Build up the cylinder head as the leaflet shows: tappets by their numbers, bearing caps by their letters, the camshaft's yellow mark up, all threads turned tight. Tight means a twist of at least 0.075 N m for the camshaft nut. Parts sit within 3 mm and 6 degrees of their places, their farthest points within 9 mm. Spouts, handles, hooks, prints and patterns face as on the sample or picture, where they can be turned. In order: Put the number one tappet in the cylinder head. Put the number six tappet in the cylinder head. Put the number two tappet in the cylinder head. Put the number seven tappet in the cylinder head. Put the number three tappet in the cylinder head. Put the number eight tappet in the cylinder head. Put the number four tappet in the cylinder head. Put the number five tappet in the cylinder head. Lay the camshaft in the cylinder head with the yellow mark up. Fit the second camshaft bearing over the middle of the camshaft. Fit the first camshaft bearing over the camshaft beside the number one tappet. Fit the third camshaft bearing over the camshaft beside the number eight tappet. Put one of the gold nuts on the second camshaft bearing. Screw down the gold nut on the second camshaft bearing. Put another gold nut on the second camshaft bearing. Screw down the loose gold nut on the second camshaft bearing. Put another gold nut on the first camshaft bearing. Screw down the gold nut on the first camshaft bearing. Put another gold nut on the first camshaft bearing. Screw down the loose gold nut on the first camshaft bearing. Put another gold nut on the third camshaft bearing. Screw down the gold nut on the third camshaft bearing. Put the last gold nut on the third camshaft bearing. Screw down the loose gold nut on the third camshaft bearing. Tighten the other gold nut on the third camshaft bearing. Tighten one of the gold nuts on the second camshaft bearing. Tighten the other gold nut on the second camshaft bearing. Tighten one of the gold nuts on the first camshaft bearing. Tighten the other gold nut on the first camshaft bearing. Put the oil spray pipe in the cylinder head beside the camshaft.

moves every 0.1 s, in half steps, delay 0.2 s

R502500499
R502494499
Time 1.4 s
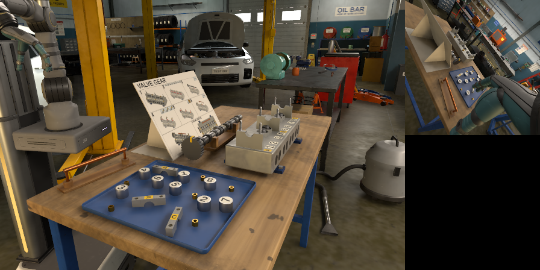C519 R380519459500600500598500482081t513490603i518589604m503590605e349482538

R502480499e500482500
R502462499e500464500
R502446499e500450500
R502438499e501446498
R502440499e499446498
R502446499e500446500
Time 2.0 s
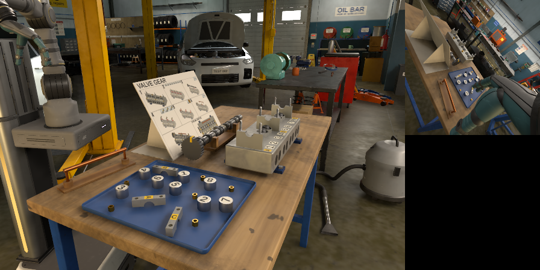C519 R380514459500600500598500482081t513490603i518589604m503590605e349478538

R502460499e499448502
hold
hold
hold
hold
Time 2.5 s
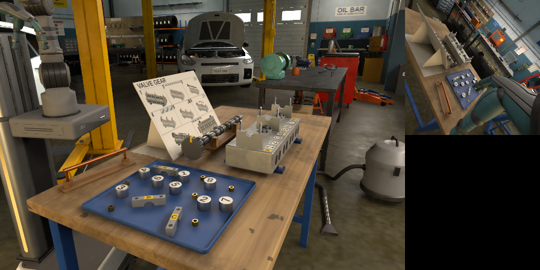C519 R380503459500600500598500482081t513490603i518589604m503590605e349467538

B499499501
B497495503
B493487508
B488478513
B483469518
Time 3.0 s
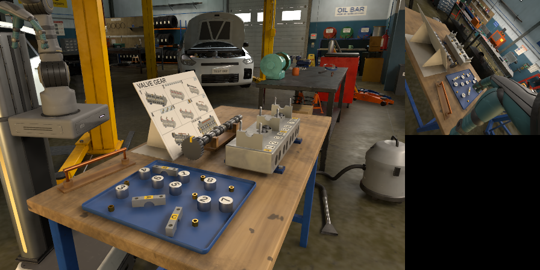C519 R379503459500600500598500483081t513490603i518589604m503590605e349467538

B479462523
B475455527
B473450530
B470445533
B469441536
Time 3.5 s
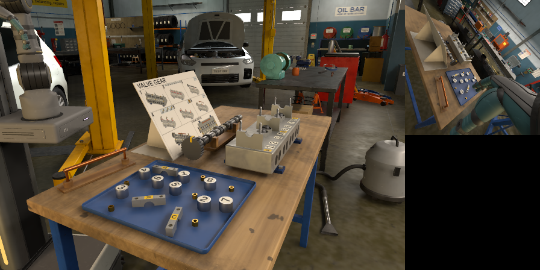C519 R372503445500600500600500490081t513490603i518589604m503590605e337467523

B467438537
B467438537
B467438537
B468439537
B469442535
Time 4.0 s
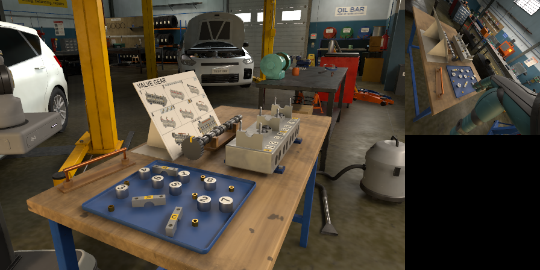C519 R363503421500600500600500504081t513490603i518589604m503590605e318467495

B471446532
B473451530
B476457526
B480464522
B485471517
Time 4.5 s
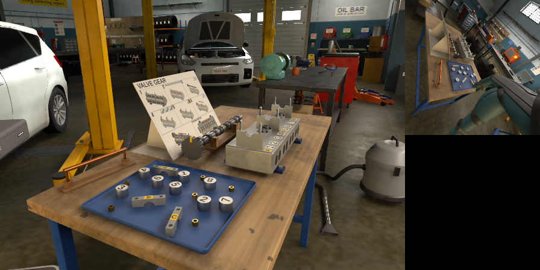C519 R358503399500600500599500516081t513490603i518589604m503590605e304467466

B489480513
B493489507
B497495503
B500496502
B500493505
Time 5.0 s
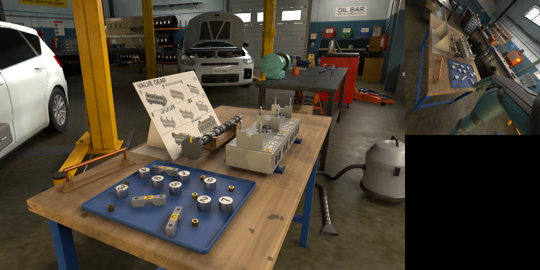C519 R356503390500600500598500521081t513490603i518589604m503590605e299467452

B500487509
B499481512
B499477515
B499473518
B499468521
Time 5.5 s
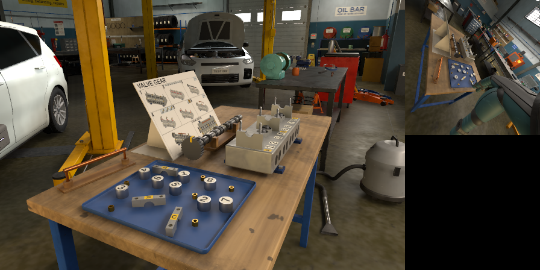C519 R359503386500600500597500523081t513490603i518589604m503590605e299467447

B499463524
B499459527
B499455530
B499451533
B499447535
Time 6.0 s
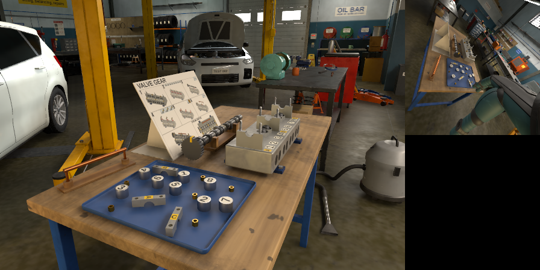C519 R368503374500600500595500532081t513490603i518589604m503590605e303467431

B499443537
B499440539
B499437541
B499435543
B500432545
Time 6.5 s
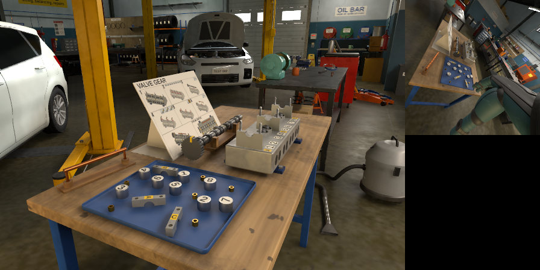C519 R384503357500600500590500544081t513490603i518589604m503590605e312467405

B500430547
B500428548
B499426549
B499425550
B499424550
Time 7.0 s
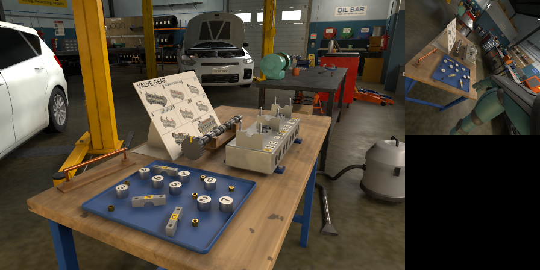C519 R408503339500600500581500559081t513490603i518589604m503590605e328467375

B500423550
B500422551
B500423551
B500423551
B500424551
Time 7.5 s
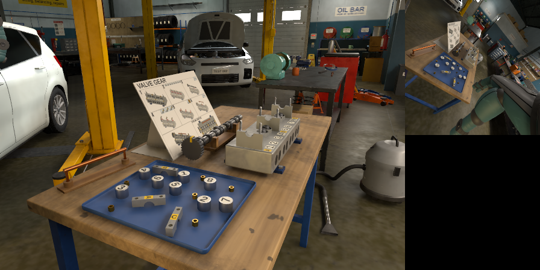C519 R437503324500600500568500573081t513490603i518589604m503590605e351467344

B500424550
B499426549
B499427548
B499429547
B500431545
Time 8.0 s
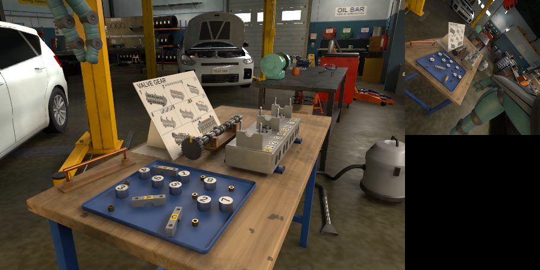C519 R467503315500600500554500584081t513490603i518589604m503590605e380467319

B500434544
B499436542
B499439540
B499442538
B499446536
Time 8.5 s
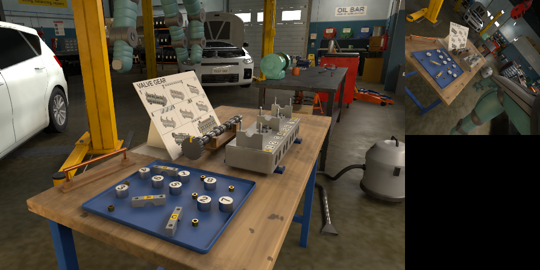C519 R495503312500600500539500592081t513490603i518589604m503590605e409467301

B499450534
B499454531
B499457528
B499461525
B499466522
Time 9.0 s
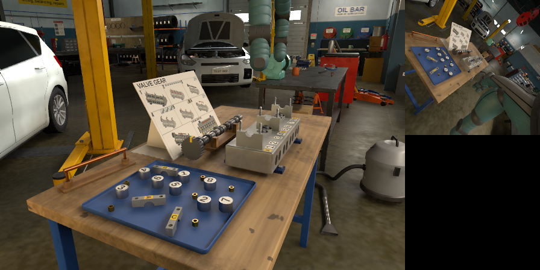C519 R517503312500600500528500596081t513490603i518589604m503590605e433467291

B499471519
B499476517
B499480514
B500485510
B500490506
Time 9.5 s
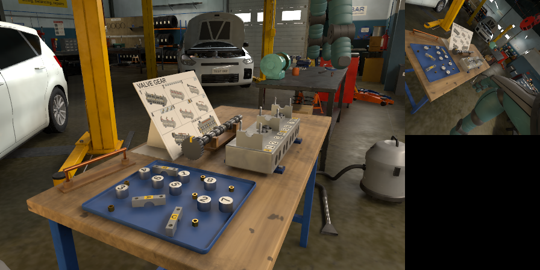C519 R529503314500600500520500598081t513490603i518589604m503590605e449467286

B500495503
hold
hold
hold
hold
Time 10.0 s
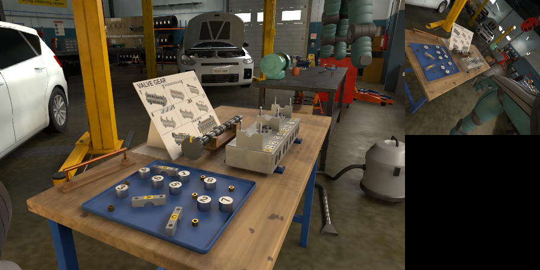C519 R532503315500600500519500598081t513490603i518589604m503590605e453467285

hold
B500498502
B499492506
B499485512
B498477518
B498469524
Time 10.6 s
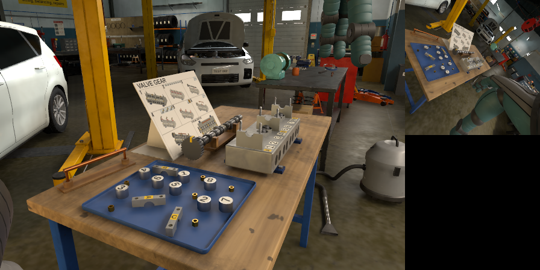C519 R533503315500600500518500598081t513490603i518589604m503590605e454467285

B497461530
B497455536
B497449541
B498444545
B497439548
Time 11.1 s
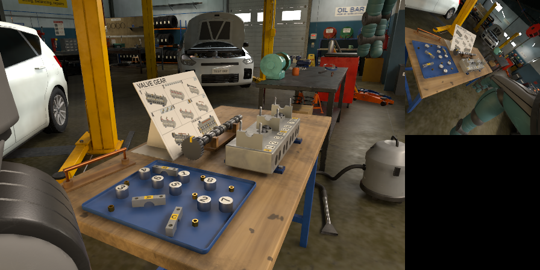C519 R547503319500600500507500600081t513490603i518589604m503590605e470467281

B497435551
B497431554
B497429557
B497427558
B498427558
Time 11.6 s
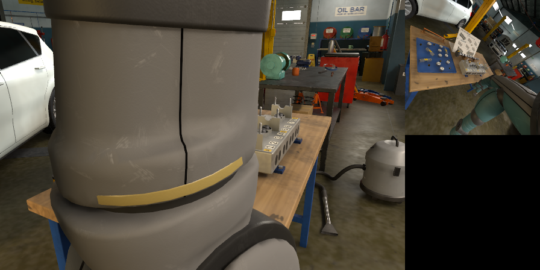C519 R570503330500600500489500599081t513490603i518589604m503590605e500467278

B498427558
B497428558
B497429556
B497432554
B497436551
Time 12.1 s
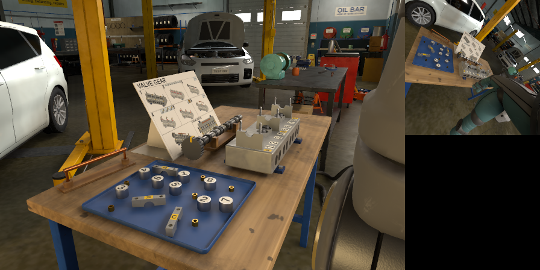C519 R594503348500600500468500595081t513490603i518589604m503590605e536467282

B497440548
B497445543
B498451539
B498457534
B498463529
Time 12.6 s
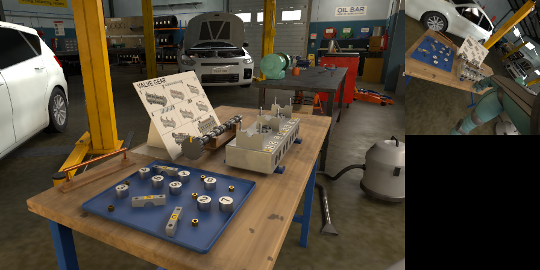C519 R610503366500600500451500587081t513490603i518589604m503590605e566467292

B498471523
B498479517
B498486511
B499493506
B502495504
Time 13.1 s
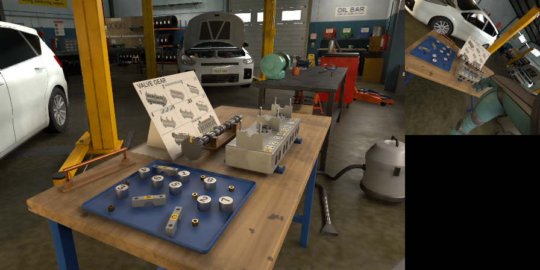C519 R617503377500600500444500583081t513490603i518589604m503590605e581467299

B505489508
B509479515
B512469523
B516461529
B519453534
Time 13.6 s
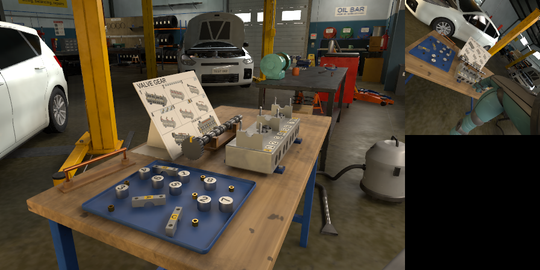C519 R617503383500600500441500581081t513490603i518589604m503590605e585467304

B522447539
B524443543
B526439546
B527436548
B528435548
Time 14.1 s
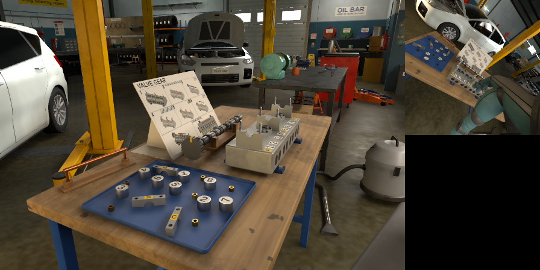C519 R619503411500600500430500572081t513490603i518589604m503590605e597467327

B528436548
B527438547
B525441544
B523445541
B520451537
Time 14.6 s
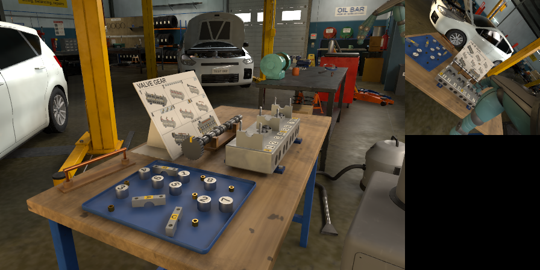C519 R616503447500600500419500558081t513490603i518589604m503590605e609467359

B517458532
B514465525
B511474519
B507483513
hold
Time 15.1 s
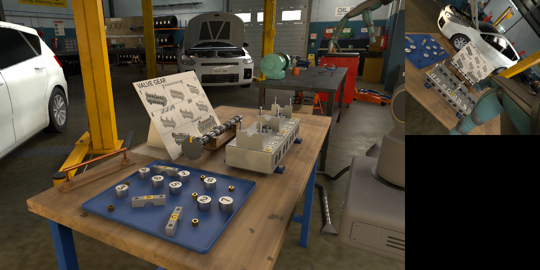C519 R610503471500600500412500548081t513490603i518589604m503590605e613467384

hold
hold
hold
hold
hold
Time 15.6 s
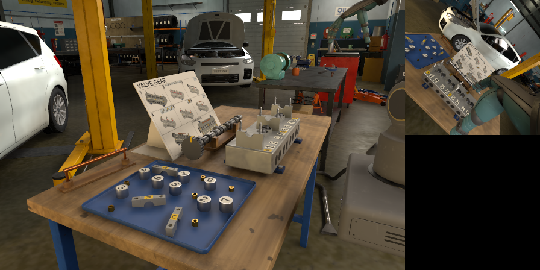C519 R609503473500600500412500547081t513490603i518589604m503590605e614467389

hold
R488490495500498500500
R474484486500494500500t500502501i500498501m500497500
R446504469500488500500t500508501i500492501m500492500
R420536457500484500500t500511501i500489501m500488500
R401560448500484500500t500512500i500488500m500488500
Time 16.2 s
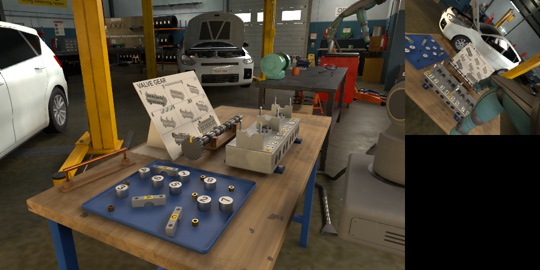C519 R608502472500600500411500546081t513490603i518589604m503589605e614467388

R394572446500486500500t500512500i500489500m500488500
R390574447t500511500i500489500m500489500
R391576450t500511500i500493500m500496500
R390576453498502501500t500502500i500499500m500499500
R389576455498504501500t500502500i500498500m500499500
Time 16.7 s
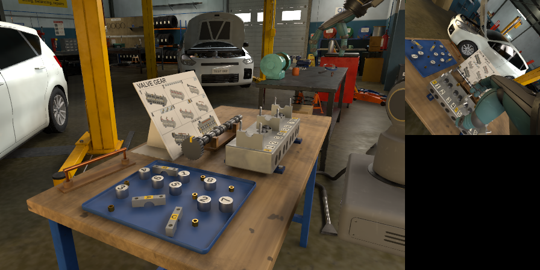C519 R589513462500600500407500537052t513507604i518571606m503572605e615468378

R388576460500510500500t501514498i500489499m500493499
R386576462500514500500t500501500i500498500m500498500
R385576465500518500500t500506499i500496499m500497499
R383576467501522502500t499493500i500505500m500501500
R385576471501528502500t500495500
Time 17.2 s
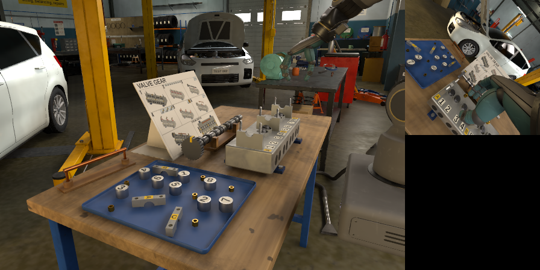C519 R565529453501600500409500541034t513518604i518562605m503566605e616469373

R385576473500532500500
R386576477500534500500
R389572480500534500500
R407558484501530504500
R428542488501524504500
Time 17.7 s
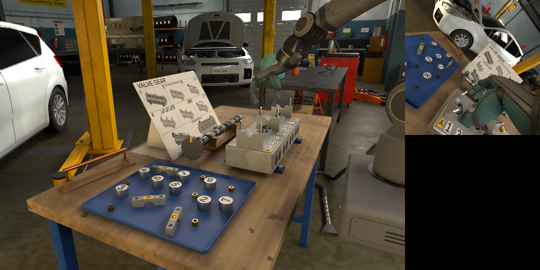C519 R542545447502600500419502558043t513512604i518567605m503567605e610467379

R446530492501518504500
R459526492498514501500
R460522496499514502500e504508592
R460518498501516504500e505512596
R446524500502522506500e488524609
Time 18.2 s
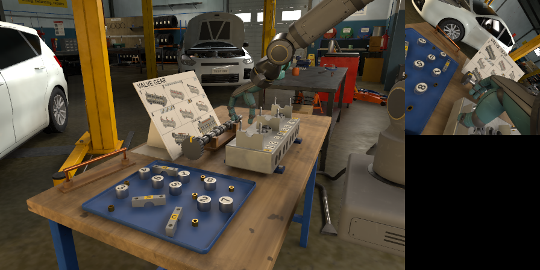C519 R527555444502600500429501571043t513512604i518567605m503567605e603467392

R424540495501532504500e449542617
R405558492501540502500e409562616
R397568493502546499500
R397568493504548499500
R401566493504550499500
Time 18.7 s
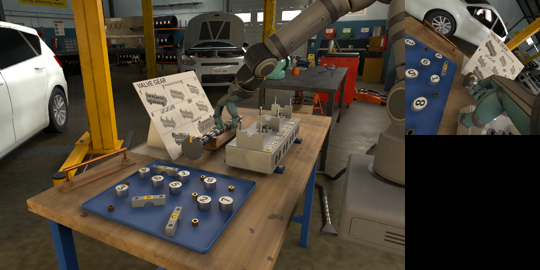C519 R515562443500600498443501582043t513511604i518567605m503567605e598473415

R405564494502550501500
R410562495502550501500
R422562496502542499500
R444562499502532499500
R467550499500520500500
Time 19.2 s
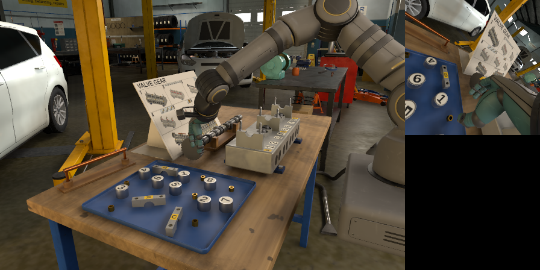C519 R494576442500600499475501597043t513511604i518567605m503567605e572492424

R486530502501510502500
hold
R499502502
hold
hold
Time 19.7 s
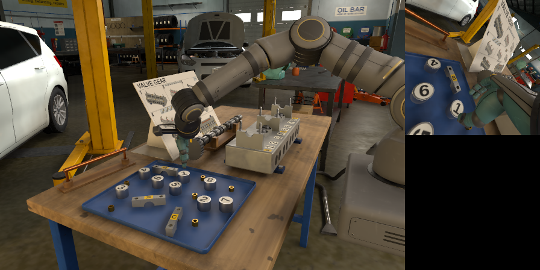C519 R486585441500600500490500600043t513511604i518567605m503567605e561503422

R497516497500502500500t500502500i500498500m500498500e495516503
R497532495t500505500m500499500
R497546495t500502500m500499500
R499546496500502500500t500504500i500498500m500499500
R500538500t500499500i500499500
R501530502
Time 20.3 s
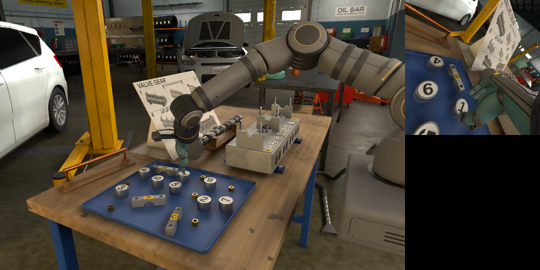C519 R485589441500600500491500600039t513514604i518565605m503566605e560506422

Ri500501500
R500508500
hold
Rt500502500i500497500m500498500
Rt500504500i500495500m500496500
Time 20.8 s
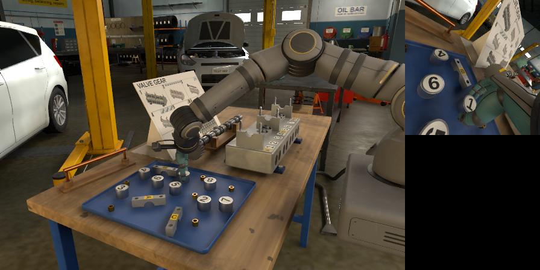C519 R485595441500600500492500600039t513514604i518565605m504565605e558510422

hold
Rt500504500i500496500m500496500
Rt500504500i500496500m500496500
Rt500499500i500501500m500496500
Rt500504500i500498500m500499500
Rt500510498i500495498m500499499
R502496501t501513497i500493498m500499499
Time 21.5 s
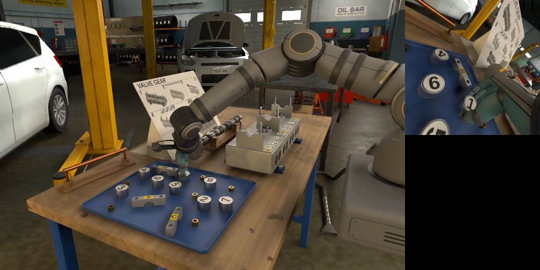C519 R485595440500600500492500600031t513516604i518560605m503560605e558510422

R502474501t500509498i500495499
R505444503500498500500i500494499m500496499
R522414511500490500500
R544396519500478500500i499493499e570412521
R568392531500468500500t501510498
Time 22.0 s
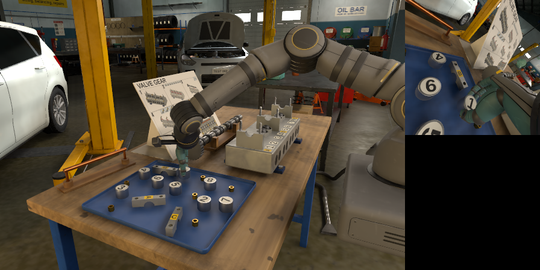C519 R486590441500600500491500600029t513519604i518560605m503561605e559507422

R585394537500462500500t501512498i499492499m500495499
R593400539500458500500t501513497i500491498
R598402540499458498500
R598404542499456498500
R598408542499456498500e626426445
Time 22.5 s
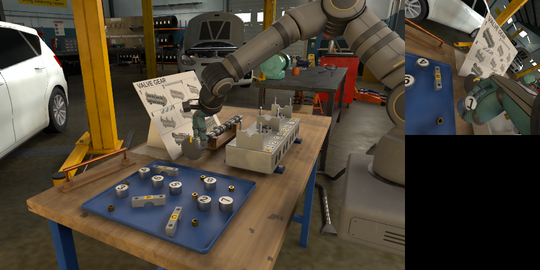C519 R500568447499600500467500595028t513519604i518559605m503560605e579487424

R601416543500454500500
R603428543500454500500e596450412
R594448541500456500500e568464413
R585470539500460500500e555480442
R576494537500464500500
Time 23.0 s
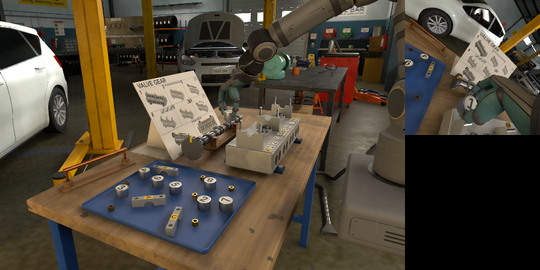C519 R522551455500600500439500579028t513519604i518559605m503560605e604471412

R576526537500464500500
R569552533500468500500
R545568521
R522564511
R505542503
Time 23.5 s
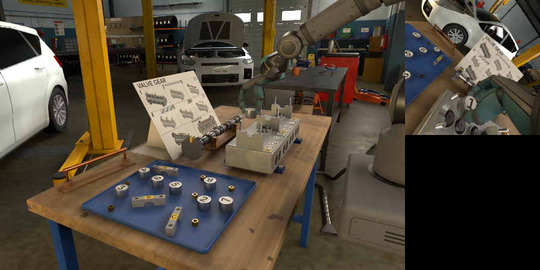C519 R538554462500600500421500561028t513519604i518559605m503560605e617470409

hold
hold
hold
hold
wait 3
R499498502
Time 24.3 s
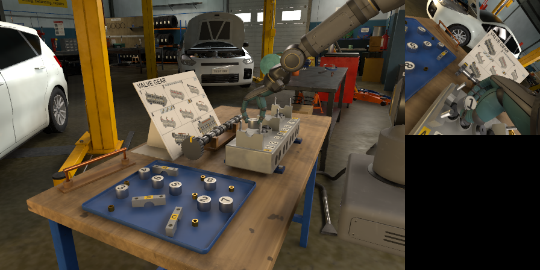C519 R539561463500600500419500559028t513519604i518559605m503560605e617472413

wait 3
R499516498
R499534498
R499546496
R498548499
R500542500
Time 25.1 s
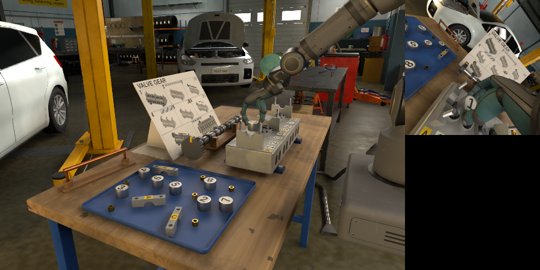C519 R539564463500600500419500559028t513519604i518559605m503560605e615472414

R500536500
R500530500
R500526500
R498518501
hold
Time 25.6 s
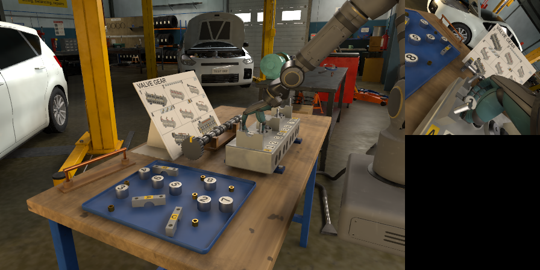C519 R539572462500600500419500559028t513519604i518559605m503560605e609472416

hold
R501500502
hold
hold
hold
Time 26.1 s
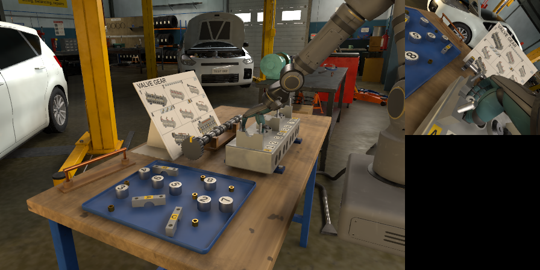C519 R539574462500600500419500559028t513519604i518559605m503560605e607473416

R500500500t501510499i499494499m501496499
R500502500t500503500i500498500m500499500
Rt500499500i500501500m500501500
Ri500501500m500501500
Rt500498500i500502500m500502500
R498496501t500498500i500502500m500503500
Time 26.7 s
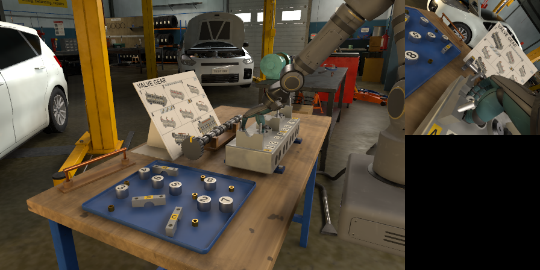C519 R539574463500600500419500559031t513517604i518560606m503561605e607473416

R498472501t500495500i500507500m500505500
R498440501i500506500
R496404499m500503500
R486382495500498500500
R456388483500496500500
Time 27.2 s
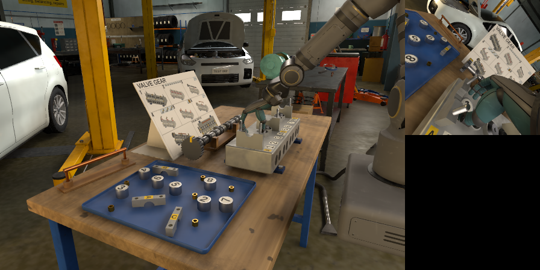C519 R539569462500600500419500559041t513513604i518566606m503566605e610472415

R423412469500494500500e494496491
R395460456500494500500e456504514
R379504450500494500500e428512532
R374536447500494500500e407520538
R372550447501494502500e396528538
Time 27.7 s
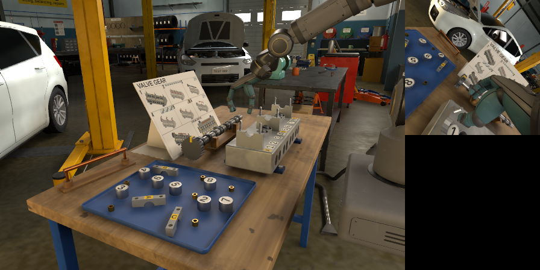C519 R526551457501600500418500557043t512512604i518567606m503567605e614471412

R372554447501494502500e393536535
R372556447501492502500
R374556447
R374556447501492502500
R374556447
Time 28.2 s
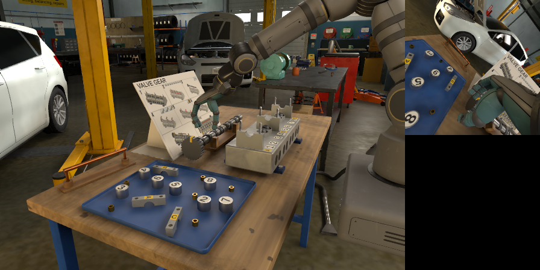C519 R500561447500600500415501553043t512512604i518567606m503567605e594477421

R374560449501492502500
R381566451
R395574456500494500500
R428578470e430580492
R463576485e455560495
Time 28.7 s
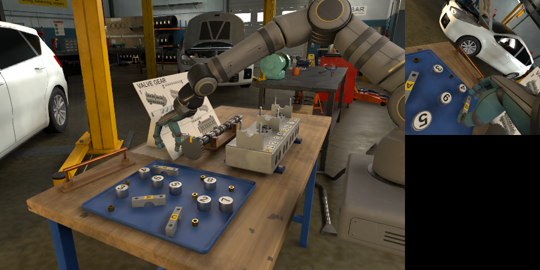C519 R474573436500600499413501549043t512512604i518567606m503567605e571492423

R487554497e479534499
R498528501e492514500
hold
hold
hold
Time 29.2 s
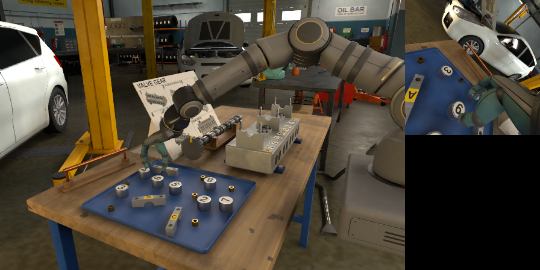C519 R467585433500600500412501548043t512512604i518567606m503567605e562504422

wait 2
R501516502t500501500i499499500
R502532501t500506500i499497500m500498500
R502544499500498500500t500502500i500498500
R502544499t500505500i500497500
R501536502t500499500i501500500
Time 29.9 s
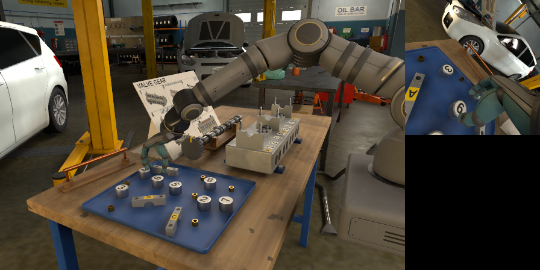C519 R467587433500600500412500548041t513513604i518566606m503567605e561505422

R501530502i500501500
Ri500501500
R502508499
Rt500499500
Rt500503500i500497500m500497500
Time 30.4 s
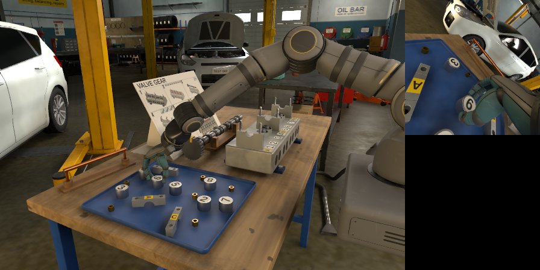C519 R467595433500600500412500547038t512514604i518565606m503565605e559508422

Rt500505500i500494500m500495500
Rm500495500
Rt500504500i500494500m500495500
Rt500502500i500498500m500499500
Rt501507499i500495499m500498499
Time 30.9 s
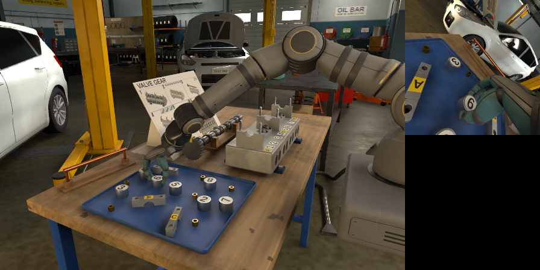C519 R467595433500600500412500547032t513517604i518561606m503561605e559508422

Rt501513497i500493498m500497499
Rt501514497i499492498
R501494502t501515497i499491498m500495499
R503472503i499490498
R509446510
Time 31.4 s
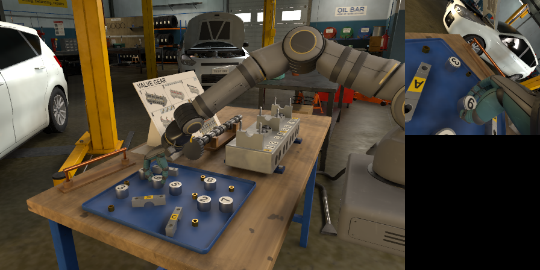C519 R467595433500600500412500547029t513518604i518559605m503560605e559508422

R535430532
R567428557e566434530
R594436578e585430537
R604442586500500500500e593434537
R607446589e596442532
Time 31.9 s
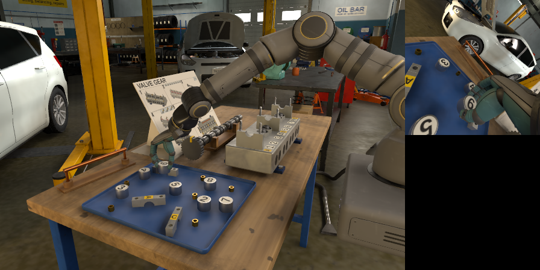C519 R474584439500600500412500547028t513518604i517559606m503560605e565501424

R607448589e597450530
R607448589e599460529
R607450589e603470528
R607450589e604480526
R605450592e606488525
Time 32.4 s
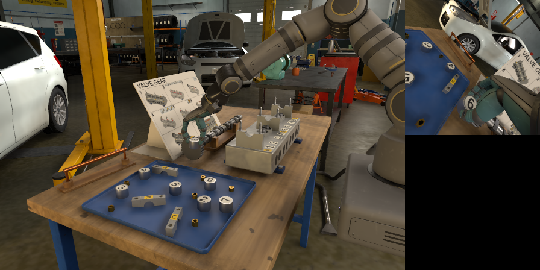C519 R496573457500600500412500548028t513518604i517559606m503560605e585488431

R605450592e606496523
R607450591e603504522
R607450589e602512516
R607450589
R607450591
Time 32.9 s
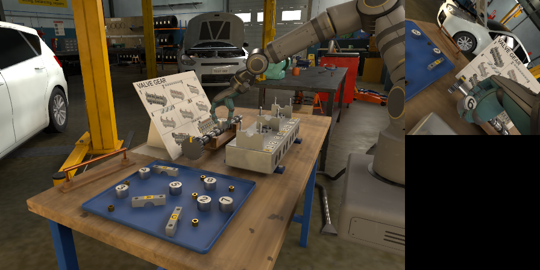C519 R518563475500600500412500547028t513518604i517559606m503560605e606486435

R607452591
R607456591
R607462591
R608474593e558544515
R608490593
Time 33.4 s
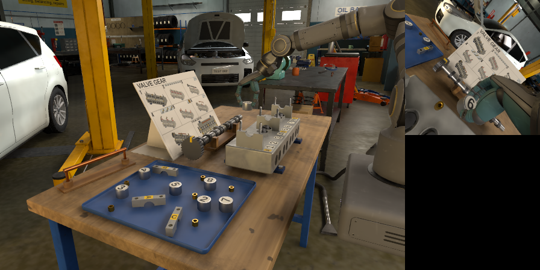C519 R541553494500600500412500547028t513518604i517559606m503560605e625490437

R607514591
R599538585
R575554565
R548558541
R522542519
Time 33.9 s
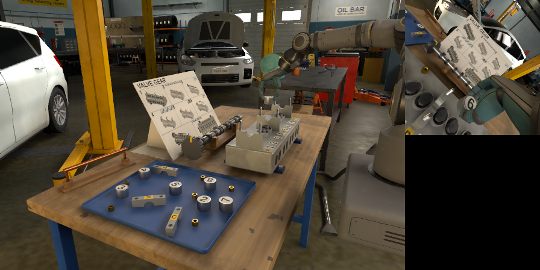C519 R563554513500600500412500547028t513518604i517559606m503560605e635500441

hold
R501506502
hold
hold
hold
R499516498
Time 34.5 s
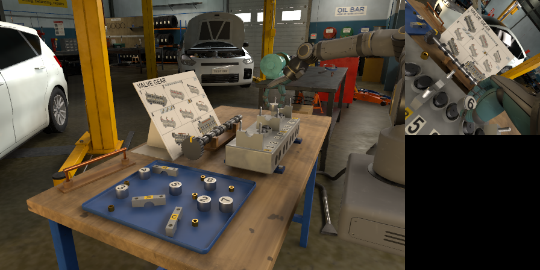C519 R568561516500600500412500547028t513518604i517559606m503560605e637505443

R499532496
R501546496t500514497m501495498
R499546498
R500540500
R498534501
R499530498
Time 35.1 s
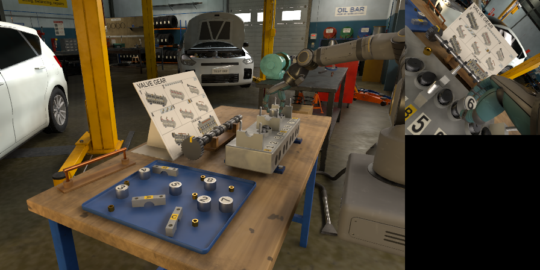C519 R568567516500600500412500548028t512518604i517559606m503560605e637507444

R498526499
R498518501
hold
R500502500
hold
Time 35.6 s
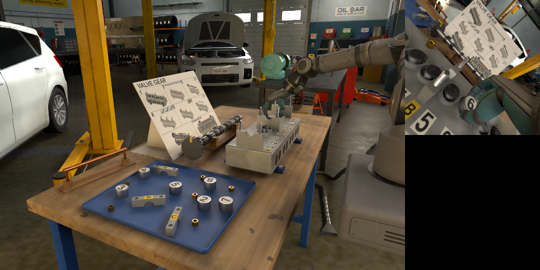C519 R568574516500600500412500547028t512518604i518559606m504560605e637509445

hold
hold
R498500501t501507499i500495499m500497499
R498502501t500499500i500499500m500499500
Ri500501500m500501500
Rt500499500i500502500m500502500
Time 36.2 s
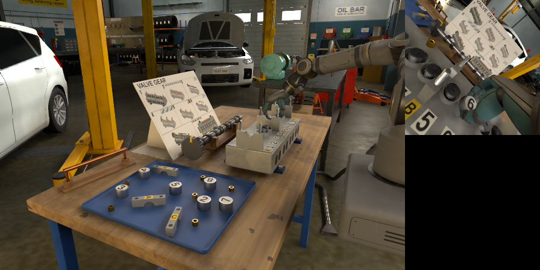C519 R568574516500600500412500548029t512518605i518559606m504560605e637510445

Rt500499500i500503500m500503500
R498496499t500498500i500503500m500503500
R495474495t501495500i500507500m500506500e505494495
R489448490500504500500m500504500
R472424472500514500500t501497500i500504500
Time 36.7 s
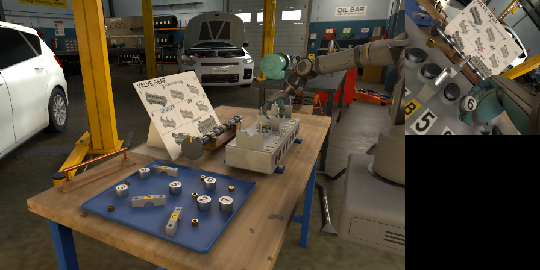C519 R568574516500600500412500548035t511515605i518563606m504563605e637510445

R450410453500524500500
R430416432500534500500
R418430418500540500500
R413454407500546500500
R411472402500548500500e404398420
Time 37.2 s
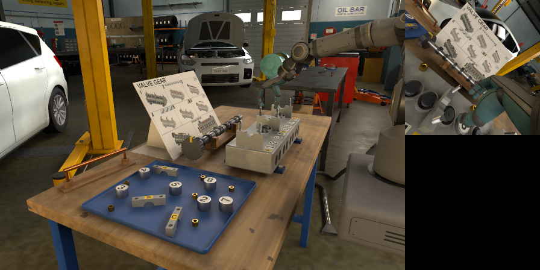C519 R559558508500600500420500560043t512512605i518567606m503567605e634497439

R413488399500548500500
R416494396498548501500
R418494396498548501500
R421494393501550502500
R423498392501550502500
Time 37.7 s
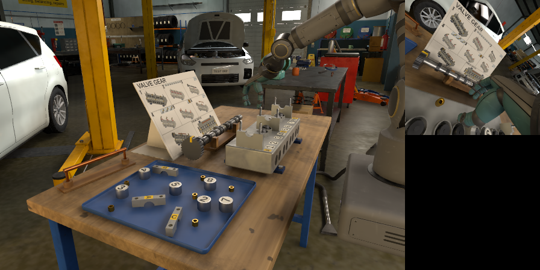C519 R541554487501600500444501583043t512512605i518567606m503567605e615476423

R427504389501550502500e444494469
R430518386500548500500e447506494
R432530384500548500500e440516510
R435540383500548500500e430526519
R437548382500546500500e421534521
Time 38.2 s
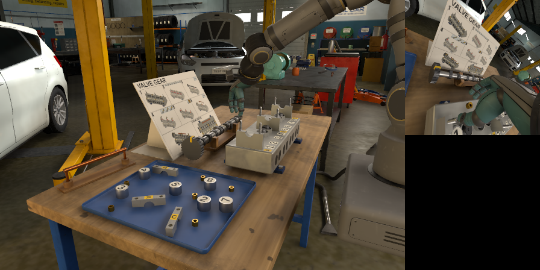C519 R525555464500600500476500597043t512512605i518567606m503567605e600472413

R442552383500546500500e412542519
R446554382500544500500e406550511
R449554381500544500500e403556501
R453556380500544500500e402562489
R455554379500544500500e401566479
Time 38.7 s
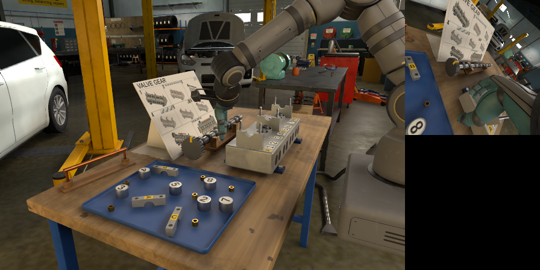C519 R512565440500600500509500600043t512512605i518567606m503567605e583479416

R457554377500544500500e404572468
R459554378500542500500e410576458
R465556383500540500500e419578451
R474556410500530500500
R484552442500520500500
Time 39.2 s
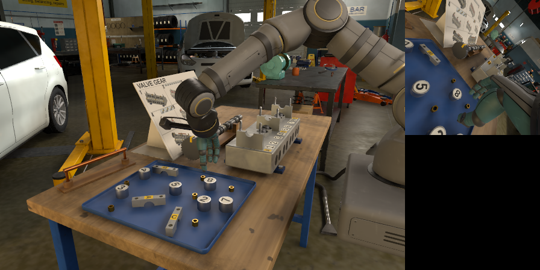C519 R503577414500600500539500592043t512512605i518567606m503567605e563493412

R492536471500510500500
hold
hold
hold
hold
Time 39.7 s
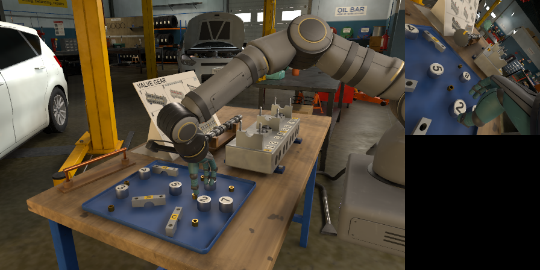C519 R500585404500600500550500586043t512512605i518567606m503567605e554503406

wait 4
R503516505500502500500t500504500i500498500m500499500
R504534507t501508499i500495499m500498499
R503546505t500503500i500498500m500499500
R503544503t500499500m500499500
R502536501i500501500
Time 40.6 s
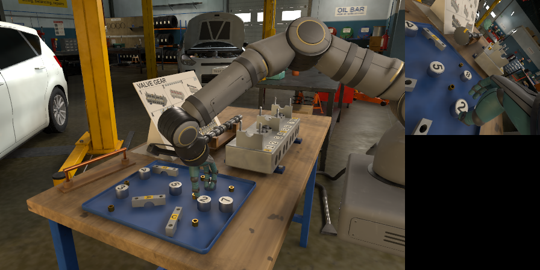C519 R500588405500600500551500586036t513516604i518564605m504566605e553504406

R501530502
hold
hold
hold
Rt500503500i500497500m500497500
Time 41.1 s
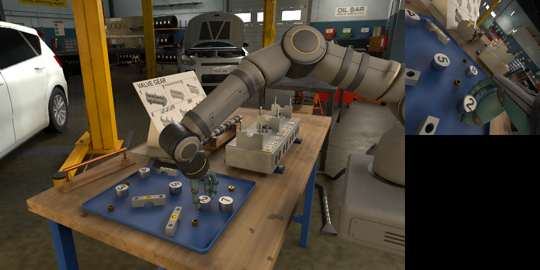C519 R500595405501600500551500586039t513514605i518565605m504565605e552508406

Rt500505500i500495500m500495500
Rt500505500
Rt500505500i500495500m500495500
Rt500502500i500499500m500499500
Rt500507498i500496499m500498499
Rt501512497i500493498m500497499
Rt501514497i500492498
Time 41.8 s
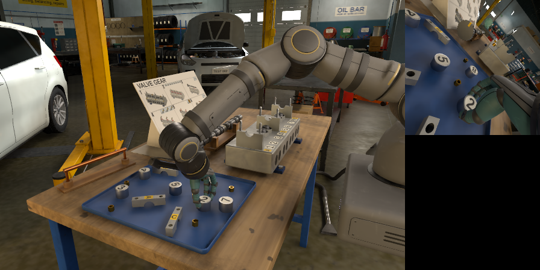C519 R500595405500600500551500586031t513517605i518560605m504561605e552508406

R502496501i499491498m500495499
R501472504
R499446511500496500500e515472510
R494428539500484500500t501513497
R490422569500470500500
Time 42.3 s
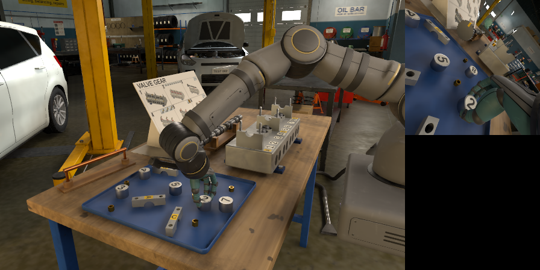C519 R500594405500600500551500586029t513519604i518560605m503560605e552508406

R489428592498458501500
R492434600500452500500
R498442600500450500500
R504446598500452500500e562448539
R511448594500452500500e568450536
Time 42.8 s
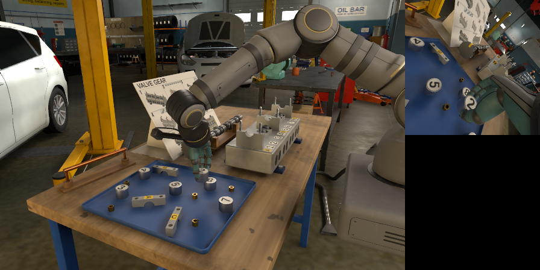C519 R498580418500600500532500595028t513519604i517559605m503560605e560497412

R516450591500452500500e573450532
R521450586501450502500e577450523
R527450584501450502500
R534452580500450500500
R541452576500450500500
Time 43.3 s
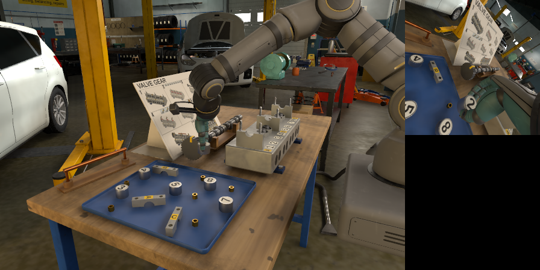C519 R500569437500600500497500600028t513519604i517559605m503560605e574486418

R546452572500452500500
R554452570500452500500
R559450567500452500500
R567452563500450500500e584468482
R573456557500450500500e582476482
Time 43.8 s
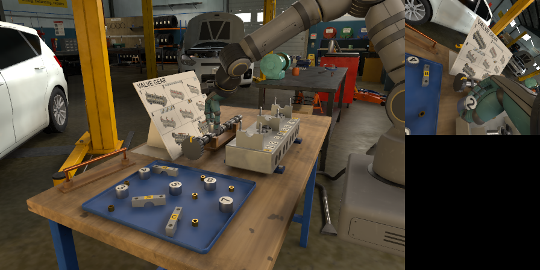C519 R509559453500600500462500592028t513519604i517559605m503560605e591477418

R581466555500450500500e584484490
R587482553500450500500e588498505
R593498552502450499500e601514529
R600518548502450499500
R601532543502454499500
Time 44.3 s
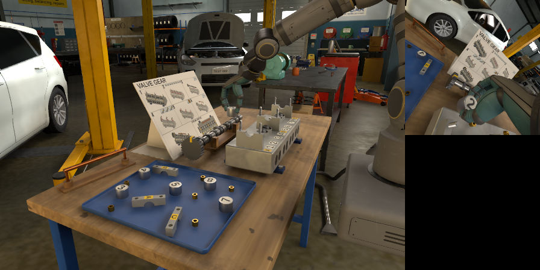C519 R524551464500600499432501573028t513519604i517559605m503560605e608472415

R583544532501464502500
R557550520500476500500
R529540509500486500500
hold
Rt500513497m500495498
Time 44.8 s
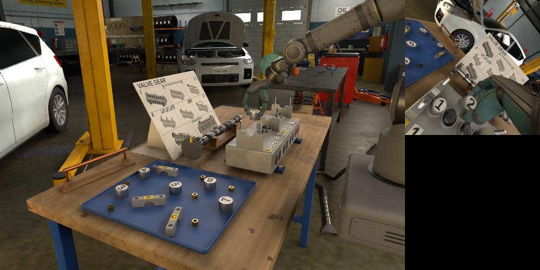C519 R543558472499600500413500550028t513519604i517559605m503560605e629480425

hold
hold
hold
R498516499
R499534496
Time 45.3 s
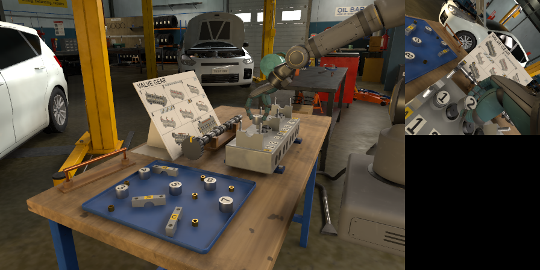C519 R544561472500600500412500547028t512519604i517559605m503560605e630482426

R499546496
R499548498
R498542501
R500536500
R500530500
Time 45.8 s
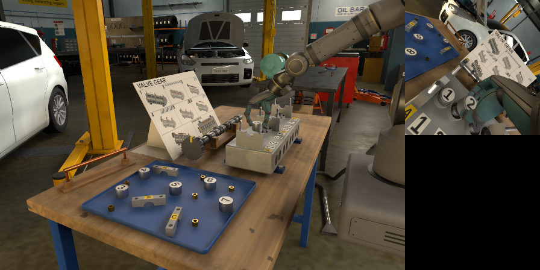C519 R544567472500600500412500547028t512519604i517559605m503560605e628482427

R500526500
R500518500
hold
hold
hold
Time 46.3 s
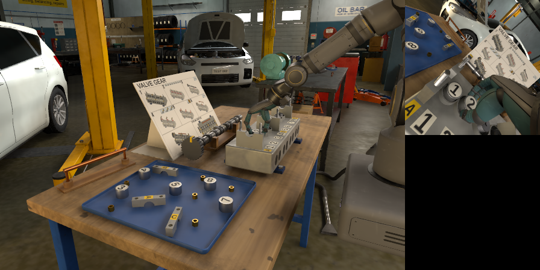C519 R544574472500600500412500547028t512519604i517559605m503560605e624482429

R498500501
hold
Rt500507499i500496499m500497499
R499502502t500499500i500499500m500499500
Ri500501500m500501500
Rt500499500i500502500m500502500
Rt500499500i500503500m500503500
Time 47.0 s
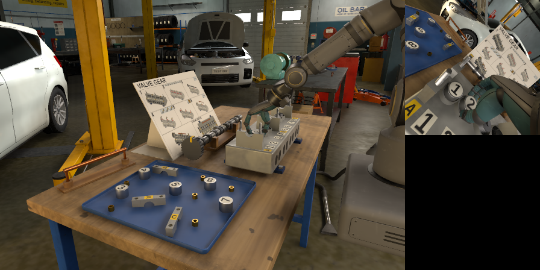C519 R544574472500600500412500547030t512518604i517560605m503560605e624482429

Rt500498500i500503500m500503500
R498486499t500495500i500505500m500505500
R495460497500502500500
R480432493500508500500
R452412482500518500500
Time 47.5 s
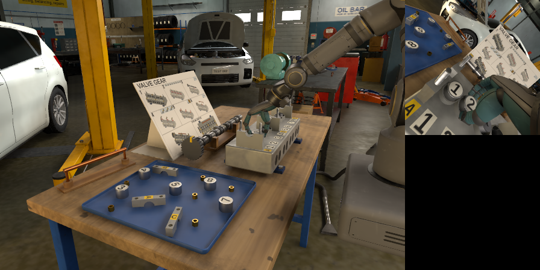C519 R544574472500600500412500547037t512515605i517564605m503564605e624482429

R426408470499530498500t501499500i500501500e436450440
R408414458499538498500e415448430
R403436447500544500500m501500500
R405464441500546500500
R413492432501548502500
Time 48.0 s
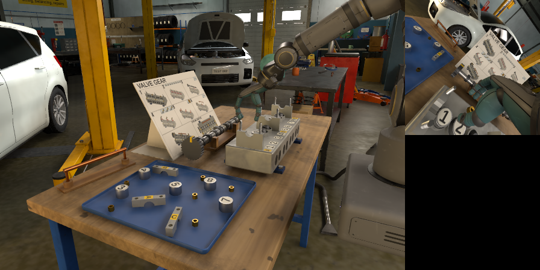C519 R534558468501600500420501559043t512512605i517567605m503567605e617475420

R423514428501548502500
R433530421501548502500
R443540412502548501500
R456544404502550501500e435524511
R467546399502550501500e432526510
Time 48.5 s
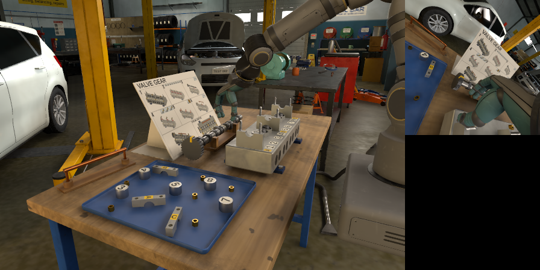C519 R517556454501600499444501583043t513511605i517567605m504567605e598472412

R478548394500550500500
R489550389500548500500
R497552383500548500500
R509554378500548500500
R519556377500548500500
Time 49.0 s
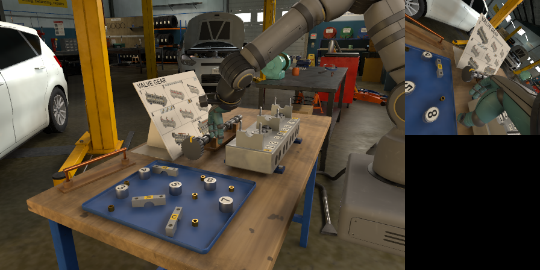C519 R509566433500600500476500597043t513511605i517567605m504567605e584477413

R526558379500544500500
R527562400500536500500e439542481
R519564433500524500500
R512554466
R505534488
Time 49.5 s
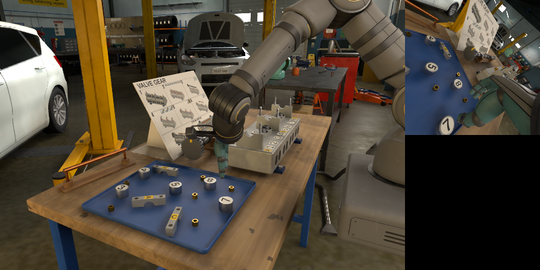C519 R512578408500600501509499600043t513511605i517567605m504567605e570484408

hold
hold
hold
hold
R501516502t500502500i500499500
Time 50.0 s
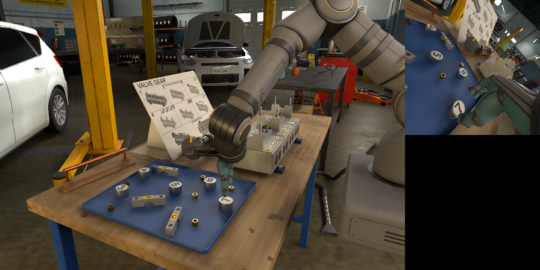C519 R514585403500600500514500599043t513511605i517567605m504567605e565489408

R498534501t500507499i500496500m500498500
R498546501t500502500i500499500m500499500
R498544501t500507499i500496500m500497500
R500536500t500498500i500501500m500499500
R501528502
R501518502i500501500
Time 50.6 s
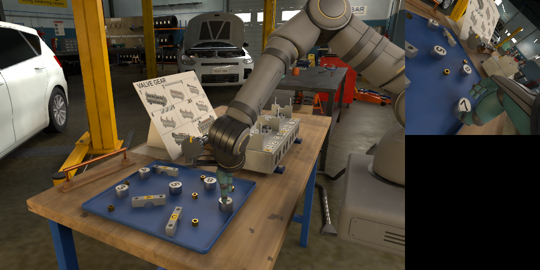C519 R514591403500600500514500599037t513515604i517565605m504566605e562492408

hold
R501502502
Rt500502500i500498500m500498500
Rt500505500i500496500m500495500
Ri500496500
Rt500504500i500496500m500496500
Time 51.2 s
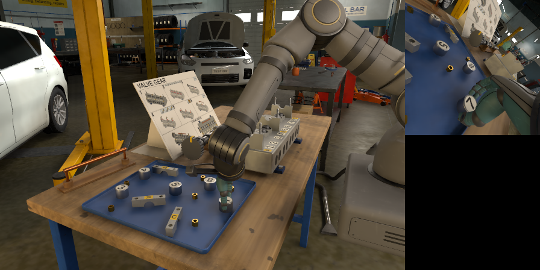C519 R514595403500600500514500599038t513514604i517565605m504565605e560494408

Rt500499500i500496500m499500500
Rt500501500i500499500
Rt500507499i500497499m500498499
Rt501513498i500495499m500496499
R501494502t501507499i500497500m500498500
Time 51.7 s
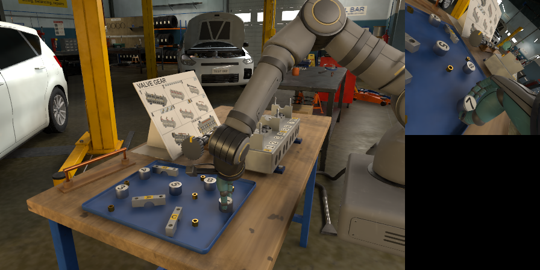C519 R514595403500600500514500599032t513516604i517560605m503561605e560494408

R501470504500502500500t501507499i500496500m500498500
R505442511498506501500t500507499i500495499m500497499e529468509
R518418537498518501500t500509498i500493498m501495498e550452516
R533406568500530500500t500510498i500492498m501495499e564444522
R543406592500538500500t500511497
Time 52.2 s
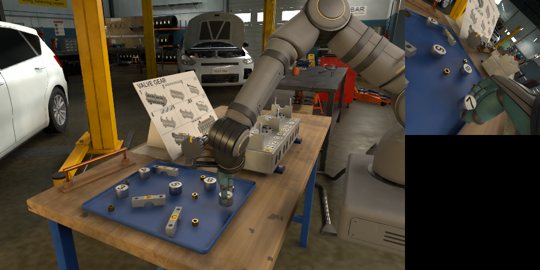C519 R514590404500600500516500599029t513518604i518560605m503561605e562492408

R549408605500542500500t501513497i499492498m500495499
R552412608499542498500t501514497
R552412610499540498500
R553414612499536498500
R553414612500532500500
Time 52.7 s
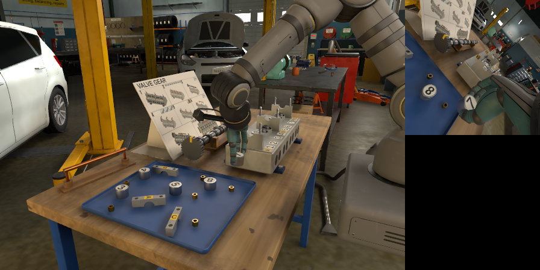C519 R523571423500600500542500591028t513519604i518560605m503560605e577480411

R553416612502528499500e557476495
R553420614502524499500e549482499
R557436619502520499500
R559454627500516500500
R562474632500512500500
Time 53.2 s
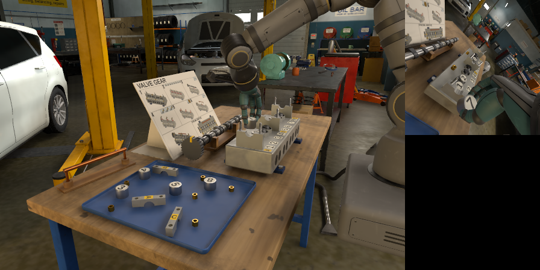C519 R534553446500600500560500580028t513519604i517560605m503560605e590474410

R563486636500508500500
R565496636
R563500636502498499500
R563502636502492499500e518516545
R563504634502488499500
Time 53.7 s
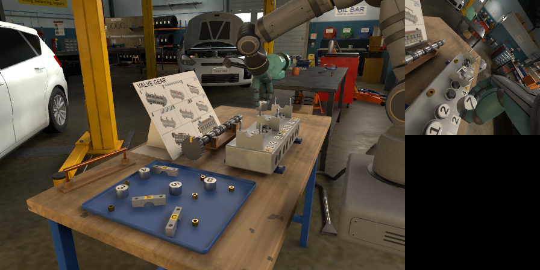C519 R548549474500600499566501575028t513519604i517560605m503560605e595474414

R563506634502482499500
R563512634502478499500
R563518634500472500500
R562524632500466500500
R562530630501462502500e533544562
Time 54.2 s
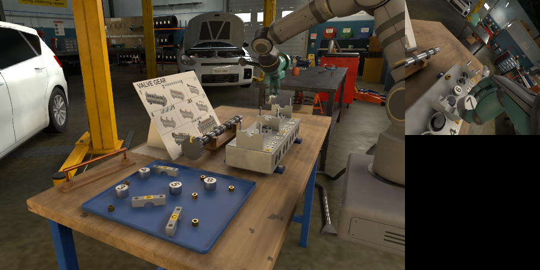C519 R561550502500600500557500582028t513519604i517560605m503560605e599478424

R558534625502460501500e537550562
R545542600502466501500
R528546567502476501500
R513536534502486499500
hold
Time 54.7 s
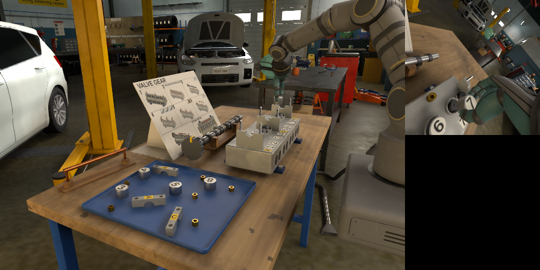C519 R574557527500600499535501594028t513519604i517560605m503560605e605487436

hold
hold
hold
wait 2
R498500499
R495500497
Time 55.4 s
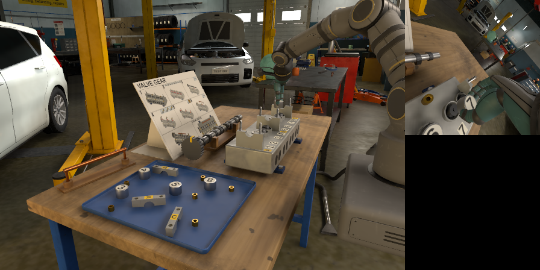C519 R575561530500600500531500595028t513519604i517560605m503560605e606490439

hold
R498498499
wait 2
R501516502500494500500
R499534502500488500500
R501546502
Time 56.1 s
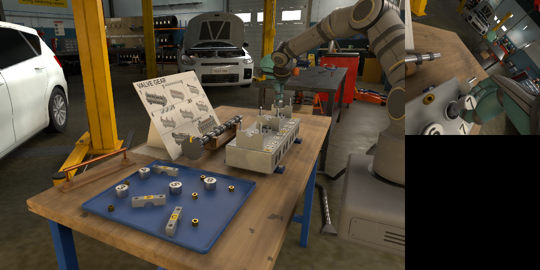C519 R574561529500600500531500595028t513519604i517560605m503560605e606490439

R500546500
R500542500
R498536501
R498530501
R499526498
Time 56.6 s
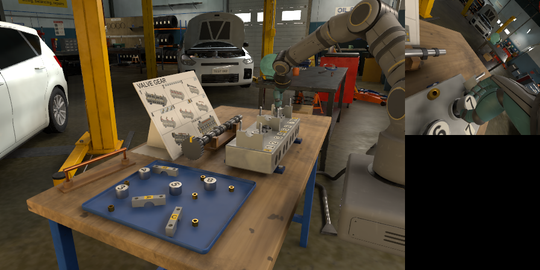C519 R574569530500600500526500596028t513519604i517560605m503560605e605492440

R499518498
hold
hold
hold
R500502500t501510498i500494499
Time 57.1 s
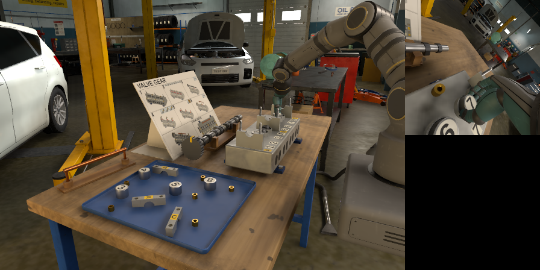C519 R574574529500600500526500596028t513519604i517560605m503560605e605494442

Rt500503500i500498500m500498500
Rt500499500i500501500m500501500
Rt500499500i500501500m500502500
Rt500499500i500502500m500503500
R500498500t500498500i500503500m500504500
R501482502t500495500i500506500m500508501
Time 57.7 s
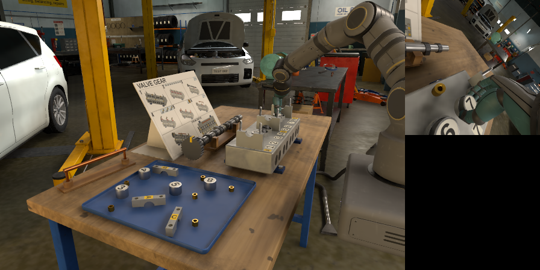C519 R574574529500600500526500596031t513517605i518561605m503560605e604494442

R501462502i500505500m500509501
R498448501
R498448499m500501500
R498462501
R500480500
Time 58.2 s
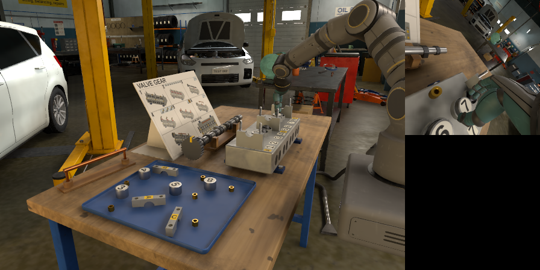C519 R574570530500600500526500596043t513512605i518566605m503569606e605492440

hold
R500498500
hold
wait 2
B501500500
B509500500
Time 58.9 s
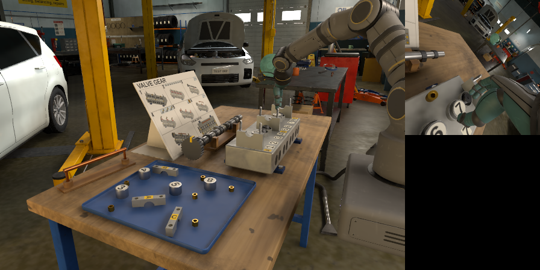C519 R574565530500600500526500596043t513511605i518567605m503568606e605490439

B524499499
B540498498
B549497498
B551497498
B546497498
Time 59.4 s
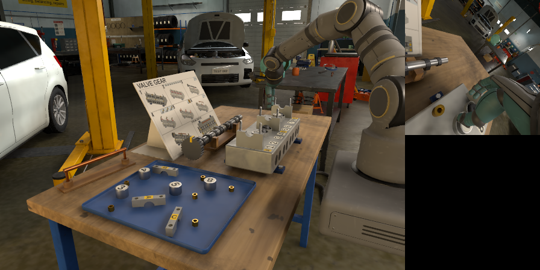C519 R565565536500600500527500596043t513511605i518567605m503568606e598491444

B535498499
B518499499
hold
hold
hold
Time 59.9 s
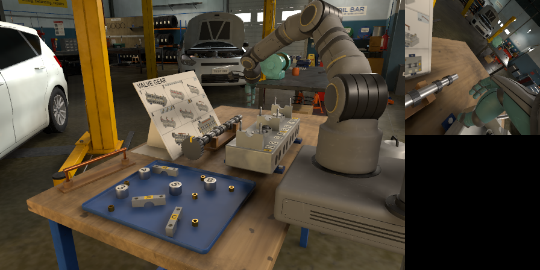C519 R549566546501600500527500596043t513511605i518567605m503568606e581490455

hold
hold
hold
R491482490
R479470475500498500500
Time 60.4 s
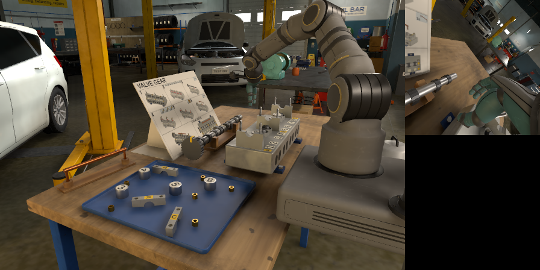C519 R551565545500600500527500596043t513511605i518567605m503568606e581490455

R454472444500494500500
R430490417500492500500
R414506397500492500500
R408514390500490500500
R408516388500490500500e475472461
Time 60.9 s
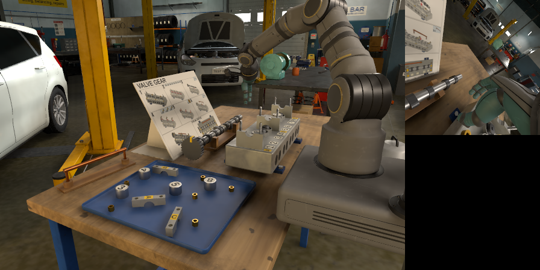C519 R543562536500600500524500597043t513511605i518567605m503568606e579486450

R408516388498490501500
R408516388498490501500
R408516388498490501500
R408516388500492500500
R408516388500492500500
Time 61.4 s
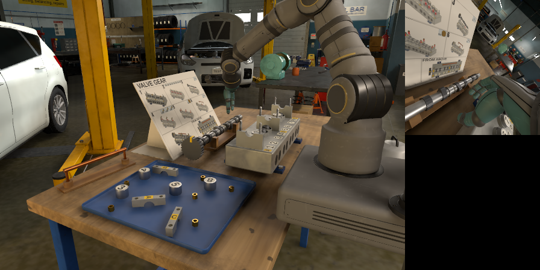C519 R523565513500600500517500598043t513511605i518567605m503568606e573480442

R408516390500490500500
R408516390498490501500e461508488
R408516390498490501500e459514492
R408516388500490500500e455518494
R406516389500490500500
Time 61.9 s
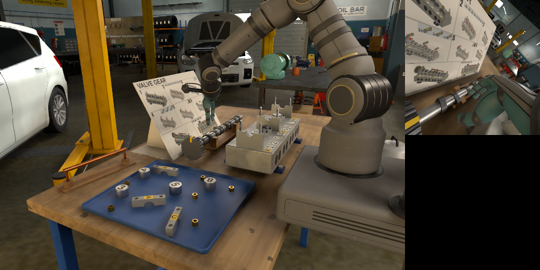C519 R503568489500600500511500599043t513511605i518567605m503568606e565479437

R408518388500490500500
R406518391498490501500
R408520390498490501500
R408522390500490500500
R408522388500490500500e430548477
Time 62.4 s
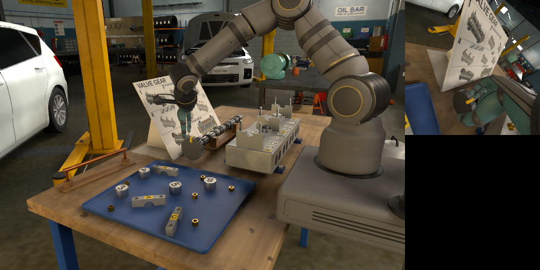C519 R484572466500600500504500600043t513511605i518567605m503568606e554484435

R408522388500490500500e429554474
R410522389500490500500e429560465
R410522389500490500500e430564455
R410522389501490502500e431570444
R409522392501490502500e433578435
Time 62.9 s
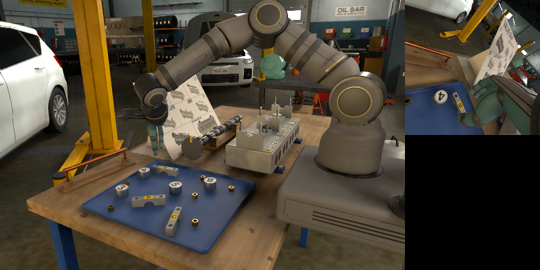C519 R464577443500600500497500600043t513511605i518567605m503568606e539494430

R414524397499490502500
R433532419
R454538444
R476530473500498500500
R491516488
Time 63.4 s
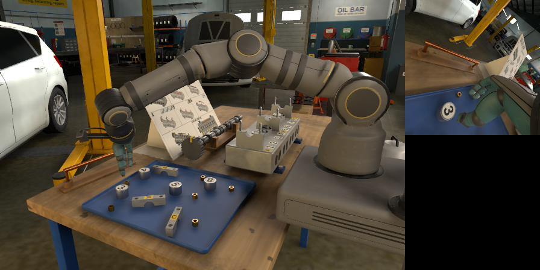C519 R447582422500600500491500600043t513511605i518567605m503568606e525510417

hold
hold
hold
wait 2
R501498504
R503498505
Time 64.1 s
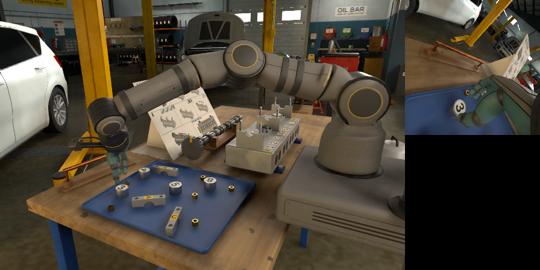C519 R445585420500600500490500599043t513511605i518567605m503568606e523515413

hold
hold
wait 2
R500516500t500503500i500499500m500499500
R500532500t500507499i500496500m500497499
R500544500t500502500i500499500m500499500
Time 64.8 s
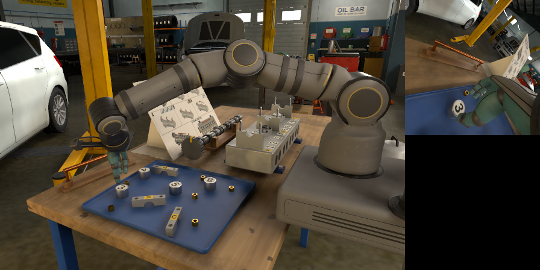C519 R445585420500600500490500599043t513511605i518567605m503568606e523515413

R501544502t500507499i500495499m500497499
R501536502t500498500i500501500m500499500
R502528501
R502516501
hold
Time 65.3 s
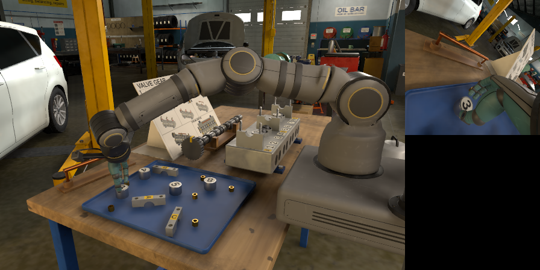C519 R445593420500600500490500599034t513517604i518563605m503565605e522519412

hold
R501500502t500502500i500498500m500497500
Rt500504500i500495500m500495500
hold
Rt500504500i500495500m500495500
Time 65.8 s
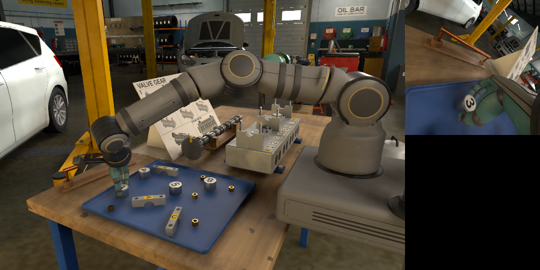C519 R445595420500600500490500599037t513515604i518564605m503564605e521520412

Rt500499500i500501500m500499500
Rt500504500i500497500
Rt500510498i500494499m500498499
Rt501514497i500491498m500497499
R501496502m500496499
R503472503t501513498i499491498m500494499
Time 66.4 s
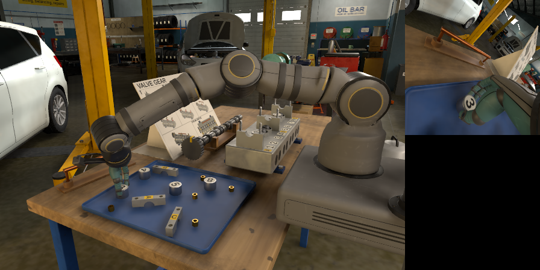C519 R445595420500600500490500599030t513517604i518561605m503560605e521520412

R509446510500496500500
R527422530501484502500e534414549
R548414555500472500500t501513497
R570412574500462500500
R582418583500456500500
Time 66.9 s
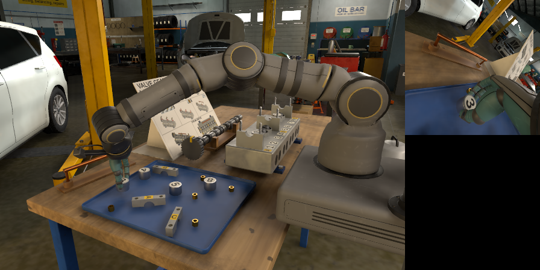C519 R446589422500600500487500599028t513518605i517560605m503559605e523514415

R591424585500454500500
R597432584499454498500
R601438583499454498500e627406526
R604442580499454498500e631416508
R609448581499452498500
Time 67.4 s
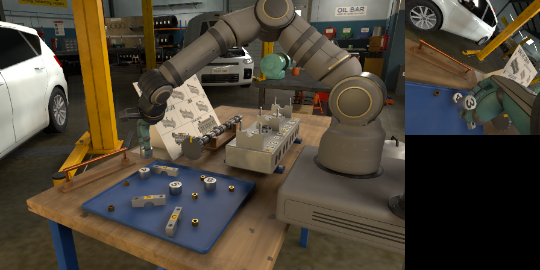C519 R462572438499600500458499591028t513518604i517560605m503559605e544488428

R610452578499452498500
R609460574499454498500
R605466569500458500500
R598474563500462500500
R587480555500466500500e563486473
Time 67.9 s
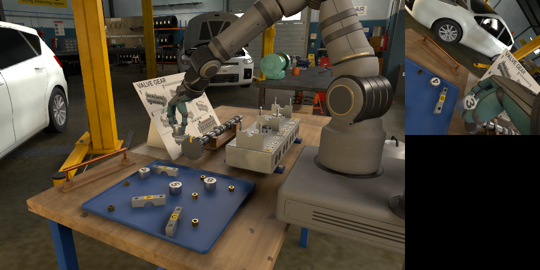C519 R484561454500600500430500571028t513518604i517560605m503559605e570472425

R580484553502468499500e564496497
R585488554500468500500e586508529
R600486558500462500500
R616486562501458502500
R627488563501454502500t499513497
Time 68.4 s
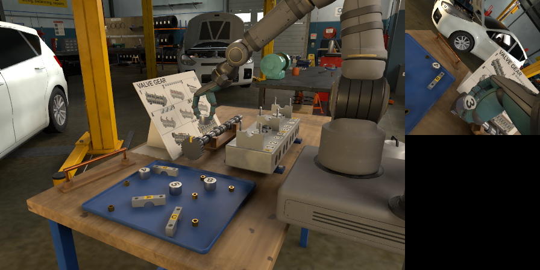C519 R503557465500600500414500551028t513518604i517560605m503559605e585469421

R631494562502454499500
R632500558502456499500
R631508556500456500500
R630514552499458498500
R613522544499464498500
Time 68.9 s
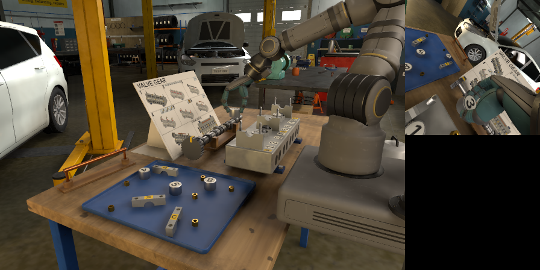C519 R529555477499600500402499522028t512519604i517560605m503559605e617483434

R587532532499472498500
R553532519499482498500
R525522510
hold
hold
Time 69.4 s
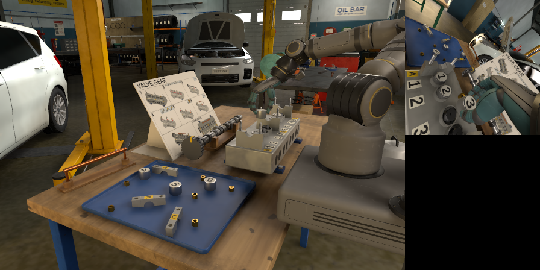C519 R550560485499600500400499498028t512519604i517560605m503559606e633499435

hold
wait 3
R498502501
hold
hold
Rt502513497m501495498
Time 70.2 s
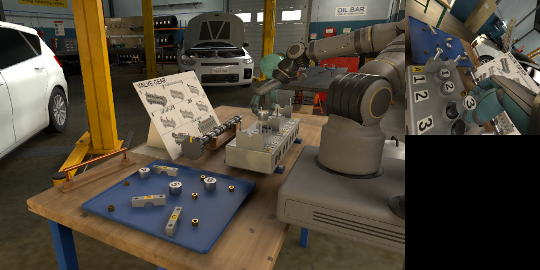C519 R552561485500600500400500497028t512519604i517560605m503559606e633500436

hold
hold
R498516499
R495532497
R495544497
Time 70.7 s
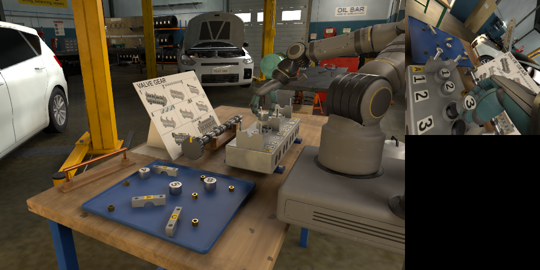C519 R552561485500600500400500497028t513518604i517560605m503559605e633500436

R498544499
R498540499
R498534501
R498530501
R498526501
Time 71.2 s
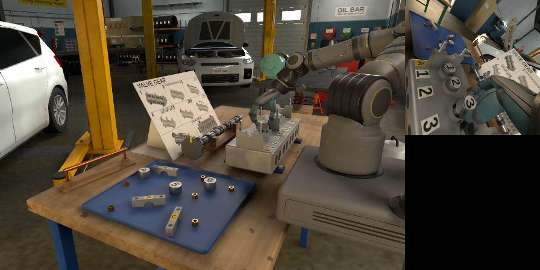C519 R551570485500600500400500497028t513518604i517560605m503559605e633502438

R498518501
hold
hold
hold
R500502500t500510498i500494499m500497499
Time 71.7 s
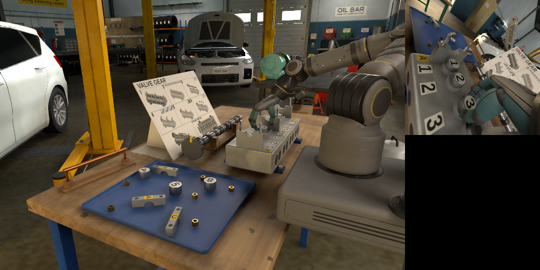C519 R551574485500600500400500496028t513518604i517559605m503559605e633504439

Rt500504500i500498500m500499500
R501502502t500499500i500501500m500501500
Rt500499500i500501500m500501500
Rt500498500i500502500m500502500
R498496501t500498500i500502500m500503500
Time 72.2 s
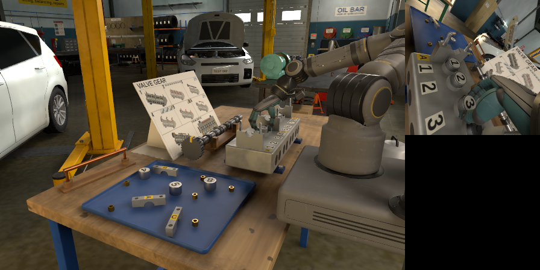C519 R551574485500600500400500496031t513517605i518561605m503560605e633504439

R497476495500498500500t500494500i500506500m500506500
R496454485500494500500t500496500i500505500
R489440458500480500500
R479438429500468500500
R472442412499458498500
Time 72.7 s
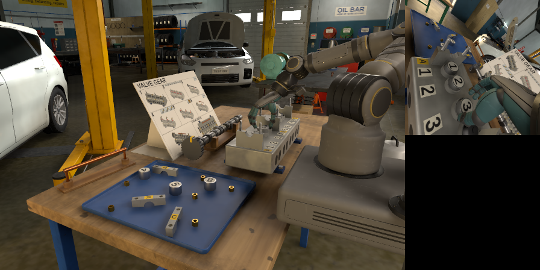C519 R551570483500600500400500495042t513512605i518566605m503566605e633503438

R467446407499454498500m500501500
R463450408498452501500
R458454412498452501500
R454464415498452501500
R452474420500452500500
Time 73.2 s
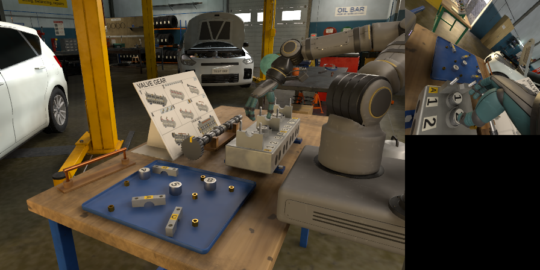C519 R545558466500600501406500465043t513511605i518567605m503567605e634500435

R446490423500454500500
R443506426500454500500
R438528430498454501500
R434546433498454501500
R430560438498452501500
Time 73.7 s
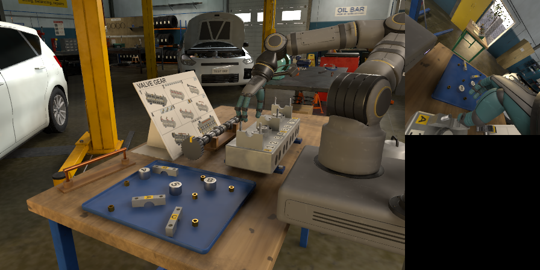C519 R534555449500600501423500436043t513511605i518567605m503567605e627500443

R426568441500452500500e397524577
R423574444500452500500
R418576448500454500500
R417578452500454500500
R418578458501456502500
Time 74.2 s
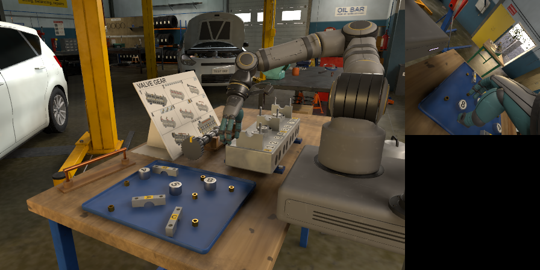C519 R519568437500600500450500413043t513511605i518567605m503567605e608503459

R437576467501468502500
R459568480501480502500
R481546491
hold
hold
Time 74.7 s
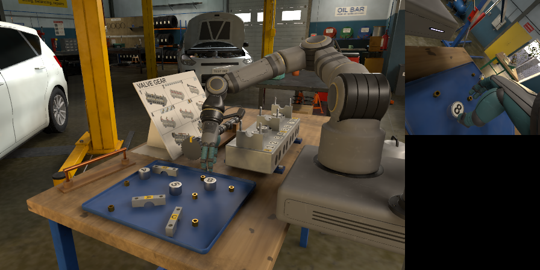C519 R505584430500600500473500404043t513511605i518567605m503567605e584512467

hold
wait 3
R502498501
hold
hold
R500498500
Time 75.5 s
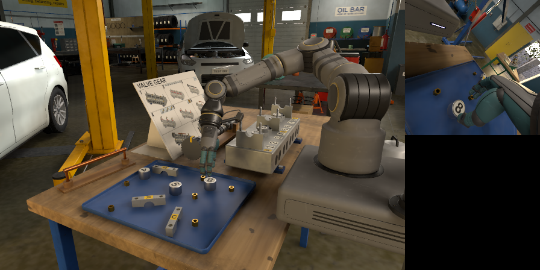C519 R505585429500600500473500404043t513511605i518567605m503567605e582514467

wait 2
R500516500t500503500i500499500m500499500
R500534500t500507499i500496499m500498499
R500546500t500502500i500499500m500499500
R499546502t500507499i500495500m500497500
R501538502t500498500i500501500m500499500
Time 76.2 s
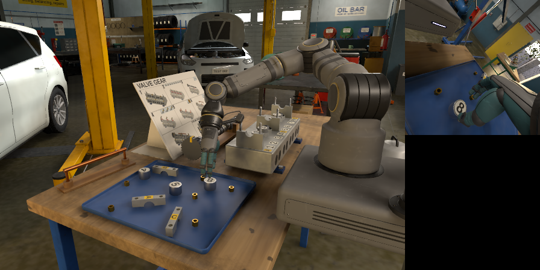C519 R505587429500600500473500404040t513514605i518566605m503567605e582514468

R500528500
R500518500i500502500
hold
hold
Rt500503500i500498500m500498500
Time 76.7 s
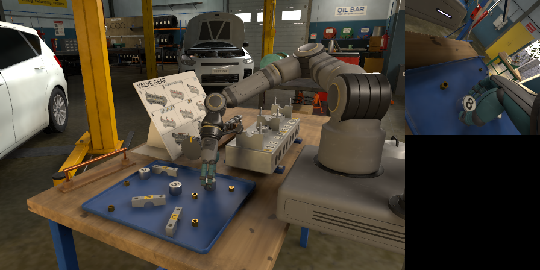C519 R505595429500600500473500404038t513515604i518565605m503565605e580518468

Rt500505500i500495500m500496500
hold
Rt500504500i500495500m500496500
Rt500499500i500501500m500496500
Rt500501500i500499500m500501500
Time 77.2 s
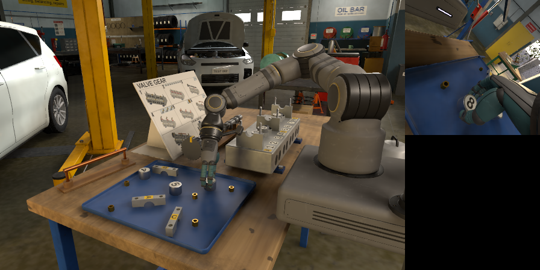C519 R505595429500600500473500404032t513517604i518562605m503562605e580518468

Rt500506499i500496499m501500500
Rt501512498i500493499m500499500
R500494500t501512497i500493498m500497499
R500470500t501512498i500492499m500495499e508492498
R501442504e517478495
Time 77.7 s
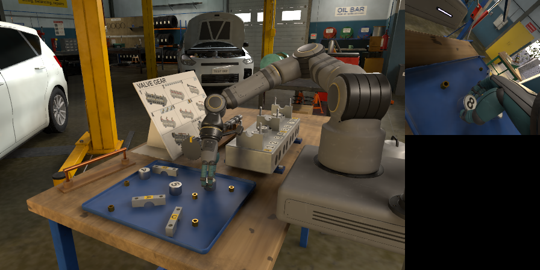C519 R505595430500600500473500404030t513519604i518561605m503561605e580518468

R511410518500508500500t501511498i499491499e541462491
R524390537500516500500t501512497i499491498e564450485
R538384558500528500500t501513497e587446479
R551388573499534498500e598450472
R555392582499538498500
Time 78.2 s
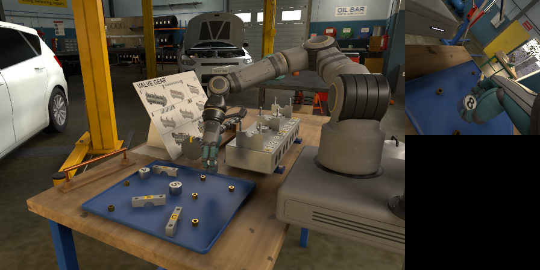C519 R507580433499600500468500405029t513519604i518560606m503561605e586513467

R558396584499538498500
R559400588500540500500
R559406590500542500500
R563424597500544500500
R567444602499546498500
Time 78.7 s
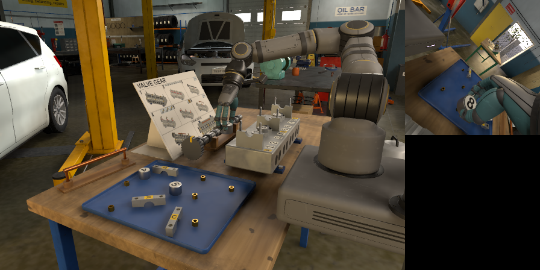C519 R519558450500600500443500418029t513519604i518560605m503561605e606503459

R570468606499548498500
R570484607499550498500
R570494607500550500500
R570498607500550500500e538508473
R570500607500550500500
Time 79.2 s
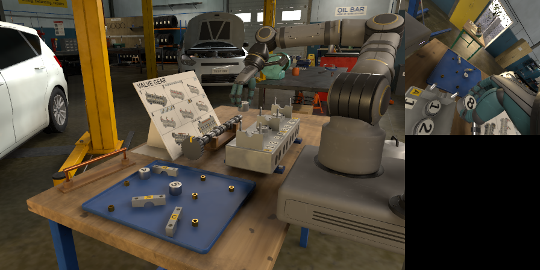C519 R534549471500600500419500442029t513519604i518560605m503561605e620500450

R570502607500550500500
R570502607500550500500
R570502607501550498500
R572506607501550498500
R572510607501550498500
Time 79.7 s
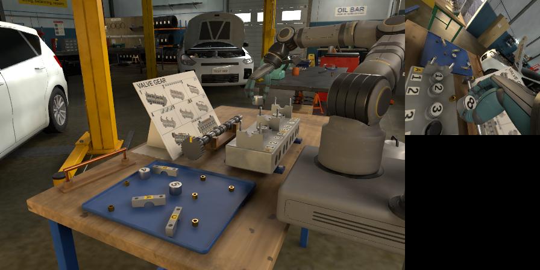C519 R549549493499600499403499474029t513519604i518560605m503561605e626501446

R570514607502550499500
R570518607500550500500e498518515
R570522607500550500500e495522520
R570524607500550500500e492524525
R570526606502548499500e486522526
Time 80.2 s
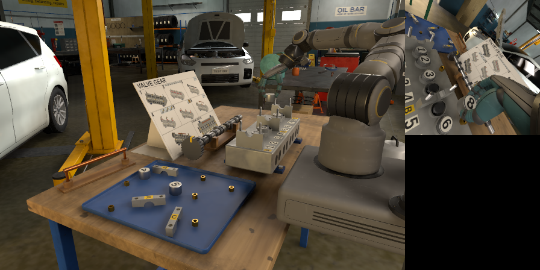C519 R565551516499600499401500511029t513519604i518560605m503561605e626502446

R565528603502548499500e483524529
R551536582501538498500
R533540555501526498500
R516532529
R506518513502506499500
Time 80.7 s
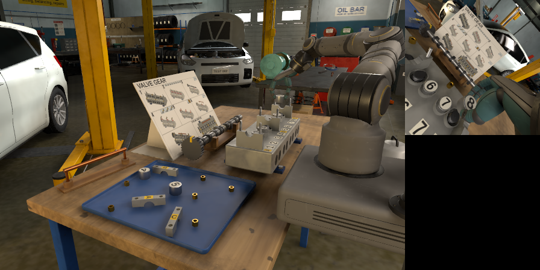C519 R579558536499600499409500542029t513519604i518560605m503561605e624508452

hold
hold
R498500499
hold
R498508499500502500500
R497524497500506500500
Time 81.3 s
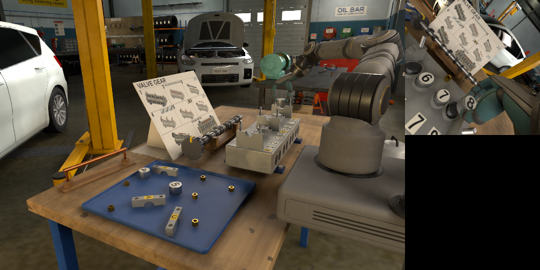C519 R580561539500600500411500546029t513519604i518560605m503561605e623510453

R495540497
R497546497500506500500
R498544499
R498538499
R498532499
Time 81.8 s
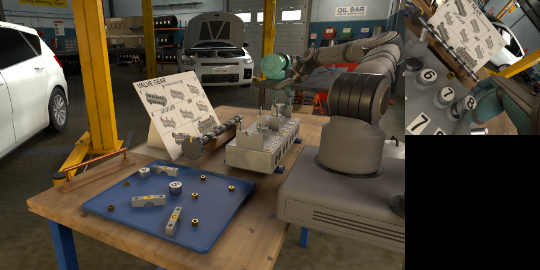C519 R580567538500600500412500548029t513519604i518560605m503561605e624511453

R498528501
R498522501
R498514501
hold
hold
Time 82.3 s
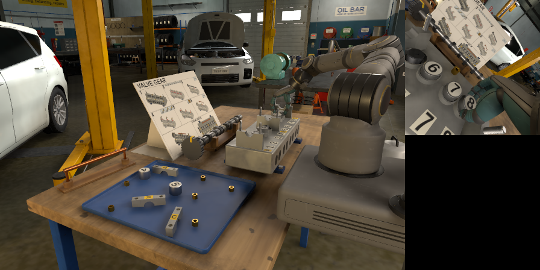C519 R580574538500600500413500549029t513519604i518560605m503561605e625513454

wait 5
R498500499
hold
hold
hold
R500498500
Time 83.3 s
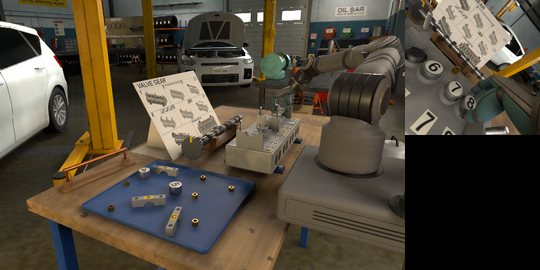C519 R580575538500600500413500549029t513519604i518560605m503561605e625514454

Rt502510498i500493499
R501500502t501503500i500498500m500499500
R498502501t500499500i500501500m500501500
R498502501t499499500i500501500m500502500
Rt499498500i500502500m500502500
Rt500498500i500502500m500503500
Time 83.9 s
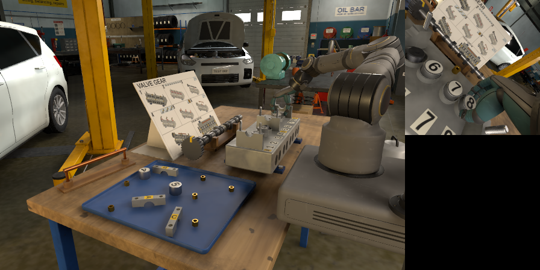C519 R580574538500600500413500549030t513518605i518561606m503561605e625514454

R498496501t500494500i500506500m500507500
R491476498t500495500m500508500
R476452496500502500500m500503500
R439448487500506500500e484464496
R401458477500510500500
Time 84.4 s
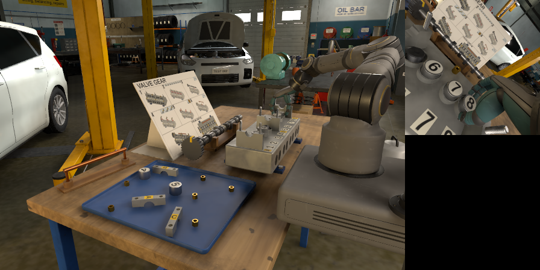C519 R580574538500600500413500549041t513513605i518566606m503567605e625513454

R372474470500512500500
R362486463500514500500
R358496457500514500500
R359498453500514500500
R362500448500514500500
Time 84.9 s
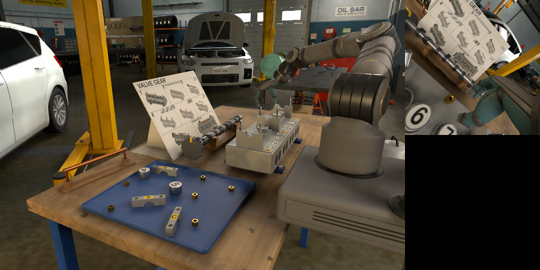C519 R560566534500600500416500554043t513511605i518567606m503567605e618504453

R363500444500514500500
R366500439500516500500e411448491
R368500434500516500500
R371500429500516500500
R374498424501516502500
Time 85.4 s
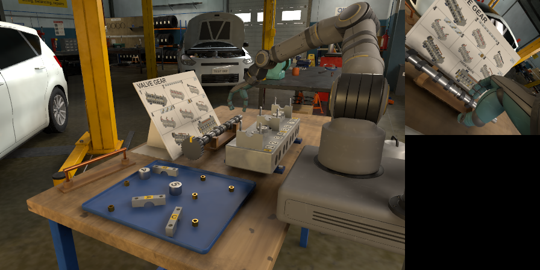C519 R531566523500600500422500563043t513511605i518567606m503567605e602492454

R377498419501516502500
R380498416501516502500
R383498411500516500500
R388498406500516500500
R390498399500516500500e416490450
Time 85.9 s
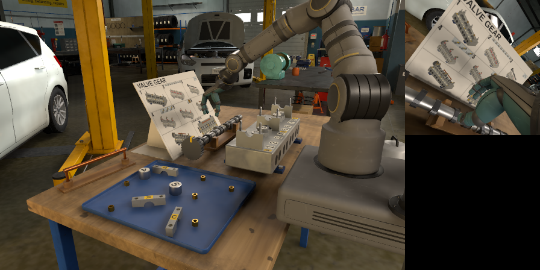C519 R505566508500600500430500571043t513511605i518567606m503567605e579483447

R395500396500516500500
R399504393500516500500
R404510389500516500500
R409518386500514500500
R415528384500514500500
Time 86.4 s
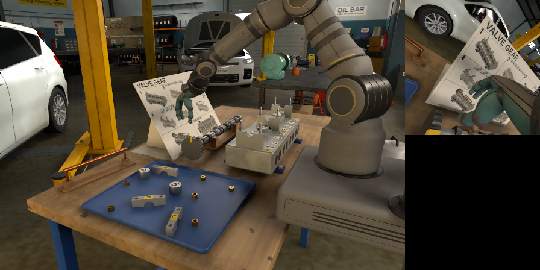C519 R482566487500600500439500579043t513511605i518567606m503567605e561481437

R419538385501514502500e431530467
R425548383501514502500e432538469
R430554384501514502500
R437556389500512500500
R454558415500510500500
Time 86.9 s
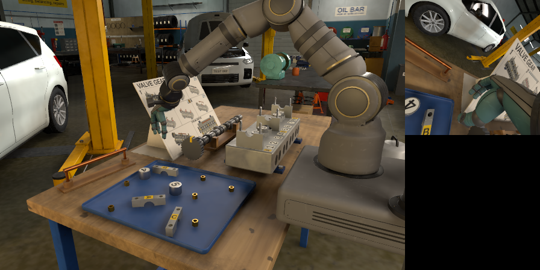C519 R464573464500600500447500585043t513511605i518567606m503567605e547486430

R473558445
R487542475
R495522491
hold
hold
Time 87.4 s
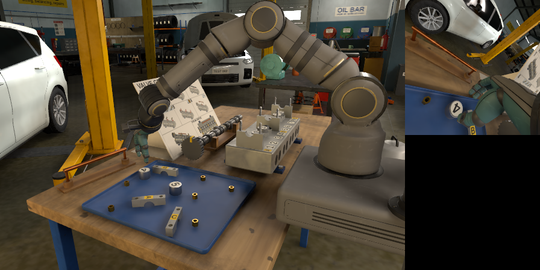C519 R455584447500600500453500588043t513511605i518567606m503567605e536495424

hold
hold
hold
hold
R503498503
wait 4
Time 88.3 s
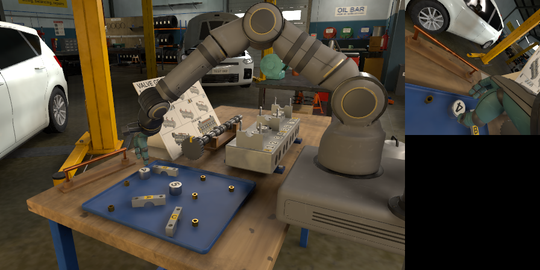C519 R455585447500600500453500588043t513511605i518567606m503567605e535495424

R500518500t500503500i500498500
R500534500t501508499i499495499m500498500
R500546500t500503500i500498500m500499500
R500544500t500499500m500498500
R500538500t500497500i500501500
R501530502t500498500
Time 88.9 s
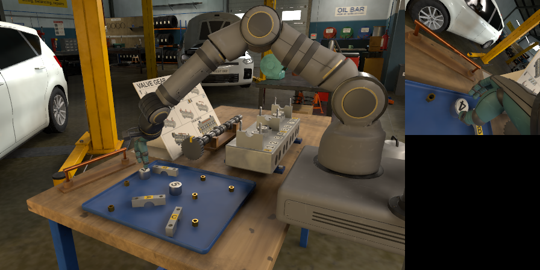C519 R455589447500600500453500588036t513516604i518564605m503566605e534497424

hold
hold
hold
Rt500503500i500498500m500497500
Rt500505500i500495500m500495500
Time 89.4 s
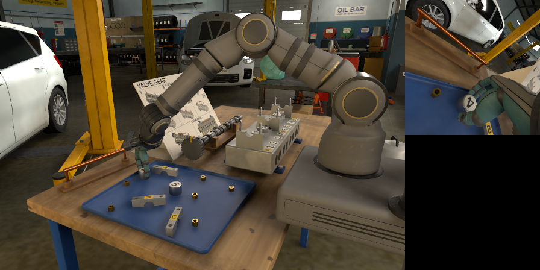C519 R455595447500600500453500588039t513513604i518565605m503565605e532500423

hold
Rt500504500i500495500m500495500
Rt499500500i500499500m501500500
Rt500505499i500497499m500499499
Rt501511498i500494499m500498499
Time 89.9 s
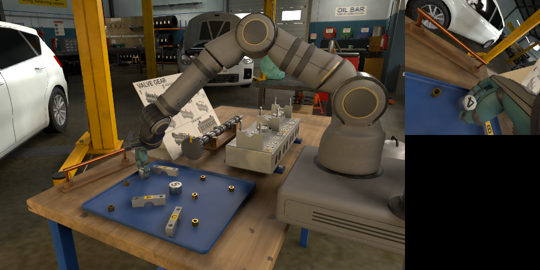C519 R455595447500600500453500588031t513517605i518561605m503560605e532500423

Rt501514497i500492498m500496499
R501496502
R505474503500502500500t501513497i499491498m500495499
R510450506500506500500
R528442513500520500500
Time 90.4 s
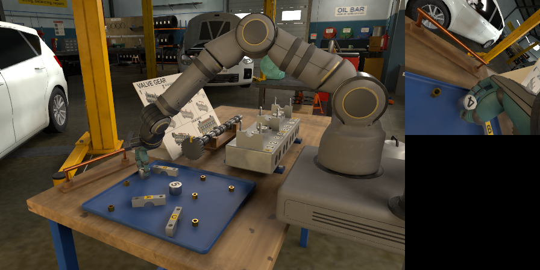C519 R455595447500600500453500588029t513519604i518560605m504560605e532500423

R545448521500534500500
R559458528500544500500
R565464532500548500500e524470504
R565468534500550500500
R565470532499550498500
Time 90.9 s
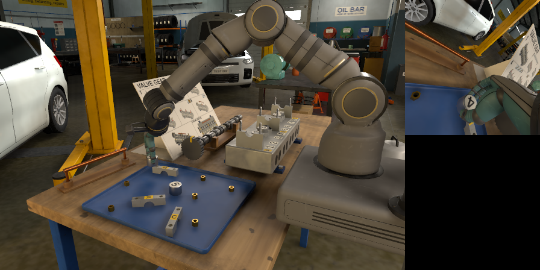C519 R462585450499600500471500596028t513519604i517560605m503560605e536493423

R567472532499550498500
R567472532499550498500
R567472532500550500500
R565472532500550500500
R565472532500550500500
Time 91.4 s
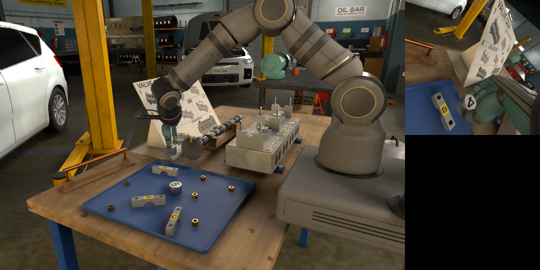C519 R476579457500600500506500600028t513519604i517560605m503560605e541488423

R565472532499550498500
R565474532499550498500
R565476532499550498500
R565476532500550500500
R565478532500548500500
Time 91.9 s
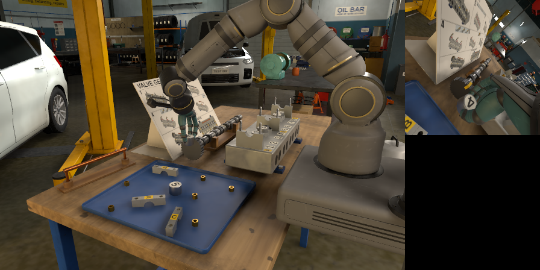C519 R490574463500600500542500591028t513519604i517560605m503560605e545484424

R567478532500548500500
R567480532499550498500
R565482532500550500500
R565482532500550500500
R565484532500550500500e518496520
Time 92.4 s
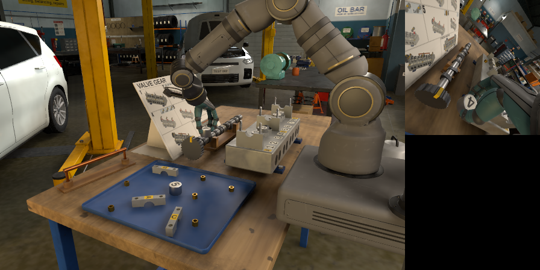C519 R503569470500600500571500571028t513519604i517560605m503560605e549482425

R565484532499550498500
R565486532499550498500
R565486532499548498500
R565486532500548500500
R565486532500548500500
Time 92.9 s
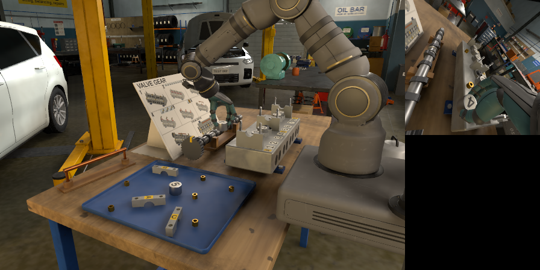C519 R517566476500600500591500541028t513519604i517560605m503560605e553481429

R567486532500550500500
R565486532500550500500
R565486532499550498500
R565486532499550498500
R565486532499550498500
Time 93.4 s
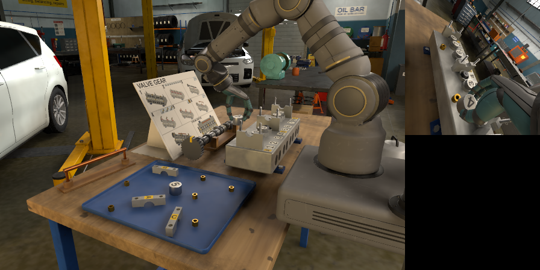C519 R531563483499600500600501506028t513519604i517560605m503560605e556480432

R565484532500550500500
R564486530500550500500
R564486530500548500500
R567486532500548500500
R565488532500548500500
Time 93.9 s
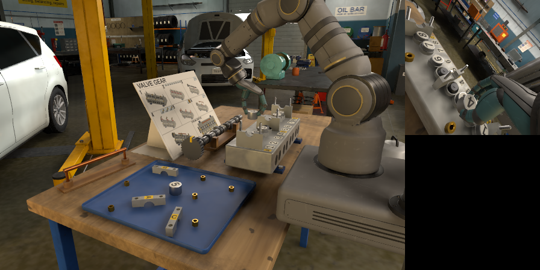C519 R544561489500600500595500470028t513519604i517560605m503560605e560481436

R555500527500542500500
R541512520500532500500
R524514512500520500500
hold
hold
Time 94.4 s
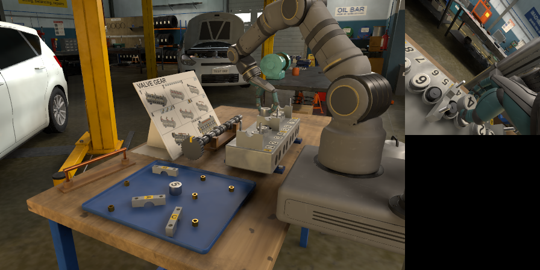C519 R556560494500600500582500443028t513519604i517560605m503560605e563483441

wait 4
R499500498
hold
hold
hold
R498516501
R496532501
R496546499e496516516
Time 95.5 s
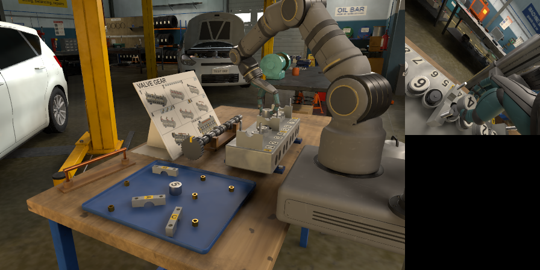C519 R557561495500600500581500441028t513519604i517560605m503560605e563484442

R496546501e498516517
R500540500
R500534500
R500530500
R500528500
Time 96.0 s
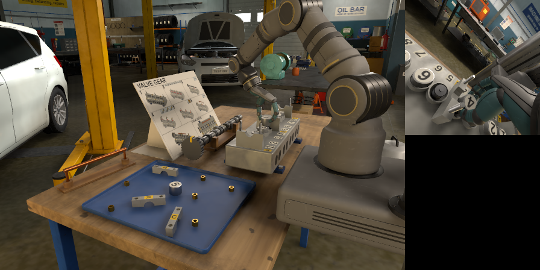C519 R556569495500600500581500441028t513519604i517560605m503560605e562486445

hold
R500508500
hold
hold
hold
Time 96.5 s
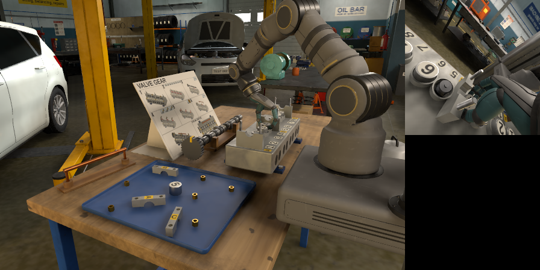C519 R556574495500600500581500441028t513519604i517560605m503560605e561488446

R500502500t500506499i500495499m500498499
Rt500499500i500499500m500499500
Ri500501500m500501500
Rt500499500i500502500m500502500
Rt500499500i500503500m500503500
R500496500t500498500i500503500m500504500
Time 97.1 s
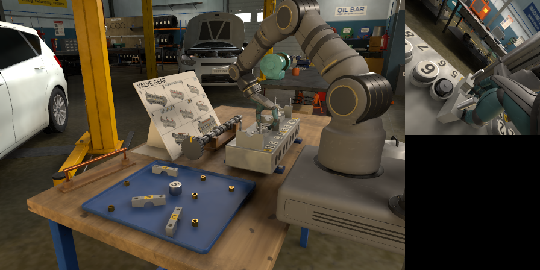C519 R556575495500600500581500441031t513517604i518561605m503560605e561488446

R497474497500498500500t500495500i500505500m500507500
R489448490500494500500
R462434465500484500500m500503500
R436432439500474500500
R414438418500464500500
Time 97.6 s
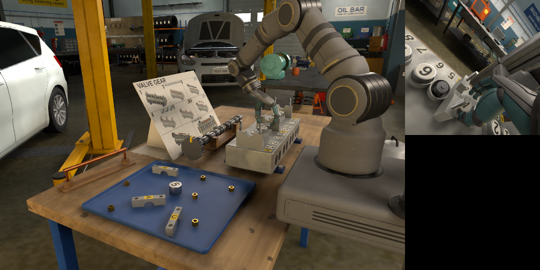C519 R555570494500600500582500443042t513513604i518567605m503567605e562487445

R405442408499460498500
R402448404499460498500
R399452403500460500500
R399462403500458500500
R399476403498458501500
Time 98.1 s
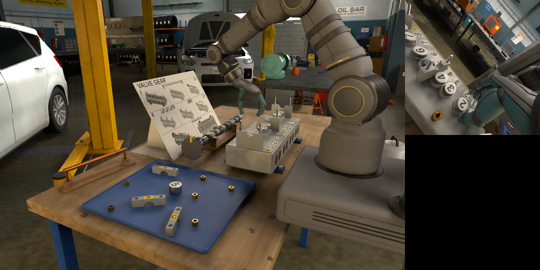C519 R537557477500600500594500465043t513512604i518567605m503567605e560479432

R397498401498458501500e472504474
R397518401498458501500e462514483
R400540405500458500500
R403554408500460500500
R405564409498460501500
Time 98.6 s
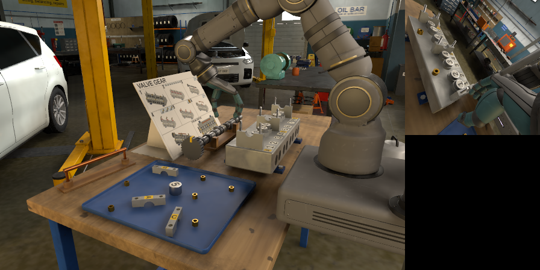C519 R515555456500600500600500495043t513512604i518567605m503567605e555478425

R408566411498462501500
R408568411499462502500
R408570411501462502500
R408572413501462502500
R416572417500464500500
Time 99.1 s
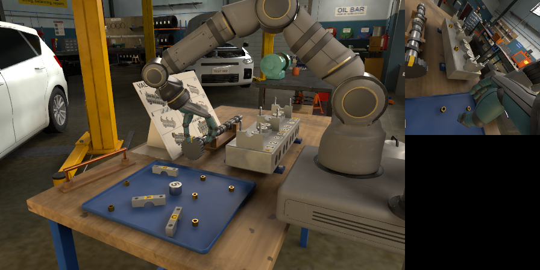C519 R495569437500600500597500524043t513512604i518567605m503567605e542486421

R438572440500474500500
R463568464501484502500
R484548486
hold
hold
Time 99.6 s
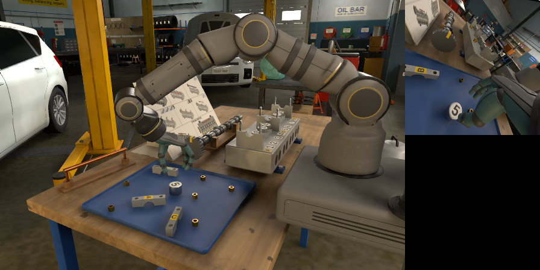C519 R481584424501600501590499543043t513512604i518567605m503567605e529501414

R501500502498500501500
hold
hold
hold
hold
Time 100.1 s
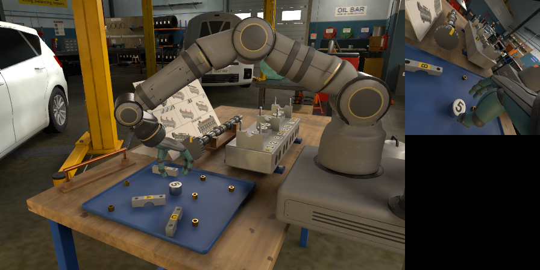C519 R481586423500600500590500543043t513512604i518567605m503567605e528503414

R502498501
R503498503
hold
R501498504
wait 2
R501516502t500503500i500499500e496510507
R501534502t500507500i500496500m500498500e492520508
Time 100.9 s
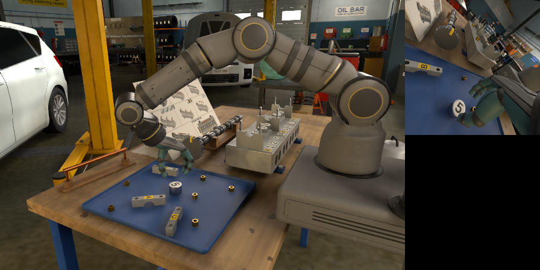C519 R481585424500600500590500543043t513512604i518567605m503567605e528502414

R501544502t500502500i500499500m501500500
R501544502t500506499i500496500m500498500
R501536502t500498500i500501500
R501528502
R501516502i500501500
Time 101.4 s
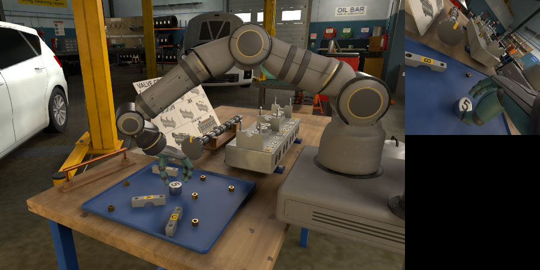C519 R481592424500600500590500543036t513517604i518564605m503566605e526506415

Rt500498500
hold
Rt500503500i500498500m500498500
Rt500505500i500496500m500495500
Ri500496500
Rt500504500i500495500m500496500
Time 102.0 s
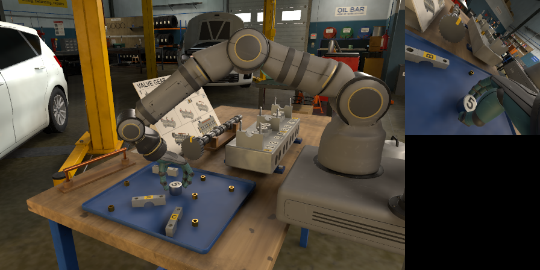C519 R481595424500600500590500543037t513515604i518564605m503564605e525508415

Rt500499500i500496500m501500500
Rt500503500i500499500m500499500
Rt501508498i500497499m500498499
Rt501511498i500496499m500497499
R500496500t501506499i500498500m500499500
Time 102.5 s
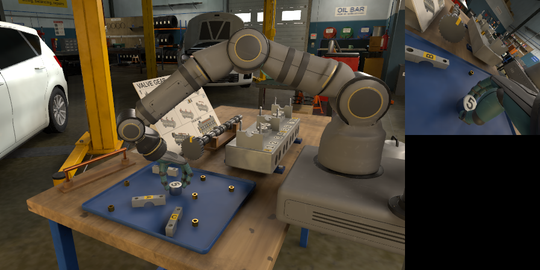C519 R481595424500600500590500543031t512517605i518561605m503561605e525508415

R501472502t500506499i500496499m500498499
R500446506500498500500t500507499i500495499m500497499
R499424535500486500500
R498416569500474500500t500509498
R498424600500462500500t501510498i499494499m500496499
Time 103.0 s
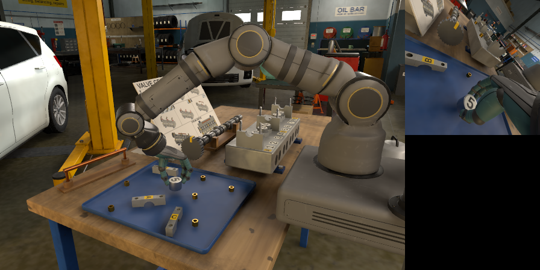C519 R481590424500600500590500544030t513519604i518561605m503561605e526506415

R500434616500456500500t501511497i499493498
R504444621500454500500t501512497
R507450620502452499500t501513497i500491498m501495499e539460537
R513454617502452499500
R516456612500450500500
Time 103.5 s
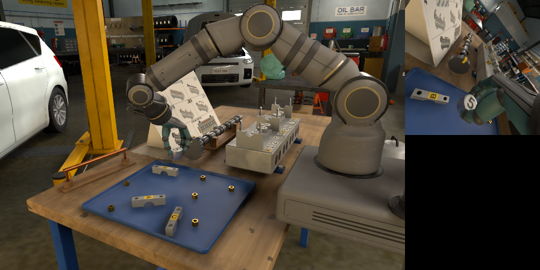C519 R481576445500600500574501567029t513519604i517561605m503561605e533496419

R520458606500450500500
R525460601500450500500
R532464595502452499500
R537466592502452499500
R542470586500452500500
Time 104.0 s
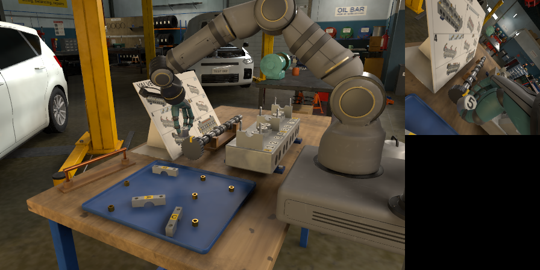C519 R485567468500600500546500589029t513519604i518560605m504561605e543487425

R547470583500452500500
R552474577500452500500
R557474572500452500500
R561476566501452502500
R567476563501450502500
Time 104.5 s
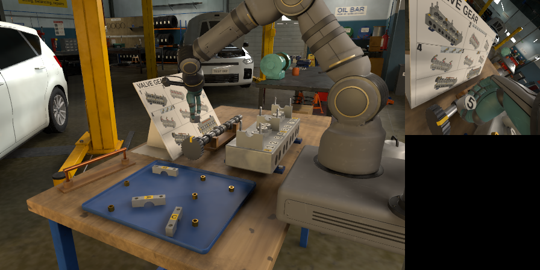C519 R494561485500600500513500599029t513519604i518560605m504561605e555479428

R572476559500450500500
R575476555500452500500
R579476549500452500500
R584476544500452500500
R591474540500450500500
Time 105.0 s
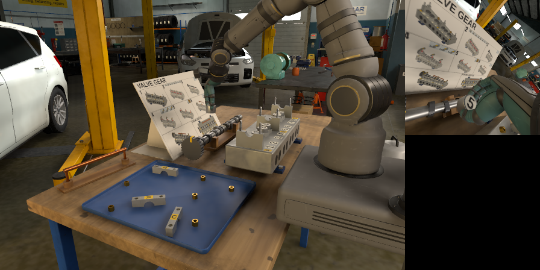C519 R508557497500600500477500597029t513519604i518560605m504561605e568473427

R595474537500450500500
R600472533502450499500
R605474528502452499500e572496499
R611474522502452499500e572500499
R617476518500450500500e570502500
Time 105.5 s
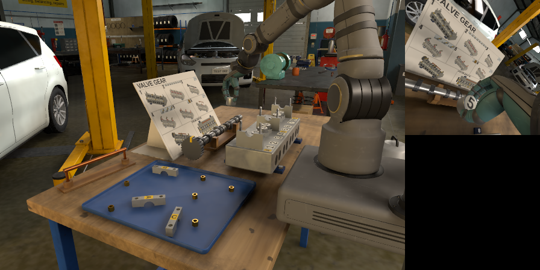C519 R528551505500600500445500584029t513519604i518560605m504561605e581470425

R622482513501450502500
R622494509501450502500
R615524504501454502500
R602552502500460500500
R568570500500474500500
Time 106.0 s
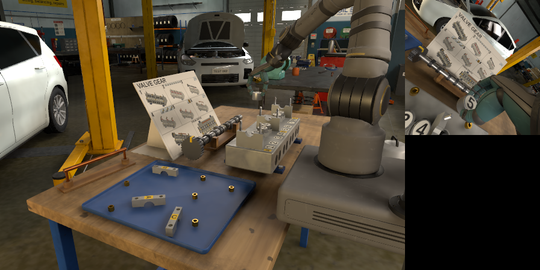C519 R552548507500600500420500560029t513519604i518560605m504561605e595471425

R535570499
R510550499
hold
Rt502513498i499492499m500494499
R500502500
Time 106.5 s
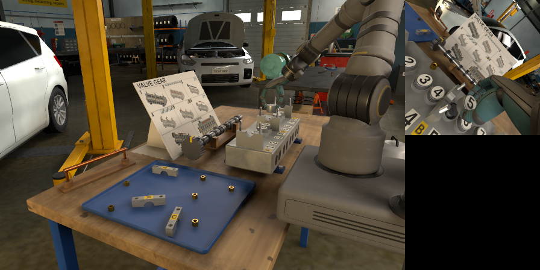C519 R563560507499600500412499547029t513519604i518560605m504561605e606476431

hold
hold
hold
Rt501509498i500495499m500497499
hold
R498500501t500509498
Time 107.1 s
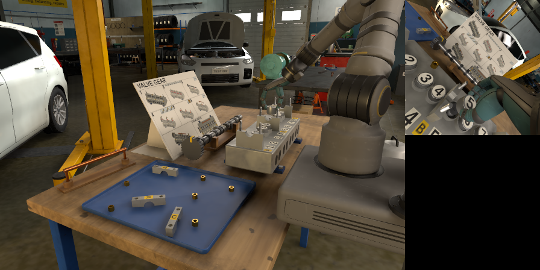C519 R563561507500600500412500547029t514519605i518560605m503560605e607477432

hold
hold
R496516499500496500500
R493532498
R493544498500496500500
R496546499
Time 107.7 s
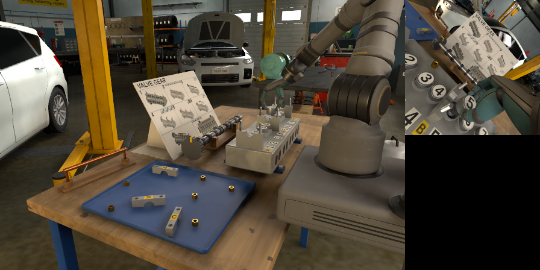C519 R563562507500600500411500547029t513519605i518560605m503561605e607477432

R498540501t500510498i499493499m500496499
R500534500t500512497i499493498m500495498
R498530501t500513497i499492498
R498526501
R498518501
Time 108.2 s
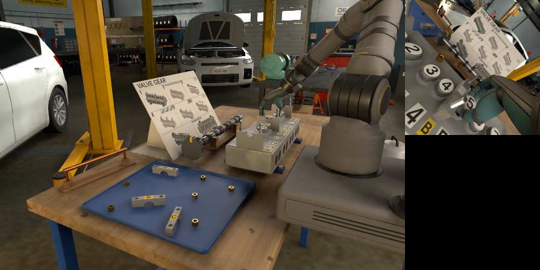C519 R563571507500600500411500546029t513519605i517560605m503560605e610480437

Rt500509498i500495499m501497499
hold
hold
R498500501500504500500t500510498m500497500
R498500501500508500500t500508499i500497500m500498500
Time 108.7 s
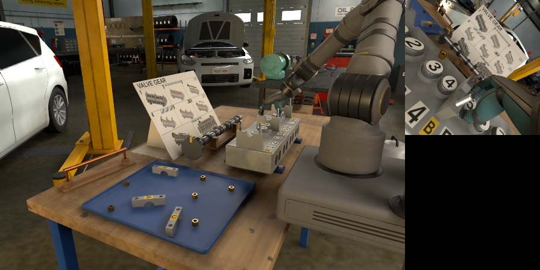C519 R563574507500600500411500546029t513518605i517560605m504560605e611482438

R498502501500508500500t500503500i500499500m500499500
Rt500499500i500501500m500500499
Rt500499500m500501500
Rt500498500i500502500m500502500
Rt500498500i500503500m500503500
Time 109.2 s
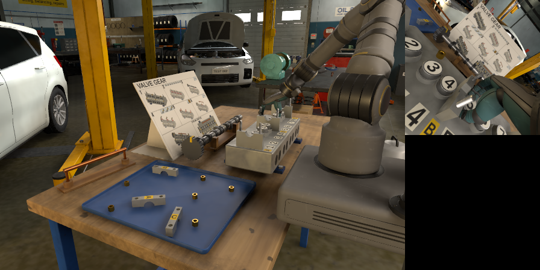C519 R563574507499600500413500549031t512517605i518561605m504561605e610482438

R500496500t500494500i500505500m500505500
R500474500t500495500
R500448500i500503500
R498430501t500499500
R498430501i500501500m500501500
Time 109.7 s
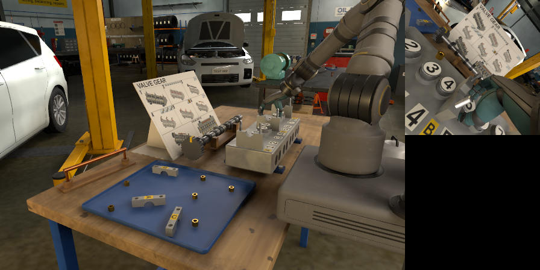C519 R563572507499600500413499549041t512512605i518566605m504566605e610481437

R498452501
R498474501
hold
hold
hold
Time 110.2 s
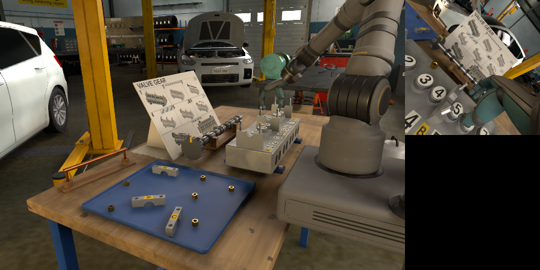C519 R563562507500600500413500549043t512511605i518567605m504567605e606476432

R494478502
R483460505t501501500
R451452511t501505499i500497500m500499500
R418460518t500502500i500499500
R390482523t500505499i500497500m500498500
R381504526t500499500i500501500m500499500
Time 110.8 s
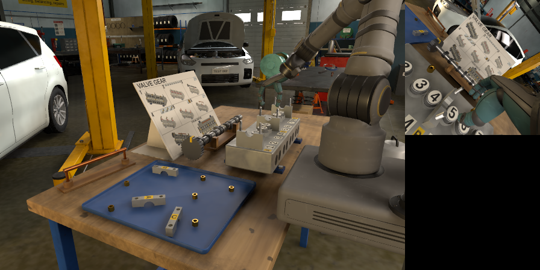C519 R560557508500600500413500549042t513512605i518566605m504567605e604475430

R380530524
R383548525i500501500
R386560524502498499500
R388564524
R394566520
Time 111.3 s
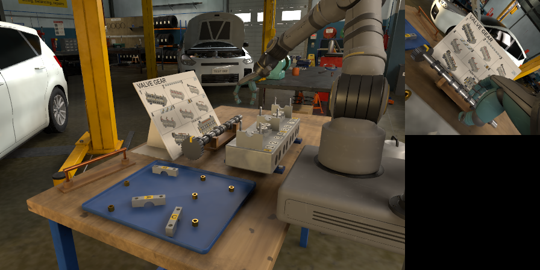C519 R537558513500600500413500549039t513514604i518566605m504566605e595478440

R402568520
R427566513
R455560510
R480540503500500500500
hold
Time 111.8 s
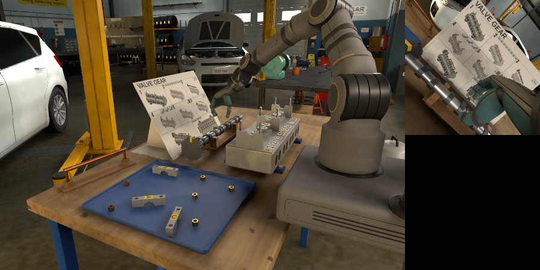C519 R516572517500600500412500548040t513513604i518566605m504566605e583488453

R500506500
hold
hold
hold
R494516500t500502500i500498500m500498500
R489534497500498500500t500504500i500497500m500499500
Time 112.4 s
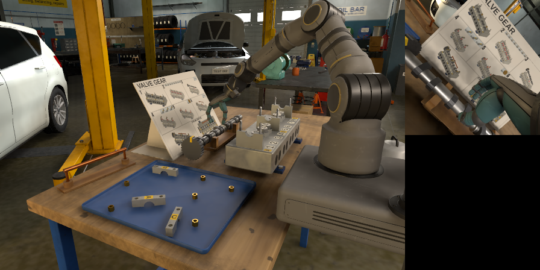C519 R514577518500600500412500548040t513513604i518566605m504566605e581491455

R487552497t500502500i500498500m500498500
R491558496t500504500i500497500
R496552499t500499500i501500500
R499544498i500501500
R500528500i500501500
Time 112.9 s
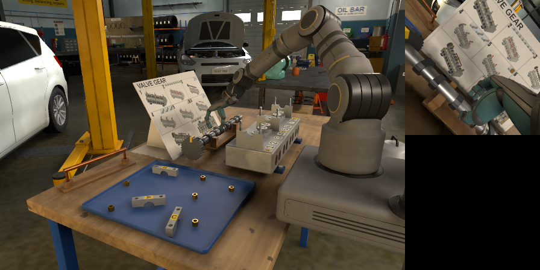C519 R512584518500600500412500547035t513516604i518563605m504564605e580495458

hold
hold
hold
hold
Rt500505500i500495500m500495500
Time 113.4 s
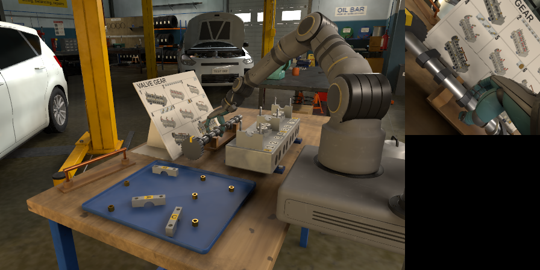C519 R512590517500600500412500547036t513515604i518564605m504563605e580498460

R500498500500498500500
Ri500495500
Rt500504500i500501500m500495500
Rt500504500i500501500m500496500
Rt500504500m500495500
R498500499t500504500m499500500
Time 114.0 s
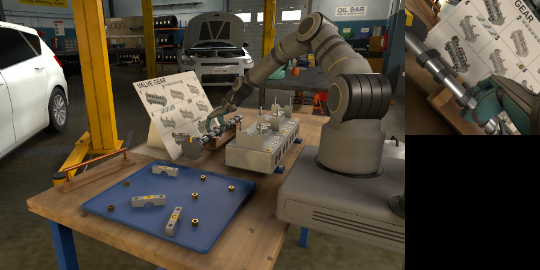C519 R512590517500600500412500547026t513520604i518561605m504557605e580498460

Rt500506498i500495499m500498499
Rt502520493i500485496m500493497
R500498500t504532485i499477492m501488495
R498490501t504534483i499479492m501487494
R498480501t504534483m501486494
R498468501
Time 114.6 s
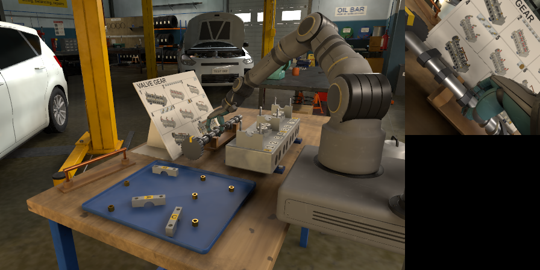C519 R512590517500600500411500547018t513525604i518555604m503555605e580498460

R498456501
R500446500i501479492m500487495
R499446498
R499446498
R499460498
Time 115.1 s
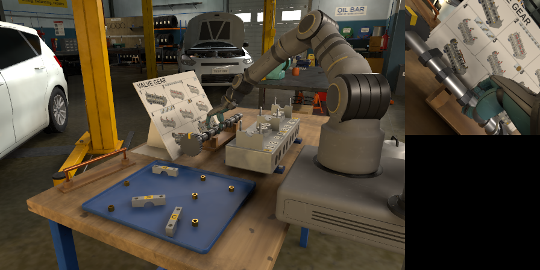C519 R512586517500600499411500546017t513526604i517556605m504555605e580496459

R502472499
hold
hold
hold
hold
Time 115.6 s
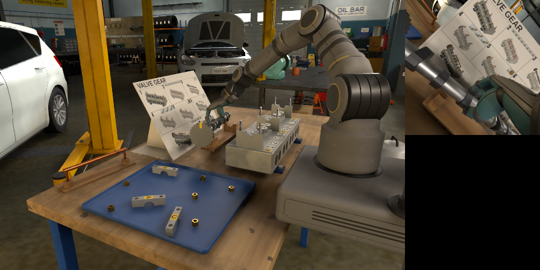C519 R512581517500600500411500546017t510526604i522553605m506557606e580493457

Re491496496
Re483492492
Re476488488
R501470498e474480482
R501448498e476470473
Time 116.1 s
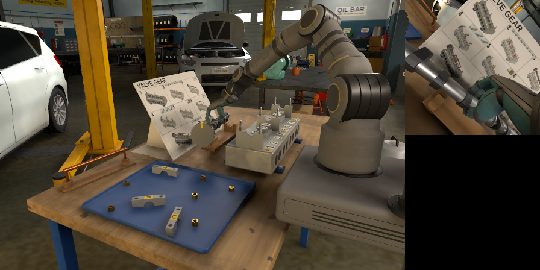C519 R512581518500600499411500546017t510526604i522553605m506557607e580493457

R504426493502502501500e484458463
R510412485502506501500
R523412471502512499500
R532414458502518499500
R541412444502524499500
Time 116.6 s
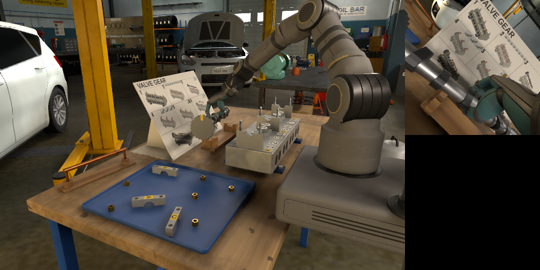C519 R512573517500600500412500547017t510526604i522553605m506557607e578488452

R549406435502528499500
R555396427504530499500
R558392422504532499500
R561392419506532498500
R565398416506534498500
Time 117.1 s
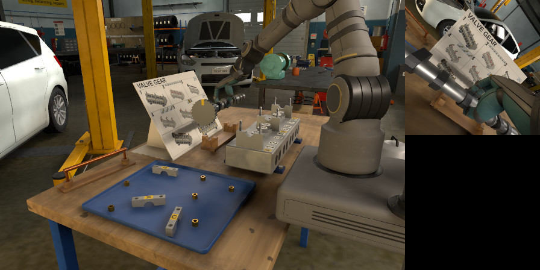C519 R520557506500600501421499561017t510526604i522553605m506557607e580474433

R570422413505534497500
R572450412503534497500
R572474414503532497500
R572486421503532497500
R573490426503528497500
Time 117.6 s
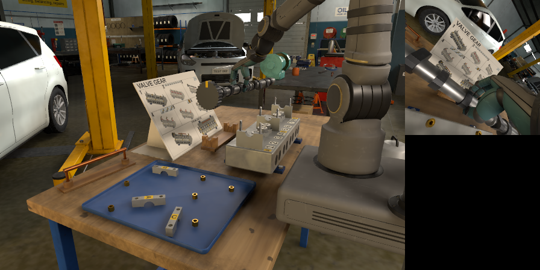C519 R533541488502600505437498578017t510526604i522553605m506557606e582467401

R575490432503524497500
R574488451e510536414
R569486471502500499500e517526446
R551486499502488499500e522506490
R532488520501480498500e525490524
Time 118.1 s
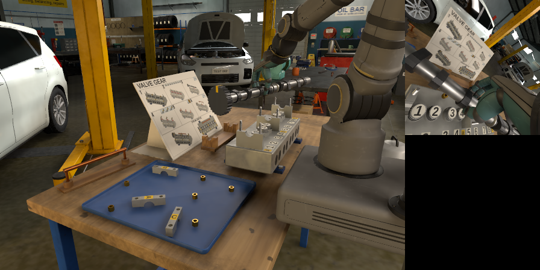C519 R548541473505600507453496588017t511525604i522553605m506557606e584473376

R514488538501474498500e525478553
R505488548501470498500e521476569
R498488554502468499500e516476576
R496492553502470499500e509480578
R493500550502472499500e503484572
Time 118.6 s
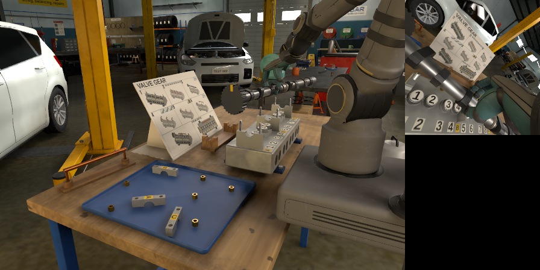C519 R555540476505600508442496581017t512525604i522554605m505557606e589471380

R493510543502476499500
R493524535502480499500
R493534529502486499500
R496542518
R498542509500496500500
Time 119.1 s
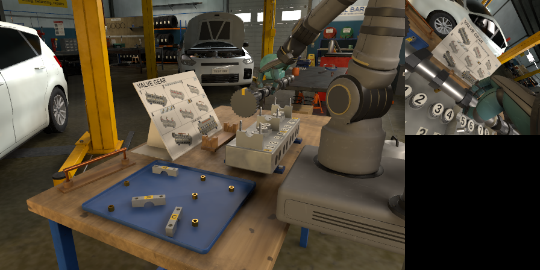C519 R554543487503599510427496568017t511526604i522553605m505557606e590468396

R500530500
R499512498
R499498498
hold
hold
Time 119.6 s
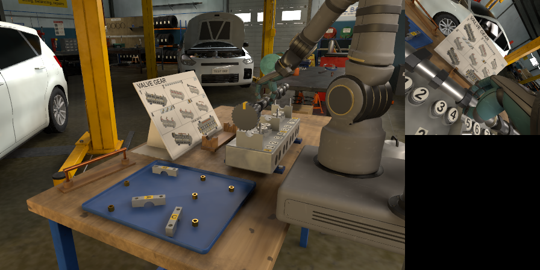C519 R554553489503599510424496565017t511525604i522553605m505557606e588467404

R500498500
R498506501
R497518503
R497528503499500498500
R497538503
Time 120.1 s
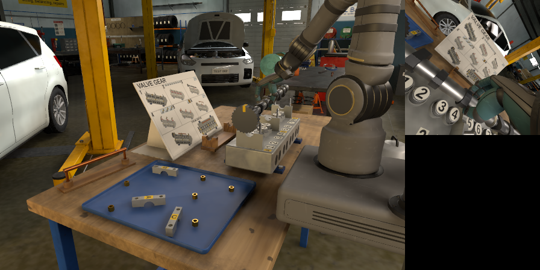C519 R553555489503599510424496565017t511525604i522553605m505557606e588467404

R498544501
R500542500
R501536498
R501528498
R501522498
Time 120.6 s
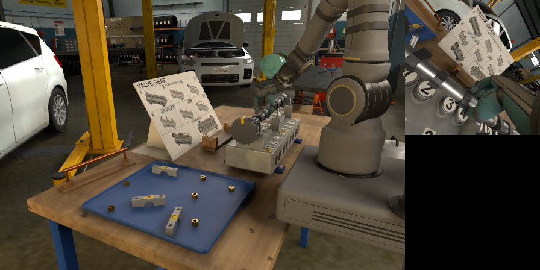C519 R553564489504599509424497565017t511525604i522553605m506557606e585467411

R500512500
R498506501
R498500501i494483492
hold
hold
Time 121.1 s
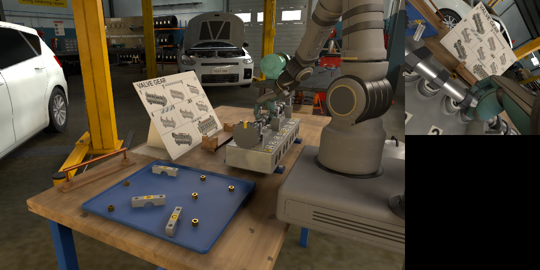C519 R553569489504599509424497565017t511525604i522552604m505556606e583468415

hold
hold
R499504504t504518494i501490497m499493498
Rt500501500i501500500m500500501
Rt500499500i500501500m500501500
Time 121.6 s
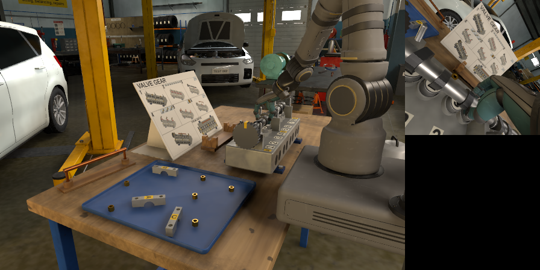C519 R553569489504599509424497565017t509525604i516553604m505556606e583468415

Rt500499500i499502500m501502500
Rt500499499i499503500m500503499
Rt500499499i500503500m500504500
Rt501493500i500507501m500506500
Rt503492501i501506501m499504500
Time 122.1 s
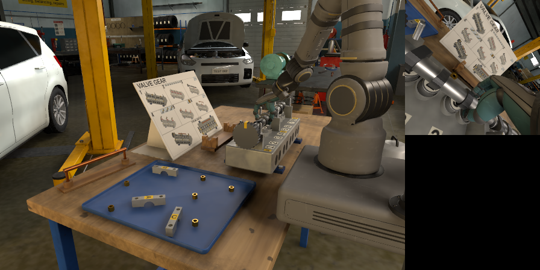C519 R553570489504599510424496565022t509522604i516555604m505558606e582468416

Rt503495501
Rm499500499
Rt501501500
Rt501501500
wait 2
R501492502t500498500i500503500m500502500
R501482502
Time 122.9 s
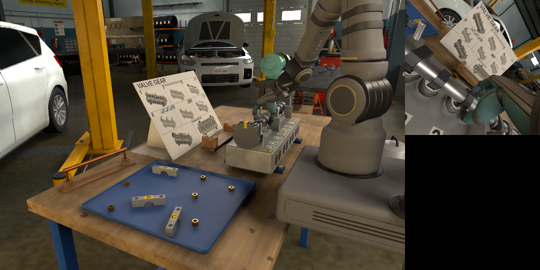C519 R553570489504599510424497565033t512516604i517562605m504562605e582468416

R499460502
R496442499497498503500t500503500i500496500m500497500
R487432491489490505500t501505500i500497500m500499500
R478436481481480507500t502517497i500489498m500495499
R466454468483468505500t503529490i500482494m500490497
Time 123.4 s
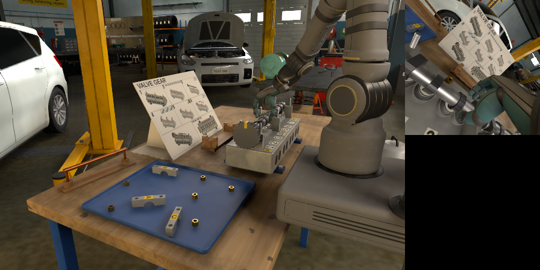C519 R553563489503600509424496565034t512516604i517563605m504563605e584467412

R456472460488460501500t500499500i500499500m500498500
R449486456494454500500m500500501
R444494455498452501500
R441498456500452500500t499492502
R439500456500452500500
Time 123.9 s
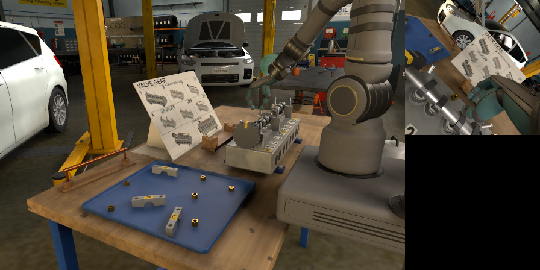C519 R545555482500600500410500544021t513524603i517557605m504559605e586467409

R437502459500452500500
R436504461500452500500
R432512464500452500500
R431520465498452501500
R429526465498452501500
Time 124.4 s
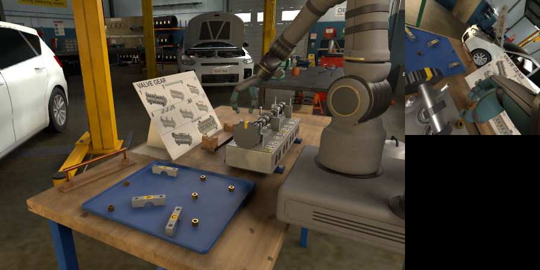C519 R532556473500600501401500510027t513519605i517559605m504559605e583467411

R427528468498452501500
R425530468501452502500
R424530471501452502500
R422532471501452502500
R420532474500452500500
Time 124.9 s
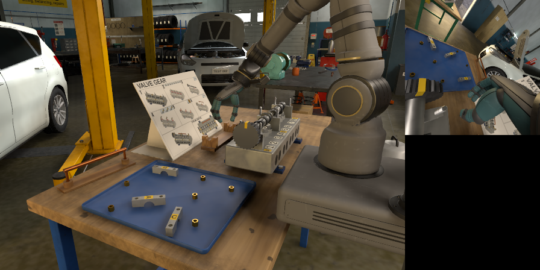C519 R517561466500600500403500476027t513519605i517559605m504559605e575469419

R419532476500452500500
R417532477500452500500
R415534477500452500500
R414534480501452502500
R412534480501452502500
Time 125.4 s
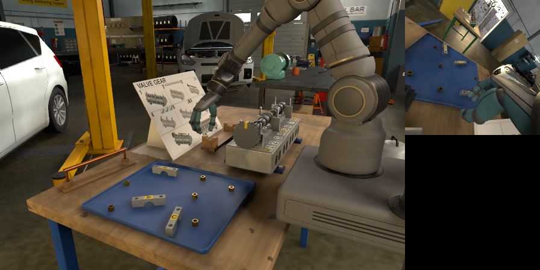C519 R500568461500600500417500444027t513519605i517559605m504559605e563476429

R410534483501454502500
R407534486500454500500
R406536488500452500500
R404536489500452500500
R408540489501454502500
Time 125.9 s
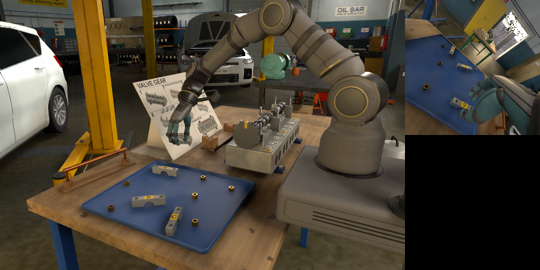C519 R481575457500600500441500419027t513519605i517559605m504559605e548489436

R430546492501466502500
R453550494501478502500
R477536498501488502500
hold
hold
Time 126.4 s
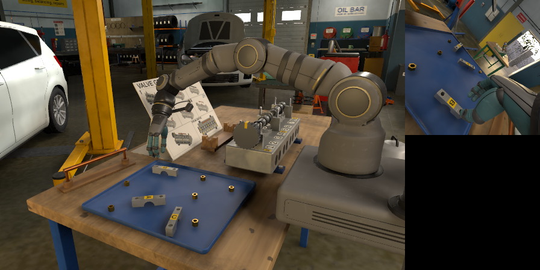C519 R466585455501600500465500406027t513519605i517559605m504559605e535512440

R501500502
R501500502
hold
R500508500t500503500i500499500
R500524500t501509498i500495499m500498499
R500538500t500503500i500499500m500499500
R501544502t501509498i500495499m500497499
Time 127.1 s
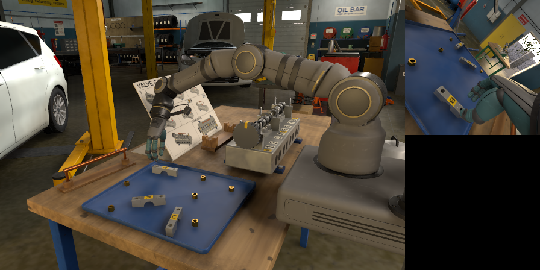C519 R465586455500600500466500406027t513520605i517559605m504559605e533516441

R501542502t500499500i500501500m500501500
R501534502t499497501i500501501m500500501
R500524500
hold
hold
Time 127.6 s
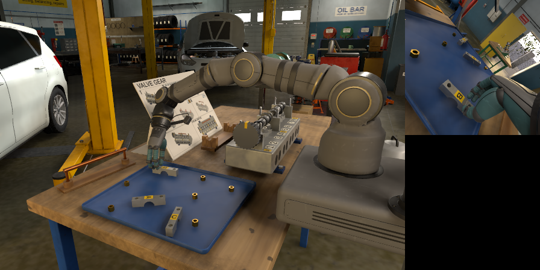C519 R465595455500600500466500406019t513525604i517556605m504558605e532521441

Rt500499500
Rt500506500i500493500m500494500
hold
Rt500506500m500494500
Rt500503499i500496499m500498499
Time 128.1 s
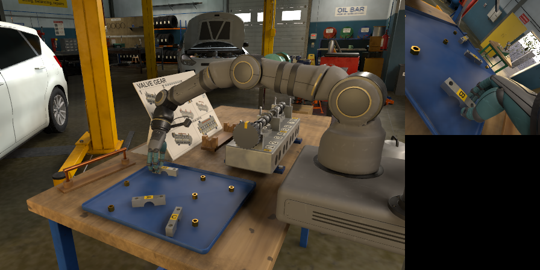C519 R465596455500600500466500406018t512524605i517554606m504555606e532522441

Rt501510497i500493497m500497498
Rt502516494i500489495m500496497
R503484503i500490496m500496498
R507458504t502518493i499488496m500495498
R529436517500502500500
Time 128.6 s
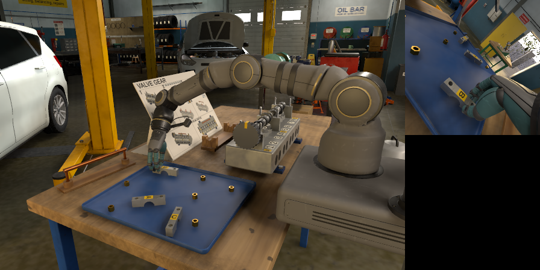C519 R465596455500600500466500406011t513527604i518551605m504552605e532522441

R561426533500504500500
R592426550i500487495
R609430560500506500500i500486495
R617434564
R619438565499506498500
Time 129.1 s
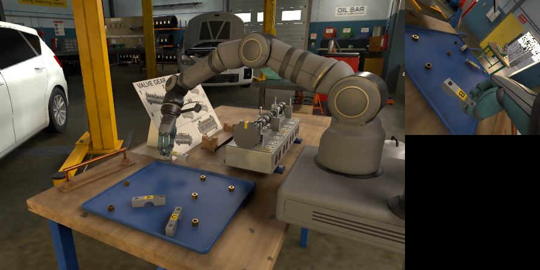C519 R475584461499600500465500406011t513528604i517551606m504552605e538509443

R621438565e559438503
R621438565499506498500
R619438565
R619438565499506498500
R619438565498506499500
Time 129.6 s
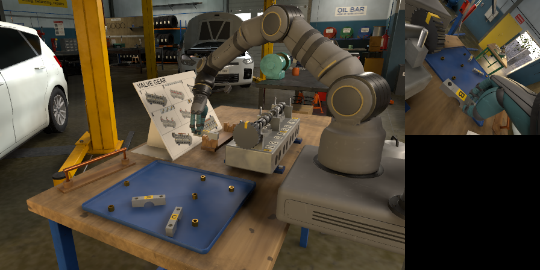C519 R500571474499600501461500408011t513528604i518551606m504552605e551493444

R619440565
R619444565500506500500
R620448567
R621454567500506500500
R624460568499506498500
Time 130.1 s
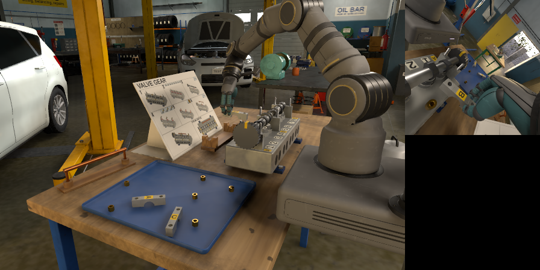C519 R525558488499600500457500410011t513528604i518551606m504552605e563486445

R619468565499506498500
R610476562
R587490547499504498500
R556506531
R526514514
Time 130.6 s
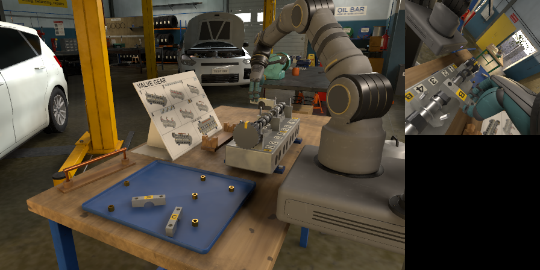C519 R550551501499600500454500411011t513528604i518551606m504552605e572487450

R508512506500500500500
hold
hold
hold
R498506499498502494500
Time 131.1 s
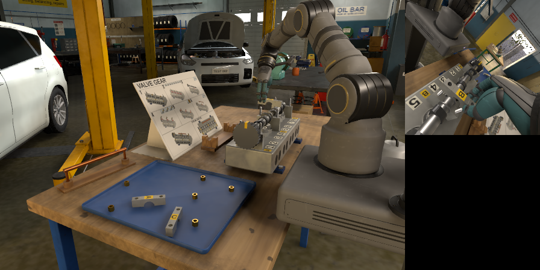C519 R555553504500600500453500412011t513528604i518551606m504552605e574489453

R495512497495506491500
R496512499495506491500
hold
hold
hold
R499508498499498498500
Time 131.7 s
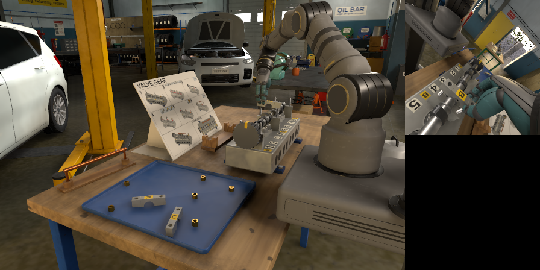C519 R554555504504600498451500413011t513528604i518551606m504552605e573491454

R499514498
R500514500
R500508500
hold
hold
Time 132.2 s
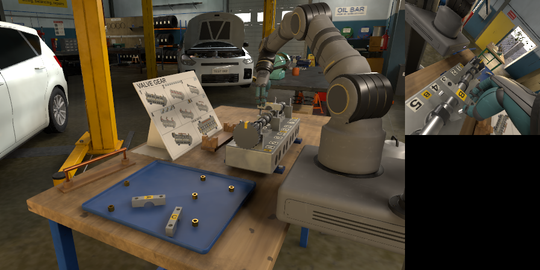C519 R555557503505600497451500413011t513528604i518551606m504552605e573491454

hold
R498514501
R498528501
R498534501
R500530500t501513496i499490496m500496499
R500520500t500504499i500496499m500499500
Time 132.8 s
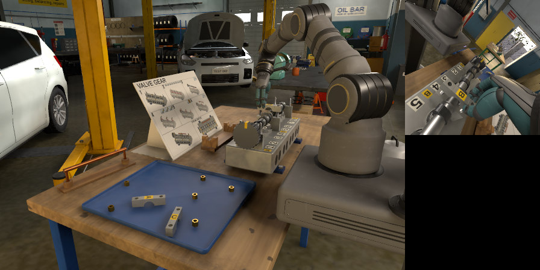C519 R555559503505600497451500413011t513528604i518551606m504552605e573492455

R500512500t500499500i500501500m500501500
Rt500499500
Rt500499500i500502500m500502500
Rt500498500i500502500m500503500
Rt500497500i500504500m500503500
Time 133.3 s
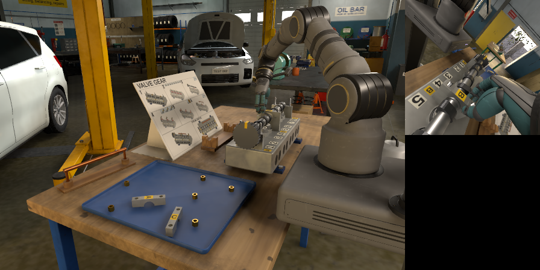C519 R555563504505600497451500413014t512526604i518552606m504553605e572493456

hold
Rm500500499
Ri500503500m500499500
Ri500504500
hold
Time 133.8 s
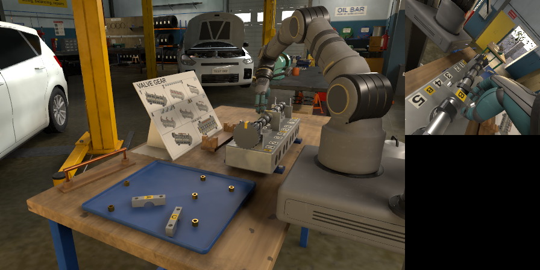C519 R555563504505600497451500413019t512523604i517554605m504555605e572493456

hold
R499474498
R495446495501500502500t501498500i501508501m500503500
R477426475504496507500t501497500i501508501m500504500
R455426454505492511500i500503500e492448448
R431456429505486509500t500498500i500499500
R415490413501482504500i500497500
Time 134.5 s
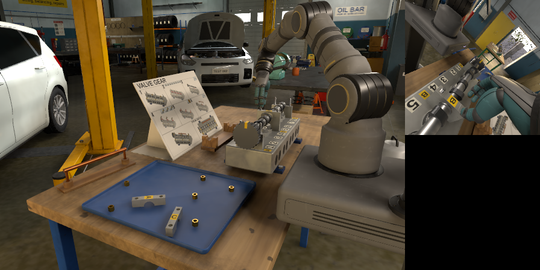C519 R553555502503600499452500412026t513521604i518562606m504558605e573490453

R406518405501482502500i500498500
R403528402500482500500
R403530402500482500500
R403530400500480500500
R403530400498480501500
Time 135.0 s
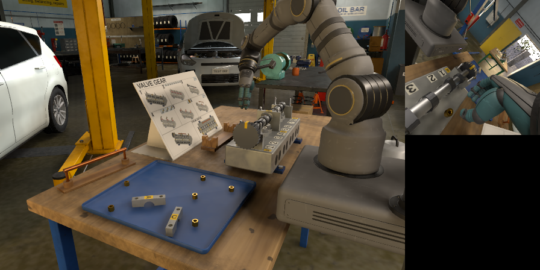C519 R535554484500600500463500407027t513520604i518559605m504559605e568481442

R403530402498480501500
R403530402498480501500
R401530402500480500500
R401530402500482500500
R403530402501482502500
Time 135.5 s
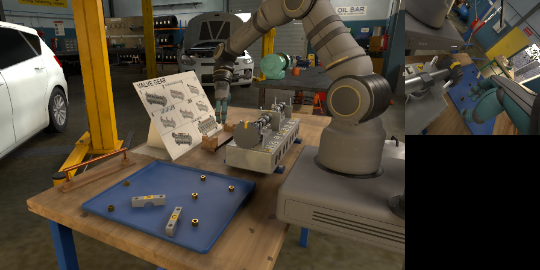C519 R514561463500600500477500403027t513520604i518559605m504559605e562480436

R403530402501482502500
R403530402501480502500
R403530402500480500500e437534482
R403530402498480501500e434542478
R403532402498482501500
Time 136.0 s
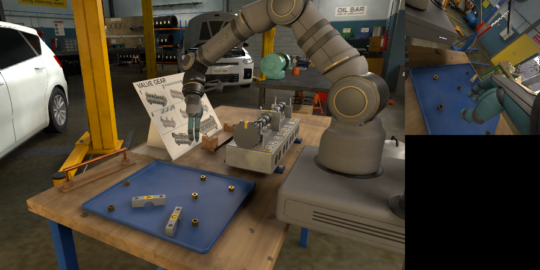C519 R493567443500600500491500400027t513520604i518559605m504559605e552483433

R403530402501482502500
R403532402501482502500
R404532404501482502500
R406536405498482501500
R413542414500482500500
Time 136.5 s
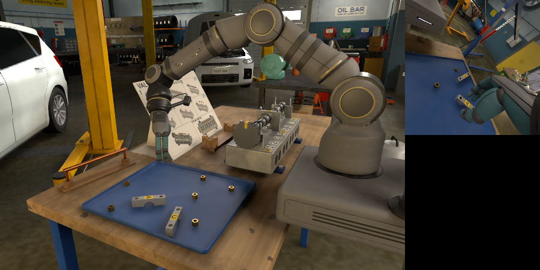C519 R473574422500600500505500400027t513520604i518559605m504559605e538494428

R438552438
R466558466501494502500
R489544489
hold
hold
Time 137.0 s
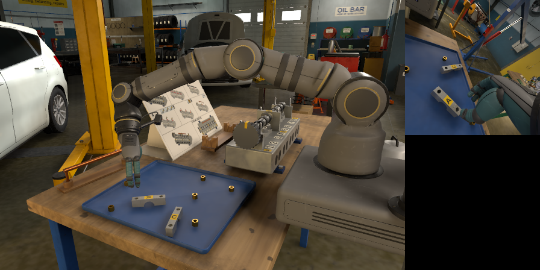C519 R458584408501600500514500401027t513520604i518559605m504559605e525513422

hold
hold
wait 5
R502516501t500502500i500498500
R502532501t501508499i500494499m500498500
R502544501t500502500i500498500m500499500
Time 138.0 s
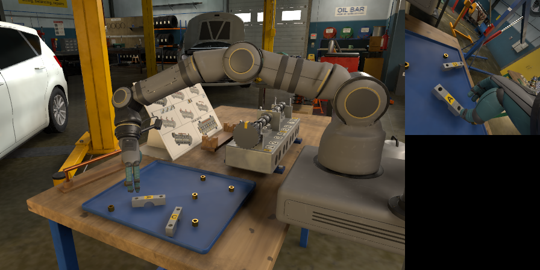C519 R458586408500600500514500401027t513520604i518559605m504559605e525515422

R502544501t500509498i500494498m500496499
R501536502t499497500i500501500m500499500
R501530502
Rt500495501i500503501
hold
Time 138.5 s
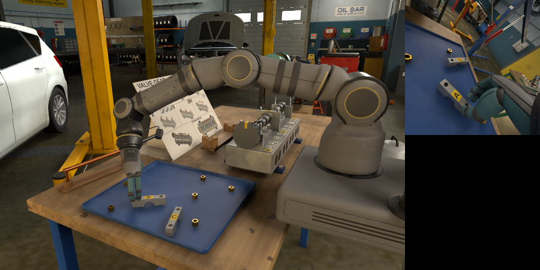C519 R458594408500600500514500401016t513526603i518554604m504556605e524519422

hold
Rt500502500i500498500m500498500
Rt500505500i500495500m500496500
Rm500496500
Rt500504500i500495500m500496500
Rt500504500m500496500
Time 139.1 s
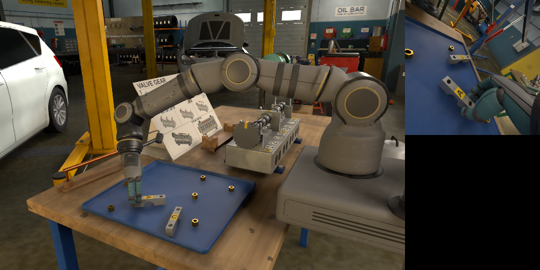C519 R458596408500600500514500401017t513524604i518554605m504554605e523520422

Rt500503499i500498499m500499500
Rt501510497i499494498m500498499
Rt502517494i499490496m500496498
Rt502517494i499489496
R501486502t502517494i499488496m500494498
R501472502
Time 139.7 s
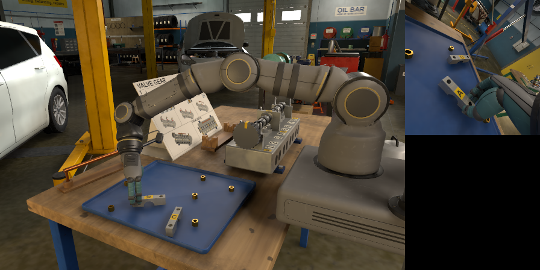C519 R458596408500600500514500401012t513527604i518551605m504552605e523520422

R502464501
R502466499t501517494
R502474499
hold
hold
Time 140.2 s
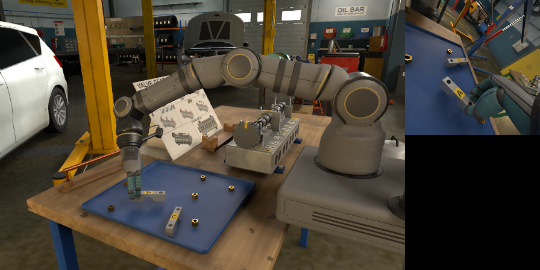C519 R458591408500600500514500401011t513528604i517551605m503551605e524517422

hold
hold
B499497500
B496488500
B492475500
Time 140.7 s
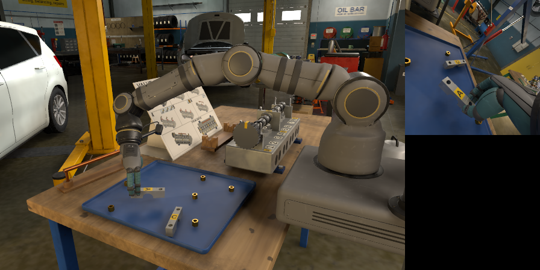C519 R458590408500600500514500401011t513528604i517551605m503551605e524516422

B489462501
B486452501
B484444501
B482440501
B482439501
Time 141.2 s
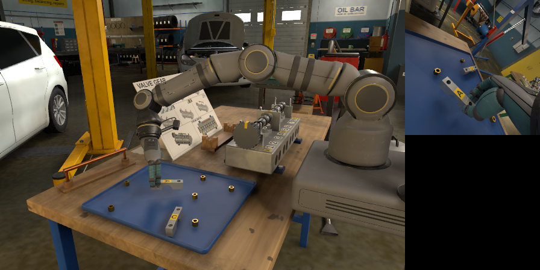C519 R471590421500600500514500401011t513528604i517551605m503551605e535516433

B483442501
B484448501
B487457500
B490467500
B494480500
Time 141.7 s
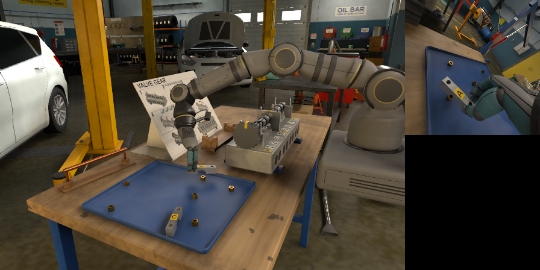C519 R494590443500600500515500401011t513528604i517551605m503551605e558516455

hold
hold
hold
hold
hold
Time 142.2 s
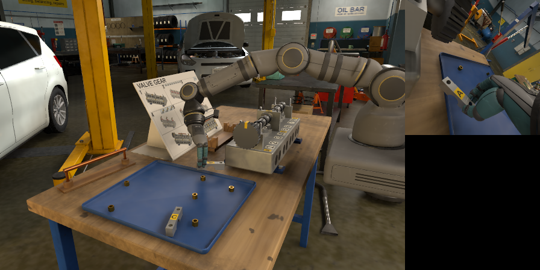C519 R499590448500600500515500401011t513528604i517551605m503551605e565516462

R497484503500516500500
R493470504500530500500
R489458505500544500500
R489456507500548500500
R489456507500550500500t500517494
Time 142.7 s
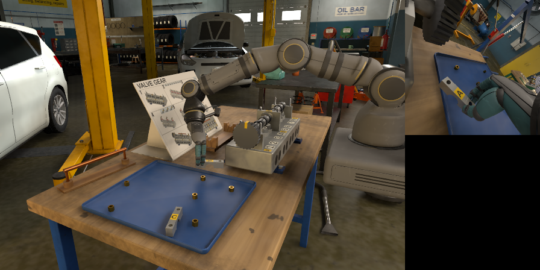C519 R498587448500600500505500400011t513528604i517551605m503551605e566514463

R491458506498550501500
R493458506498550501500
R495460505500550500500
R497462505500550500500
R499464504500550500500
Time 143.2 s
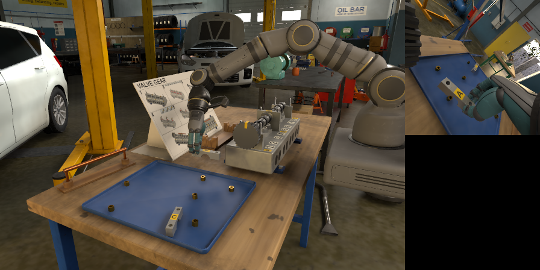C519 R496578449500600500469500405011t512528604i517551605m503551605e571502464

R501466504500550500500
R501466504500550500500
R503468505500548500500
R505468505500548500500
R506468507500550500500
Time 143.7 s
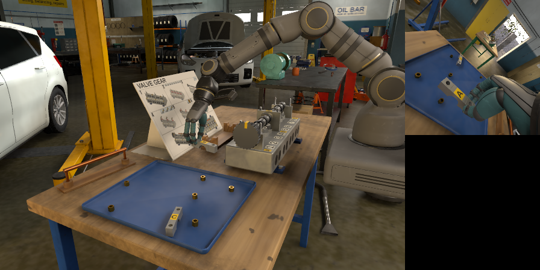C519 R496571450500600500437500422011t511528604i517551605m503551605e578491461

R505468505500550500500
R505470505500550500500
R507470504500550500500
R509470504500550500500
R509470504500548500500
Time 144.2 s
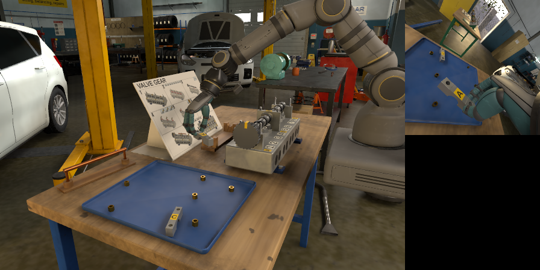C519 R497565451500600500414500449011t511528604i517551605m503551605e585482456

R512472505500548500500
R512472505500550500500
R514472505501550502500
R516474504501550502500
R518474504500550500500t502516494m500494497
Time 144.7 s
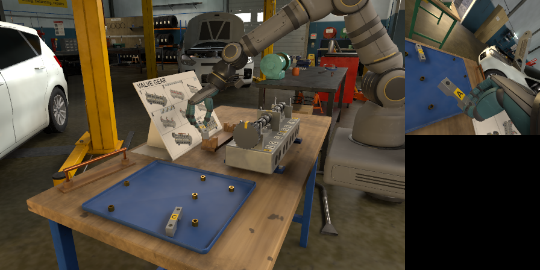C519 R499559451500600500401500483011t511528604i517551605m503551605e592477449

R518474504500550500500
R518474504500550500500
R520476505500550500500
R522476504500550500500e523498446
R522476504500552500500
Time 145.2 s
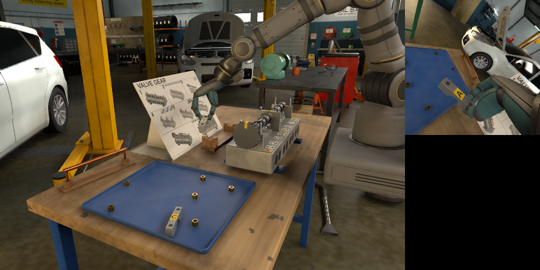C519 R502554452500600500402500519011t512528604i517551605m503551605e598474439

R524476504500552500500
R524476504500552500500
R526476503500550500500
R528478503501550502500
R530478504501550502500
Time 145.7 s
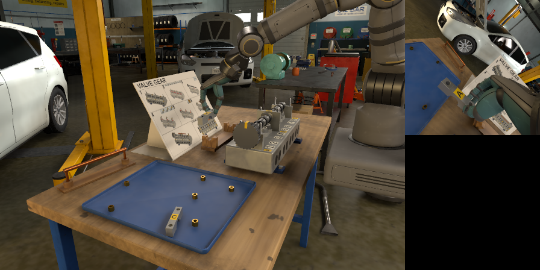C519 R507550452500600500415500553011t512528604i517551605m503551605e602473429

R532480504500550500500
R532480504500550500500
R532482504500550500500
R535484505500550500500
R536486505500550500500
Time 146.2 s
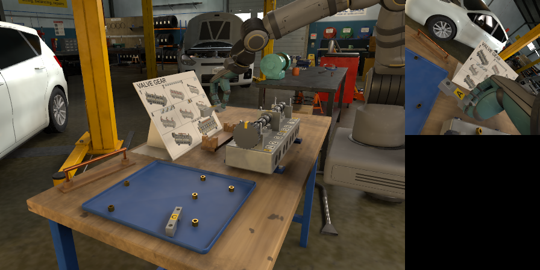C519 R514545453500600500439500579011t512528604i517551605m503551605e605475421

R538490504500550500500
R540492504500550500500e501518467
R540494504500550500500
R542496503499550498500
R542498503499550498500
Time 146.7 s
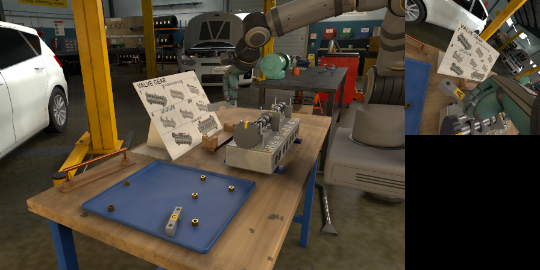C519 R521543453499600500471500596011t512528604i517551605m503551605e607478414

R544502503500550500500
R545506505500550500500
R547510504500550500500
R547516504500550500500
R549522504500550500500
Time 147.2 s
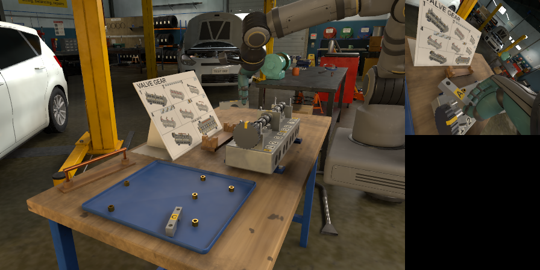C519 R531544453499600500507500600011t512528604i517551605m503551605e607481409

R551528505499550498500
R551532505499546498500
R538534504500534500500
R524532504500520500500
R511522501
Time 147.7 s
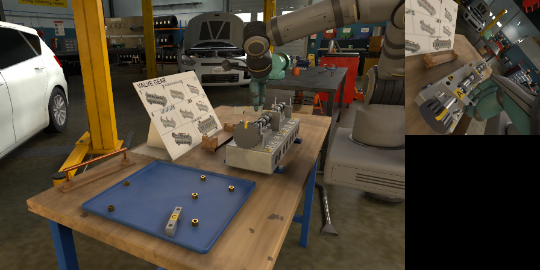C519 R541549453500600501541500591011t512528604i517551605m503551605e605484405

R505512503
R501504504500502500500
hold
hold
R501498502
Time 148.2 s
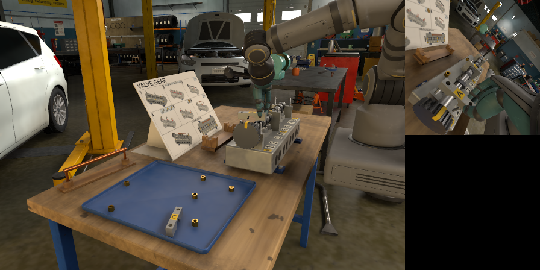C519 R543553453500600501547499588011t512528604i517551605m503551605e605485404

R499500502501500504500
R496504501503500510500
R496506501505500511500
hold
R499502502
hold
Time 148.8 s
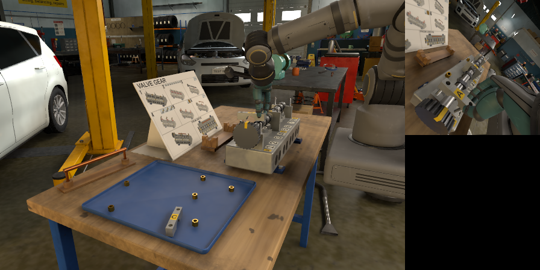C519 R542553453496600502547500588011t512528604i517551605m503551605e606486403

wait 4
R501500502
R499502504
hold
hold
R501500502
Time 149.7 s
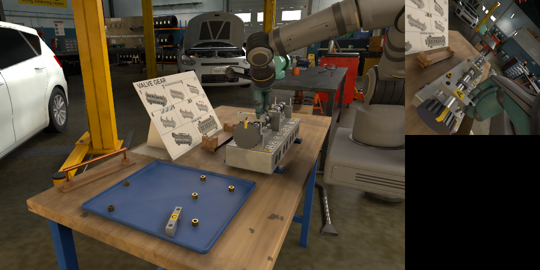C519 R542554454495600503547500588011t512528604i517551605m503551605e606486403

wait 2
R501508502501498502500
R501516504501498504500
hold
R501508502
R501502502
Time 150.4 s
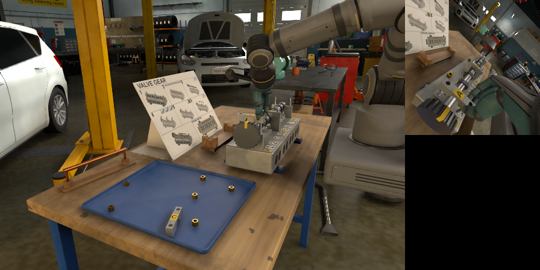C519 R542555454494600503547500588011t512528604i517551605m503551605e606486403

hold
hold
R501514502
R501528502
R501534504
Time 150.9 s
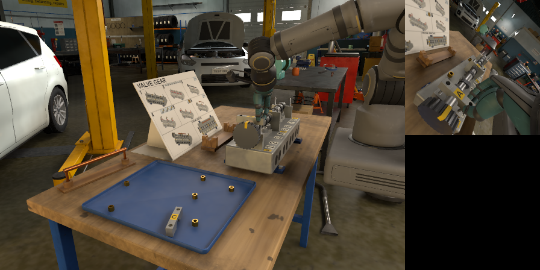C519 R542556454493600504546500589011t512528604i517551605m503551605e606487402

R499530504t502512496i501491496m500496498
R501520504t501504499i500497499m500499500
R501512504t500499500i500501500m500501500
Rt500499500i499502500m500501500
Rt500499500i499502500m500502500
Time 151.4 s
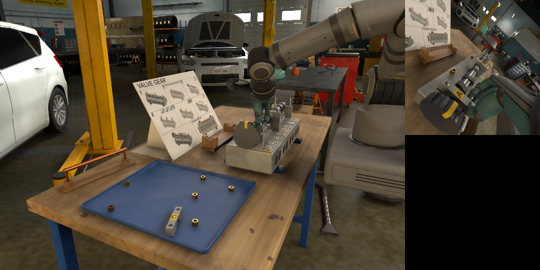C519 R542562454493600504546500589012t512526604i517551605m503552605e604488401

Rt500499500i500502500m500502500
Rt500499500
Ri500501500
hold
Rt500499499
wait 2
Rt500499500
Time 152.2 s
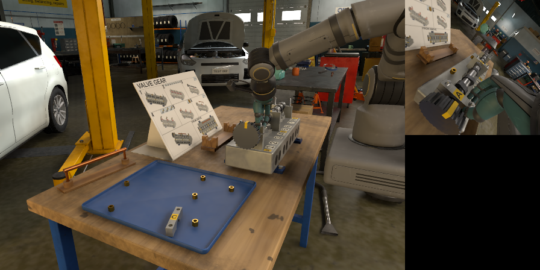C519 R542563454493600504546500589017t512525604i516554605m503554605e604488401

hold
hold
hold
Rt501499501
hold
hold
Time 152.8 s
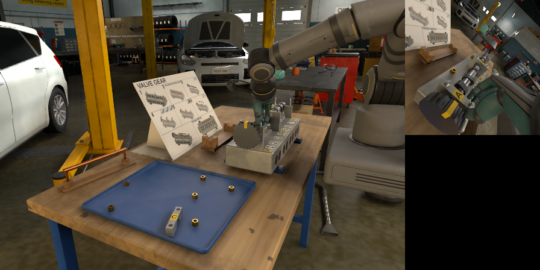C519 R542563454493600504546500589017t511524603i516554605m503554605e604488401

R498474501
R496448499499496496500t501496500i500503500m500503500
R484432488495486491500t501495500i501505500m500504500
R470434475494474487500t500496500m500504500
R459454461494462487500t500498500
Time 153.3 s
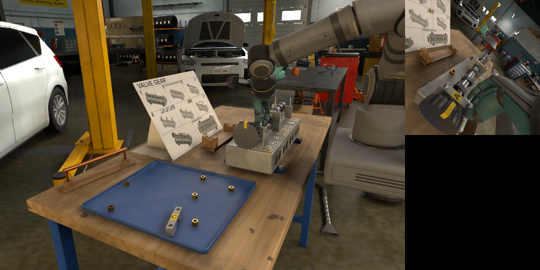C519 R542559454493600504546500589019t512523604i516555605m503555605e605487402

R452474453498456492500
R449490448499452496500m501501500
R448500446500452500500
R448512446500452500500
R449522448498450501500
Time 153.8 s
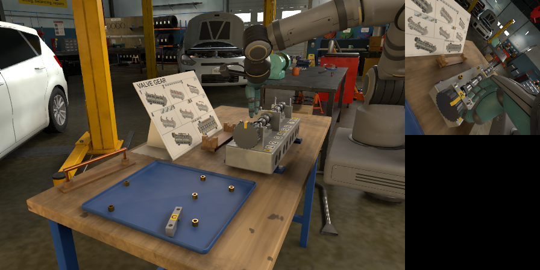C519 R534550446500600500522500598027t512519604i517559605m503559605e606485404

R449530448498450501500
R449534448498450501500
R449534448500452500500
R449534448501452502500
R449536448501452502500
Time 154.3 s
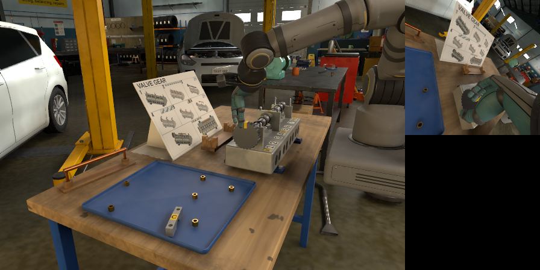C519 R523555434500600500487500599027t512519604i517559605m504559605e605486403

R449536448498450501500
R449536448498450501500
R449534448498450501500
R449534448498452501500
R449534448500452500500
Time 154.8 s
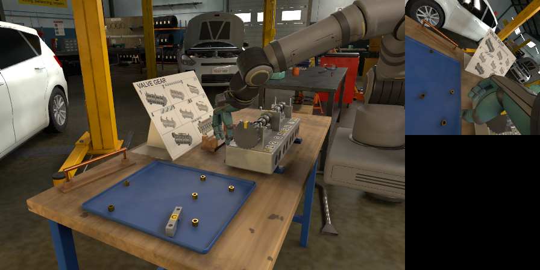C519 R512563423500600500453500588027t512519604i517559605m504559605e601490402

R449536448500452500500
R448536446499450502500
R449536448499450502500
R449534448498450501500
R449534448498452501500
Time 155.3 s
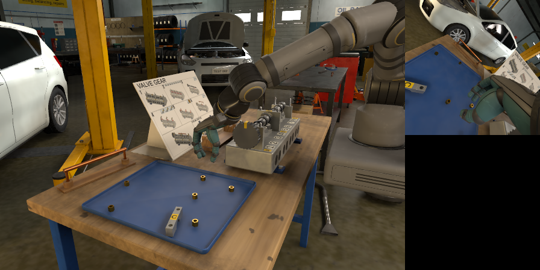C519 R502570411500600501425500567027t512519604i517559605m504559605e595493402

R449536448498452501500
R449536448498452501500
R449538449500452500500
R459544461498462501500
R472550474498474501500
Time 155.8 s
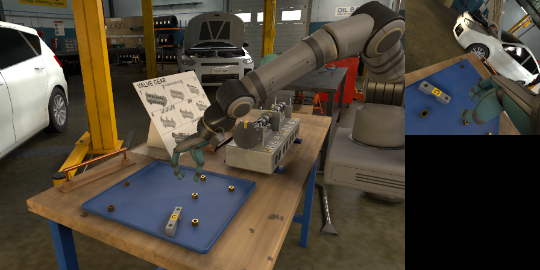C519 R491578400500600500407500536027t512519604i517559605m504559605e586498405

R486538487
R495520495
R500506500501498502500
hold
hold
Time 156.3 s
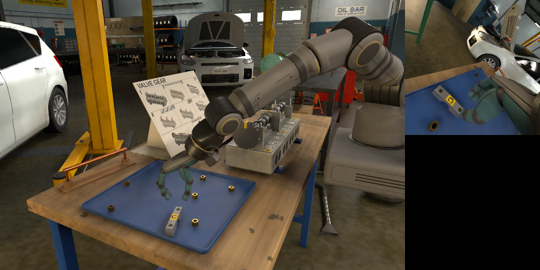C519 R485586394500600500402500519027t512519604i517559605m504559605e580504407

hold
R501516502t500501500
R498532501t501507499i500496499m500498500
R498542501t500502500i500499500m499500500
R498540501t501508498i500495499m500498499
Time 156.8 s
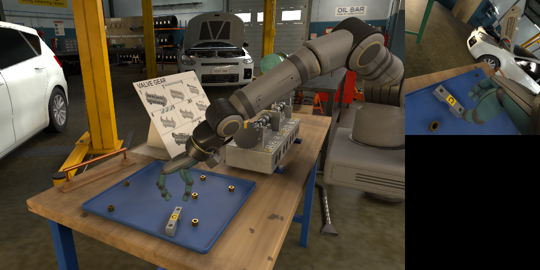C519 R485587394500600500402499518027t512519604i517559605m504559605e580505407

R501534502t500499501i500500501m500499501
R501528502t500503500i500498500m500499500
Rt499496501i500502501
R501508502
hold
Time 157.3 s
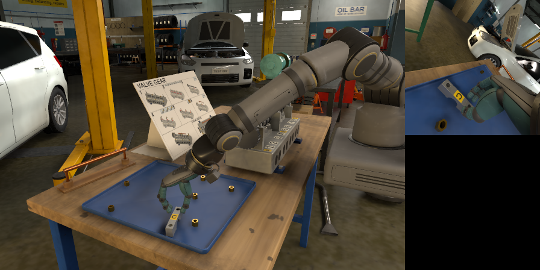C519 R485595394500600501402500519020t513524604i517556605m504557605e578510406

Rt500502500i500497500m500498500
Rt500505500i500494499m500496500
Ri500494499
Rt500504500i500495500m500496500
Rt500502500i500499500m500496500
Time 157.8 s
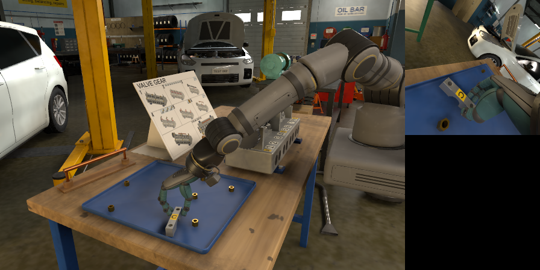C519 R485596394500600500402500519019t513524604i517555605m503556605e578510406

Rt500503499m501500500
Rt501510497i500495498m500499499
Rt502517494i500490496m500497498
R501494502t502517494i500489496m500495498
R502470506i499488496m500494498
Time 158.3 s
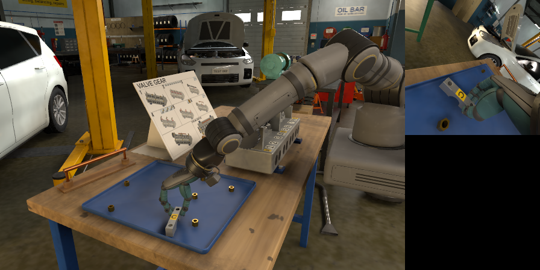C519 R485596394500600500402500519013t513527604i517552605m504553605e578510406

R502444516500496500500
R507424548500490500500
R510418584500482500500t502516494
R516418612499478498500
R521422625499474498500
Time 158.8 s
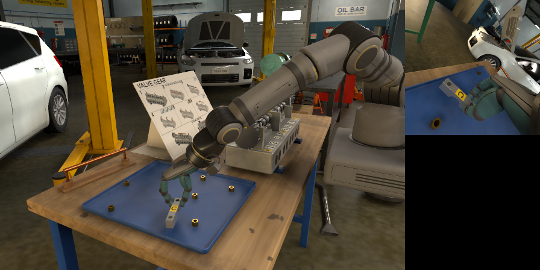C519 R485589396500600501401499516011t513528604i517551605m503552604e579505408

R526426628499474498500
R528430629500472500500
R532432628498472501500
R535432629500472500500
R541434630500472500500
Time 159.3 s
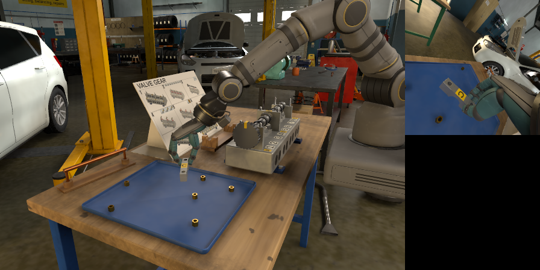C519 R489574420500600500400500499011t513528604i517551605m503552604e582486431

R545438631500470500500
R550442632500470500500
R552444631499470498500e557482574
R556448630499472498500
R559450629498472499500
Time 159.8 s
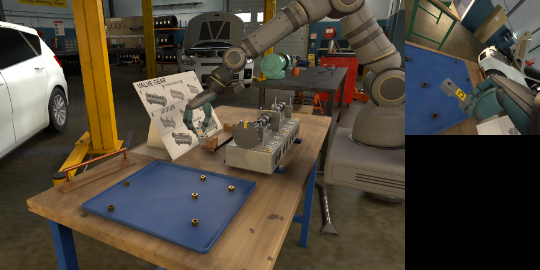C519 R498561447499600501402499479011t513528604i517551605m503552604e593477455

R565454627498470501500
R569456626500470500500t501516494
R573460625500470500500
R577462624500472500500
R580468621500472500500
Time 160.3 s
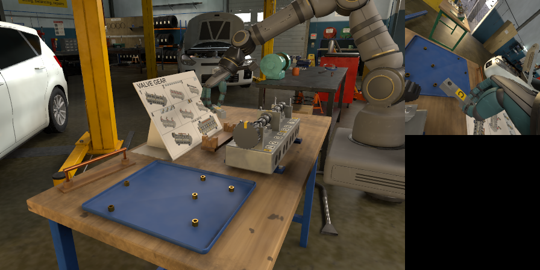C519 R511550473500600500409500459011t513528604i517551605m503552604e603475466

R584470620500472500500
R587472617499472498500
R589476617499472498500
R593484614499472498500
R597492613500472500500
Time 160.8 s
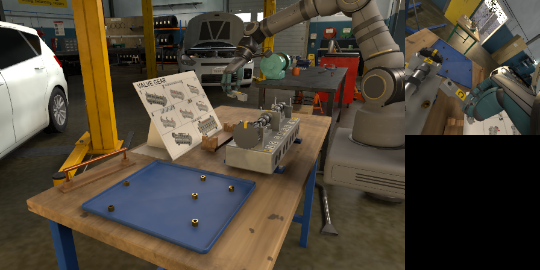C519 R528543498499600500419499441011t513528604i517551605m503552605e609476473

R600500610500472500500
R601510607500472500500
R602518603499474498500
R604524603499474498500
R606528600501474498500
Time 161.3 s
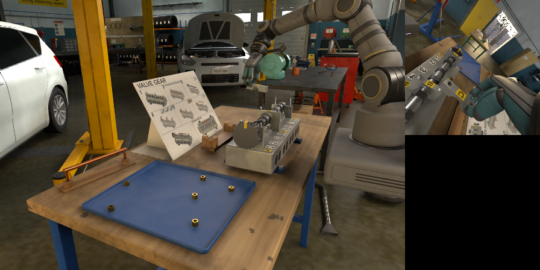C519 R548542521499600500433499426011t513528604i517551605m503552605e613481483

R606530596502476499500
R599532585502478499500
R586532572500480500500
R559532548499486498500t500516494i500488495
R533530529
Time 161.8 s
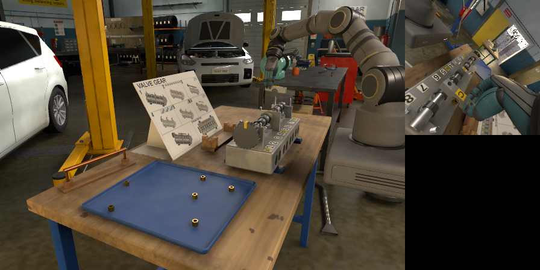C519 R570547542499600500447500415011t513528604i517551605m503552605e616493496

R513522511
hold
hold
hold
hold
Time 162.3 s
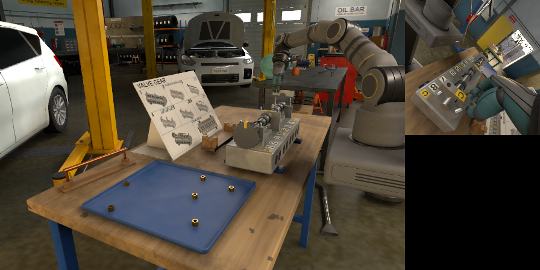C519 R578553548500600500453500412011t512528604i517551605m503552605e617499501

hold
hold
R499498498
R499498496t502516495
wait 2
R498498501
hold
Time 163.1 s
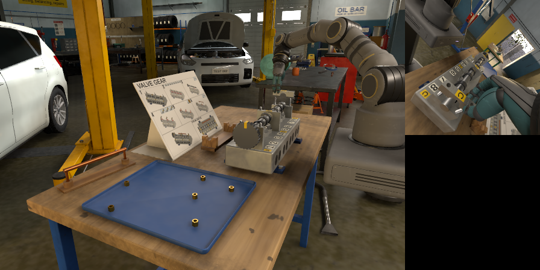C519 R578553548500600500453500412011t512527604i517550605m503552605e617499500

hold
R498502501499508496500t503517494
R498506499497514495500
R498506499497514495500
hold
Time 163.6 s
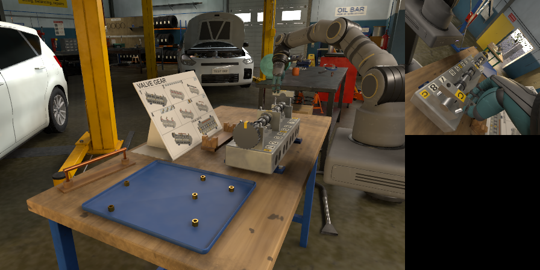C519 R578553548501600500451500413011t512527604i517550605m503552605e617499500

hold
hold
R500504500
R498510501
R498514501500498500500
R498514501
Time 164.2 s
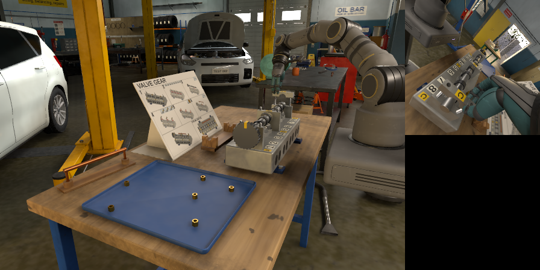C519 R578554548503600498447500415011t512527604i517550605m503552605e617499500

R500510500
hold
hold
hold
R500514500
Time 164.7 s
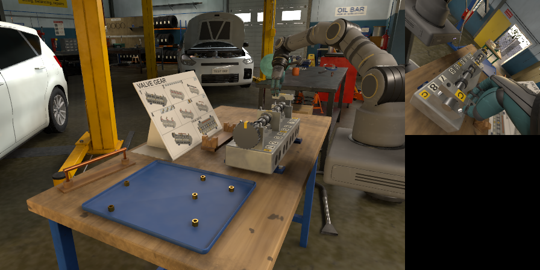C519 R578557548502600498447500415011t512527604i517550605m503552605e617500501

R498526501
R500534500
R500530500t503513496i500492497m500497499
R500522500t501504499i500497499m500499500
Rt500499500i500501500m500501500
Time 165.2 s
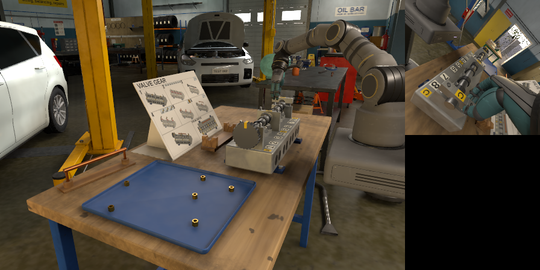C519 R578561548502600498447500415011t512527604i517550605m503552605e617501501

Rt499499500i500501500m500501500
Rt500498500i500502500m500502500
Rt500498500i500502500m500503500
Rt500497500i500502500
Rm500501500
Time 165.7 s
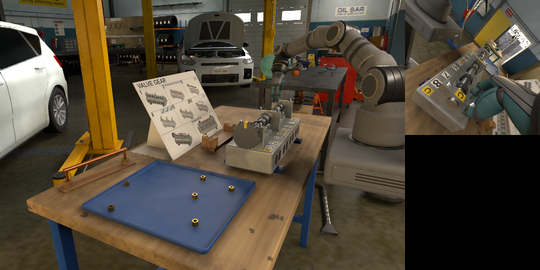C519 R578563548502600498447500415016t512525604i518553605m503554605e617501502

Ri500502500m500501500
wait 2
Rt501499500
Ri500501500
R499496498
R499486498502500501500
R499474498503500503500
R500466500503500505500
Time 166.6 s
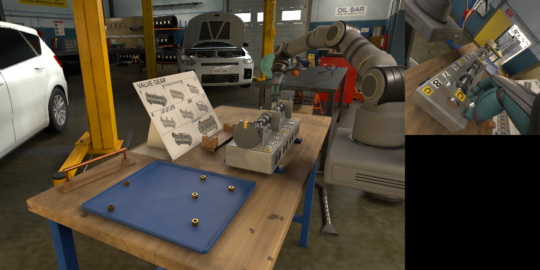C519 R578563548503600498447500415022t513522604i518556605m503556605e617501502

R500470500
R500480500
hold
hold
hold
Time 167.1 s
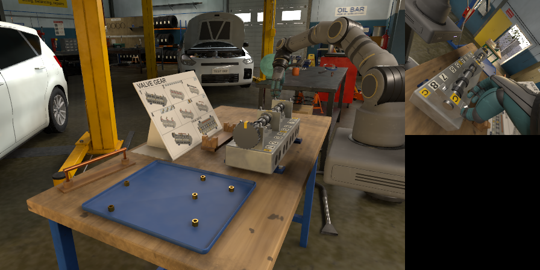C519 R578558548500600500447500415022t513522604i518557605m503556605e618498500

hold
Rt500497501i500505502m500497498
Rt499487502i498515503m501487489
Rt500476501i497525501m501482475
Rt500472498i495526497m502484465
Rt501478497i497518496m501492470
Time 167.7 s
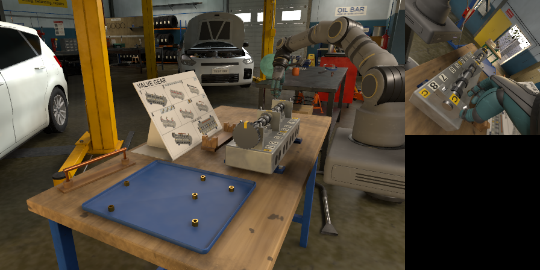C519 R578557548500600500447500415029t512515606i517566608m504548599e618498500

Ri498509497m501497484
hold
Rm500500496
Rm500501497
hold
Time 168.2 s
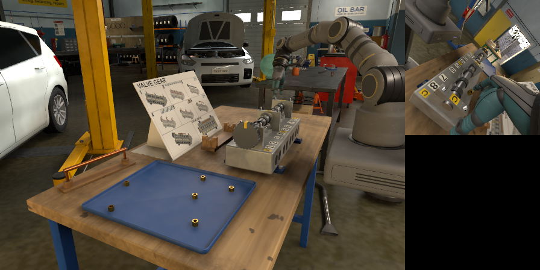C519 R578557548500600500447500415059t513490603i513586605m505536565e618498500

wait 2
R488480493500502500500
R473462483500506500500t500507501i500497500
R438458463500510500500t500513501i500491500
R410468443500516500500t500516501i500488500
R389482426500520500500t500513500
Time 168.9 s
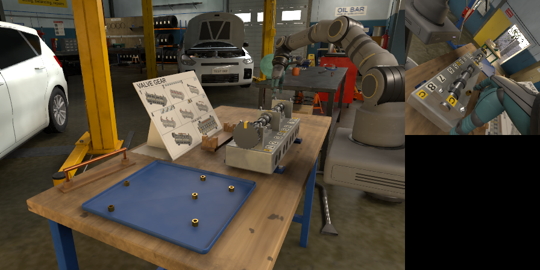C519 R577555547500600500446500416058t513490603i513586605m505537562e617497499

R383490418500522500500t500513500i500491499
R382494414501522502500t499514500i499488500
R383494411501522502500t500514500i500487500
R384496409501524502500t500510500i500488500
R388498406500524500500t500501500i500497500
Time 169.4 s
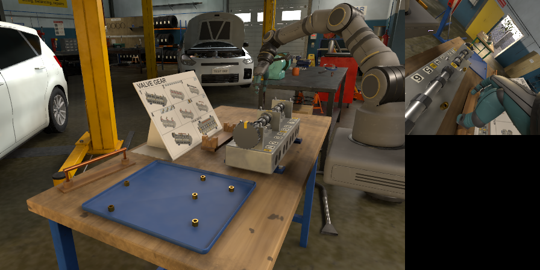C519 R555551533500600500436500423029t513512604i513569605m505537562e612489491

R391502403500526500500t501507498i501492498m500500498
R394504400500526500500t500502500i500497500m500500501
R400506396499526502500t500504499i500496499m500500499
R403508392499526502500t501509498i501491498m500500498
R408510388501526502500t500499500i500501500m500500501
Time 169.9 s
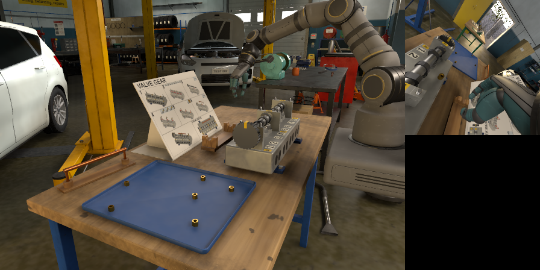C519 R532551513501600500423501436011t513523604i513556604m505537561e606483483

R411512385500526500500t500505499i500496499m500500499
R416514382500526500500t499495502i499505502m500500502
R422518378501528502500t500502500i500498500m500501500
R429520374501528502500t499496501i499503501m500500501
R435524373501528502500
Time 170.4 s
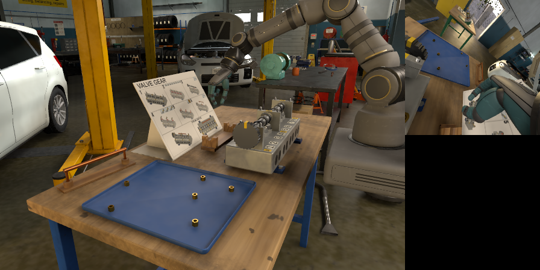C519 R512553490501600500412501452006t513526603i513553604m505536561e600480474

R442526370501528502500
R448530369501530502500
R456534367500530500500t500499500
R464536365498530501500
R471538363498528501500
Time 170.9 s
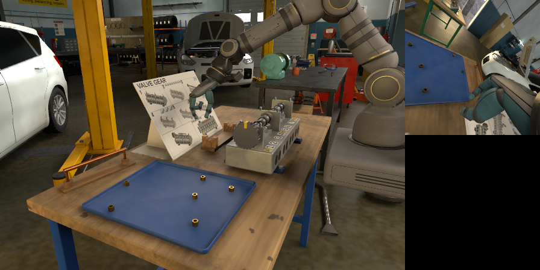C519 R498558463500600501404500471011t512523604i513556605m505537562e593479463

R478540363499528502500
R486544363501528502500
R492548361501528502500
R500548361500526500500
R504550362501526502500
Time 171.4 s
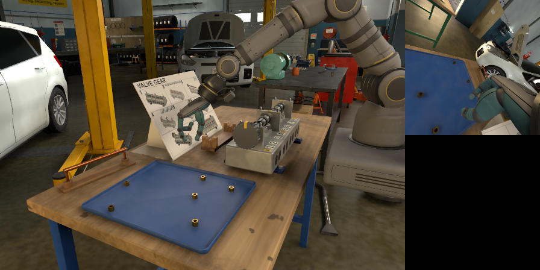C519 R491567435500600500400500491011t512522604i513556605m505537562e585481443

R511550364501526502500
R516552365501526502500
R522554366501524502500
R525558375500524500500
R522558403500518500500
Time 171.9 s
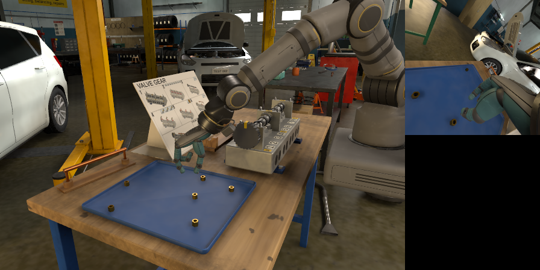C519 R492578407500600500401500510011t512522604i513556605m505537562e585490416

R516556436500512500500
R510540468
hold
R501506498
hold
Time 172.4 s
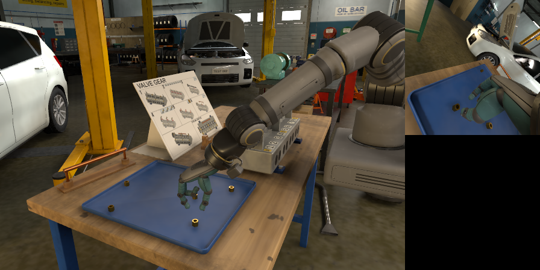C519 R496590388500600501403500522011t512522604i513556605m505537562e588503400

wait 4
R501498504
hold
hold
hold
R499514502i500501500
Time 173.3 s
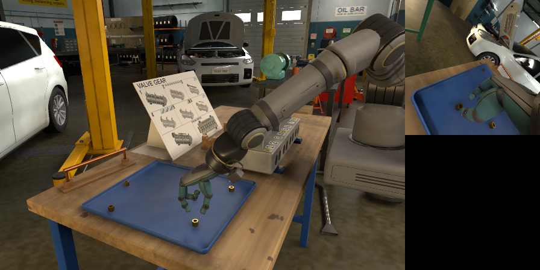C519 R496590387500600500403500522011t512522604i513556605m505537562e588504400

R499528502t501505499i501497499
R499534502t500501500i500499500
R501532502t501505499i501496499
R501526502t501509498i501491498m500500497
R501522502t501514496i502487496
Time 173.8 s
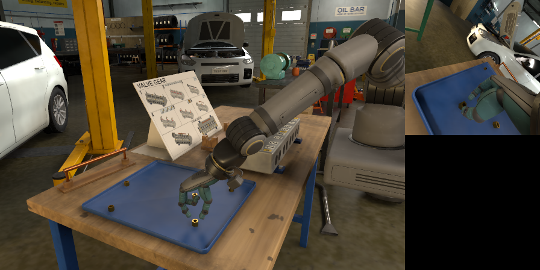C519 R496595387500600501403500522009t513524604i513555605m505537562e587506399

R501514502t501511497i501490497
Rt499493502i498507502m500500502
R501508502500500500500t499491502i498509502m500500502
Rt500496501i500505501m500500503
Rt501507498i501493498m500500499
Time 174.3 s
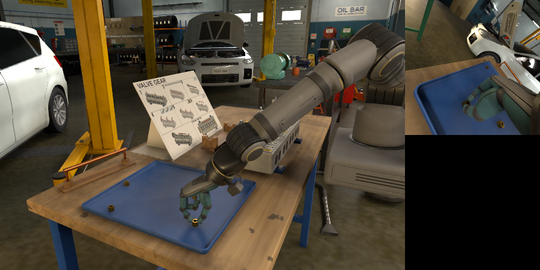C519 R496598387500600500403500522004t513527604i513552604m505536560e586508398

Rt501516496i502485496m500500497
Rt501516495i502485495m500500497
Ri502489496m500500497
Ri502488496m500500497
R501496502
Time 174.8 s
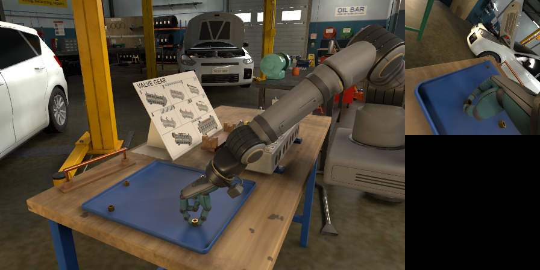C519 R496598387500600500403500522001t513529603i513550604m506537559e586509398

R501486502t502512496m500500497
R501474502
R501468502
R501468502m500500498
R501478502
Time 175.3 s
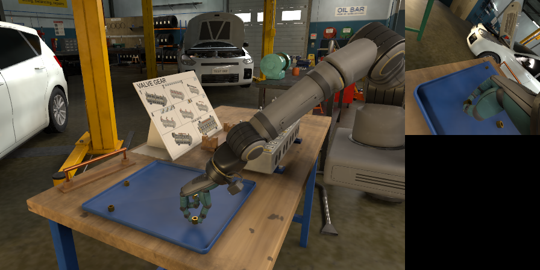C519 R496596387500600500403500522001t513529603i513550604m506537555e587507399

hold
R499494502
Rm500501499
hold
R501498502
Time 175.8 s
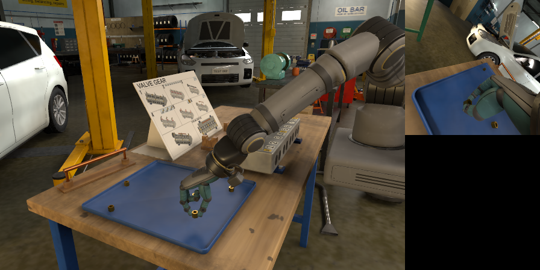C519 R496593387500600500403500522001t513529603i513550604m506537554e587505399

B496501500
B485503500
B470507500
B456510500
B447511500
B444512500
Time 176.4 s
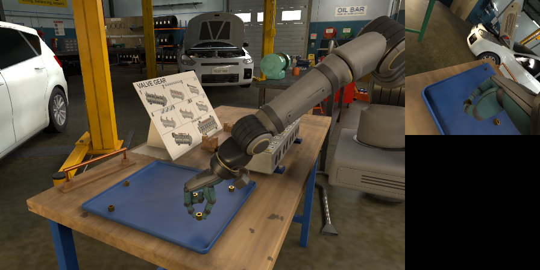C519 R500593384500600500403500522002t513529603i513550604m506538553e592505395

B447511500
B455510500
B467507500
B482504500
hold
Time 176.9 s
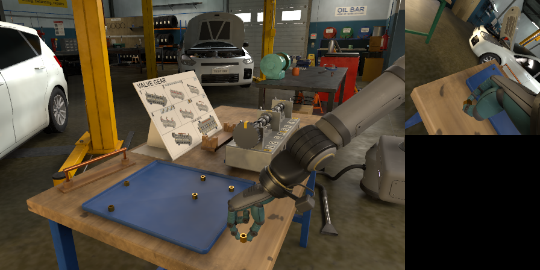C519 R522592365500600501403500522002t513529603i513550604m506538553e613505377

hold
hold
hold
hold
hold
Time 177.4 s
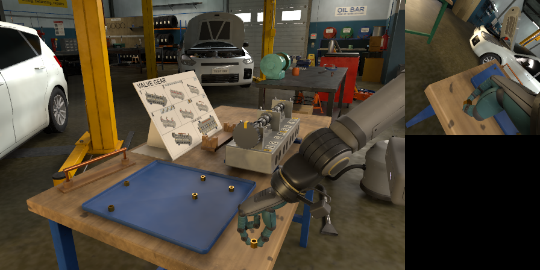C519 R525593363500600500403500522002t513529603i513550604m506538553e617505374

R500496506
R499480521500496500500
R497462542500490500500
R496440571500484500500
R496424592498480499500
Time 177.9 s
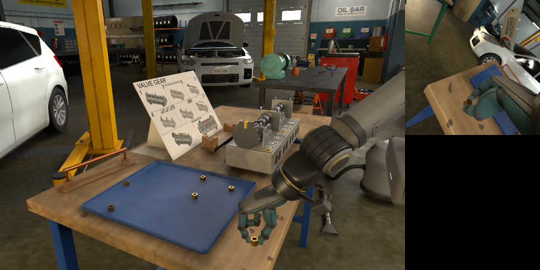C519 R525591364500600501402500521002t513529603i513550604m506538553e617504375

R497414604498476499500
R496410609500474500500
R499410612500474500500
R501412613500474500500
R502414615500474500500
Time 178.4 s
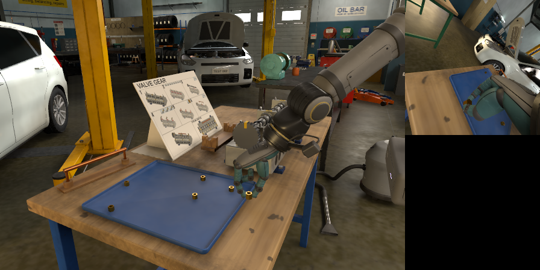C519 R524575383500600500400500506002t513529603i513550604m506538553e616488392

R504414615500472500500
R506416616500472500500
R509418620500472500500
R512422623500472500500
R513426625500472500500
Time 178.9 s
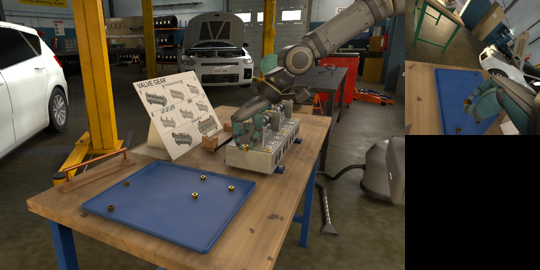C519 R525558406500600500401500487002t513529603i513550604m506538553e621477416

R515430626500470500500
R518434628500470500500
R523442631500470500500
R525454632500468500500
R530472635500468500500
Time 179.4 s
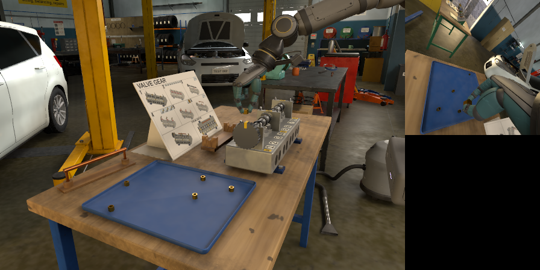C519 R529543432500600500406500466002t513529603i513550604m506538553e626475430

R532488636500468500500
R537504637499468498500
R539516637500468500500
R540526634500468500500
R543532631500468500500
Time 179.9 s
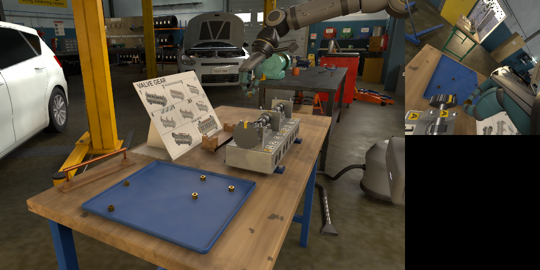C519 R535538460500600500416500446002t513529603i513550604m506538553e626478442

R545536629500468500500
R549540628500470500500
R550544625500470500500
R549546619500472500500
R542542601500476500500
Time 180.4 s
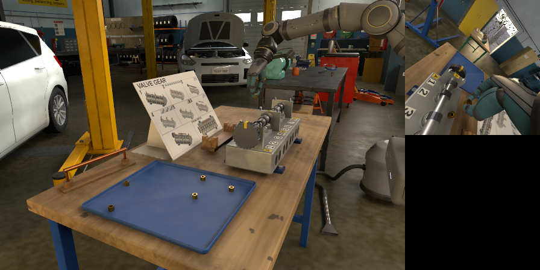C519 R545545487500600500431500428002t513530603i513550604m506538553e622491457

R535538578502482499500
R523534546502488499500
R513530524
R505520509
hold
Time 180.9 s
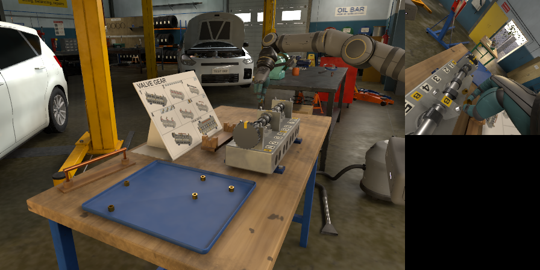C519 R552554504500600500442500419002t513530603i513550604m506538553e617512469

hold
hold
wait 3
R499498498
hold
hold
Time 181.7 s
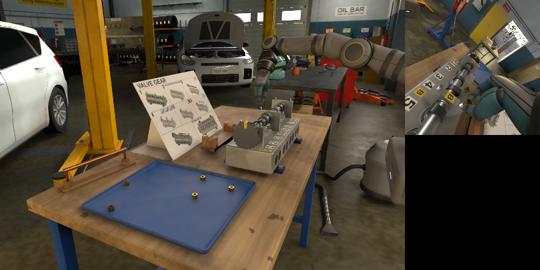C519 R553556505500600500442500418002t513530603i513550604m506538553e617514469

hold
hold
R502506499
R502510499
R502516499t500512496i502487495
R500518500
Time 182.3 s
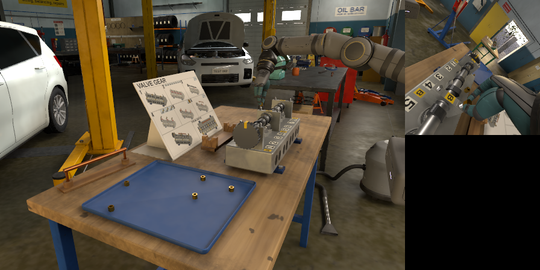C519 R553556505500600500442500418002t513530603i513550604m506538553e617513469

hold
hold
hold
R500500500
hold
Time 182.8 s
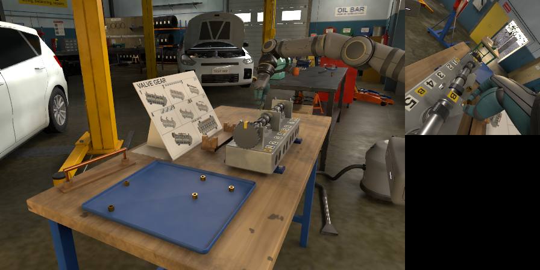C519 R553559504500600500442500418002t512529604i513549604m506538553e617513469

hold
R500500500500526500500
R500500500500554500500e537406478
R502500499500580500500t502512496
R502500501500598500500
R502500501500614500500
R502500501500624500500
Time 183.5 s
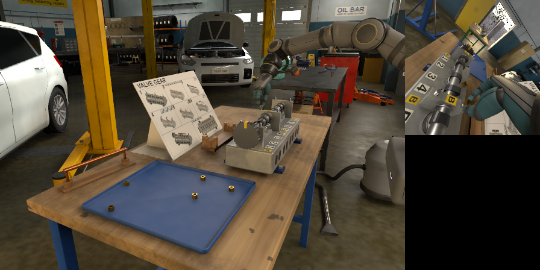C519 R553559504500600500420500439002t512529604i513549604m506538553e622501467

R502500499500628500500
R502502501500630500500
R504502501501630498500
R504502501502626499500t503513496i502489496
R502502499502624499500
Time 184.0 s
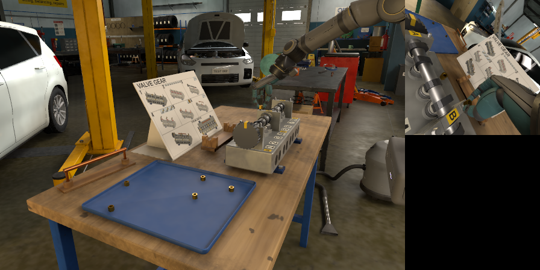C519 R553559504501600499403501524002t512529604i513549604m506538553e628482452

R502502499502624499500
R500500500502628499500e394554373
R501498502504628499500
R498496501506630498500t501510496i502486495
R498496501505630497500
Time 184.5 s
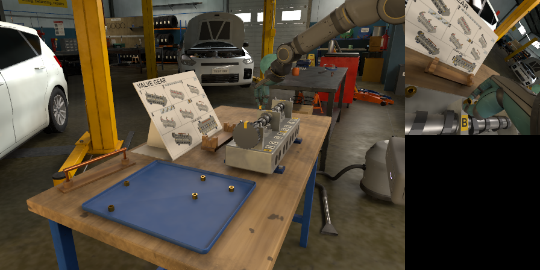C519 R553560504500600497459502591001t514530604i514550604m506538553e615481429

R498498501503630497500
R498498499503630497500t501513495i502489495
R499498498501626498500t502511497i502491497
R501500498501596498500t501504499i500497499
R502500499499560498500t502499500i499500500
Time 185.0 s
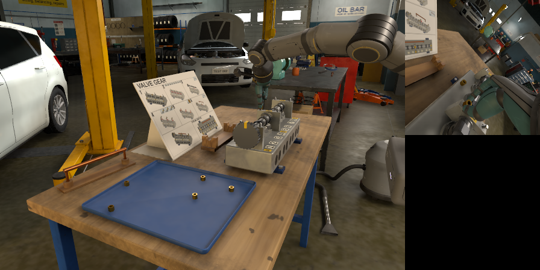C519 R553559504499600500550501587002t512529604i514549604m506538553e597502422

R502498499499526498500t501498500i499501500
R502496499499502498500t501498500i500501500
R500496500500476500500t501498500i500502500
R500494500500450500500
R500494500500418500500
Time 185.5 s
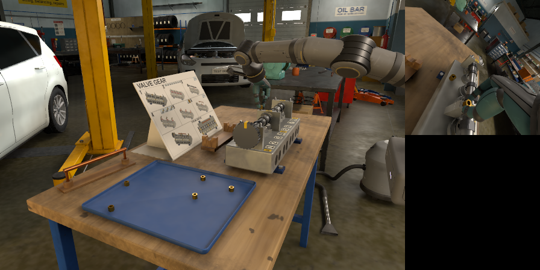C519 R553559504500600500575500566006t513526604i513551605m506538553e594513434

R502494501500394500500t500498500m500500501e533418416
R504494501500378500500i500502500m500500502
R504496501500372500500m500499506
R502498501500370500500t500499501i500503501m500499504
R502502499500370500500m500499506
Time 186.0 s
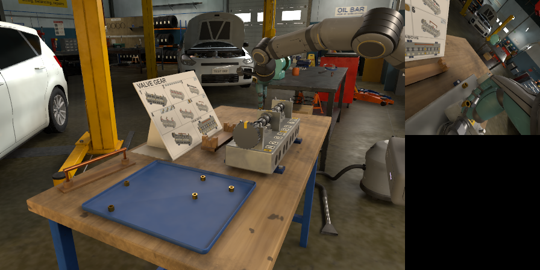C519 R553558504500600499520501598009t513524604i513553605m506538554e599499420

R500502500501372502500t500499500
R501498502501374502500m499500504
R499494502503374503500
R497490505503374503500
R497492505501372504500
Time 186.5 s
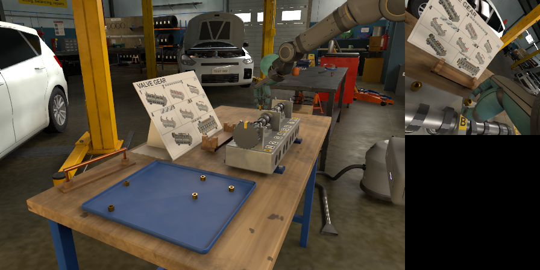C519 R553559504502600498434502575011t513523604i513556606m505536561e618480431

R497494505499370504500m500500501
R497498505497368505500e503558596
R499500504497368505500i500497500
R499504502497370503500t500504501i500494500
R501506502496372501500i500494500
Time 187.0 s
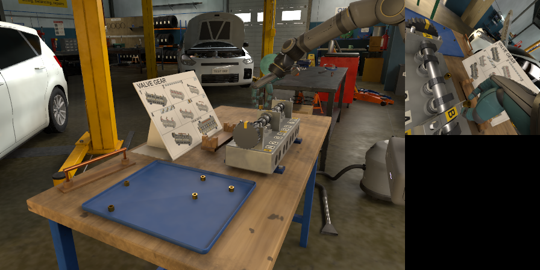C519 R553558504501600501400501492011t513523604i513556606m505536562e628483453

R502506501498404501500t500504500i500494499
R505504503498446501500t500502499i500497499
Rt500507498i501492498m500500499
Rt501513496i502486495m500500497
Rt501516495i503482493
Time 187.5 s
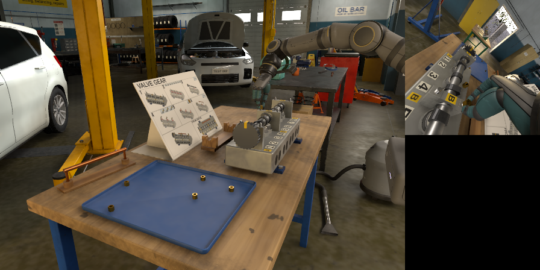C519 R553559505500600500429500430004t513526604i513550605m505536562e621502467

Rm500500497
R500500500500516500500m500500497
R500500500500554500500t502514495
R502498501500594500500m500500497
R502498501499622498500
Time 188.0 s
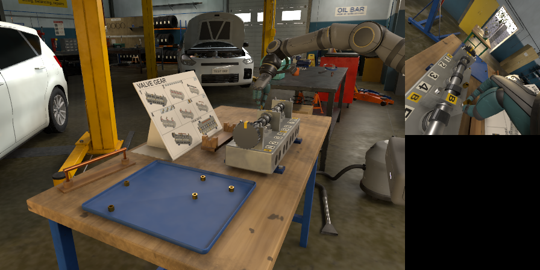C519 R553559504500600500426500432001t512529604i513549605m505537558e621503467

R504500501499634498500
R504500501500638500500m500500498
R504500501502636499500
R504502499502632499500
R504502499502626499500m500501498
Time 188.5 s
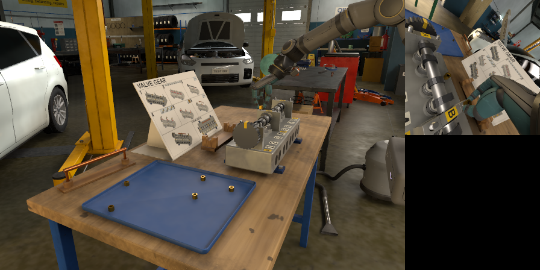C519 R553559505501600499401501513001t512529604i513549605m505537555e628484454

R504502499501624502500
R502500499502624499500e402536373
R502498499502628499500
R499496498503632497500
R498494499506636498500
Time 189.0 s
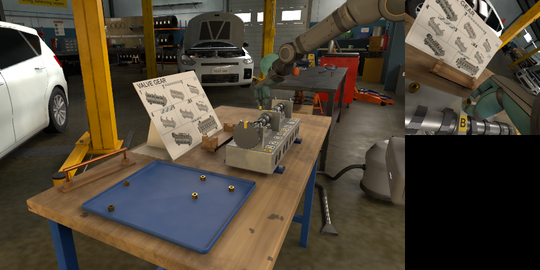C519 R553560505500600497450502586001t514530604i513549605m505538553e618480432

R498496499505638497500
R498496499505640497500
R498498499503638497500t501513495i503486494
R499500498501610498500t501506498i501494498
R501500498499572498500t502500500i499500500
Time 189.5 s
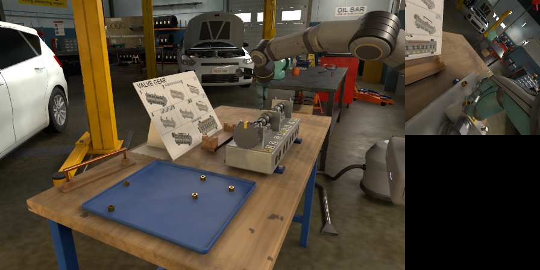C519 R553559505499600499544501590002t512528604i514548605m505538553e598501421

R501498498t503499500i498502500
R499496498499508498500t503499500i499502500
R499496498500480500500t502498500i500502500
R500494500500454500500t501496500i500503500
R500494500500424500500t500496500i500505499m500500502e513442418
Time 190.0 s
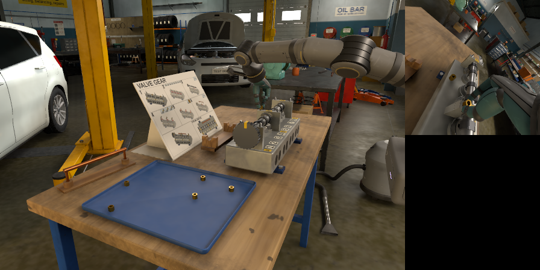C519 R553559504500600500576500565006t513526604i513551606m505538553e594513434

R502494499500398500500t499498500m500499506
R502494501500382500500m500500505
R504494501500374500500i499501500m500500503
R502498501500372500500m500499503
R502502501500370500500m500499503
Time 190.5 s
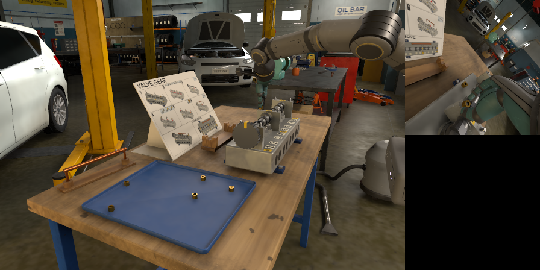C519 R553558504500600499524501597011t513523604i513556605m505537558e598501420

R500502500501372502500m500499503
R500498500501374502500
R499494502503374503500m500501502
R497492505503372503500
R497492505501370504500
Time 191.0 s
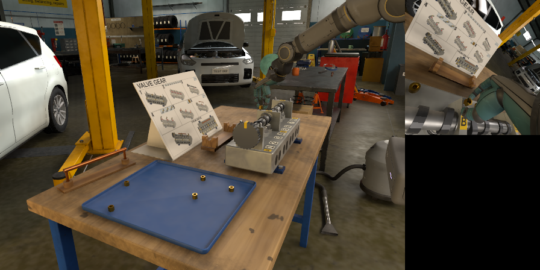C519 R553559504502600498437502578011t513523604i512556605m505536561e616481430

R497494505499370504500e531534601
R497498505497370505500
R497500505497370505500i500501500
R499502504497370503500t500504500i501496500
R501504504497370503500
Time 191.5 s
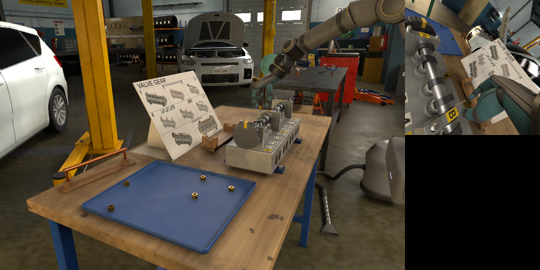C519 R553559504502600501400502496011t513523604i512556605m505537562e628482452

R505506503498396501500t500504500i500496500
R504504501498436501500t500499500i500497500
Ri500497500
Ri500496500
Rt500501500i500499500
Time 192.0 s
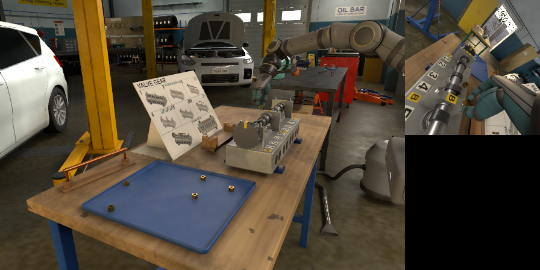C519 R553559505500600500429500430006t513525604i513552605m505537562e621502467

Rt500506499i500496499m500500499
Rt501512497i502491496m500500497
R501500502500504500500t501516495i502486494
R501500502500534500500m500500497
R501500502500576500500i502487495m500500497
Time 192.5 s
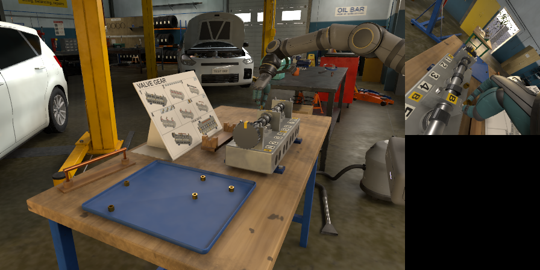C519 R553559504500600500430500429002t513528604i513550605m505537561e621504467

R502498499500612500500
R502500499500630500500m500500497
R502500501500636500500
R504500501502638499500
R504502501502636499500t502514495m500500498
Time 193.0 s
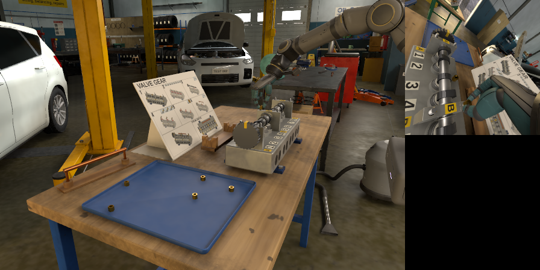C519 R553559504500600500401500483002t512528604i513549604m505537557e627489459

R504502501502632499500
R502502501500628500500
R502502501500624500500t502511496m500500498e408526372
R501500502502626499500
R500496500506630498500
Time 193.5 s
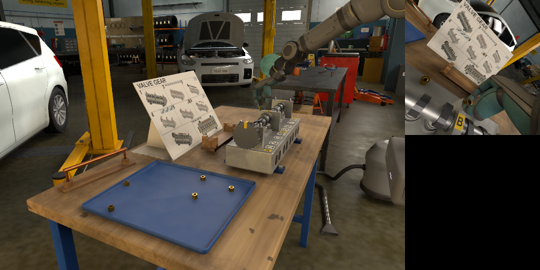C519 R553560504500600498430502571001t513530603i513550605m505537555e623479439

R498494501505636497500
R498494501505638497500
R498496501505638497500
R498498499503638497500
R499500498501624498500t500509498i501492498
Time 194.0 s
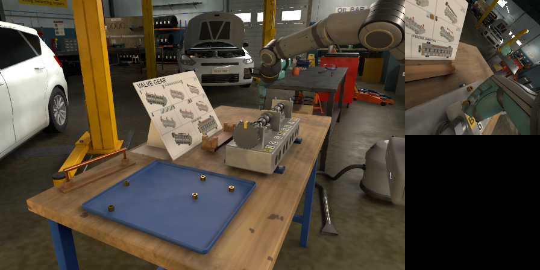C519 R553559505499600498517502598002t514528604i513549604m506537553e601495419

R501500498501588498500t501501500i500499500
R503500497499550496500t502499500i500501500
R501498498499518498500t502498500
R502496499499492498500i500501499
R500494500500464500500t501498500i500502500
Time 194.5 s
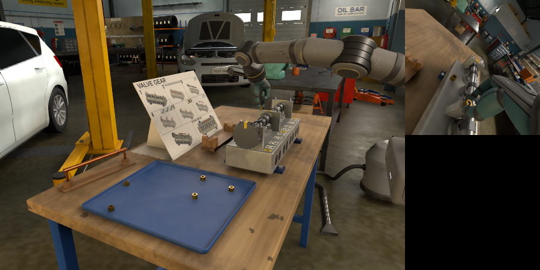C519 R553559504500600500576500565004t512527604i513551605m506537553e594513432

R500494500500436500500i500502500
R502494499500408500500i500501500
R502494501500388500500t500498500i500502500m500499503
R504496501500376500500i500502500m500499506
R502498501500372500500i499503500m500499506
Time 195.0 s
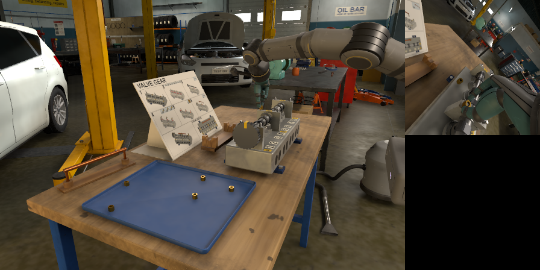C519 R553558504499600500547500588008t513525604i513553605m505537553e595506424

R502502501500370500500i499502501m500500503
R502502499500370500500m500500502
R501500502502372501500t499499500m500500502
R499496502502374501500
R499492502503374503500m500500502e587476615
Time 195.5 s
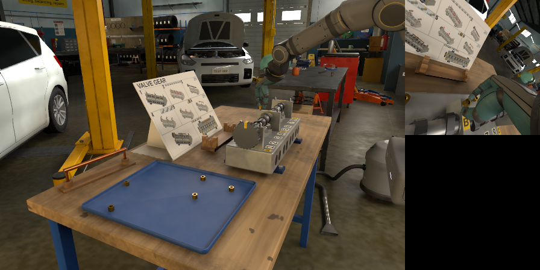C519 R553559504501600498458502591010t513523604i512556606m506536559e610485424

R497490505501372504500
R497494505499370504500
R497496505497370505500m500501501
R497500505497370505500
R499502504497370503500t500503501i501494500
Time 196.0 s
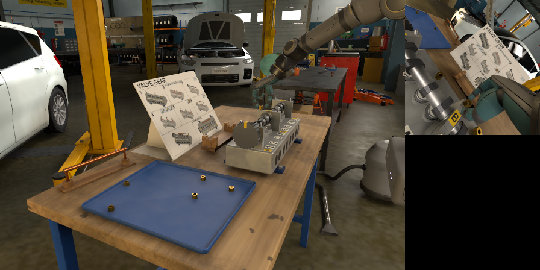C519 R553559504502600501402502522011t513523604i512556606m506536561e627480446

R501504504497370503500t500504501i501493500
R503506503496382501500t500504500i501493499
R505504503498420501500t500501499i500497499
Rt501507498i501493498
Rt501512497i502487496m500500497
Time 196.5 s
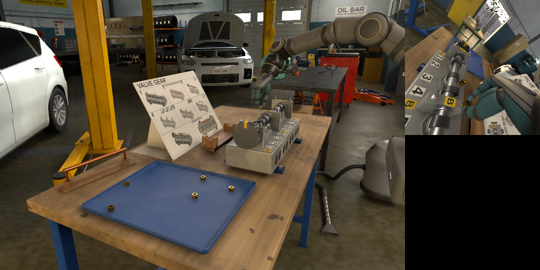C519 R552559505500600500423500437005t513526605i513550606m506537562e623497465

R502500499t501515495i503484494
Rt501514495i503483493
Rm500500497
R500500500500530500500t502513495
R501500502500572500500m500500497
R502498501500610500500t502512496i502487495m500500497
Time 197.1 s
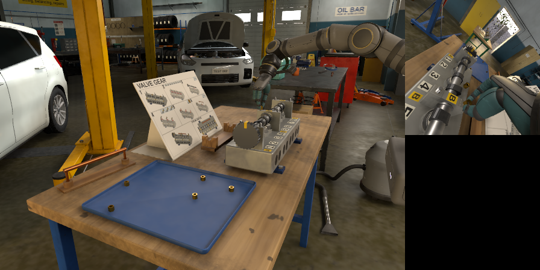C519 R553559504500600500430500429001t512529604i513549605m506537559e620504467

R504500501500628500500t501507498i501492497
R504500501500636500500i501493498m500500498
R504500501500638500500t501508498i501491497m500500498
R504502499502636499500t502510497i502489496
R504502499502632499500t502511497i502486495m500501498
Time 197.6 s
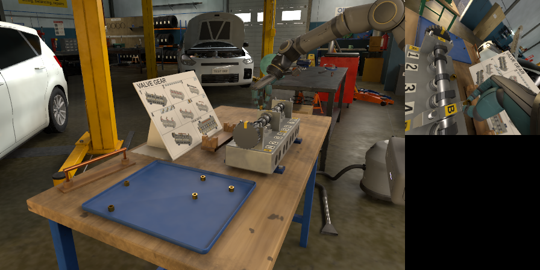C519 R553560505501600500400501491002t512528604i513549605m506537555e628485456

R504502499502628499500t502512496i503484494e430496378
R502502499500626500500t502512496i503482493
R500500500502626499500i503483493
R500496500504630499500
R498496501506634498500
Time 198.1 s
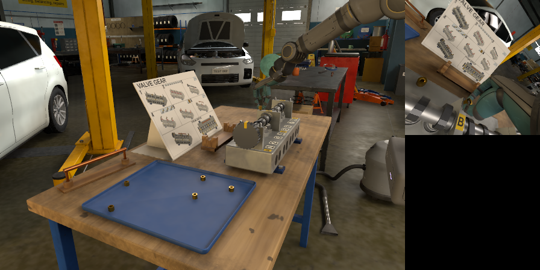C519 R553560504500600498435502576001t514530603i513550606m506538553e619480434

R498496499505638497500
R498496499505640497500t499514495
R498498499503640497500
R498498499501628498500t500510497i501490497
R501500498501592496500t502502499i500498499
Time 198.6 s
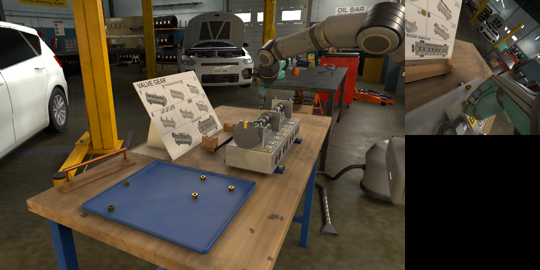C519 R553560505499600499525502597002t514528604i513548605m506538552e599499419

R501500498499552496500t504499500i500501500
R501498498499518498500t504498500
R501496498499494498500t503498500i500502500
R499494498500468500500t501498500i500502500
R500494500500440500500t501497500i500503500
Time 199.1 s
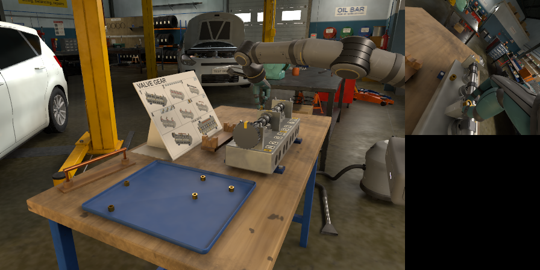C519 R553560505500600500576500565005t513526604i513550605m506538552e594514433

R500494500500410500500t500498500e518434414
R502494499500388500500i500502500m500500501
R504494499500376500500t499500500i500502500m500499505
R504496501500372500500t499500500i500502500m500500506
R504502501500372500500
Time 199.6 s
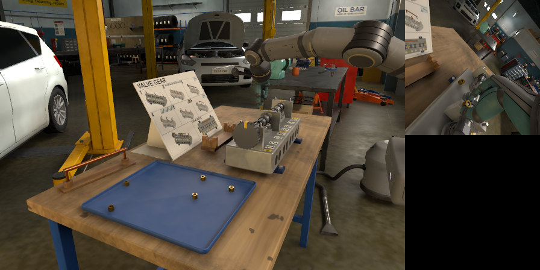C519 R553558504499600499540501591010t514523604i513553605m506538552e596504421

R502504501502372499500t499499500m499500503
R501502502502372501500
R499496502502374501500m500500502
R497492505501374504500i499501500m500500502
R497490505501372504500
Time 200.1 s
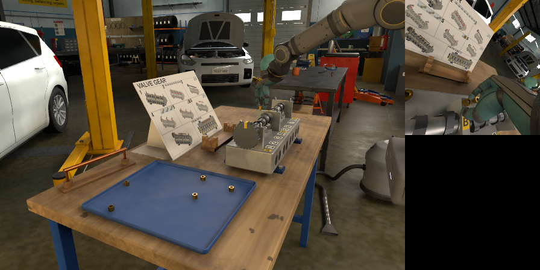C519 R553560504501600498452502588011t513523604i513556605m505537559e614482427

R497492505499370504500m500500502
R497496505499370504500e518542597
R497500503497368505500
R499502502497368505500t500502500i501497500m500500501
R501504502497370503500t500504500i501495500
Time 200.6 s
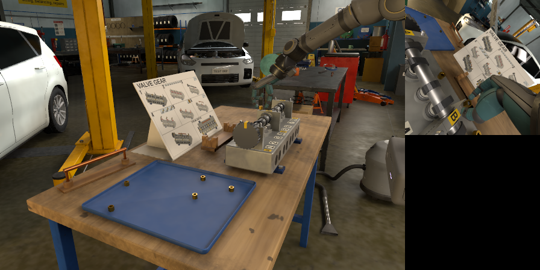C519 R553559504502600501401502515012t513522604i512557605m505537561e627482450

R503506503498380501500
R503504503498416501500t500503500i500495500
Rt500499500i500499500
Rt500504499i500494498m500500499
R502500499t501510497i502489496m500500497
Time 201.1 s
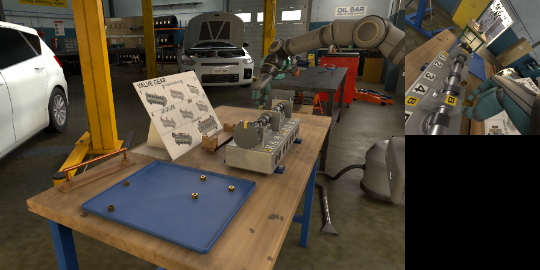C519 R552559505500600501425500434006t513526604i513552605m505537562e621501466

Rt501515495i502485494
Rm500500497
Rt501513496i502486495m500500497
hold
R502500501m500500497
hold
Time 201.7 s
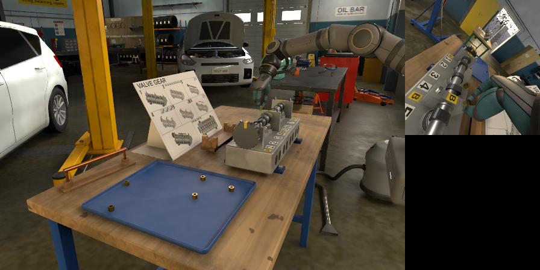C519 R553560504500600500430500429002t513529603i513549605m506537559e620504467

hold
R501500502500508500500t502512496m500500498
R501500502500544500500
R501500502500586500500
R502500501500620500500m500500498
R504500501500634500500
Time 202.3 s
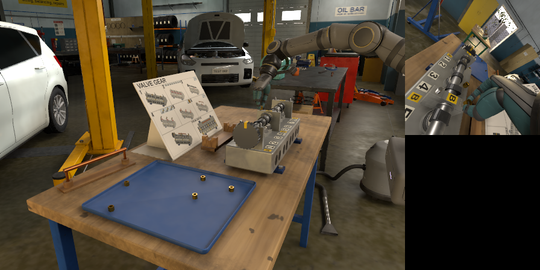C519 R553560505500600500425500434002t513529603i513549605m506537555e621501466

R504500501500638500500
R504502501499638498500
R504502501501634498500
R504504499502630499500
R504504499502626499500e421506374
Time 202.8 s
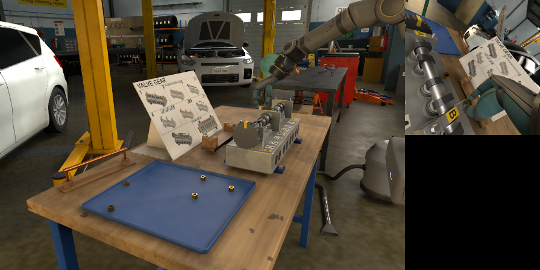C519 R553560505501600499402501519002t513529604i513549605m506537553e628482450

R502502499502626499500
R502500501502628499500
R500496500506632498500
R498496501505636497500
R498496499505638497500
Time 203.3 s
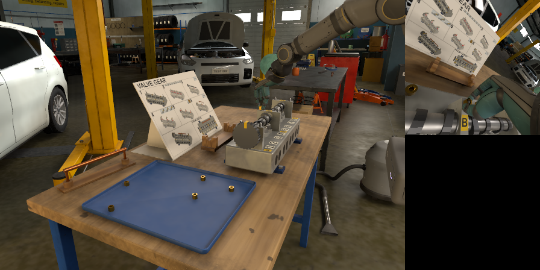C519 R553560505500600497457503590001t515530603i513550605m506537553e612483427

R498498499503638497500
R498498499503638497500t499513496i502488495
R499500498501614496500t500506498i501494498
R501500498501576496500t502500500i500500499
R503500497t504499500i500501500
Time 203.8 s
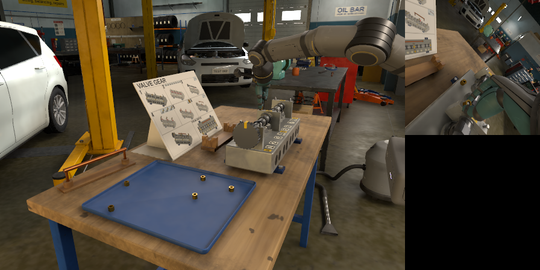C519 R553560505498600499551501586002t512528604i513548605m506537553e595506423

R503498497499510498500t503498500i500501500
R502496499499484498500t502498500i500502500
R500496500498458499500t501497500i500503500
R500494500500428500500
R500494500500400500500t500499500i500503500m500500502
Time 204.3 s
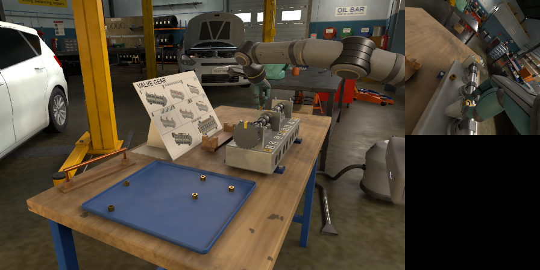C519 R553560504500600500575500566006t514525604i513551605m506537553e594513432

R502494499500382500500t499499500i499503500m500500505e542412425
R504496501500374500500
R504498501500372500500m500500504
R502502501500370500500m500501503
R502502501500372500500m499501503
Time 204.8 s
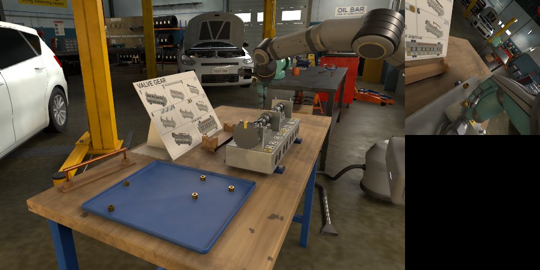C519 R553558504500600499516501599010t514523604i513555605m506537557e599498418

R501500502502374501500m500500502
R499494502503374503500m500500502
R497492503503372503500
R497490505501370504500
R497494505499370504500m500500501
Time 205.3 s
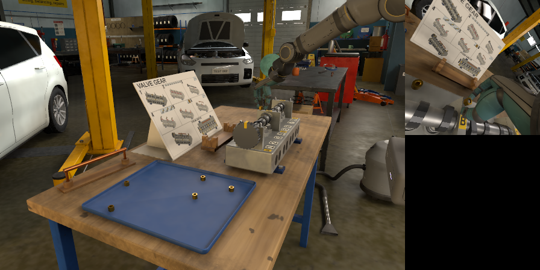C519 R554560504502600498431502573011t513523604i512556605m506537560e619480434

R497498505497370505500
R497500505497370505500
R499504504497370503500t499504500i500496500m500499501
R501504504497370503500
R502506501496392501500
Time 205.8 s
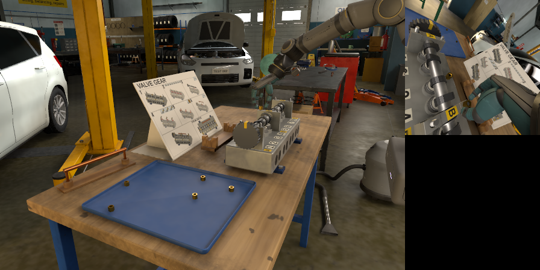C519 R553559504501600501401501489011t513523604i512556605m506537561e627485455

R504504501498432501500t500504500i501496500
Ri500496500
Rt500503500
Rt500501499i500497499
Rt501507498i501491497m500500498
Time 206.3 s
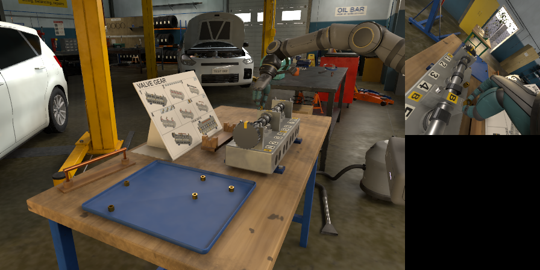C519 R553560505500600500429500429004t513528604i513552605m506536562e621503467

R501500502500508500500t502513495i503486494m500500497
R501500502500546500500t502514495i503485494
R501498502500588500500t502514495m500500497e534404449
R502498499500620500500m500500497
R504498501500634500500t502514495
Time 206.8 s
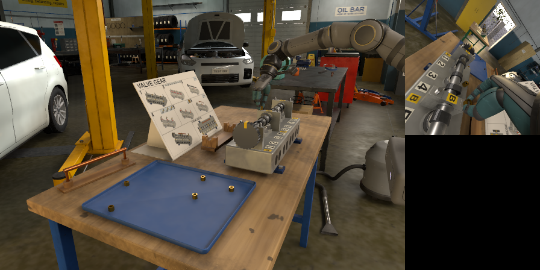C519 R553560505500600500421500438001t513529604i514549605m506537560e621501466

R504500501500638500500m500500497
R504500501500638500500
R504500501502634499500
R504502499502630499500m500500498
R502502499502628499500
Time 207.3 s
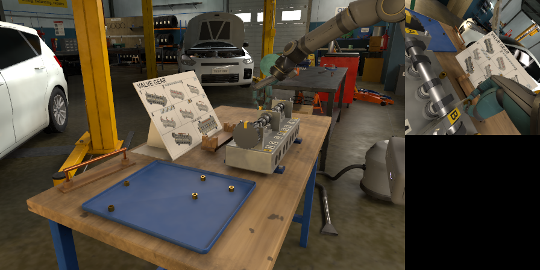C519 R553560505501600499404501529001t512530603i514550605m506537556e627482450

R502500501502626499500
R501498502502628499500m500501498
R501496502504632499500e389600389
R498496501505636497500
R498496501505638497500
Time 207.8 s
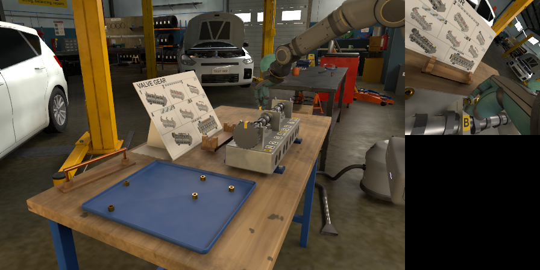C519 R553560504500600497465502594001t514530603i515550605m506537553e613483427

R498496501503640497500
R498498501503640497500t502514495
R500500500501614496500t502507498i500494498
R502500499501576496500t502500500i500501500
Rt502499500
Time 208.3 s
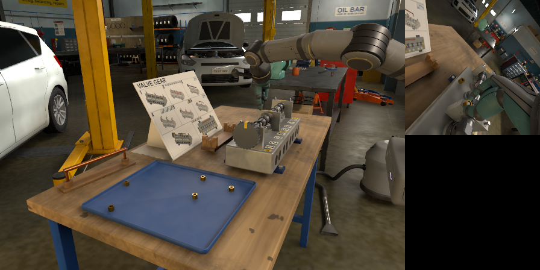C519 R553560505498600500559501581002t511528604i515549604m506538552e595507423

R503498497499510498500t502499500i500502500
R501496498499484498500t502499500i500502500
R502494499500458500500t501498500i500503500
R500494500500428500500t501498500
R502494501500400500500m500500501
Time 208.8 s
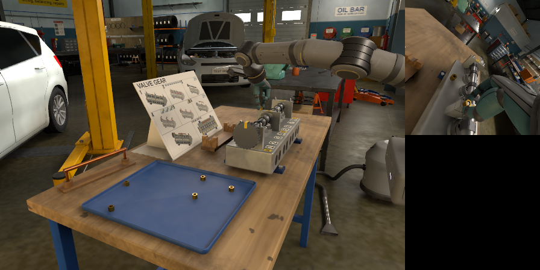C519 R553560504500600500573500569006t513526604i514551605m506538552e594514432

R502496499500382500500t500498500i499502500m500499505e542410426
R502496501500374500500i499502500m500500506
R502498501502372499500m500500505
R502500501500372500500i499502500m499500505
R502502501500372500500m499500502
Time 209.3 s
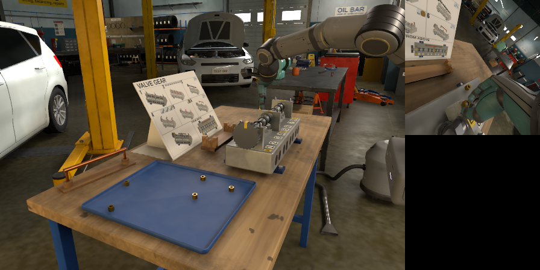C519 R553559504500600499507501600010t513523604i514554605m506537557e599498418

R501500502501372502500m500500502
R499494502503374503500m500500502
R499490502503372503500
R497490503503372503500
R497494505499370504500m500500501
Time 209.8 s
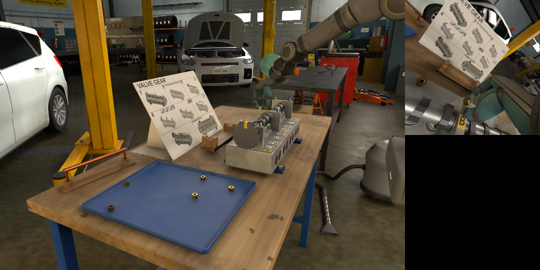C519 R554560504502600499425502566011t513523604i513556605m505537561e619480434

R497498505497370505500e507552597
R497502505497368505500
R499504502497368503500t500504500i500497500
R501506504497370503500i501492500
R505506503498394501500t500504500i500494500
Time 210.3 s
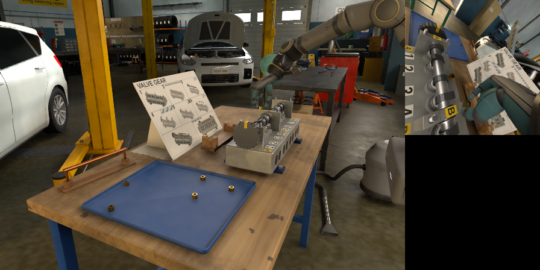C519 R553559504501600501402501479011t513523604i513556605m505537562e626485455

R505504503498434501500t500499500i500497500
Rt499500500
Rt500506498i501494498m500500499
Rt501512496i502488496m500500497
Rt502515495i503485494
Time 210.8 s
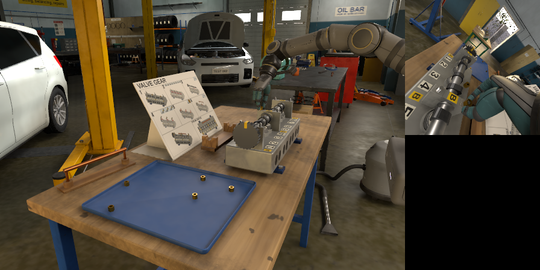C519 R553560505500600500429500429006t513525604i513552605m505537562e620503467

R500500500500508500500m500500497
R500498500500544500500i502486495m500500497
R500498500500586500500
R502498499500620500500m500500497
R504500501500634500500
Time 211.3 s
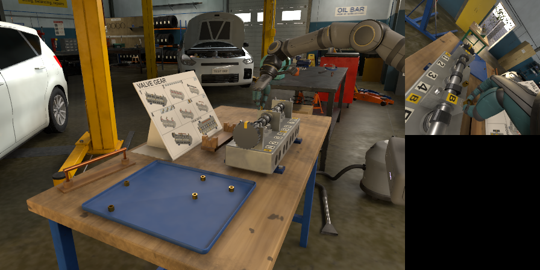C519 R553560505500600500421500438002t513529603i514550604m505537558e621502466

R504500501500638500500
R504500501502638499500m500500498
R504502501501634498500
R504502501502630499500e447482386
R502502501500626500500m500501498
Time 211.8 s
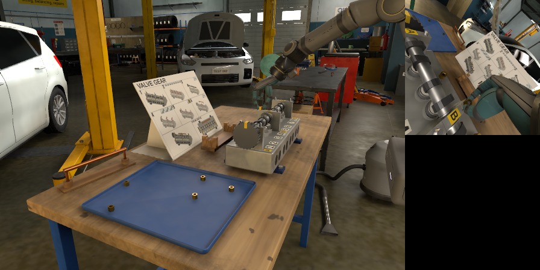C519 R553560505501600499404501529001t513529603i513550605m505537555e627482450

R502500501502626499500
R502500501504628499500
R500498500505632497500
R500496500505636497500
R498496501505638497500
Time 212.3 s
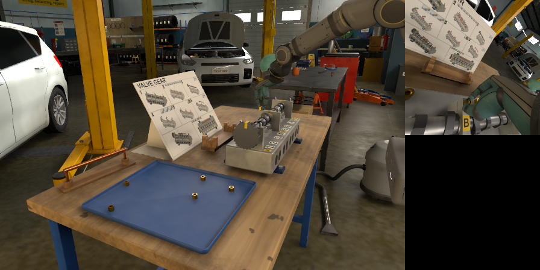C519 R553560505499600497465502594002t515530603i513550605m505538553e612484426

R498498501503640497500
R498498501501638498500t499513496i502489496
R499500498501614498500t501507498i501495498
R503500497501576496500t502500500i500501500
Rt504499500
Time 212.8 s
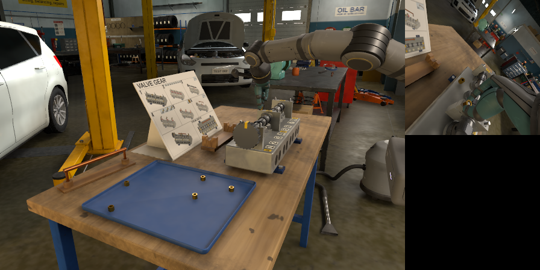C519 R553560505498600499559501581003t511528604i514549605m505538553e595507423

R502498499499510498500t503498500i500502500
R500496500499484498500t502498500i500502500
R500496500500458500500i500502500
R500494500500428500500e509450419
R502494499500400500500t499499500i499502500m500500502
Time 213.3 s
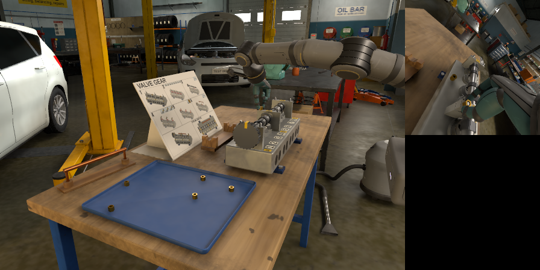C519 R553560504500600500573500568007t514525604i514552605m505538553e594514432

R504494501500382500500t499498500i500503500m500499505
R504494501500374500500m500499504
R504498501500372500500i500502500m500499506
R502502501500370500500t499499500m500501503
R501502502502372499500m500501503
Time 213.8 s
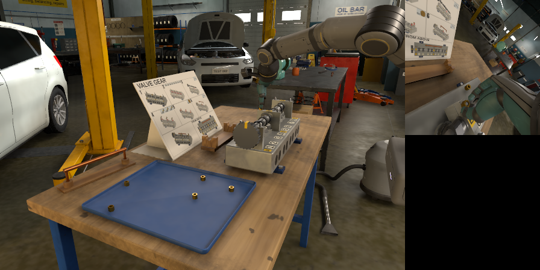C519 R553559504500600499507501600010t514523604i513555605m506537557e599498417

R499500502502374501500m500500502
R499494502502374501500m500500502
R499492502501372504500
R497490505501370504500m500500501
R497494505499370504500e531530601
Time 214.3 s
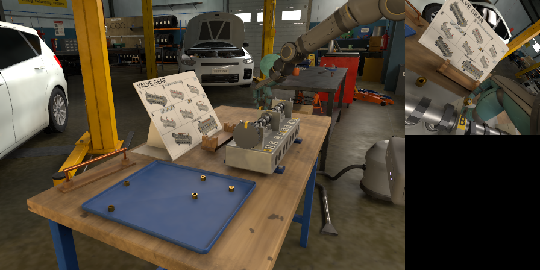C519 R554560504502600499425502566011t513523604i513556605m506537561e619480434

R497498505499370504500
R497502503497370505500
R499504502497370503500t500504501i500497501m500500501
R501504504497370503500
R505506503498392501500t500504500i500496500
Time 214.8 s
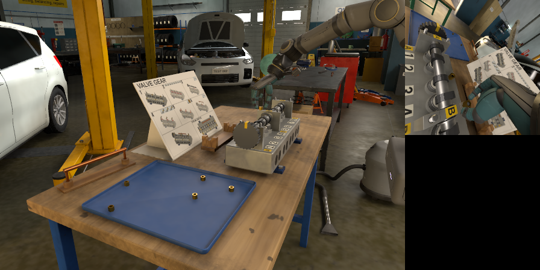C519 R553559504501600501402501479011t513523604i513556605m506537562e626485454

R505504503498432501500t500506500i500494500
Rt500505499i500495499
Rt500509497i501490497m500500498
R502500499t501513495i502486494m500500497
hold
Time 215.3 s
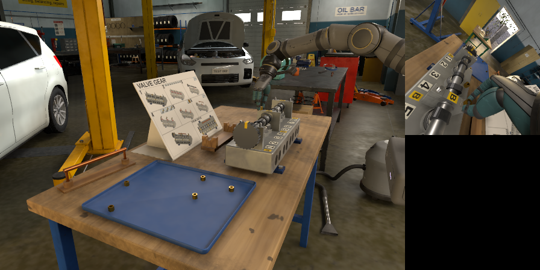C519 R553560505500600500430500429003t513528605i513552606m506537562e620503467

Rt502514496i503485495m500500497
R502498499500508500500t502514495m500500497
R500498500500542500500
R500498500500580500500t502515495i502484494m500500497
R502500499500610500500
R502500499500622500500m500500498
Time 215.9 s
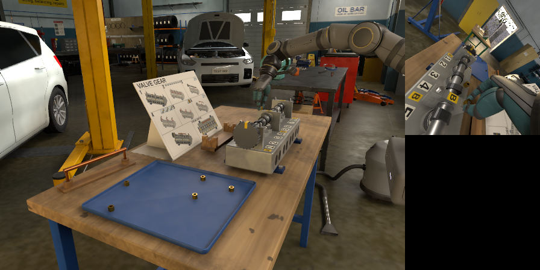C519 R553560505500600500425500433001t512530604i514550606m506537558e621501466

R502500501500626500500t503516494i502485494m500500498
R502500501500626500500
R504500501502626499500t504515494i502486494m500500498
R504502499502626499500
R502504499500626500500e433496381
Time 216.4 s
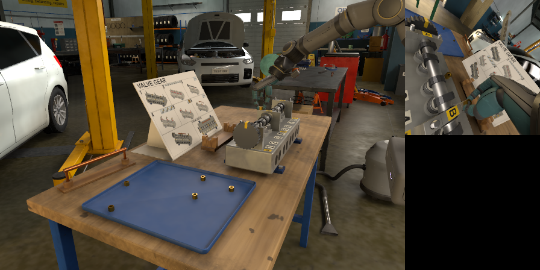C519 R553560505500600499401500511001t512529604i514550605m506537555e627483451

R502502499500626500500
R501502502502626499500
R501500502503626497500
R501498502505628497500
R498498501505628497500
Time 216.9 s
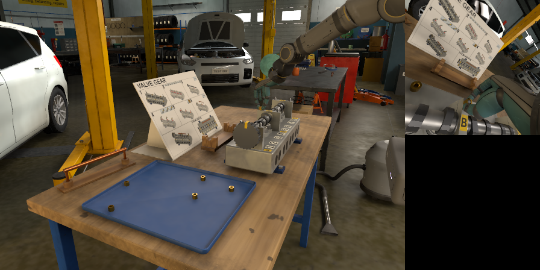C519 R553560504499600497448502585001t514530604i514550605m506537553e614482428

R498498501503628497500
R498498501503622497500t500512496i501489496
R500498500501592496500t500504499i500497499
R502500499501558496500t502500500i500501500
R502498499t503499500i500502500
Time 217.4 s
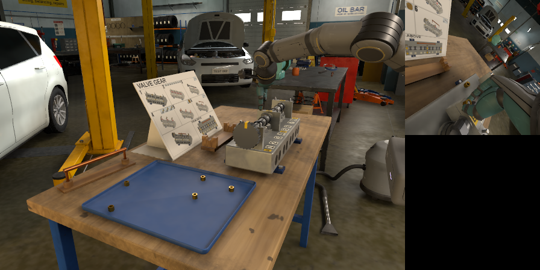C519 R553560504498600499535501594002t513528604i513549605m506537553e596504419

R502496499t503499500i500502500
R500482500t503499500i500502500
R500468500t502498500i500503500
R500458500t502498499
R502460499t500498500m500500503
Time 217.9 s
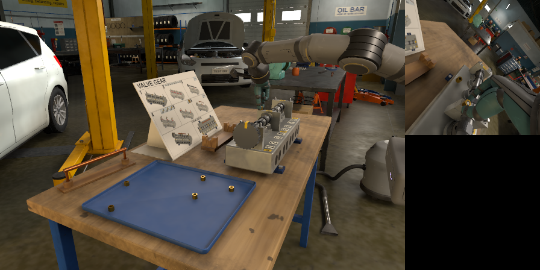C519 R553559504500600500558500582007t514525605i513552605m506537553e594509424

R501472502t499498500i500501500m500500505
Rt498499500i500501500m500499506
Rm500500505
Ri499501500m499500504
hold
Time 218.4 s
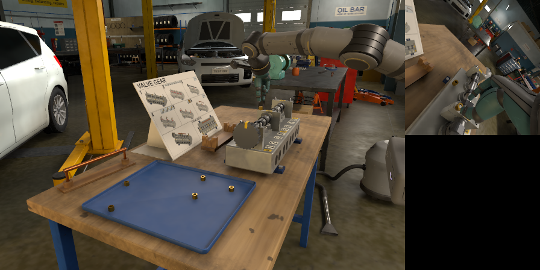C519 R553553504500600500557500582010t514523604i513555605m506537557e595507425

hold
R498478492500498500500m500500501
R492460479500494500500t499499500i500501500m500500501
R479462444500484500500
R464478410500476500500
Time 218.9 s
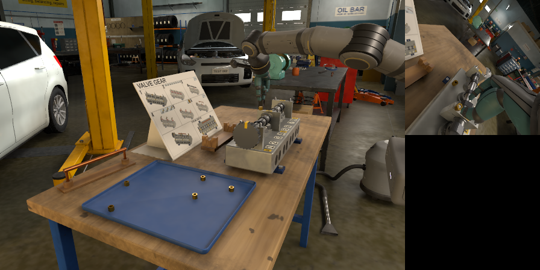C519 R553551504500600500557500582011t513523604i513556605m505537561e595507425

R452496384500468500500
R449502373500464500500e515484411
R449506371500464500500e520490414
R449506371500464500500e520494422
R447508373498464501500
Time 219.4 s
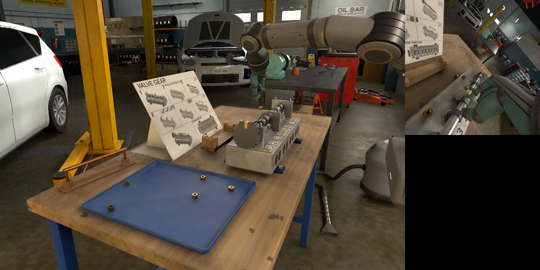C519 R544548484500600500540500592012t513522604i513557605m505537562e598502412

R447508373498464501500
R447510373498464501500
R449514373500464500500
R450526377500464500500
R451540381500466500500
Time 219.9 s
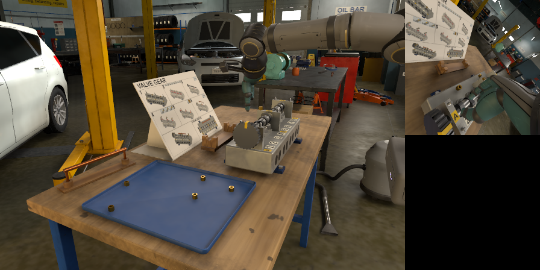C519 R533550457500600500515500599012t513522604i513557605m505537562e602501397

R454562390500468500500
R459580401498472501500
R466600418498476501500
R474612433498480501500e491554473
R482622457500486500500e488562478
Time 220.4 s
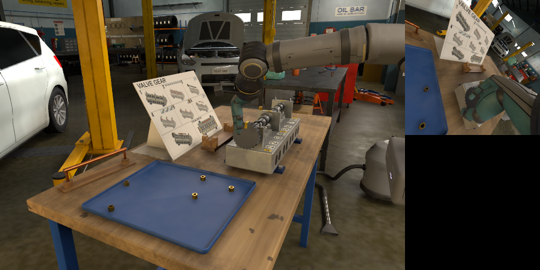C519 R523561433500600500492500600012t513522604i513557605m505537562e604505389

R490624478e486566485
R495612491
R499588498
R502554501
hold
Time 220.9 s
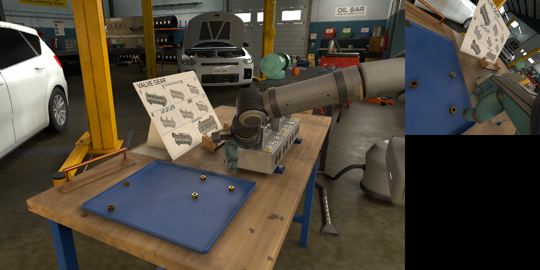C519 R520585425500600501484499599012t513522604i513557605m505537562e601518385

hold
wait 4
R499498502
hold
hold
hold
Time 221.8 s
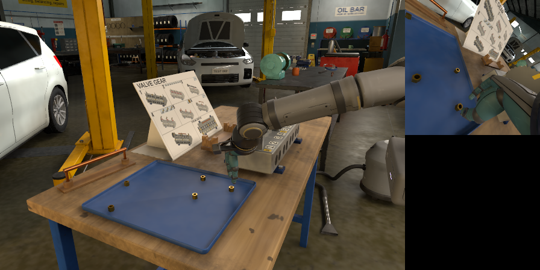C519 R520590425500600500484500599012t513522604i513557605m505537562e601521385

R501512502500510500500t500501500i500499500
R502524499500520500500t500504499i500497499
R502534499500520500500t500501500i500499500
R500534500498514501500t500504499i500496499
R501530502t501509498i501491498m500500498
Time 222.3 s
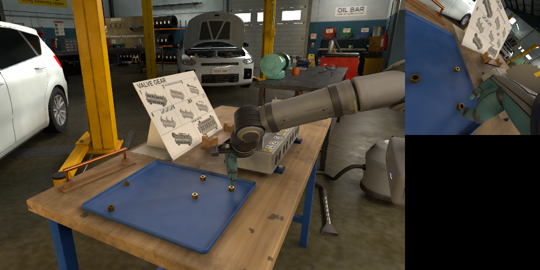C519 R520593425500600500490500600010t513524604i513555605m505537562e600523386

R501524502t501514496i502486496m500500497
R501516502500500500500t500497501i500503501m500500501
Rt499493502i499507502m500500502
Rt499492502i499508502m500500502
Rt500499501i500501501
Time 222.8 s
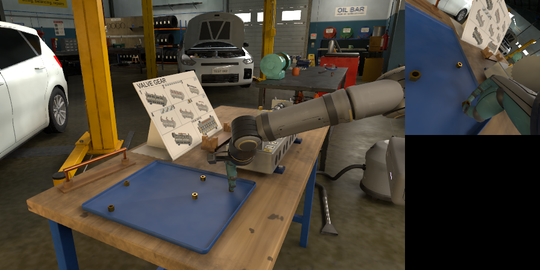C519 R520598425500600500494500600004t513528603i513552604m505536561e598527388

Rt500505500i500496500
hold
Rt500506500i500494500
Rt500502499i500498499
Rt501508497i501492497m500500499
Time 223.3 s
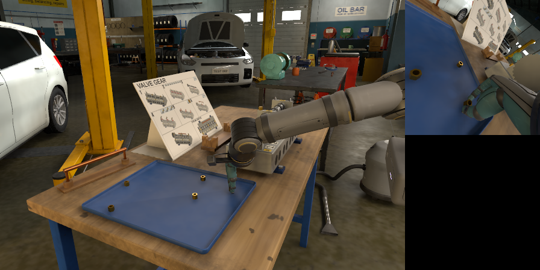C519 R520598425500600500494500600004t513528604i513552605m505537562e598527388

Rt501513495i502487495m500500497
Rt502515495i503486495
R501494502m500500497
R501470502m500500497
R501440502
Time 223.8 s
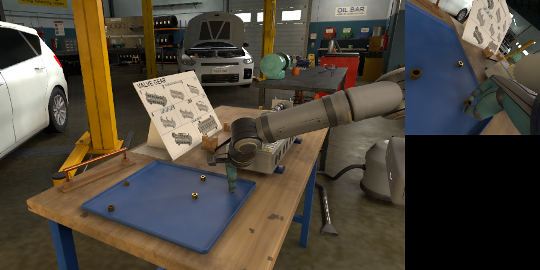C519 R520598425500600500494500600001t513530604i514550605m505537560e598527388

R502402501500498500500m500500497
R503378505500494500500
R511370518500484500500
R519374532500472500500m500500498
R528394542500462500500e548410487
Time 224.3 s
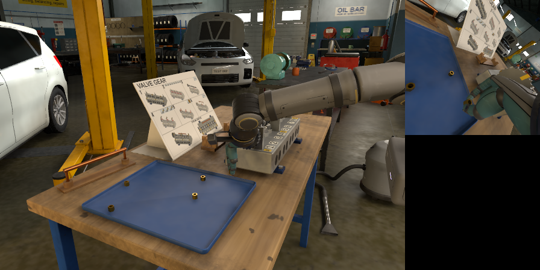C519 R520582426500600500492500600001t513530604i515550605m505537556e600520387

R531410547500456500500
R534426551500452500500t503514495m500501498
R533434553500450500500
R533444555501450498500
R533450553502452499500
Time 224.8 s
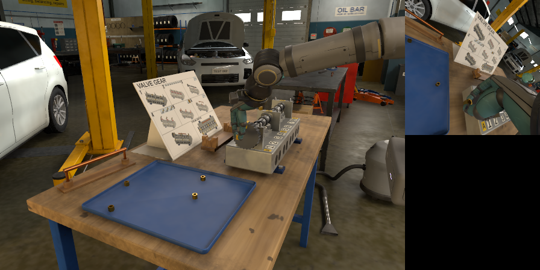C519 R525562434499600500464500593001t513530604i515550605m505537553e609501385

R532460551502452499500
R535468553500452500500
R535478553500450500500
R533486553499450498500
R533492553499450498500
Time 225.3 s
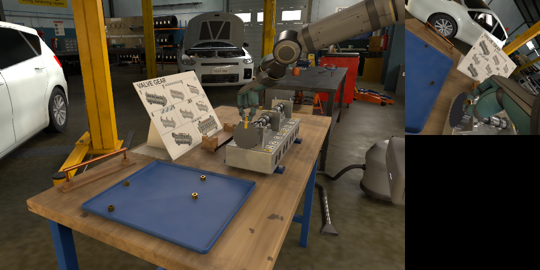C519 R532553445500600500434500575001t513530604i515550605m505538553e619484395

R533496553500450500500
R533496553498450501500
R533496553498450501500
R533498553500450500500
R533498553500450500500
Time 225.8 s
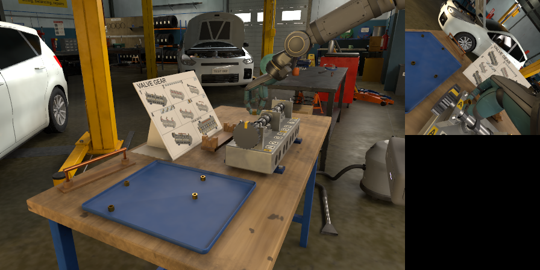C519 R539552455500600500412501547001t513530604i515550605m505538553e627474413

R533500553500450500500
R533500553501448502500
R531500554501448502500
R531500554501448502500
R531502554500448500500t504514495
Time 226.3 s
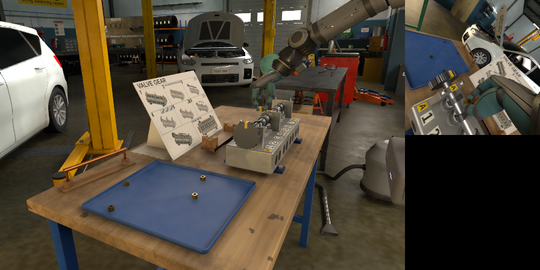C519 R546552466500600500401500513001t513530604i515550605m505538553e632472425

R533502553500450500500
R533502553500450500500
R533502553500450500500
R533502553500450500500
R533504553500450500500
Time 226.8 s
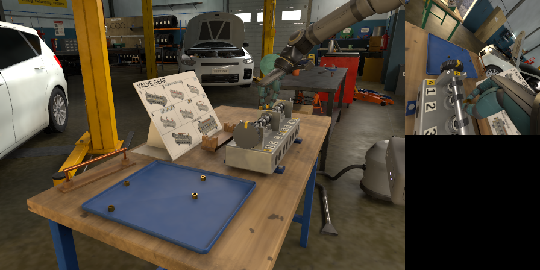C519 R553552477500600500403500476001t516530604i515550605m505538553e629474434

R535502553500450500500e469534546
R535502553500450500500e469538548
R532502551500450500500e472540551
R532504551500450500500t500514495
R532504551500452500500
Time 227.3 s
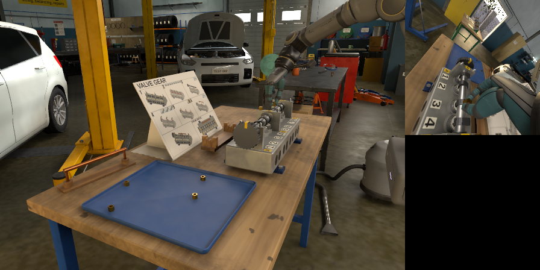C519 R560552488500600500418500443001t516530604i515550605m505538553e623480443

R531506547500454500500
R522514536500466500500
R513520519500480500500
R505518509
hold
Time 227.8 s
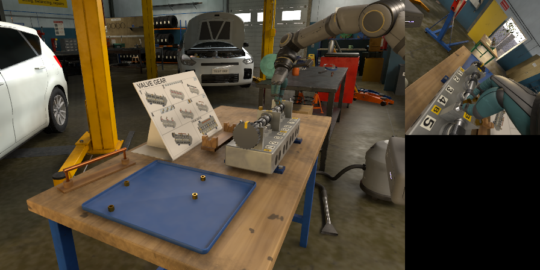C519 R566554497500600500440500420001t515530604i515550605m505538553e620489454

hold
hold
R500500500
hold
hold
hold
R499500498
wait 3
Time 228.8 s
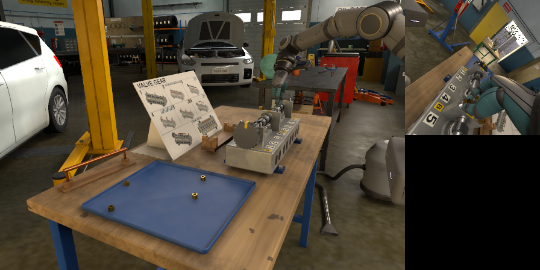C519 R566556497500600500441500419001t515530604i515550605m505538553e619491456

hold
R501502502
R501504502
hold
R501502502
hold
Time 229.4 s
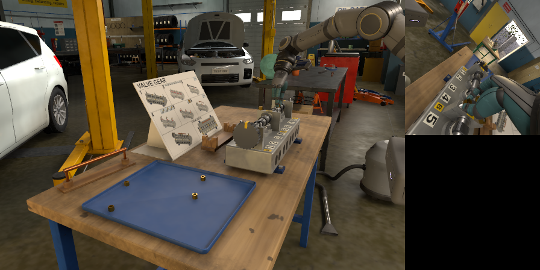C519 R566556497500600500441500419001t515530604i515550605m505538553e619491456

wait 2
R500502500
R500504500
R500510500
R500514500
R500512500
hold
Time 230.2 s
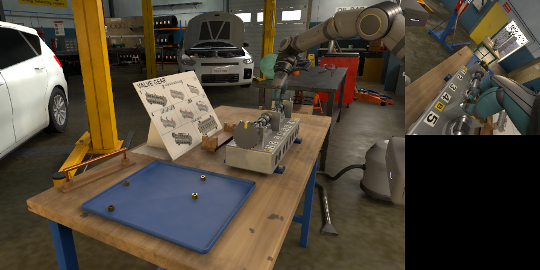C519 R566557497500600500441500419001t515530604i515550605m505538553e619492456

hold
hold
hold
R501500502500542500500
R501500502500584500500
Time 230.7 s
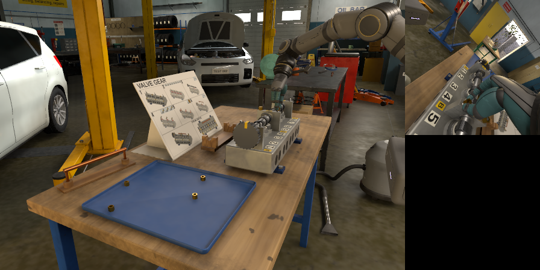C519 R566559497500600500441500419001t514530604i515550605m505538553e619492456

R502498499500618500500
R502498499500630500500
R502500499500632500500e542434416
R502500499500632500500
R504500499500632500500
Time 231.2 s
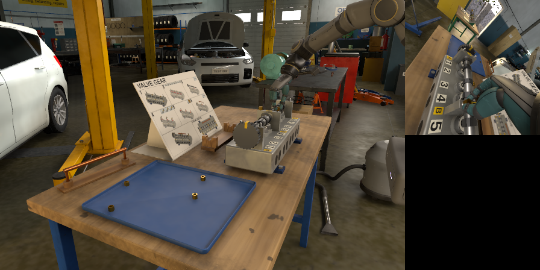C519 R566559498500600500407500463001t514530604i515550605m505538553e625482447

R504500499500630500500
R504502499500624500500
R502502499502616499500t504512495
R500502500502616499500e412540379
R499500502502622499500
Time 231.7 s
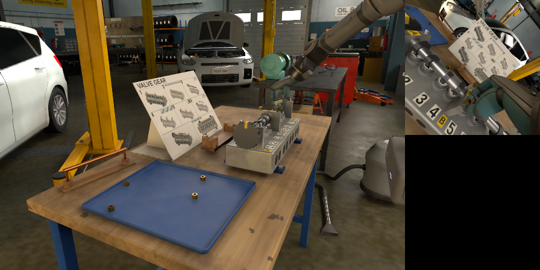C519 R567559497501600499415501553001t513531604i515551605m505538553e630473431

R496494501504628499500
R496490499506632498500t500511496i501484493
R496492499505632497500
R496494501505634497500
R498494501503634497500i501486495
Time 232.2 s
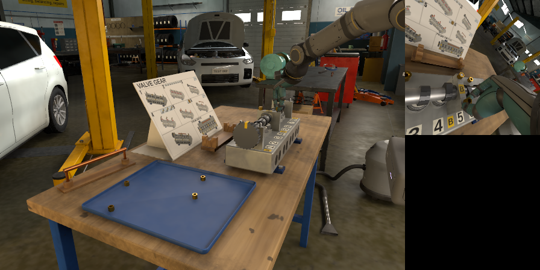C519 R567560497499600497488502599001t516530604i515550605m505538553e608489406

R498496501501634498500
R498496501501634498500
R501498502499634498500t502514495
R501496502499614498500t501507498i501493498
R502496501499578498500t500499500i500499500
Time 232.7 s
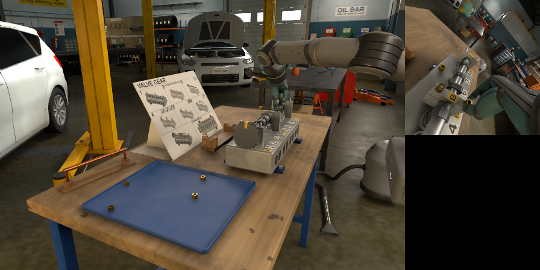C519 R567559497499600500574501567002t514530604i513550605m505538552e593512412

R502496501499540498500i500501500
R502494499498514501500t501498500i500501500
R502494499498488501500t501498500i500502500e498502486
R501494502498460501500t501498500i500503500
R501494502500428500500
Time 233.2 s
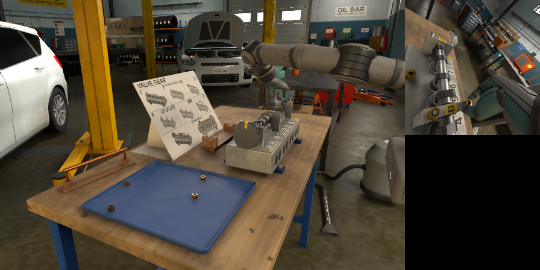C519 R567559497500600500598500520005t513527604i513552605m505538552e592517429

R500494500500398500500t500498500m500500501
R502492499500376500500t499498500i500501500m500499504
R504494499502364499500t499498500i500501500m500500505e540436386
R504496501502360499500t499498500i500501500m500499506
R504498501502360499500m500500504
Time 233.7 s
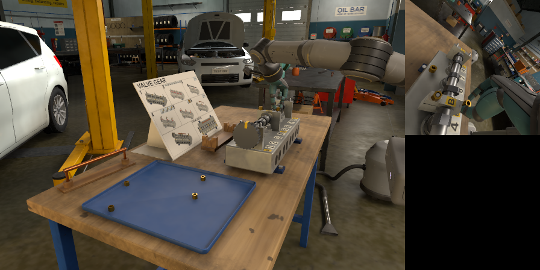C519 R566558497499600499575501566009t514525604i513555605m505537554e593512413

R502500501502360499500m500501503
R503502503502360499500m500500502
R503504503502366499500m500500502
R501502502502376501500
R498494501502384501500m500500502
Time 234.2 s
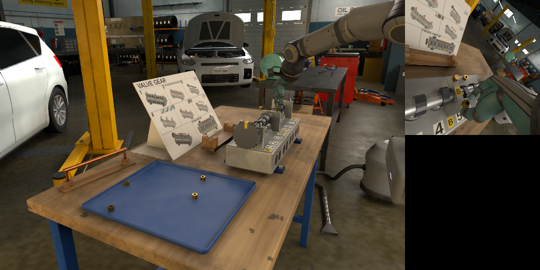C519 R567558497500600498485502599011t513523604i513556605m505537560e609488406

R497488503503386503500
R495484505501382504500e549490590
R495488505501374504500e509512578
R495494503499368504500e479530576
R497500503499362504500
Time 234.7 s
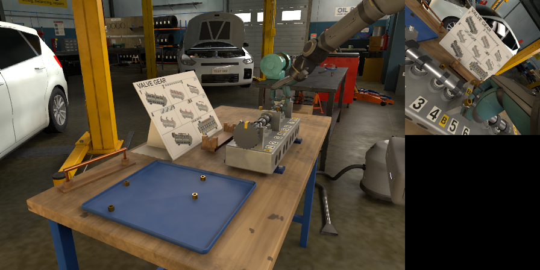C519 R567559497502600500415502553011t513523604i513556605m505537562e630473431

R499504502497360503500
R499506502497358503500
R501506502496360501500
R502506501498360501500t500504500i500495500
R502506501498362501500
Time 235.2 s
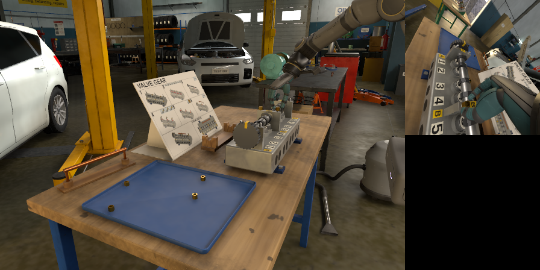C519 R566558497500600501409501459011t513523604i513556605m505537562e624482447

R502504499498390501500t499504500i500495500
R502502499498432499500t499504500i500495500
Ri500499500
R502500499500492500500i500498499
Rt501505498i501493497m500500499
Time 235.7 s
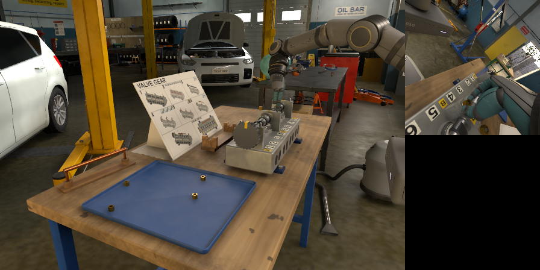C519 R566559497500600500473500404004t513527604i513551606m505537562e616500461

Rt501511496i502487495m500500497
Rt502515495i503483494
R501498502500510500500t502514495i503485494m500500497
R501498502500546500500m500500497e511462478
R501498502500588500500
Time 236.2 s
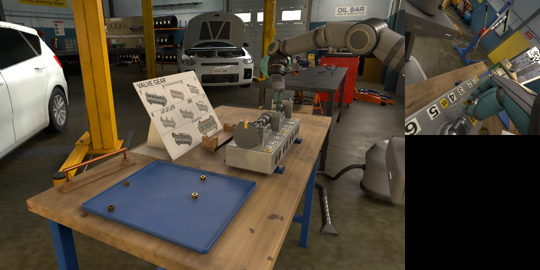C519 R566559497500600500476500403002t513529604i513549605m505537560e615501461

R502498501500618500500m500500497
R502498501500630500500
R502498501500634500500
R502498501500634500500t503514495m500500498
R502498501500634500500
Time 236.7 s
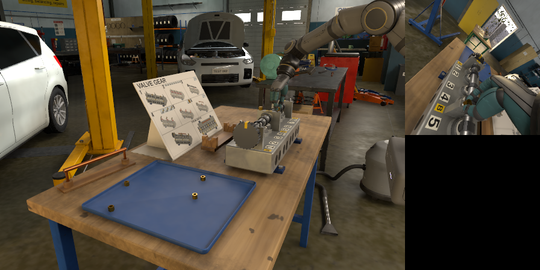C519 R566559497500600500421500439002t512529604i515549605m505537556e621488453

R502498501500632500500
R504498501500630500500t504514495m500501498
R504500501499628498500e514472422
R504500499501622498500
R502502499502616499500
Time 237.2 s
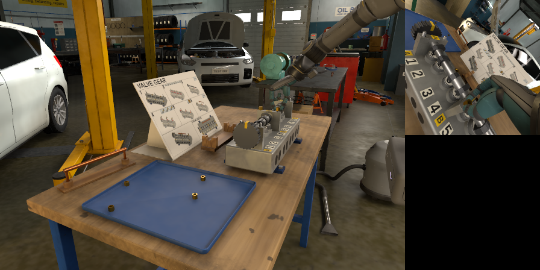C519 R567559497500600499405501530002t512529604i515549605m505538554e630475437

R502502499502616499500
R501498502504622499500e376586353
R498494501506628498500
R496492499506632498500
R496492499506634498500
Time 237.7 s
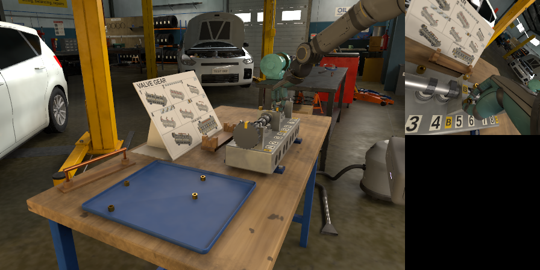C519 R567560497500600497462503592001t515530603i515550605m505538553e619478417

R496496501503634497500
R498496501503634497500
R500498500501634496500
R500498500501634496500
R500498500499634496500t503512496
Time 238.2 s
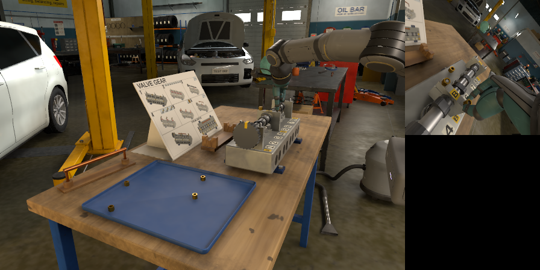C519 R567560497499600499554501584002t513529604i515550605m505538553e597506405

R501498502499610498500t502506498i500493498
R502496501499574498500t500499500i500499500
Ri500501500
R502494499498510499500t500498500i500501500
R502496499498484499500t500498500i500502500e498502484
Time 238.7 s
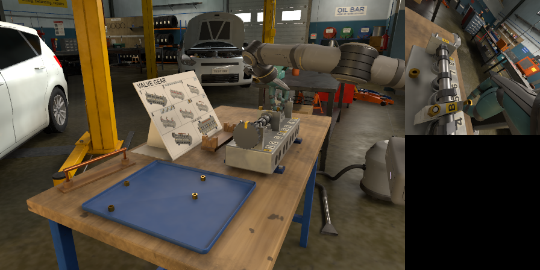C519 R566559497499600501597500522004t512528604i514551606m505538553e592516427

R500494500498458501500t500497500i500503500
R501494502500426500500t501498500
R500494500500396500500t501498500m500499502
R502494501502374499500i499502500m500499505e525452377
R504494501502364499500t500498501m500498506
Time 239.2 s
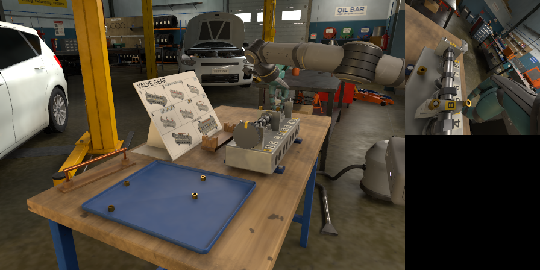C519 R566559497499600500589501545008t512525604i514554605m505538553e592516423

R504494501502360499500m500499506
R504498501502360499500i499501500m500500505
R502502501502360499500m500500502
R502504501502360499500m500500502
R502504501502366499500m500500501
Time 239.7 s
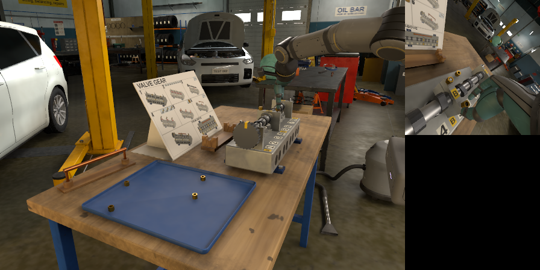C519 R567558497499600499513501599011t513523605i513556605m505536561e601500403

R501500502502376501500
R499494502502384501500e613432629
R497486503503386503500
R495486503503382503500
R495490503501374504500
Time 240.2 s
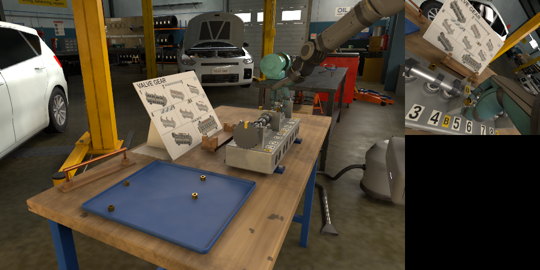C519 R567560497502600499429502571011t513523605i513556605m506536562e625474423

R495496505499368504500
R497500505497362503500
R499502504497360503500e449564586
R501504502496358501500
R500506500496360501500t500503500i500499500
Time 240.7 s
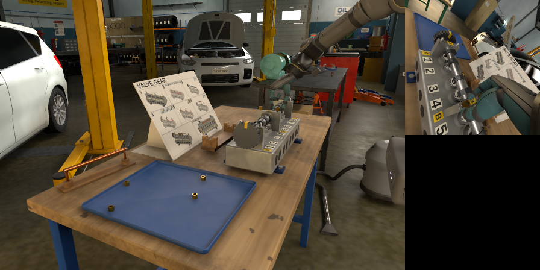C519 R566558497501600501401501486011t513523605i513556605m506536562e628476441

R500506500498360501500t500507500i500495500
R502506499498362501500
R502504499498394501500t500506500i500494500
R502502499498438501500t500503499i500498499
Rt501508497i501494498m500500499
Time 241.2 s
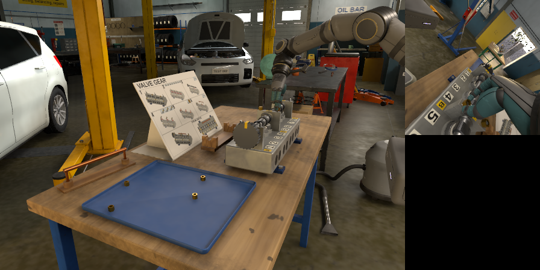C519 R566559497500600501459500409004t513527605i513552606m506536562e618494458

Rt501513495i502489496m500500497
Rt502516494i503486495
R500498500500500500500m500500497
Rt502516494i502486494m500500497
hold
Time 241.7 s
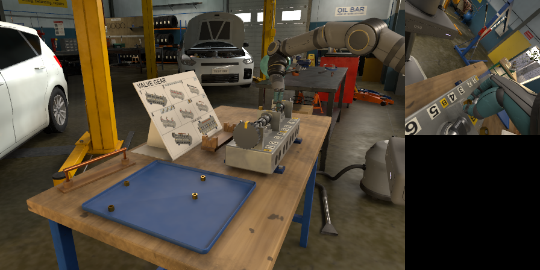C519 R566559497500600500476500403001t513530604i514550605m506536559e615501461

R502498499500512500500m500500497
R500498500500550500500i502486495
R500498500500592500500e528426459
R500498500500620500500m500500498
R500498500500630500500
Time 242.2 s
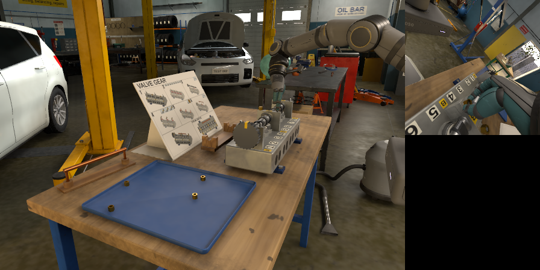C519 R566560497500600500462500407001t513530604i513550605m506536556e616499460

R502498499500632500500
R502498499500634500500m500501499
R502500499500634500500
R502500501500632500500
R502500501500630500500
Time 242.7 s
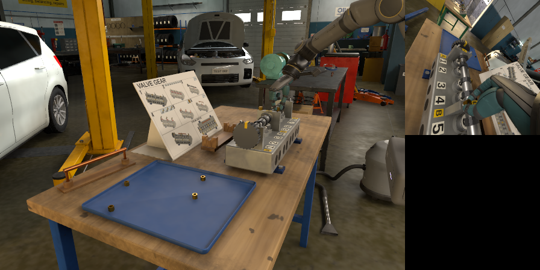C519 R566559497500600500403500476001t512529604i513550605m506537554e625481447

R502500501501628498500e510474423
R502502499501622498500
R500502500502616499500
R501502502502618499500e406546372
R501498502504622499500t502513495m500500499
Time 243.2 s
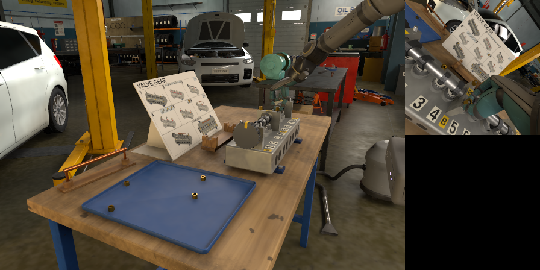C519 R567560497501600498422502563001t512531604i513551605m506537553e630473431

R499494502506628498500
R498492501506632498500
R498494501505634497500
R498496501503634497500
R499498502503634497500
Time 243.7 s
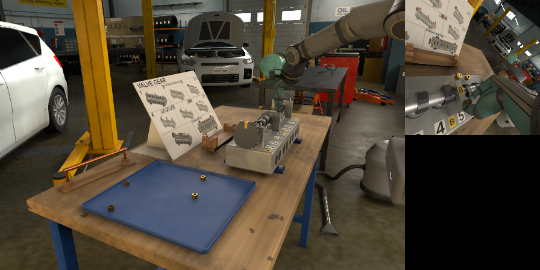C519 R567560497499600498501502600001t514530604i513550605m506537552e607490406

R501498502501634498500
R501498502501634498500e460570612
R502498501499634498500t502513496i502486495
R502498501499608498500t501506498i501494498
R502496501499570498500t500499500i500500499
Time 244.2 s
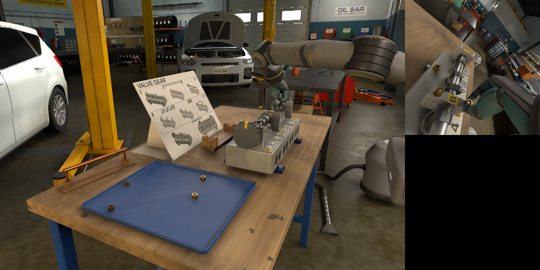C519 R566560497499600500583501556001t512530604i513550605m506537552e593513413

Ri500501500
R502494499498508499500t501499500i500502500
R502494499498482501500t501499500i500502500
R502494499498454501500t501497500i500504500
R502494499500422500500t501497500i500503500e502480406
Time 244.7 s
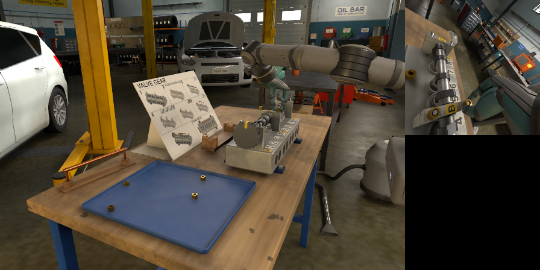C519 R567559497500600500598500520005t512527604i513552605m506537552e592517429

R502494501500392500500t500497500m500500501
R501494502500372500500m500499505
R502492501502364499500t500498500m500499507
R502496501502360499500m500499507e559410420
R504498501502360499500m500500502
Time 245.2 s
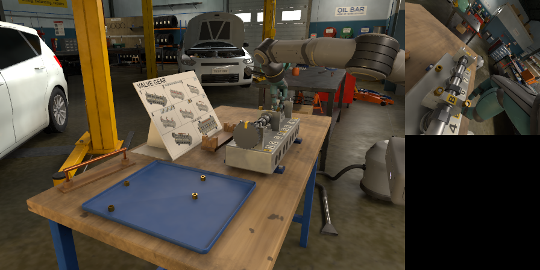C519 R566558497499600499565501576009t513524604i513556605m506537555e593512412

R504500501502360499500m500500502
R502504501502360499500m499500502
R502504501502368499500
R501500502502378501500
R499492502503386503500m500501501
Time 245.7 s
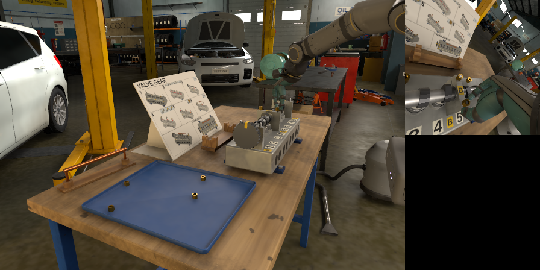C519 R567559497501600498471502596010t513523604i513556605m505536561e610487407

R497486503503386503500
R495484505503382503500
R495490505501374504500e502516576
R495496505499366504500
R495502503497360505500
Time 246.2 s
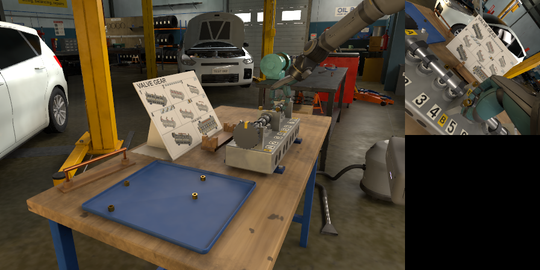C519 R567558497502600500409502542011t513523604i513556605m505537562e631473432

R497504503497358503500
R501506502496358501500
R502506501498360501500t500501500
R502506501498360501500t500505500i500496500
R502506501498364501500
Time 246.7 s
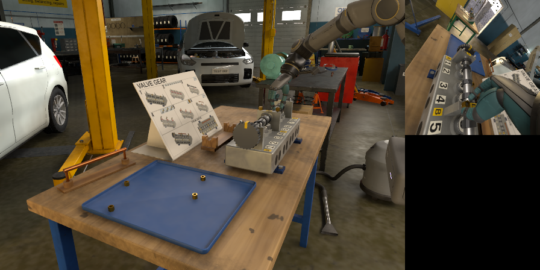C519 R566559497500600501416501446011t513523604i513556605m505537562e624483448

R502504501498398499500i500496500
R502502499498442499500t500504500i500496500
Rt500502500
Rt501504498i501495498
Rt501511496i501490496m500500497
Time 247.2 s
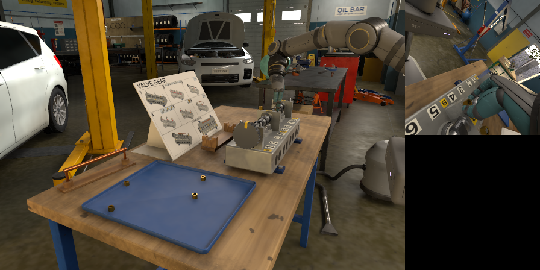C519 R566560497500600500475500403004t513528605i513552605m505537562e616501461

Rt502515494i503486494
R500498500500516500500i502487495
R500498500500556500500m500500497e516452473
R500498500500594500500
R500498500502622501500m500500497
R502498501502630499500
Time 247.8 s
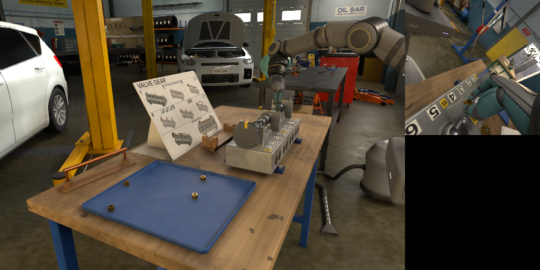C519 R566560497500600500467500406001t513529604i513550604m505537559e616499460

R502496501500634500500
R502498501500634500500m500500498
R502498501500634500500
R502498499500632500500
R502498501500630500500m500500498
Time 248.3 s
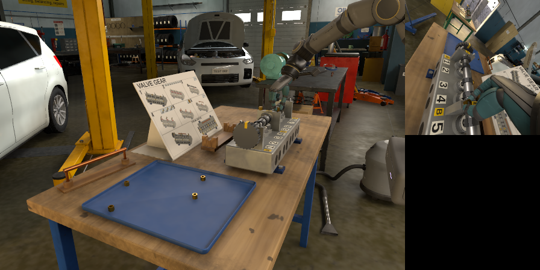C519 R566560497500600500405500468002t513529604i513549604m505537556e625481447

R504500501502628499500e510476421
R502500501502622499500
R502502499502616499500
R501502502502618499500
R501498502504622499500e371596350
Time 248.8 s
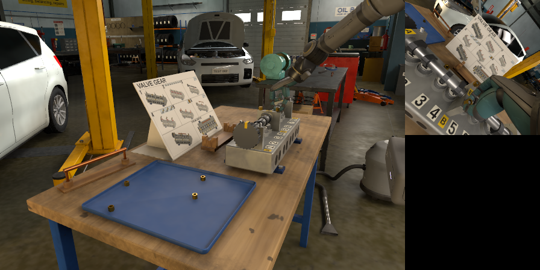C519 R567560497501600499418502558001t513531603i513551605m505537553e629473430

R499494502505628497500
R498492501505632497500
R498494501505634497500
R498496501503634497500
R500498500503634497500
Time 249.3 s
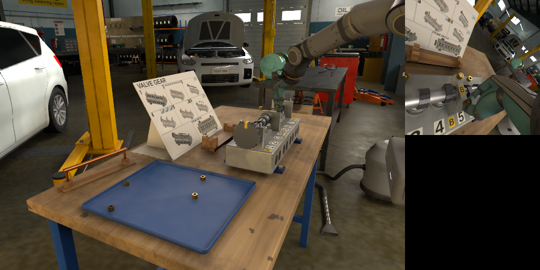C519 R567560497499600498493502600001t514530603i513550604m505537553e606491405

R501498502501634498500
R501498502501634498500
R502498501499632498500t501511497i502488496m500501500
R502498501499604498500t501505499i501495499
R502496501499568498500t501500500i500501500m500499500
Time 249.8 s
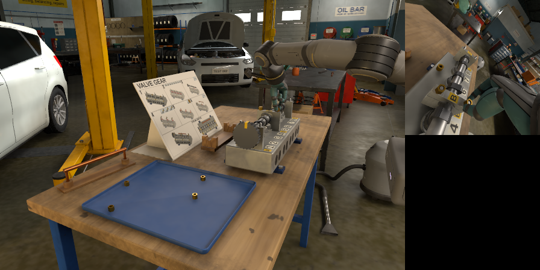C519 R566560497499600500578501563001t513530603i513550605m505537553e593513414

R502496499t501499500m500499500
R502496499498506499500t501498500i500502500
R502494499498478501500i500502500
R502494501498450501500t500499500e497492441
R502494501500418500500
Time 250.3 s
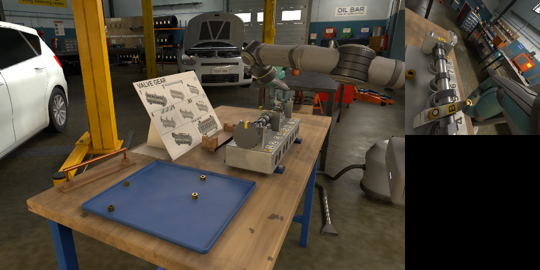C519 R567560497500600500598500519005t513527604i513552605m505537553e592517429

R502494501500390500500t500498500m500500502
R502492499500372500500t500498500m500500503
R502494499502362499500t500497500i500501500m500500505
R502496501502360499500i500502500m500500506
R502498501502360499500t500498500
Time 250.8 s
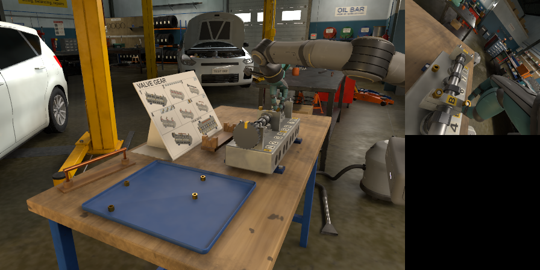C519 R566559497499600499571501570007t513525604i513554605m505537554e593512412

R502500501502360499500m500500504
R502504501500360500500
R502504501500368500500m500500502
R501500502502378501500e627402634
R499492502503386503500
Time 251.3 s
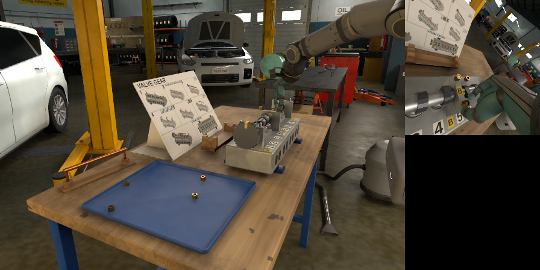C519 R567559497501600498479502598010t513523604i513556605m505536561e610486408

R497488503503386503500
R495486505501382504500
R495490505499374504500
R495496503499366504500
R497502503497360505500e458550582
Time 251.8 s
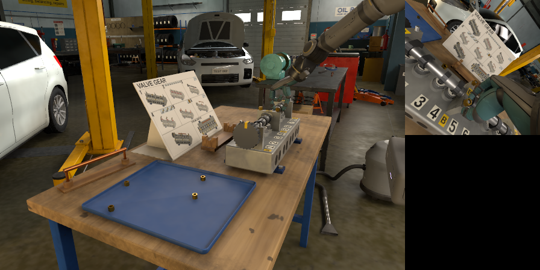C519 R567559497502600500412502548011t513523604i513556605m505536562e630473432

R499504502497358503500
R501506502497358503500
R501506502498360501500t500501500i499499500
R502506501498360501500t500504500i500496500
R502506501498366501500
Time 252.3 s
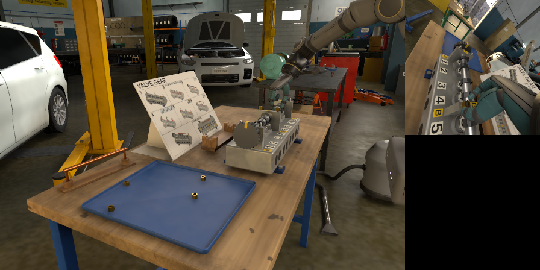C519 R566559497500600501412501453011t513523604i513556605m505536562e624483449

R502504499498402501500i500496500
R502502499498446501500t500503500i500496500
Rt500503500i500496500
hold
hold
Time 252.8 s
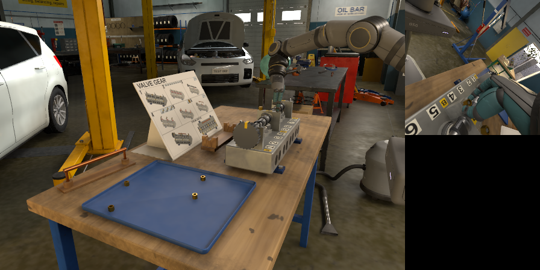C519 R566560497500600500474500403005t513527604i513552605m505536562e616500461

Rt501508498i501491497m500500498
R500500500500520500500t502513495i503486494m500500497
R500500500500560500500t502514495i503485494e517450473
R501498502500598500500t502515494i503485494m500500497
R502498501500622500500t502515495m500500497
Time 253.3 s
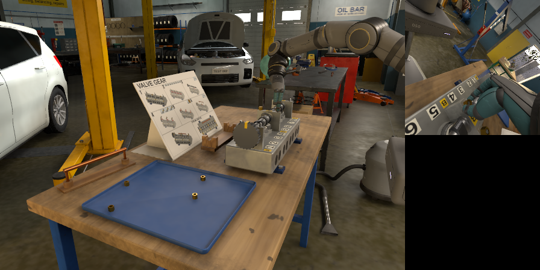C519 R566560497500600500471500404002t513529604i514549605m506537560e616501461

R502498501500632500500
R502498501500634500500m500500497
R502498501500634500500
R502498501500632500500
R502500499499632498500t504515494m500500498
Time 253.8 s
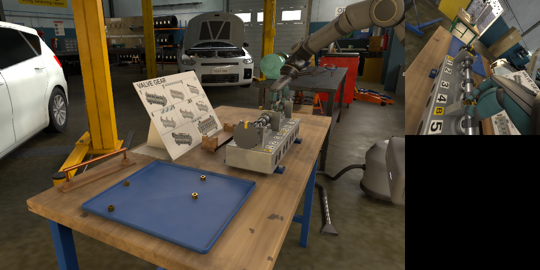C519 R566560497500600500408500461001t512529604i515549605m506537556e624484450

R504500499499630498500
R504500499500626500500e506476422
R502500499502618499500
R502502499502612499500t504513496i501484494m500501499
R501502502502616499500
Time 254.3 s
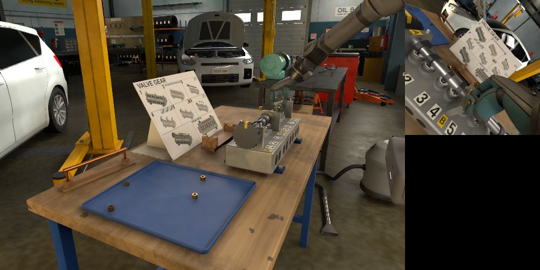C519 R567560497501600499414501552000t513531603i515551605m506537554e630474434

R501500502504622499500
R498496501503628497500
R498496499505632497500
R498496499505634497500
R498498499503634497500
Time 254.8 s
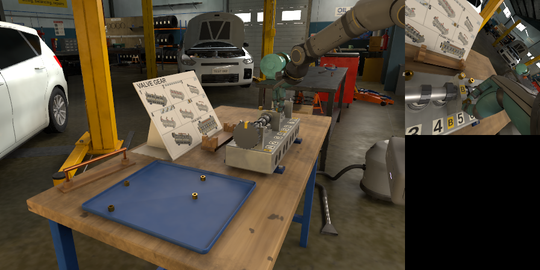C519 R567560497499600498484502599002t515529604i515549605m506538553e612484410

R498498501501634498500
R498498501501634498500e446590585
R498500501501634496500
R500500500499632496500t502513495i501487495
R500500500499604498500t501505498i500494498
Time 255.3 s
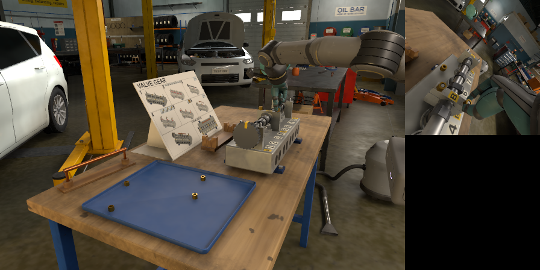C519 R567560497499600500572501570002t513529604i515550605m506538553e594510409

R502498501499566498500t500499500i501500500
Rt501498500i501501500
R502496499498506499500t501498500i501501500
R501494502498478501500t501498500i500502500
R501494502498452501500t500496500i499504500
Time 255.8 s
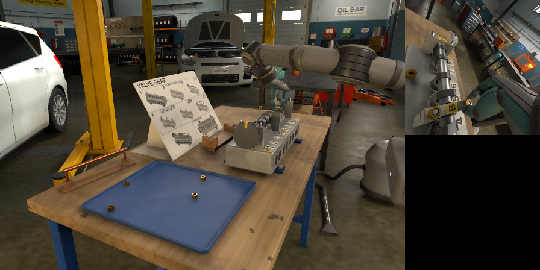C519 R567560497500600501598500520005t513527604i515551606m506538553e592517429

R501494502500418500500m500499504e502480406
R502494499500390500500i498503500m500500505
R502494499500372500500m500500506
R504492501502364499500m500500505
R504496501502360499500m500500502
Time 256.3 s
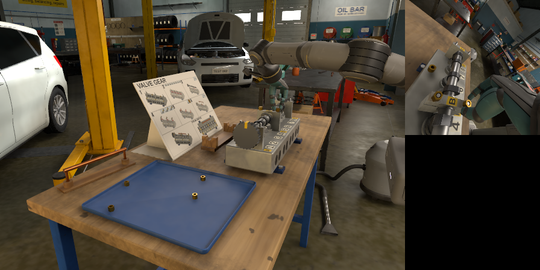C519 R566559497499600499578501563010t513523604i514555606m506537557e592514417

R502498501502360499500m500500502e578384465
R502502501502360499500m500500502
R502504501502360499500
R502504501502368499500
R501500502502378501500
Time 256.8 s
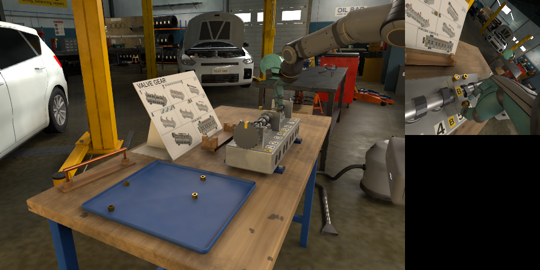C519 R567559497500600498489502599011t513523604i513556606m506537561e605493404

R499492502503386503500
R497488503503386503500
R495486503503380503500t499500500
R495490503501372504500e499518575
R495496503499366504500
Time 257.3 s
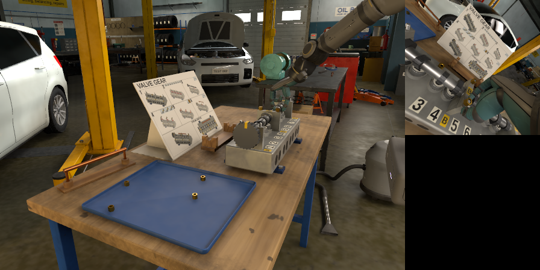C519 R567560497502600499417502556011t513523604i513556606m506537562e629473429

R497502503497362503500
R499504502497360503500
R501506502498358501500
R502506501498358501500t500502500i500497499
R502508501498360501500t500504500i500494500
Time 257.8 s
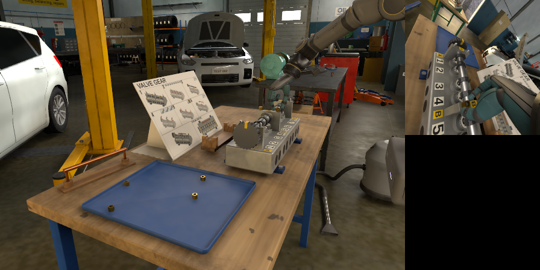C519 R566559497500600501407501463011t512523604i513556606m506537562e626480445

R502506499498366501500t500504500
R502504499498402501500t500504500i500495500
Rt500504500i500499499
R502500499500480500500t500504500
Rt500504499i501493498
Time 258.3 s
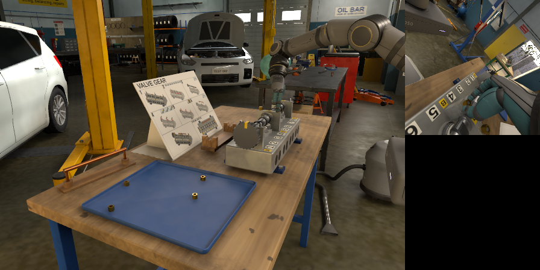C519 R566560497500600500472500404004t513527604i513551606m506537562e616499460

R500500500t501509497i502486496m500500498
Rt502514495i503482494m500500497
Rt502514495
R501498502500520500500t502515494i503484494m500500497
R501500502500558500500e516452475
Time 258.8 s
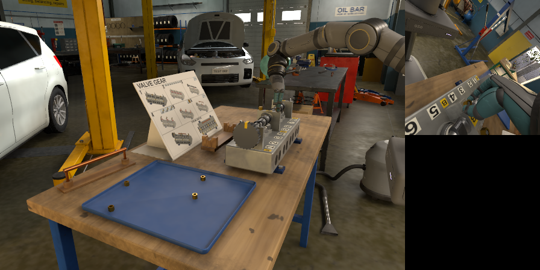C519 R566560497500600500476500403002t512528604i513549605m506537560e616501461

R501500502500596500500m500500497
R501498502500620500500
R502498501500628500500
R502498501500630500500t503515495m500500498
R502500501500630500500
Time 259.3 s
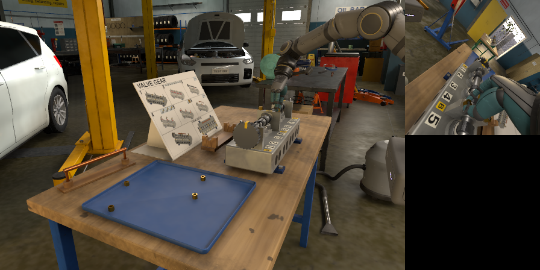C519 R566560497500600500430500428002t512529604i515549605m506537556e619491456

R502500501500630500500
R504500501500630500500m500500498
R504500501500630500500
R504500501499628498500e508474423
R504502499499622498500
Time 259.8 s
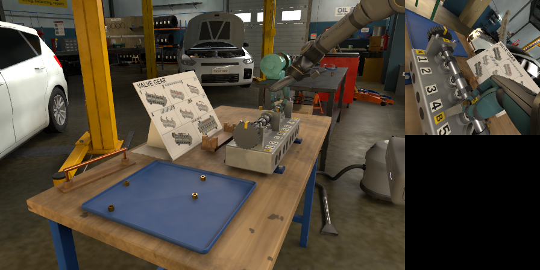C519 R566560497500600500401500514002t512529604i515549606m506537554e629476441

R502504499502616499500
R502504499502616499500t504512495m500501500e403548371
R502502501504622499500
R500498500503626497500t501513495
R499498498505630497500
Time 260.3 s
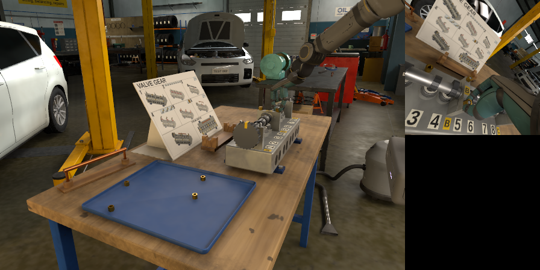C519 R567560497499600497448502585001t513529604i515549606m506538553e624475423

R498498499503630497500
R498498499503630495500
R500498500501630498500
R500498500501632498500t503515495
R502500499501632498500
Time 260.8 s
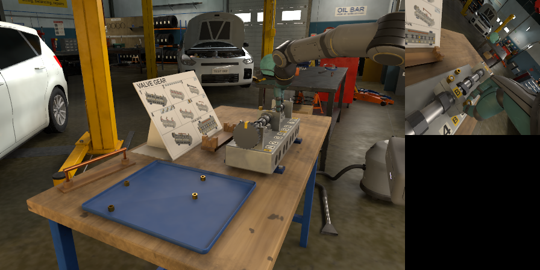C519 R567560497499600499537501593002t511529604i515549606m506538553e599502403

R500500500499632498500
R500500500499630498500
R502500499498624501500t504511496i501487495
R502500499498594501500t501504499i500495499e521512623
R502498499498558501500t500499500i500501500e522494583
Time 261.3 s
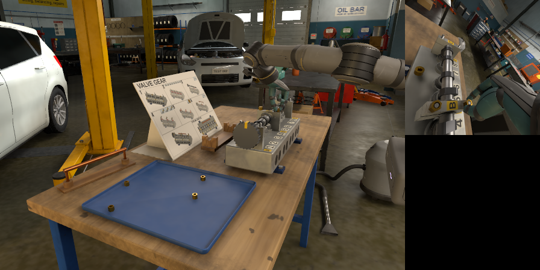C519 R566560497500600501597500525002t511529604i515549606m506538553e592516424

R500498500498528501500t500499500
R500494500t500499500i500503500
R500482500t501498500i500503500e514474515
R500468500t501496500i500506500m500500501e520458521
R502460499t502495500i499505500m500499504e530444535
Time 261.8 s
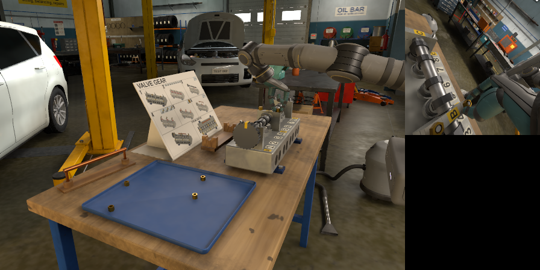C519 R567560497501600500599499490006t510526604i515551606m506538553e595517442

R502460499t502497500m500498506e538446540
R500468500501498502500m500499506e531460531
Ri499500499m499500505e519478518
R498492499m499500504
Rm500500502
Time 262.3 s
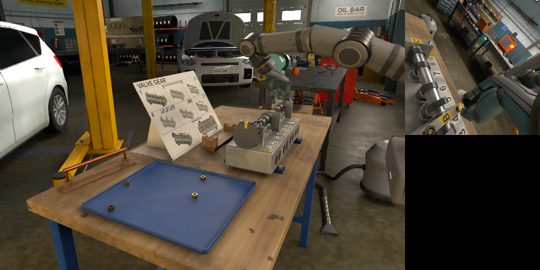C519 R567553497500600500599500490012t512522604i514557606m506536559e601508448

Rm500500501
Rm500500501
R493502498500494500500t500502500i500499500
R475504490500480500500t500500501i499500500
R454506481500466500500t500503500i500497500
R442508476500456500500t500499500i500501500
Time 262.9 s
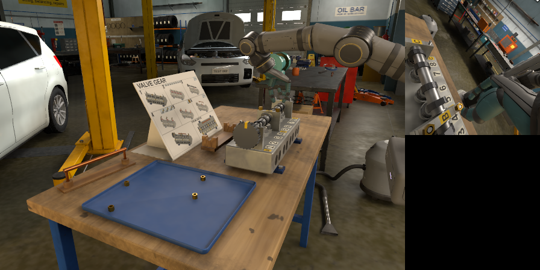C519 R567553497500600500600500491011t512522604i513556605m505536562e602507448

R437510473500454500500
R438510471500452500500i500501500
R440510470500452500500
R440512470500452500500
R442514470500452500500
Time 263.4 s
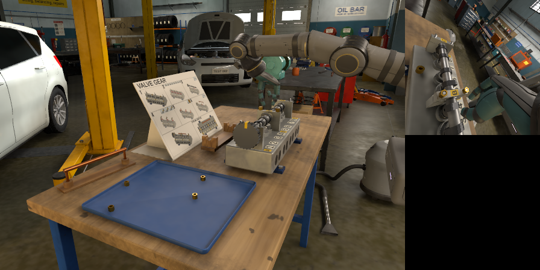C519 R555554492500600500598500519011t512522604i513557605m505536563e598514446

R444516469500452500500
R444518469500452500500
R446518469500452500500e490498461
R446520469500450500500e493486458
R448522468501452502500e491478453
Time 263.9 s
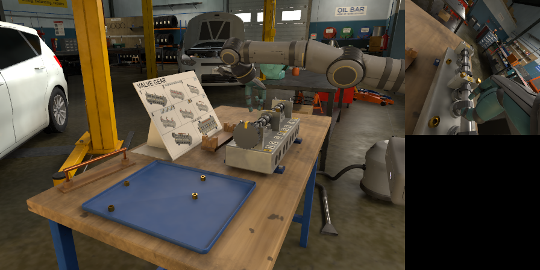C519 R543557486500600500586500552012t512522604i513556605m505536563e594520441

R450524468499452502500
R452524467498452501500
R452524467500452500500
R454524467500450500500
R455526464501450502500
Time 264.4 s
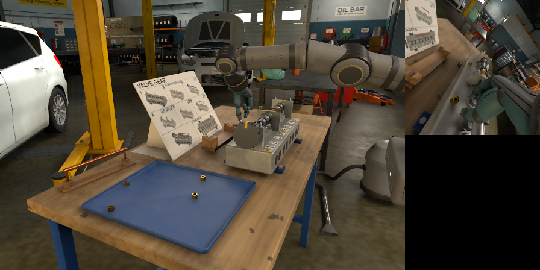C519 R532563479500600500563500578012t512522604i513556605m505536563e593518433

R457526464501452502500
R457526464501452502500
R459526463500452500500
R460526465500452500500
R463526464498452501500
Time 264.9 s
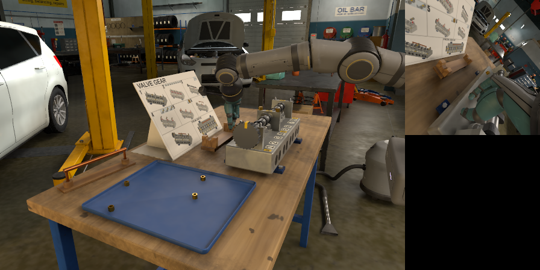C519 R523568472500600500532500595012t512522604i513556605m505536563e593514425

R463526462498452501500
R465524462498452501500
R466524459501450502500
R467524461501450502500
R469524461501452502500
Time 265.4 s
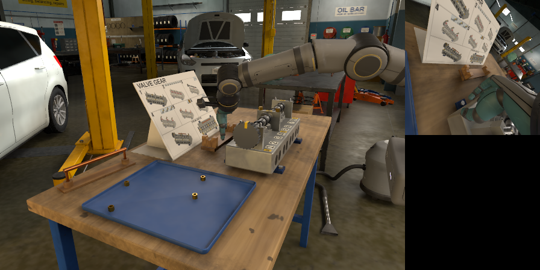C519 R515574464501600500497500600012t512522604i513556605m505536563e593512420

R469524461498452501500
R471524460500452500500
R473524460500452500500
R473524460500452500500
R475524459498452501500
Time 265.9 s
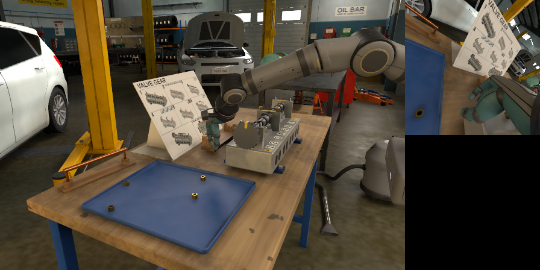C519 R508579455500600500462500593012t512522604i513556605m505536563e594510417

R476524459498452501500
R478526456499452502500
R481528460501456502500
R485536469500464500500
R490536480500476500500
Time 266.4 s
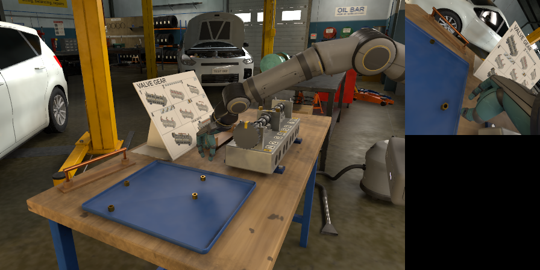C519 R502584446500600500433500574012t512522604i513556605m505536563e594509417

R495526491
hold
hold
hold
hold
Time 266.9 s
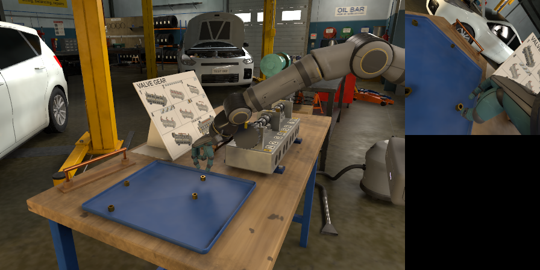C519 R500590441500600500421500562012t512522604i513556605m505536563e593511418

hold
hold
R501498504
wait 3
R502512501500494500500t500501500
R502526501500488500500t500504500i500497500m500500499
R502536501498488501500t500501500i499499500m500501500
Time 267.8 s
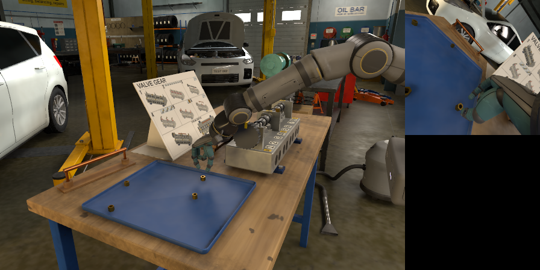C519 R500591442500600500421500562012t512522604i513556605m505536563e593511418

R501534502t500505499i500496499m500500499
R500528500t500499500i500501500m500500501
R500520500
hold
R501506502
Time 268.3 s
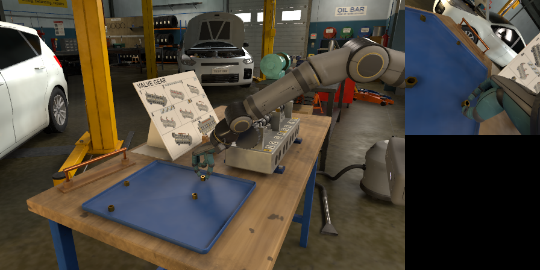C519 R500597442500600500418500557008t513525604i513554605m505536562e592514419

hold
R501500502t500502500i499499500
Rt500504500i500497500
hold
Rt500504500i500496500
Rt500503500i500496500
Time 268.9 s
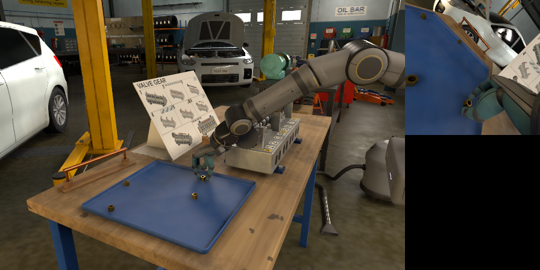C519 R500598442500600500418500557008t513525604i513555605m505536563e592515419

Rt500503500i500496500
Rt500499500i500499500
Rt501506498i501494498m500500498
Rt501512496i502488496m500500497
Rt502516494i503486494
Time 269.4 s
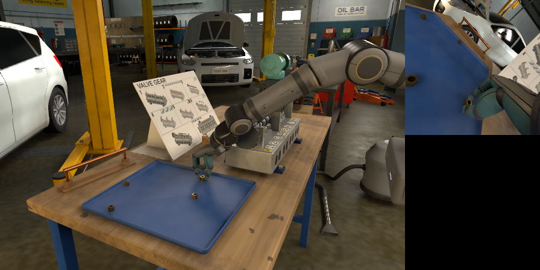C519 R500598442500600500418500557003t513528604i513552606m505536563e592515419

R501494502t501514495m500500497
R500472500t501515495i502486495m500500497
R501440502t502514495
R504404501500498500500m500500497
R512380505500496500500
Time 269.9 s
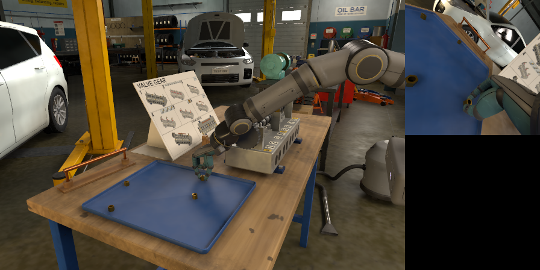C519 R500597442500600500418500557001t512530604i514550605m505537559e592514419

R527368509500486500500
R548368516500476500500m500500498
R568376521500466500500
R583384523499460498500
R592396525499454498500m500501498
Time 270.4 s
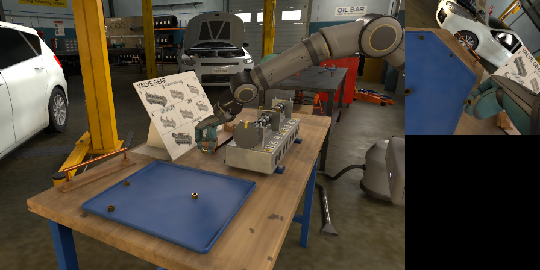C519 R503574443500600500414500551001t513530604i513550605m505537556e600498422

R594410527499452498500
R597430528500450500500
R597452528500450500500
R597474528500450500500
R595490528499452498500
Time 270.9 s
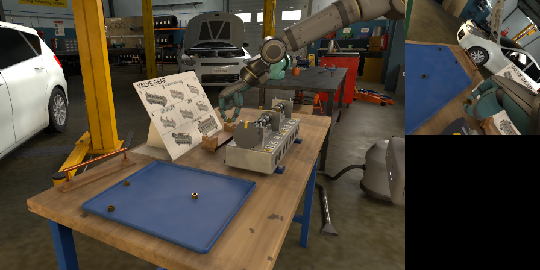C519 R522554448500600500403500523001t513530604i513550605m505538553e620479433

R585508525499456498500
R570520521499464498500
R545528513498476501500
R525530508
R509522504
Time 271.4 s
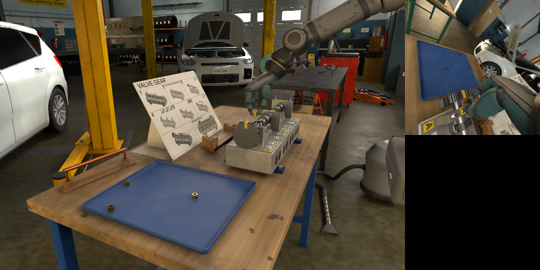C519 R540552452500600501401500490001t513530604i513550605m505538553e635474440

hold
hold
hold
hold
hold
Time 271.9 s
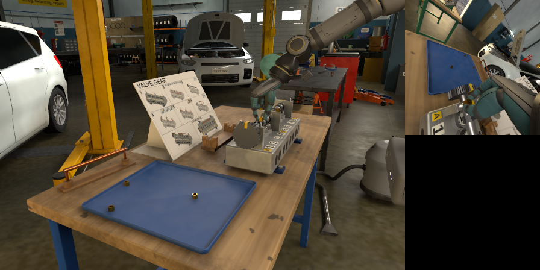C519 R543556453500600500401500485001t513530604i513550605m505538553e637474442

R499504502
R499510502
R498516501
R500518500
R500514500
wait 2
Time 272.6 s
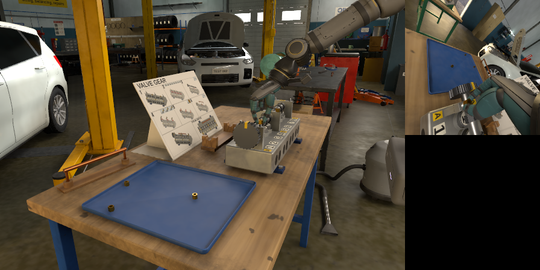C519 R543558453500600500401500485001t513530604i513550605m505538553e636475443

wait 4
R498500501
hold
hold
R500502500499530498500
R500502500501560498500
R500502500502582499500
R500500500500586500500
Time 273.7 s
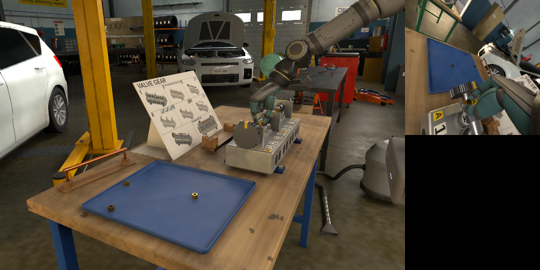C519 R543559453500600500401500488002t513529604i513550605m505538553e635475443

R500500500501586502500
R500500500501590502500
R500498500502598501500
R501498502502608501500
R499498502502616501500
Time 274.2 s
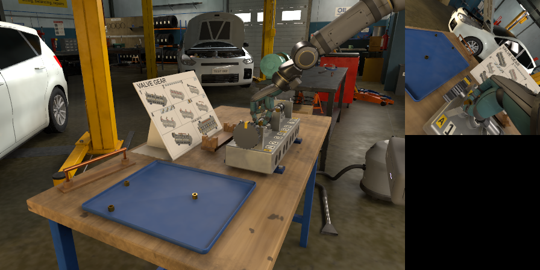C519 R543559453501600499411501545001t512530604i513550605m505538553e632472425

R501498502504620501500
R499498502504622499500t504514495
R501498502502624499500
R500498500502624499500
R500500500502612499500t502509497i501492497
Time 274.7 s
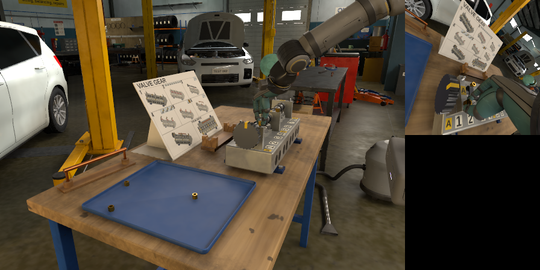C519 R543559453500600499471501596001t512530604i513550605m505538553e622477414

R500500500502580499500t500502500i500499500
R500498500500546500500t500499500i500501500
R500496500500516500500t500498500i500501500
R501496502500492500500t501498500i500501500
R501496502500466500500t501497500i500502500
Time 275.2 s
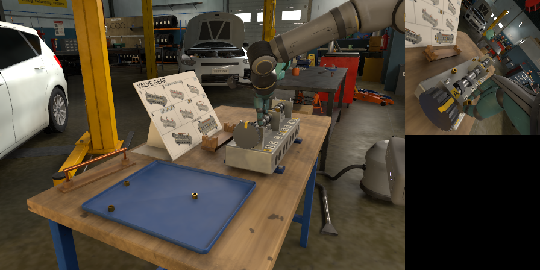C519 R543559453500600500539500592003t511528604i513551605m505538553e608488412

R501494502498438501500t500497500i500503500
R502494501500408500500
R503494503500386500500t500498500m500498503
R502494501500376500500t501498500i500501500m500498504
R502496501500372500500m500499507
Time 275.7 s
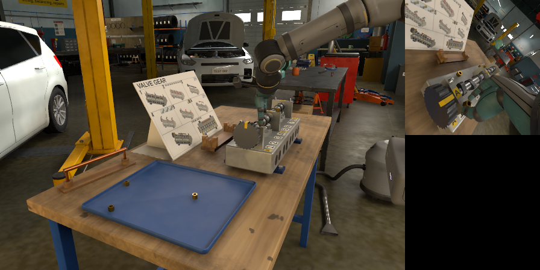C519 R543558453500600500512500599009t512525604i513554605m505538553e614482412

R500498500498374501500i500501500
R500498500498378501500m500501504
R498498501498390501500m500500502
R499496504501402502500m500500502
R499498504501410502500
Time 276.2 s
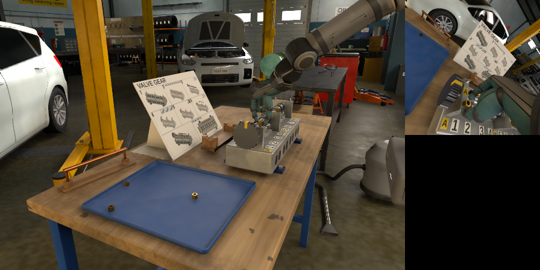C519 R543558453501600499430501571010t513523604i513556605m505536560e629472420

R497498505501412502500
R497500503499410502500
R496500501497402503500
R496500501495390503500e496536609
R494498502495380503500
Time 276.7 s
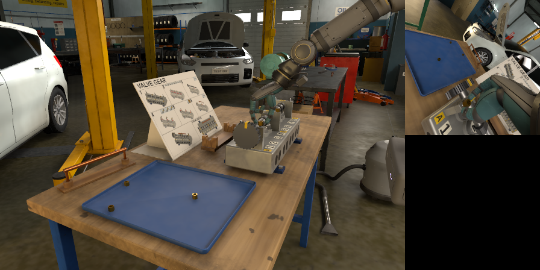C519 R543558453502600501401502511010t513523604i513556605m505536562e634472433

R494498502495372503500
R496500501496370501500t500504500i500495500
R499502502498370501500
R501504502498390501500i500495500
R502504501498430501500t499500500
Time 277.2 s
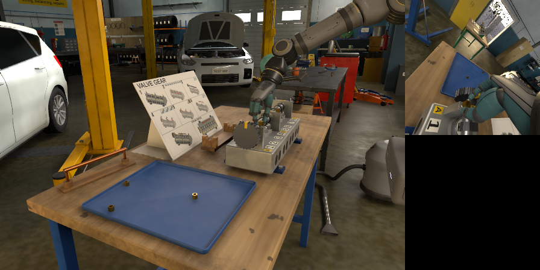C519 R543558453500600501426500433010t513524604i513556605m505536562e630482453

R502502501t500503499i500496498
Rt501510497i502489496m500500498
Rt502516495i503484494m500500497
hold
Rm500500497
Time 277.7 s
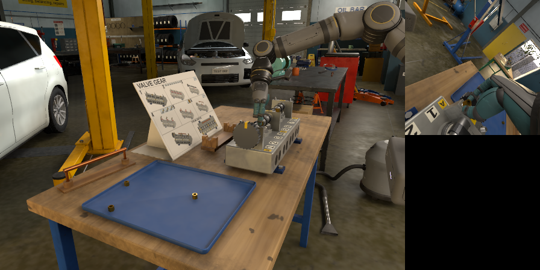C519 R543559453500600500467500406003t513527604i513549605m505536562e622493460

Rm500500497
hold
R502498501m500500497
hold
hold
R502498501500544500500m500500498
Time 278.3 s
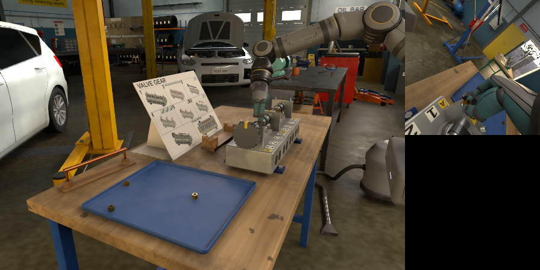C519 R543559453500600500467500406001t513528604i514549605m506536556e622493459

R502498499500588500500
R504498501500622500500
R504500501500634500500
R502500501499638498500t504514495m500501499
R504500501499636498500
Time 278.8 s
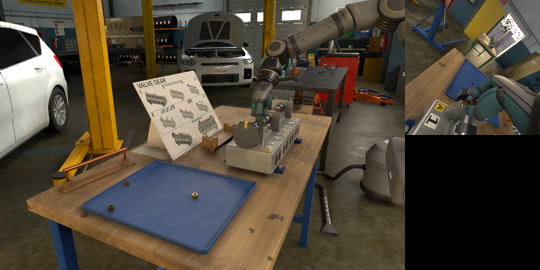C519 R543559453500600500427500431001t511528604i515548605m506536554e628485456

R504500501500622500500
R504500501501606502500
R502498499501592502500
R502498499501586502500
R501498498500584500500
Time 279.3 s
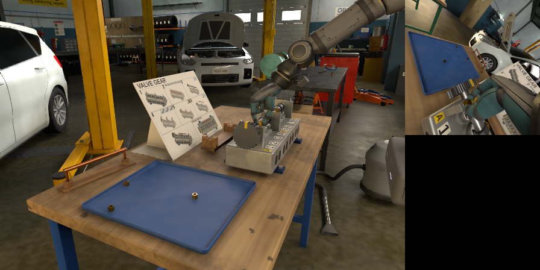C519 R543559453501600500401501513001t512530603i515550605m506537553e634473436

R501498498502586499500t504512496
R500498500502596499500
R500498500504612499500
R500498500504628501500
R500498500506636500500
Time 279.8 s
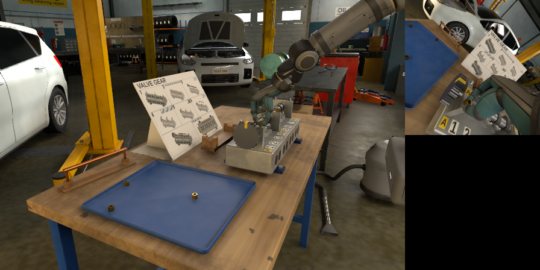C519 R543559453501600498428502569001t512530603i515550605m506537553e630472420

R499498498504638499500
R499498498504640499500
R499498496501618498500t502507498i500493498
R499498496501580498500t500501500i500501500
R499498498499542498500t500499500
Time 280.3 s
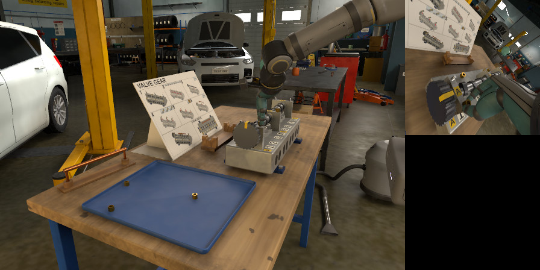C519 R543559453499600499516501599002t513528604i515548605m506537553e615482410

R500496500500514500500i500501500
R500496500500488500500t501498500i500501500
R500494500500460500500t501497500i500502500
R501494502500430500500i500503500
R501494502500402500500
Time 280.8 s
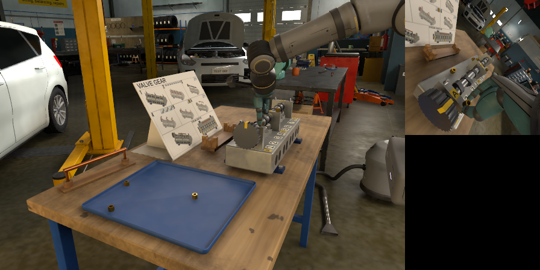C519 R543559453500600500537500593006t513526604i514552606m506537553e608488409

R501494504500384500500t500499500m500500502
R502494499500374500500i499502500m500500505
R502496499500372500500t500499500m500499507
R502498499498370501500m500499506
R500500500498378501500m500500502
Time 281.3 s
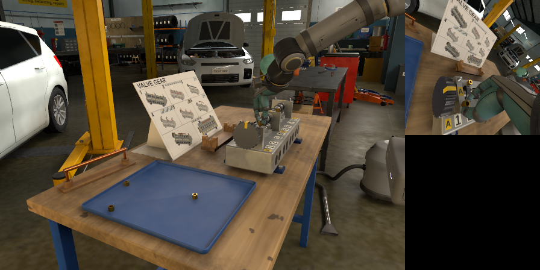C519 R543558453501600500465501594009t513524604i514555606m506537556e621477412

R499498502499390502500i499500500m500500502
R499496504501404504500m500500502
R498496507501412504500t499499501
R497498505501414502500
R497500503499412502500t500499500
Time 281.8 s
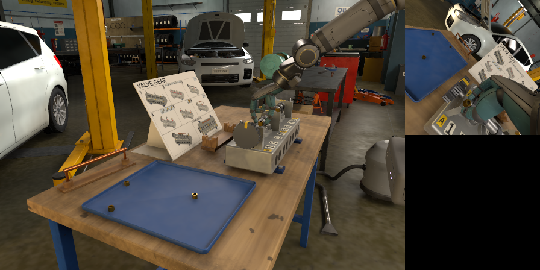C519 R544558453501600500408501538010t513523604i513556606m506536561e632471424

R496500501496402501500
R496500501497388503500
R494498502497376503500
R496500501497372503500i500498500
R498502501496370501500t500505500i501494500
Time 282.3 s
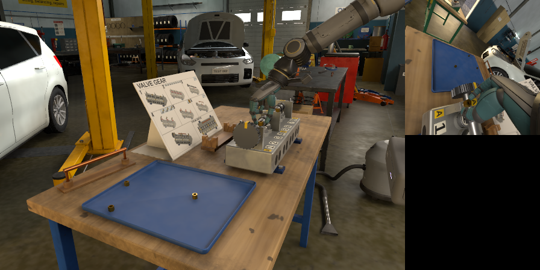C519 R543559453501600501405502470011t513522604i513556606m506536562e633474440

R500504500498370501500
R501504504498396501500i501494500
R501504504498438501500t499500500i500498499
R502502501499474498500t500505499i501494498
Rt501510497i502489496m500500498
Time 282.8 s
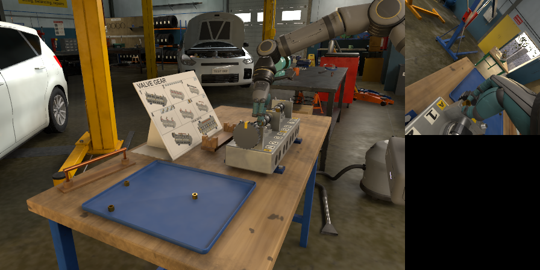C519 R543559453499600500461500408005t513526604i513551606m506536562e623488456

Rt501507498i501491497m500500497
Rt501507498i501491497
R501500502500510500500t501509497i501489496m500500497
R501498502500546500500t501511496i502487495m500500497
R501498502500584500500t501512496i502486495
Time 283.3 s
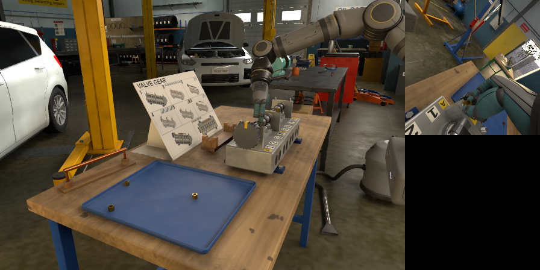C519 R543559453500600500467500406002t513528604i513549605m506536559e620491457

R502498501500614500500i502487495m500500497
R502500501500626500500t502513496i503486495
R503500503500628500500m500500497
R503500503500626500500t503514495i503485494
R504500501500616500500m500501498
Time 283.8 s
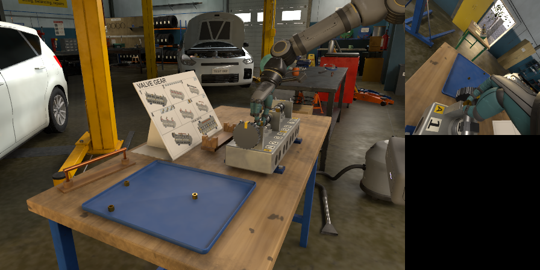C519 R543559453501600500416501445002t512528604i514548605m506537555e629481450

R504500501502604501500
R504500499502594501500
R502500499501588502500
R502500499500584500500t505512496
R502500499500588500500
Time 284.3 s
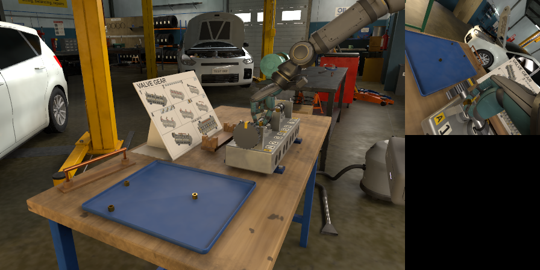C519 R543559453501600500402501521001t511530603i517549606m506537553e633472432

R502500499502602499500
R500498500504616499500
R500498500506624498500t506512496
R500498500506628498500
R500498500504630499500t506512496i500483493
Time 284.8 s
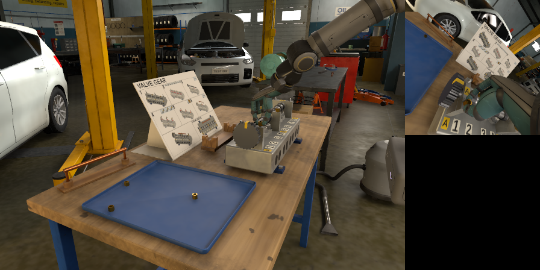C519 R543559453500600498439502580001t512530603i517549606m506537553e628473416

R499498498504630499500
R499498498501630498500
R497498497501628498500t505515495
R497500497501628498500
R497500497501618498500t504510497i497489495
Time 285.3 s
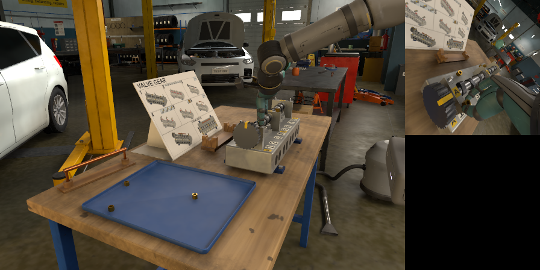C519 R544559453499600499528501596002t513528604i519547605m506537553e612485406

R498500499499586498500t502502499i499498499
R498500499499550498500t501499500i501500500
R499498498499518498500t501498500i503500500
R500496500499494498500t501497500i501501500
R500494500499466498500t501497500i501502499
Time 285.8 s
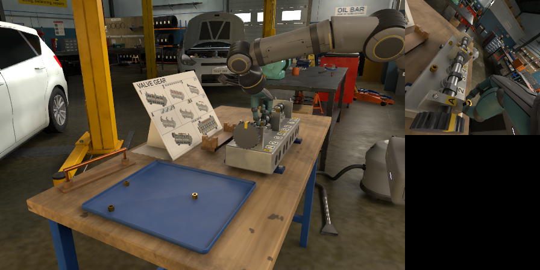C519 R543559453499600500581500559004t512527604i518549606m506537553e598501412

R500494500500438500500t500496500i500505499m500500501
R502494501500406500500t500498500i500505499
R502494501500382500500i500504500
R502494501500368500500i497502501m500499504
R502494501500362500500i496501501m500499506
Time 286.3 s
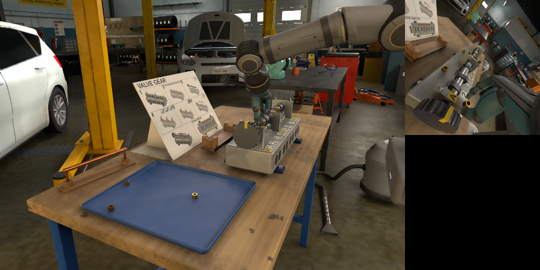C519 R543558453500600500554500584010t513523604i519554605m506537554e603495408

R502498501500360500500i495501500m500499506
R502500499500360500500m500500505
R500502500500360500500i498500500
R500500500498366501500
R500498500499382502500i499500500
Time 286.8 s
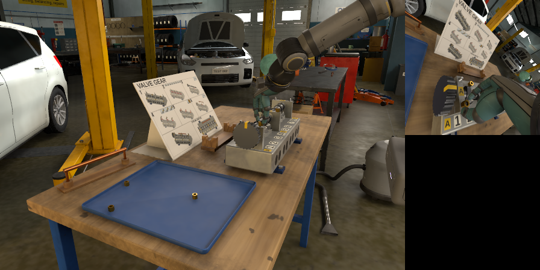C519 R543558453501600500459501591011t513523604i514556605m506536561e622477409

R499496502501398502500
R499496504501410502500m499500501
R498498507501414502500
R497498505499412502500
R497496503497410503500
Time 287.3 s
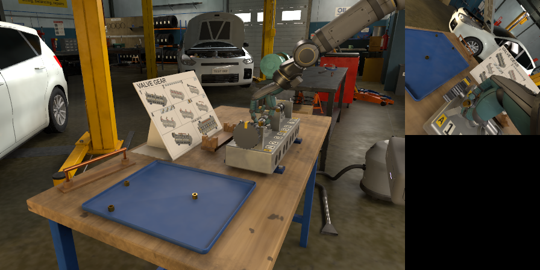C519 R544558453502600501406501533011t513523604i513556605m505536562e632471424

R496496501496396501500
R494498502494380502500
R494500502494368502500
R496502501494362502500
R499504502496360501500
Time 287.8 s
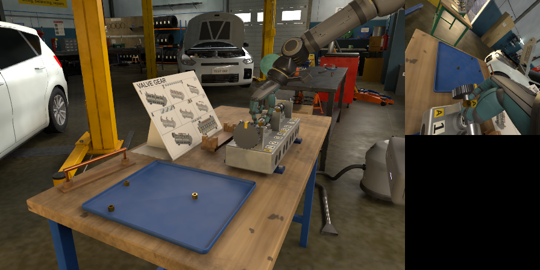C519 R543558453501600502408502462011t513523604i513556605m505536562e632474439

R501504502498360501500i500499500
R501506502498360501500t500503500i500495500
R502506501498364501500
R502506501498398499500t500503501i500495500
R502502501499442498500t500503501i501495500
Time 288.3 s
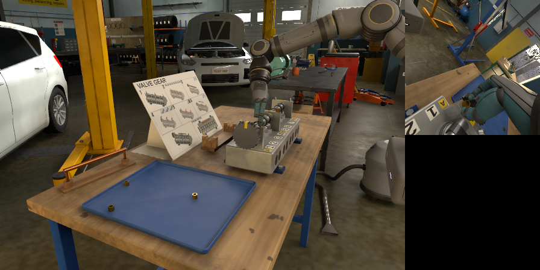C519 R543559453500600500484500401009t513524604i513554605m505536562e618491455

Rt500503500
Rt500503500i500499500
Rt501506498i501494498m500500499
Rt501511496i501488495m501500497
R500498500500516500500t502516494i503483493
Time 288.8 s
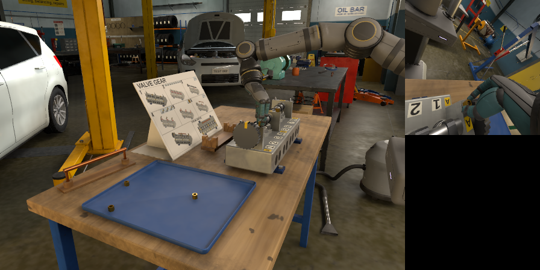C519 R543559453500600500519500402004t513527605i513551606m505536562e609502455

R501498502500556500500m500500497
R501498502500596500500m500500497
R502498501500622500500
R502498501500630500500m500500497e586400466
R502498501500634500500
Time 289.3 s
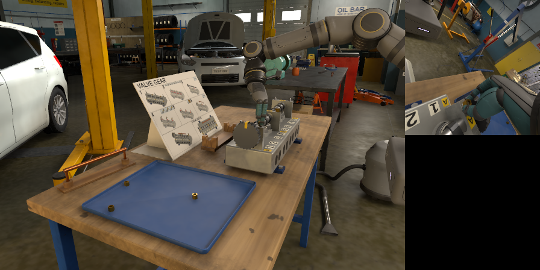C519 R543560453500600500486500401002t513528604i515549605m505537558e614497456

R502498501500634500500
R503498503500634500500t504516494m500500498
R505498503500630500500
R504498501500622500500
R504500501502612499500t505515495m500501498
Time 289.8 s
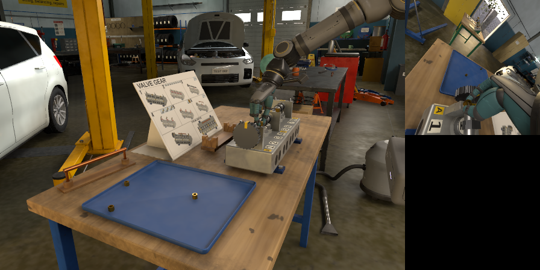C519 R543560453501600500411501455002t511528604i515548605m505537555e629478446

R502498499502600501500
R502498499501590502500
R501498498501584502500
R501498498500586500500
R499498498502594499500
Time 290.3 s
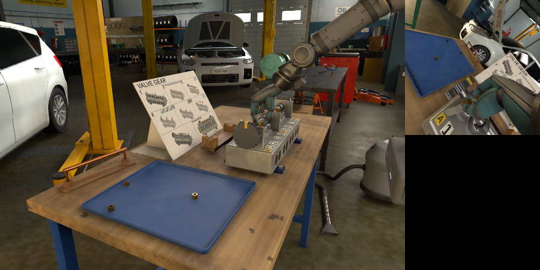C519 R543560453501600499404501529001t513530604i515550605m505538553e632472429

R500498500504604499500
R500496500506616500500t504512496
R500496500506626500500
R498496501504632499500
R498496499504634499500
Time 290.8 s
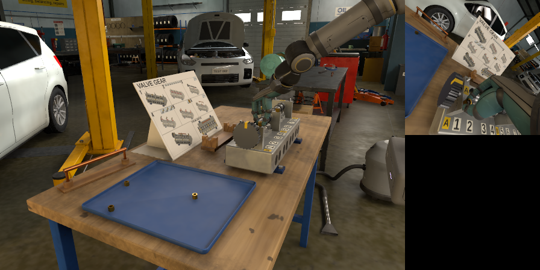C519 R543560453500600498447502585002t514529604i515550605m505538553e626474412

R498498499502634499500t502515495
R498498499501634498500
R498498499501634498500
R498498499501628498500t503512496i501489496
R499498498501596498500t502504499i500496499
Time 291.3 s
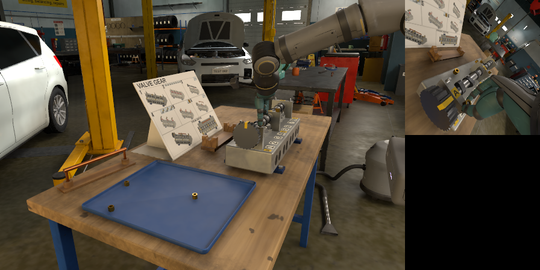C519 R543560453499600499540501592002t514528604i515548605m505538553e609489403

R499498498499558498500t501499500i500501500
R500496500499524498500t501498500i500501500
R500496500499500498500t501498500i500501500
R500494500500472500500t501497500i500501500
R500494500500444500500t501496500i500504500
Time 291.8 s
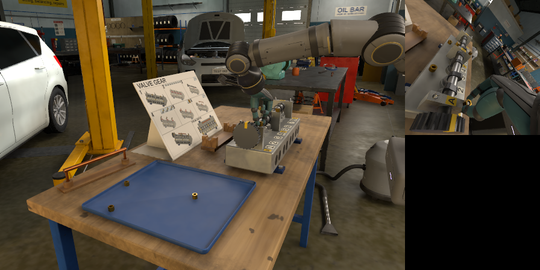C519 R543559453500600500581500558005t513526605i515551606m505538553e597503411

R502494501500412500500i500504499
R502494501500386500500t500498500m500500501
R502494501500370500500t499500500i499502500m500499504
R502494501500362500500t499500500i498501500m500498506
R502496499500360500500t499500500m500499506
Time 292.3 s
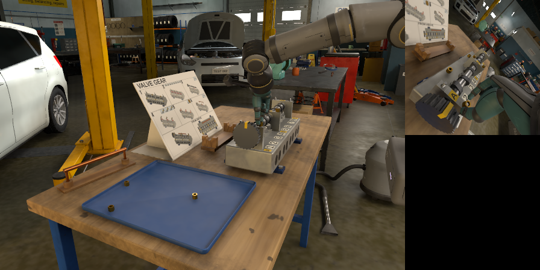C519 R543558453500600500541500591011t514522605i515555605m505538553e605493404

R502500499500360500500m500500505
R502502499500360500500m500501503
R500502500498362501500m500500502
R500500500501376502500m500500502
R499496502501394502500
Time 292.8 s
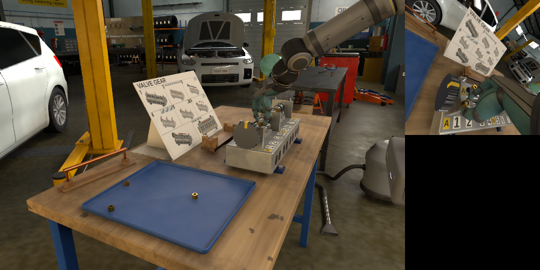C519 R543558453501600499445501583011t513522605i513556605m505536561e624476409

R499496504501406502500
R498496507501412502500
R498496507499412502500
R497496503497410503500
R496496501496398501500
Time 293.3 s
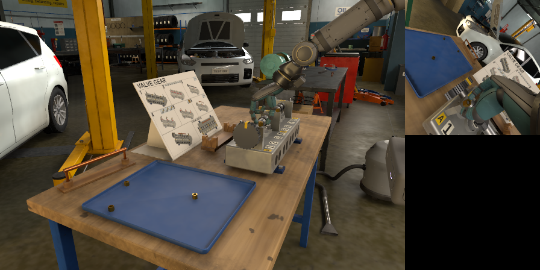C519 R544558453502600501403501523011t513522605i513556605m505536562e633471426

R494498500494382502500
R494500502494368502500
R496502501494362502500e441564582
R499504502497360503500
R500504500496360501500t500501500
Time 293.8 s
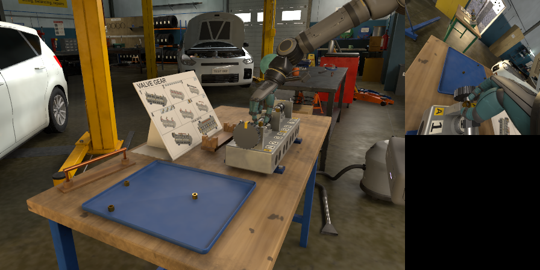C519 R543558453501600501416502446011t513522605i513556605m505536562e630476442

R501506502498360501500t500505500i500497500
R501506504500362500500
R502504501500394500500t500505500i500497500
R502502501499438498500t499500500i500496500
hold
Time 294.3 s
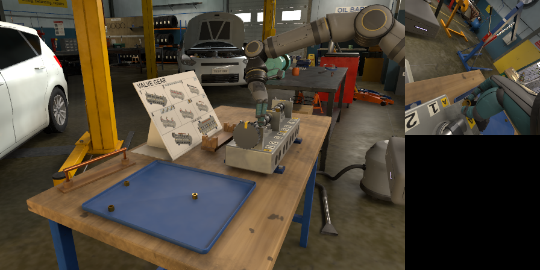C519 R543559453499600500501500400006t513526605i513554605m505536562e614495454

Ri500496500
Rt500504499i500498499
Rt501511497i501492497m500500498
Rt501515495i502488495m500500497
R500498500500522500500t501511497i501491497
R500498500500564500500m500500497
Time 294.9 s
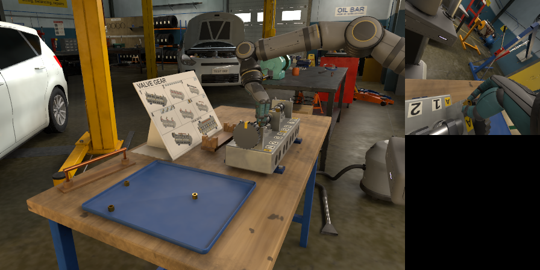C519 R543560453500600500519500402003t513527604i513550605m505536562e608502453

R500498500500602500500t502511497i502491497m500500497
R501498502500624500500
R502498501500632500500t501512496i502490497m500500497
R502498501500634500500
R502498501501634502500t502514495i501489496m500500497
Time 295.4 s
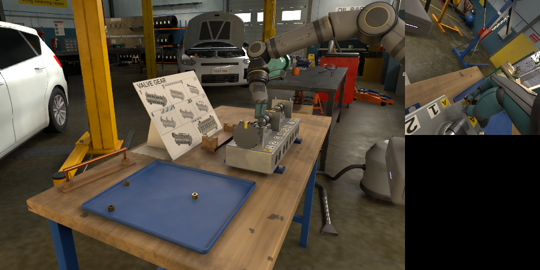C519 R543560453500600500473500404002t513528604i514549605m506537558e617491453

R502500501501634502500t503516495i502488495
R502500501500628500500m500500498
R502500501500618500500m500501498
R502500501502608499500i501487495
R502500499502598501500
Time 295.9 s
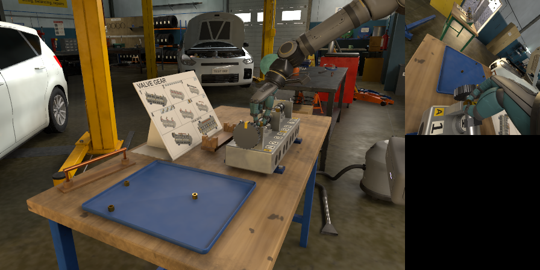C519 R543560453501600500406501467001t512529604i515549605m506537554e631475440

R500500500501590502500t503512495
R500500500501584502500
R500500500500586500500
R500500500502592499500
R498498501504602499500
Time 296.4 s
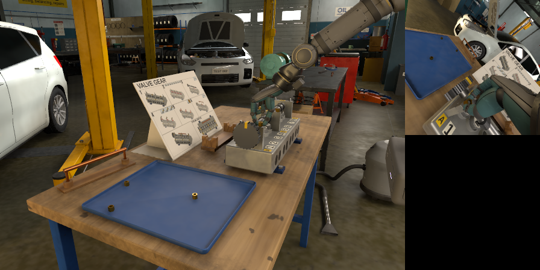C519 R543560453500600499407501537001t512531604i514551605m506538553e631472424

R499496502506614498500e445546397
R499496502506624498500
R498496501506632498500
R500496500503634497500
R500498500501634498500t503514495
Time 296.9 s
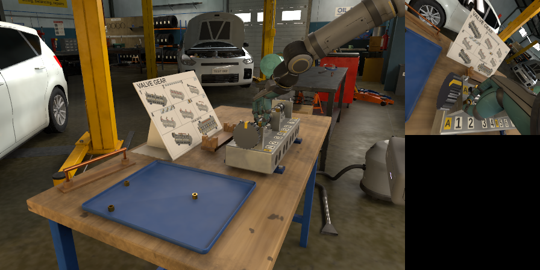C519 R543560453499600498458502591002t513529604i514550605m506538553e622478406

R500498500501632498500
R500498500501632498500
R499498498501624498500t502510497i500491497
R500498500499592498500t501503499i500497499
R500498500499554498500t500499500i500501500
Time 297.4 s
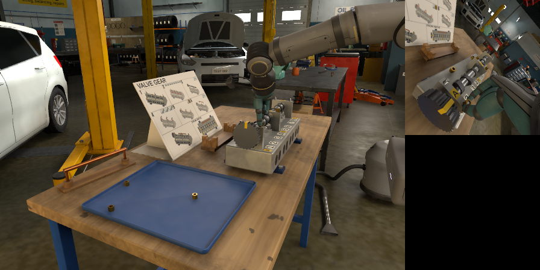C519 R543560453499600500551501586002t513529604i514549605m506538553e604496401

R500496500500520500500t500498500i501501500
R500496500500496500500t500498500i501501500
R501494502500470500500t500497500i500502500
R502494501500442500500i500502500
R502492501500410500500
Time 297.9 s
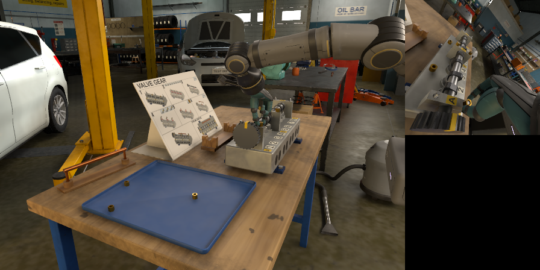C519 R543560453500600500580500559005t513527604i514552605m506538553e597504408

R502492501500384500500t500498500i500502500m500499504
R502494501500368500500i499502500m500499506
R502496501500362500500m500498506
R502498501500360500500m500500505
R501500502500360500500m500500504
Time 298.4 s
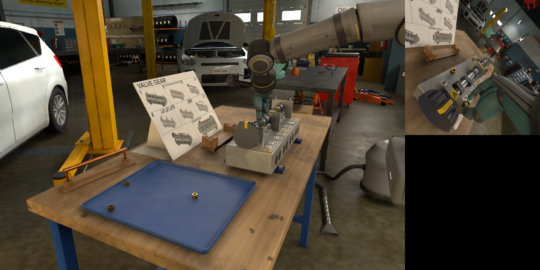C519 R543558453500600500530500595009t513524604i514555605m506537556e609491400

R500502500500360500500m500501503
R500502500500364500500t500499500
R500500500501378502500
R499496502501396502500
R499494504501410502500
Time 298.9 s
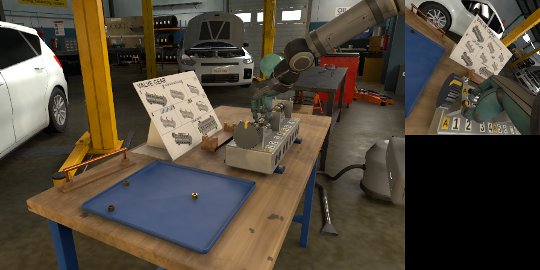C519 R543559453501600499435502576010t513523604i513556605m506536562e626474410

R497494505499412502500
R497496505499412502500
R497496503497408503500
R494496502497394503500
R494498502494378502500
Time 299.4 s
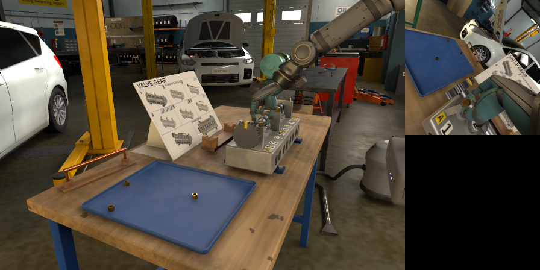C519 R544559453502600501401501516011t513523604i513556605m506537562e633472428

R494500502494366502500
R496502501494362502500
R499504502496360501500
R501504502498360501500t500501500i499499500
R503506503498360501500t500504500i500495500
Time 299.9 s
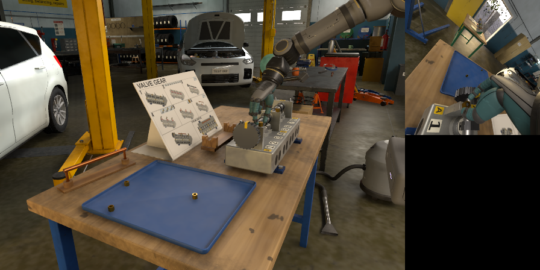C519 R543559453501600501423501436011t513523604i513556605m506537562e626479444

R502506501498364501500
R502504501498398499500i500495500
R502502501499442498500t500503500i500496500
Rt500503500
Ri500499500
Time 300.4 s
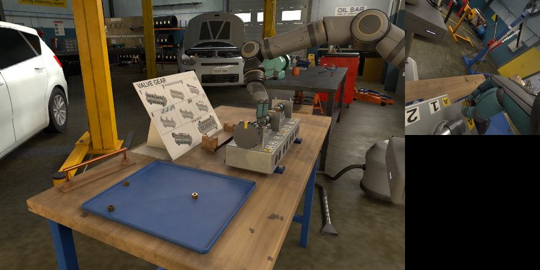C519 R543560453500600500509500400006t513526604i513551605m506537562e610499453

Ri501494498
Rt501508497i502488496m500500498
R501498502500516500500t502514495i503483493m500500497
R501498502500556500500t502515495e537448498
R501498502501596502500t502515495m500500497
R501498502501622502500
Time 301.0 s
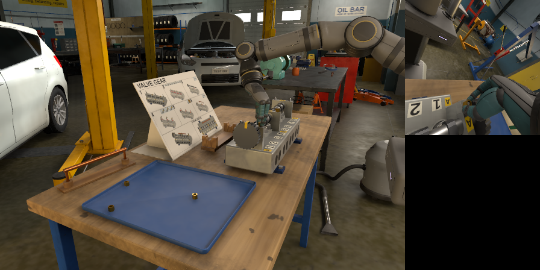C519 R543560453500600500517500402002t512528604i513548605m506537560e608501453

R501498504500632500500m500500497
R503498503500634500500
R503498503500634500500
R503498503500634500500m500500498
R503498503500630500500
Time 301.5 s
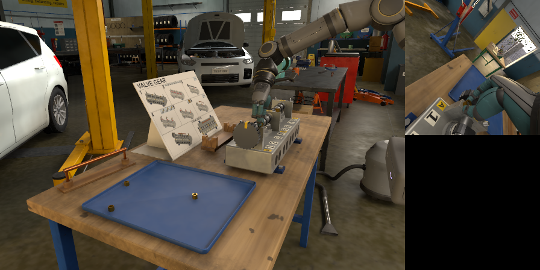C519 R543560453500600500442500419002t512528604i513548605m506537557e622483448

R505498503500620500500
R504498501502610499500m500500498
R502498501502600501500
R502498499502590501500
R502498499501584502500
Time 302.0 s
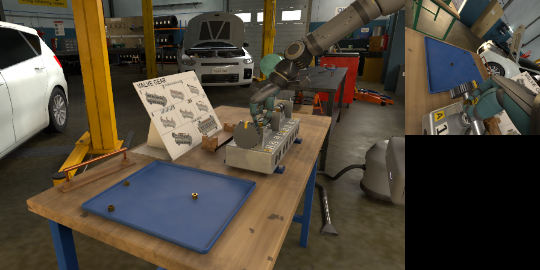C519 R543560453501600500400501497001t512530604i513550605m506537554e632473433

R502500499500584500500
R500498500502592499500
R500498500504600499500
R500496500506612498500
R500496500506622498500
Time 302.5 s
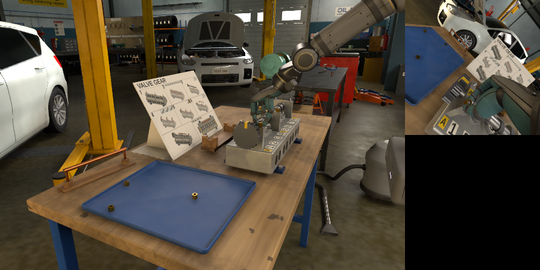C519 R543560453500600497418502557001t512530604i513550605m506537553e629472417

R500494500506630498500e427578412
R500496500504632499500
R499496498502632499500
R499496498502632499500
R499498498501632498500
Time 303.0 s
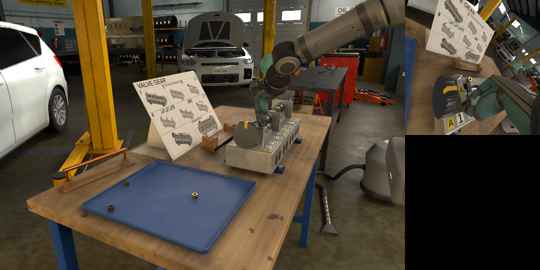C519 R543560453500600499491501600002t513529604i513549605m506537553e616485398

R499498498499628498500t502511496i502487495m500501500
R500498500499598498500t501504499i501495499
R502498499499562498500t500499500i500501500m500499500
R502496499500526500500t500498500m500499500
R502494499498502501500t501498500i500501499
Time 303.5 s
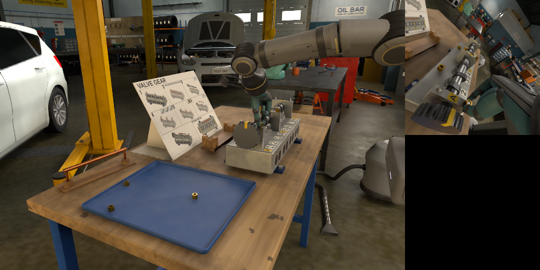C519 R543560453500600500574500568002t512529604i513550605m506538553e598503405

R500492500498476501500t501497500i500501500
R501492502500448500500t500496500i499503500
R501494504500416500500t500497500i500503500
R501494504500388500500
R502494501500370500500i500502500m500499502
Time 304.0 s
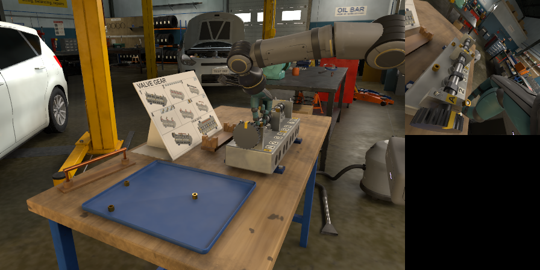C519 R543559453500600500574500568007t513525604i513553606m506537553e598503405

R502494501500362500500m500500505
R502496501500360500500m500499506
R502500501500360500500m499500505
R500502500500360500500
R500504500498362501500t500499501m500500502
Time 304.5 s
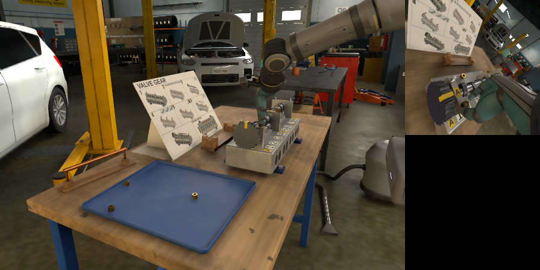C519 R543558453500600499494501600010t512523604i513556605m506536557e615485399

R500500500499376502500m500500502
R499496502499392504500
R499492502501406504500
R497494505501412504500m500501501
R497494505501412502500
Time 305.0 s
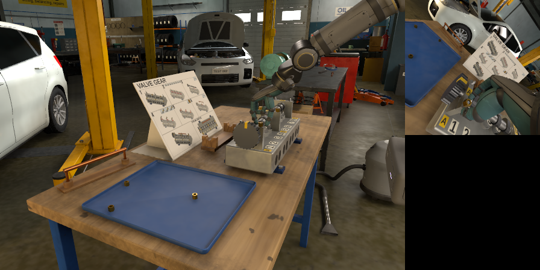C519 R544559452502600499416502554011t512522605i513556606m505535561e630472417

R497494505499410502500m500501501
R496496501496398501500
R494498502494382502500
R494500502494368502500e452546577
R496502501495362503500
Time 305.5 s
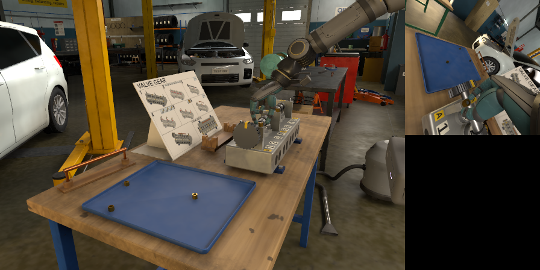C519 R544558453502600502400502492011t512522605i513556605m505536562e632472433

R498504501497360503500
R501504502498360501500t500502500i500499500
R501506504498360501500t500507500i500494500
R501506504499362498500
R502504501499390498500t500506500i500494500
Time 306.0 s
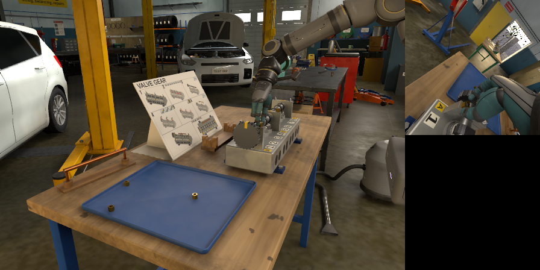C519 R543559453500600500451500413011t512523605i513556606m505537562e620485448

R502502501499434498500t501504499i501497499
Rt501508497i501492497m500500498
R502500501500492500500t501513494i502487494m500500497
Rt501513495i502488495
Rt502514495i503487495m500500497
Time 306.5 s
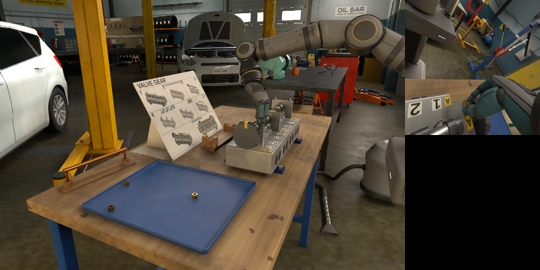C519 R543560453500600500518500402003t513528605i513550605m505537562e607501451

R500498500500510500500i502487495m500500497
R500498500500550500500t502515495
R502498501500592500500m500500497
R502496501500624500500
R502496501500636500500
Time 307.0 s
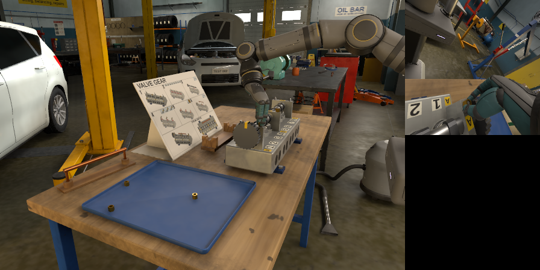C519 R543560453500600500511500401002t513529604i513549605m505537557e608499451

R502498501500640500500m500500498
R502498501500640500500
R502498501500640500500
R502498501501638502500m500501498
R502498501501624502500
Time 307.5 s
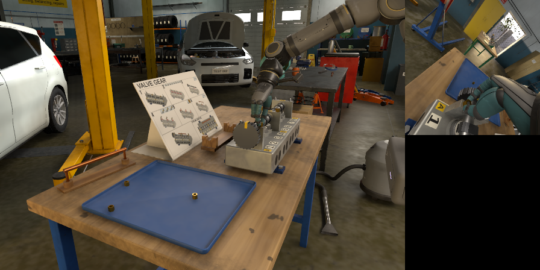C519 R543560453501600500426501432002t512529604i513549605m506537554e625480445

R502498501501608502500
R502498499500594500500
R500498500500588500500
R500498500502582499500
R500498500502580501500
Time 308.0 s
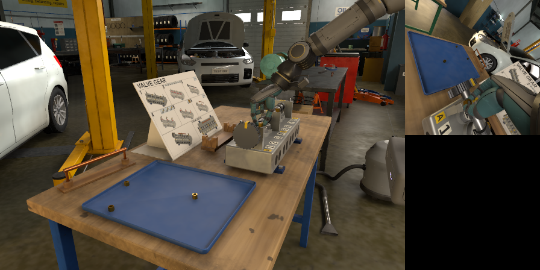C519 R543560453501600499401501513001t512530604i513551605m506538553e632472430

R500500500504590499500e467522393
R500498500504610499500
R498494501506626498500
R498494501506636498500
R498494501506640498500t503513495i503485494
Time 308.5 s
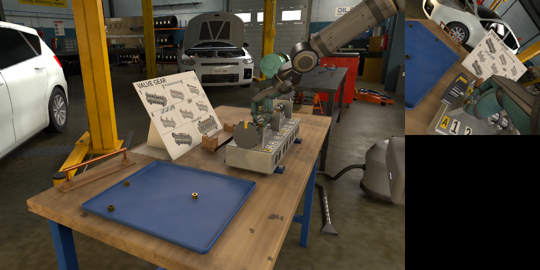C519 R543560453500600497428502570001t512531604i513551605m506538552e627474411

R498496501504640499500
R500496500504620499500t501507498i501493498
R500496500502580499500t500501500i499501500
R500496500502542499500t501500500i499502500
Rt501499500i499502500
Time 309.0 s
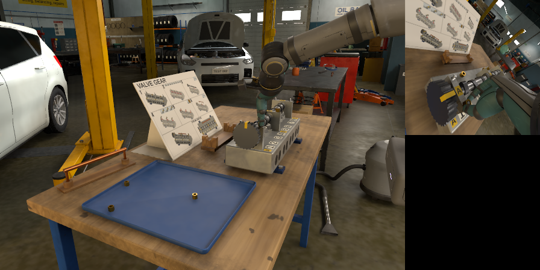C519 R543560453500600499518501598002t512529604i514550605m506538552e610491396

R502488499499506498500t502499500i500502500
R501474502t501498500i500502500
R501462502t501497500i500503500
R501456502500500500500t500496500i500502500m500499502
R501464502m500499505
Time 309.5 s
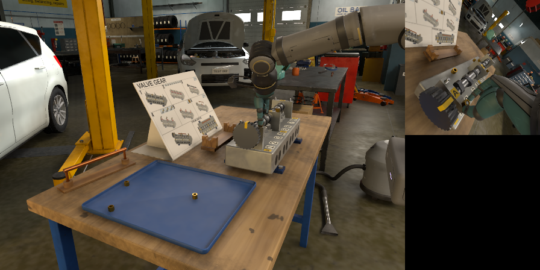C519 R543558453500600500536500593006t512527604i513554605m506538552e607495397

R501478502m500499507
R501490502m500499506
Rm500499503
Rm500500503
hold
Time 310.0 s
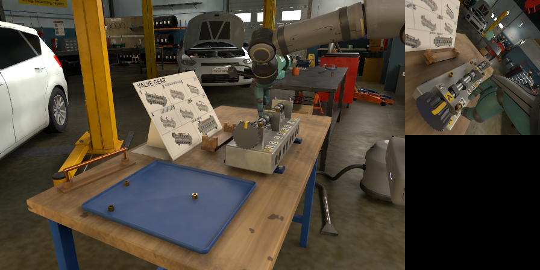C519 R543552453500600500536500593010t512523604i513556605m506536559e608493398

hold
Rm500501501
hold
R501500502
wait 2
R496484499500494500500
R490472494500486500500t501499500i500501500
R480474487500474500500
R471488479500464500500t500499500
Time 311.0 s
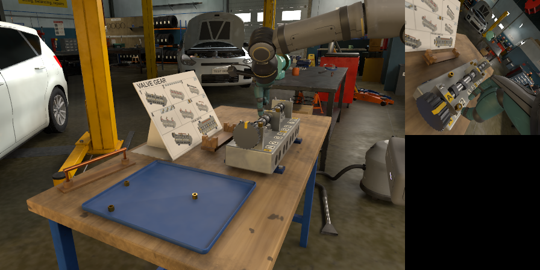C519 R543551452500600500535500594010t512523604i513556605m506537562e608493398

R464502474500456500500
R462508473500452500500
R462512473500450500500
R461516471498450501500
R462520473499450502500
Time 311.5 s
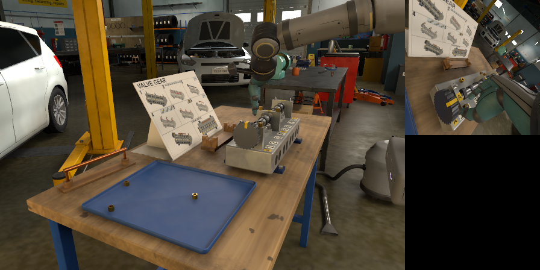C519 R536550448501600500507500600012t513522604i513557605m506537562e610490397

R462524473499452502500
R462524473501452502500
R461526471500452500500
R462528473500452500500
R462530473500452500500
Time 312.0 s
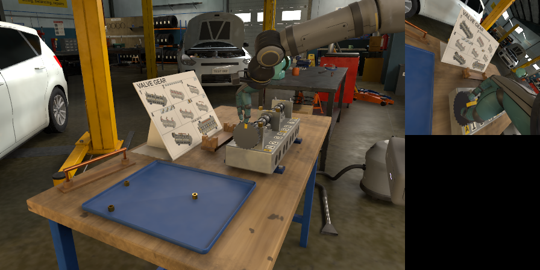C519 R528554441500600500472500596012t513522604i513557605m506537562e612489397

R461534471498450501500
R461536471498450501500
R462536473498450501500
R462538473501452502500
R462538473501452502500
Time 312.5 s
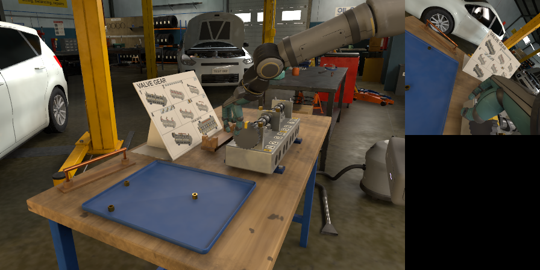C519 R520561435501600500440500580012t513522604i513557605m506537562e610490399

R461540471501452502500
R462538473498450501500
R462540473498450501500
R462538473498450501500
R461538471498452501500
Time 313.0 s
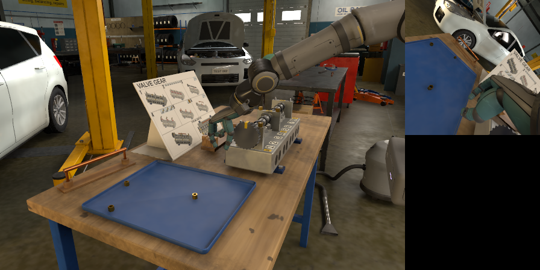C519 R511569429500600500416500554012t513522604i513557605m506537562e607492404

R461540471500452500500
R462540473498452501500
R462540473498450501500
R462540473498450501500
R461540471499450502500
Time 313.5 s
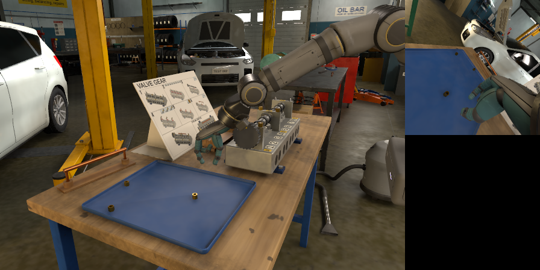C519 R503578423501600500402501522012t513522604i513557605m506537562e601497413

R464540472499454502500
R470544479499462502500
R478546487498472501500
R488536495
R495520497500492500500
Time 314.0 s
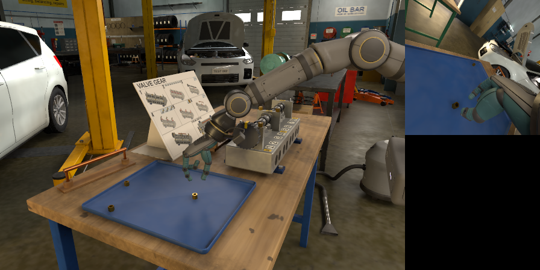C519 R495587417500600500401500489012t513522604i513557605m506537562e594509424

R500504500
hold
hold
hold
hold
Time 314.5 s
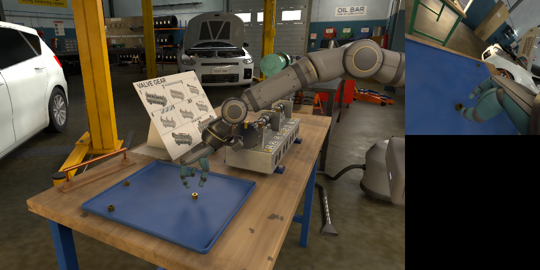C519 R494591417500600500401500484012t513522604i513557605m506537562e592514425

hold
hold
R500498500
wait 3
R502514501t500501500i499499500
R502528501t500504499i500497499
R502534501t500501500i500499500
R502532501
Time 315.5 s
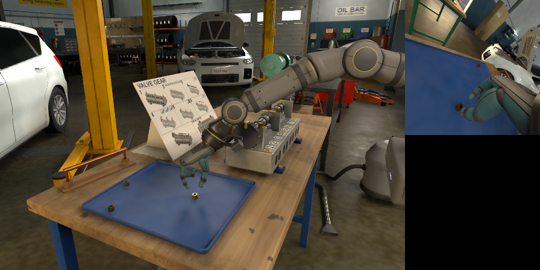C519 R494592416500600500401500484011t513523604i513556605m506537562e592515425

R501526502
R501520502
R501514502
hold
hold
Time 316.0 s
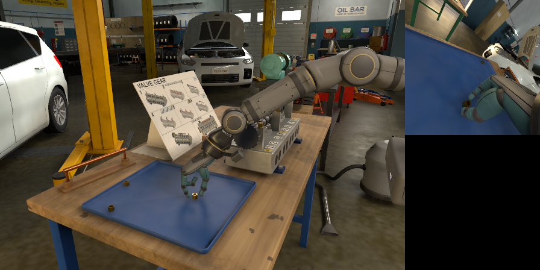C519 R494598416500600500401500484010t512523604i513556605m506537562e591518425

Rt500502500i500498500
Rt500505500i500496500
hold
Rt500505500i500495500
Rt500504500i500495500
Rt500503499i500497499
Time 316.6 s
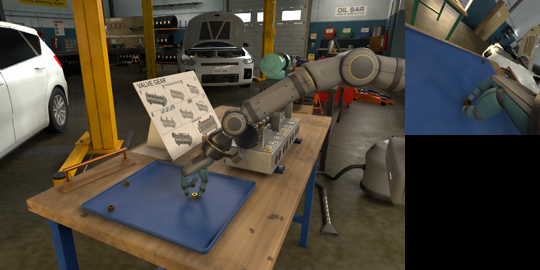C519 R494598416500600500401500484005t513527604i513553605m506537562e591519425

Rt501508497i502491497m500500498
Rt502514494i503486494m500500497
R502496499t502515494i503485494
R502474501m500500497
R503448505500498500500m500500497
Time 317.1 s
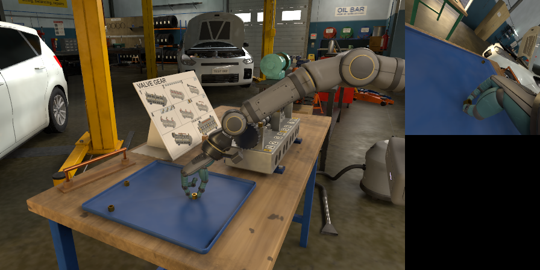C519 R494598416500600500401500484001t513530604i514550605m506537560e591519425

R517420524500488500500
R535406545500478500500m500500497
R549400566498468501500
R557400574498464501500
R561402579498462501500t502514495m500500498
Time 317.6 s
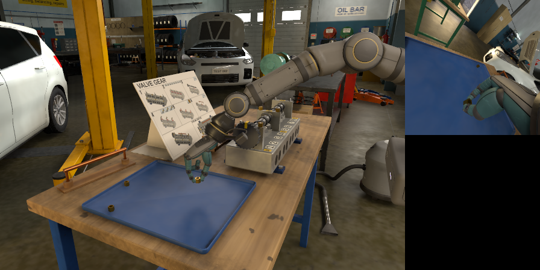C519 R498586421500600500403500477001t513530604i515550605m506537556e594511429

R562402578500460500500
R563404580500458500500
R564406582499458498500
R566412586499458498500
R568420590499456498500
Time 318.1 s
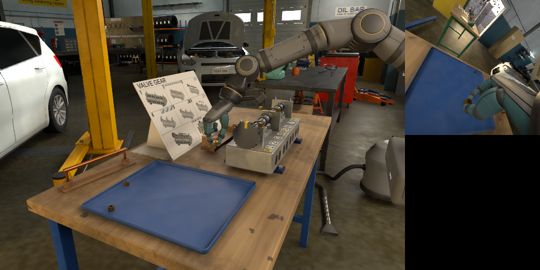C519 R510566436499600500413500451001t513530604i515550605m506537554e606498445

R570438591498454501500
R569458589498454501500
R561482579498462501500
R548502562499470498500
R529518538499482498500
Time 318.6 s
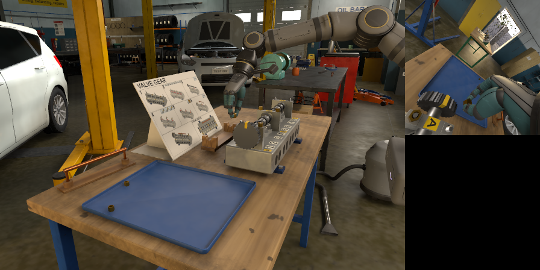C519 R524552454499600500432500426001t513530604i515550605m506537554e615495455

R515524519
R506520507
hold
Rt503514495m500501499
hold
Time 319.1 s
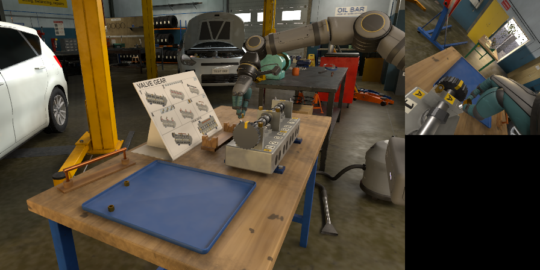C519 R529556460500600500440500420001t513530604i515550605m506537554e616498460

hold
R498502501
R499506502
R499506502
hold
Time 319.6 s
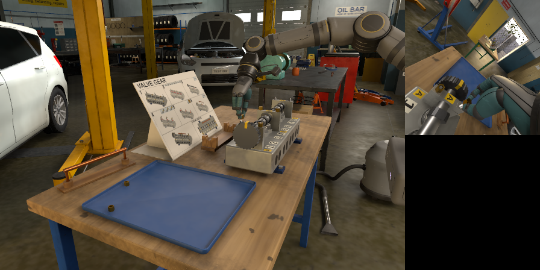C519 R529556460500600500440500420002t514530604i515550605m506538553e616498460

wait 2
R500500500
R500504500
R500510500
R501514502
R501512502
hold
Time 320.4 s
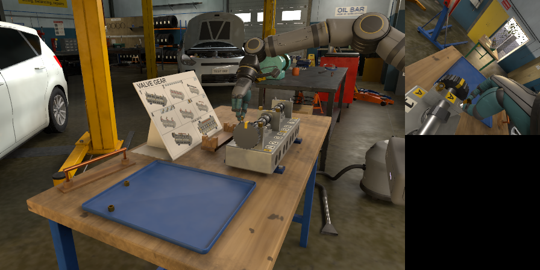C519 R529557461500600500440500420002t514530604i515550605m506538553e616499460

hold
R500498500
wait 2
R500498500500540500500e525458487
R500498500500582500500
R502498501500614500500
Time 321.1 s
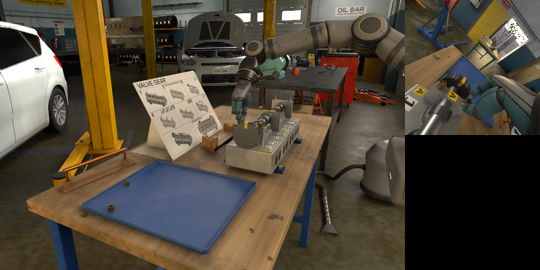C519 R529559461500600500440500420002t514530604i515550605m506538553e616500460

R504500501500624500500
R504500501502628499500t504516494i501488495
R504500501502628499500
R504500501501624502500
R502498499501618502500
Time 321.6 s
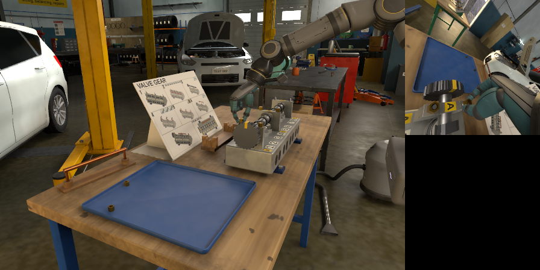C519 R529559461501600500402501479002t513529604i515549605m506538553e624483449

R502498499501618502500t503514495i502486495
R500498500502622501500
R500496500504626501500
R498494501506628500500t502513496
R498496501506630498500
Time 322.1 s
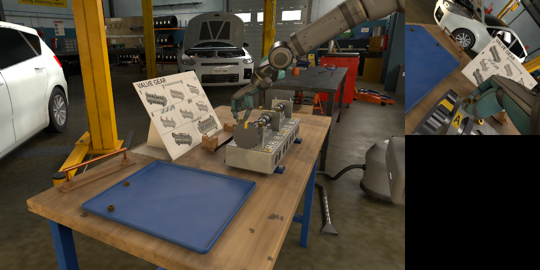C519 R530560460501600498421502561001t515531604i514551605m506538553e618478423

R498496501504630499500
R498496499504630499500t501516494
R498498499504628499500t501515495i501489496
R499498498502602499500t501507498i500495498
R502500499501568498500t502500500i501500500
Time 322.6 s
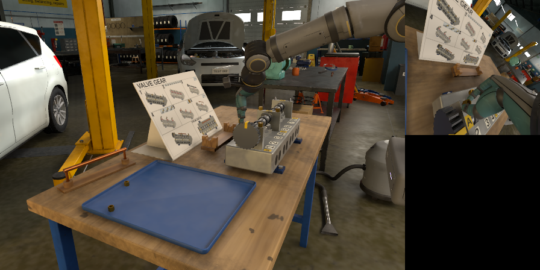C519 R530559460500600499501501600002t514529605i514549605m506538553e604493409

R502498499t503498500i501501500
R502496501499508498500t502498500
R501494502500480500500t502498500i500502500
R501494502500454500500t501496500i500503500
R502494501500424500500
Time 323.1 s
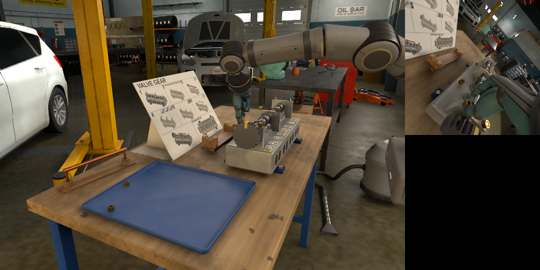C519 R529559460500600500547500588005t514527605i514551605m506538553e595506415

R502494501500398500500t499497500m500499503
R502494501500382500500i499501500m500499506
R502496501500374500500t498499500i499501500m500498506
R502498499500372500500i499501500m500499506
R502500499498370501500i499501500m500500502
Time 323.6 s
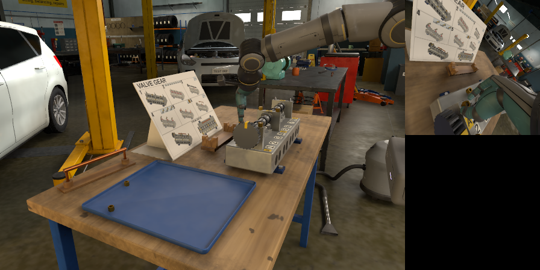C519 R529558460500600500495500600010t515523605i514554605m506537555e605491409

R500500500498374501500m499500502
R501498502501380502500m499500502
R499496504501384502500
R499496504501384502500
R497496505499382502500
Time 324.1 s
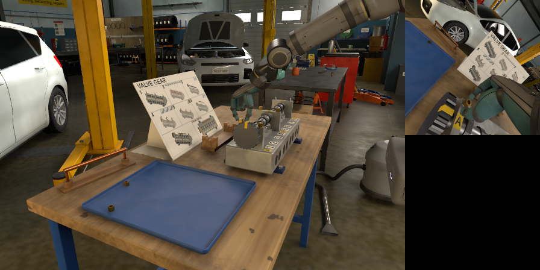C519 R530558460502600499418502557011t513523605i513556605m505536561e619478423

R495496503497378503500
R495496503495374503500
R497498503493372504500
R499500504493370504500t499504500i500497500
R499502504494370502500t499505500i500496500
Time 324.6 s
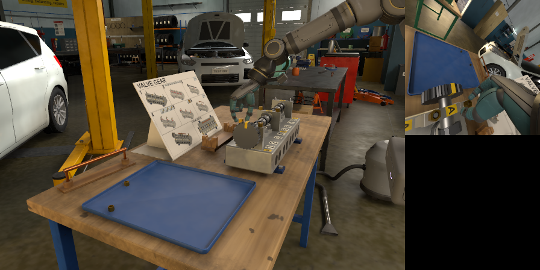C519 R529558460502600502403503475011t513523605i513556605m505536562e623483448

R502504506496382501500t499505500i500496500
R503504503498420501500t500501500i500496500
Ri500496500
Rt500504499i500498499
Rt501510497i501493497m500501499
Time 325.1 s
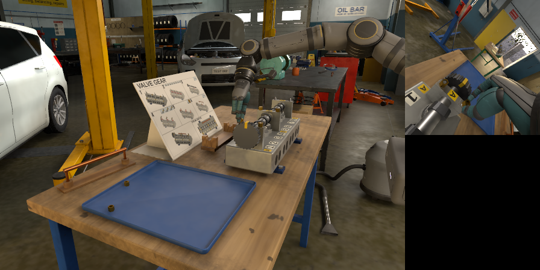C519 R529559460500600500456500410005t512527605i513552605m505536562e611504459

R501500502t501515495i502488495m500500497
Rt502516495i503486495
Rm500500497
R500498500500532500500m500500497
R500500500500574500500
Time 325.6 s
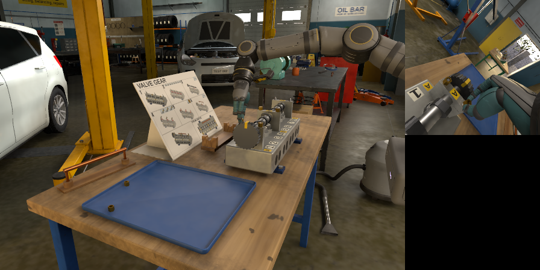C519 R529559460500600500461500408001t513529604i514550605m505536559e610506459

R502498499500612500500m500500497
R502500499500632500500
R502500501500638500500
R504502501500638500500t504516494i500488495m500500498
R502502501500632500500
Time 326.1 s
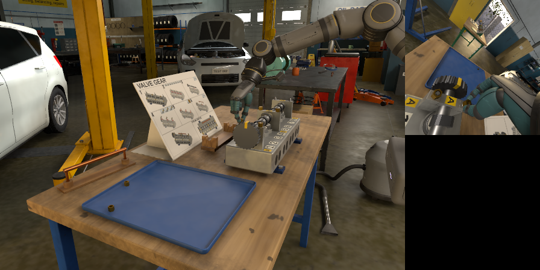C519 R529559460500600500415500448001t511529604i515549605m505537556e620491456

R502502501500624500500
R501500502501616502500t506514495m500501499
R501500502501614502500
R501500502502614501500
R500498500504622499500
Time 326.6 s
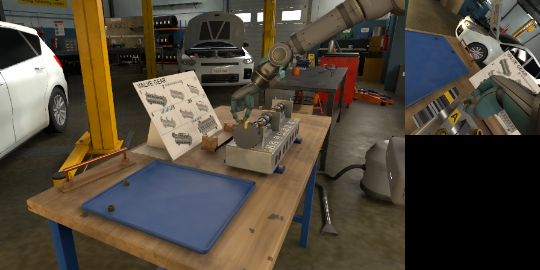C519 R530559460501600499407501536001t513530604i513550605m505537554e622478434

R498496501506630498500t501513495m500500499
R498496501506636498500
R498496501506638498500
R498498501504638499500
R498498501504636499500t501513495i502489496
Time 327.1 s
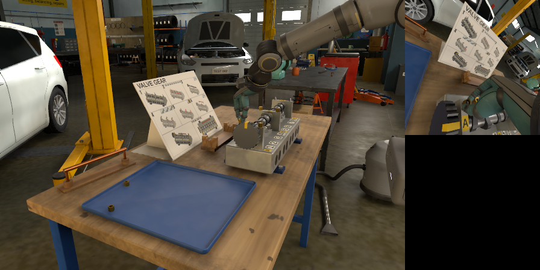C519 R530559460500600498470502595002t515529604i513549604m505538553e611485411

R499500498503606497500t501506499i501496499
R501500498501568498500t502500500i500501500
R501498498t503499500i500502500
R502496499499506498500t503499500i500502500
R502496499499478498500t502498500i500502500
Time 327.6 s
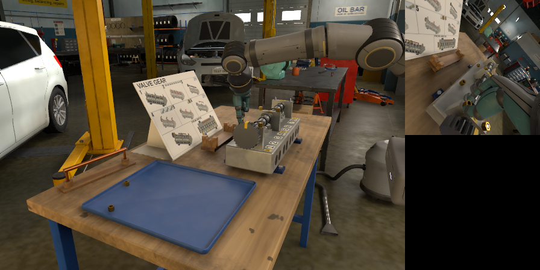C519 R529559460499600500545500589004t512527605i514550605m505537552e596505413

R502494499500452500500t501498500i500503500
R502494499500420500500i499501500
R502494501500396500500t499498500i499502500m500499503
R502494501500380500500t499498500m500499506
R502496501500374500500t498498500i500502501m500499506
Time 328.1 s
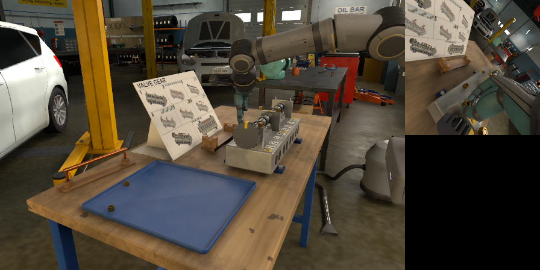C519 R529558460500600500519500598008t515525605i513553605m505537552e599500410

R502498501500370500500
R500500500500370500500i500501500
R500500500501374502500m500500502
R499498502501380502500
R499496504501384502500m500500502
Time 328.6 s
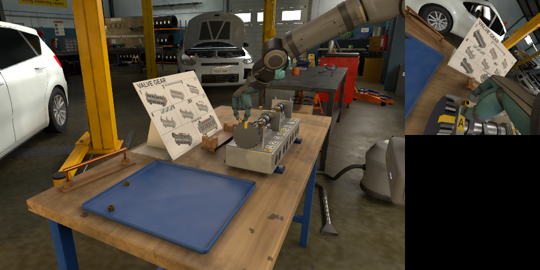C519 R530558460501600499434502575010t513523605i513556605m505536558e614481414

R499496504499384502500m500500502
R497496505499382502500
R497496503497378503500m500500502
R495496503495374503500m500501501
R497498503495372503500m500501501
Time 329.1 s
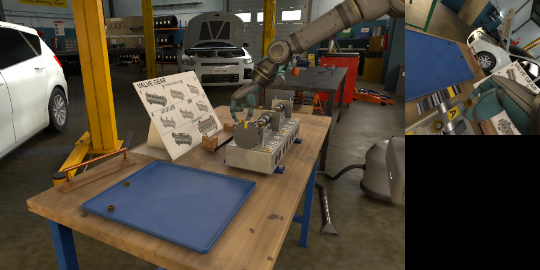C519 R530559460502600502400502500011t513523605i513556605m505536561e623479438

R497500505494370502500t500505500i500497500
R499502504494370502500i500496500
R501504504496386501500t500505500
R502506501498424501500t500499500i500496500
Rt500499500i501496501
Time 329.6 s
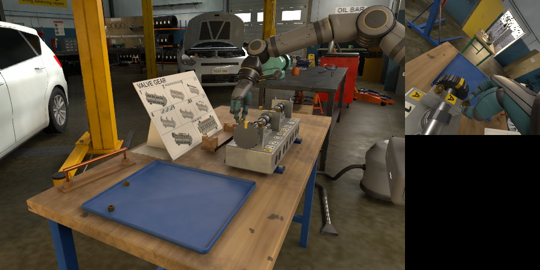C519 R529558460500600501440500420007t513525605i513553605m505537562e617495457

Ri501496500
Rt500506499i500497499
Rt501513497i501492497m500500498
R501498502500504500500t501518494i502487494m500500497
R501498502500536500500i503485494
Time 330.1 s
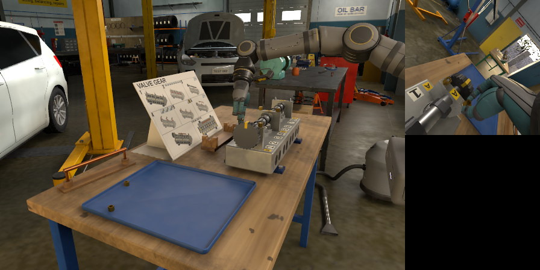C519 R529559460500600500461500408004t513527605i513550605m505537562e609505458

R500498500500580500500t502516494m500500497
R502498501500616500500m500500497
R504498501500632500500
R504500501500636500500m500500497
R504500501500638500500
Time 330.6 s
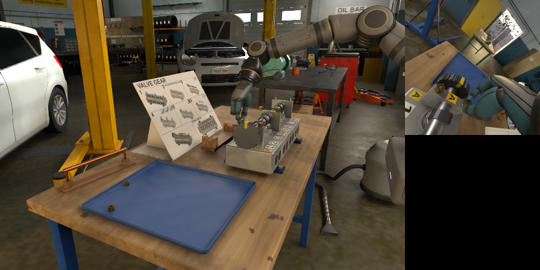C519 R529559460500600500425501434001t512529604i515549605m505537558e617495458

R502500501500632500500
R502500501501624502500t506516495m500500498
R502498501501616502500
R502498501501614502500
R500498500502614501500t505514495m500501498e455520365
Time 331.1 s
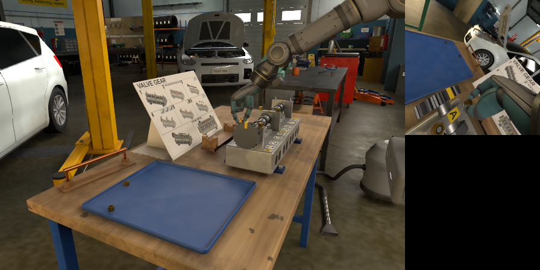C519 R530560460501600499402502522001t511530604i515550605m505537555e622479438

R500498500504622499500
R498496501506630498500
R498496501506636498500
R498496501506638498500
R498496499506638498500
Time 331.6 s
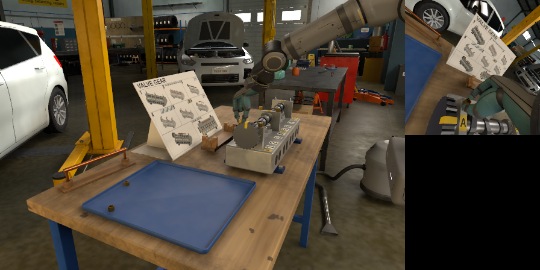C519 R530560460500600497454502589002t514530604i515550605m505538552e613483413

R498498499504634499500t502513495i500488495
R499498498503604497500t501506499i500496499
R501498498501564498500t501500500i500501500
Rt502499500i502502500
R501496498499502498500t502499500i501502500
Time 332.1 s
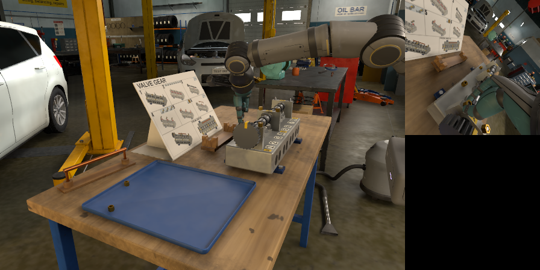C519 R529559460499600500541500591003t512528605i514549605m505538552e597504411

R500496500499476498500t502498500i501502500
R500494500500448500500t501496500i500504500
R502494501500418500500
R502494501500394500500t500497500i499503500m500499504
R502494501500380500500t499499500i498502500m500498506
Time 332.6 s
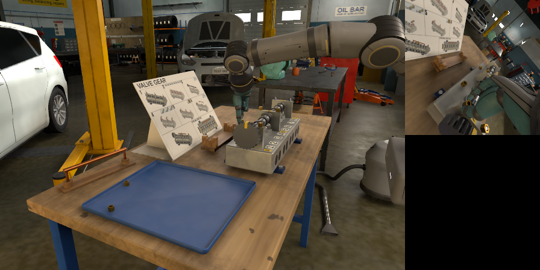C519 R529559460500600500531500595009t514524605i515553605m505538552e597504411

R502496501500372500500m500499507
R502498501500370500500m500500505
R502500499500370500500m500500504
R500500500501376502500i499500500m500500502
R499498502499382502500m500500502
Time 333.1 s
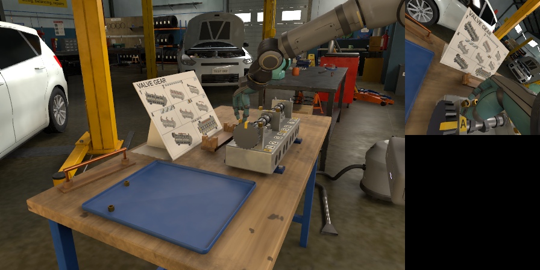C519 R530558460501600499447501585011t513523605i513556605m505536560e612485410

R499496504499384502500
R497496505499384502500
R497496505499382504500
R497496503497378505500
R497496503495372503500
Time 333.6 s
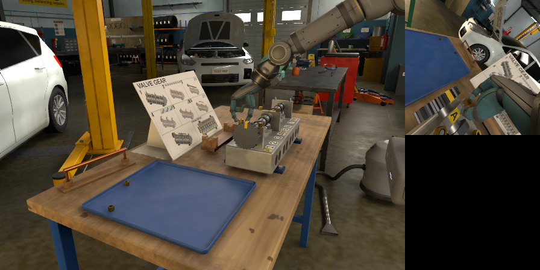C519 R530559460502600501401502516011t513523605i513556605m505536562e622478433

R497498503494370502500
R497500505494370502500t500506500i501495500
R499502504496370501500
R501504504496390501500t500506500i500495500
R502504501498428501500t500501499i500495500
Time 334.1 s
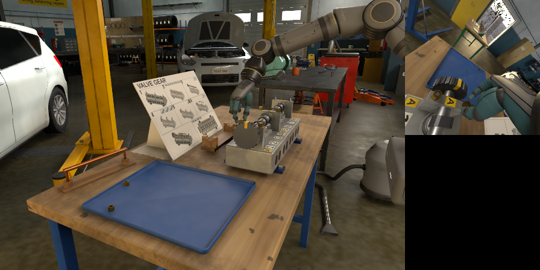C519 R529559460500600501428501431008t513524605i513554605m505536562e619490454

Rt500505498i500498499
Rt500510496i501493497m500500498
Rt501513496i502491496m500500497
R502500501
R500500500500506500500i502491497m500500497
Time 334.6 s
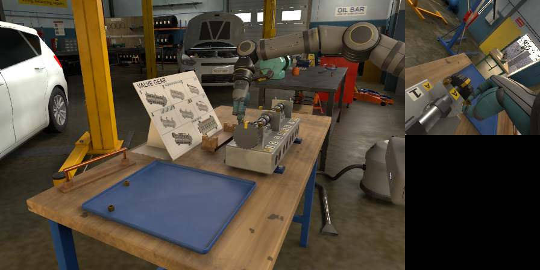C519 R529559460500600500461500408002t513528604i513550605m505537561e609505457

R500500500500540500500i501490497m500500497
R500500500500584500500t502512496
R502498501500618500500m500500497
R504500501500634500500t502513496
R504500501500638500500t502515495i502489496m500500498
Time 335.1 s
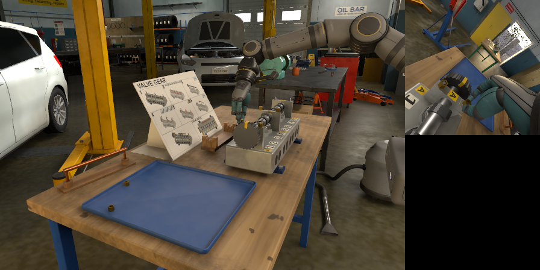C519 R529559460500600500438500422002t513528604i513549605m506537557e613499458

R504502501500638500500t502516495i502488495m500500498
R502502501500630500500t503515495
R502502501501622502500m500501498
R500500500501614502500t503513495i502486494
R500500500501614502500
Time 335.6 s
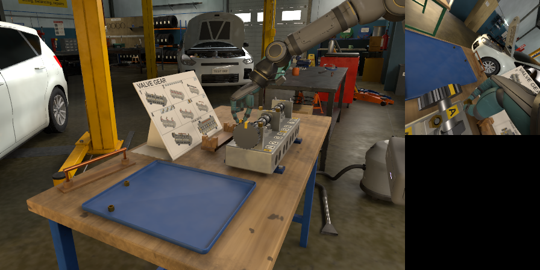C519 R530560460501600500400501507001t512530604i513551605m506537554e623480442

R500500500502616499500
R498498501504622499500e444548368
R498496501506630498500
R498496501506636498500
R498496501506638498500
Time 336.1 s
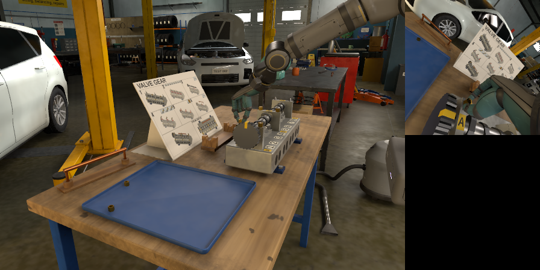C519 R530560460500600497439502579001t514530604i513550604m506538553e615481416

R498498501504640499500
R498498501504632499500t501511496i501491497
R499498498503600497500t501504499i500497499
R501500498501560498500t502500500i500501500
R502498499501524498500t502499500i500502500
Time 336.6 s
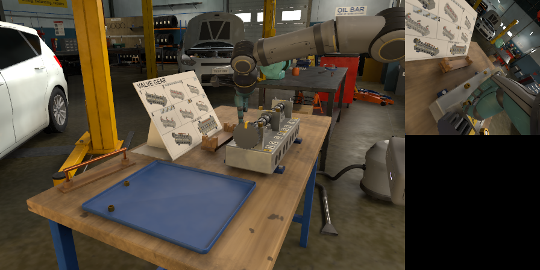C519 R529559460499600499531501595002t512528604i513549604m506538553e599501408

R502496499499500498500t502499500i500502500
R502494499499472498500t501498500i500502500
R502494499500446500500t501499500
R502494501500416500500i500501500
R502494501500392500500t500498500i500501500m500499504
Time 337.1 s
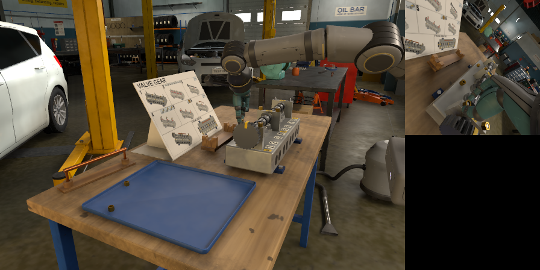C519 R529559460500600500539500592006t513526604i513552604m506538553e595507412

R502494501500378500500t500497500i500502501m500498506
R502496499500372500500m500499507
R502500499500370500500i500502501
R501502502500372500500t500499500m500501503
R501500502501376502500m500500502
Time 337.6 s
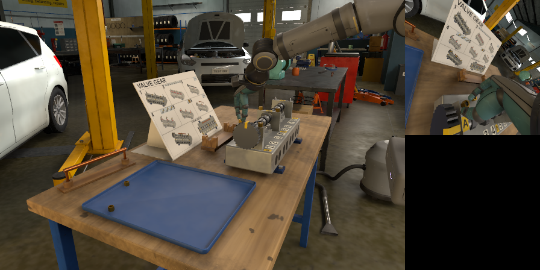C519 R530558460501600499462501593010t513523604i513555605m506536559e609488407

R499496502501382502500
R499494502499384502500m500500502
R497496505499384502500
R497496505497380503500
R497496503497376505500
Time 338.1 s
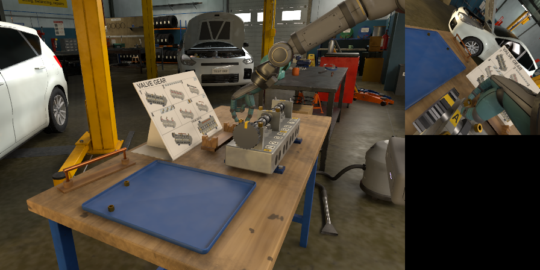C519 R530559460502600500405502530011t513523604i513556605m506536562e620478427

R497496503495372503500
R497498503495372503500
R497502505494370502500t500504500i500495500
R499504504496370501500
R501504504496392501500t500504500i500495500
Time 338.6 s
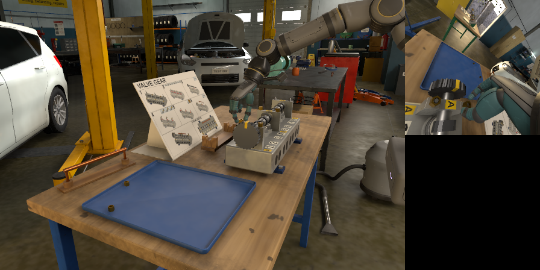C519 R529559460501600501417501444011t513523604i513556605m506536563e620486450

R503504503498434501500t500501500i500498500
Rt500505499i501494498m500500499
Rt501512496i502487495m500500497
Rt501516495i503484494
Rm500500497
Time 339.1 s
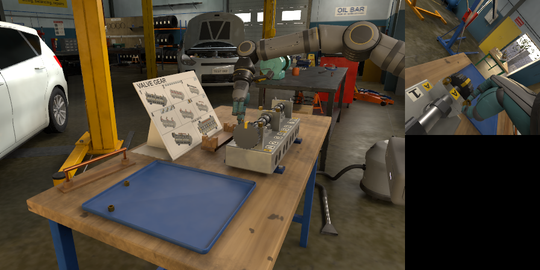C519 R529559460500600500460500408004t513527604i513550605m506536562e609504457

R502500501500506500500i502485494m500500497
R502498499500544500500
R502498501500586500500m500500497
R502498501500620500500t502514495
R502500501500634500500
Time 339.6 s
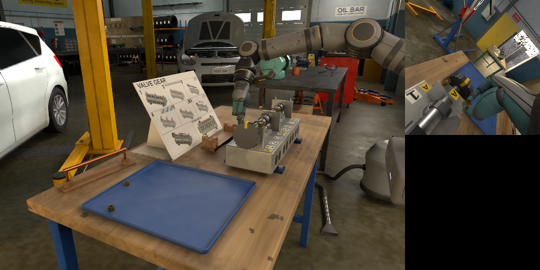C519 R529559460500600500450500414002t513528604i513549605m506537558e610503457

R502500501500638500500m500500498
R504502501500638500500
R504502501500630500500
R502500501501620502500t503513495m500501498
R502500501501614502500
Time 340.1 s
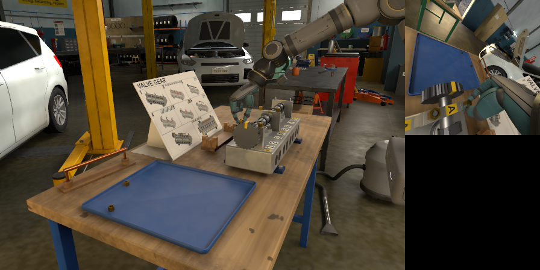C519 R529560460501600500400501491001t512529604i513549605m506537555e622482445

R502500501502614499500
R502500499502616499500
R500498500504624499500e444552368
R500496500506630498500
R500496500506636498500
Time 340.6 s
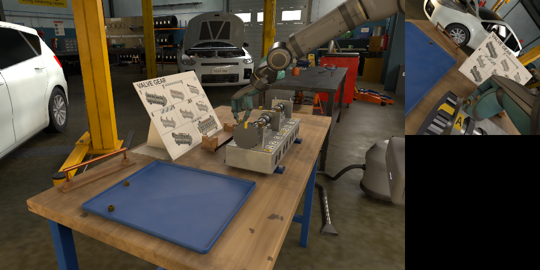C519 R530560460500600497427502568001t514530603i513550605m506538553e617479420

R499496498506638498500
R499498498504638499500
R499498498504630499500t501510497i502490497
R499500498502596499500t501503499i501497499
R501500498501556498500t501500500i500501500
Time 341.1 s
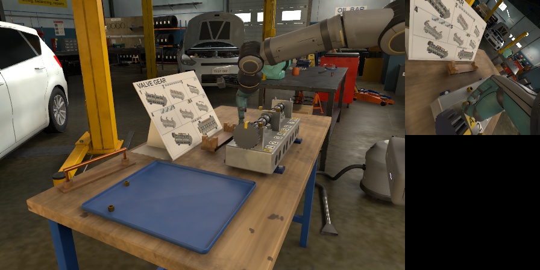C519 R530560461499600499516501599002t513528604i513548605m506538553e602497405

R501498498499522498500t502499500i500501500
R500496500499496498500t502498500i500502500
R500494500498470501500t501497500i499502500
R500494500500442500500t501497500
R502494501500412500500t500499500i499502499
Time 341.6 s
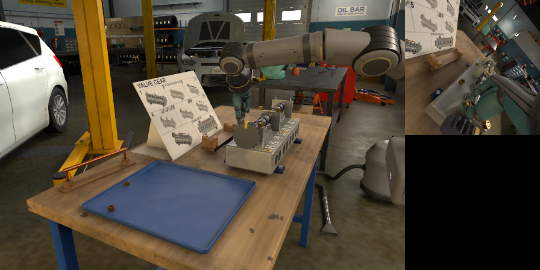C519 R529559460500600500545500589006t514526604i514551605m506538553e595509412

R502494501500390500500t500499500i500503500m500500502
R502494501500378500500t499499500m500499506
R502496501500372500500m500500505
R502500501500370500500i500501500m500500502
R502500501498372501500i500501500m499499503
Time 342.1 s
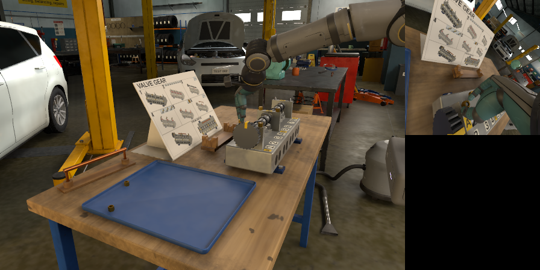C519 R529558460500600500479501598010t514523604i513555605m506537556e605492405

R501500502501376502500m499499503
R499496502501382502500
R499496502501384504500m500500502
R497494503499384502500m500500502
R497494505497380503500
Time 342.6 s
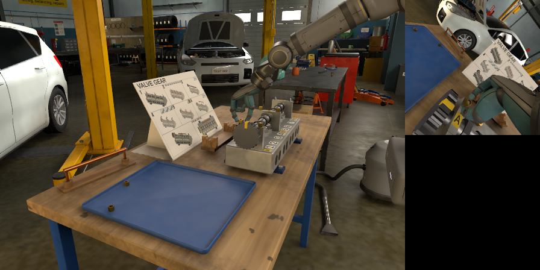C519 R530559460502600500410502544010t513523604i513556605m505536561e618478422

R495496505497376503500m500501501
R497498505495372503500
R497500503495370503500t500499501
R499500502494370502500t500503501i500496500
R499502504496372501500
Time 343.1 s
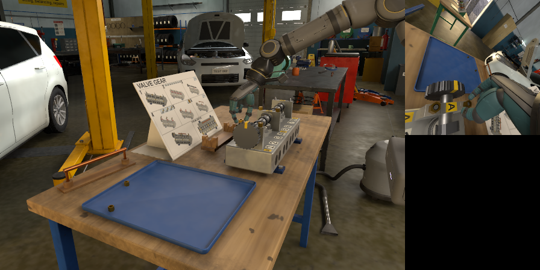C519 R529559460501600502409502459011t513523604i513556605m505537562e622483447

R501504504498398501500t500505500i500495500
R503504503498438501500t499502500i500495500
Rt500504499i500498499
Rt500509498i501493498m500500499
Rt501515495i502487495m500500497
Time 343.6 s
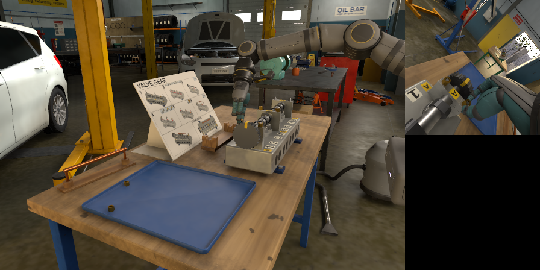C519 R529560460500600500459500409005t513526605i513551606m505537562e610503457

Rt502516494i503485494
R500500500500510500500m500500497
R500498500500548500500i503485494m500500497e535442493
R502498499500590500500
R504498501500622500500t502516495m500500497
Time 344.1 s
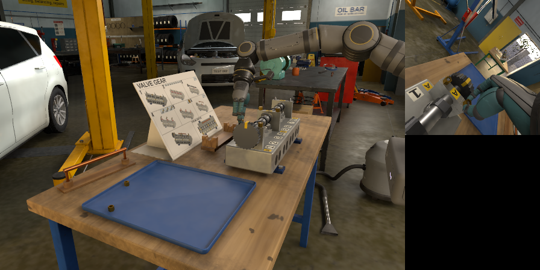C519 R529560460500600500458500409001t513529604i514549605m505537559e609504457

R504500501500636500500i501487495
R504500501500640500500
R504500501500638500500t505516494m500500498
R502500501500628500500
R502500501501620502500
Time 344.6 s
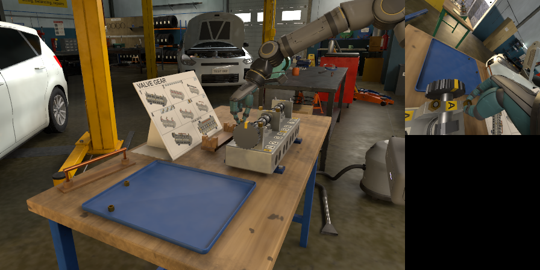C519 R529560460501600500404501474001t510529604i515549605m505537556e621484448

R502500501501614502500t506514495m500501498
R500500500502614501500
R500500500502618499500
R500496500504624499500
R498496501504632499500
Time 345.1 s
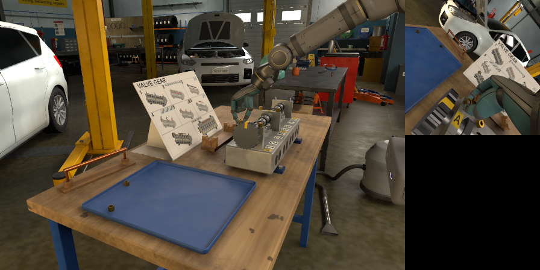C519 R530560460501600498417502556001t513530604i515550605m505538553e619478424

R498496501506636498500
R498496499506640498500
R498496499504640499500
R498498499504628499500t502510497i500491497
R499500498504592499500t501503499i500498499
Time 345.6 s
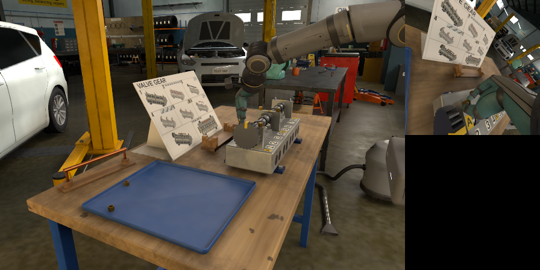C519 R530560460500600498498502600002t513529604i515549605m505538553e605493405

R502500499501552498500t501499500i500501500
R502498499501520498500t502499500i501501500
R500496500499496498500t502498500i501502500
R500494500500468500500t501498500i500502500
R501492502500440500500t501496500i500504500
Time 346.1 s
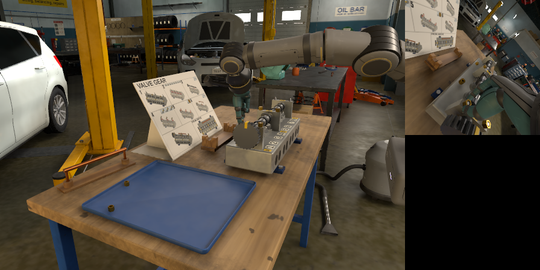C519 R530560460500600500547500588005t513527604i515551605m505538553e595509412

R502492501500410500500t500497500i500502500
R502494501500388500500i499502500m500499504
R502496501500376500500t499499500i498501500m500498506
R502498499500372500500i498502500m500498506
R502500499500370500500m500500505
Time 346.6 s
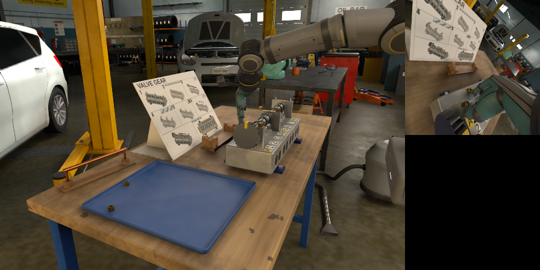C519 R529558460500600499495501600010t514523604i515554605m505537555e602497405

R502500501500372500500m500500502
R501498502501376502500m500500502
R499496502499382502500m500500502
R497496503499384502500
R497496505499384502500
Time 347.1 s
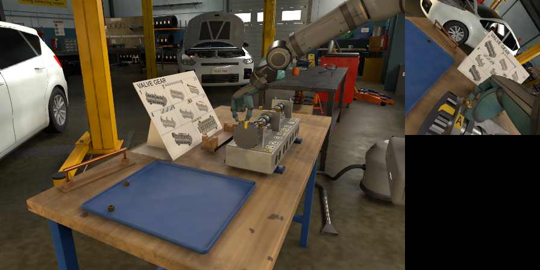C519 R530559460502600499418502557011t513523604i513556605m505536560e617480417

R497496505499380504500
R497496503497376505500e499544610
R497496503495372503500m500500501
R497500503494370502500t500501500i500499500
R499502504494370502500t500505500i500495500
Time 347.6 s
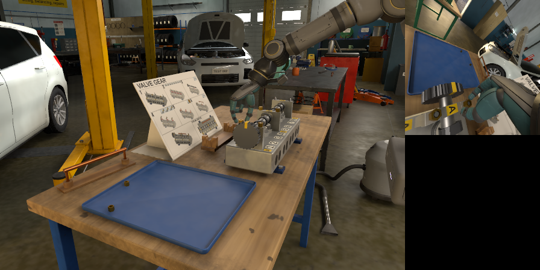C519 R530559460501600502403502475011t513523604i513556605m505536562e622481442

R501504504496372501500
R503504503498400501500t500505500i500495500
Rt499500500i500496500
R502502501t500504499i500496499m500500499
Rt501510496i502491496m500500498
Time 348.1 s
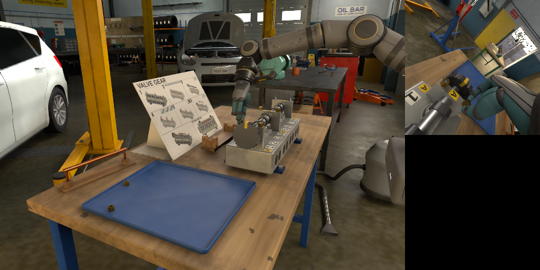C519 R529559460500600500456500410005t513527605i513552605m505536562e611500456

Rt502516494i503486494m500500497
hold
R500498500500512500500i502486495m500500497
R500498500500552500500t501513496m500500497
R500498500500594500500
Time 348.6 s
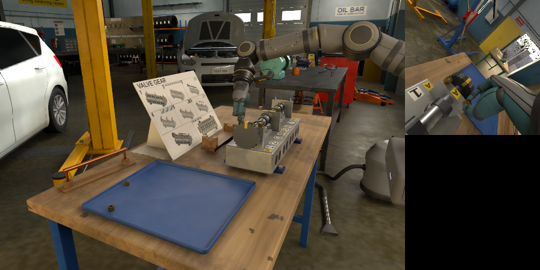C519 R529560460500600500460500408001t513529603i514550605m505536560e609504456

R502498501500624500500m500500497
R504500501500634500500t502515495i501488495
R505500503500638500500
R505502503500636500500m500500498
R503500503501628502500
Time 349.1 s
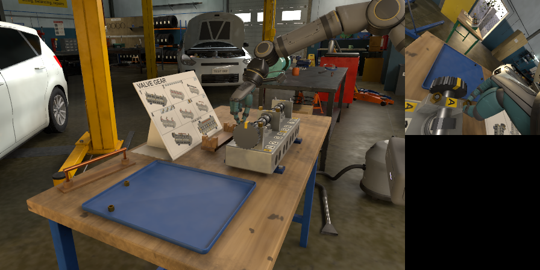C519 R529560460501600500410501457002t512528604i514549605m505536556e619488451

R502500501501620502500
R501500502501614502500t503512496m500501498
R501500502502614499500
R501498502504616499500e450538358
R500496500504624499500
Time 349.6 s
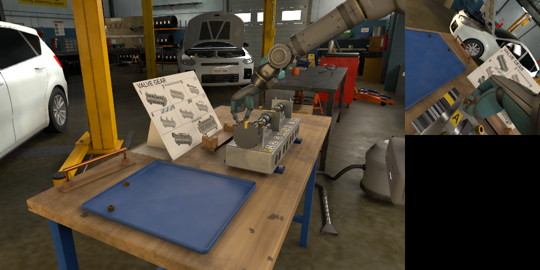C519 R530560460501600498410501543001t513530604i513550605m506537553e620478428

R500496500506632498500
R498496501506636498500
R498496501506638498500
R498496501504638499500t499514495
R499498498504624499500t500509497i501492497
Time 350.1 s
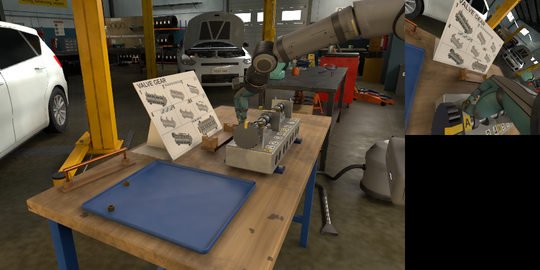C519 R530560460500600498480502598002t514529604i513549604m506537553e608490405

R501500498501588498500t501502500i500499500
R502498499501550498500t503499500i500501500
R502496499499518498500t503499500i500501500
R502496499499492498500t502498500i500502500
R502494499500464500500t501498500i500502500
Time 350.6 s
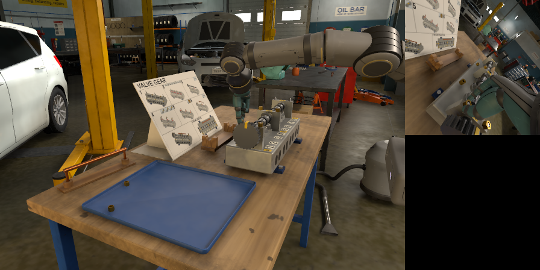C519 R529560460499600500547500588005t513527605i513551605m506537553e595509411

R502494501500436500500t501497500i500503500
R502494501500408500500t500498500i500502500
R502494501500388500500t500498500m500499504
R502496501500376500500t499499500i500501500m500498506
R502496501500372500500i500502500m500499508
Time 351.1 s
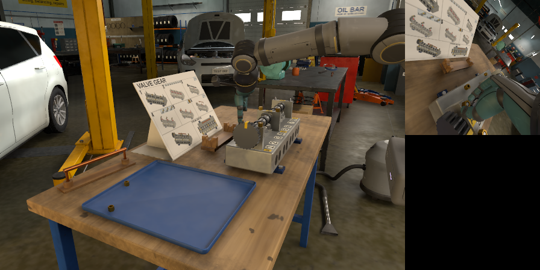C519 R529559460500600500511500599009t514524605i513554605m506537553e599501405

R502500501500370500500t499499500
R501500502501372502500t499499500
R501500502501376502500m500500502
R499496502501382502500m500501502
R497494503501384502500
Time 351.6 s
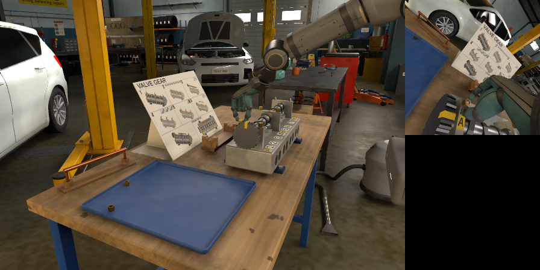C519 R530559460501600499428502569011t513523605i513556605m506536561e614482412

R497494505499384502500
R497496505497380505500
R497498503495376503500
R497498503495372503500
R497500503495370503500t500502500
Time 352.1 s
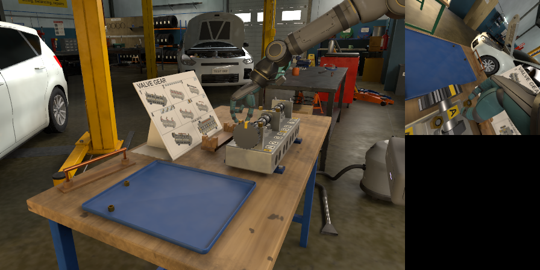C519 R530559460502600501400502491011t513523605i513556605m506537563e622479437

R499502504496370501500t500505500i500497500
R501504504496372501500
R503504505498404501500t500503500i500497500
R503504503498446501500t499499500i500496501
hold
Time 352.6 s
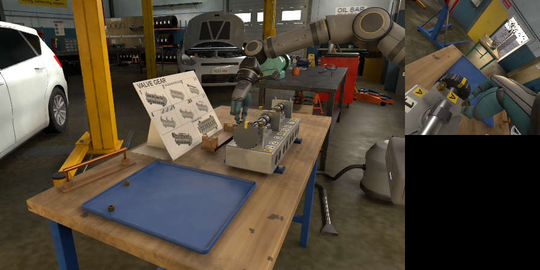C519 R529559460500600501447500415008t513525605i513554605m506537563e613496455

Ri500495500
Rt500507499i500496499m500500499
Rt501513497i502491496m500500498
R501498502500514500500t502518495i503486494m500500497
R501498502500552500500t502516494i503485493e535440491
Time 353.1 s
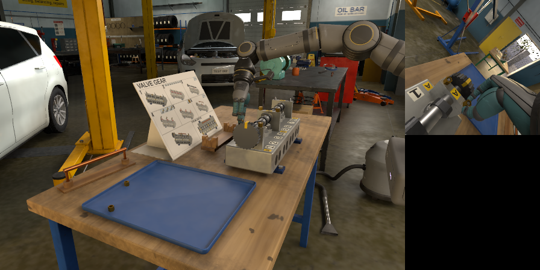C519 R529560460500600500460500408004t513527605i513550606m506537562e609504456

R500498500500590500500i502485494m500500497
R502498501500616500500
R502498501500626500500t502516494m500500497
R502498501500628500500
R502498501500628500500
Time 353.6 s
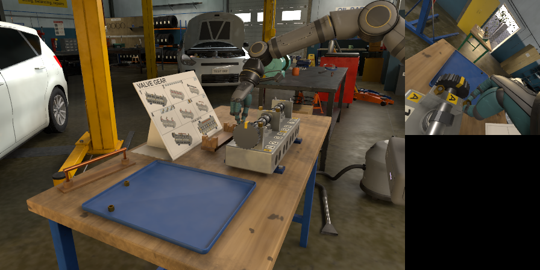C519 R529560460500600500422500438002t512528604i514549605m506537558e616492453

R502500501500624500500m500500498
R502500501500620500500
R502500501502614501500
R502498501502612501500m500500498
R502498501502616499500
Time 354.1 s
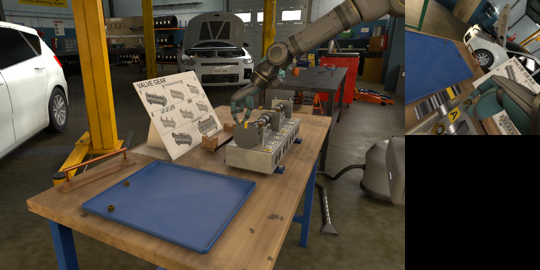C519 R529560460501600499403502523001t512530604i514550605m506537555e621479435

R501496502504622499500
R500494500506626498500t503514495i502485494m500501498e438576378
R500494500506628498500
R500494500506628498500
R500496500504628499500
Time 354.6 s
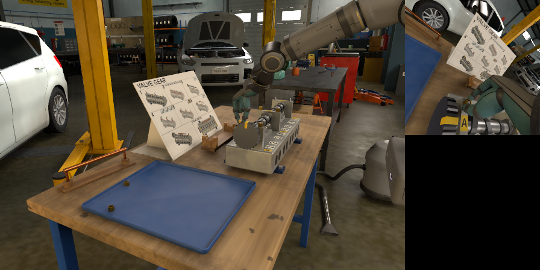C519 R530560460500600498454502589002t514529604i514550605m506538553e612485409

R500496500504624499500
R498496501502618499500
R500498500502598499500t501508498i501493498
R502498499499566498500t501500500i500499500
R504496499499536498500t503499500i500501500
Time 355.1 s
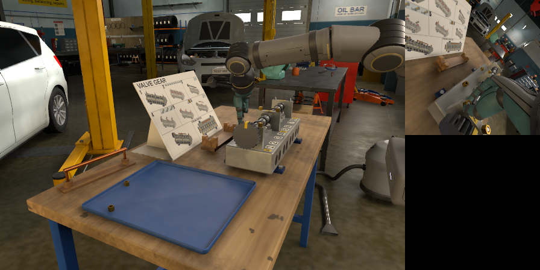C519 R529560460499600500540500592002t512529604i513549605m506538552e597506407

Rt503498500i500501500
R502488499t502498500i500501500
R501474502t501498500i500502500
R501462502t501497500i500503499
R501458502t500497500i500502499m500500501
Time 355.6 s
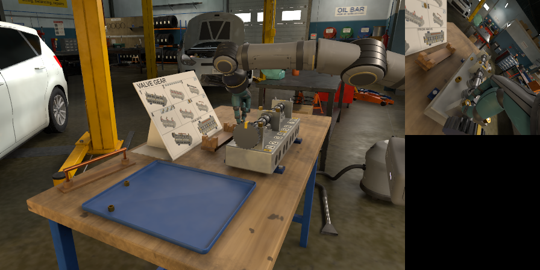C519 R529559460500600500559500580007t513526604i513553606m506538552e592515417

R502464501i500502500m500499504
Rm500498506
Rt499499500m500498506
hold
Rm500499503
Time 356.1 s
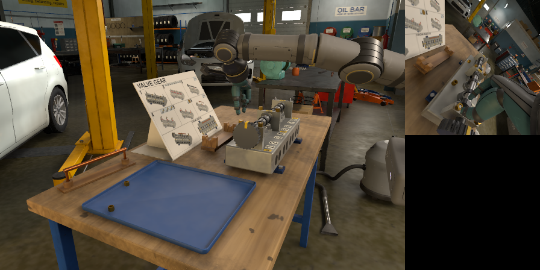C519 R529552460500600500559500581010t514523604i513556605m506536557e592514420

Rm500500502
hold
Rm500501501 B505503500
Rm499501501 B515508500
Rm499501501 B526514500
Rm500501502 B535520500
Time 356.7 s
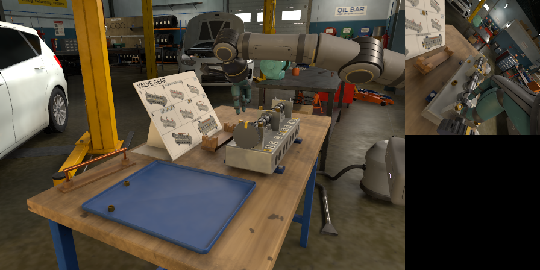C519 R529552460500600500559500581011t513522604i513556605m506536561e591514420

Rm500500501 B543525500
B550528500
B555531500
R499500502i500501500 B557533500
B558533500
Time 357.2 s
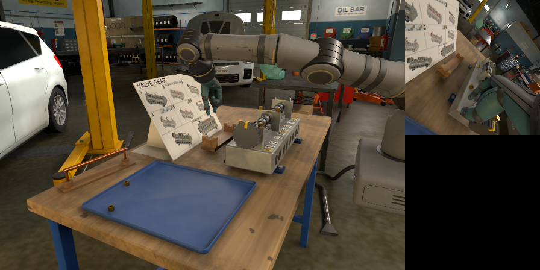C519 R504552459500600500559500581011t513522604i513556605m505536562e569514420

B557532500
Ri499500500 B555531500
B550528500
B543524500
B534519500
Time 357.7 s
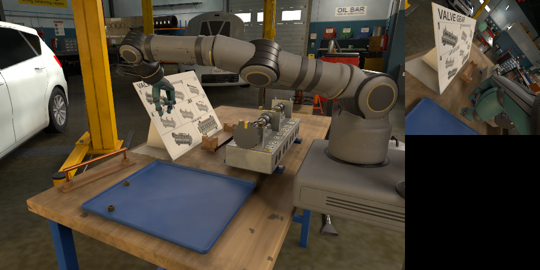C519 R469552459500600500559500581011t513522604i513556605m505536562e535514419

B525514500
B514508500
hold
hold
hold
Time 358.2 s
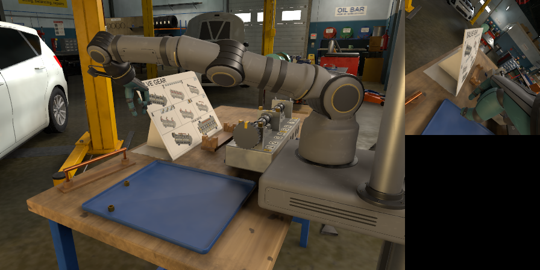C519 R452552459500600500559500581011t513522604i512556605m505536562e516514419

hold
hold
hold
R500488492500494500500
R496482478500488500500
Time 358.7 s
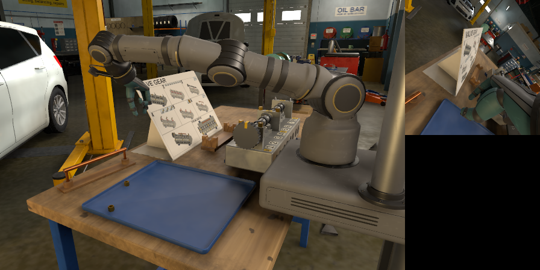C519 R453552458500600500559500581011t513522604i512556605m505536562e516514419

R492496455500476500500
R489524437501464502500
R489548420501456502500
R487556414500454500500
R487560414500454500500
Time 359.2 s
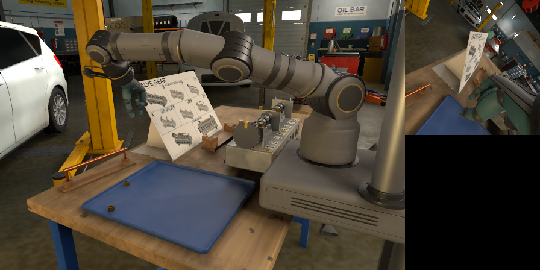C519 R451553451500600500547500588011t513522604i512556605m505536562e518510411

R485560415500454500500
R485560415500452500500
R485560413500452500500
R485560415500452500500
R487562414498454501500
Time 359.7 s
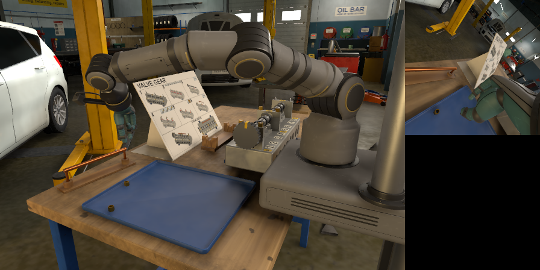C519 R448566432500600500515500599011t513522604i512556605m505536562e523507395

R485562415498454501500
R485562415500454500500
R485562415500452500500
R486562417500454500500
R489560437498464501500
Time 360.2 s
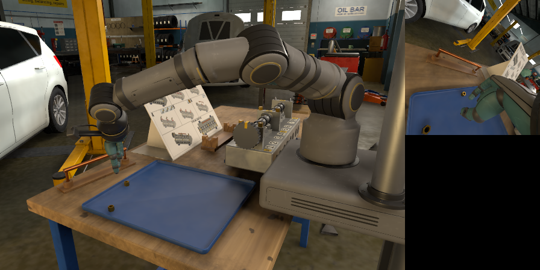C519 R445579414500600500481500598011t513522604i512556605m505536562e527508386

R492556456498476501500
R496538478
R500520492501494502500
R499506498
hold
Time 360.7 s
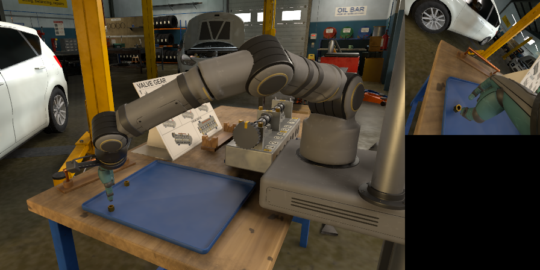C519 R443590403500600500461500592011t513522604i512556605m505536562e528513381

hold
hold
R501514502t500501500
R501528502
R501536502
R501532502
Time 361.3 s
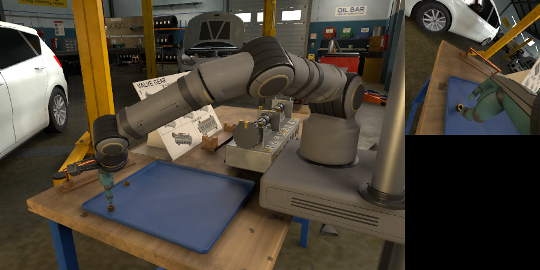C519 R443591403499600500460499592011t513523604i512556605m505536562e528514381

R501526502
R501522502
hold
hold
hold
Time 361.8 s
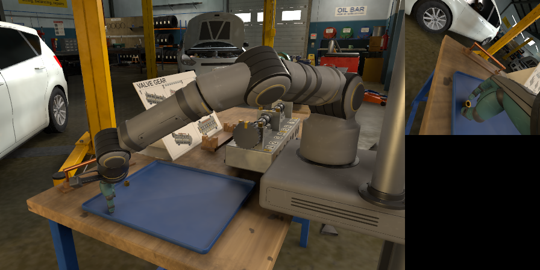C519 R443598403500600500460499592010t513523604i512556605m505536562e527517381

Rt500502500i500497500
Rt500505500i501495500
Ri501495500
Rt500504500i501495500
Rt500501500i500499500
R501500502t500506498i500493498m500500499
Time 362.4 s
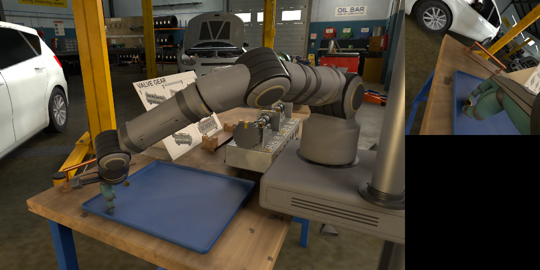C519 R443598403500600500460499592004t513527604i513552605m505536562e527518381

Rt501512495i502488495m500500497
Rt501516494i502484494
R501494502m500500497
R502472508m500500497
R503448518500498500500
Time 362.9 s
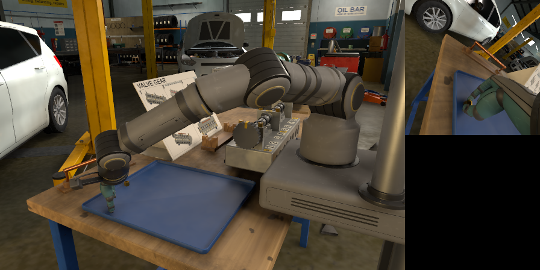C519 R443598403500600500460499592001t513529604i513549605m505537560e527518381

R508434554500492500500m500500497
R514434591499484498500
R520442621499480498500
R526448634500476500500m500500498
R529452637500476500500
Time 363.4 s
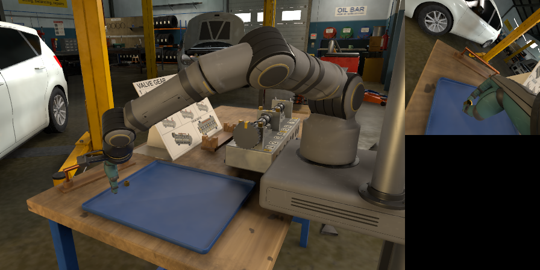C519 R444588412500600500455500589001t513529604i513549605m505537556e529509382

R533452638500476500500
R536452635500476500500m500501498
R540452634500476500500
R546452633500474500500
R550452632500474500500
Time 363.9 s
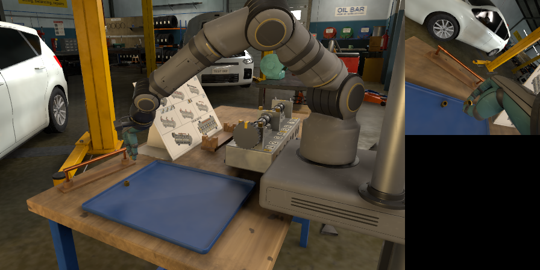C519 R451578440500600500440500580002t513529604i513549605m505537554e532493395

R556452630500474500500
R559454629500474500500
R563456628500474500500
R569460626500472500500
R575466625500472500500
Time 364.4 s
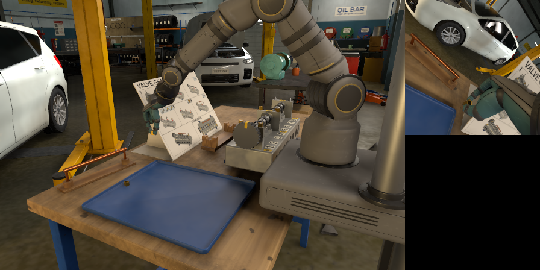C519 R462568467500600500426500568002t513529604i513549605m505538553e539480416

R583472623500472500500
R588478621500472500500
R594482618500470500500
R597484615500470500500
R602486609501470502500
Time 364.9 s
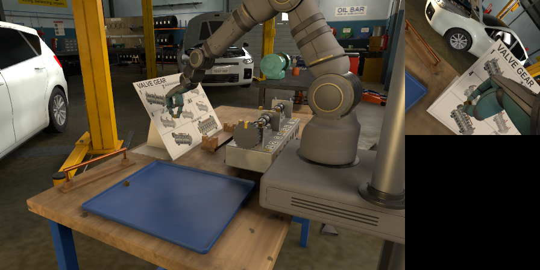C519 R478563492500600500414500552002t513529604i513549605m505538553e554476438

R607488604501472502500e558512555
R612488600501472502500
R617488595500472500500
R619488590500472500500
R622488583500472500500
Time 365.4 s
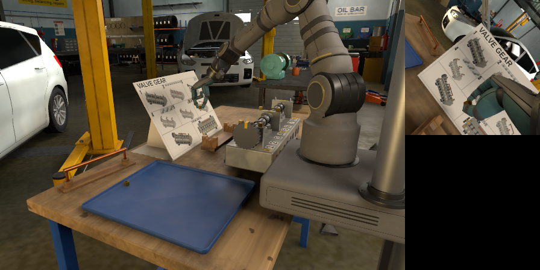C519 R500560514499600500406500533002t513529604i513549605m505538553e567478452

R625488578500472500500
R627488573500472500500
R628488569500472500500
R631490564499474498500
R633490562499474498500
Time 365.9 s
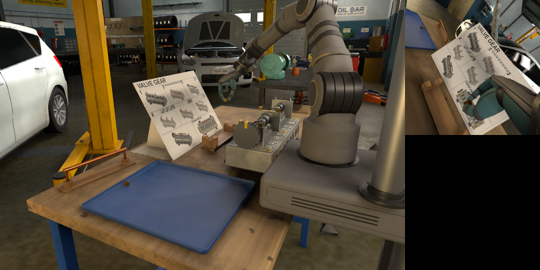C519 R526557530499600500401499513002t513529604i513549605m505538553e577483461

R635490557500476500500
R636490552500476500500
R637490548502476499500
R634490545501476498500
R619492536499480498500
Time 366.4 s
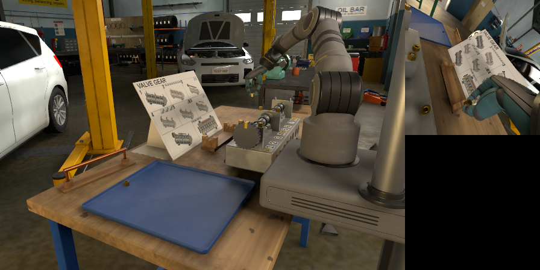C519 R554555542499600500400499495002t513529604i513549605m505538553e586493470

R598496527499484498500
R564506516500490500500
R533516508500494500500
hold
R502508501
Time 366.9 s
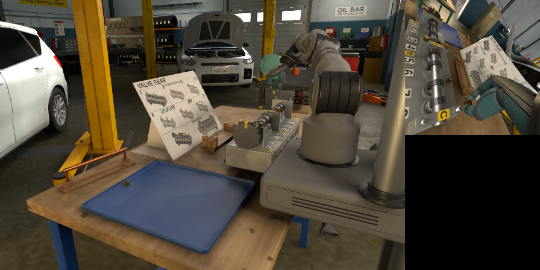C519 R576554549499600500402499482002t513529604i513549605m505538553e592511479

hold
hold
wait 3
R498500499
R496500499
hold
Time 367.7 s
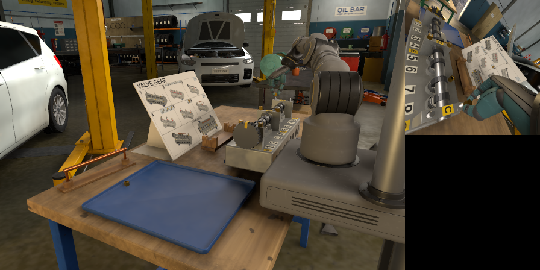C519 R577556549500600500402500481002t513529604i513549605m505538553e592514480

hold
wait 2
R499500498
R499502496t503515495
hold
hold
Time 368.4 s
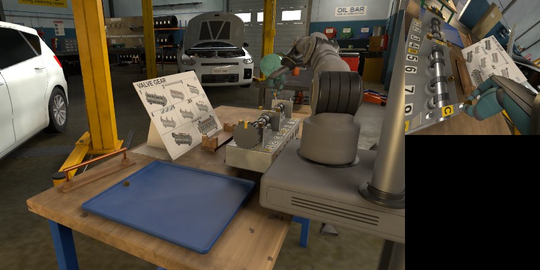C519 R576556549500600500402500481002t513529604i513549605m505538553e592514480

hold
hold
R498502501
R498506501
R498512501
R500514500
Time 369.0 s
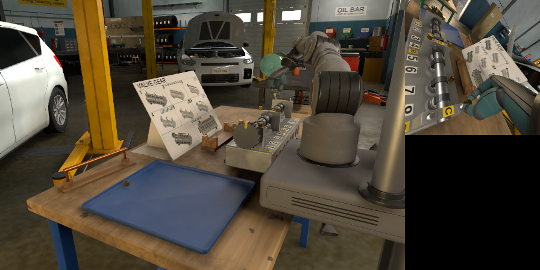C519 R576557548500600500402500481002t514529604i513549605m505538553e592512479

R500512500
Rt501514495
hold
hold
R498498501500528500500
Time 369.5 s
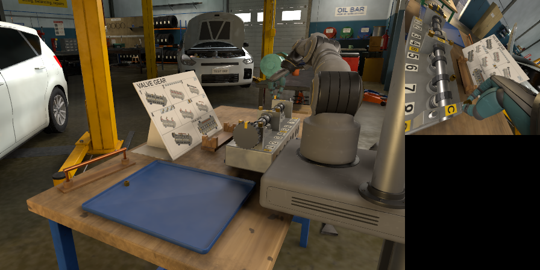C519 R576559549500600500402500481002t514529604i513549605m505538553e592513479

R498500501500558500500
R498498499500584500500
R498500499499604498500
R498500499499618498500
R499500498499628498500
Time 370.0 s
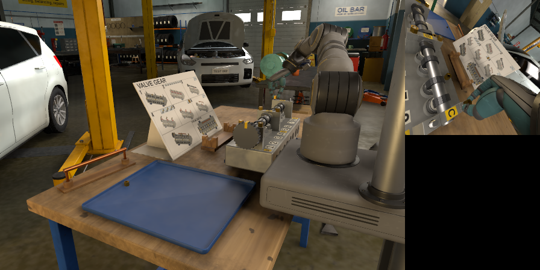C519 R576559549499600500400499506002t514529604i513549605m505538553e595501473

R499500498500632500500
R501502498500632500500
R501502498499632498500
R501502498501624498500
R499502498501618498500
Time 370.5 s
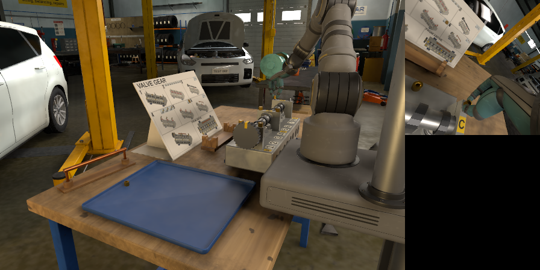C519 R576559549500600499443501582002t513529604i513549605m505538553e589481458

R500502500502614499500
R500502500501616498500
R500500500499620496500
R500498500500626494500t500513496i503485494
R498496501500630494500
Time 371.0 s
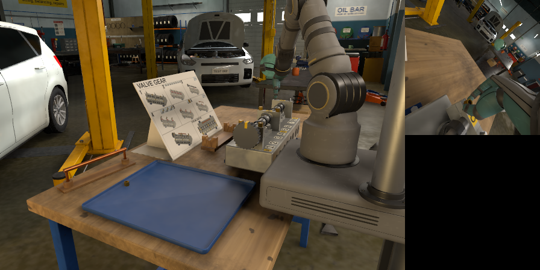C519 R576560548498600499526502597001t514530604i513550605m505538553e565479453

R498496501500634494500
R498498501498634494500
R498498499499634496500t501515494
R498500499499612496500t501508498i500493498
R497500497499576498500t502500500i500501500
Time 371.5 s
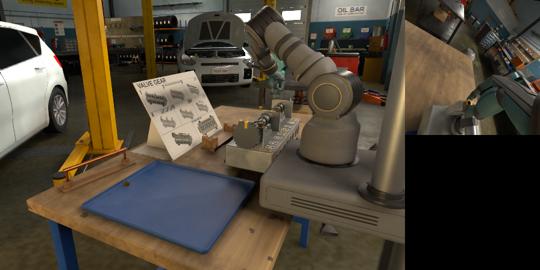C519 R576559549498600500593502537002t512528604i514549605m505538553e544497460

R497500497499538498500t502499500
R497498497500512500500t501498500i500501500
R498496499500486500500t501498500i500501500
R500494500498460501500t501497500i500502500
R500492500500430500500t500496500i500504500
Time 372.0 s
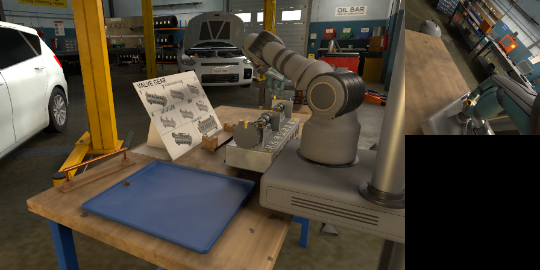C519 R576559548500600501599500485005t512527604i514551605m505538553e548509471

R500494500500402500500t500497500i500503499
R499494498500384500500i499502500m500499503
R499496498500374500500i499501500m500500505
R499498498500372500500m500500506
R500500500502370499500i499501500m500500503
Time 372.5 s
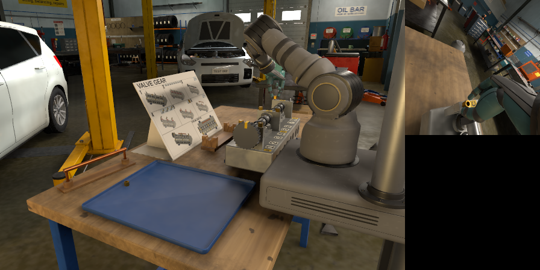C519 R576558549499600500594501535010t512523604i514555605m505537553e544497460

R500500500502374499500m500500502
R500498500502378499500m500500502
R501496502502384499500
R501494504502384501500m500500502
R499494504503384503500m500500502
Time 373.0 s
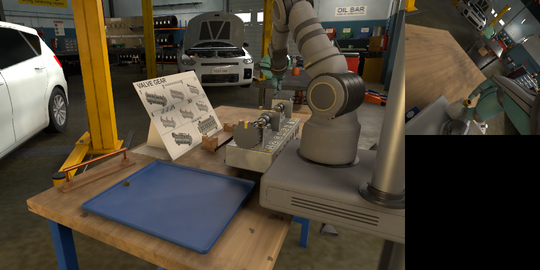C519 R576559548499600498530502595011t512523604i513556605m505537559e563479452

R500494506503378503500
R499496504503374505500
R499500504502370506500m500500501
R501502504502370506500t500503500i500498500
R501504502501370504500t500505500i500496500
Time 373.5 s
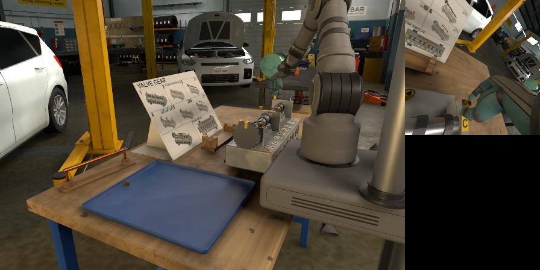C519 R576559548502600499448502585011t512523604i513556605m505537561e587480457

R502504499501378502500i500496500
R502504499499412502500t500499500i500495500
Rt500499500i501495500
Rt500503499i500498499
R499500498500496500500t501509498i501494498m500500499
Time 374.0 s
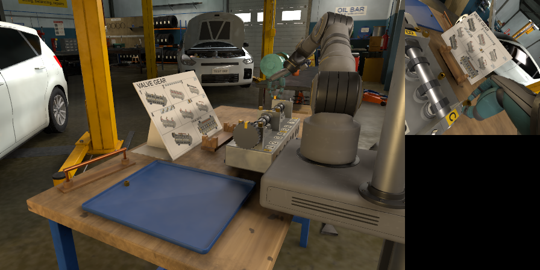C519 R576559549500600500401500514006t513526605i513552605m506537562e595498472

Rt501514496i502489496m500500497
Rt501514496i502488496
Rm500500497
R498498499500524500500t502513496i502487495m500500497
R498498501500566500500
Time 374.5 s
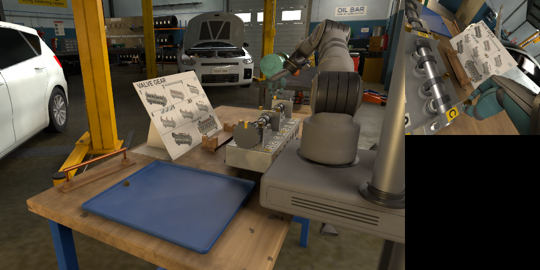C519 R576559549500600500400500506002t512529604i513550605m506537560e595501473

R498498501500606500500t502514495m500500497
R499500498499628498500i502487495
R499500498499636498500m500500498
R499500498499638498500t502515495m500500498
R499500498500634500500
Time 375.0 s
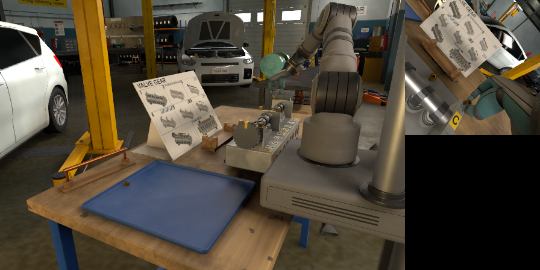C519 R576559549500600500414500552002t513529604i513549605m506537556e594488464

R499500498502626499500
R499500498502618499500i503486495m500501498
R499502498502614499500
R498500501501614498500
R498500501499620498500
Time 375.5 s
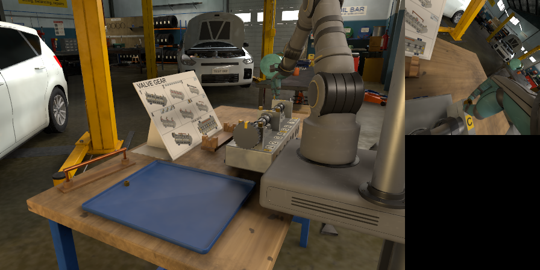C519 R576560548499600499492501600001t512530604i513550605m506537554e577477453

R498496501501628496500
R499496502500634494500
R497496503500636494500
R497498503498638494500
R496498501499638496500t503515495
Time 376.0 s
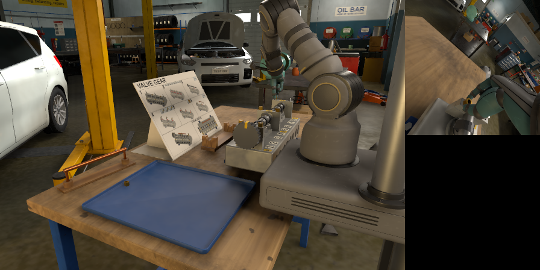C519 R577560548497600499571502570002t513530604i515550605m506538553e549487455

R496500499499614496500t503507498i500494498
R498500499497576497500t502500500i500501500
Rt502499500i500501500
R498498499498510499500t501498500i500502500
R498496499498484499500t501498500i500502500
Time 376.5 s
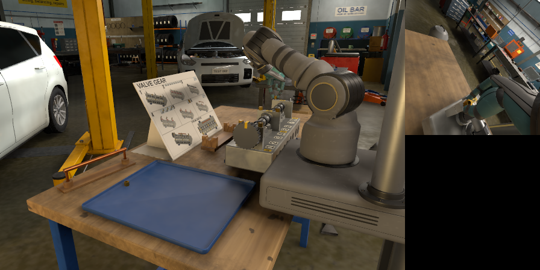C519 R576559549499600501600501491003t511528604i515550605m506538553e547508469

R499494498499458498500t501497500i500503500
R500492500500428500500t501497500i501503500e462446442
R499494498500400500500t501497500i500502500m500499503e470424425
R499494498500382500500i499502500m500498506
R499496498500374500500i498501500m500498506
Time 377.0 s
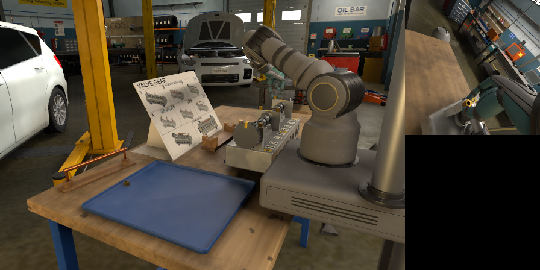C519 R576559549500600500600500505009t512525605i515554605m506538553e545505466

R499498498500372500500i498501500m500499506
R500500500502370499500i498501500m500500504
R500500500502374499500
R501498502502378499500
R499496502502384499500m499500501
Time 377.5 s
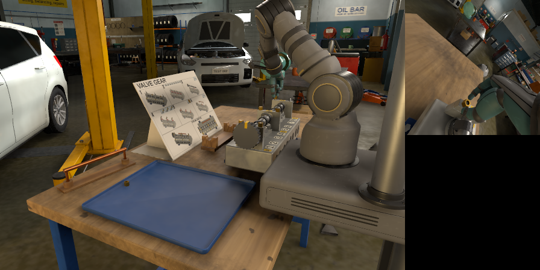C519 R576558548499600498560502580010t512523604i514555605m506536560e551485453

R501494504502384501500
R499494504505382503500
R499494504503378503500
R499496504503374505500
R499500504502372506500
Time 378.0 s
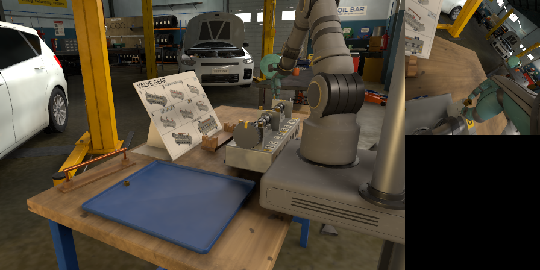C519 R576559548501600498479502598011t512523604i513556605m505536562e579478454

R501502504502370506500t500504500i500497500
R501504502499370504500t500505500i500495500
R502504499499380502500t500505500
R502504499498416501500t501500500i500495500
R499504498500456500500t500503499i500498499
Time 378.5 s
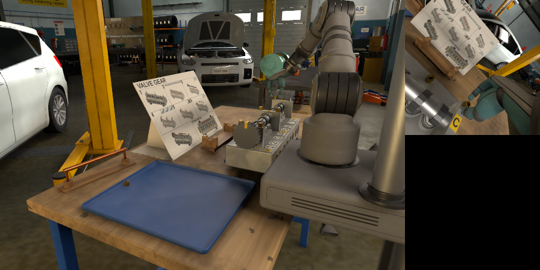C519 R576559549500600500409500542007t513525605i513554605m505536562e593490466

R499502498t501508498i501493498m500501499
Rt501513496i502489496m501500497
Rt501513496i502488496
Rt502514495i502487495m500500497
R498500501500528500500i502486495m500500497
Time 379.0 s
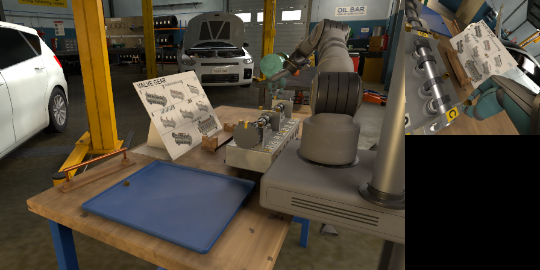C519 R576559549500600500400500506003t513528604i513550605m505537561e595501473

R498500501500570500500
R498498501500608500500t502514495m500500497
R499500498500630500500
R499500498500638500500t501515495m500500497
R501500498500638500500
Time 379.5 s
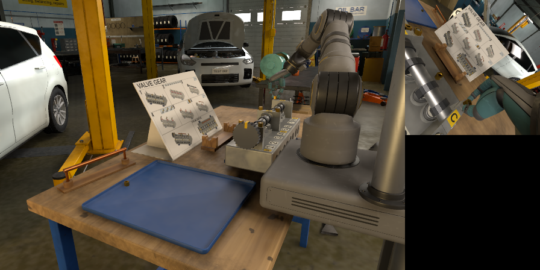C519 R576559549500600500407500536002t513528604i513549605m506537557e594492467

R501500498499634498500
R499502498500624500500t503515495m500501499
R499502498500616500500i503485494m500501499
R499502498502612499500
R498500501501614498500
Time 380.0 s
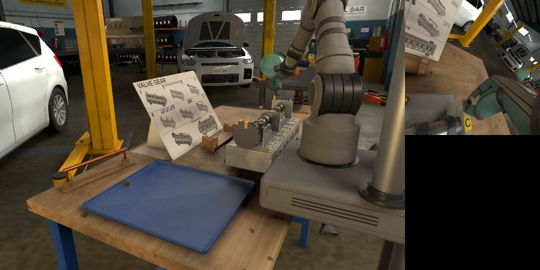C519 R576560548500600499477501597001t513530604i513550605m506537554e580478454

R498500501501620496500
R498496501501628496500
R496496501500634494500
R497496503500638494500
R497496503498640494500
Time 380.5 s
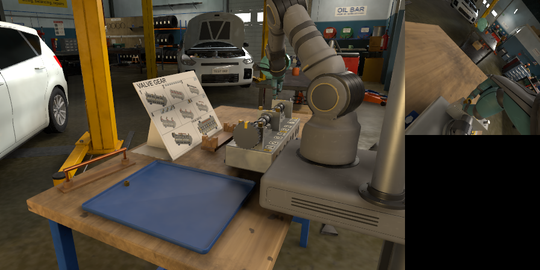C519 R577560548497600499557502582001t514530604i515550605m506538553e553484454

R496498501499638496500t501513495i501487495
R496500499499610496500t501506498i500495498
R498500499497572497500t501500500i500501500
R497498497498534499500t502499500i501502500
R498498499498508499500t502499500i501502500
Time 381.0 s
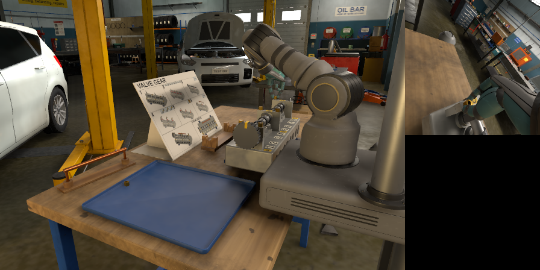C519 R576560549499600501600501500003t512528604i514549605m506538553e545506467

R498496499500482500500t502499500i501502500
R498496501500454500500t501497500i500503500
R500494500500424500500
R499494498500398500500t500497500i499502500m500499503
R499494498500382500500t499498500m500499506e491408422
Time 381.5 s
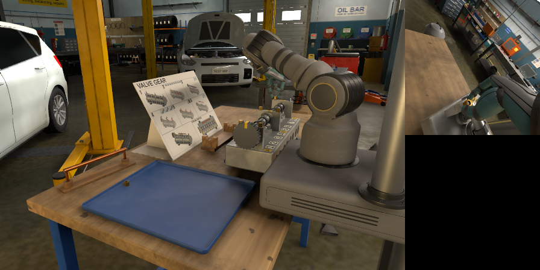C519 R576559549499600500600501495007t514526605i515553605m506538553e546507469

R499496498500374500500i498501500m500499506
R499498498501372498500i499501500m500500505
R502500499502370499500m500500504
R500500500502374499500m500500502
R501498502502378499500m500500502
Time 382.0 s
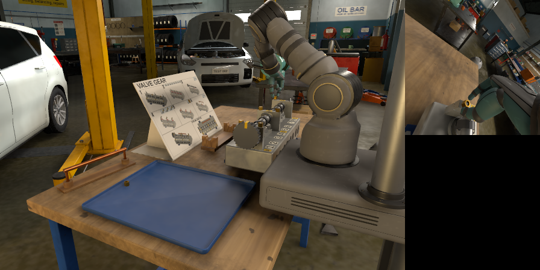C519 R576558548499600499573502569010t513523605i513555605m506536559e546489455

R499494502502384499500
R499492504502384501500
R499492504502382501500
R499494504503376503500
R499498504503372505500
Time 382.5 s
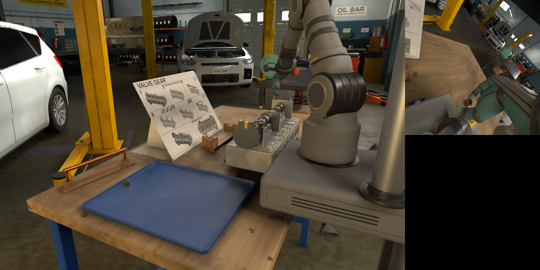C519 R576559548501600498494502600011t513523605i513556605m506536562e574477453

R499500504502370506500
R501502504502370506500t500504500i500498500
R502504501499370504500t500505500i500497500
R502506499499384502500i500497500
R502504499501422502500t499500500i500496500
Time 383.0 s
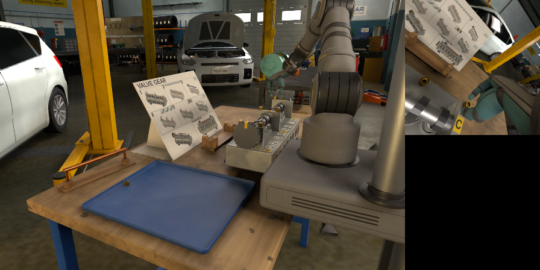C519 R576559549501600500418501557010t513523605i513555605m506536562e591486463

R501504498500460500500
Ri500496501
R499500498t500503499i500499499
Rt501509498i501494498m500500499
R498500501500502500500t502515496i502488495m500500497
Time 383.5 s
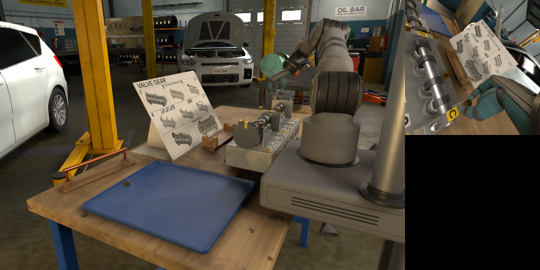C519 R576560549500600500400500506006t513525605i513551606m506536562e594500473

R498498501500532500500t501512496i502489496
R498498501500574500500t501510497m500500497
R498498501500612500500t501510497m500500497
R499498498500632500500t501511497
R499500498500638500500t501513496m500500497
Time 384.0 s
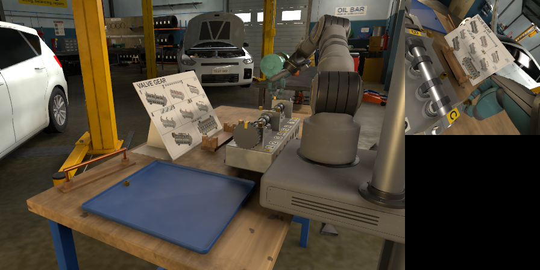C519 R576560549500600500402500521002t513528604i514550605m506536559e594496470

R501500498500638500500t501514495i501489496
R501500498500632500500t502515495i501487495m500500497
R499500498500624500500t503515495i502486495
R500500500502616499500t503514495
R500500500501614498500t502513495m500501498
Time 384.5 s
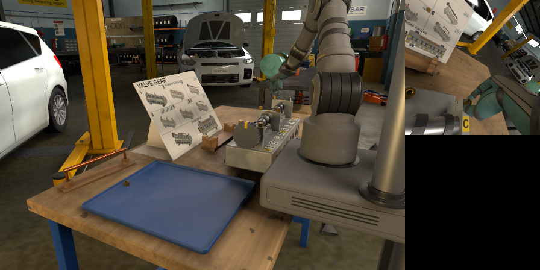C519 R576560548500600499462501592001t512530604i513550605m506537555e584479456

R500500500501614498500
R498498501501620496500
R499496502501628496500
R499496502500634494500
R498496501500638494500
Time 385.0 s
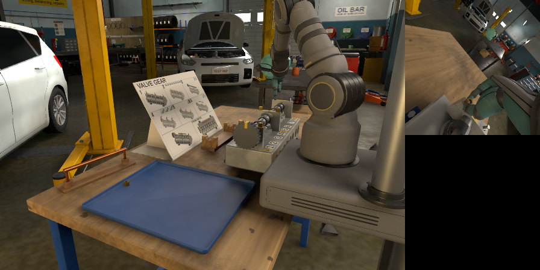C519 R576560548497600499543502590001t513530604i514551605m506537553e558481453

R496496501498640494500
R496498501499636496500t501513496i501489496
R498500499499608496500t501506498i500495498
R497500497498568499500t501500500i500501500
R499498496498530499500t502499500
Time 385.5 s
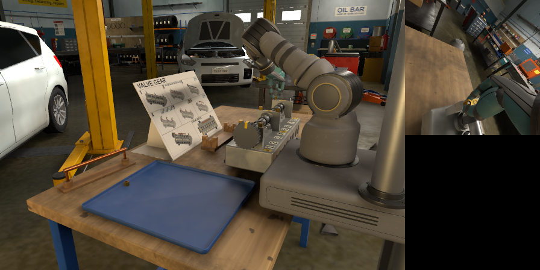C519 R576560549499600501599501514002t512529604i514549605m506537553e543503464

R498496499498506499500t501498500i500501500
R498494499500478500500t501498500i500502500
R500494500500452500500t501497500i500503500
R500494500500420500500
R500494500500396500500i500502500m500499502e472422425
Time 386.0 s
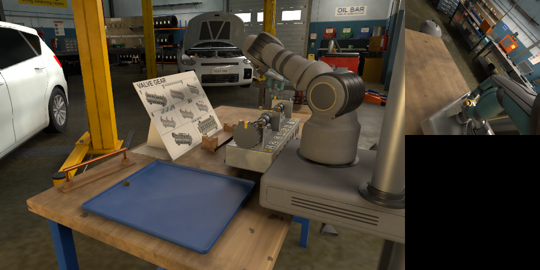C519 R576559549500600500599500488006t512526604i514552605m506537553e547510470

R499494498500380500500i499502500m500500505
R501494498500374500500t500499500m500500505
R501498498500370500500m500500505
R500502500502370499500m499500505
R498502501502374499500
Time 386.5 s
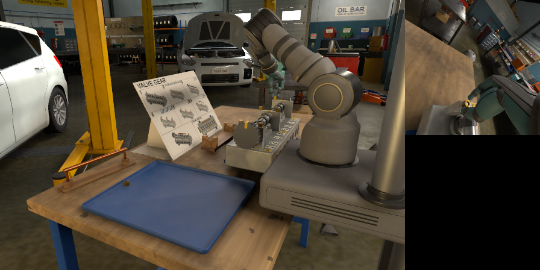C519 R576558549499600499583501556010t513524604i513555605m506537556e543493457

R498498501504380499500m500499503
R499494502504384499500m500500502
R501492504504384501500
R501492504502382501500
R500494506503378503500
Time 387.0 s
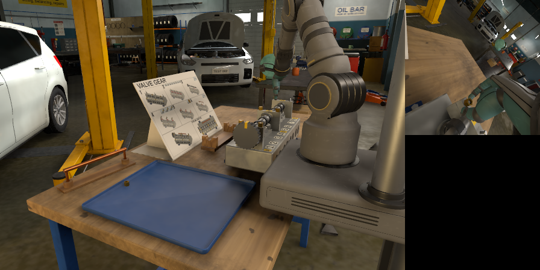C519 R576560548500600498509502600010t513523604i513556605m505536562e569478453

R499498504501374504500
R499500504502370506500
R501502504500368506500t500504500i500496500
R501504502499370504500
R502506499499386502500i500495500
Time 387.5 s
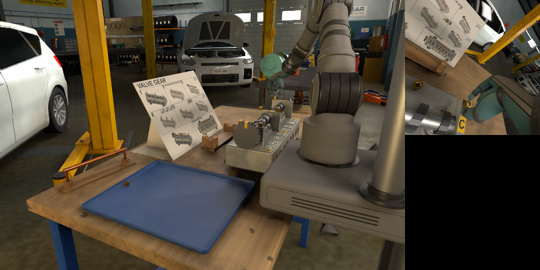C519 R576559549502600500429501570010t513523604i513556605m505537562e589483460

R501504498501426502500t499499500i500495500
R501504498t500503499i500497499
R499502498500488500500t500508498i501493497m500500498
Rt501513496i502488495m500500497
R500500500t501510497i502490496
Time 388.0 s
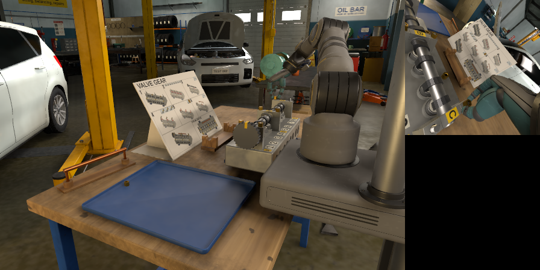C519 R576560549500600500400500508006t513525604i513551606m505537562e594500473

Rt501510497m500500497
R500498500500504500500i501490496m500500497
R498498501500536500500t501510497i501489496
R498498501500580500500m500500497
R500498500500614500500t501511496
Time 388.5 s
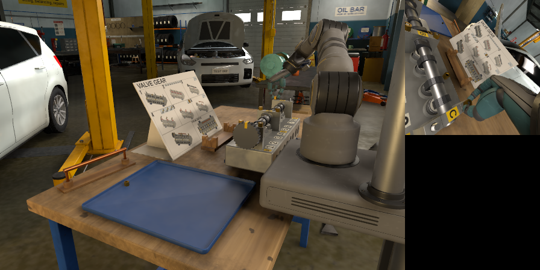C519 R576560549500600500400500508002t513528604i513550604m505537558e594501473

R501500498500632500500t501512496m500500498
R501500498500638500500t502514495i502488496m500500498
R501500498499638498500m500500498
R501500498499632498500i502487495m500500498
R499500498500624500500m500501498
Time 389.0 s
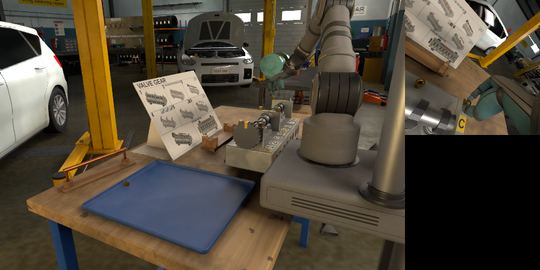C519 R576560549500600499438500579002t513529604i513549605m505537555e590484460

R499502498502618499500
R499502498502616499500
R500500500501616498500
R498498501499624496500e338572506
R498496501500630494500t500511497
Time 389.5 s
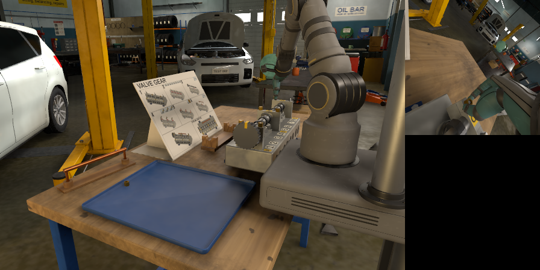C519 R577560548498600499522501598002t514530603i513550605m505538553e568478453

R496494501500636494500
R496496501500638494500
R496496501499638496500t499514495
R496498499499632496500t500511496i502491496
R498500499499600496500t501504499i500497499
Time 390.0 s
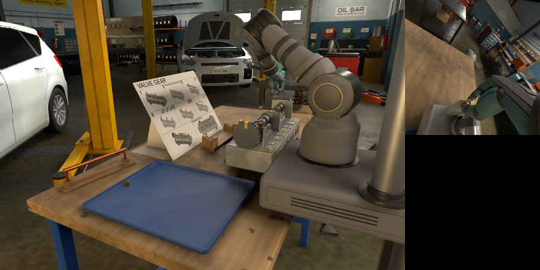C519 R577560549498600500592502539003t513528604i513549604m505538553e542496458

R497500497499560496500t502499500i500501500
R497498497498524499500t503498500
R498496499498500501500t502498500i500501500
R498494501498472501500t501497500i500501500
R500494500500446500500i500502500
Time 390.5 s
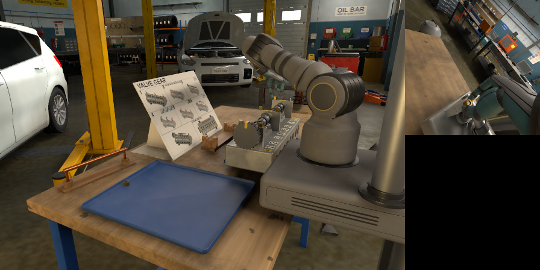C519 R576560548500600500599500485006t513526604i513551605m505538553e547511471

R500494500500416500500
R499494498500392500500
R499494498500378500500t500499500i500502500m500501503
R499496498502372499500t499499500m500499506
R501500498502372499500i499502500m500499507
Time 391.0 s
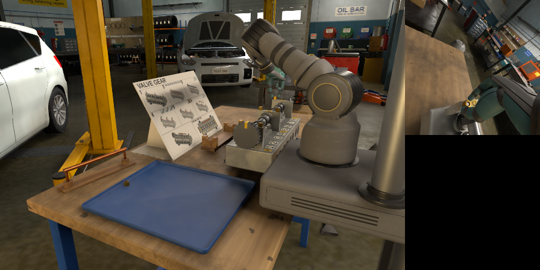C519 R576559549499600499594501535009t514524604i513553605m505538553e542501462

R500502500500372500500m500499504
R500500500502376499500m500500502
R499496502502380499500m500500502
R499492502504384501500
R501492504504384501500
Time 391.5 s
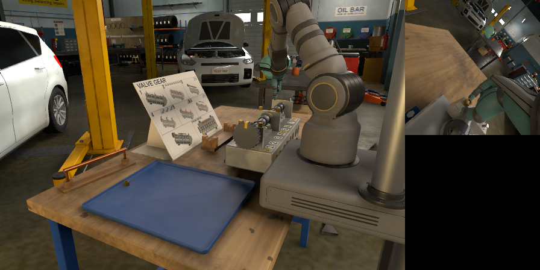C519 R576560548499600498530502595011t513523604i512556605m505537559e558481453

R501494504503380503500m500500502
R500496506503376503500
R499498504501372504500
R499500504501370504500
R501502502499370504500t500504500i501496500
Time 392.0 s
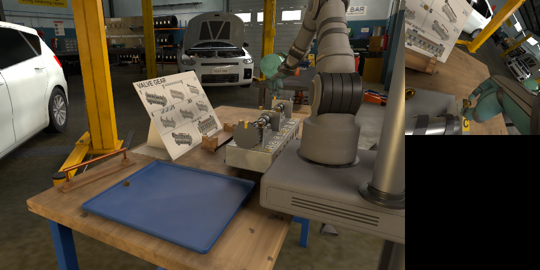C519 R576559548502600499448502585010t513523604i512556605m506537562e584479456

R501504502499370504500
R502506499499394504500
R502504499501434502500t499498500i500496500
R501504498500470500500
Rt500499500
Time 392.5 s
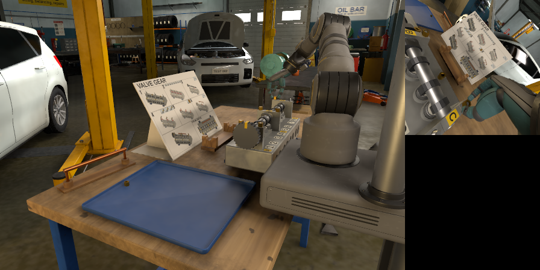C519 R576560549500600500401500514006t513526604i513552605m506537562e594497471

Rt501507498i501496498m500500499
Rt501514497i502490496m500500497
Rt501517495i502486494
Rt501511497i502489496m500500497
R498498501500528500500i502488496m500500497
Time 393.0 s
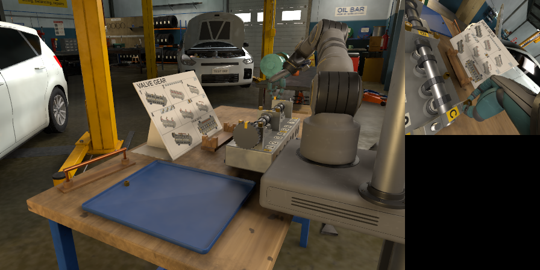C519 R576560549500600500400500506002t513528604i514550604m506537560e594501473

R498498501500570500500t501511497e489428453
R498498501500610500500t502512496m500500497
R499498498500630500500
R501500498500638500500t502514495m500500498
R501500498500638500500t502515495i502488495m500500498
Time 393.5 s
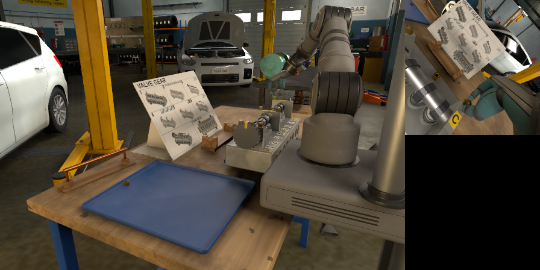C519 R576560549500600500411500545002t513528604i514549604m506537556e593492468

R501500498499634498500m500500498
R499500498499626498500t502513495i502487495m500500498
R499502498502620499500
R500502500502616499500
R500500500501616498500
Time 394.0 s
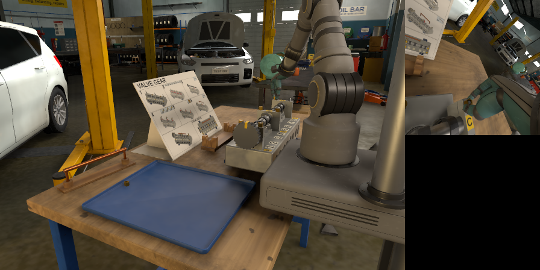C519 R576560548500600498486502599001t513530603i514550605m506537554e579478455

R500498500499622496500
R498496501501630496500
R496494501500636494500
R496496501500638494500
R496496501500638494500
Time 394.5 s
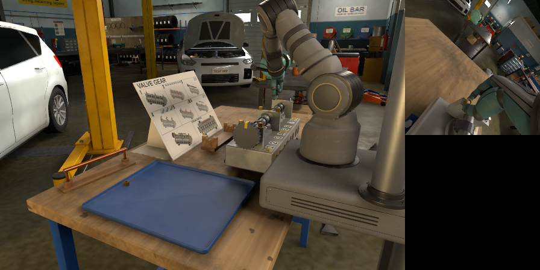C519 R577560548497600499567503574001t514529603i514550605m506537553e551486454

R496498501499636496500t500511497i502489496
R498500499499606496500t501505499i501495499
R498500499499568498500t502500500i500501500
R499498496t502499500
R499496498498506501500t502498500i500502500
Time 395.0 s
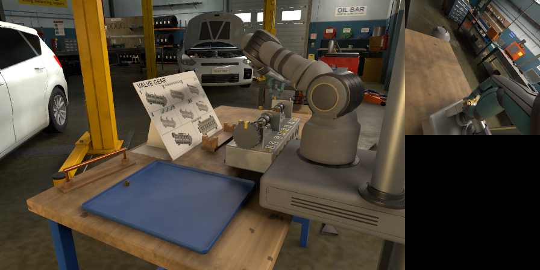C519 R576560549500600501600501493003t512528604i514550605m506537553e544508468

R499494498498478501500t501498500i500502500
R498494501498452501500t501498500
R498494501500420500500
R500494500500396500500t499498500i499502500m500499504
R501494498502380499500t499498500i499502500m500500505
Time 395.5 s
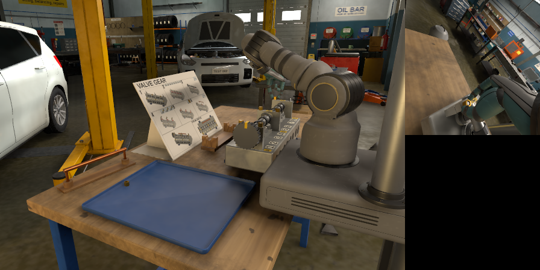C519 R576559549499600500600501501007t514525604i514553605m506537553e545509469

R501496498502374499500i499502500m500500505
R499500498502370499500m500500503
R500502500500370500500i500501500
R500500500502374499500m500500502
R499496502502380499500
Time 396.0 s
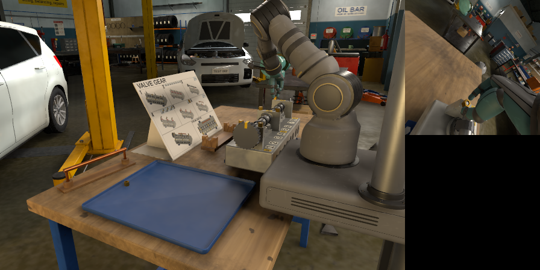C519 R576559548499600499564502577010t513523604i513555605m506536559e546489455

R499492502504384499500
R499492504504384501500m499500502
R501494504502382501500e612508524
R502496506503378503500
R499498504501372504500m500500501
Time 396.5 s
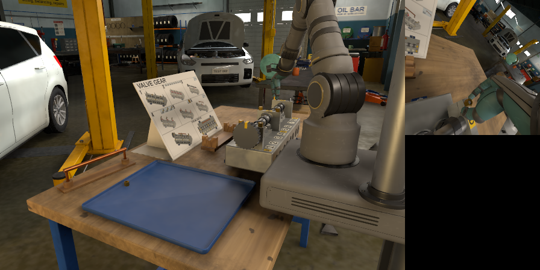C519 R576560548501600498484502599010t513523604i513556605m505536561e574478453

R499500504502370506500
R501502504500370506500t500503500i500496500
R501504502499370504500i500495500
R502506499501386502500t500503500
R501504498501424502500t499498500i500495500
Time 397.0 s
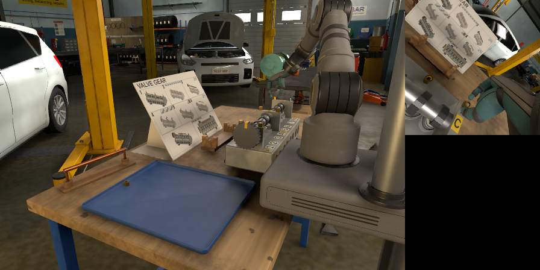C519 R576559549501600500412501547009t513524604i513555605m505536562e590487464

Rt499502500i500497499
Rt500508498i501492497m500500498
Rt501515496i502487495m500500497
Rt502515495i503486494
R500500500500504500500m500500497
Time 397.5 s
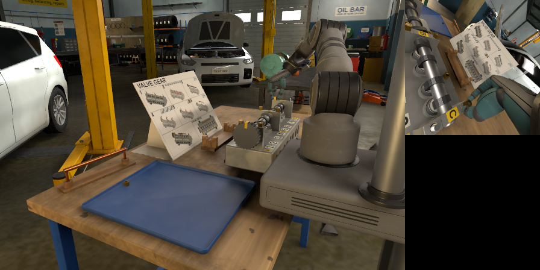C519 R576560549500600500400500506003t513527604i513549605m505536561e593501473

R500500500500536500500i503486495m500500497
R500498500500580500500
R499498498499614498500t501511496i500488495m500500497
R499500498499632498500t502506498i499492497
R499500498500638500500t502507498m500500498
R501500498500638500500t503510497i502491497m500500498
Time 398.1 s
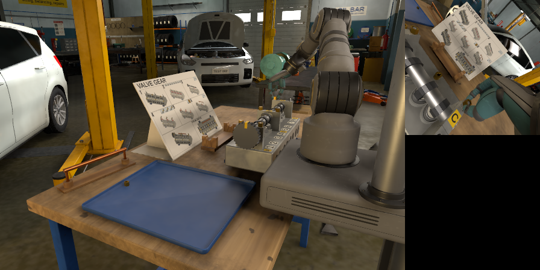C519 R576560549500600500408500540002t512528604i515549605m505537557e592491467

R501500498500632500500t503512496i502489496
R501502498500624500500t503513496i502487495m500501498
R499502498500618500500i502485494
R499502498499616498500
R499500498501616496500
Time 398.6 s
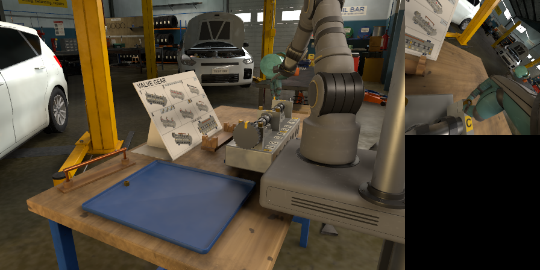C519 R577560549499600499481501598001t513529603i514550605m505537554e578478454

R498500499501622496500
R498496499500630494500
R496496501500636494500
R494496502500638494500
R494498502499638496500
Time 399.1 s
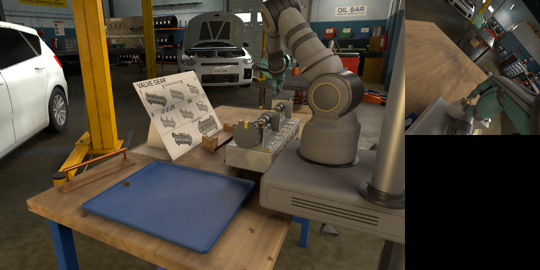C519 R577560548497600499562502578002t514529604i515549605m505538553e549487454

R496500499499632496500t501510497i500490496
R496500499499600496500t502504499i500497499
R498500499498560499500t502499500i501500500
R498498499t502498500i501501500
R498496499498500501500t502498500i501501500
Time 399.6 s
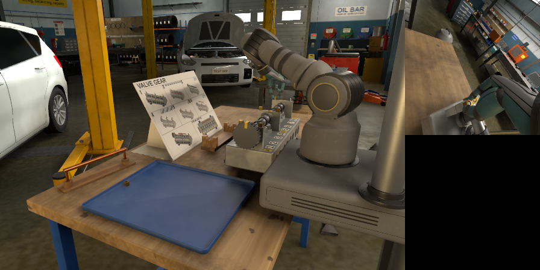C519 R576560549499600501600501496003t512528604i514549605m505538553e544509468

R498496499500472500500t501498500i500502500
R498494499500446500500t501497500i500502500e461464455
R500494500500416500500t500498500
R500494500500392500500
R502494499499378498500i500501500m500500502
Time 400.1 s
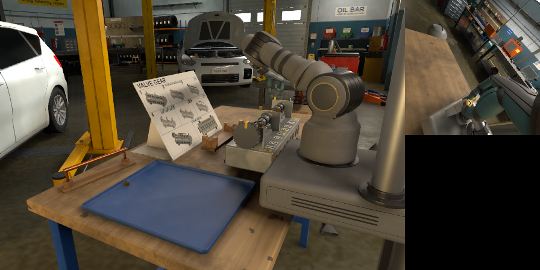C519 R576560549499600500600501498008t514525604i515552605m505538553e544508468

R499496498502372499500t499499500i498502500m500500505
R501498498502372499500i498503500m500498506
R499502498502372499500m500499506
R500502500502374499500m500500505
R499498502502378499500m500501503
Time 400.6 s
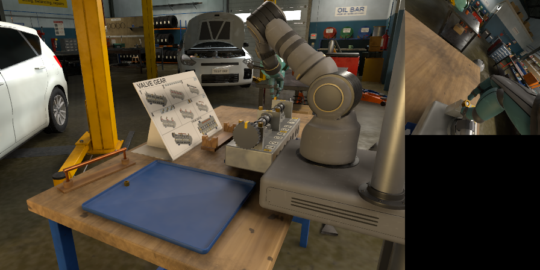C519 R576559548499600499569502573010t513523604i514554605m505537557e546489454

R499492504502380499500m500500502
R499490504504382501500
R499492504505378503500m500500501
R499496504503374503500i499500500
R499498504501372504500
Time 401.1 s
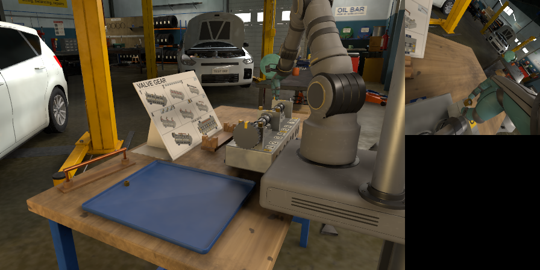C519 R576560548501600498488502599011t513523604i513556605m505536562e575478453

R501500504501370504500
R501504502499370504500t499504500i500495500
R502506501499370504500
R502506499499396502500t500504500i501495500
R502504499501438502500t500499500i500496500
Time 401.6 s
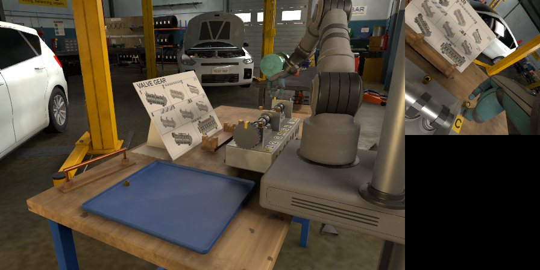C519 R576559549501600500414501550010t513523604i513555605m505537562e591488464

Rt501504499i501495499
Rt501509497i502490496m500500497
Rt502515495i503485494
Rt501511496i502488495
R499498498498510501500t501511497m500500497
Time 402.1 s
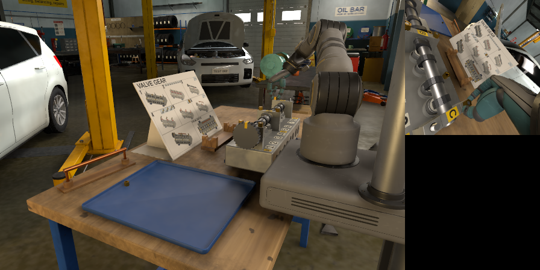C519 R576560549500600501400500507003t513527604i513550605m505537562e593501473

R499498498498548501500
R500498500500592500500m500500497
R499498498499624498500t502511497m500500497
R501500498499638498500
R501500498499640498500t503512496i502488496m500500498
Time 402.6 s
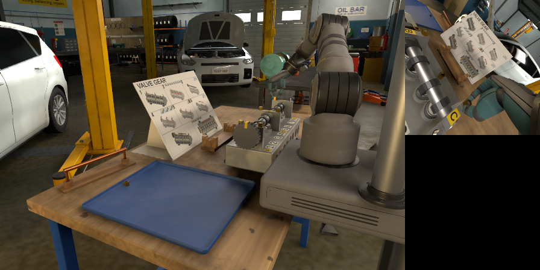C519 R576560549500600500404500528002t512528604i514549605m505537557e593495469

R501500496500638500500t503514495i502487495m500500498
R501500496502632499500m500500498
R499502498502626499500i502485495m500501498
R499502498502620499500
R499502498499618498500
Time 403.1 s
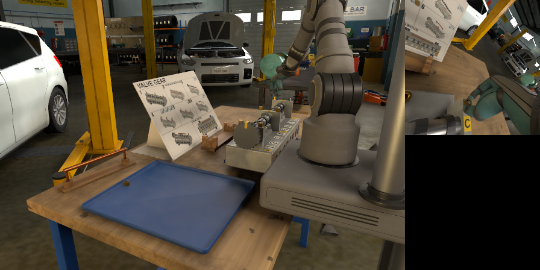C519 R576560549500600499470501596001t512529603i514550605m506537554e581479455

R499502498499620498500e334560499
R498498501499626496500
R496496501500634494500
R494496502500638494500
R494496500500626494500t500508498i500491497
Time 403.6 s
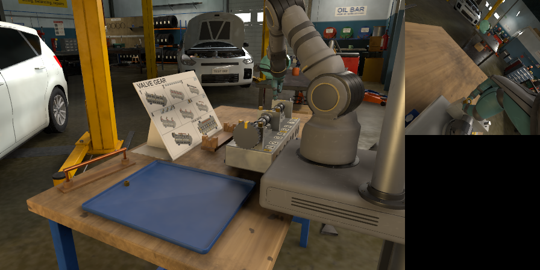C519 R577561548497600499554503584002t515529603i514550606m506538553e552485454

R494498500501590496500t501502500i500499500
R496498499499552496500t501500500i500502500
Rt502500499i501502500
R498492501t502499499i500502499
R498478501t502498500i500502500
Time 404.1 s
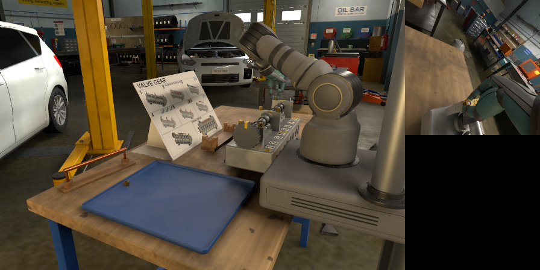C519 R576560548499600501598501522005t512527604i514550606m506538553e540504462

R500464500t501497500i500503500
R500458500
R500462500t499499500i499503500m500499504
R500476500t499499501m500500505
Rm500500505
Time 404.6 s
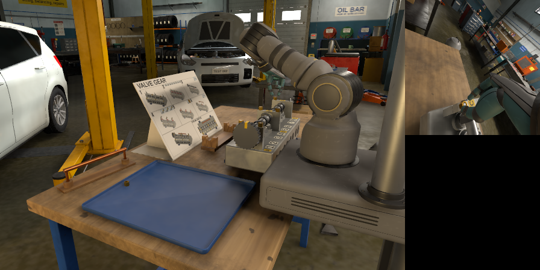C519 R576556548500600500598500519009t515524604i514554606m505538553e541503463

Rt499499501m500500505
Rm500500502
Rm500500502
Rm500500502
B502506500
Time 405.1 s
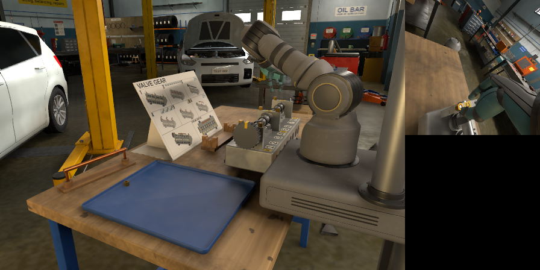C519 R576553548500600500598500519011t513523605i513556606m506537559e542502463

B506517501
Rm500500501 B509525502
B508522502
R498498499
hold
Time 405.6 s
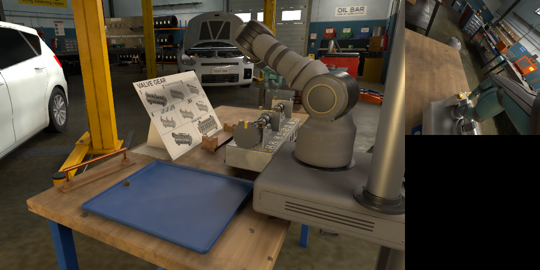C519 R570553543500600500598500519011t513523605i513556606m506537561e537502458

hold
hold
hold
hold
hold
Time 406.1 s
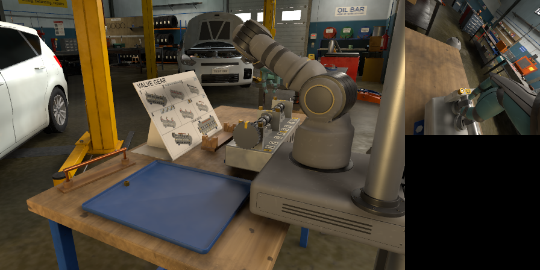C519 R569553542500600500598500519011t513523605i513556606m506537562e535502457

R489484490500498500500
R473474476500494500500t499499500
R443482451500488500500
R419504429500482500500t500499500
R400522413500478500500
R394530404500478500500
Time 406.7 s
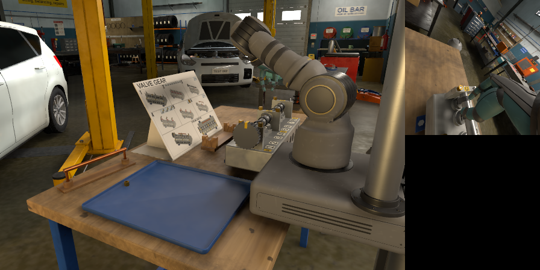C519 R565550539500600500597500522012t513522605i513556606m506537562e532499452

R391532403500476500500
R391534403498476501500
R392534405498476499500
R392534405498478499500
R392534405500478500500
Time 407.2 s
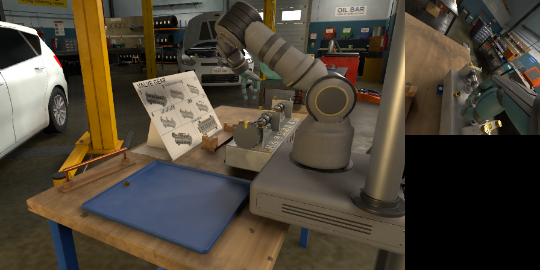C519 R543555520500600501592500538012t513522605i513556606m506537562e523493430

R392534405500476500500e489506412
R392534405498476501500e490510418
R392534405498476501500
R392534405498478501500
R394536404498476501500
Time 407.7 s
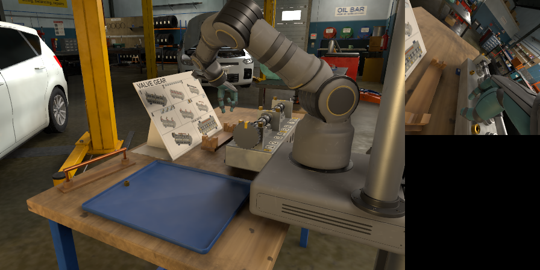C519 R520563500500600501585500553012t513522605i513556606m506537562e520494411

R394534406500476500500
R392534407500476500500
R390534407500476500500
R392534405498476501500
R392534405498476501500
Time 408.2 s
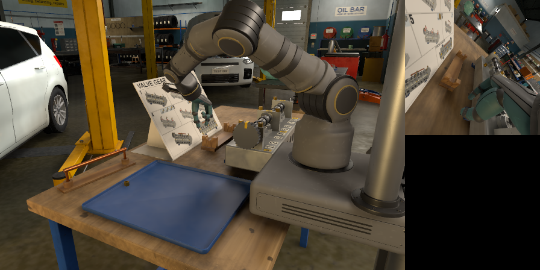C519 R497570481500600501574499567012t513522605i513556606m506537562e519497398

R392534405498478501500
R392534407500478500500
R392534405500476500500
R392534405499476502500
R392534407499476502500
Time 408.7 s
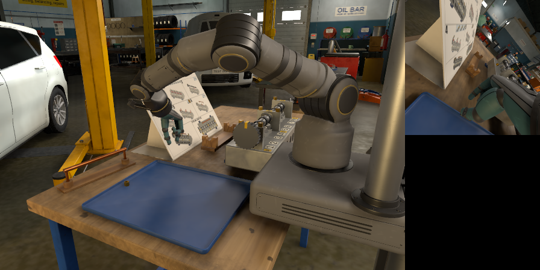C519 R474577461501600500562499578012t513522605i513556606m506537562e517504391

R395534408499476502500
R399536411498478501500
R421542428498482501500
R446544452498488501500
R471532477
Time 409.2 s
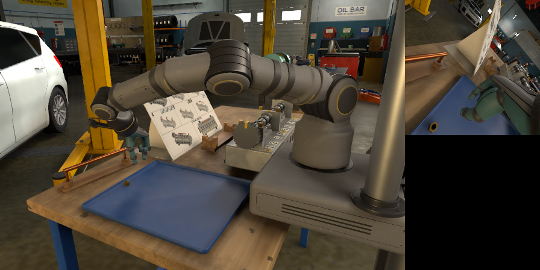C519 R451584441500600501548499588012t513522605i513556606m506537562e512516391

R487518491
hold
R501500502
hold
hold
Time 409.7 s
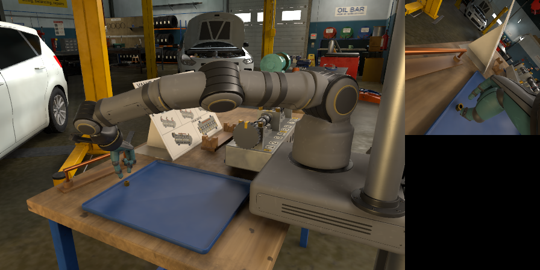C519 R444590435500600500543500590012t513522605i513556606m506537562e510524394

R501512502500496500500t500501500i500499500
R502526501
R502534501500496500500
R502534501
R501528502
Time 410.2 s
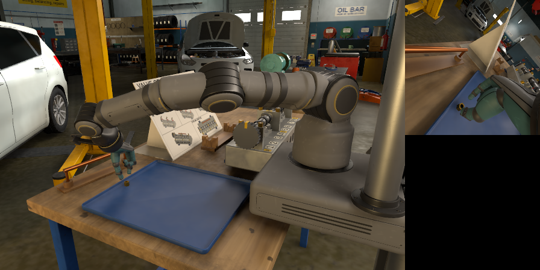C519 R444592435500600500542500591012t513522605i513556606m506537562e510524394

R501522502
R501514502
hold
hold
Rt500504500i500496500
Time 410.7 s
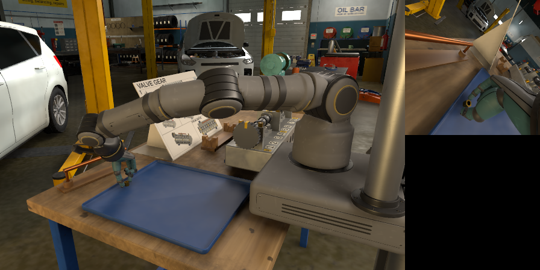C519 R444598435500600500541500591011t513523605i513556606m506537562e509527394

Rt500506500i500494500
Ri500494500
Rt500502499i500497499
Rt500506498i501493498
Rt501512496i502488496m500500498
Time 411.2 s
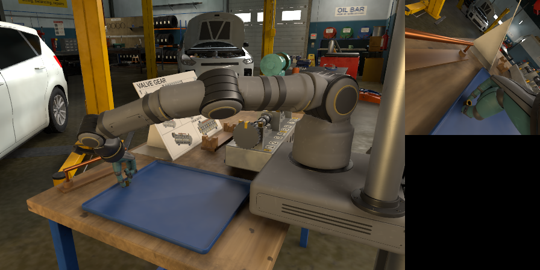C519 R444598435500600500541500591005t513527605i513551606m506537562e509528394

R501494502t502517494i503484494m500500497
R503470505500498500500
R508444514500496500500m500500497
R524426543500486500500e523436469
R544420573500476500500m500500497e530414467
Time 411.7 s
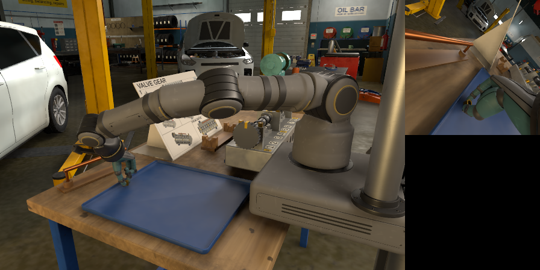C519 R444597435500600500541500591001t513529604i515549605m506537559e509527394

R561420597500468500500
R570424607500464500500
R575430610502462499500m500500498
R579434609502462499500
R583436608502460499500
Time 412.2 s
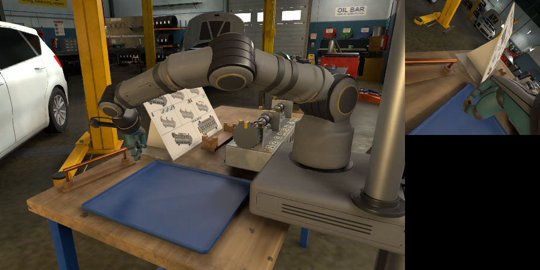C519 R453581449500600500525501597001t513529604i515549605m506537556e515509389

R587440607500460500500t503515495m500500498
R591444606500460500500
R593448606499460498500
R596452605501458498500
R598456602502458499500
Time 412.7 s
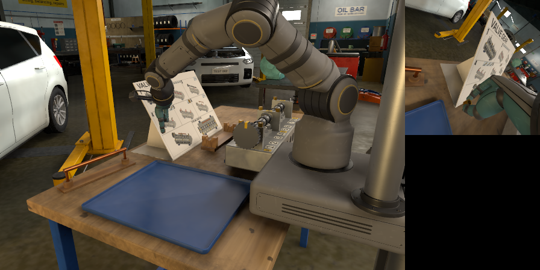C519 R470568471499600500497500600001t513529604i515549605m506537553e526490395

R601460599500456500500
R605464598500456500500
R606466594500456500500
R609466591500458500500
R613468588500456500500
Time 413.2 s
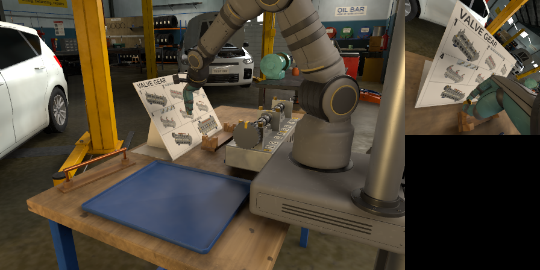C519 R491559492500600500466500594001t513529604i515549605m506537553e543474413

R617470589502456499500
R621472588502454499500
R624476583502454501500
R627480580502454501500t504515495m500501500e515514554
R630484575501454502500
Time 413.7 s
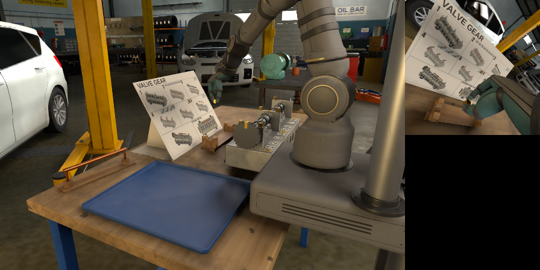C519 R514553510500600499439501579001t513529604i515549605m506537553e559470427

R631488572502454499500
R632492568502454499500
R635496563502454499500
R636500559500454500500
R639504554500454500500
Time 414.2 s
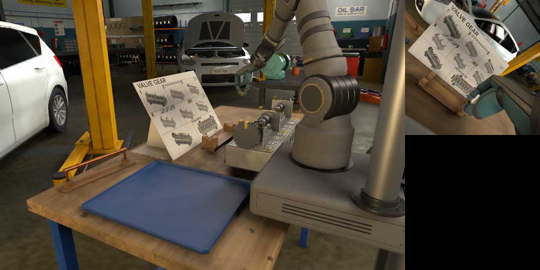C519 R541550525500600500417500555002t515529604i515549605m506538553e562474440

R638506550500456500500
R639508546500456500500
R638510542500458500500
R621514534500462500500
R600516527500470500500
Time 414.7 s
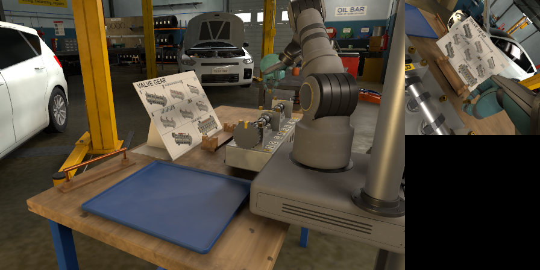C519 R570550536500600500403500526002t515529604i515549605m506538553e572488460

R564520516500480500500
R535524507
R511520503
hold
hold
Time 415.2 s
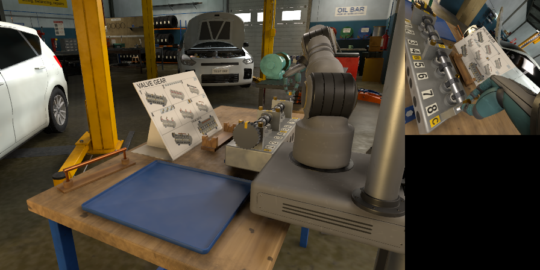C519 R590554541499600500400499506002t515529604i515549605m506538553e587507471

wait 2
R496500501
R494504502
hold
R496502501
hold
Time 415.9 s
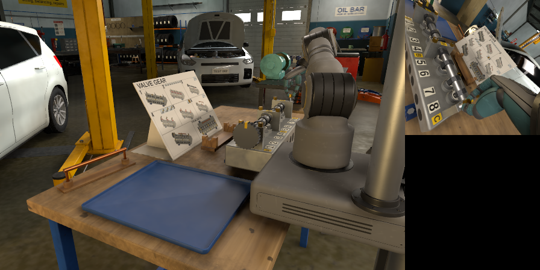C519 R590556542500600500400500505002t515529604i515549605m506538553e587508471

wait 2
R500502500
R500504500
R500510500
R498514501
R498512499t501515494
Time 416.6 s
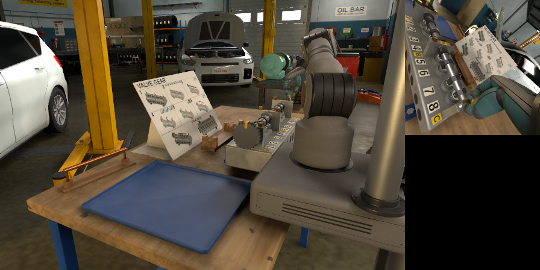C519 R590557542500600500400500505002t515529604i515549605m506538553e587509471

hold
R498502501
hold
hold
hold
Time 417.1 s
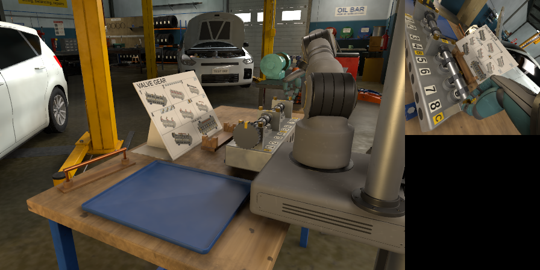C519 R590559542500600500400500505002t515529604i515549605m506538553e587509471

R498500501500536500500
R500500500500574500500
R499498498499606498500e441384441
R499500498499620498500
R499500498499626498500
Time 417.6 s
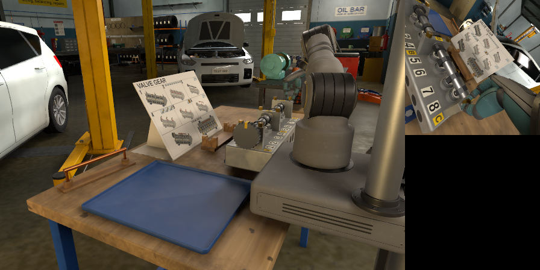C519 R590559542499600500402499521002t516529604i515549605m506538553e584503469

R501500498500628500500
R501500496500628500500
R499500496500628500500
R499500496499628498500e408478458
R499502496499628498500
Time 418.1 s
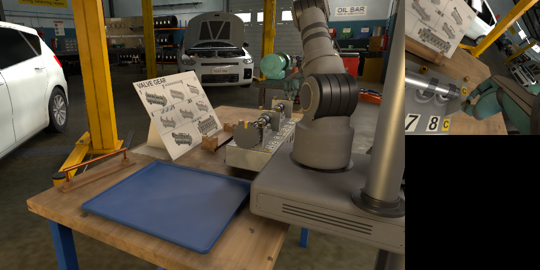C519 R590559542499600500455500589002t515529604i515549605m506538553e571484455

R499502498499628498500
R499498498501628498500
R498496501501628496500
R496494501501628496500e376646533
R496496501501628496500
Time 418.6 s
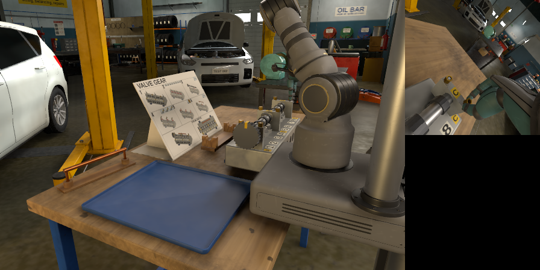C519 R590560541498600499544502590002t515530604i515550605m506538553e548486452

R496496501501628496500
R496498501499628496500
R496498501497626497500t502513496i500486494
R498498499497600497500t502505499i500494498
R499498498498566499500t501499500i501500500
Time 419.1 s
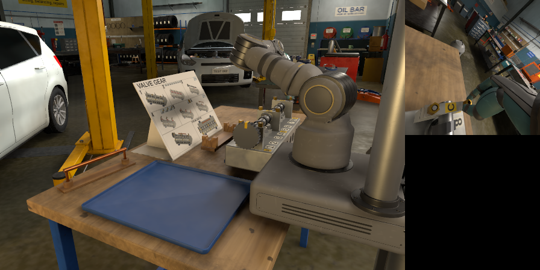C519 R590559541498600501598501520002t513529604i515549605m506538553e534512461

R499498496499530498500t501499500i501501500
R499496498500506500500t501498500i501502500
R498496499500478500500t501498500i500502500
R500494500498452501500t501496500i501504500e457486470
R498494501498420501500
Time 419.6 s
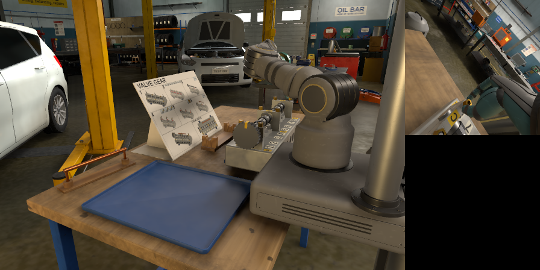C519 R590559541500600501597500474005t513527604i515551606m506538553e543518469

R500492500500396500500t499498500i499503500m500499504
R499494498500380500500t499499500m500498506
R501496498501374498500t499499500i498501500m500498506
R501498498501372498500m500500505e534376443
R501500498501370498500m500500504
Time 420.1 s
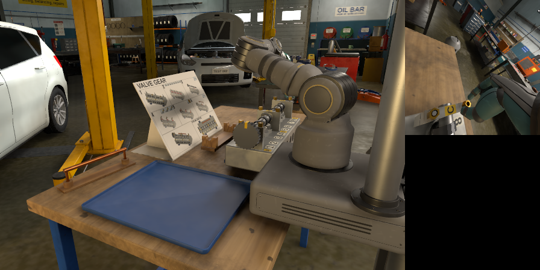C519 R590558541499600500595501530010t513524604i514556606m506537556e533510460

R501502498500370500500i499500500m500500502
R500500500502370499500m500500502
R499494502504370499500e651434493
R499490504506370498500
R500492506504370499500
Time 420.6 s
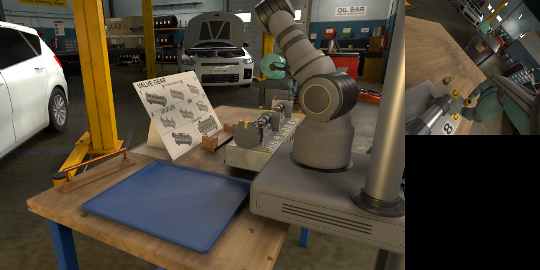C519 R590559541498600498534503594011t513523604i513556606m506536561e551484451

R502496506502368501500
R501502504501368502500
R501504502501368504500t499501500i500497500
R500506500501370502500t499504500i500494500
R501506498501372502500
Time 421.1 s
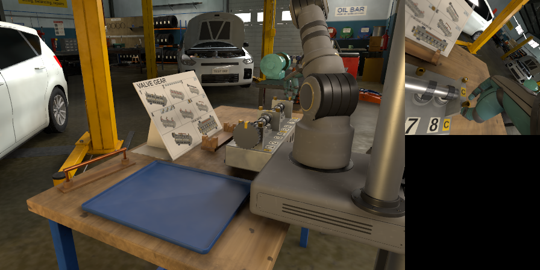C519 R590558542501600500444501583011t513523604i513556606m506536562e572484456

R501504496501404502500t500504500i501494500
R501504496499444502500t501500500i500498499
Rt501505499i501493498m500500499
Rt501511497i502488496m500500497
Rt501516495i503483494
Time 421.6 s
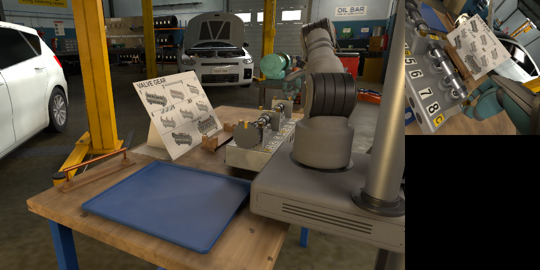C519 R590559542500600501402500519004t512526604i513550606m506536562e584502469

Rm500500497
R500500500500518500500i503483493m500500497
R500500500499558498500t502515495e465440470
R500498500499600498500m500500497
R499498498499626498500
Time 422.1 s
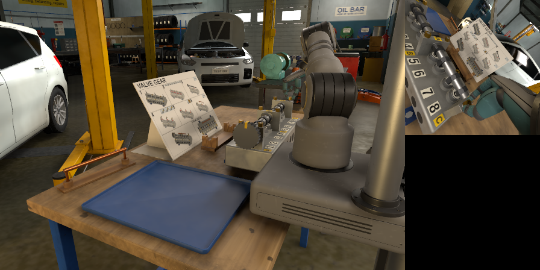C519 R590559542499600500402499519002t513528604i513548605m506537559e585503469

R501500498500636500500
R501500498500638500500i503484494m500500498
R501500496500638500500
R501502496499638498500e408470450
R499502496499638498500t503513495i501485493m500501498
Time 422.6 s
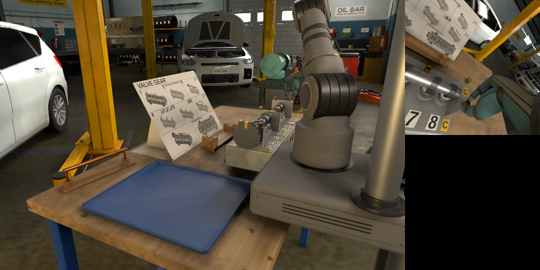C519 R590559542500600500447500585002t512528604i514548605m506537556e573484457

R499502498499638498500t504510496i500486494
R499500498501636498500t504508497i500487494
R498496501501638496500t503510497i501484494
R496494501501638496500t501512496i502483493
R494496502500638494500t500514495e425654551
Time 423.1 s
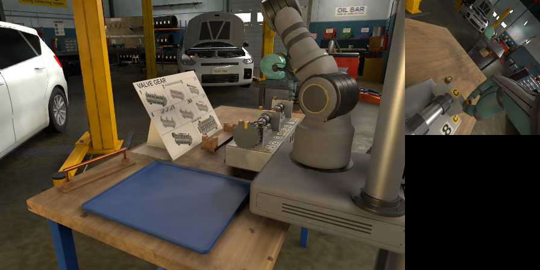C519 R590560541498600499543502590002t514529604i514550606m506538553e548486452

R496498499498638494500
R496498499499638496500
R498500499499626498500t502509498i502490497
R498500499499590496500t501501500i500498500
R497498497499550498500t501499500i500501500
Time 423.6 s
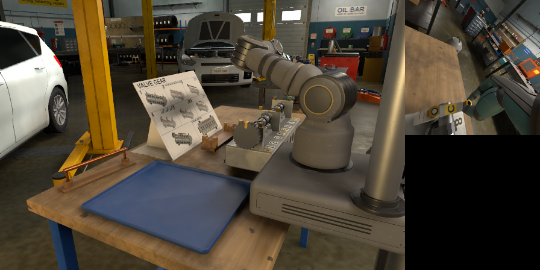C519 R590559541499600500599501514002t512528604i513549605m506538553e535513462

R498496499498518501500t501498500
R498496499498492501500t501498500i500501499
R498494501500466500500t501497500i500502499
R498494501500436500500t501496500i500503499e443476457
R500494500500408500500t500498500i499503500
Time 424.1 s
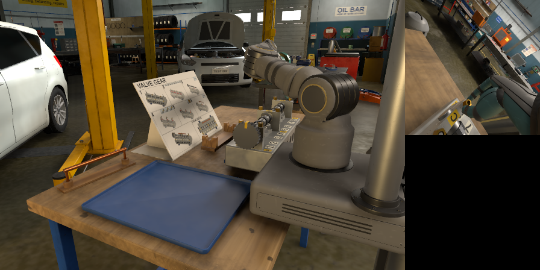C519 R590559541500600500597500476005t513526604i513551606m506538553e543518469

R501494498500386500500t500499500
R501494498500376500500i500502500m500499503e471410431
R501496498502372499500t500499500m500500504
R501500498501372498500i500501500m500498505
R501502498501372498500m499500505
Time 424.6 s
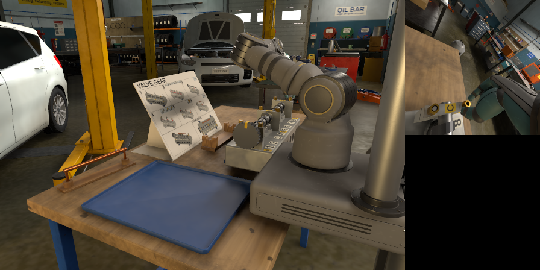C519 R590558541498600500592501539010t513523604i513555605m506537553e533508458

R502502499501370498500m499500504
R501496502501370498500m500500504e657412485
R499490504504370499500m500500502
R497490505504370501500m500500502
R499494504504368501500
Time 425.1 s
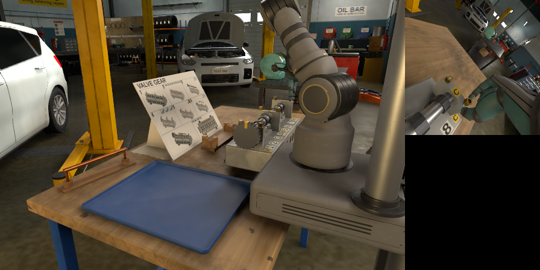C519 R590559541499600498525502597011t513523604i513556605m505536560e554483450

R501500504502368501500
R501502502501368502500
R500506500501368502500t499504500i500496500
R502506499499370502500
R501506498499386502500i500495500
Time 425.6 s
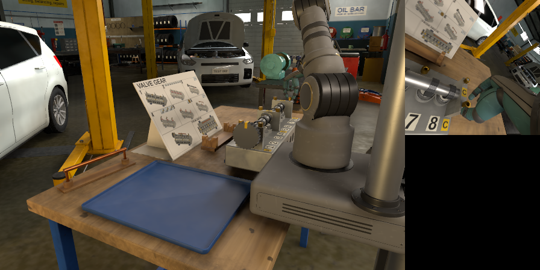C519 R590558542501600500437501577011t513523604i513556605m505536562e574486458

R501504498499426502500t500499500i500495500
R501502496501464502500t500501500i500499500
R499500496t501506499i501494498m500500499
Rt501512497i502489496m500500497
Rt502516495i503485494
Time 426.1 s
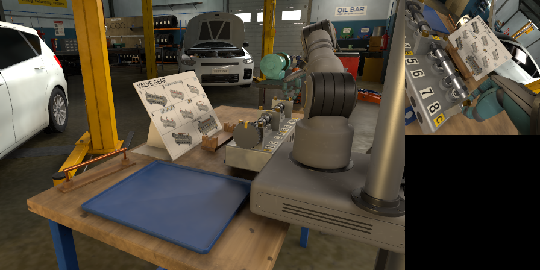C519 R590559542500600500402500518006t512525604i513551606m505536562e585502469

R500500500500502500500m500500497
R498498501500536500500i502485494m500500497e477464483
R498498501500578500500
R498498501499616498500m500500497
R499498498499632498500t501514495
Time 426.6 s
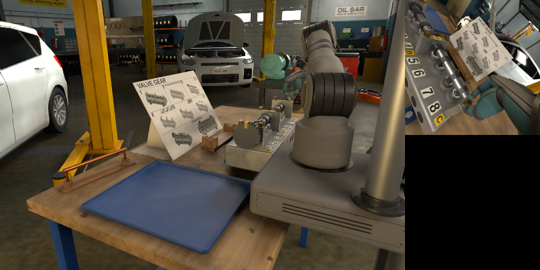C519 R590559542499600500402499521001t513529604i514549605m505537558e584501468

R499498498500638500500
R501500498500638500500i502487495m500500498
R501500498500638500500e418460443
R501502496498638499500
R501502498499638498500m500501498
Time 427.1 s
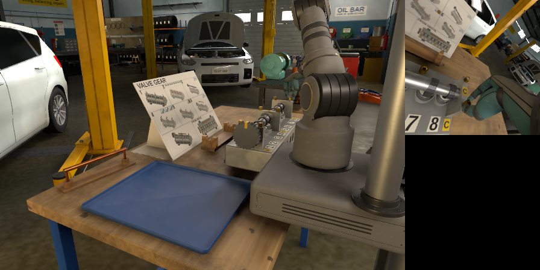C519 R590559542500600500456500590001t512529604i513549605m505537555e571483455

R499502498499638498500
R500498500501638498500e327612519
R498496501503638495500
R496494501500638494500
R496496501500638494500
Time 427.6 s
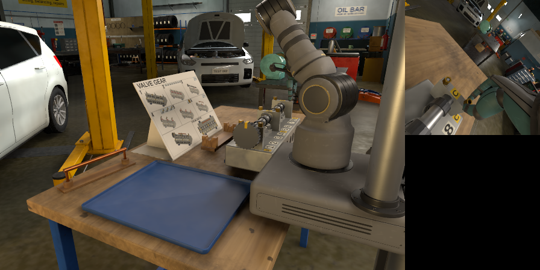C519 R590560541497600499551503586001t514530604i513550605m505538553e545489452

R498498501499638496500
R498498501499638496500t501511496i502487495
R499500498499608496500t501505498i501494498
R499500496497570497500t501500500i500501500
R499498496t502499500
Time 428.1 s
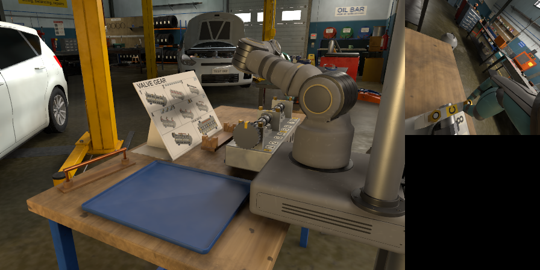C519 R590559541498600501600502504002t512530604i513550605m505538553e536515464

R499496498498506501500t501498500i500502500
R500494500500478500500t501498500i500502500e478498487
R500494500501452502500t500497500i499503500
R498494501500420500500
R499494498500396500500t500498500i500502500m500500502
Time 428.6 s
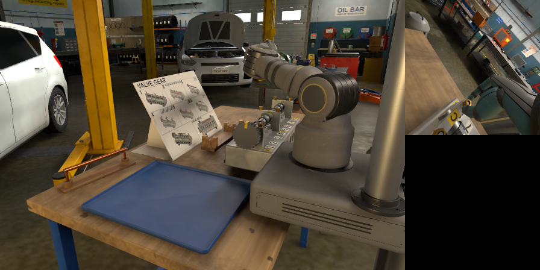C519 R590559541500600500597500478006t513527604i513552605m505538553e543518469

R499494498500380500500t500498500m500499506
R501494498502374499500i500501500m500499504
R501498498501372498500m500498504e537376445
R501502498501372498500m500499503
R502502499501370498500m500499503
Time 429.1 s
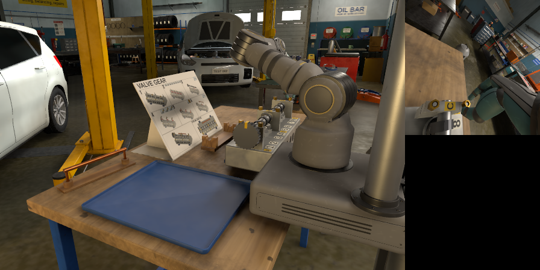C519 R590558541498600500588502547010t513524604i513555605m505537557e533505457

R500498500502370499500m500500502
R499492502504370499500m500500502e653434492
R499490504504370499500e625474510
R500492506504368499500e598508532
R499498504502368501500m500501501e582534550
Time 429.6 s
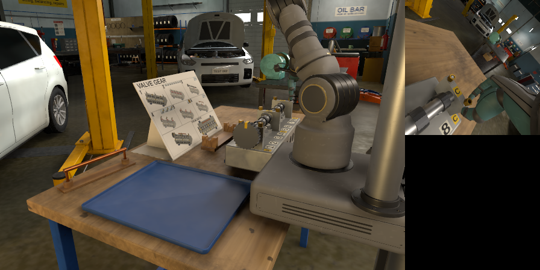C519 R590559541499600498516502599010t513523604i513556605m505535560e558481450

R501502504503368503500
R501504502501368504500i500498500m500501501
R502504499501370502500t500503501i500495500
R501506498499372502500
R501506496499404502500t500504500i500495500
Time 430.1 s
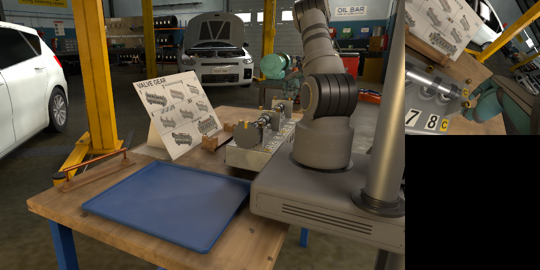C519 R590559542501600500430500571010t513523604i513556605m506536562e575488459

Rt500506500i501496500
R499502496500480500500t500504499i500496499
R499500498t501509497i502490496m500500498
Rt502515495i503485494m500500497
Rt502515494i503485494
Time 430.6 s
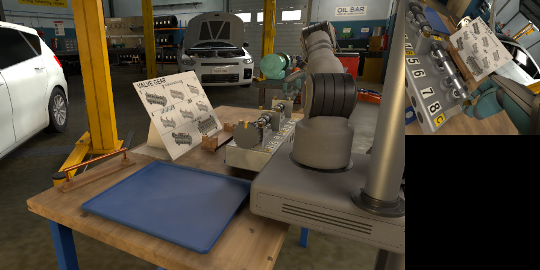C519 R590559541500600500402500518003t512528605i513551606m506536562e585503469

R500498500500516500500i502485494m500500497
R498498501500558500500m500500497
R498498501500598500500t502514495
R499498498500626500500m500500497e434398431
R499498498500636500500
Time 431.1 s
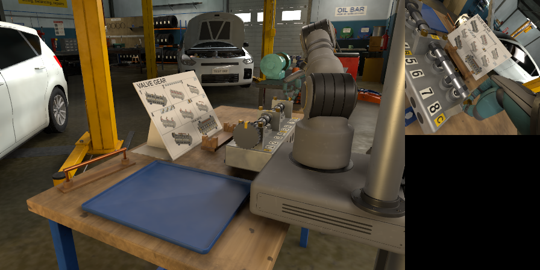C519 R590560542500600500404500527001t513529604i513549605m506537558e583500468

R499498498500638500500
R499498498500638500500m500500498
R501500496499638498500
R501502496499638498500
R499502498499638498500m500501499e349544493
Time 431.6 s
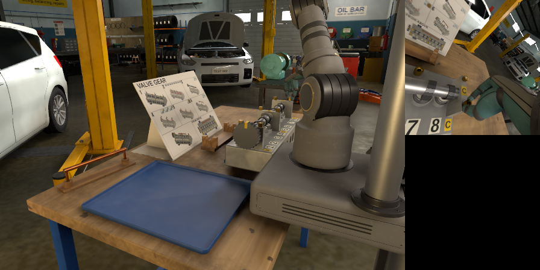C519 R590560542499600500465500594001t512529604i513549605m506537555e569482454

R500500500501638498500
R498496501501638496500
R496494501501638496500
R496494501500638494500
R496496501498638494500
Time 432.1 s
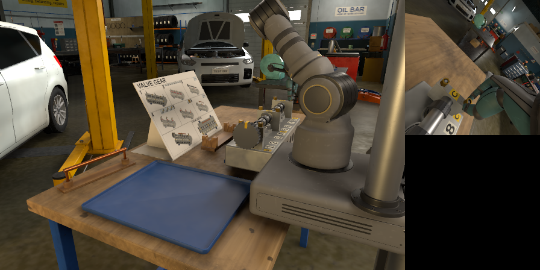C519 R590560541497600499560502580001t514530604i513550605m506538553e541492453

R498498501499640496500
R498498499499626496500t501508497i502490497
R499498498499590496500t501501500i500498500
R499498498499550498500t501499500i500501500
R499496498500518500500t502498500
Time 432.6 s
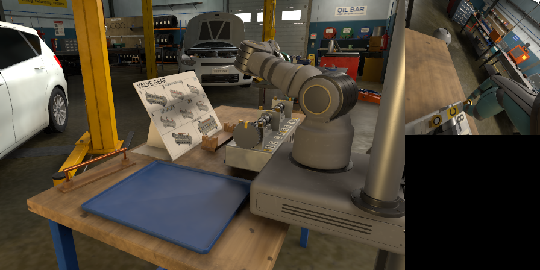C519 R590560541499600500600501495002t512529604i513550605m506538553e538516465

R499496498500492500500t501498500i500502500
R499494498498464501500t501498500i500502500e465492478
R498494501498436501500t501497500i500503500
R500494500500408500500t500497500m500500502
R500494500500388500500i500502500
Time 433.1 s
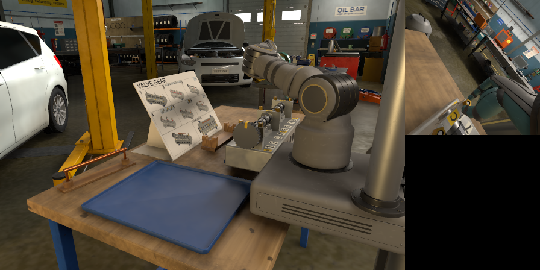C519 R590559541500600500598500481006t513526604i513553606m506538553e542518468

R501494498502376499500t499498500m500499506
R501496498501372498500i500501500m500498504e513384439
R501500498501370498500m500500503
R501502498499370498500m500500502
R502500499499372498500
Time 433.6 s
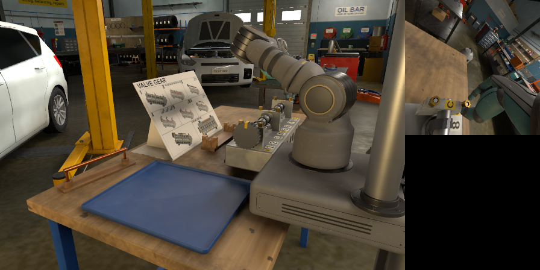C519 R590558541498600500584501555010t513523604i513555606m506536558e534503456

R501496502502370499500m499500502e657414485
R499492504504370499500m499500502
R499492504506368500500
R499494504504368501500m500500502
R499498504502368501500
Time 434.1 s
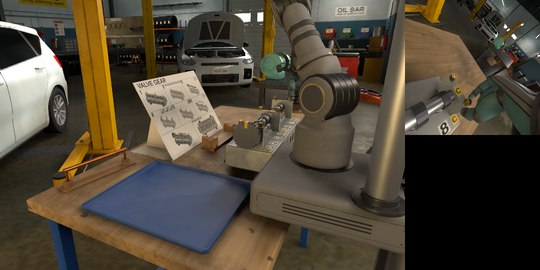C519 R590559541500600498507502600011t513523604i513556606m505536560e560481451

R501502502501370502500
R500504500501370502500t500504500i500495500
R502506499501370502500
R501506498499386502500t500504500i500494500
R501506498499424502500t500499500i500498499
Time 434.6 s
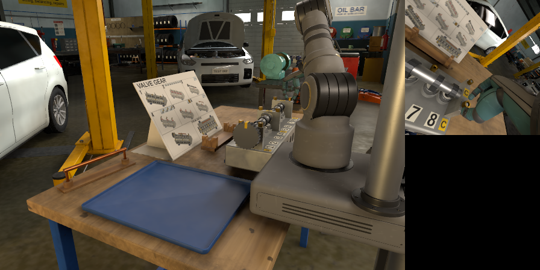C519 R590559542501600500423501564010t513523604i513555606m505536562e577489461

Rt501505499i501493498m500500499
Rt501511497i502488496m500500497
Rt502516495i503484494
Rt501514495m500500497
R499498498500504500500i502485494m500500497
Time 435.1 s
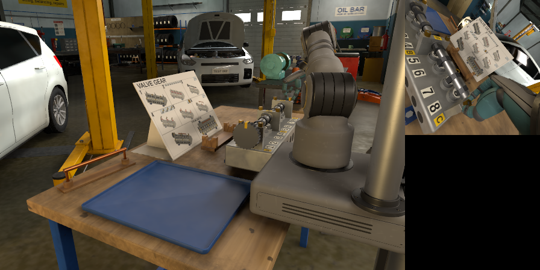C519 R590560542500600500402500517003t513528604i513550605m505536561e585503469

R499498498500536500500e476462481
R498498501500578500500i502484494m500500497
R500498500500614500500
R499498498499632498500
R501498496499638498500t502514495i501486494m500500498
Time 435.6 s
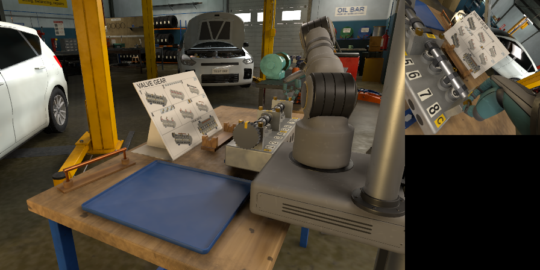C519 R590560542499600500406500534002t513528604i513549605m505537557e582498467

R501500496499638498500
R501500496500638500500
R501502496500638500500m500501498e398484461
R501502496499638498500
R499502498499638498500
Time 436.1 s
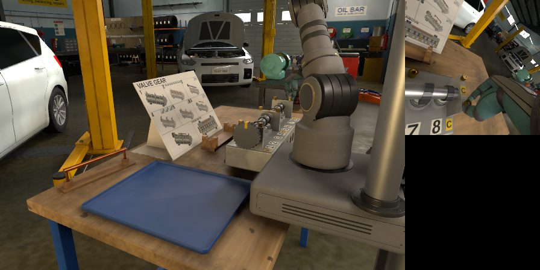C519 R590560541500600499475501597001t512529603i513549605m505537554e568482453

R498496501501638496500
R496494501501638496500t501511497
R496494501500638494500
R496496501500638494500
R496498501501640496500t501514495i503485494
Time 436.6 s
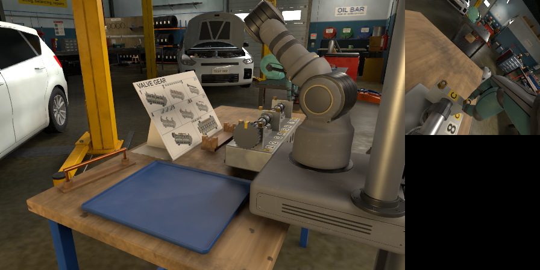C519 R590560541497600499567502574002t514529603i513549605m505538553e539495454

R496498499499638496500t501512496i502487495
R498498499499608496500t501505498i501494498
R498498499498570499500t502499500i499500500
Rt502498500i500501500
R498496499500506500500t502498500i500501500
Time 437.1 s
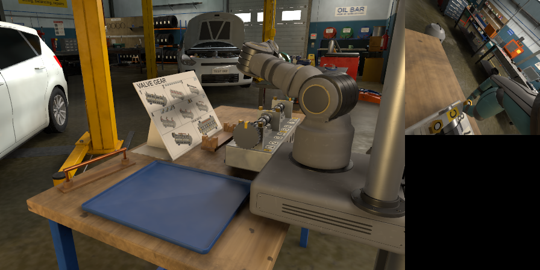C519 R590560541499600500599501487002t512529604i513549605m505538553e540517467

R498496499500478500500t501497500i500501499e476496488
R498494501500450500500t500496500i500503499
R500494500500420500500t500497500
R500492500500396500500i500503500e437446436
R501494498500380500500m500500502
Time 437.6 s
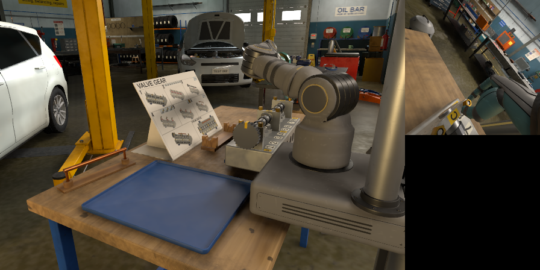C519 R590559541500600500599500485008t514525604i513552605m505538553e541517467

R501494498501374498500m500500505
R501498498501372498500t499499500
R501502498501372498500m500499504
R501502498499370498500m500500502
R500498500502370499500i500501500m500500502e659396476
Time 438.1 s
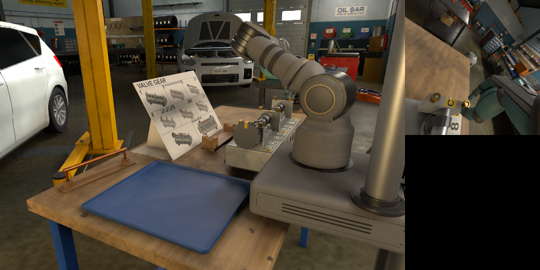C519 R590558541499600500578501562011t513523604i513555605m505537556e534500455

R499492502504370499500m500500502
R499490504504370499500m500500502
R500492506504368501500m500500502
R499496504502368501500m500500502
R501502504503368503500
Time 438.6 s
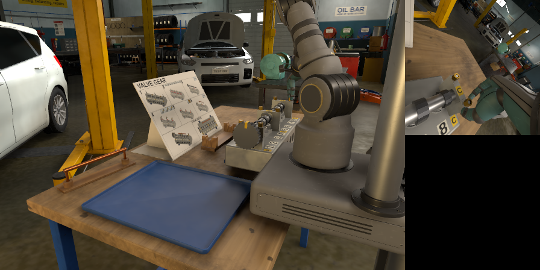C519 R590559541500600498498502600012t513522604i513556605m505537560e563481451

R501504502501370502500m500500502
R502506499501370502500t500504500i500494500
R501506498499372502500i500492500
R503506495499404502500i500496500
R501504496499444502500t500503500i500496500
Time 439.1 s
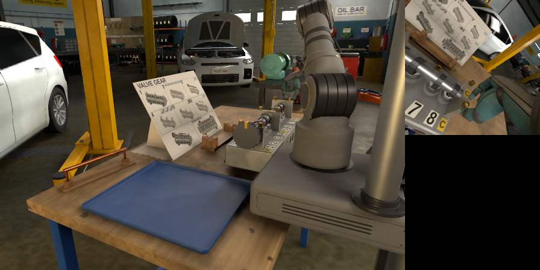C519 R590559542501600500418501557011t513523604i513556605m505537562e579491462

Rt500503500i500501500
R499500498
Rt500499500i500499500
Rt501504499i501493498m500500499
R498500501500518500500t501510497i502487496m500500497
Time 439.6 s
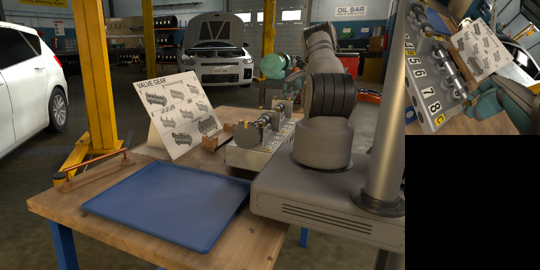C519 R590560541499600500401500517004t513527604i513552605m505537563e585503469

R498500501499558498500t502515495i503483494e465440470
R500498500499598498500t501514495m500500497
R500498500499626498500m500500497
R501498498500636500500t501515495
R501498498500638500500m500500497
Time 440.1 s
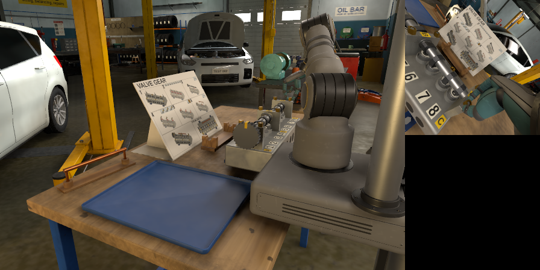C519 R590560542500600500409500541002t513528604i514548605m505537560e581496465

R501500496500638500500t502515495
R501502496499638498500e408468452
R501502496499638498500t503514495m500500498
R501502498499638498500
R500500500501638496500
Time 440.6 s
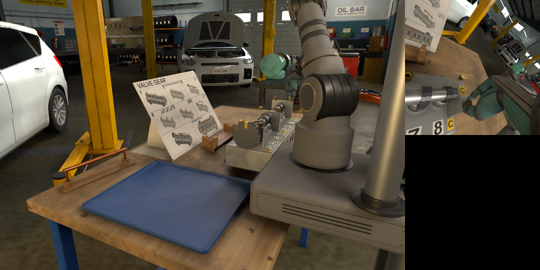C519 R590560541499600499484501599001t512529604i514549605m506537556e567481452

R498496501501638496500t502512496m500500498
R496494501500638494500
R496496501500638494500e422656550
R496498501500640494500
R496498501499640496500
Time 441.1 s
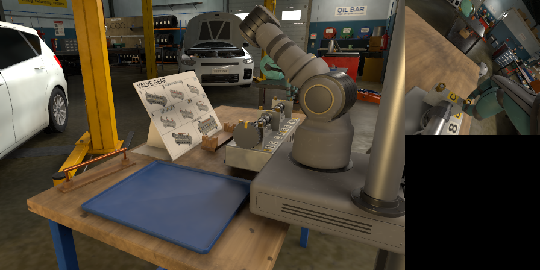C519 R590560541497600499574502567002t514529604i514549605m506537554e537497454

R498500499499626498500t501508497i501491496
R499500498499588498500t501501500i500498500
R499498496499550498500t501499500i500501500
R498496499500518500500t501498500i500501500
R499496498498492501500t501498500i500501499
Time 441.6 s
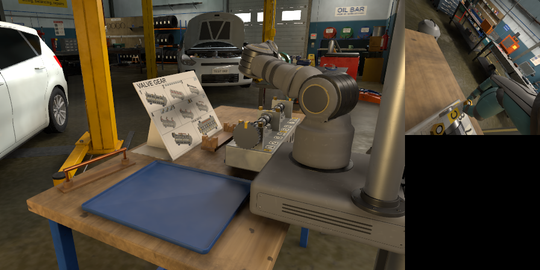C519 R590560541500600501598500482002t512528604i514550605m506537553e541518468

R500496500498464501500t501497500i500502500
R500494500500436500500t501496500i500504500e446474461
R500494500500408500500t501498500i500503500
R499492498500388500500t500498500i500503500m500499504
R499494498500376500500i499502500m500500505e471410431
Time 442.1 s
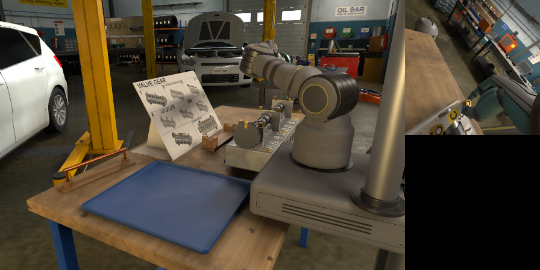C519 R590559541499600500600501491008t513525604i514553606m506537553e539517466

R501496498501372498500i499501500m500501506
R501500498501372498500m500500505
R501502498501372498500m500500502
R502502499502370499500m500500502
R501496502502370499500m500500502
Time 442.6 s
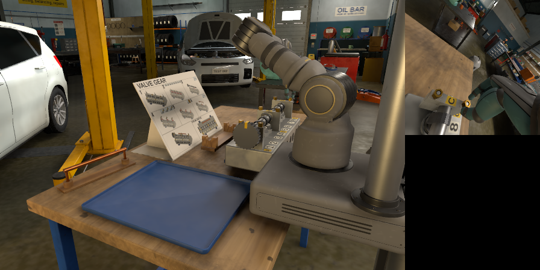C519 R590559541499600499572502569011t513523604i513556605m506537559e536498454

R499490504504370499500
R499490504504370499500e613492519
R499494504504368501500e588522541
R499498504502368501500
R501502502503368503500
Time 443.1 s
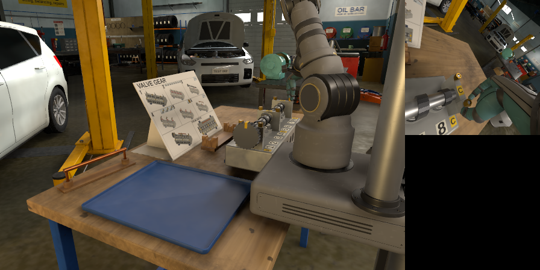C519 R590559541500600498488502599011t513523604i513556605m506537562e565480451

R501504502501368502500t499503500i500495500
R502506499499370502500t499504500
R501506498499386502500i500494500
R501506496499424502500t500501500i500498499
Rt501506499i501493498m500500499
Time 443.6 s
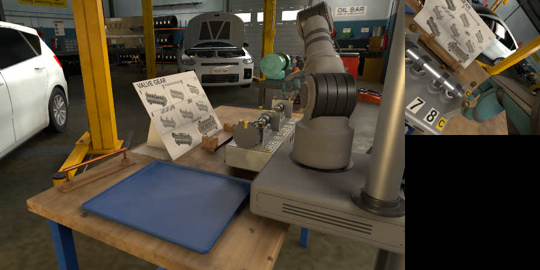C519 R590559542501600500412501548008t513524604i513553606m506537562e580493464

Rt501511497i502488496m500500497
Rt501514496i502485495
Rt501512496i502487495m500500497
R500498500500504500500t502513496i503486495m500500497
R500498500500536500500
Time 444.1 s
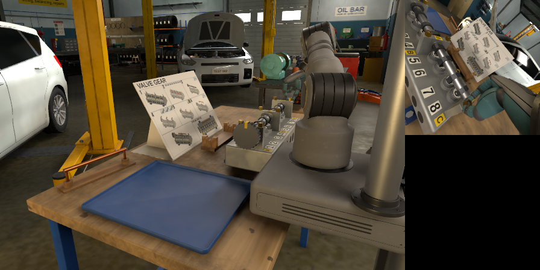C519 R590560541500600500401500517002t512528604i513549605m506537559e585503469

R500498500500580500500m500500497
R499498498499616498500e442398437
R499500496499632498500t502514495i500485494m500500497
R499500496500636500500
R501500496500638500500t503514495
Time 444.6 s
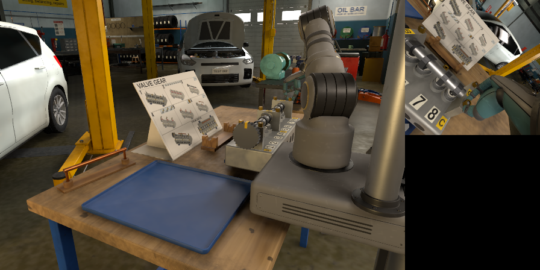C519 R590560542500600500419500558002t512528604i516548605m506537556e580493464

R501500498500638500500m500501498
R501502496499638498500e396484462
R501502496499638498500
R499502498499638498500
R498498501501638498500
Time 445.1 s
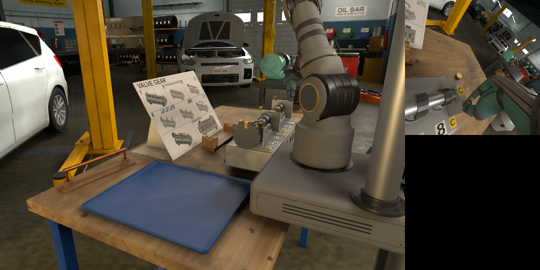C519 R590560541499600499504501600002t513529604i513550605m506538553e565481451

R496494501501638496500
R494494502500638494500
R494496502498638494500
R496498501499640496500
R498498501499638496500t500511496i502486494
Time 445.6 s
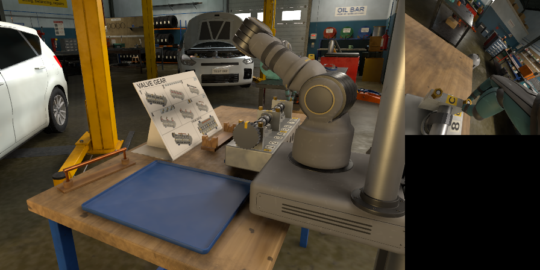C519 R590560541498600500586502551002t514529604i513549605m506538552e535501455

R498500499499608496500t501505499i501494498
R498498499499570496500t501500500i500501500
R498498499498530499500t502499500
R498496499498506501500t502498500i500501500e508510506
R499496498498478501500t502498500i500501500
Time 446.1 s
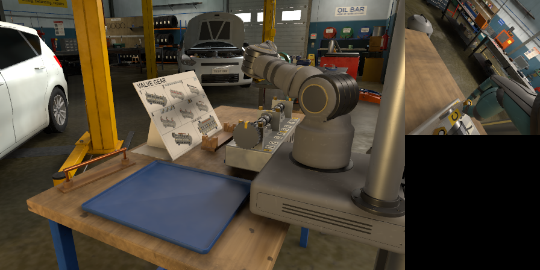C519 R590560541500600501597500476004t512528604i513551606m506538552e542518468

R499494498500452500500t501496500i500503500
R498494501500420500500i499504500
R500494500500396500500t500498500m500500501
R499494498500380500500t499499500m500500502
R501496498500374500500m500499506
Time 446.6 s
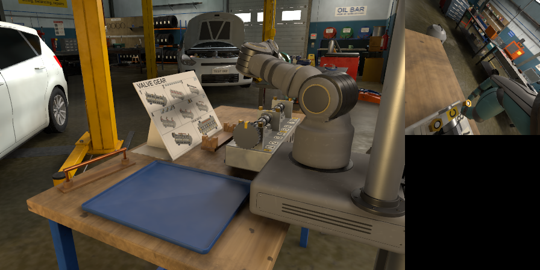C519 R590559541499600500600501504010t514524604i513555606m506538552e538516465

R501498498501372498500t499499500m500499504e539374444
R501502498501372498500m499499506
R501502498501370498500
R500498500502370499500m500500504e658396478
R499492502504370499500m500500502
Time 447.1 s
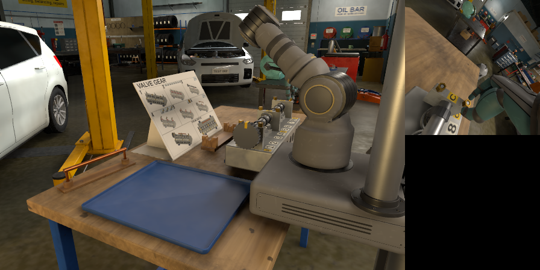C519 R590559541499600499558502581011t513523604i512556606m505536559e539494453

R499490504504370499500m500500502
R500492506504370501500
R502496506504368501500
R501502504502368501500
R501504502501368502500t500501500i501496499
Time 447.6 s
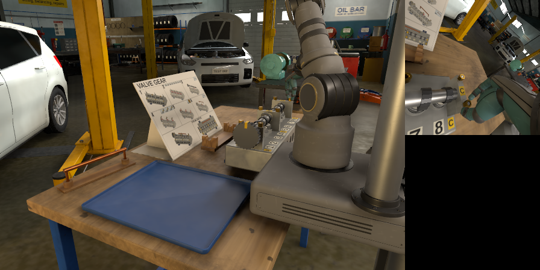C519 R590559541501600499470501595011t513523604i512556606m505536562e567481452

R500506500499368502500t500504501i501493500
R501506498499372502500
R503506495499404502500t499499500i500495500
R501504496501446502500t500503499i500497499
Rt501511497i502489496m500500498
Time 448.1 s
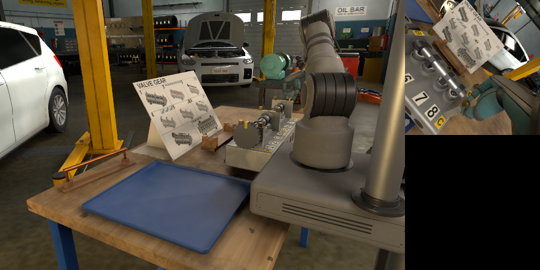C519 R590560542500600500405500532006t513525605i513551606m505536562e582496465

Rt502517495i503484494m500500497
Rt501515495
Rm500500497
R500498500500516500500t501514495i502484493m500500497
R500498500500554500500t502514495e470448473
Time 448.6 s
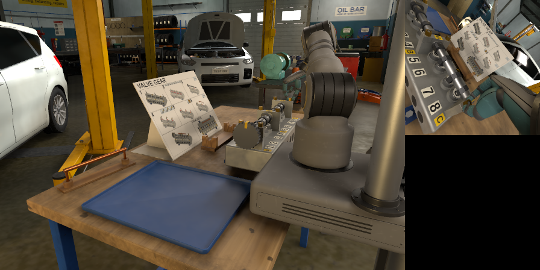C519 R590560542500600500401500517001t513529604i514549605m505536559e585503469

R500498500500592500500m500500497
R500498500500616500500
R499498498500626500500
R501500498498628501500i503485494m500500498
R501500496498628499500
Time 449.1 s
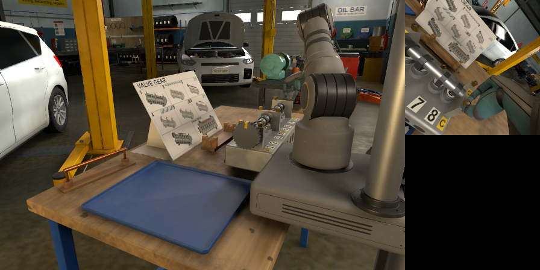C519 R590560542500600500422499563002t513528604i513548605m505536556e579492463

R501500496499628498500
R499500496499628498500m500501499e403484464
R499502496499628498500
R499502498499628498500
R499500498501628498500
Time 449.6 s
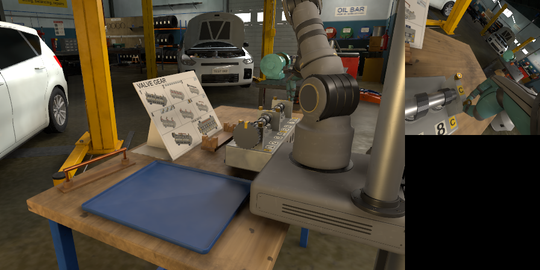C519 R590560541499600499504501600001t512529604i515549606m505537554e565481451

R498496501501628496500
R496496501501628496500
R496496501498628494500
R496498501499630496500
R496498499499616496500t502509497i500490496e521596563
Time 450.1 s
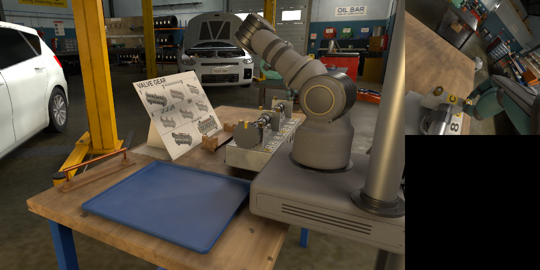C519 R590560541498600500582502558002t513529604i515549605m505537553e536498455

R498500499499584496500t501501500i500498500
R498500499499548498500t501499500i500501500
R498498499t501499500i501501500
R498492499t501498500i500502500
R499478498t501497500
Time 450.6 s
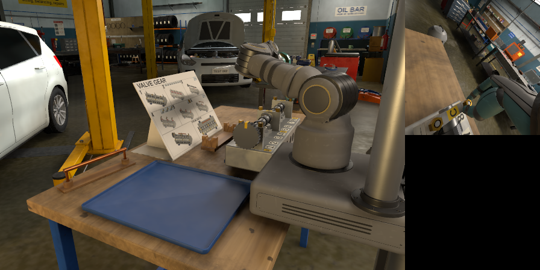C519 R590560541500600500600500497004t512527604i515551606m505537553e537517465

R500464500t501496500i500503499
R500458500t500498500i500503499
R500462500t500499500m500499503
R500474500t500499500i499502500m500500505
Rm500499506
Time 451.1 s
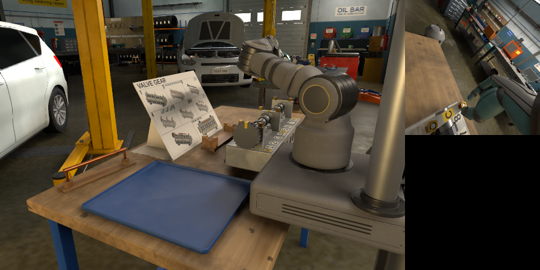C519 R590555541500600500600500495009t513524604i515555605m505537553e538515465

Ri498501500m500500505
Rm500500504
Rm500500502
Rm500500502
Rt500497501i500503501m500500501
Rt500488502i500513502
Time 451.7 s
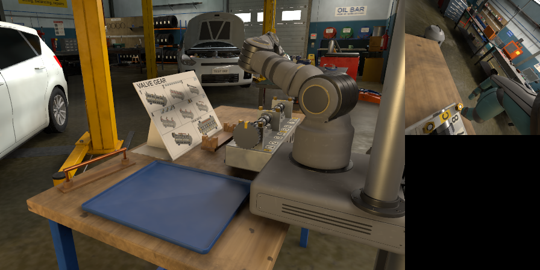C519 R590552541500600500600500495011t513523604i513557605m505536561e539514465

Rt500477502i500523501
Rt500471499i500526499
Rt500477497i500521497
hold
hold
hold
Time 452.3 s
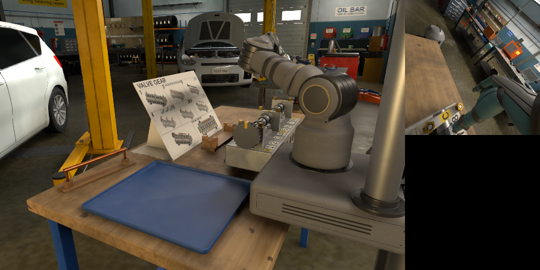C519 R590552541500600500600500495052t512496605i513584605m505536562e539514465

hold
hold
R499500498500486500500t500508501i500491500
R500500500500472500500t500512497i500485493
R498500501500460500500t500515491i500484489
R500500500500454500500t500512487i500488487
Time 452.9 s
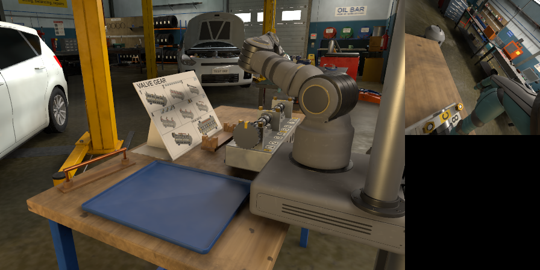C519 R590553541500600500600500497058t512491604i513587604m505536562e539513465

R500500500500452500500t501510489i501490493
R500500500500450500500t501511493i501490497
R500500500499450498500t501510497i501489499e486470471
R500500500501450498500t501510499i501495500
R499500498502452499500t501508500i501495500
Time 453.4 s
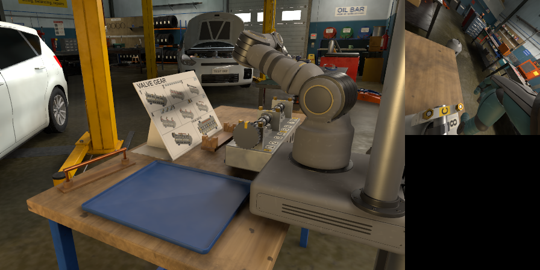C519 R590553541499600500596501529027t513511591i513565592m505536562e534508459

R500500500500452500500t499499500i500499500
R500502500500452500500t499495500i500498500
R500500500500450500500t500499500
R500500500500450500500t501503500i500499500
R500500500500450500500
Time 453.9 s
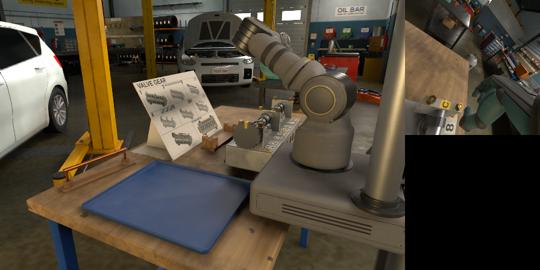C519 R590553541500600500580500560016t513518591i514558591m505536562e535499454

R500500500500450500500t500501500i500499500
R500500500500450500500t500503499i501495499m500500499
R500500500500450500500t500501500i500499500m500500501
R500502500500450500500t500503499i500498499m500500501e560460490
R500500500500450500500t500501500i499502500
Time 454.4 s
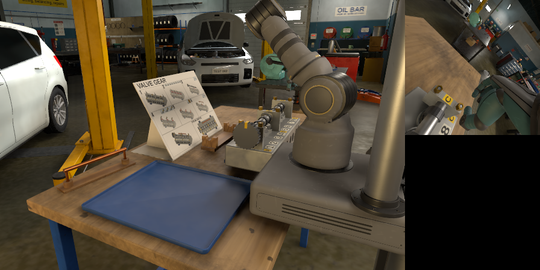C519 R590553541500600500553500585013t514521591i514556591m505536562e543488450

R500500500500452500500
R500500500500454500500i500502501
R500500500500460500500
R500498500500472500500
hold
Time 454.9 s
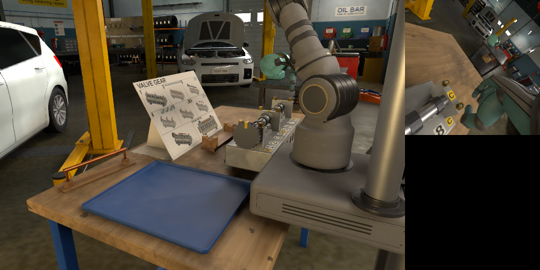C519 R590554541500600500521500598011t514523590i514556591m505536563e556481448

hold
R498500501
hold
hold
hold
R498516501
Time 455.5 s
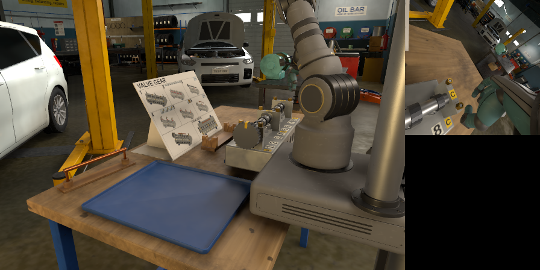C519 R591553541500600500508500600011t514523590i515556592m505536563e560480448

R498530501
R498542501
R498542501
R498538501
R498532501
R498520501
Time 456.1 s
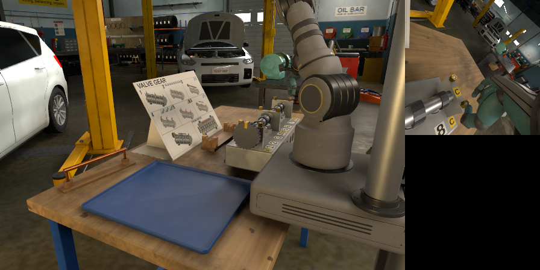C519 R590559541500600500509500600011t514523590i515556592m505536563e560481450

hold
hold
hold
R499500498500494500500t500502500i500497500
R499500498502490499500t500505500i500495500
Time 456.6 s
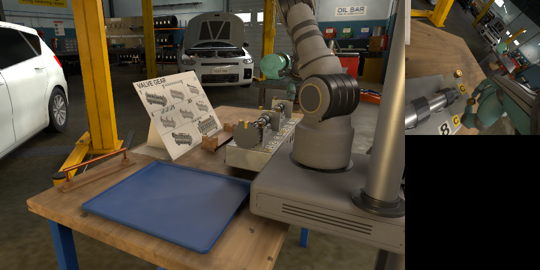C519 R590563541500600500509500600011t514523590i515556592m505536563e561482452

R500500500502490499500i500495500
Ri500495500
R498498501i501495500
Ri500499500
Rt501504497i502493496m500500499
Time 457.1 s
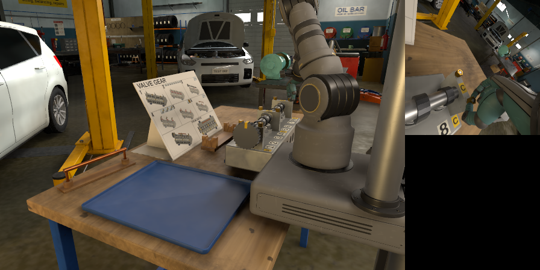C519 R590564541500600501504499600004t514527590i515551592m505536563e563481452

R498500499498504501500t502512493i503486490m500500497
R498500499498522501500t503518488i505480485
R498500499498542501500t503517489i504481486m500500497
R498500499500556500500t503519489i504479486m500500497
R499500498500564500500
R499500498502566499500m500500497e400552506
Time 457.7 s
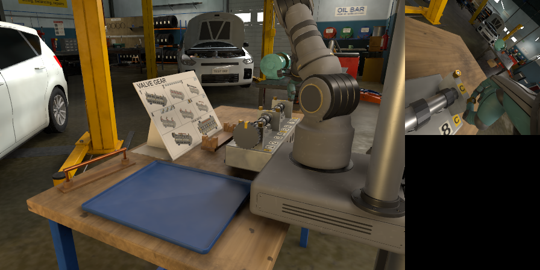C519 R590564541500600499518501598002t514528589i515550591m505537559e560482452

R499500498500568500500t504519488
R499500496499568498500
R499500496499568498500m500500498
R499498496501568498500
R499498496501564498500
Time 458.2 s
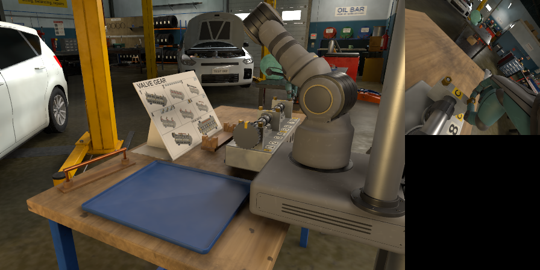C519 R590564541499600500560501580002t512529590i516550592m506537556e541492453

R499500496499546498500t506519487i504480485m500501498
R499500496500526500500
hold
hold
hold
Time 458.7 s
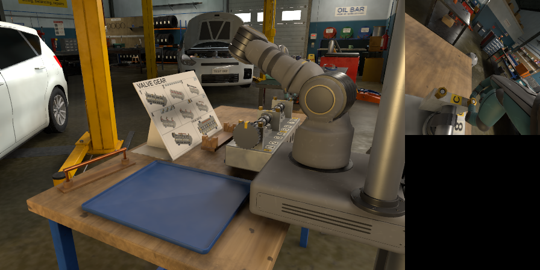C519 R590564542500600500583500556002t510529590i516550592m506538553e532505456

R500500494500496500500t508515491i503484489
R500500494500490500500t503506498i501494497
Rt500499500i500501500
Rt500498500
Rt499497500i499502500
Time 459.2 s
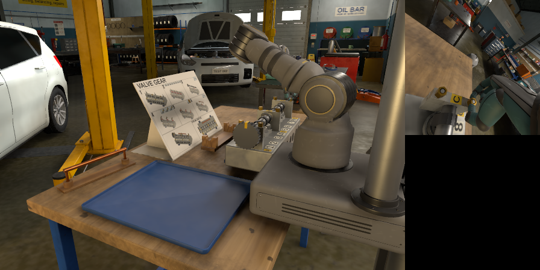C519 R590564541500600501581500558002t510529590i516550592m506538553e532505456

R500496500500498500500t500497500i500502500
R498484501500496500500t500494500i499506499m500500501
R497470503500490500500t502496500i499506499m500499505
R491470505500478500500t503497500i499504499m500500505
R486478508500466500500t503499501i499500500m500500505
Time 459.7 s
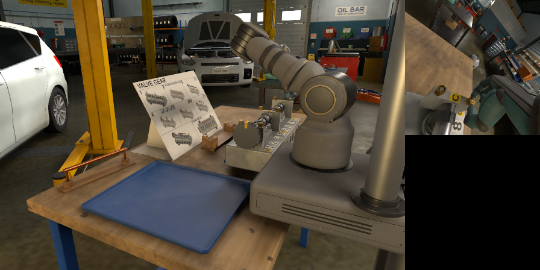C519 R590562541500600501580500560010t510524590i515555592m505538553e533503455

R480488510500458500500t503500501m500500505
R478494512500454500500t502500500i500499500
R478496512500452500500
R480498511500452500500m500500502e540460493
R478498512500452500500
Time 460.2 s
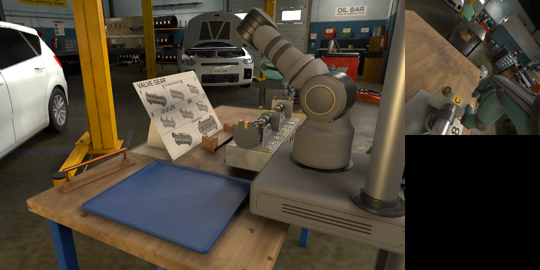C519 R587559543500600500562500579012t514522591i514556592m506537561e537496453

R478500512500452500500
R478500512500452500500
R478500512500452500500
R478498512500452500500
R478498512500452500500
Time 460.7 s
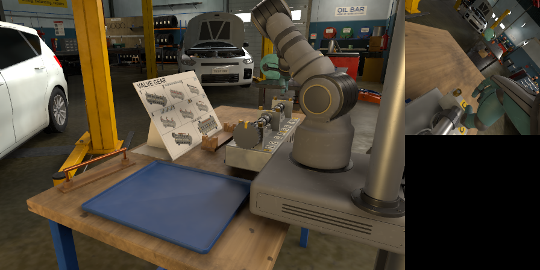C519 R582559545500600500531500595011t514523590i514556592m506537563e546488452

R478498512500452500500
R480502511500454500500
R482508511501458502500
R484514509501466502500
R489522505501478502500
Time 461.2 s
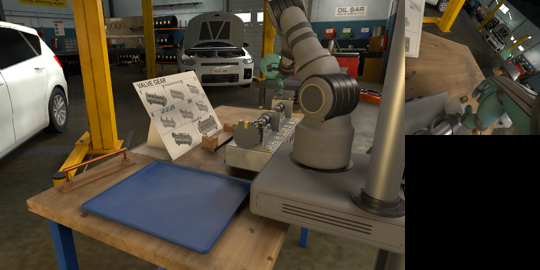C519 R578559548500600500497500600011t514523590i514556592m506537563e556484453

R494526502
R498520501500496500500
hold
hold
hold
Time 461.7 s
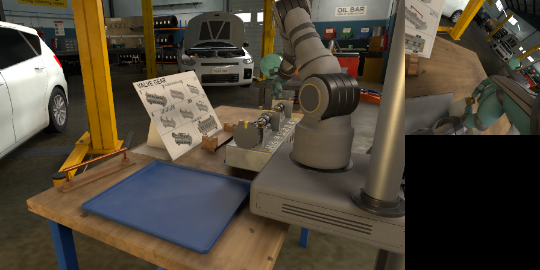C519 R577563549500600500485500599011t514523590i514556592m506537563e560485455

R498500501500496500500t500502500i500497500
R498500501500492500500t501505500i501495500
hold
Ri500495500
Rt500502500i500495500
Ri500497500
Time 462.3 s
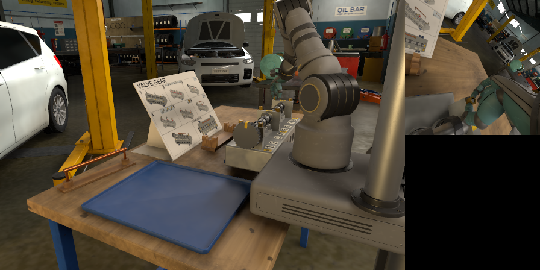C519 R577563549500600500481500598005t515526590i515552592m506537563e561485456

Rt500500499i501496498m500500499
R498500499500504500500t501509495i503489493m500500497
R499500498500520500500t502516490i504483487
R499500498500540500500t502518489i503481486m500500497
R498500499499556498500t503519489i501480486m500500497
R499500498499564498500i503480486
R499500498500566500500m500500497e413534492
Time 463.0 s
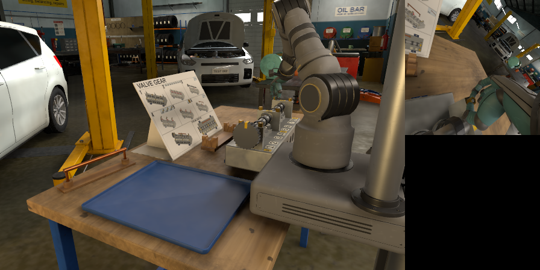C519 R577564549499600500490500600002t514528589i517549591m506537560e559485455

R501500498500566500500t505519488
R501500498500566500500
R501500498501566498500m500500498
R501498498501568498500
R499498496501564498500
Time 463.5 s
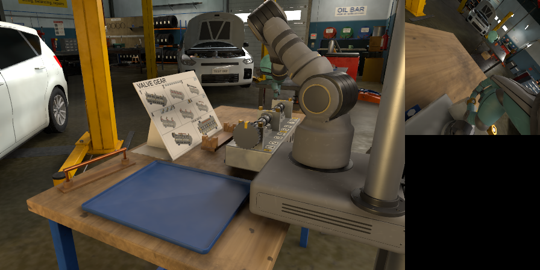C519 R576564549499600499535501594002t513529590i516550592m506537556e543492454

R501498496500546500500m500501498
R501500496500526500500
hold
hold
Rt509520487i504479484
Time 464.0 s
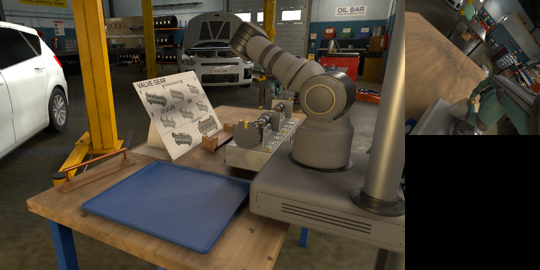C519 R576564549500600500567500574003t510529590i516550592m506538553e532504455

hold
R501500496500498500500t505511494i501488493
R503500495500492500500t499500500i500499500
R503500495500490500500t500499500i500501500
Rt500498500i500502500
Rt500497500i500502500
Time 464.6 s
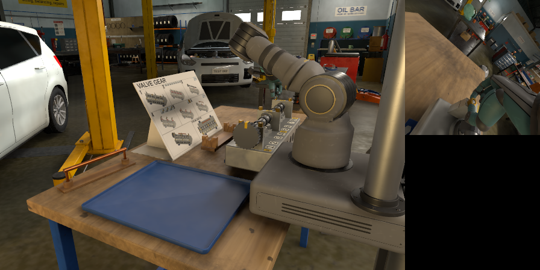C519 R576564549500600501566500575003t510528590i515550593m506538553e532503455

Rt500496500i500503500
R498488501t502495500i500506499m500499503
R498470501t503497500i499505499m500500505
R498462501t503498500i499503499m500500505
R500472500t503499501i499500500m500500505
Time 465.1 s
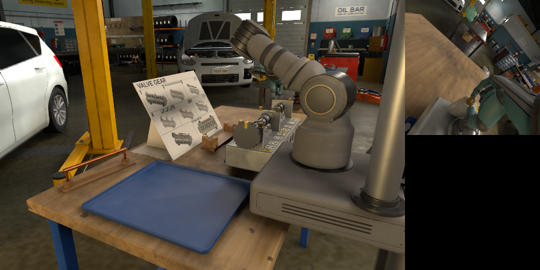C519 R577563548500600500564500577010t511523590i516555592m506537554e533502455

R500486500m500499504
Rt501500500m500499504
hold
hold
B499500500
R500500500 B493500500
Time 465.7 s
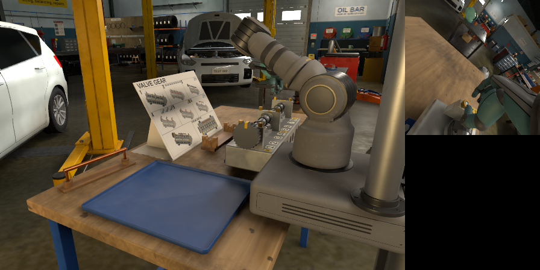C519 R576558548500600500564500577012t514522590i514557592m506536562e533500454

B481500500
B466500499
B454500499
B445499499
B439499499
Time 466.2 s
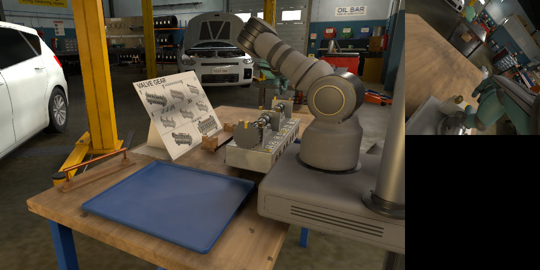C519 R582559545500600500564500577011t514522590i514556592m506536562e540501451

B437500499
B439500499
B444500499
B452499499
B464500499
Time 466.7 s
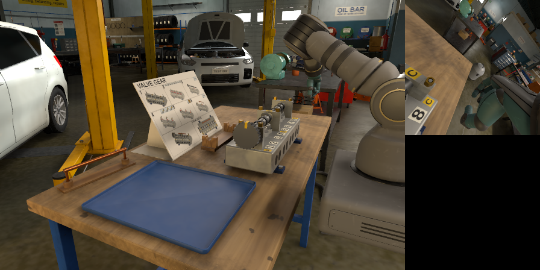C519 R612558530500600500565500576011t514522590i514557592m506536562e568501436

B477500500
hold
hold
hold
hold
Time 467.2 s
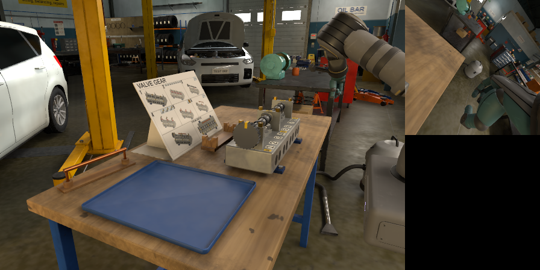C519 R627558522499600501565500576011t514522590i514557592m506536562e583501428

hold
hold
hold
R496482499500498500500
R491468496500492500500
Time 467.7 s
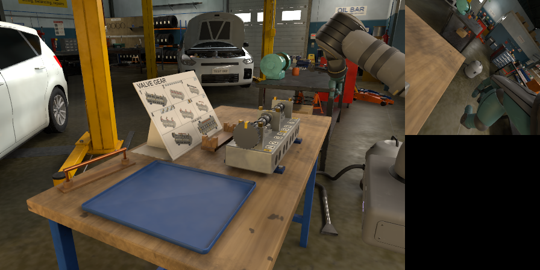C519 R626558523500600500565500576011t514522590i514557592m506536562e582500429

R474468488500480500500
R457482480500466500500
R444496476500458500500
R439500475500454500500
R437502473500452500500
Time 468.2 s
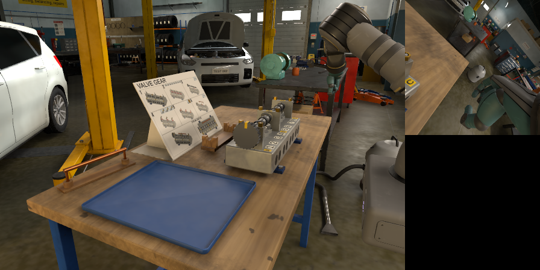C519 R622554521500600500555500584011t514522590i514557592m506536562e583496425

R439504473500452500500
R439504473500452500500
R439504475498452501500
R439504475498452501500
R439506475498452501500
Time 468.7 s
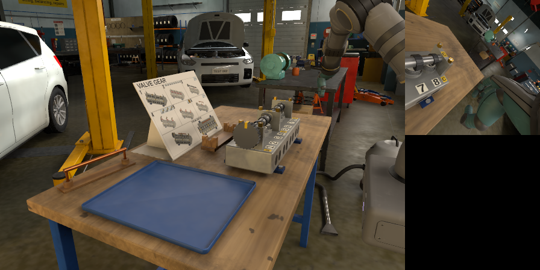C519 R609555515500600501523499597011t514522590i514556592m506536562e587486417

R439504473500452500500
R439504473500452500500
R439504473500454500500e528480490
R439504475500454500500e525486493
R439504475500452500500e522490496
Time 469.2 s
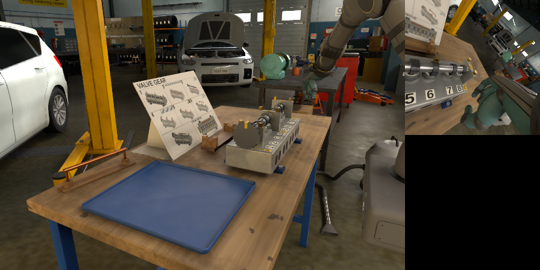C519 R596556510500600500488500599011t514522590i514556592m506536562e595478413

R439504475500452500500
R439504473500452500500
R437504473501452502500
R439504473501452502500
R439504475498452501500
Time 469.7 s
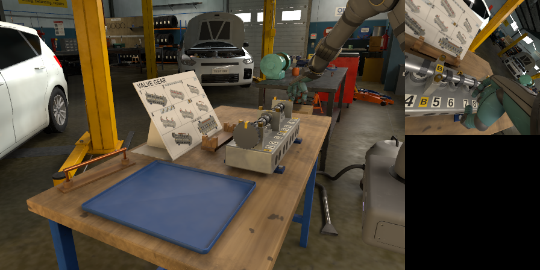C519 R583557504500600500456500590011t514522590i514556592m506536562e599476412

R439506475498452501500
R439508475500454500500
R449514479500460500500
R460520484500470500500
R477526490500482500500
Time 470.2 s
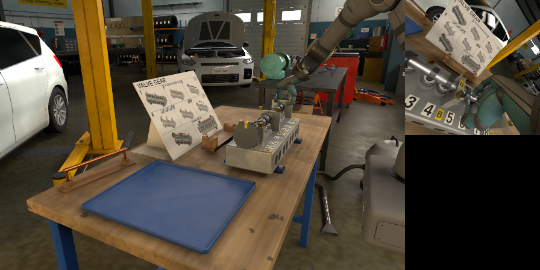C519 R571558499500600500428500569011t514522590i514556592m506536562e601476413

R489526497
R498520499
R500512500
hold
hold
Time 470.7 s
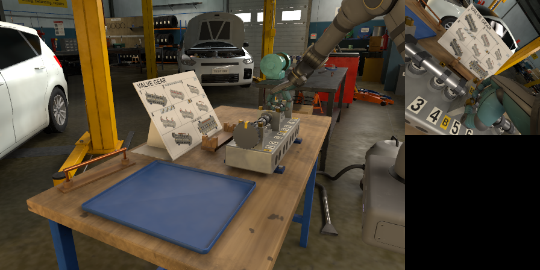C519 R567563497500600500421500561011t514522590i514556592m506536562e600478416

hold
R498498501498496501500t500502500i500497499
Rt501505500i501495500
R498500501500496500500i501495500
R500500500i500495500
R500500500i500495500
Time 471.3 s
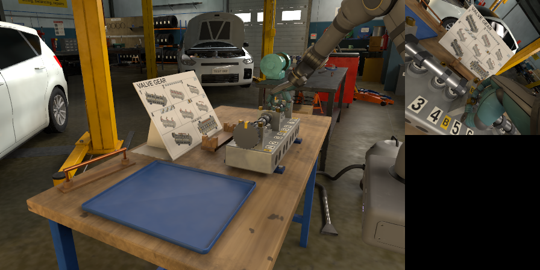C519 R567563497500600500420500560007t514525590i515553592m506536562e600478417

Rt500501500i501495500
Rt499497500i500499499
R500500500500502500500t500506497i501492495m500500499
R500500500500520500500t502514492i503486490m500500497
R502500499500540500500t503519488i505481486
R502498499500556500500m500500497
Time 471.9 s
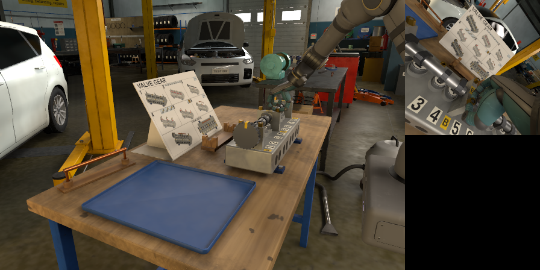C519 R566563498500600500420500560003t515527590i515549591m506536562e600478417

R502498499500562500500t503520488i505480486m500500497
R502500499500564500500
R502500499500566500500m500500497
R504500499500566500500
R504500499500566500500e416530450
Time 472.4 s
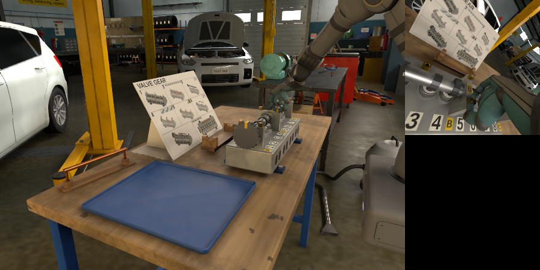C519 R566563497500600500449500586002t513528590i515549592m506537557e597477411

R504500499500566500500m500500498
R504500499500562500500
R504498499502546499500
Rm500501498
hold
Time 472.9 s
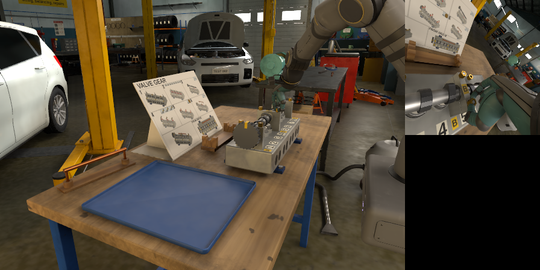C519 R566563497500600499492500600002t510528590i515550592m506537554e581483401

hold
hold
R506500500498494501500t507515491i503484489
R506500500498490501500t503506497i501494497
R506500500500490500500t500499500i500501500
Rt499498500
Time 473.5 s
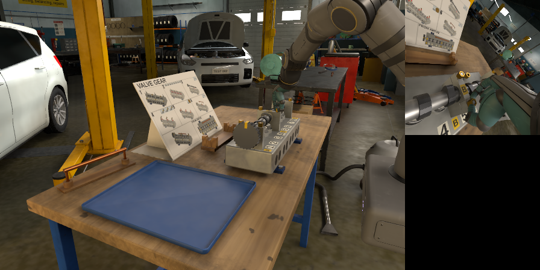C519 R566563497500600500498500600003t509528590i516550592m506538553e576486399

Rt499497500i499502500
R500498500498498501500t499497500i499503500
R498484501498496501500t500495500i499506500m500500502
R495470503500490500500t503496500i499506499m500499505
R488470507500476500500t504498500i500503499m500498506
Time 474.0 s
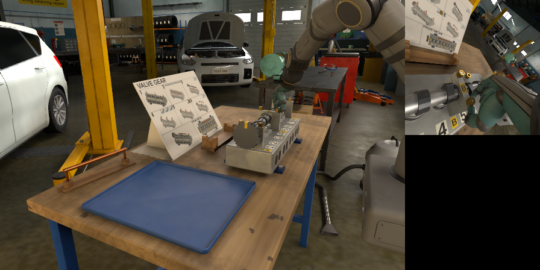C519 R567563497500600500494500600006t509526590i515552592m506538553e579484400

R480478511500464500500t504499500m500499506
R475490515500454500500m500500505
R471494516500450500500
R471496516500450500500t501500500
R471496516500450500500e530500542
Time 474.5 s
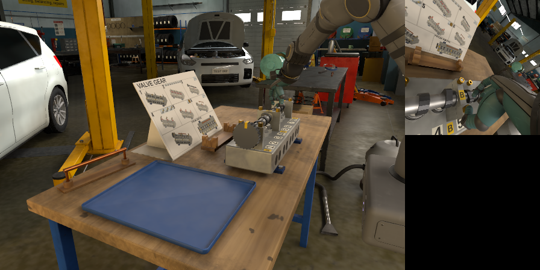C519 R564559499500600500476500597011t513522590i515557591m506536560e585480403

R471498516500450500500e521506540
R471500516501450502500
R471500516501450502500m500500501
R473502516501450502500
R475508513500456500500
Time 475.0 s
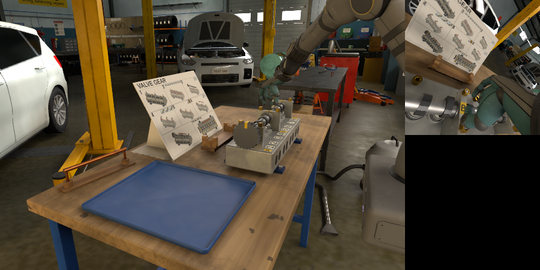C519 R558559502500600500443500582012t514522590i515557591m506536562e591480412

R478514510500462500500
R485524506500476500500
R493526504
R499522502
hold
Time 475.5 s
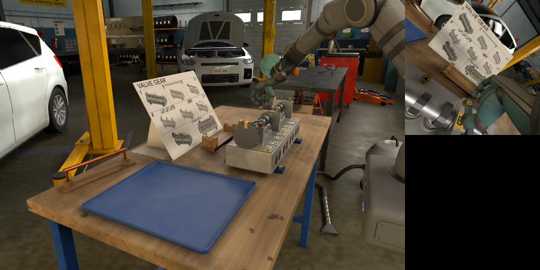C519 R553561504500600500421500562012t514522590i515557591m506536562e592484420

hold
hold
hold
R500500500500494500500t500505500i500495500
R500500500500490500500
Ri500495500
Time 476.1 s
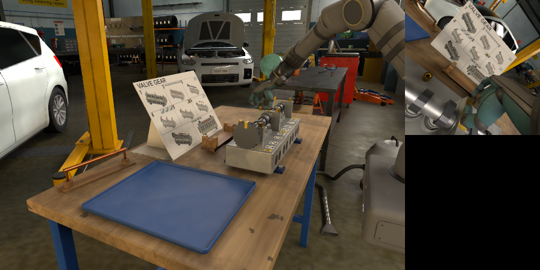C519 R553563505500600500420500561012t514522590i515557591m506536562e592485422

Ri501495500
Ri501495500
Rt500499500i500499500
Rt501505497i501493496m500500499
R501500498500504500500t502513493i503487491m500500497
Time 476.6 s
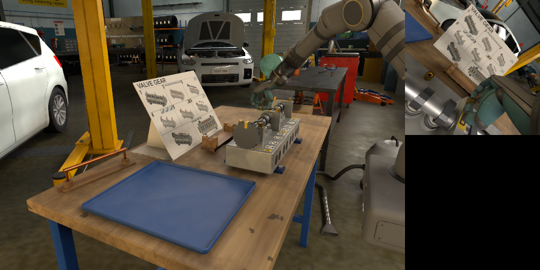C519 R553563505500600500418500557004t514526590i515550592m506536562e593486422

R502498499500520500500t503519488i504482486
R501498498500542500500t503518489i504482487m500500497
R502498499500556500500t503520488i504480486m500500497
R501498498500564500500i504480486
R501500498500566500500m500500497
R504500499500568500500t505519488
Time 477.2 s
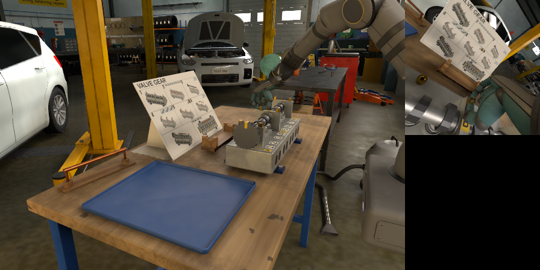C519 R553564505500600500433500574002t513528590i516550591m506537558e591484419

R504500499500568500500e430528448
R504500499500566500500m500500498
R504500499500566500500
R504498499500564500500
R504498499502548499500m500501498
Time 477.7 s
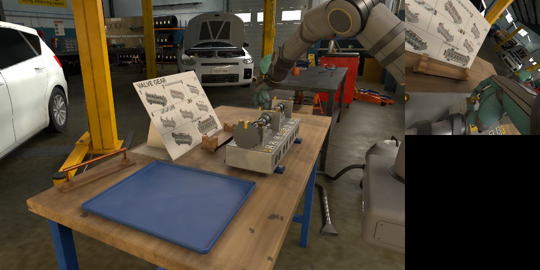C519 R553564505500600499473500596002t512529590i516550592m506537555e579488410

hold
hold
hold
Rt510519487
hold
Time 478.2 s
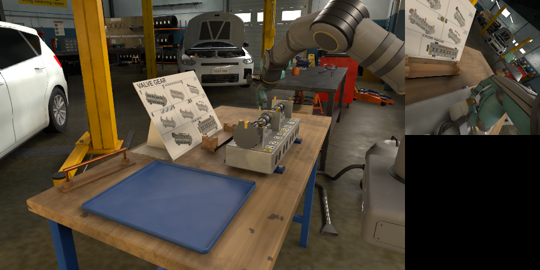C519 R553563504500600500498500600002t509529590i516550592m506538553e570495404

R506500498500498500500t506511495i501488494
R506500500500492500500t499500500i500499500
R506500500498490501500t500499500i500501500
Rt500498500i500502500
Rt500497500i500502500
Rt500496500i500503500
R499490498500498500500t502495500i499506499m500499503
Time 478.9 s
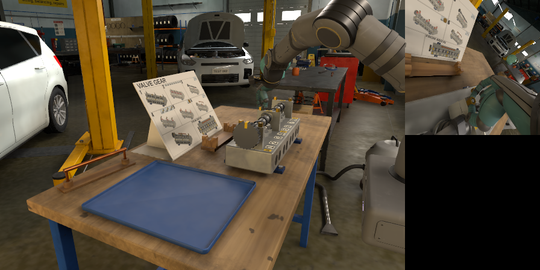C519 R553564504500600500493500600004t509528590i516551592m506538553e572494405

R497474495500494500500t504496500i499504499m500499506
R493466488500484500500m500498506
R487472476500470500500t503499500i499500500m500500505
R483484467500458500500m499500504
R479494462500452500500
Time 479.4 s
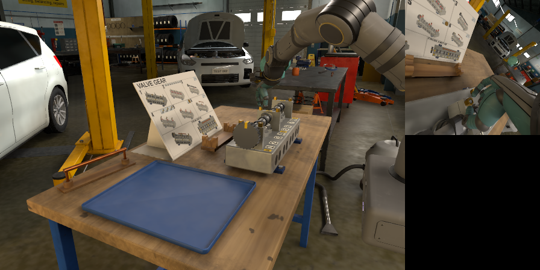C519 R553560504500600500490500599011t512522590i515557592m506536558e573491404

R479496460500450500500t501500500
R478498458500450500500e549464504
R476498459500450500500
R477498461500450500500
R477498461500450500500
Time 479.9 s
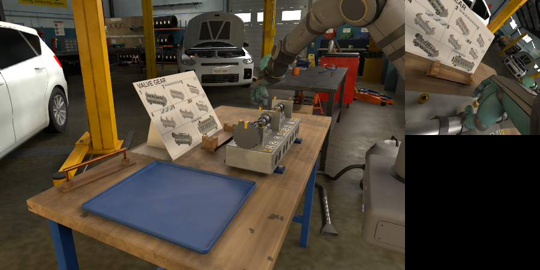C519 R549559496500600500458500591011t514522590i514556592m505536562e583482404

R479498460500450500500
R478500458500450500500
R479500460500450500500
R477500461498450501500
R477500461498450501500
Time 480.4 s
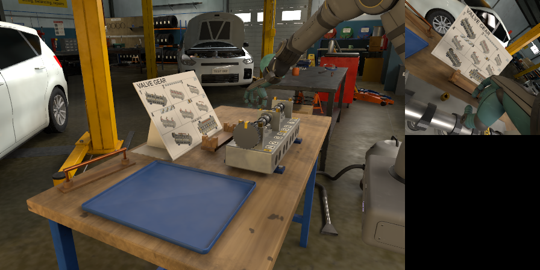C519 R544558487500600500429500570011t514522590i514556592m505536562e591478406

R477498461498450501500
R479498460500450500500
R479500460500450500500
R479500460500450500500
R479500460498450501500
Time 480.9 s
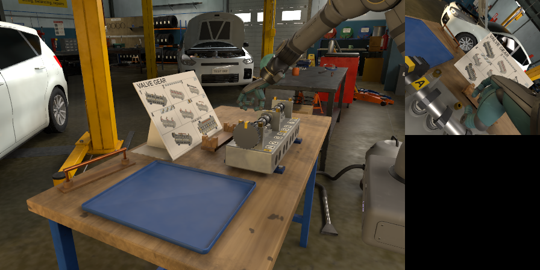C519 R539558479500600500408500540011t514522590i514556592m505536562e595477408

R477500461498450501500
R477500461500450500500
R477500461500450500500
R479500460500450500500
R479502460498450501500
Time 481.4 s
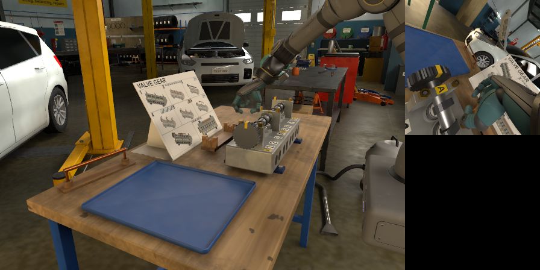C519 R535558471500600500400500505011t514522590i514556592m505536562e594478410

R479504462498452501500
R480512466500458500500e479516508
R487520475500470500500e479514508
R492526486500482500500
R498524494
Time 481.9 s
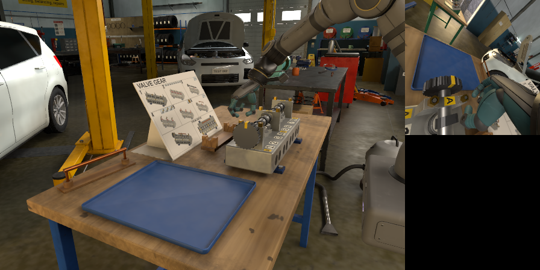C519 R530559462500600500405500470011t514522590i514556592m505536562e592480413

R500516500
hold
hold
hold
R500500500500496500500t500502500i500497500
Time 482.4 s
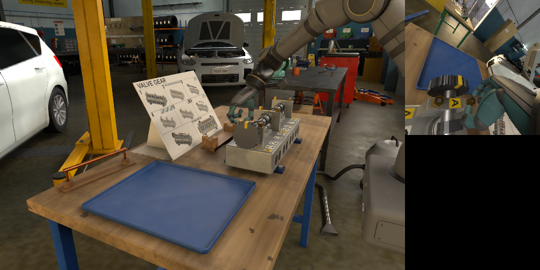C519 R529563461500600500407500463011t514522590i514556592m505536562e589482414

R500500500500494500500t500504500i500495500
R501500502500494500500
R501500502t501504500i501495500
Ri501495500m500501501
Ri501495500
Rt500502500i500500499
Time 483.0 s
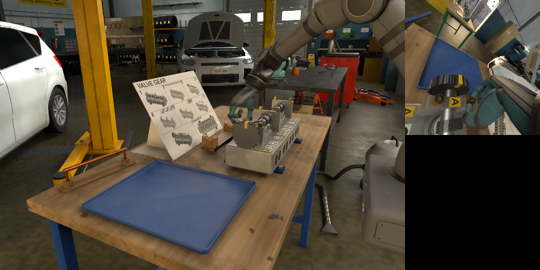C519 R529563461500600500408500460006t514526590i515552592m505536562e589482414

R502500499500502500500t500501499i501495497
R502500499500520500500t501510494i502488492m500500498
R500500500500540500500t502517490i504481488m500500497
R502498501500558500500t502518489i504481486
R502498501500564500500t503520488i504480486m500500497
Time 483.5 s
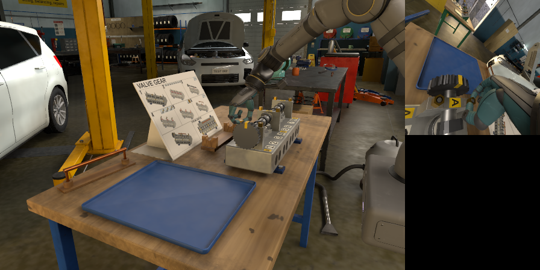C519 R529564461500600500406500465003t515528590i516549591m505537562e589482414

R503498503500566500500
R503498503500566500500m500500497
R503500503500566500500
R503500503500566500500
R503500503500566500500t505520487i504479485m500500498
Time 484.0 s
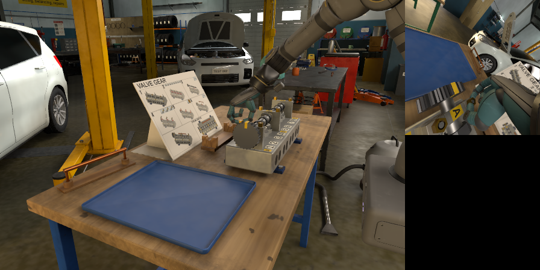C519 R529563460500600500400500509002t513528590i516549592m505537557e593477407

R503500503501562502500
R503500503501544502500
Rt508520487m501500498
R503500505500510500500
hold
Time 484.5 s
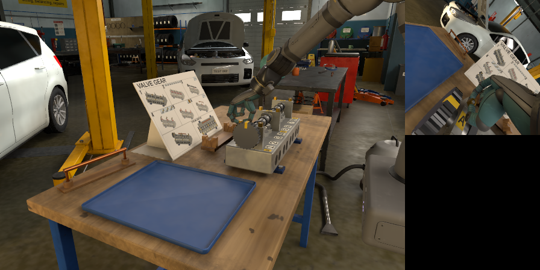C519 R529563460499600500412499548002t510528590i516549592m505537555e595474400

Rt509520486m500501499
hold
R503500505499498498500t505511494i501488493
R505500505499492498500t500501500i500499500m500499501
R503500503500488500500t499499500i499501500
R500500500500490500500t498498500i496503500
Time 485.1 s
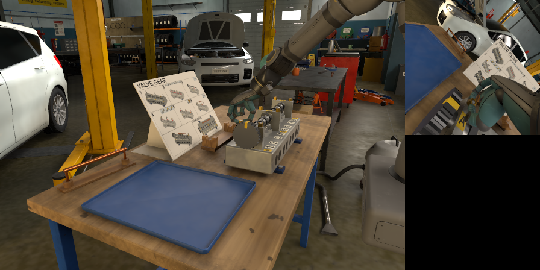C519 R529563460499600500413499550003t511528591i518549593m506538553e595474399

R501500502t499497500i498503500
Rt499496500i499503500
R500492500t501495500i498507499m500500503
R500478500t503496500i498505499m500500505
R516468491500498500500t504498500m500500505
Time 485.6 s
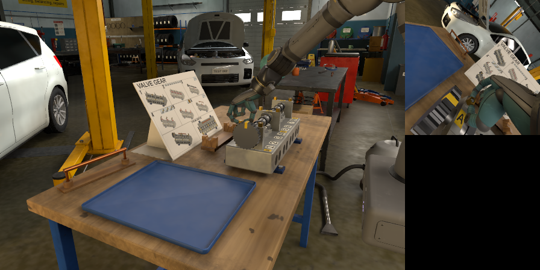C519 R529563461500600500411500545006t509525590i516552593m506537554e595474400

R542468478500494500500i499500499m500500505
R563478466500490500500t502500500
R573492462500490500500m500500503
R562506467498492499500
R540518479498494499500
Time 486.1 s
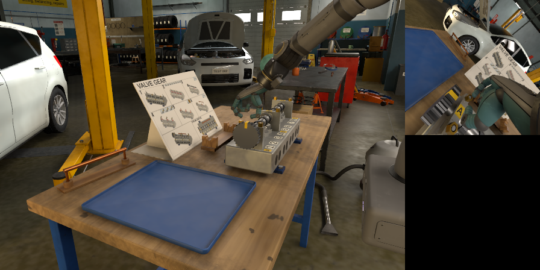C519 R535558458499600501410499543012t513522590i514557591m506536561e602471397

R520526490
R508528498
R502524499
R501514502
hold
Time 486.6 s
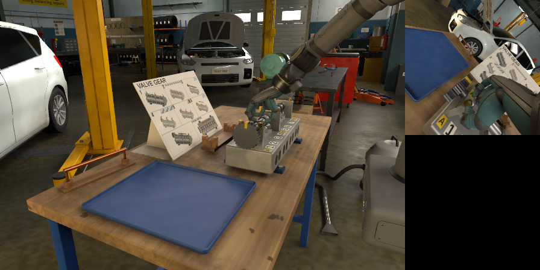C519 R543562453500600500408500539012t514522590i514556591m506536562e608469396

hold
hold
R498500501500496500500t501503500i500498500
R498500501500492500500t501505500i501495500
hold
R498500501i500495500
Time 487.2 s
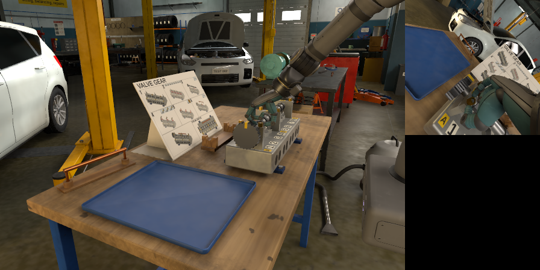C519 R543563453500600500408500539011t514522590i514556591m506537562e607469397

Ri500495500
Rt500501500i500495500
Rt500498500i500499500
R501500502500502500500t500506497i501493496m500500499
R501500502500520500500t502514492i503486491m500500497
R502500499500540500500t502520488i504482486
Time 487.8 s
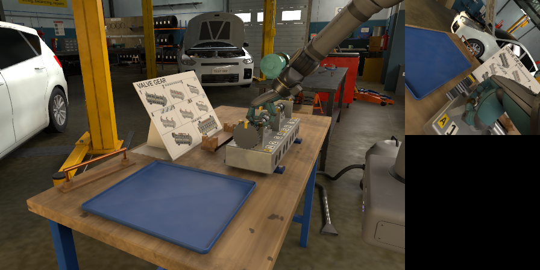C519 R543563453500600500407500536004t515526591i515550592m506537562e606470397

R502500499500556500500t502518489i504482487m500500497
R502500499500560500500t503520488i504480486m500500497
R502500499500560500500
R502502499500558500500m500500497
R502502499500558500500
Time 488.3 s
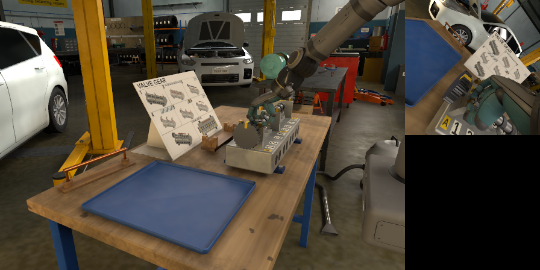C519 R543564453500600500422501562002t513528590i516549591m506537558e607469394

R502500501500562500500e431522413
R502500501502566499500m500500498
R502498499502566499500
R502498499502556501500
Rt507520487m500501498
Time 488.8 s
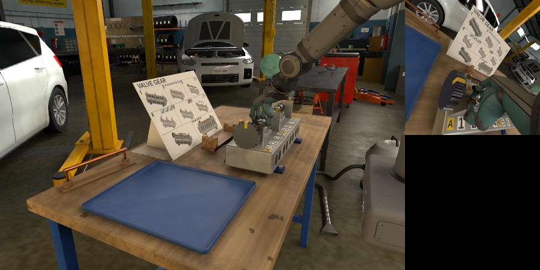C519 R543564453500600499455501589002t512528590i516549592m506537555e597472381

R504500501500518500500
hold
hold
hold
R504500501500494500500t507516491i502484490
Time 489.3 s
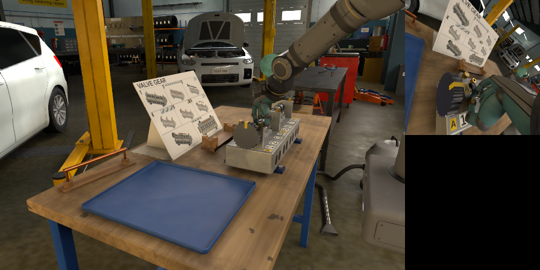C519 R543563453499600500474500596002t510529590i516550592m506538553e589478371

R504500501500488500500t503506497i501494497
Rt500499500i500501500
Rt500498500
R502500501t499497500i499502500
R502498501t500497500i500503500
R501484502t500495500i499506500m500500502
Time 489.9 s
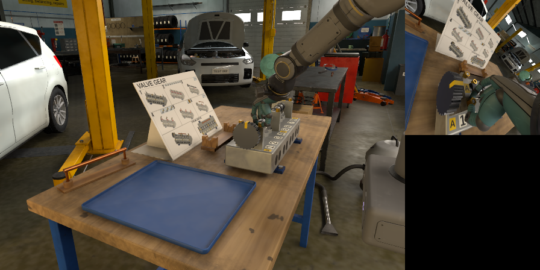C519 R543563453499600500469499595004t510528590i516551592m506538553e591476372

R501468502t502496500i499506499m500499505
R501458502t503497500i498503499m500498506
R501458502t504499500m500499506
R501472502m499500505
hold
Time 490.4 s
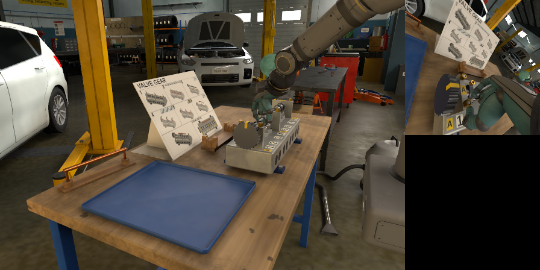C519 R543559453499600500469500595011t511523590i515557592m506536557e593475372

hold
Rm500500501
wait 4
R501500502
hold
hold
B503500500
B513500500
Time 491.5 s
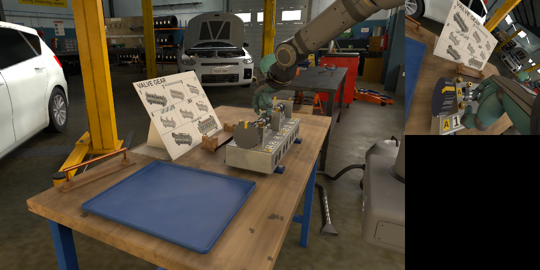C519 R543556453499600500469500595011t514522590i514557591m505536562e594475371

B527500500
B541501500
R495502505499500498500 B551501500
B558501500
B562501499
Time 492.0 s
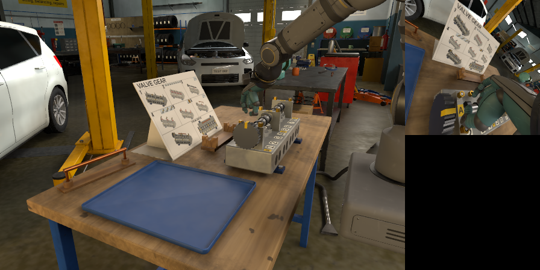C519 R532556459499600500469499595011t514522590i514557591m505536562e585475376

B563501499
B559501500
B552500500
B542500500
B530500500
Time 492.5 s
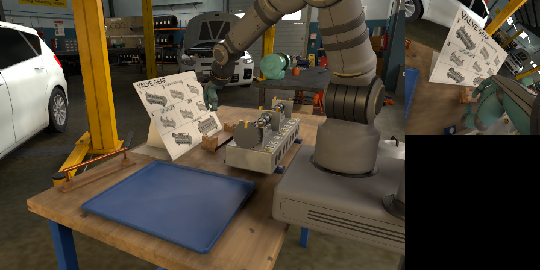C519 R504556474500600500469500595011t514522590i514557591m505536562e557475390

B516501500
R504498499
hold
hold
hold
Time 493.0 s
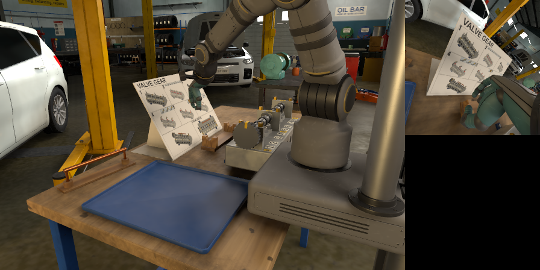C519 R494556479500600500469500595011t514522590i514557591m505536562e545475397

hold
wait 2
Rt500499501i500501502m500500501
Rt501494508i499508509m500501511
Rt500482514i500521514m499514532
Rt501475512i502528510m498534540
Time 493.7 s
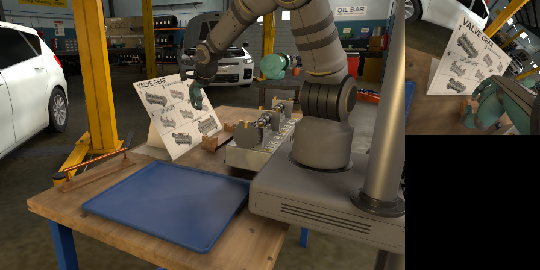C519 R494556479500600500469500595012t514522590i514557592m505536562e545475396

Rt500473505i504524503m499547531
Rt498482500i503510500m500539514
Ri502505499m500526502
Ri501501500m500512500
hold
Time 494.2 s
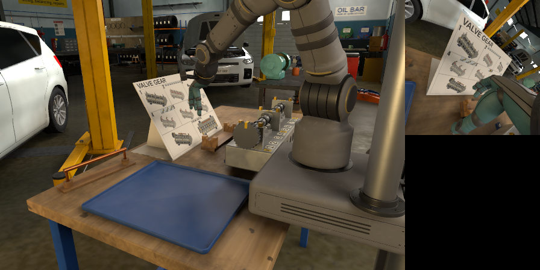C519 R494556479500600500469500595077t514493604i516588604m504577605e545475396

hold
R489484497500498500500
R473474493500494500500t500507501i500497501m500498500
R441482481500488500500t500513501i500492501m500492500
R409502469500480500500t500516501i500488501m500489500
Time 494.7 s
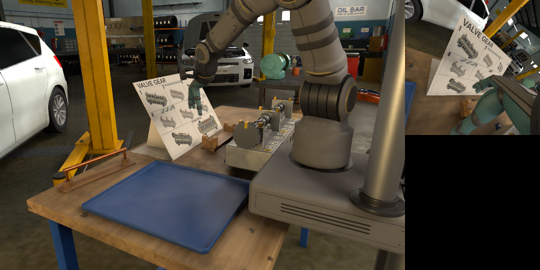C519 R494555479500600500468500595081t512490603i517589604m504589605e545475396

R386522460500476500500t500513500i500489500m500488500
R377530457498474501500t500512500i500490500m500488500
R374534455498474501500t500514500i500490500m500488500
R374534455498474501500t500513500i500489500m500488500
R374536455501472502500t500506500i500489500m500488500
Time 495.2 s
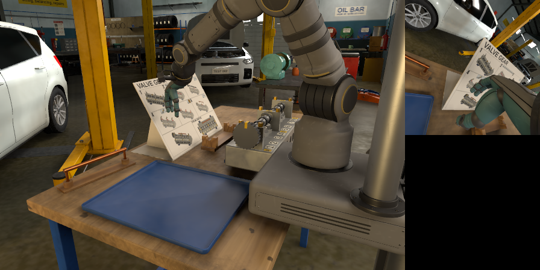C519 R474556472500600500455500589052t513509604i517573606m504574605e539478397

R374536455501472502500t500503500i500490500m500489500
R374534455499472502500t500503500i500494500m500494500
R374534455499474502500i501496500m500496500
R374534455499474502500t501507499i500494499m500497499
R374536455501474502500t500501500i500499500m500499500
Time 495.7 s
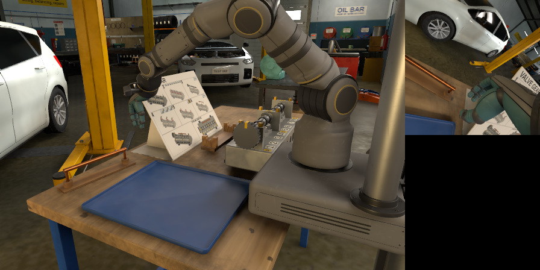C519 R447564462501600500439500579027t513519605i517559606m504559606e526487400

R377534457501472502500
R383536459501474502500
R409540469501480502500
R440542479499486502500
R470532489
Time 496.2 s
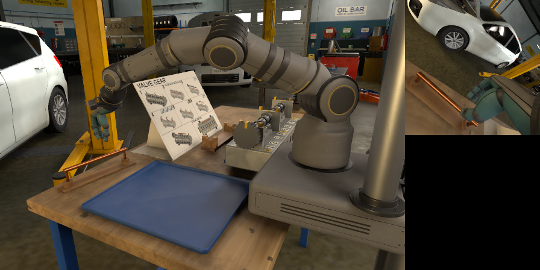C519 R422571453500600500425500566023t513521604i517557606m504557605e514503406

hold
hold
R500500500500500500500
R501500502
hold
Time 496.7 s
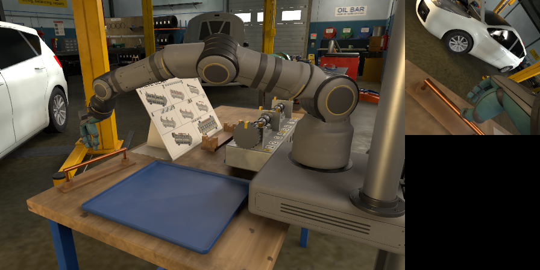C519 R416576451500600500422500563024t513521604i517558606m504558605e510512409

hold
R501498502
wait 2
R498516494500498500500t500502499i500497499m500499499
R496532486t500507499i500495499m500497499
R496544486t500502500i500498500m500499500
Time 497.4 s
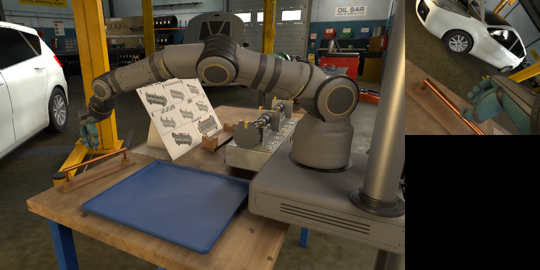C519 R416576451500600500422500563024t513521604i517558606m504557605e510512410

R498546492500498500500t500505499i500497499m500498500
R501540498t500497501i500502501m500501501
R501530502i500502500
R502518501m500501500
R501508502
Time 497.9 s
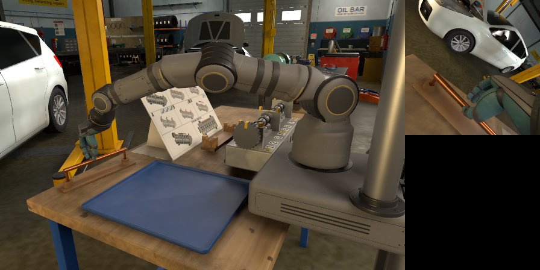C519 R415585449500600500421500562018t513525604i517554605m504556605e509516409

hold
Rt500504500i500498500m500497500
Rt500506500i500496500m500495500
Rt500506500
Rt500506500i500496500m500495500
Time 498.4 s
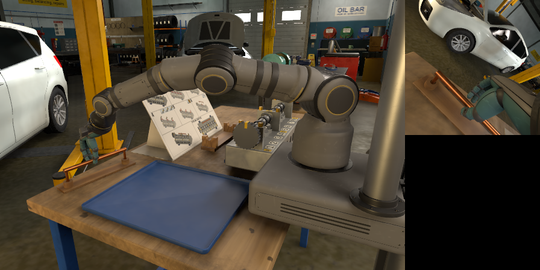C519 R415587449500600500421500562019t513524605i517555605m504555605e508517409

Ri500496500m500495500
Rt500501500i500496500m500498500
Rt500504498i500499499m500499499
Rt501510496i500497498m500498498
Rt501515495i500495498m500497498
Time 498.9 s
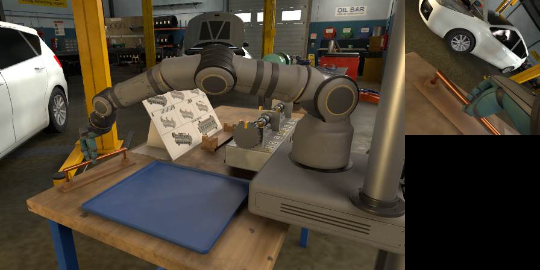C519 R415586449500600500421500562010t513528605i517550605m504550606e508517409

Rt501514495i500493498m500495498
hold
R502490501t501512496
R502482501i499492497
R502474499
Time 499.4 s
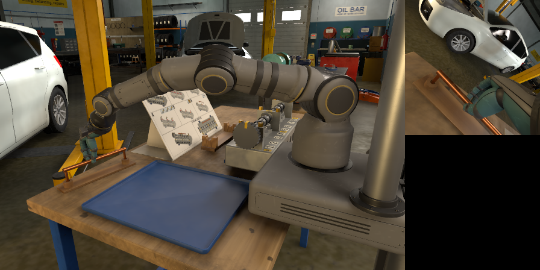C519 R415587449500600500421500562007t513531604i518551605m504551605e508517409

R500468500
R501462502
R501458502
R501466502
R502482501
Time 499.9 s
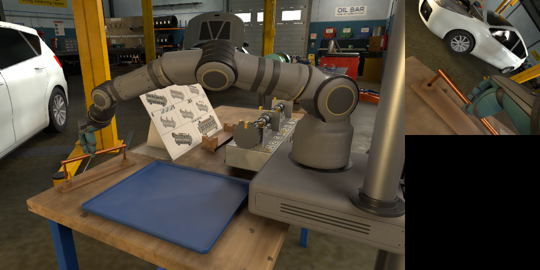C519 R415581449500600500421500562007t513531604i517550605m503551605e509515409

hold
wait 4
R502496501
hold
hold
hold
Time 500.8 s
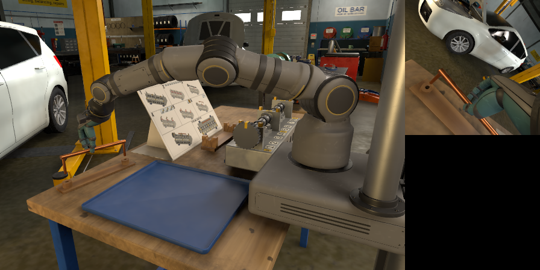C519 R415578449500600500421500562007t513531604i517550605m503551605e509513409

R501478502
R501454502
R501418502
R502394501e512468499
R502372501
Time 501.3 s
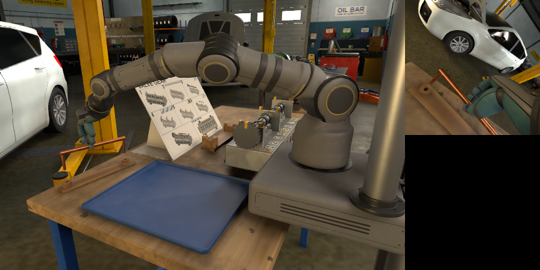C519 R415574449500600500421500562007t513531604i517550605m503551605e510511409

R502360501
R507356511502494499500
R517358524502488501500
R532368541502476501500
R545378560502466501500
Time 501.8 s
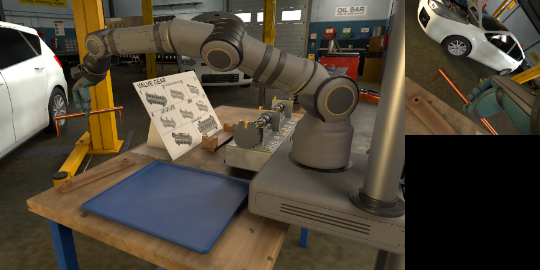C519 R416547450500600501420500561007t513531604i517550605m503551605e513504411

R559388573502460499500
R569400581502456501500
R583420585502456501500
R594442589502456501500
R606466587502460501500
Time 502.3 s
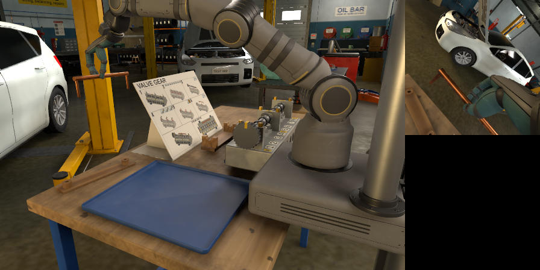C519 R426523463499600502408498539007t513531604i517550605m503551605e520493420

R614486585502466501500
R621504579502472501500
R625518574502478501500e569456510
R625532566502484501500
R626540559502488501500
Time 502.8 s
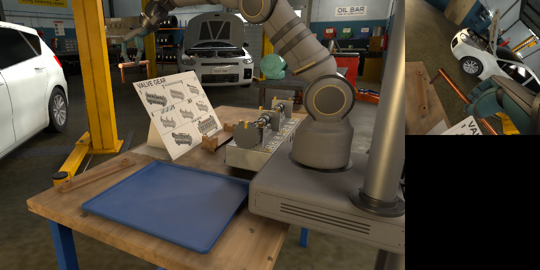C519 R449518480497600503401496514007t513531604i517550605m503551605e535481427

R626548553502494501500
R627552549502498501500
R628554544502504501500
R629556540502506501500
R628556536502510501500
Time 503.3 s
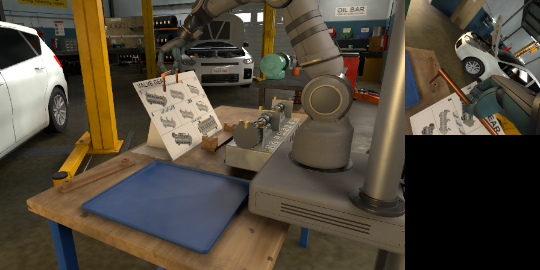C519 R476527492494600505400494508007t513531604i517550605m503551605e549473428

R629556532502514499500
R630554529502518499500
R631554525502520499500
R632554522502522499500
R632556521500524500500
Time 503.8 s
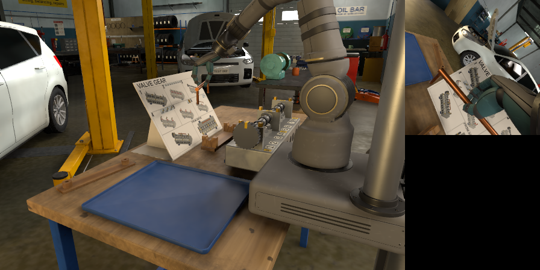C519 R503539499494600507402493517007t513531604i517550605m503551605e559470426

R631556519500526500500t500512496i500493498m500494497
R630556515500528500500
R625552512502528499500
R614550509502528499500
R585548506499520498500
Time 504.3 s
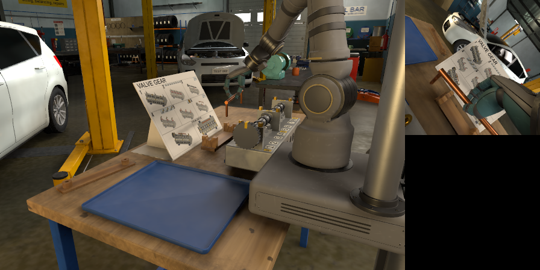C519 R530551502494599509406492534007t513531604i517551605m503550605e566468425

R553544504499514498500
R524530504
hold
R502504501
hold
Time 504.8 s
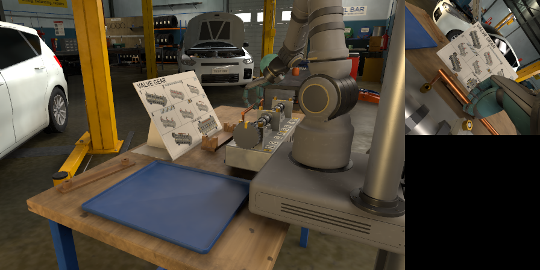C519 R545560503496599510411492545007t512530604i517550605m503550605e567469427

hold
hold
hold
hold
R496500501
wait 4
R500508500499500502500
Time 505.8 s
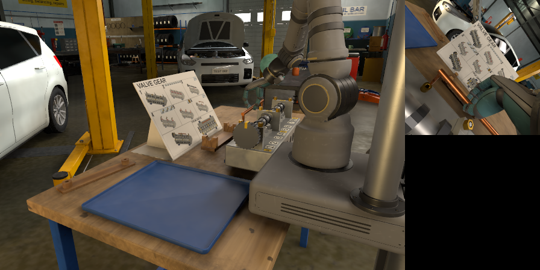C519 R545560503496599510411492545007t512530604i517550605m503550605e567469427

R500514500497500505500
R500514500
hold
R500502500501500502500
hold
hold
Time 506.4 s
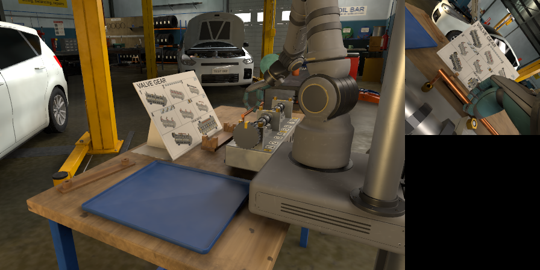C519 R545562503494599509411491545007t512530604i517550605m503550605e566469429

hold
R499504502
R499508502498498499500
R501510502
R501510502
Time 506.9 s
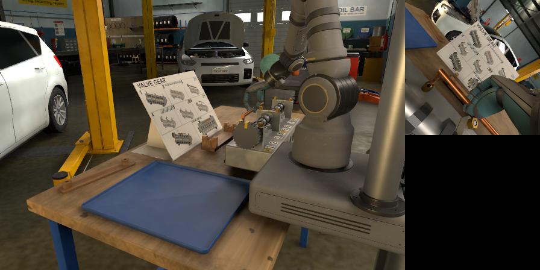C519 R545562503493599509411490545007t512530604i517550605m503550605e566470429

R500508500500500500500
R498508501
R498506501
hold
hold
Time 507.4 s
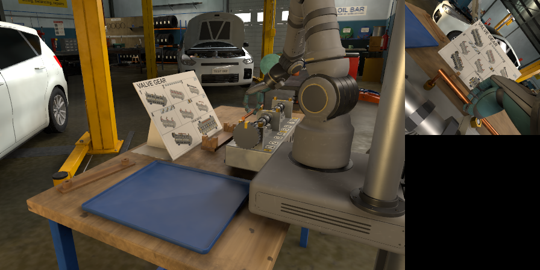C519 R545564503494599508411491545007t512530604i517550605m503550605e564470431

R500510500
R500516500
R498522501
R498520501
R498514501
hold
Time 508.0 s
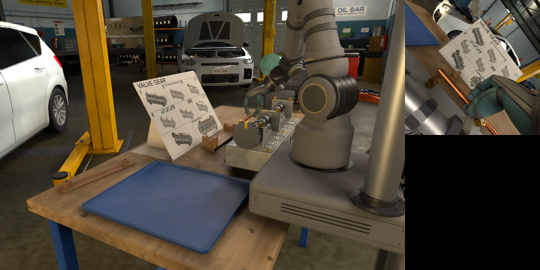C519 R545567503494599508411491545007t512530604i517550605m503550605e564471433

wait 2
Rt500506498i500496499m500497499
Rt500501500i500501500m500500501
Rt500499500m500501500
R500498500t500498500i500502500m500502500
R500486500t500498500i500502500m500502499
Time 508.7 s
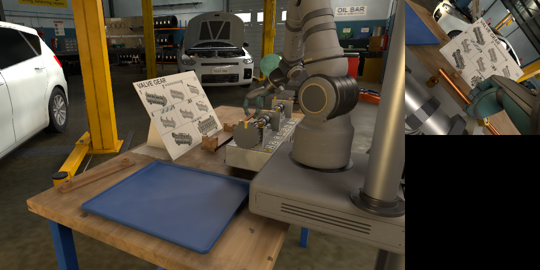C519 R545568503494599508411491545009t512530604i517551605m503551605e563471434

R499472502498500499500t500497500i500503500m500503500
R499452502495500497500t500497500i500503500m500503500
R499434502492500494500t500496500i500502500m500502500
R499414502492500494500t501497500
R499404502492500492500
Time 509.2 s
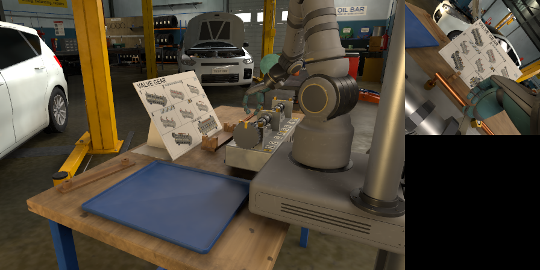C519 R545563504494600507411492545015t512526604i517554605m503554605e564470432

R499408502492500492500
R499422502492500494500
R500448500
hold
hold
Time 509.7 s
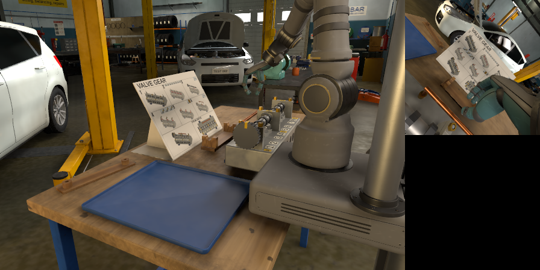C519 R545545504499600501411499545018t513524604i517555605m503555605e570468423

hold
hold
hold
hold
hold
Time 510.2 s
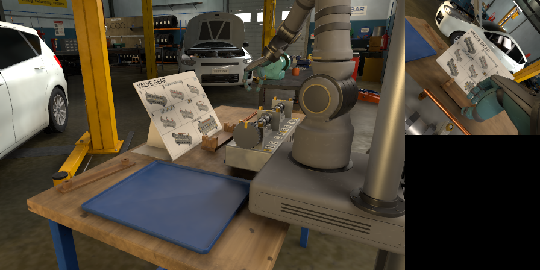C519 R545543503500600500411499545018t513524604i517555605m503555605e571468422

hold
hold
hold
hold
hold
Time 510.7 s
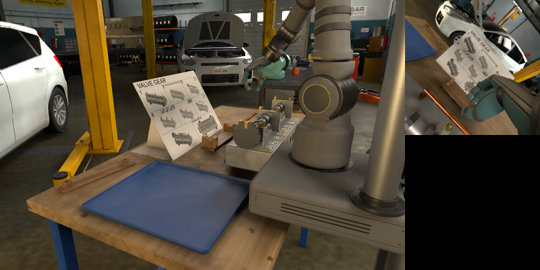C519 R545543503499600500411499545018t513524604i517555605m503555605e571468422

done
